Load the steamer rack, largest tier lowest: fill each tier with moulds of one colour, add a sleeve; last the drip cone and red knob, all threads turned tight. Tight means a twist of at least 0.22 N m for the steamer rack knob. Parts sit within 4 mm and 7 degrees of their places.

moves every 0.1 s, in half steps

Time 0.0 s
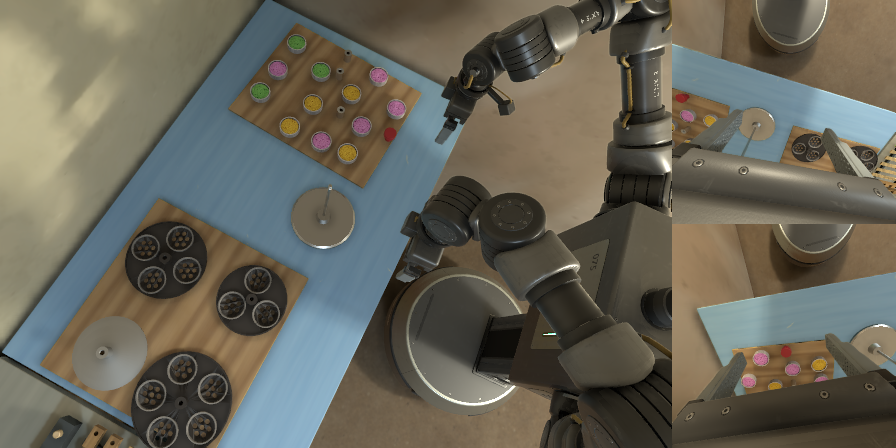C572 R589713382500600500459500409110e646633403 L557687298500600500460500409110e588602236

hold
R500494500 L500494500
R500480500e500482500 L500480500e500482500
R500462500e500464500 L500462500e500464500
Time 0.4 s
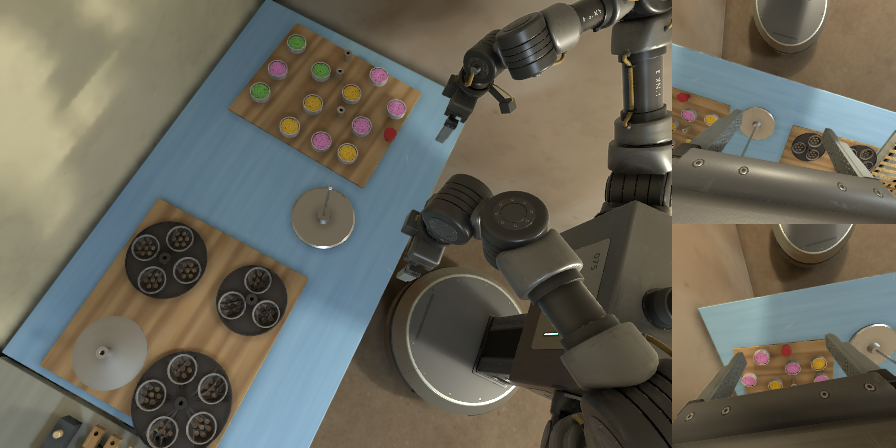C572 R589711382500600500459500409110e646632403 L556685298500600500460500409110e588601236

R501448498e501450498 L501450498e503452499
R501448498e501452498 L501448498e503454499
R500452500e501454498 L501452498e503456499
R500460500e499458502 L500460500e499458502
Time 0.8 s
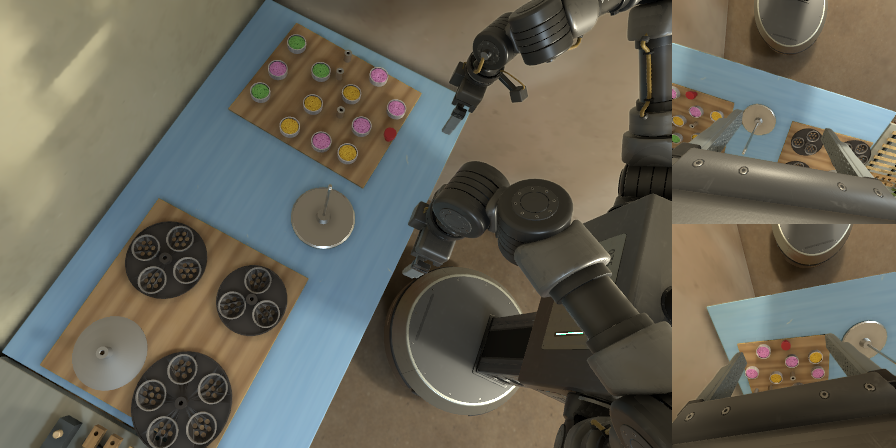C572 R589700382500600500459500409110e647622402 L557675298500600500460500409110e589592235

R500474500e498466504 L500474500e495462502
hold
hold
hold
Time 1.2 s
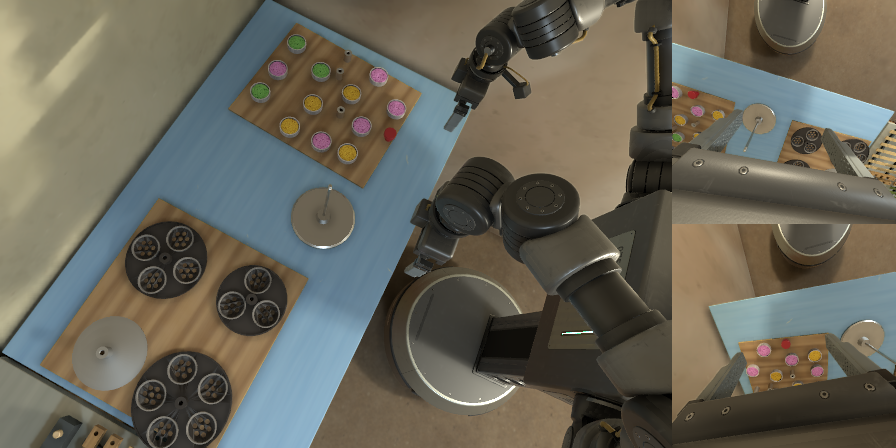C572 R589698382500600500459500409110e646618403 L557673298500600500460500409110e588587236

hold
L500498500
hold
B500500505
B500500516
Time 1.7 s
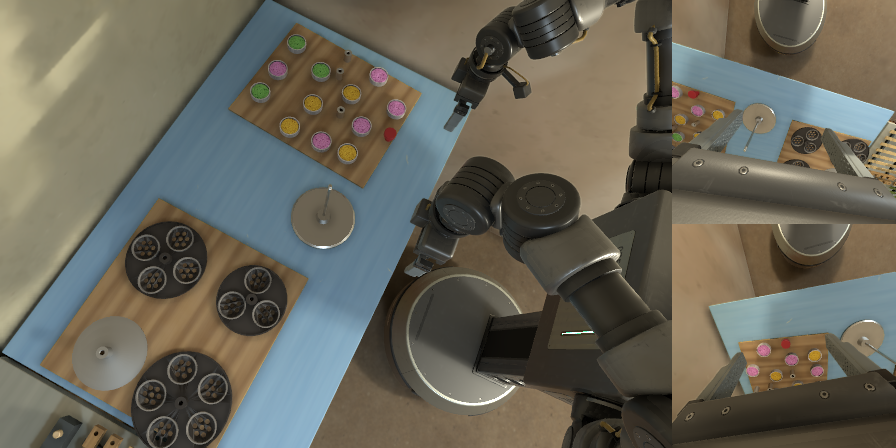C572 R589698381500600500459500409110e646618403 L557672298500600500460500408110e588587235

B500500529
R497498496 L497500496 B500500541
R496498495 B500500551
L500500496 B500500560
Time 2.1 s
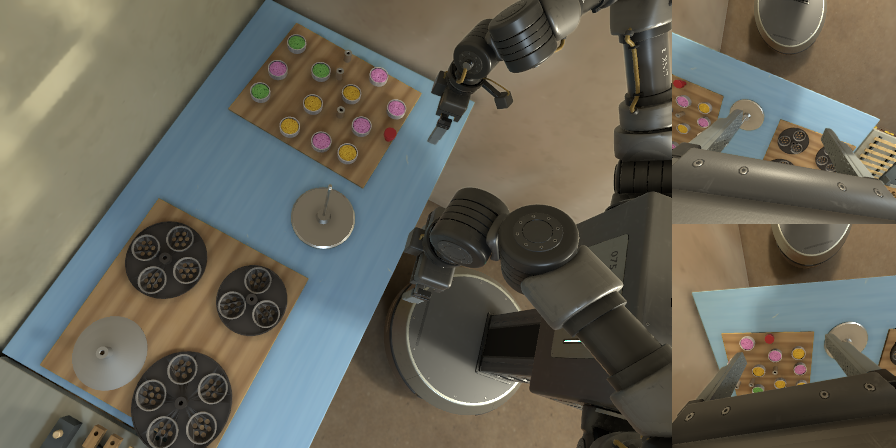C572 R576698372500600500470500405110e630618399 L553672285500600500471500404110e592587227

R499500497 B500500567
L501498498 B500500573
B500500577
R499498497 B500500577
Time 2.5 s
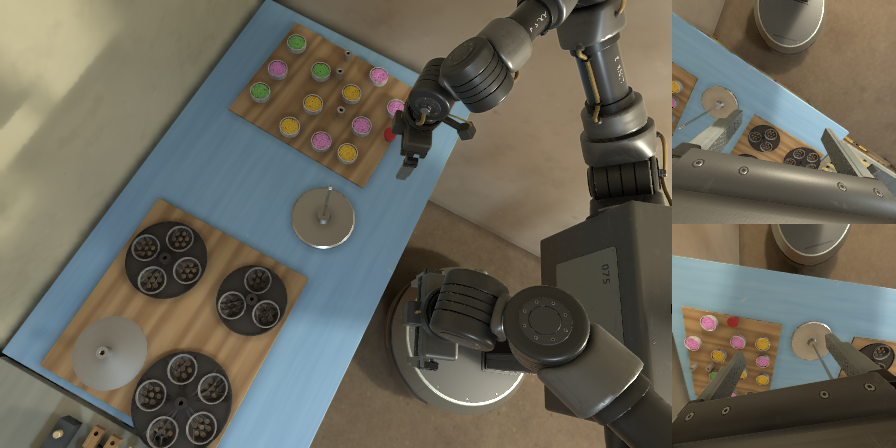C572 R555698350500600500491500400110e602618388 L552672260500600500492500400110e602587212

L501500498 B500500577
B500500576
B500500571
B500500565
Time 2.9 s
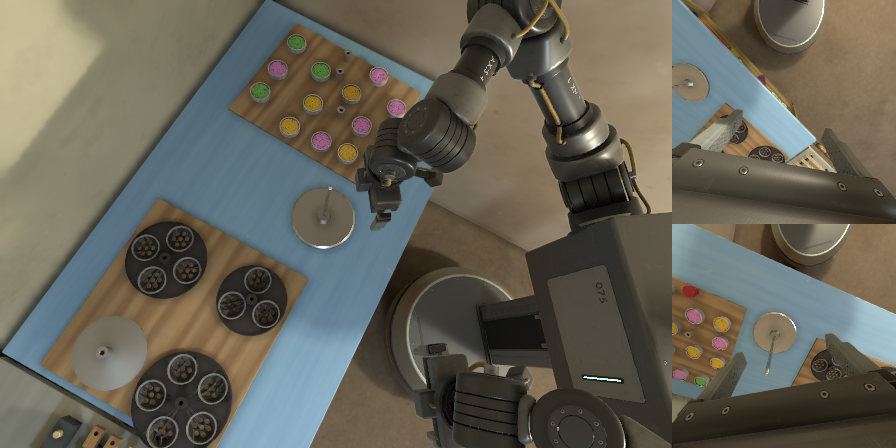C572 R538698322500600500514500401110e576618371 L555672234500600500514500401110e615587199

B500500556
B500500547
R501500503 B500500537
B500500526
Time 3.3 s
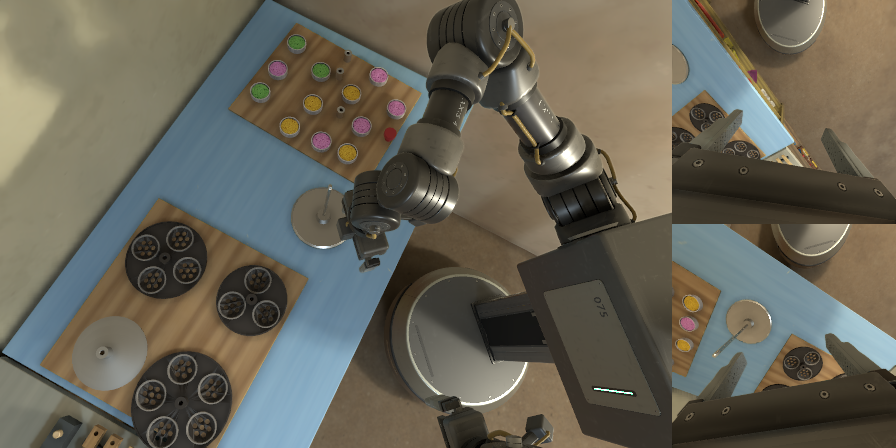C572 R531698303500600500528500404110e561618356 L561672218500600500529500404110e626587192

R501500503 L499500502 B500500512
R502500505 L498500504 B504500503
B513500499
L496500503 B527500499
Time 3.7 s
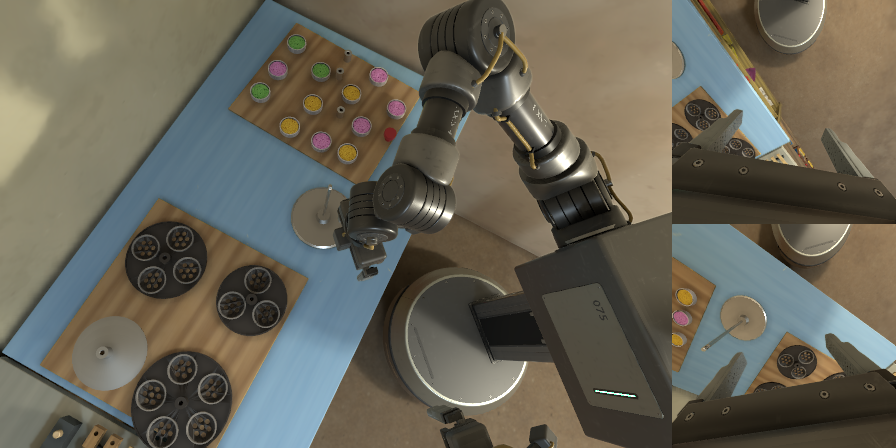C572 R529698300500600500530500405110e557618354 L561672216500600500531500405110e625587190

B540500500
B550500500
B557500500
B561500500
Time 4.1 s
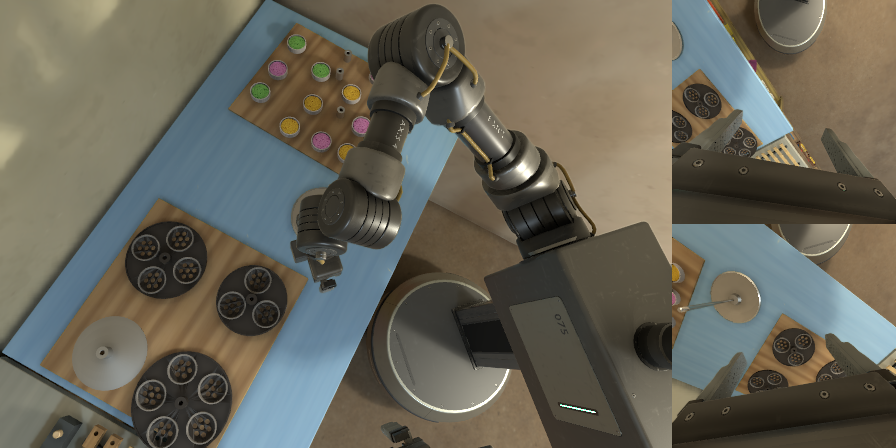C572 R509698294500600500530500405110e538618348 L540673209500600500531500405110e605587184

B562500500
B561500500
B556500500
B548500500
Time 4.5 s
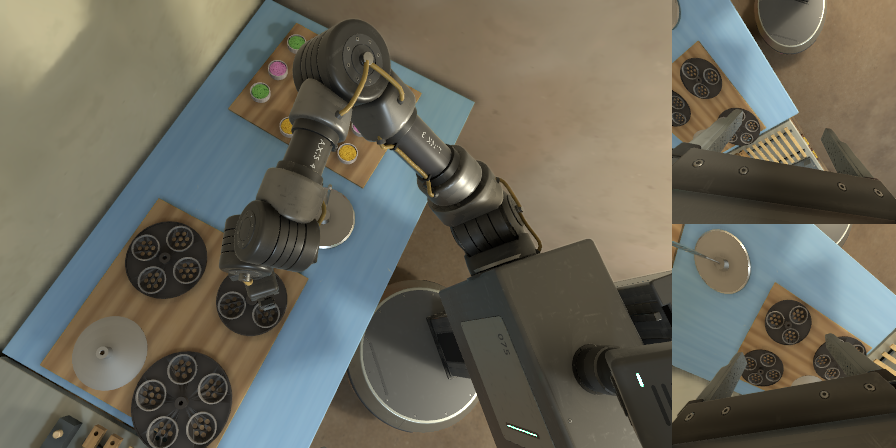C572 R484698286500600500530500405110e513618340 L515673202500600500531500405110e581587176

B538500500
B525500500
B512500500
L510496503 B503500495
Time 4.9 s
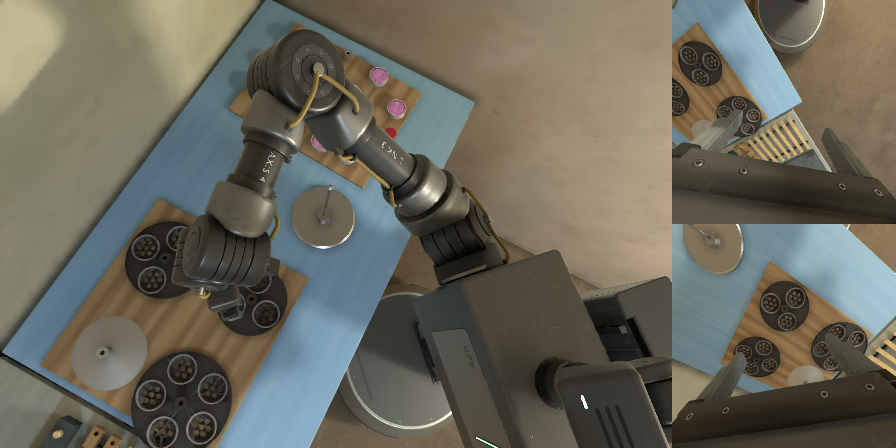C572 R472699282501600500530500405110e502618336 L504673198501600500531500405110e569587173

B499500485
B499500473
L498500504 B500500461
R498502504 B500500450
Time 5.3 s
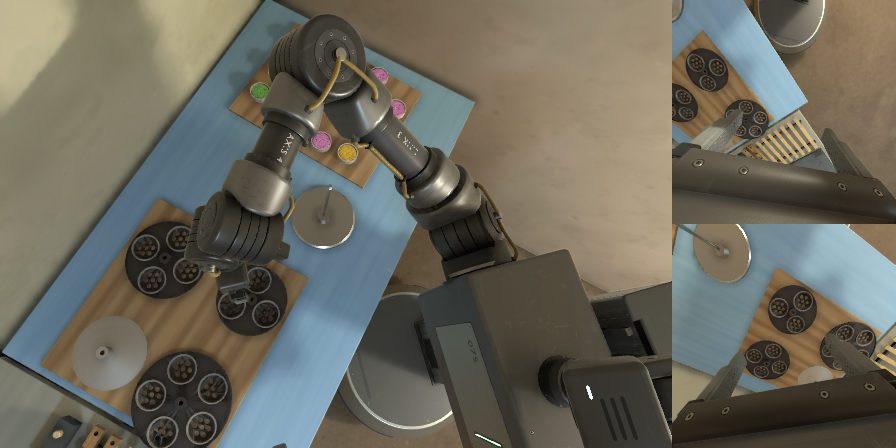C572 R476698292500600500523500403110e509618344 L502672206500600500524500403110e565587176

B500500442
R503498504 L501498503 B500500434
B500500428
B500500424
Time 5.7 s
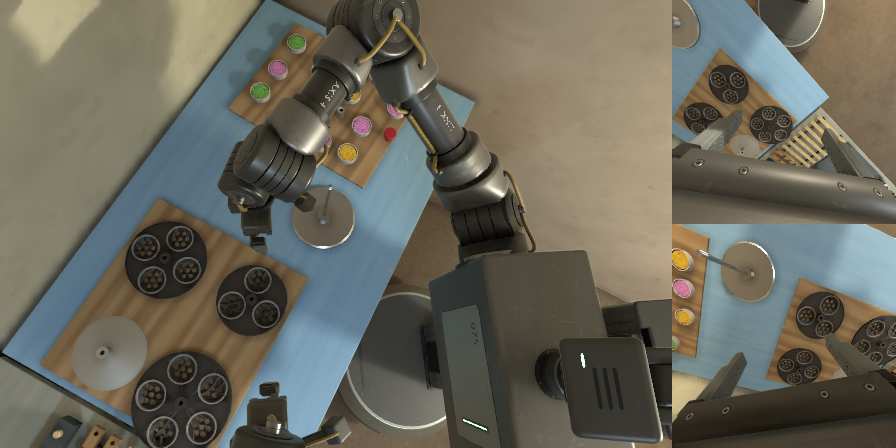C572 R488698317500600500504500400110e530618361 L496672227500600500505500400110e552587186

B500500422
B500500423
B500500425
B500500428
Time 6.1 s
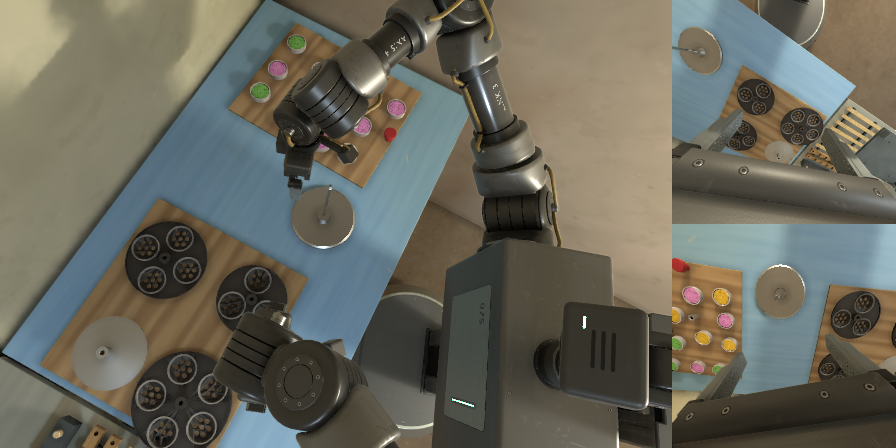C572 R507698343500600500481500402110e558618376 L494672254500600500482500402110e540587201

B500500434
B500500442
B500500450
B500500461
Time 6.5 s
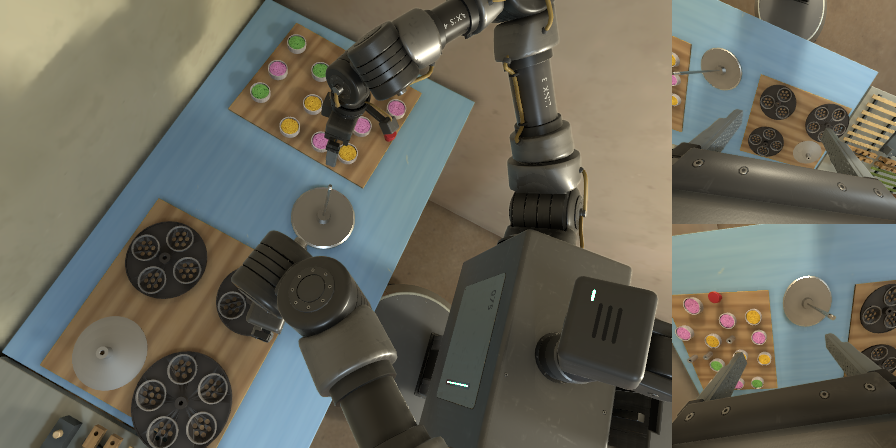C572 R526698360500600500464500407110e582618383 L498672274500600500464500407110e533587214

L500500496 B500500472
R497500496 B500500485
hold
hold
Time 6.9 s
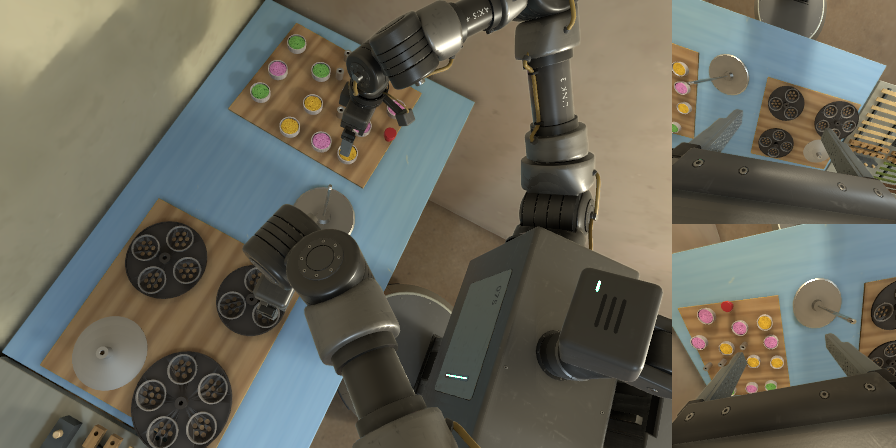C572 R532698364500600500459500409110e590618384 L500672280500600500459500409110e531587218

hold
hold
hold
R503512511500494500460 L491512491499492497460
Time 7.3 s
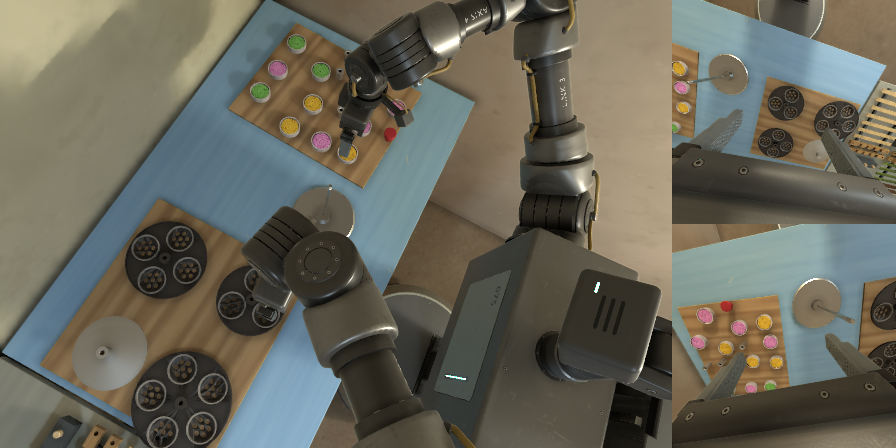C572 R532698364500600500459500409110e589618384 L500672280500600500459500409110e531587218

R509530522500488500460 L480528478497482492460
R514558543500478500460 L459554461497466485460e424532481
R520582562500468500472 L445576449495452479460e397548472
R523600573500462500500 L436592437495444475460e381566456
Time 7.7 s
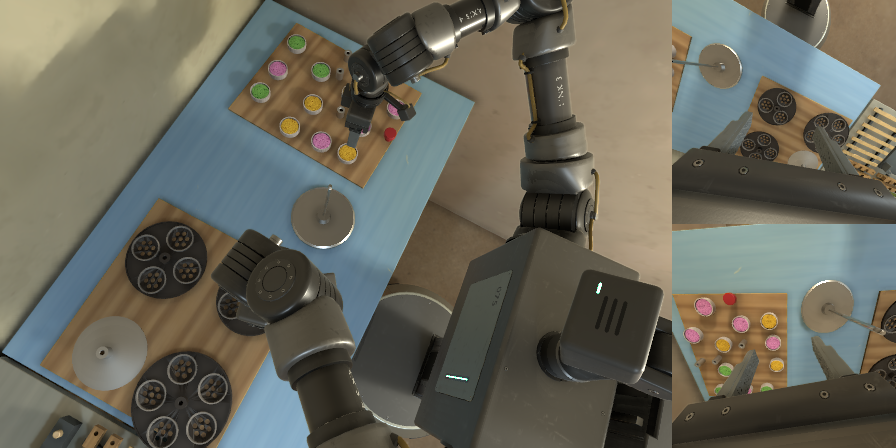C572 R535708371500600500472500404070e592624390 L493682273509600499480501402078e518593214

R526606576500460500500 L433596434496440473460e375582442
R528606577500458500500 L433596434500440473500e375598424
R528604577502458501500e525580542 L433596434505440473500e382612410
R528604577502458501500e528594542 L433596434507440474500e398618400
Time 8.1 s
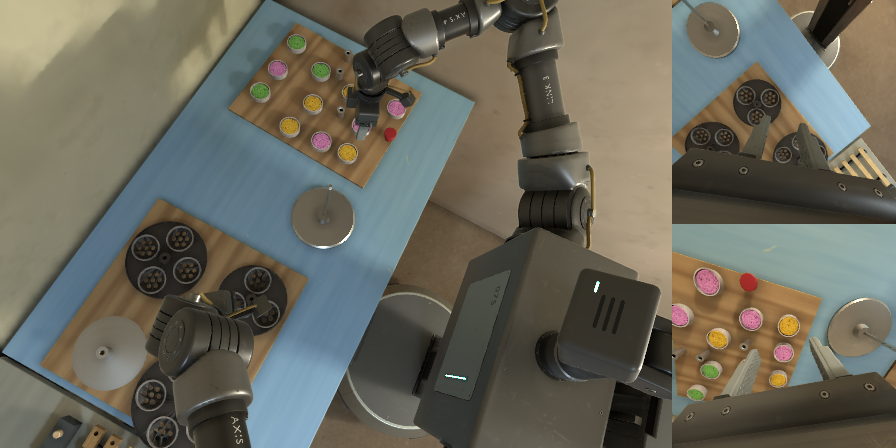C572 R540730387500600499501499400068e596639398 L479701260528596507522500402038e493612200

R528604577502460501500e526590536 L432594436508440475500e418620397
R526602572500464500500e522584527 L430594435512438477500e438620394
R522596561502468501500e517576520 L430596435514438478500e454626388
R514572539502478501500e513562514 L430594435517440480500
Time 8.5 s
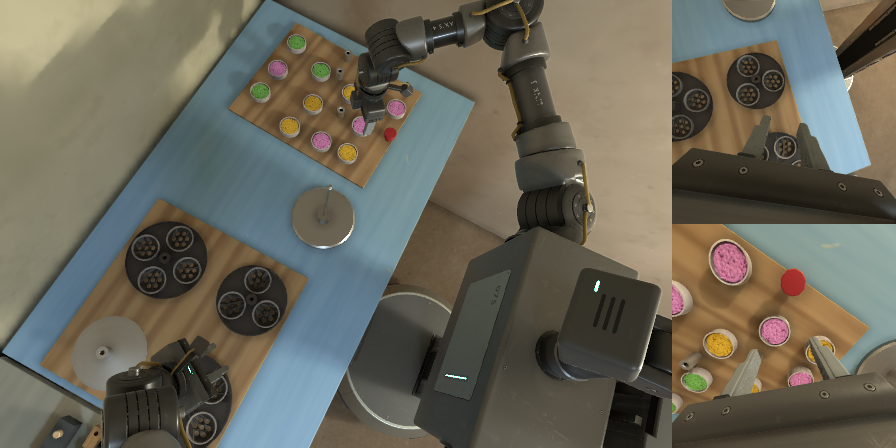C572 R545751401501600500526499404068e600656404 L465721247537589528560500420038e479637178

R507546522502488501500 L427594436519440481500
R503522508 L426594435523440482500
R501508503500498500500 L427596436523440485500
L433594438523444490500
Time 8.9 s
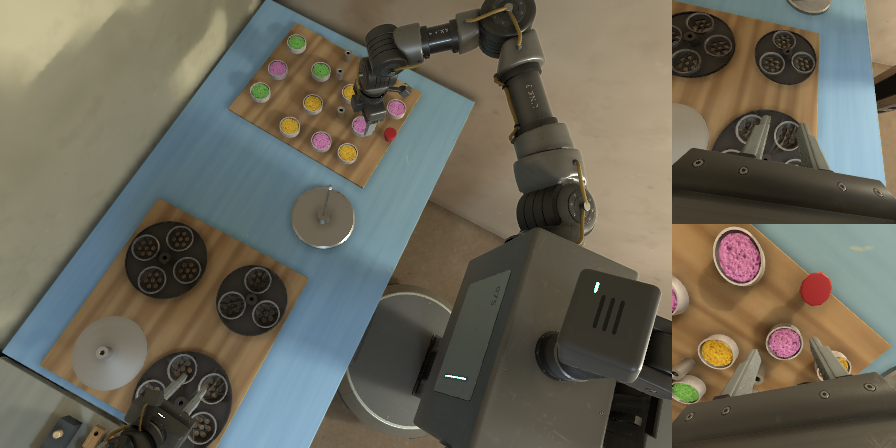C572 R546757404500600500532500405068e601661405 L451740234531578554587499452038e479659159

L442588447520452492500
L459568465515466497500
L477546484509480500500
R500500500 L491520495
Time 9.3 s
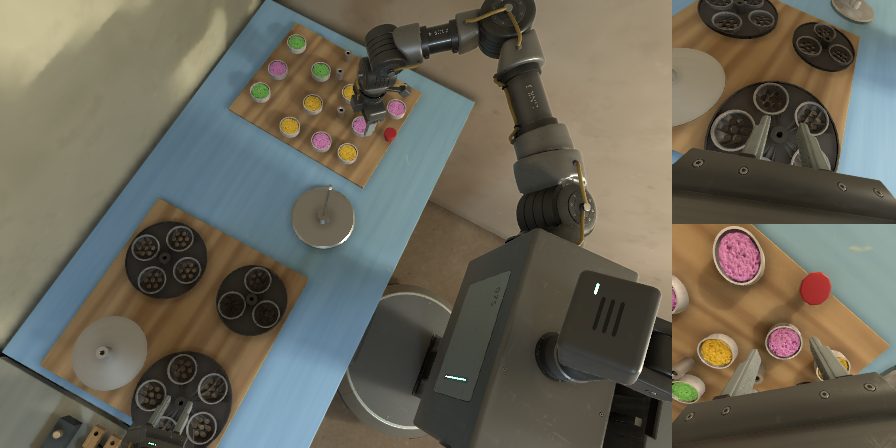C572 R546757404501600500532500405068e601661405 L442755225518571568597499475038e482673150

L497506501
hold
hold
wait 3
L501498503
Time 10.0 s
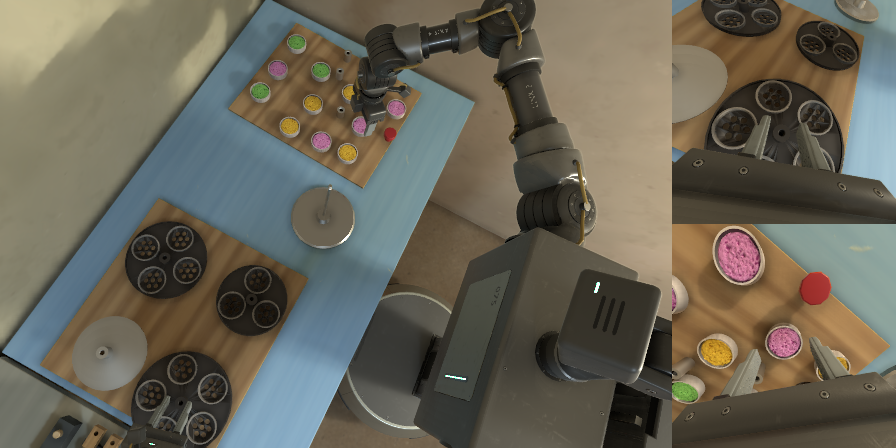C572 R546757404501600500532500405068e600661405 L442756226517571569597500476038e482674150

hold
hold
hold
L500508500
L503516499
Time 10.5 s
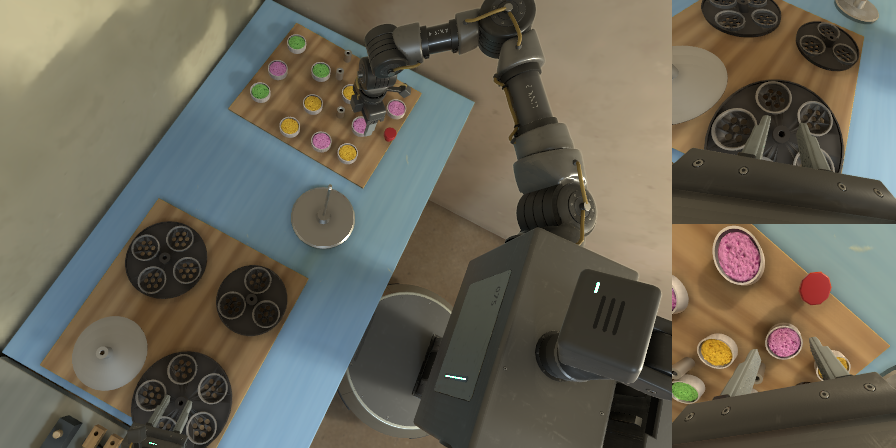C572 R546757404500600500532500405068e600661405 L442755226517571569597500476038e482674150

L503526499500498500500
L500530500
L500528500
L500518500
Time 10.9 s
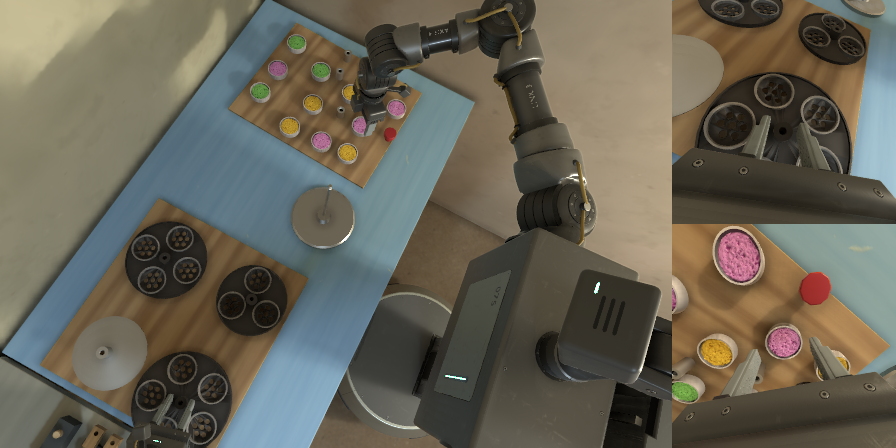C572 R546757404500600500532500405068e600661405 L442761226516571569597500477038e482677151

hold
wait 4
L501500498
hold
hold
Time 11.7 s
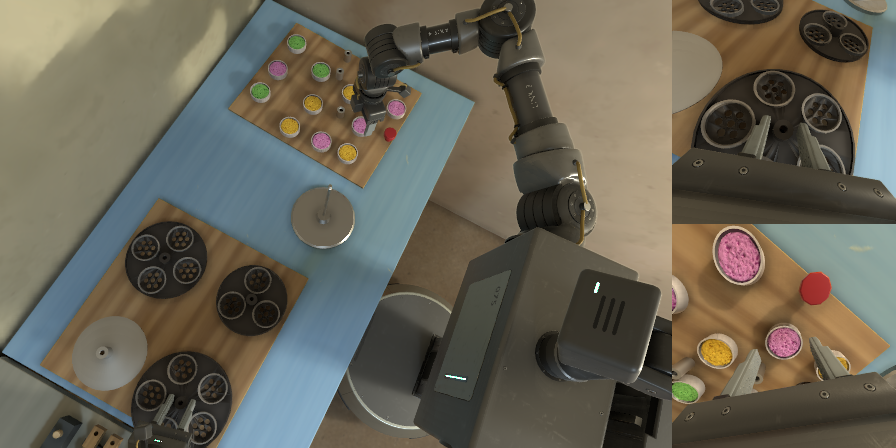C572 R546757404501600500532500405068e600661405 L442762226516571569597500477038e482678151

hold
L500500500500500500476
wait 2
L500500500
hold
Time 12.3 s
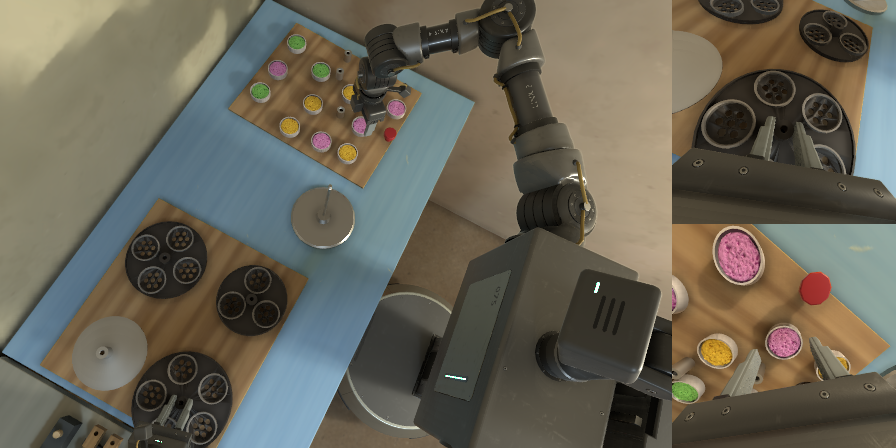C572 R546757404500600500532500405068e600661405 L442762226516571569597500477025e482678151

hold
L500496500
L500488500
L503468506
L511442514
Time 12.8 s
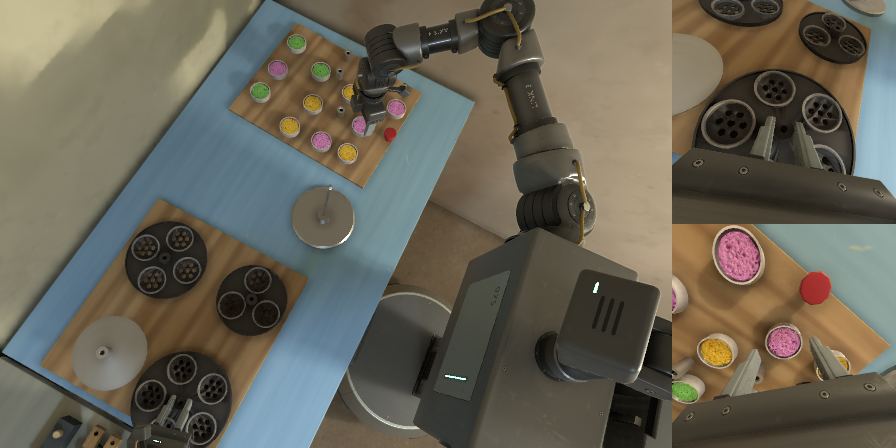C572 R546757404501600500532500405068e600661405 L442761226516571569597500477025e482677150

L524422533
L540412554
L553412572
L561414583
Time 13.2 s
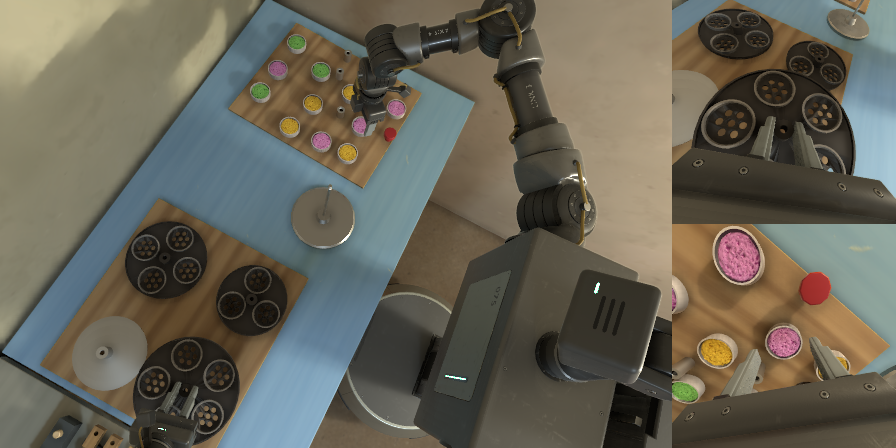C572 R546757404501600500532500405068e600661405 L449744236516571569597500477025e483669147

L565416588e494460515
L566418590
L566418590
L568418591501500498500
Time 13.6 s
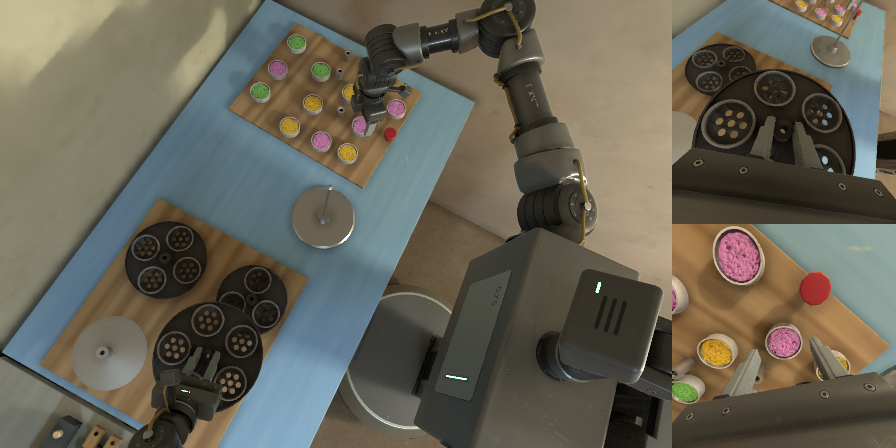C572 R546757404501600500532500405068e600661405 L462728254516571569597500477025e482662152

L567418589
L566420590
L567424593e485450569
L569430594500498500500
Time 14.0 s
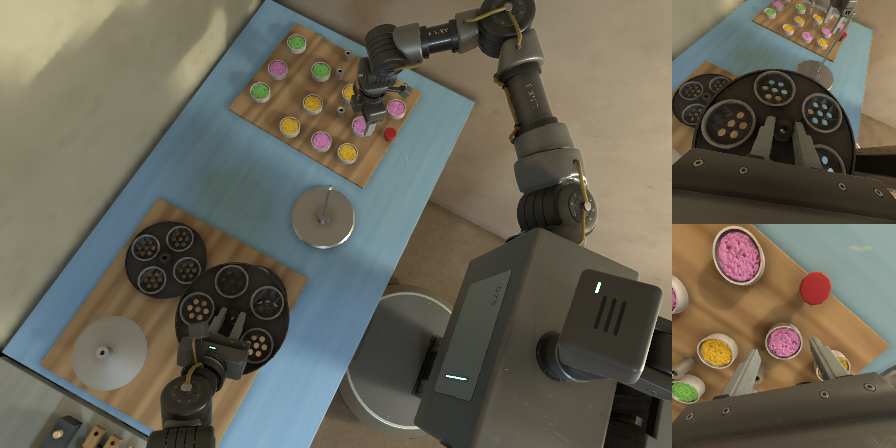C572 R546757404501600500532500405068e600661405 L475712272516571568597500477025e478653163

L572438600
L573450603
L573464607
L576476609e497470615
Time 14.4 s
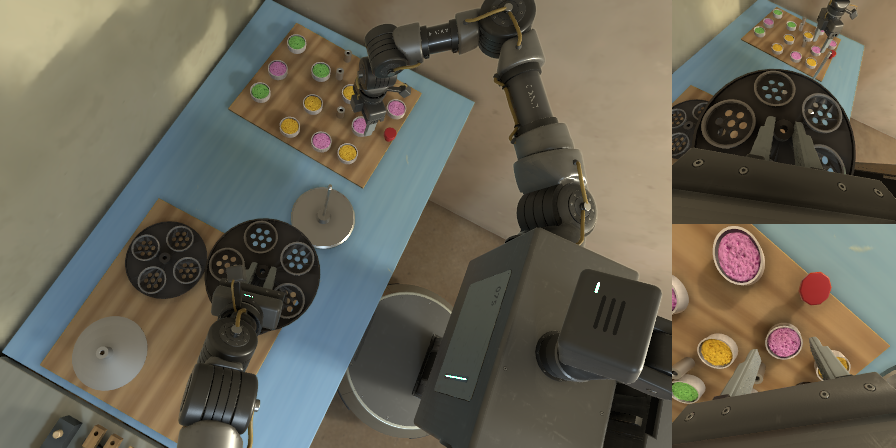C572 R546757404500600500532500405068e600661405 L488702290516571568598500478025e476645182

L575488611e503474621
L575494611e510482624
L575498611e518488626
L575502611502498501500e526494628
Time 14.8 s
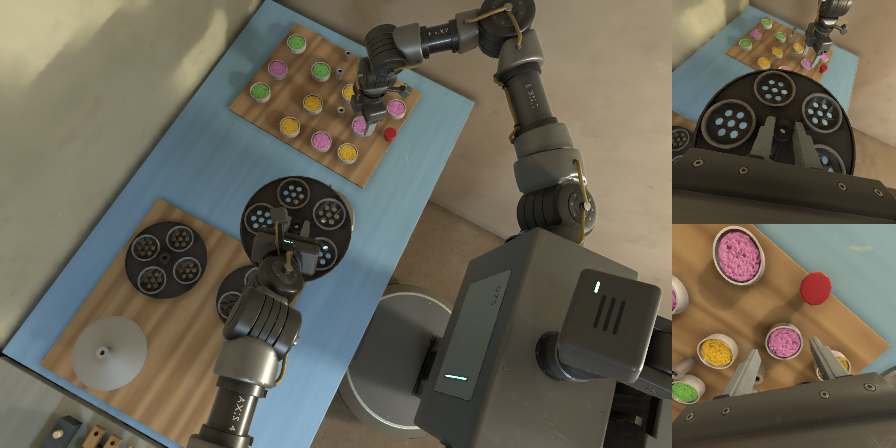C572 R546757404501600500532500405068e600661405 L505700315516571568598500478025e478641208

L573504607e533496623
L568510600e536502613
L554514579e533508589
L532518551e521512556
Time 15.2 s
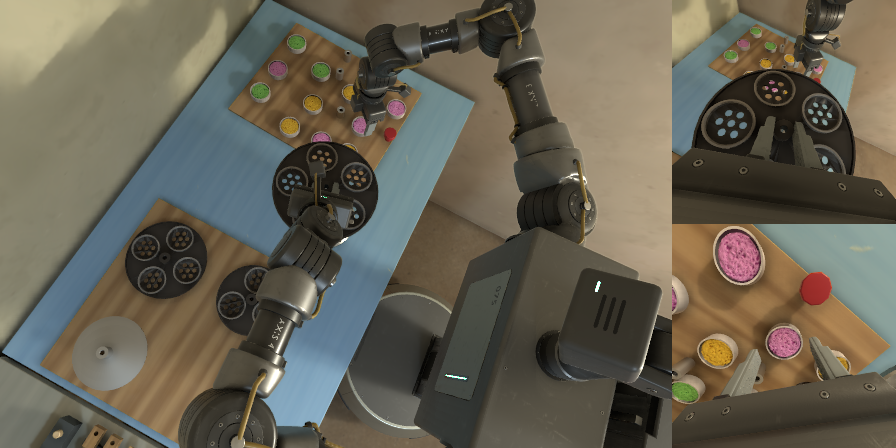C572 R546757404500600500532500405068e600661405 L517702334515571569598500479025e485641231

L515514523
L503506506
hold
hold
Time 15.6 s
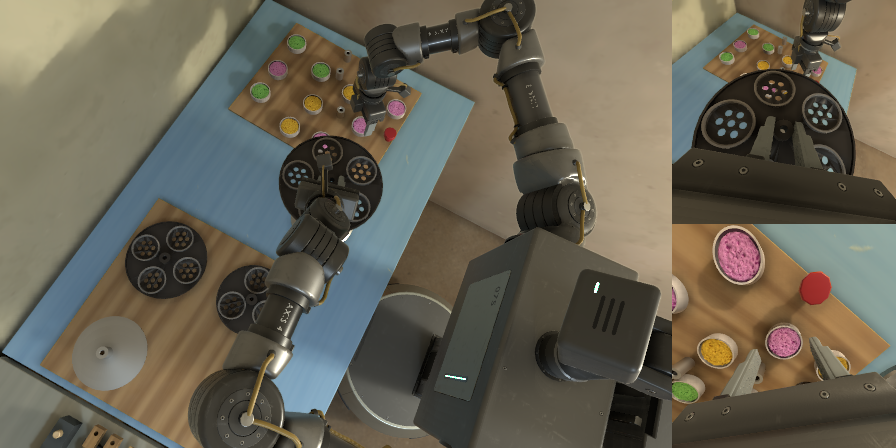C572 R546757404501600500532500405068e600661405 L520704339515571569598500479025e486642235

hold
R500506500 L500504500
R500514500 L501510498
R500526500 L501520498
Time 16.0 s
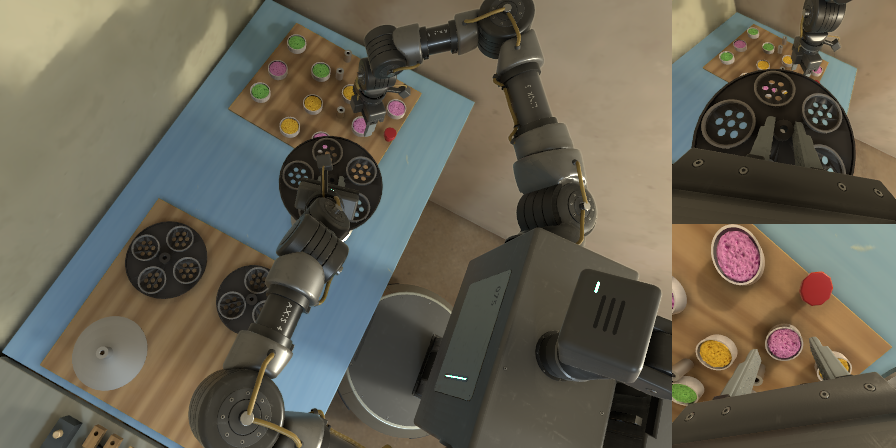C572 R546758404501600500532500405068e600662405 L520705339515571569598500479025e486643235

R500532500 L501530498
R501528498 L500552500
R500518500 L502578501
R500508500 L500590500501500498500
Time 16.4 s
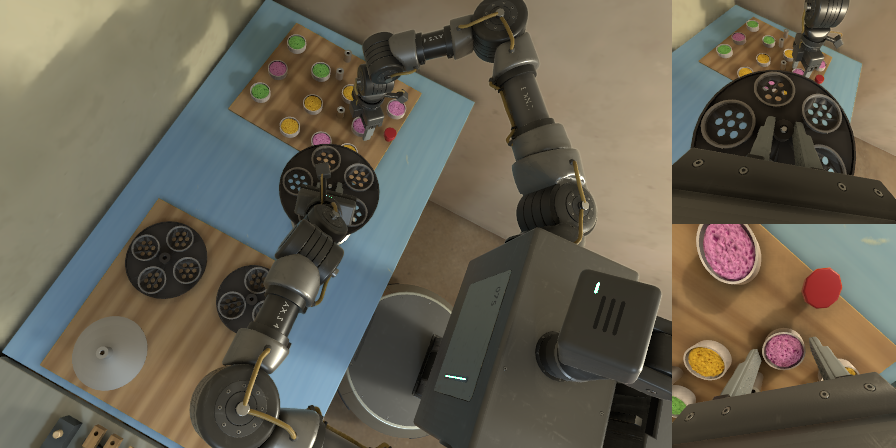C572 R546764404501600500532500405068e599665405 L520715338515571569598500479026e484650236

L500594500
L500596500
L502596501e497566510
L500594500
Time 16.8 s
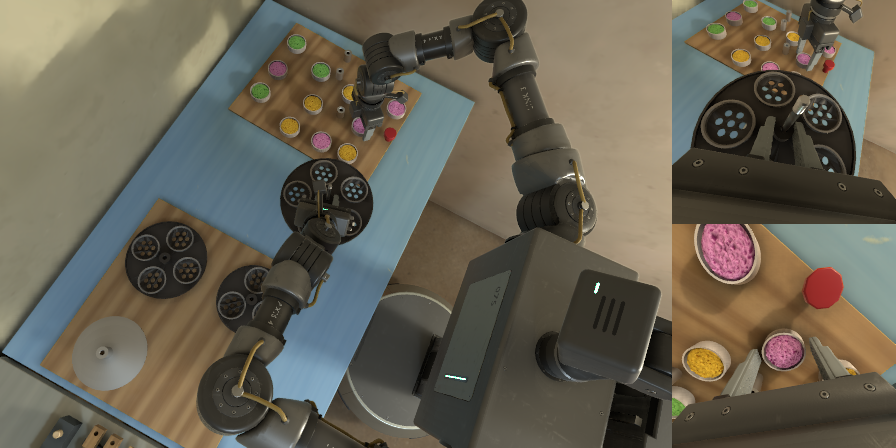C572 R546764404501600500532500405068e599665405 L520732338515570569598500479025e483665238

L500594500
L501590498
L501580498
L501556498
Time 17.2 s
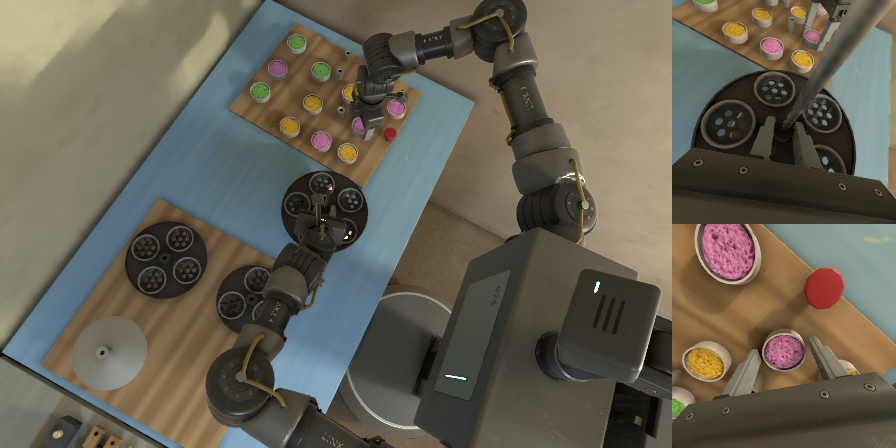C572 R546764404501600500532500405068e599665405 L520753338515571569598500479025e483679239

L500532500
hold
L500502500
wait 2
R500500500499500502479 L500500500500500500512
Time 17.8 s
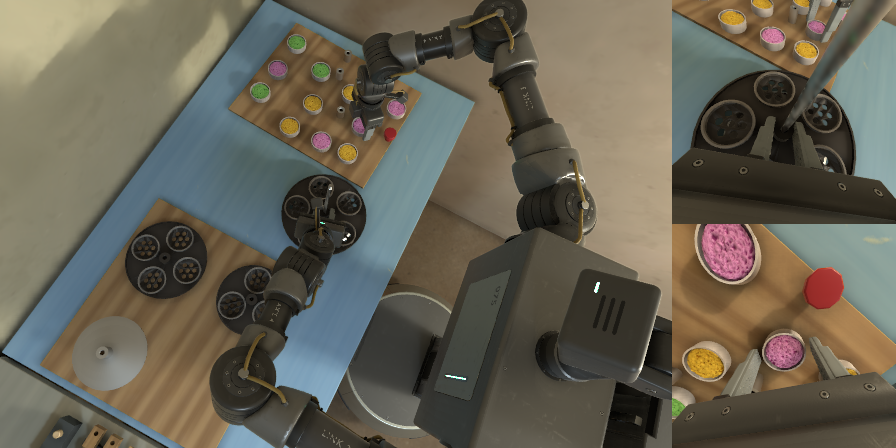C572 R546764404501600500532500405068e599665405 L520757339515571569598500479025e484682239

hold
hold
hold
hold
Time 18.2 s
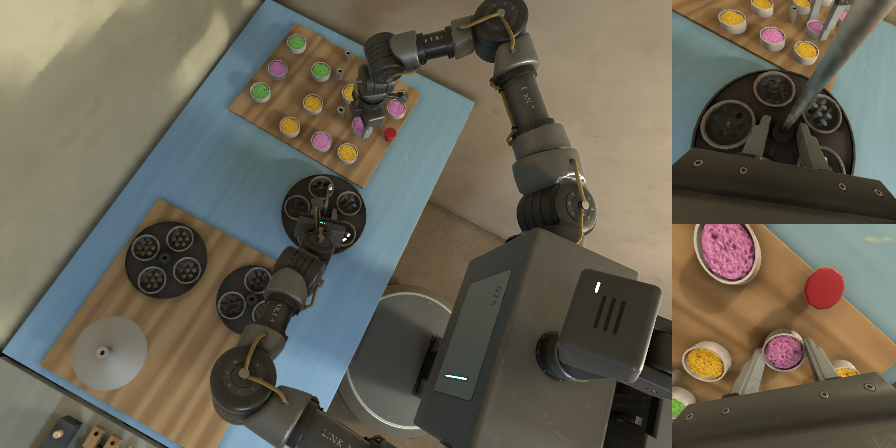C572 R546764404500600499532500405054e600665405 L520757339515571569598500479037e484682239

hold
R501494498 L500496496
R501486498 L499492493
R499470488 L492480480
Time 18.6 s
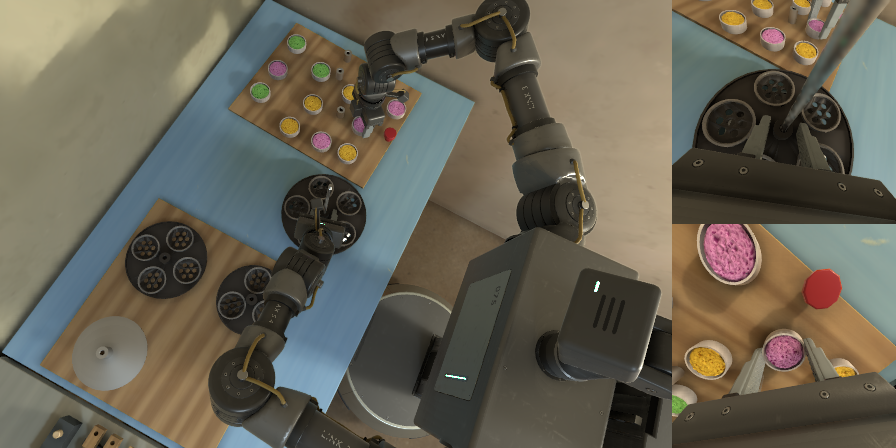C572 R546763404500600499532500405054e600664405 L520756338515571569598500479037e483682239

R495452470 L484466465500498500500
R488448440501498498500 L468456449
R483456406501496498500 L446454443500494500500e470454437
R479468379500494500500 L420462445500492500500
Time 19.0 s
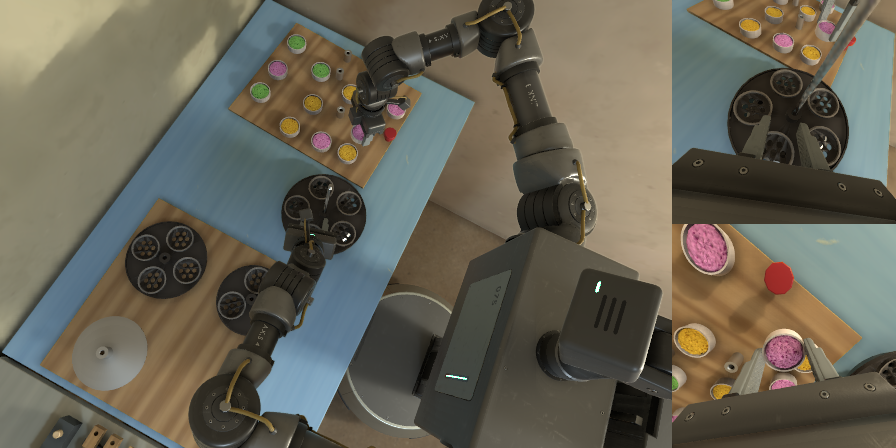C572 R544753390500600500533500406054e598660404 L512747328513570570598500482037e478675229

R477480366500492500500 L400478455500488500500
R476486364498492499500 L386494464500486500500
R475488361498494499500e408484464 L378502471500484500500
R478490367498494499500e408482459 L374508473500484500500
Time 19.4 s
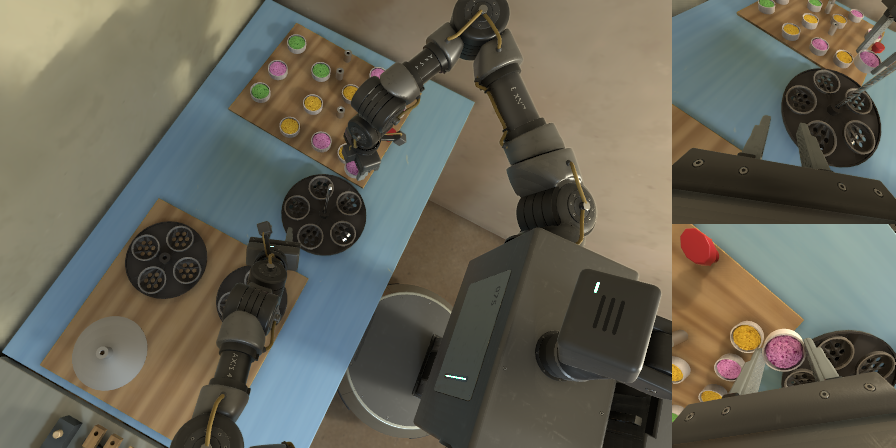C572 R539750363500600500538500407054e584657399 L489746321506570571600500492037e474672216

R480498373498494499500e405490453 L373508475500484500500
R485506398 L374508473500484500500
R489512434500496500500 L375508476500484500500
R495512466 L375508476500484500500
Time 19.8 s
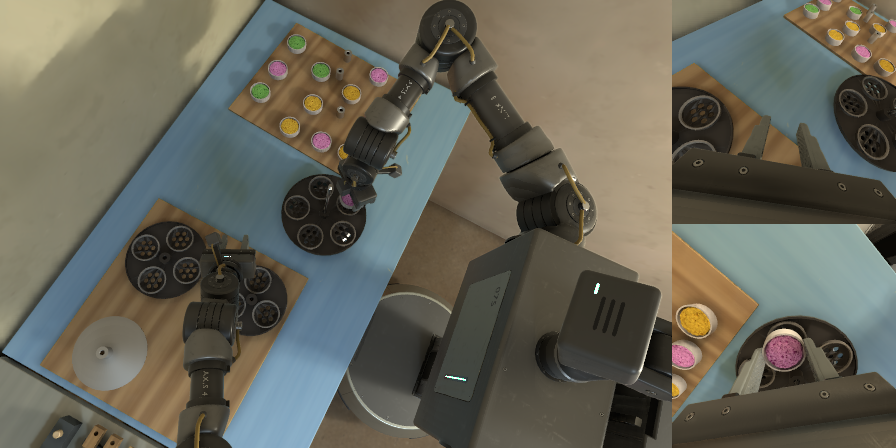C572 R536751346500600501540500409054e568657391 L467748316500570571600499501037e473674209

R497506487 L377506477499484502500
R499502497497500501500 L375506476499484502500
L373508475500484500500
L380512476500484500500
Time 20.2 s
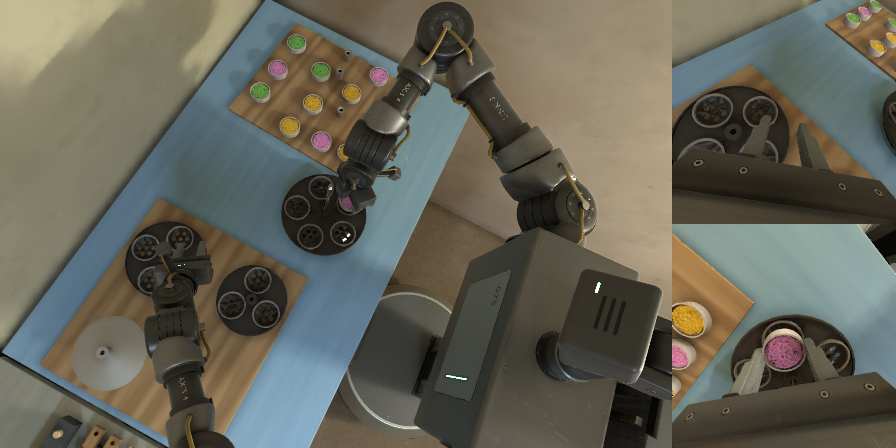C572 R536752344500600500541500409054e567658390 L438749311491571570599499513037e473676209

L394518479500484500500
L418522485499488502500
L449522490499492502500
L476516494
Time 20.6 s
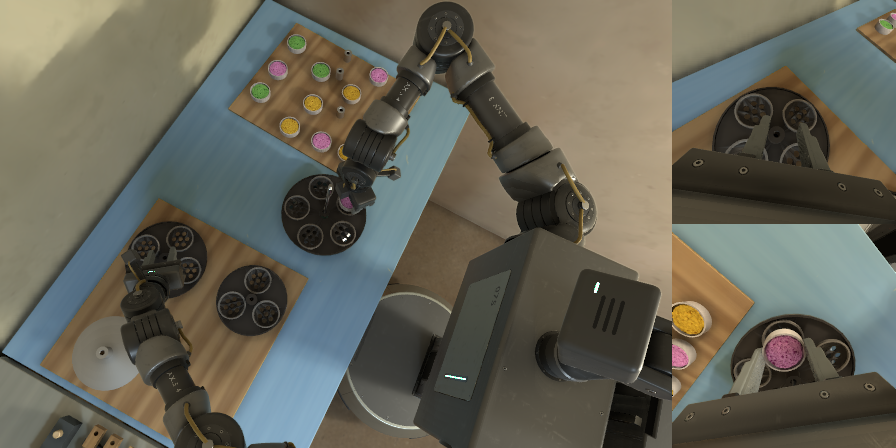C572 R536752344500600500541500409054e567658390 L424754308486571569598500520037e474681215

L490508497
hold
hold
hold
hold
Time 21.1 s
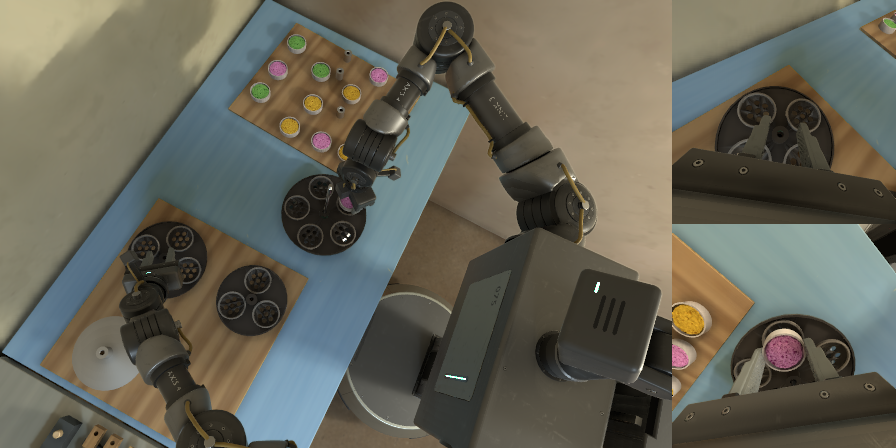C572 R536752344500600500541500409054e567658390 L423754308486571569598500520037e474682216

R502506501
R502512501
R502520501
R502524501
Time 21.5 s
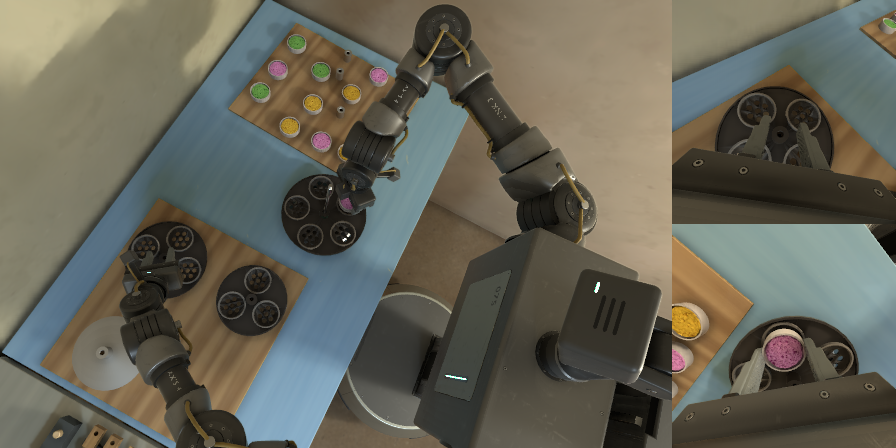C572 R536754344500600500541500409054e567659390 L423754308486571569598500520037e474682216

R502522501
R500514500
R500506500
hold
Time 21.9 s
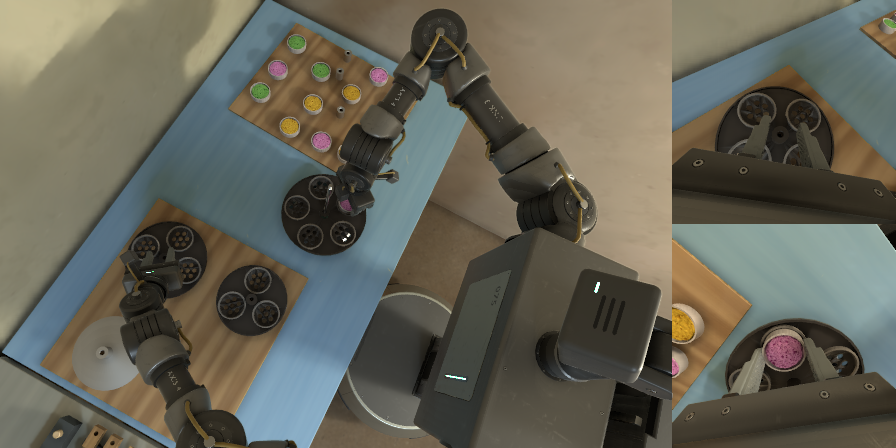C572 R536758345500600500541500409054e566662390 L423754308486571569598500520037e474682216

hold
R500500500500500500514
hold
hold
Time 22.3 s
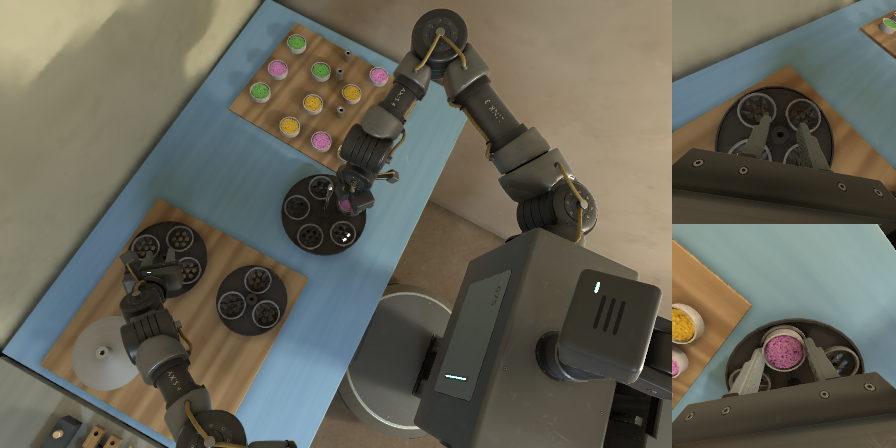C572 R536758345500600500541500409062e566662390 L423754308486571569598500520037e474682216

hold
hold
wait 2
R500492500
R503484504
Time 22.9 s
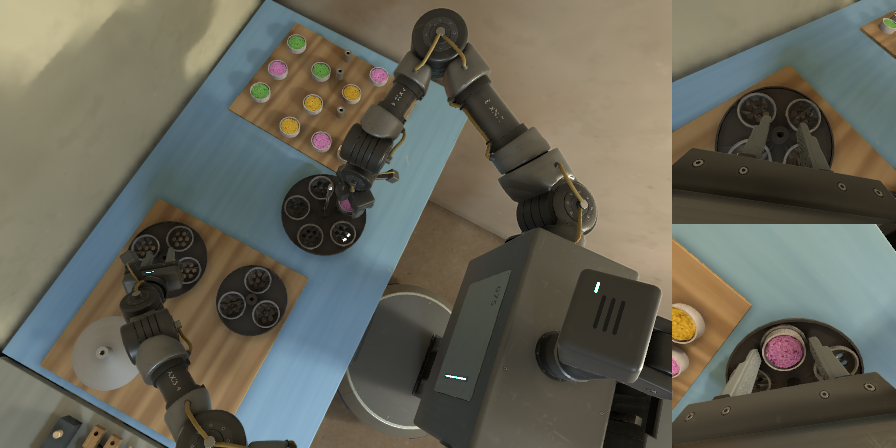C572 R536757345500600500541500409068e566662390 L423754308486571569598500520037e474682216

R509470518
R518464539500498500500
R530470572500496500500e572474535
R544482597500494500500
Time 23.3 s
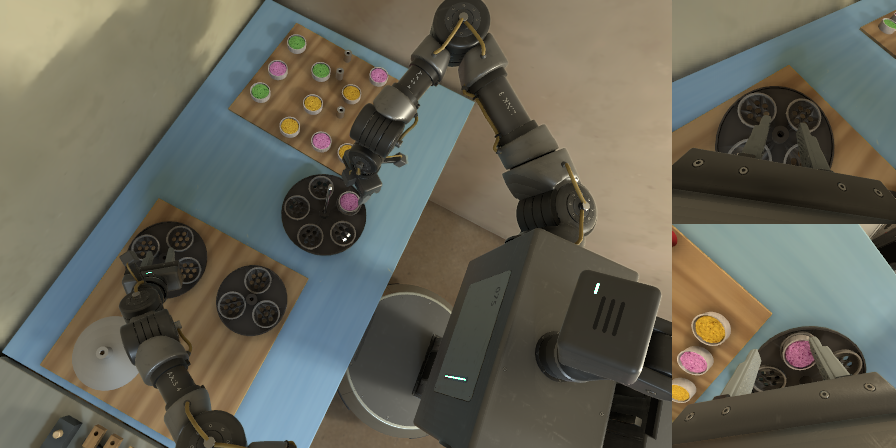C572 R541751355500600500543500410068e575657395 L423754307486571569598500520037e474682216

R551494614500494500500
R557500617500492500500
R557504620503492499500
R557506617503492499500
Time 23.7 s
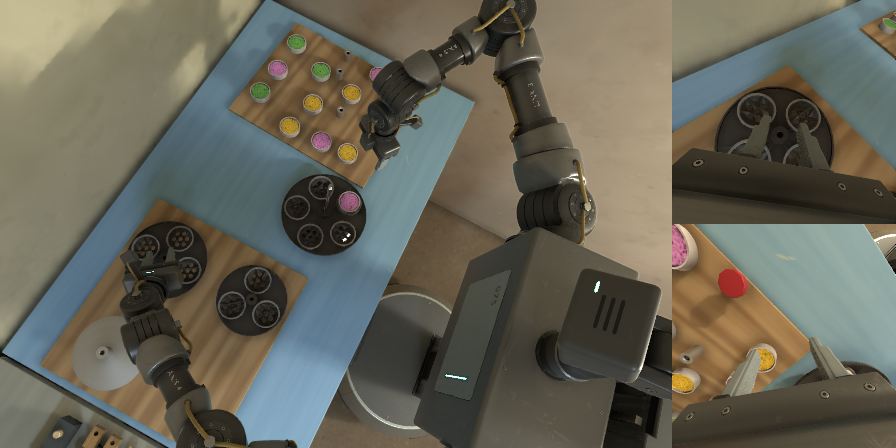C572 R552751378500600500547500412068e599659404 L423754308486571569598500520037e474682216

R557506617502492501500e602512517
R557506620500492500500
R557506620502492501500
R557508617503492499500
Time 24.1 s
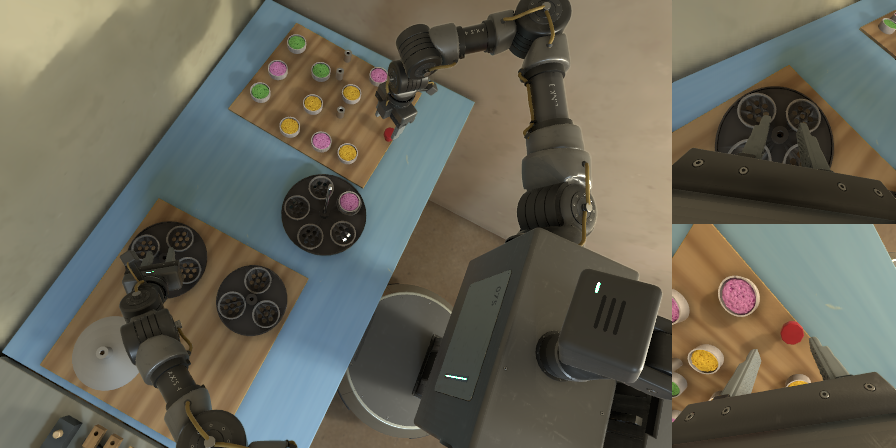C572 R563752402499600499552500415068e618662407 L423754308486571569598500520037e474682216

R552514608503494499500
R545518595501494498500
R533522567
R518520539
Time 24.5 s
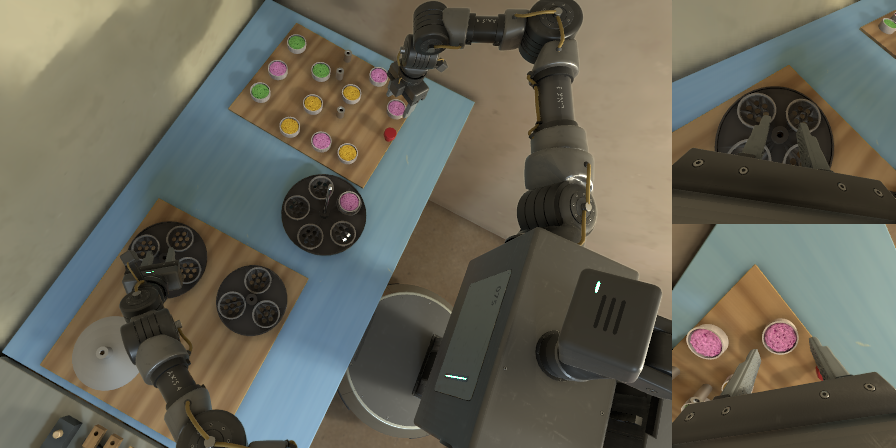C572 R571756419500600499555499416068e626666407 L423754308486571569598500520037e474682216

R506512514502498501500
hold
hold
hold
hold
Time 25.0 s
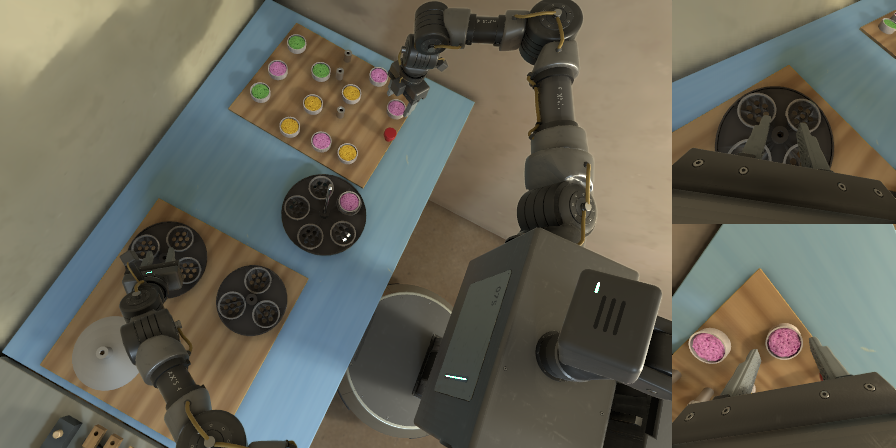C572 R572757420500600500556500417068e627666407 L423754308486571569598500520037e474682216

R500506500
R498514499e491496500
R500526500
R498530499
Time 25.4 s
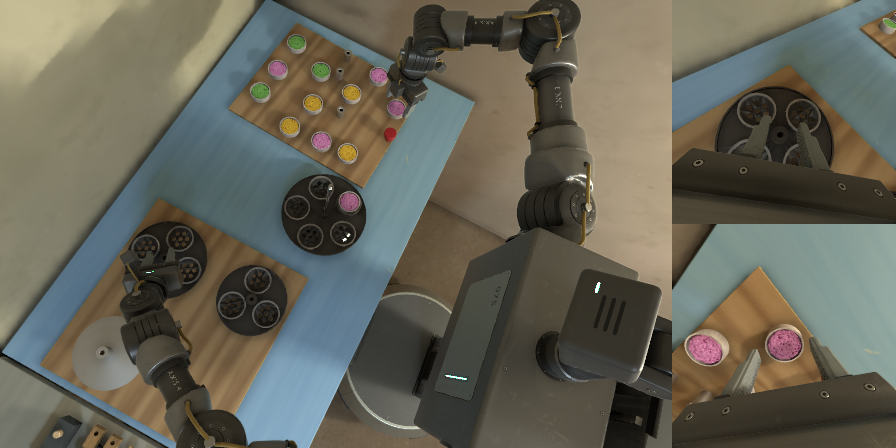C572 R572760420500600500556500417068e626666407 L423754308486571569598500520037e474682216

R501528498
R500518500
R500508500
hold
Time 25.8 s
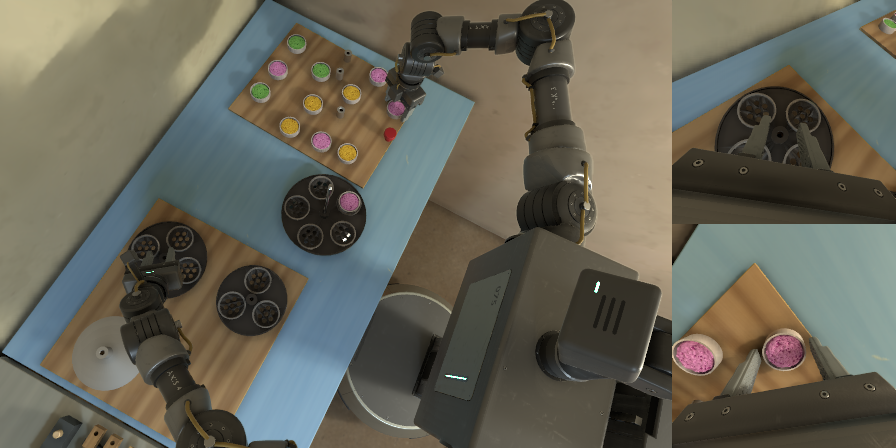C572 R572764420500600500556500417068e625668407 L423754308486571569598500520037e474682216

hold
R500500500500500500480
hold
hold
hold
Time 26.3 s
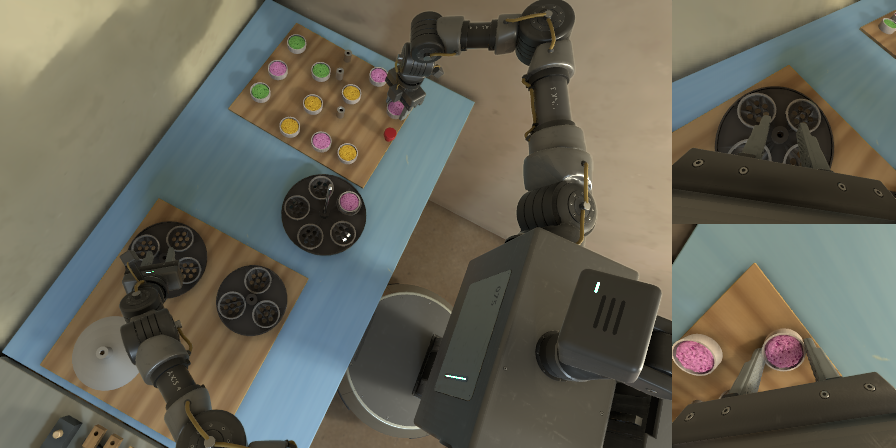C572 R572764420500600500556500417055e625668407 L423754308486571569598500520037e474682216

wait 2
R501498498500500500493
R501490498500500500504
R497480496
R486462488
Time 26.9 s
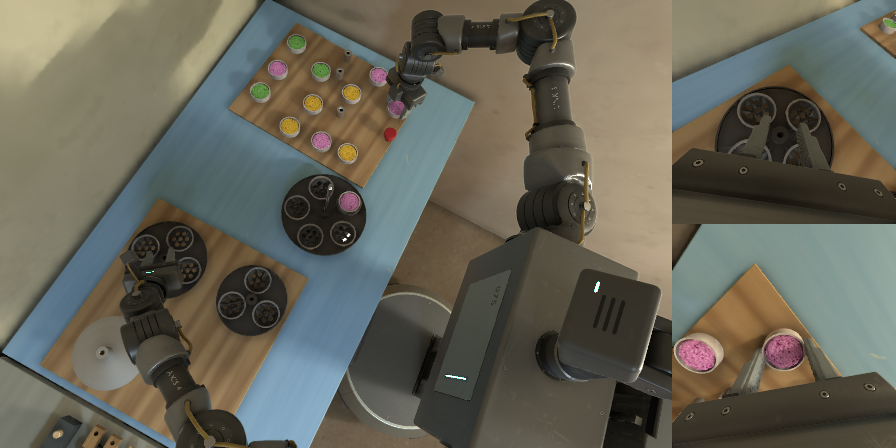C572 R572762419500600500556500417054e625667407 L423754308486571569598500520037e474682216

R468448475
R442448456
R418458437501498498500
R400470424
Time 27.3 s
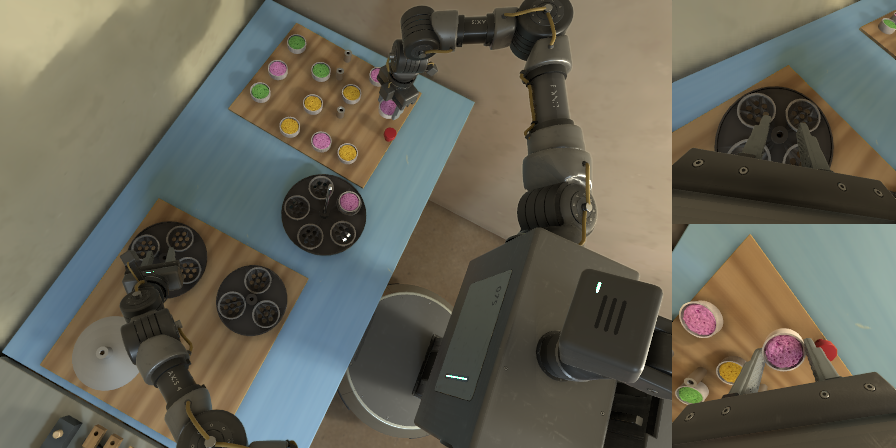C572 R561753412500600500556500417054e618663407 L423754308485571569598500520037e474682216

R393478415
R393482415
R395482416499498502500
R395482416e390482468
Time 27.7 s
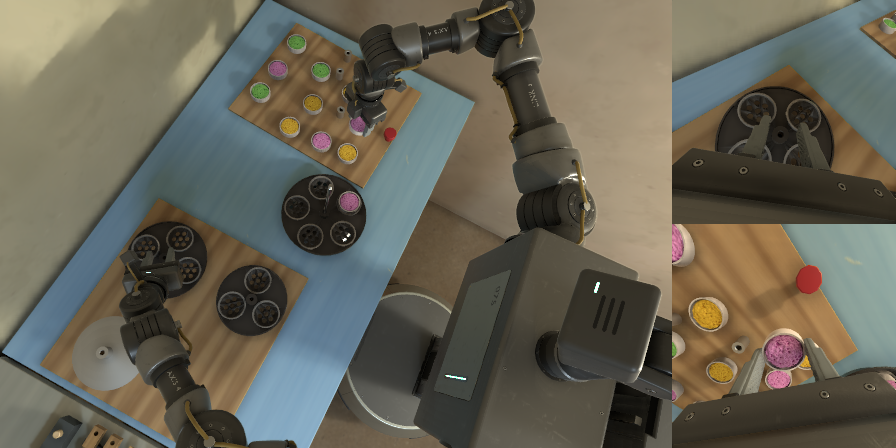C572 R540749395500600501557500418054e596660404 L423754308486571569598500520037e474682216

R393482415e385476456
R395484412500498500500e384466445
R399484407e390472439
R410486400500498500500e402482438
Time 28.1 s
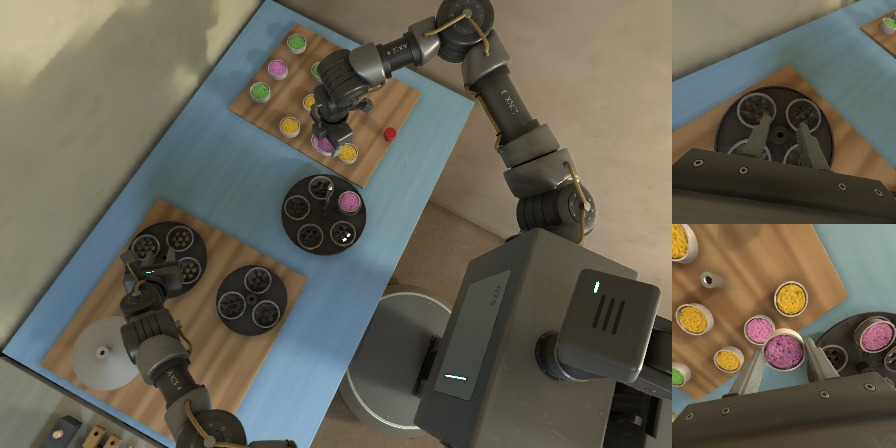C572 R519746377500600501558500418054e573654393 L423754308486571569598500520037e474682216

R422490390499498502500e410492438
R437494382
R451500380500498500500
R467518389
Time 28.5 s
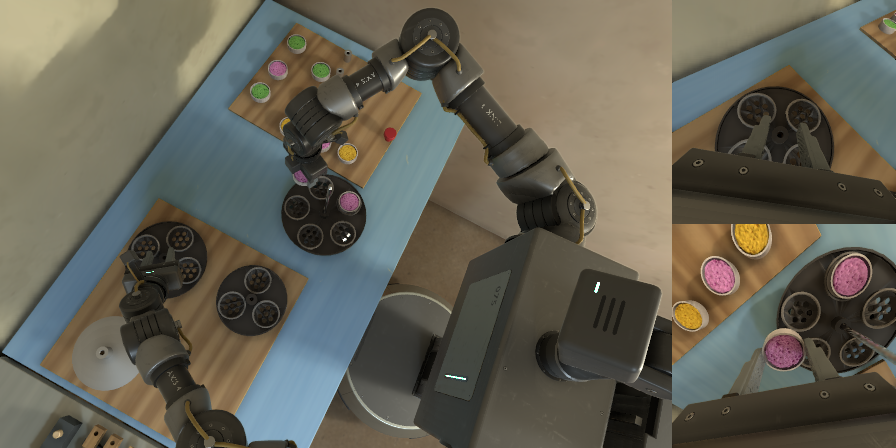C572 R505745354500600501559500419054e555653380 L423754308486571569598500520037e474682216

R481532407500498500500
R491536439
R496532469
R501520489
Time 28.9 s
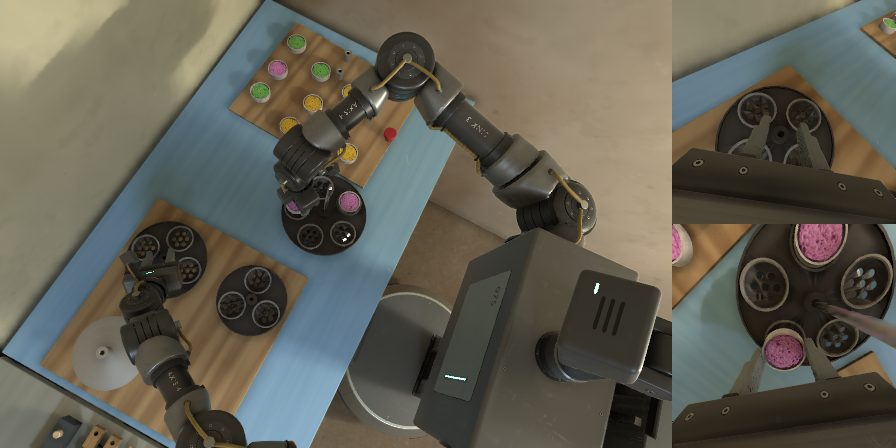C572 R502751340500600501559500420054e547658373 L423754307486571569598500520037e474682216

R501508498
hold
hold
hold
R500504500
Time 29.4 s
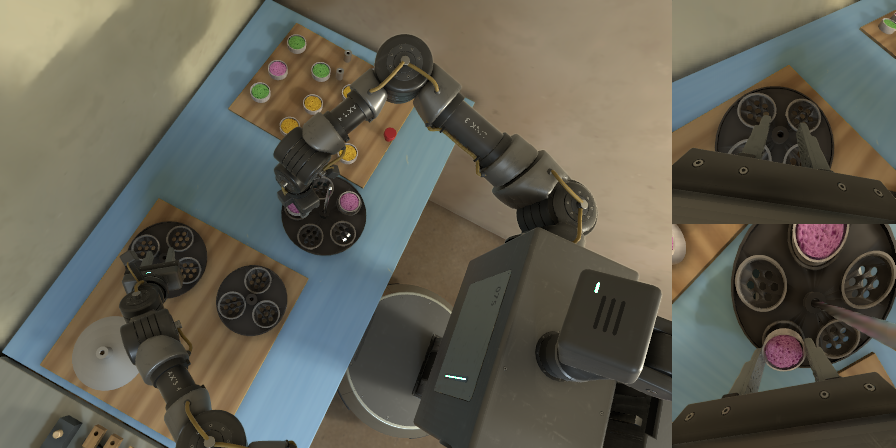C572 R503752340500600501559500419054e547659373 L423754307486571569598500520037e474682216

R500512500
R502520501e498506499
R502524501
R502520501
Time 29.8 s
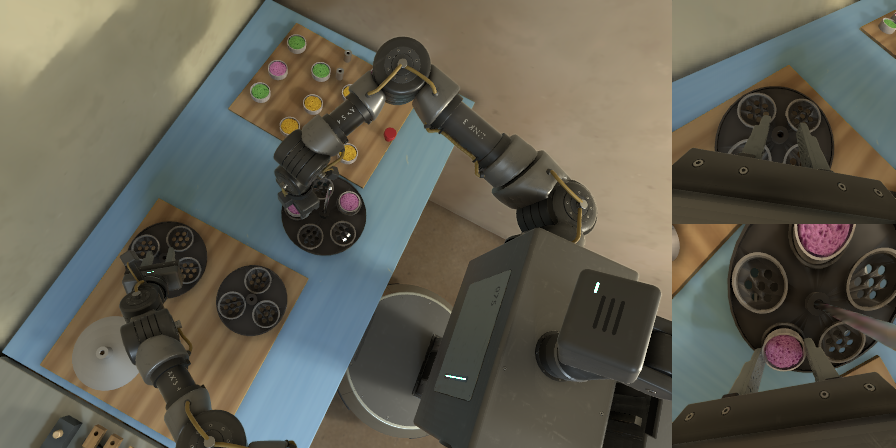C572 R503755340500600501559500419054e547661373 L423754308486571569598500520037e474682216

R500514500
R500506500
hold
hold
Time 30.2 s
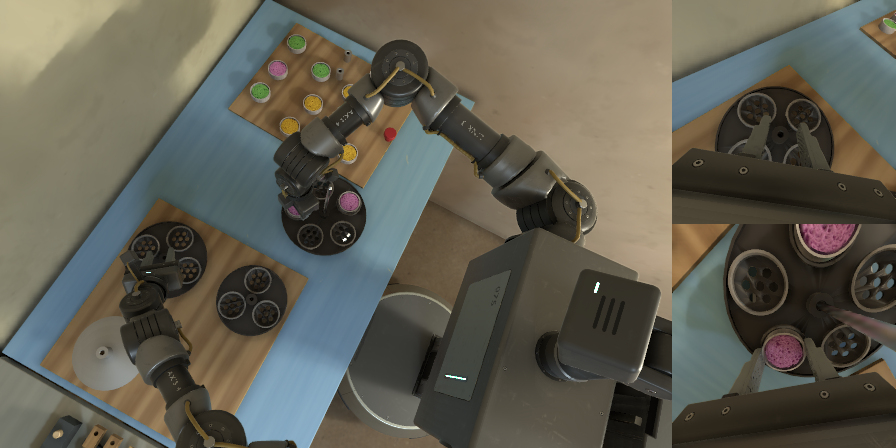C572 R503758340500600501559500419054e547662373 L423754308486571569598500520037e474682216

R500500500497500501514
hold
R500500500500500500500
hold
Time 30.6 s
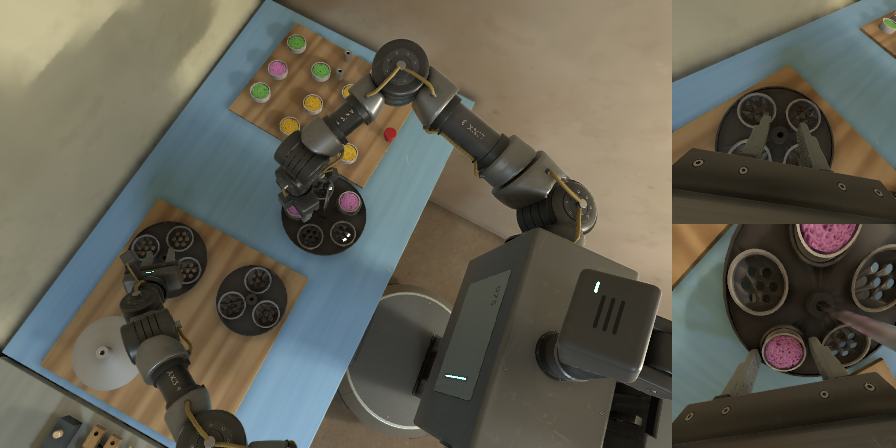C572 R503758340500600500559500420068e547662373 L423754308486571569598500520037e474682216

hold
hold
R500498500
R502492501
R503484504
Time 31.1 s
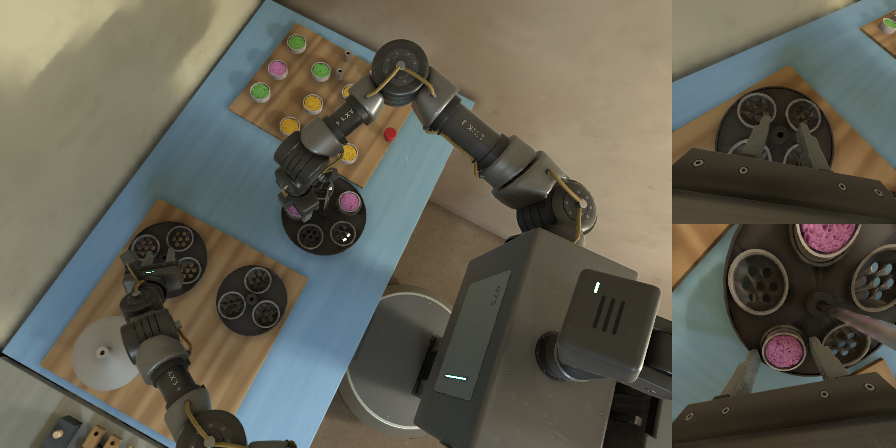C572 R503757340500600500559500420068e547662373 L423754308486571569598500520037e474682216

R504474518
R508466538
R516470569500498500500
R526480594
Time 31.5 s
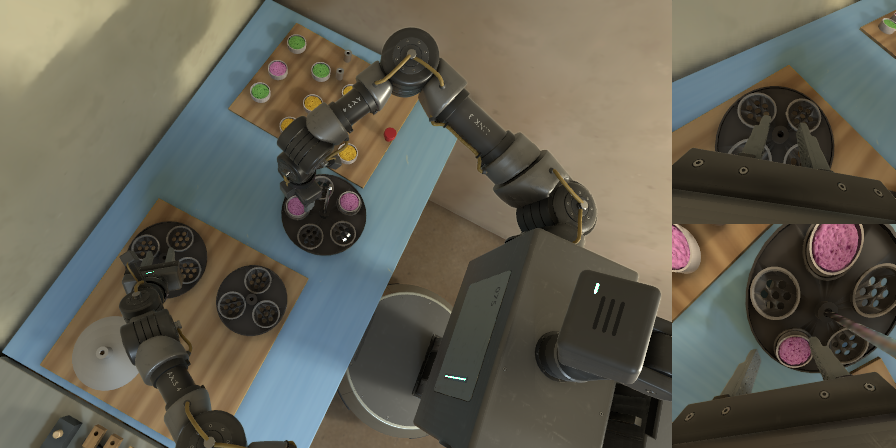C572 R504751348500600500560500420068e552658378 L423754307486571569598500520037e474682216

R532494613500496500500e560490554
R535502619500494500500e565494554
R537508620500492500500e561498547
R539512617500492500500
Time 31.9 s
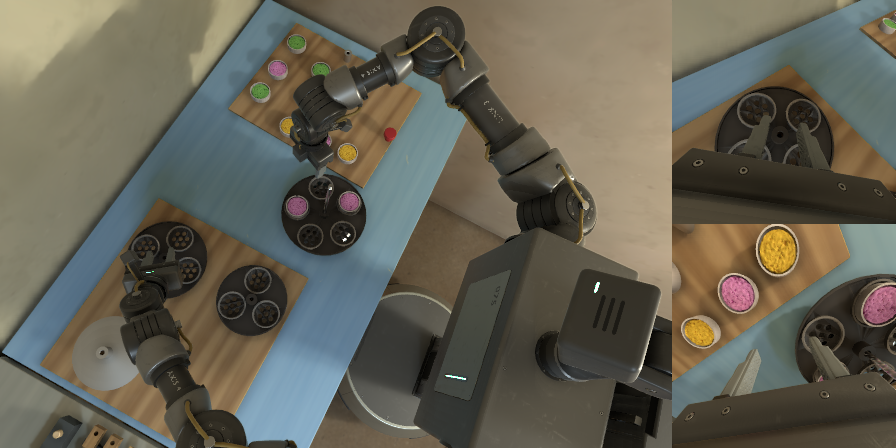C572 R511751371500600500563500422068e564657388 L423754308486571569598500520037e474682216

R536518604500492500500
R533524589500492500500
R522524561
R512520533502496501500
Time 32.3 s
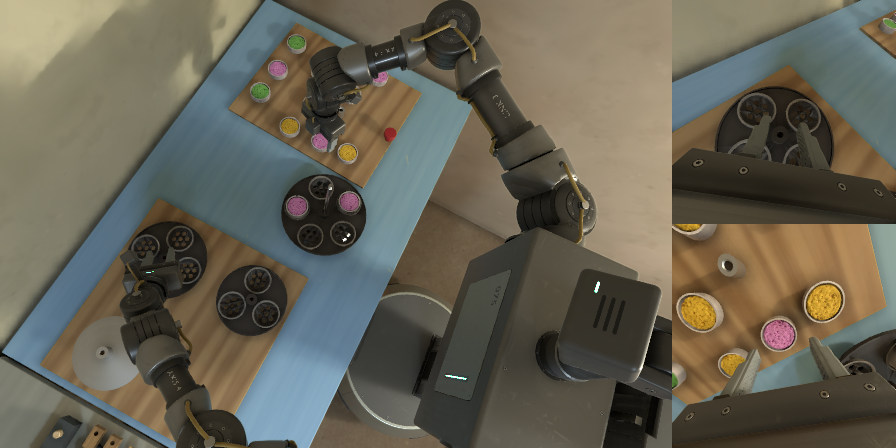C572 R517755389500600499567499426068e572660394 L423754308486571569598500520037e474682216

R504512513
L501500498
hold
hold
hold
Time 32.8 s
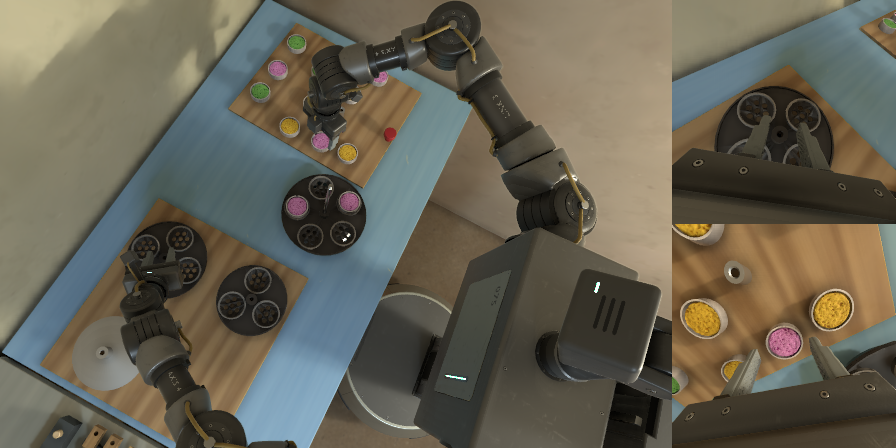C572 R518757391500600500568500426068e573661395 L423754307486571569598500520037e474682215

R500506500
R501516498
R501526498
R501532498
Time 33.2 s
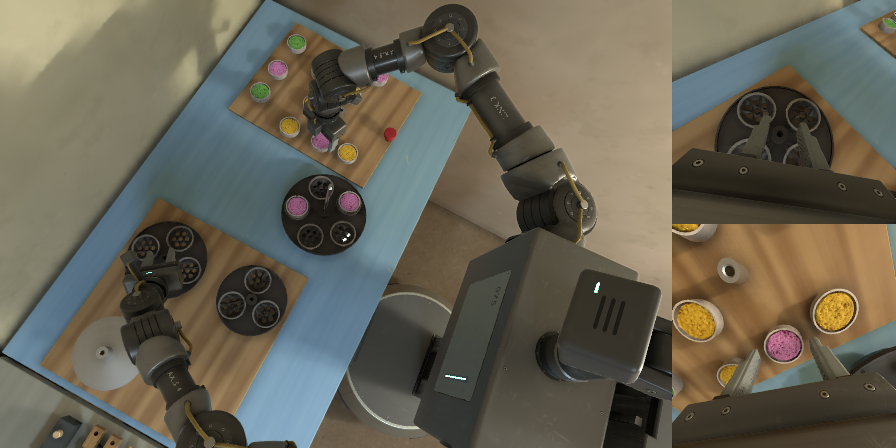C572 R518761391500600500568500426068e573663395 L423754307486571569598500520037e474682215

R500528500
R502518501
R500508500
hold
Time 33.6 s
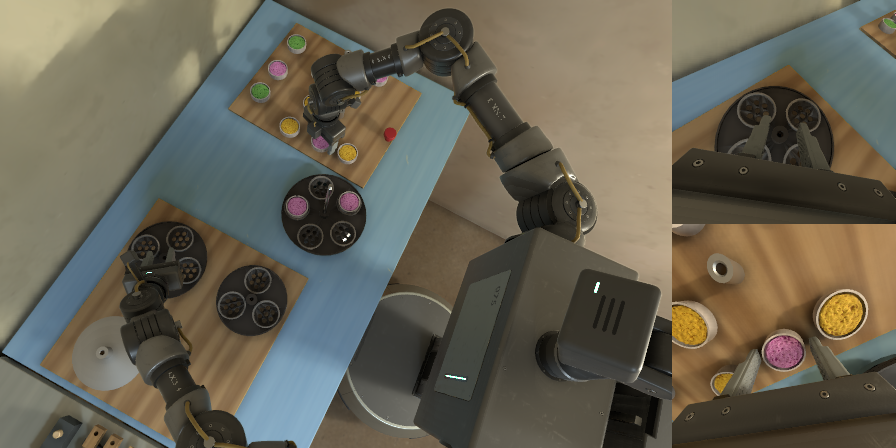C572 R518764391500600500568500426068e572665394 L423754307486571569598500520037e474682215

hold
hold
R500500500501500498480
hold
hold
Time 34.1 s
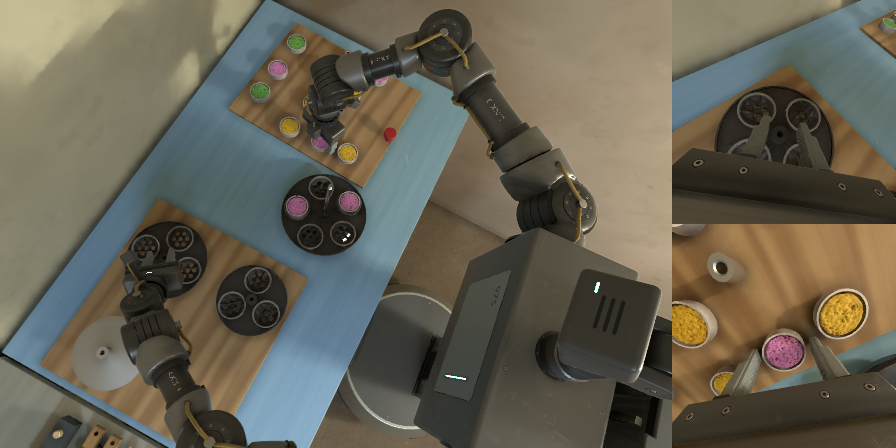C572 R518764391500600500567500426062e571665394 L423754307486571569598500520037e474682215

hold
hold
hold
R500494500500500500492
R501486498
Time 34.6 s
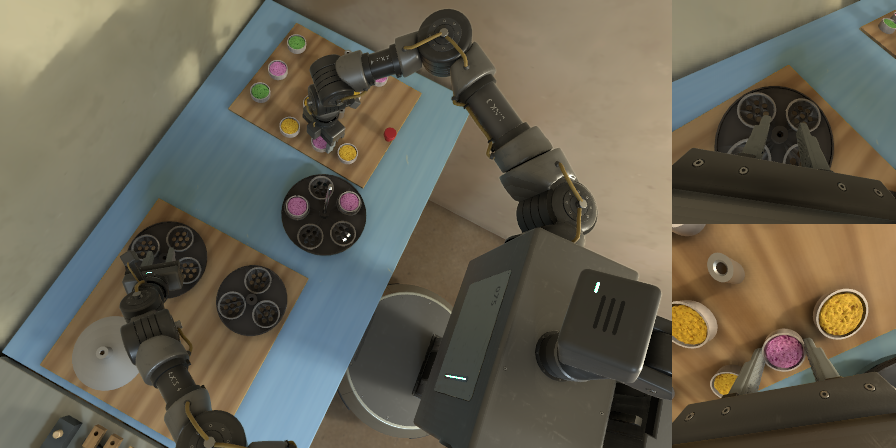C572 R518764391500600500568500426055e571665394 L423754307486571569598500520037e474682215

R507470490e510474503
R516452477
R532444451
R549448422
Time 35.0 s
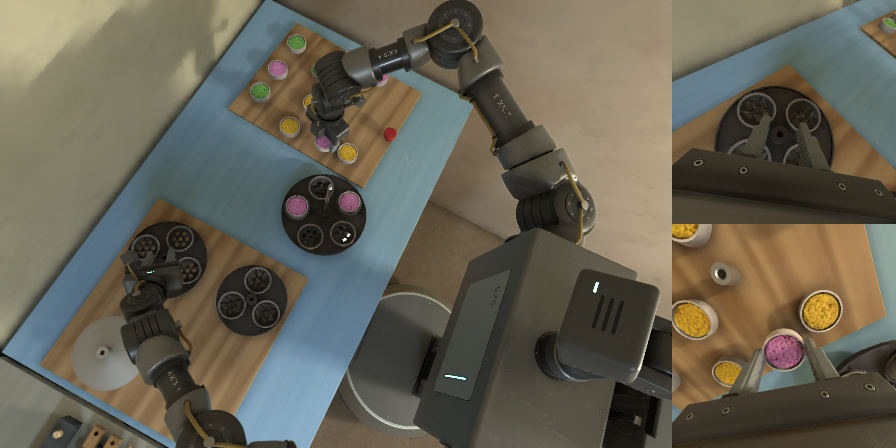C572 R521756386500600501567501426055e575659395 L423754308486571569598500520037e474682215

R565460401498500499500
R572470391e521478507
R575478386e505478498
R575480381
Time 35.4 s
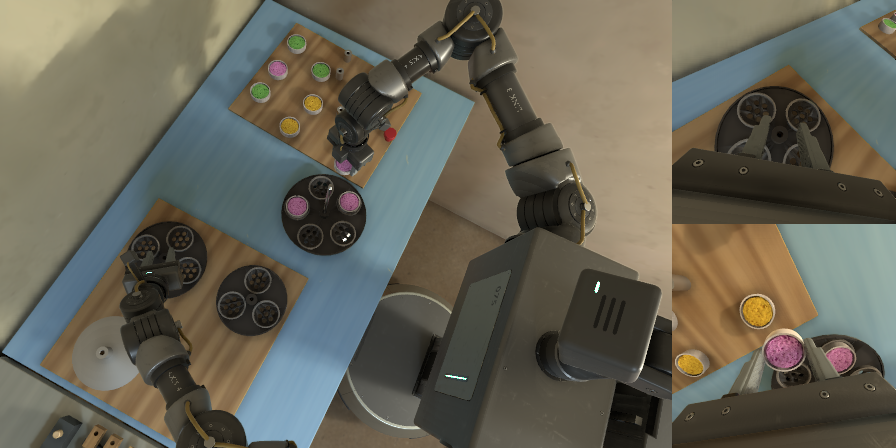C572 R534749365500600501567501426055e579654397 L423754308486571569598500520037e474682215

R570480378
R557480376
R526484376
R487488381e397478424
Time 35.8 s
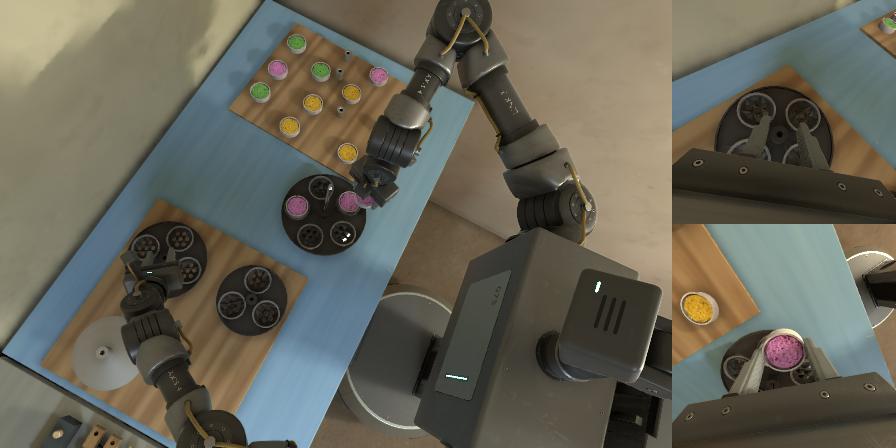C572 R545745342500600501567501426055e569651390 L423754308486571569598500520037e474682215

R454502397e398490418
R434522423e415512429
R440536451
R460536477
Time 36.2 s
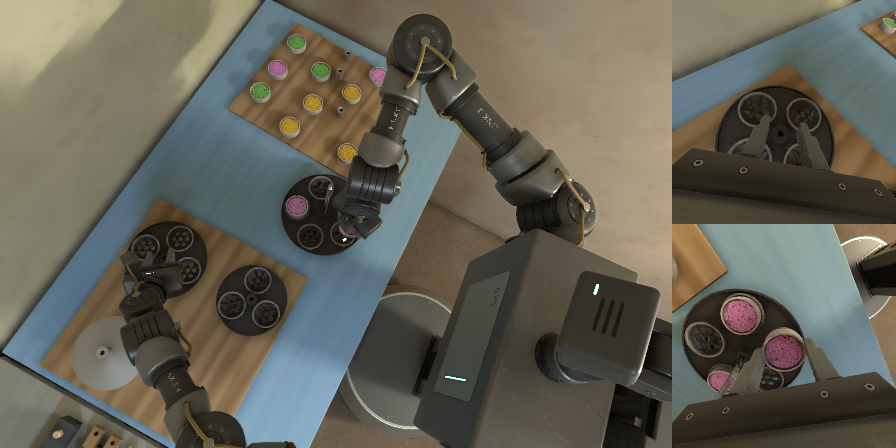C572 R534748325501600500567500426055e552652376 L423754307486571569598500520037e474682215

R481526493
R496514498
hold
hold
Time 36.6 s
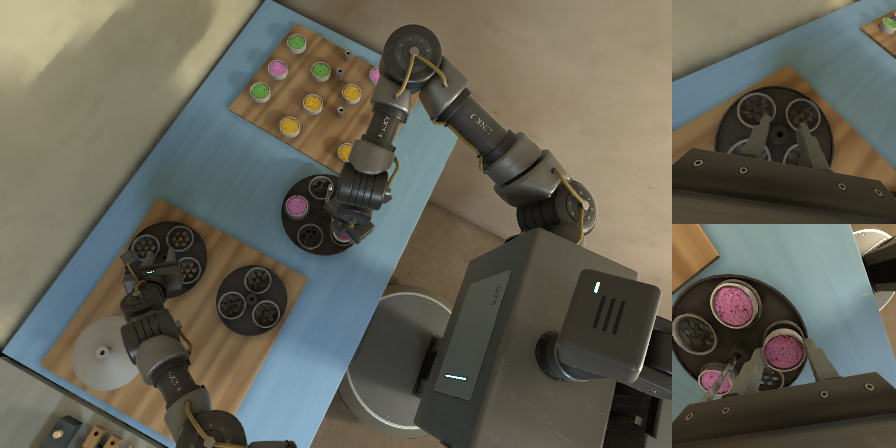C572 R532752324500600500567500426055e550655375 L423754307486571569598500520037e474682215

hold
R500506500
R500512500
R500520500
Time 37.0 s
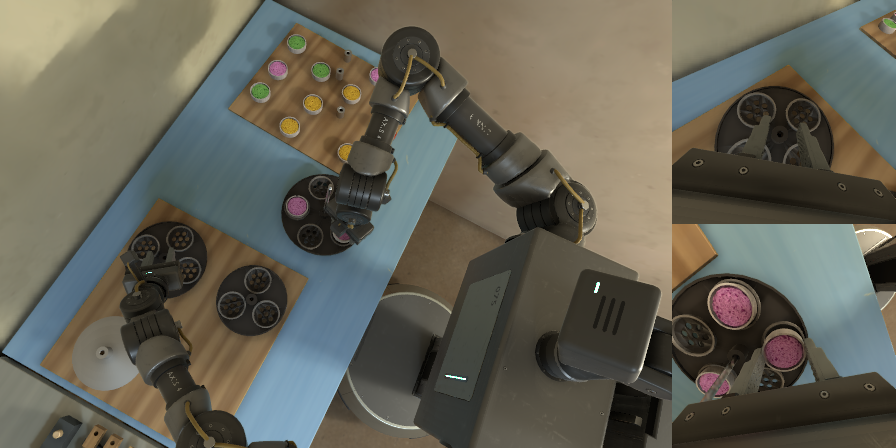C572 R532754324500600500567500426055e549656375 L423754307486571569598500520037e474682215

R500524500
R500522500
R500514500
hold
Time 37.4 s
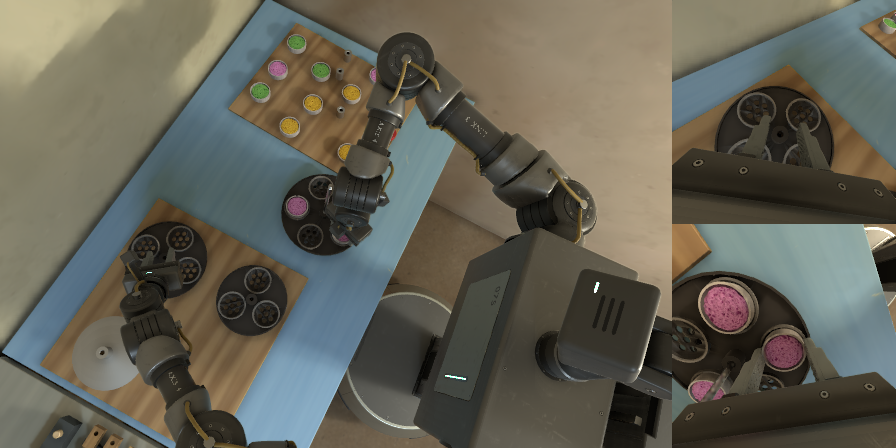C572 R532758324500600500567500426055e549660375 L423754307486571569598500520037e474682215

hold
hold
R500500500500500500513
hold
hold
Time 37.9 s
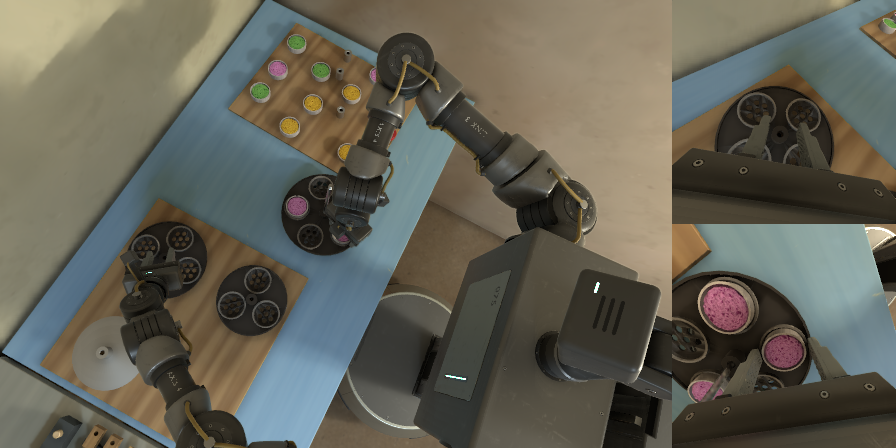C572 R532758324500600500567500426068e549660375 L423754307486571569598500520037e474682215

hold
R500496500
R502490501
R511478506503496499500
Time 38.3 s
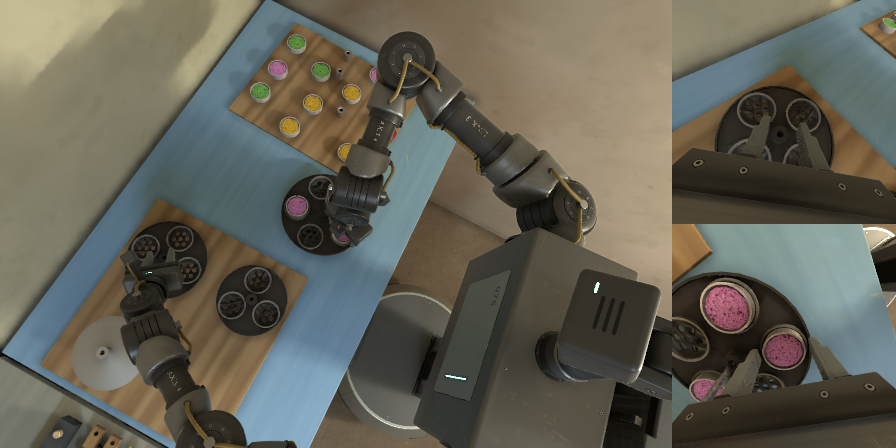C572 R532756324500600500568500426068e549660375 L423754307486571569598500520037e474682215

R528468516504490497500
R546466537507478495500
R564474563512464490500e535466527
R562484588516454486500e539468529
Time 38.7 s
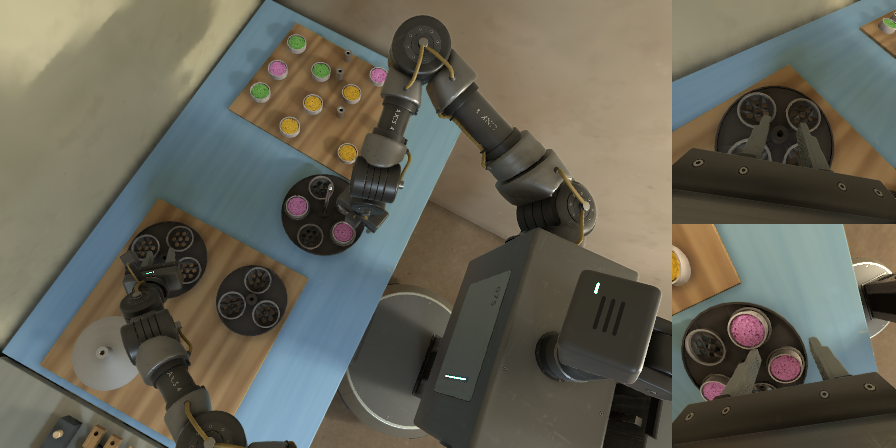C572 R542751333504600507580501440068e554654378 L423754307486571569598500520037e474682215

R543492608521448486500e537460524
R509498617522446489500e533466519
R476500620521448490500e528480516
R452502619522452493500
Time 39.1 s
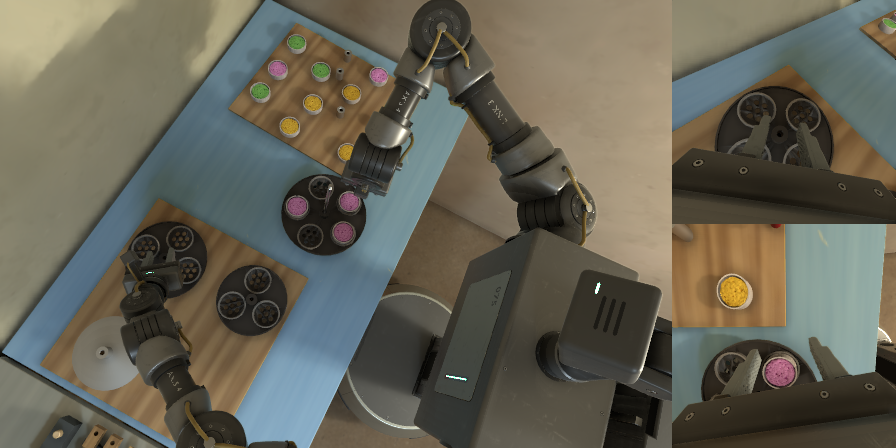C572 R542750356507597522596500472068e561648383 L423754307486571569598500520037e474682215

R438502616521454495500
R431502615521456498500
R428500614521458499500
R427500611521456502500
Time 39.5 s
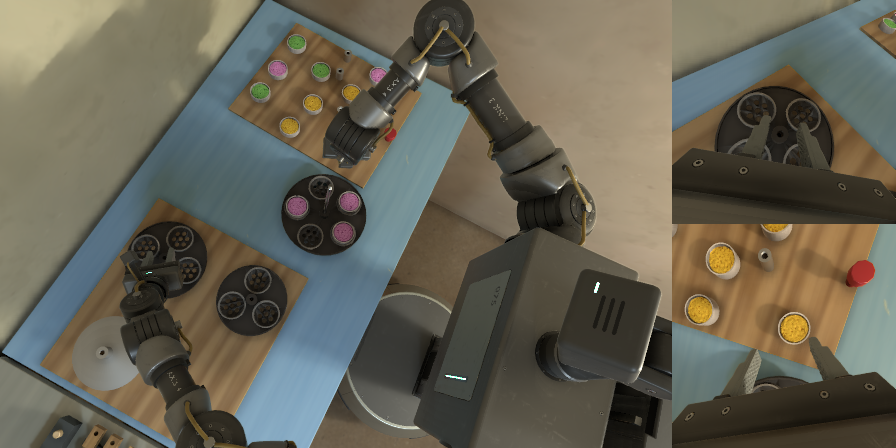C572 R529750379500593536600499502068e564649386 L423754307486571569598500520037e474682215

R426502613521456504500
R426502613520456506500
R424500612519458507500e536542534
R424500612519456507500e544558541
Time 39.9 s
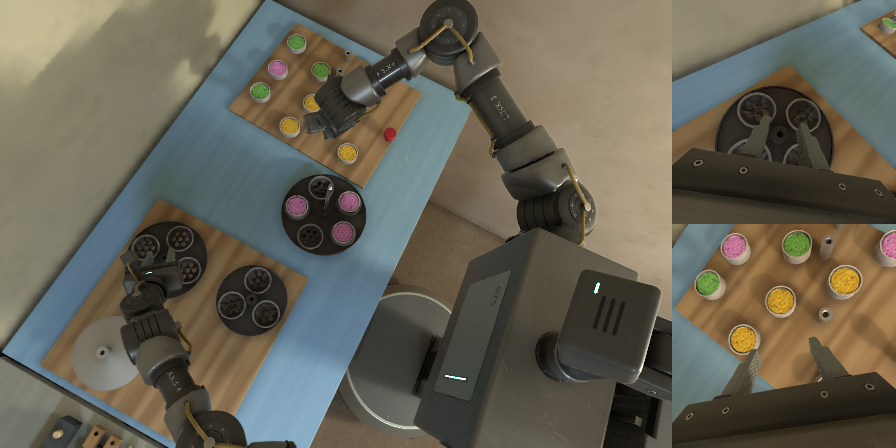C572 R515751401485588545595500532068e568654390 L423754307486571569598500520037e474682215

R429502612518458509500e548554538
R428502614520458510500e549552532
R427500611519458512500
R426500608518456514500
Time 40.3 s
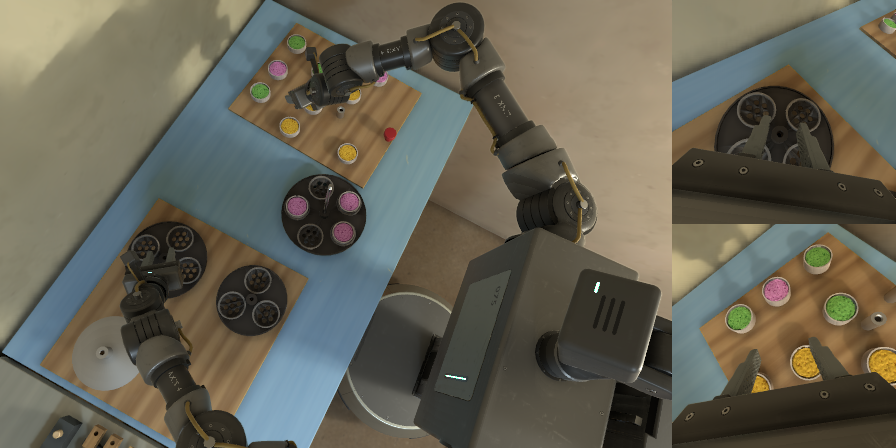C572 R500751423467581548582499558068e577664397 L423754307485571569598500520037e474682215

R426498608517456515500
R431504604514458516500e512548511
R437510596512462515500
R451516574509470514500
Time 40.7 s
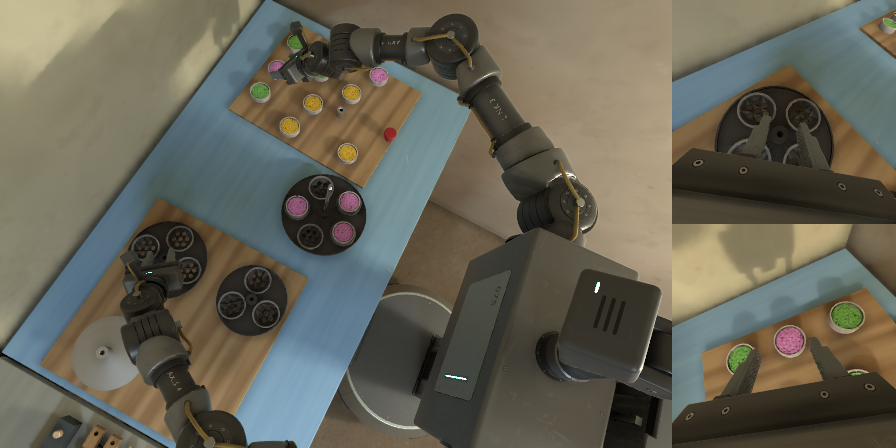C572 R488753443447573543563500578068e578672398 L423754307485571569598500520037e474682215

R467518546506480510500
R483514520503490506500
hold
hold
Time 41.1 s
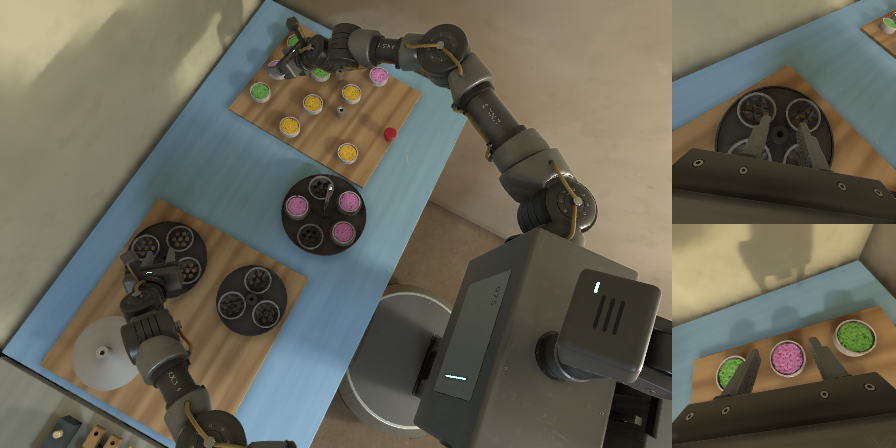C572 R485755447442571541558500582068e576677397 L423754307486571569598500520037e474682215

hold
R499500502
hold
hold
R501506498
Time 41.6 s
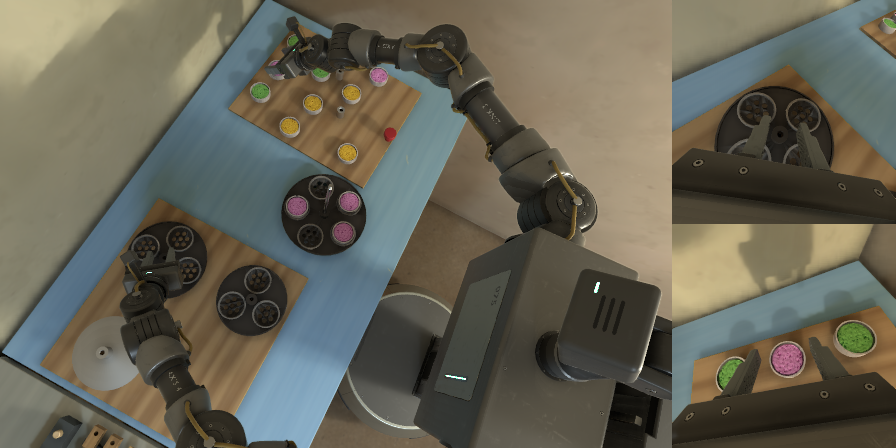C572 R484755448442570541558500582068e576678397 L423754307486571569598500520037e474682215

R500516500
R500526500
R500532500
R502528501
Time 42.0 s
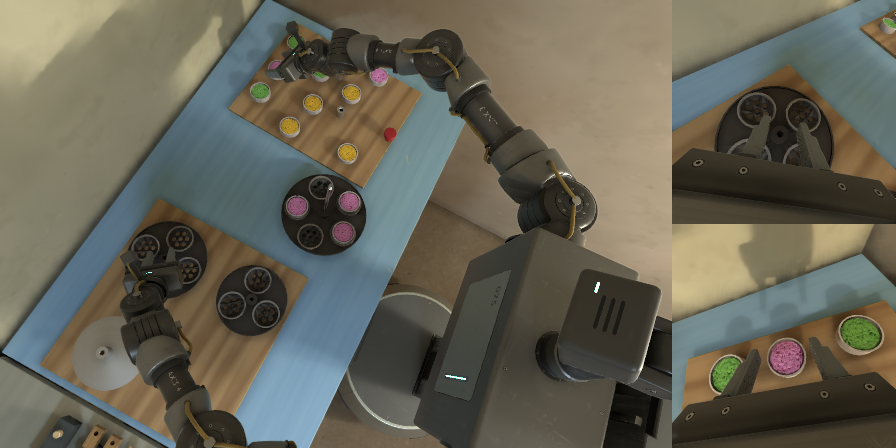C572 R484760448442571541558500582068e575681396 L423754307486571569598500520037e474682215

R502518501
R500508500
hold
hold
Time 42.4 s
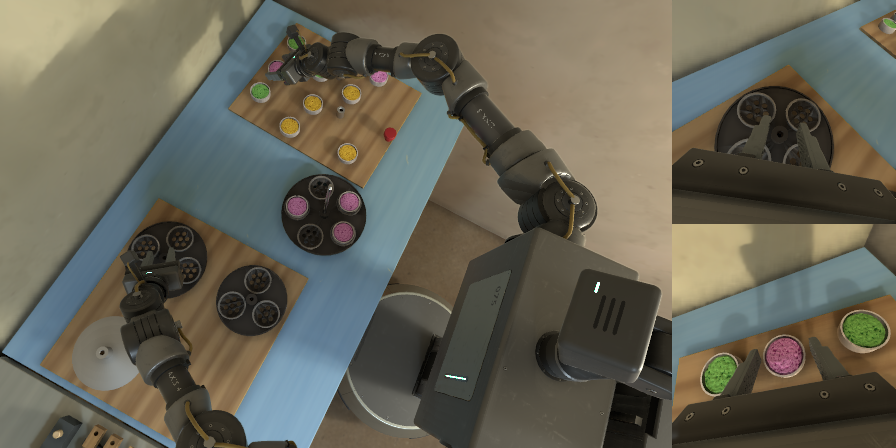C572 R484762448442570541558500582068e575683395 L423754307486571569598500520037e474682215

hold
R501500498500500500480
hold
hold
hold
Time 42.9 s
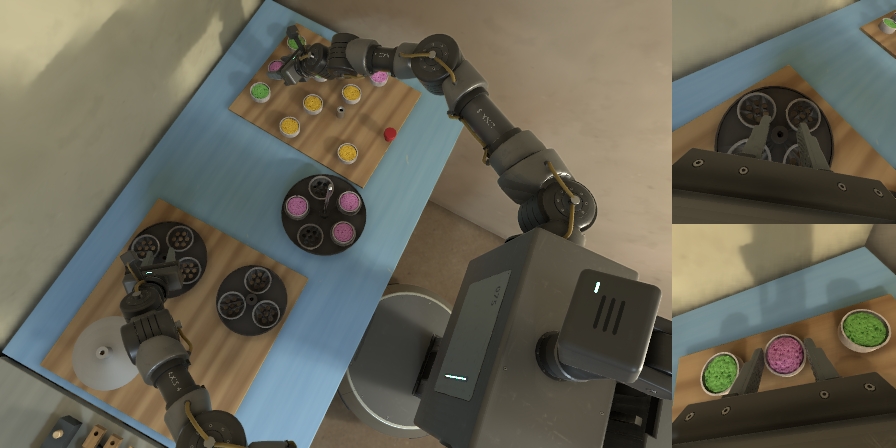C572 R485762448442570541558500582055e575683396 L423754307486571569598500520037e474682215

R500494500
R500486500500500500493
R503472490500498500500
R508456475500494500500
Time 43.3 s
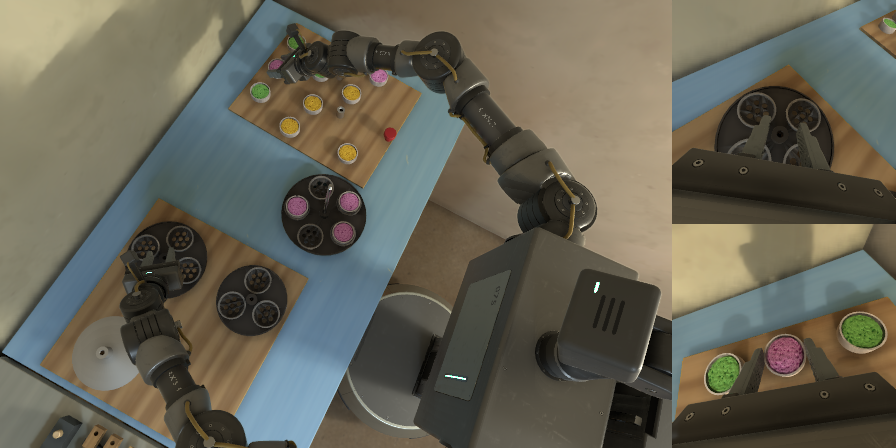C572 R485760447442571541557500582055e576681396 L423754308486571569598500520037e474682215

R518448448500488500500
R529456418498480499500
R536470390498474499500
R542484375498472499500
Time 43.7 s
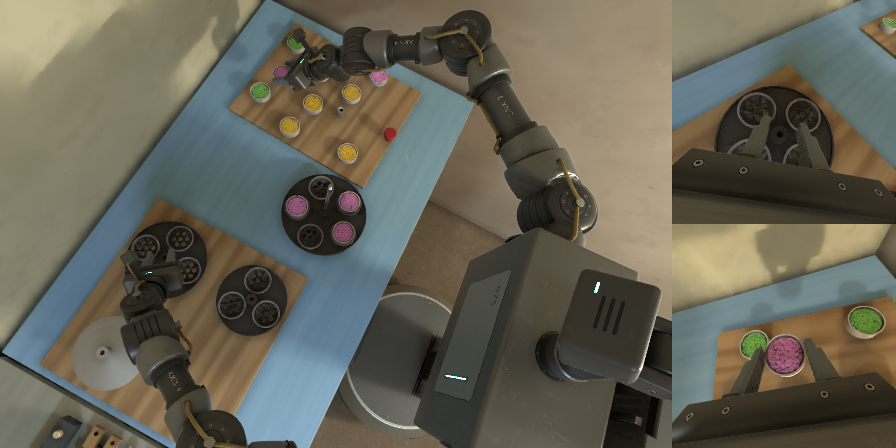C572 R490751432438571533547500588055e588672402 L423754307486571569598500520037e474682215

R544492372500470500500e570494521
R543494369500470500500
R542494371500470500500
R543492369498470499500
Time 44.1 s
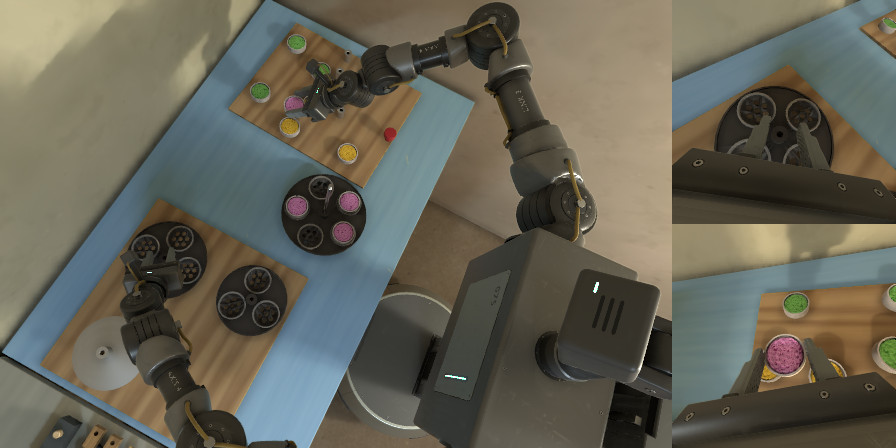C572 R498750407432571521529500596055e600670405 L423754308486571569598500520037e474682215

R544492367498468499500
R544492367498468499500
R543494369500470500500e512498502
R543494369500470500500e502496501
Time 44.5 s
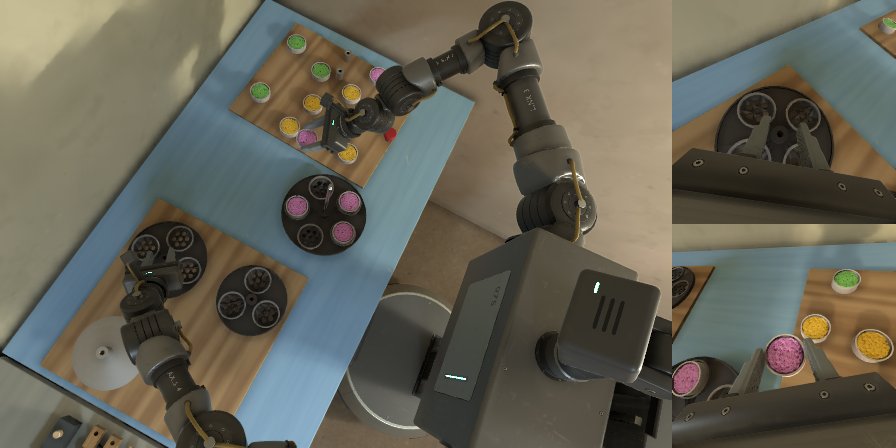C572 R507748381430571506509500600055e605670406 L423754307486571569598500520037e474682215

R541498373500470500500e494500499
R540504383498472499500
R532510408498478499500
R520514440497486501500
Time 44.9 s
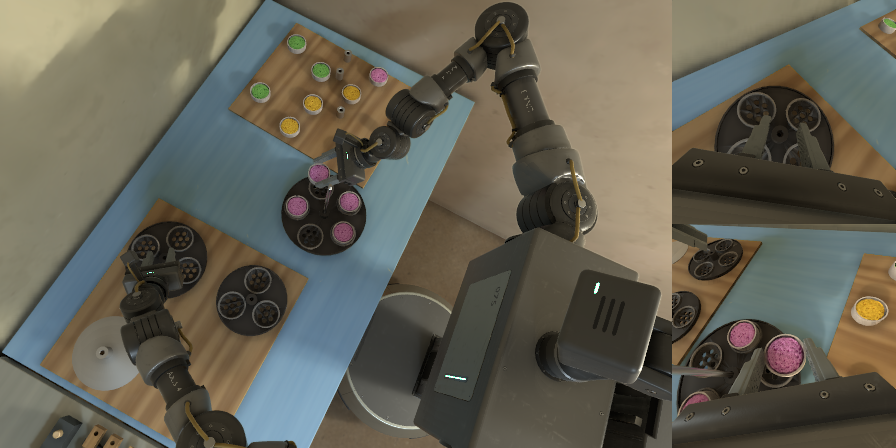C572 R515748358430571493490500600055e603671406 L423754307486571569598500520037e474682215

R509514469
R504508488500498500500
hold
hold
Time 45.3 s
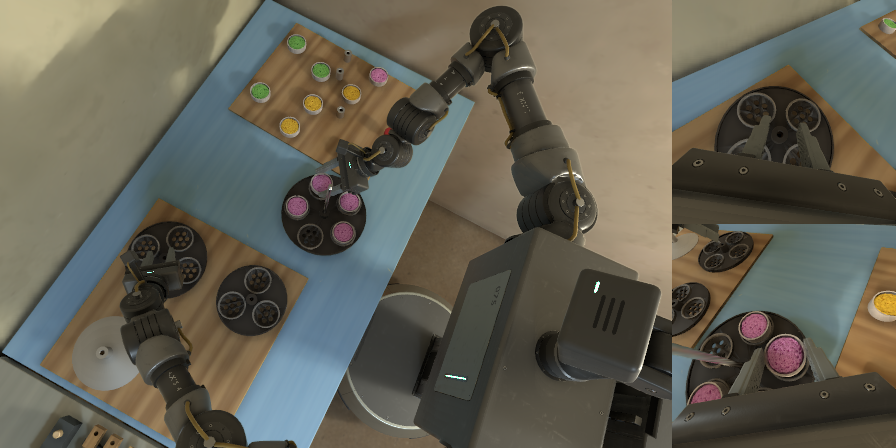C572 R516750354430571491487500599055e602673406 L423754308486571569598500520037e474682215

R500504500
R502512501
R502520501
R502524501
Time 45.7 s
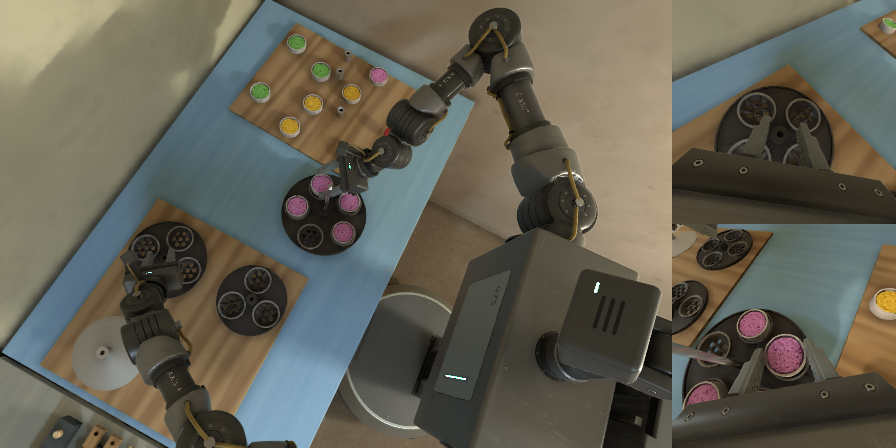C572 R516752354430571491487500599055e602675406 L423754307486571569598500520037e474682215

R500520500
R500514500
hold
hold
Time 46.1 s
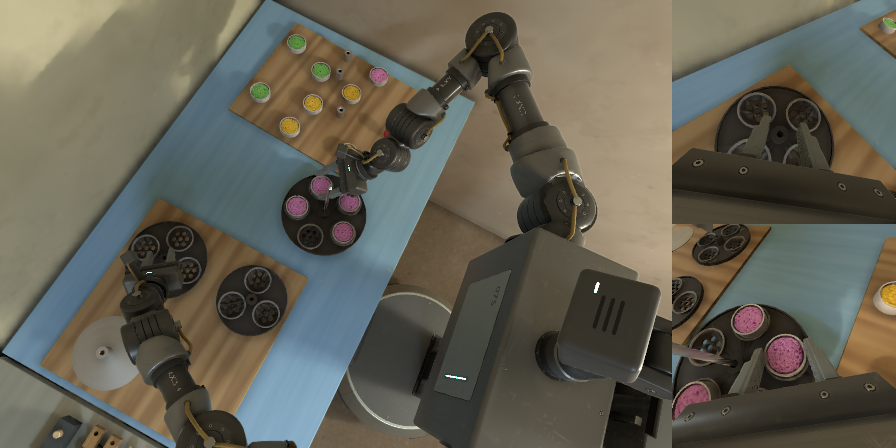C572 R516756354430571491487500599055e602677406 L423754307486571569598500520037e474682215

hold
R500500500500500500513
hold
hold
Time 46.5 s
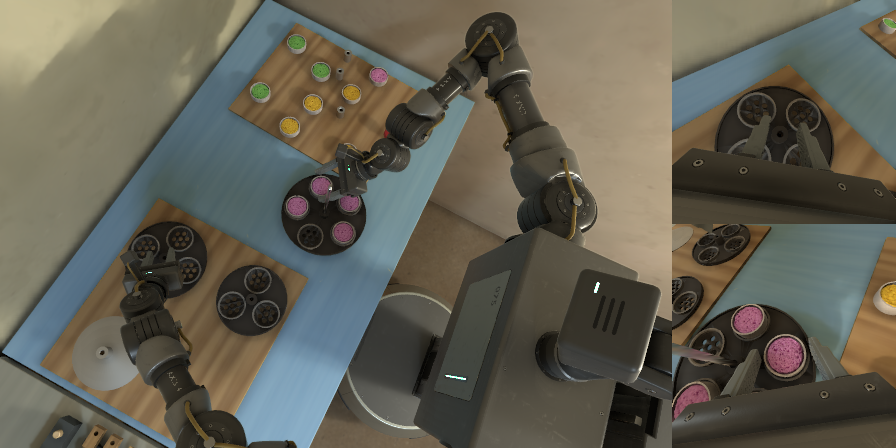C572 R516756354430571491487500599067e602677406 L423754307486571569598500520037e474682215

hold
R504496500
R511490501
R522480509500502500500
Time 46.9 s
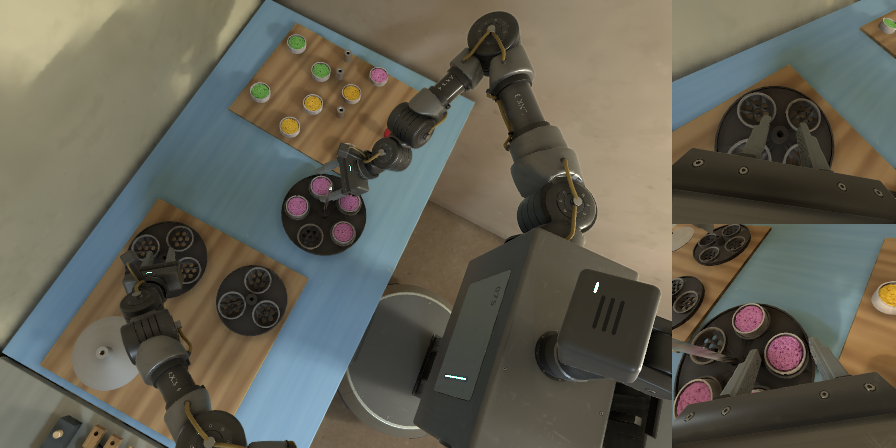C572 R518755355430571491487500599068e603677406 L423754307486571569598500520037e474682215

R540466523500510500500
R554462548499524497500e562466507
R560468576501540494500e563472504
R558484602500554491500e556484504
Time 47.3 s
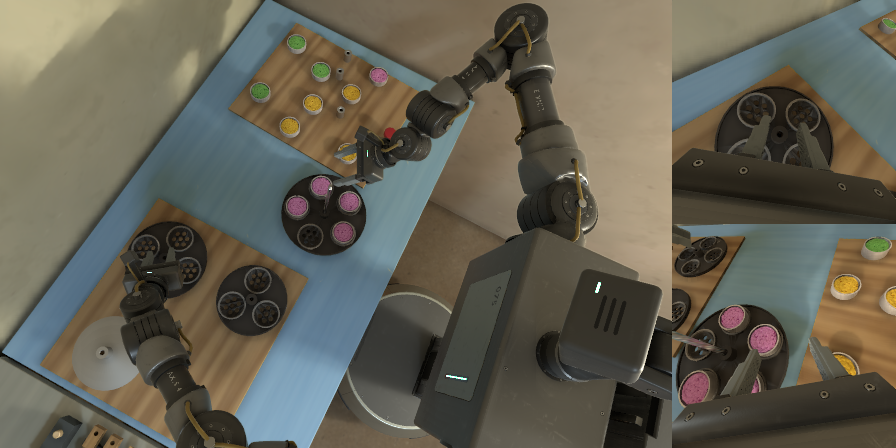C572 R528748366431573505507500600068e615672407 L423754307486571569598500520037e474682215

R552498621498566490500e536484500
R548506633497574489500
R547506635497576489500
R549508636497576489500e485484499
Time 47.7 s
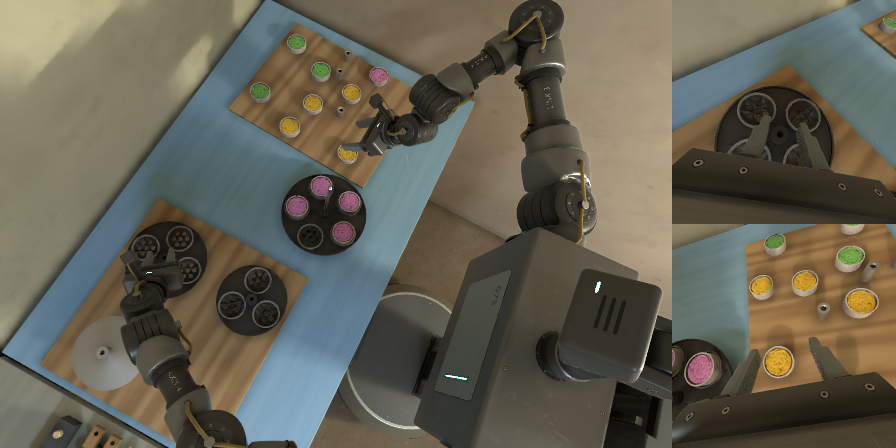C572 R537749388443577530547501588068e620668407 L423754307486571569598500520037e474682215

R549508636494576490500e484490501
R551508637493576492500e481490502
R551506637493576492500
R552508635493578492500
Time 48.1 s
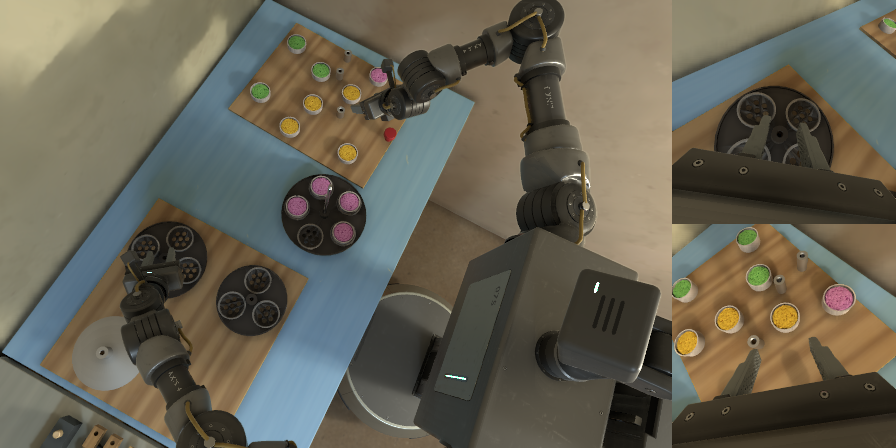C572 R548750418472582550588501548068e618667407 L423754308486571569598500520037e474682215

R551506632490576493500
R550510625491572495500
R546516616492568498500e465498498
R536522591494554499500
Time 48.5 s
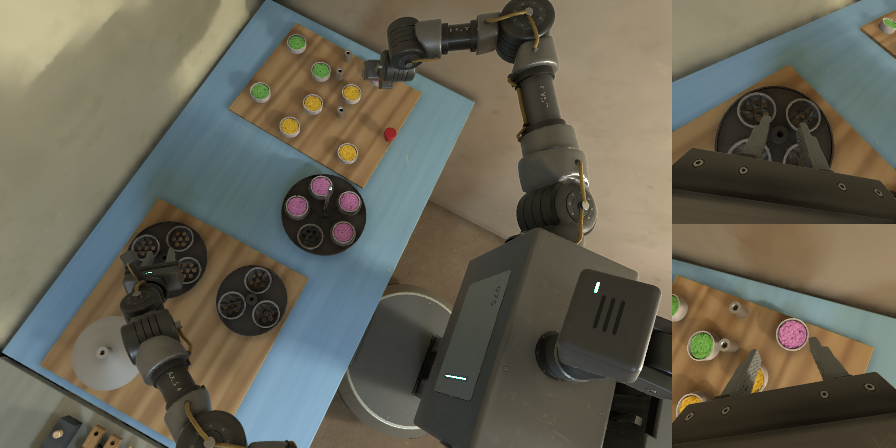C572 R557753442499586551600500501068e613666407 L423754307485571569598500520037e474682215

R523522559496534500500
R512518529498518499500
R505508512
hold
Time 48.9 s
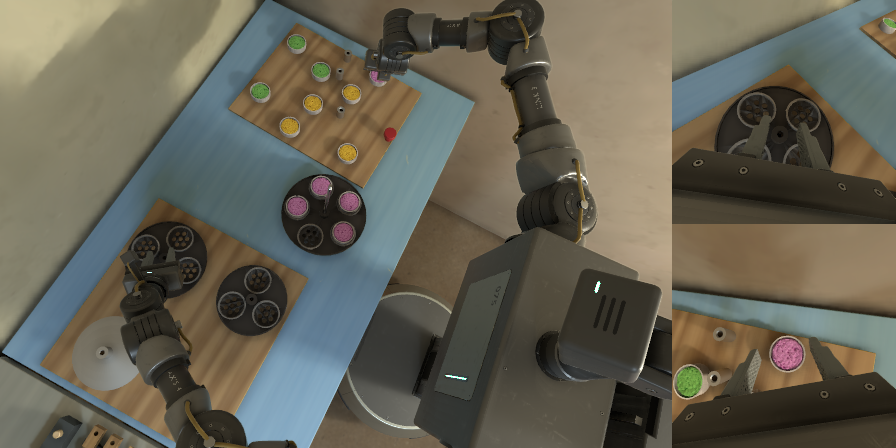C572 R560756448505587549599500490068e609667407 L423754307486571569598500520037e474682215

hold
hold
R500506500
R500514500
R501526498
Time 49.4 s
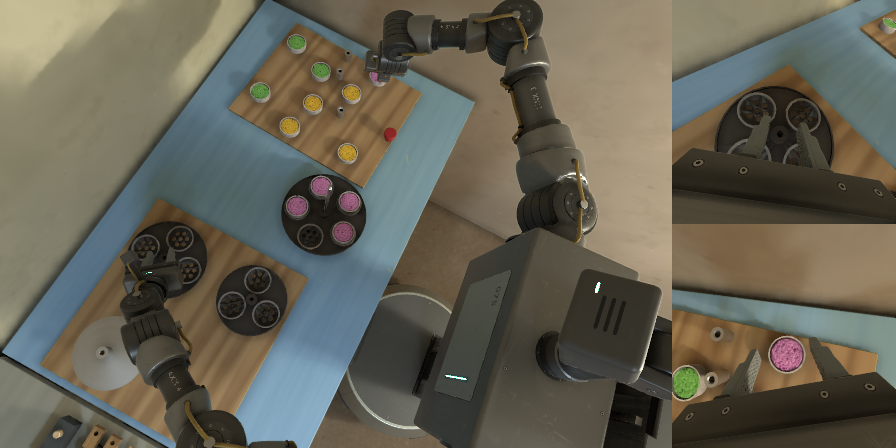C572 R560758448505587550599500490068e609668407 L423754307486571569598500520037e474682215

R501532498
R501528498
R500518500
hold
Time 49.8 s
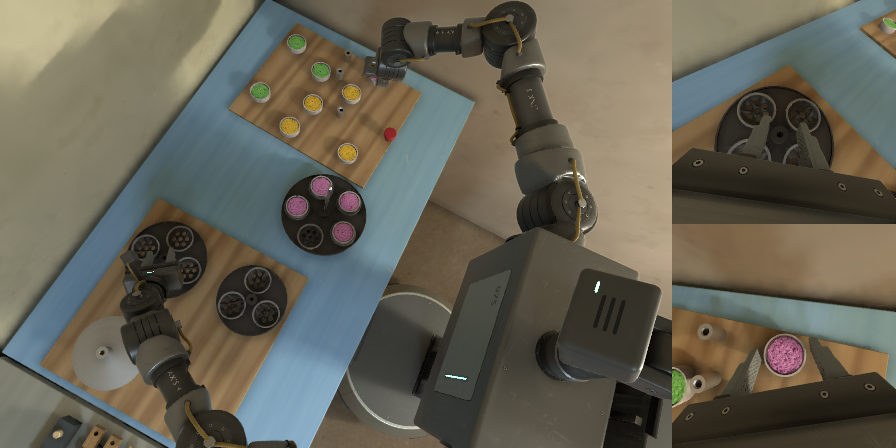C572 R560762448505587550599500490068e608671407 L423754308486571569598500520037e474682215

hold
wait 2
R500500500500500500480
hold
hold
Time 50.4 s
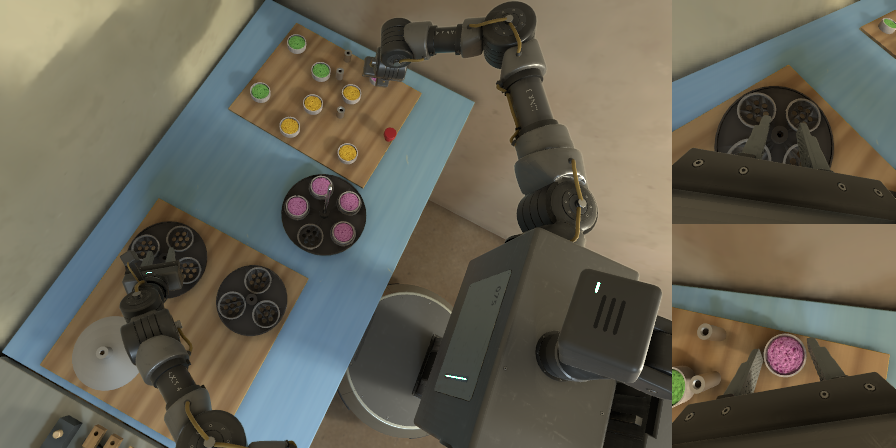C572 R560763448505587550599500490056e608671407 L423754307486571569598500520037e474682215

hold
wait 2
R500498500
R501492498
R500482496
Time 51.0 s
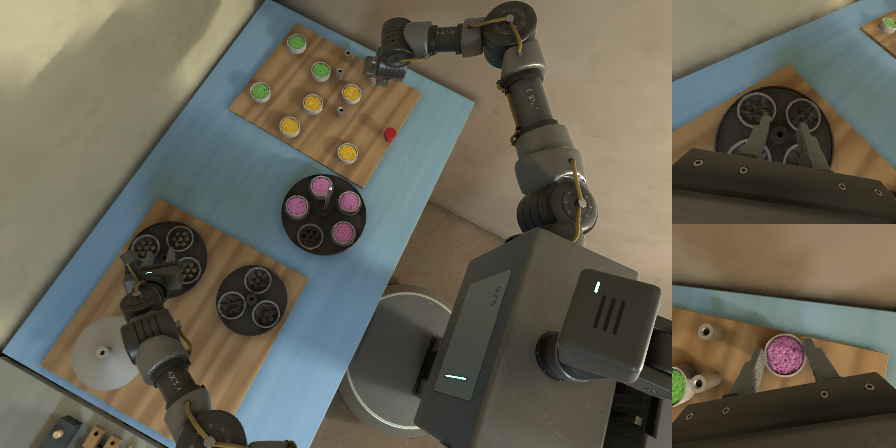C572 R560762448505587550599500490055e608671407 L423754308486571569598500520037e474682215

R499464484
R495452466
R491454435
R488464406e479474496
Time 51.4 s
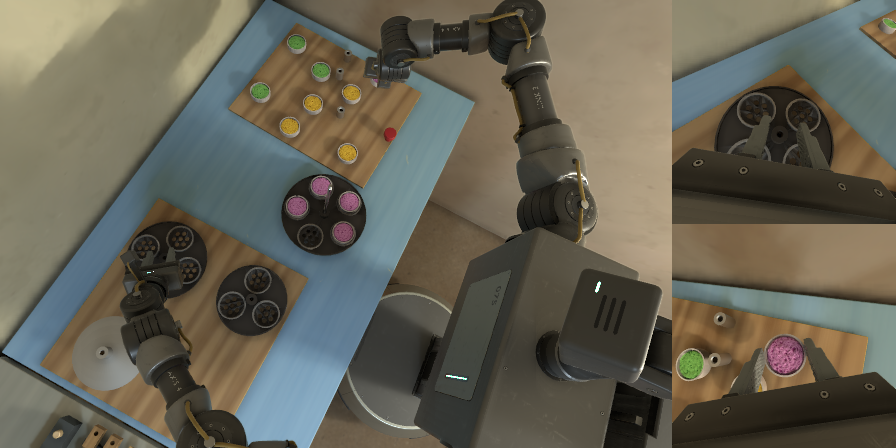C572 R559754439505587550600500490055e609667407 L423754308486571569598500520037e474682215

R484476384e457464491
R483486372500502500500e430454484
R485494368e414444476
R486494367e393440463
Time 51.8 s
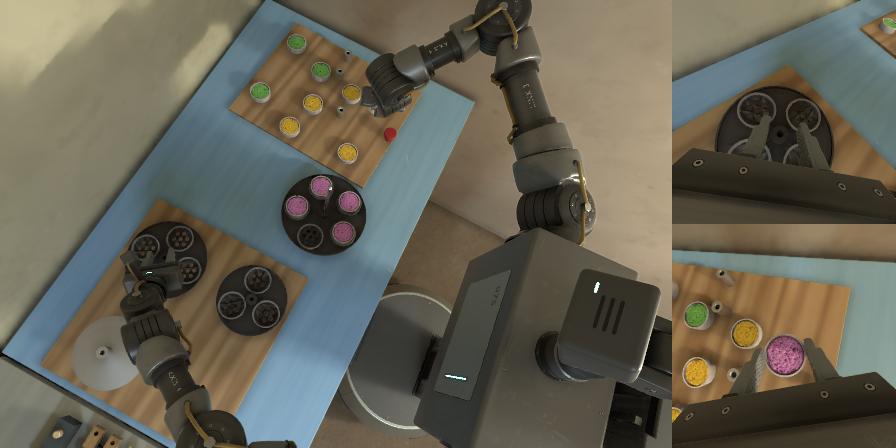C572 R555751414504586550599501490055e598659404 L423754307486571569598500520037e474682215

R486494367498500499500e380440449
R486494367e373444437
R486494367e368454420
R486494367e365460403
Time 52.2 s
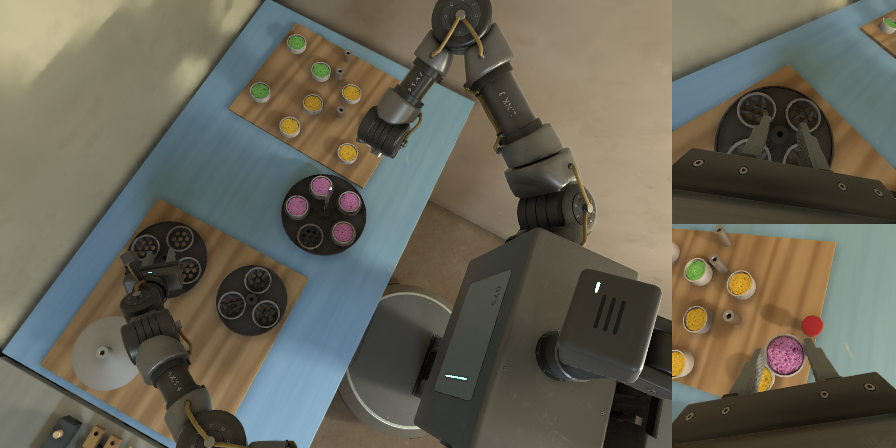C572 R552749388504586550600501490055e573648392 L423754307486571569598500520037e474682215

R486494367e372472395
R484494366e376474378
R485494364e386474363
R486494367499500497500e403482362
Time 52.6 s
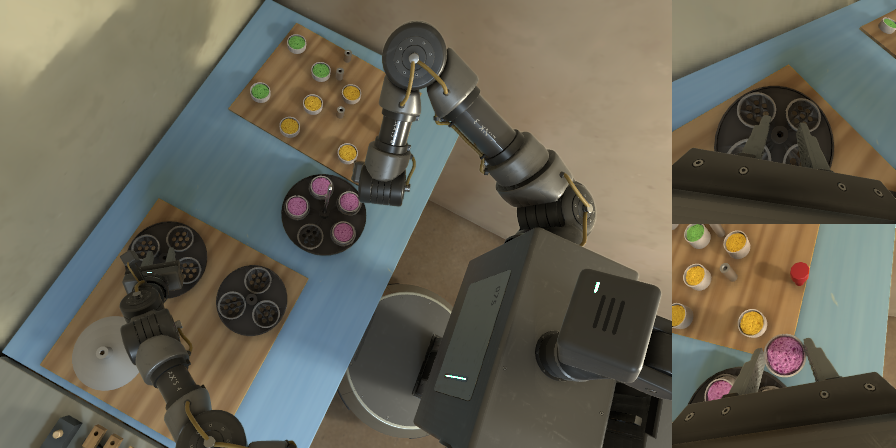C572 R549748362504586550599501490055e548642368 L423754307486571569598500520037e474682215

R480494368499494497500e420492367
R472496371498486499500e435496369
R456498380498468499500e450486366
R438498394498450499500e467478373
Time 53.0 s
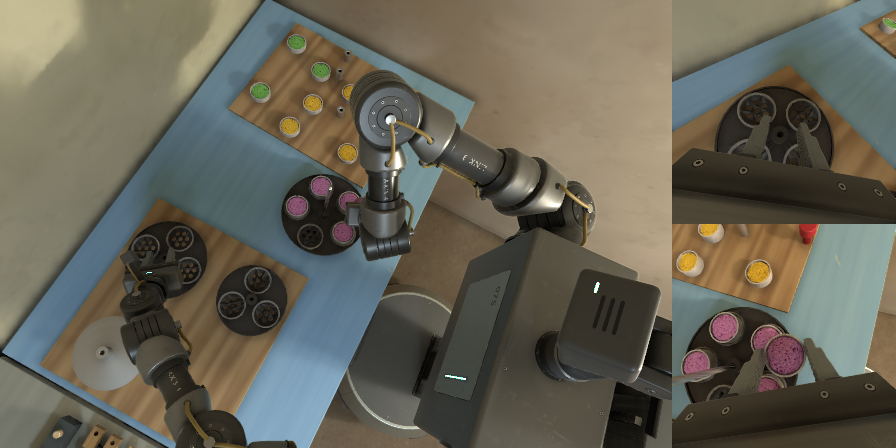C572 R542747337497587550600500505055e535640341 L423754308486571569598500520037e474682215

R422498415500430500500e481484407
R411500436499418502500e492496455
R407500459499410502500e499502506
R407502475499408502500e507506547
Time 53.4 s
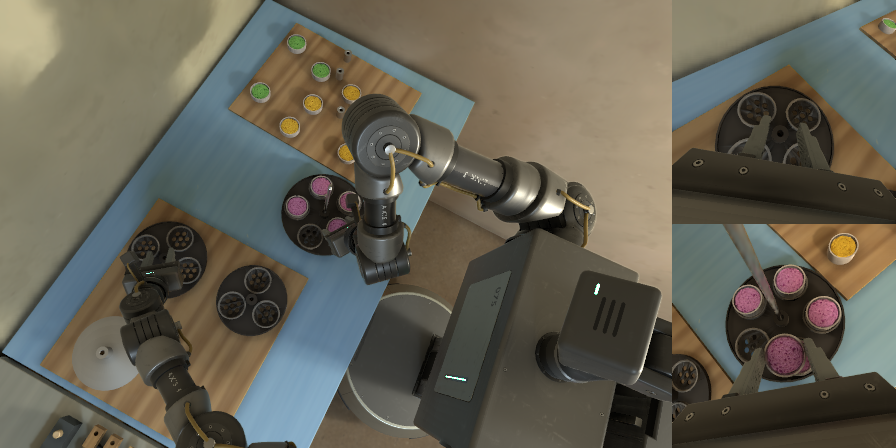C572 R524747325471587541581500558055e532638329 L423754307486571569598500520037e474682215

R413508485499412502500e513526588
R423514487499422502500e520540609
R445518494499444502500e519540591
R467518499499466502500
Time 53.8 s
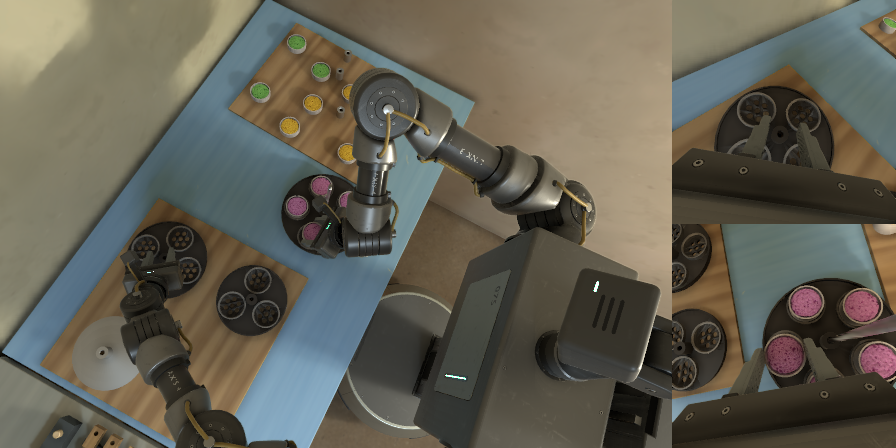C572 R511750322456587523546500589055e535644346 L423754308486571569598500520037e474682215

R486510502500484500500
hold
hold
hold
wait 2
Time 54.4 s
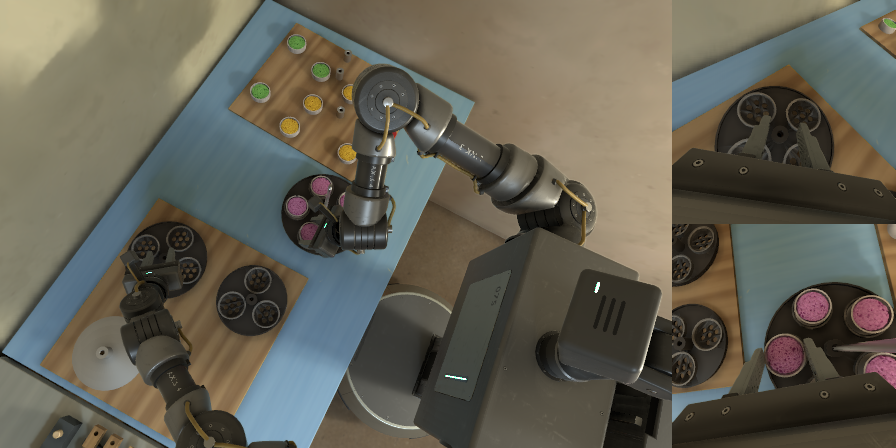C572 R510751322455587521542500591055e536646350 L423754307486571569598500520037e474682215

R500506500
R500514500
R502522501
R502524501
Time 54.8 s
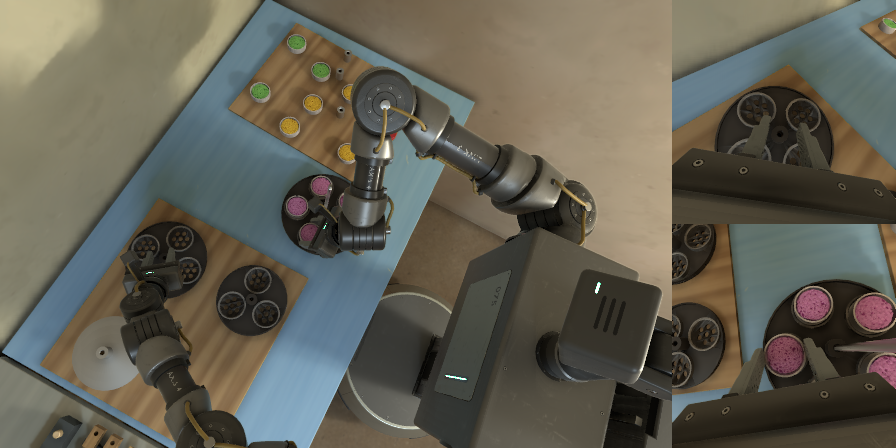C572 R510753322455587521542500591055e535649350 L423754307486571569598500520037e474682215

R500520500
R500514500
R500506500
R500502500
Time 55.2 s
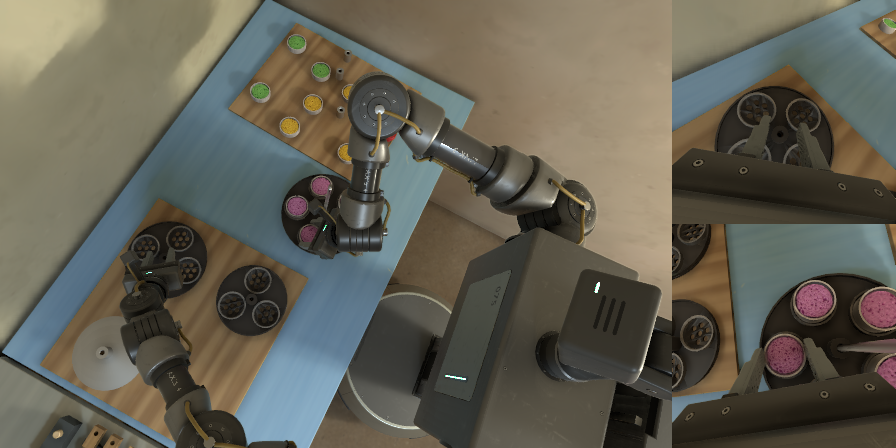C572 R510756322455587521542500591055e534652350 L423754307486571569598500520037e474682215

hold
hold
R500502500499500502513
hold
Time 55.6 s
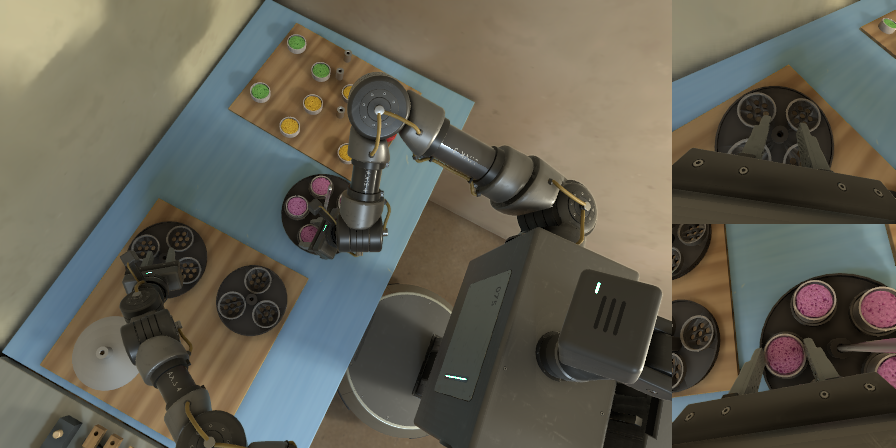C572 R510756322454586521542500591055e534652350 L423754307486571569598500520037e474682215

hold
hold
hold
hold
R500494500
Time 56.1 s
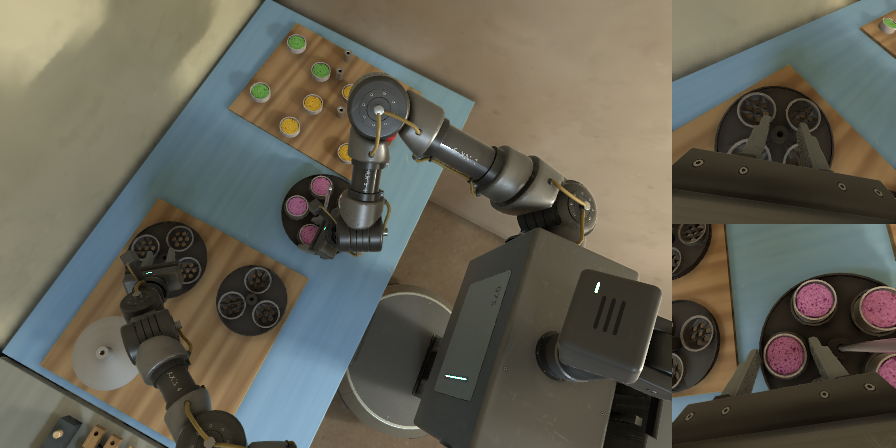C572 R510756322454586521542501591068e534652350 L423754307486571569598500520037e474682215

R500486500
R497468501
R493442501
R479422502
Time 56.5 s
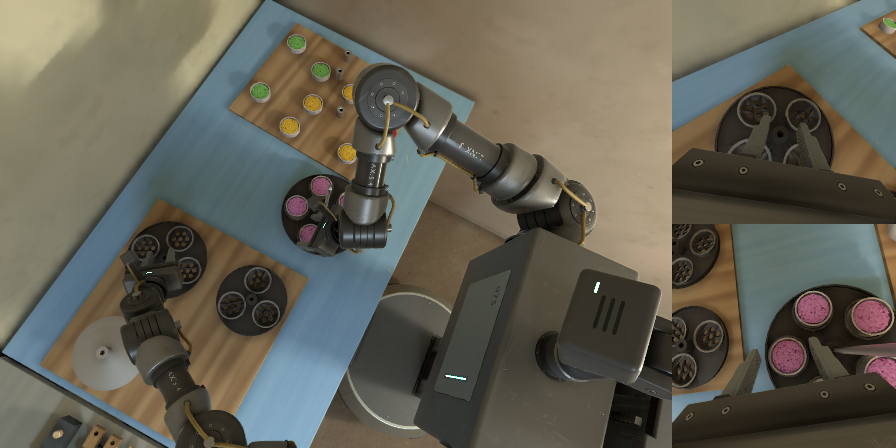C572 R509748323454586521542501591068e536647351 L423754307486571569598500520037e474682215

R459412506502502501500e531424505
R433422513503506504500e527440505
R405442518503508504500e516470504
R395468538502510505500e507498513
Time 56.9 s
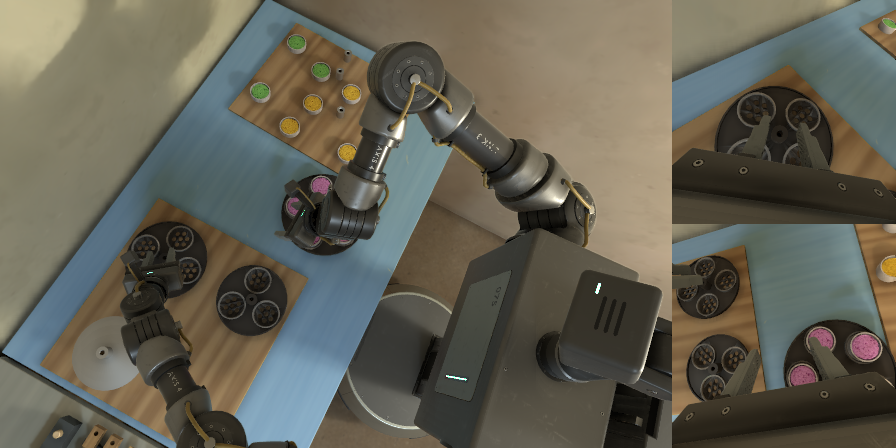C572 R497735325453585523545500589068e541635352 L423754307485571569598500520037e474682215

R404490563503510506500e504516522
R438504590504512509500e512522542
R479512611504512509500e529532571
R516516625504510509500e549540597
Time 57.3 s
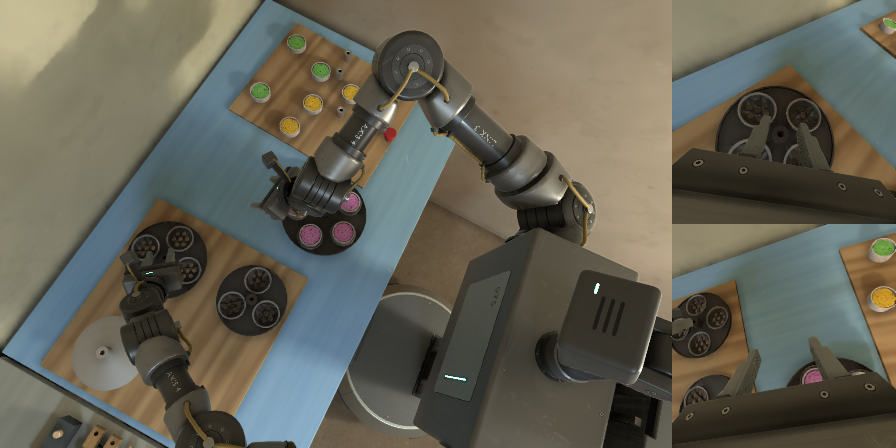C572 R483734340452583529552500586068e544639360 L423754307486571569598500520037e474682215

R541520629503510506500e565540605
R554520627503510506500e577544607
R557518621503508506500e585542600
R558518622504508505500e596544597
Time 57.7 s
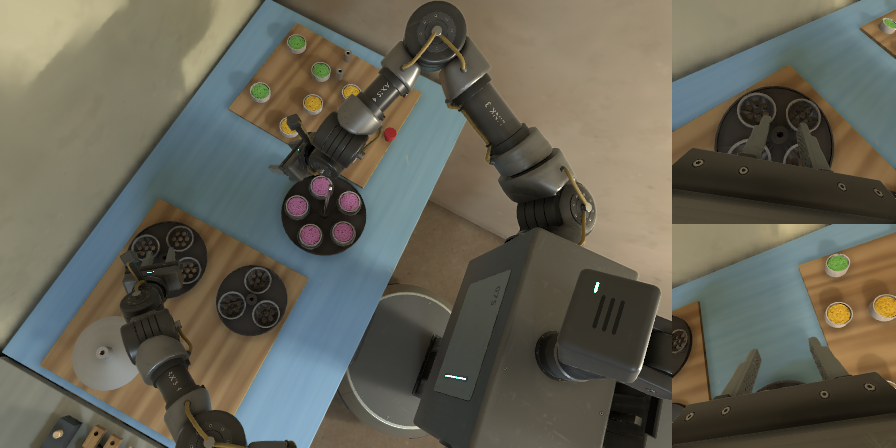C572 R494739369450579535558501582068e559648381 L423754307486571569598500520037e474682215

R557518624504508505500e604550590
R559518625504510505500
R557518624503510506500
R558518622504510505500
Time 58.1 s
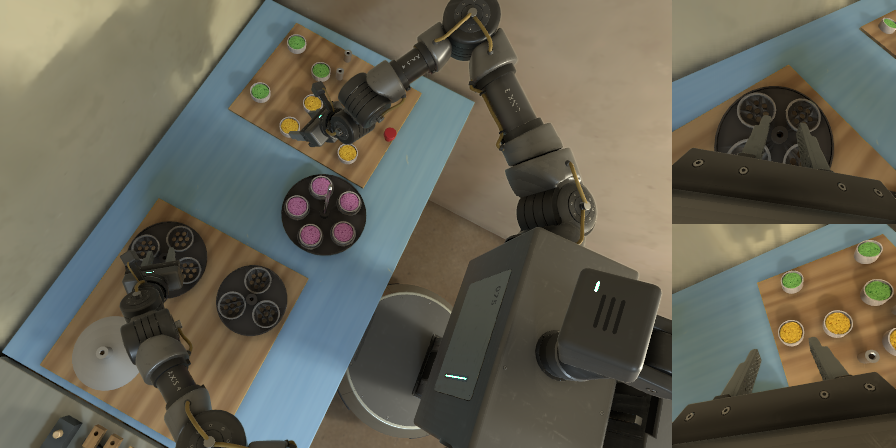C572 R505743394450577540563501578068e580656397 L423754308486571569598500520037e474682215

R557516621504508505500e617550549
R556516623504508505500e613546538
R558518627503510506500e607536528
R558518622503510506500
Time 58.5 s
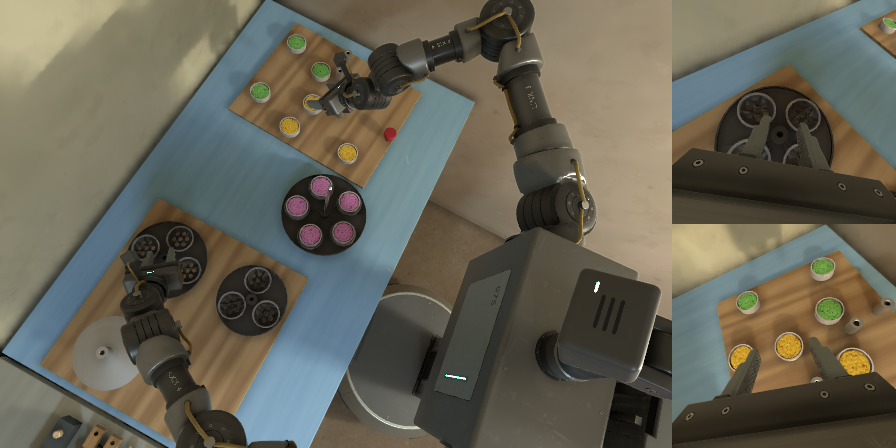C572 R517746419450574545568501574068e602665405 L423754308486571569598500520037e474682215

R557516620504508505500
R555520616506508505500
R550524609504508505500
R539528585503506504500
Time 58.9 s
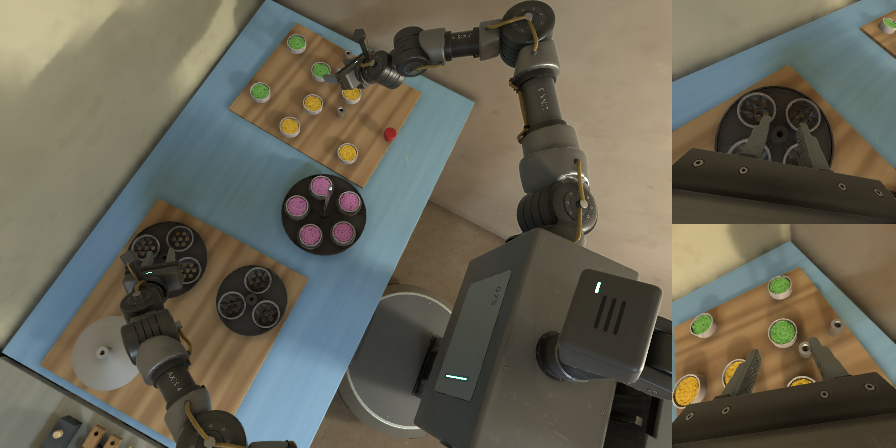C572 R527751442451572550572501570068e616670407 L423754307486571569598500520037e474682215

R526526554504504502500
R514518525
R504508509
hold
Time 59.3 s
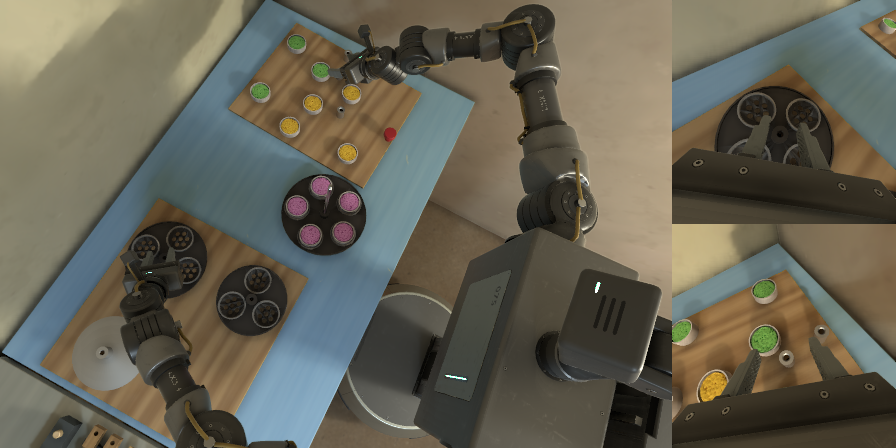C572 R530754447451571551572500569068e619672407 L423754307486571569598500520037e474682215

hold
hold
R501508498500500500468
R501516498
R501528498
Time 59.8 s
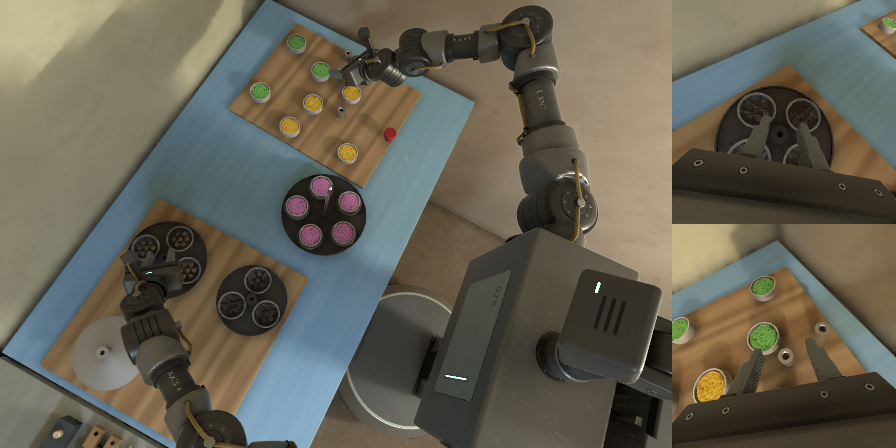C572 R530756447451571551572500569051e618673407 L423754307486571569598500520037e474682215

R498532499
R501530498
R499520497
hold
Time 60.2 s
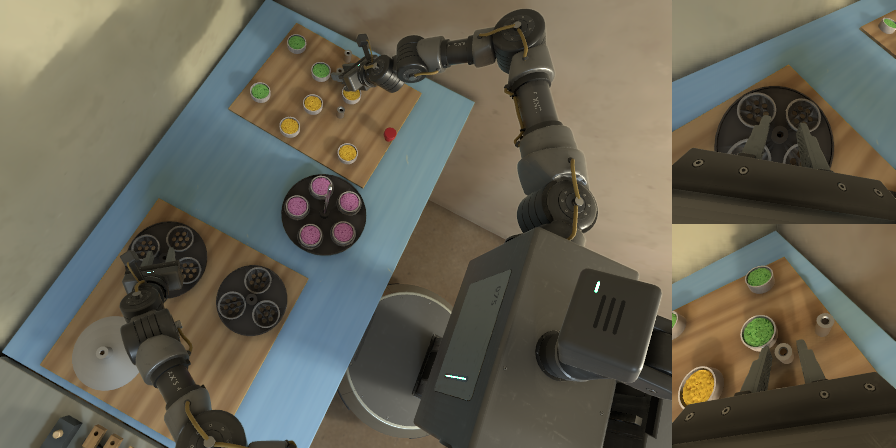C572 R530762446451571551572500569036e616675407 L423754308486571569598500520037e474682215

hold
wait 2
R500500500500500500475
hold
hold
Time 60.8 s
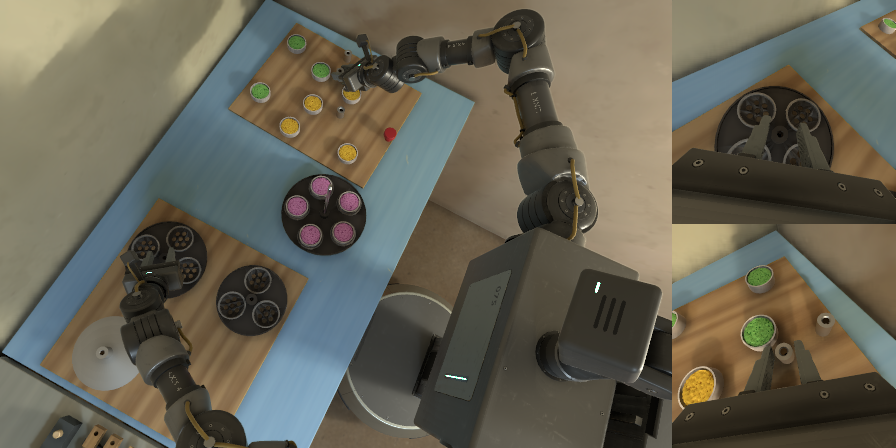C572 R530762446451571551572500569029e616676407 L423754307486571569598500520037e474682215

hold
R500498500
R500490500
R500478500
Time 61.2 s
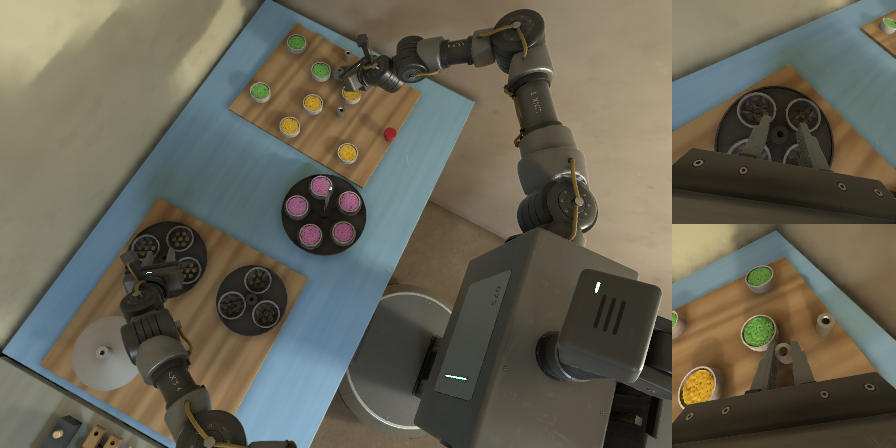C572 R530761446451571551572500569020e616675407 L423754307486571569598500520037e474682215

R499454493500498500500
R499434484500494500500
R497416462500484500500
R495412441500474500500
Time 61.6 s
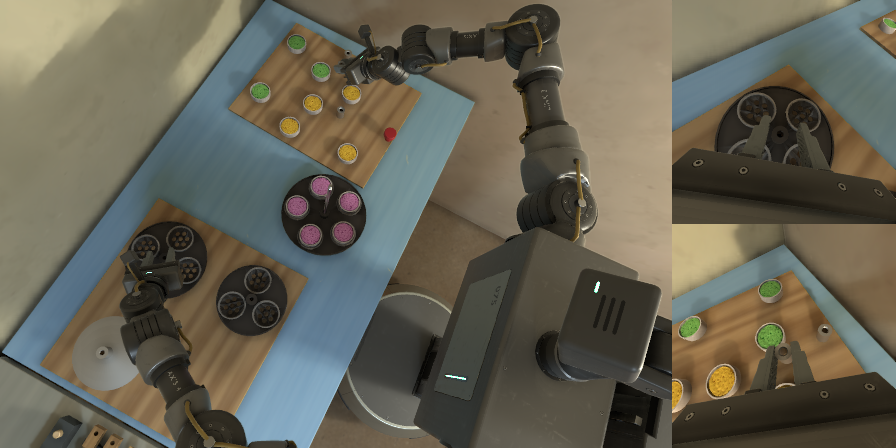C572 R529752444450570550570500571020e622671407 L423754308486571569598500520037e474682215

R490418414500464500500
R489432395500456500500
R485442380498450499500
R485446373498446499500
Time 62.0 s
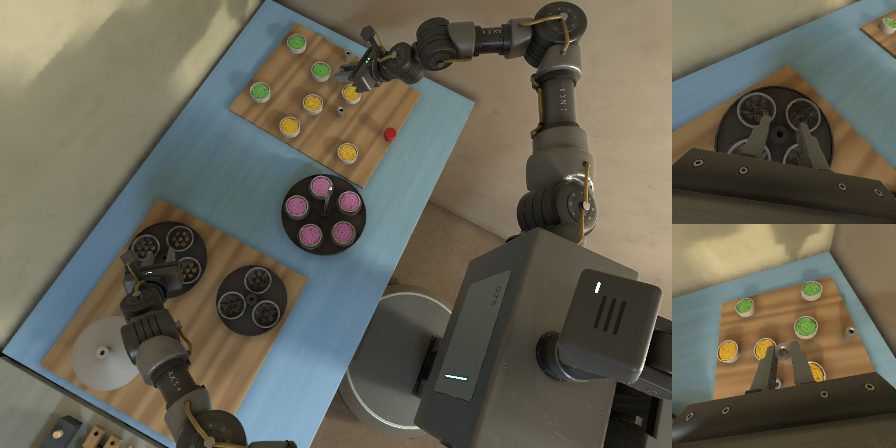C572 R528736427438570536550500587020e631668406 L423754307486571569598500520037e474682215

R486448371500444500500
R487450372500446500500
R486450369498446499500e498482499
R486450369498446499500e488476501
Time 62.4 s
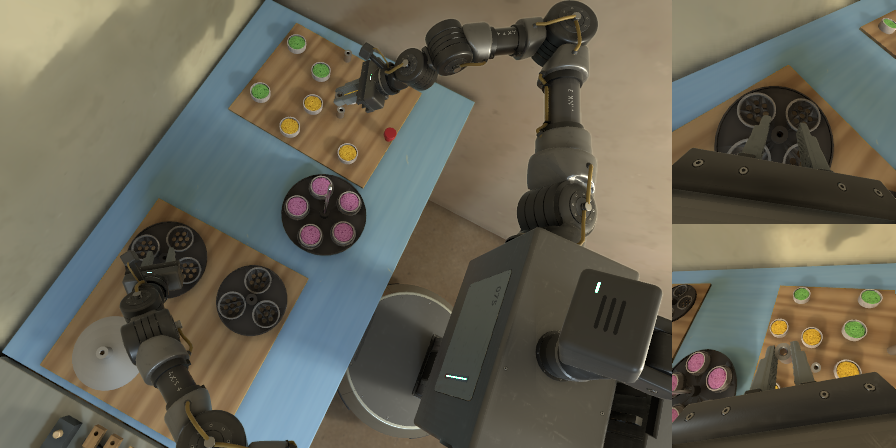C572 R525724398430571508511500599020e633666406 L423754308486571569598500520037e474682215

R486450369500444500500e475476501
R486450369500444500500e468472501
R486448369498444499500
R488450370498446499500
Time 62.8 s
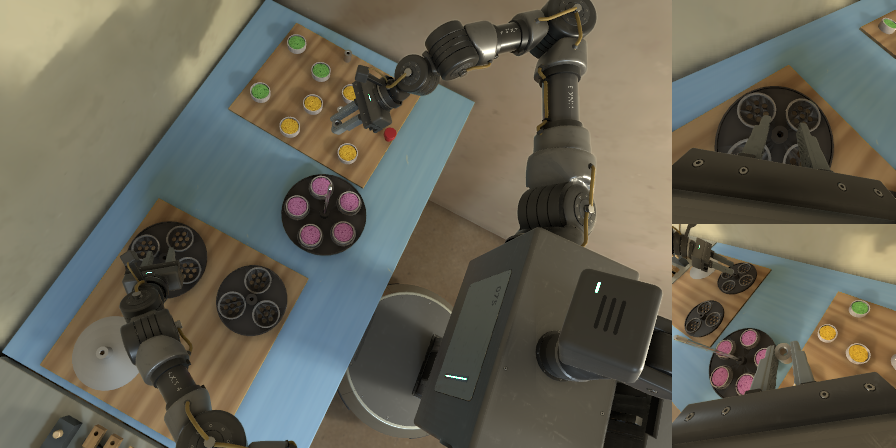C572 R522714372432571481473500596020e628661406 L423754307486571569598500520037e474682215

R488450370498446499500
R488450370498446499500e433458495
R489458377500448500500e429456490
R492468390500454500500e431464489
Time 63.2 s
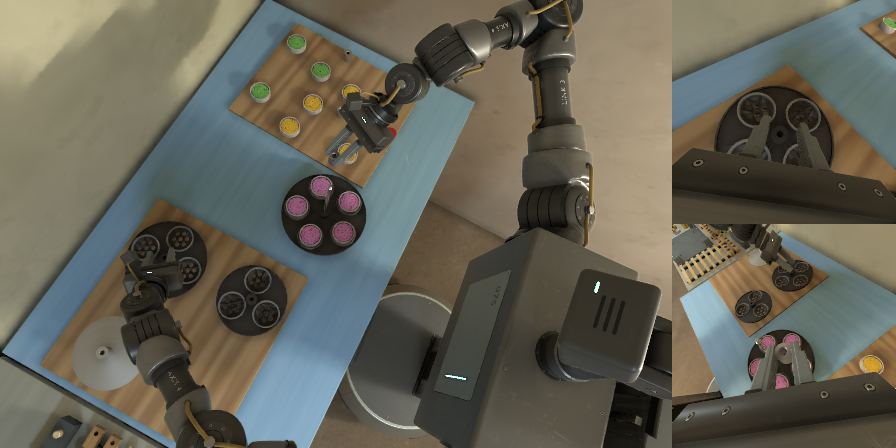C572 R520705347443571458441500581020e615653405 L423754307486571569598500520037e474682215

R494486420497466501500e446480490
R497498453497480501500
R498504481499490502500
R501502494500496500500
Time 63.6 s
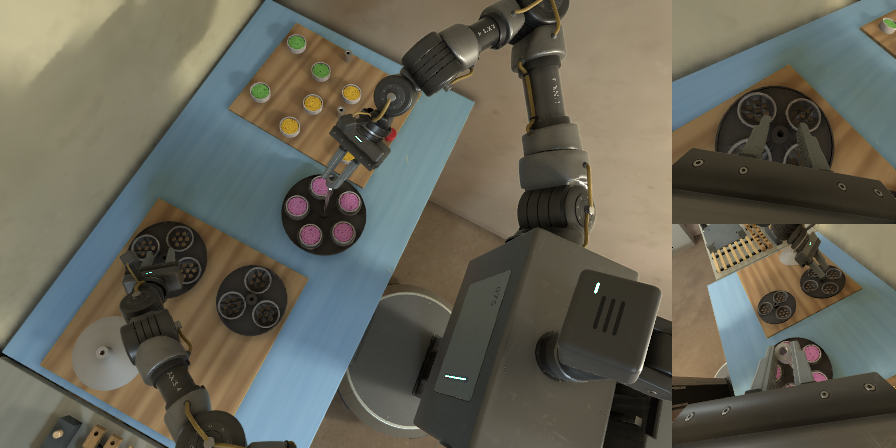C572 R519703336451571449428500569020e607650404 L423754307486571569598500520037e474682215

hold
hold
R500504500 L500506500
R500510500 L500516500
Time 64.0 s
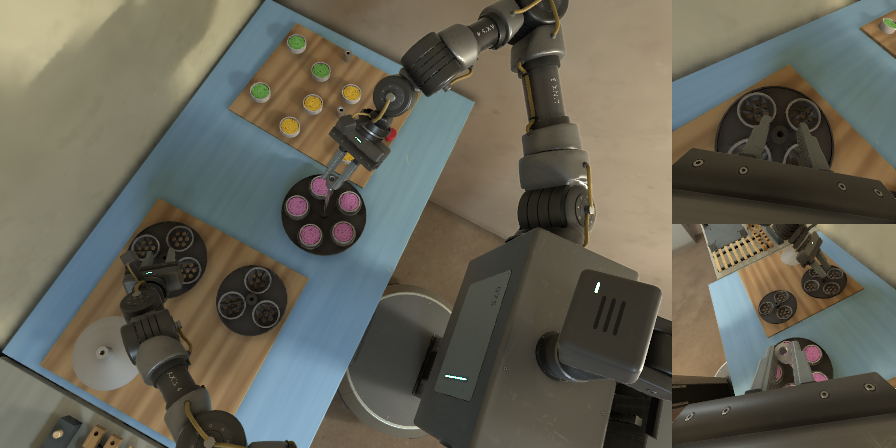C572 R519704336451571449428500569020e607650404 L423754307486571569598500520037e474682216

R500518500 L501528498
R500526500 L501532498
R500542500 L499528497
R500562500 L498518499
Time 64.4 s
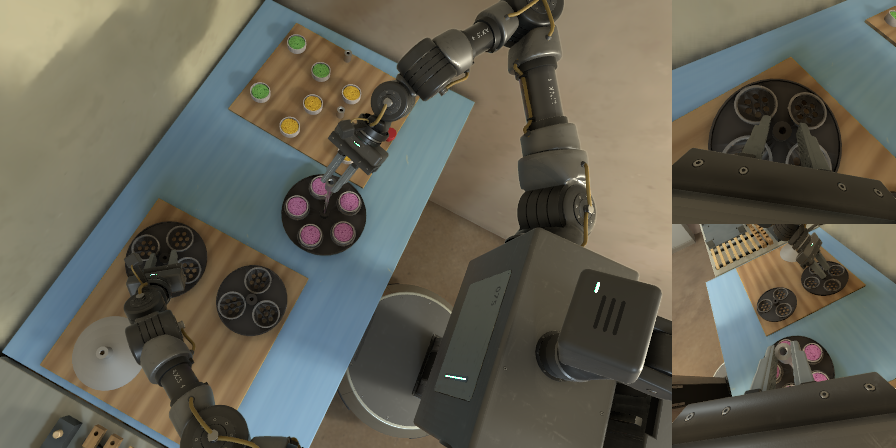C572 R519709336451571449428500569020e606653404 L423760307486571569598500520037e475686217

R500578500
R500586500
R500588500e488542505
R500588500e486542502
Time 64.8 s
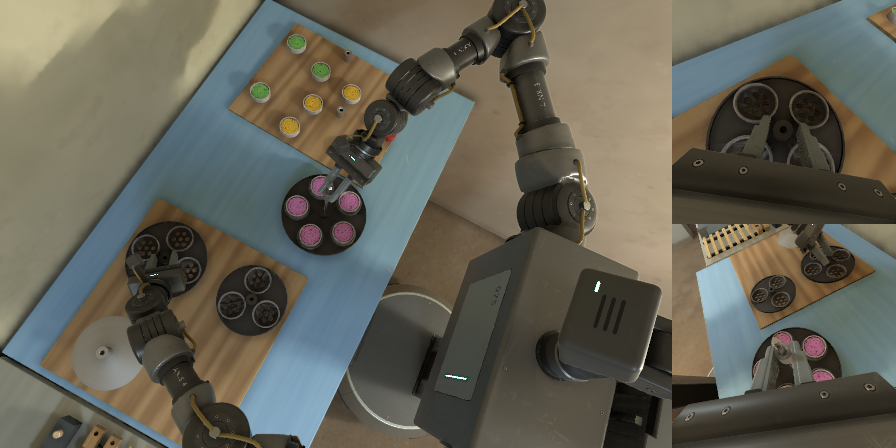C572 R519726336451571448428500569020e603662405 L423761307486571569598500520037e476687217

R500590500e486544502
R501590498e486548502
R500580500e487546500
R500572500e486542497
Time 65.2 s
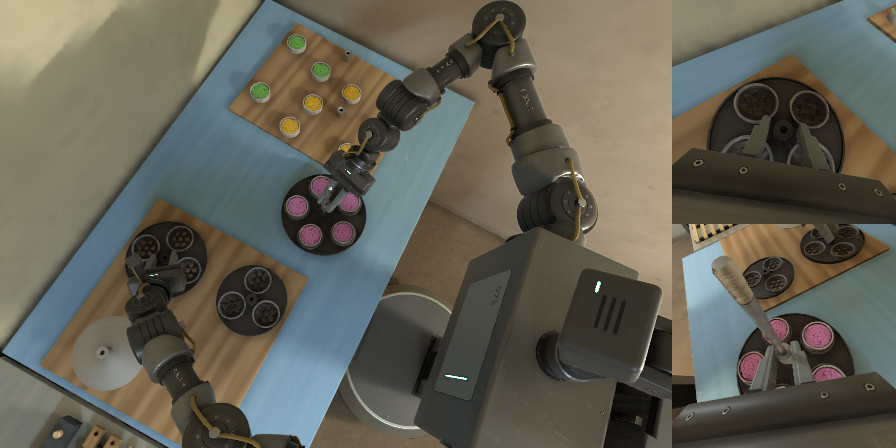C572 R519743336451571448427501569020e600671405 L423761307485571569598500520037e476687217

R500550500e492528498
R501528498e492512498
R501510498e500506500
R500502500e498504499
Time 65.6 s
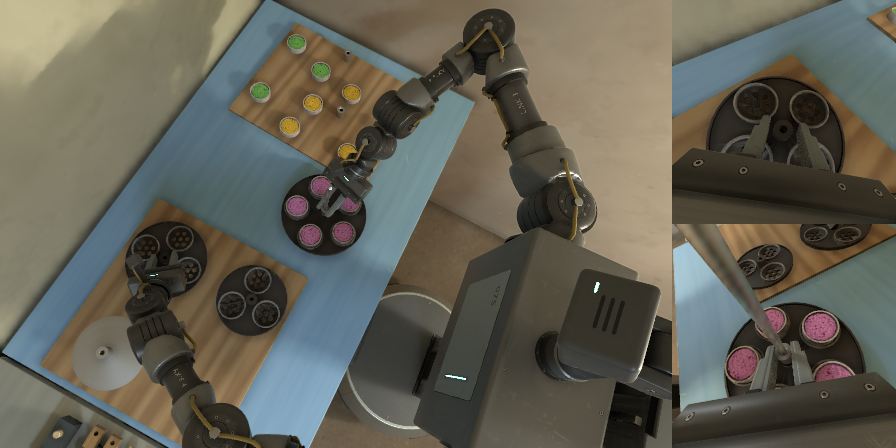C572 R519751336451571449428500569020e599675405 L423761307486571569598500520037e475687217

hold
hold
hold
R500500500500502500540 L500500500500500500476
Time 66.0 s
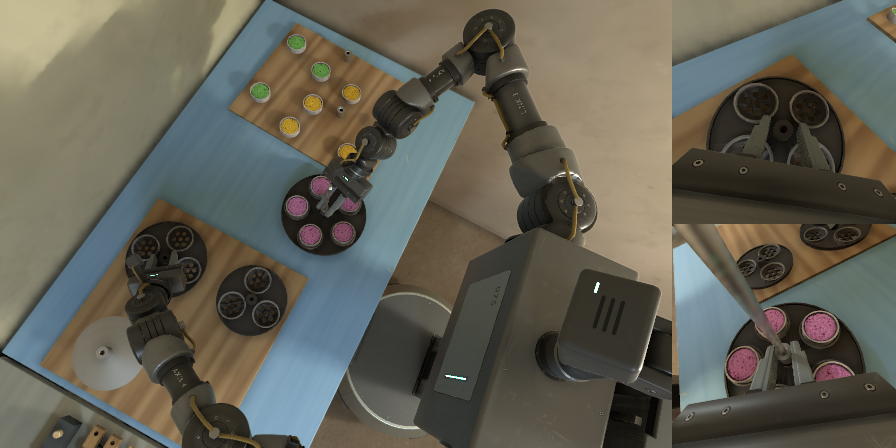C572 R519750336451571449428500569020e599675405 L423761307486571569598500520037e475687217

R500500500500502500540
R500500500500500500540
R500500500500500500533
hold
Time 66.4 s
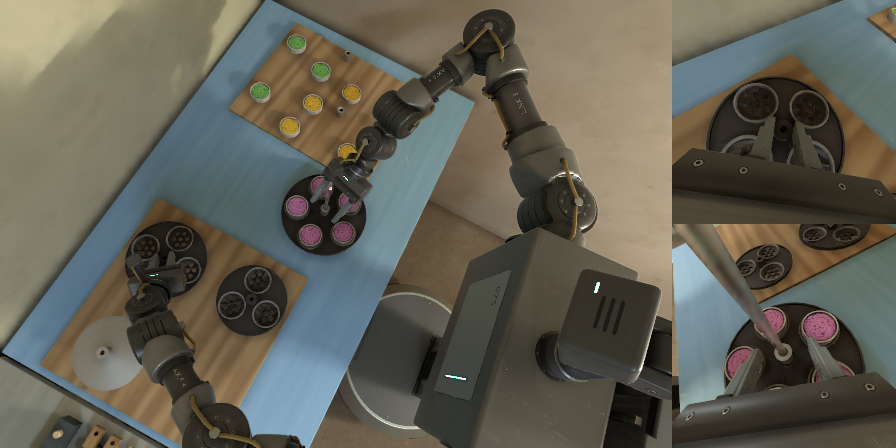C572 R519751336451571449428500569068e599675405 L423761307486571569598500520025e476687217

hold
R504496502 L500496500
R506492505 L503488499
R510482519 L506468501
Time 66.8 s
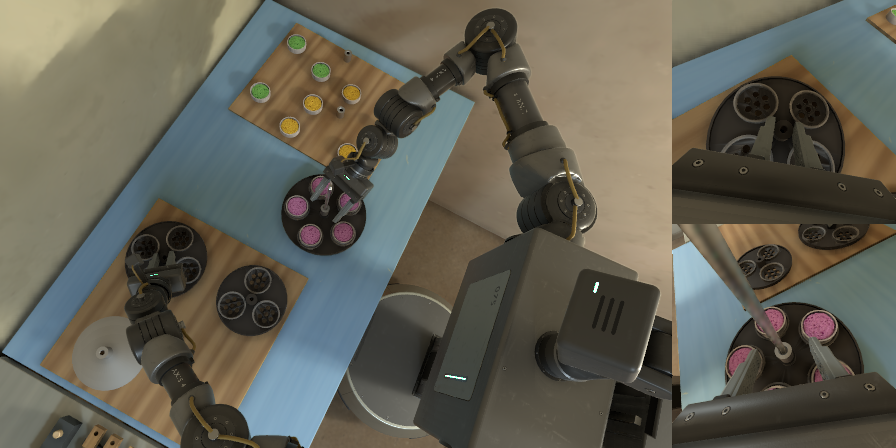C572 R519750336451571449428500570068e600675405 L423761307486571569598500520025e475686217

R518470539504502497500 L514444503
R518468566507508495500 L531420505
R510478593510514489500 L554406508e484424460
R496492613512520486500e524470501 L575402512501502498500e491422461
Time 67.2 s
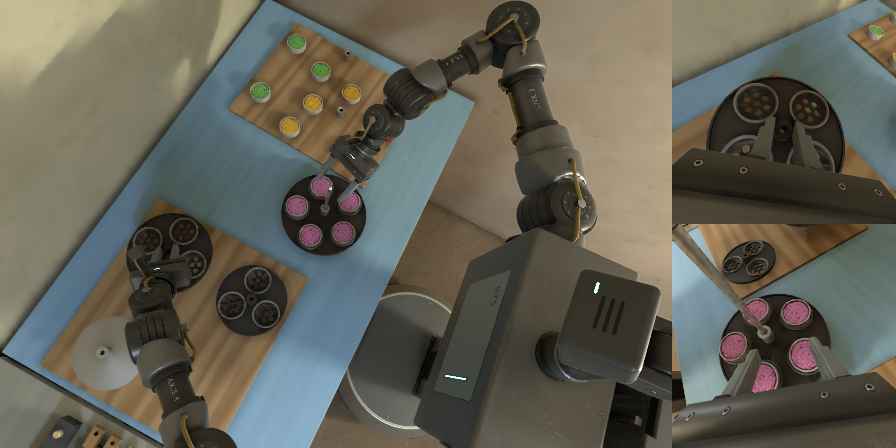C572 R522745351451575456433500574068e608670407 L431744308485571569598500521025e473676211

R483504624514524482500 L588402516501504498500e496422469
R477514628515526481500 L592406518
R476518629515526479500 L595408517500504500500
R477518632515526479500 L595408517
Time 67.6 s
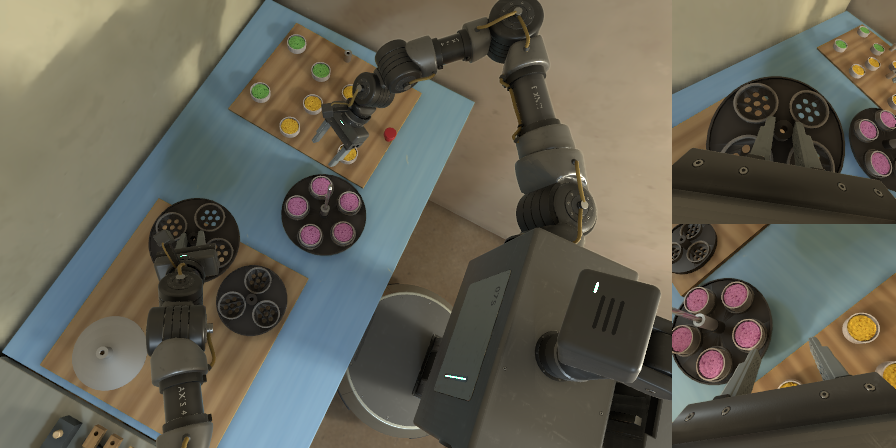C572 R518747377456585472447501585068e607666406 L449725312487571570598500519025e473661205

R478518630514526478500 L596406518
R478518630514526478500 L599410522500502500500
R477518632513526475500e428484483 L603416524500504500500
R478520626512526477500e417490477 L606428530
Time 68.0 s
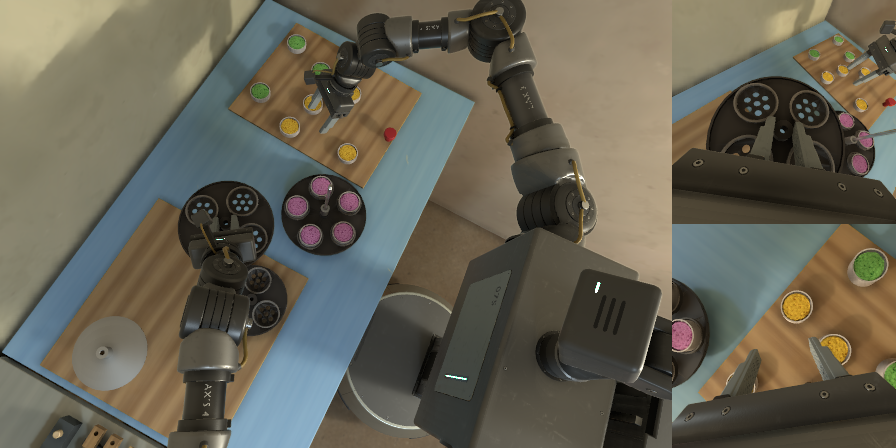C572 R513751403466593486463501593068e597664404 L469708316487571570598500517025e475648206

R479526615511524479500e418500476 L612438535
R486530587508518484500e431510478 L616454542500502500500
R491528556506512489500 L619470548500504500500
R496520529503506495500 L623482554e539464581
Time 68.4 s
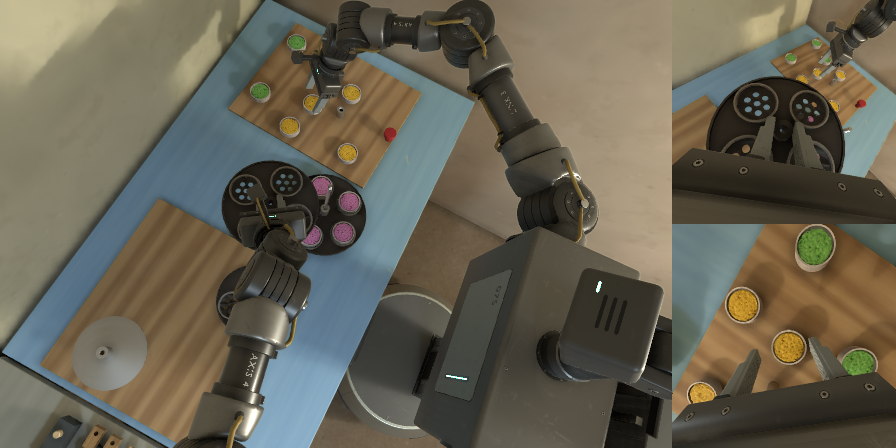C572 R511755419474596493474500597068e583665400 L492700325489571570599500516025e480638217

L622494556501504498500e546472589
L617500556
L607508551
L584516539500502500500
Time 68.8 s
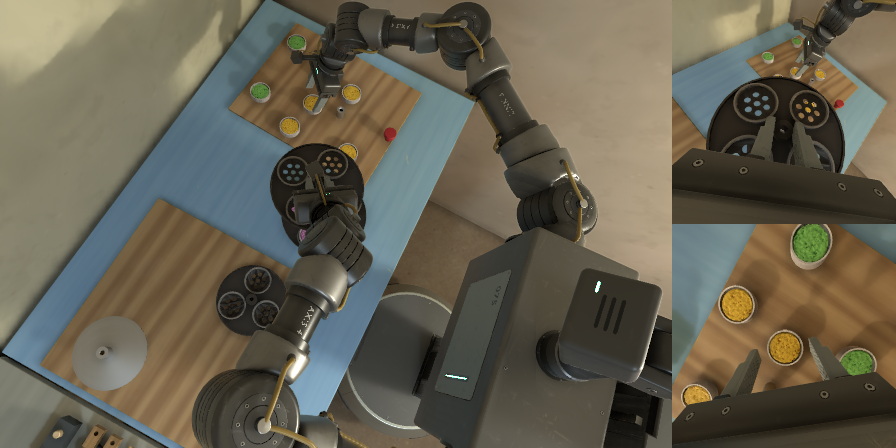C572 R511756420475596493474500597068e581666399 L515701336490570570599500514025e490634234

R498500499 L554518526
L527514514
hold
hold
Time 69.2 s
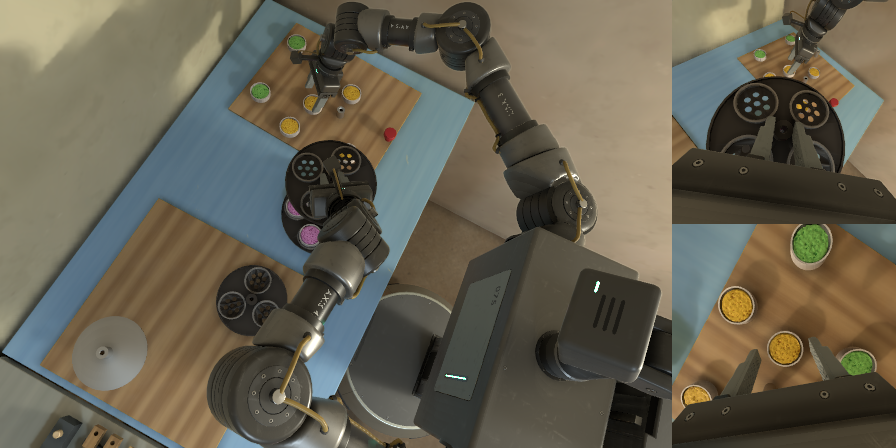C572 R510756420475597493474500597068e581666399 L520703339490571570599500514025e493635241

hold
hold
R502506501 L501504498
R503516499 L501510498
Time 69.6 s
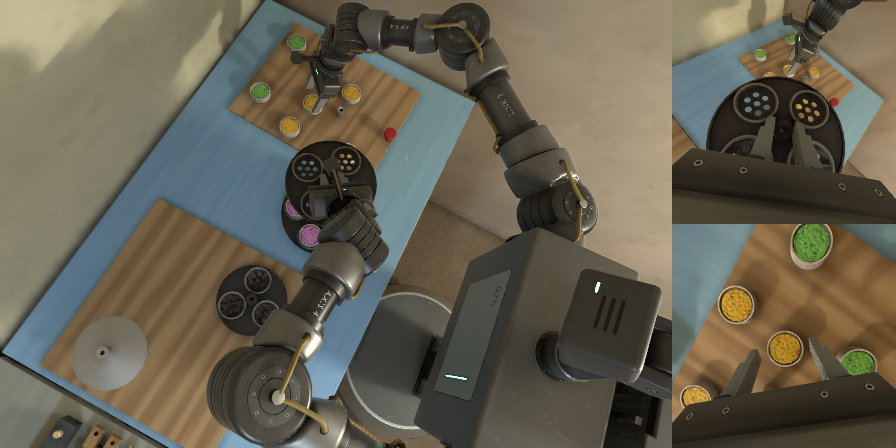C572 R511757420475597493474500597068e581666399 L520704338490571570599500514025e493635241

R501526498 L499518497
R500532500 L499528497
R500528500 L501546498
R500518500 L501566498
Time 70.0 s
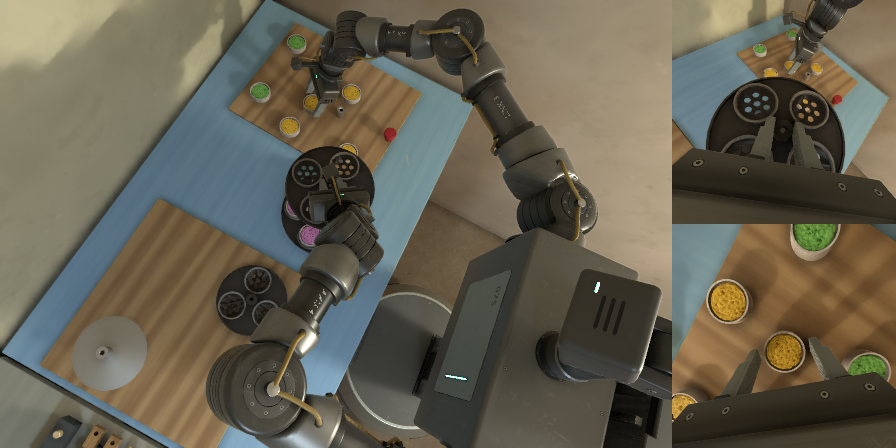C572 R511763420475597493474500597068e580670399 L520711338490571570599500514026e492639242

L500580500
R500502500 L500586500e489564517
L501590498e492564516
L501590498
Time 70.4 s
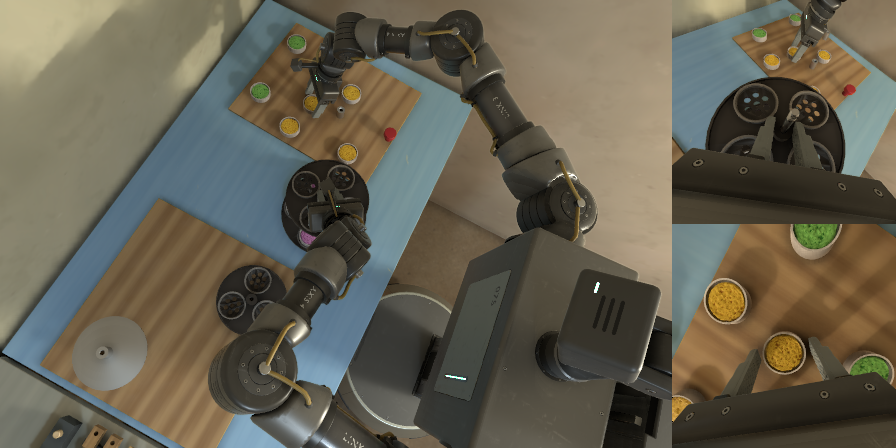C572 R511764420475597493474500597068e580670399 L520728338490571570599500514025e489651245

L501584498
L500574500
L500552500
L501530498
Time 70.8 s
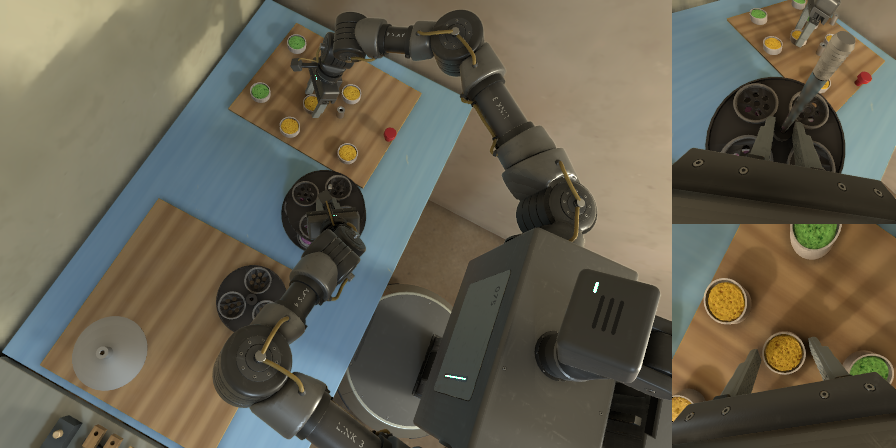C572 R511764420475597493474500597068e580670399 L520742338490571570599500514025e488664247

hold
L501502498
hold
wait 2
R501498498500500500480 L500498500500500500513
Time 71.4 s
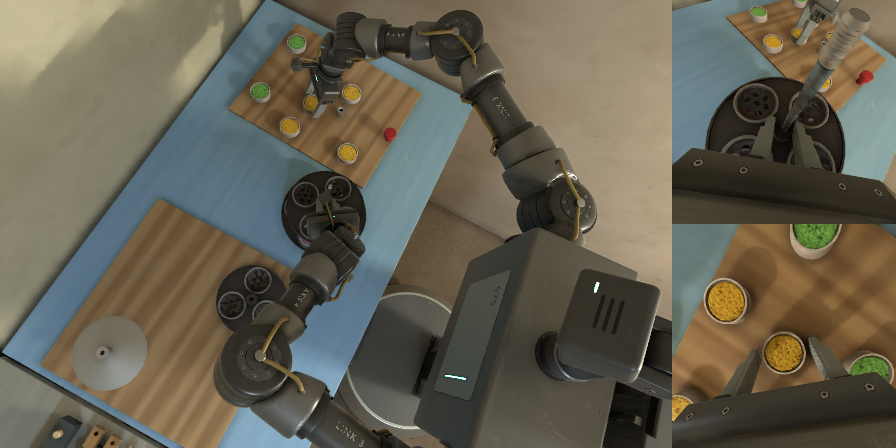C572 R511764420475597493474500597068e580670399 L520743338490571570599500514025e488665247

hold
hold
R500500500
hold
hold
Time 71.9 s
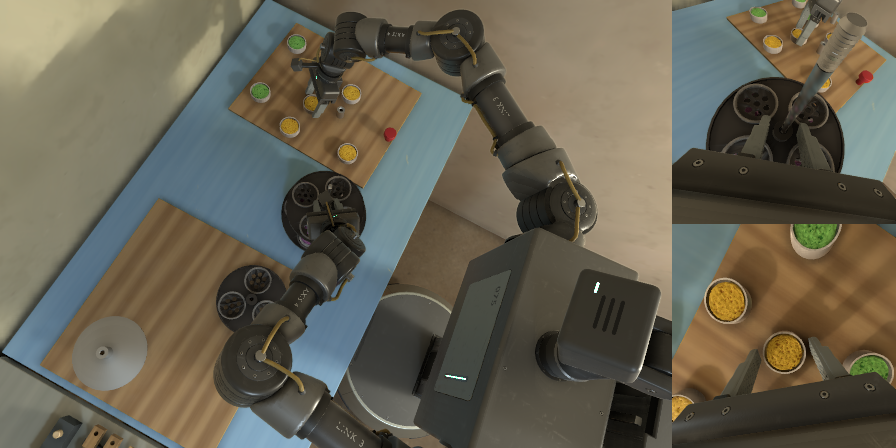C572 R511763420475597493474500597067e580670399 L520742338490571570599500514038e488665247

hold
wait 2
R500500500500500500492
R500496500 L500496496
R500490500 L502490492
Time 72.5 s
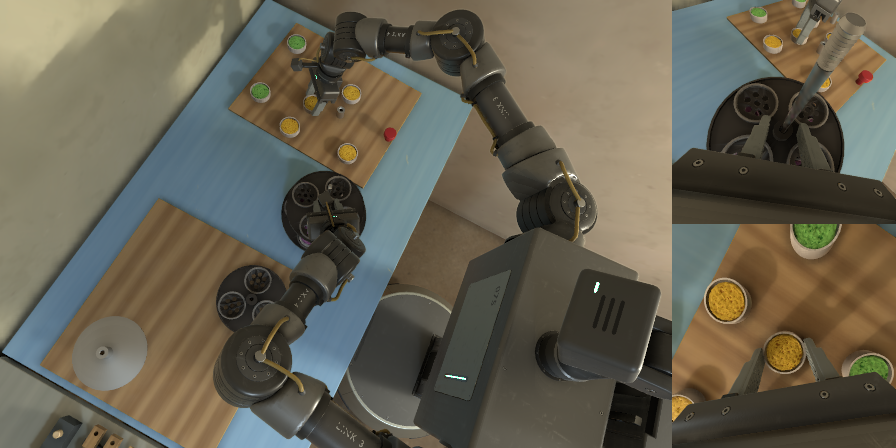C572 R511763420475597493474500597055e580670399 L520742338490571570599500514038e488665247

R501474494 L497476480500498500500
R505454482 L492462462
R511440461 L478460439500494500500e478456455
R516436434500498500500 L456476419500490500500e467468433
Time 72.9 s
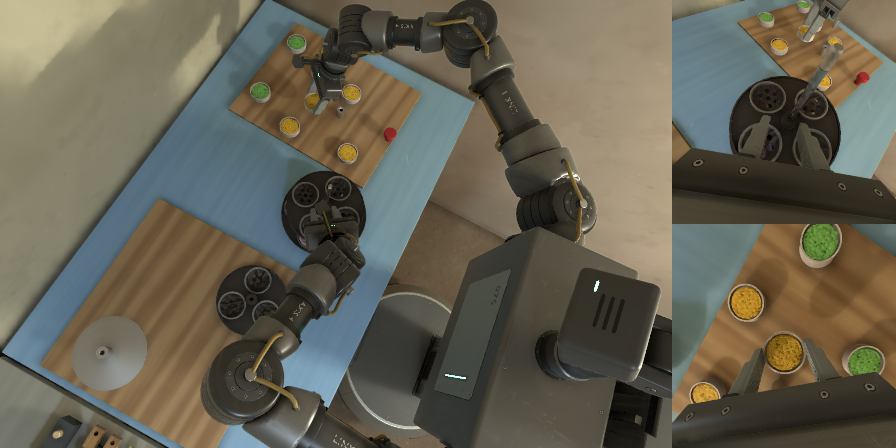C572 R512754415474596493474500597055e584665400 L517736329488571570599500517038e485659241

R522442410 L435498408500486500500e458490415
R526450394 L418520401500484500500e454512402
R527456386499496497500 L411534402500484500500e456526394
R529460382e520470501 L410540404500484500500
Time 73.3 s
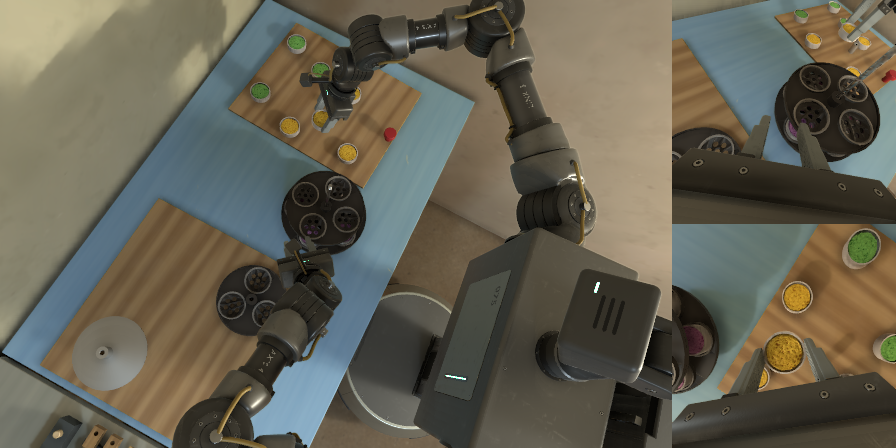C572 R517745397475597494473499596055e593658402 L503739312482570569597500526038e477660223

R530460381498496499500e508472497 L410540404500482500500
R530464381e502476496 L411538402500482500500
R528468380498498499500e488476492 L415540407500484500500
R527472379498498499500e475476487 L421544417500484500500
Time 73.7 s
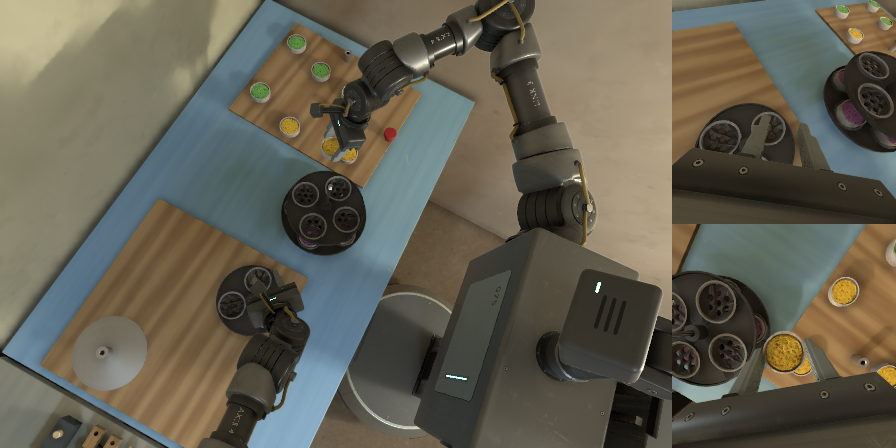C572 R523737370475597493471499596055e593653402 L483748291473570566592500538038e472667199

R522482383498496499500e462476483 L439544435500488500500
R518496395 L461536457500492500500
R514512420 L481524479
R509518448
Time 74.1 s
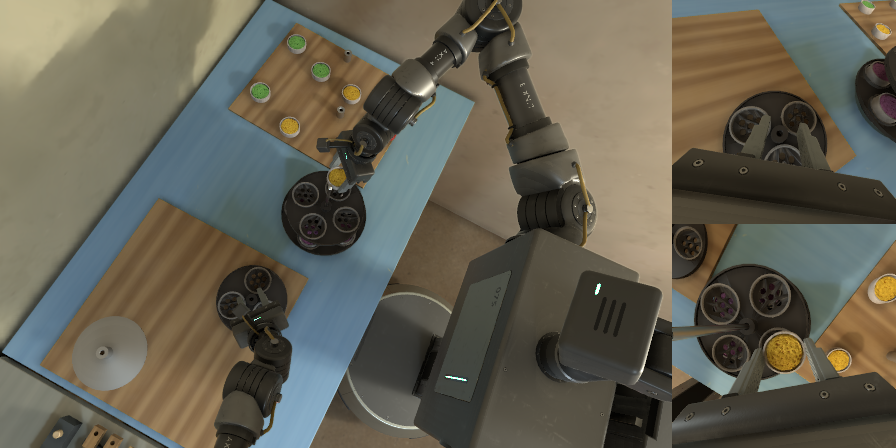C572 R527737351475597492469500595055e585650398 L476754283470571564590500543038e472674187

R504514475
hold
hold
R501500498 L500500500
hold
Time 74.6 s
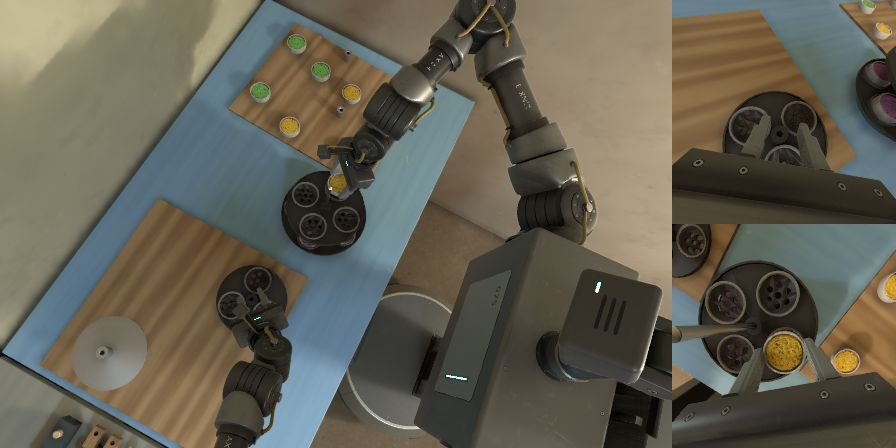C572 R527738349475597492469500595055e582651397 L476754283470570564590500543038e472674187

hold
R500506500
R502512501
R502520501
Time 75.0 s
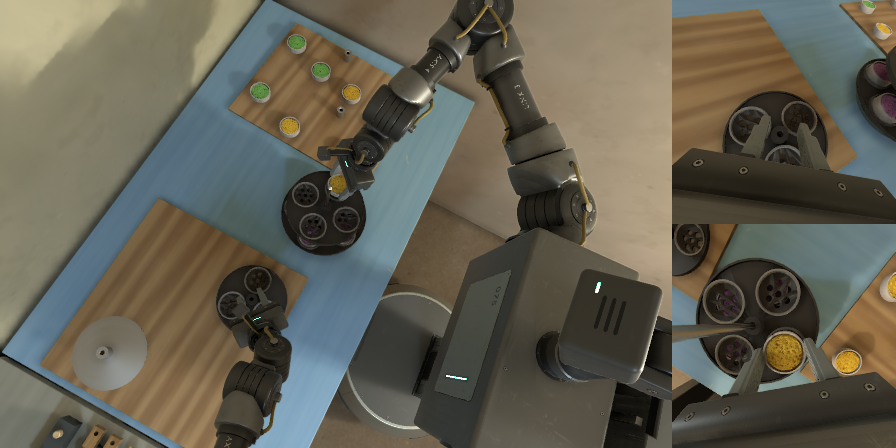C572 R527740349475597492469500595055e582652397 L476754283470570564590500543038e472674187

R502524501
R502520501
R500514500
R500506500
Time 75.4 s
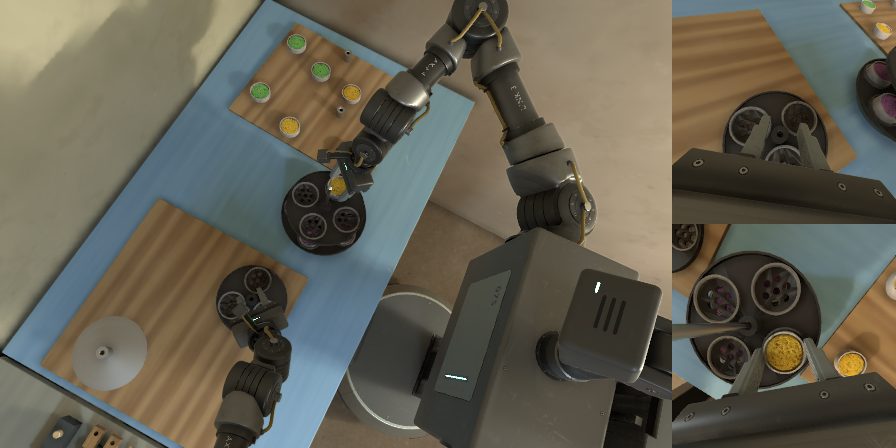C572 R527744349475597492469500595055e582654398 L476754283470571564590500543038e472674187

hold
hold
R500500500500500500513
hold
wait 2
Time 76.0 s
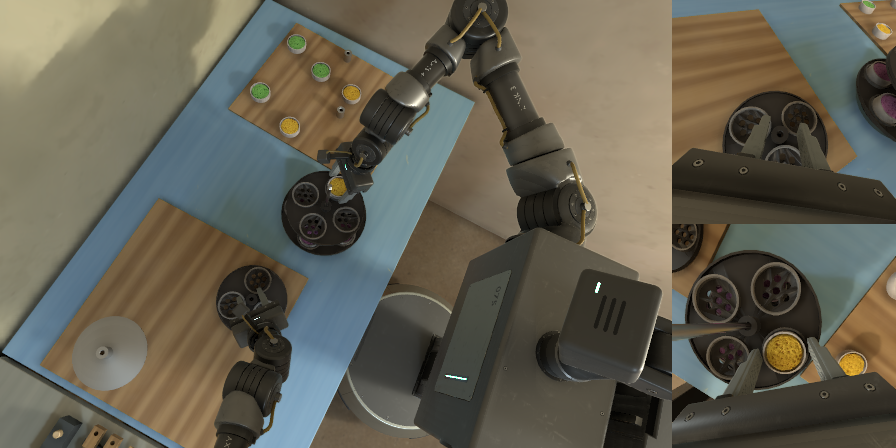C572 R527744349475597492469500595064e581655398 L476754283470570564590500543038e472674187

hold
R502492501
R501484503
R494468511501498498500
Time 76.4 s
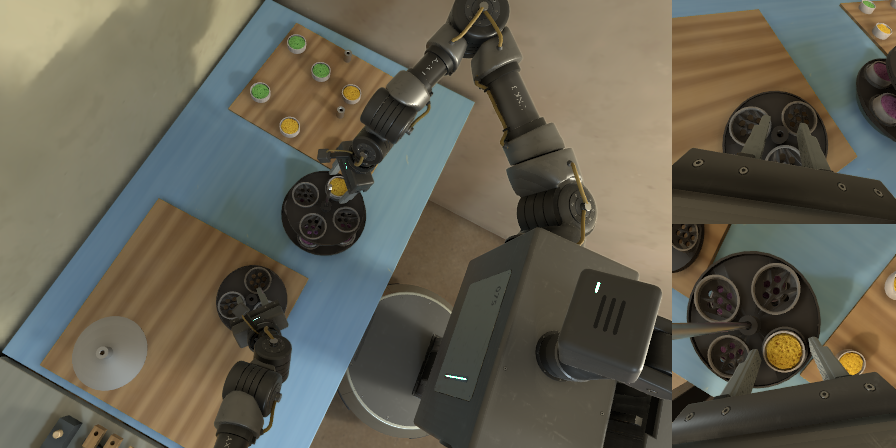C572 R527743350475597492469500595068e582654398 L476754283470570564590500543038e472674187

R484458523502496496500
R469464547504492493500
R457486570505488491500e495484493
R446514591505486487500e477496488
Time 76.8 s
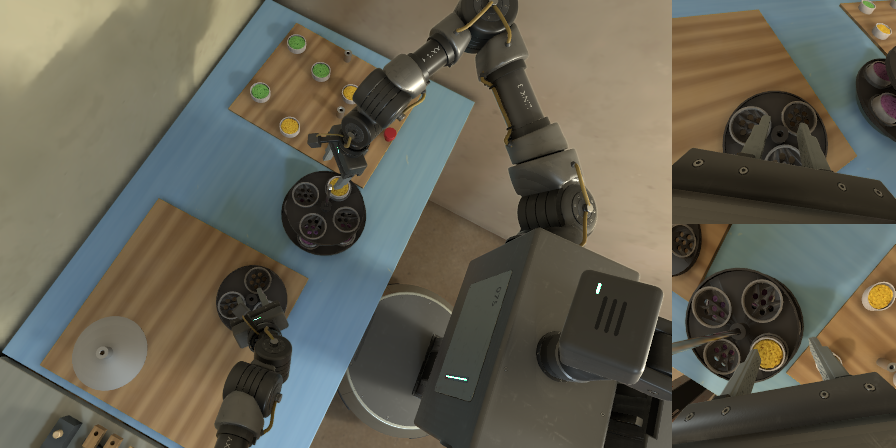C572 R522736358480598493464500593068e583650397 L476754283470570564590500543038e472674187

R440532599505484487500
R436542602506484488500
R438544603508484488500
R438544603509484487500
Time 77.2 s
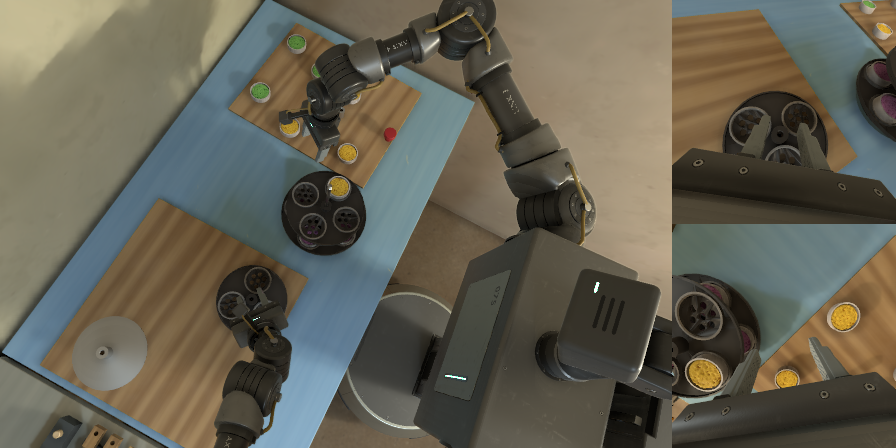C572 R510744378490599494455501589068e573653393 L476754283470571564590500543038e472674187

R439546601509484487500
R443548592508484488500
R450548580509486491500e416562441
R465542554e440562455
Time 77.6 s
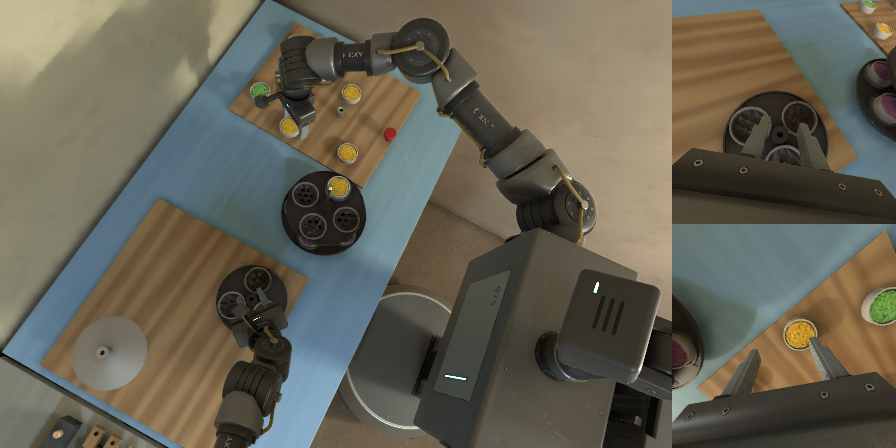C572 R498753397499600498445501584068e556661382 L476754283470571564590500543038e472674187

R483532529504496497500e463546472
R494518512503498499500e483524485
hold
hold
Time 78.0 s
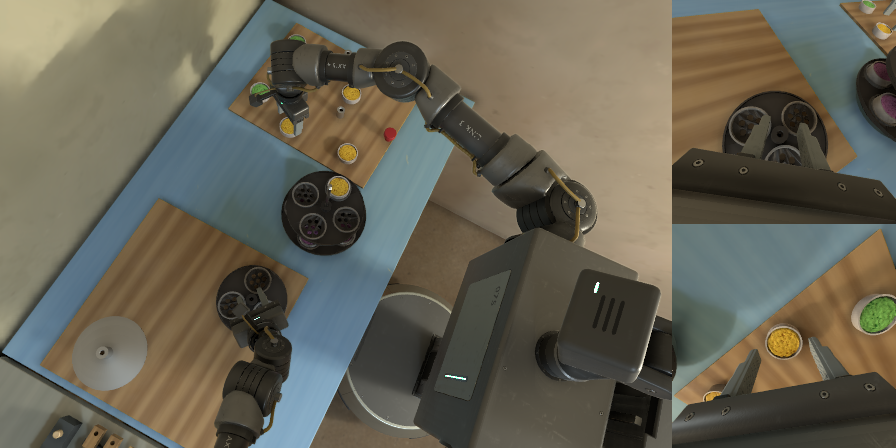C572 R496757401500600500444500583068e551668378 L476754283470571564590500543038e472675187

hold
hold
R502508501
R503516499
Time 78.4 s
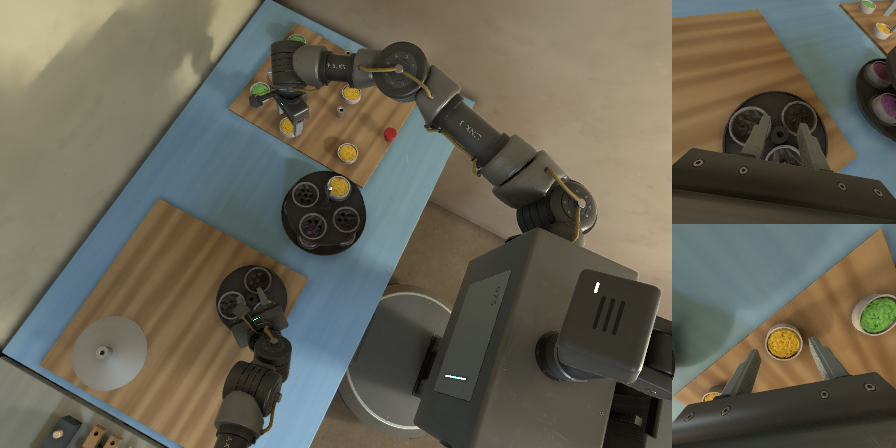C572 R496757401500600500444500583068e551668378 L476754283470570564590500543038e472675187

R503526499
R500532500
R500528500
R498518499
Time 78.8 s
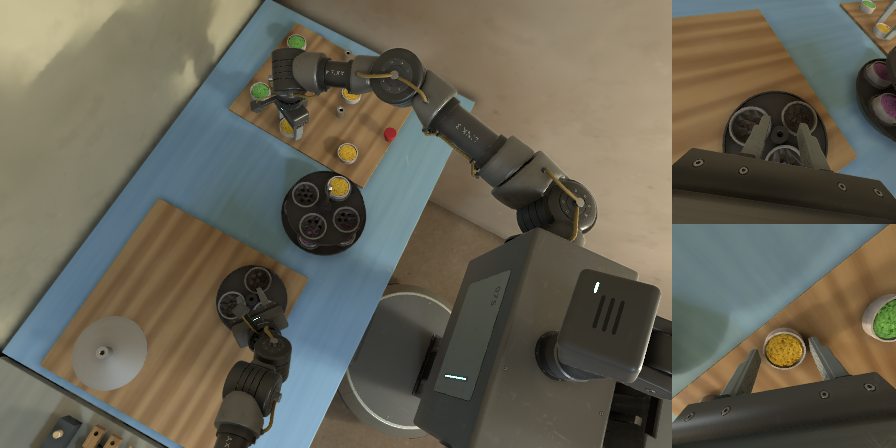C572 R496764401500600500444500583068e550672378 L476754283470571564590500543038e472675187

R500508500
hold
hold
R500500500500500500480
hold
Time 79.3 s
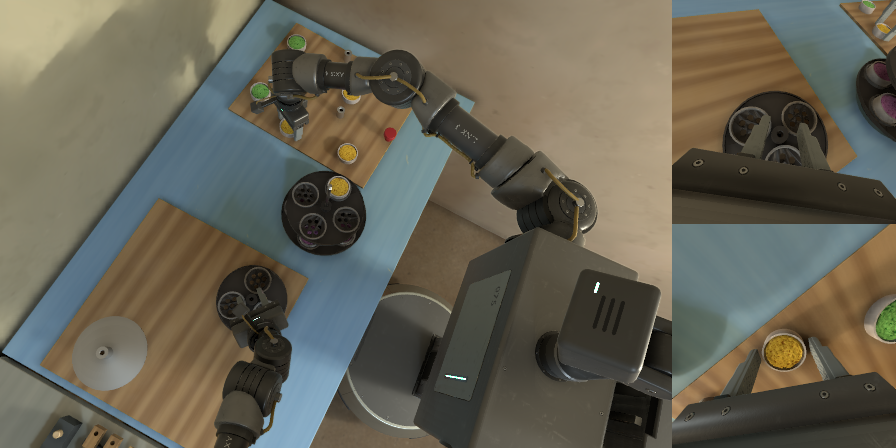C572 R496764401500600500444500583068e550672377 L476754283470570564590500543038e472675187

hold
hold
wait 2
R500498500500500500493
R500490500500500500504
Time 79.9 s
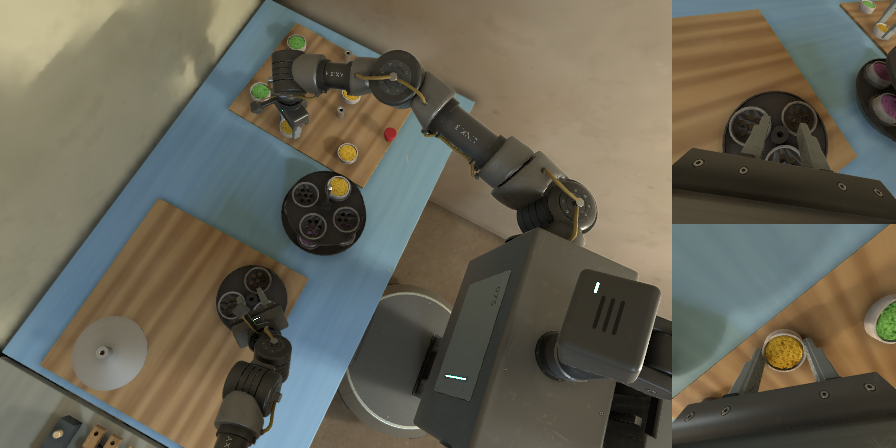C572 R496764401500600500444500583054e550673377 L476754283470570564590500543038e472675187

R502480496
R501460485
R500444469
R498436438
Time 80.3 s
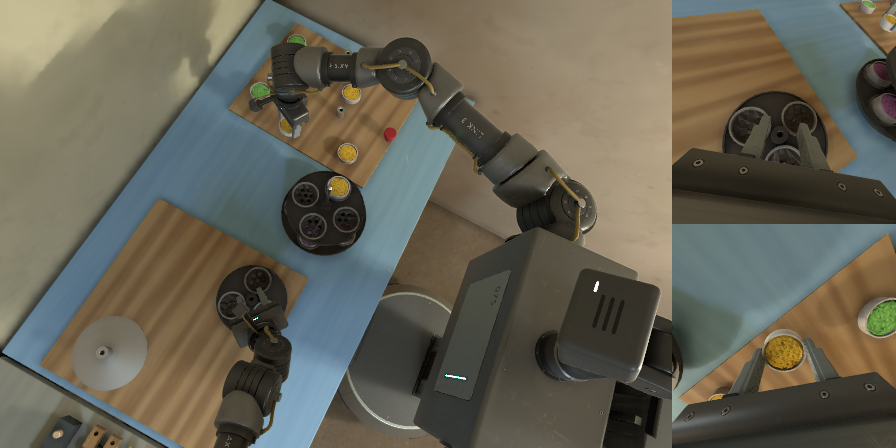C572 R496757398500600500444500583054e552667379 L476754283470571564590500543038e472675187

R498440411
R497448388
R498454377
R496458372e487458477
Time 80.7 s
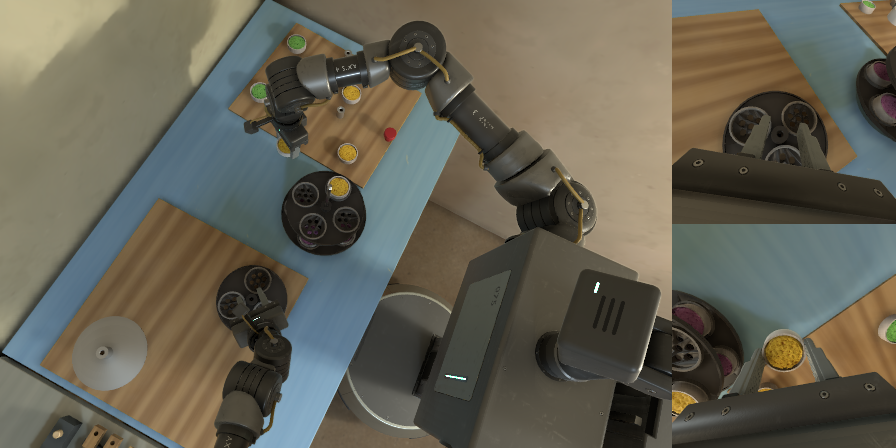C572 R495746374500600501444499583054e554658380 L476754283470570564590500543038e472675187

R498460373e480458469
R497460370e474456459
R501460372498498499500e472454454
R507460373498494499500e475456453
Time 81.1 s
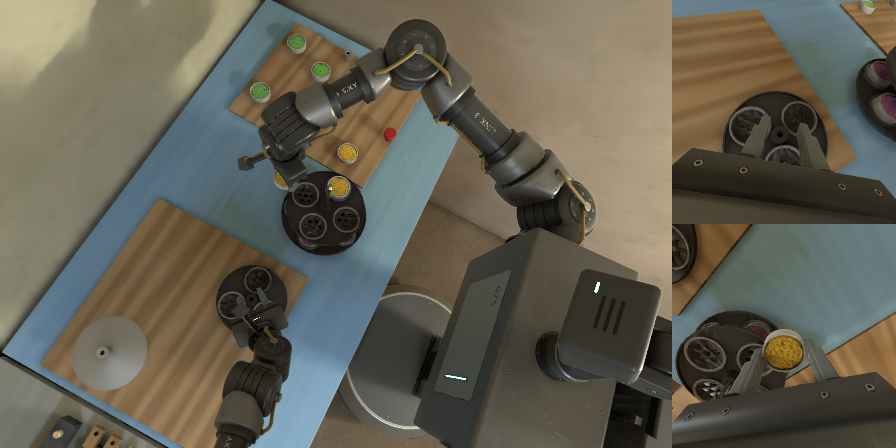C572 R495738349500600501443500582054e549649372 L476754283470570564590500543038e472674187

R518464379498486499500
R539470390498472499500
R560482405500458500500
R572504434500452500500
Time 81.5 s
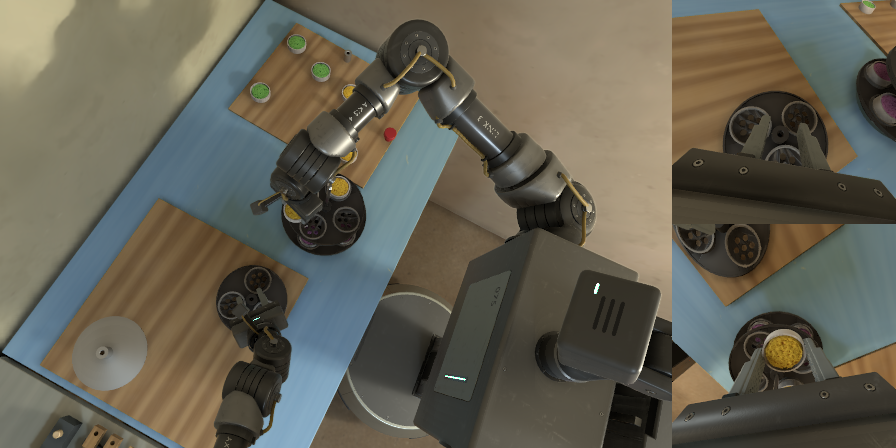C572 R504733328499600501427499568054e547643366 L476754283470570564591500543038e472675187

R571524458498454499500
R548534482498468499500
R525532495498482499500
R509520500
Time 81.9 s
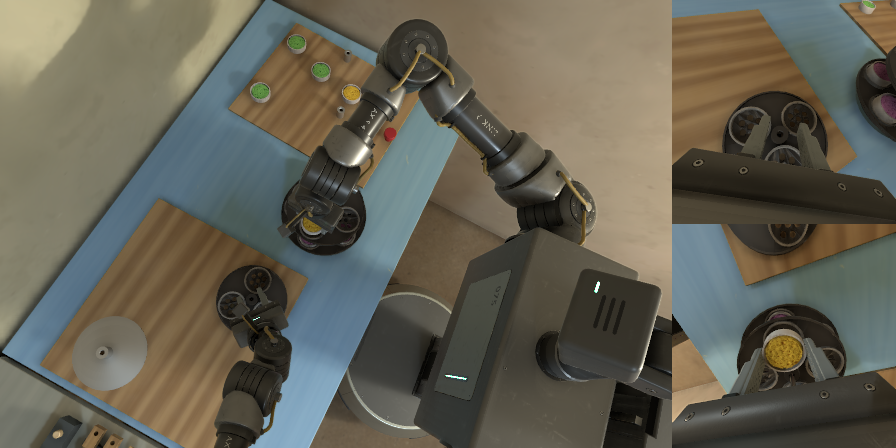C572 R512738324500600500415500553054e547645368 L476754283470570564590500543038e472675187

R503508499
hold
hold
hold
R500506500
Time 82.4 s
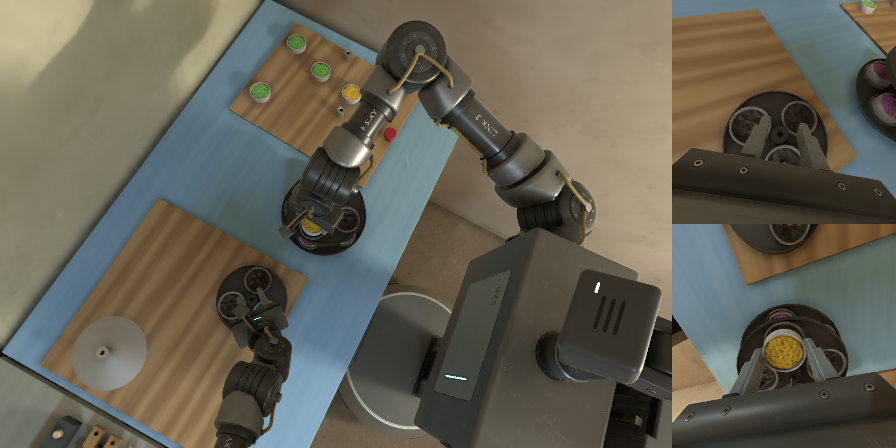C572 R513739324500600500415500552054e547646368 L476754283470570564590500543038e472674187

R502512501
R502520501
R499524502
R499522502
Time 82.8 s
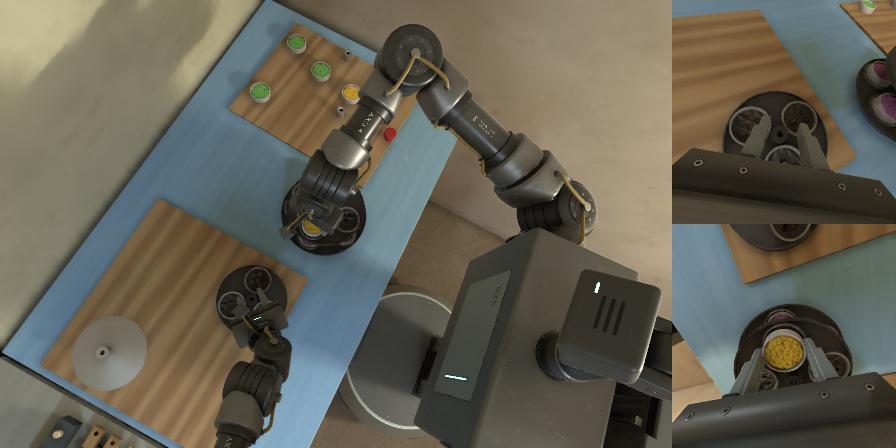C572 R513743324500600500415500552054e546649369 L476754283470570564590500543038e472674187

R500516500
hold
hold
hold
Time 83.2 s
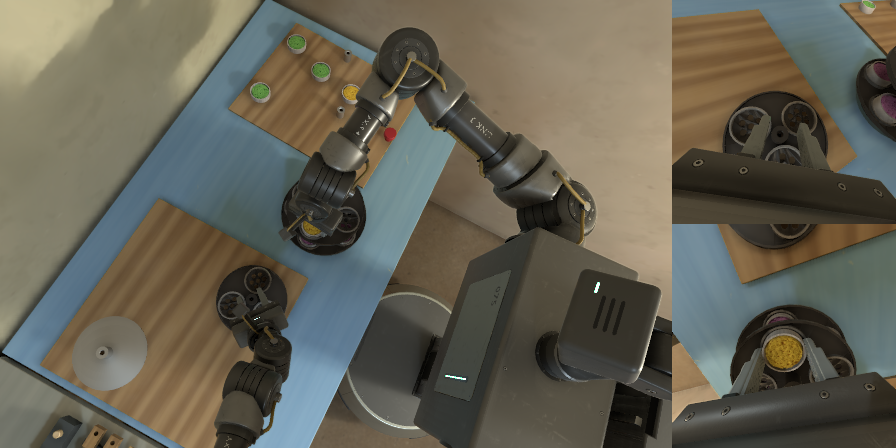C572 R513745324500600500415500552054e546650369 L476754283470570564590500543038e472674187

hold
R500500500500500500514
hold
hold
hold
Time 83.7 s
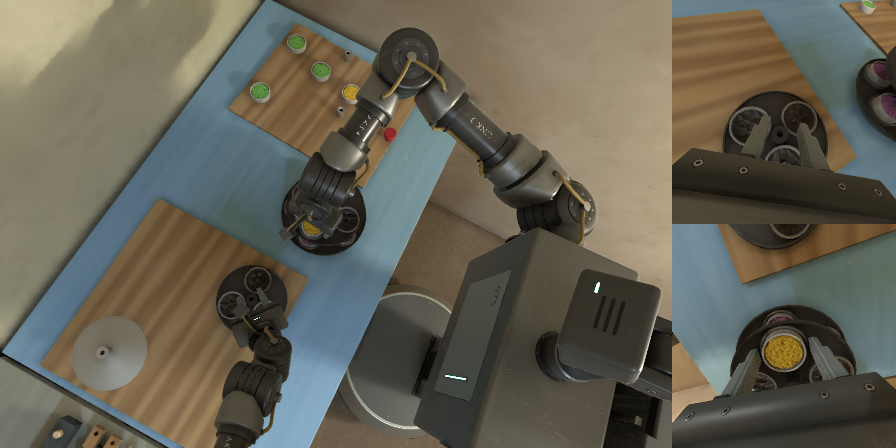C572 R513745324500600500415500552068e546650369 L476754283470570564590500543038e472674187

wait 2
R500496500
R500488500
R495472502500502500500
R485452503500506500500e506462489
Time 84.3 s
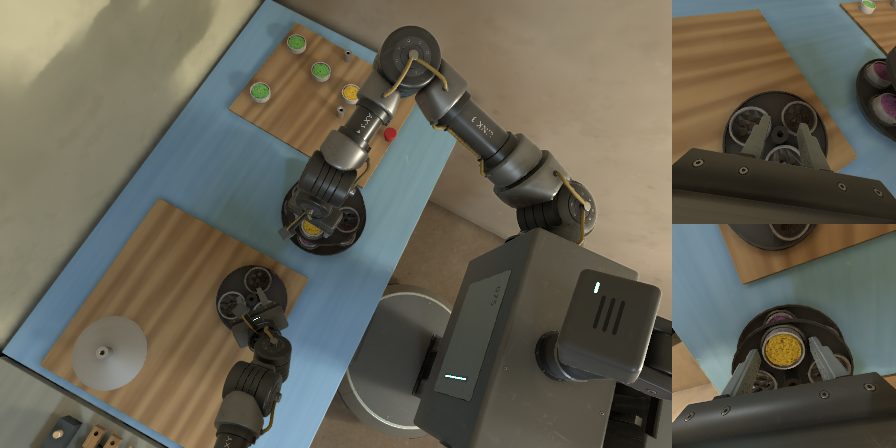C572 R512743324500600500415500552068e546649369 L476754283470570564590500543038e472675187

R460444511500518500500
R433448521500534500500
R419468544500550500500
R424492569501562498500
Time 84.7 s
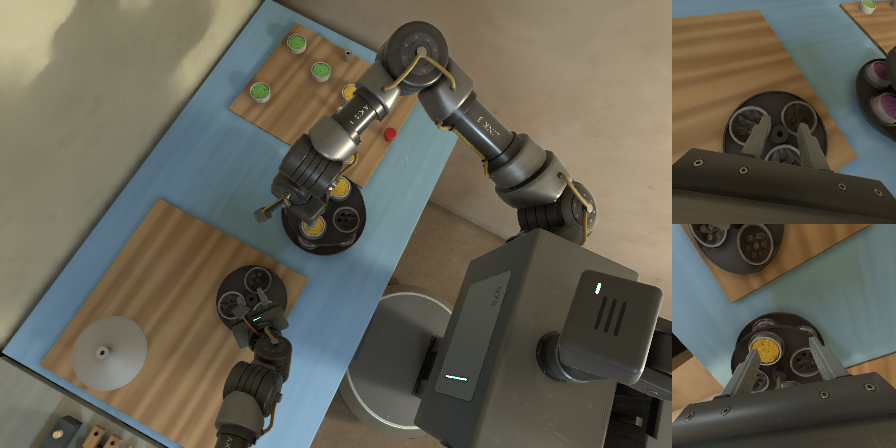C572 R501733329500600500428500569068e546643365 L476754283470570564590500543038e472674187

R451510594500570500500e503510511
R490518612500570500500e527506539
R525522621502566501500e548510563
R549524618502558501500e560520576
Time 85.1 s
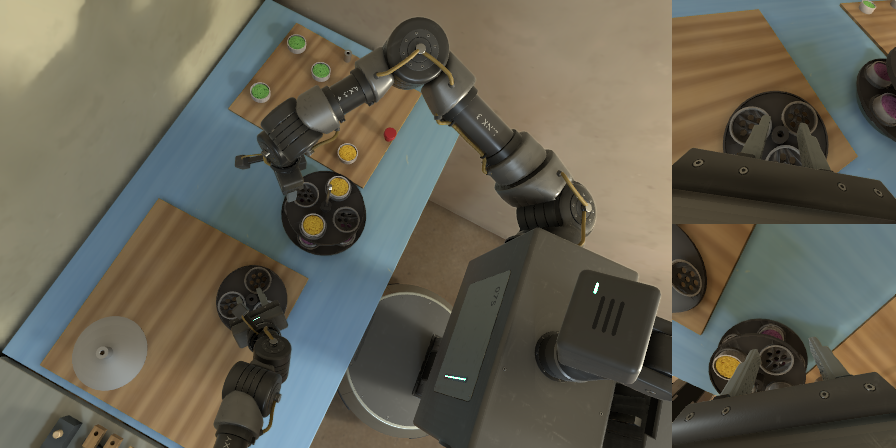C572 R497736350501600500468500595068e550645372 L476754283470570564590500543038e472675187

R558526615502554501500e568522578
R560524614500554500500e572522573
R560526614500554500500e573520564
R563526614500552500500e573526560
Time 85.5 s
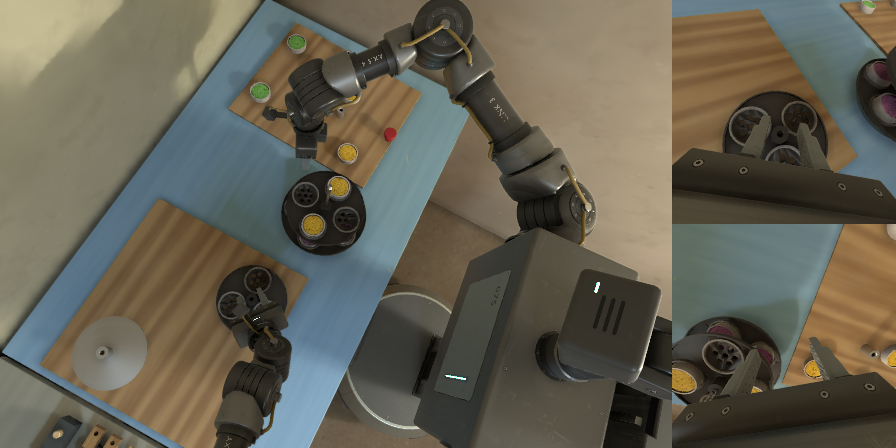C572 R508741373500600500505500600068e564650386 L476754283470570564590500543038e472675187

R563524614500552500500e572522553
R563524614500552500500
R560524614502552501500
R560524614503552499500
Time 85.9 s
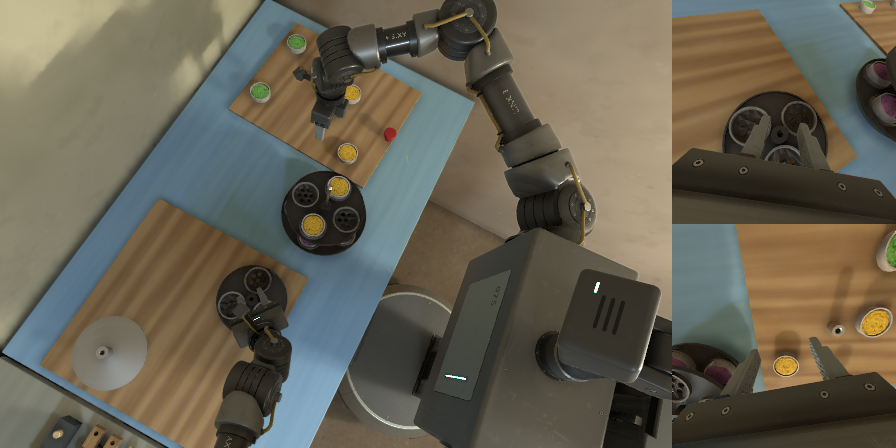C572 R519745393500600499537501593068e578655396 L476754283470570564590500543038e472675187

R562524615501554498500
R560526614500554500500
R559528609500550500500
R552532599502544501500
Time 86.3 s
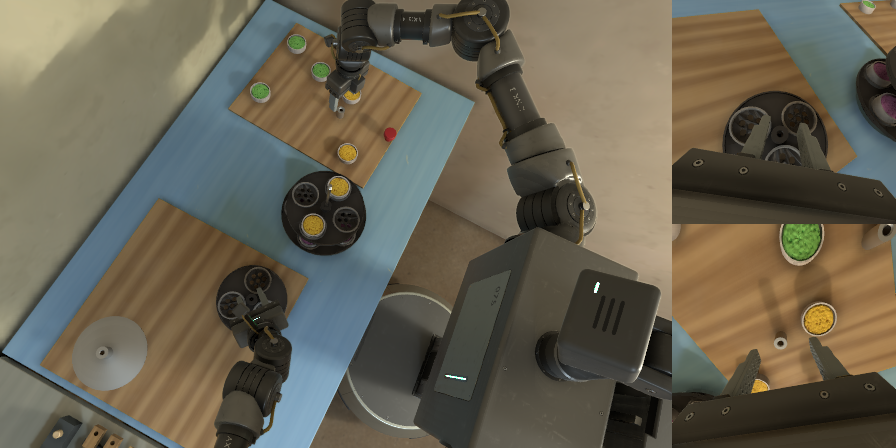C572 R533751419500600499571500570068e587660401 L476754283470570564590500543038e472675187

R540532575502534501500
R525528547502522501500
R512518524501512498500
R504510509
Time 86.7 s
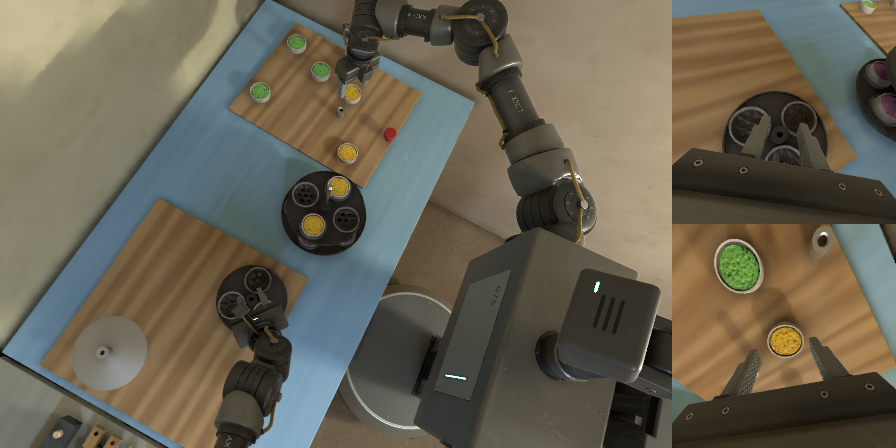C572 R539757430500600499582500557068e589665402 L476754283470570564590500543038e472675187

hold
hold
hold
R501506498
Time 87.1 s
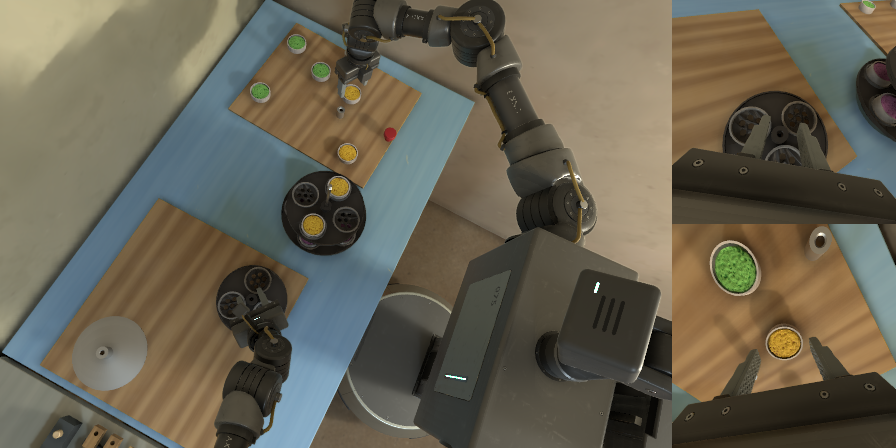C572 R539757430501600500583500556068e588665402 L476754283470570564590500543038e472675187

R501514498
R501526498
R500532500501500503500
R500526500
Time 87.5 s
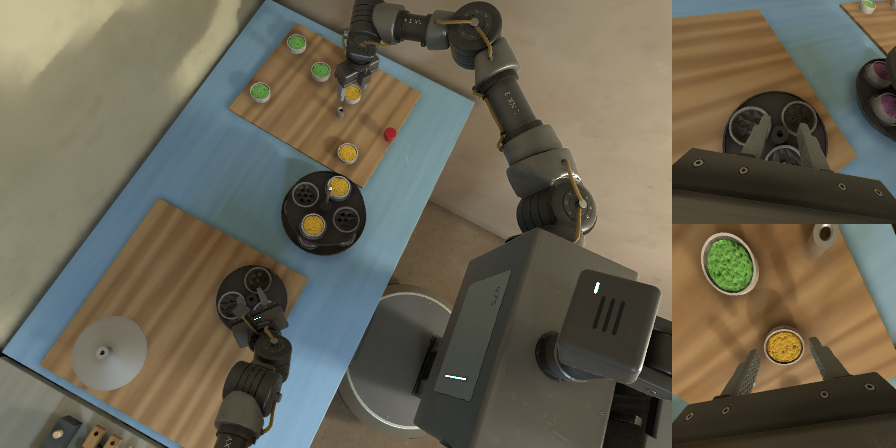C572 R539762430500600500583500556068e588668402 L476754283470570564590500543038e472675187

R501518498
hold
hold
hold
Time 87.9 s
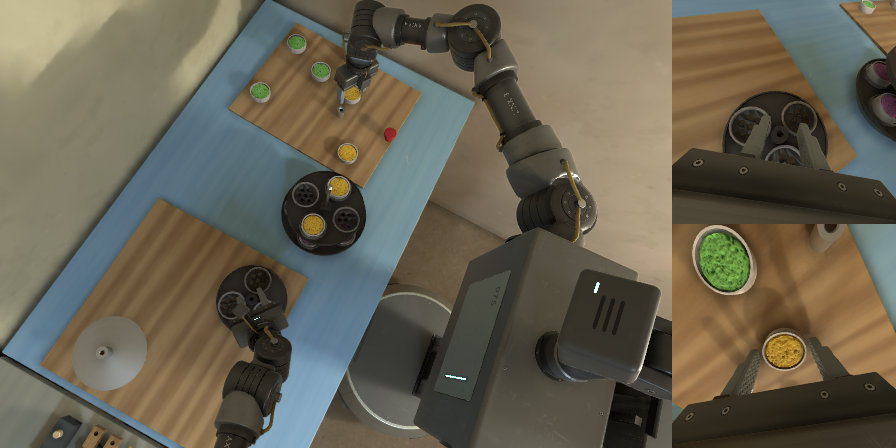C572 R539764430500600500583500556068e589669402 L476754283470570564590500543038e472675187

R502500501500500500480
hold
R500500500
hold
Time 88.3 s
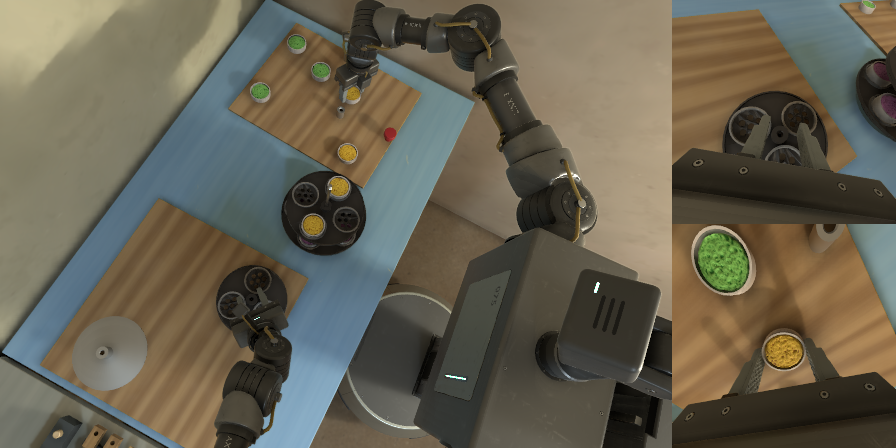C572 R539764430500600500583500556055e589669402 L476754283470570564590500543038e472675187

R500498500
R500490500
R500480496500500500493
R502460483
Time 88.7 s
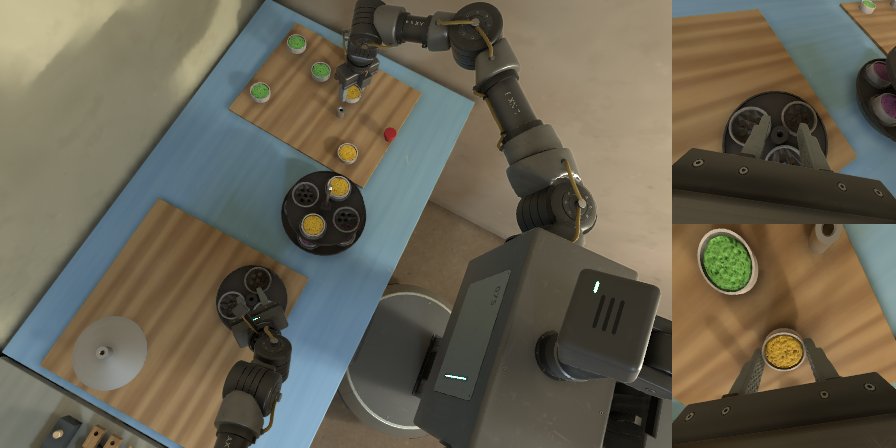C572 R539762429500600500583500556055e589668402 L476754283470571564590500543038e472675187

R503442463
R506438431500502500500
R508444401
R511454379498502499500e531474505
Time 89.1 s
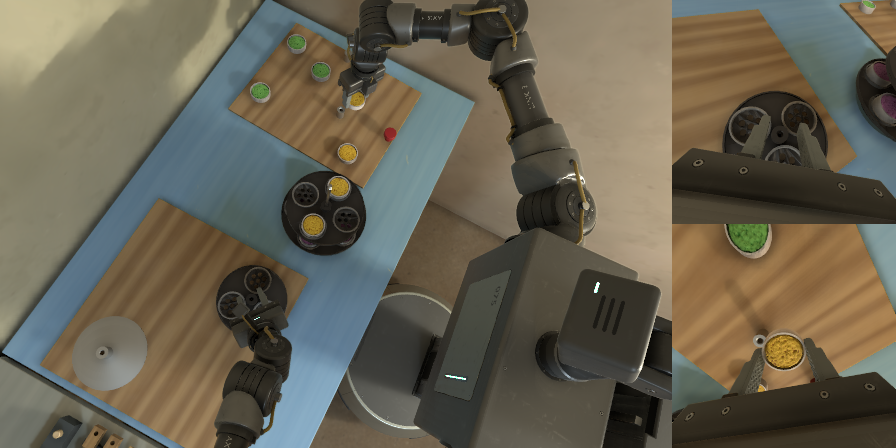C572 R541750414499600501583500555055e597662404 L476754283470570564590500543038e472675187

R512462371498504499500e514466498
R513466365e503462495
R513466362498504499500e491464491
R513466362e476458485
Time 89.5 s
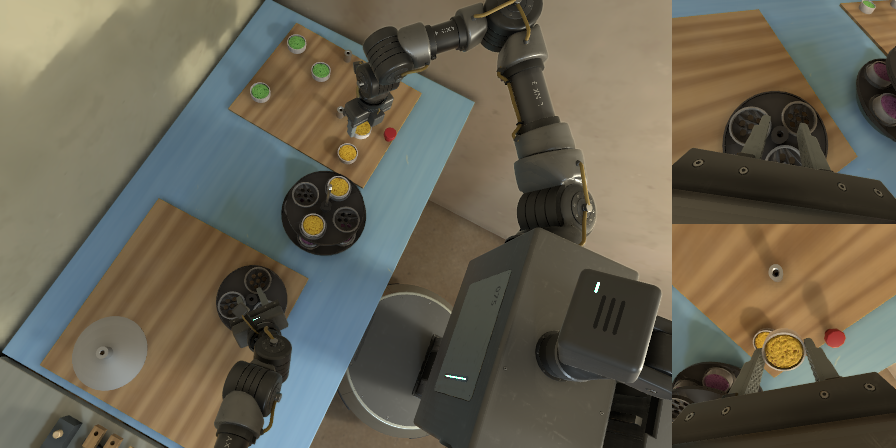C572 R543743388499600501585500553055e599655404 L476754283470570564590500543038e472675187

R513468365496504498500e463458481
R512466364
R510468363498504499500
R504468365
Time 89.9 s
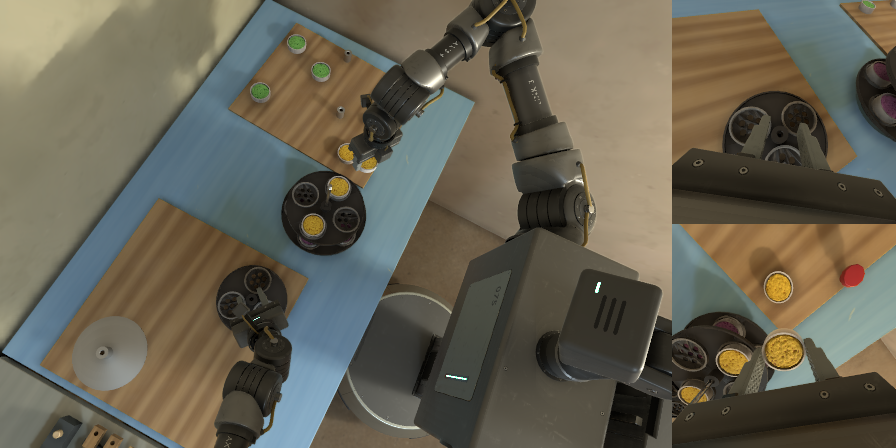C572 R545736361499600501586500551055e590647399 L476754283470570564590500543038e472674187

R497470366499502497500e408458448
R479476370497504496500e396458435
R461486379
R446506400498504499500
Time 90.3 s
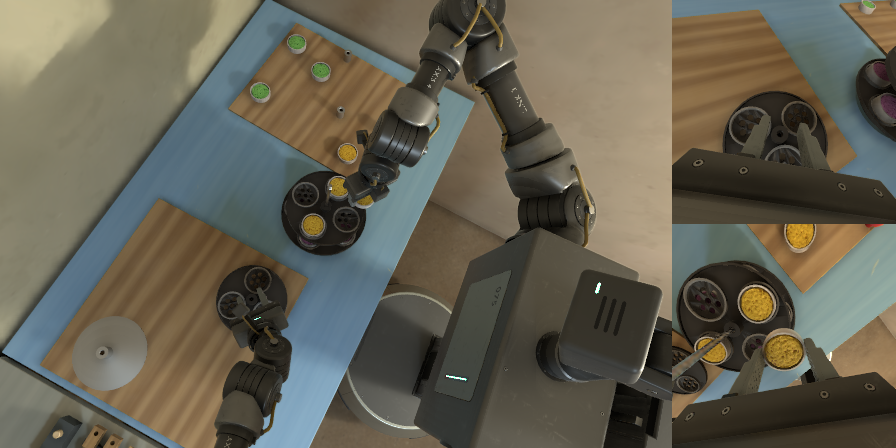C572 R541732340500600501587500550055e570640387 L476754283470570564590500543038e472674187

R444526426
R460536459
R478534482
R493520496
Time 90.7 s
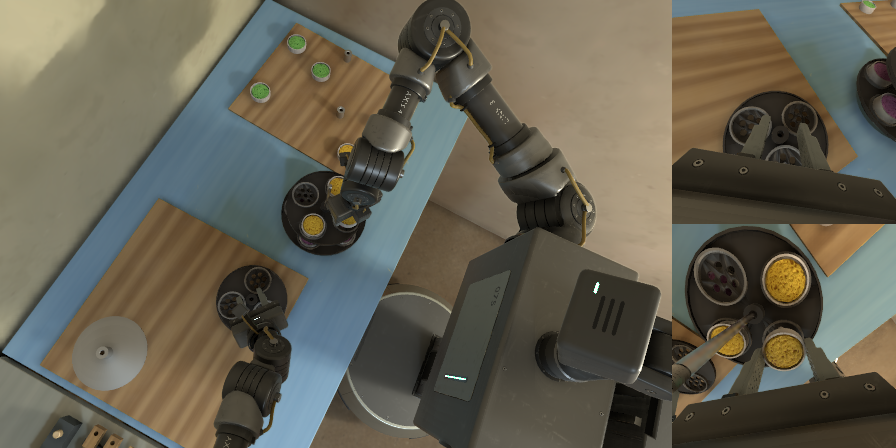C572 R533739329500600500587500549055e557644379 L476754283470571564590500543038e472674187

hold
R500500500
hold
hold
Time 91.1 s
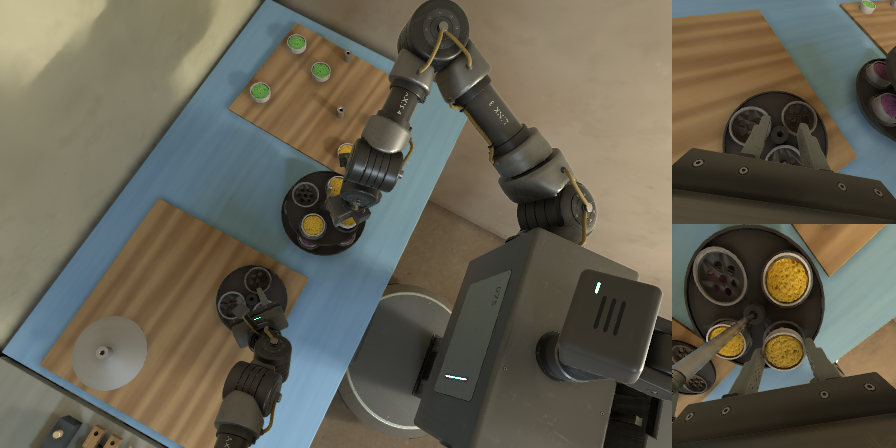C572 R533739329500600500587500549055e557645379 L476754283470570564590500543038e472674187

R500506500
R502512501
R502520501
R500524500
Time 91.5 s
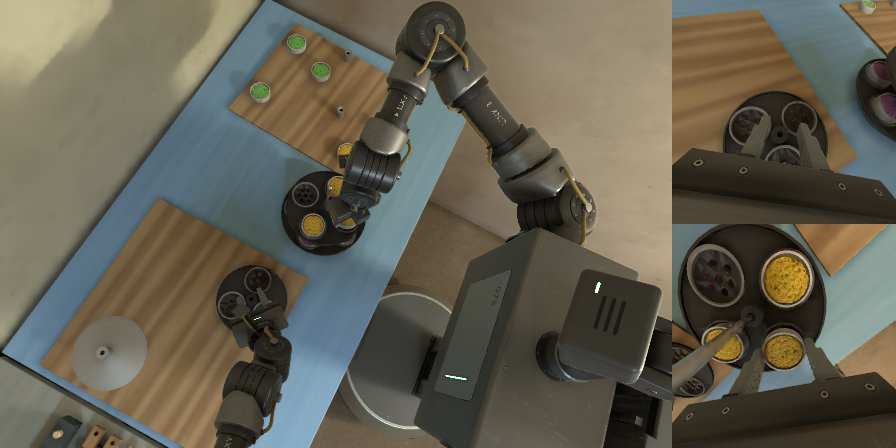C572 R533742329500600500587500549055e556647379 L476754283470570564590500543038e472674187

R500522500
R500514500
R501506498
hold
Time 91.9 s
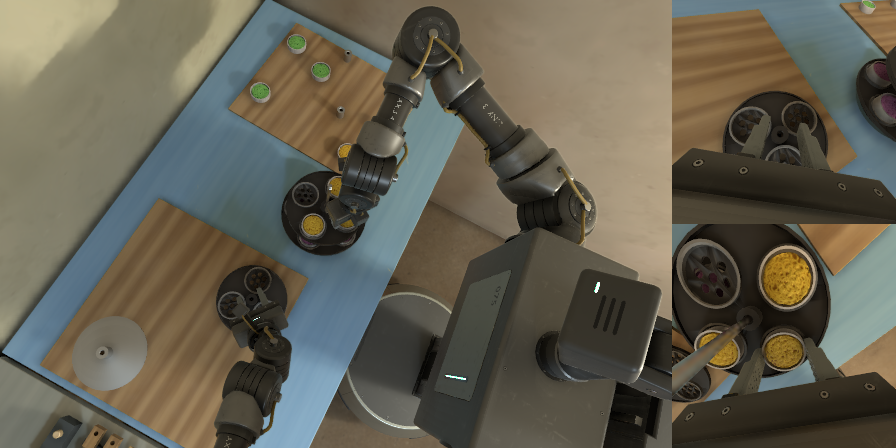C572 R533745329500600500587500549055e555649379 L476754283470570564590500543038e472674187

hold
hold
R500500500500500500513
hold
hold
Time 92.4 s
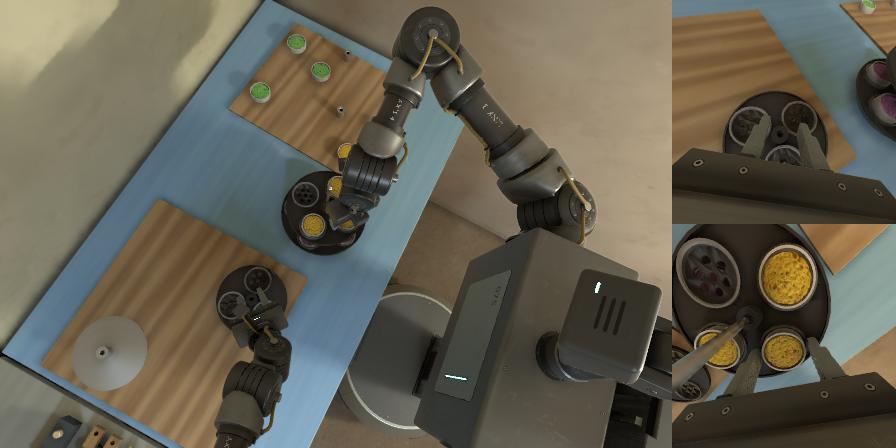C572 R533745329500600500587500549068e555649379 L476754283470570564590500543038e472674187

hold
R500498500
R500490500
R504480502e509478500
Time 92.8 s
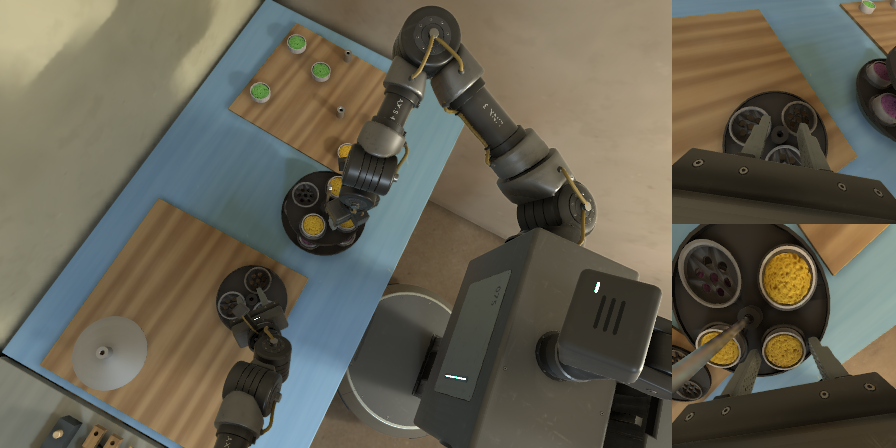C572 R533744329500600500587500549068e555649379 L476754283470570564590500543038e472675187

R511460510e523464507
R524444524500498500500e544454520
R542446549500494500500e572460544
R559462578500492500500e597476561
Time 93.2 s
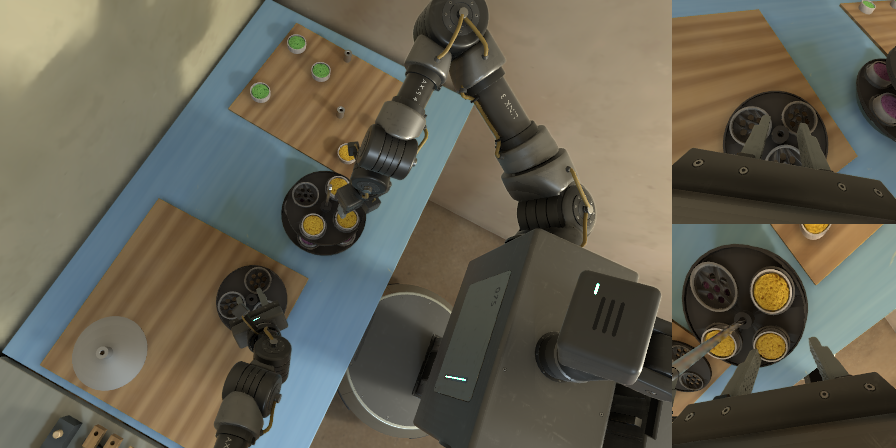C572 R537735334500600500586500550068e564641383 L476754283470570564590500543038e472675187

R558488602500490500500
R543512617500488500500
R515532623500488500500
R490542623501488498500
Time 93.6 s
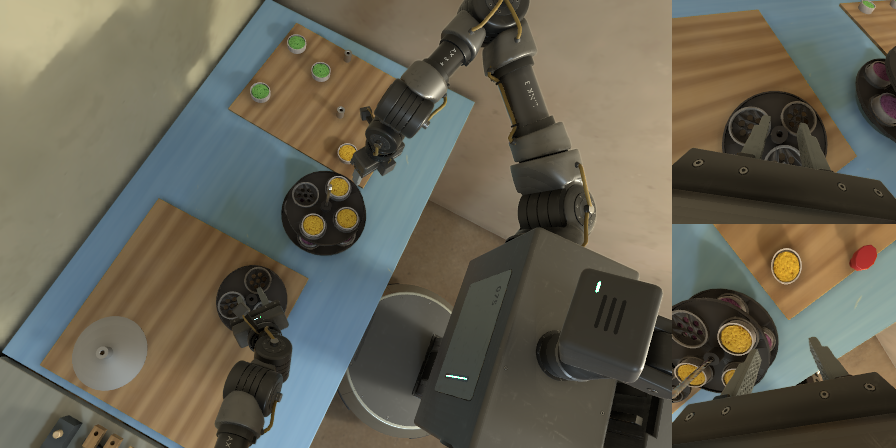C572 R546736356499600499582501557068e585646397 L476754283470570564590500543038e472675187

R469552617501488498500e535540525
R457560609502490501500
R459568589502492501500
R468574567502494501500
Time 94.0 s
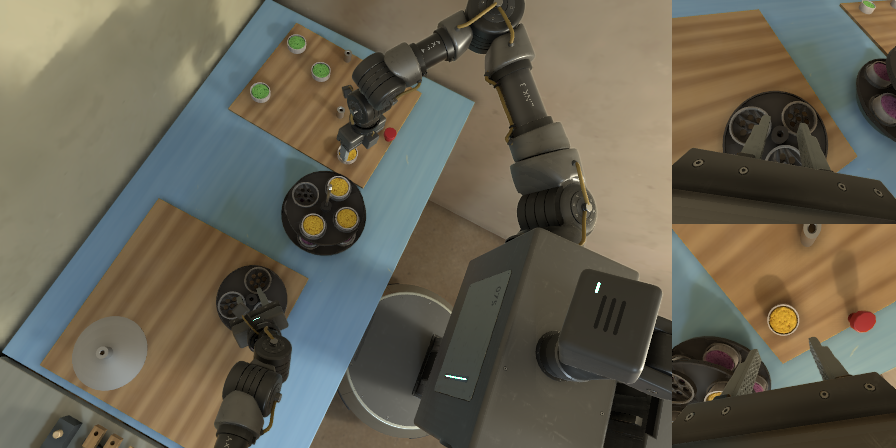C572 R538749379501600499578500563068e590654401 L476754283470570564590500543038e472674186

R478564538502496501500
R486546518
R493522505
hold
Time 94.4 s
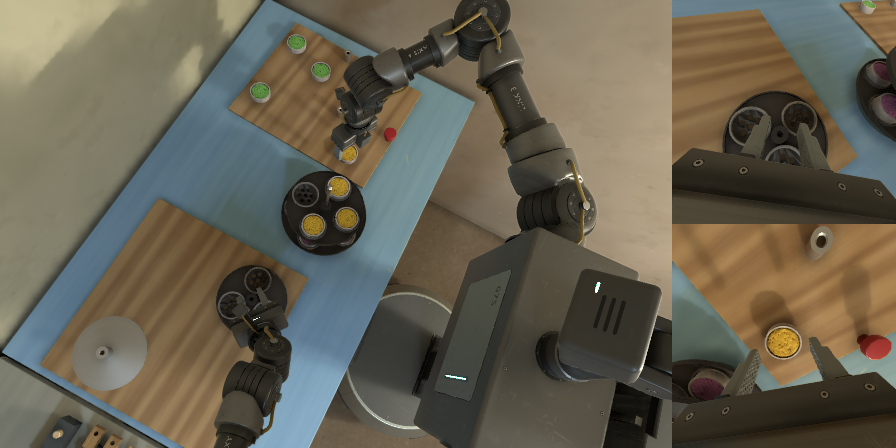C572 R536757383500600500577500564068e587660401 L476754283470571564590500543038e472674187

hold
R498508499
R498516499
R500526500
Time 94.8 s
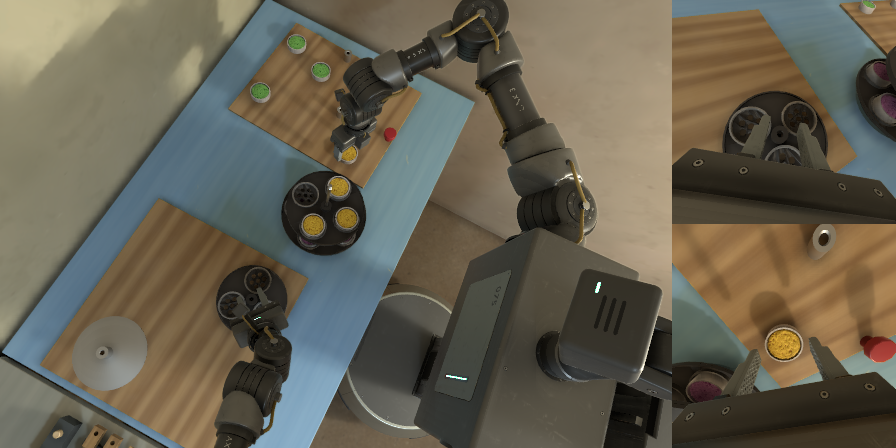C572 R536759383500600500577500564068e587661401 L476754283470570564590500543038e472674187

R500532500
R500528500
R500518500
R500508500
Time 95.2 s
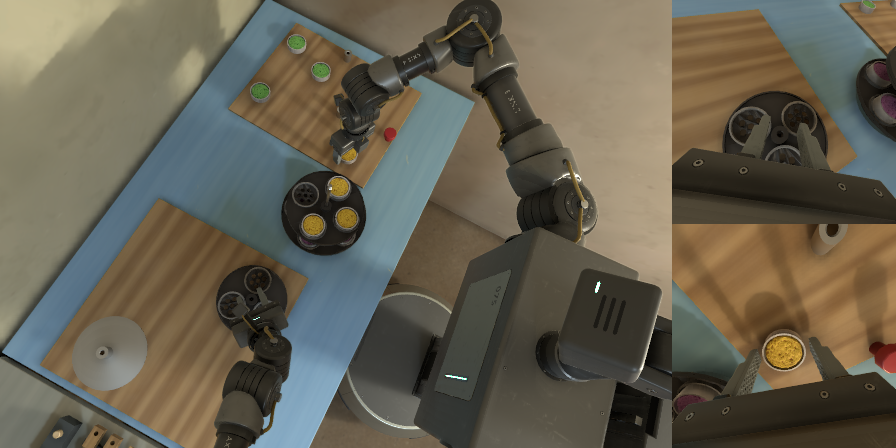C572 R536764383500600500577500564068e586664401 L476754283470571564590500543038e472674187

hold
hold
R500498500500500500480
hold
hold
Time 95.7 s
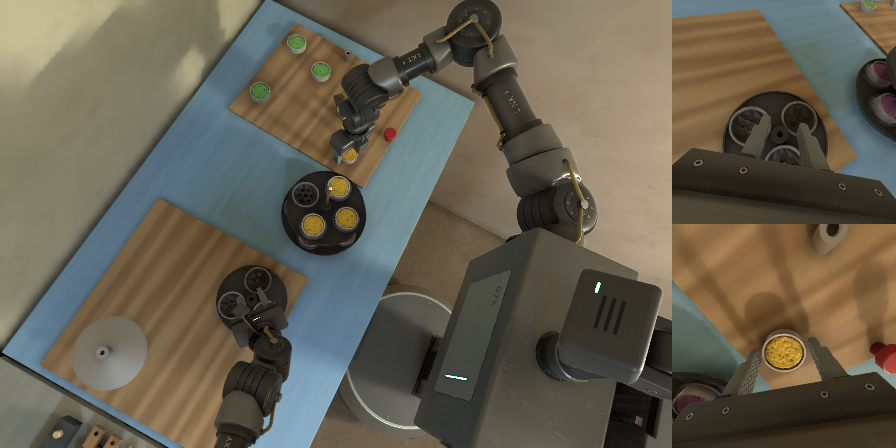C572 R536764383500600500577500564058e586664401 L476754283470570564590500543038e472674187

hold
hold
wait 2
R501492498
R499480497
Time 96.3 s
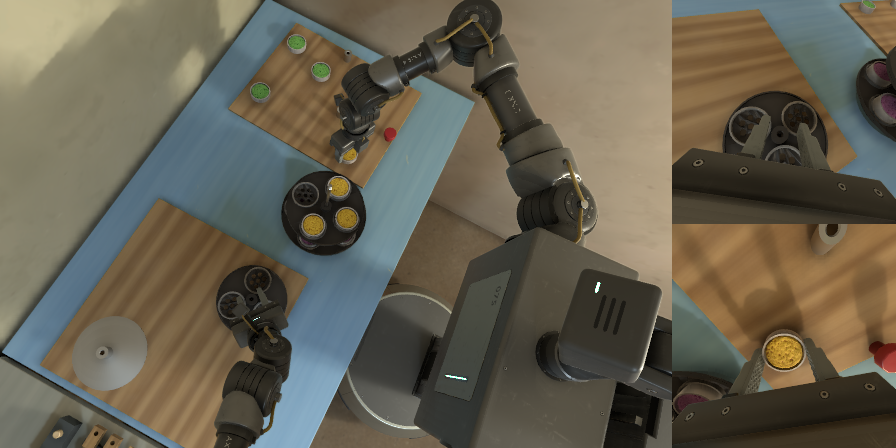C572 R536763383500600500577500564055e586664401 L476754283470570564590500543038e472674187

R492456494500496500500e498468495
R481436488500494500500e489456490
R460418473500490500500e472448481
R442412456500484500500e451442468
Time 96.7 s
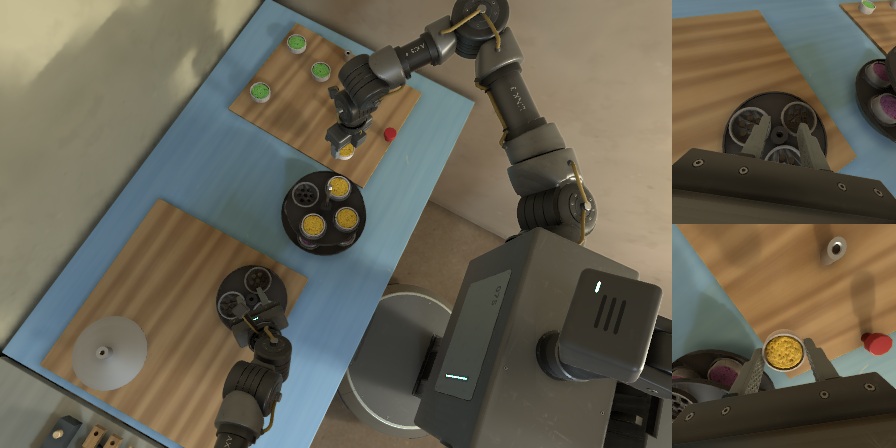C572 R531750379499600500574501568055e584656399 L476754283470570564590500543038e472674187

R429422436501480498500e431448455
R423430422500476500500
R425448405500476500500
R432466395500476500500
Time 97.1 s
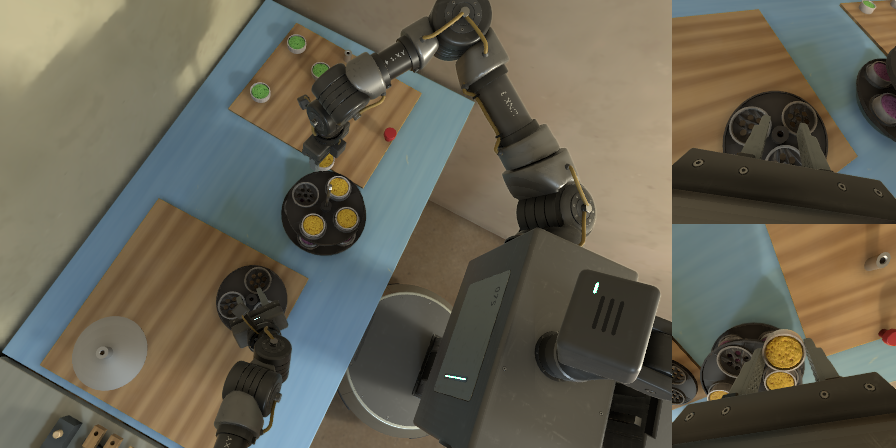C572 R518738365500600500563500577055e570647389 L476754283470570564590500543038e472675187

R444486395500478500500
R455504405500482500500
R470514431500488500500
R484518460499492502500
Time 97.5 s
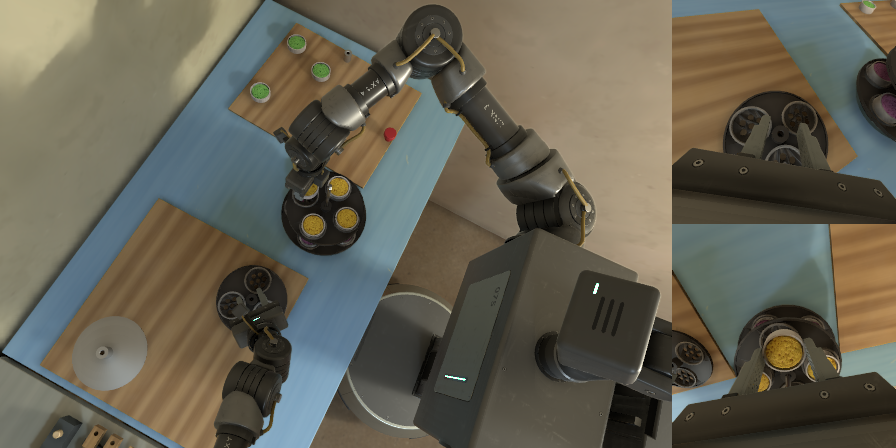C572 R508738347500600501553499585055e555647378 L476754283470570564590500543038e472675187

R495510484
R500504496e497496496
hold
hold
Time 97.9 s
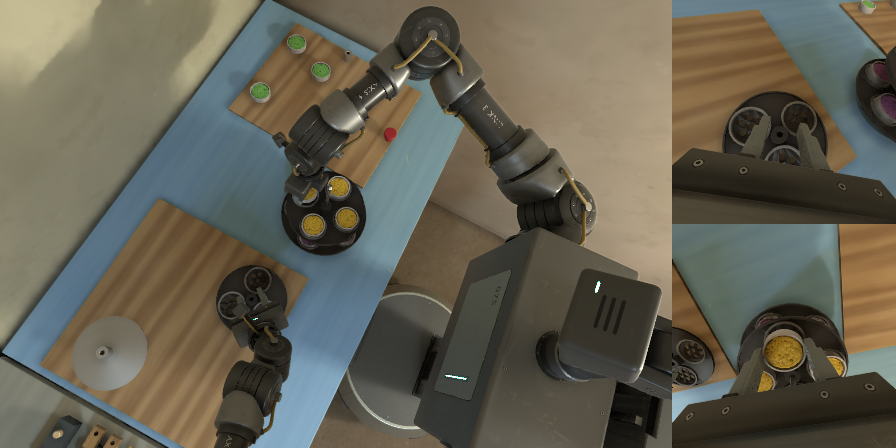C572 R507739344499600500552500586055e554647377 L476754283470570564590500543038e472674187

hold
R501506503
R501514503
R502520501
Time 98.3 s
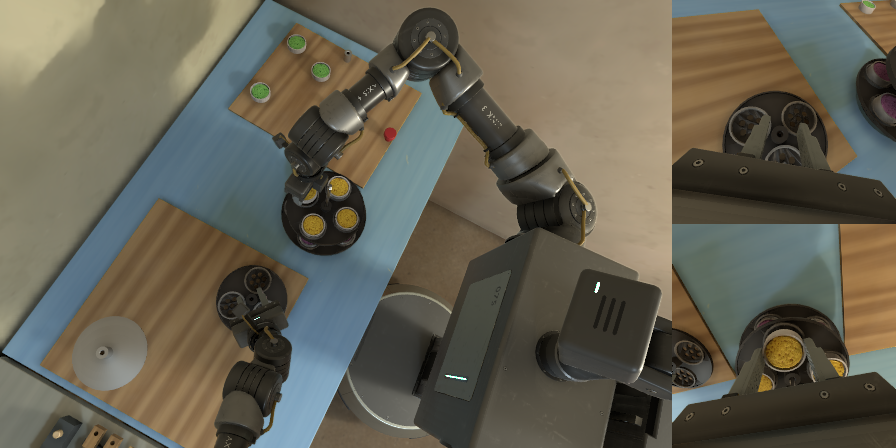C572 R507740345499600500552500586055e554648377 L476754283470570564590500543038e472675187

R500524500
R500520500
R500514500
R500506500
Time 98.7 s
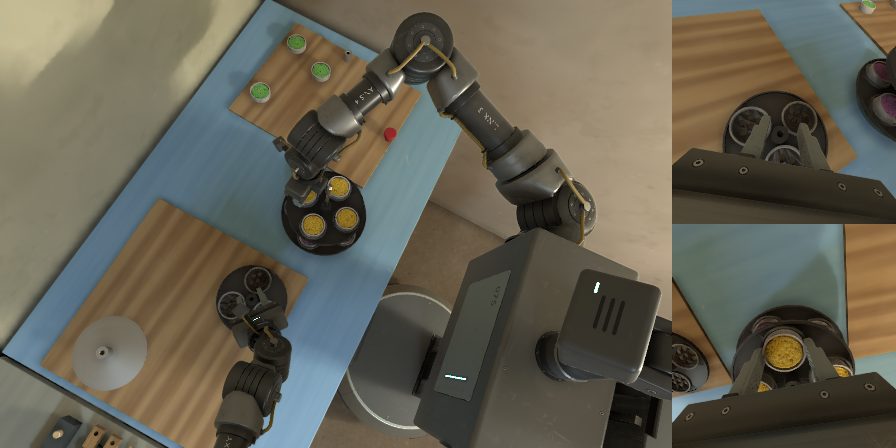C572 R507744345500600500552500586055e553651377 L476754283470570564590500543038e472675187

hold
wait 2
R500500500500500500513
hold
hold
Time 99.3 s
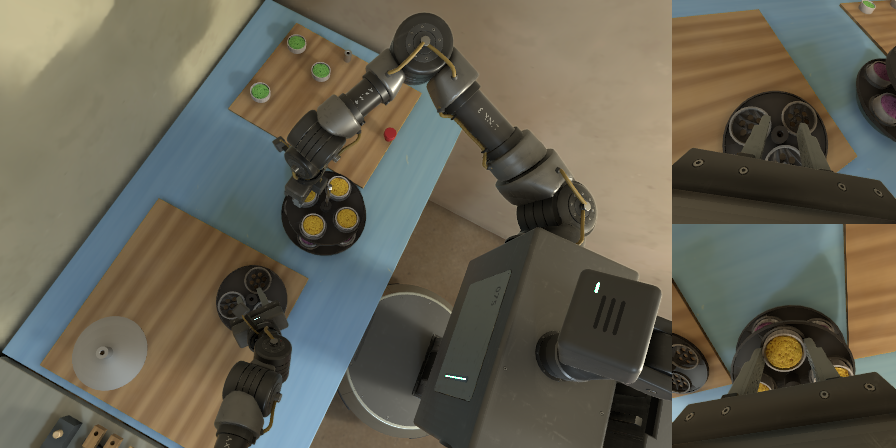C572 R507744345500600500552500586062e553651377 L476754283470570564590500543038e472675187

hold
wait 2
R501496498
R500490500
R502472505
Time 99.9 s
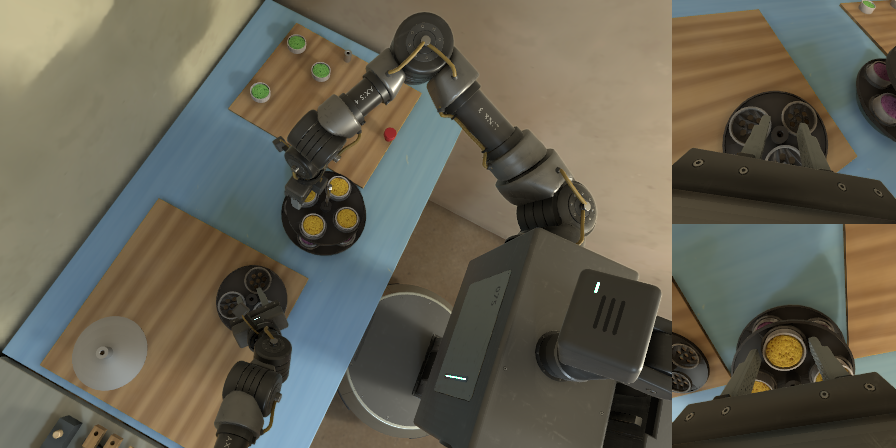C572 R507744345500600500552500586068e553650377 L476754283470570564590500543038e472675187

R504452513
R511444535500498500500
R519450564502494501500
R527472592503484506500
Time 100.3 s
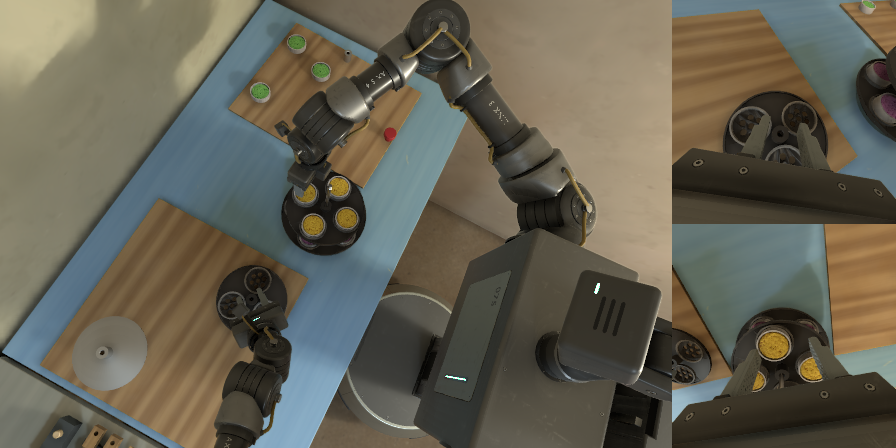C572 R509735349499600500551500586068e559644381 L476754283470570564590500543038e472675187

R533498611505474512500e580496559
R537518620507462517500e594510567
R539530621509450522500e608522569
R539536617507442526500
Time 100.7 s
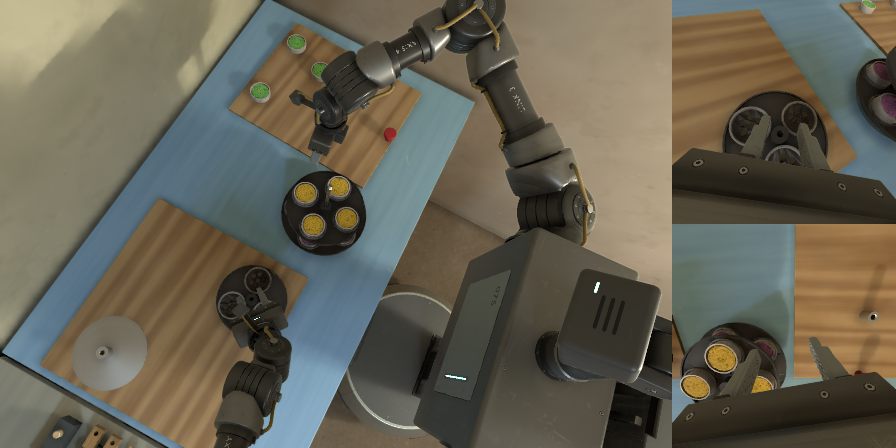C572 R516736375488599503527500596068e578646394 L476754283470570564590500543038e472675187

R539540612504436531500
R539542612500432534500
R541544613498430535500e637574544
R540546606496434534500e608570526
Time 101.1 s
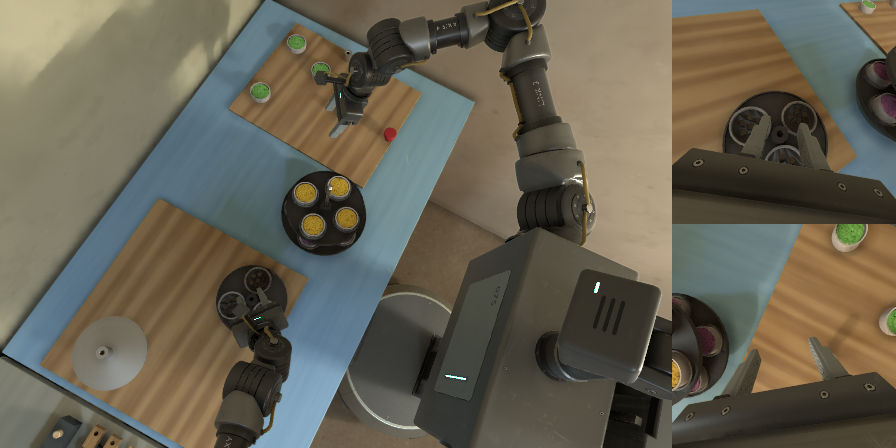C572 R524745397467594493481501598068e605658405 L476754283470570564590500543038e472675186

R535546593493440530500e570556513
R527542570493452521500e532544508
R516534544495470513500e509536505
R508522520498486508500
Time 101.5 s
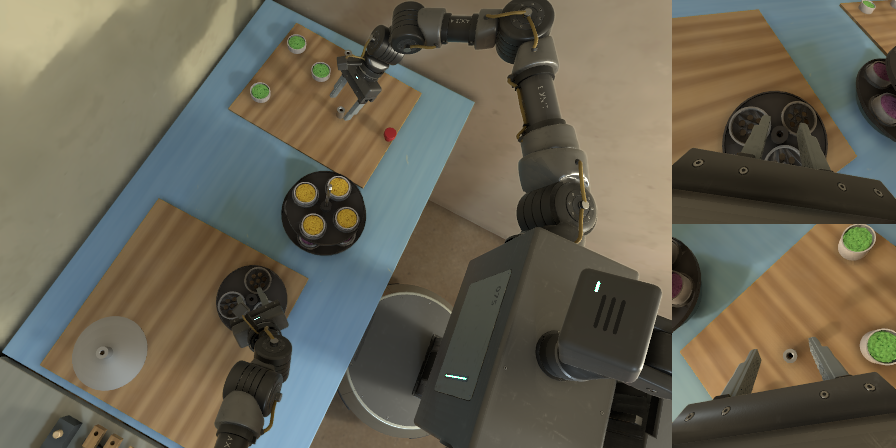C572 R529753412458587475450500587068e614668407 L476754283470571564590500543038e472674186

R502510505
R500502500500498500500
hold
hold
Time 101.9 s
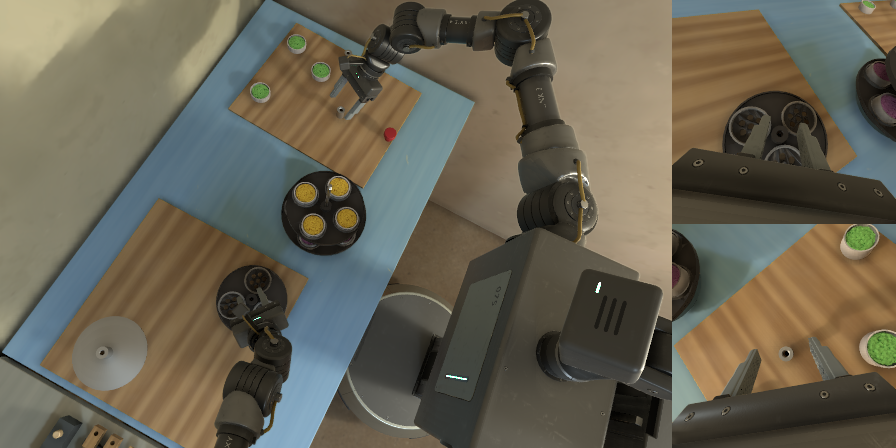C572 R530754413457587474448500585068e613669407 L476754283470570564590500543038e472675187

R500508500500500500468
R501516498
R503528499
R500532500
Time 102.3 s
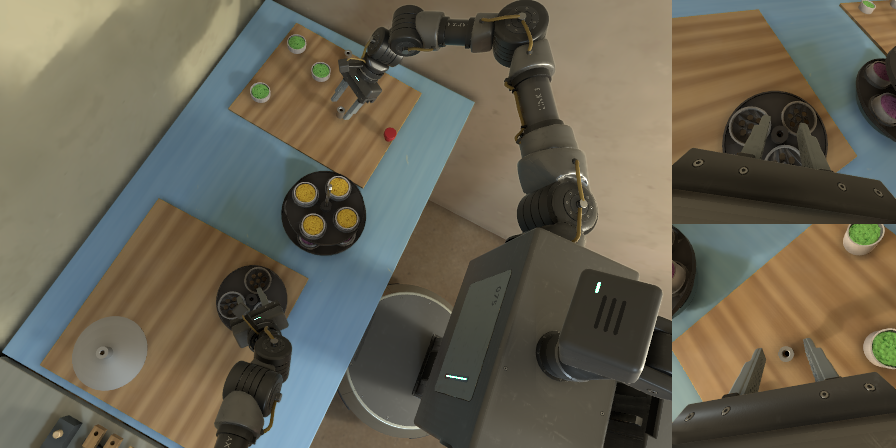C572 R530757413457587474448500585047e613670407 L476754283470570564590500543038e472675187

R500530500
R500520500
hold
hold
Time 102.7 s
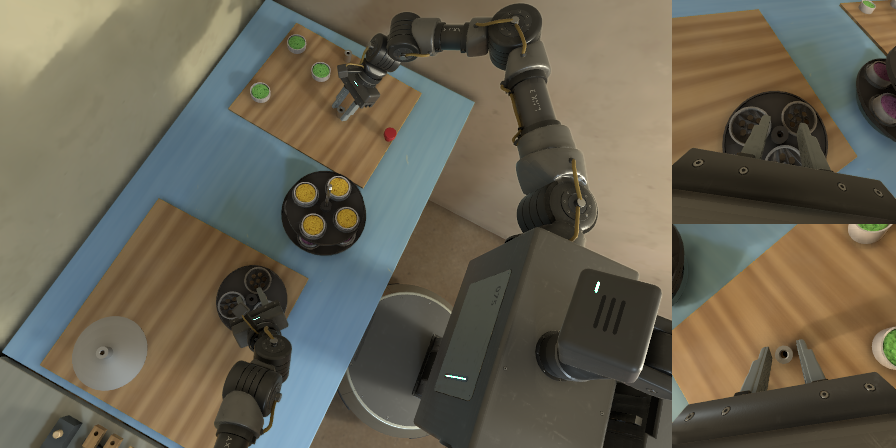C572 R530762413457587474448500585036e612672407 L476754283470570564590500543038e472675187

hold
R500500500
R500500500500502500474
hold
hold
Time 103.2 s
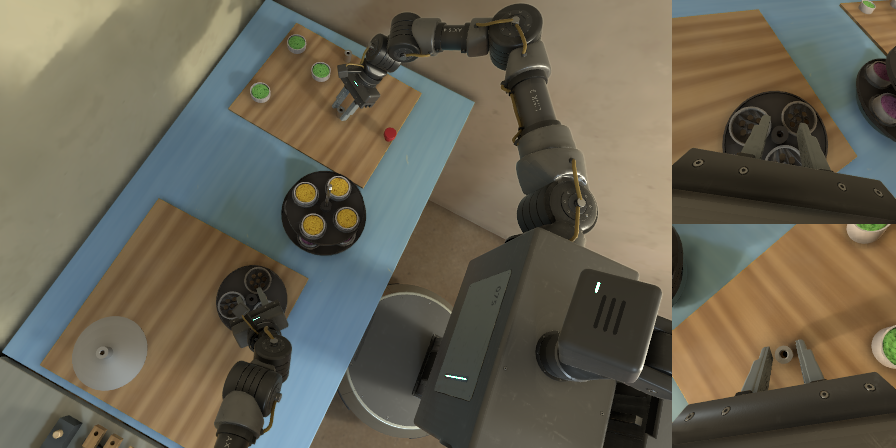C572 R530762413457587474449500586034e612672407 L476754283470570564590500543038e472675187

hold
hold
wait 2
R500492500
R499480497
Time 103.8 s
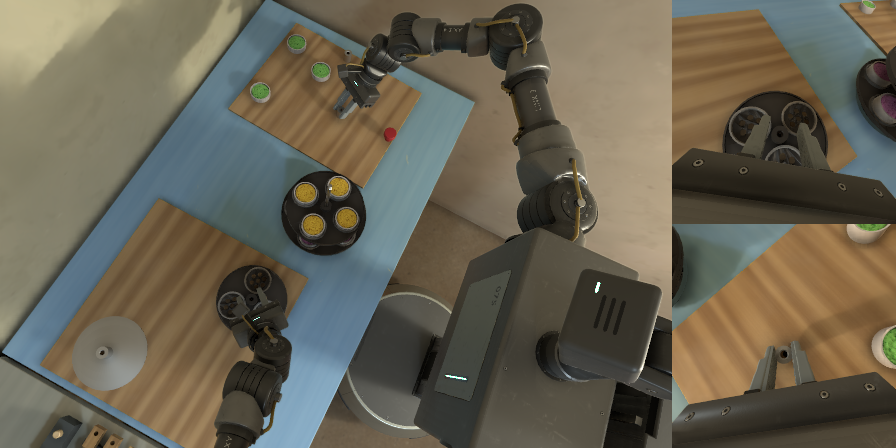C572 R530762413457587474449500586021e612672407 L476754283470570564590500543038e472675187

R497456487500498500500
R496434473500496500500
R494418447500494500500
R488412422500492500500
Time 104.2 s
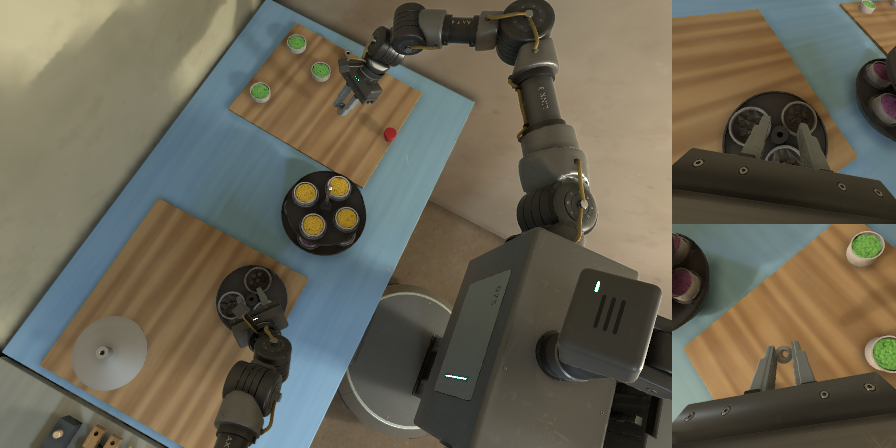C572 R529752409457586474448500585021e615667407 L476754283470571564590500543038e472675187

R487414403500490500500
R485418393500490500500e500462496
R484422391499490497500
R484420388498488499500
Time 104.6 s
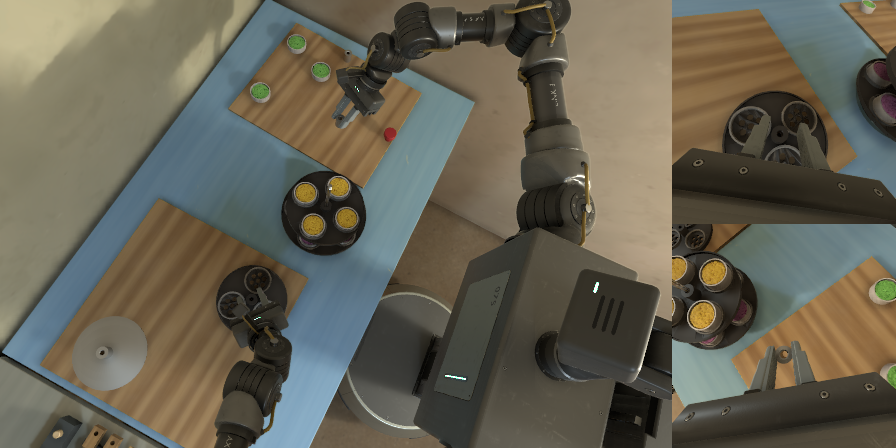C572 R526734387459587471442499581021e616660406 L476754283470571564590500543038e472675187

R484420388498488499500
R484420388498488499500
R484420388498488499500
R484422391500488500500e453444482
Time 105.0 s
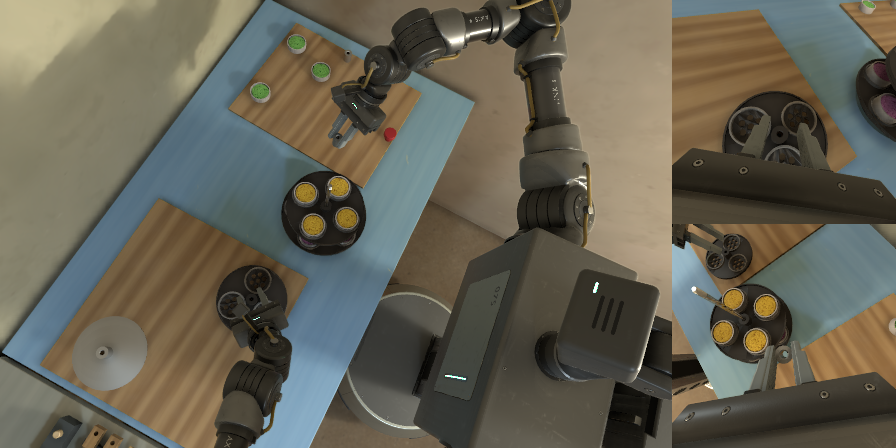C572 R523718365462587468436500577021e609652405 L476754283470570564590500543038e472675187

R484422391500488500500
R484426391500490500500
R487444399498490499500
R489468413498490499500
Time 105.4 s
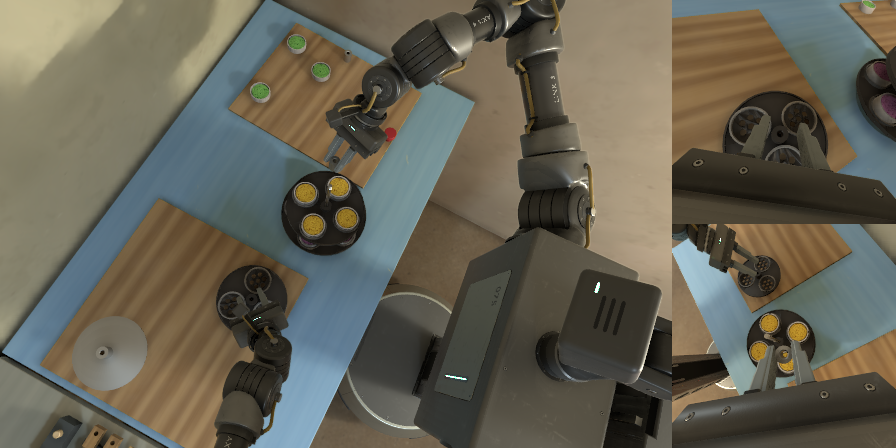C572 R520703344464587466430500572021e598641400 L476754283470570564590500543038e472675187

R492494442
R494510468
R499510488499498502500
hold
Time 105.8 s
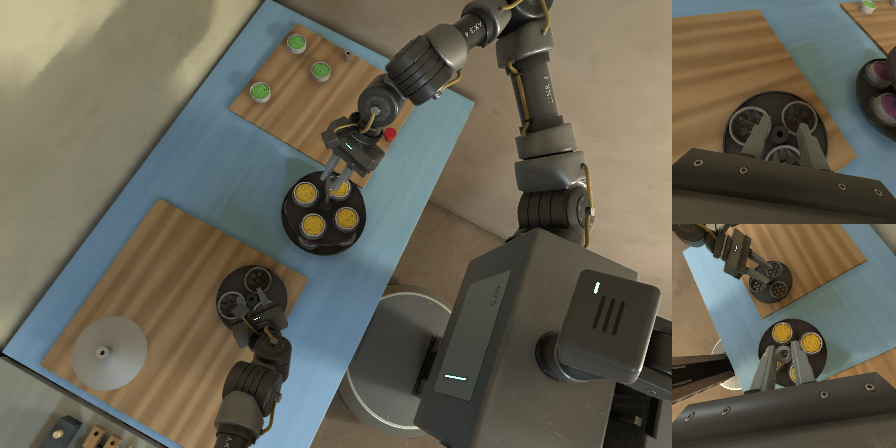C572 R519704336466587464428500569021e593640398 L476754283470570564590500543038e472675187

R500500500
hold
hold
R499504502 L500506500
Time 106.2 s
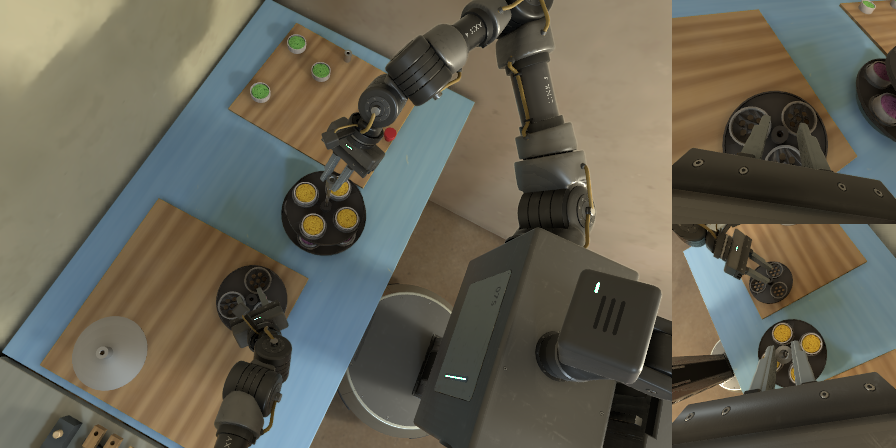C572 R519704335465587464428500569021e593640398 L476754283470570564590500543038e472675187

R499510502 L501516498
R500522500 L501526498
R500532500 L499532497
R500554500e491522504 L498528499
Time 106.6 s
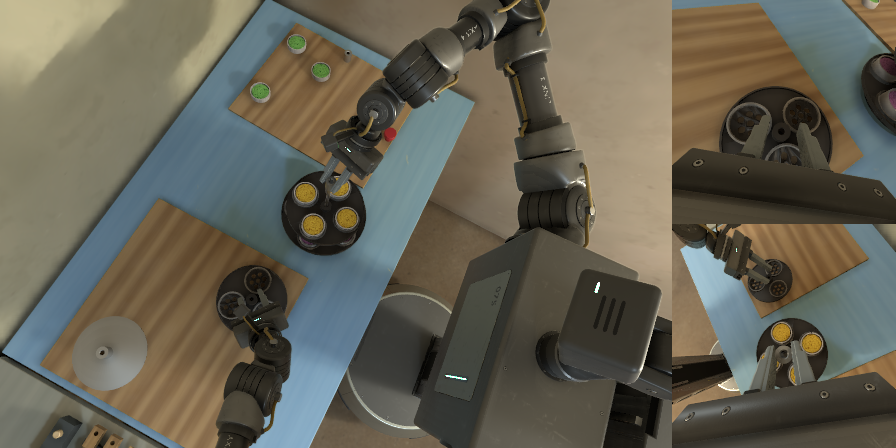C572 R519708336465587464428500569021e592642398 L476759283470570564590500543038e472679186

R502576501 L500520500
R503590499 L502508501
R501596498
R500594500
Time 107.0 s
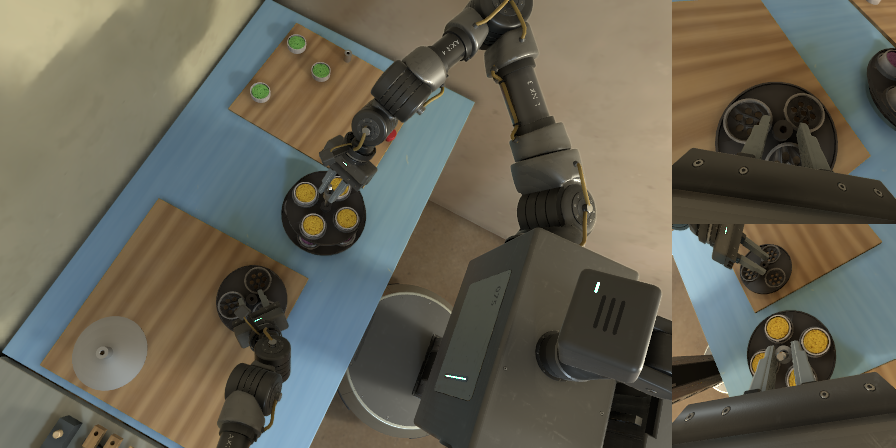C572 R519722336465587464428500569021e589651400 L476761283470570564590500543038e472681186

R500584500
R500560500e488530501
R500534500e492516498
R500514500
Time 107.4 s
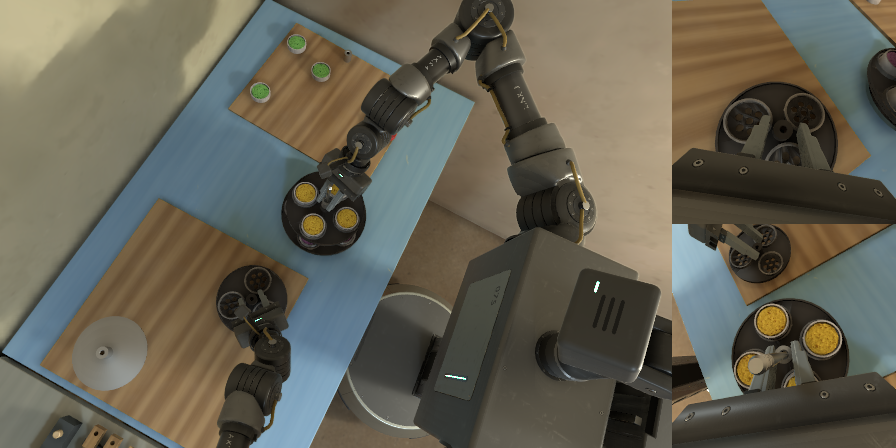C572 R519737336465587464428500569021e587659401 L476761283470571564590500543038e472681186

hold
hold
hold
R500500500500500500540 L500500500500498500476
R500500500500500500540
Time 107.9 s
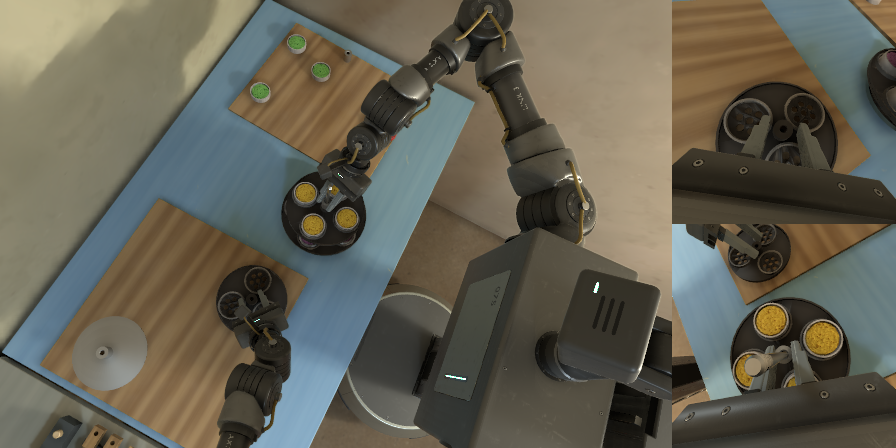C572 R519738336465587464428500569024e587659401 L476761283470570564590500543035e472681186

R500500500500500500540
R500500500500500500529
hold
hold
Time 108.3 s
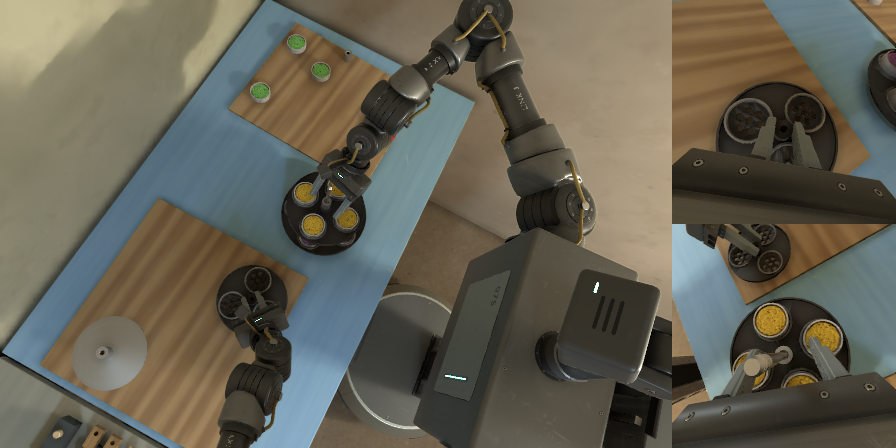C572 R519738336465587464428500569068e587659401 L476761283469571564590500543024e472681186

R504498502 L500496500
R508494506 L500488500
R514486521500502500500 L503468504500504500500
R523476539500504500500 L507442508500508500500
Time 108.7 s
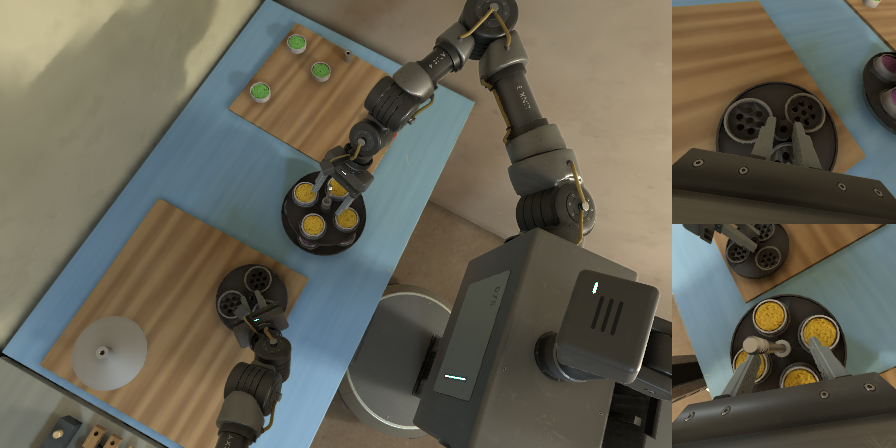C572 R520737337465587464428500569068e589659401 L476759283470571564590500543024e472679186

R517470563497510501500 L517416520500516500500e496424512
R503472585496516503500 L527398534499524502500
R479482602495524504500 L537390546499534502500
R455496609495530506500e536510509 L542388553498542499500
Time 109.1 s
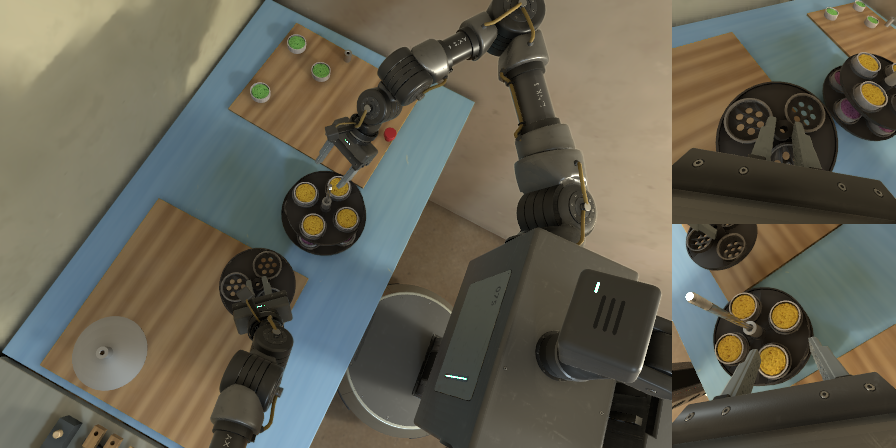C572 R521732353460585466436500577068e602659405 L481740289480570568596500528024e472663189

R436508611495534509500e517514506 L544388559498546499500
R431518608495534509500e499518502 L546390560500546500500
R431526608495536509500e488520501 L548392563502548501500
R431530608497536510500e479528498 L554396566500548500500
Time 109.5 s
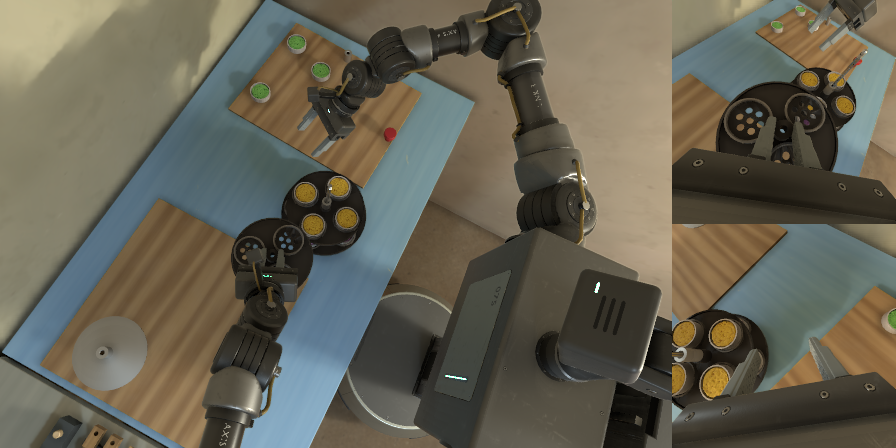C572 R508735375449582473455501589068e603662405 L490718301503571570600500496024e475647195

R429532607497536510500e472528497 L561406574501550498500
R429536607497536510500 L570424583501550498500
R427534606499538511500 L575440590500552500500
R428536605500536509500 L581462596500550500500
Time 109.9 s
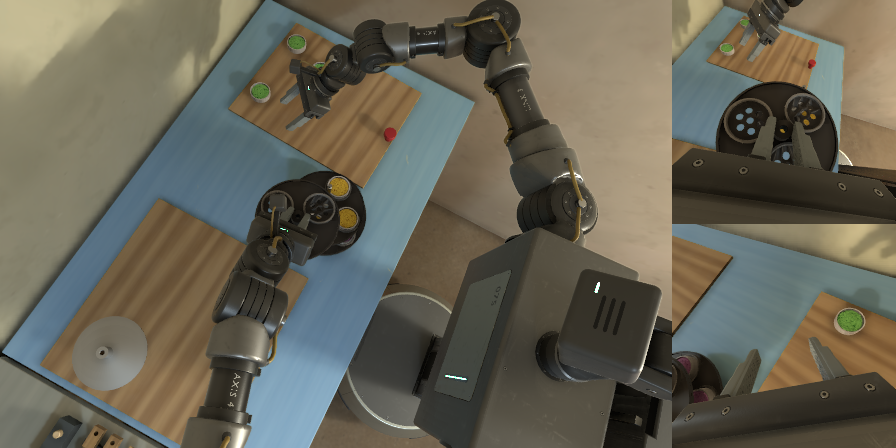C572 R492742399438577488481501598068e596668404 L506701320530571563591500458024e479639210

R428536605502536510500 L581482596500548500500
R429536603501536512500 L576502589503542499500e539506612
R432538598501536512500 L559514569503532499500e535512590
R437540587502532510500 L541518543502520501500
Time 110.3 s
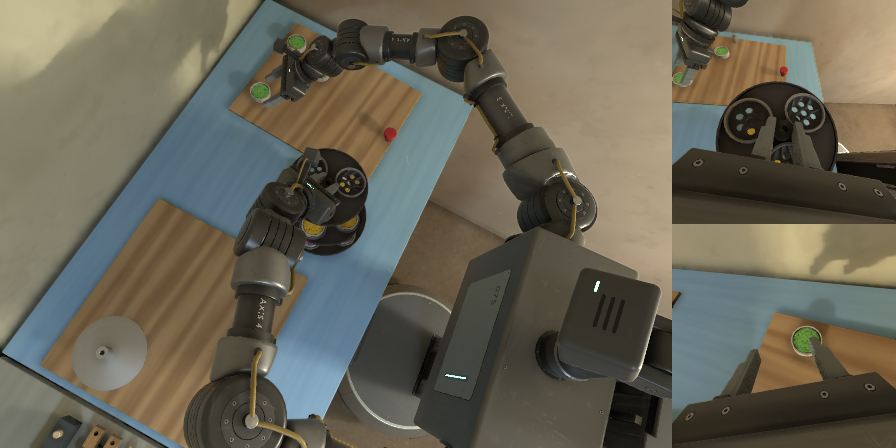C572 R478749420431573503505501600068e585676401 L520702336546571554576500435024e486639233

R452538563502524505500 L519514521500510500500
R469532538503516504500
R484520519
R495510506501504503500
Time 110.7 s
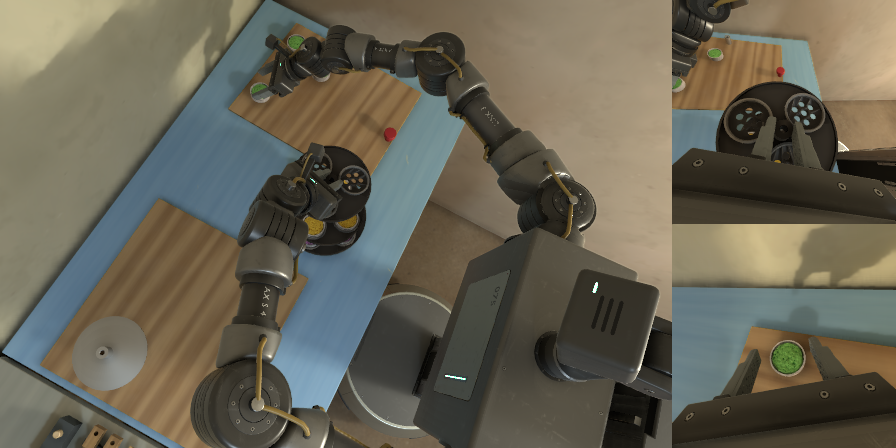C572 R473755427430571510514500599068e576683396 L521703338547571552574500433024e488641237

hold
hold
hold
R499508497 L501502498
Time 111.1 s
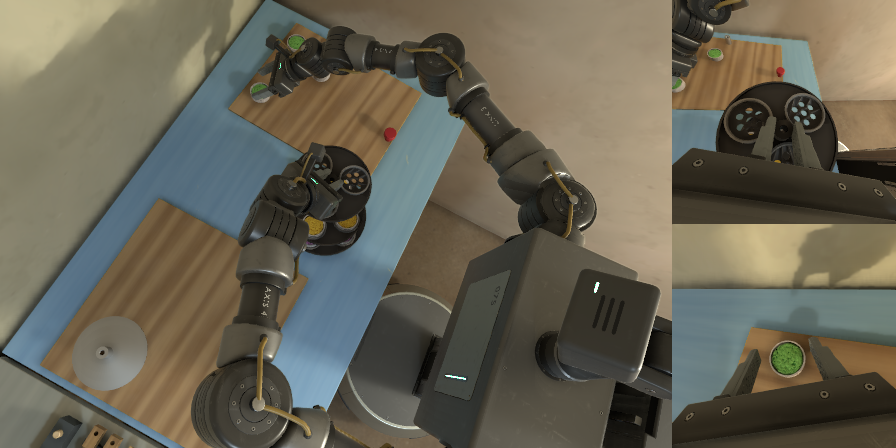C572 R473755427430571510515500599068e576683396 L521703338547571552574500433024e488641237

R501516498 L501508498
R500526500 L500516500
R500532500 L500524500
R499528497 L500540500
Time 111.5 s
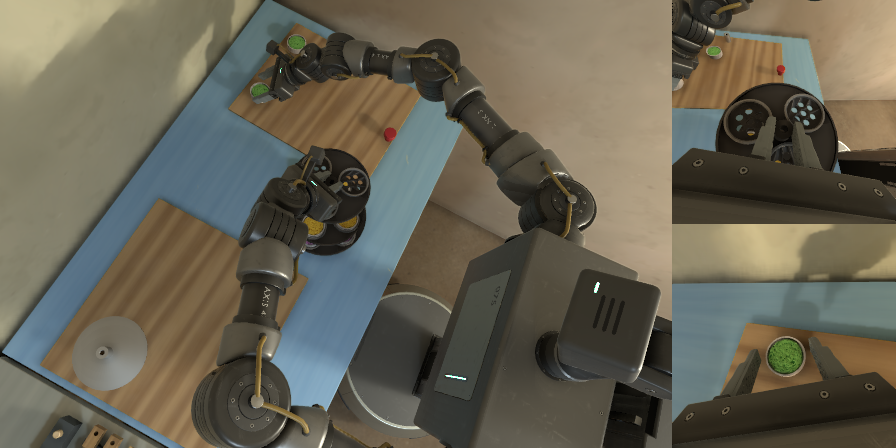C572 R473761427430571511515500599068e575687395 L521707338547571552574500433024e487643237

R501518498 L499556497
L500570500
R500502500 L500578500
L500576500
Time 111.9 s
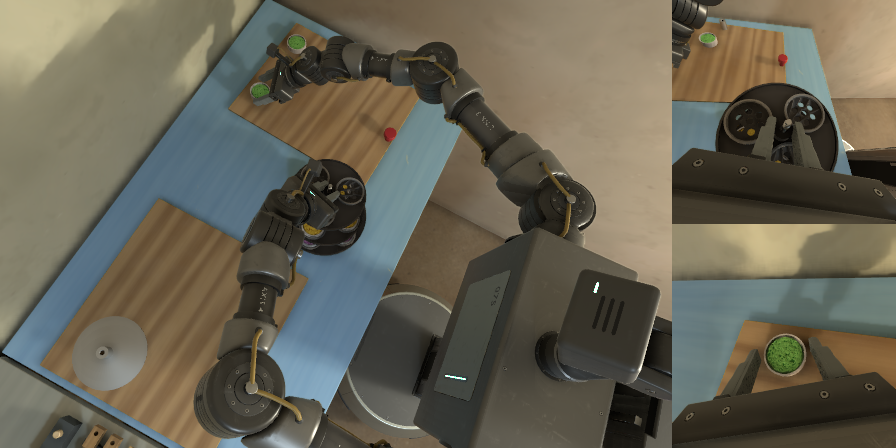C572 R473762427430571510515500599068e574688394 L521721338548571552574500433024e486651239

L500568500
L501544498
L501526498
hold
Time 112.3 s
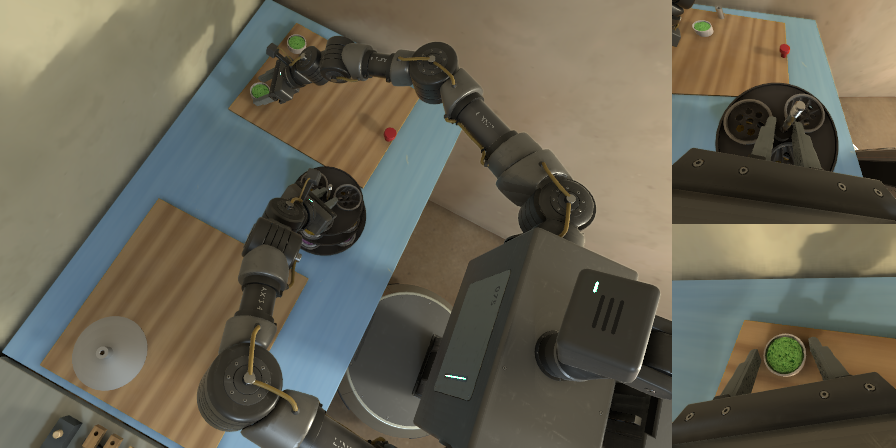C572 R473762427430571510515500599068e574688394 L521730338547571552574500433024e485658240

hold
hold
R500500500500500500480 L500500500500500500516
hold
hold
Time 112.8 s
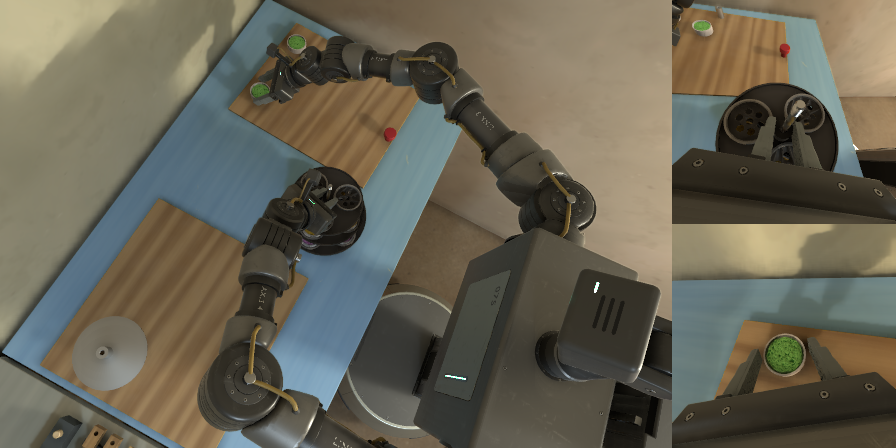C572 R473762427430571510515500599057e574688394 L521730338547571552574500433030e485658240

hold
R501498498
R501490498 L496496495
R501480498500498500493 L489494487
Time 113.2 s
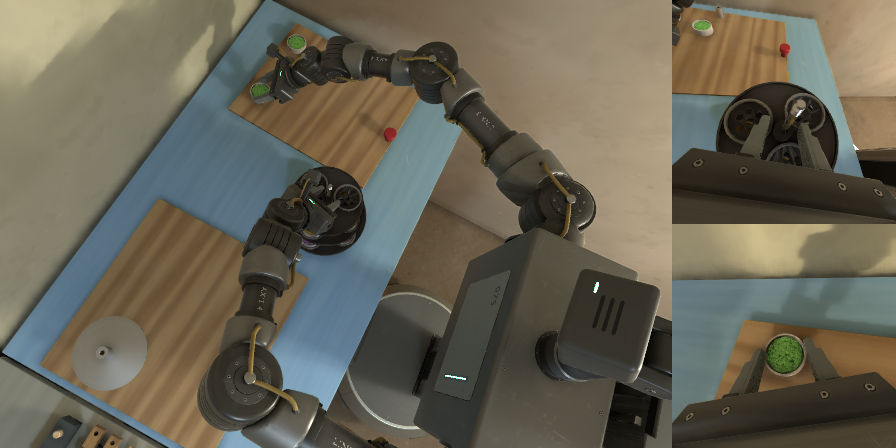C572 R473762427430571510515500599054e574688395 L521730338547571552574500433040e485658240

R508458488500494500504 L473488470500498500500
R519438472500490500500 L455484452500496500500
R538428448500480500500e563438535 L434484437500492500500
R556430426500470500500 L420488429500490500500
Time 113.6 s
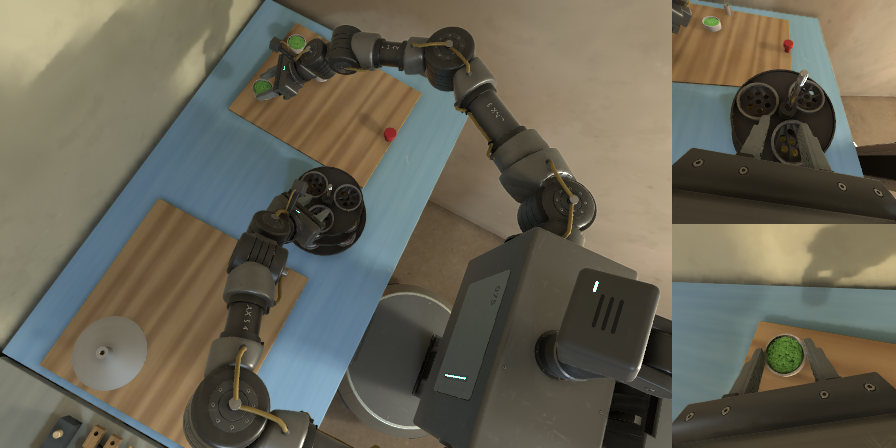C572 R475753424430571507510500599054e582680399 L514727331546571553575500434040e481655231

R570438408500464500500 L408498425500484500500
R575446399498460499500 L403508427500478500500
R578448396498458499500 L395516428500472500500
R578448396498458499500 L390518430500470500500
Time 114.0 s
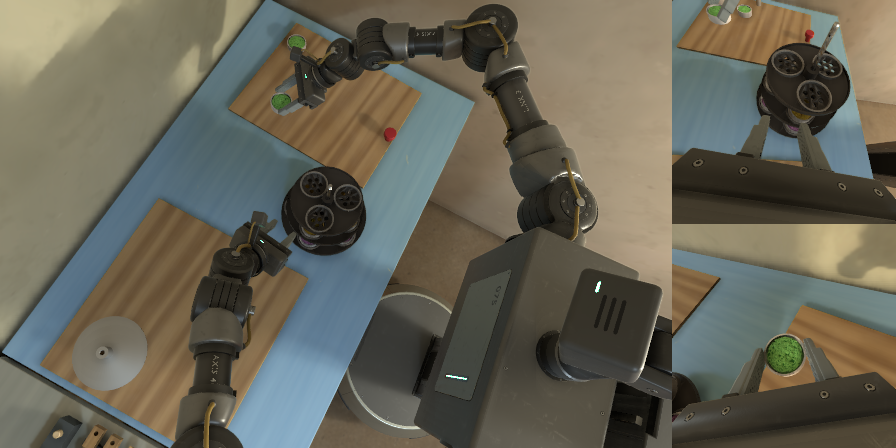C572 R491740403430571488482500598054e599671405 L493728315538571560585500447040e475656213

R578448396500458500500 L391520428500470500500e486510418
R576448395500458500500 L391522428500470500500e490510423
R577450394498458499500 L392522431500470500500
R577452391498456499500 L390522430500468500500
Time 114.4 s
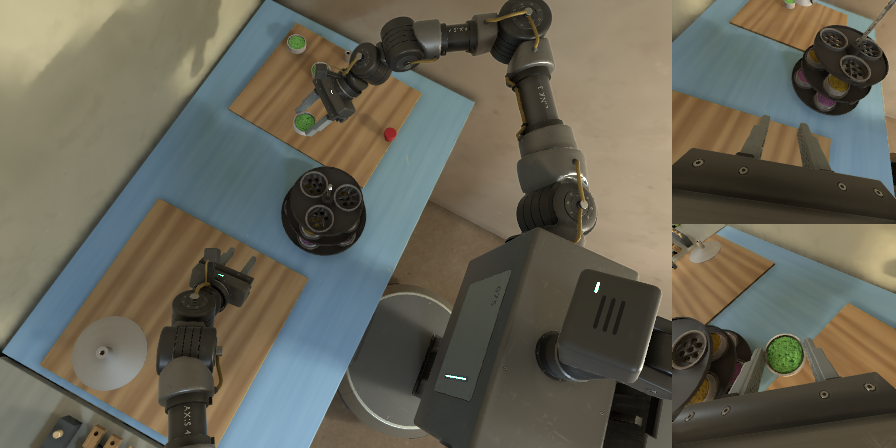C572 R506730383436571469456499590054e612666407 L471732300525571566594500465040e472658197

R575458390498456499500e538480501 L390522430500468500500
R571464388499456497500e524480501 L393522429500470500500
R569472380499456497500e508482497 L390522430499470502500
R562482379500458500500 L392522431499468502500
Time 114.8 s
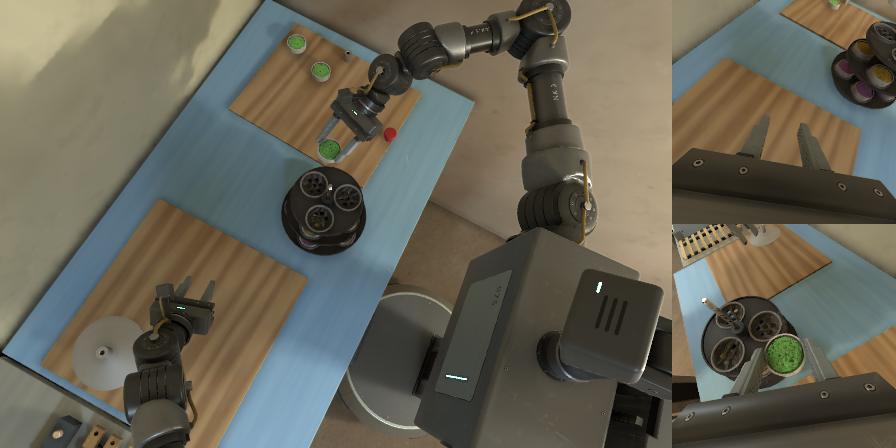C572 R521722360448571452432500573054e618663407 L449737286510571570599500486040e472662186

R555494384500460500500 L392522431500468500500
R547506396498464499500 L391520428500468500500
R532516424498474499500 L391522428500470500500
R517518455498486499500 L390522430500470500500
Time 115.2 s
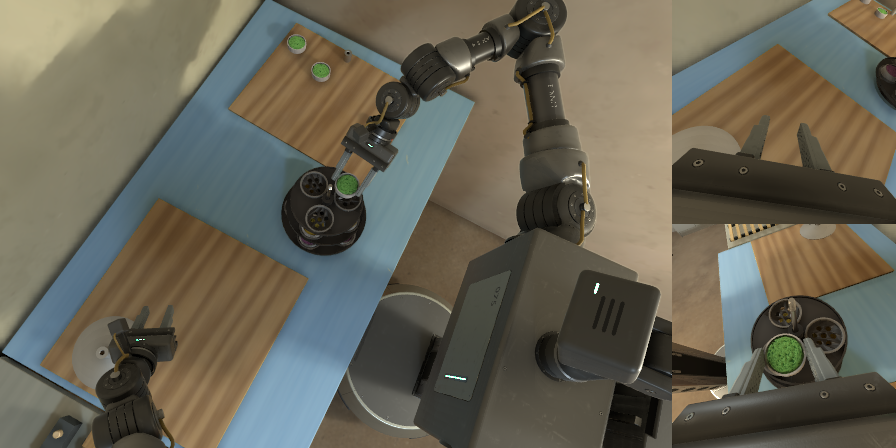C572 R530723340461571441417499555054e614663407 L427741272495571571600500508040e473667179

R507512481 L392522431500470500500
R504504493 L394520432499468502500
L402524436499472502500
L416530445499476502500
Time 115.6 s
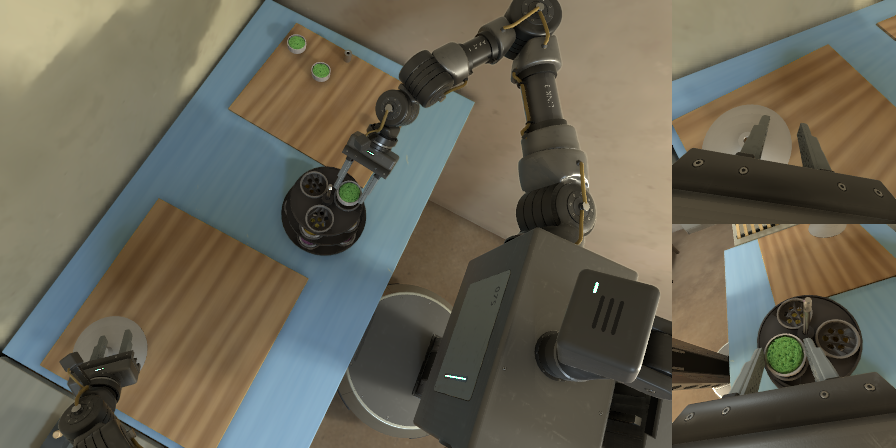C572 R531724338462571440415500553054e613663407 L406745258480571568596500528040e472673179

L441530463500482500500
R499500502500498500500 L466526478500488500500
L487514491
hold
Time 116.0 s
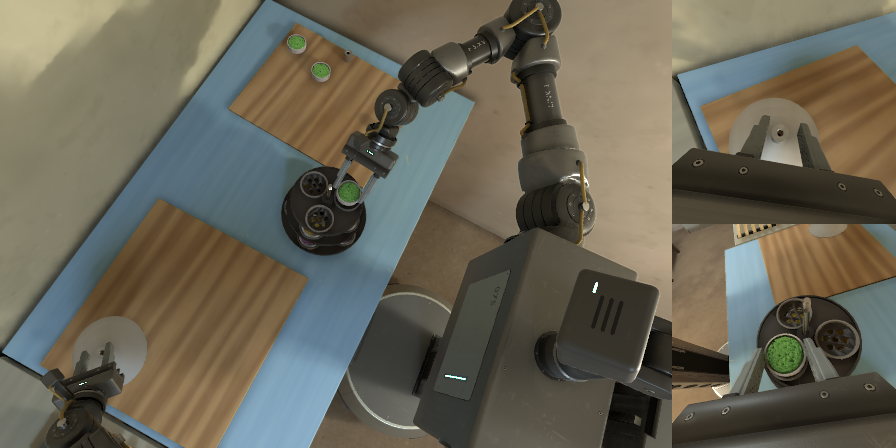C572 R531724338463571440415500553054e613663407 L398751252475571566593499536040e472678182

R501500498
hold
hold
R500506500
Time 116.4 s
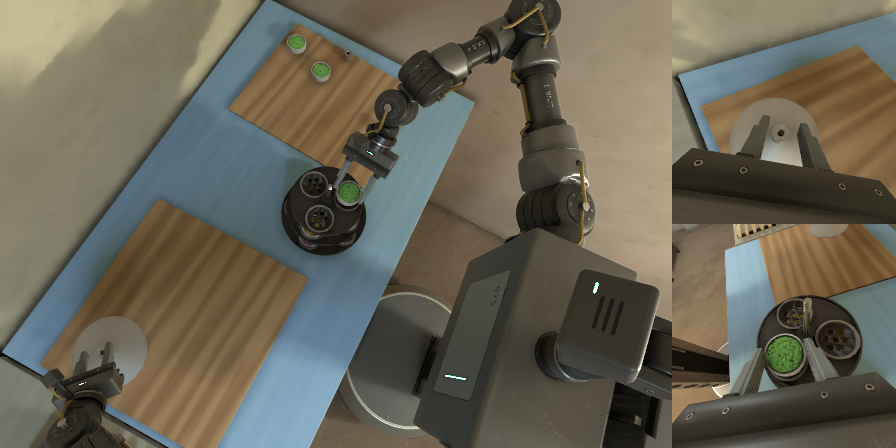C572 R531724338463571440415500553054e613663407 L397750252474571566593500536040e472678182

R503512499
R503520499
R502524501
R500520500
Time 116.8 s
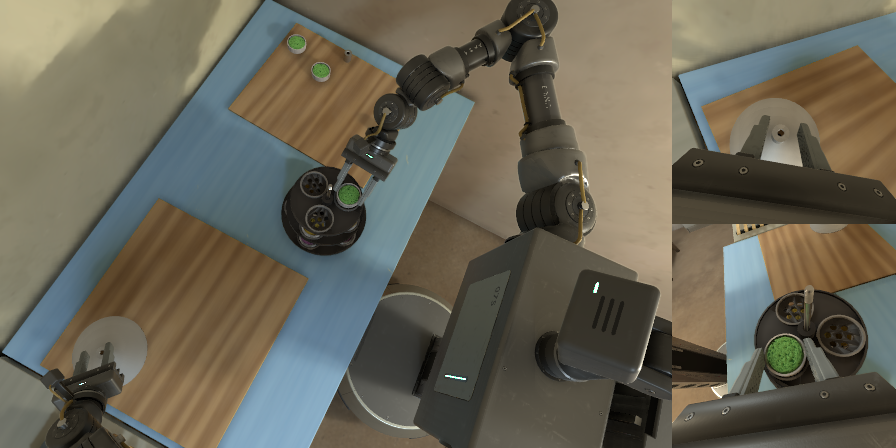C572 R531729338463571440415500553054e612665407 L398750252474571566593500536040e472678182

R500514500
hold
R500502500
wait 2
R500500500500502500514
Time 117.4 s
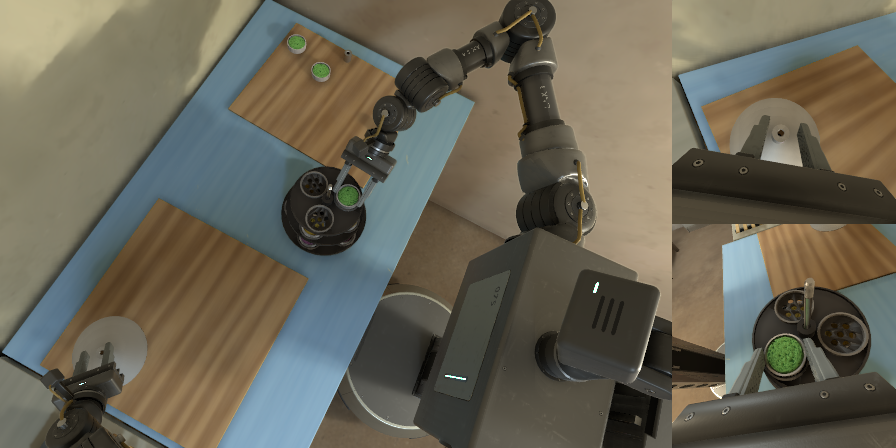C572 R531730337463571440415500553054e612666407 L398750252474571566593500536040e472678182

hold
R500500500500500500500
hold
hold
hold
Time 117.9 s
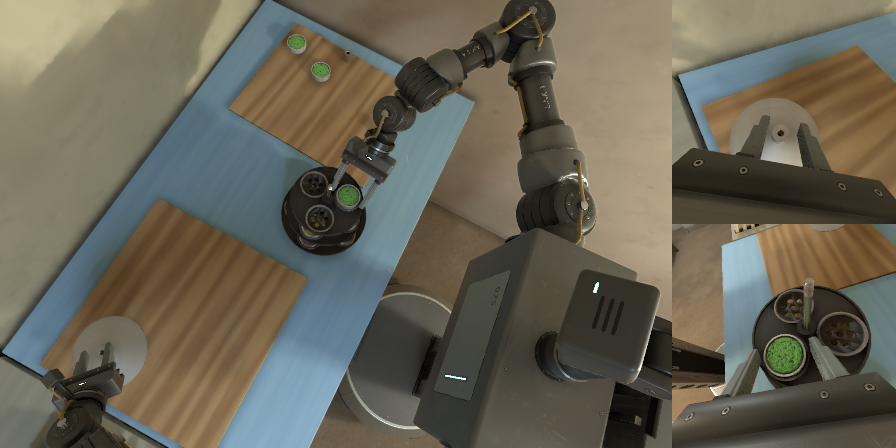C572 R531730338463571440415500553068e612666407 L397750252474571566593500536040e472678182

R504496502
R505490507
R510482523500504500500
R513472545503510499500e546486503
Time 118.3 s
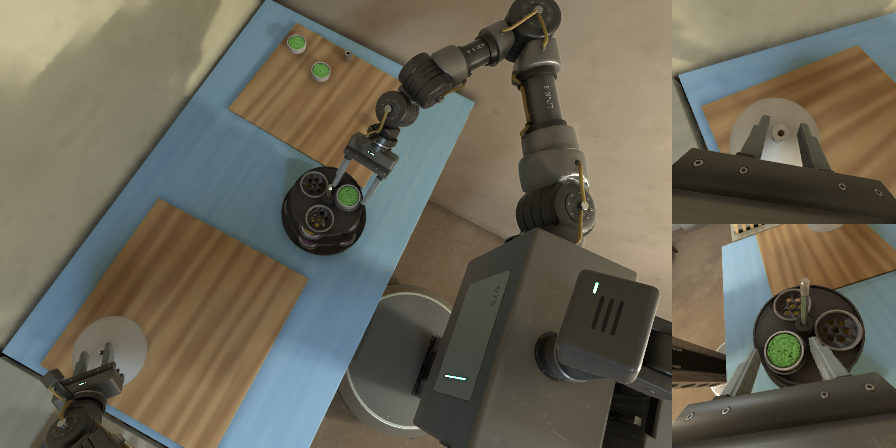C572 R533728341462571441416500554068e615665407 L397751252474571566593500536040e472678182

R512474572505522496500e555486499
R504486597508536493500e558492501
R492506615510550489500e547502500
R480522627511562488500e530504499
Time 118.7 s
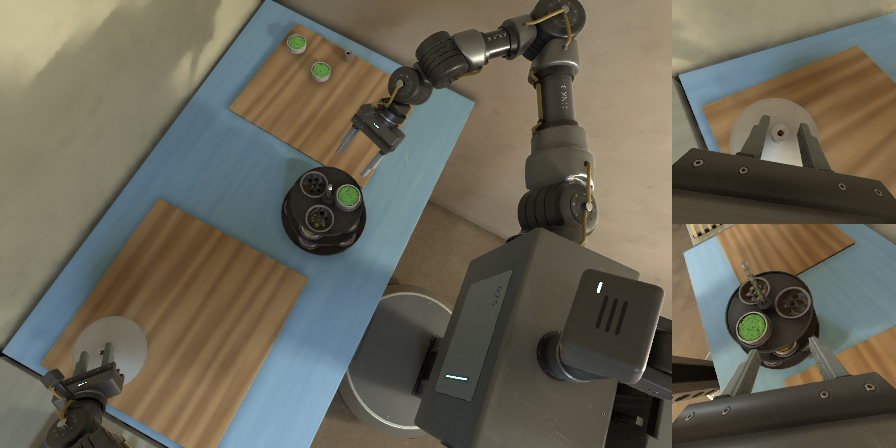C572 R533726360452576457434501575068e625664407 L398750252474571566593500536040e472678182

R473536630512568486500e505504498
R471540631511570483500e488498501
R472540632509572482500
R474540633507572481500
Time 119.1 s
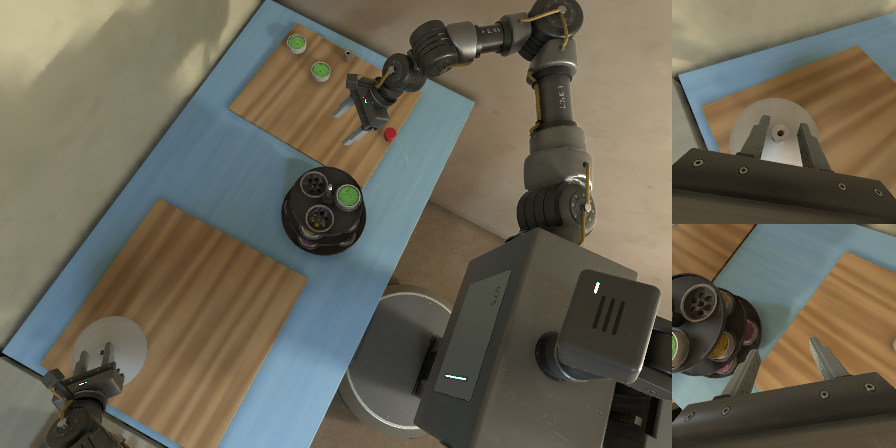C572 R527733387447584486476501597068e625664407 L398750252474571566593500536040e472678182

R475542631504572479500
R475542631501572480500
R475542631500572482500
R475542631498572481500e410492492
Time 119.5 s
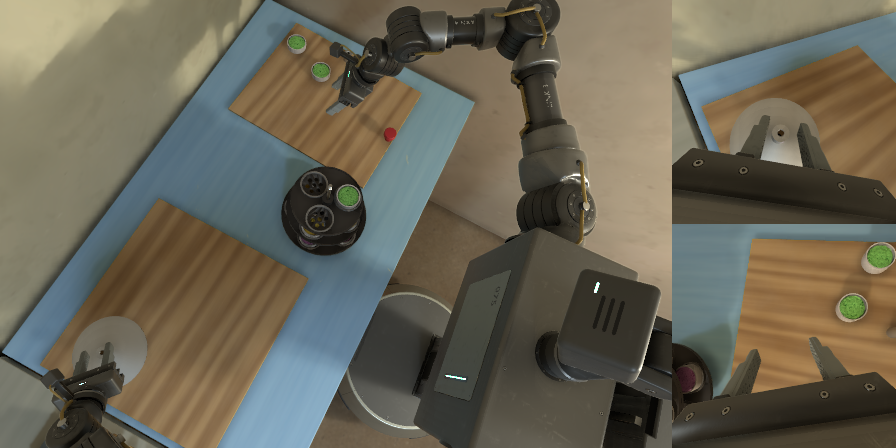C572 R523741410456590507519501598068e613664407 L398750252474571566593500536040e472678182

R476540629496570482500
R476538629494570481500
R478542621492566485500
R479544606491560486500
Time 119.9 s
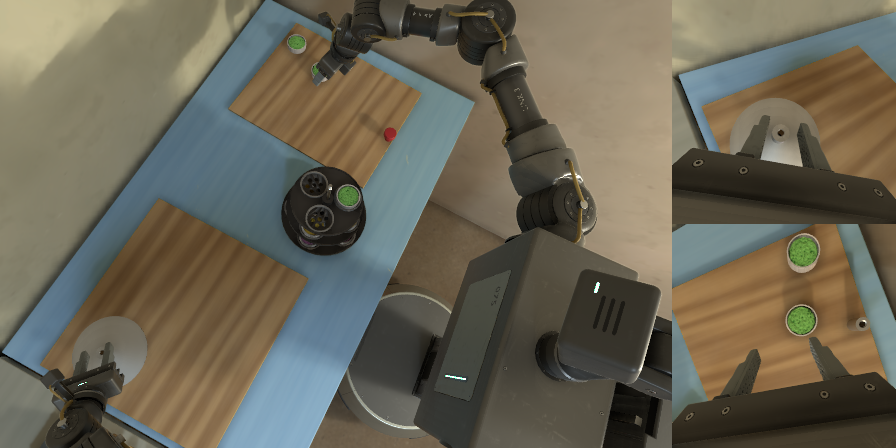C572 R518750438476595520566501575068e592665403 L397750252474571566593500537040e472678182

R485544585492548489500
R488536554497532494500
R493526530499518497500
hold
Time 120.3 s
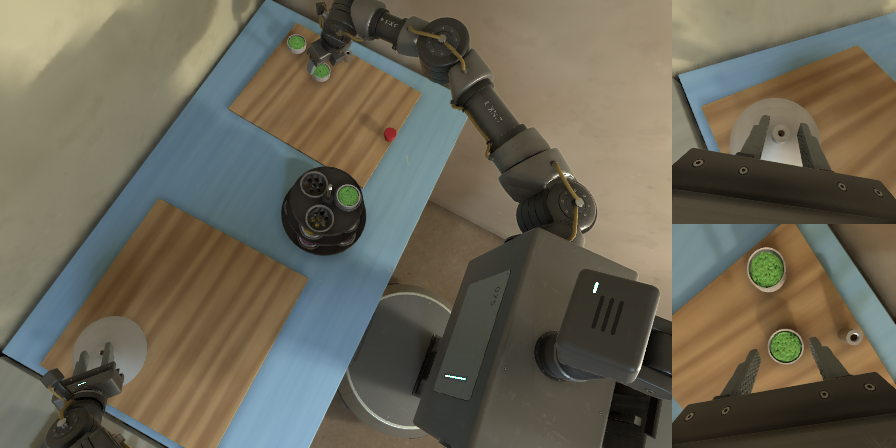C572 R517756448484597520580500560068e574672396 L397751252474571566593500536040e472678182

hold
R498500499
hold
hold
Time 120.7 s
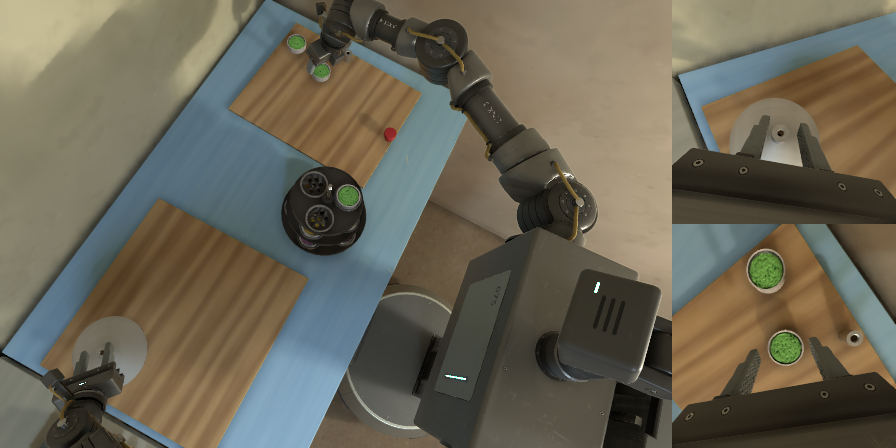C572 R516756448484597520580500560068e573673395 L398750252474571566593500536040e472678182

R500506500
R500514500
R500526500
R500532500
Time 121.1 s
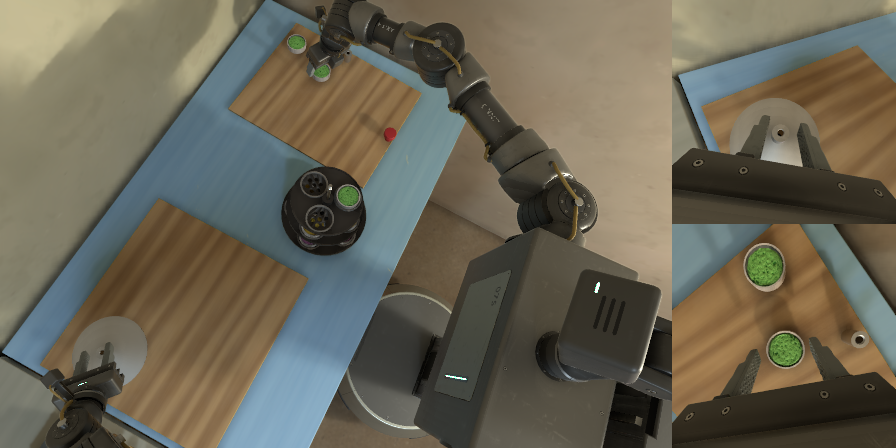C572 R516760448484597521580500560068e572675395 L398750252474571566593500536040e472678182

R500528500
R501520498
hold
R500502500
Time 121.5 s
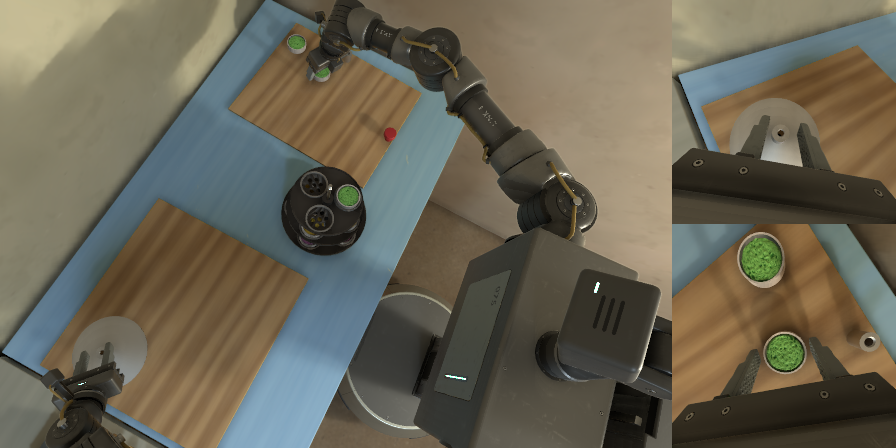C572 R516763448484597521580500560068e572678394 L398750252474571566593500536040e472678182

hold
hold
R500500500500500500480
hold
hold
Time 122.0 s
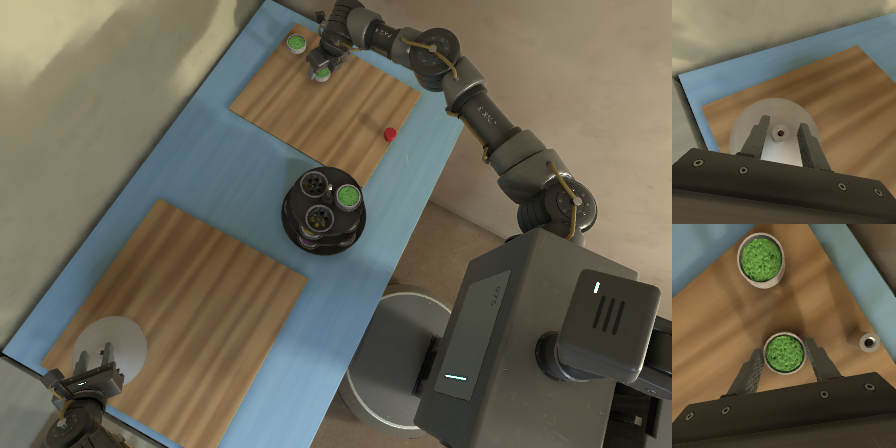C572 R516763448484597521580500560055e571678394 L398750252474571566593500536040e472678182

hold
hold
R501494498500500500493
R501486498
R499466488
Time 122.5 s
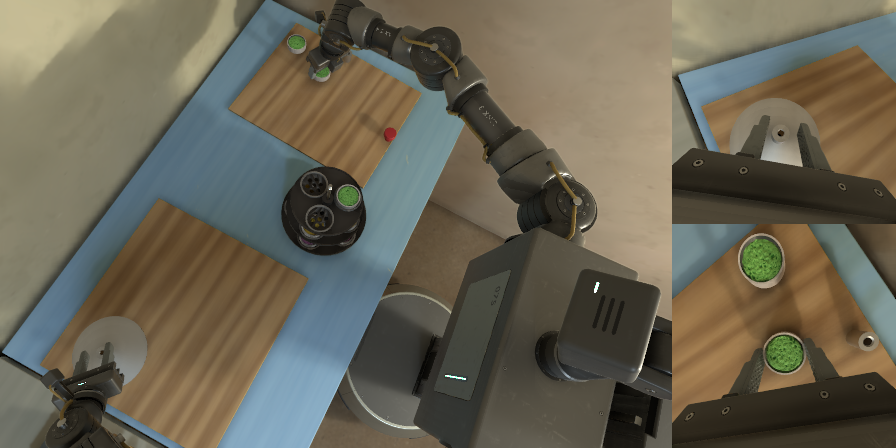C572 R516762448484597521580500560055e572677395 L397750252474571566593500536040e472678182

R497446476e524450515
R491436448500502500500
R486440418500504500500
R481450393
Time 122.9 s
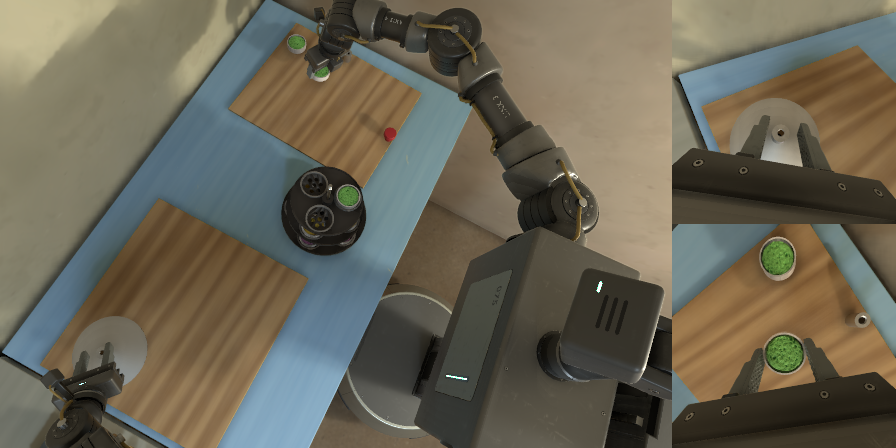C572 R515753441484597521580500560055e578667398 L398750252474571566593500536040e472678182

R479456383498504499500
R477460375498504499500
R477462374498504499500
R477464374498504499500e468462479
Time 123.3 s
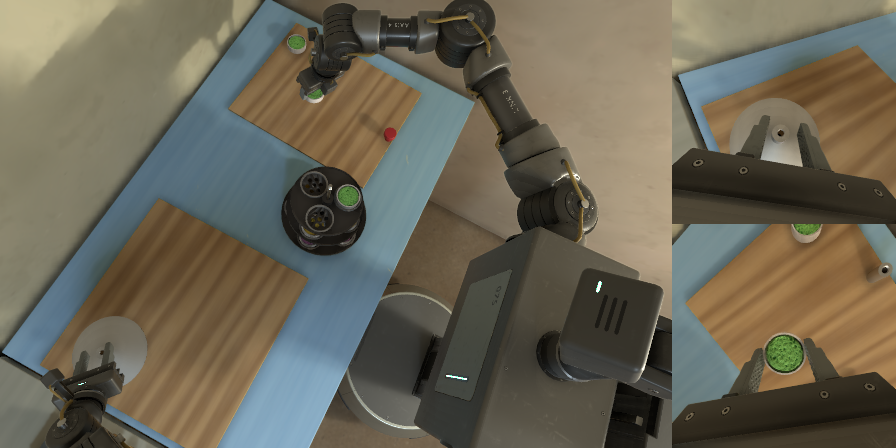C572 R510743414485596522582500557055e579661398 L398750252474571566593500536040e472678182

R477464375498504499500e461448471
R476462373499504497500e450442461
R477462374499504497500e447442455
R477462374498504499500e441438445
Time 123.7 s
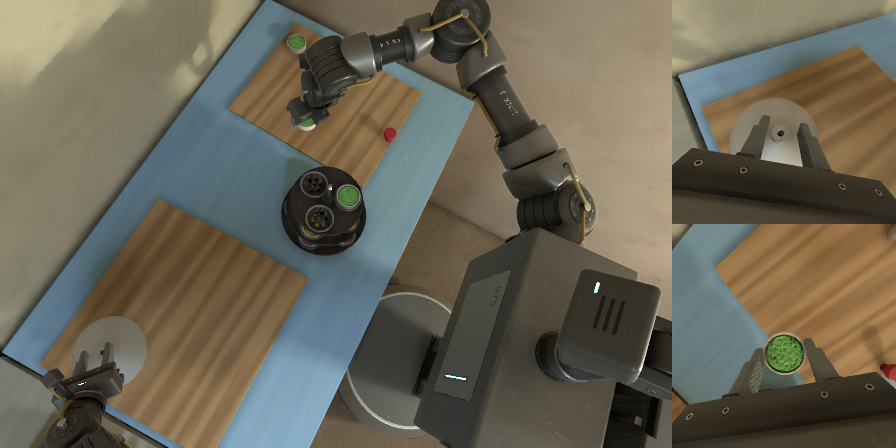C572 R506737393486596522583500555055e570651391 L397750252474571566593500536040e472678182

R477464374500504500500e443432437
R478464376500504500500e441442431
R477462374500504500500e441442422
R478462376498504499500e445448420
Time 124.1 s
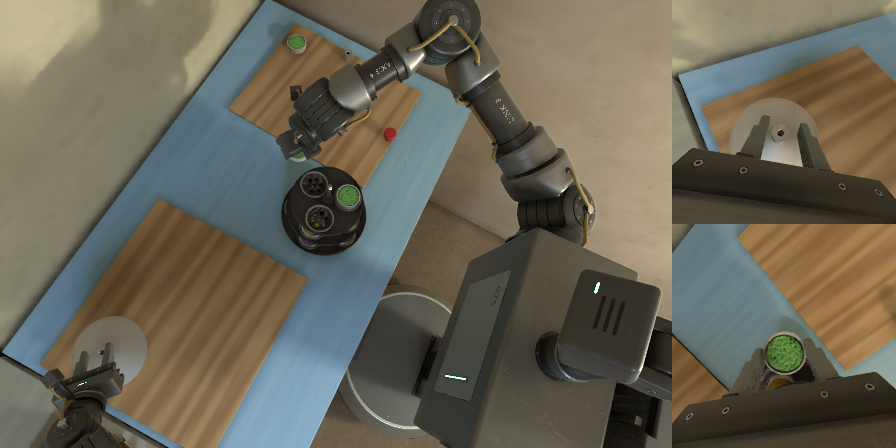C572 R501728365486596523585500553055e559638377 L398751252474571566593500536040e472678182

R478462376498504499500e447454416
R489464377498504499500e456450412
R502464379500504500500e466450413
R530472394500506500500e481460436
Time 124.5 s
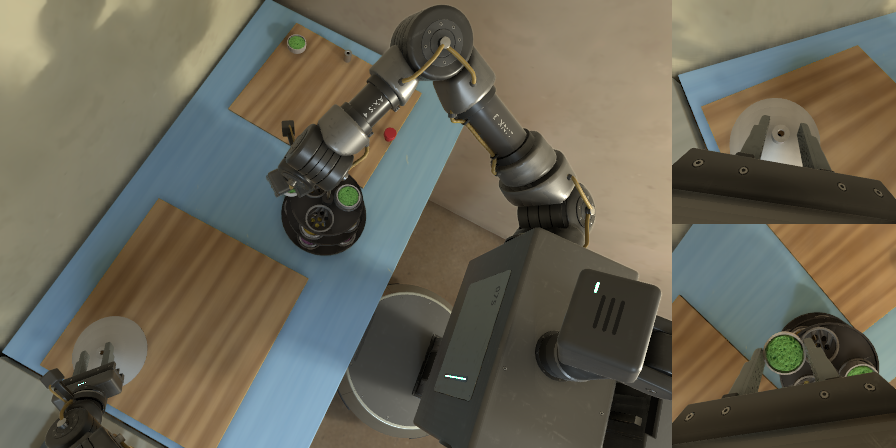C572 R499721340487596523587500550055e550628360 L397751252475571566593500536040e472678182

R558482410e496464455
R574502439498504499500e506466471
R576522467498504499500e506482488
R557534486
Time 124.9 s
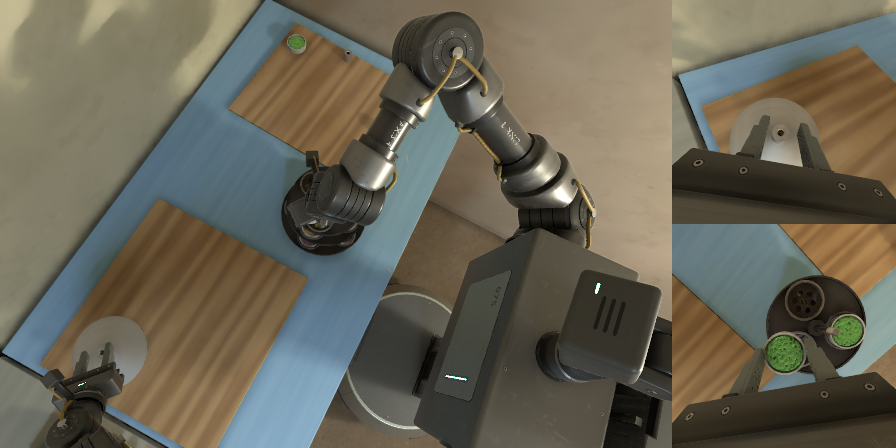C572 R511721326488596523588500547055e550622353 L398750252474571566593500536040e472678182

R531534496
R511522501
hold
hold
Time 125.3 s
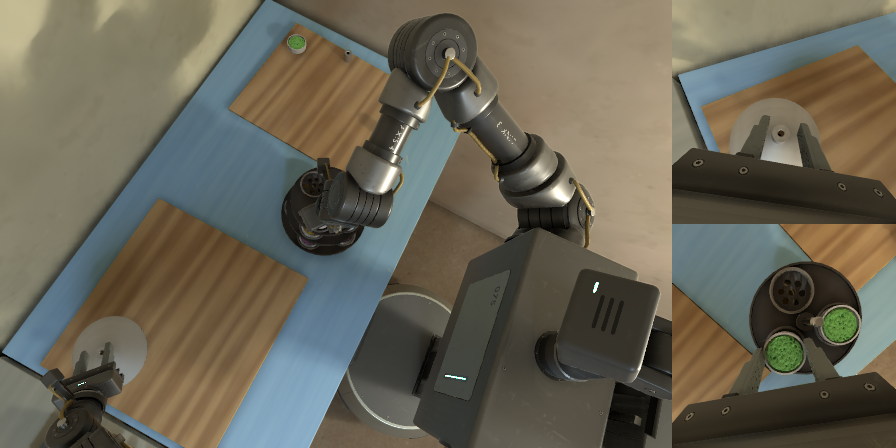C572 R515725326488597523588500547055e549624354 L397751252475571566593500536040e472678182

R501500498
hold
R500502500
R501508503
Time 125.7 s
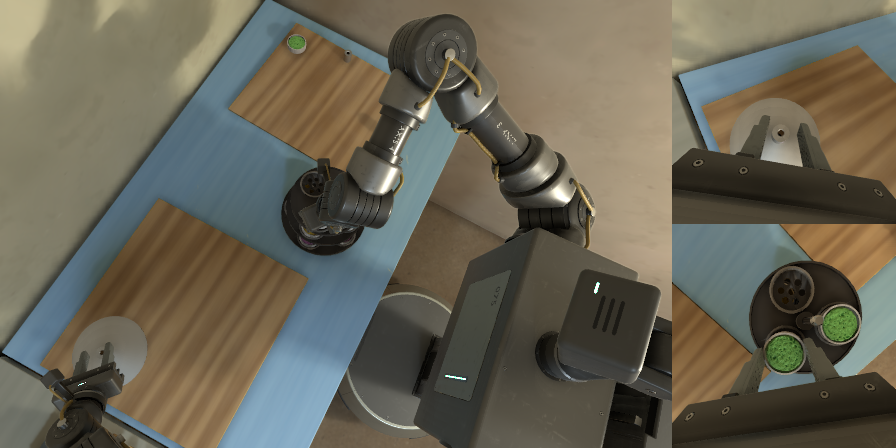C572 R515726326488597523588500547055e548625354 L397750252474571566593500536040e472678182

R501514503
R501522503
R499522502
R500520500
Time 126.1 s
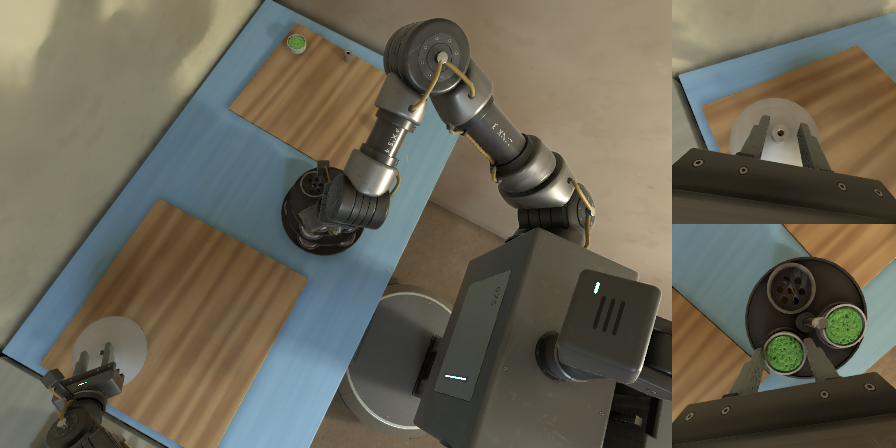C572 R515729326488597523588500547055e547627354 L398750252474571566593500536040e472678182

R500512500
hold
hold
hold
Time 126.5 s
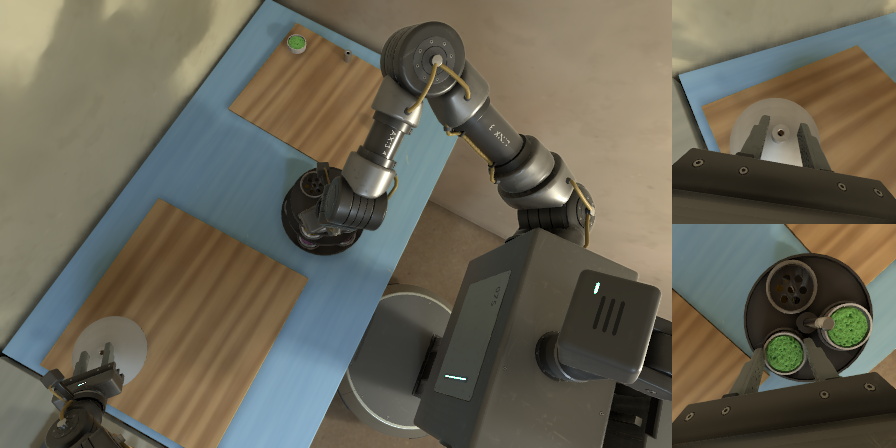C572 R515731326488597523588500547055e546629354 L398750252474571566593500536040e472678182

R500500500500500500513
hold
hold
hold
hold
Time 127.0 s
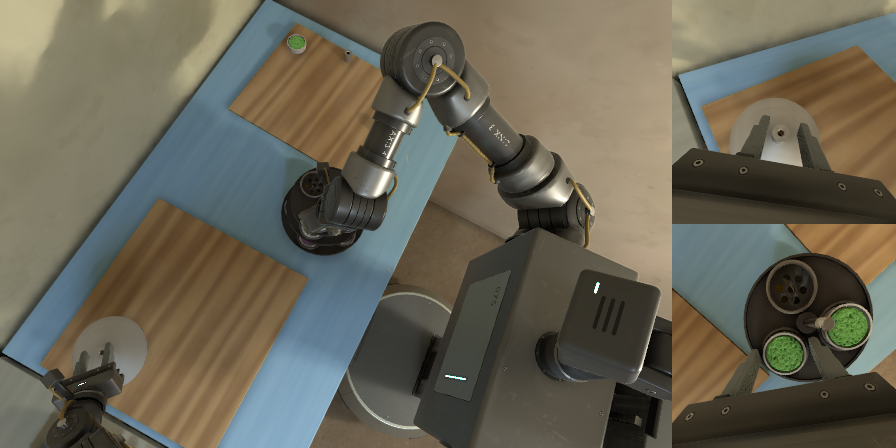C572 R515731326488597523588500547068e546629354 L398750252474571566593500536040e472678182

R501494498
R502484496
R495464493502500501500
R483446489
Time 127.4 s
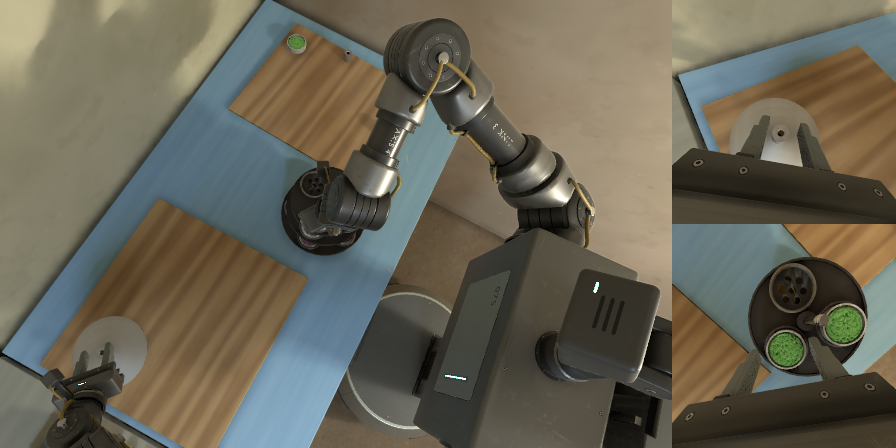C572 R515726325488596523588500547068e547626354 L397750252474571566593500536040e472678182

R454446499505498503500
R426460516509496505500e497480471
R419486553511496506500e494498486
R427506584512496506500
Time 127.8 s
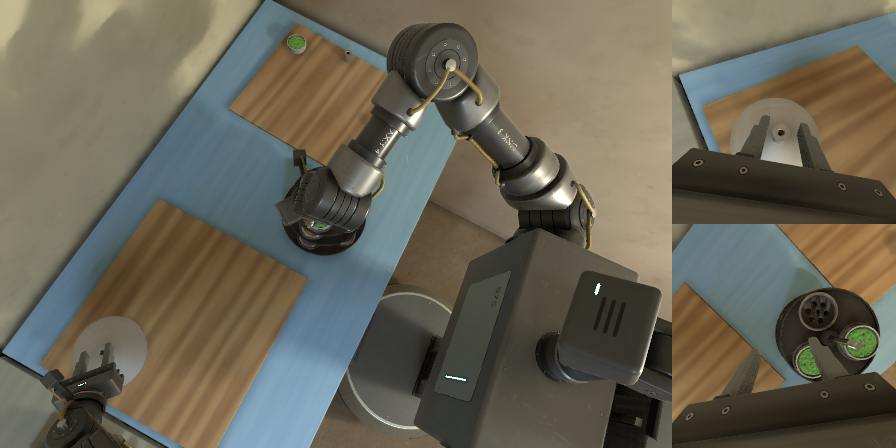C572 R503720329485595528587500549068e547622349 L397750252474571566593500536040e472678182

R453522613512496508500
R474526628512496508500
R493530636512496508500
R499530637512496508500e533544585
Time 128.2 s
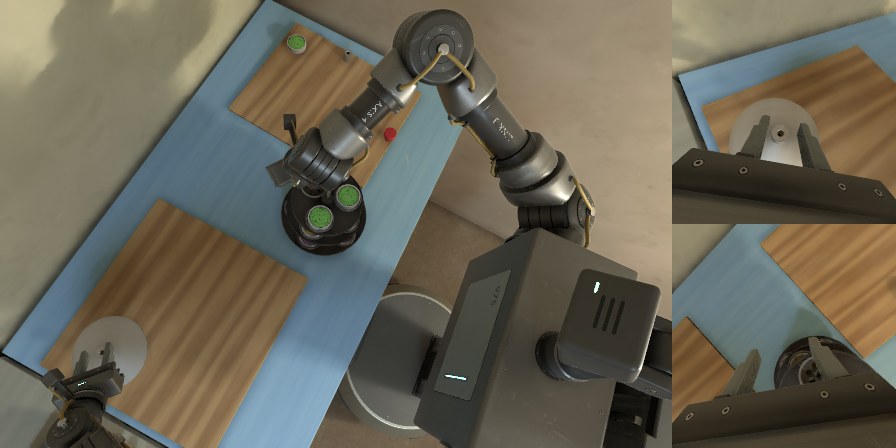C572 R496725356479591535586500551068e550628360 L398750252474571566593500536040e472678182

R502532636512496508500e541550591
R502532636510496507500e545560591
R503530634511496506500e550564587
R505530635512496506500e554564579
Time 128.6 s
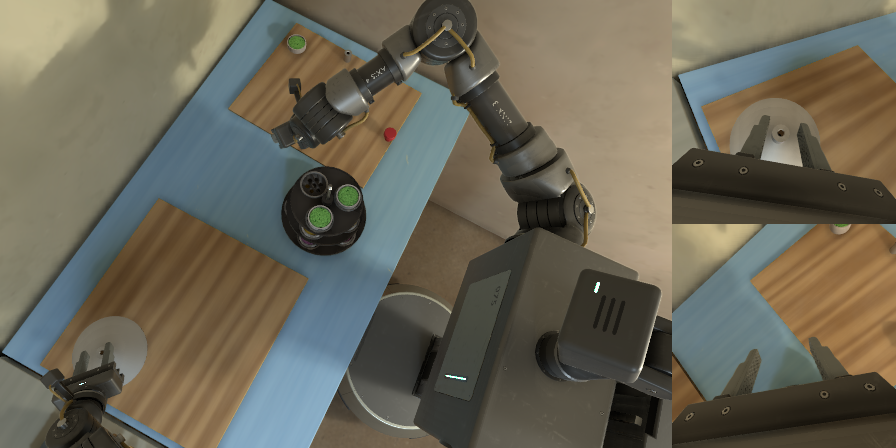C572 R496731383475588541584500554068e559639378 L397750252474571566593500536040e472678182

R503530634512496508500e555564571
R503530634512496508500e556560562
R501530633510496507500e555562555
R501530633510496507500e552560547
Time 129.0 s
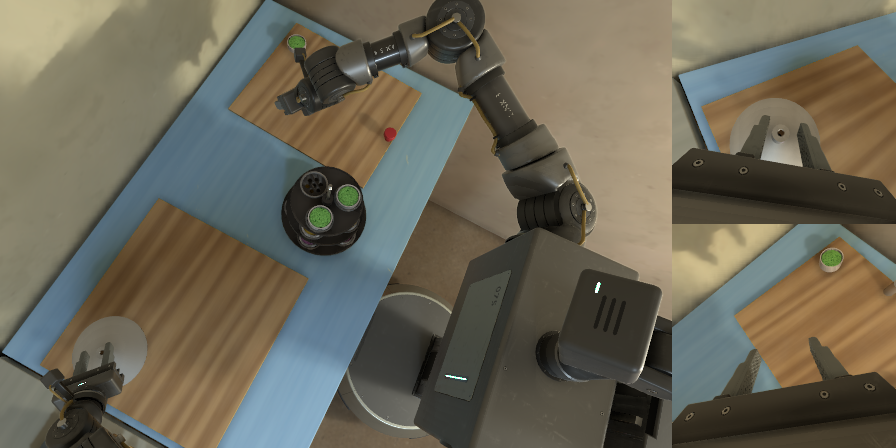C572 R497738410469583546583499556068e570651391 L398750252474571566593500536040e472678182

R503530634512498508500
R502528632511496510500
R502528632511496510500e535548525
R500528631511496510500e524554519
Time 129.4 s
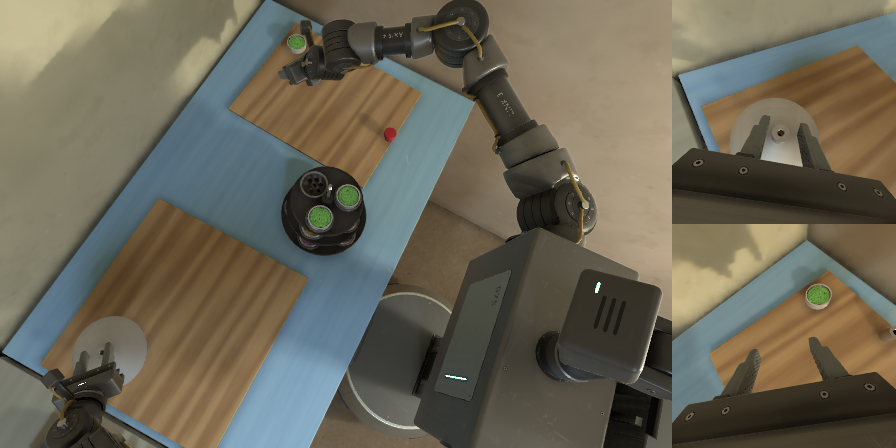C572 R497744437464578551582500558068e578661397 L398750252474571566593500536040e472678182

R502530632510496507500
R501530633510496507500
R498532623512496508500
R498536609509496509500
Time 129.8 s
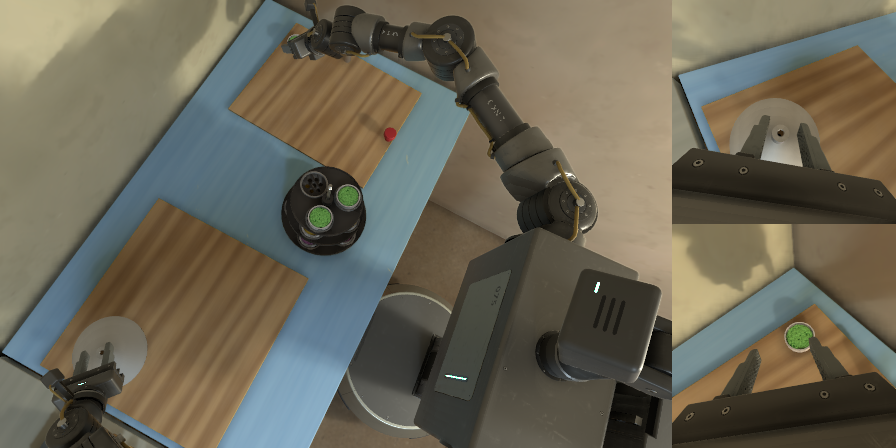C572 R498750462460573555580499559068e577672397 L398750252474571566593500536040e472678182

R498534578507496508500
R497528546
R495518518
hold
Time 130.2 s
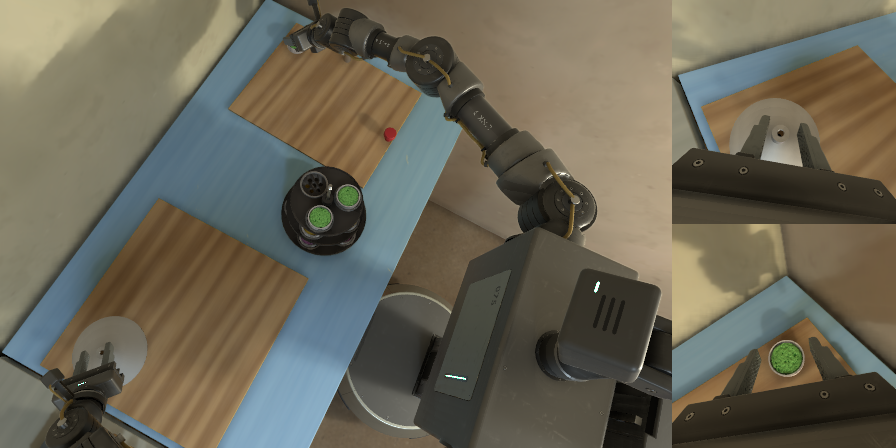C572 R498755472457571556580500560068e572683394 L397750252474571566593500536040e472678182

hold
hold
hold
R498506499
R498516499
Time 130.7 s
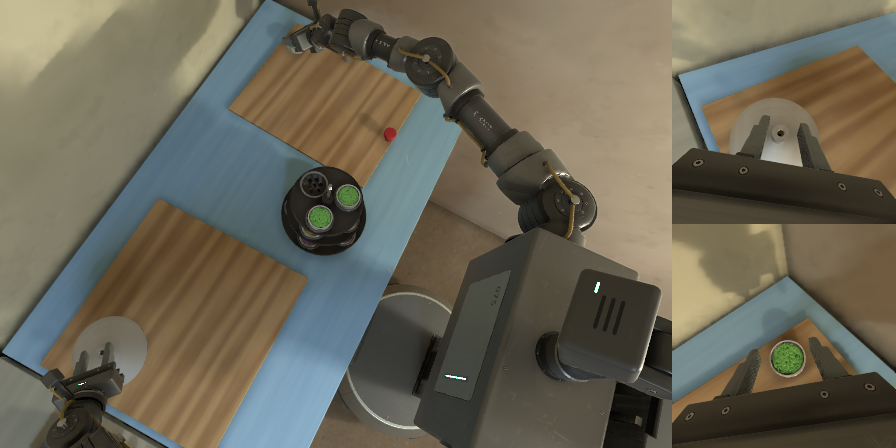C572 R498756471457571556580500560068e571683394 L398750252474571566593500536040e472678182

R499526497
R501532498
R500526500
R500518500
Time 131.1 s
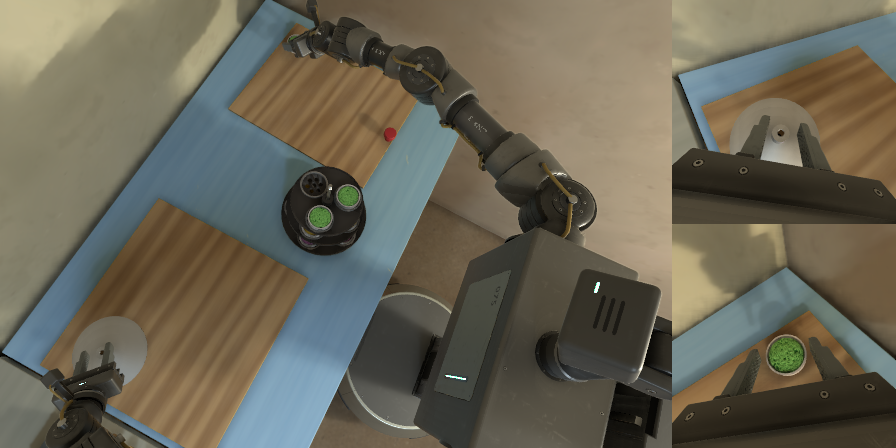C572 R498761471457571556580500561068e570688392 L398750252474571566593500536040e472678182

R500508500
hold
hold
R500500500500500500480
hold
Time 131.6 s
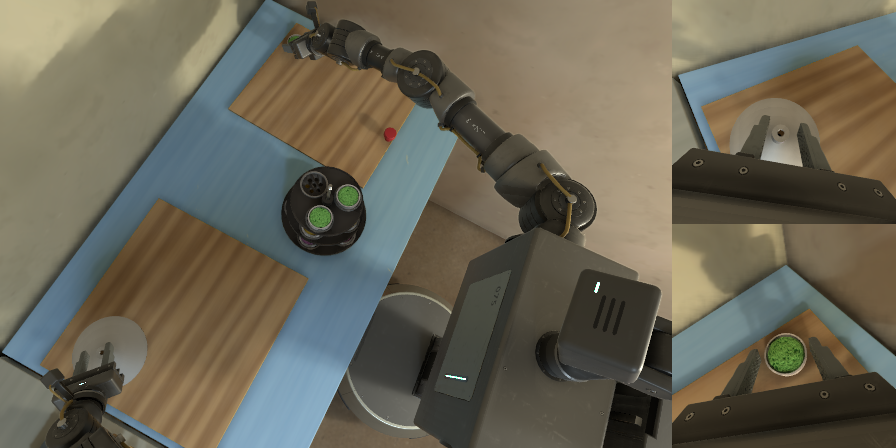C572 R498762471457571556580500560068e569690391 L398750252474571566593500536040e472678182

hold
hold
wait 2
R500498500
R500492500
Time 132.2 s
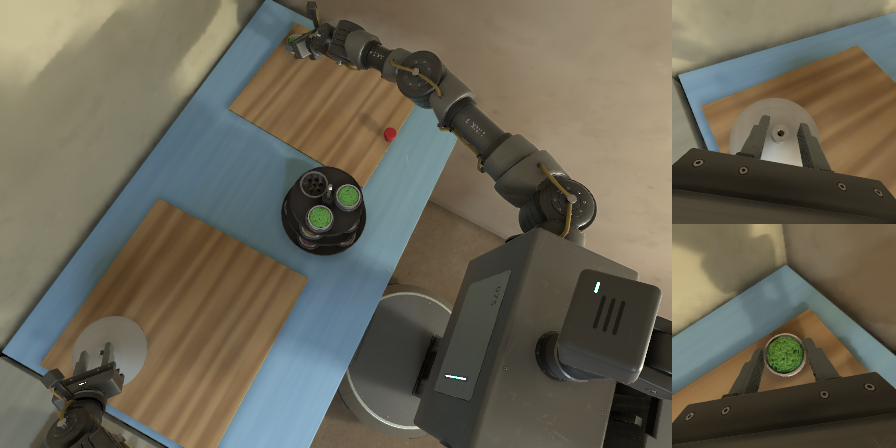C572 R498763471457571556580500561055e569690391 L398750252474571566593500536040e472678182

R501482498500498500500
R502462488500494500500
R506446471500486500500
R507436443500470500500
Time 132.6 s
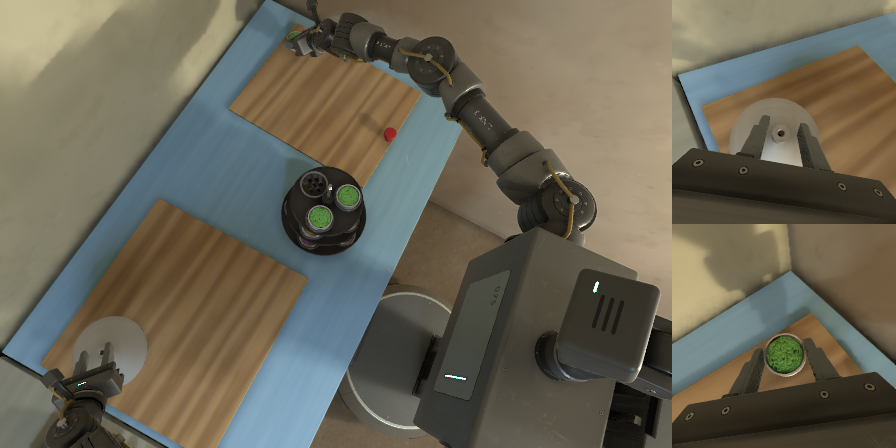C572 R498756469455571555577500564055e575682396 L397751252475571566593500536040e472678182

R510440415500454500500
R511450391500444500500e611448542
R513458379500438500500e607470533
R511462373498434499500e595480522
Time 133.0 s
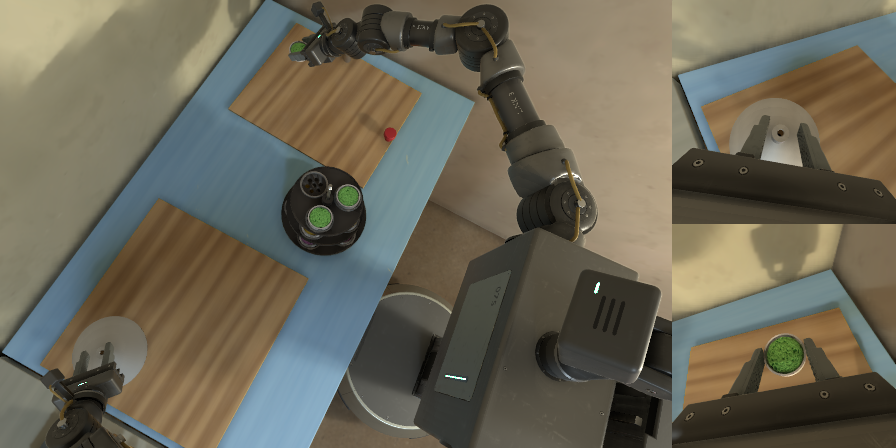C572 R500746449439571536551499586055e596670404 L398750252475571566593500536040e472678182

R511462373497432501500e576482514
R512464371498432499500e559478508
R514462372500432500500
R514462372500432500500
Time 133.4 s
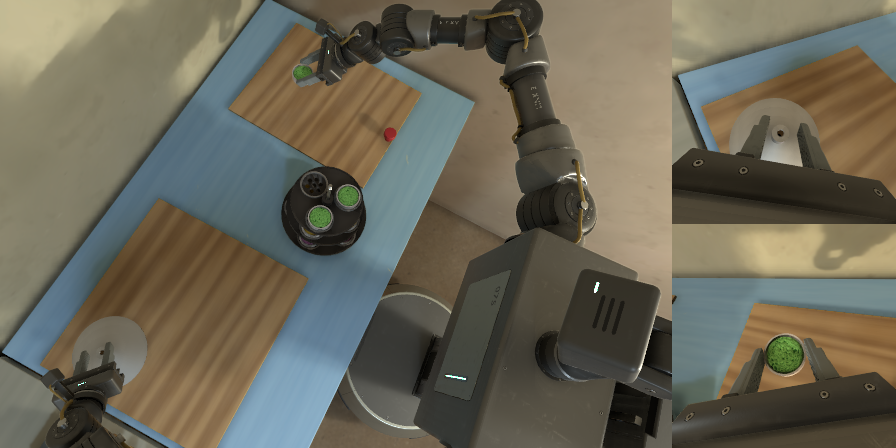C572 R503738424430571506507499600055e609666407 L398751252475571566593500536040e472678182

R514462372498434499500
R514464372498434499500
R514464372498432499500
R514462372498432499500
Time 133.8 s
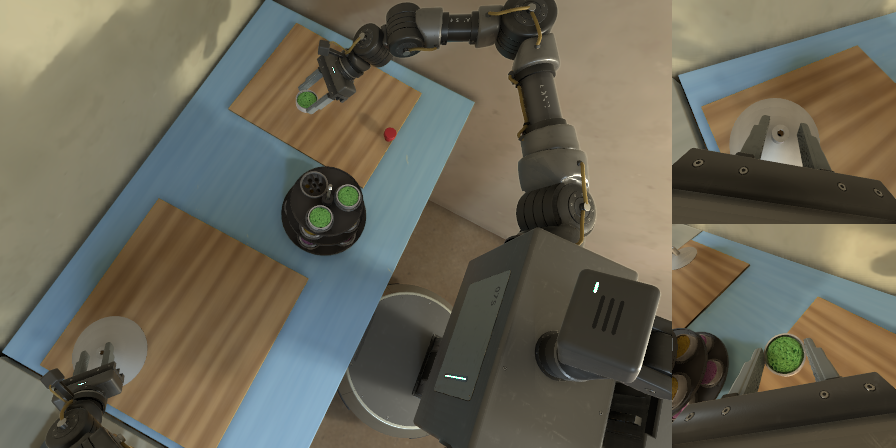C572 R506731399434571474463499593055e612663407 L398750252474571566593500536040e472678182

R514462372500432500500e470468493
R517464371500432500500e462464491
R517468371498434499500e450466488
R517476371498434499500e438470484
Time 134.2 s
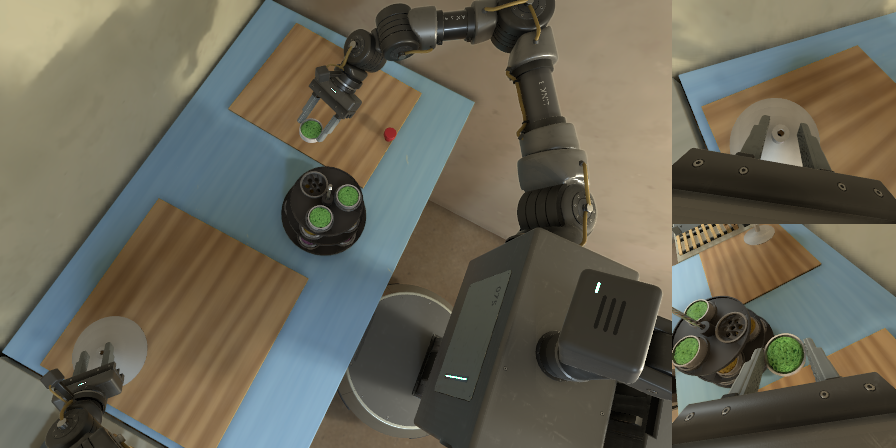C572 R509724377449571451430499571055e605656405 L398750252474571566593500536040e472678182

R514480372498434499500
R511492382500438500500
R509504396500446500500
R505514429498464499500
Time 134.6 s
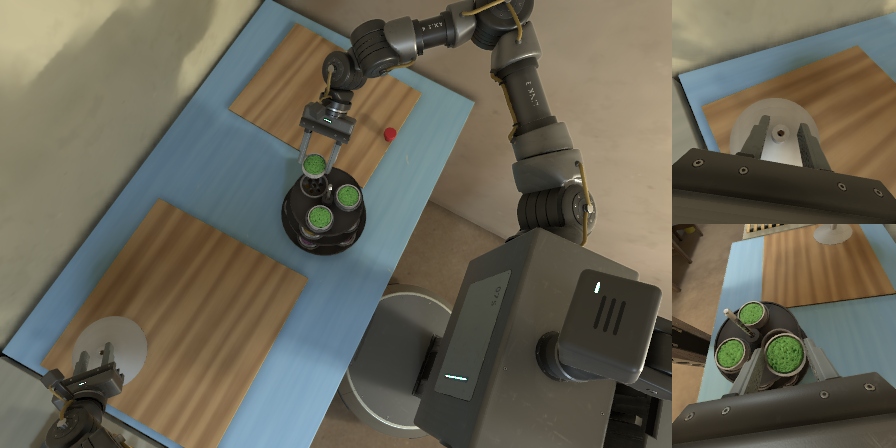C572 R511722352475571434406499535055e591652401 L397750252474571566593500536040e472678182

R503516459498478499500
R503512486
hold
hold
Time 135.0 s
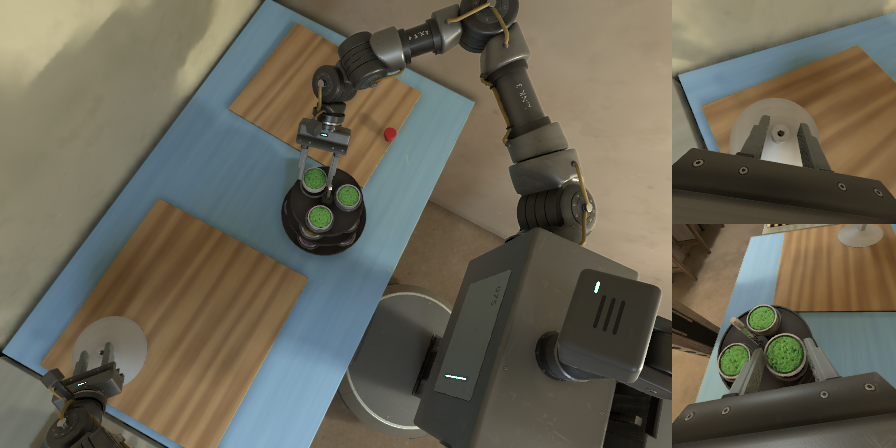C572 R512724345485570431402500521055e586652399 L398750252474571566593500536040e472678182

hold
hold
R500506500
R500512500
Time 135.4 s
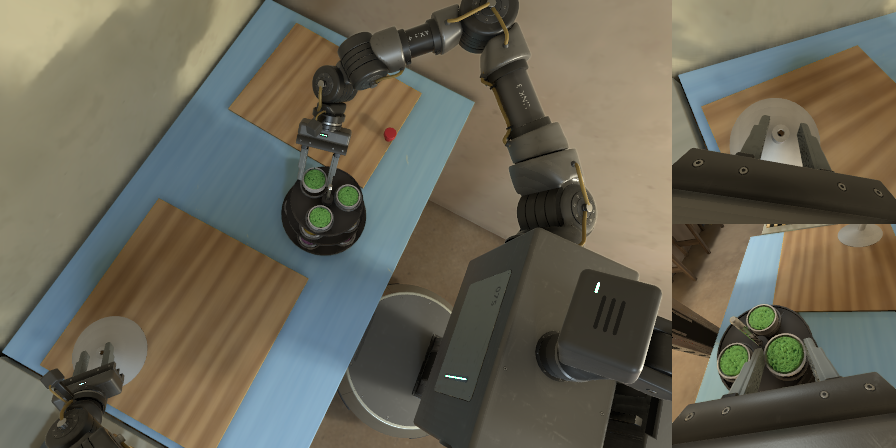C572 R512725345485571431402500522055e586652399 L398750252474571566593500536040e472678182

R502522501
R502524501
R500522500
R500514500
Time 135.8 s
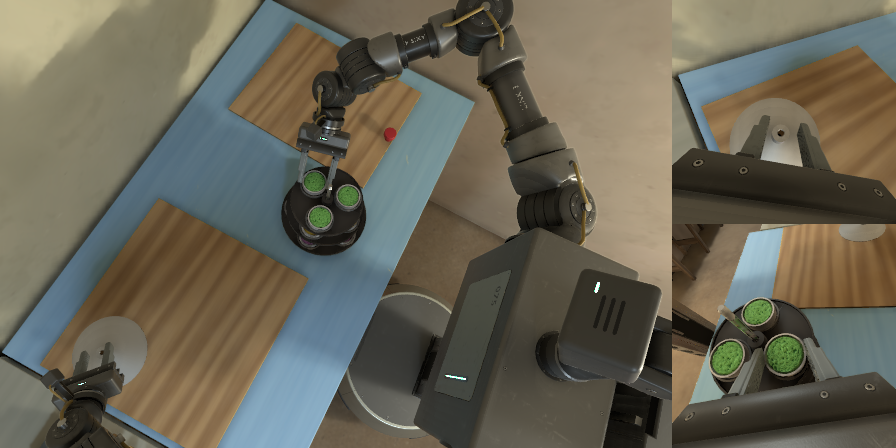C572 R512729345485571431402500522055e585655399 L397750252474571566593500536040e472678182

hold
hold
hold
hold
R500500500500500500513
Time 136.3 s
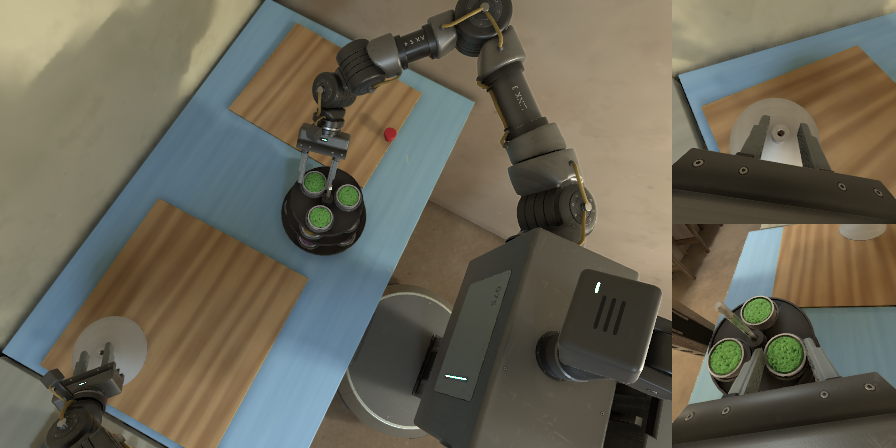C572 R512730345485571431402500522055e585655399 L398750252474571566593500536040e472678182

hold
hold
hold
R500498500
R500492500
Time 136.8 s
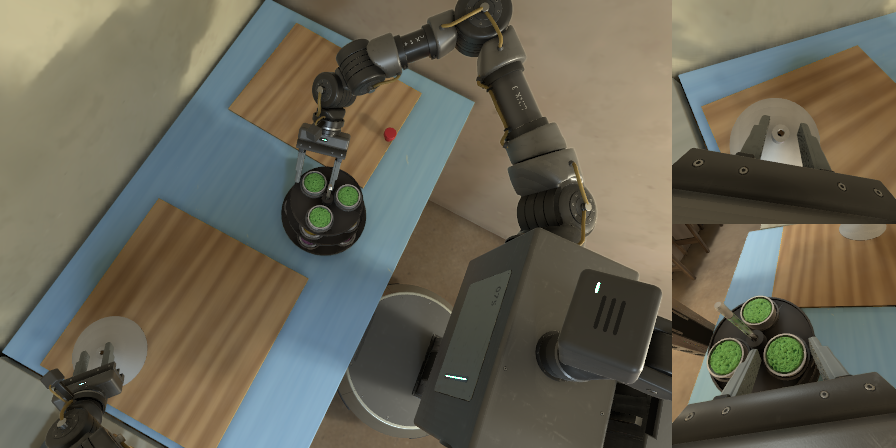C572 R512730345485571431402500522068e585655399 L398750252474571566593500536040e472678182

R500484504500504500500
R504478522500518500500
R510476546500536500500
R515490580500560500500e605514532
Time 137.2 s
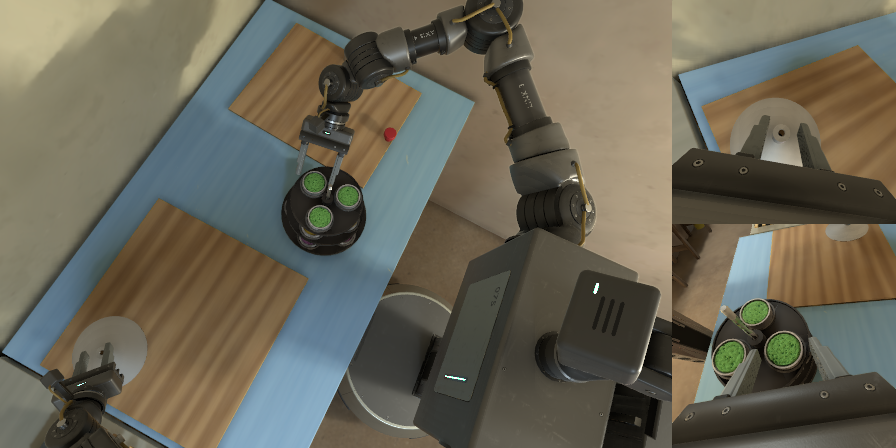C572 R512727348479571432404500530068e592655402 L397751252475571566593500536040e472678182

R520508605500578500500e626526531
R523522620500590500500e631536525
R523526625500594500500
R522526624500596500500
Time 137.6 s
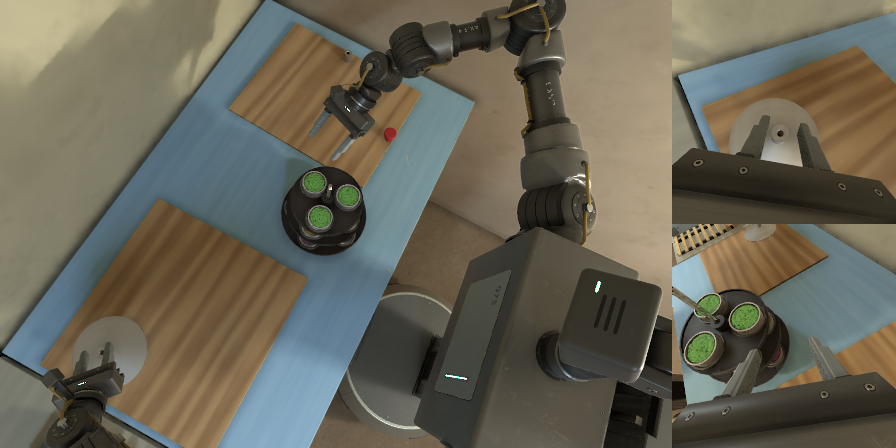C572 R517729372444571457440500580068e617661407 L398750252474571566593500536040e472678182

R523528626500596500500
R524530627502596501500
R526530628502596501500
R526530628500596500500
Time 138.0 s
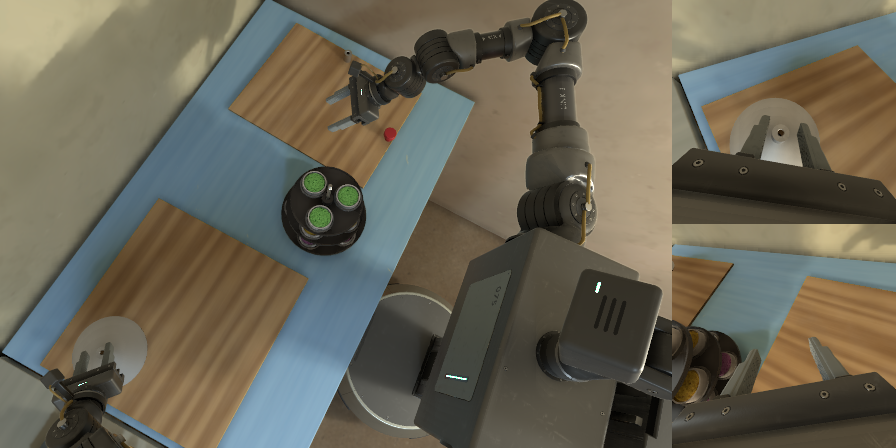C572 R522735397429571501502500600068e630667407 L398750252474571566593500536040e472678182

R524528627501596498500
R525530626501594498500
R525528626503594499500
R528530625501594498500
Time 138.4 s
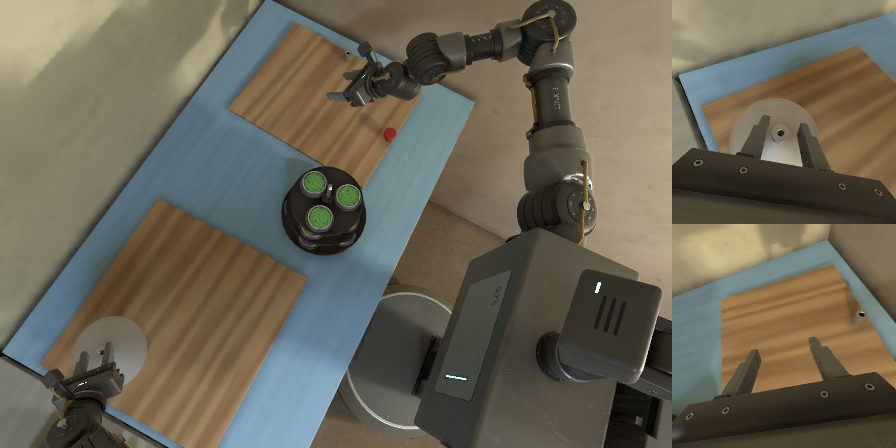C572 R527741423445571544563501578068e623668407 L398750252474571566593500536040e472678182

R526528624501596498500e378486493
R528530625501596498500
R525528621503594499500
R525532609501586498500
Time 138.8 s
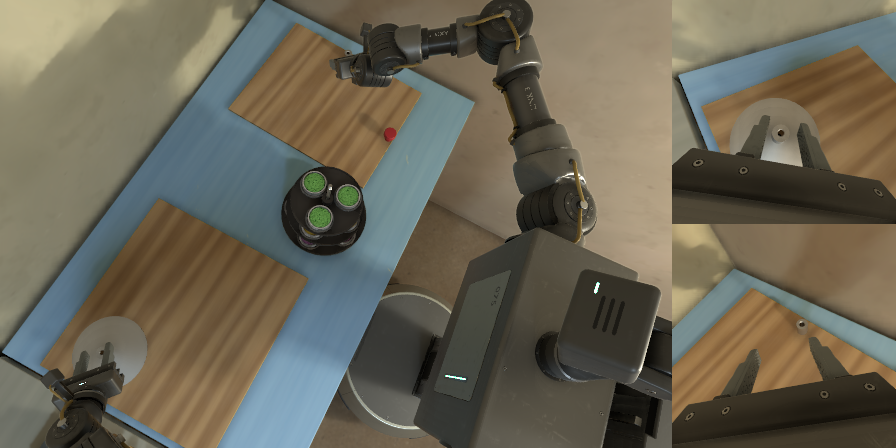C572 R533747448483571568597501523068e600667405 L397750252474571566593500536040e472678182

R522534592501576498500
R519534564499556497500
R508528536501534498500
R503516515501516498500
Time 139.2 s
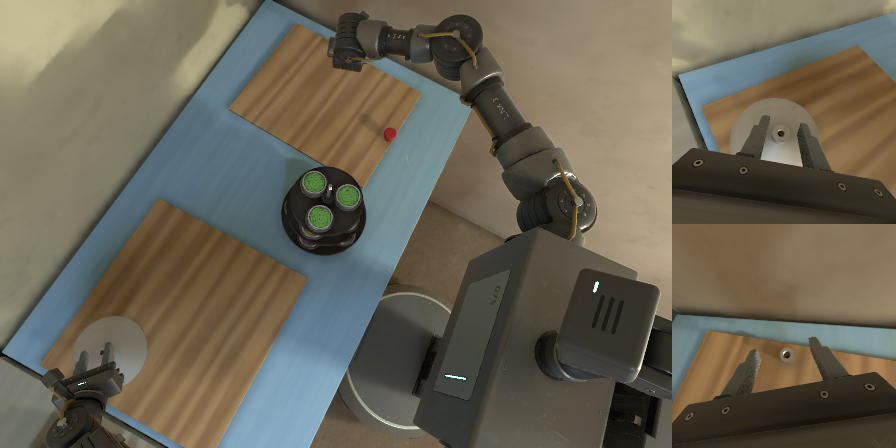C572 R537753462512571570599500483068e580675399 L397751252474571566593500536040e472678182

hold
hold
hold
hold
R499508497500500500468
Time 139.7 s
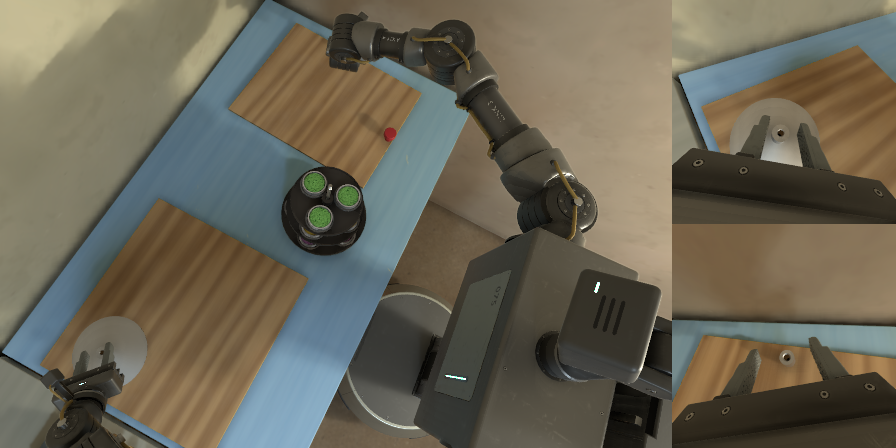C572 R537754463514570570598500481068e578676398 L398750252474571566593500536040e472678182

R499518497
R501528498
R500534500
R500530500
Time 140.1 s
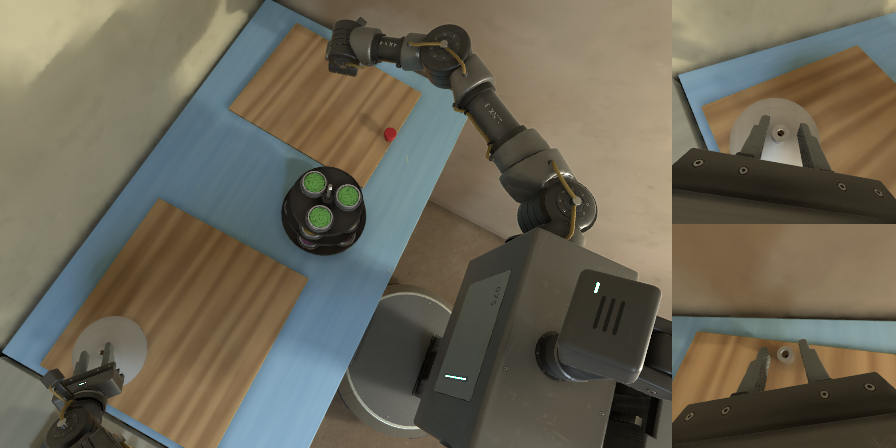C572 R537758463514570570598500481041e577679397 L398750252474571566593500536040e472678182

R500520500
hold
hold
hold
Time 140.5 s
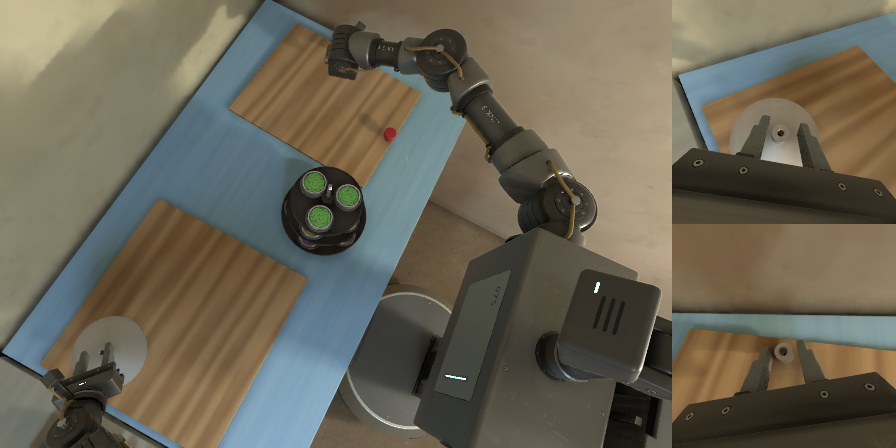C572 R537761463514570570598500481036e577681397 L398750252474571566593500536040e472678182

R500500500
R500500500500500500474
hold
hold
hold
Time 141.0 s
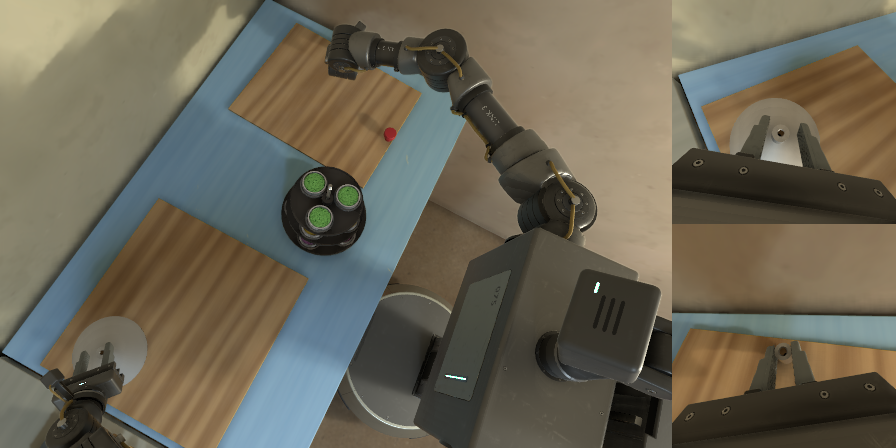C572 R537762463514570570598500481020e577681397 L398750252474571566593500536040e472678182

R500498500
R500492500
R501480498499498502500
R499454493499496502500
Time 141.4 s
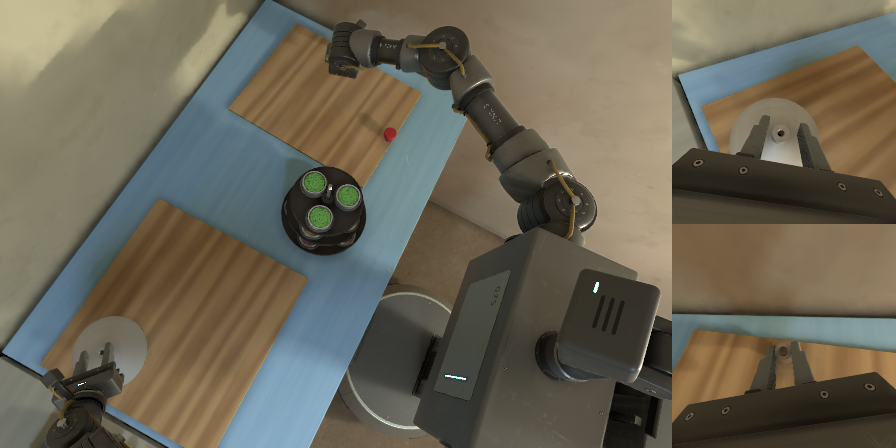C572 R537760463513571570598500481020e578680397 L397751252474571566593500536040e472678182

R498432483500490500500e529448517
R493414461500478500500e552432522
R492412437501464498500e569432527
R487422412500448500500e592442527
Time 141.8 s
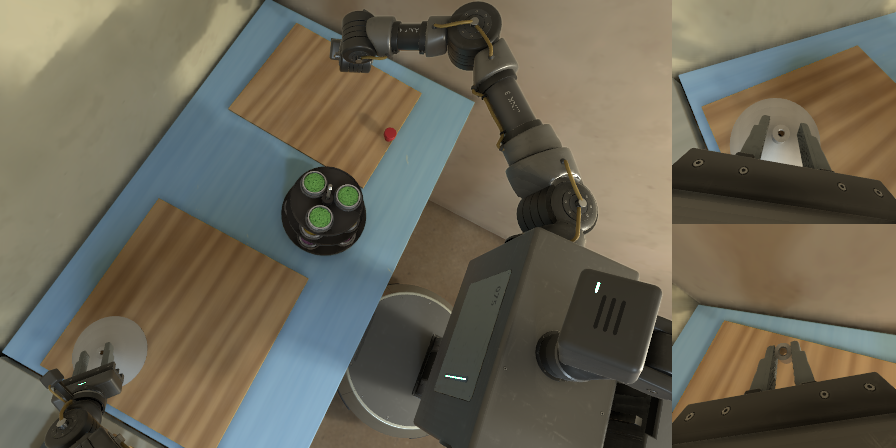C572 R535743453500570571600500500020e587668402 L397750252475571566593500536040e472678182

R484436392498436499500
R482448378498428499500
R478452372500424500500
R479456370500424500500
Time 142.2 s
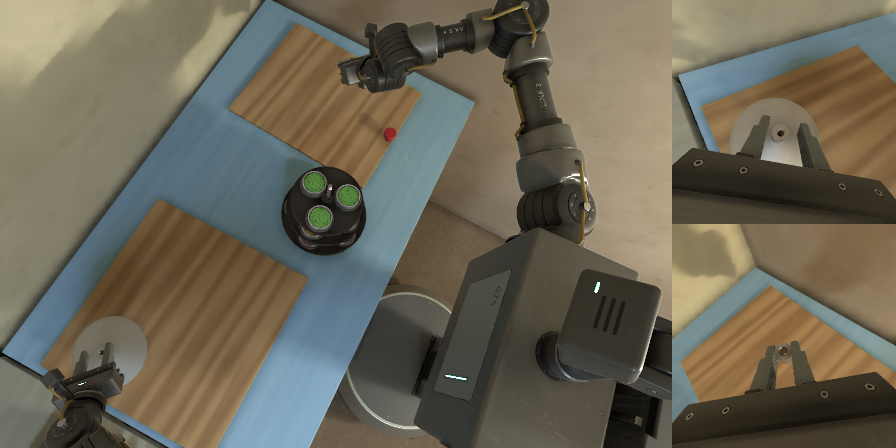C572 R532732429467570563588500547020e606662406 L398750252475571566593500536040e472678182

R478454367500422500500
R478456367498422499500e575498503
R478454367498422499500e565498500
R479454366498422499500e555502499
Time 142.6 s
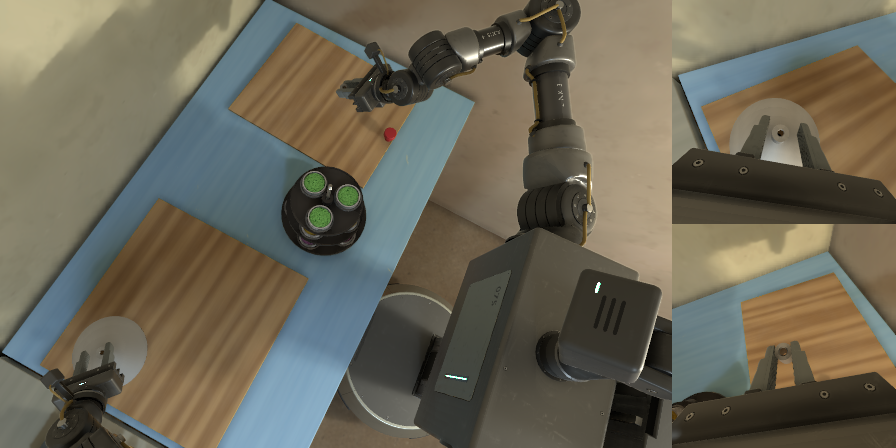C572 R528723403440571537553499585020e621661407 L398750252474571566593500536040e472678182

R479454366499422502500e544502498
R480454368499422502500
R481454366500422500500
R481454366498422499500
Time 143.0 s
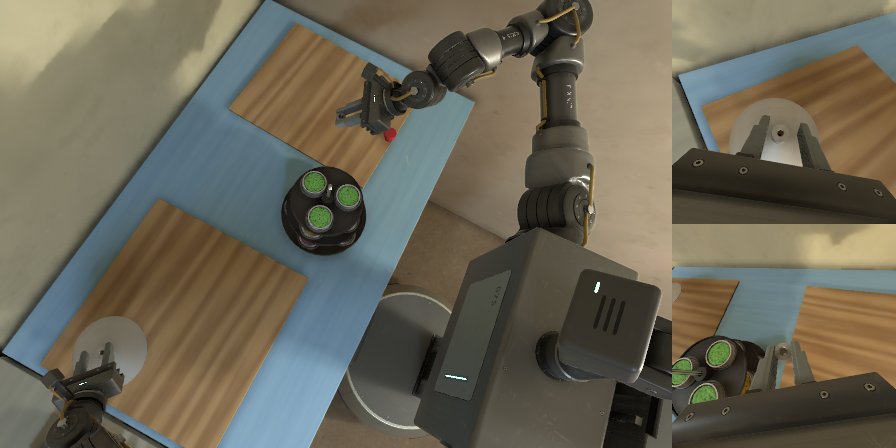C572 R525715380430571507509499600020e626661406 L398750252474571566593500536040e472678182

R479454366498422499500
R481454366498422499500e458474499
R483454367500422500500e444466496
R485462373499426502500e436468494
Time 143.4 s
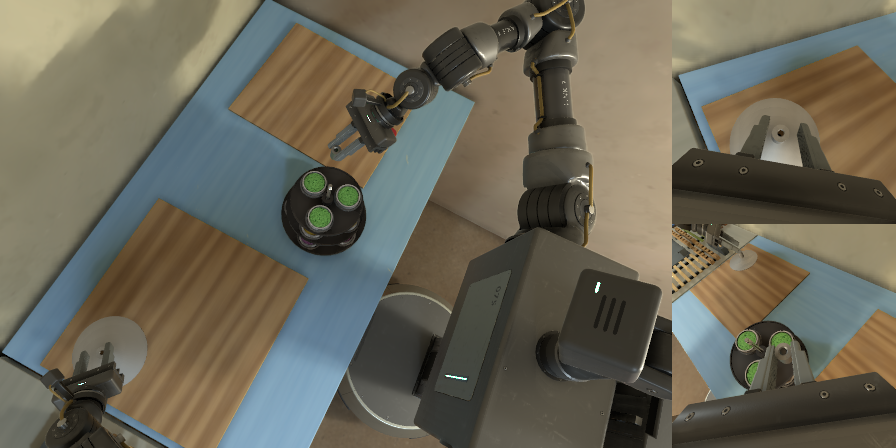C572 R521705351438571467452499588020e619656406 L398750252474571566593500536040e472678182

R484472386497434501500e429474490
R489488416497450501500
R493500449498470499500
R498504479498486499500
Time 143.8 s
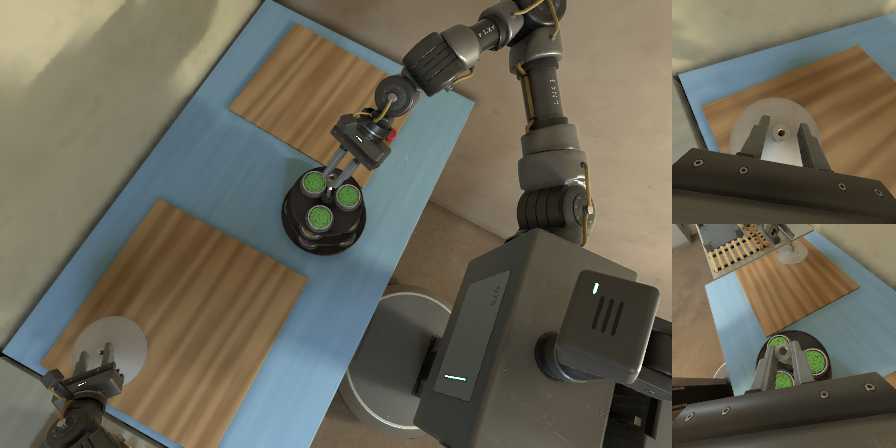C572 R519703336451571450429500570020e607652404 L397751252474571566593500536040e472678182

R499500493
hold
hold
hold
R500504500 L500508500
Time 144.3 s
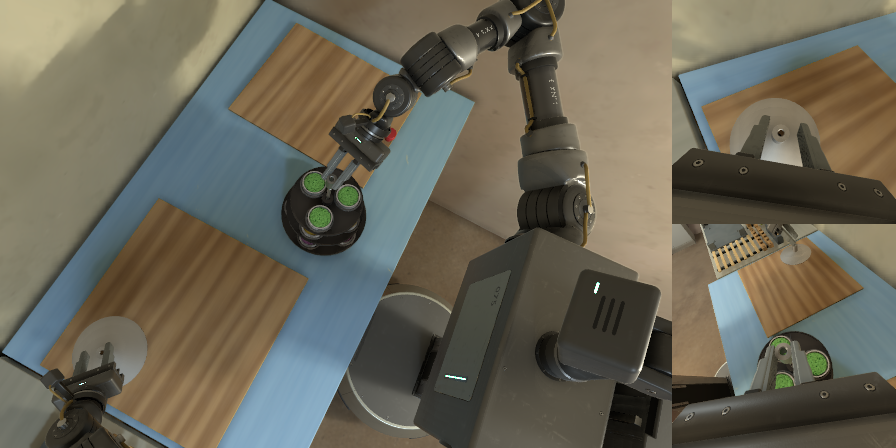C572 R519703336451571449428500569020e606652404 L397750252474571566593500536040e472678182

R500510500 L501516498
R500518500 L501526498
R500528500 L501532498
R500546500 L500528500
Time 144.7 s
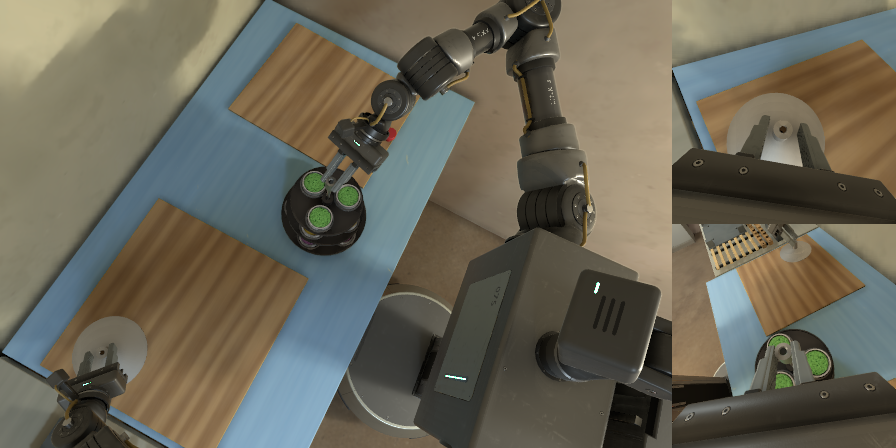C572 R519707336451571449428500569020e606654405 L398755252475571566593500536040e472681183

R502566501 L500518500
R500574500 L499506502
R500572500e493532505
R500552500
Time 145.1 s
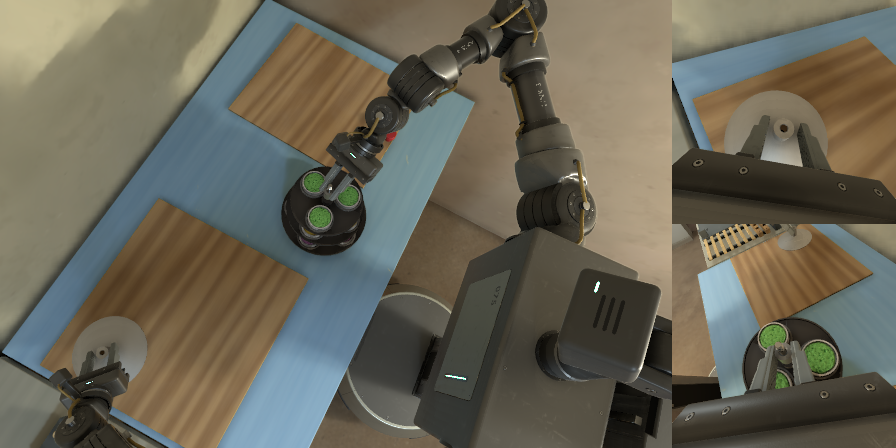C572 R519720336451571449428501569020e604661405 L398757252474571566593500536040e472683184

R500532500
hold
hold
hold
R501500498500500500528 L500500500500500500474
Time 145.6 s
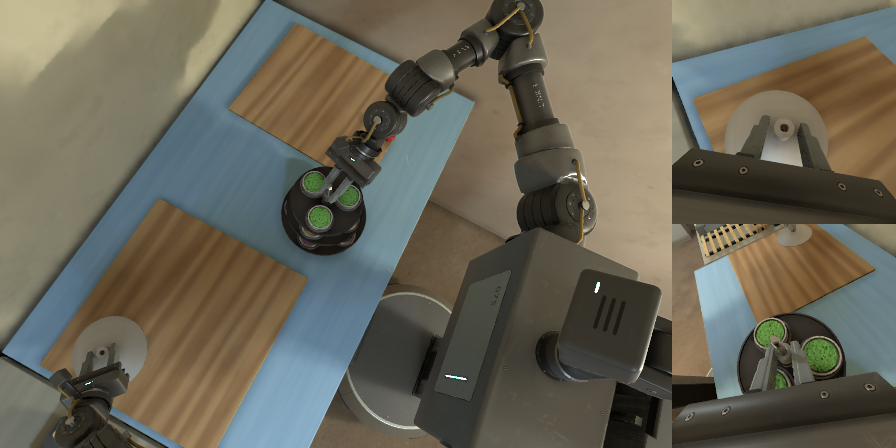C572 R519725336451571449428500569020e604663406 L398757252474571566593500536040e472683184

hold
hold
hold
hold
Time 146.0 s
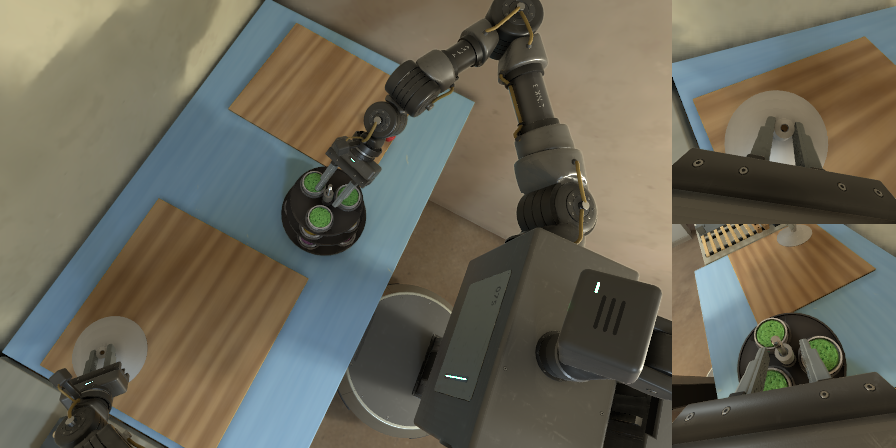C572 R519725336451571449428500569048e603663406 L398757252474571566593500536025e472683184

hold
R502498501
R506498505 L501492498
R511494513 L503480499
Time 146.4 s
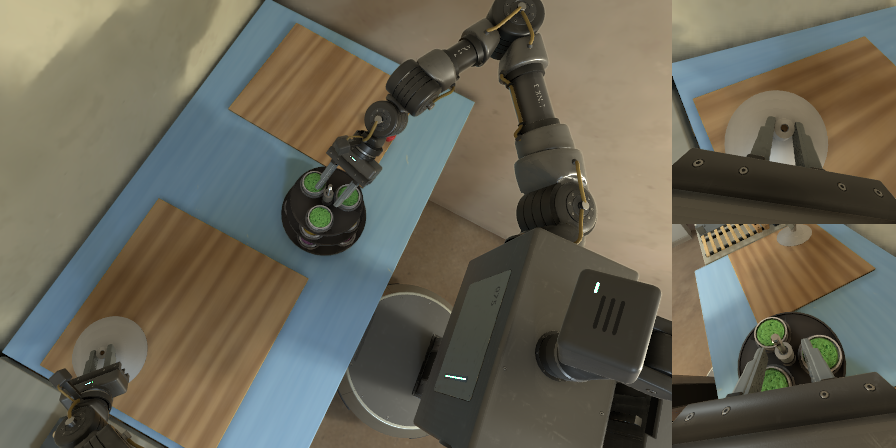C572 R519724336451571449428500569048e604663406 L398757252475571566593500536025e472683184

R526490529502500501500 L511456506
R542488544504500497500 L525434517499504502500
R557494563508500493500 L548418529499506502500
R566502577513502489500 L568414542500508500500e505424464
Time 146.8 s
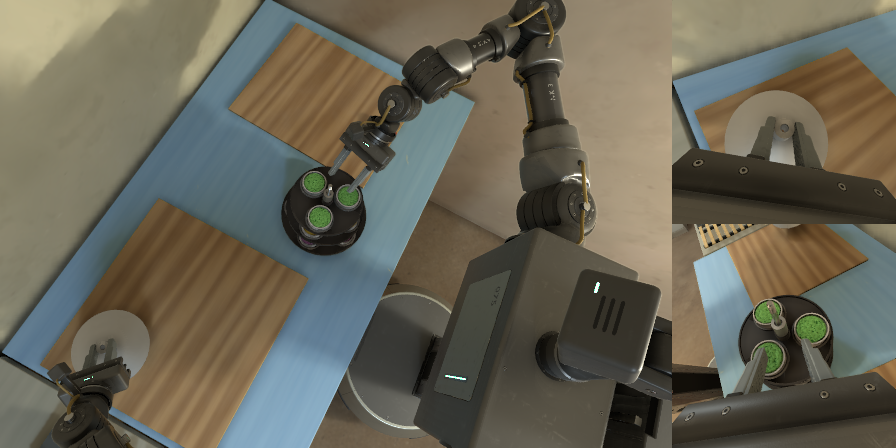C572 R528723346453574452428500569048e615663407 L404744256475571566594501534025e472674179

R568520587518502482500 L586418551501508498500
R569536589523502478500 L594422558501510498500
R569552594528504472500 L598424559500510500500
R568558596529504470500e510494498 L595426560500510500500
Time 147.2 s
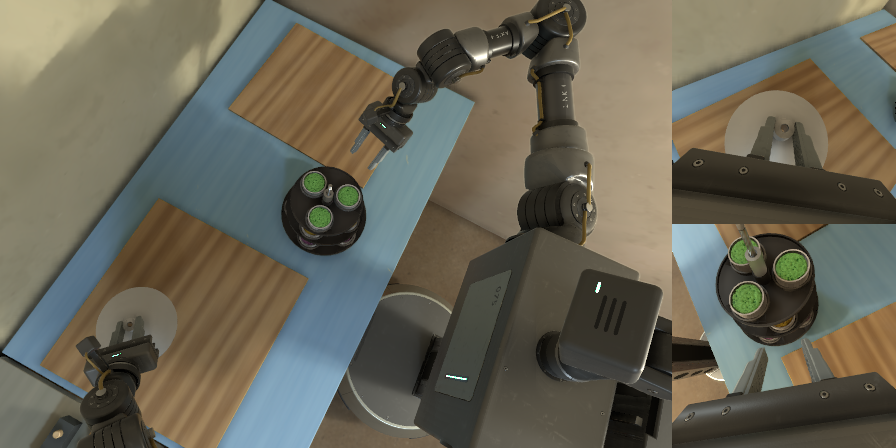C572 R542730364465587465429500571048e625663407 L422728267479571567596501529025e474660173

R568562596530504468500e503488499 L595426560500510500500
R569562597533504467500e496492500 L597424561501512498500
R570562599533504467500 L599424560501512498500
R568560598533504467500 L597424561500510500500
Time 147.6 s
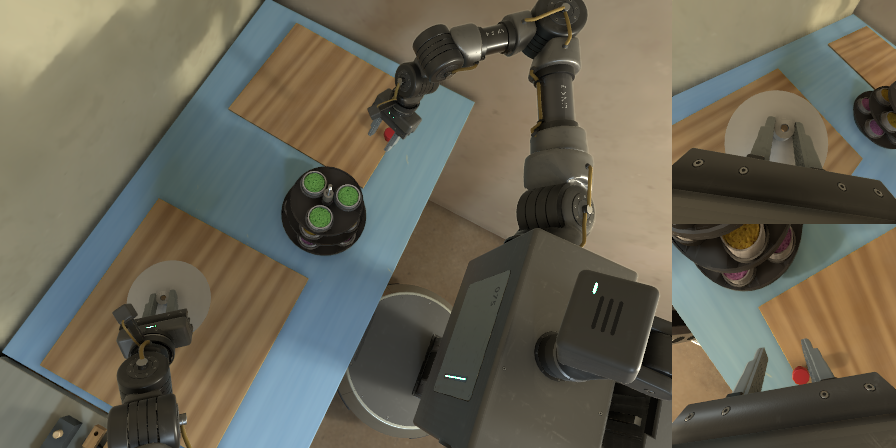C572 R555742383484598485431500573048e625662407 L442714279485571569598500522025e476651174

R563562587529504470500 L597430561500510500500e508446533
R554560575524502474500 L598432564500510500500e509444539
R537550551516502481500 L601440566501510498500e509450548
R521534529510500489500 L604448569501510498500e510456555
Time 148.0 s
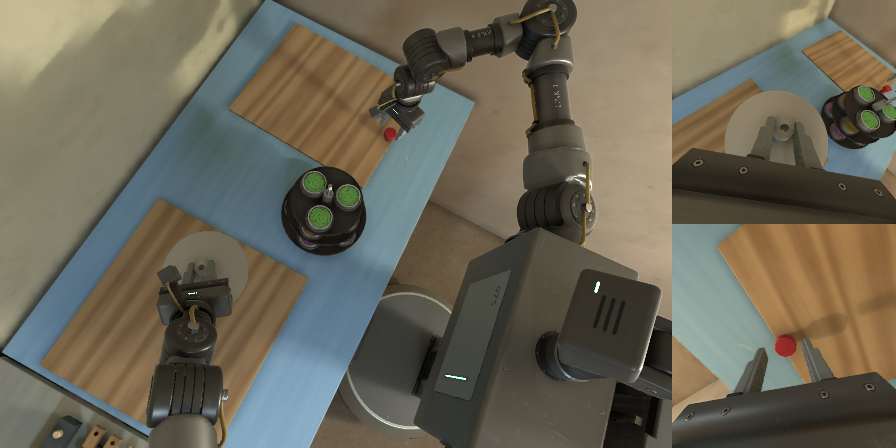C572 R565753396499600498433501574048e622663407 L461701292489571570599500516025e478640182

R508518511 L605458575500510500500
R502506505503500499500 L606470577500510500500
L607482580500512500500
L606490582500512500500e514478591
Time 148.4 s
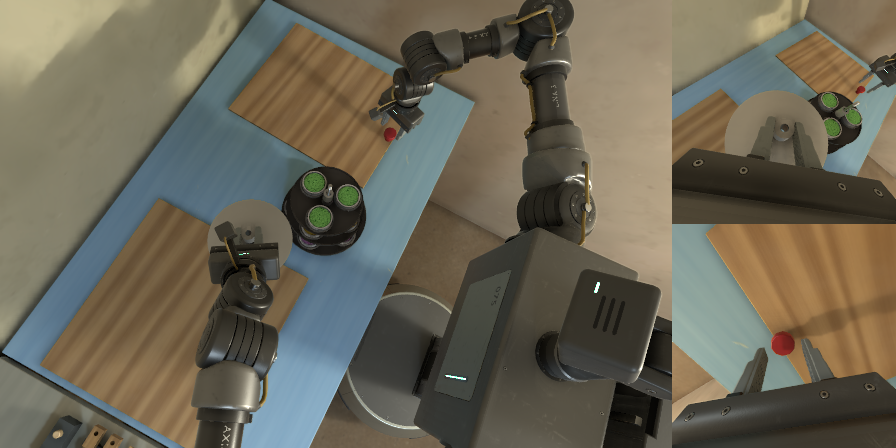C572 R566755397500600500433500574048e621664407 L480696306493571570600500509025e480633197

L604496583502510501500e520478596
L605498584502510501500e526482601
L607500585501510498500e530488603
L605502584501510498500e536490604
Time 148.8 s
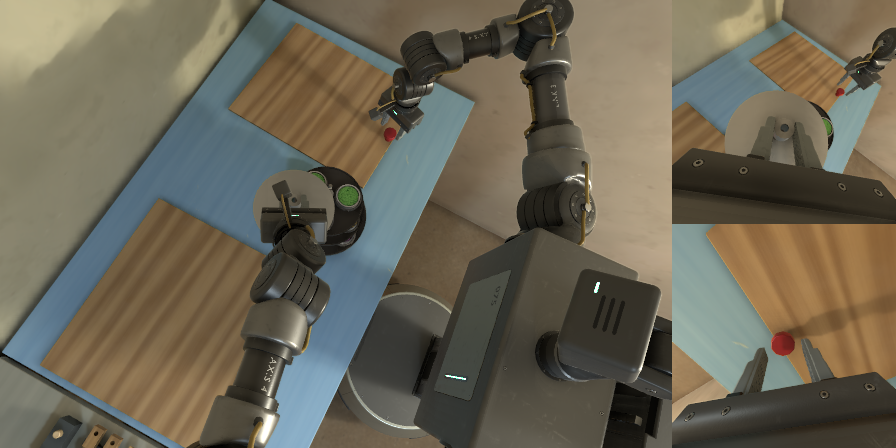C572 R566755397500600500432500574048e621664407 L501695323498571571600500502025e484630216

L597508577500508500500e539496599
L587512567502508501500e536504586
L561516547
L535516527
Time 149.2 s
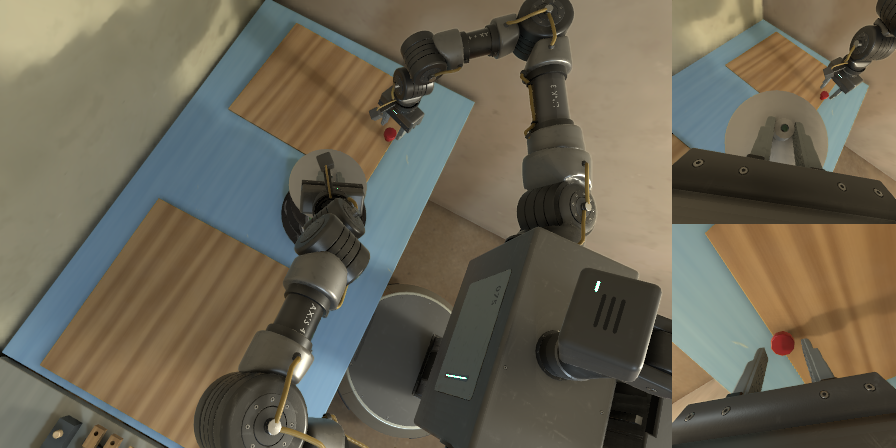C572 R566755398500600500432500574048e621664407 L519698338502571571600500497025e491630234

R499498497 L513510509500502500500
hold
hold
hold
hold
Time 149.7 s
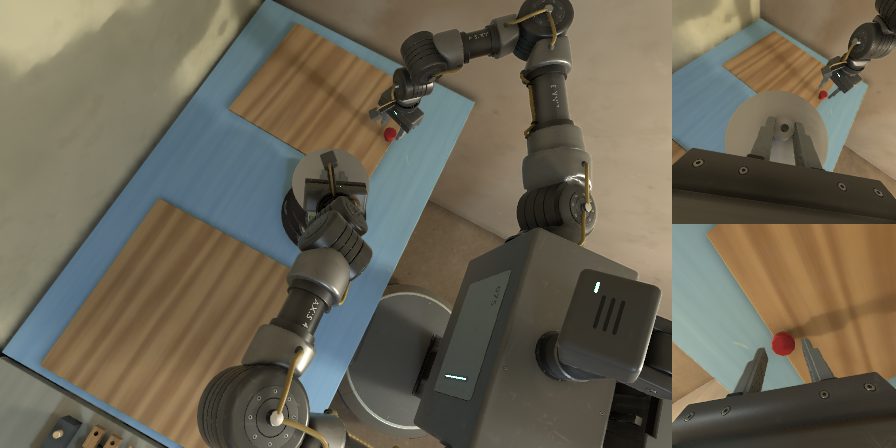C572 R565755397500600500432500574048e621664407 L520699338503571571600500496025e492631236

R500508500 L498504499
R501516498 L498508499
R501526498 L501514498
R501530498 L501518498
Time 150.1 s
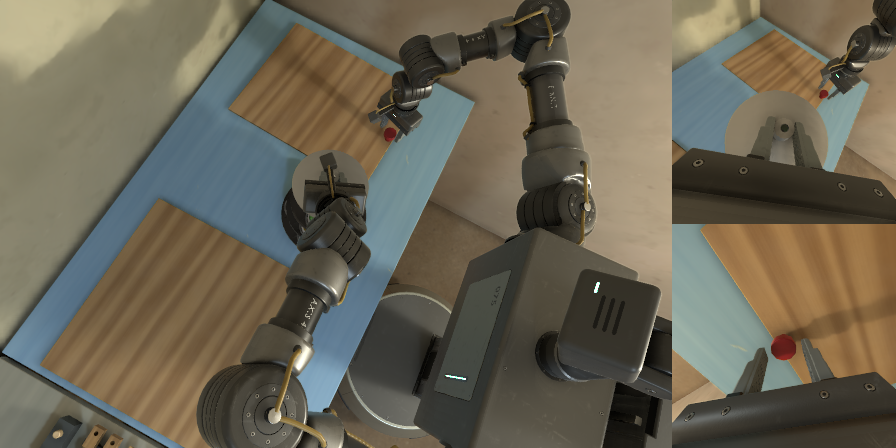C572 R566758397500600500432500574048e620665407 L520701338503571571600500496025e492632236

R500526500 L501522498
R500518500 L500522500
R500508500 L500528500
L500534500
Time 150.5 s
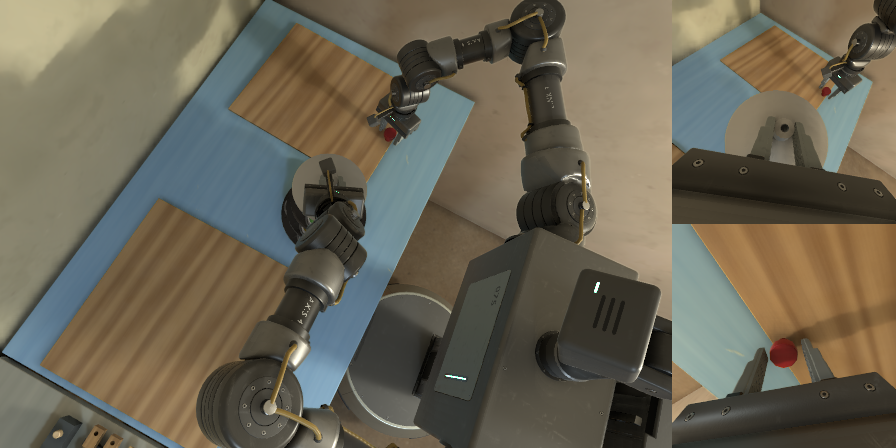C572 R566762397500600500432500574048e619667407 L520707338502571571600500496025e491635237

L501546498
L501552498
L501544498
L500524500
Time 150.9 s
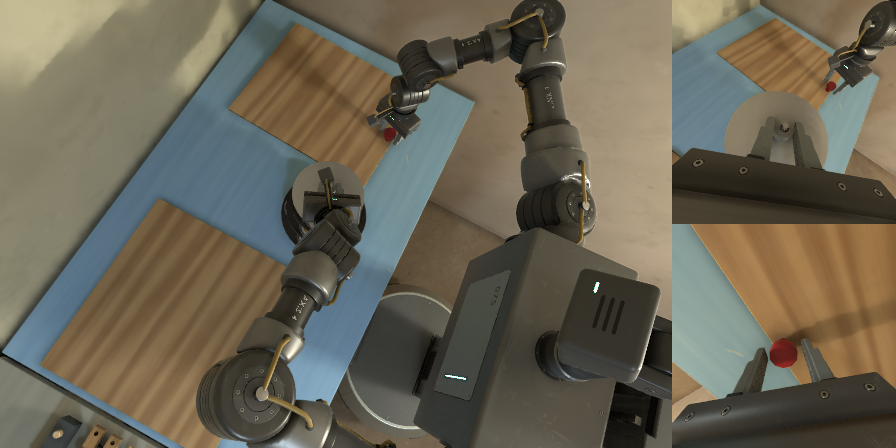C572 R566762397500600500432500574048e619667407 L520716338503571571600500496025e489642239

hold
hold
hold
R500500500500500500474 L500500500500500500535
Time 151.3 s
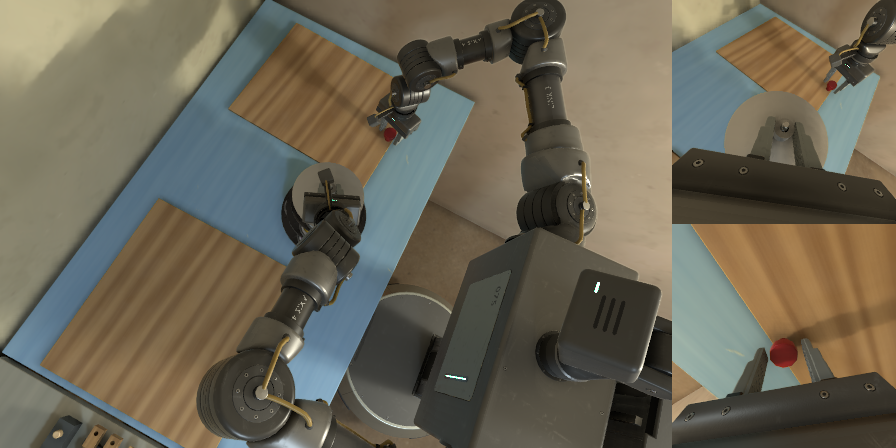C572 R566762397500600500432500574048e619667407 L520716338503571571600500496025e488643239

hold
hold
hold
hold
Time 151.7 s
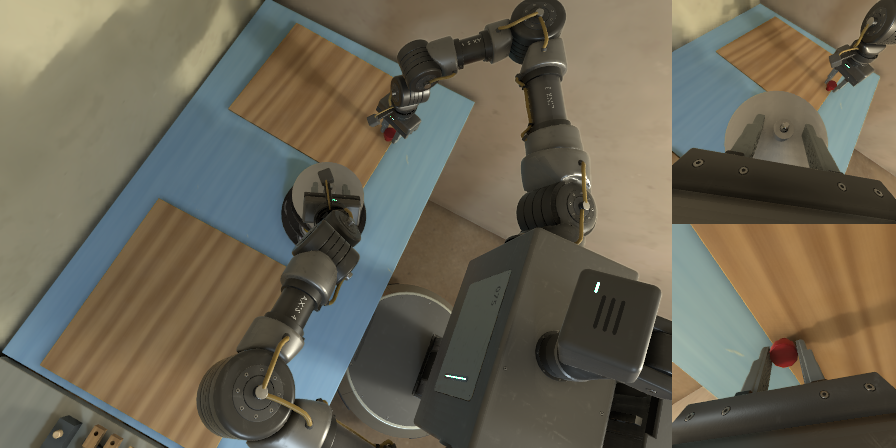C572 R566762397500600500432500574034e619667407 L520716338503571571600500496060e488643240

hold
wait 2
R501496498 L500498496
R501488498 L499496488
R497470494500498500500 L498490470e497480480
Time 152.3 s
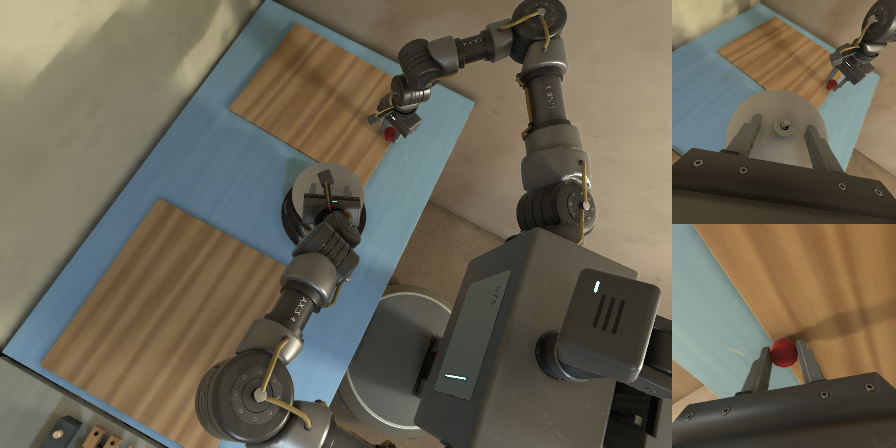C572 R566760397500600500432500574034e620667407 L520716337503571571600500496060e488643239

R491446486500492500500 L497482445496498500500e491468461
R480426469500480500500 L496478417489498499500e490456445
R466414449500464500500 L494476398482500500500e496444437
R454412429500452500500e441434488 L491480383470502502500
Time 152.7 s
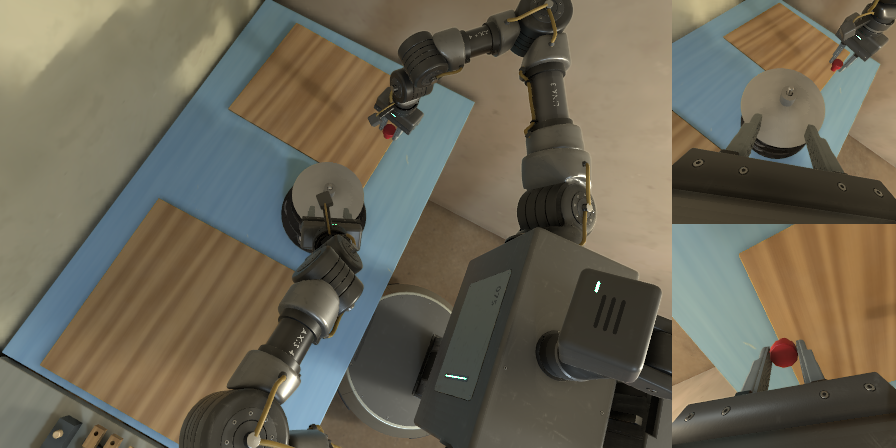C572 R561746390499600500421499561034e617661407 L519712320502576564600500497060e487634229

R447414419501444498500e426422482 L488484375456500502500
R443416414501442498500e420408472 L487488367447500502500
R443420414498440499500e422414464 L486492362441500501500
R443420414498440499500e426420460 L486492362438500502500
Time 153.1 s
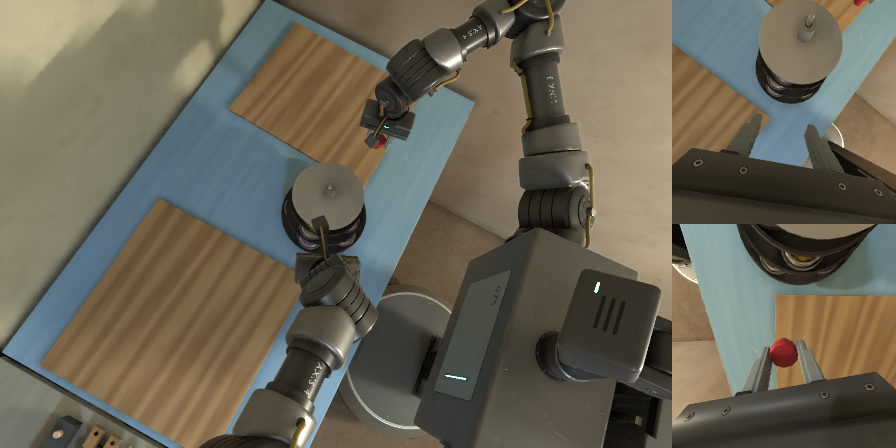C572 R549729373500600501403500524034e602644401 L516709294501594534600500496060e491620219

R441420413498440499500e429426454 L486492367438500502500
R441418413500440500500e432414440 L487492385447500502500
R441420413500440500500e437414434 L491494417462500500500
R438422412500438500500e438424432 L494496450477500501500
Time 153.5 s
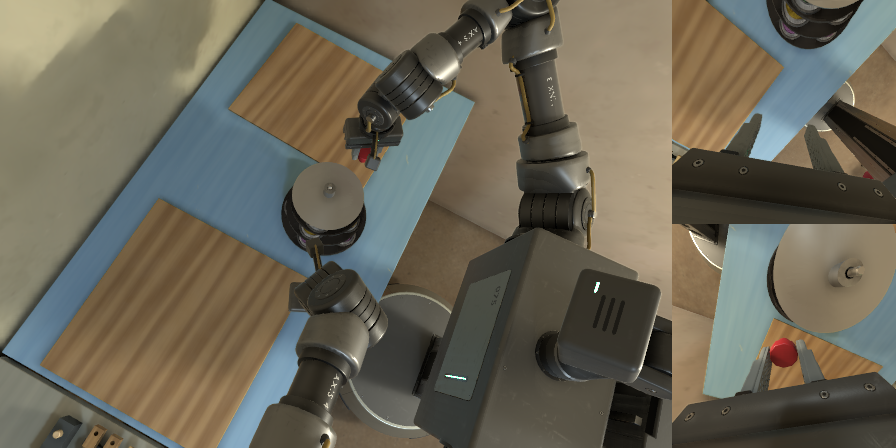C572 R538713355500600501402500482034e588627390 L514708274500600503600500496060e497611216

R433426411498438499500e437438429 L499498477488500501500
R431440419498440499500
R429462428498444499500
R441484445499456502500
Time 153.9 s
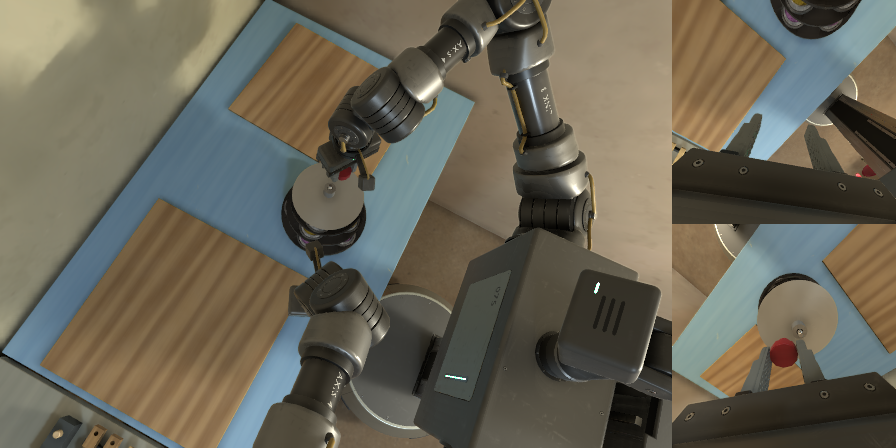C572 R524702340501600500417501445034e575617376 L514708272500600500600500496060e498610217

R459504465499474502500
R481510485499486502500
R494508499
R499502502
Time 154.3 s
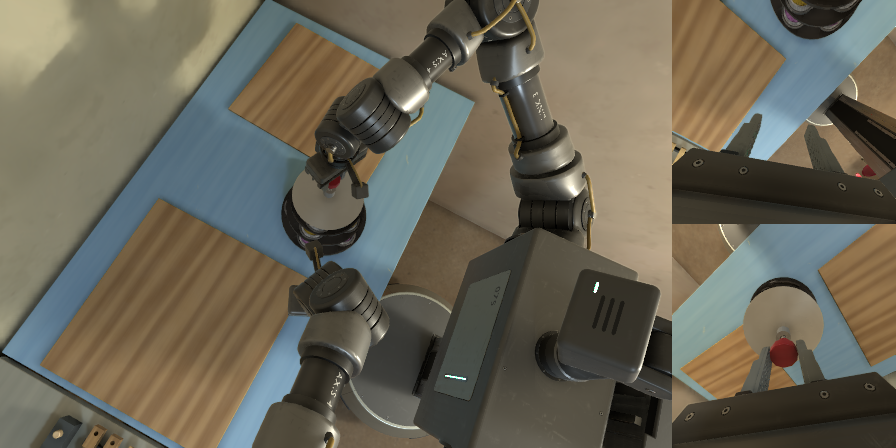C572 R520704337500600500422500437034e569617372 L514708272500600500600500496060e498610217

hold
hold
R501504498
R500508500
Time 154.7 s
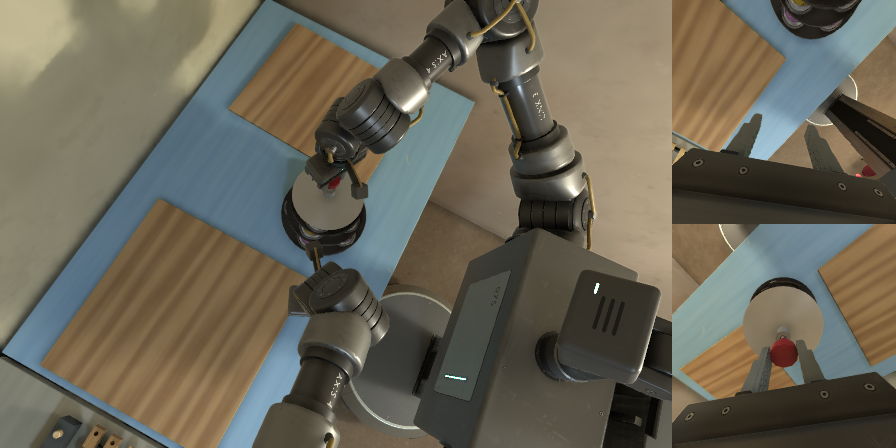C572 R520704337500600500422500437034e569618372 L514708272500600500600500496060e498610217

R500512500
R500514500
R500516500
R500516500
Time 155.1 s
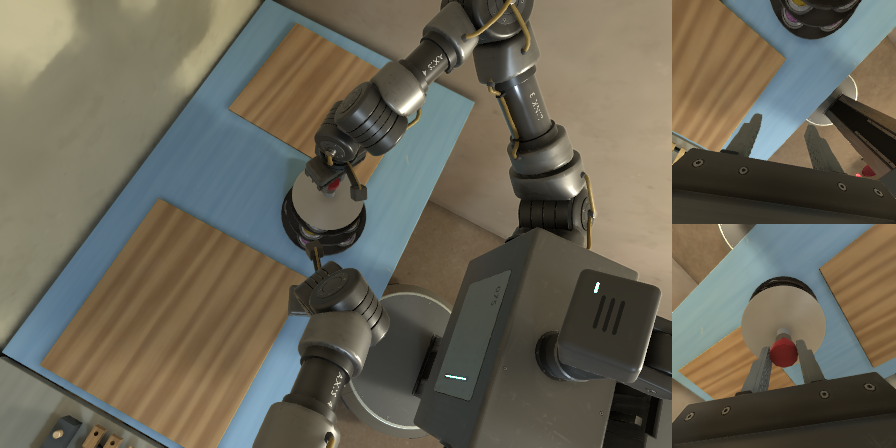C572 R520707337500600500422500437034e568619372 L514708272500600500600500496060e498610217

R501514498
R501510498
hold
hold
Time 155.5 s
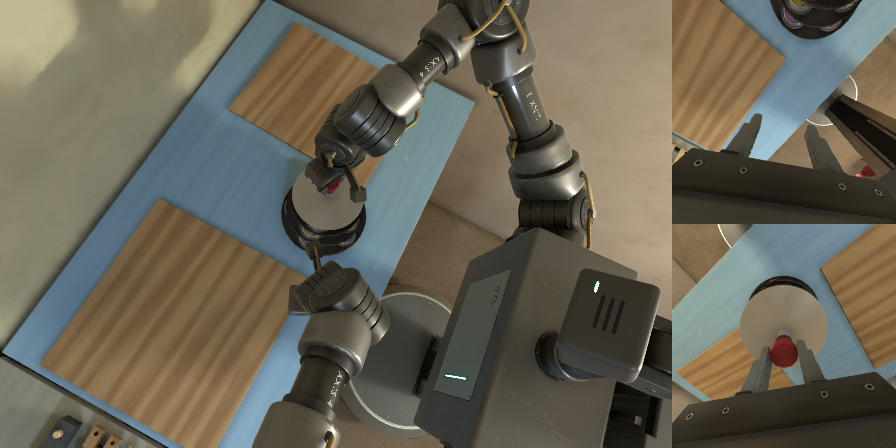C572 R520708337500600500422500437034e568620373 L514708272500600500600500496060e498610217

R499502497500546500500
R499502497500594500500e496506503
R501502498498620499500
R501502498498622499500
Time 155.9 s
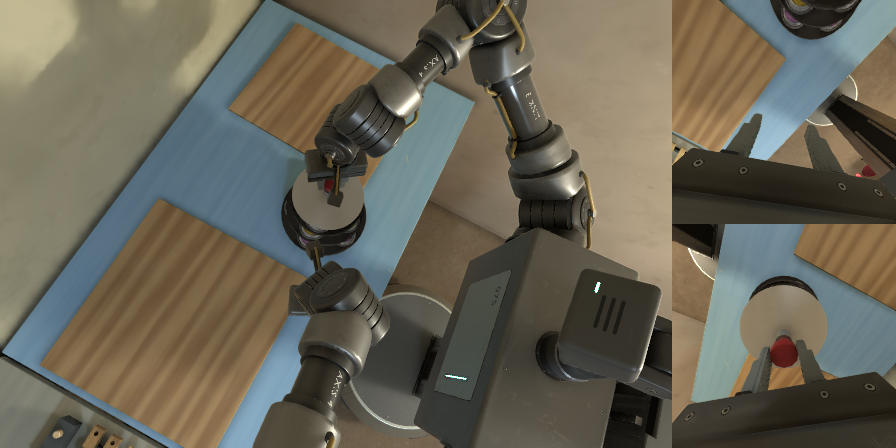C572 R520709337500600500400500493034e567621373 L514708272500600500600500496060e498610217

R501502498500622500500
R499502497500622500500e499498497
R501502498498622499500e502488492
R499502497500622500500
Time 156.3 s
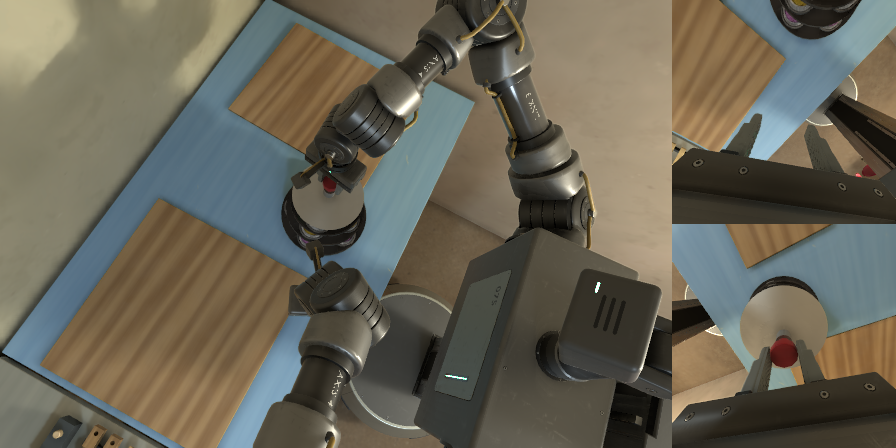C572 R520709337500600500428500569034e567621373 L514708272500600500600500496060e498610217

R501500498500622500500
R501500498498624499500
R499500497500622500500e502498501
R499500497500622500500e504488493
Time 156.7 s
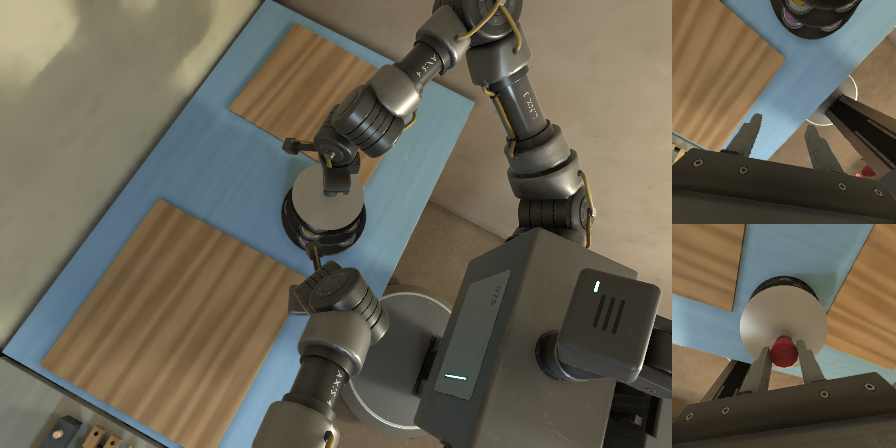C572 R520709337500600500503500600034e566623374 L514708272500600500600500496060e498610217

R499500497499620502500
R499500497499620502500e500504504
R499500497498622499500
R499500497498620499500e500498500
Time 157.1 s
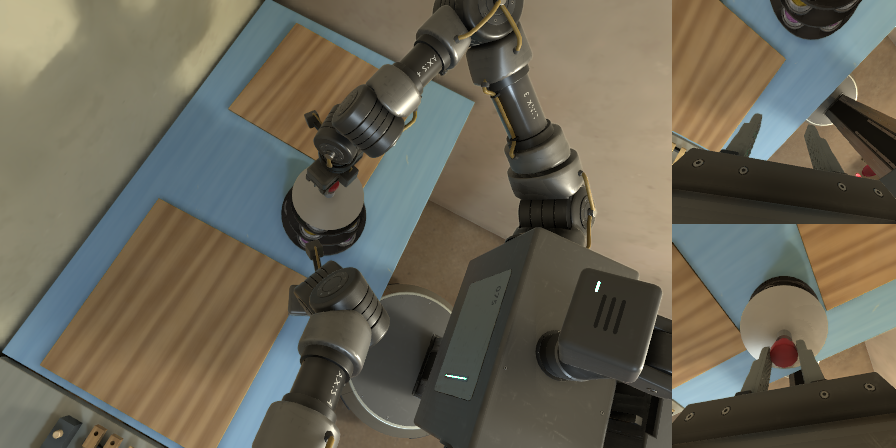C572 R520709337500600500577500564034e566622374 L514708272500600500600500496060e498610217

R499500497500622500500e505492496
R499500497500620500500
R499500497499620502500e500506504
R499500497499622502500
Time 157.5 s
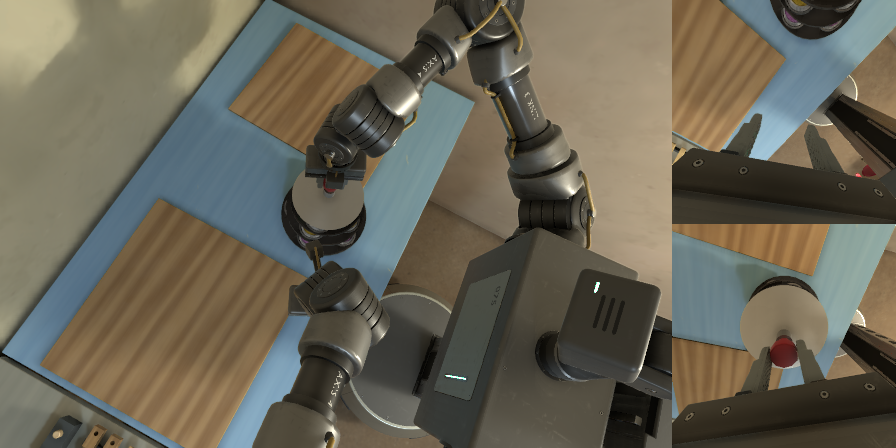C572 R520709337500600500599500487034e567622374 L514708272500600500600500496060e498610217

R499500497500620500500e500498500
R499500497500622500500e505490496
R499500497499620502500
R499500497500620500500
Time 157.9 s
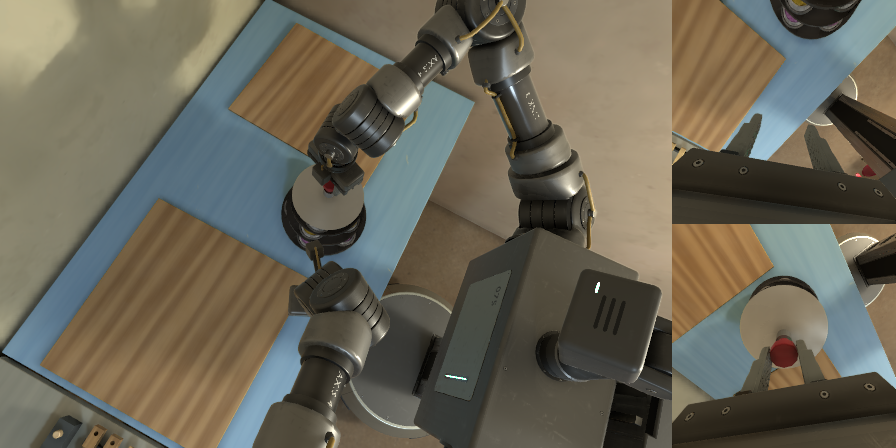C572 R520709337500600500557500418034e567622373 L514708272500600500600500496060e498610217

R499500497500620500500e497510505
R499500497500614500500
R499500497499574502500
R499500497500534500500
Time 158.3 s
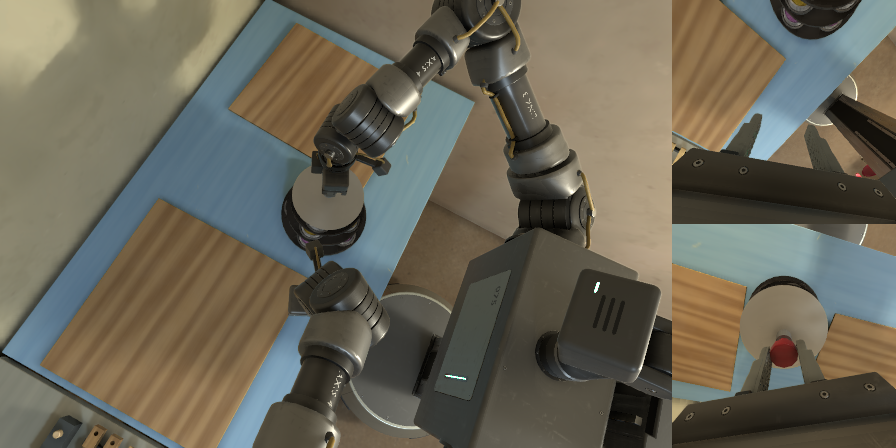C572 R520709337500600500498500400034e566624375 L514708272500600500600500496060e498610217

hold
R499500497500500500500
hold
R499500497500498500510
hold
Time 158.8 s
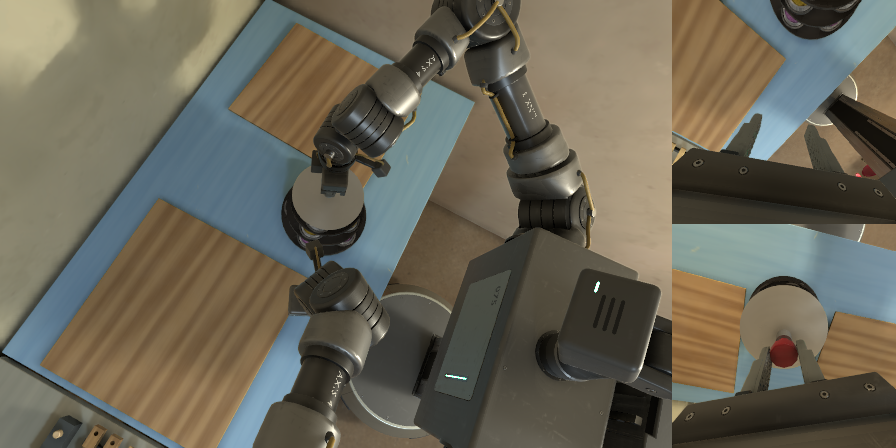C572 R520709337500600500495500400039e566624375 L514708272500600500600500496060e498610217

hold
hold
R502498501500474500500
R502498501500430500500e504490497
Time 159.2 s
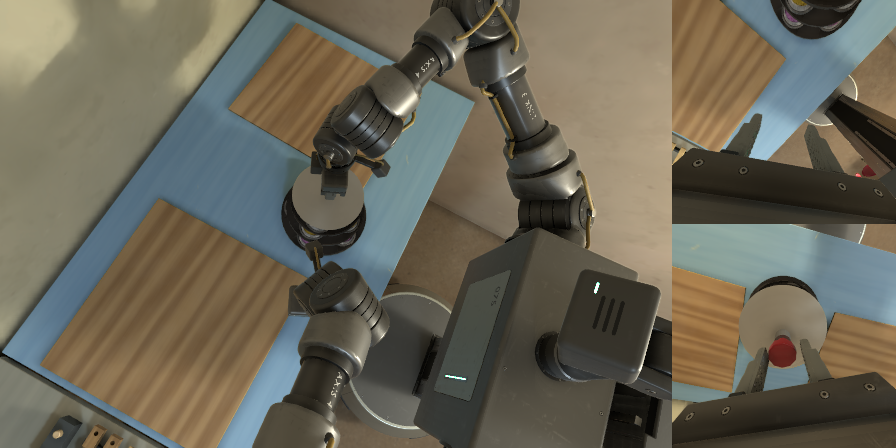C572 R520709337500600500500500400044e566624374 L514708272500600500600500497060e498610217

R500500500499396502500
R500500500499382502500e505486494
R500500500500378500500
R500500500502378501500
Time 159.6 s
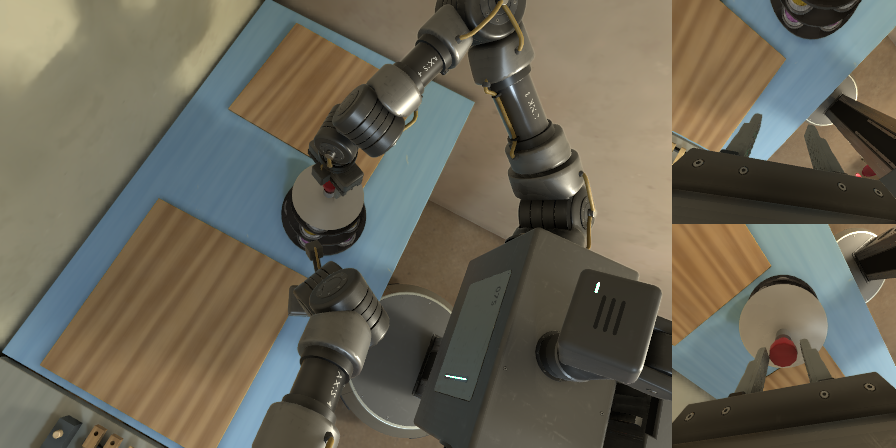C572 R520709337500600500569500428044e567621373 L514708272500600500600500496060e498610217

R500500500502378501500e504488493
R500500500500380500500
R500498500500380500500
R500500500500378500500e505486491
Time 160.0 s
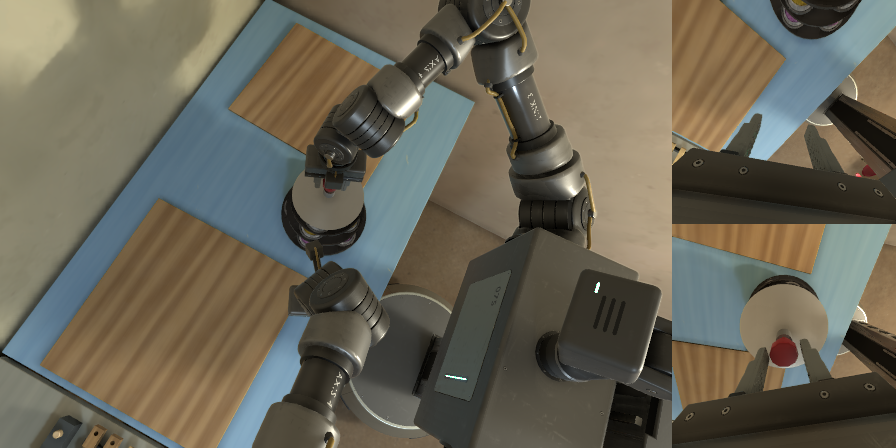C572 R520709337500600500600500503044e567620372 L514708272500600500600500496060e498610217

R500500500500378500500
R500498500500380500500
R501498498500380500500
R500500500500380500500e505486491
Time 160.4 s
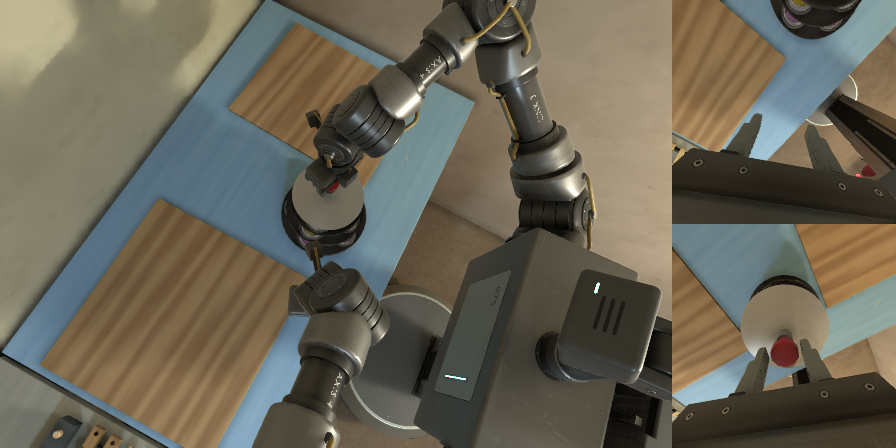C572 R520709337500600500572500570044e568617371 L514708272500600500600500496060e498610217

R500500500500380500500
R500500500500378500500
R501500498500380500500e505486491
R500500500499380502500
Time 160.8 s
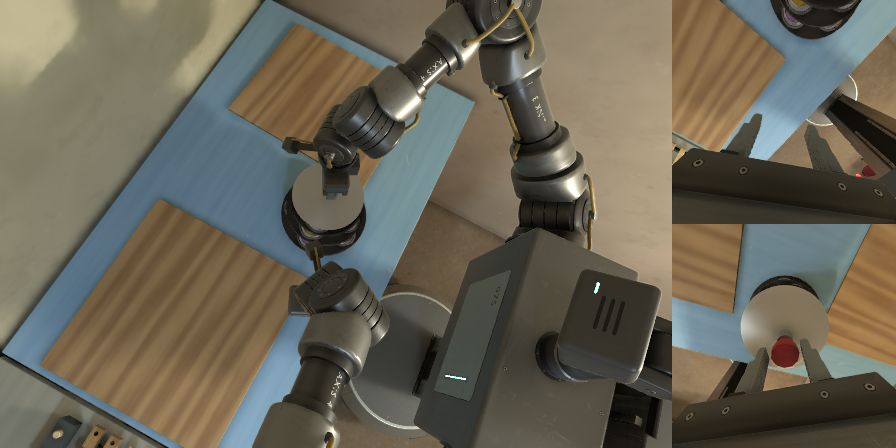C572 R520709337501600500487500599044e568615368 L514708272500600500600500496060e498610217

R500500500499380502500
R502500501500380500500
R502500501500378500500e500500500
R500500500500378500500
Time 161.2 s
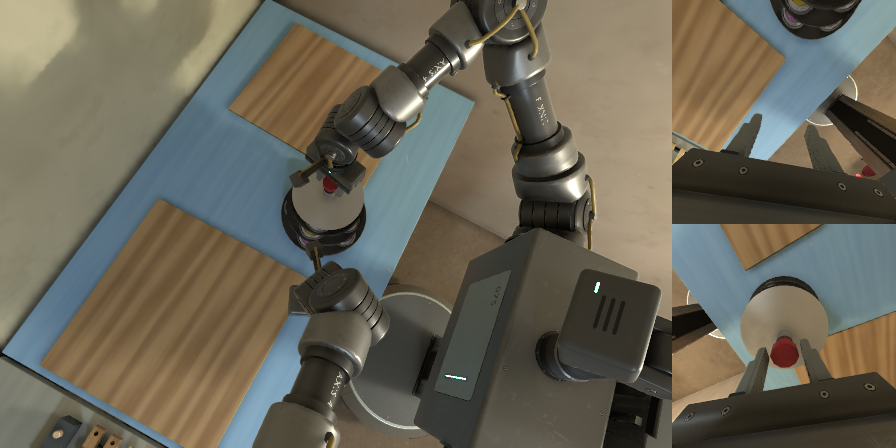C572 R520709337500600500424500565044e569613368 L514708272500600500600500496060e498610217

R500500500500378500500
R500500500500380500500
R501498498500380500500e498504504
R500498500500380500500
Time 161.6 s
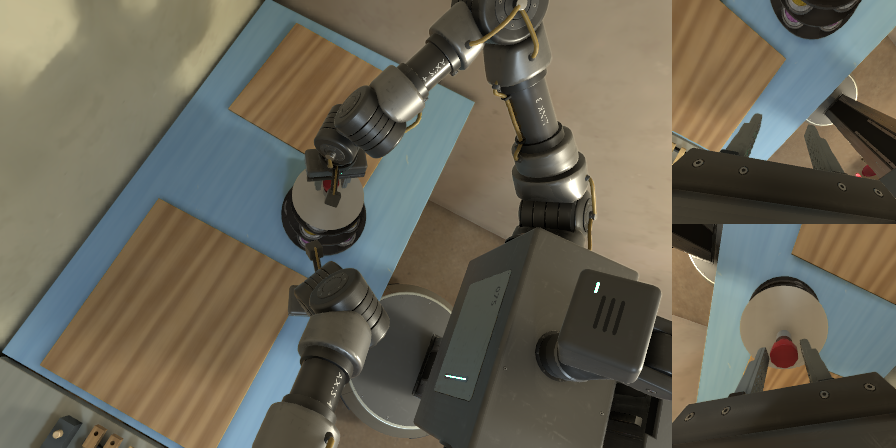C572 R520709337500600500401500487044e569613367 L514708272500600500600500496060e498610217

R500500500500404500500
R500502500500448500500
hold
hold
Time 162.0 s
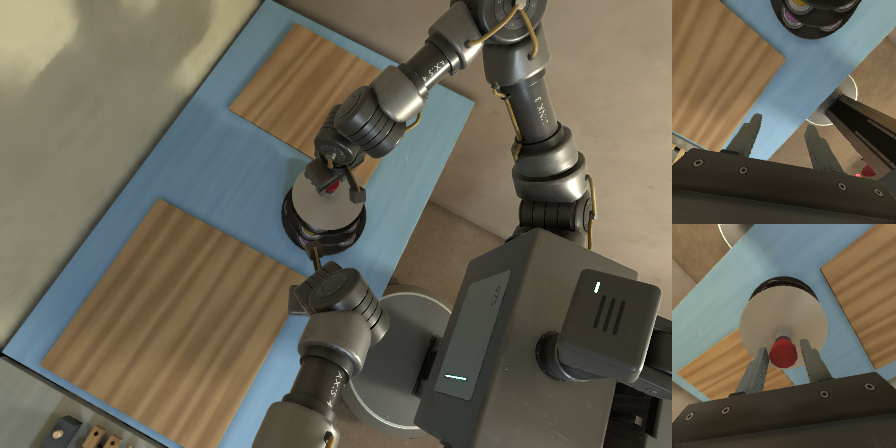C572 R520709337500600500422500437044e569613367 L514708272500600500600500496060e498610217

hold
R500500500500500500478
hold
hold
hold
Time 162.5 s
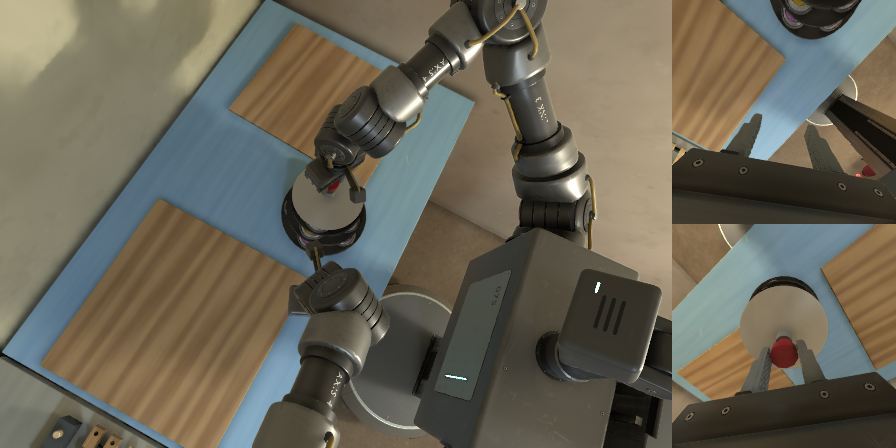C572 R520709337500600500422500437035e569613367 L514708272500600500600500496060e498610217

hold
hold
R498498499500526500500
R498498499500570500500
R498498499500604500500
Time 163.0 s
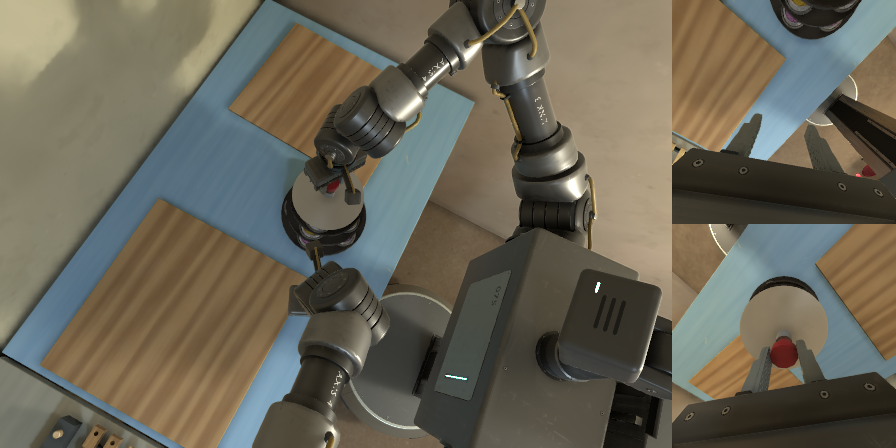C572 R520709337500600500415500447034e569614368 L514708272500600500600500496060e498610217

R500498500500620500500
R500498500500622500500e498510508
R500498500500622500500
R500498500500620500500
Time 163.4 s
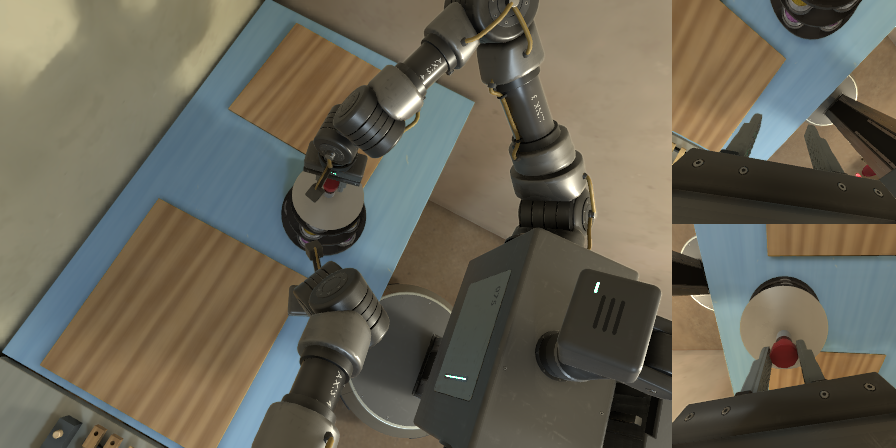C572 R520709337500600500403500525034e568617370 L514708272500600500600500496060e498610217

R501498498500620500500e496510507
R501498498500620500500
R501498498500620500500
R501498498500622500500e499510506
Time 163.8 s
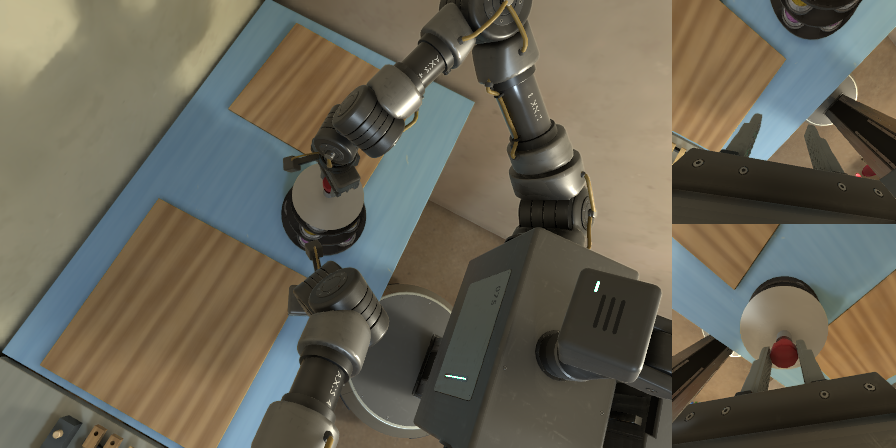C572 R520709337500600500463500593034e567619372 L514708272500600500600500497060e498610217

R501498498500622500500
R501498498500620500500
R501500498500620500500e497510505
R502500496500622500500
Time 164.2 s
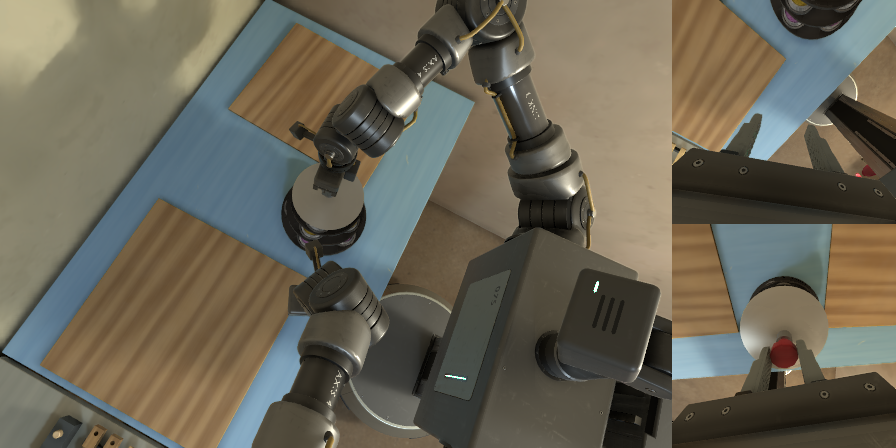C572 R520709337500600500544500590034e567621373 L514708272500600500600500496060e498610217

R502500496500622500500
R502500496498622499500
R502500496498622499500e500500500
R500500496500620500500e504486493
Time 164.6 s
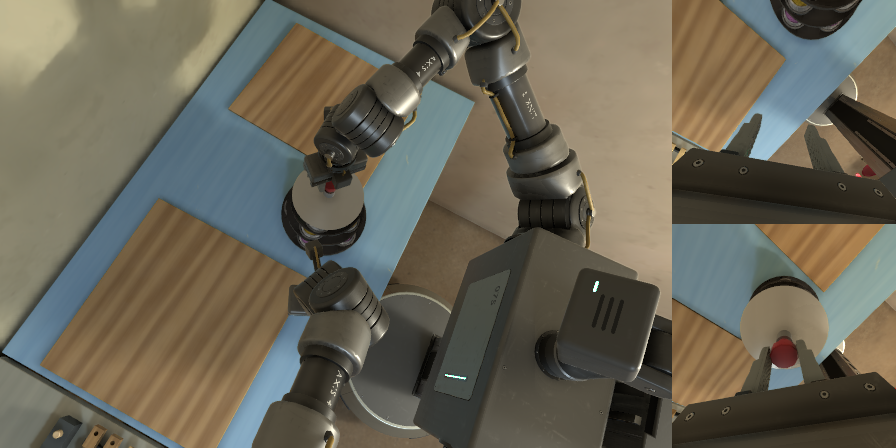C572 R520709337500600500596500527034e567623374 L514708272500600500600500496060e498610217

R500500496500620500500
R500500496500620500500e498504504
R500500496497620501500
R500500496497622501500e503494499
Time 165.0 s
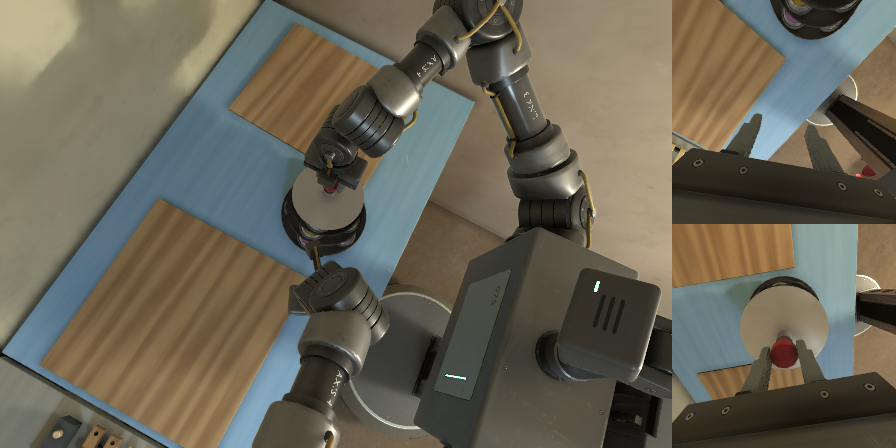C572 R520709337500600500585500447034e566623374 L514708272500600500600500496060e498610217

R499500497500620500500e503490495
R499500497500620500500
R499500497500620500500e498508504
R499500497500596500500
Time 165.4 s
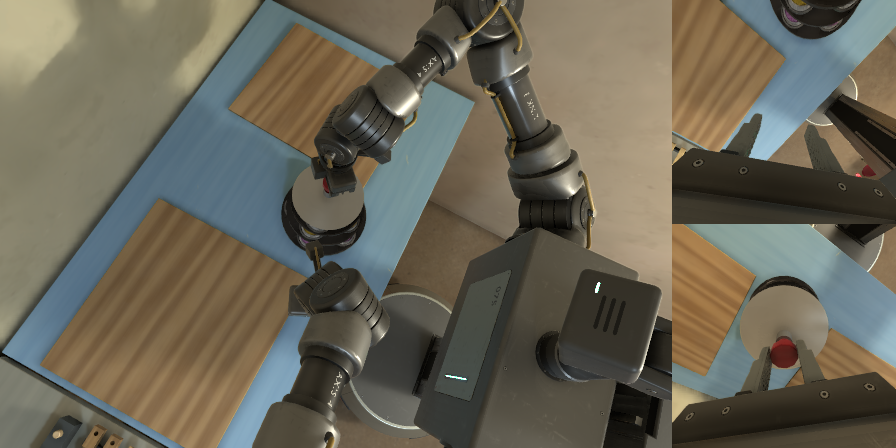C572 R520709337500600500528500404034e567623374 L514708272500600500600500496060e498610217

R499500497500552500500
hold
hold
hold
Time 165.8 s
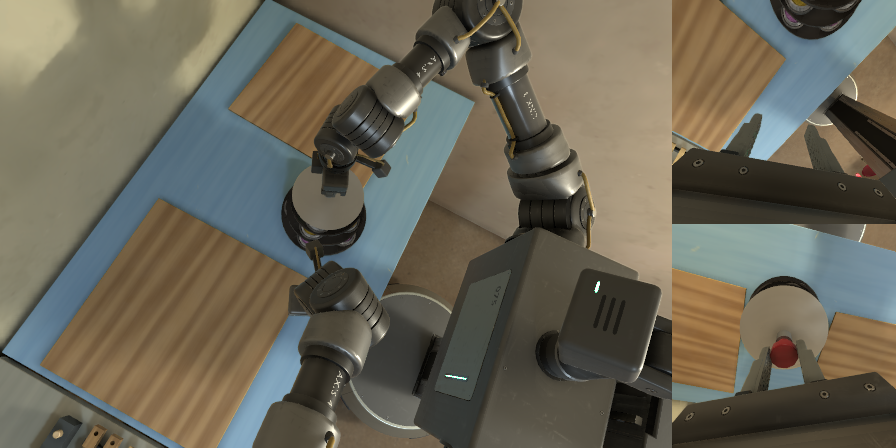C572 R520709337500600500495500400034e566623374 L514708272500600500600500496060e498610217

R499498497500500500510
hold
hold
R500500500
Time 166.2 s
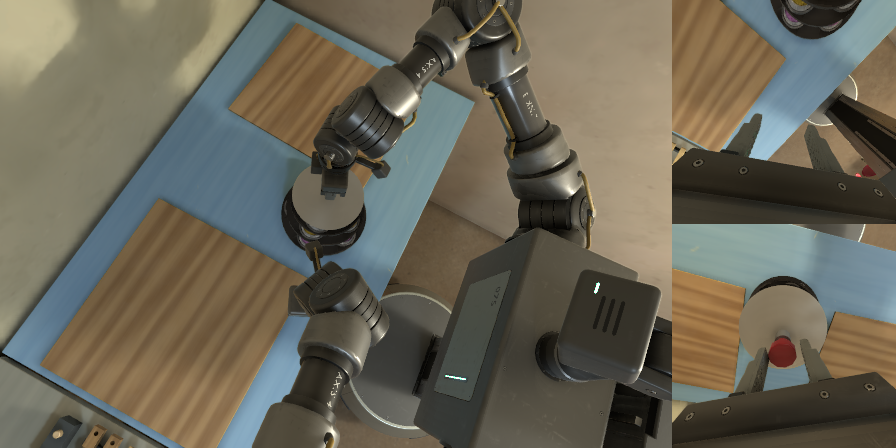C572 R520709337500600500495500400044e566623374 L514708272500600500600500497060e498610217

R499500502500474500500
R500500500500430500500
R500500500500396500500e505488496
R501500498500382500500
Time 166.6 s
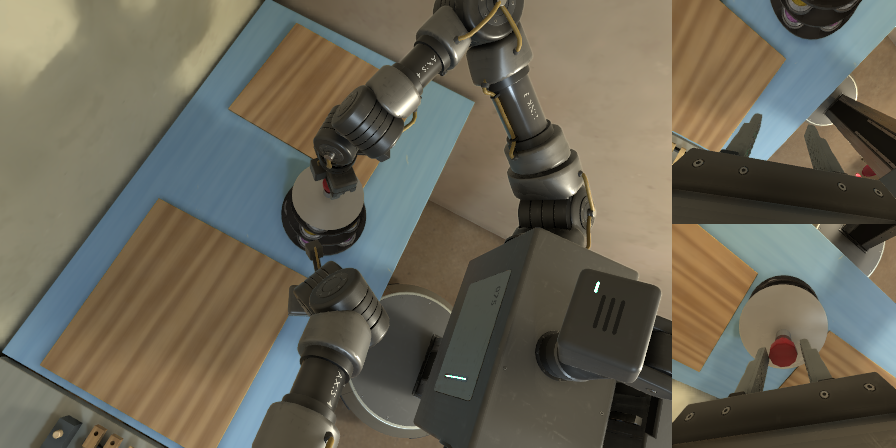C572 R520709337500600500544500410044e566622374 L514708272500600500600500497060e498610217

R500500500500378500500
R500500500500378500500e505488494
R500500500500380500500
R500500500500380500500e505484491
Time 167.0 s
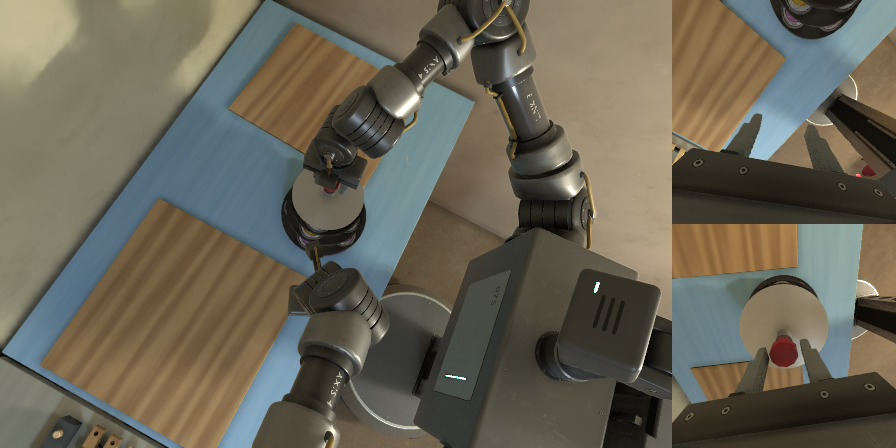C572 R520709337500600500596500472044e567620372 L514708272500600500600500496060e498610217

R500500500500380500500
R500498500500380500500
R500500500500378500500e505488491
R500500500500378500500
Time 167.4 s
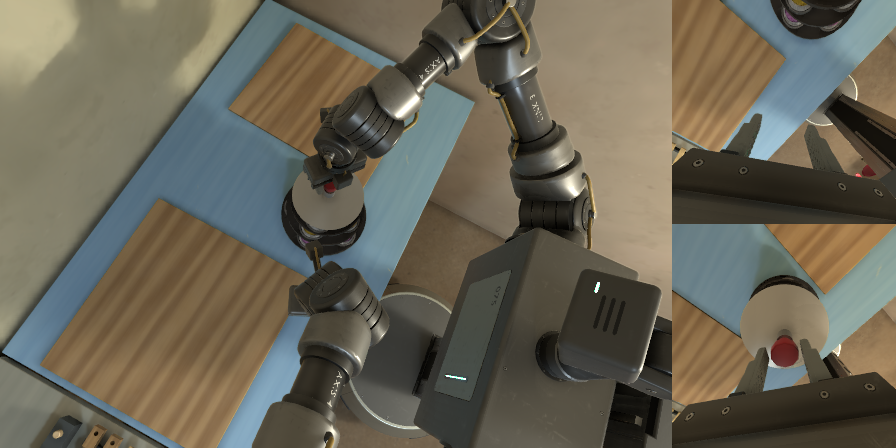C572 R520709337500600500585500553044e568617371 L514708272500600500600500496060e498610217

R502500501500380500500
R501498498500380500500e505486491
R501500498499378502500
R500500500500378500500
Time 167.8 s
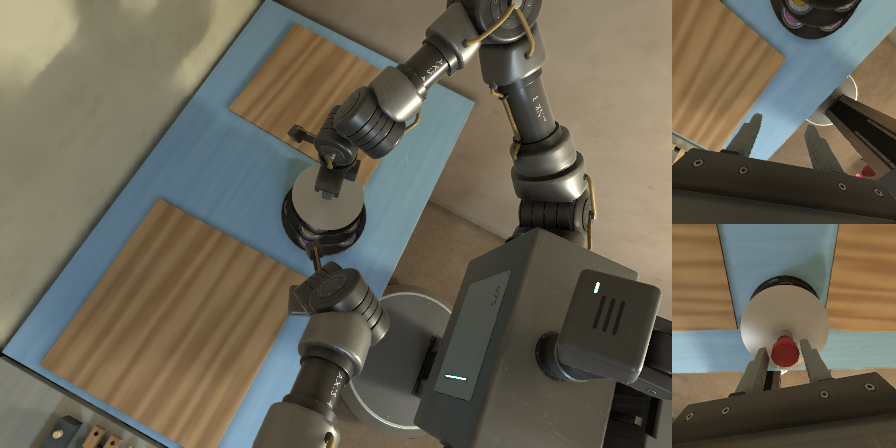C572 R520709337500600500517500598044e568615369 L514708272500600500600500496060e498610217

R500500500500380500500e503486490
R500498500500380500500
R500500500500378500500e503498499
R502500501500378500500
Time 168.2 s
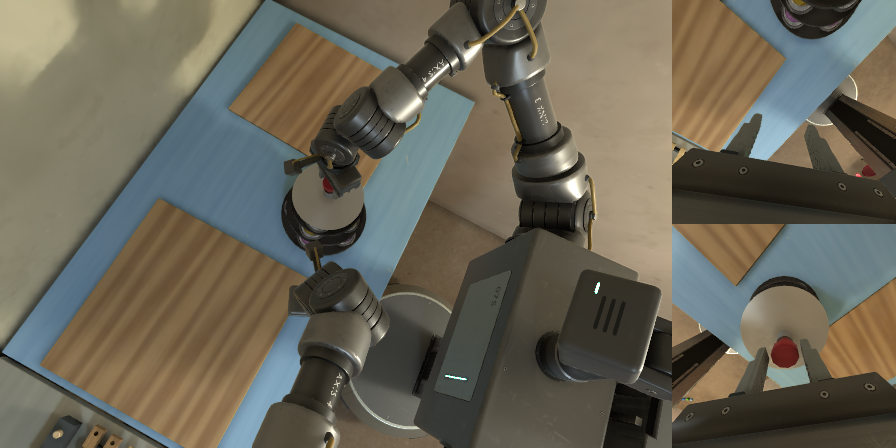C572 R520709337500600500439500579044e569613367 L514708272500600500600500496060e498610217

R500500500500378500500
R500500500500380500500
R501500498500378500500e497504505
R500498500500380500500
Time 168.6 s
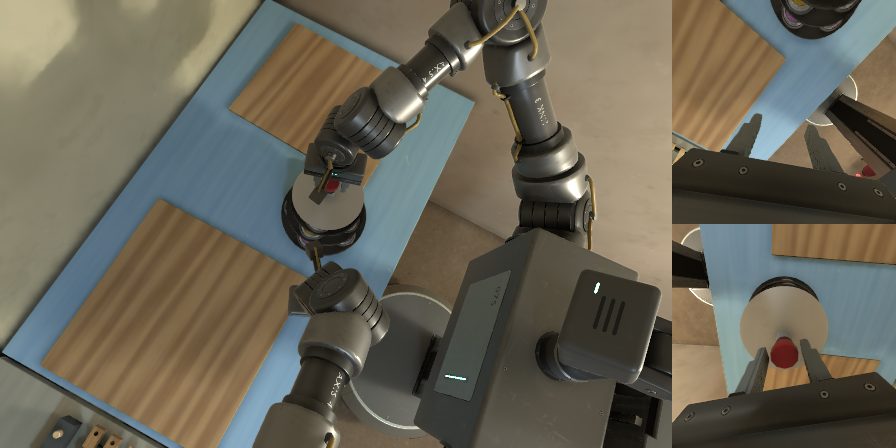C572 R520709337500600500400500508044e569613367 L514708272500600500600500496060e498610217

R500500500500378500500
R500502500500380500500
R500500500500404500500
R500498500500450500500
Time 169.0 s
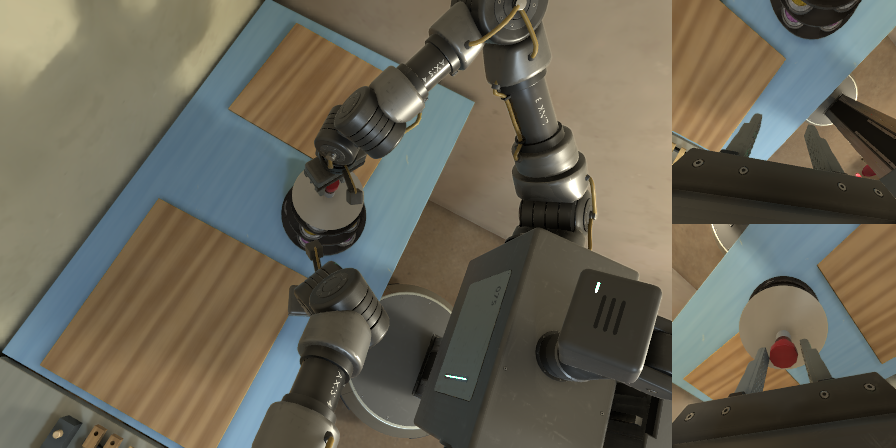C572 R520709337500600500420500440044e569613367 L514708272500600500600500496060e498610217

hold
hold
hold
R500500500500500500478
hold
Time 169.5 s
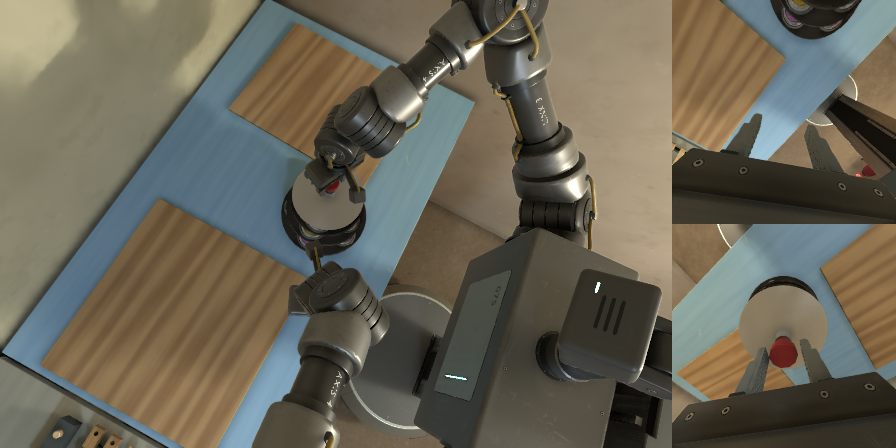C572 R520709337500600500422500438044e569612367 L514708272500600500600500496060e498610217

hold
hold
hold
hold
R499500497500526500500
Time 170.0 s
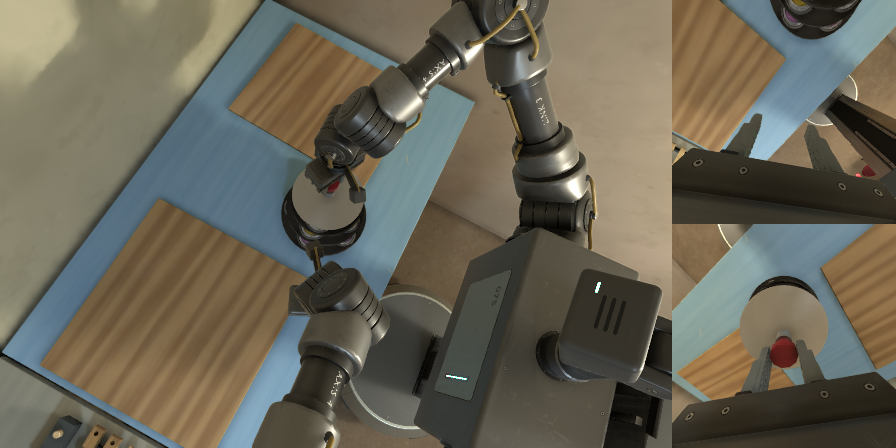C572 R520709337500600500422500438034e569612367 L514708272500600500600500496060e498610217

R499500497500570500500
R501500498500604500500
R501500498500620500500e499512511
R501500498500622500500
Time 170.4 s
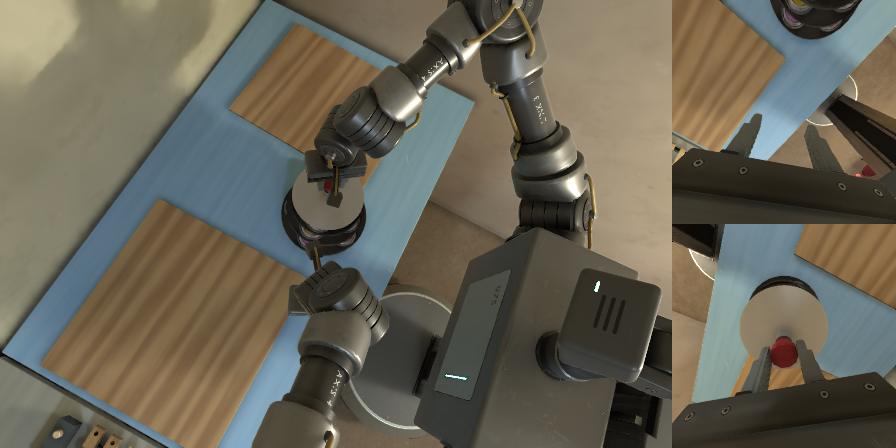C572 R520709337500600500401500483034e569615368 L514708272500600500600500496060e498610217

R501500498500620500500
R501500498500620500500e498510508
R501500498500620500500
R501500498500620500500
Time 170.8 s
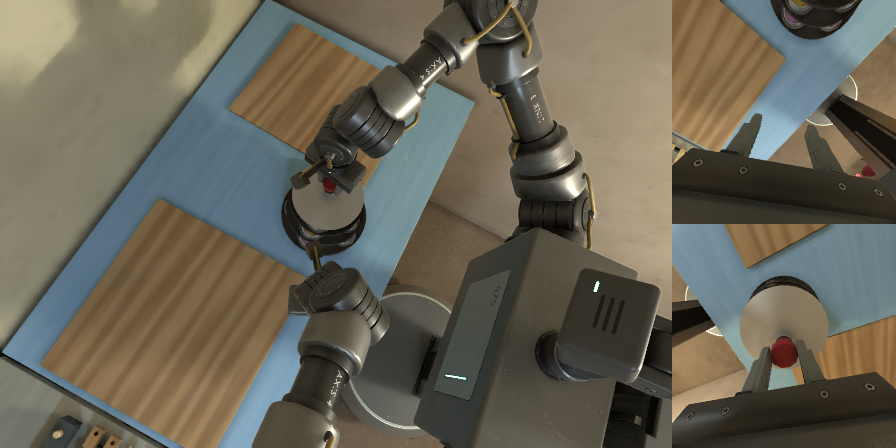C572 R520709337500600500429500570034e568617370 L514708272500600500600500496060e498610217

R501500498500620500500
R501500498500622500500e498510508
R501500498500622500500
R501500498500622500500
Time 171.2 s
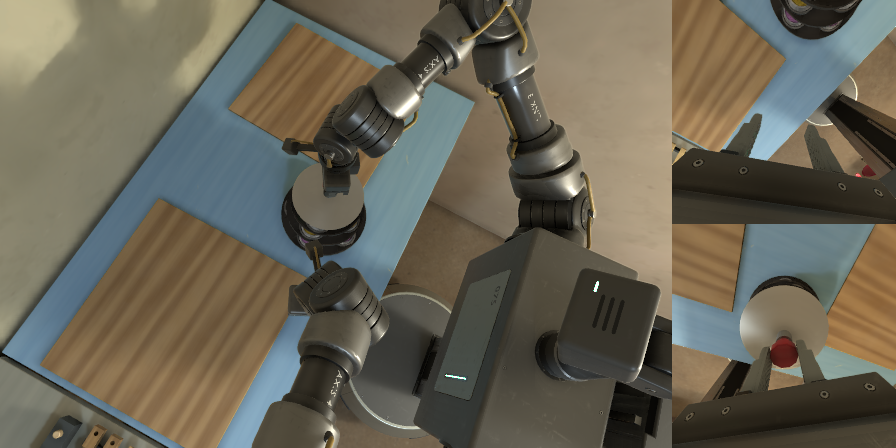C572 R520709337500600500504500600034e567619372 L514708272500600500600500496060e498610217

R501500498500620500500e496510507
R501500498500620500500
R501500498500622500500
R501500498500622500500e497510505
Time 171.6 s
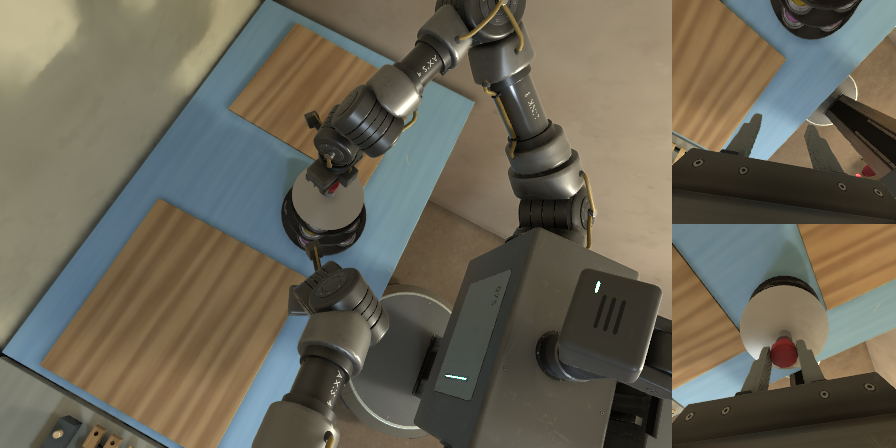C572 R520709337500600500570500572034e567622374 L514708272500600500600500496060e498610217

R501500498500620500500
R499500497500622500500
R499500497500622500500e502494496
R499500497500622500500
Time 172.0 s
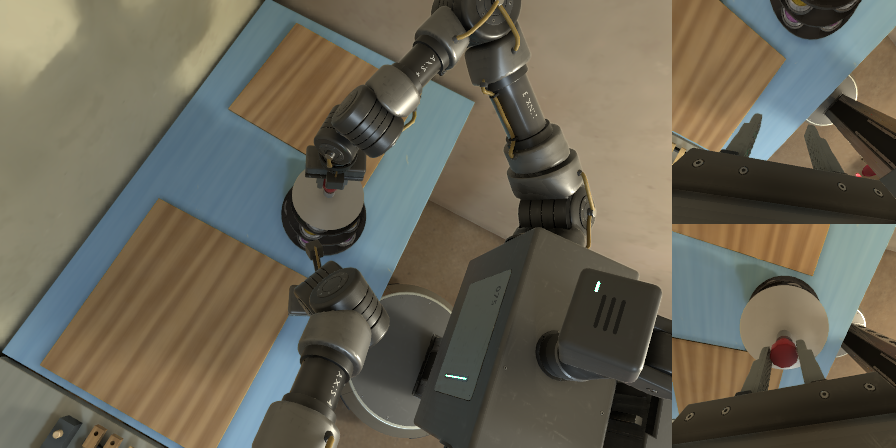C572 R520709337500600500600500497034e566623374 L514708272500600500600500496060e498610217

R499500497500622500500e501496498
R499500497500622500500
R499500497499620502500e500506504
R499500497499620502500e504494497
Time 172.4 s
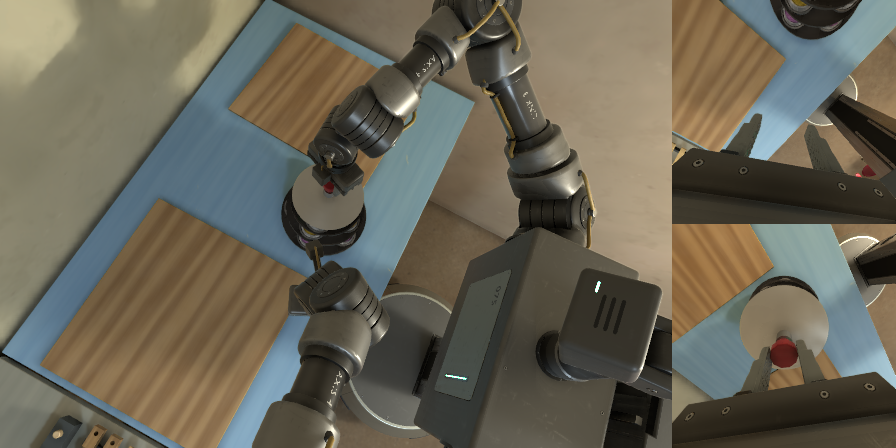C572 R520709337500600500556500417034e566623374 L514708272500600500600500496060e498610217

R499500497500622500500e505490496
R499500497500598500500
R499500497500552500500
hold
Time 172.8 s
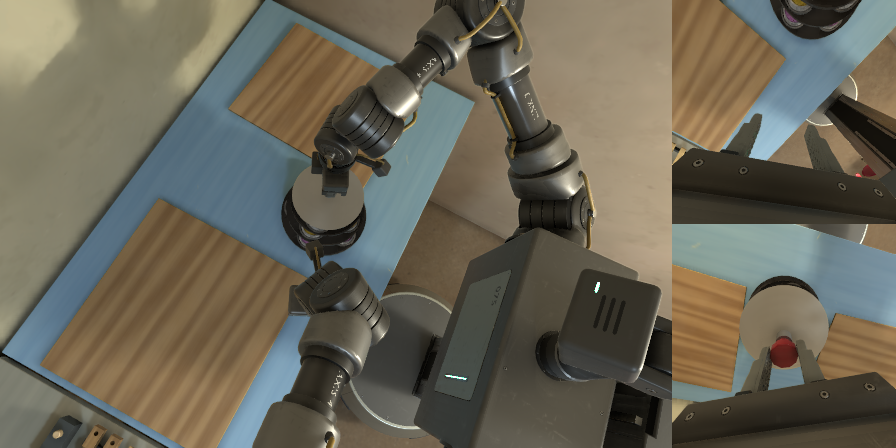C572 R520709337500600500496500400034e567622374 L514708272500600500600500496060e498610217

hold
hold
R499500497500500500510
hold
hold
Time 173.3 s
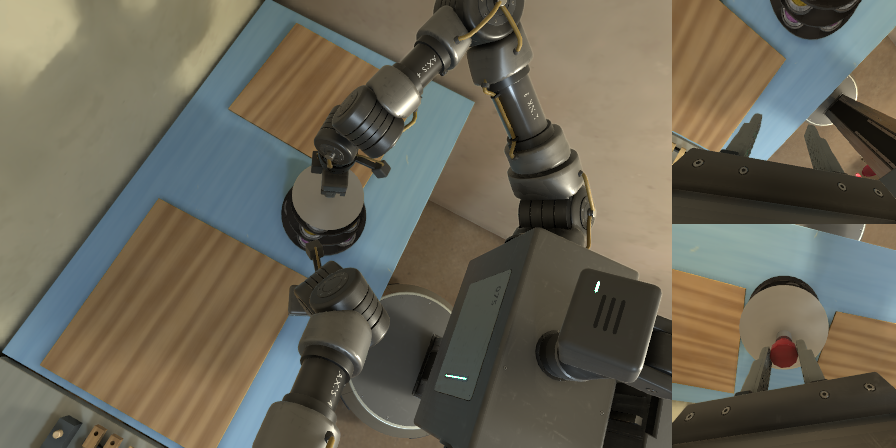C572 R520709337500600500494500400041e567622374 L514708272500600500600500496060e498610217

R500500500500498500500
R500500500500474500500
R502500501500430500500
R500500500500396500500e504488493
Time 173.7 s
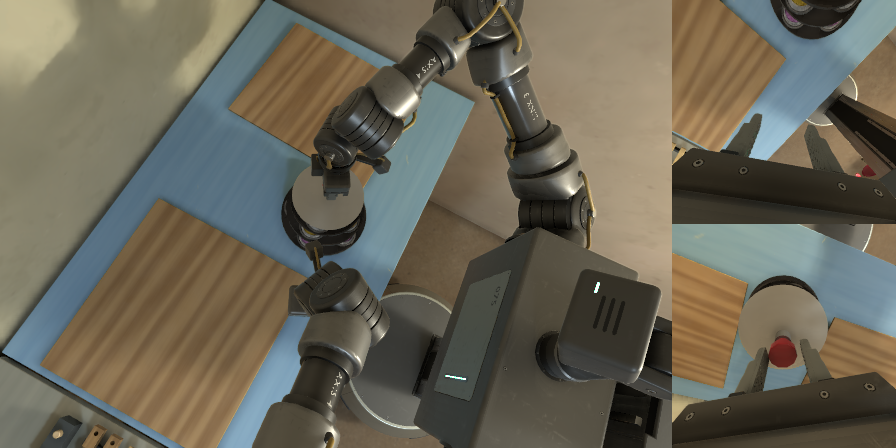C572 R520709337500600500515500401044e566622374 L514708272500600500600500497060e498610217

R500500500500380500500
R500498500500378500500
R500498500500378500500e504486493
R500500500500380500500
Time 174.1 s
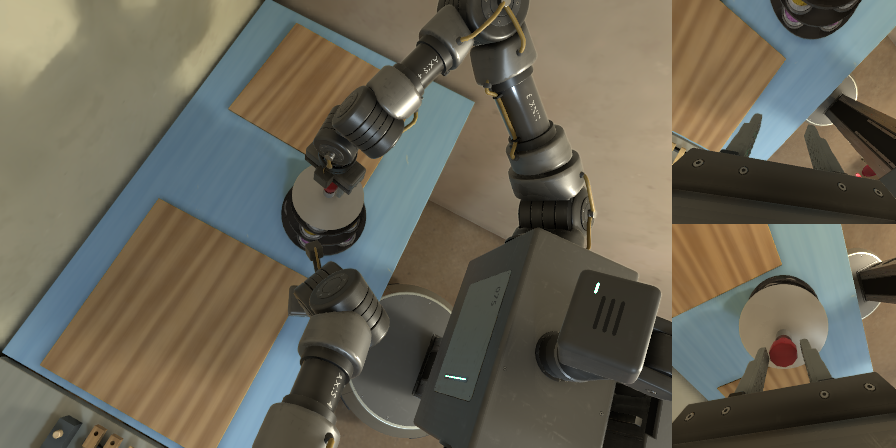C572 R520709337500600500583500444044e567620372 L514708272500600500600500496060e498610217

R500500500500380500500
R500500500500380500500e505488491
R500500500500380500500
R501500498500378500500
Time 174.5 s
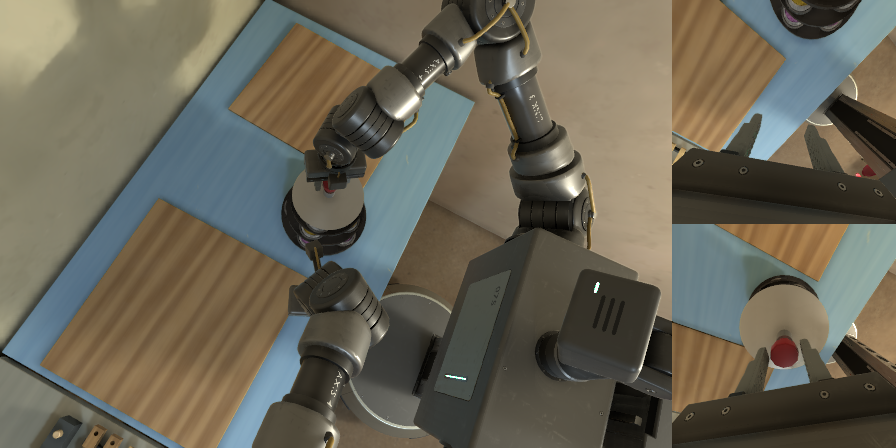C572 R520710337500600500597500524044e568617370 L514708272500600500600500496060e498610217

R501498498499378502500e505486491
R500498500499380502500
R500500500500380500500
R500500500500378500500e501488489
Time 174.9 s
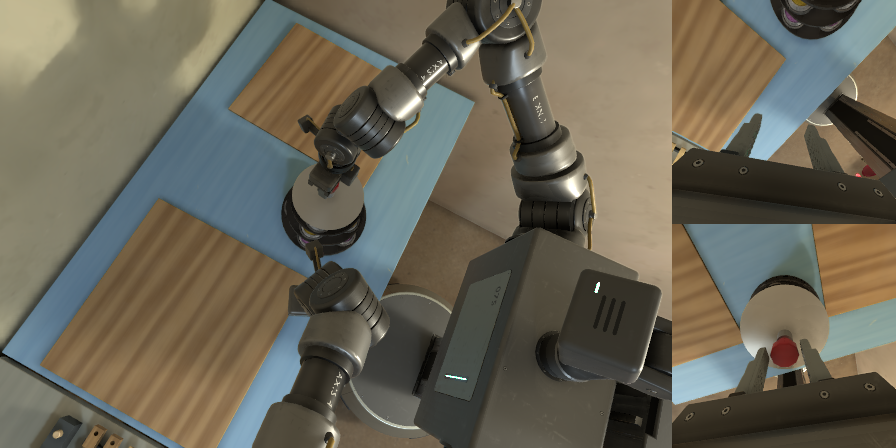C572 R520709337500600500547500588044e568615369 L514708272500600500600500496060e498610217

R500500500500380500500
R502500501500380500500
R503500499500378500500e500504504
R500500500500380500500
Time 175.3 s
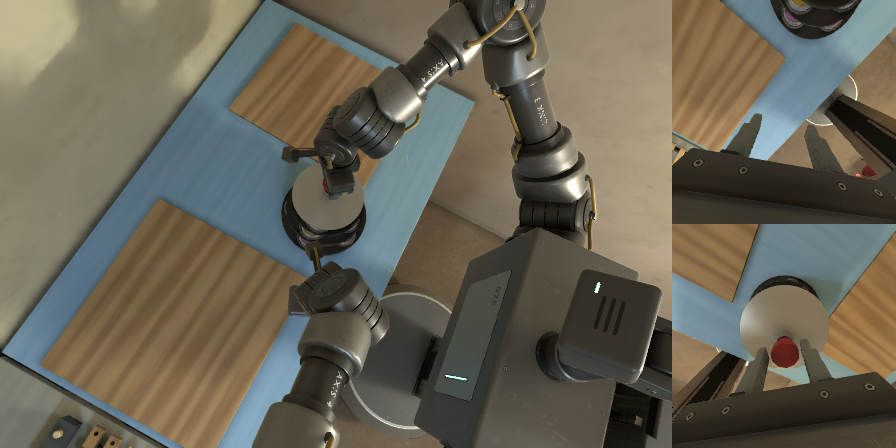C572 R520709337500600500466500594044e569614368 L514708272500600500600500496060e498610217

R500500500500380500500
R500500500500378500500
R501498498500378500500e502504505
R500500500500378500500
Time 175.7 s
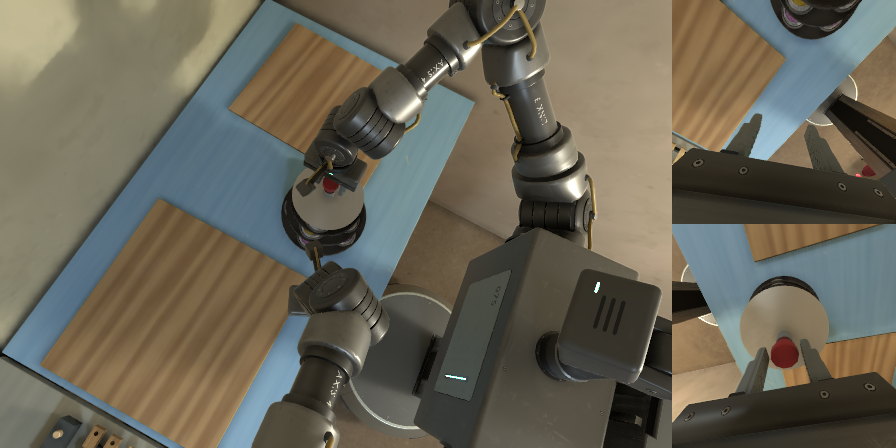C572 R520709337500600500412500547044e569614368 L514708272500600500600500496060e498610217

R499500502500380500500
R499500502500380500500
R501500498500380500500e504486488
R501500498500404500500
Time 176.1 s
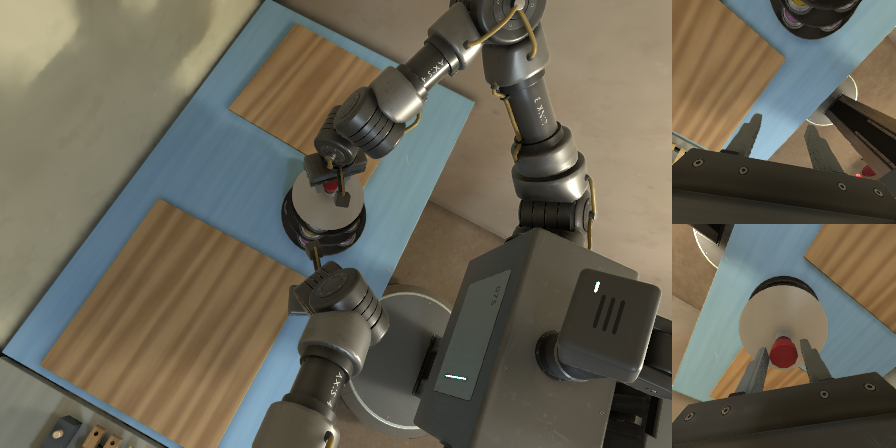C572 R520710337500600500410500457044e569613367 L514708272500600500600500496060e498610217

R501498498500448500500
hold
hold
hold
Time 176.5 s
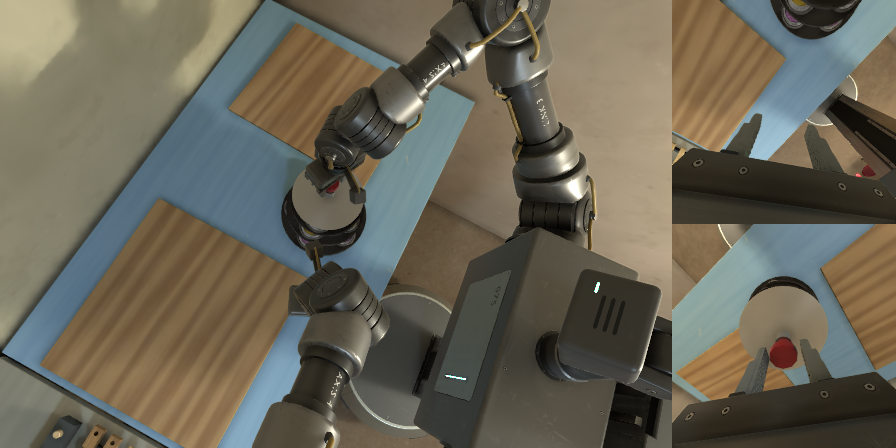C572 R520709337500600500422500438044e569612366 L514708272500600500600500496060e498610217

R500500500500500500478
hold
hold
hold
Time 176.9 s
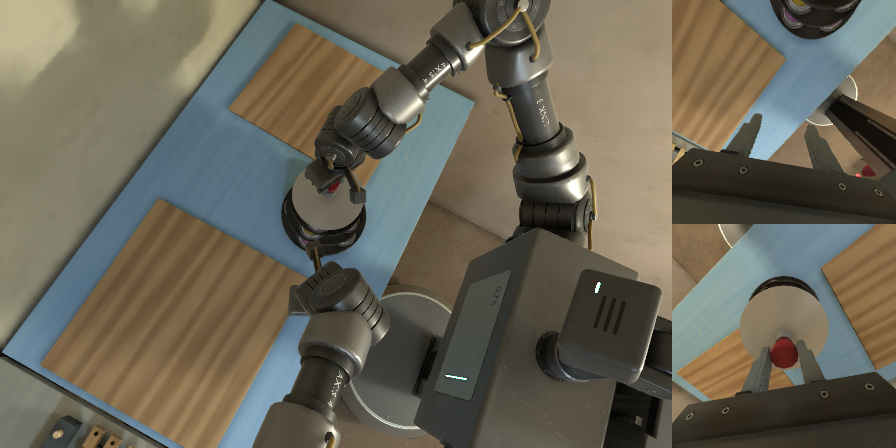C572 R520709337500600500422500437034e569612366 L514708272500600500600500496060e498610217

R498500499500508500500
R498500499500548500500
R498500499500590500500
R498500499500614500500e499510511
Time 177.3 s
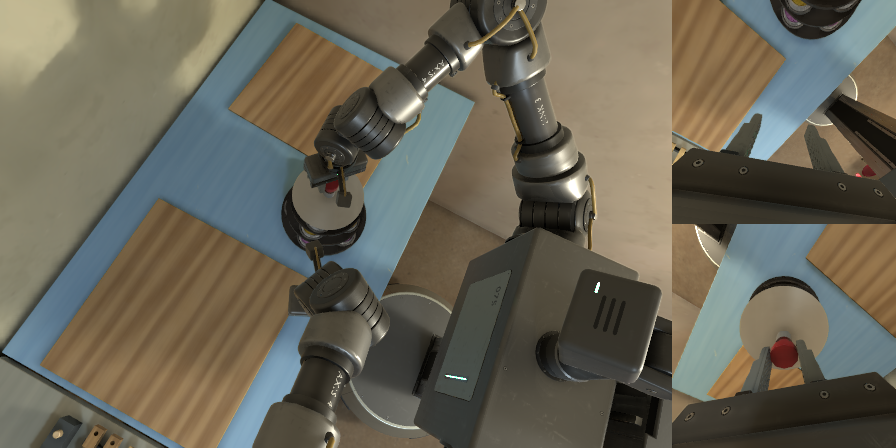C572 R520709337500600500407500464034e569613367 L514708272500600500600500496060e498610217

R500500500500618500500
R500500500500622500500
R500500500500622500500e499510511
R500500500500622500500
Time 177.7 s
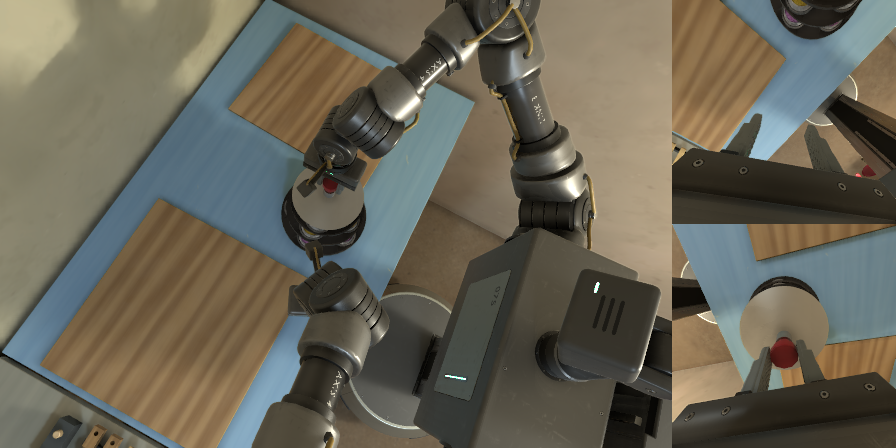C572 R520709337500600500416500554034e568615369 L514708272500600500600500497060e498610217

R500500500500620500500
R501500498500620500500e499512511
R503500499500620500500
R503500499500622500500
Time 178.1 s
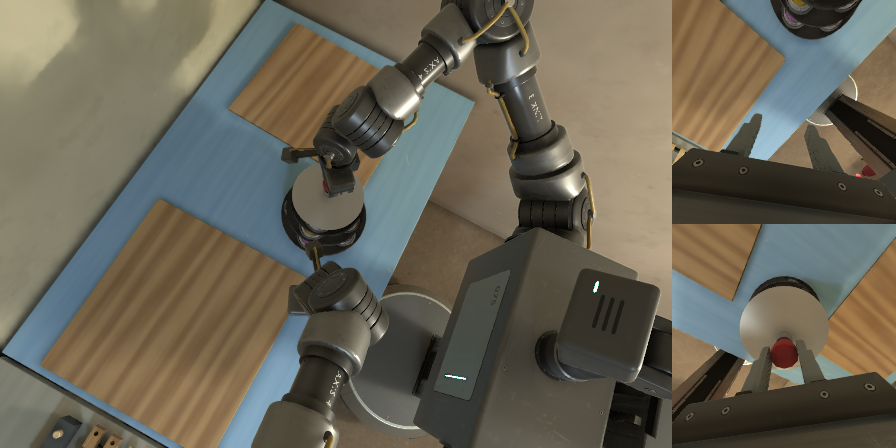C572 R520709337500600500473500596034e568618371 L514708272500600500600500496060e498610217

R503500499500620500500e498510508
R501500498500622500500
R502500496500622500500
R502500496500620500500e497510505
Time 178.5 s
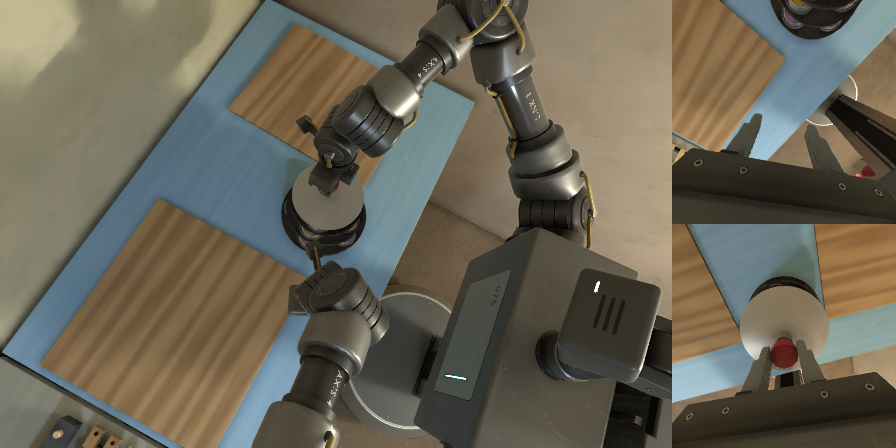C572 R520709337500600500562500579034e567620373 L514708272500600500600500496060e498610217

R502500496500620500500
R502500496500620500500
R502500496498622499500e496512507
R500500496498622499500
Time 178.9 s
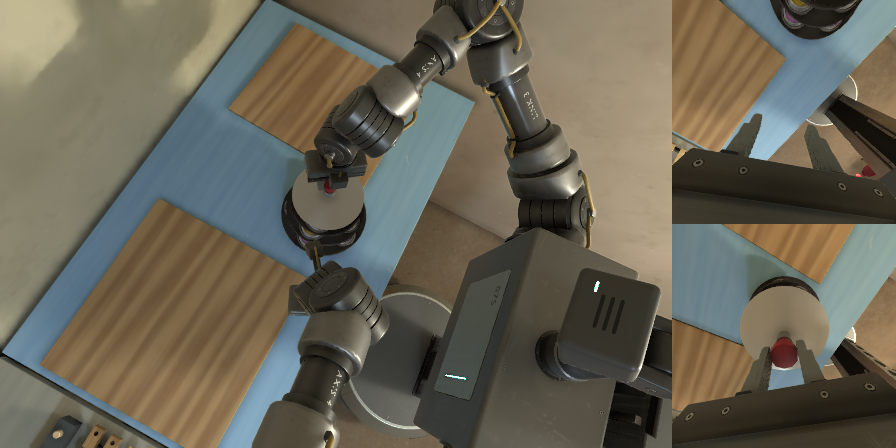C572 R520710337500600500600500507034e567622374 L514708272500600500600500496060e498610217

R500500496498622499500
R500500496500620500500e500494496
R500500496500622500500e504488493
R500500496500620500500
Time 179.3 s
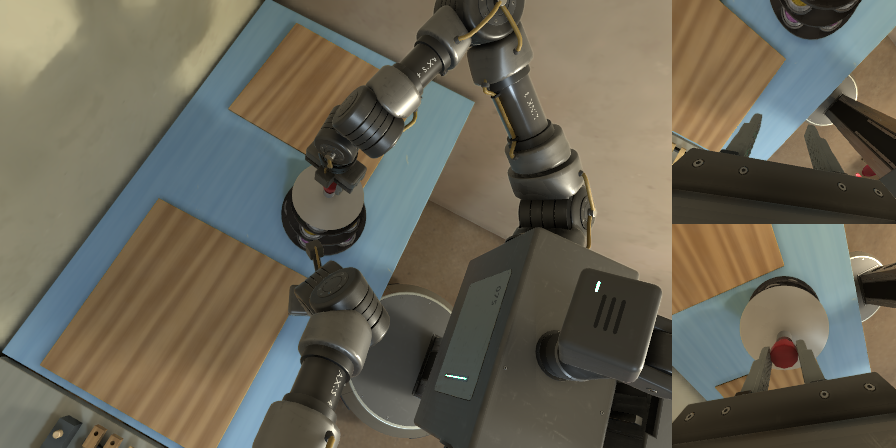C572 R520710337500600500579500438034e567622374 L514708272500600500600500496060e498610217

R497500496500620500500e498506504
R497500496499622502500
R497500496499614502500
R497500496499574502500
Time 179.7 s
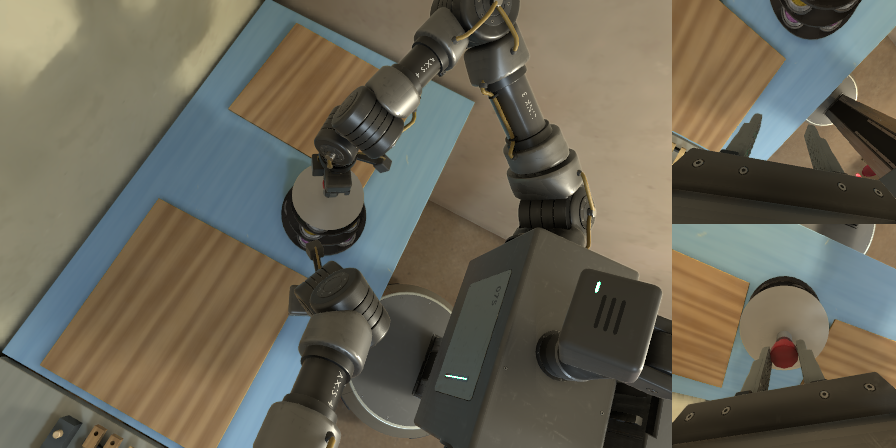C572 R520710337500600500501500400034e566624375 L514708272500600500600500496060e498610217

hold
R496500498499506502500
hold
hold
R496500498500498500510
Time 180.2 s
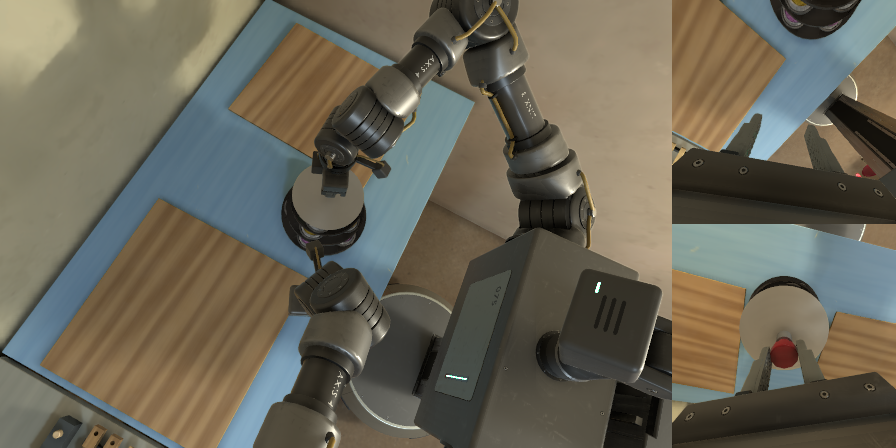C572 R520710337500600500494500400034e566625375 L514708272500600500600500496060e498610217

hold
hold
hold
hold
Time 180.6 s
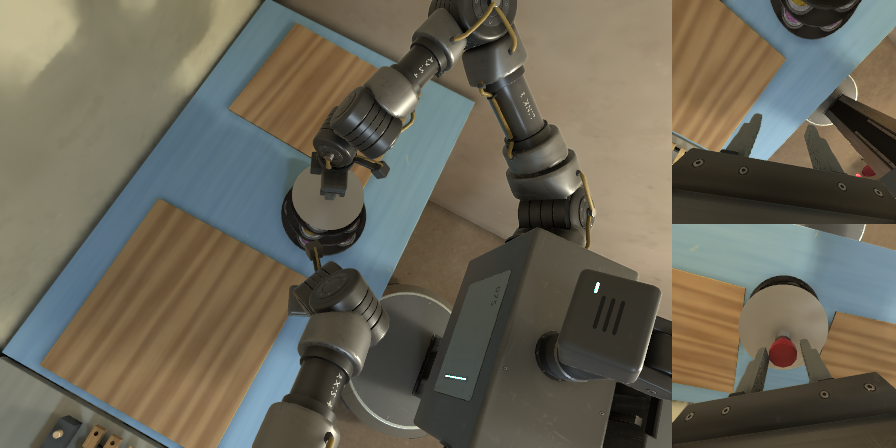C572 R520710337500600500495500400044e565625375 L514708272500600500600500497060e498610217

hold
R502500501500476500500e505492498
R503500499500432500500
R501500498500398500500
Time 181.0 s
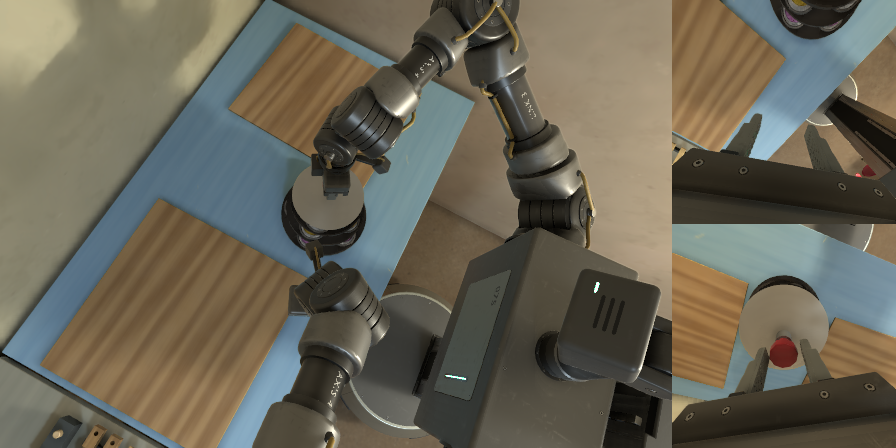C572 R520710337500600500506500400044e566624374 L514708272500600500600500496060e498610217

R500498500500386500500e505488496
R500500500500382500500
R500500500500382500500
R500500500500382500500e504488493
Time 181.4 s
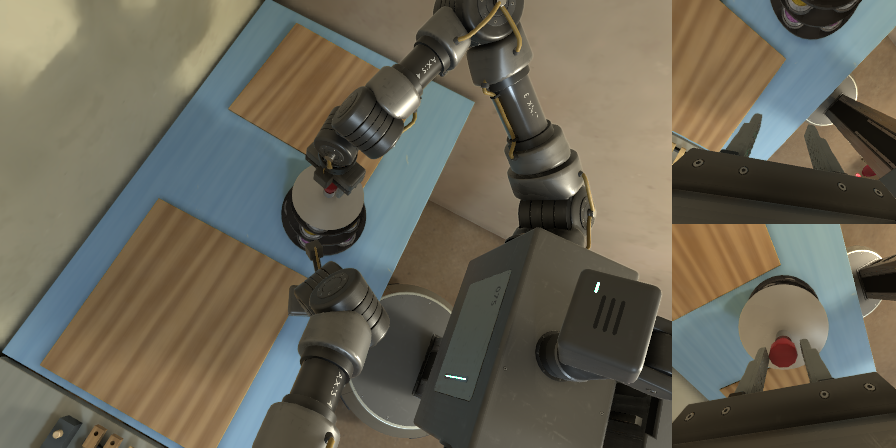C572 R520710337500600500581500442044e566622374 L514708272500600500600500497060e498610217

R500498500500384500500
R501500498500384500500
R501500498500382500500e504488493
R500500500500382500500
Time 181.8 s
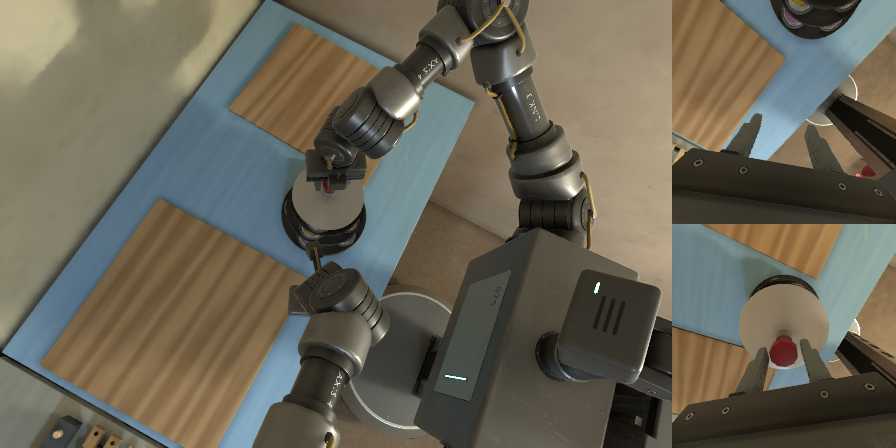C572 R520710337500600500598500519044e567620372 L514708272500600500600500496060e498610217

R500500500500382500500
R500500500500382500500e504486493
R500500500500384500500
R500498500500382500500
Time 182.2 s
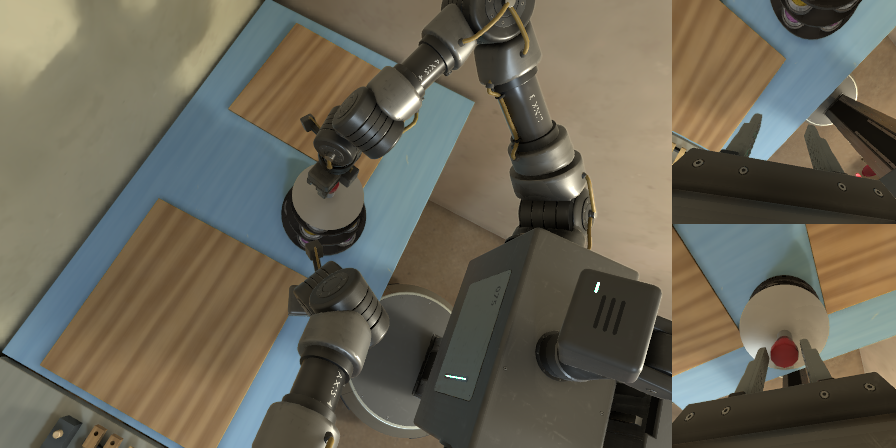C572 R520710337500600500554500584044e568617370 L514708272500600500600500496060e498610217

R500500500500382500500e505488491
R500498500499384502500
R500500500500382500500
R500500500500382500500e503488490
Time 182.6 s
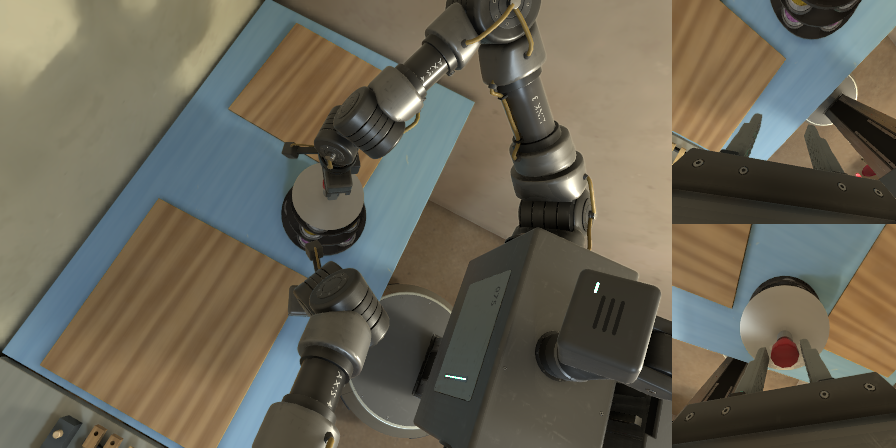C572 R520710337500600500476500597044e568615369 L514708272500600500600500496060e498610217

R500500500500382500500
R500498500500384500500
R501500498500384500500e499504506
R502500501500382500500
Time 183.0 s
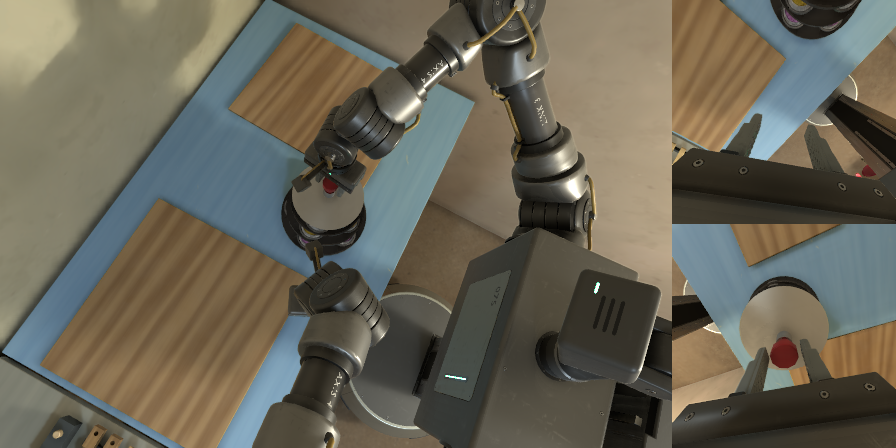C572 R520710337500600500413500549044e569614368 L514708272500600500600500496060e498610217

R502500501500384500500
R500500500500406500500
R499500497500448500500
hold
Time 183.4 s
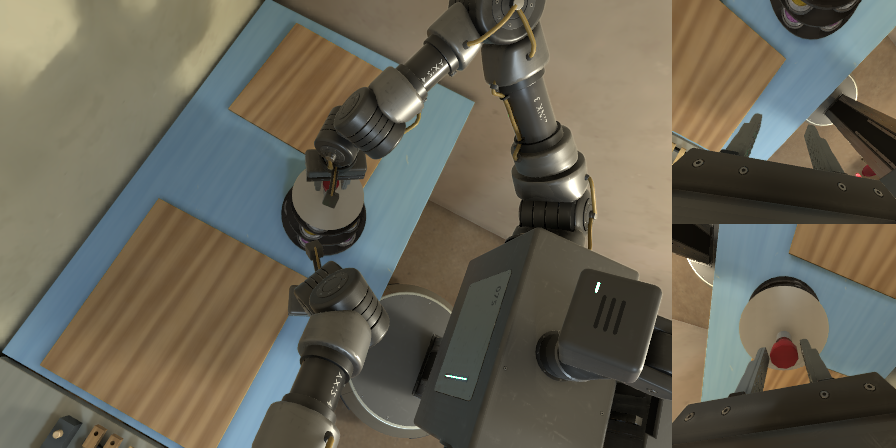C572 R520710337500600500401500489044e569614367 L514708272500600500600500496060e498610217

hold
hold
R502500501500502500478
hold
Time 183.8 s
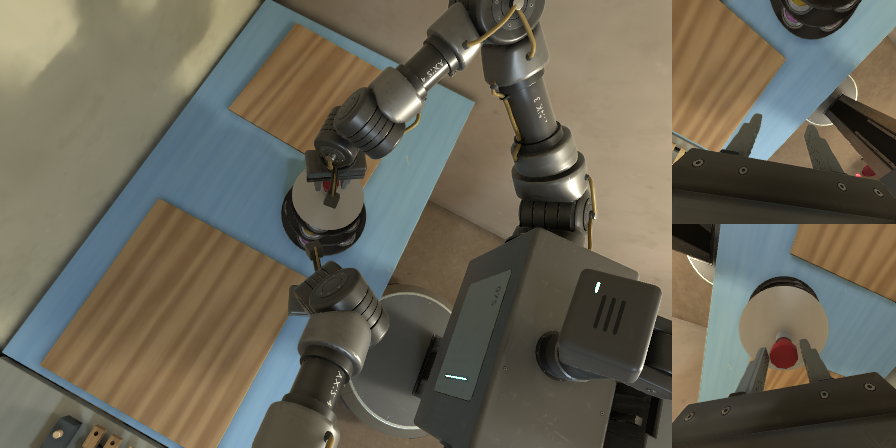C572 R520710337500600500401500489037e569614367 L514708272500600500600500496060e498610217

hold
hold
R500500500500522500500
R500500500500562500500
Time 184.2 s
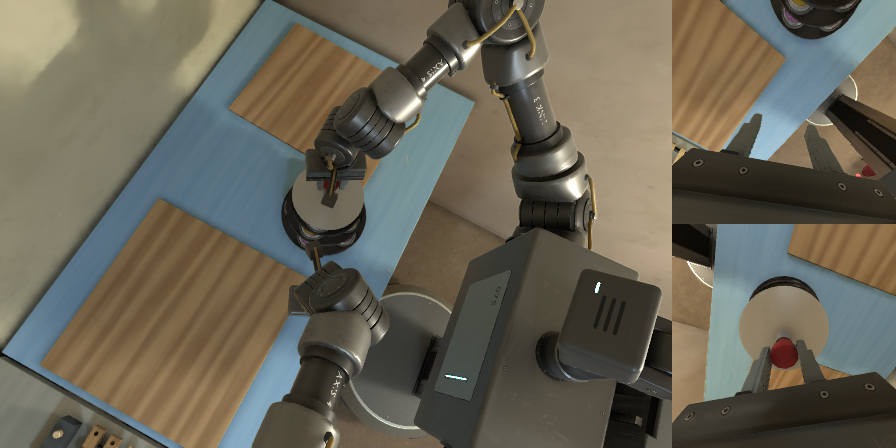C572 R520710337500600500400500499034e569614368 L514708272500600500600500496060e498610217

R500500500500594500500e500506504
R500500500500606500500
R500500500500608500500
R500500500500610500500
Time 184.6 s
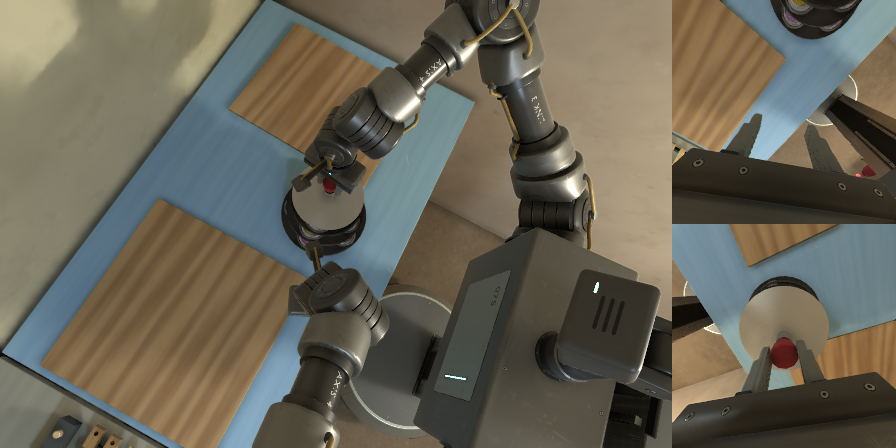C572 R520710337500600500425500566034e568616369 L514708272500600500600500496060e498610217

R501500498500610500500e498508508
R501500498500608500500
R503500499500608500500
R503500499500608500500
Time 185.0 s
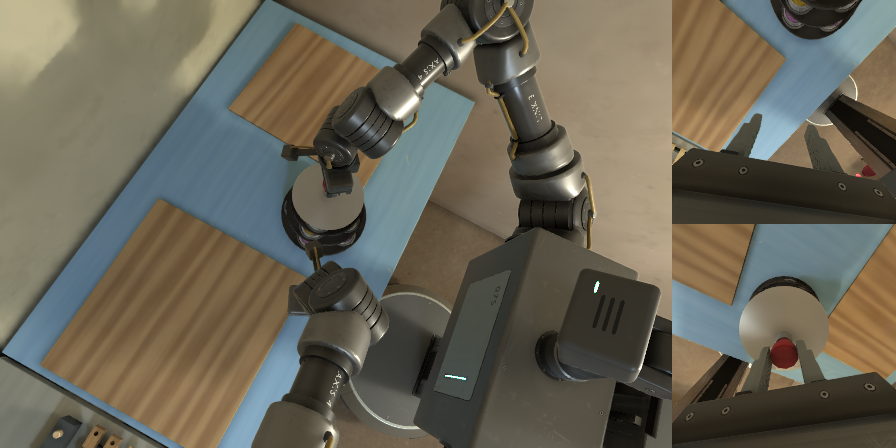C572 R520710337500600500490500599034e568618371 L514708272500600500600500496060e498610217

R501500498500610500500e499508506
R501500498500610500500
R502500496500610500500
R502500496500608500500
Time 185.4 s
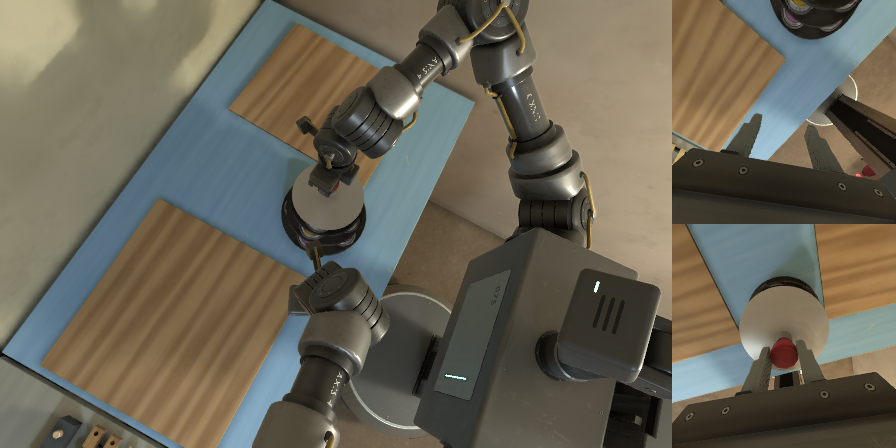C572 R520710337500600500561500579034e567620372 L514708272500600500600500496060e498610217

R502500496500608500500e499508506
R502500496500608500500
R502500496500608500500
R500500496497610501500e498510508
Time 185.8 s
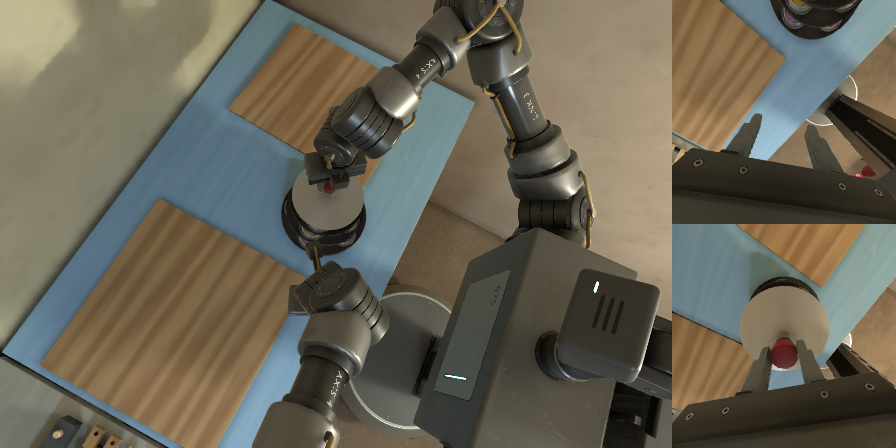C572 R520710337500600501597500525034e566622373 L514708272500600500600500496060e498610217

R500500496497608501500
R500500496499608502500
R500500496500600500500
R500500496500582500500e500502500
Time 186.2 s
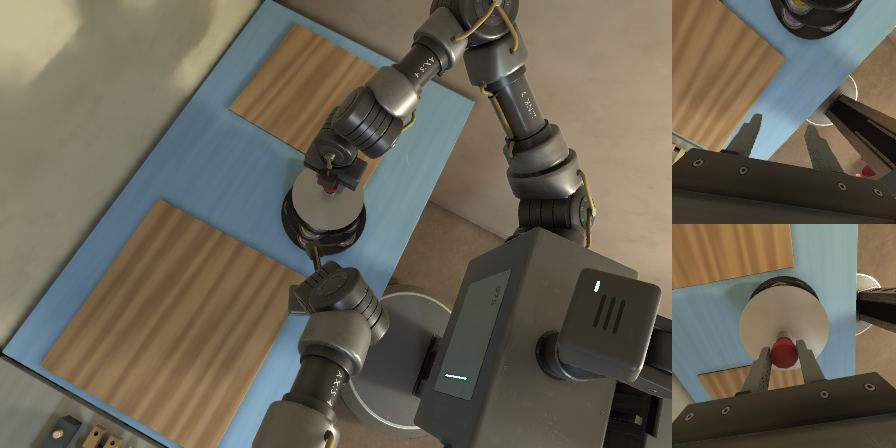C572 R520710337500600501589500455035e566624375 L514708272500600500600500496060e498610217

R499500497499564502500e505486494
R500500500500550500500
R502500501498534499500
R502500501498518499500e502496496
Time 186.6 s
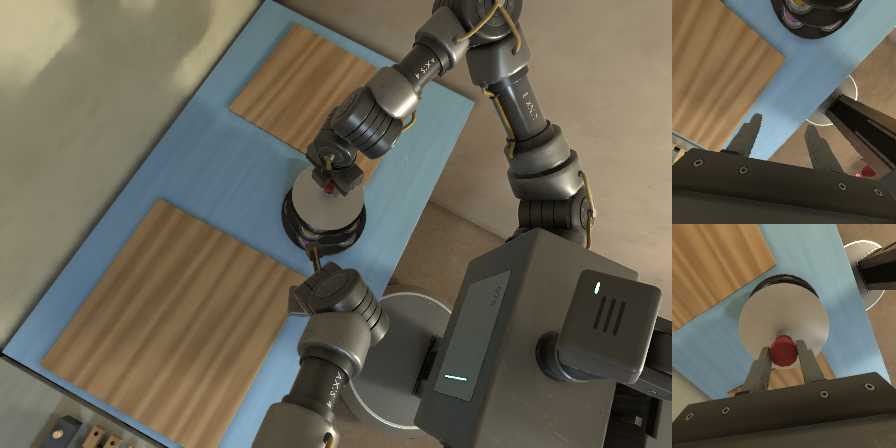C572 R520710337500600500568500427035e566623374 L514708272500600500600500497060e498610217

R503500499500508500500
hold
hold
R503500499500518500500
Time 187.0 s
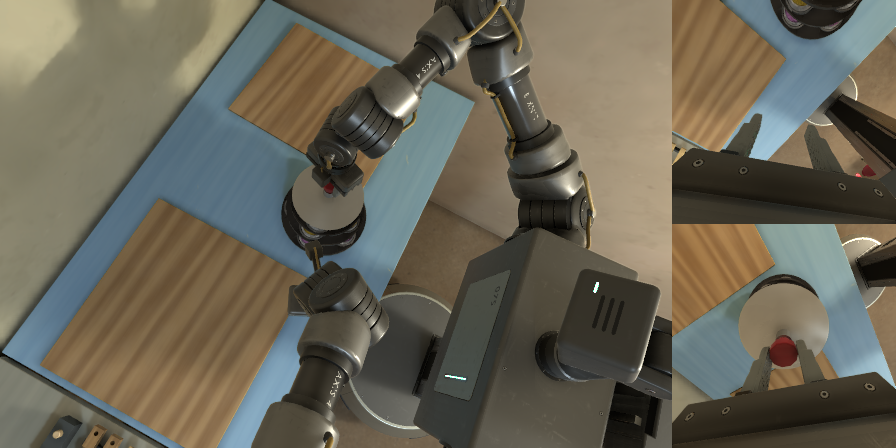C572 R520710337500600500566500425034e567622373 L514708272500600500600500496060e498610217

R503500499500532500500
R502500501500540500500
R503500499501538498500
R503500499500534500500
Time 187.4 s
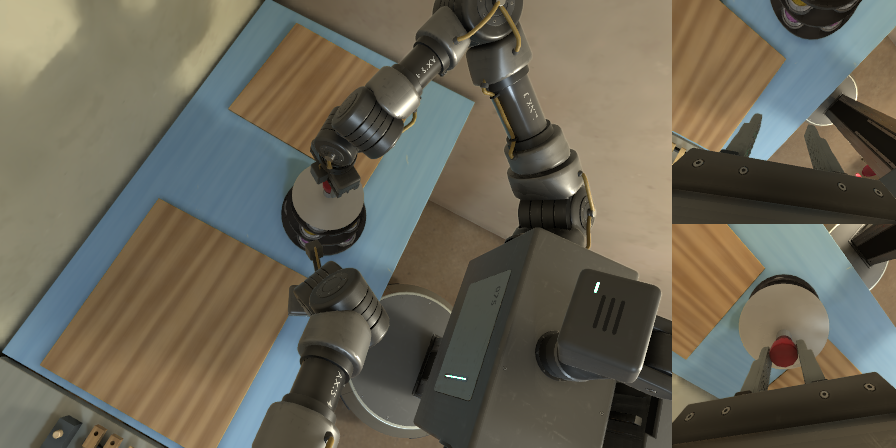C572 R520710337500600500549500413035e566622374 L514708272500600500600500496060e498610217

R503500499498528499500
R503500499498520499500
hold
hold
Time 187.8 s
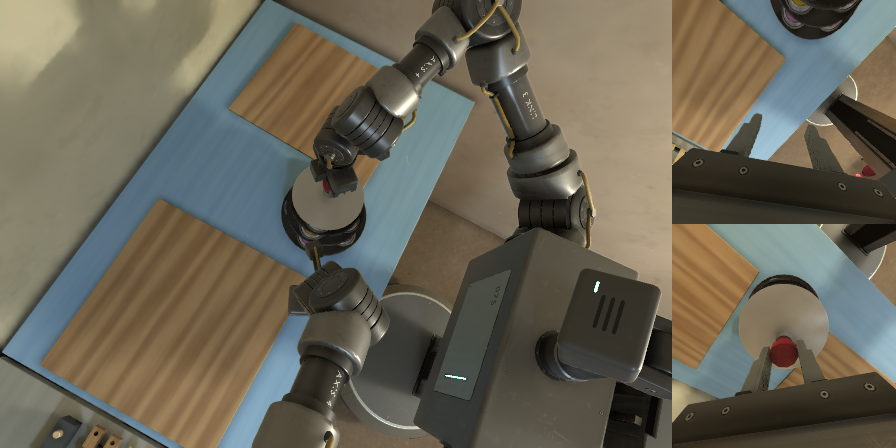C572 R520710337500600500537500407034e566623374 L514708272500600500600500496060e498610217

hold
R501500498500502500512
hold
hold
hold
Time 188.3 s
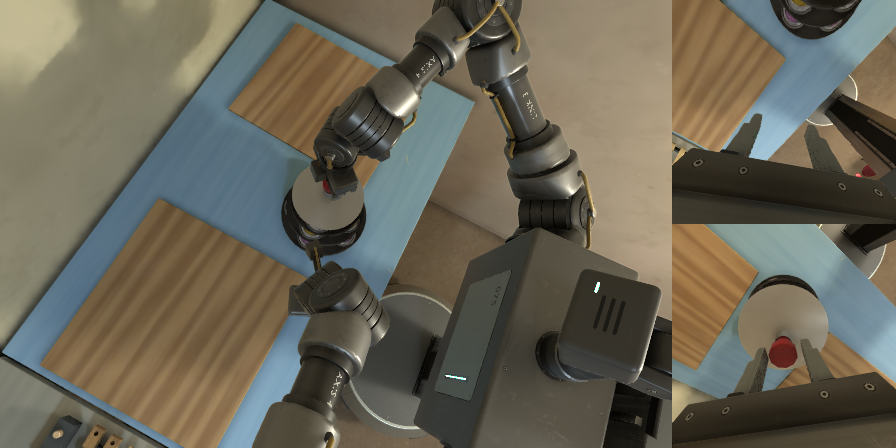C572 R520710337500600500537500407046e566623374 L514708272500600500600500496060e498610217

hold
hold
R500492500500500500514
R502484501
R505468503
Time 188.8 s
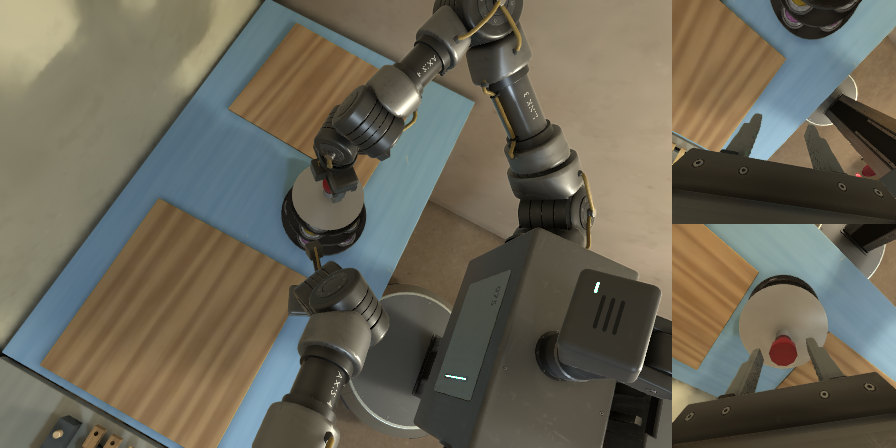C572 R520709337500600500537500407060e567622374 L514708272500600500600500496060e498610217

R512454508e527468496
R530448520e550454499
R550454535e569456511
R569468549e581476531
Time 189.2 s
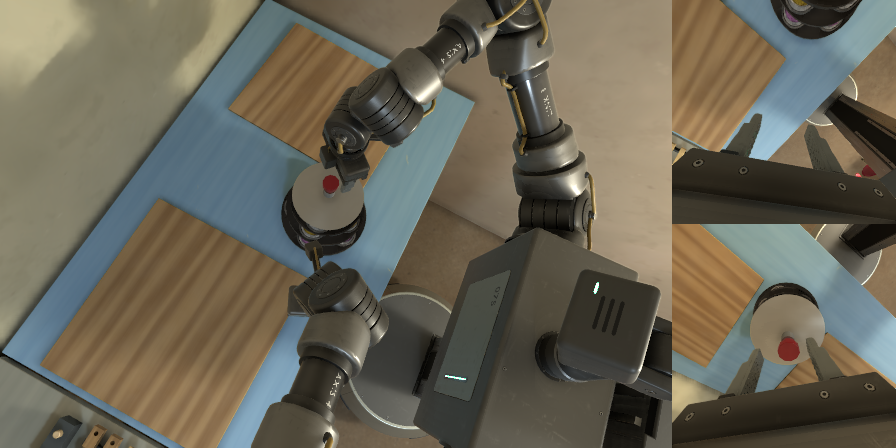C572 R525700340500600500537500407060e576615375 L514708272500600500600500496060e498610217

R582482560e588496548
R583496561e587508549
R577500556
R558500541
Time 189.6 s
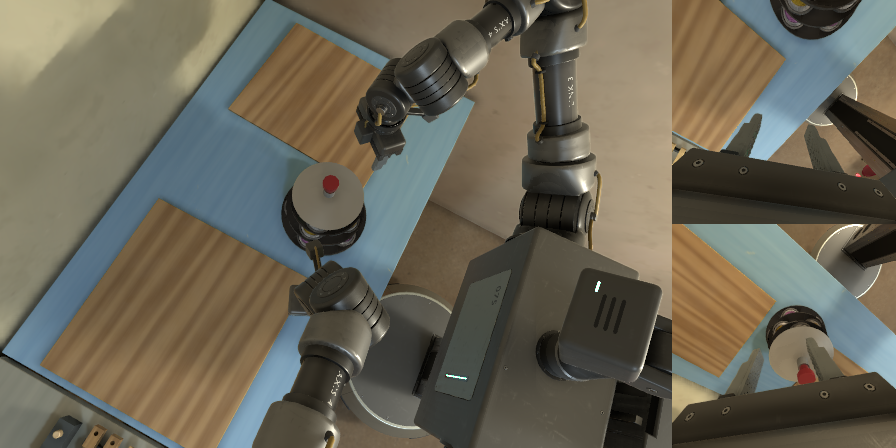C572 R541698352499600500537500407060e594616384 L514708272500600500600500496060e498610217

R538500526
R519500512
hold
hold
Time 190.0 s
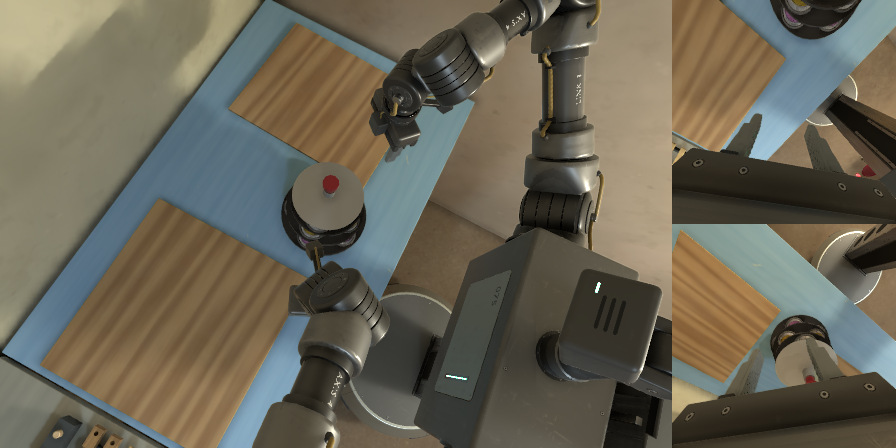C572 R546698356499600500537500407060e599617387 L514708272500600500600500496060e498610217

hold
hold
hold
hold
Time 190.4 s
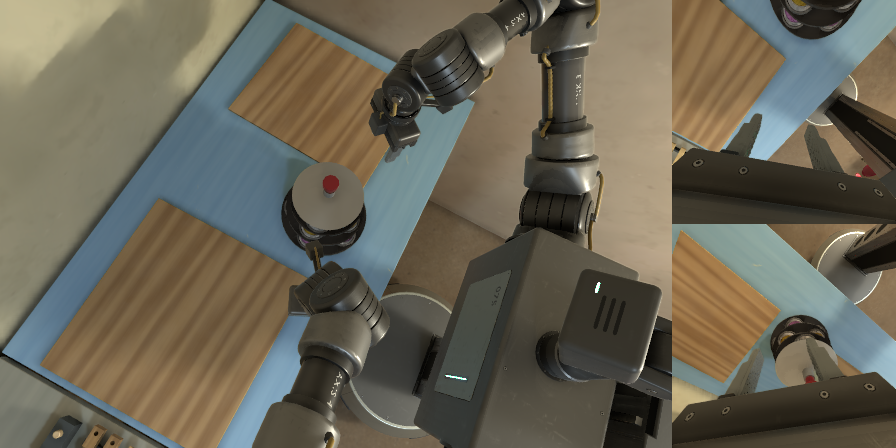C572 R546697356500600500537500407060e599617387 L514708272500600500600500496060e498610217

hold
hold
hold
hold
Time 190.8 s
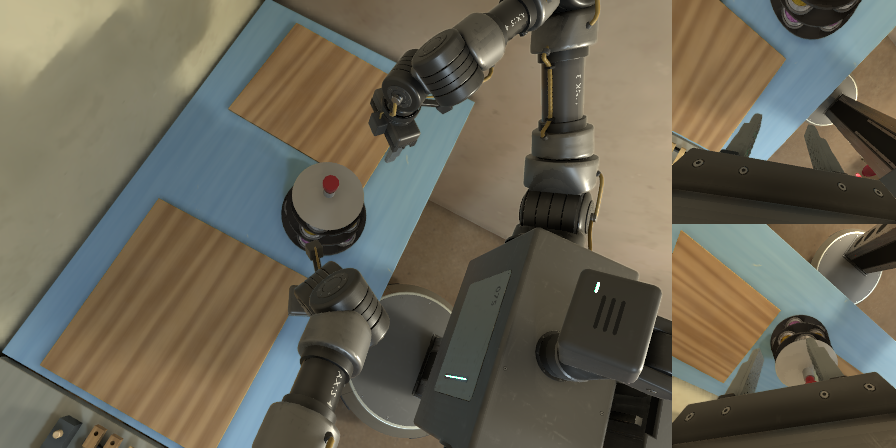C572 R546697356500600500537500407060e599617387 L514708272500600500600500496060e498610217

done
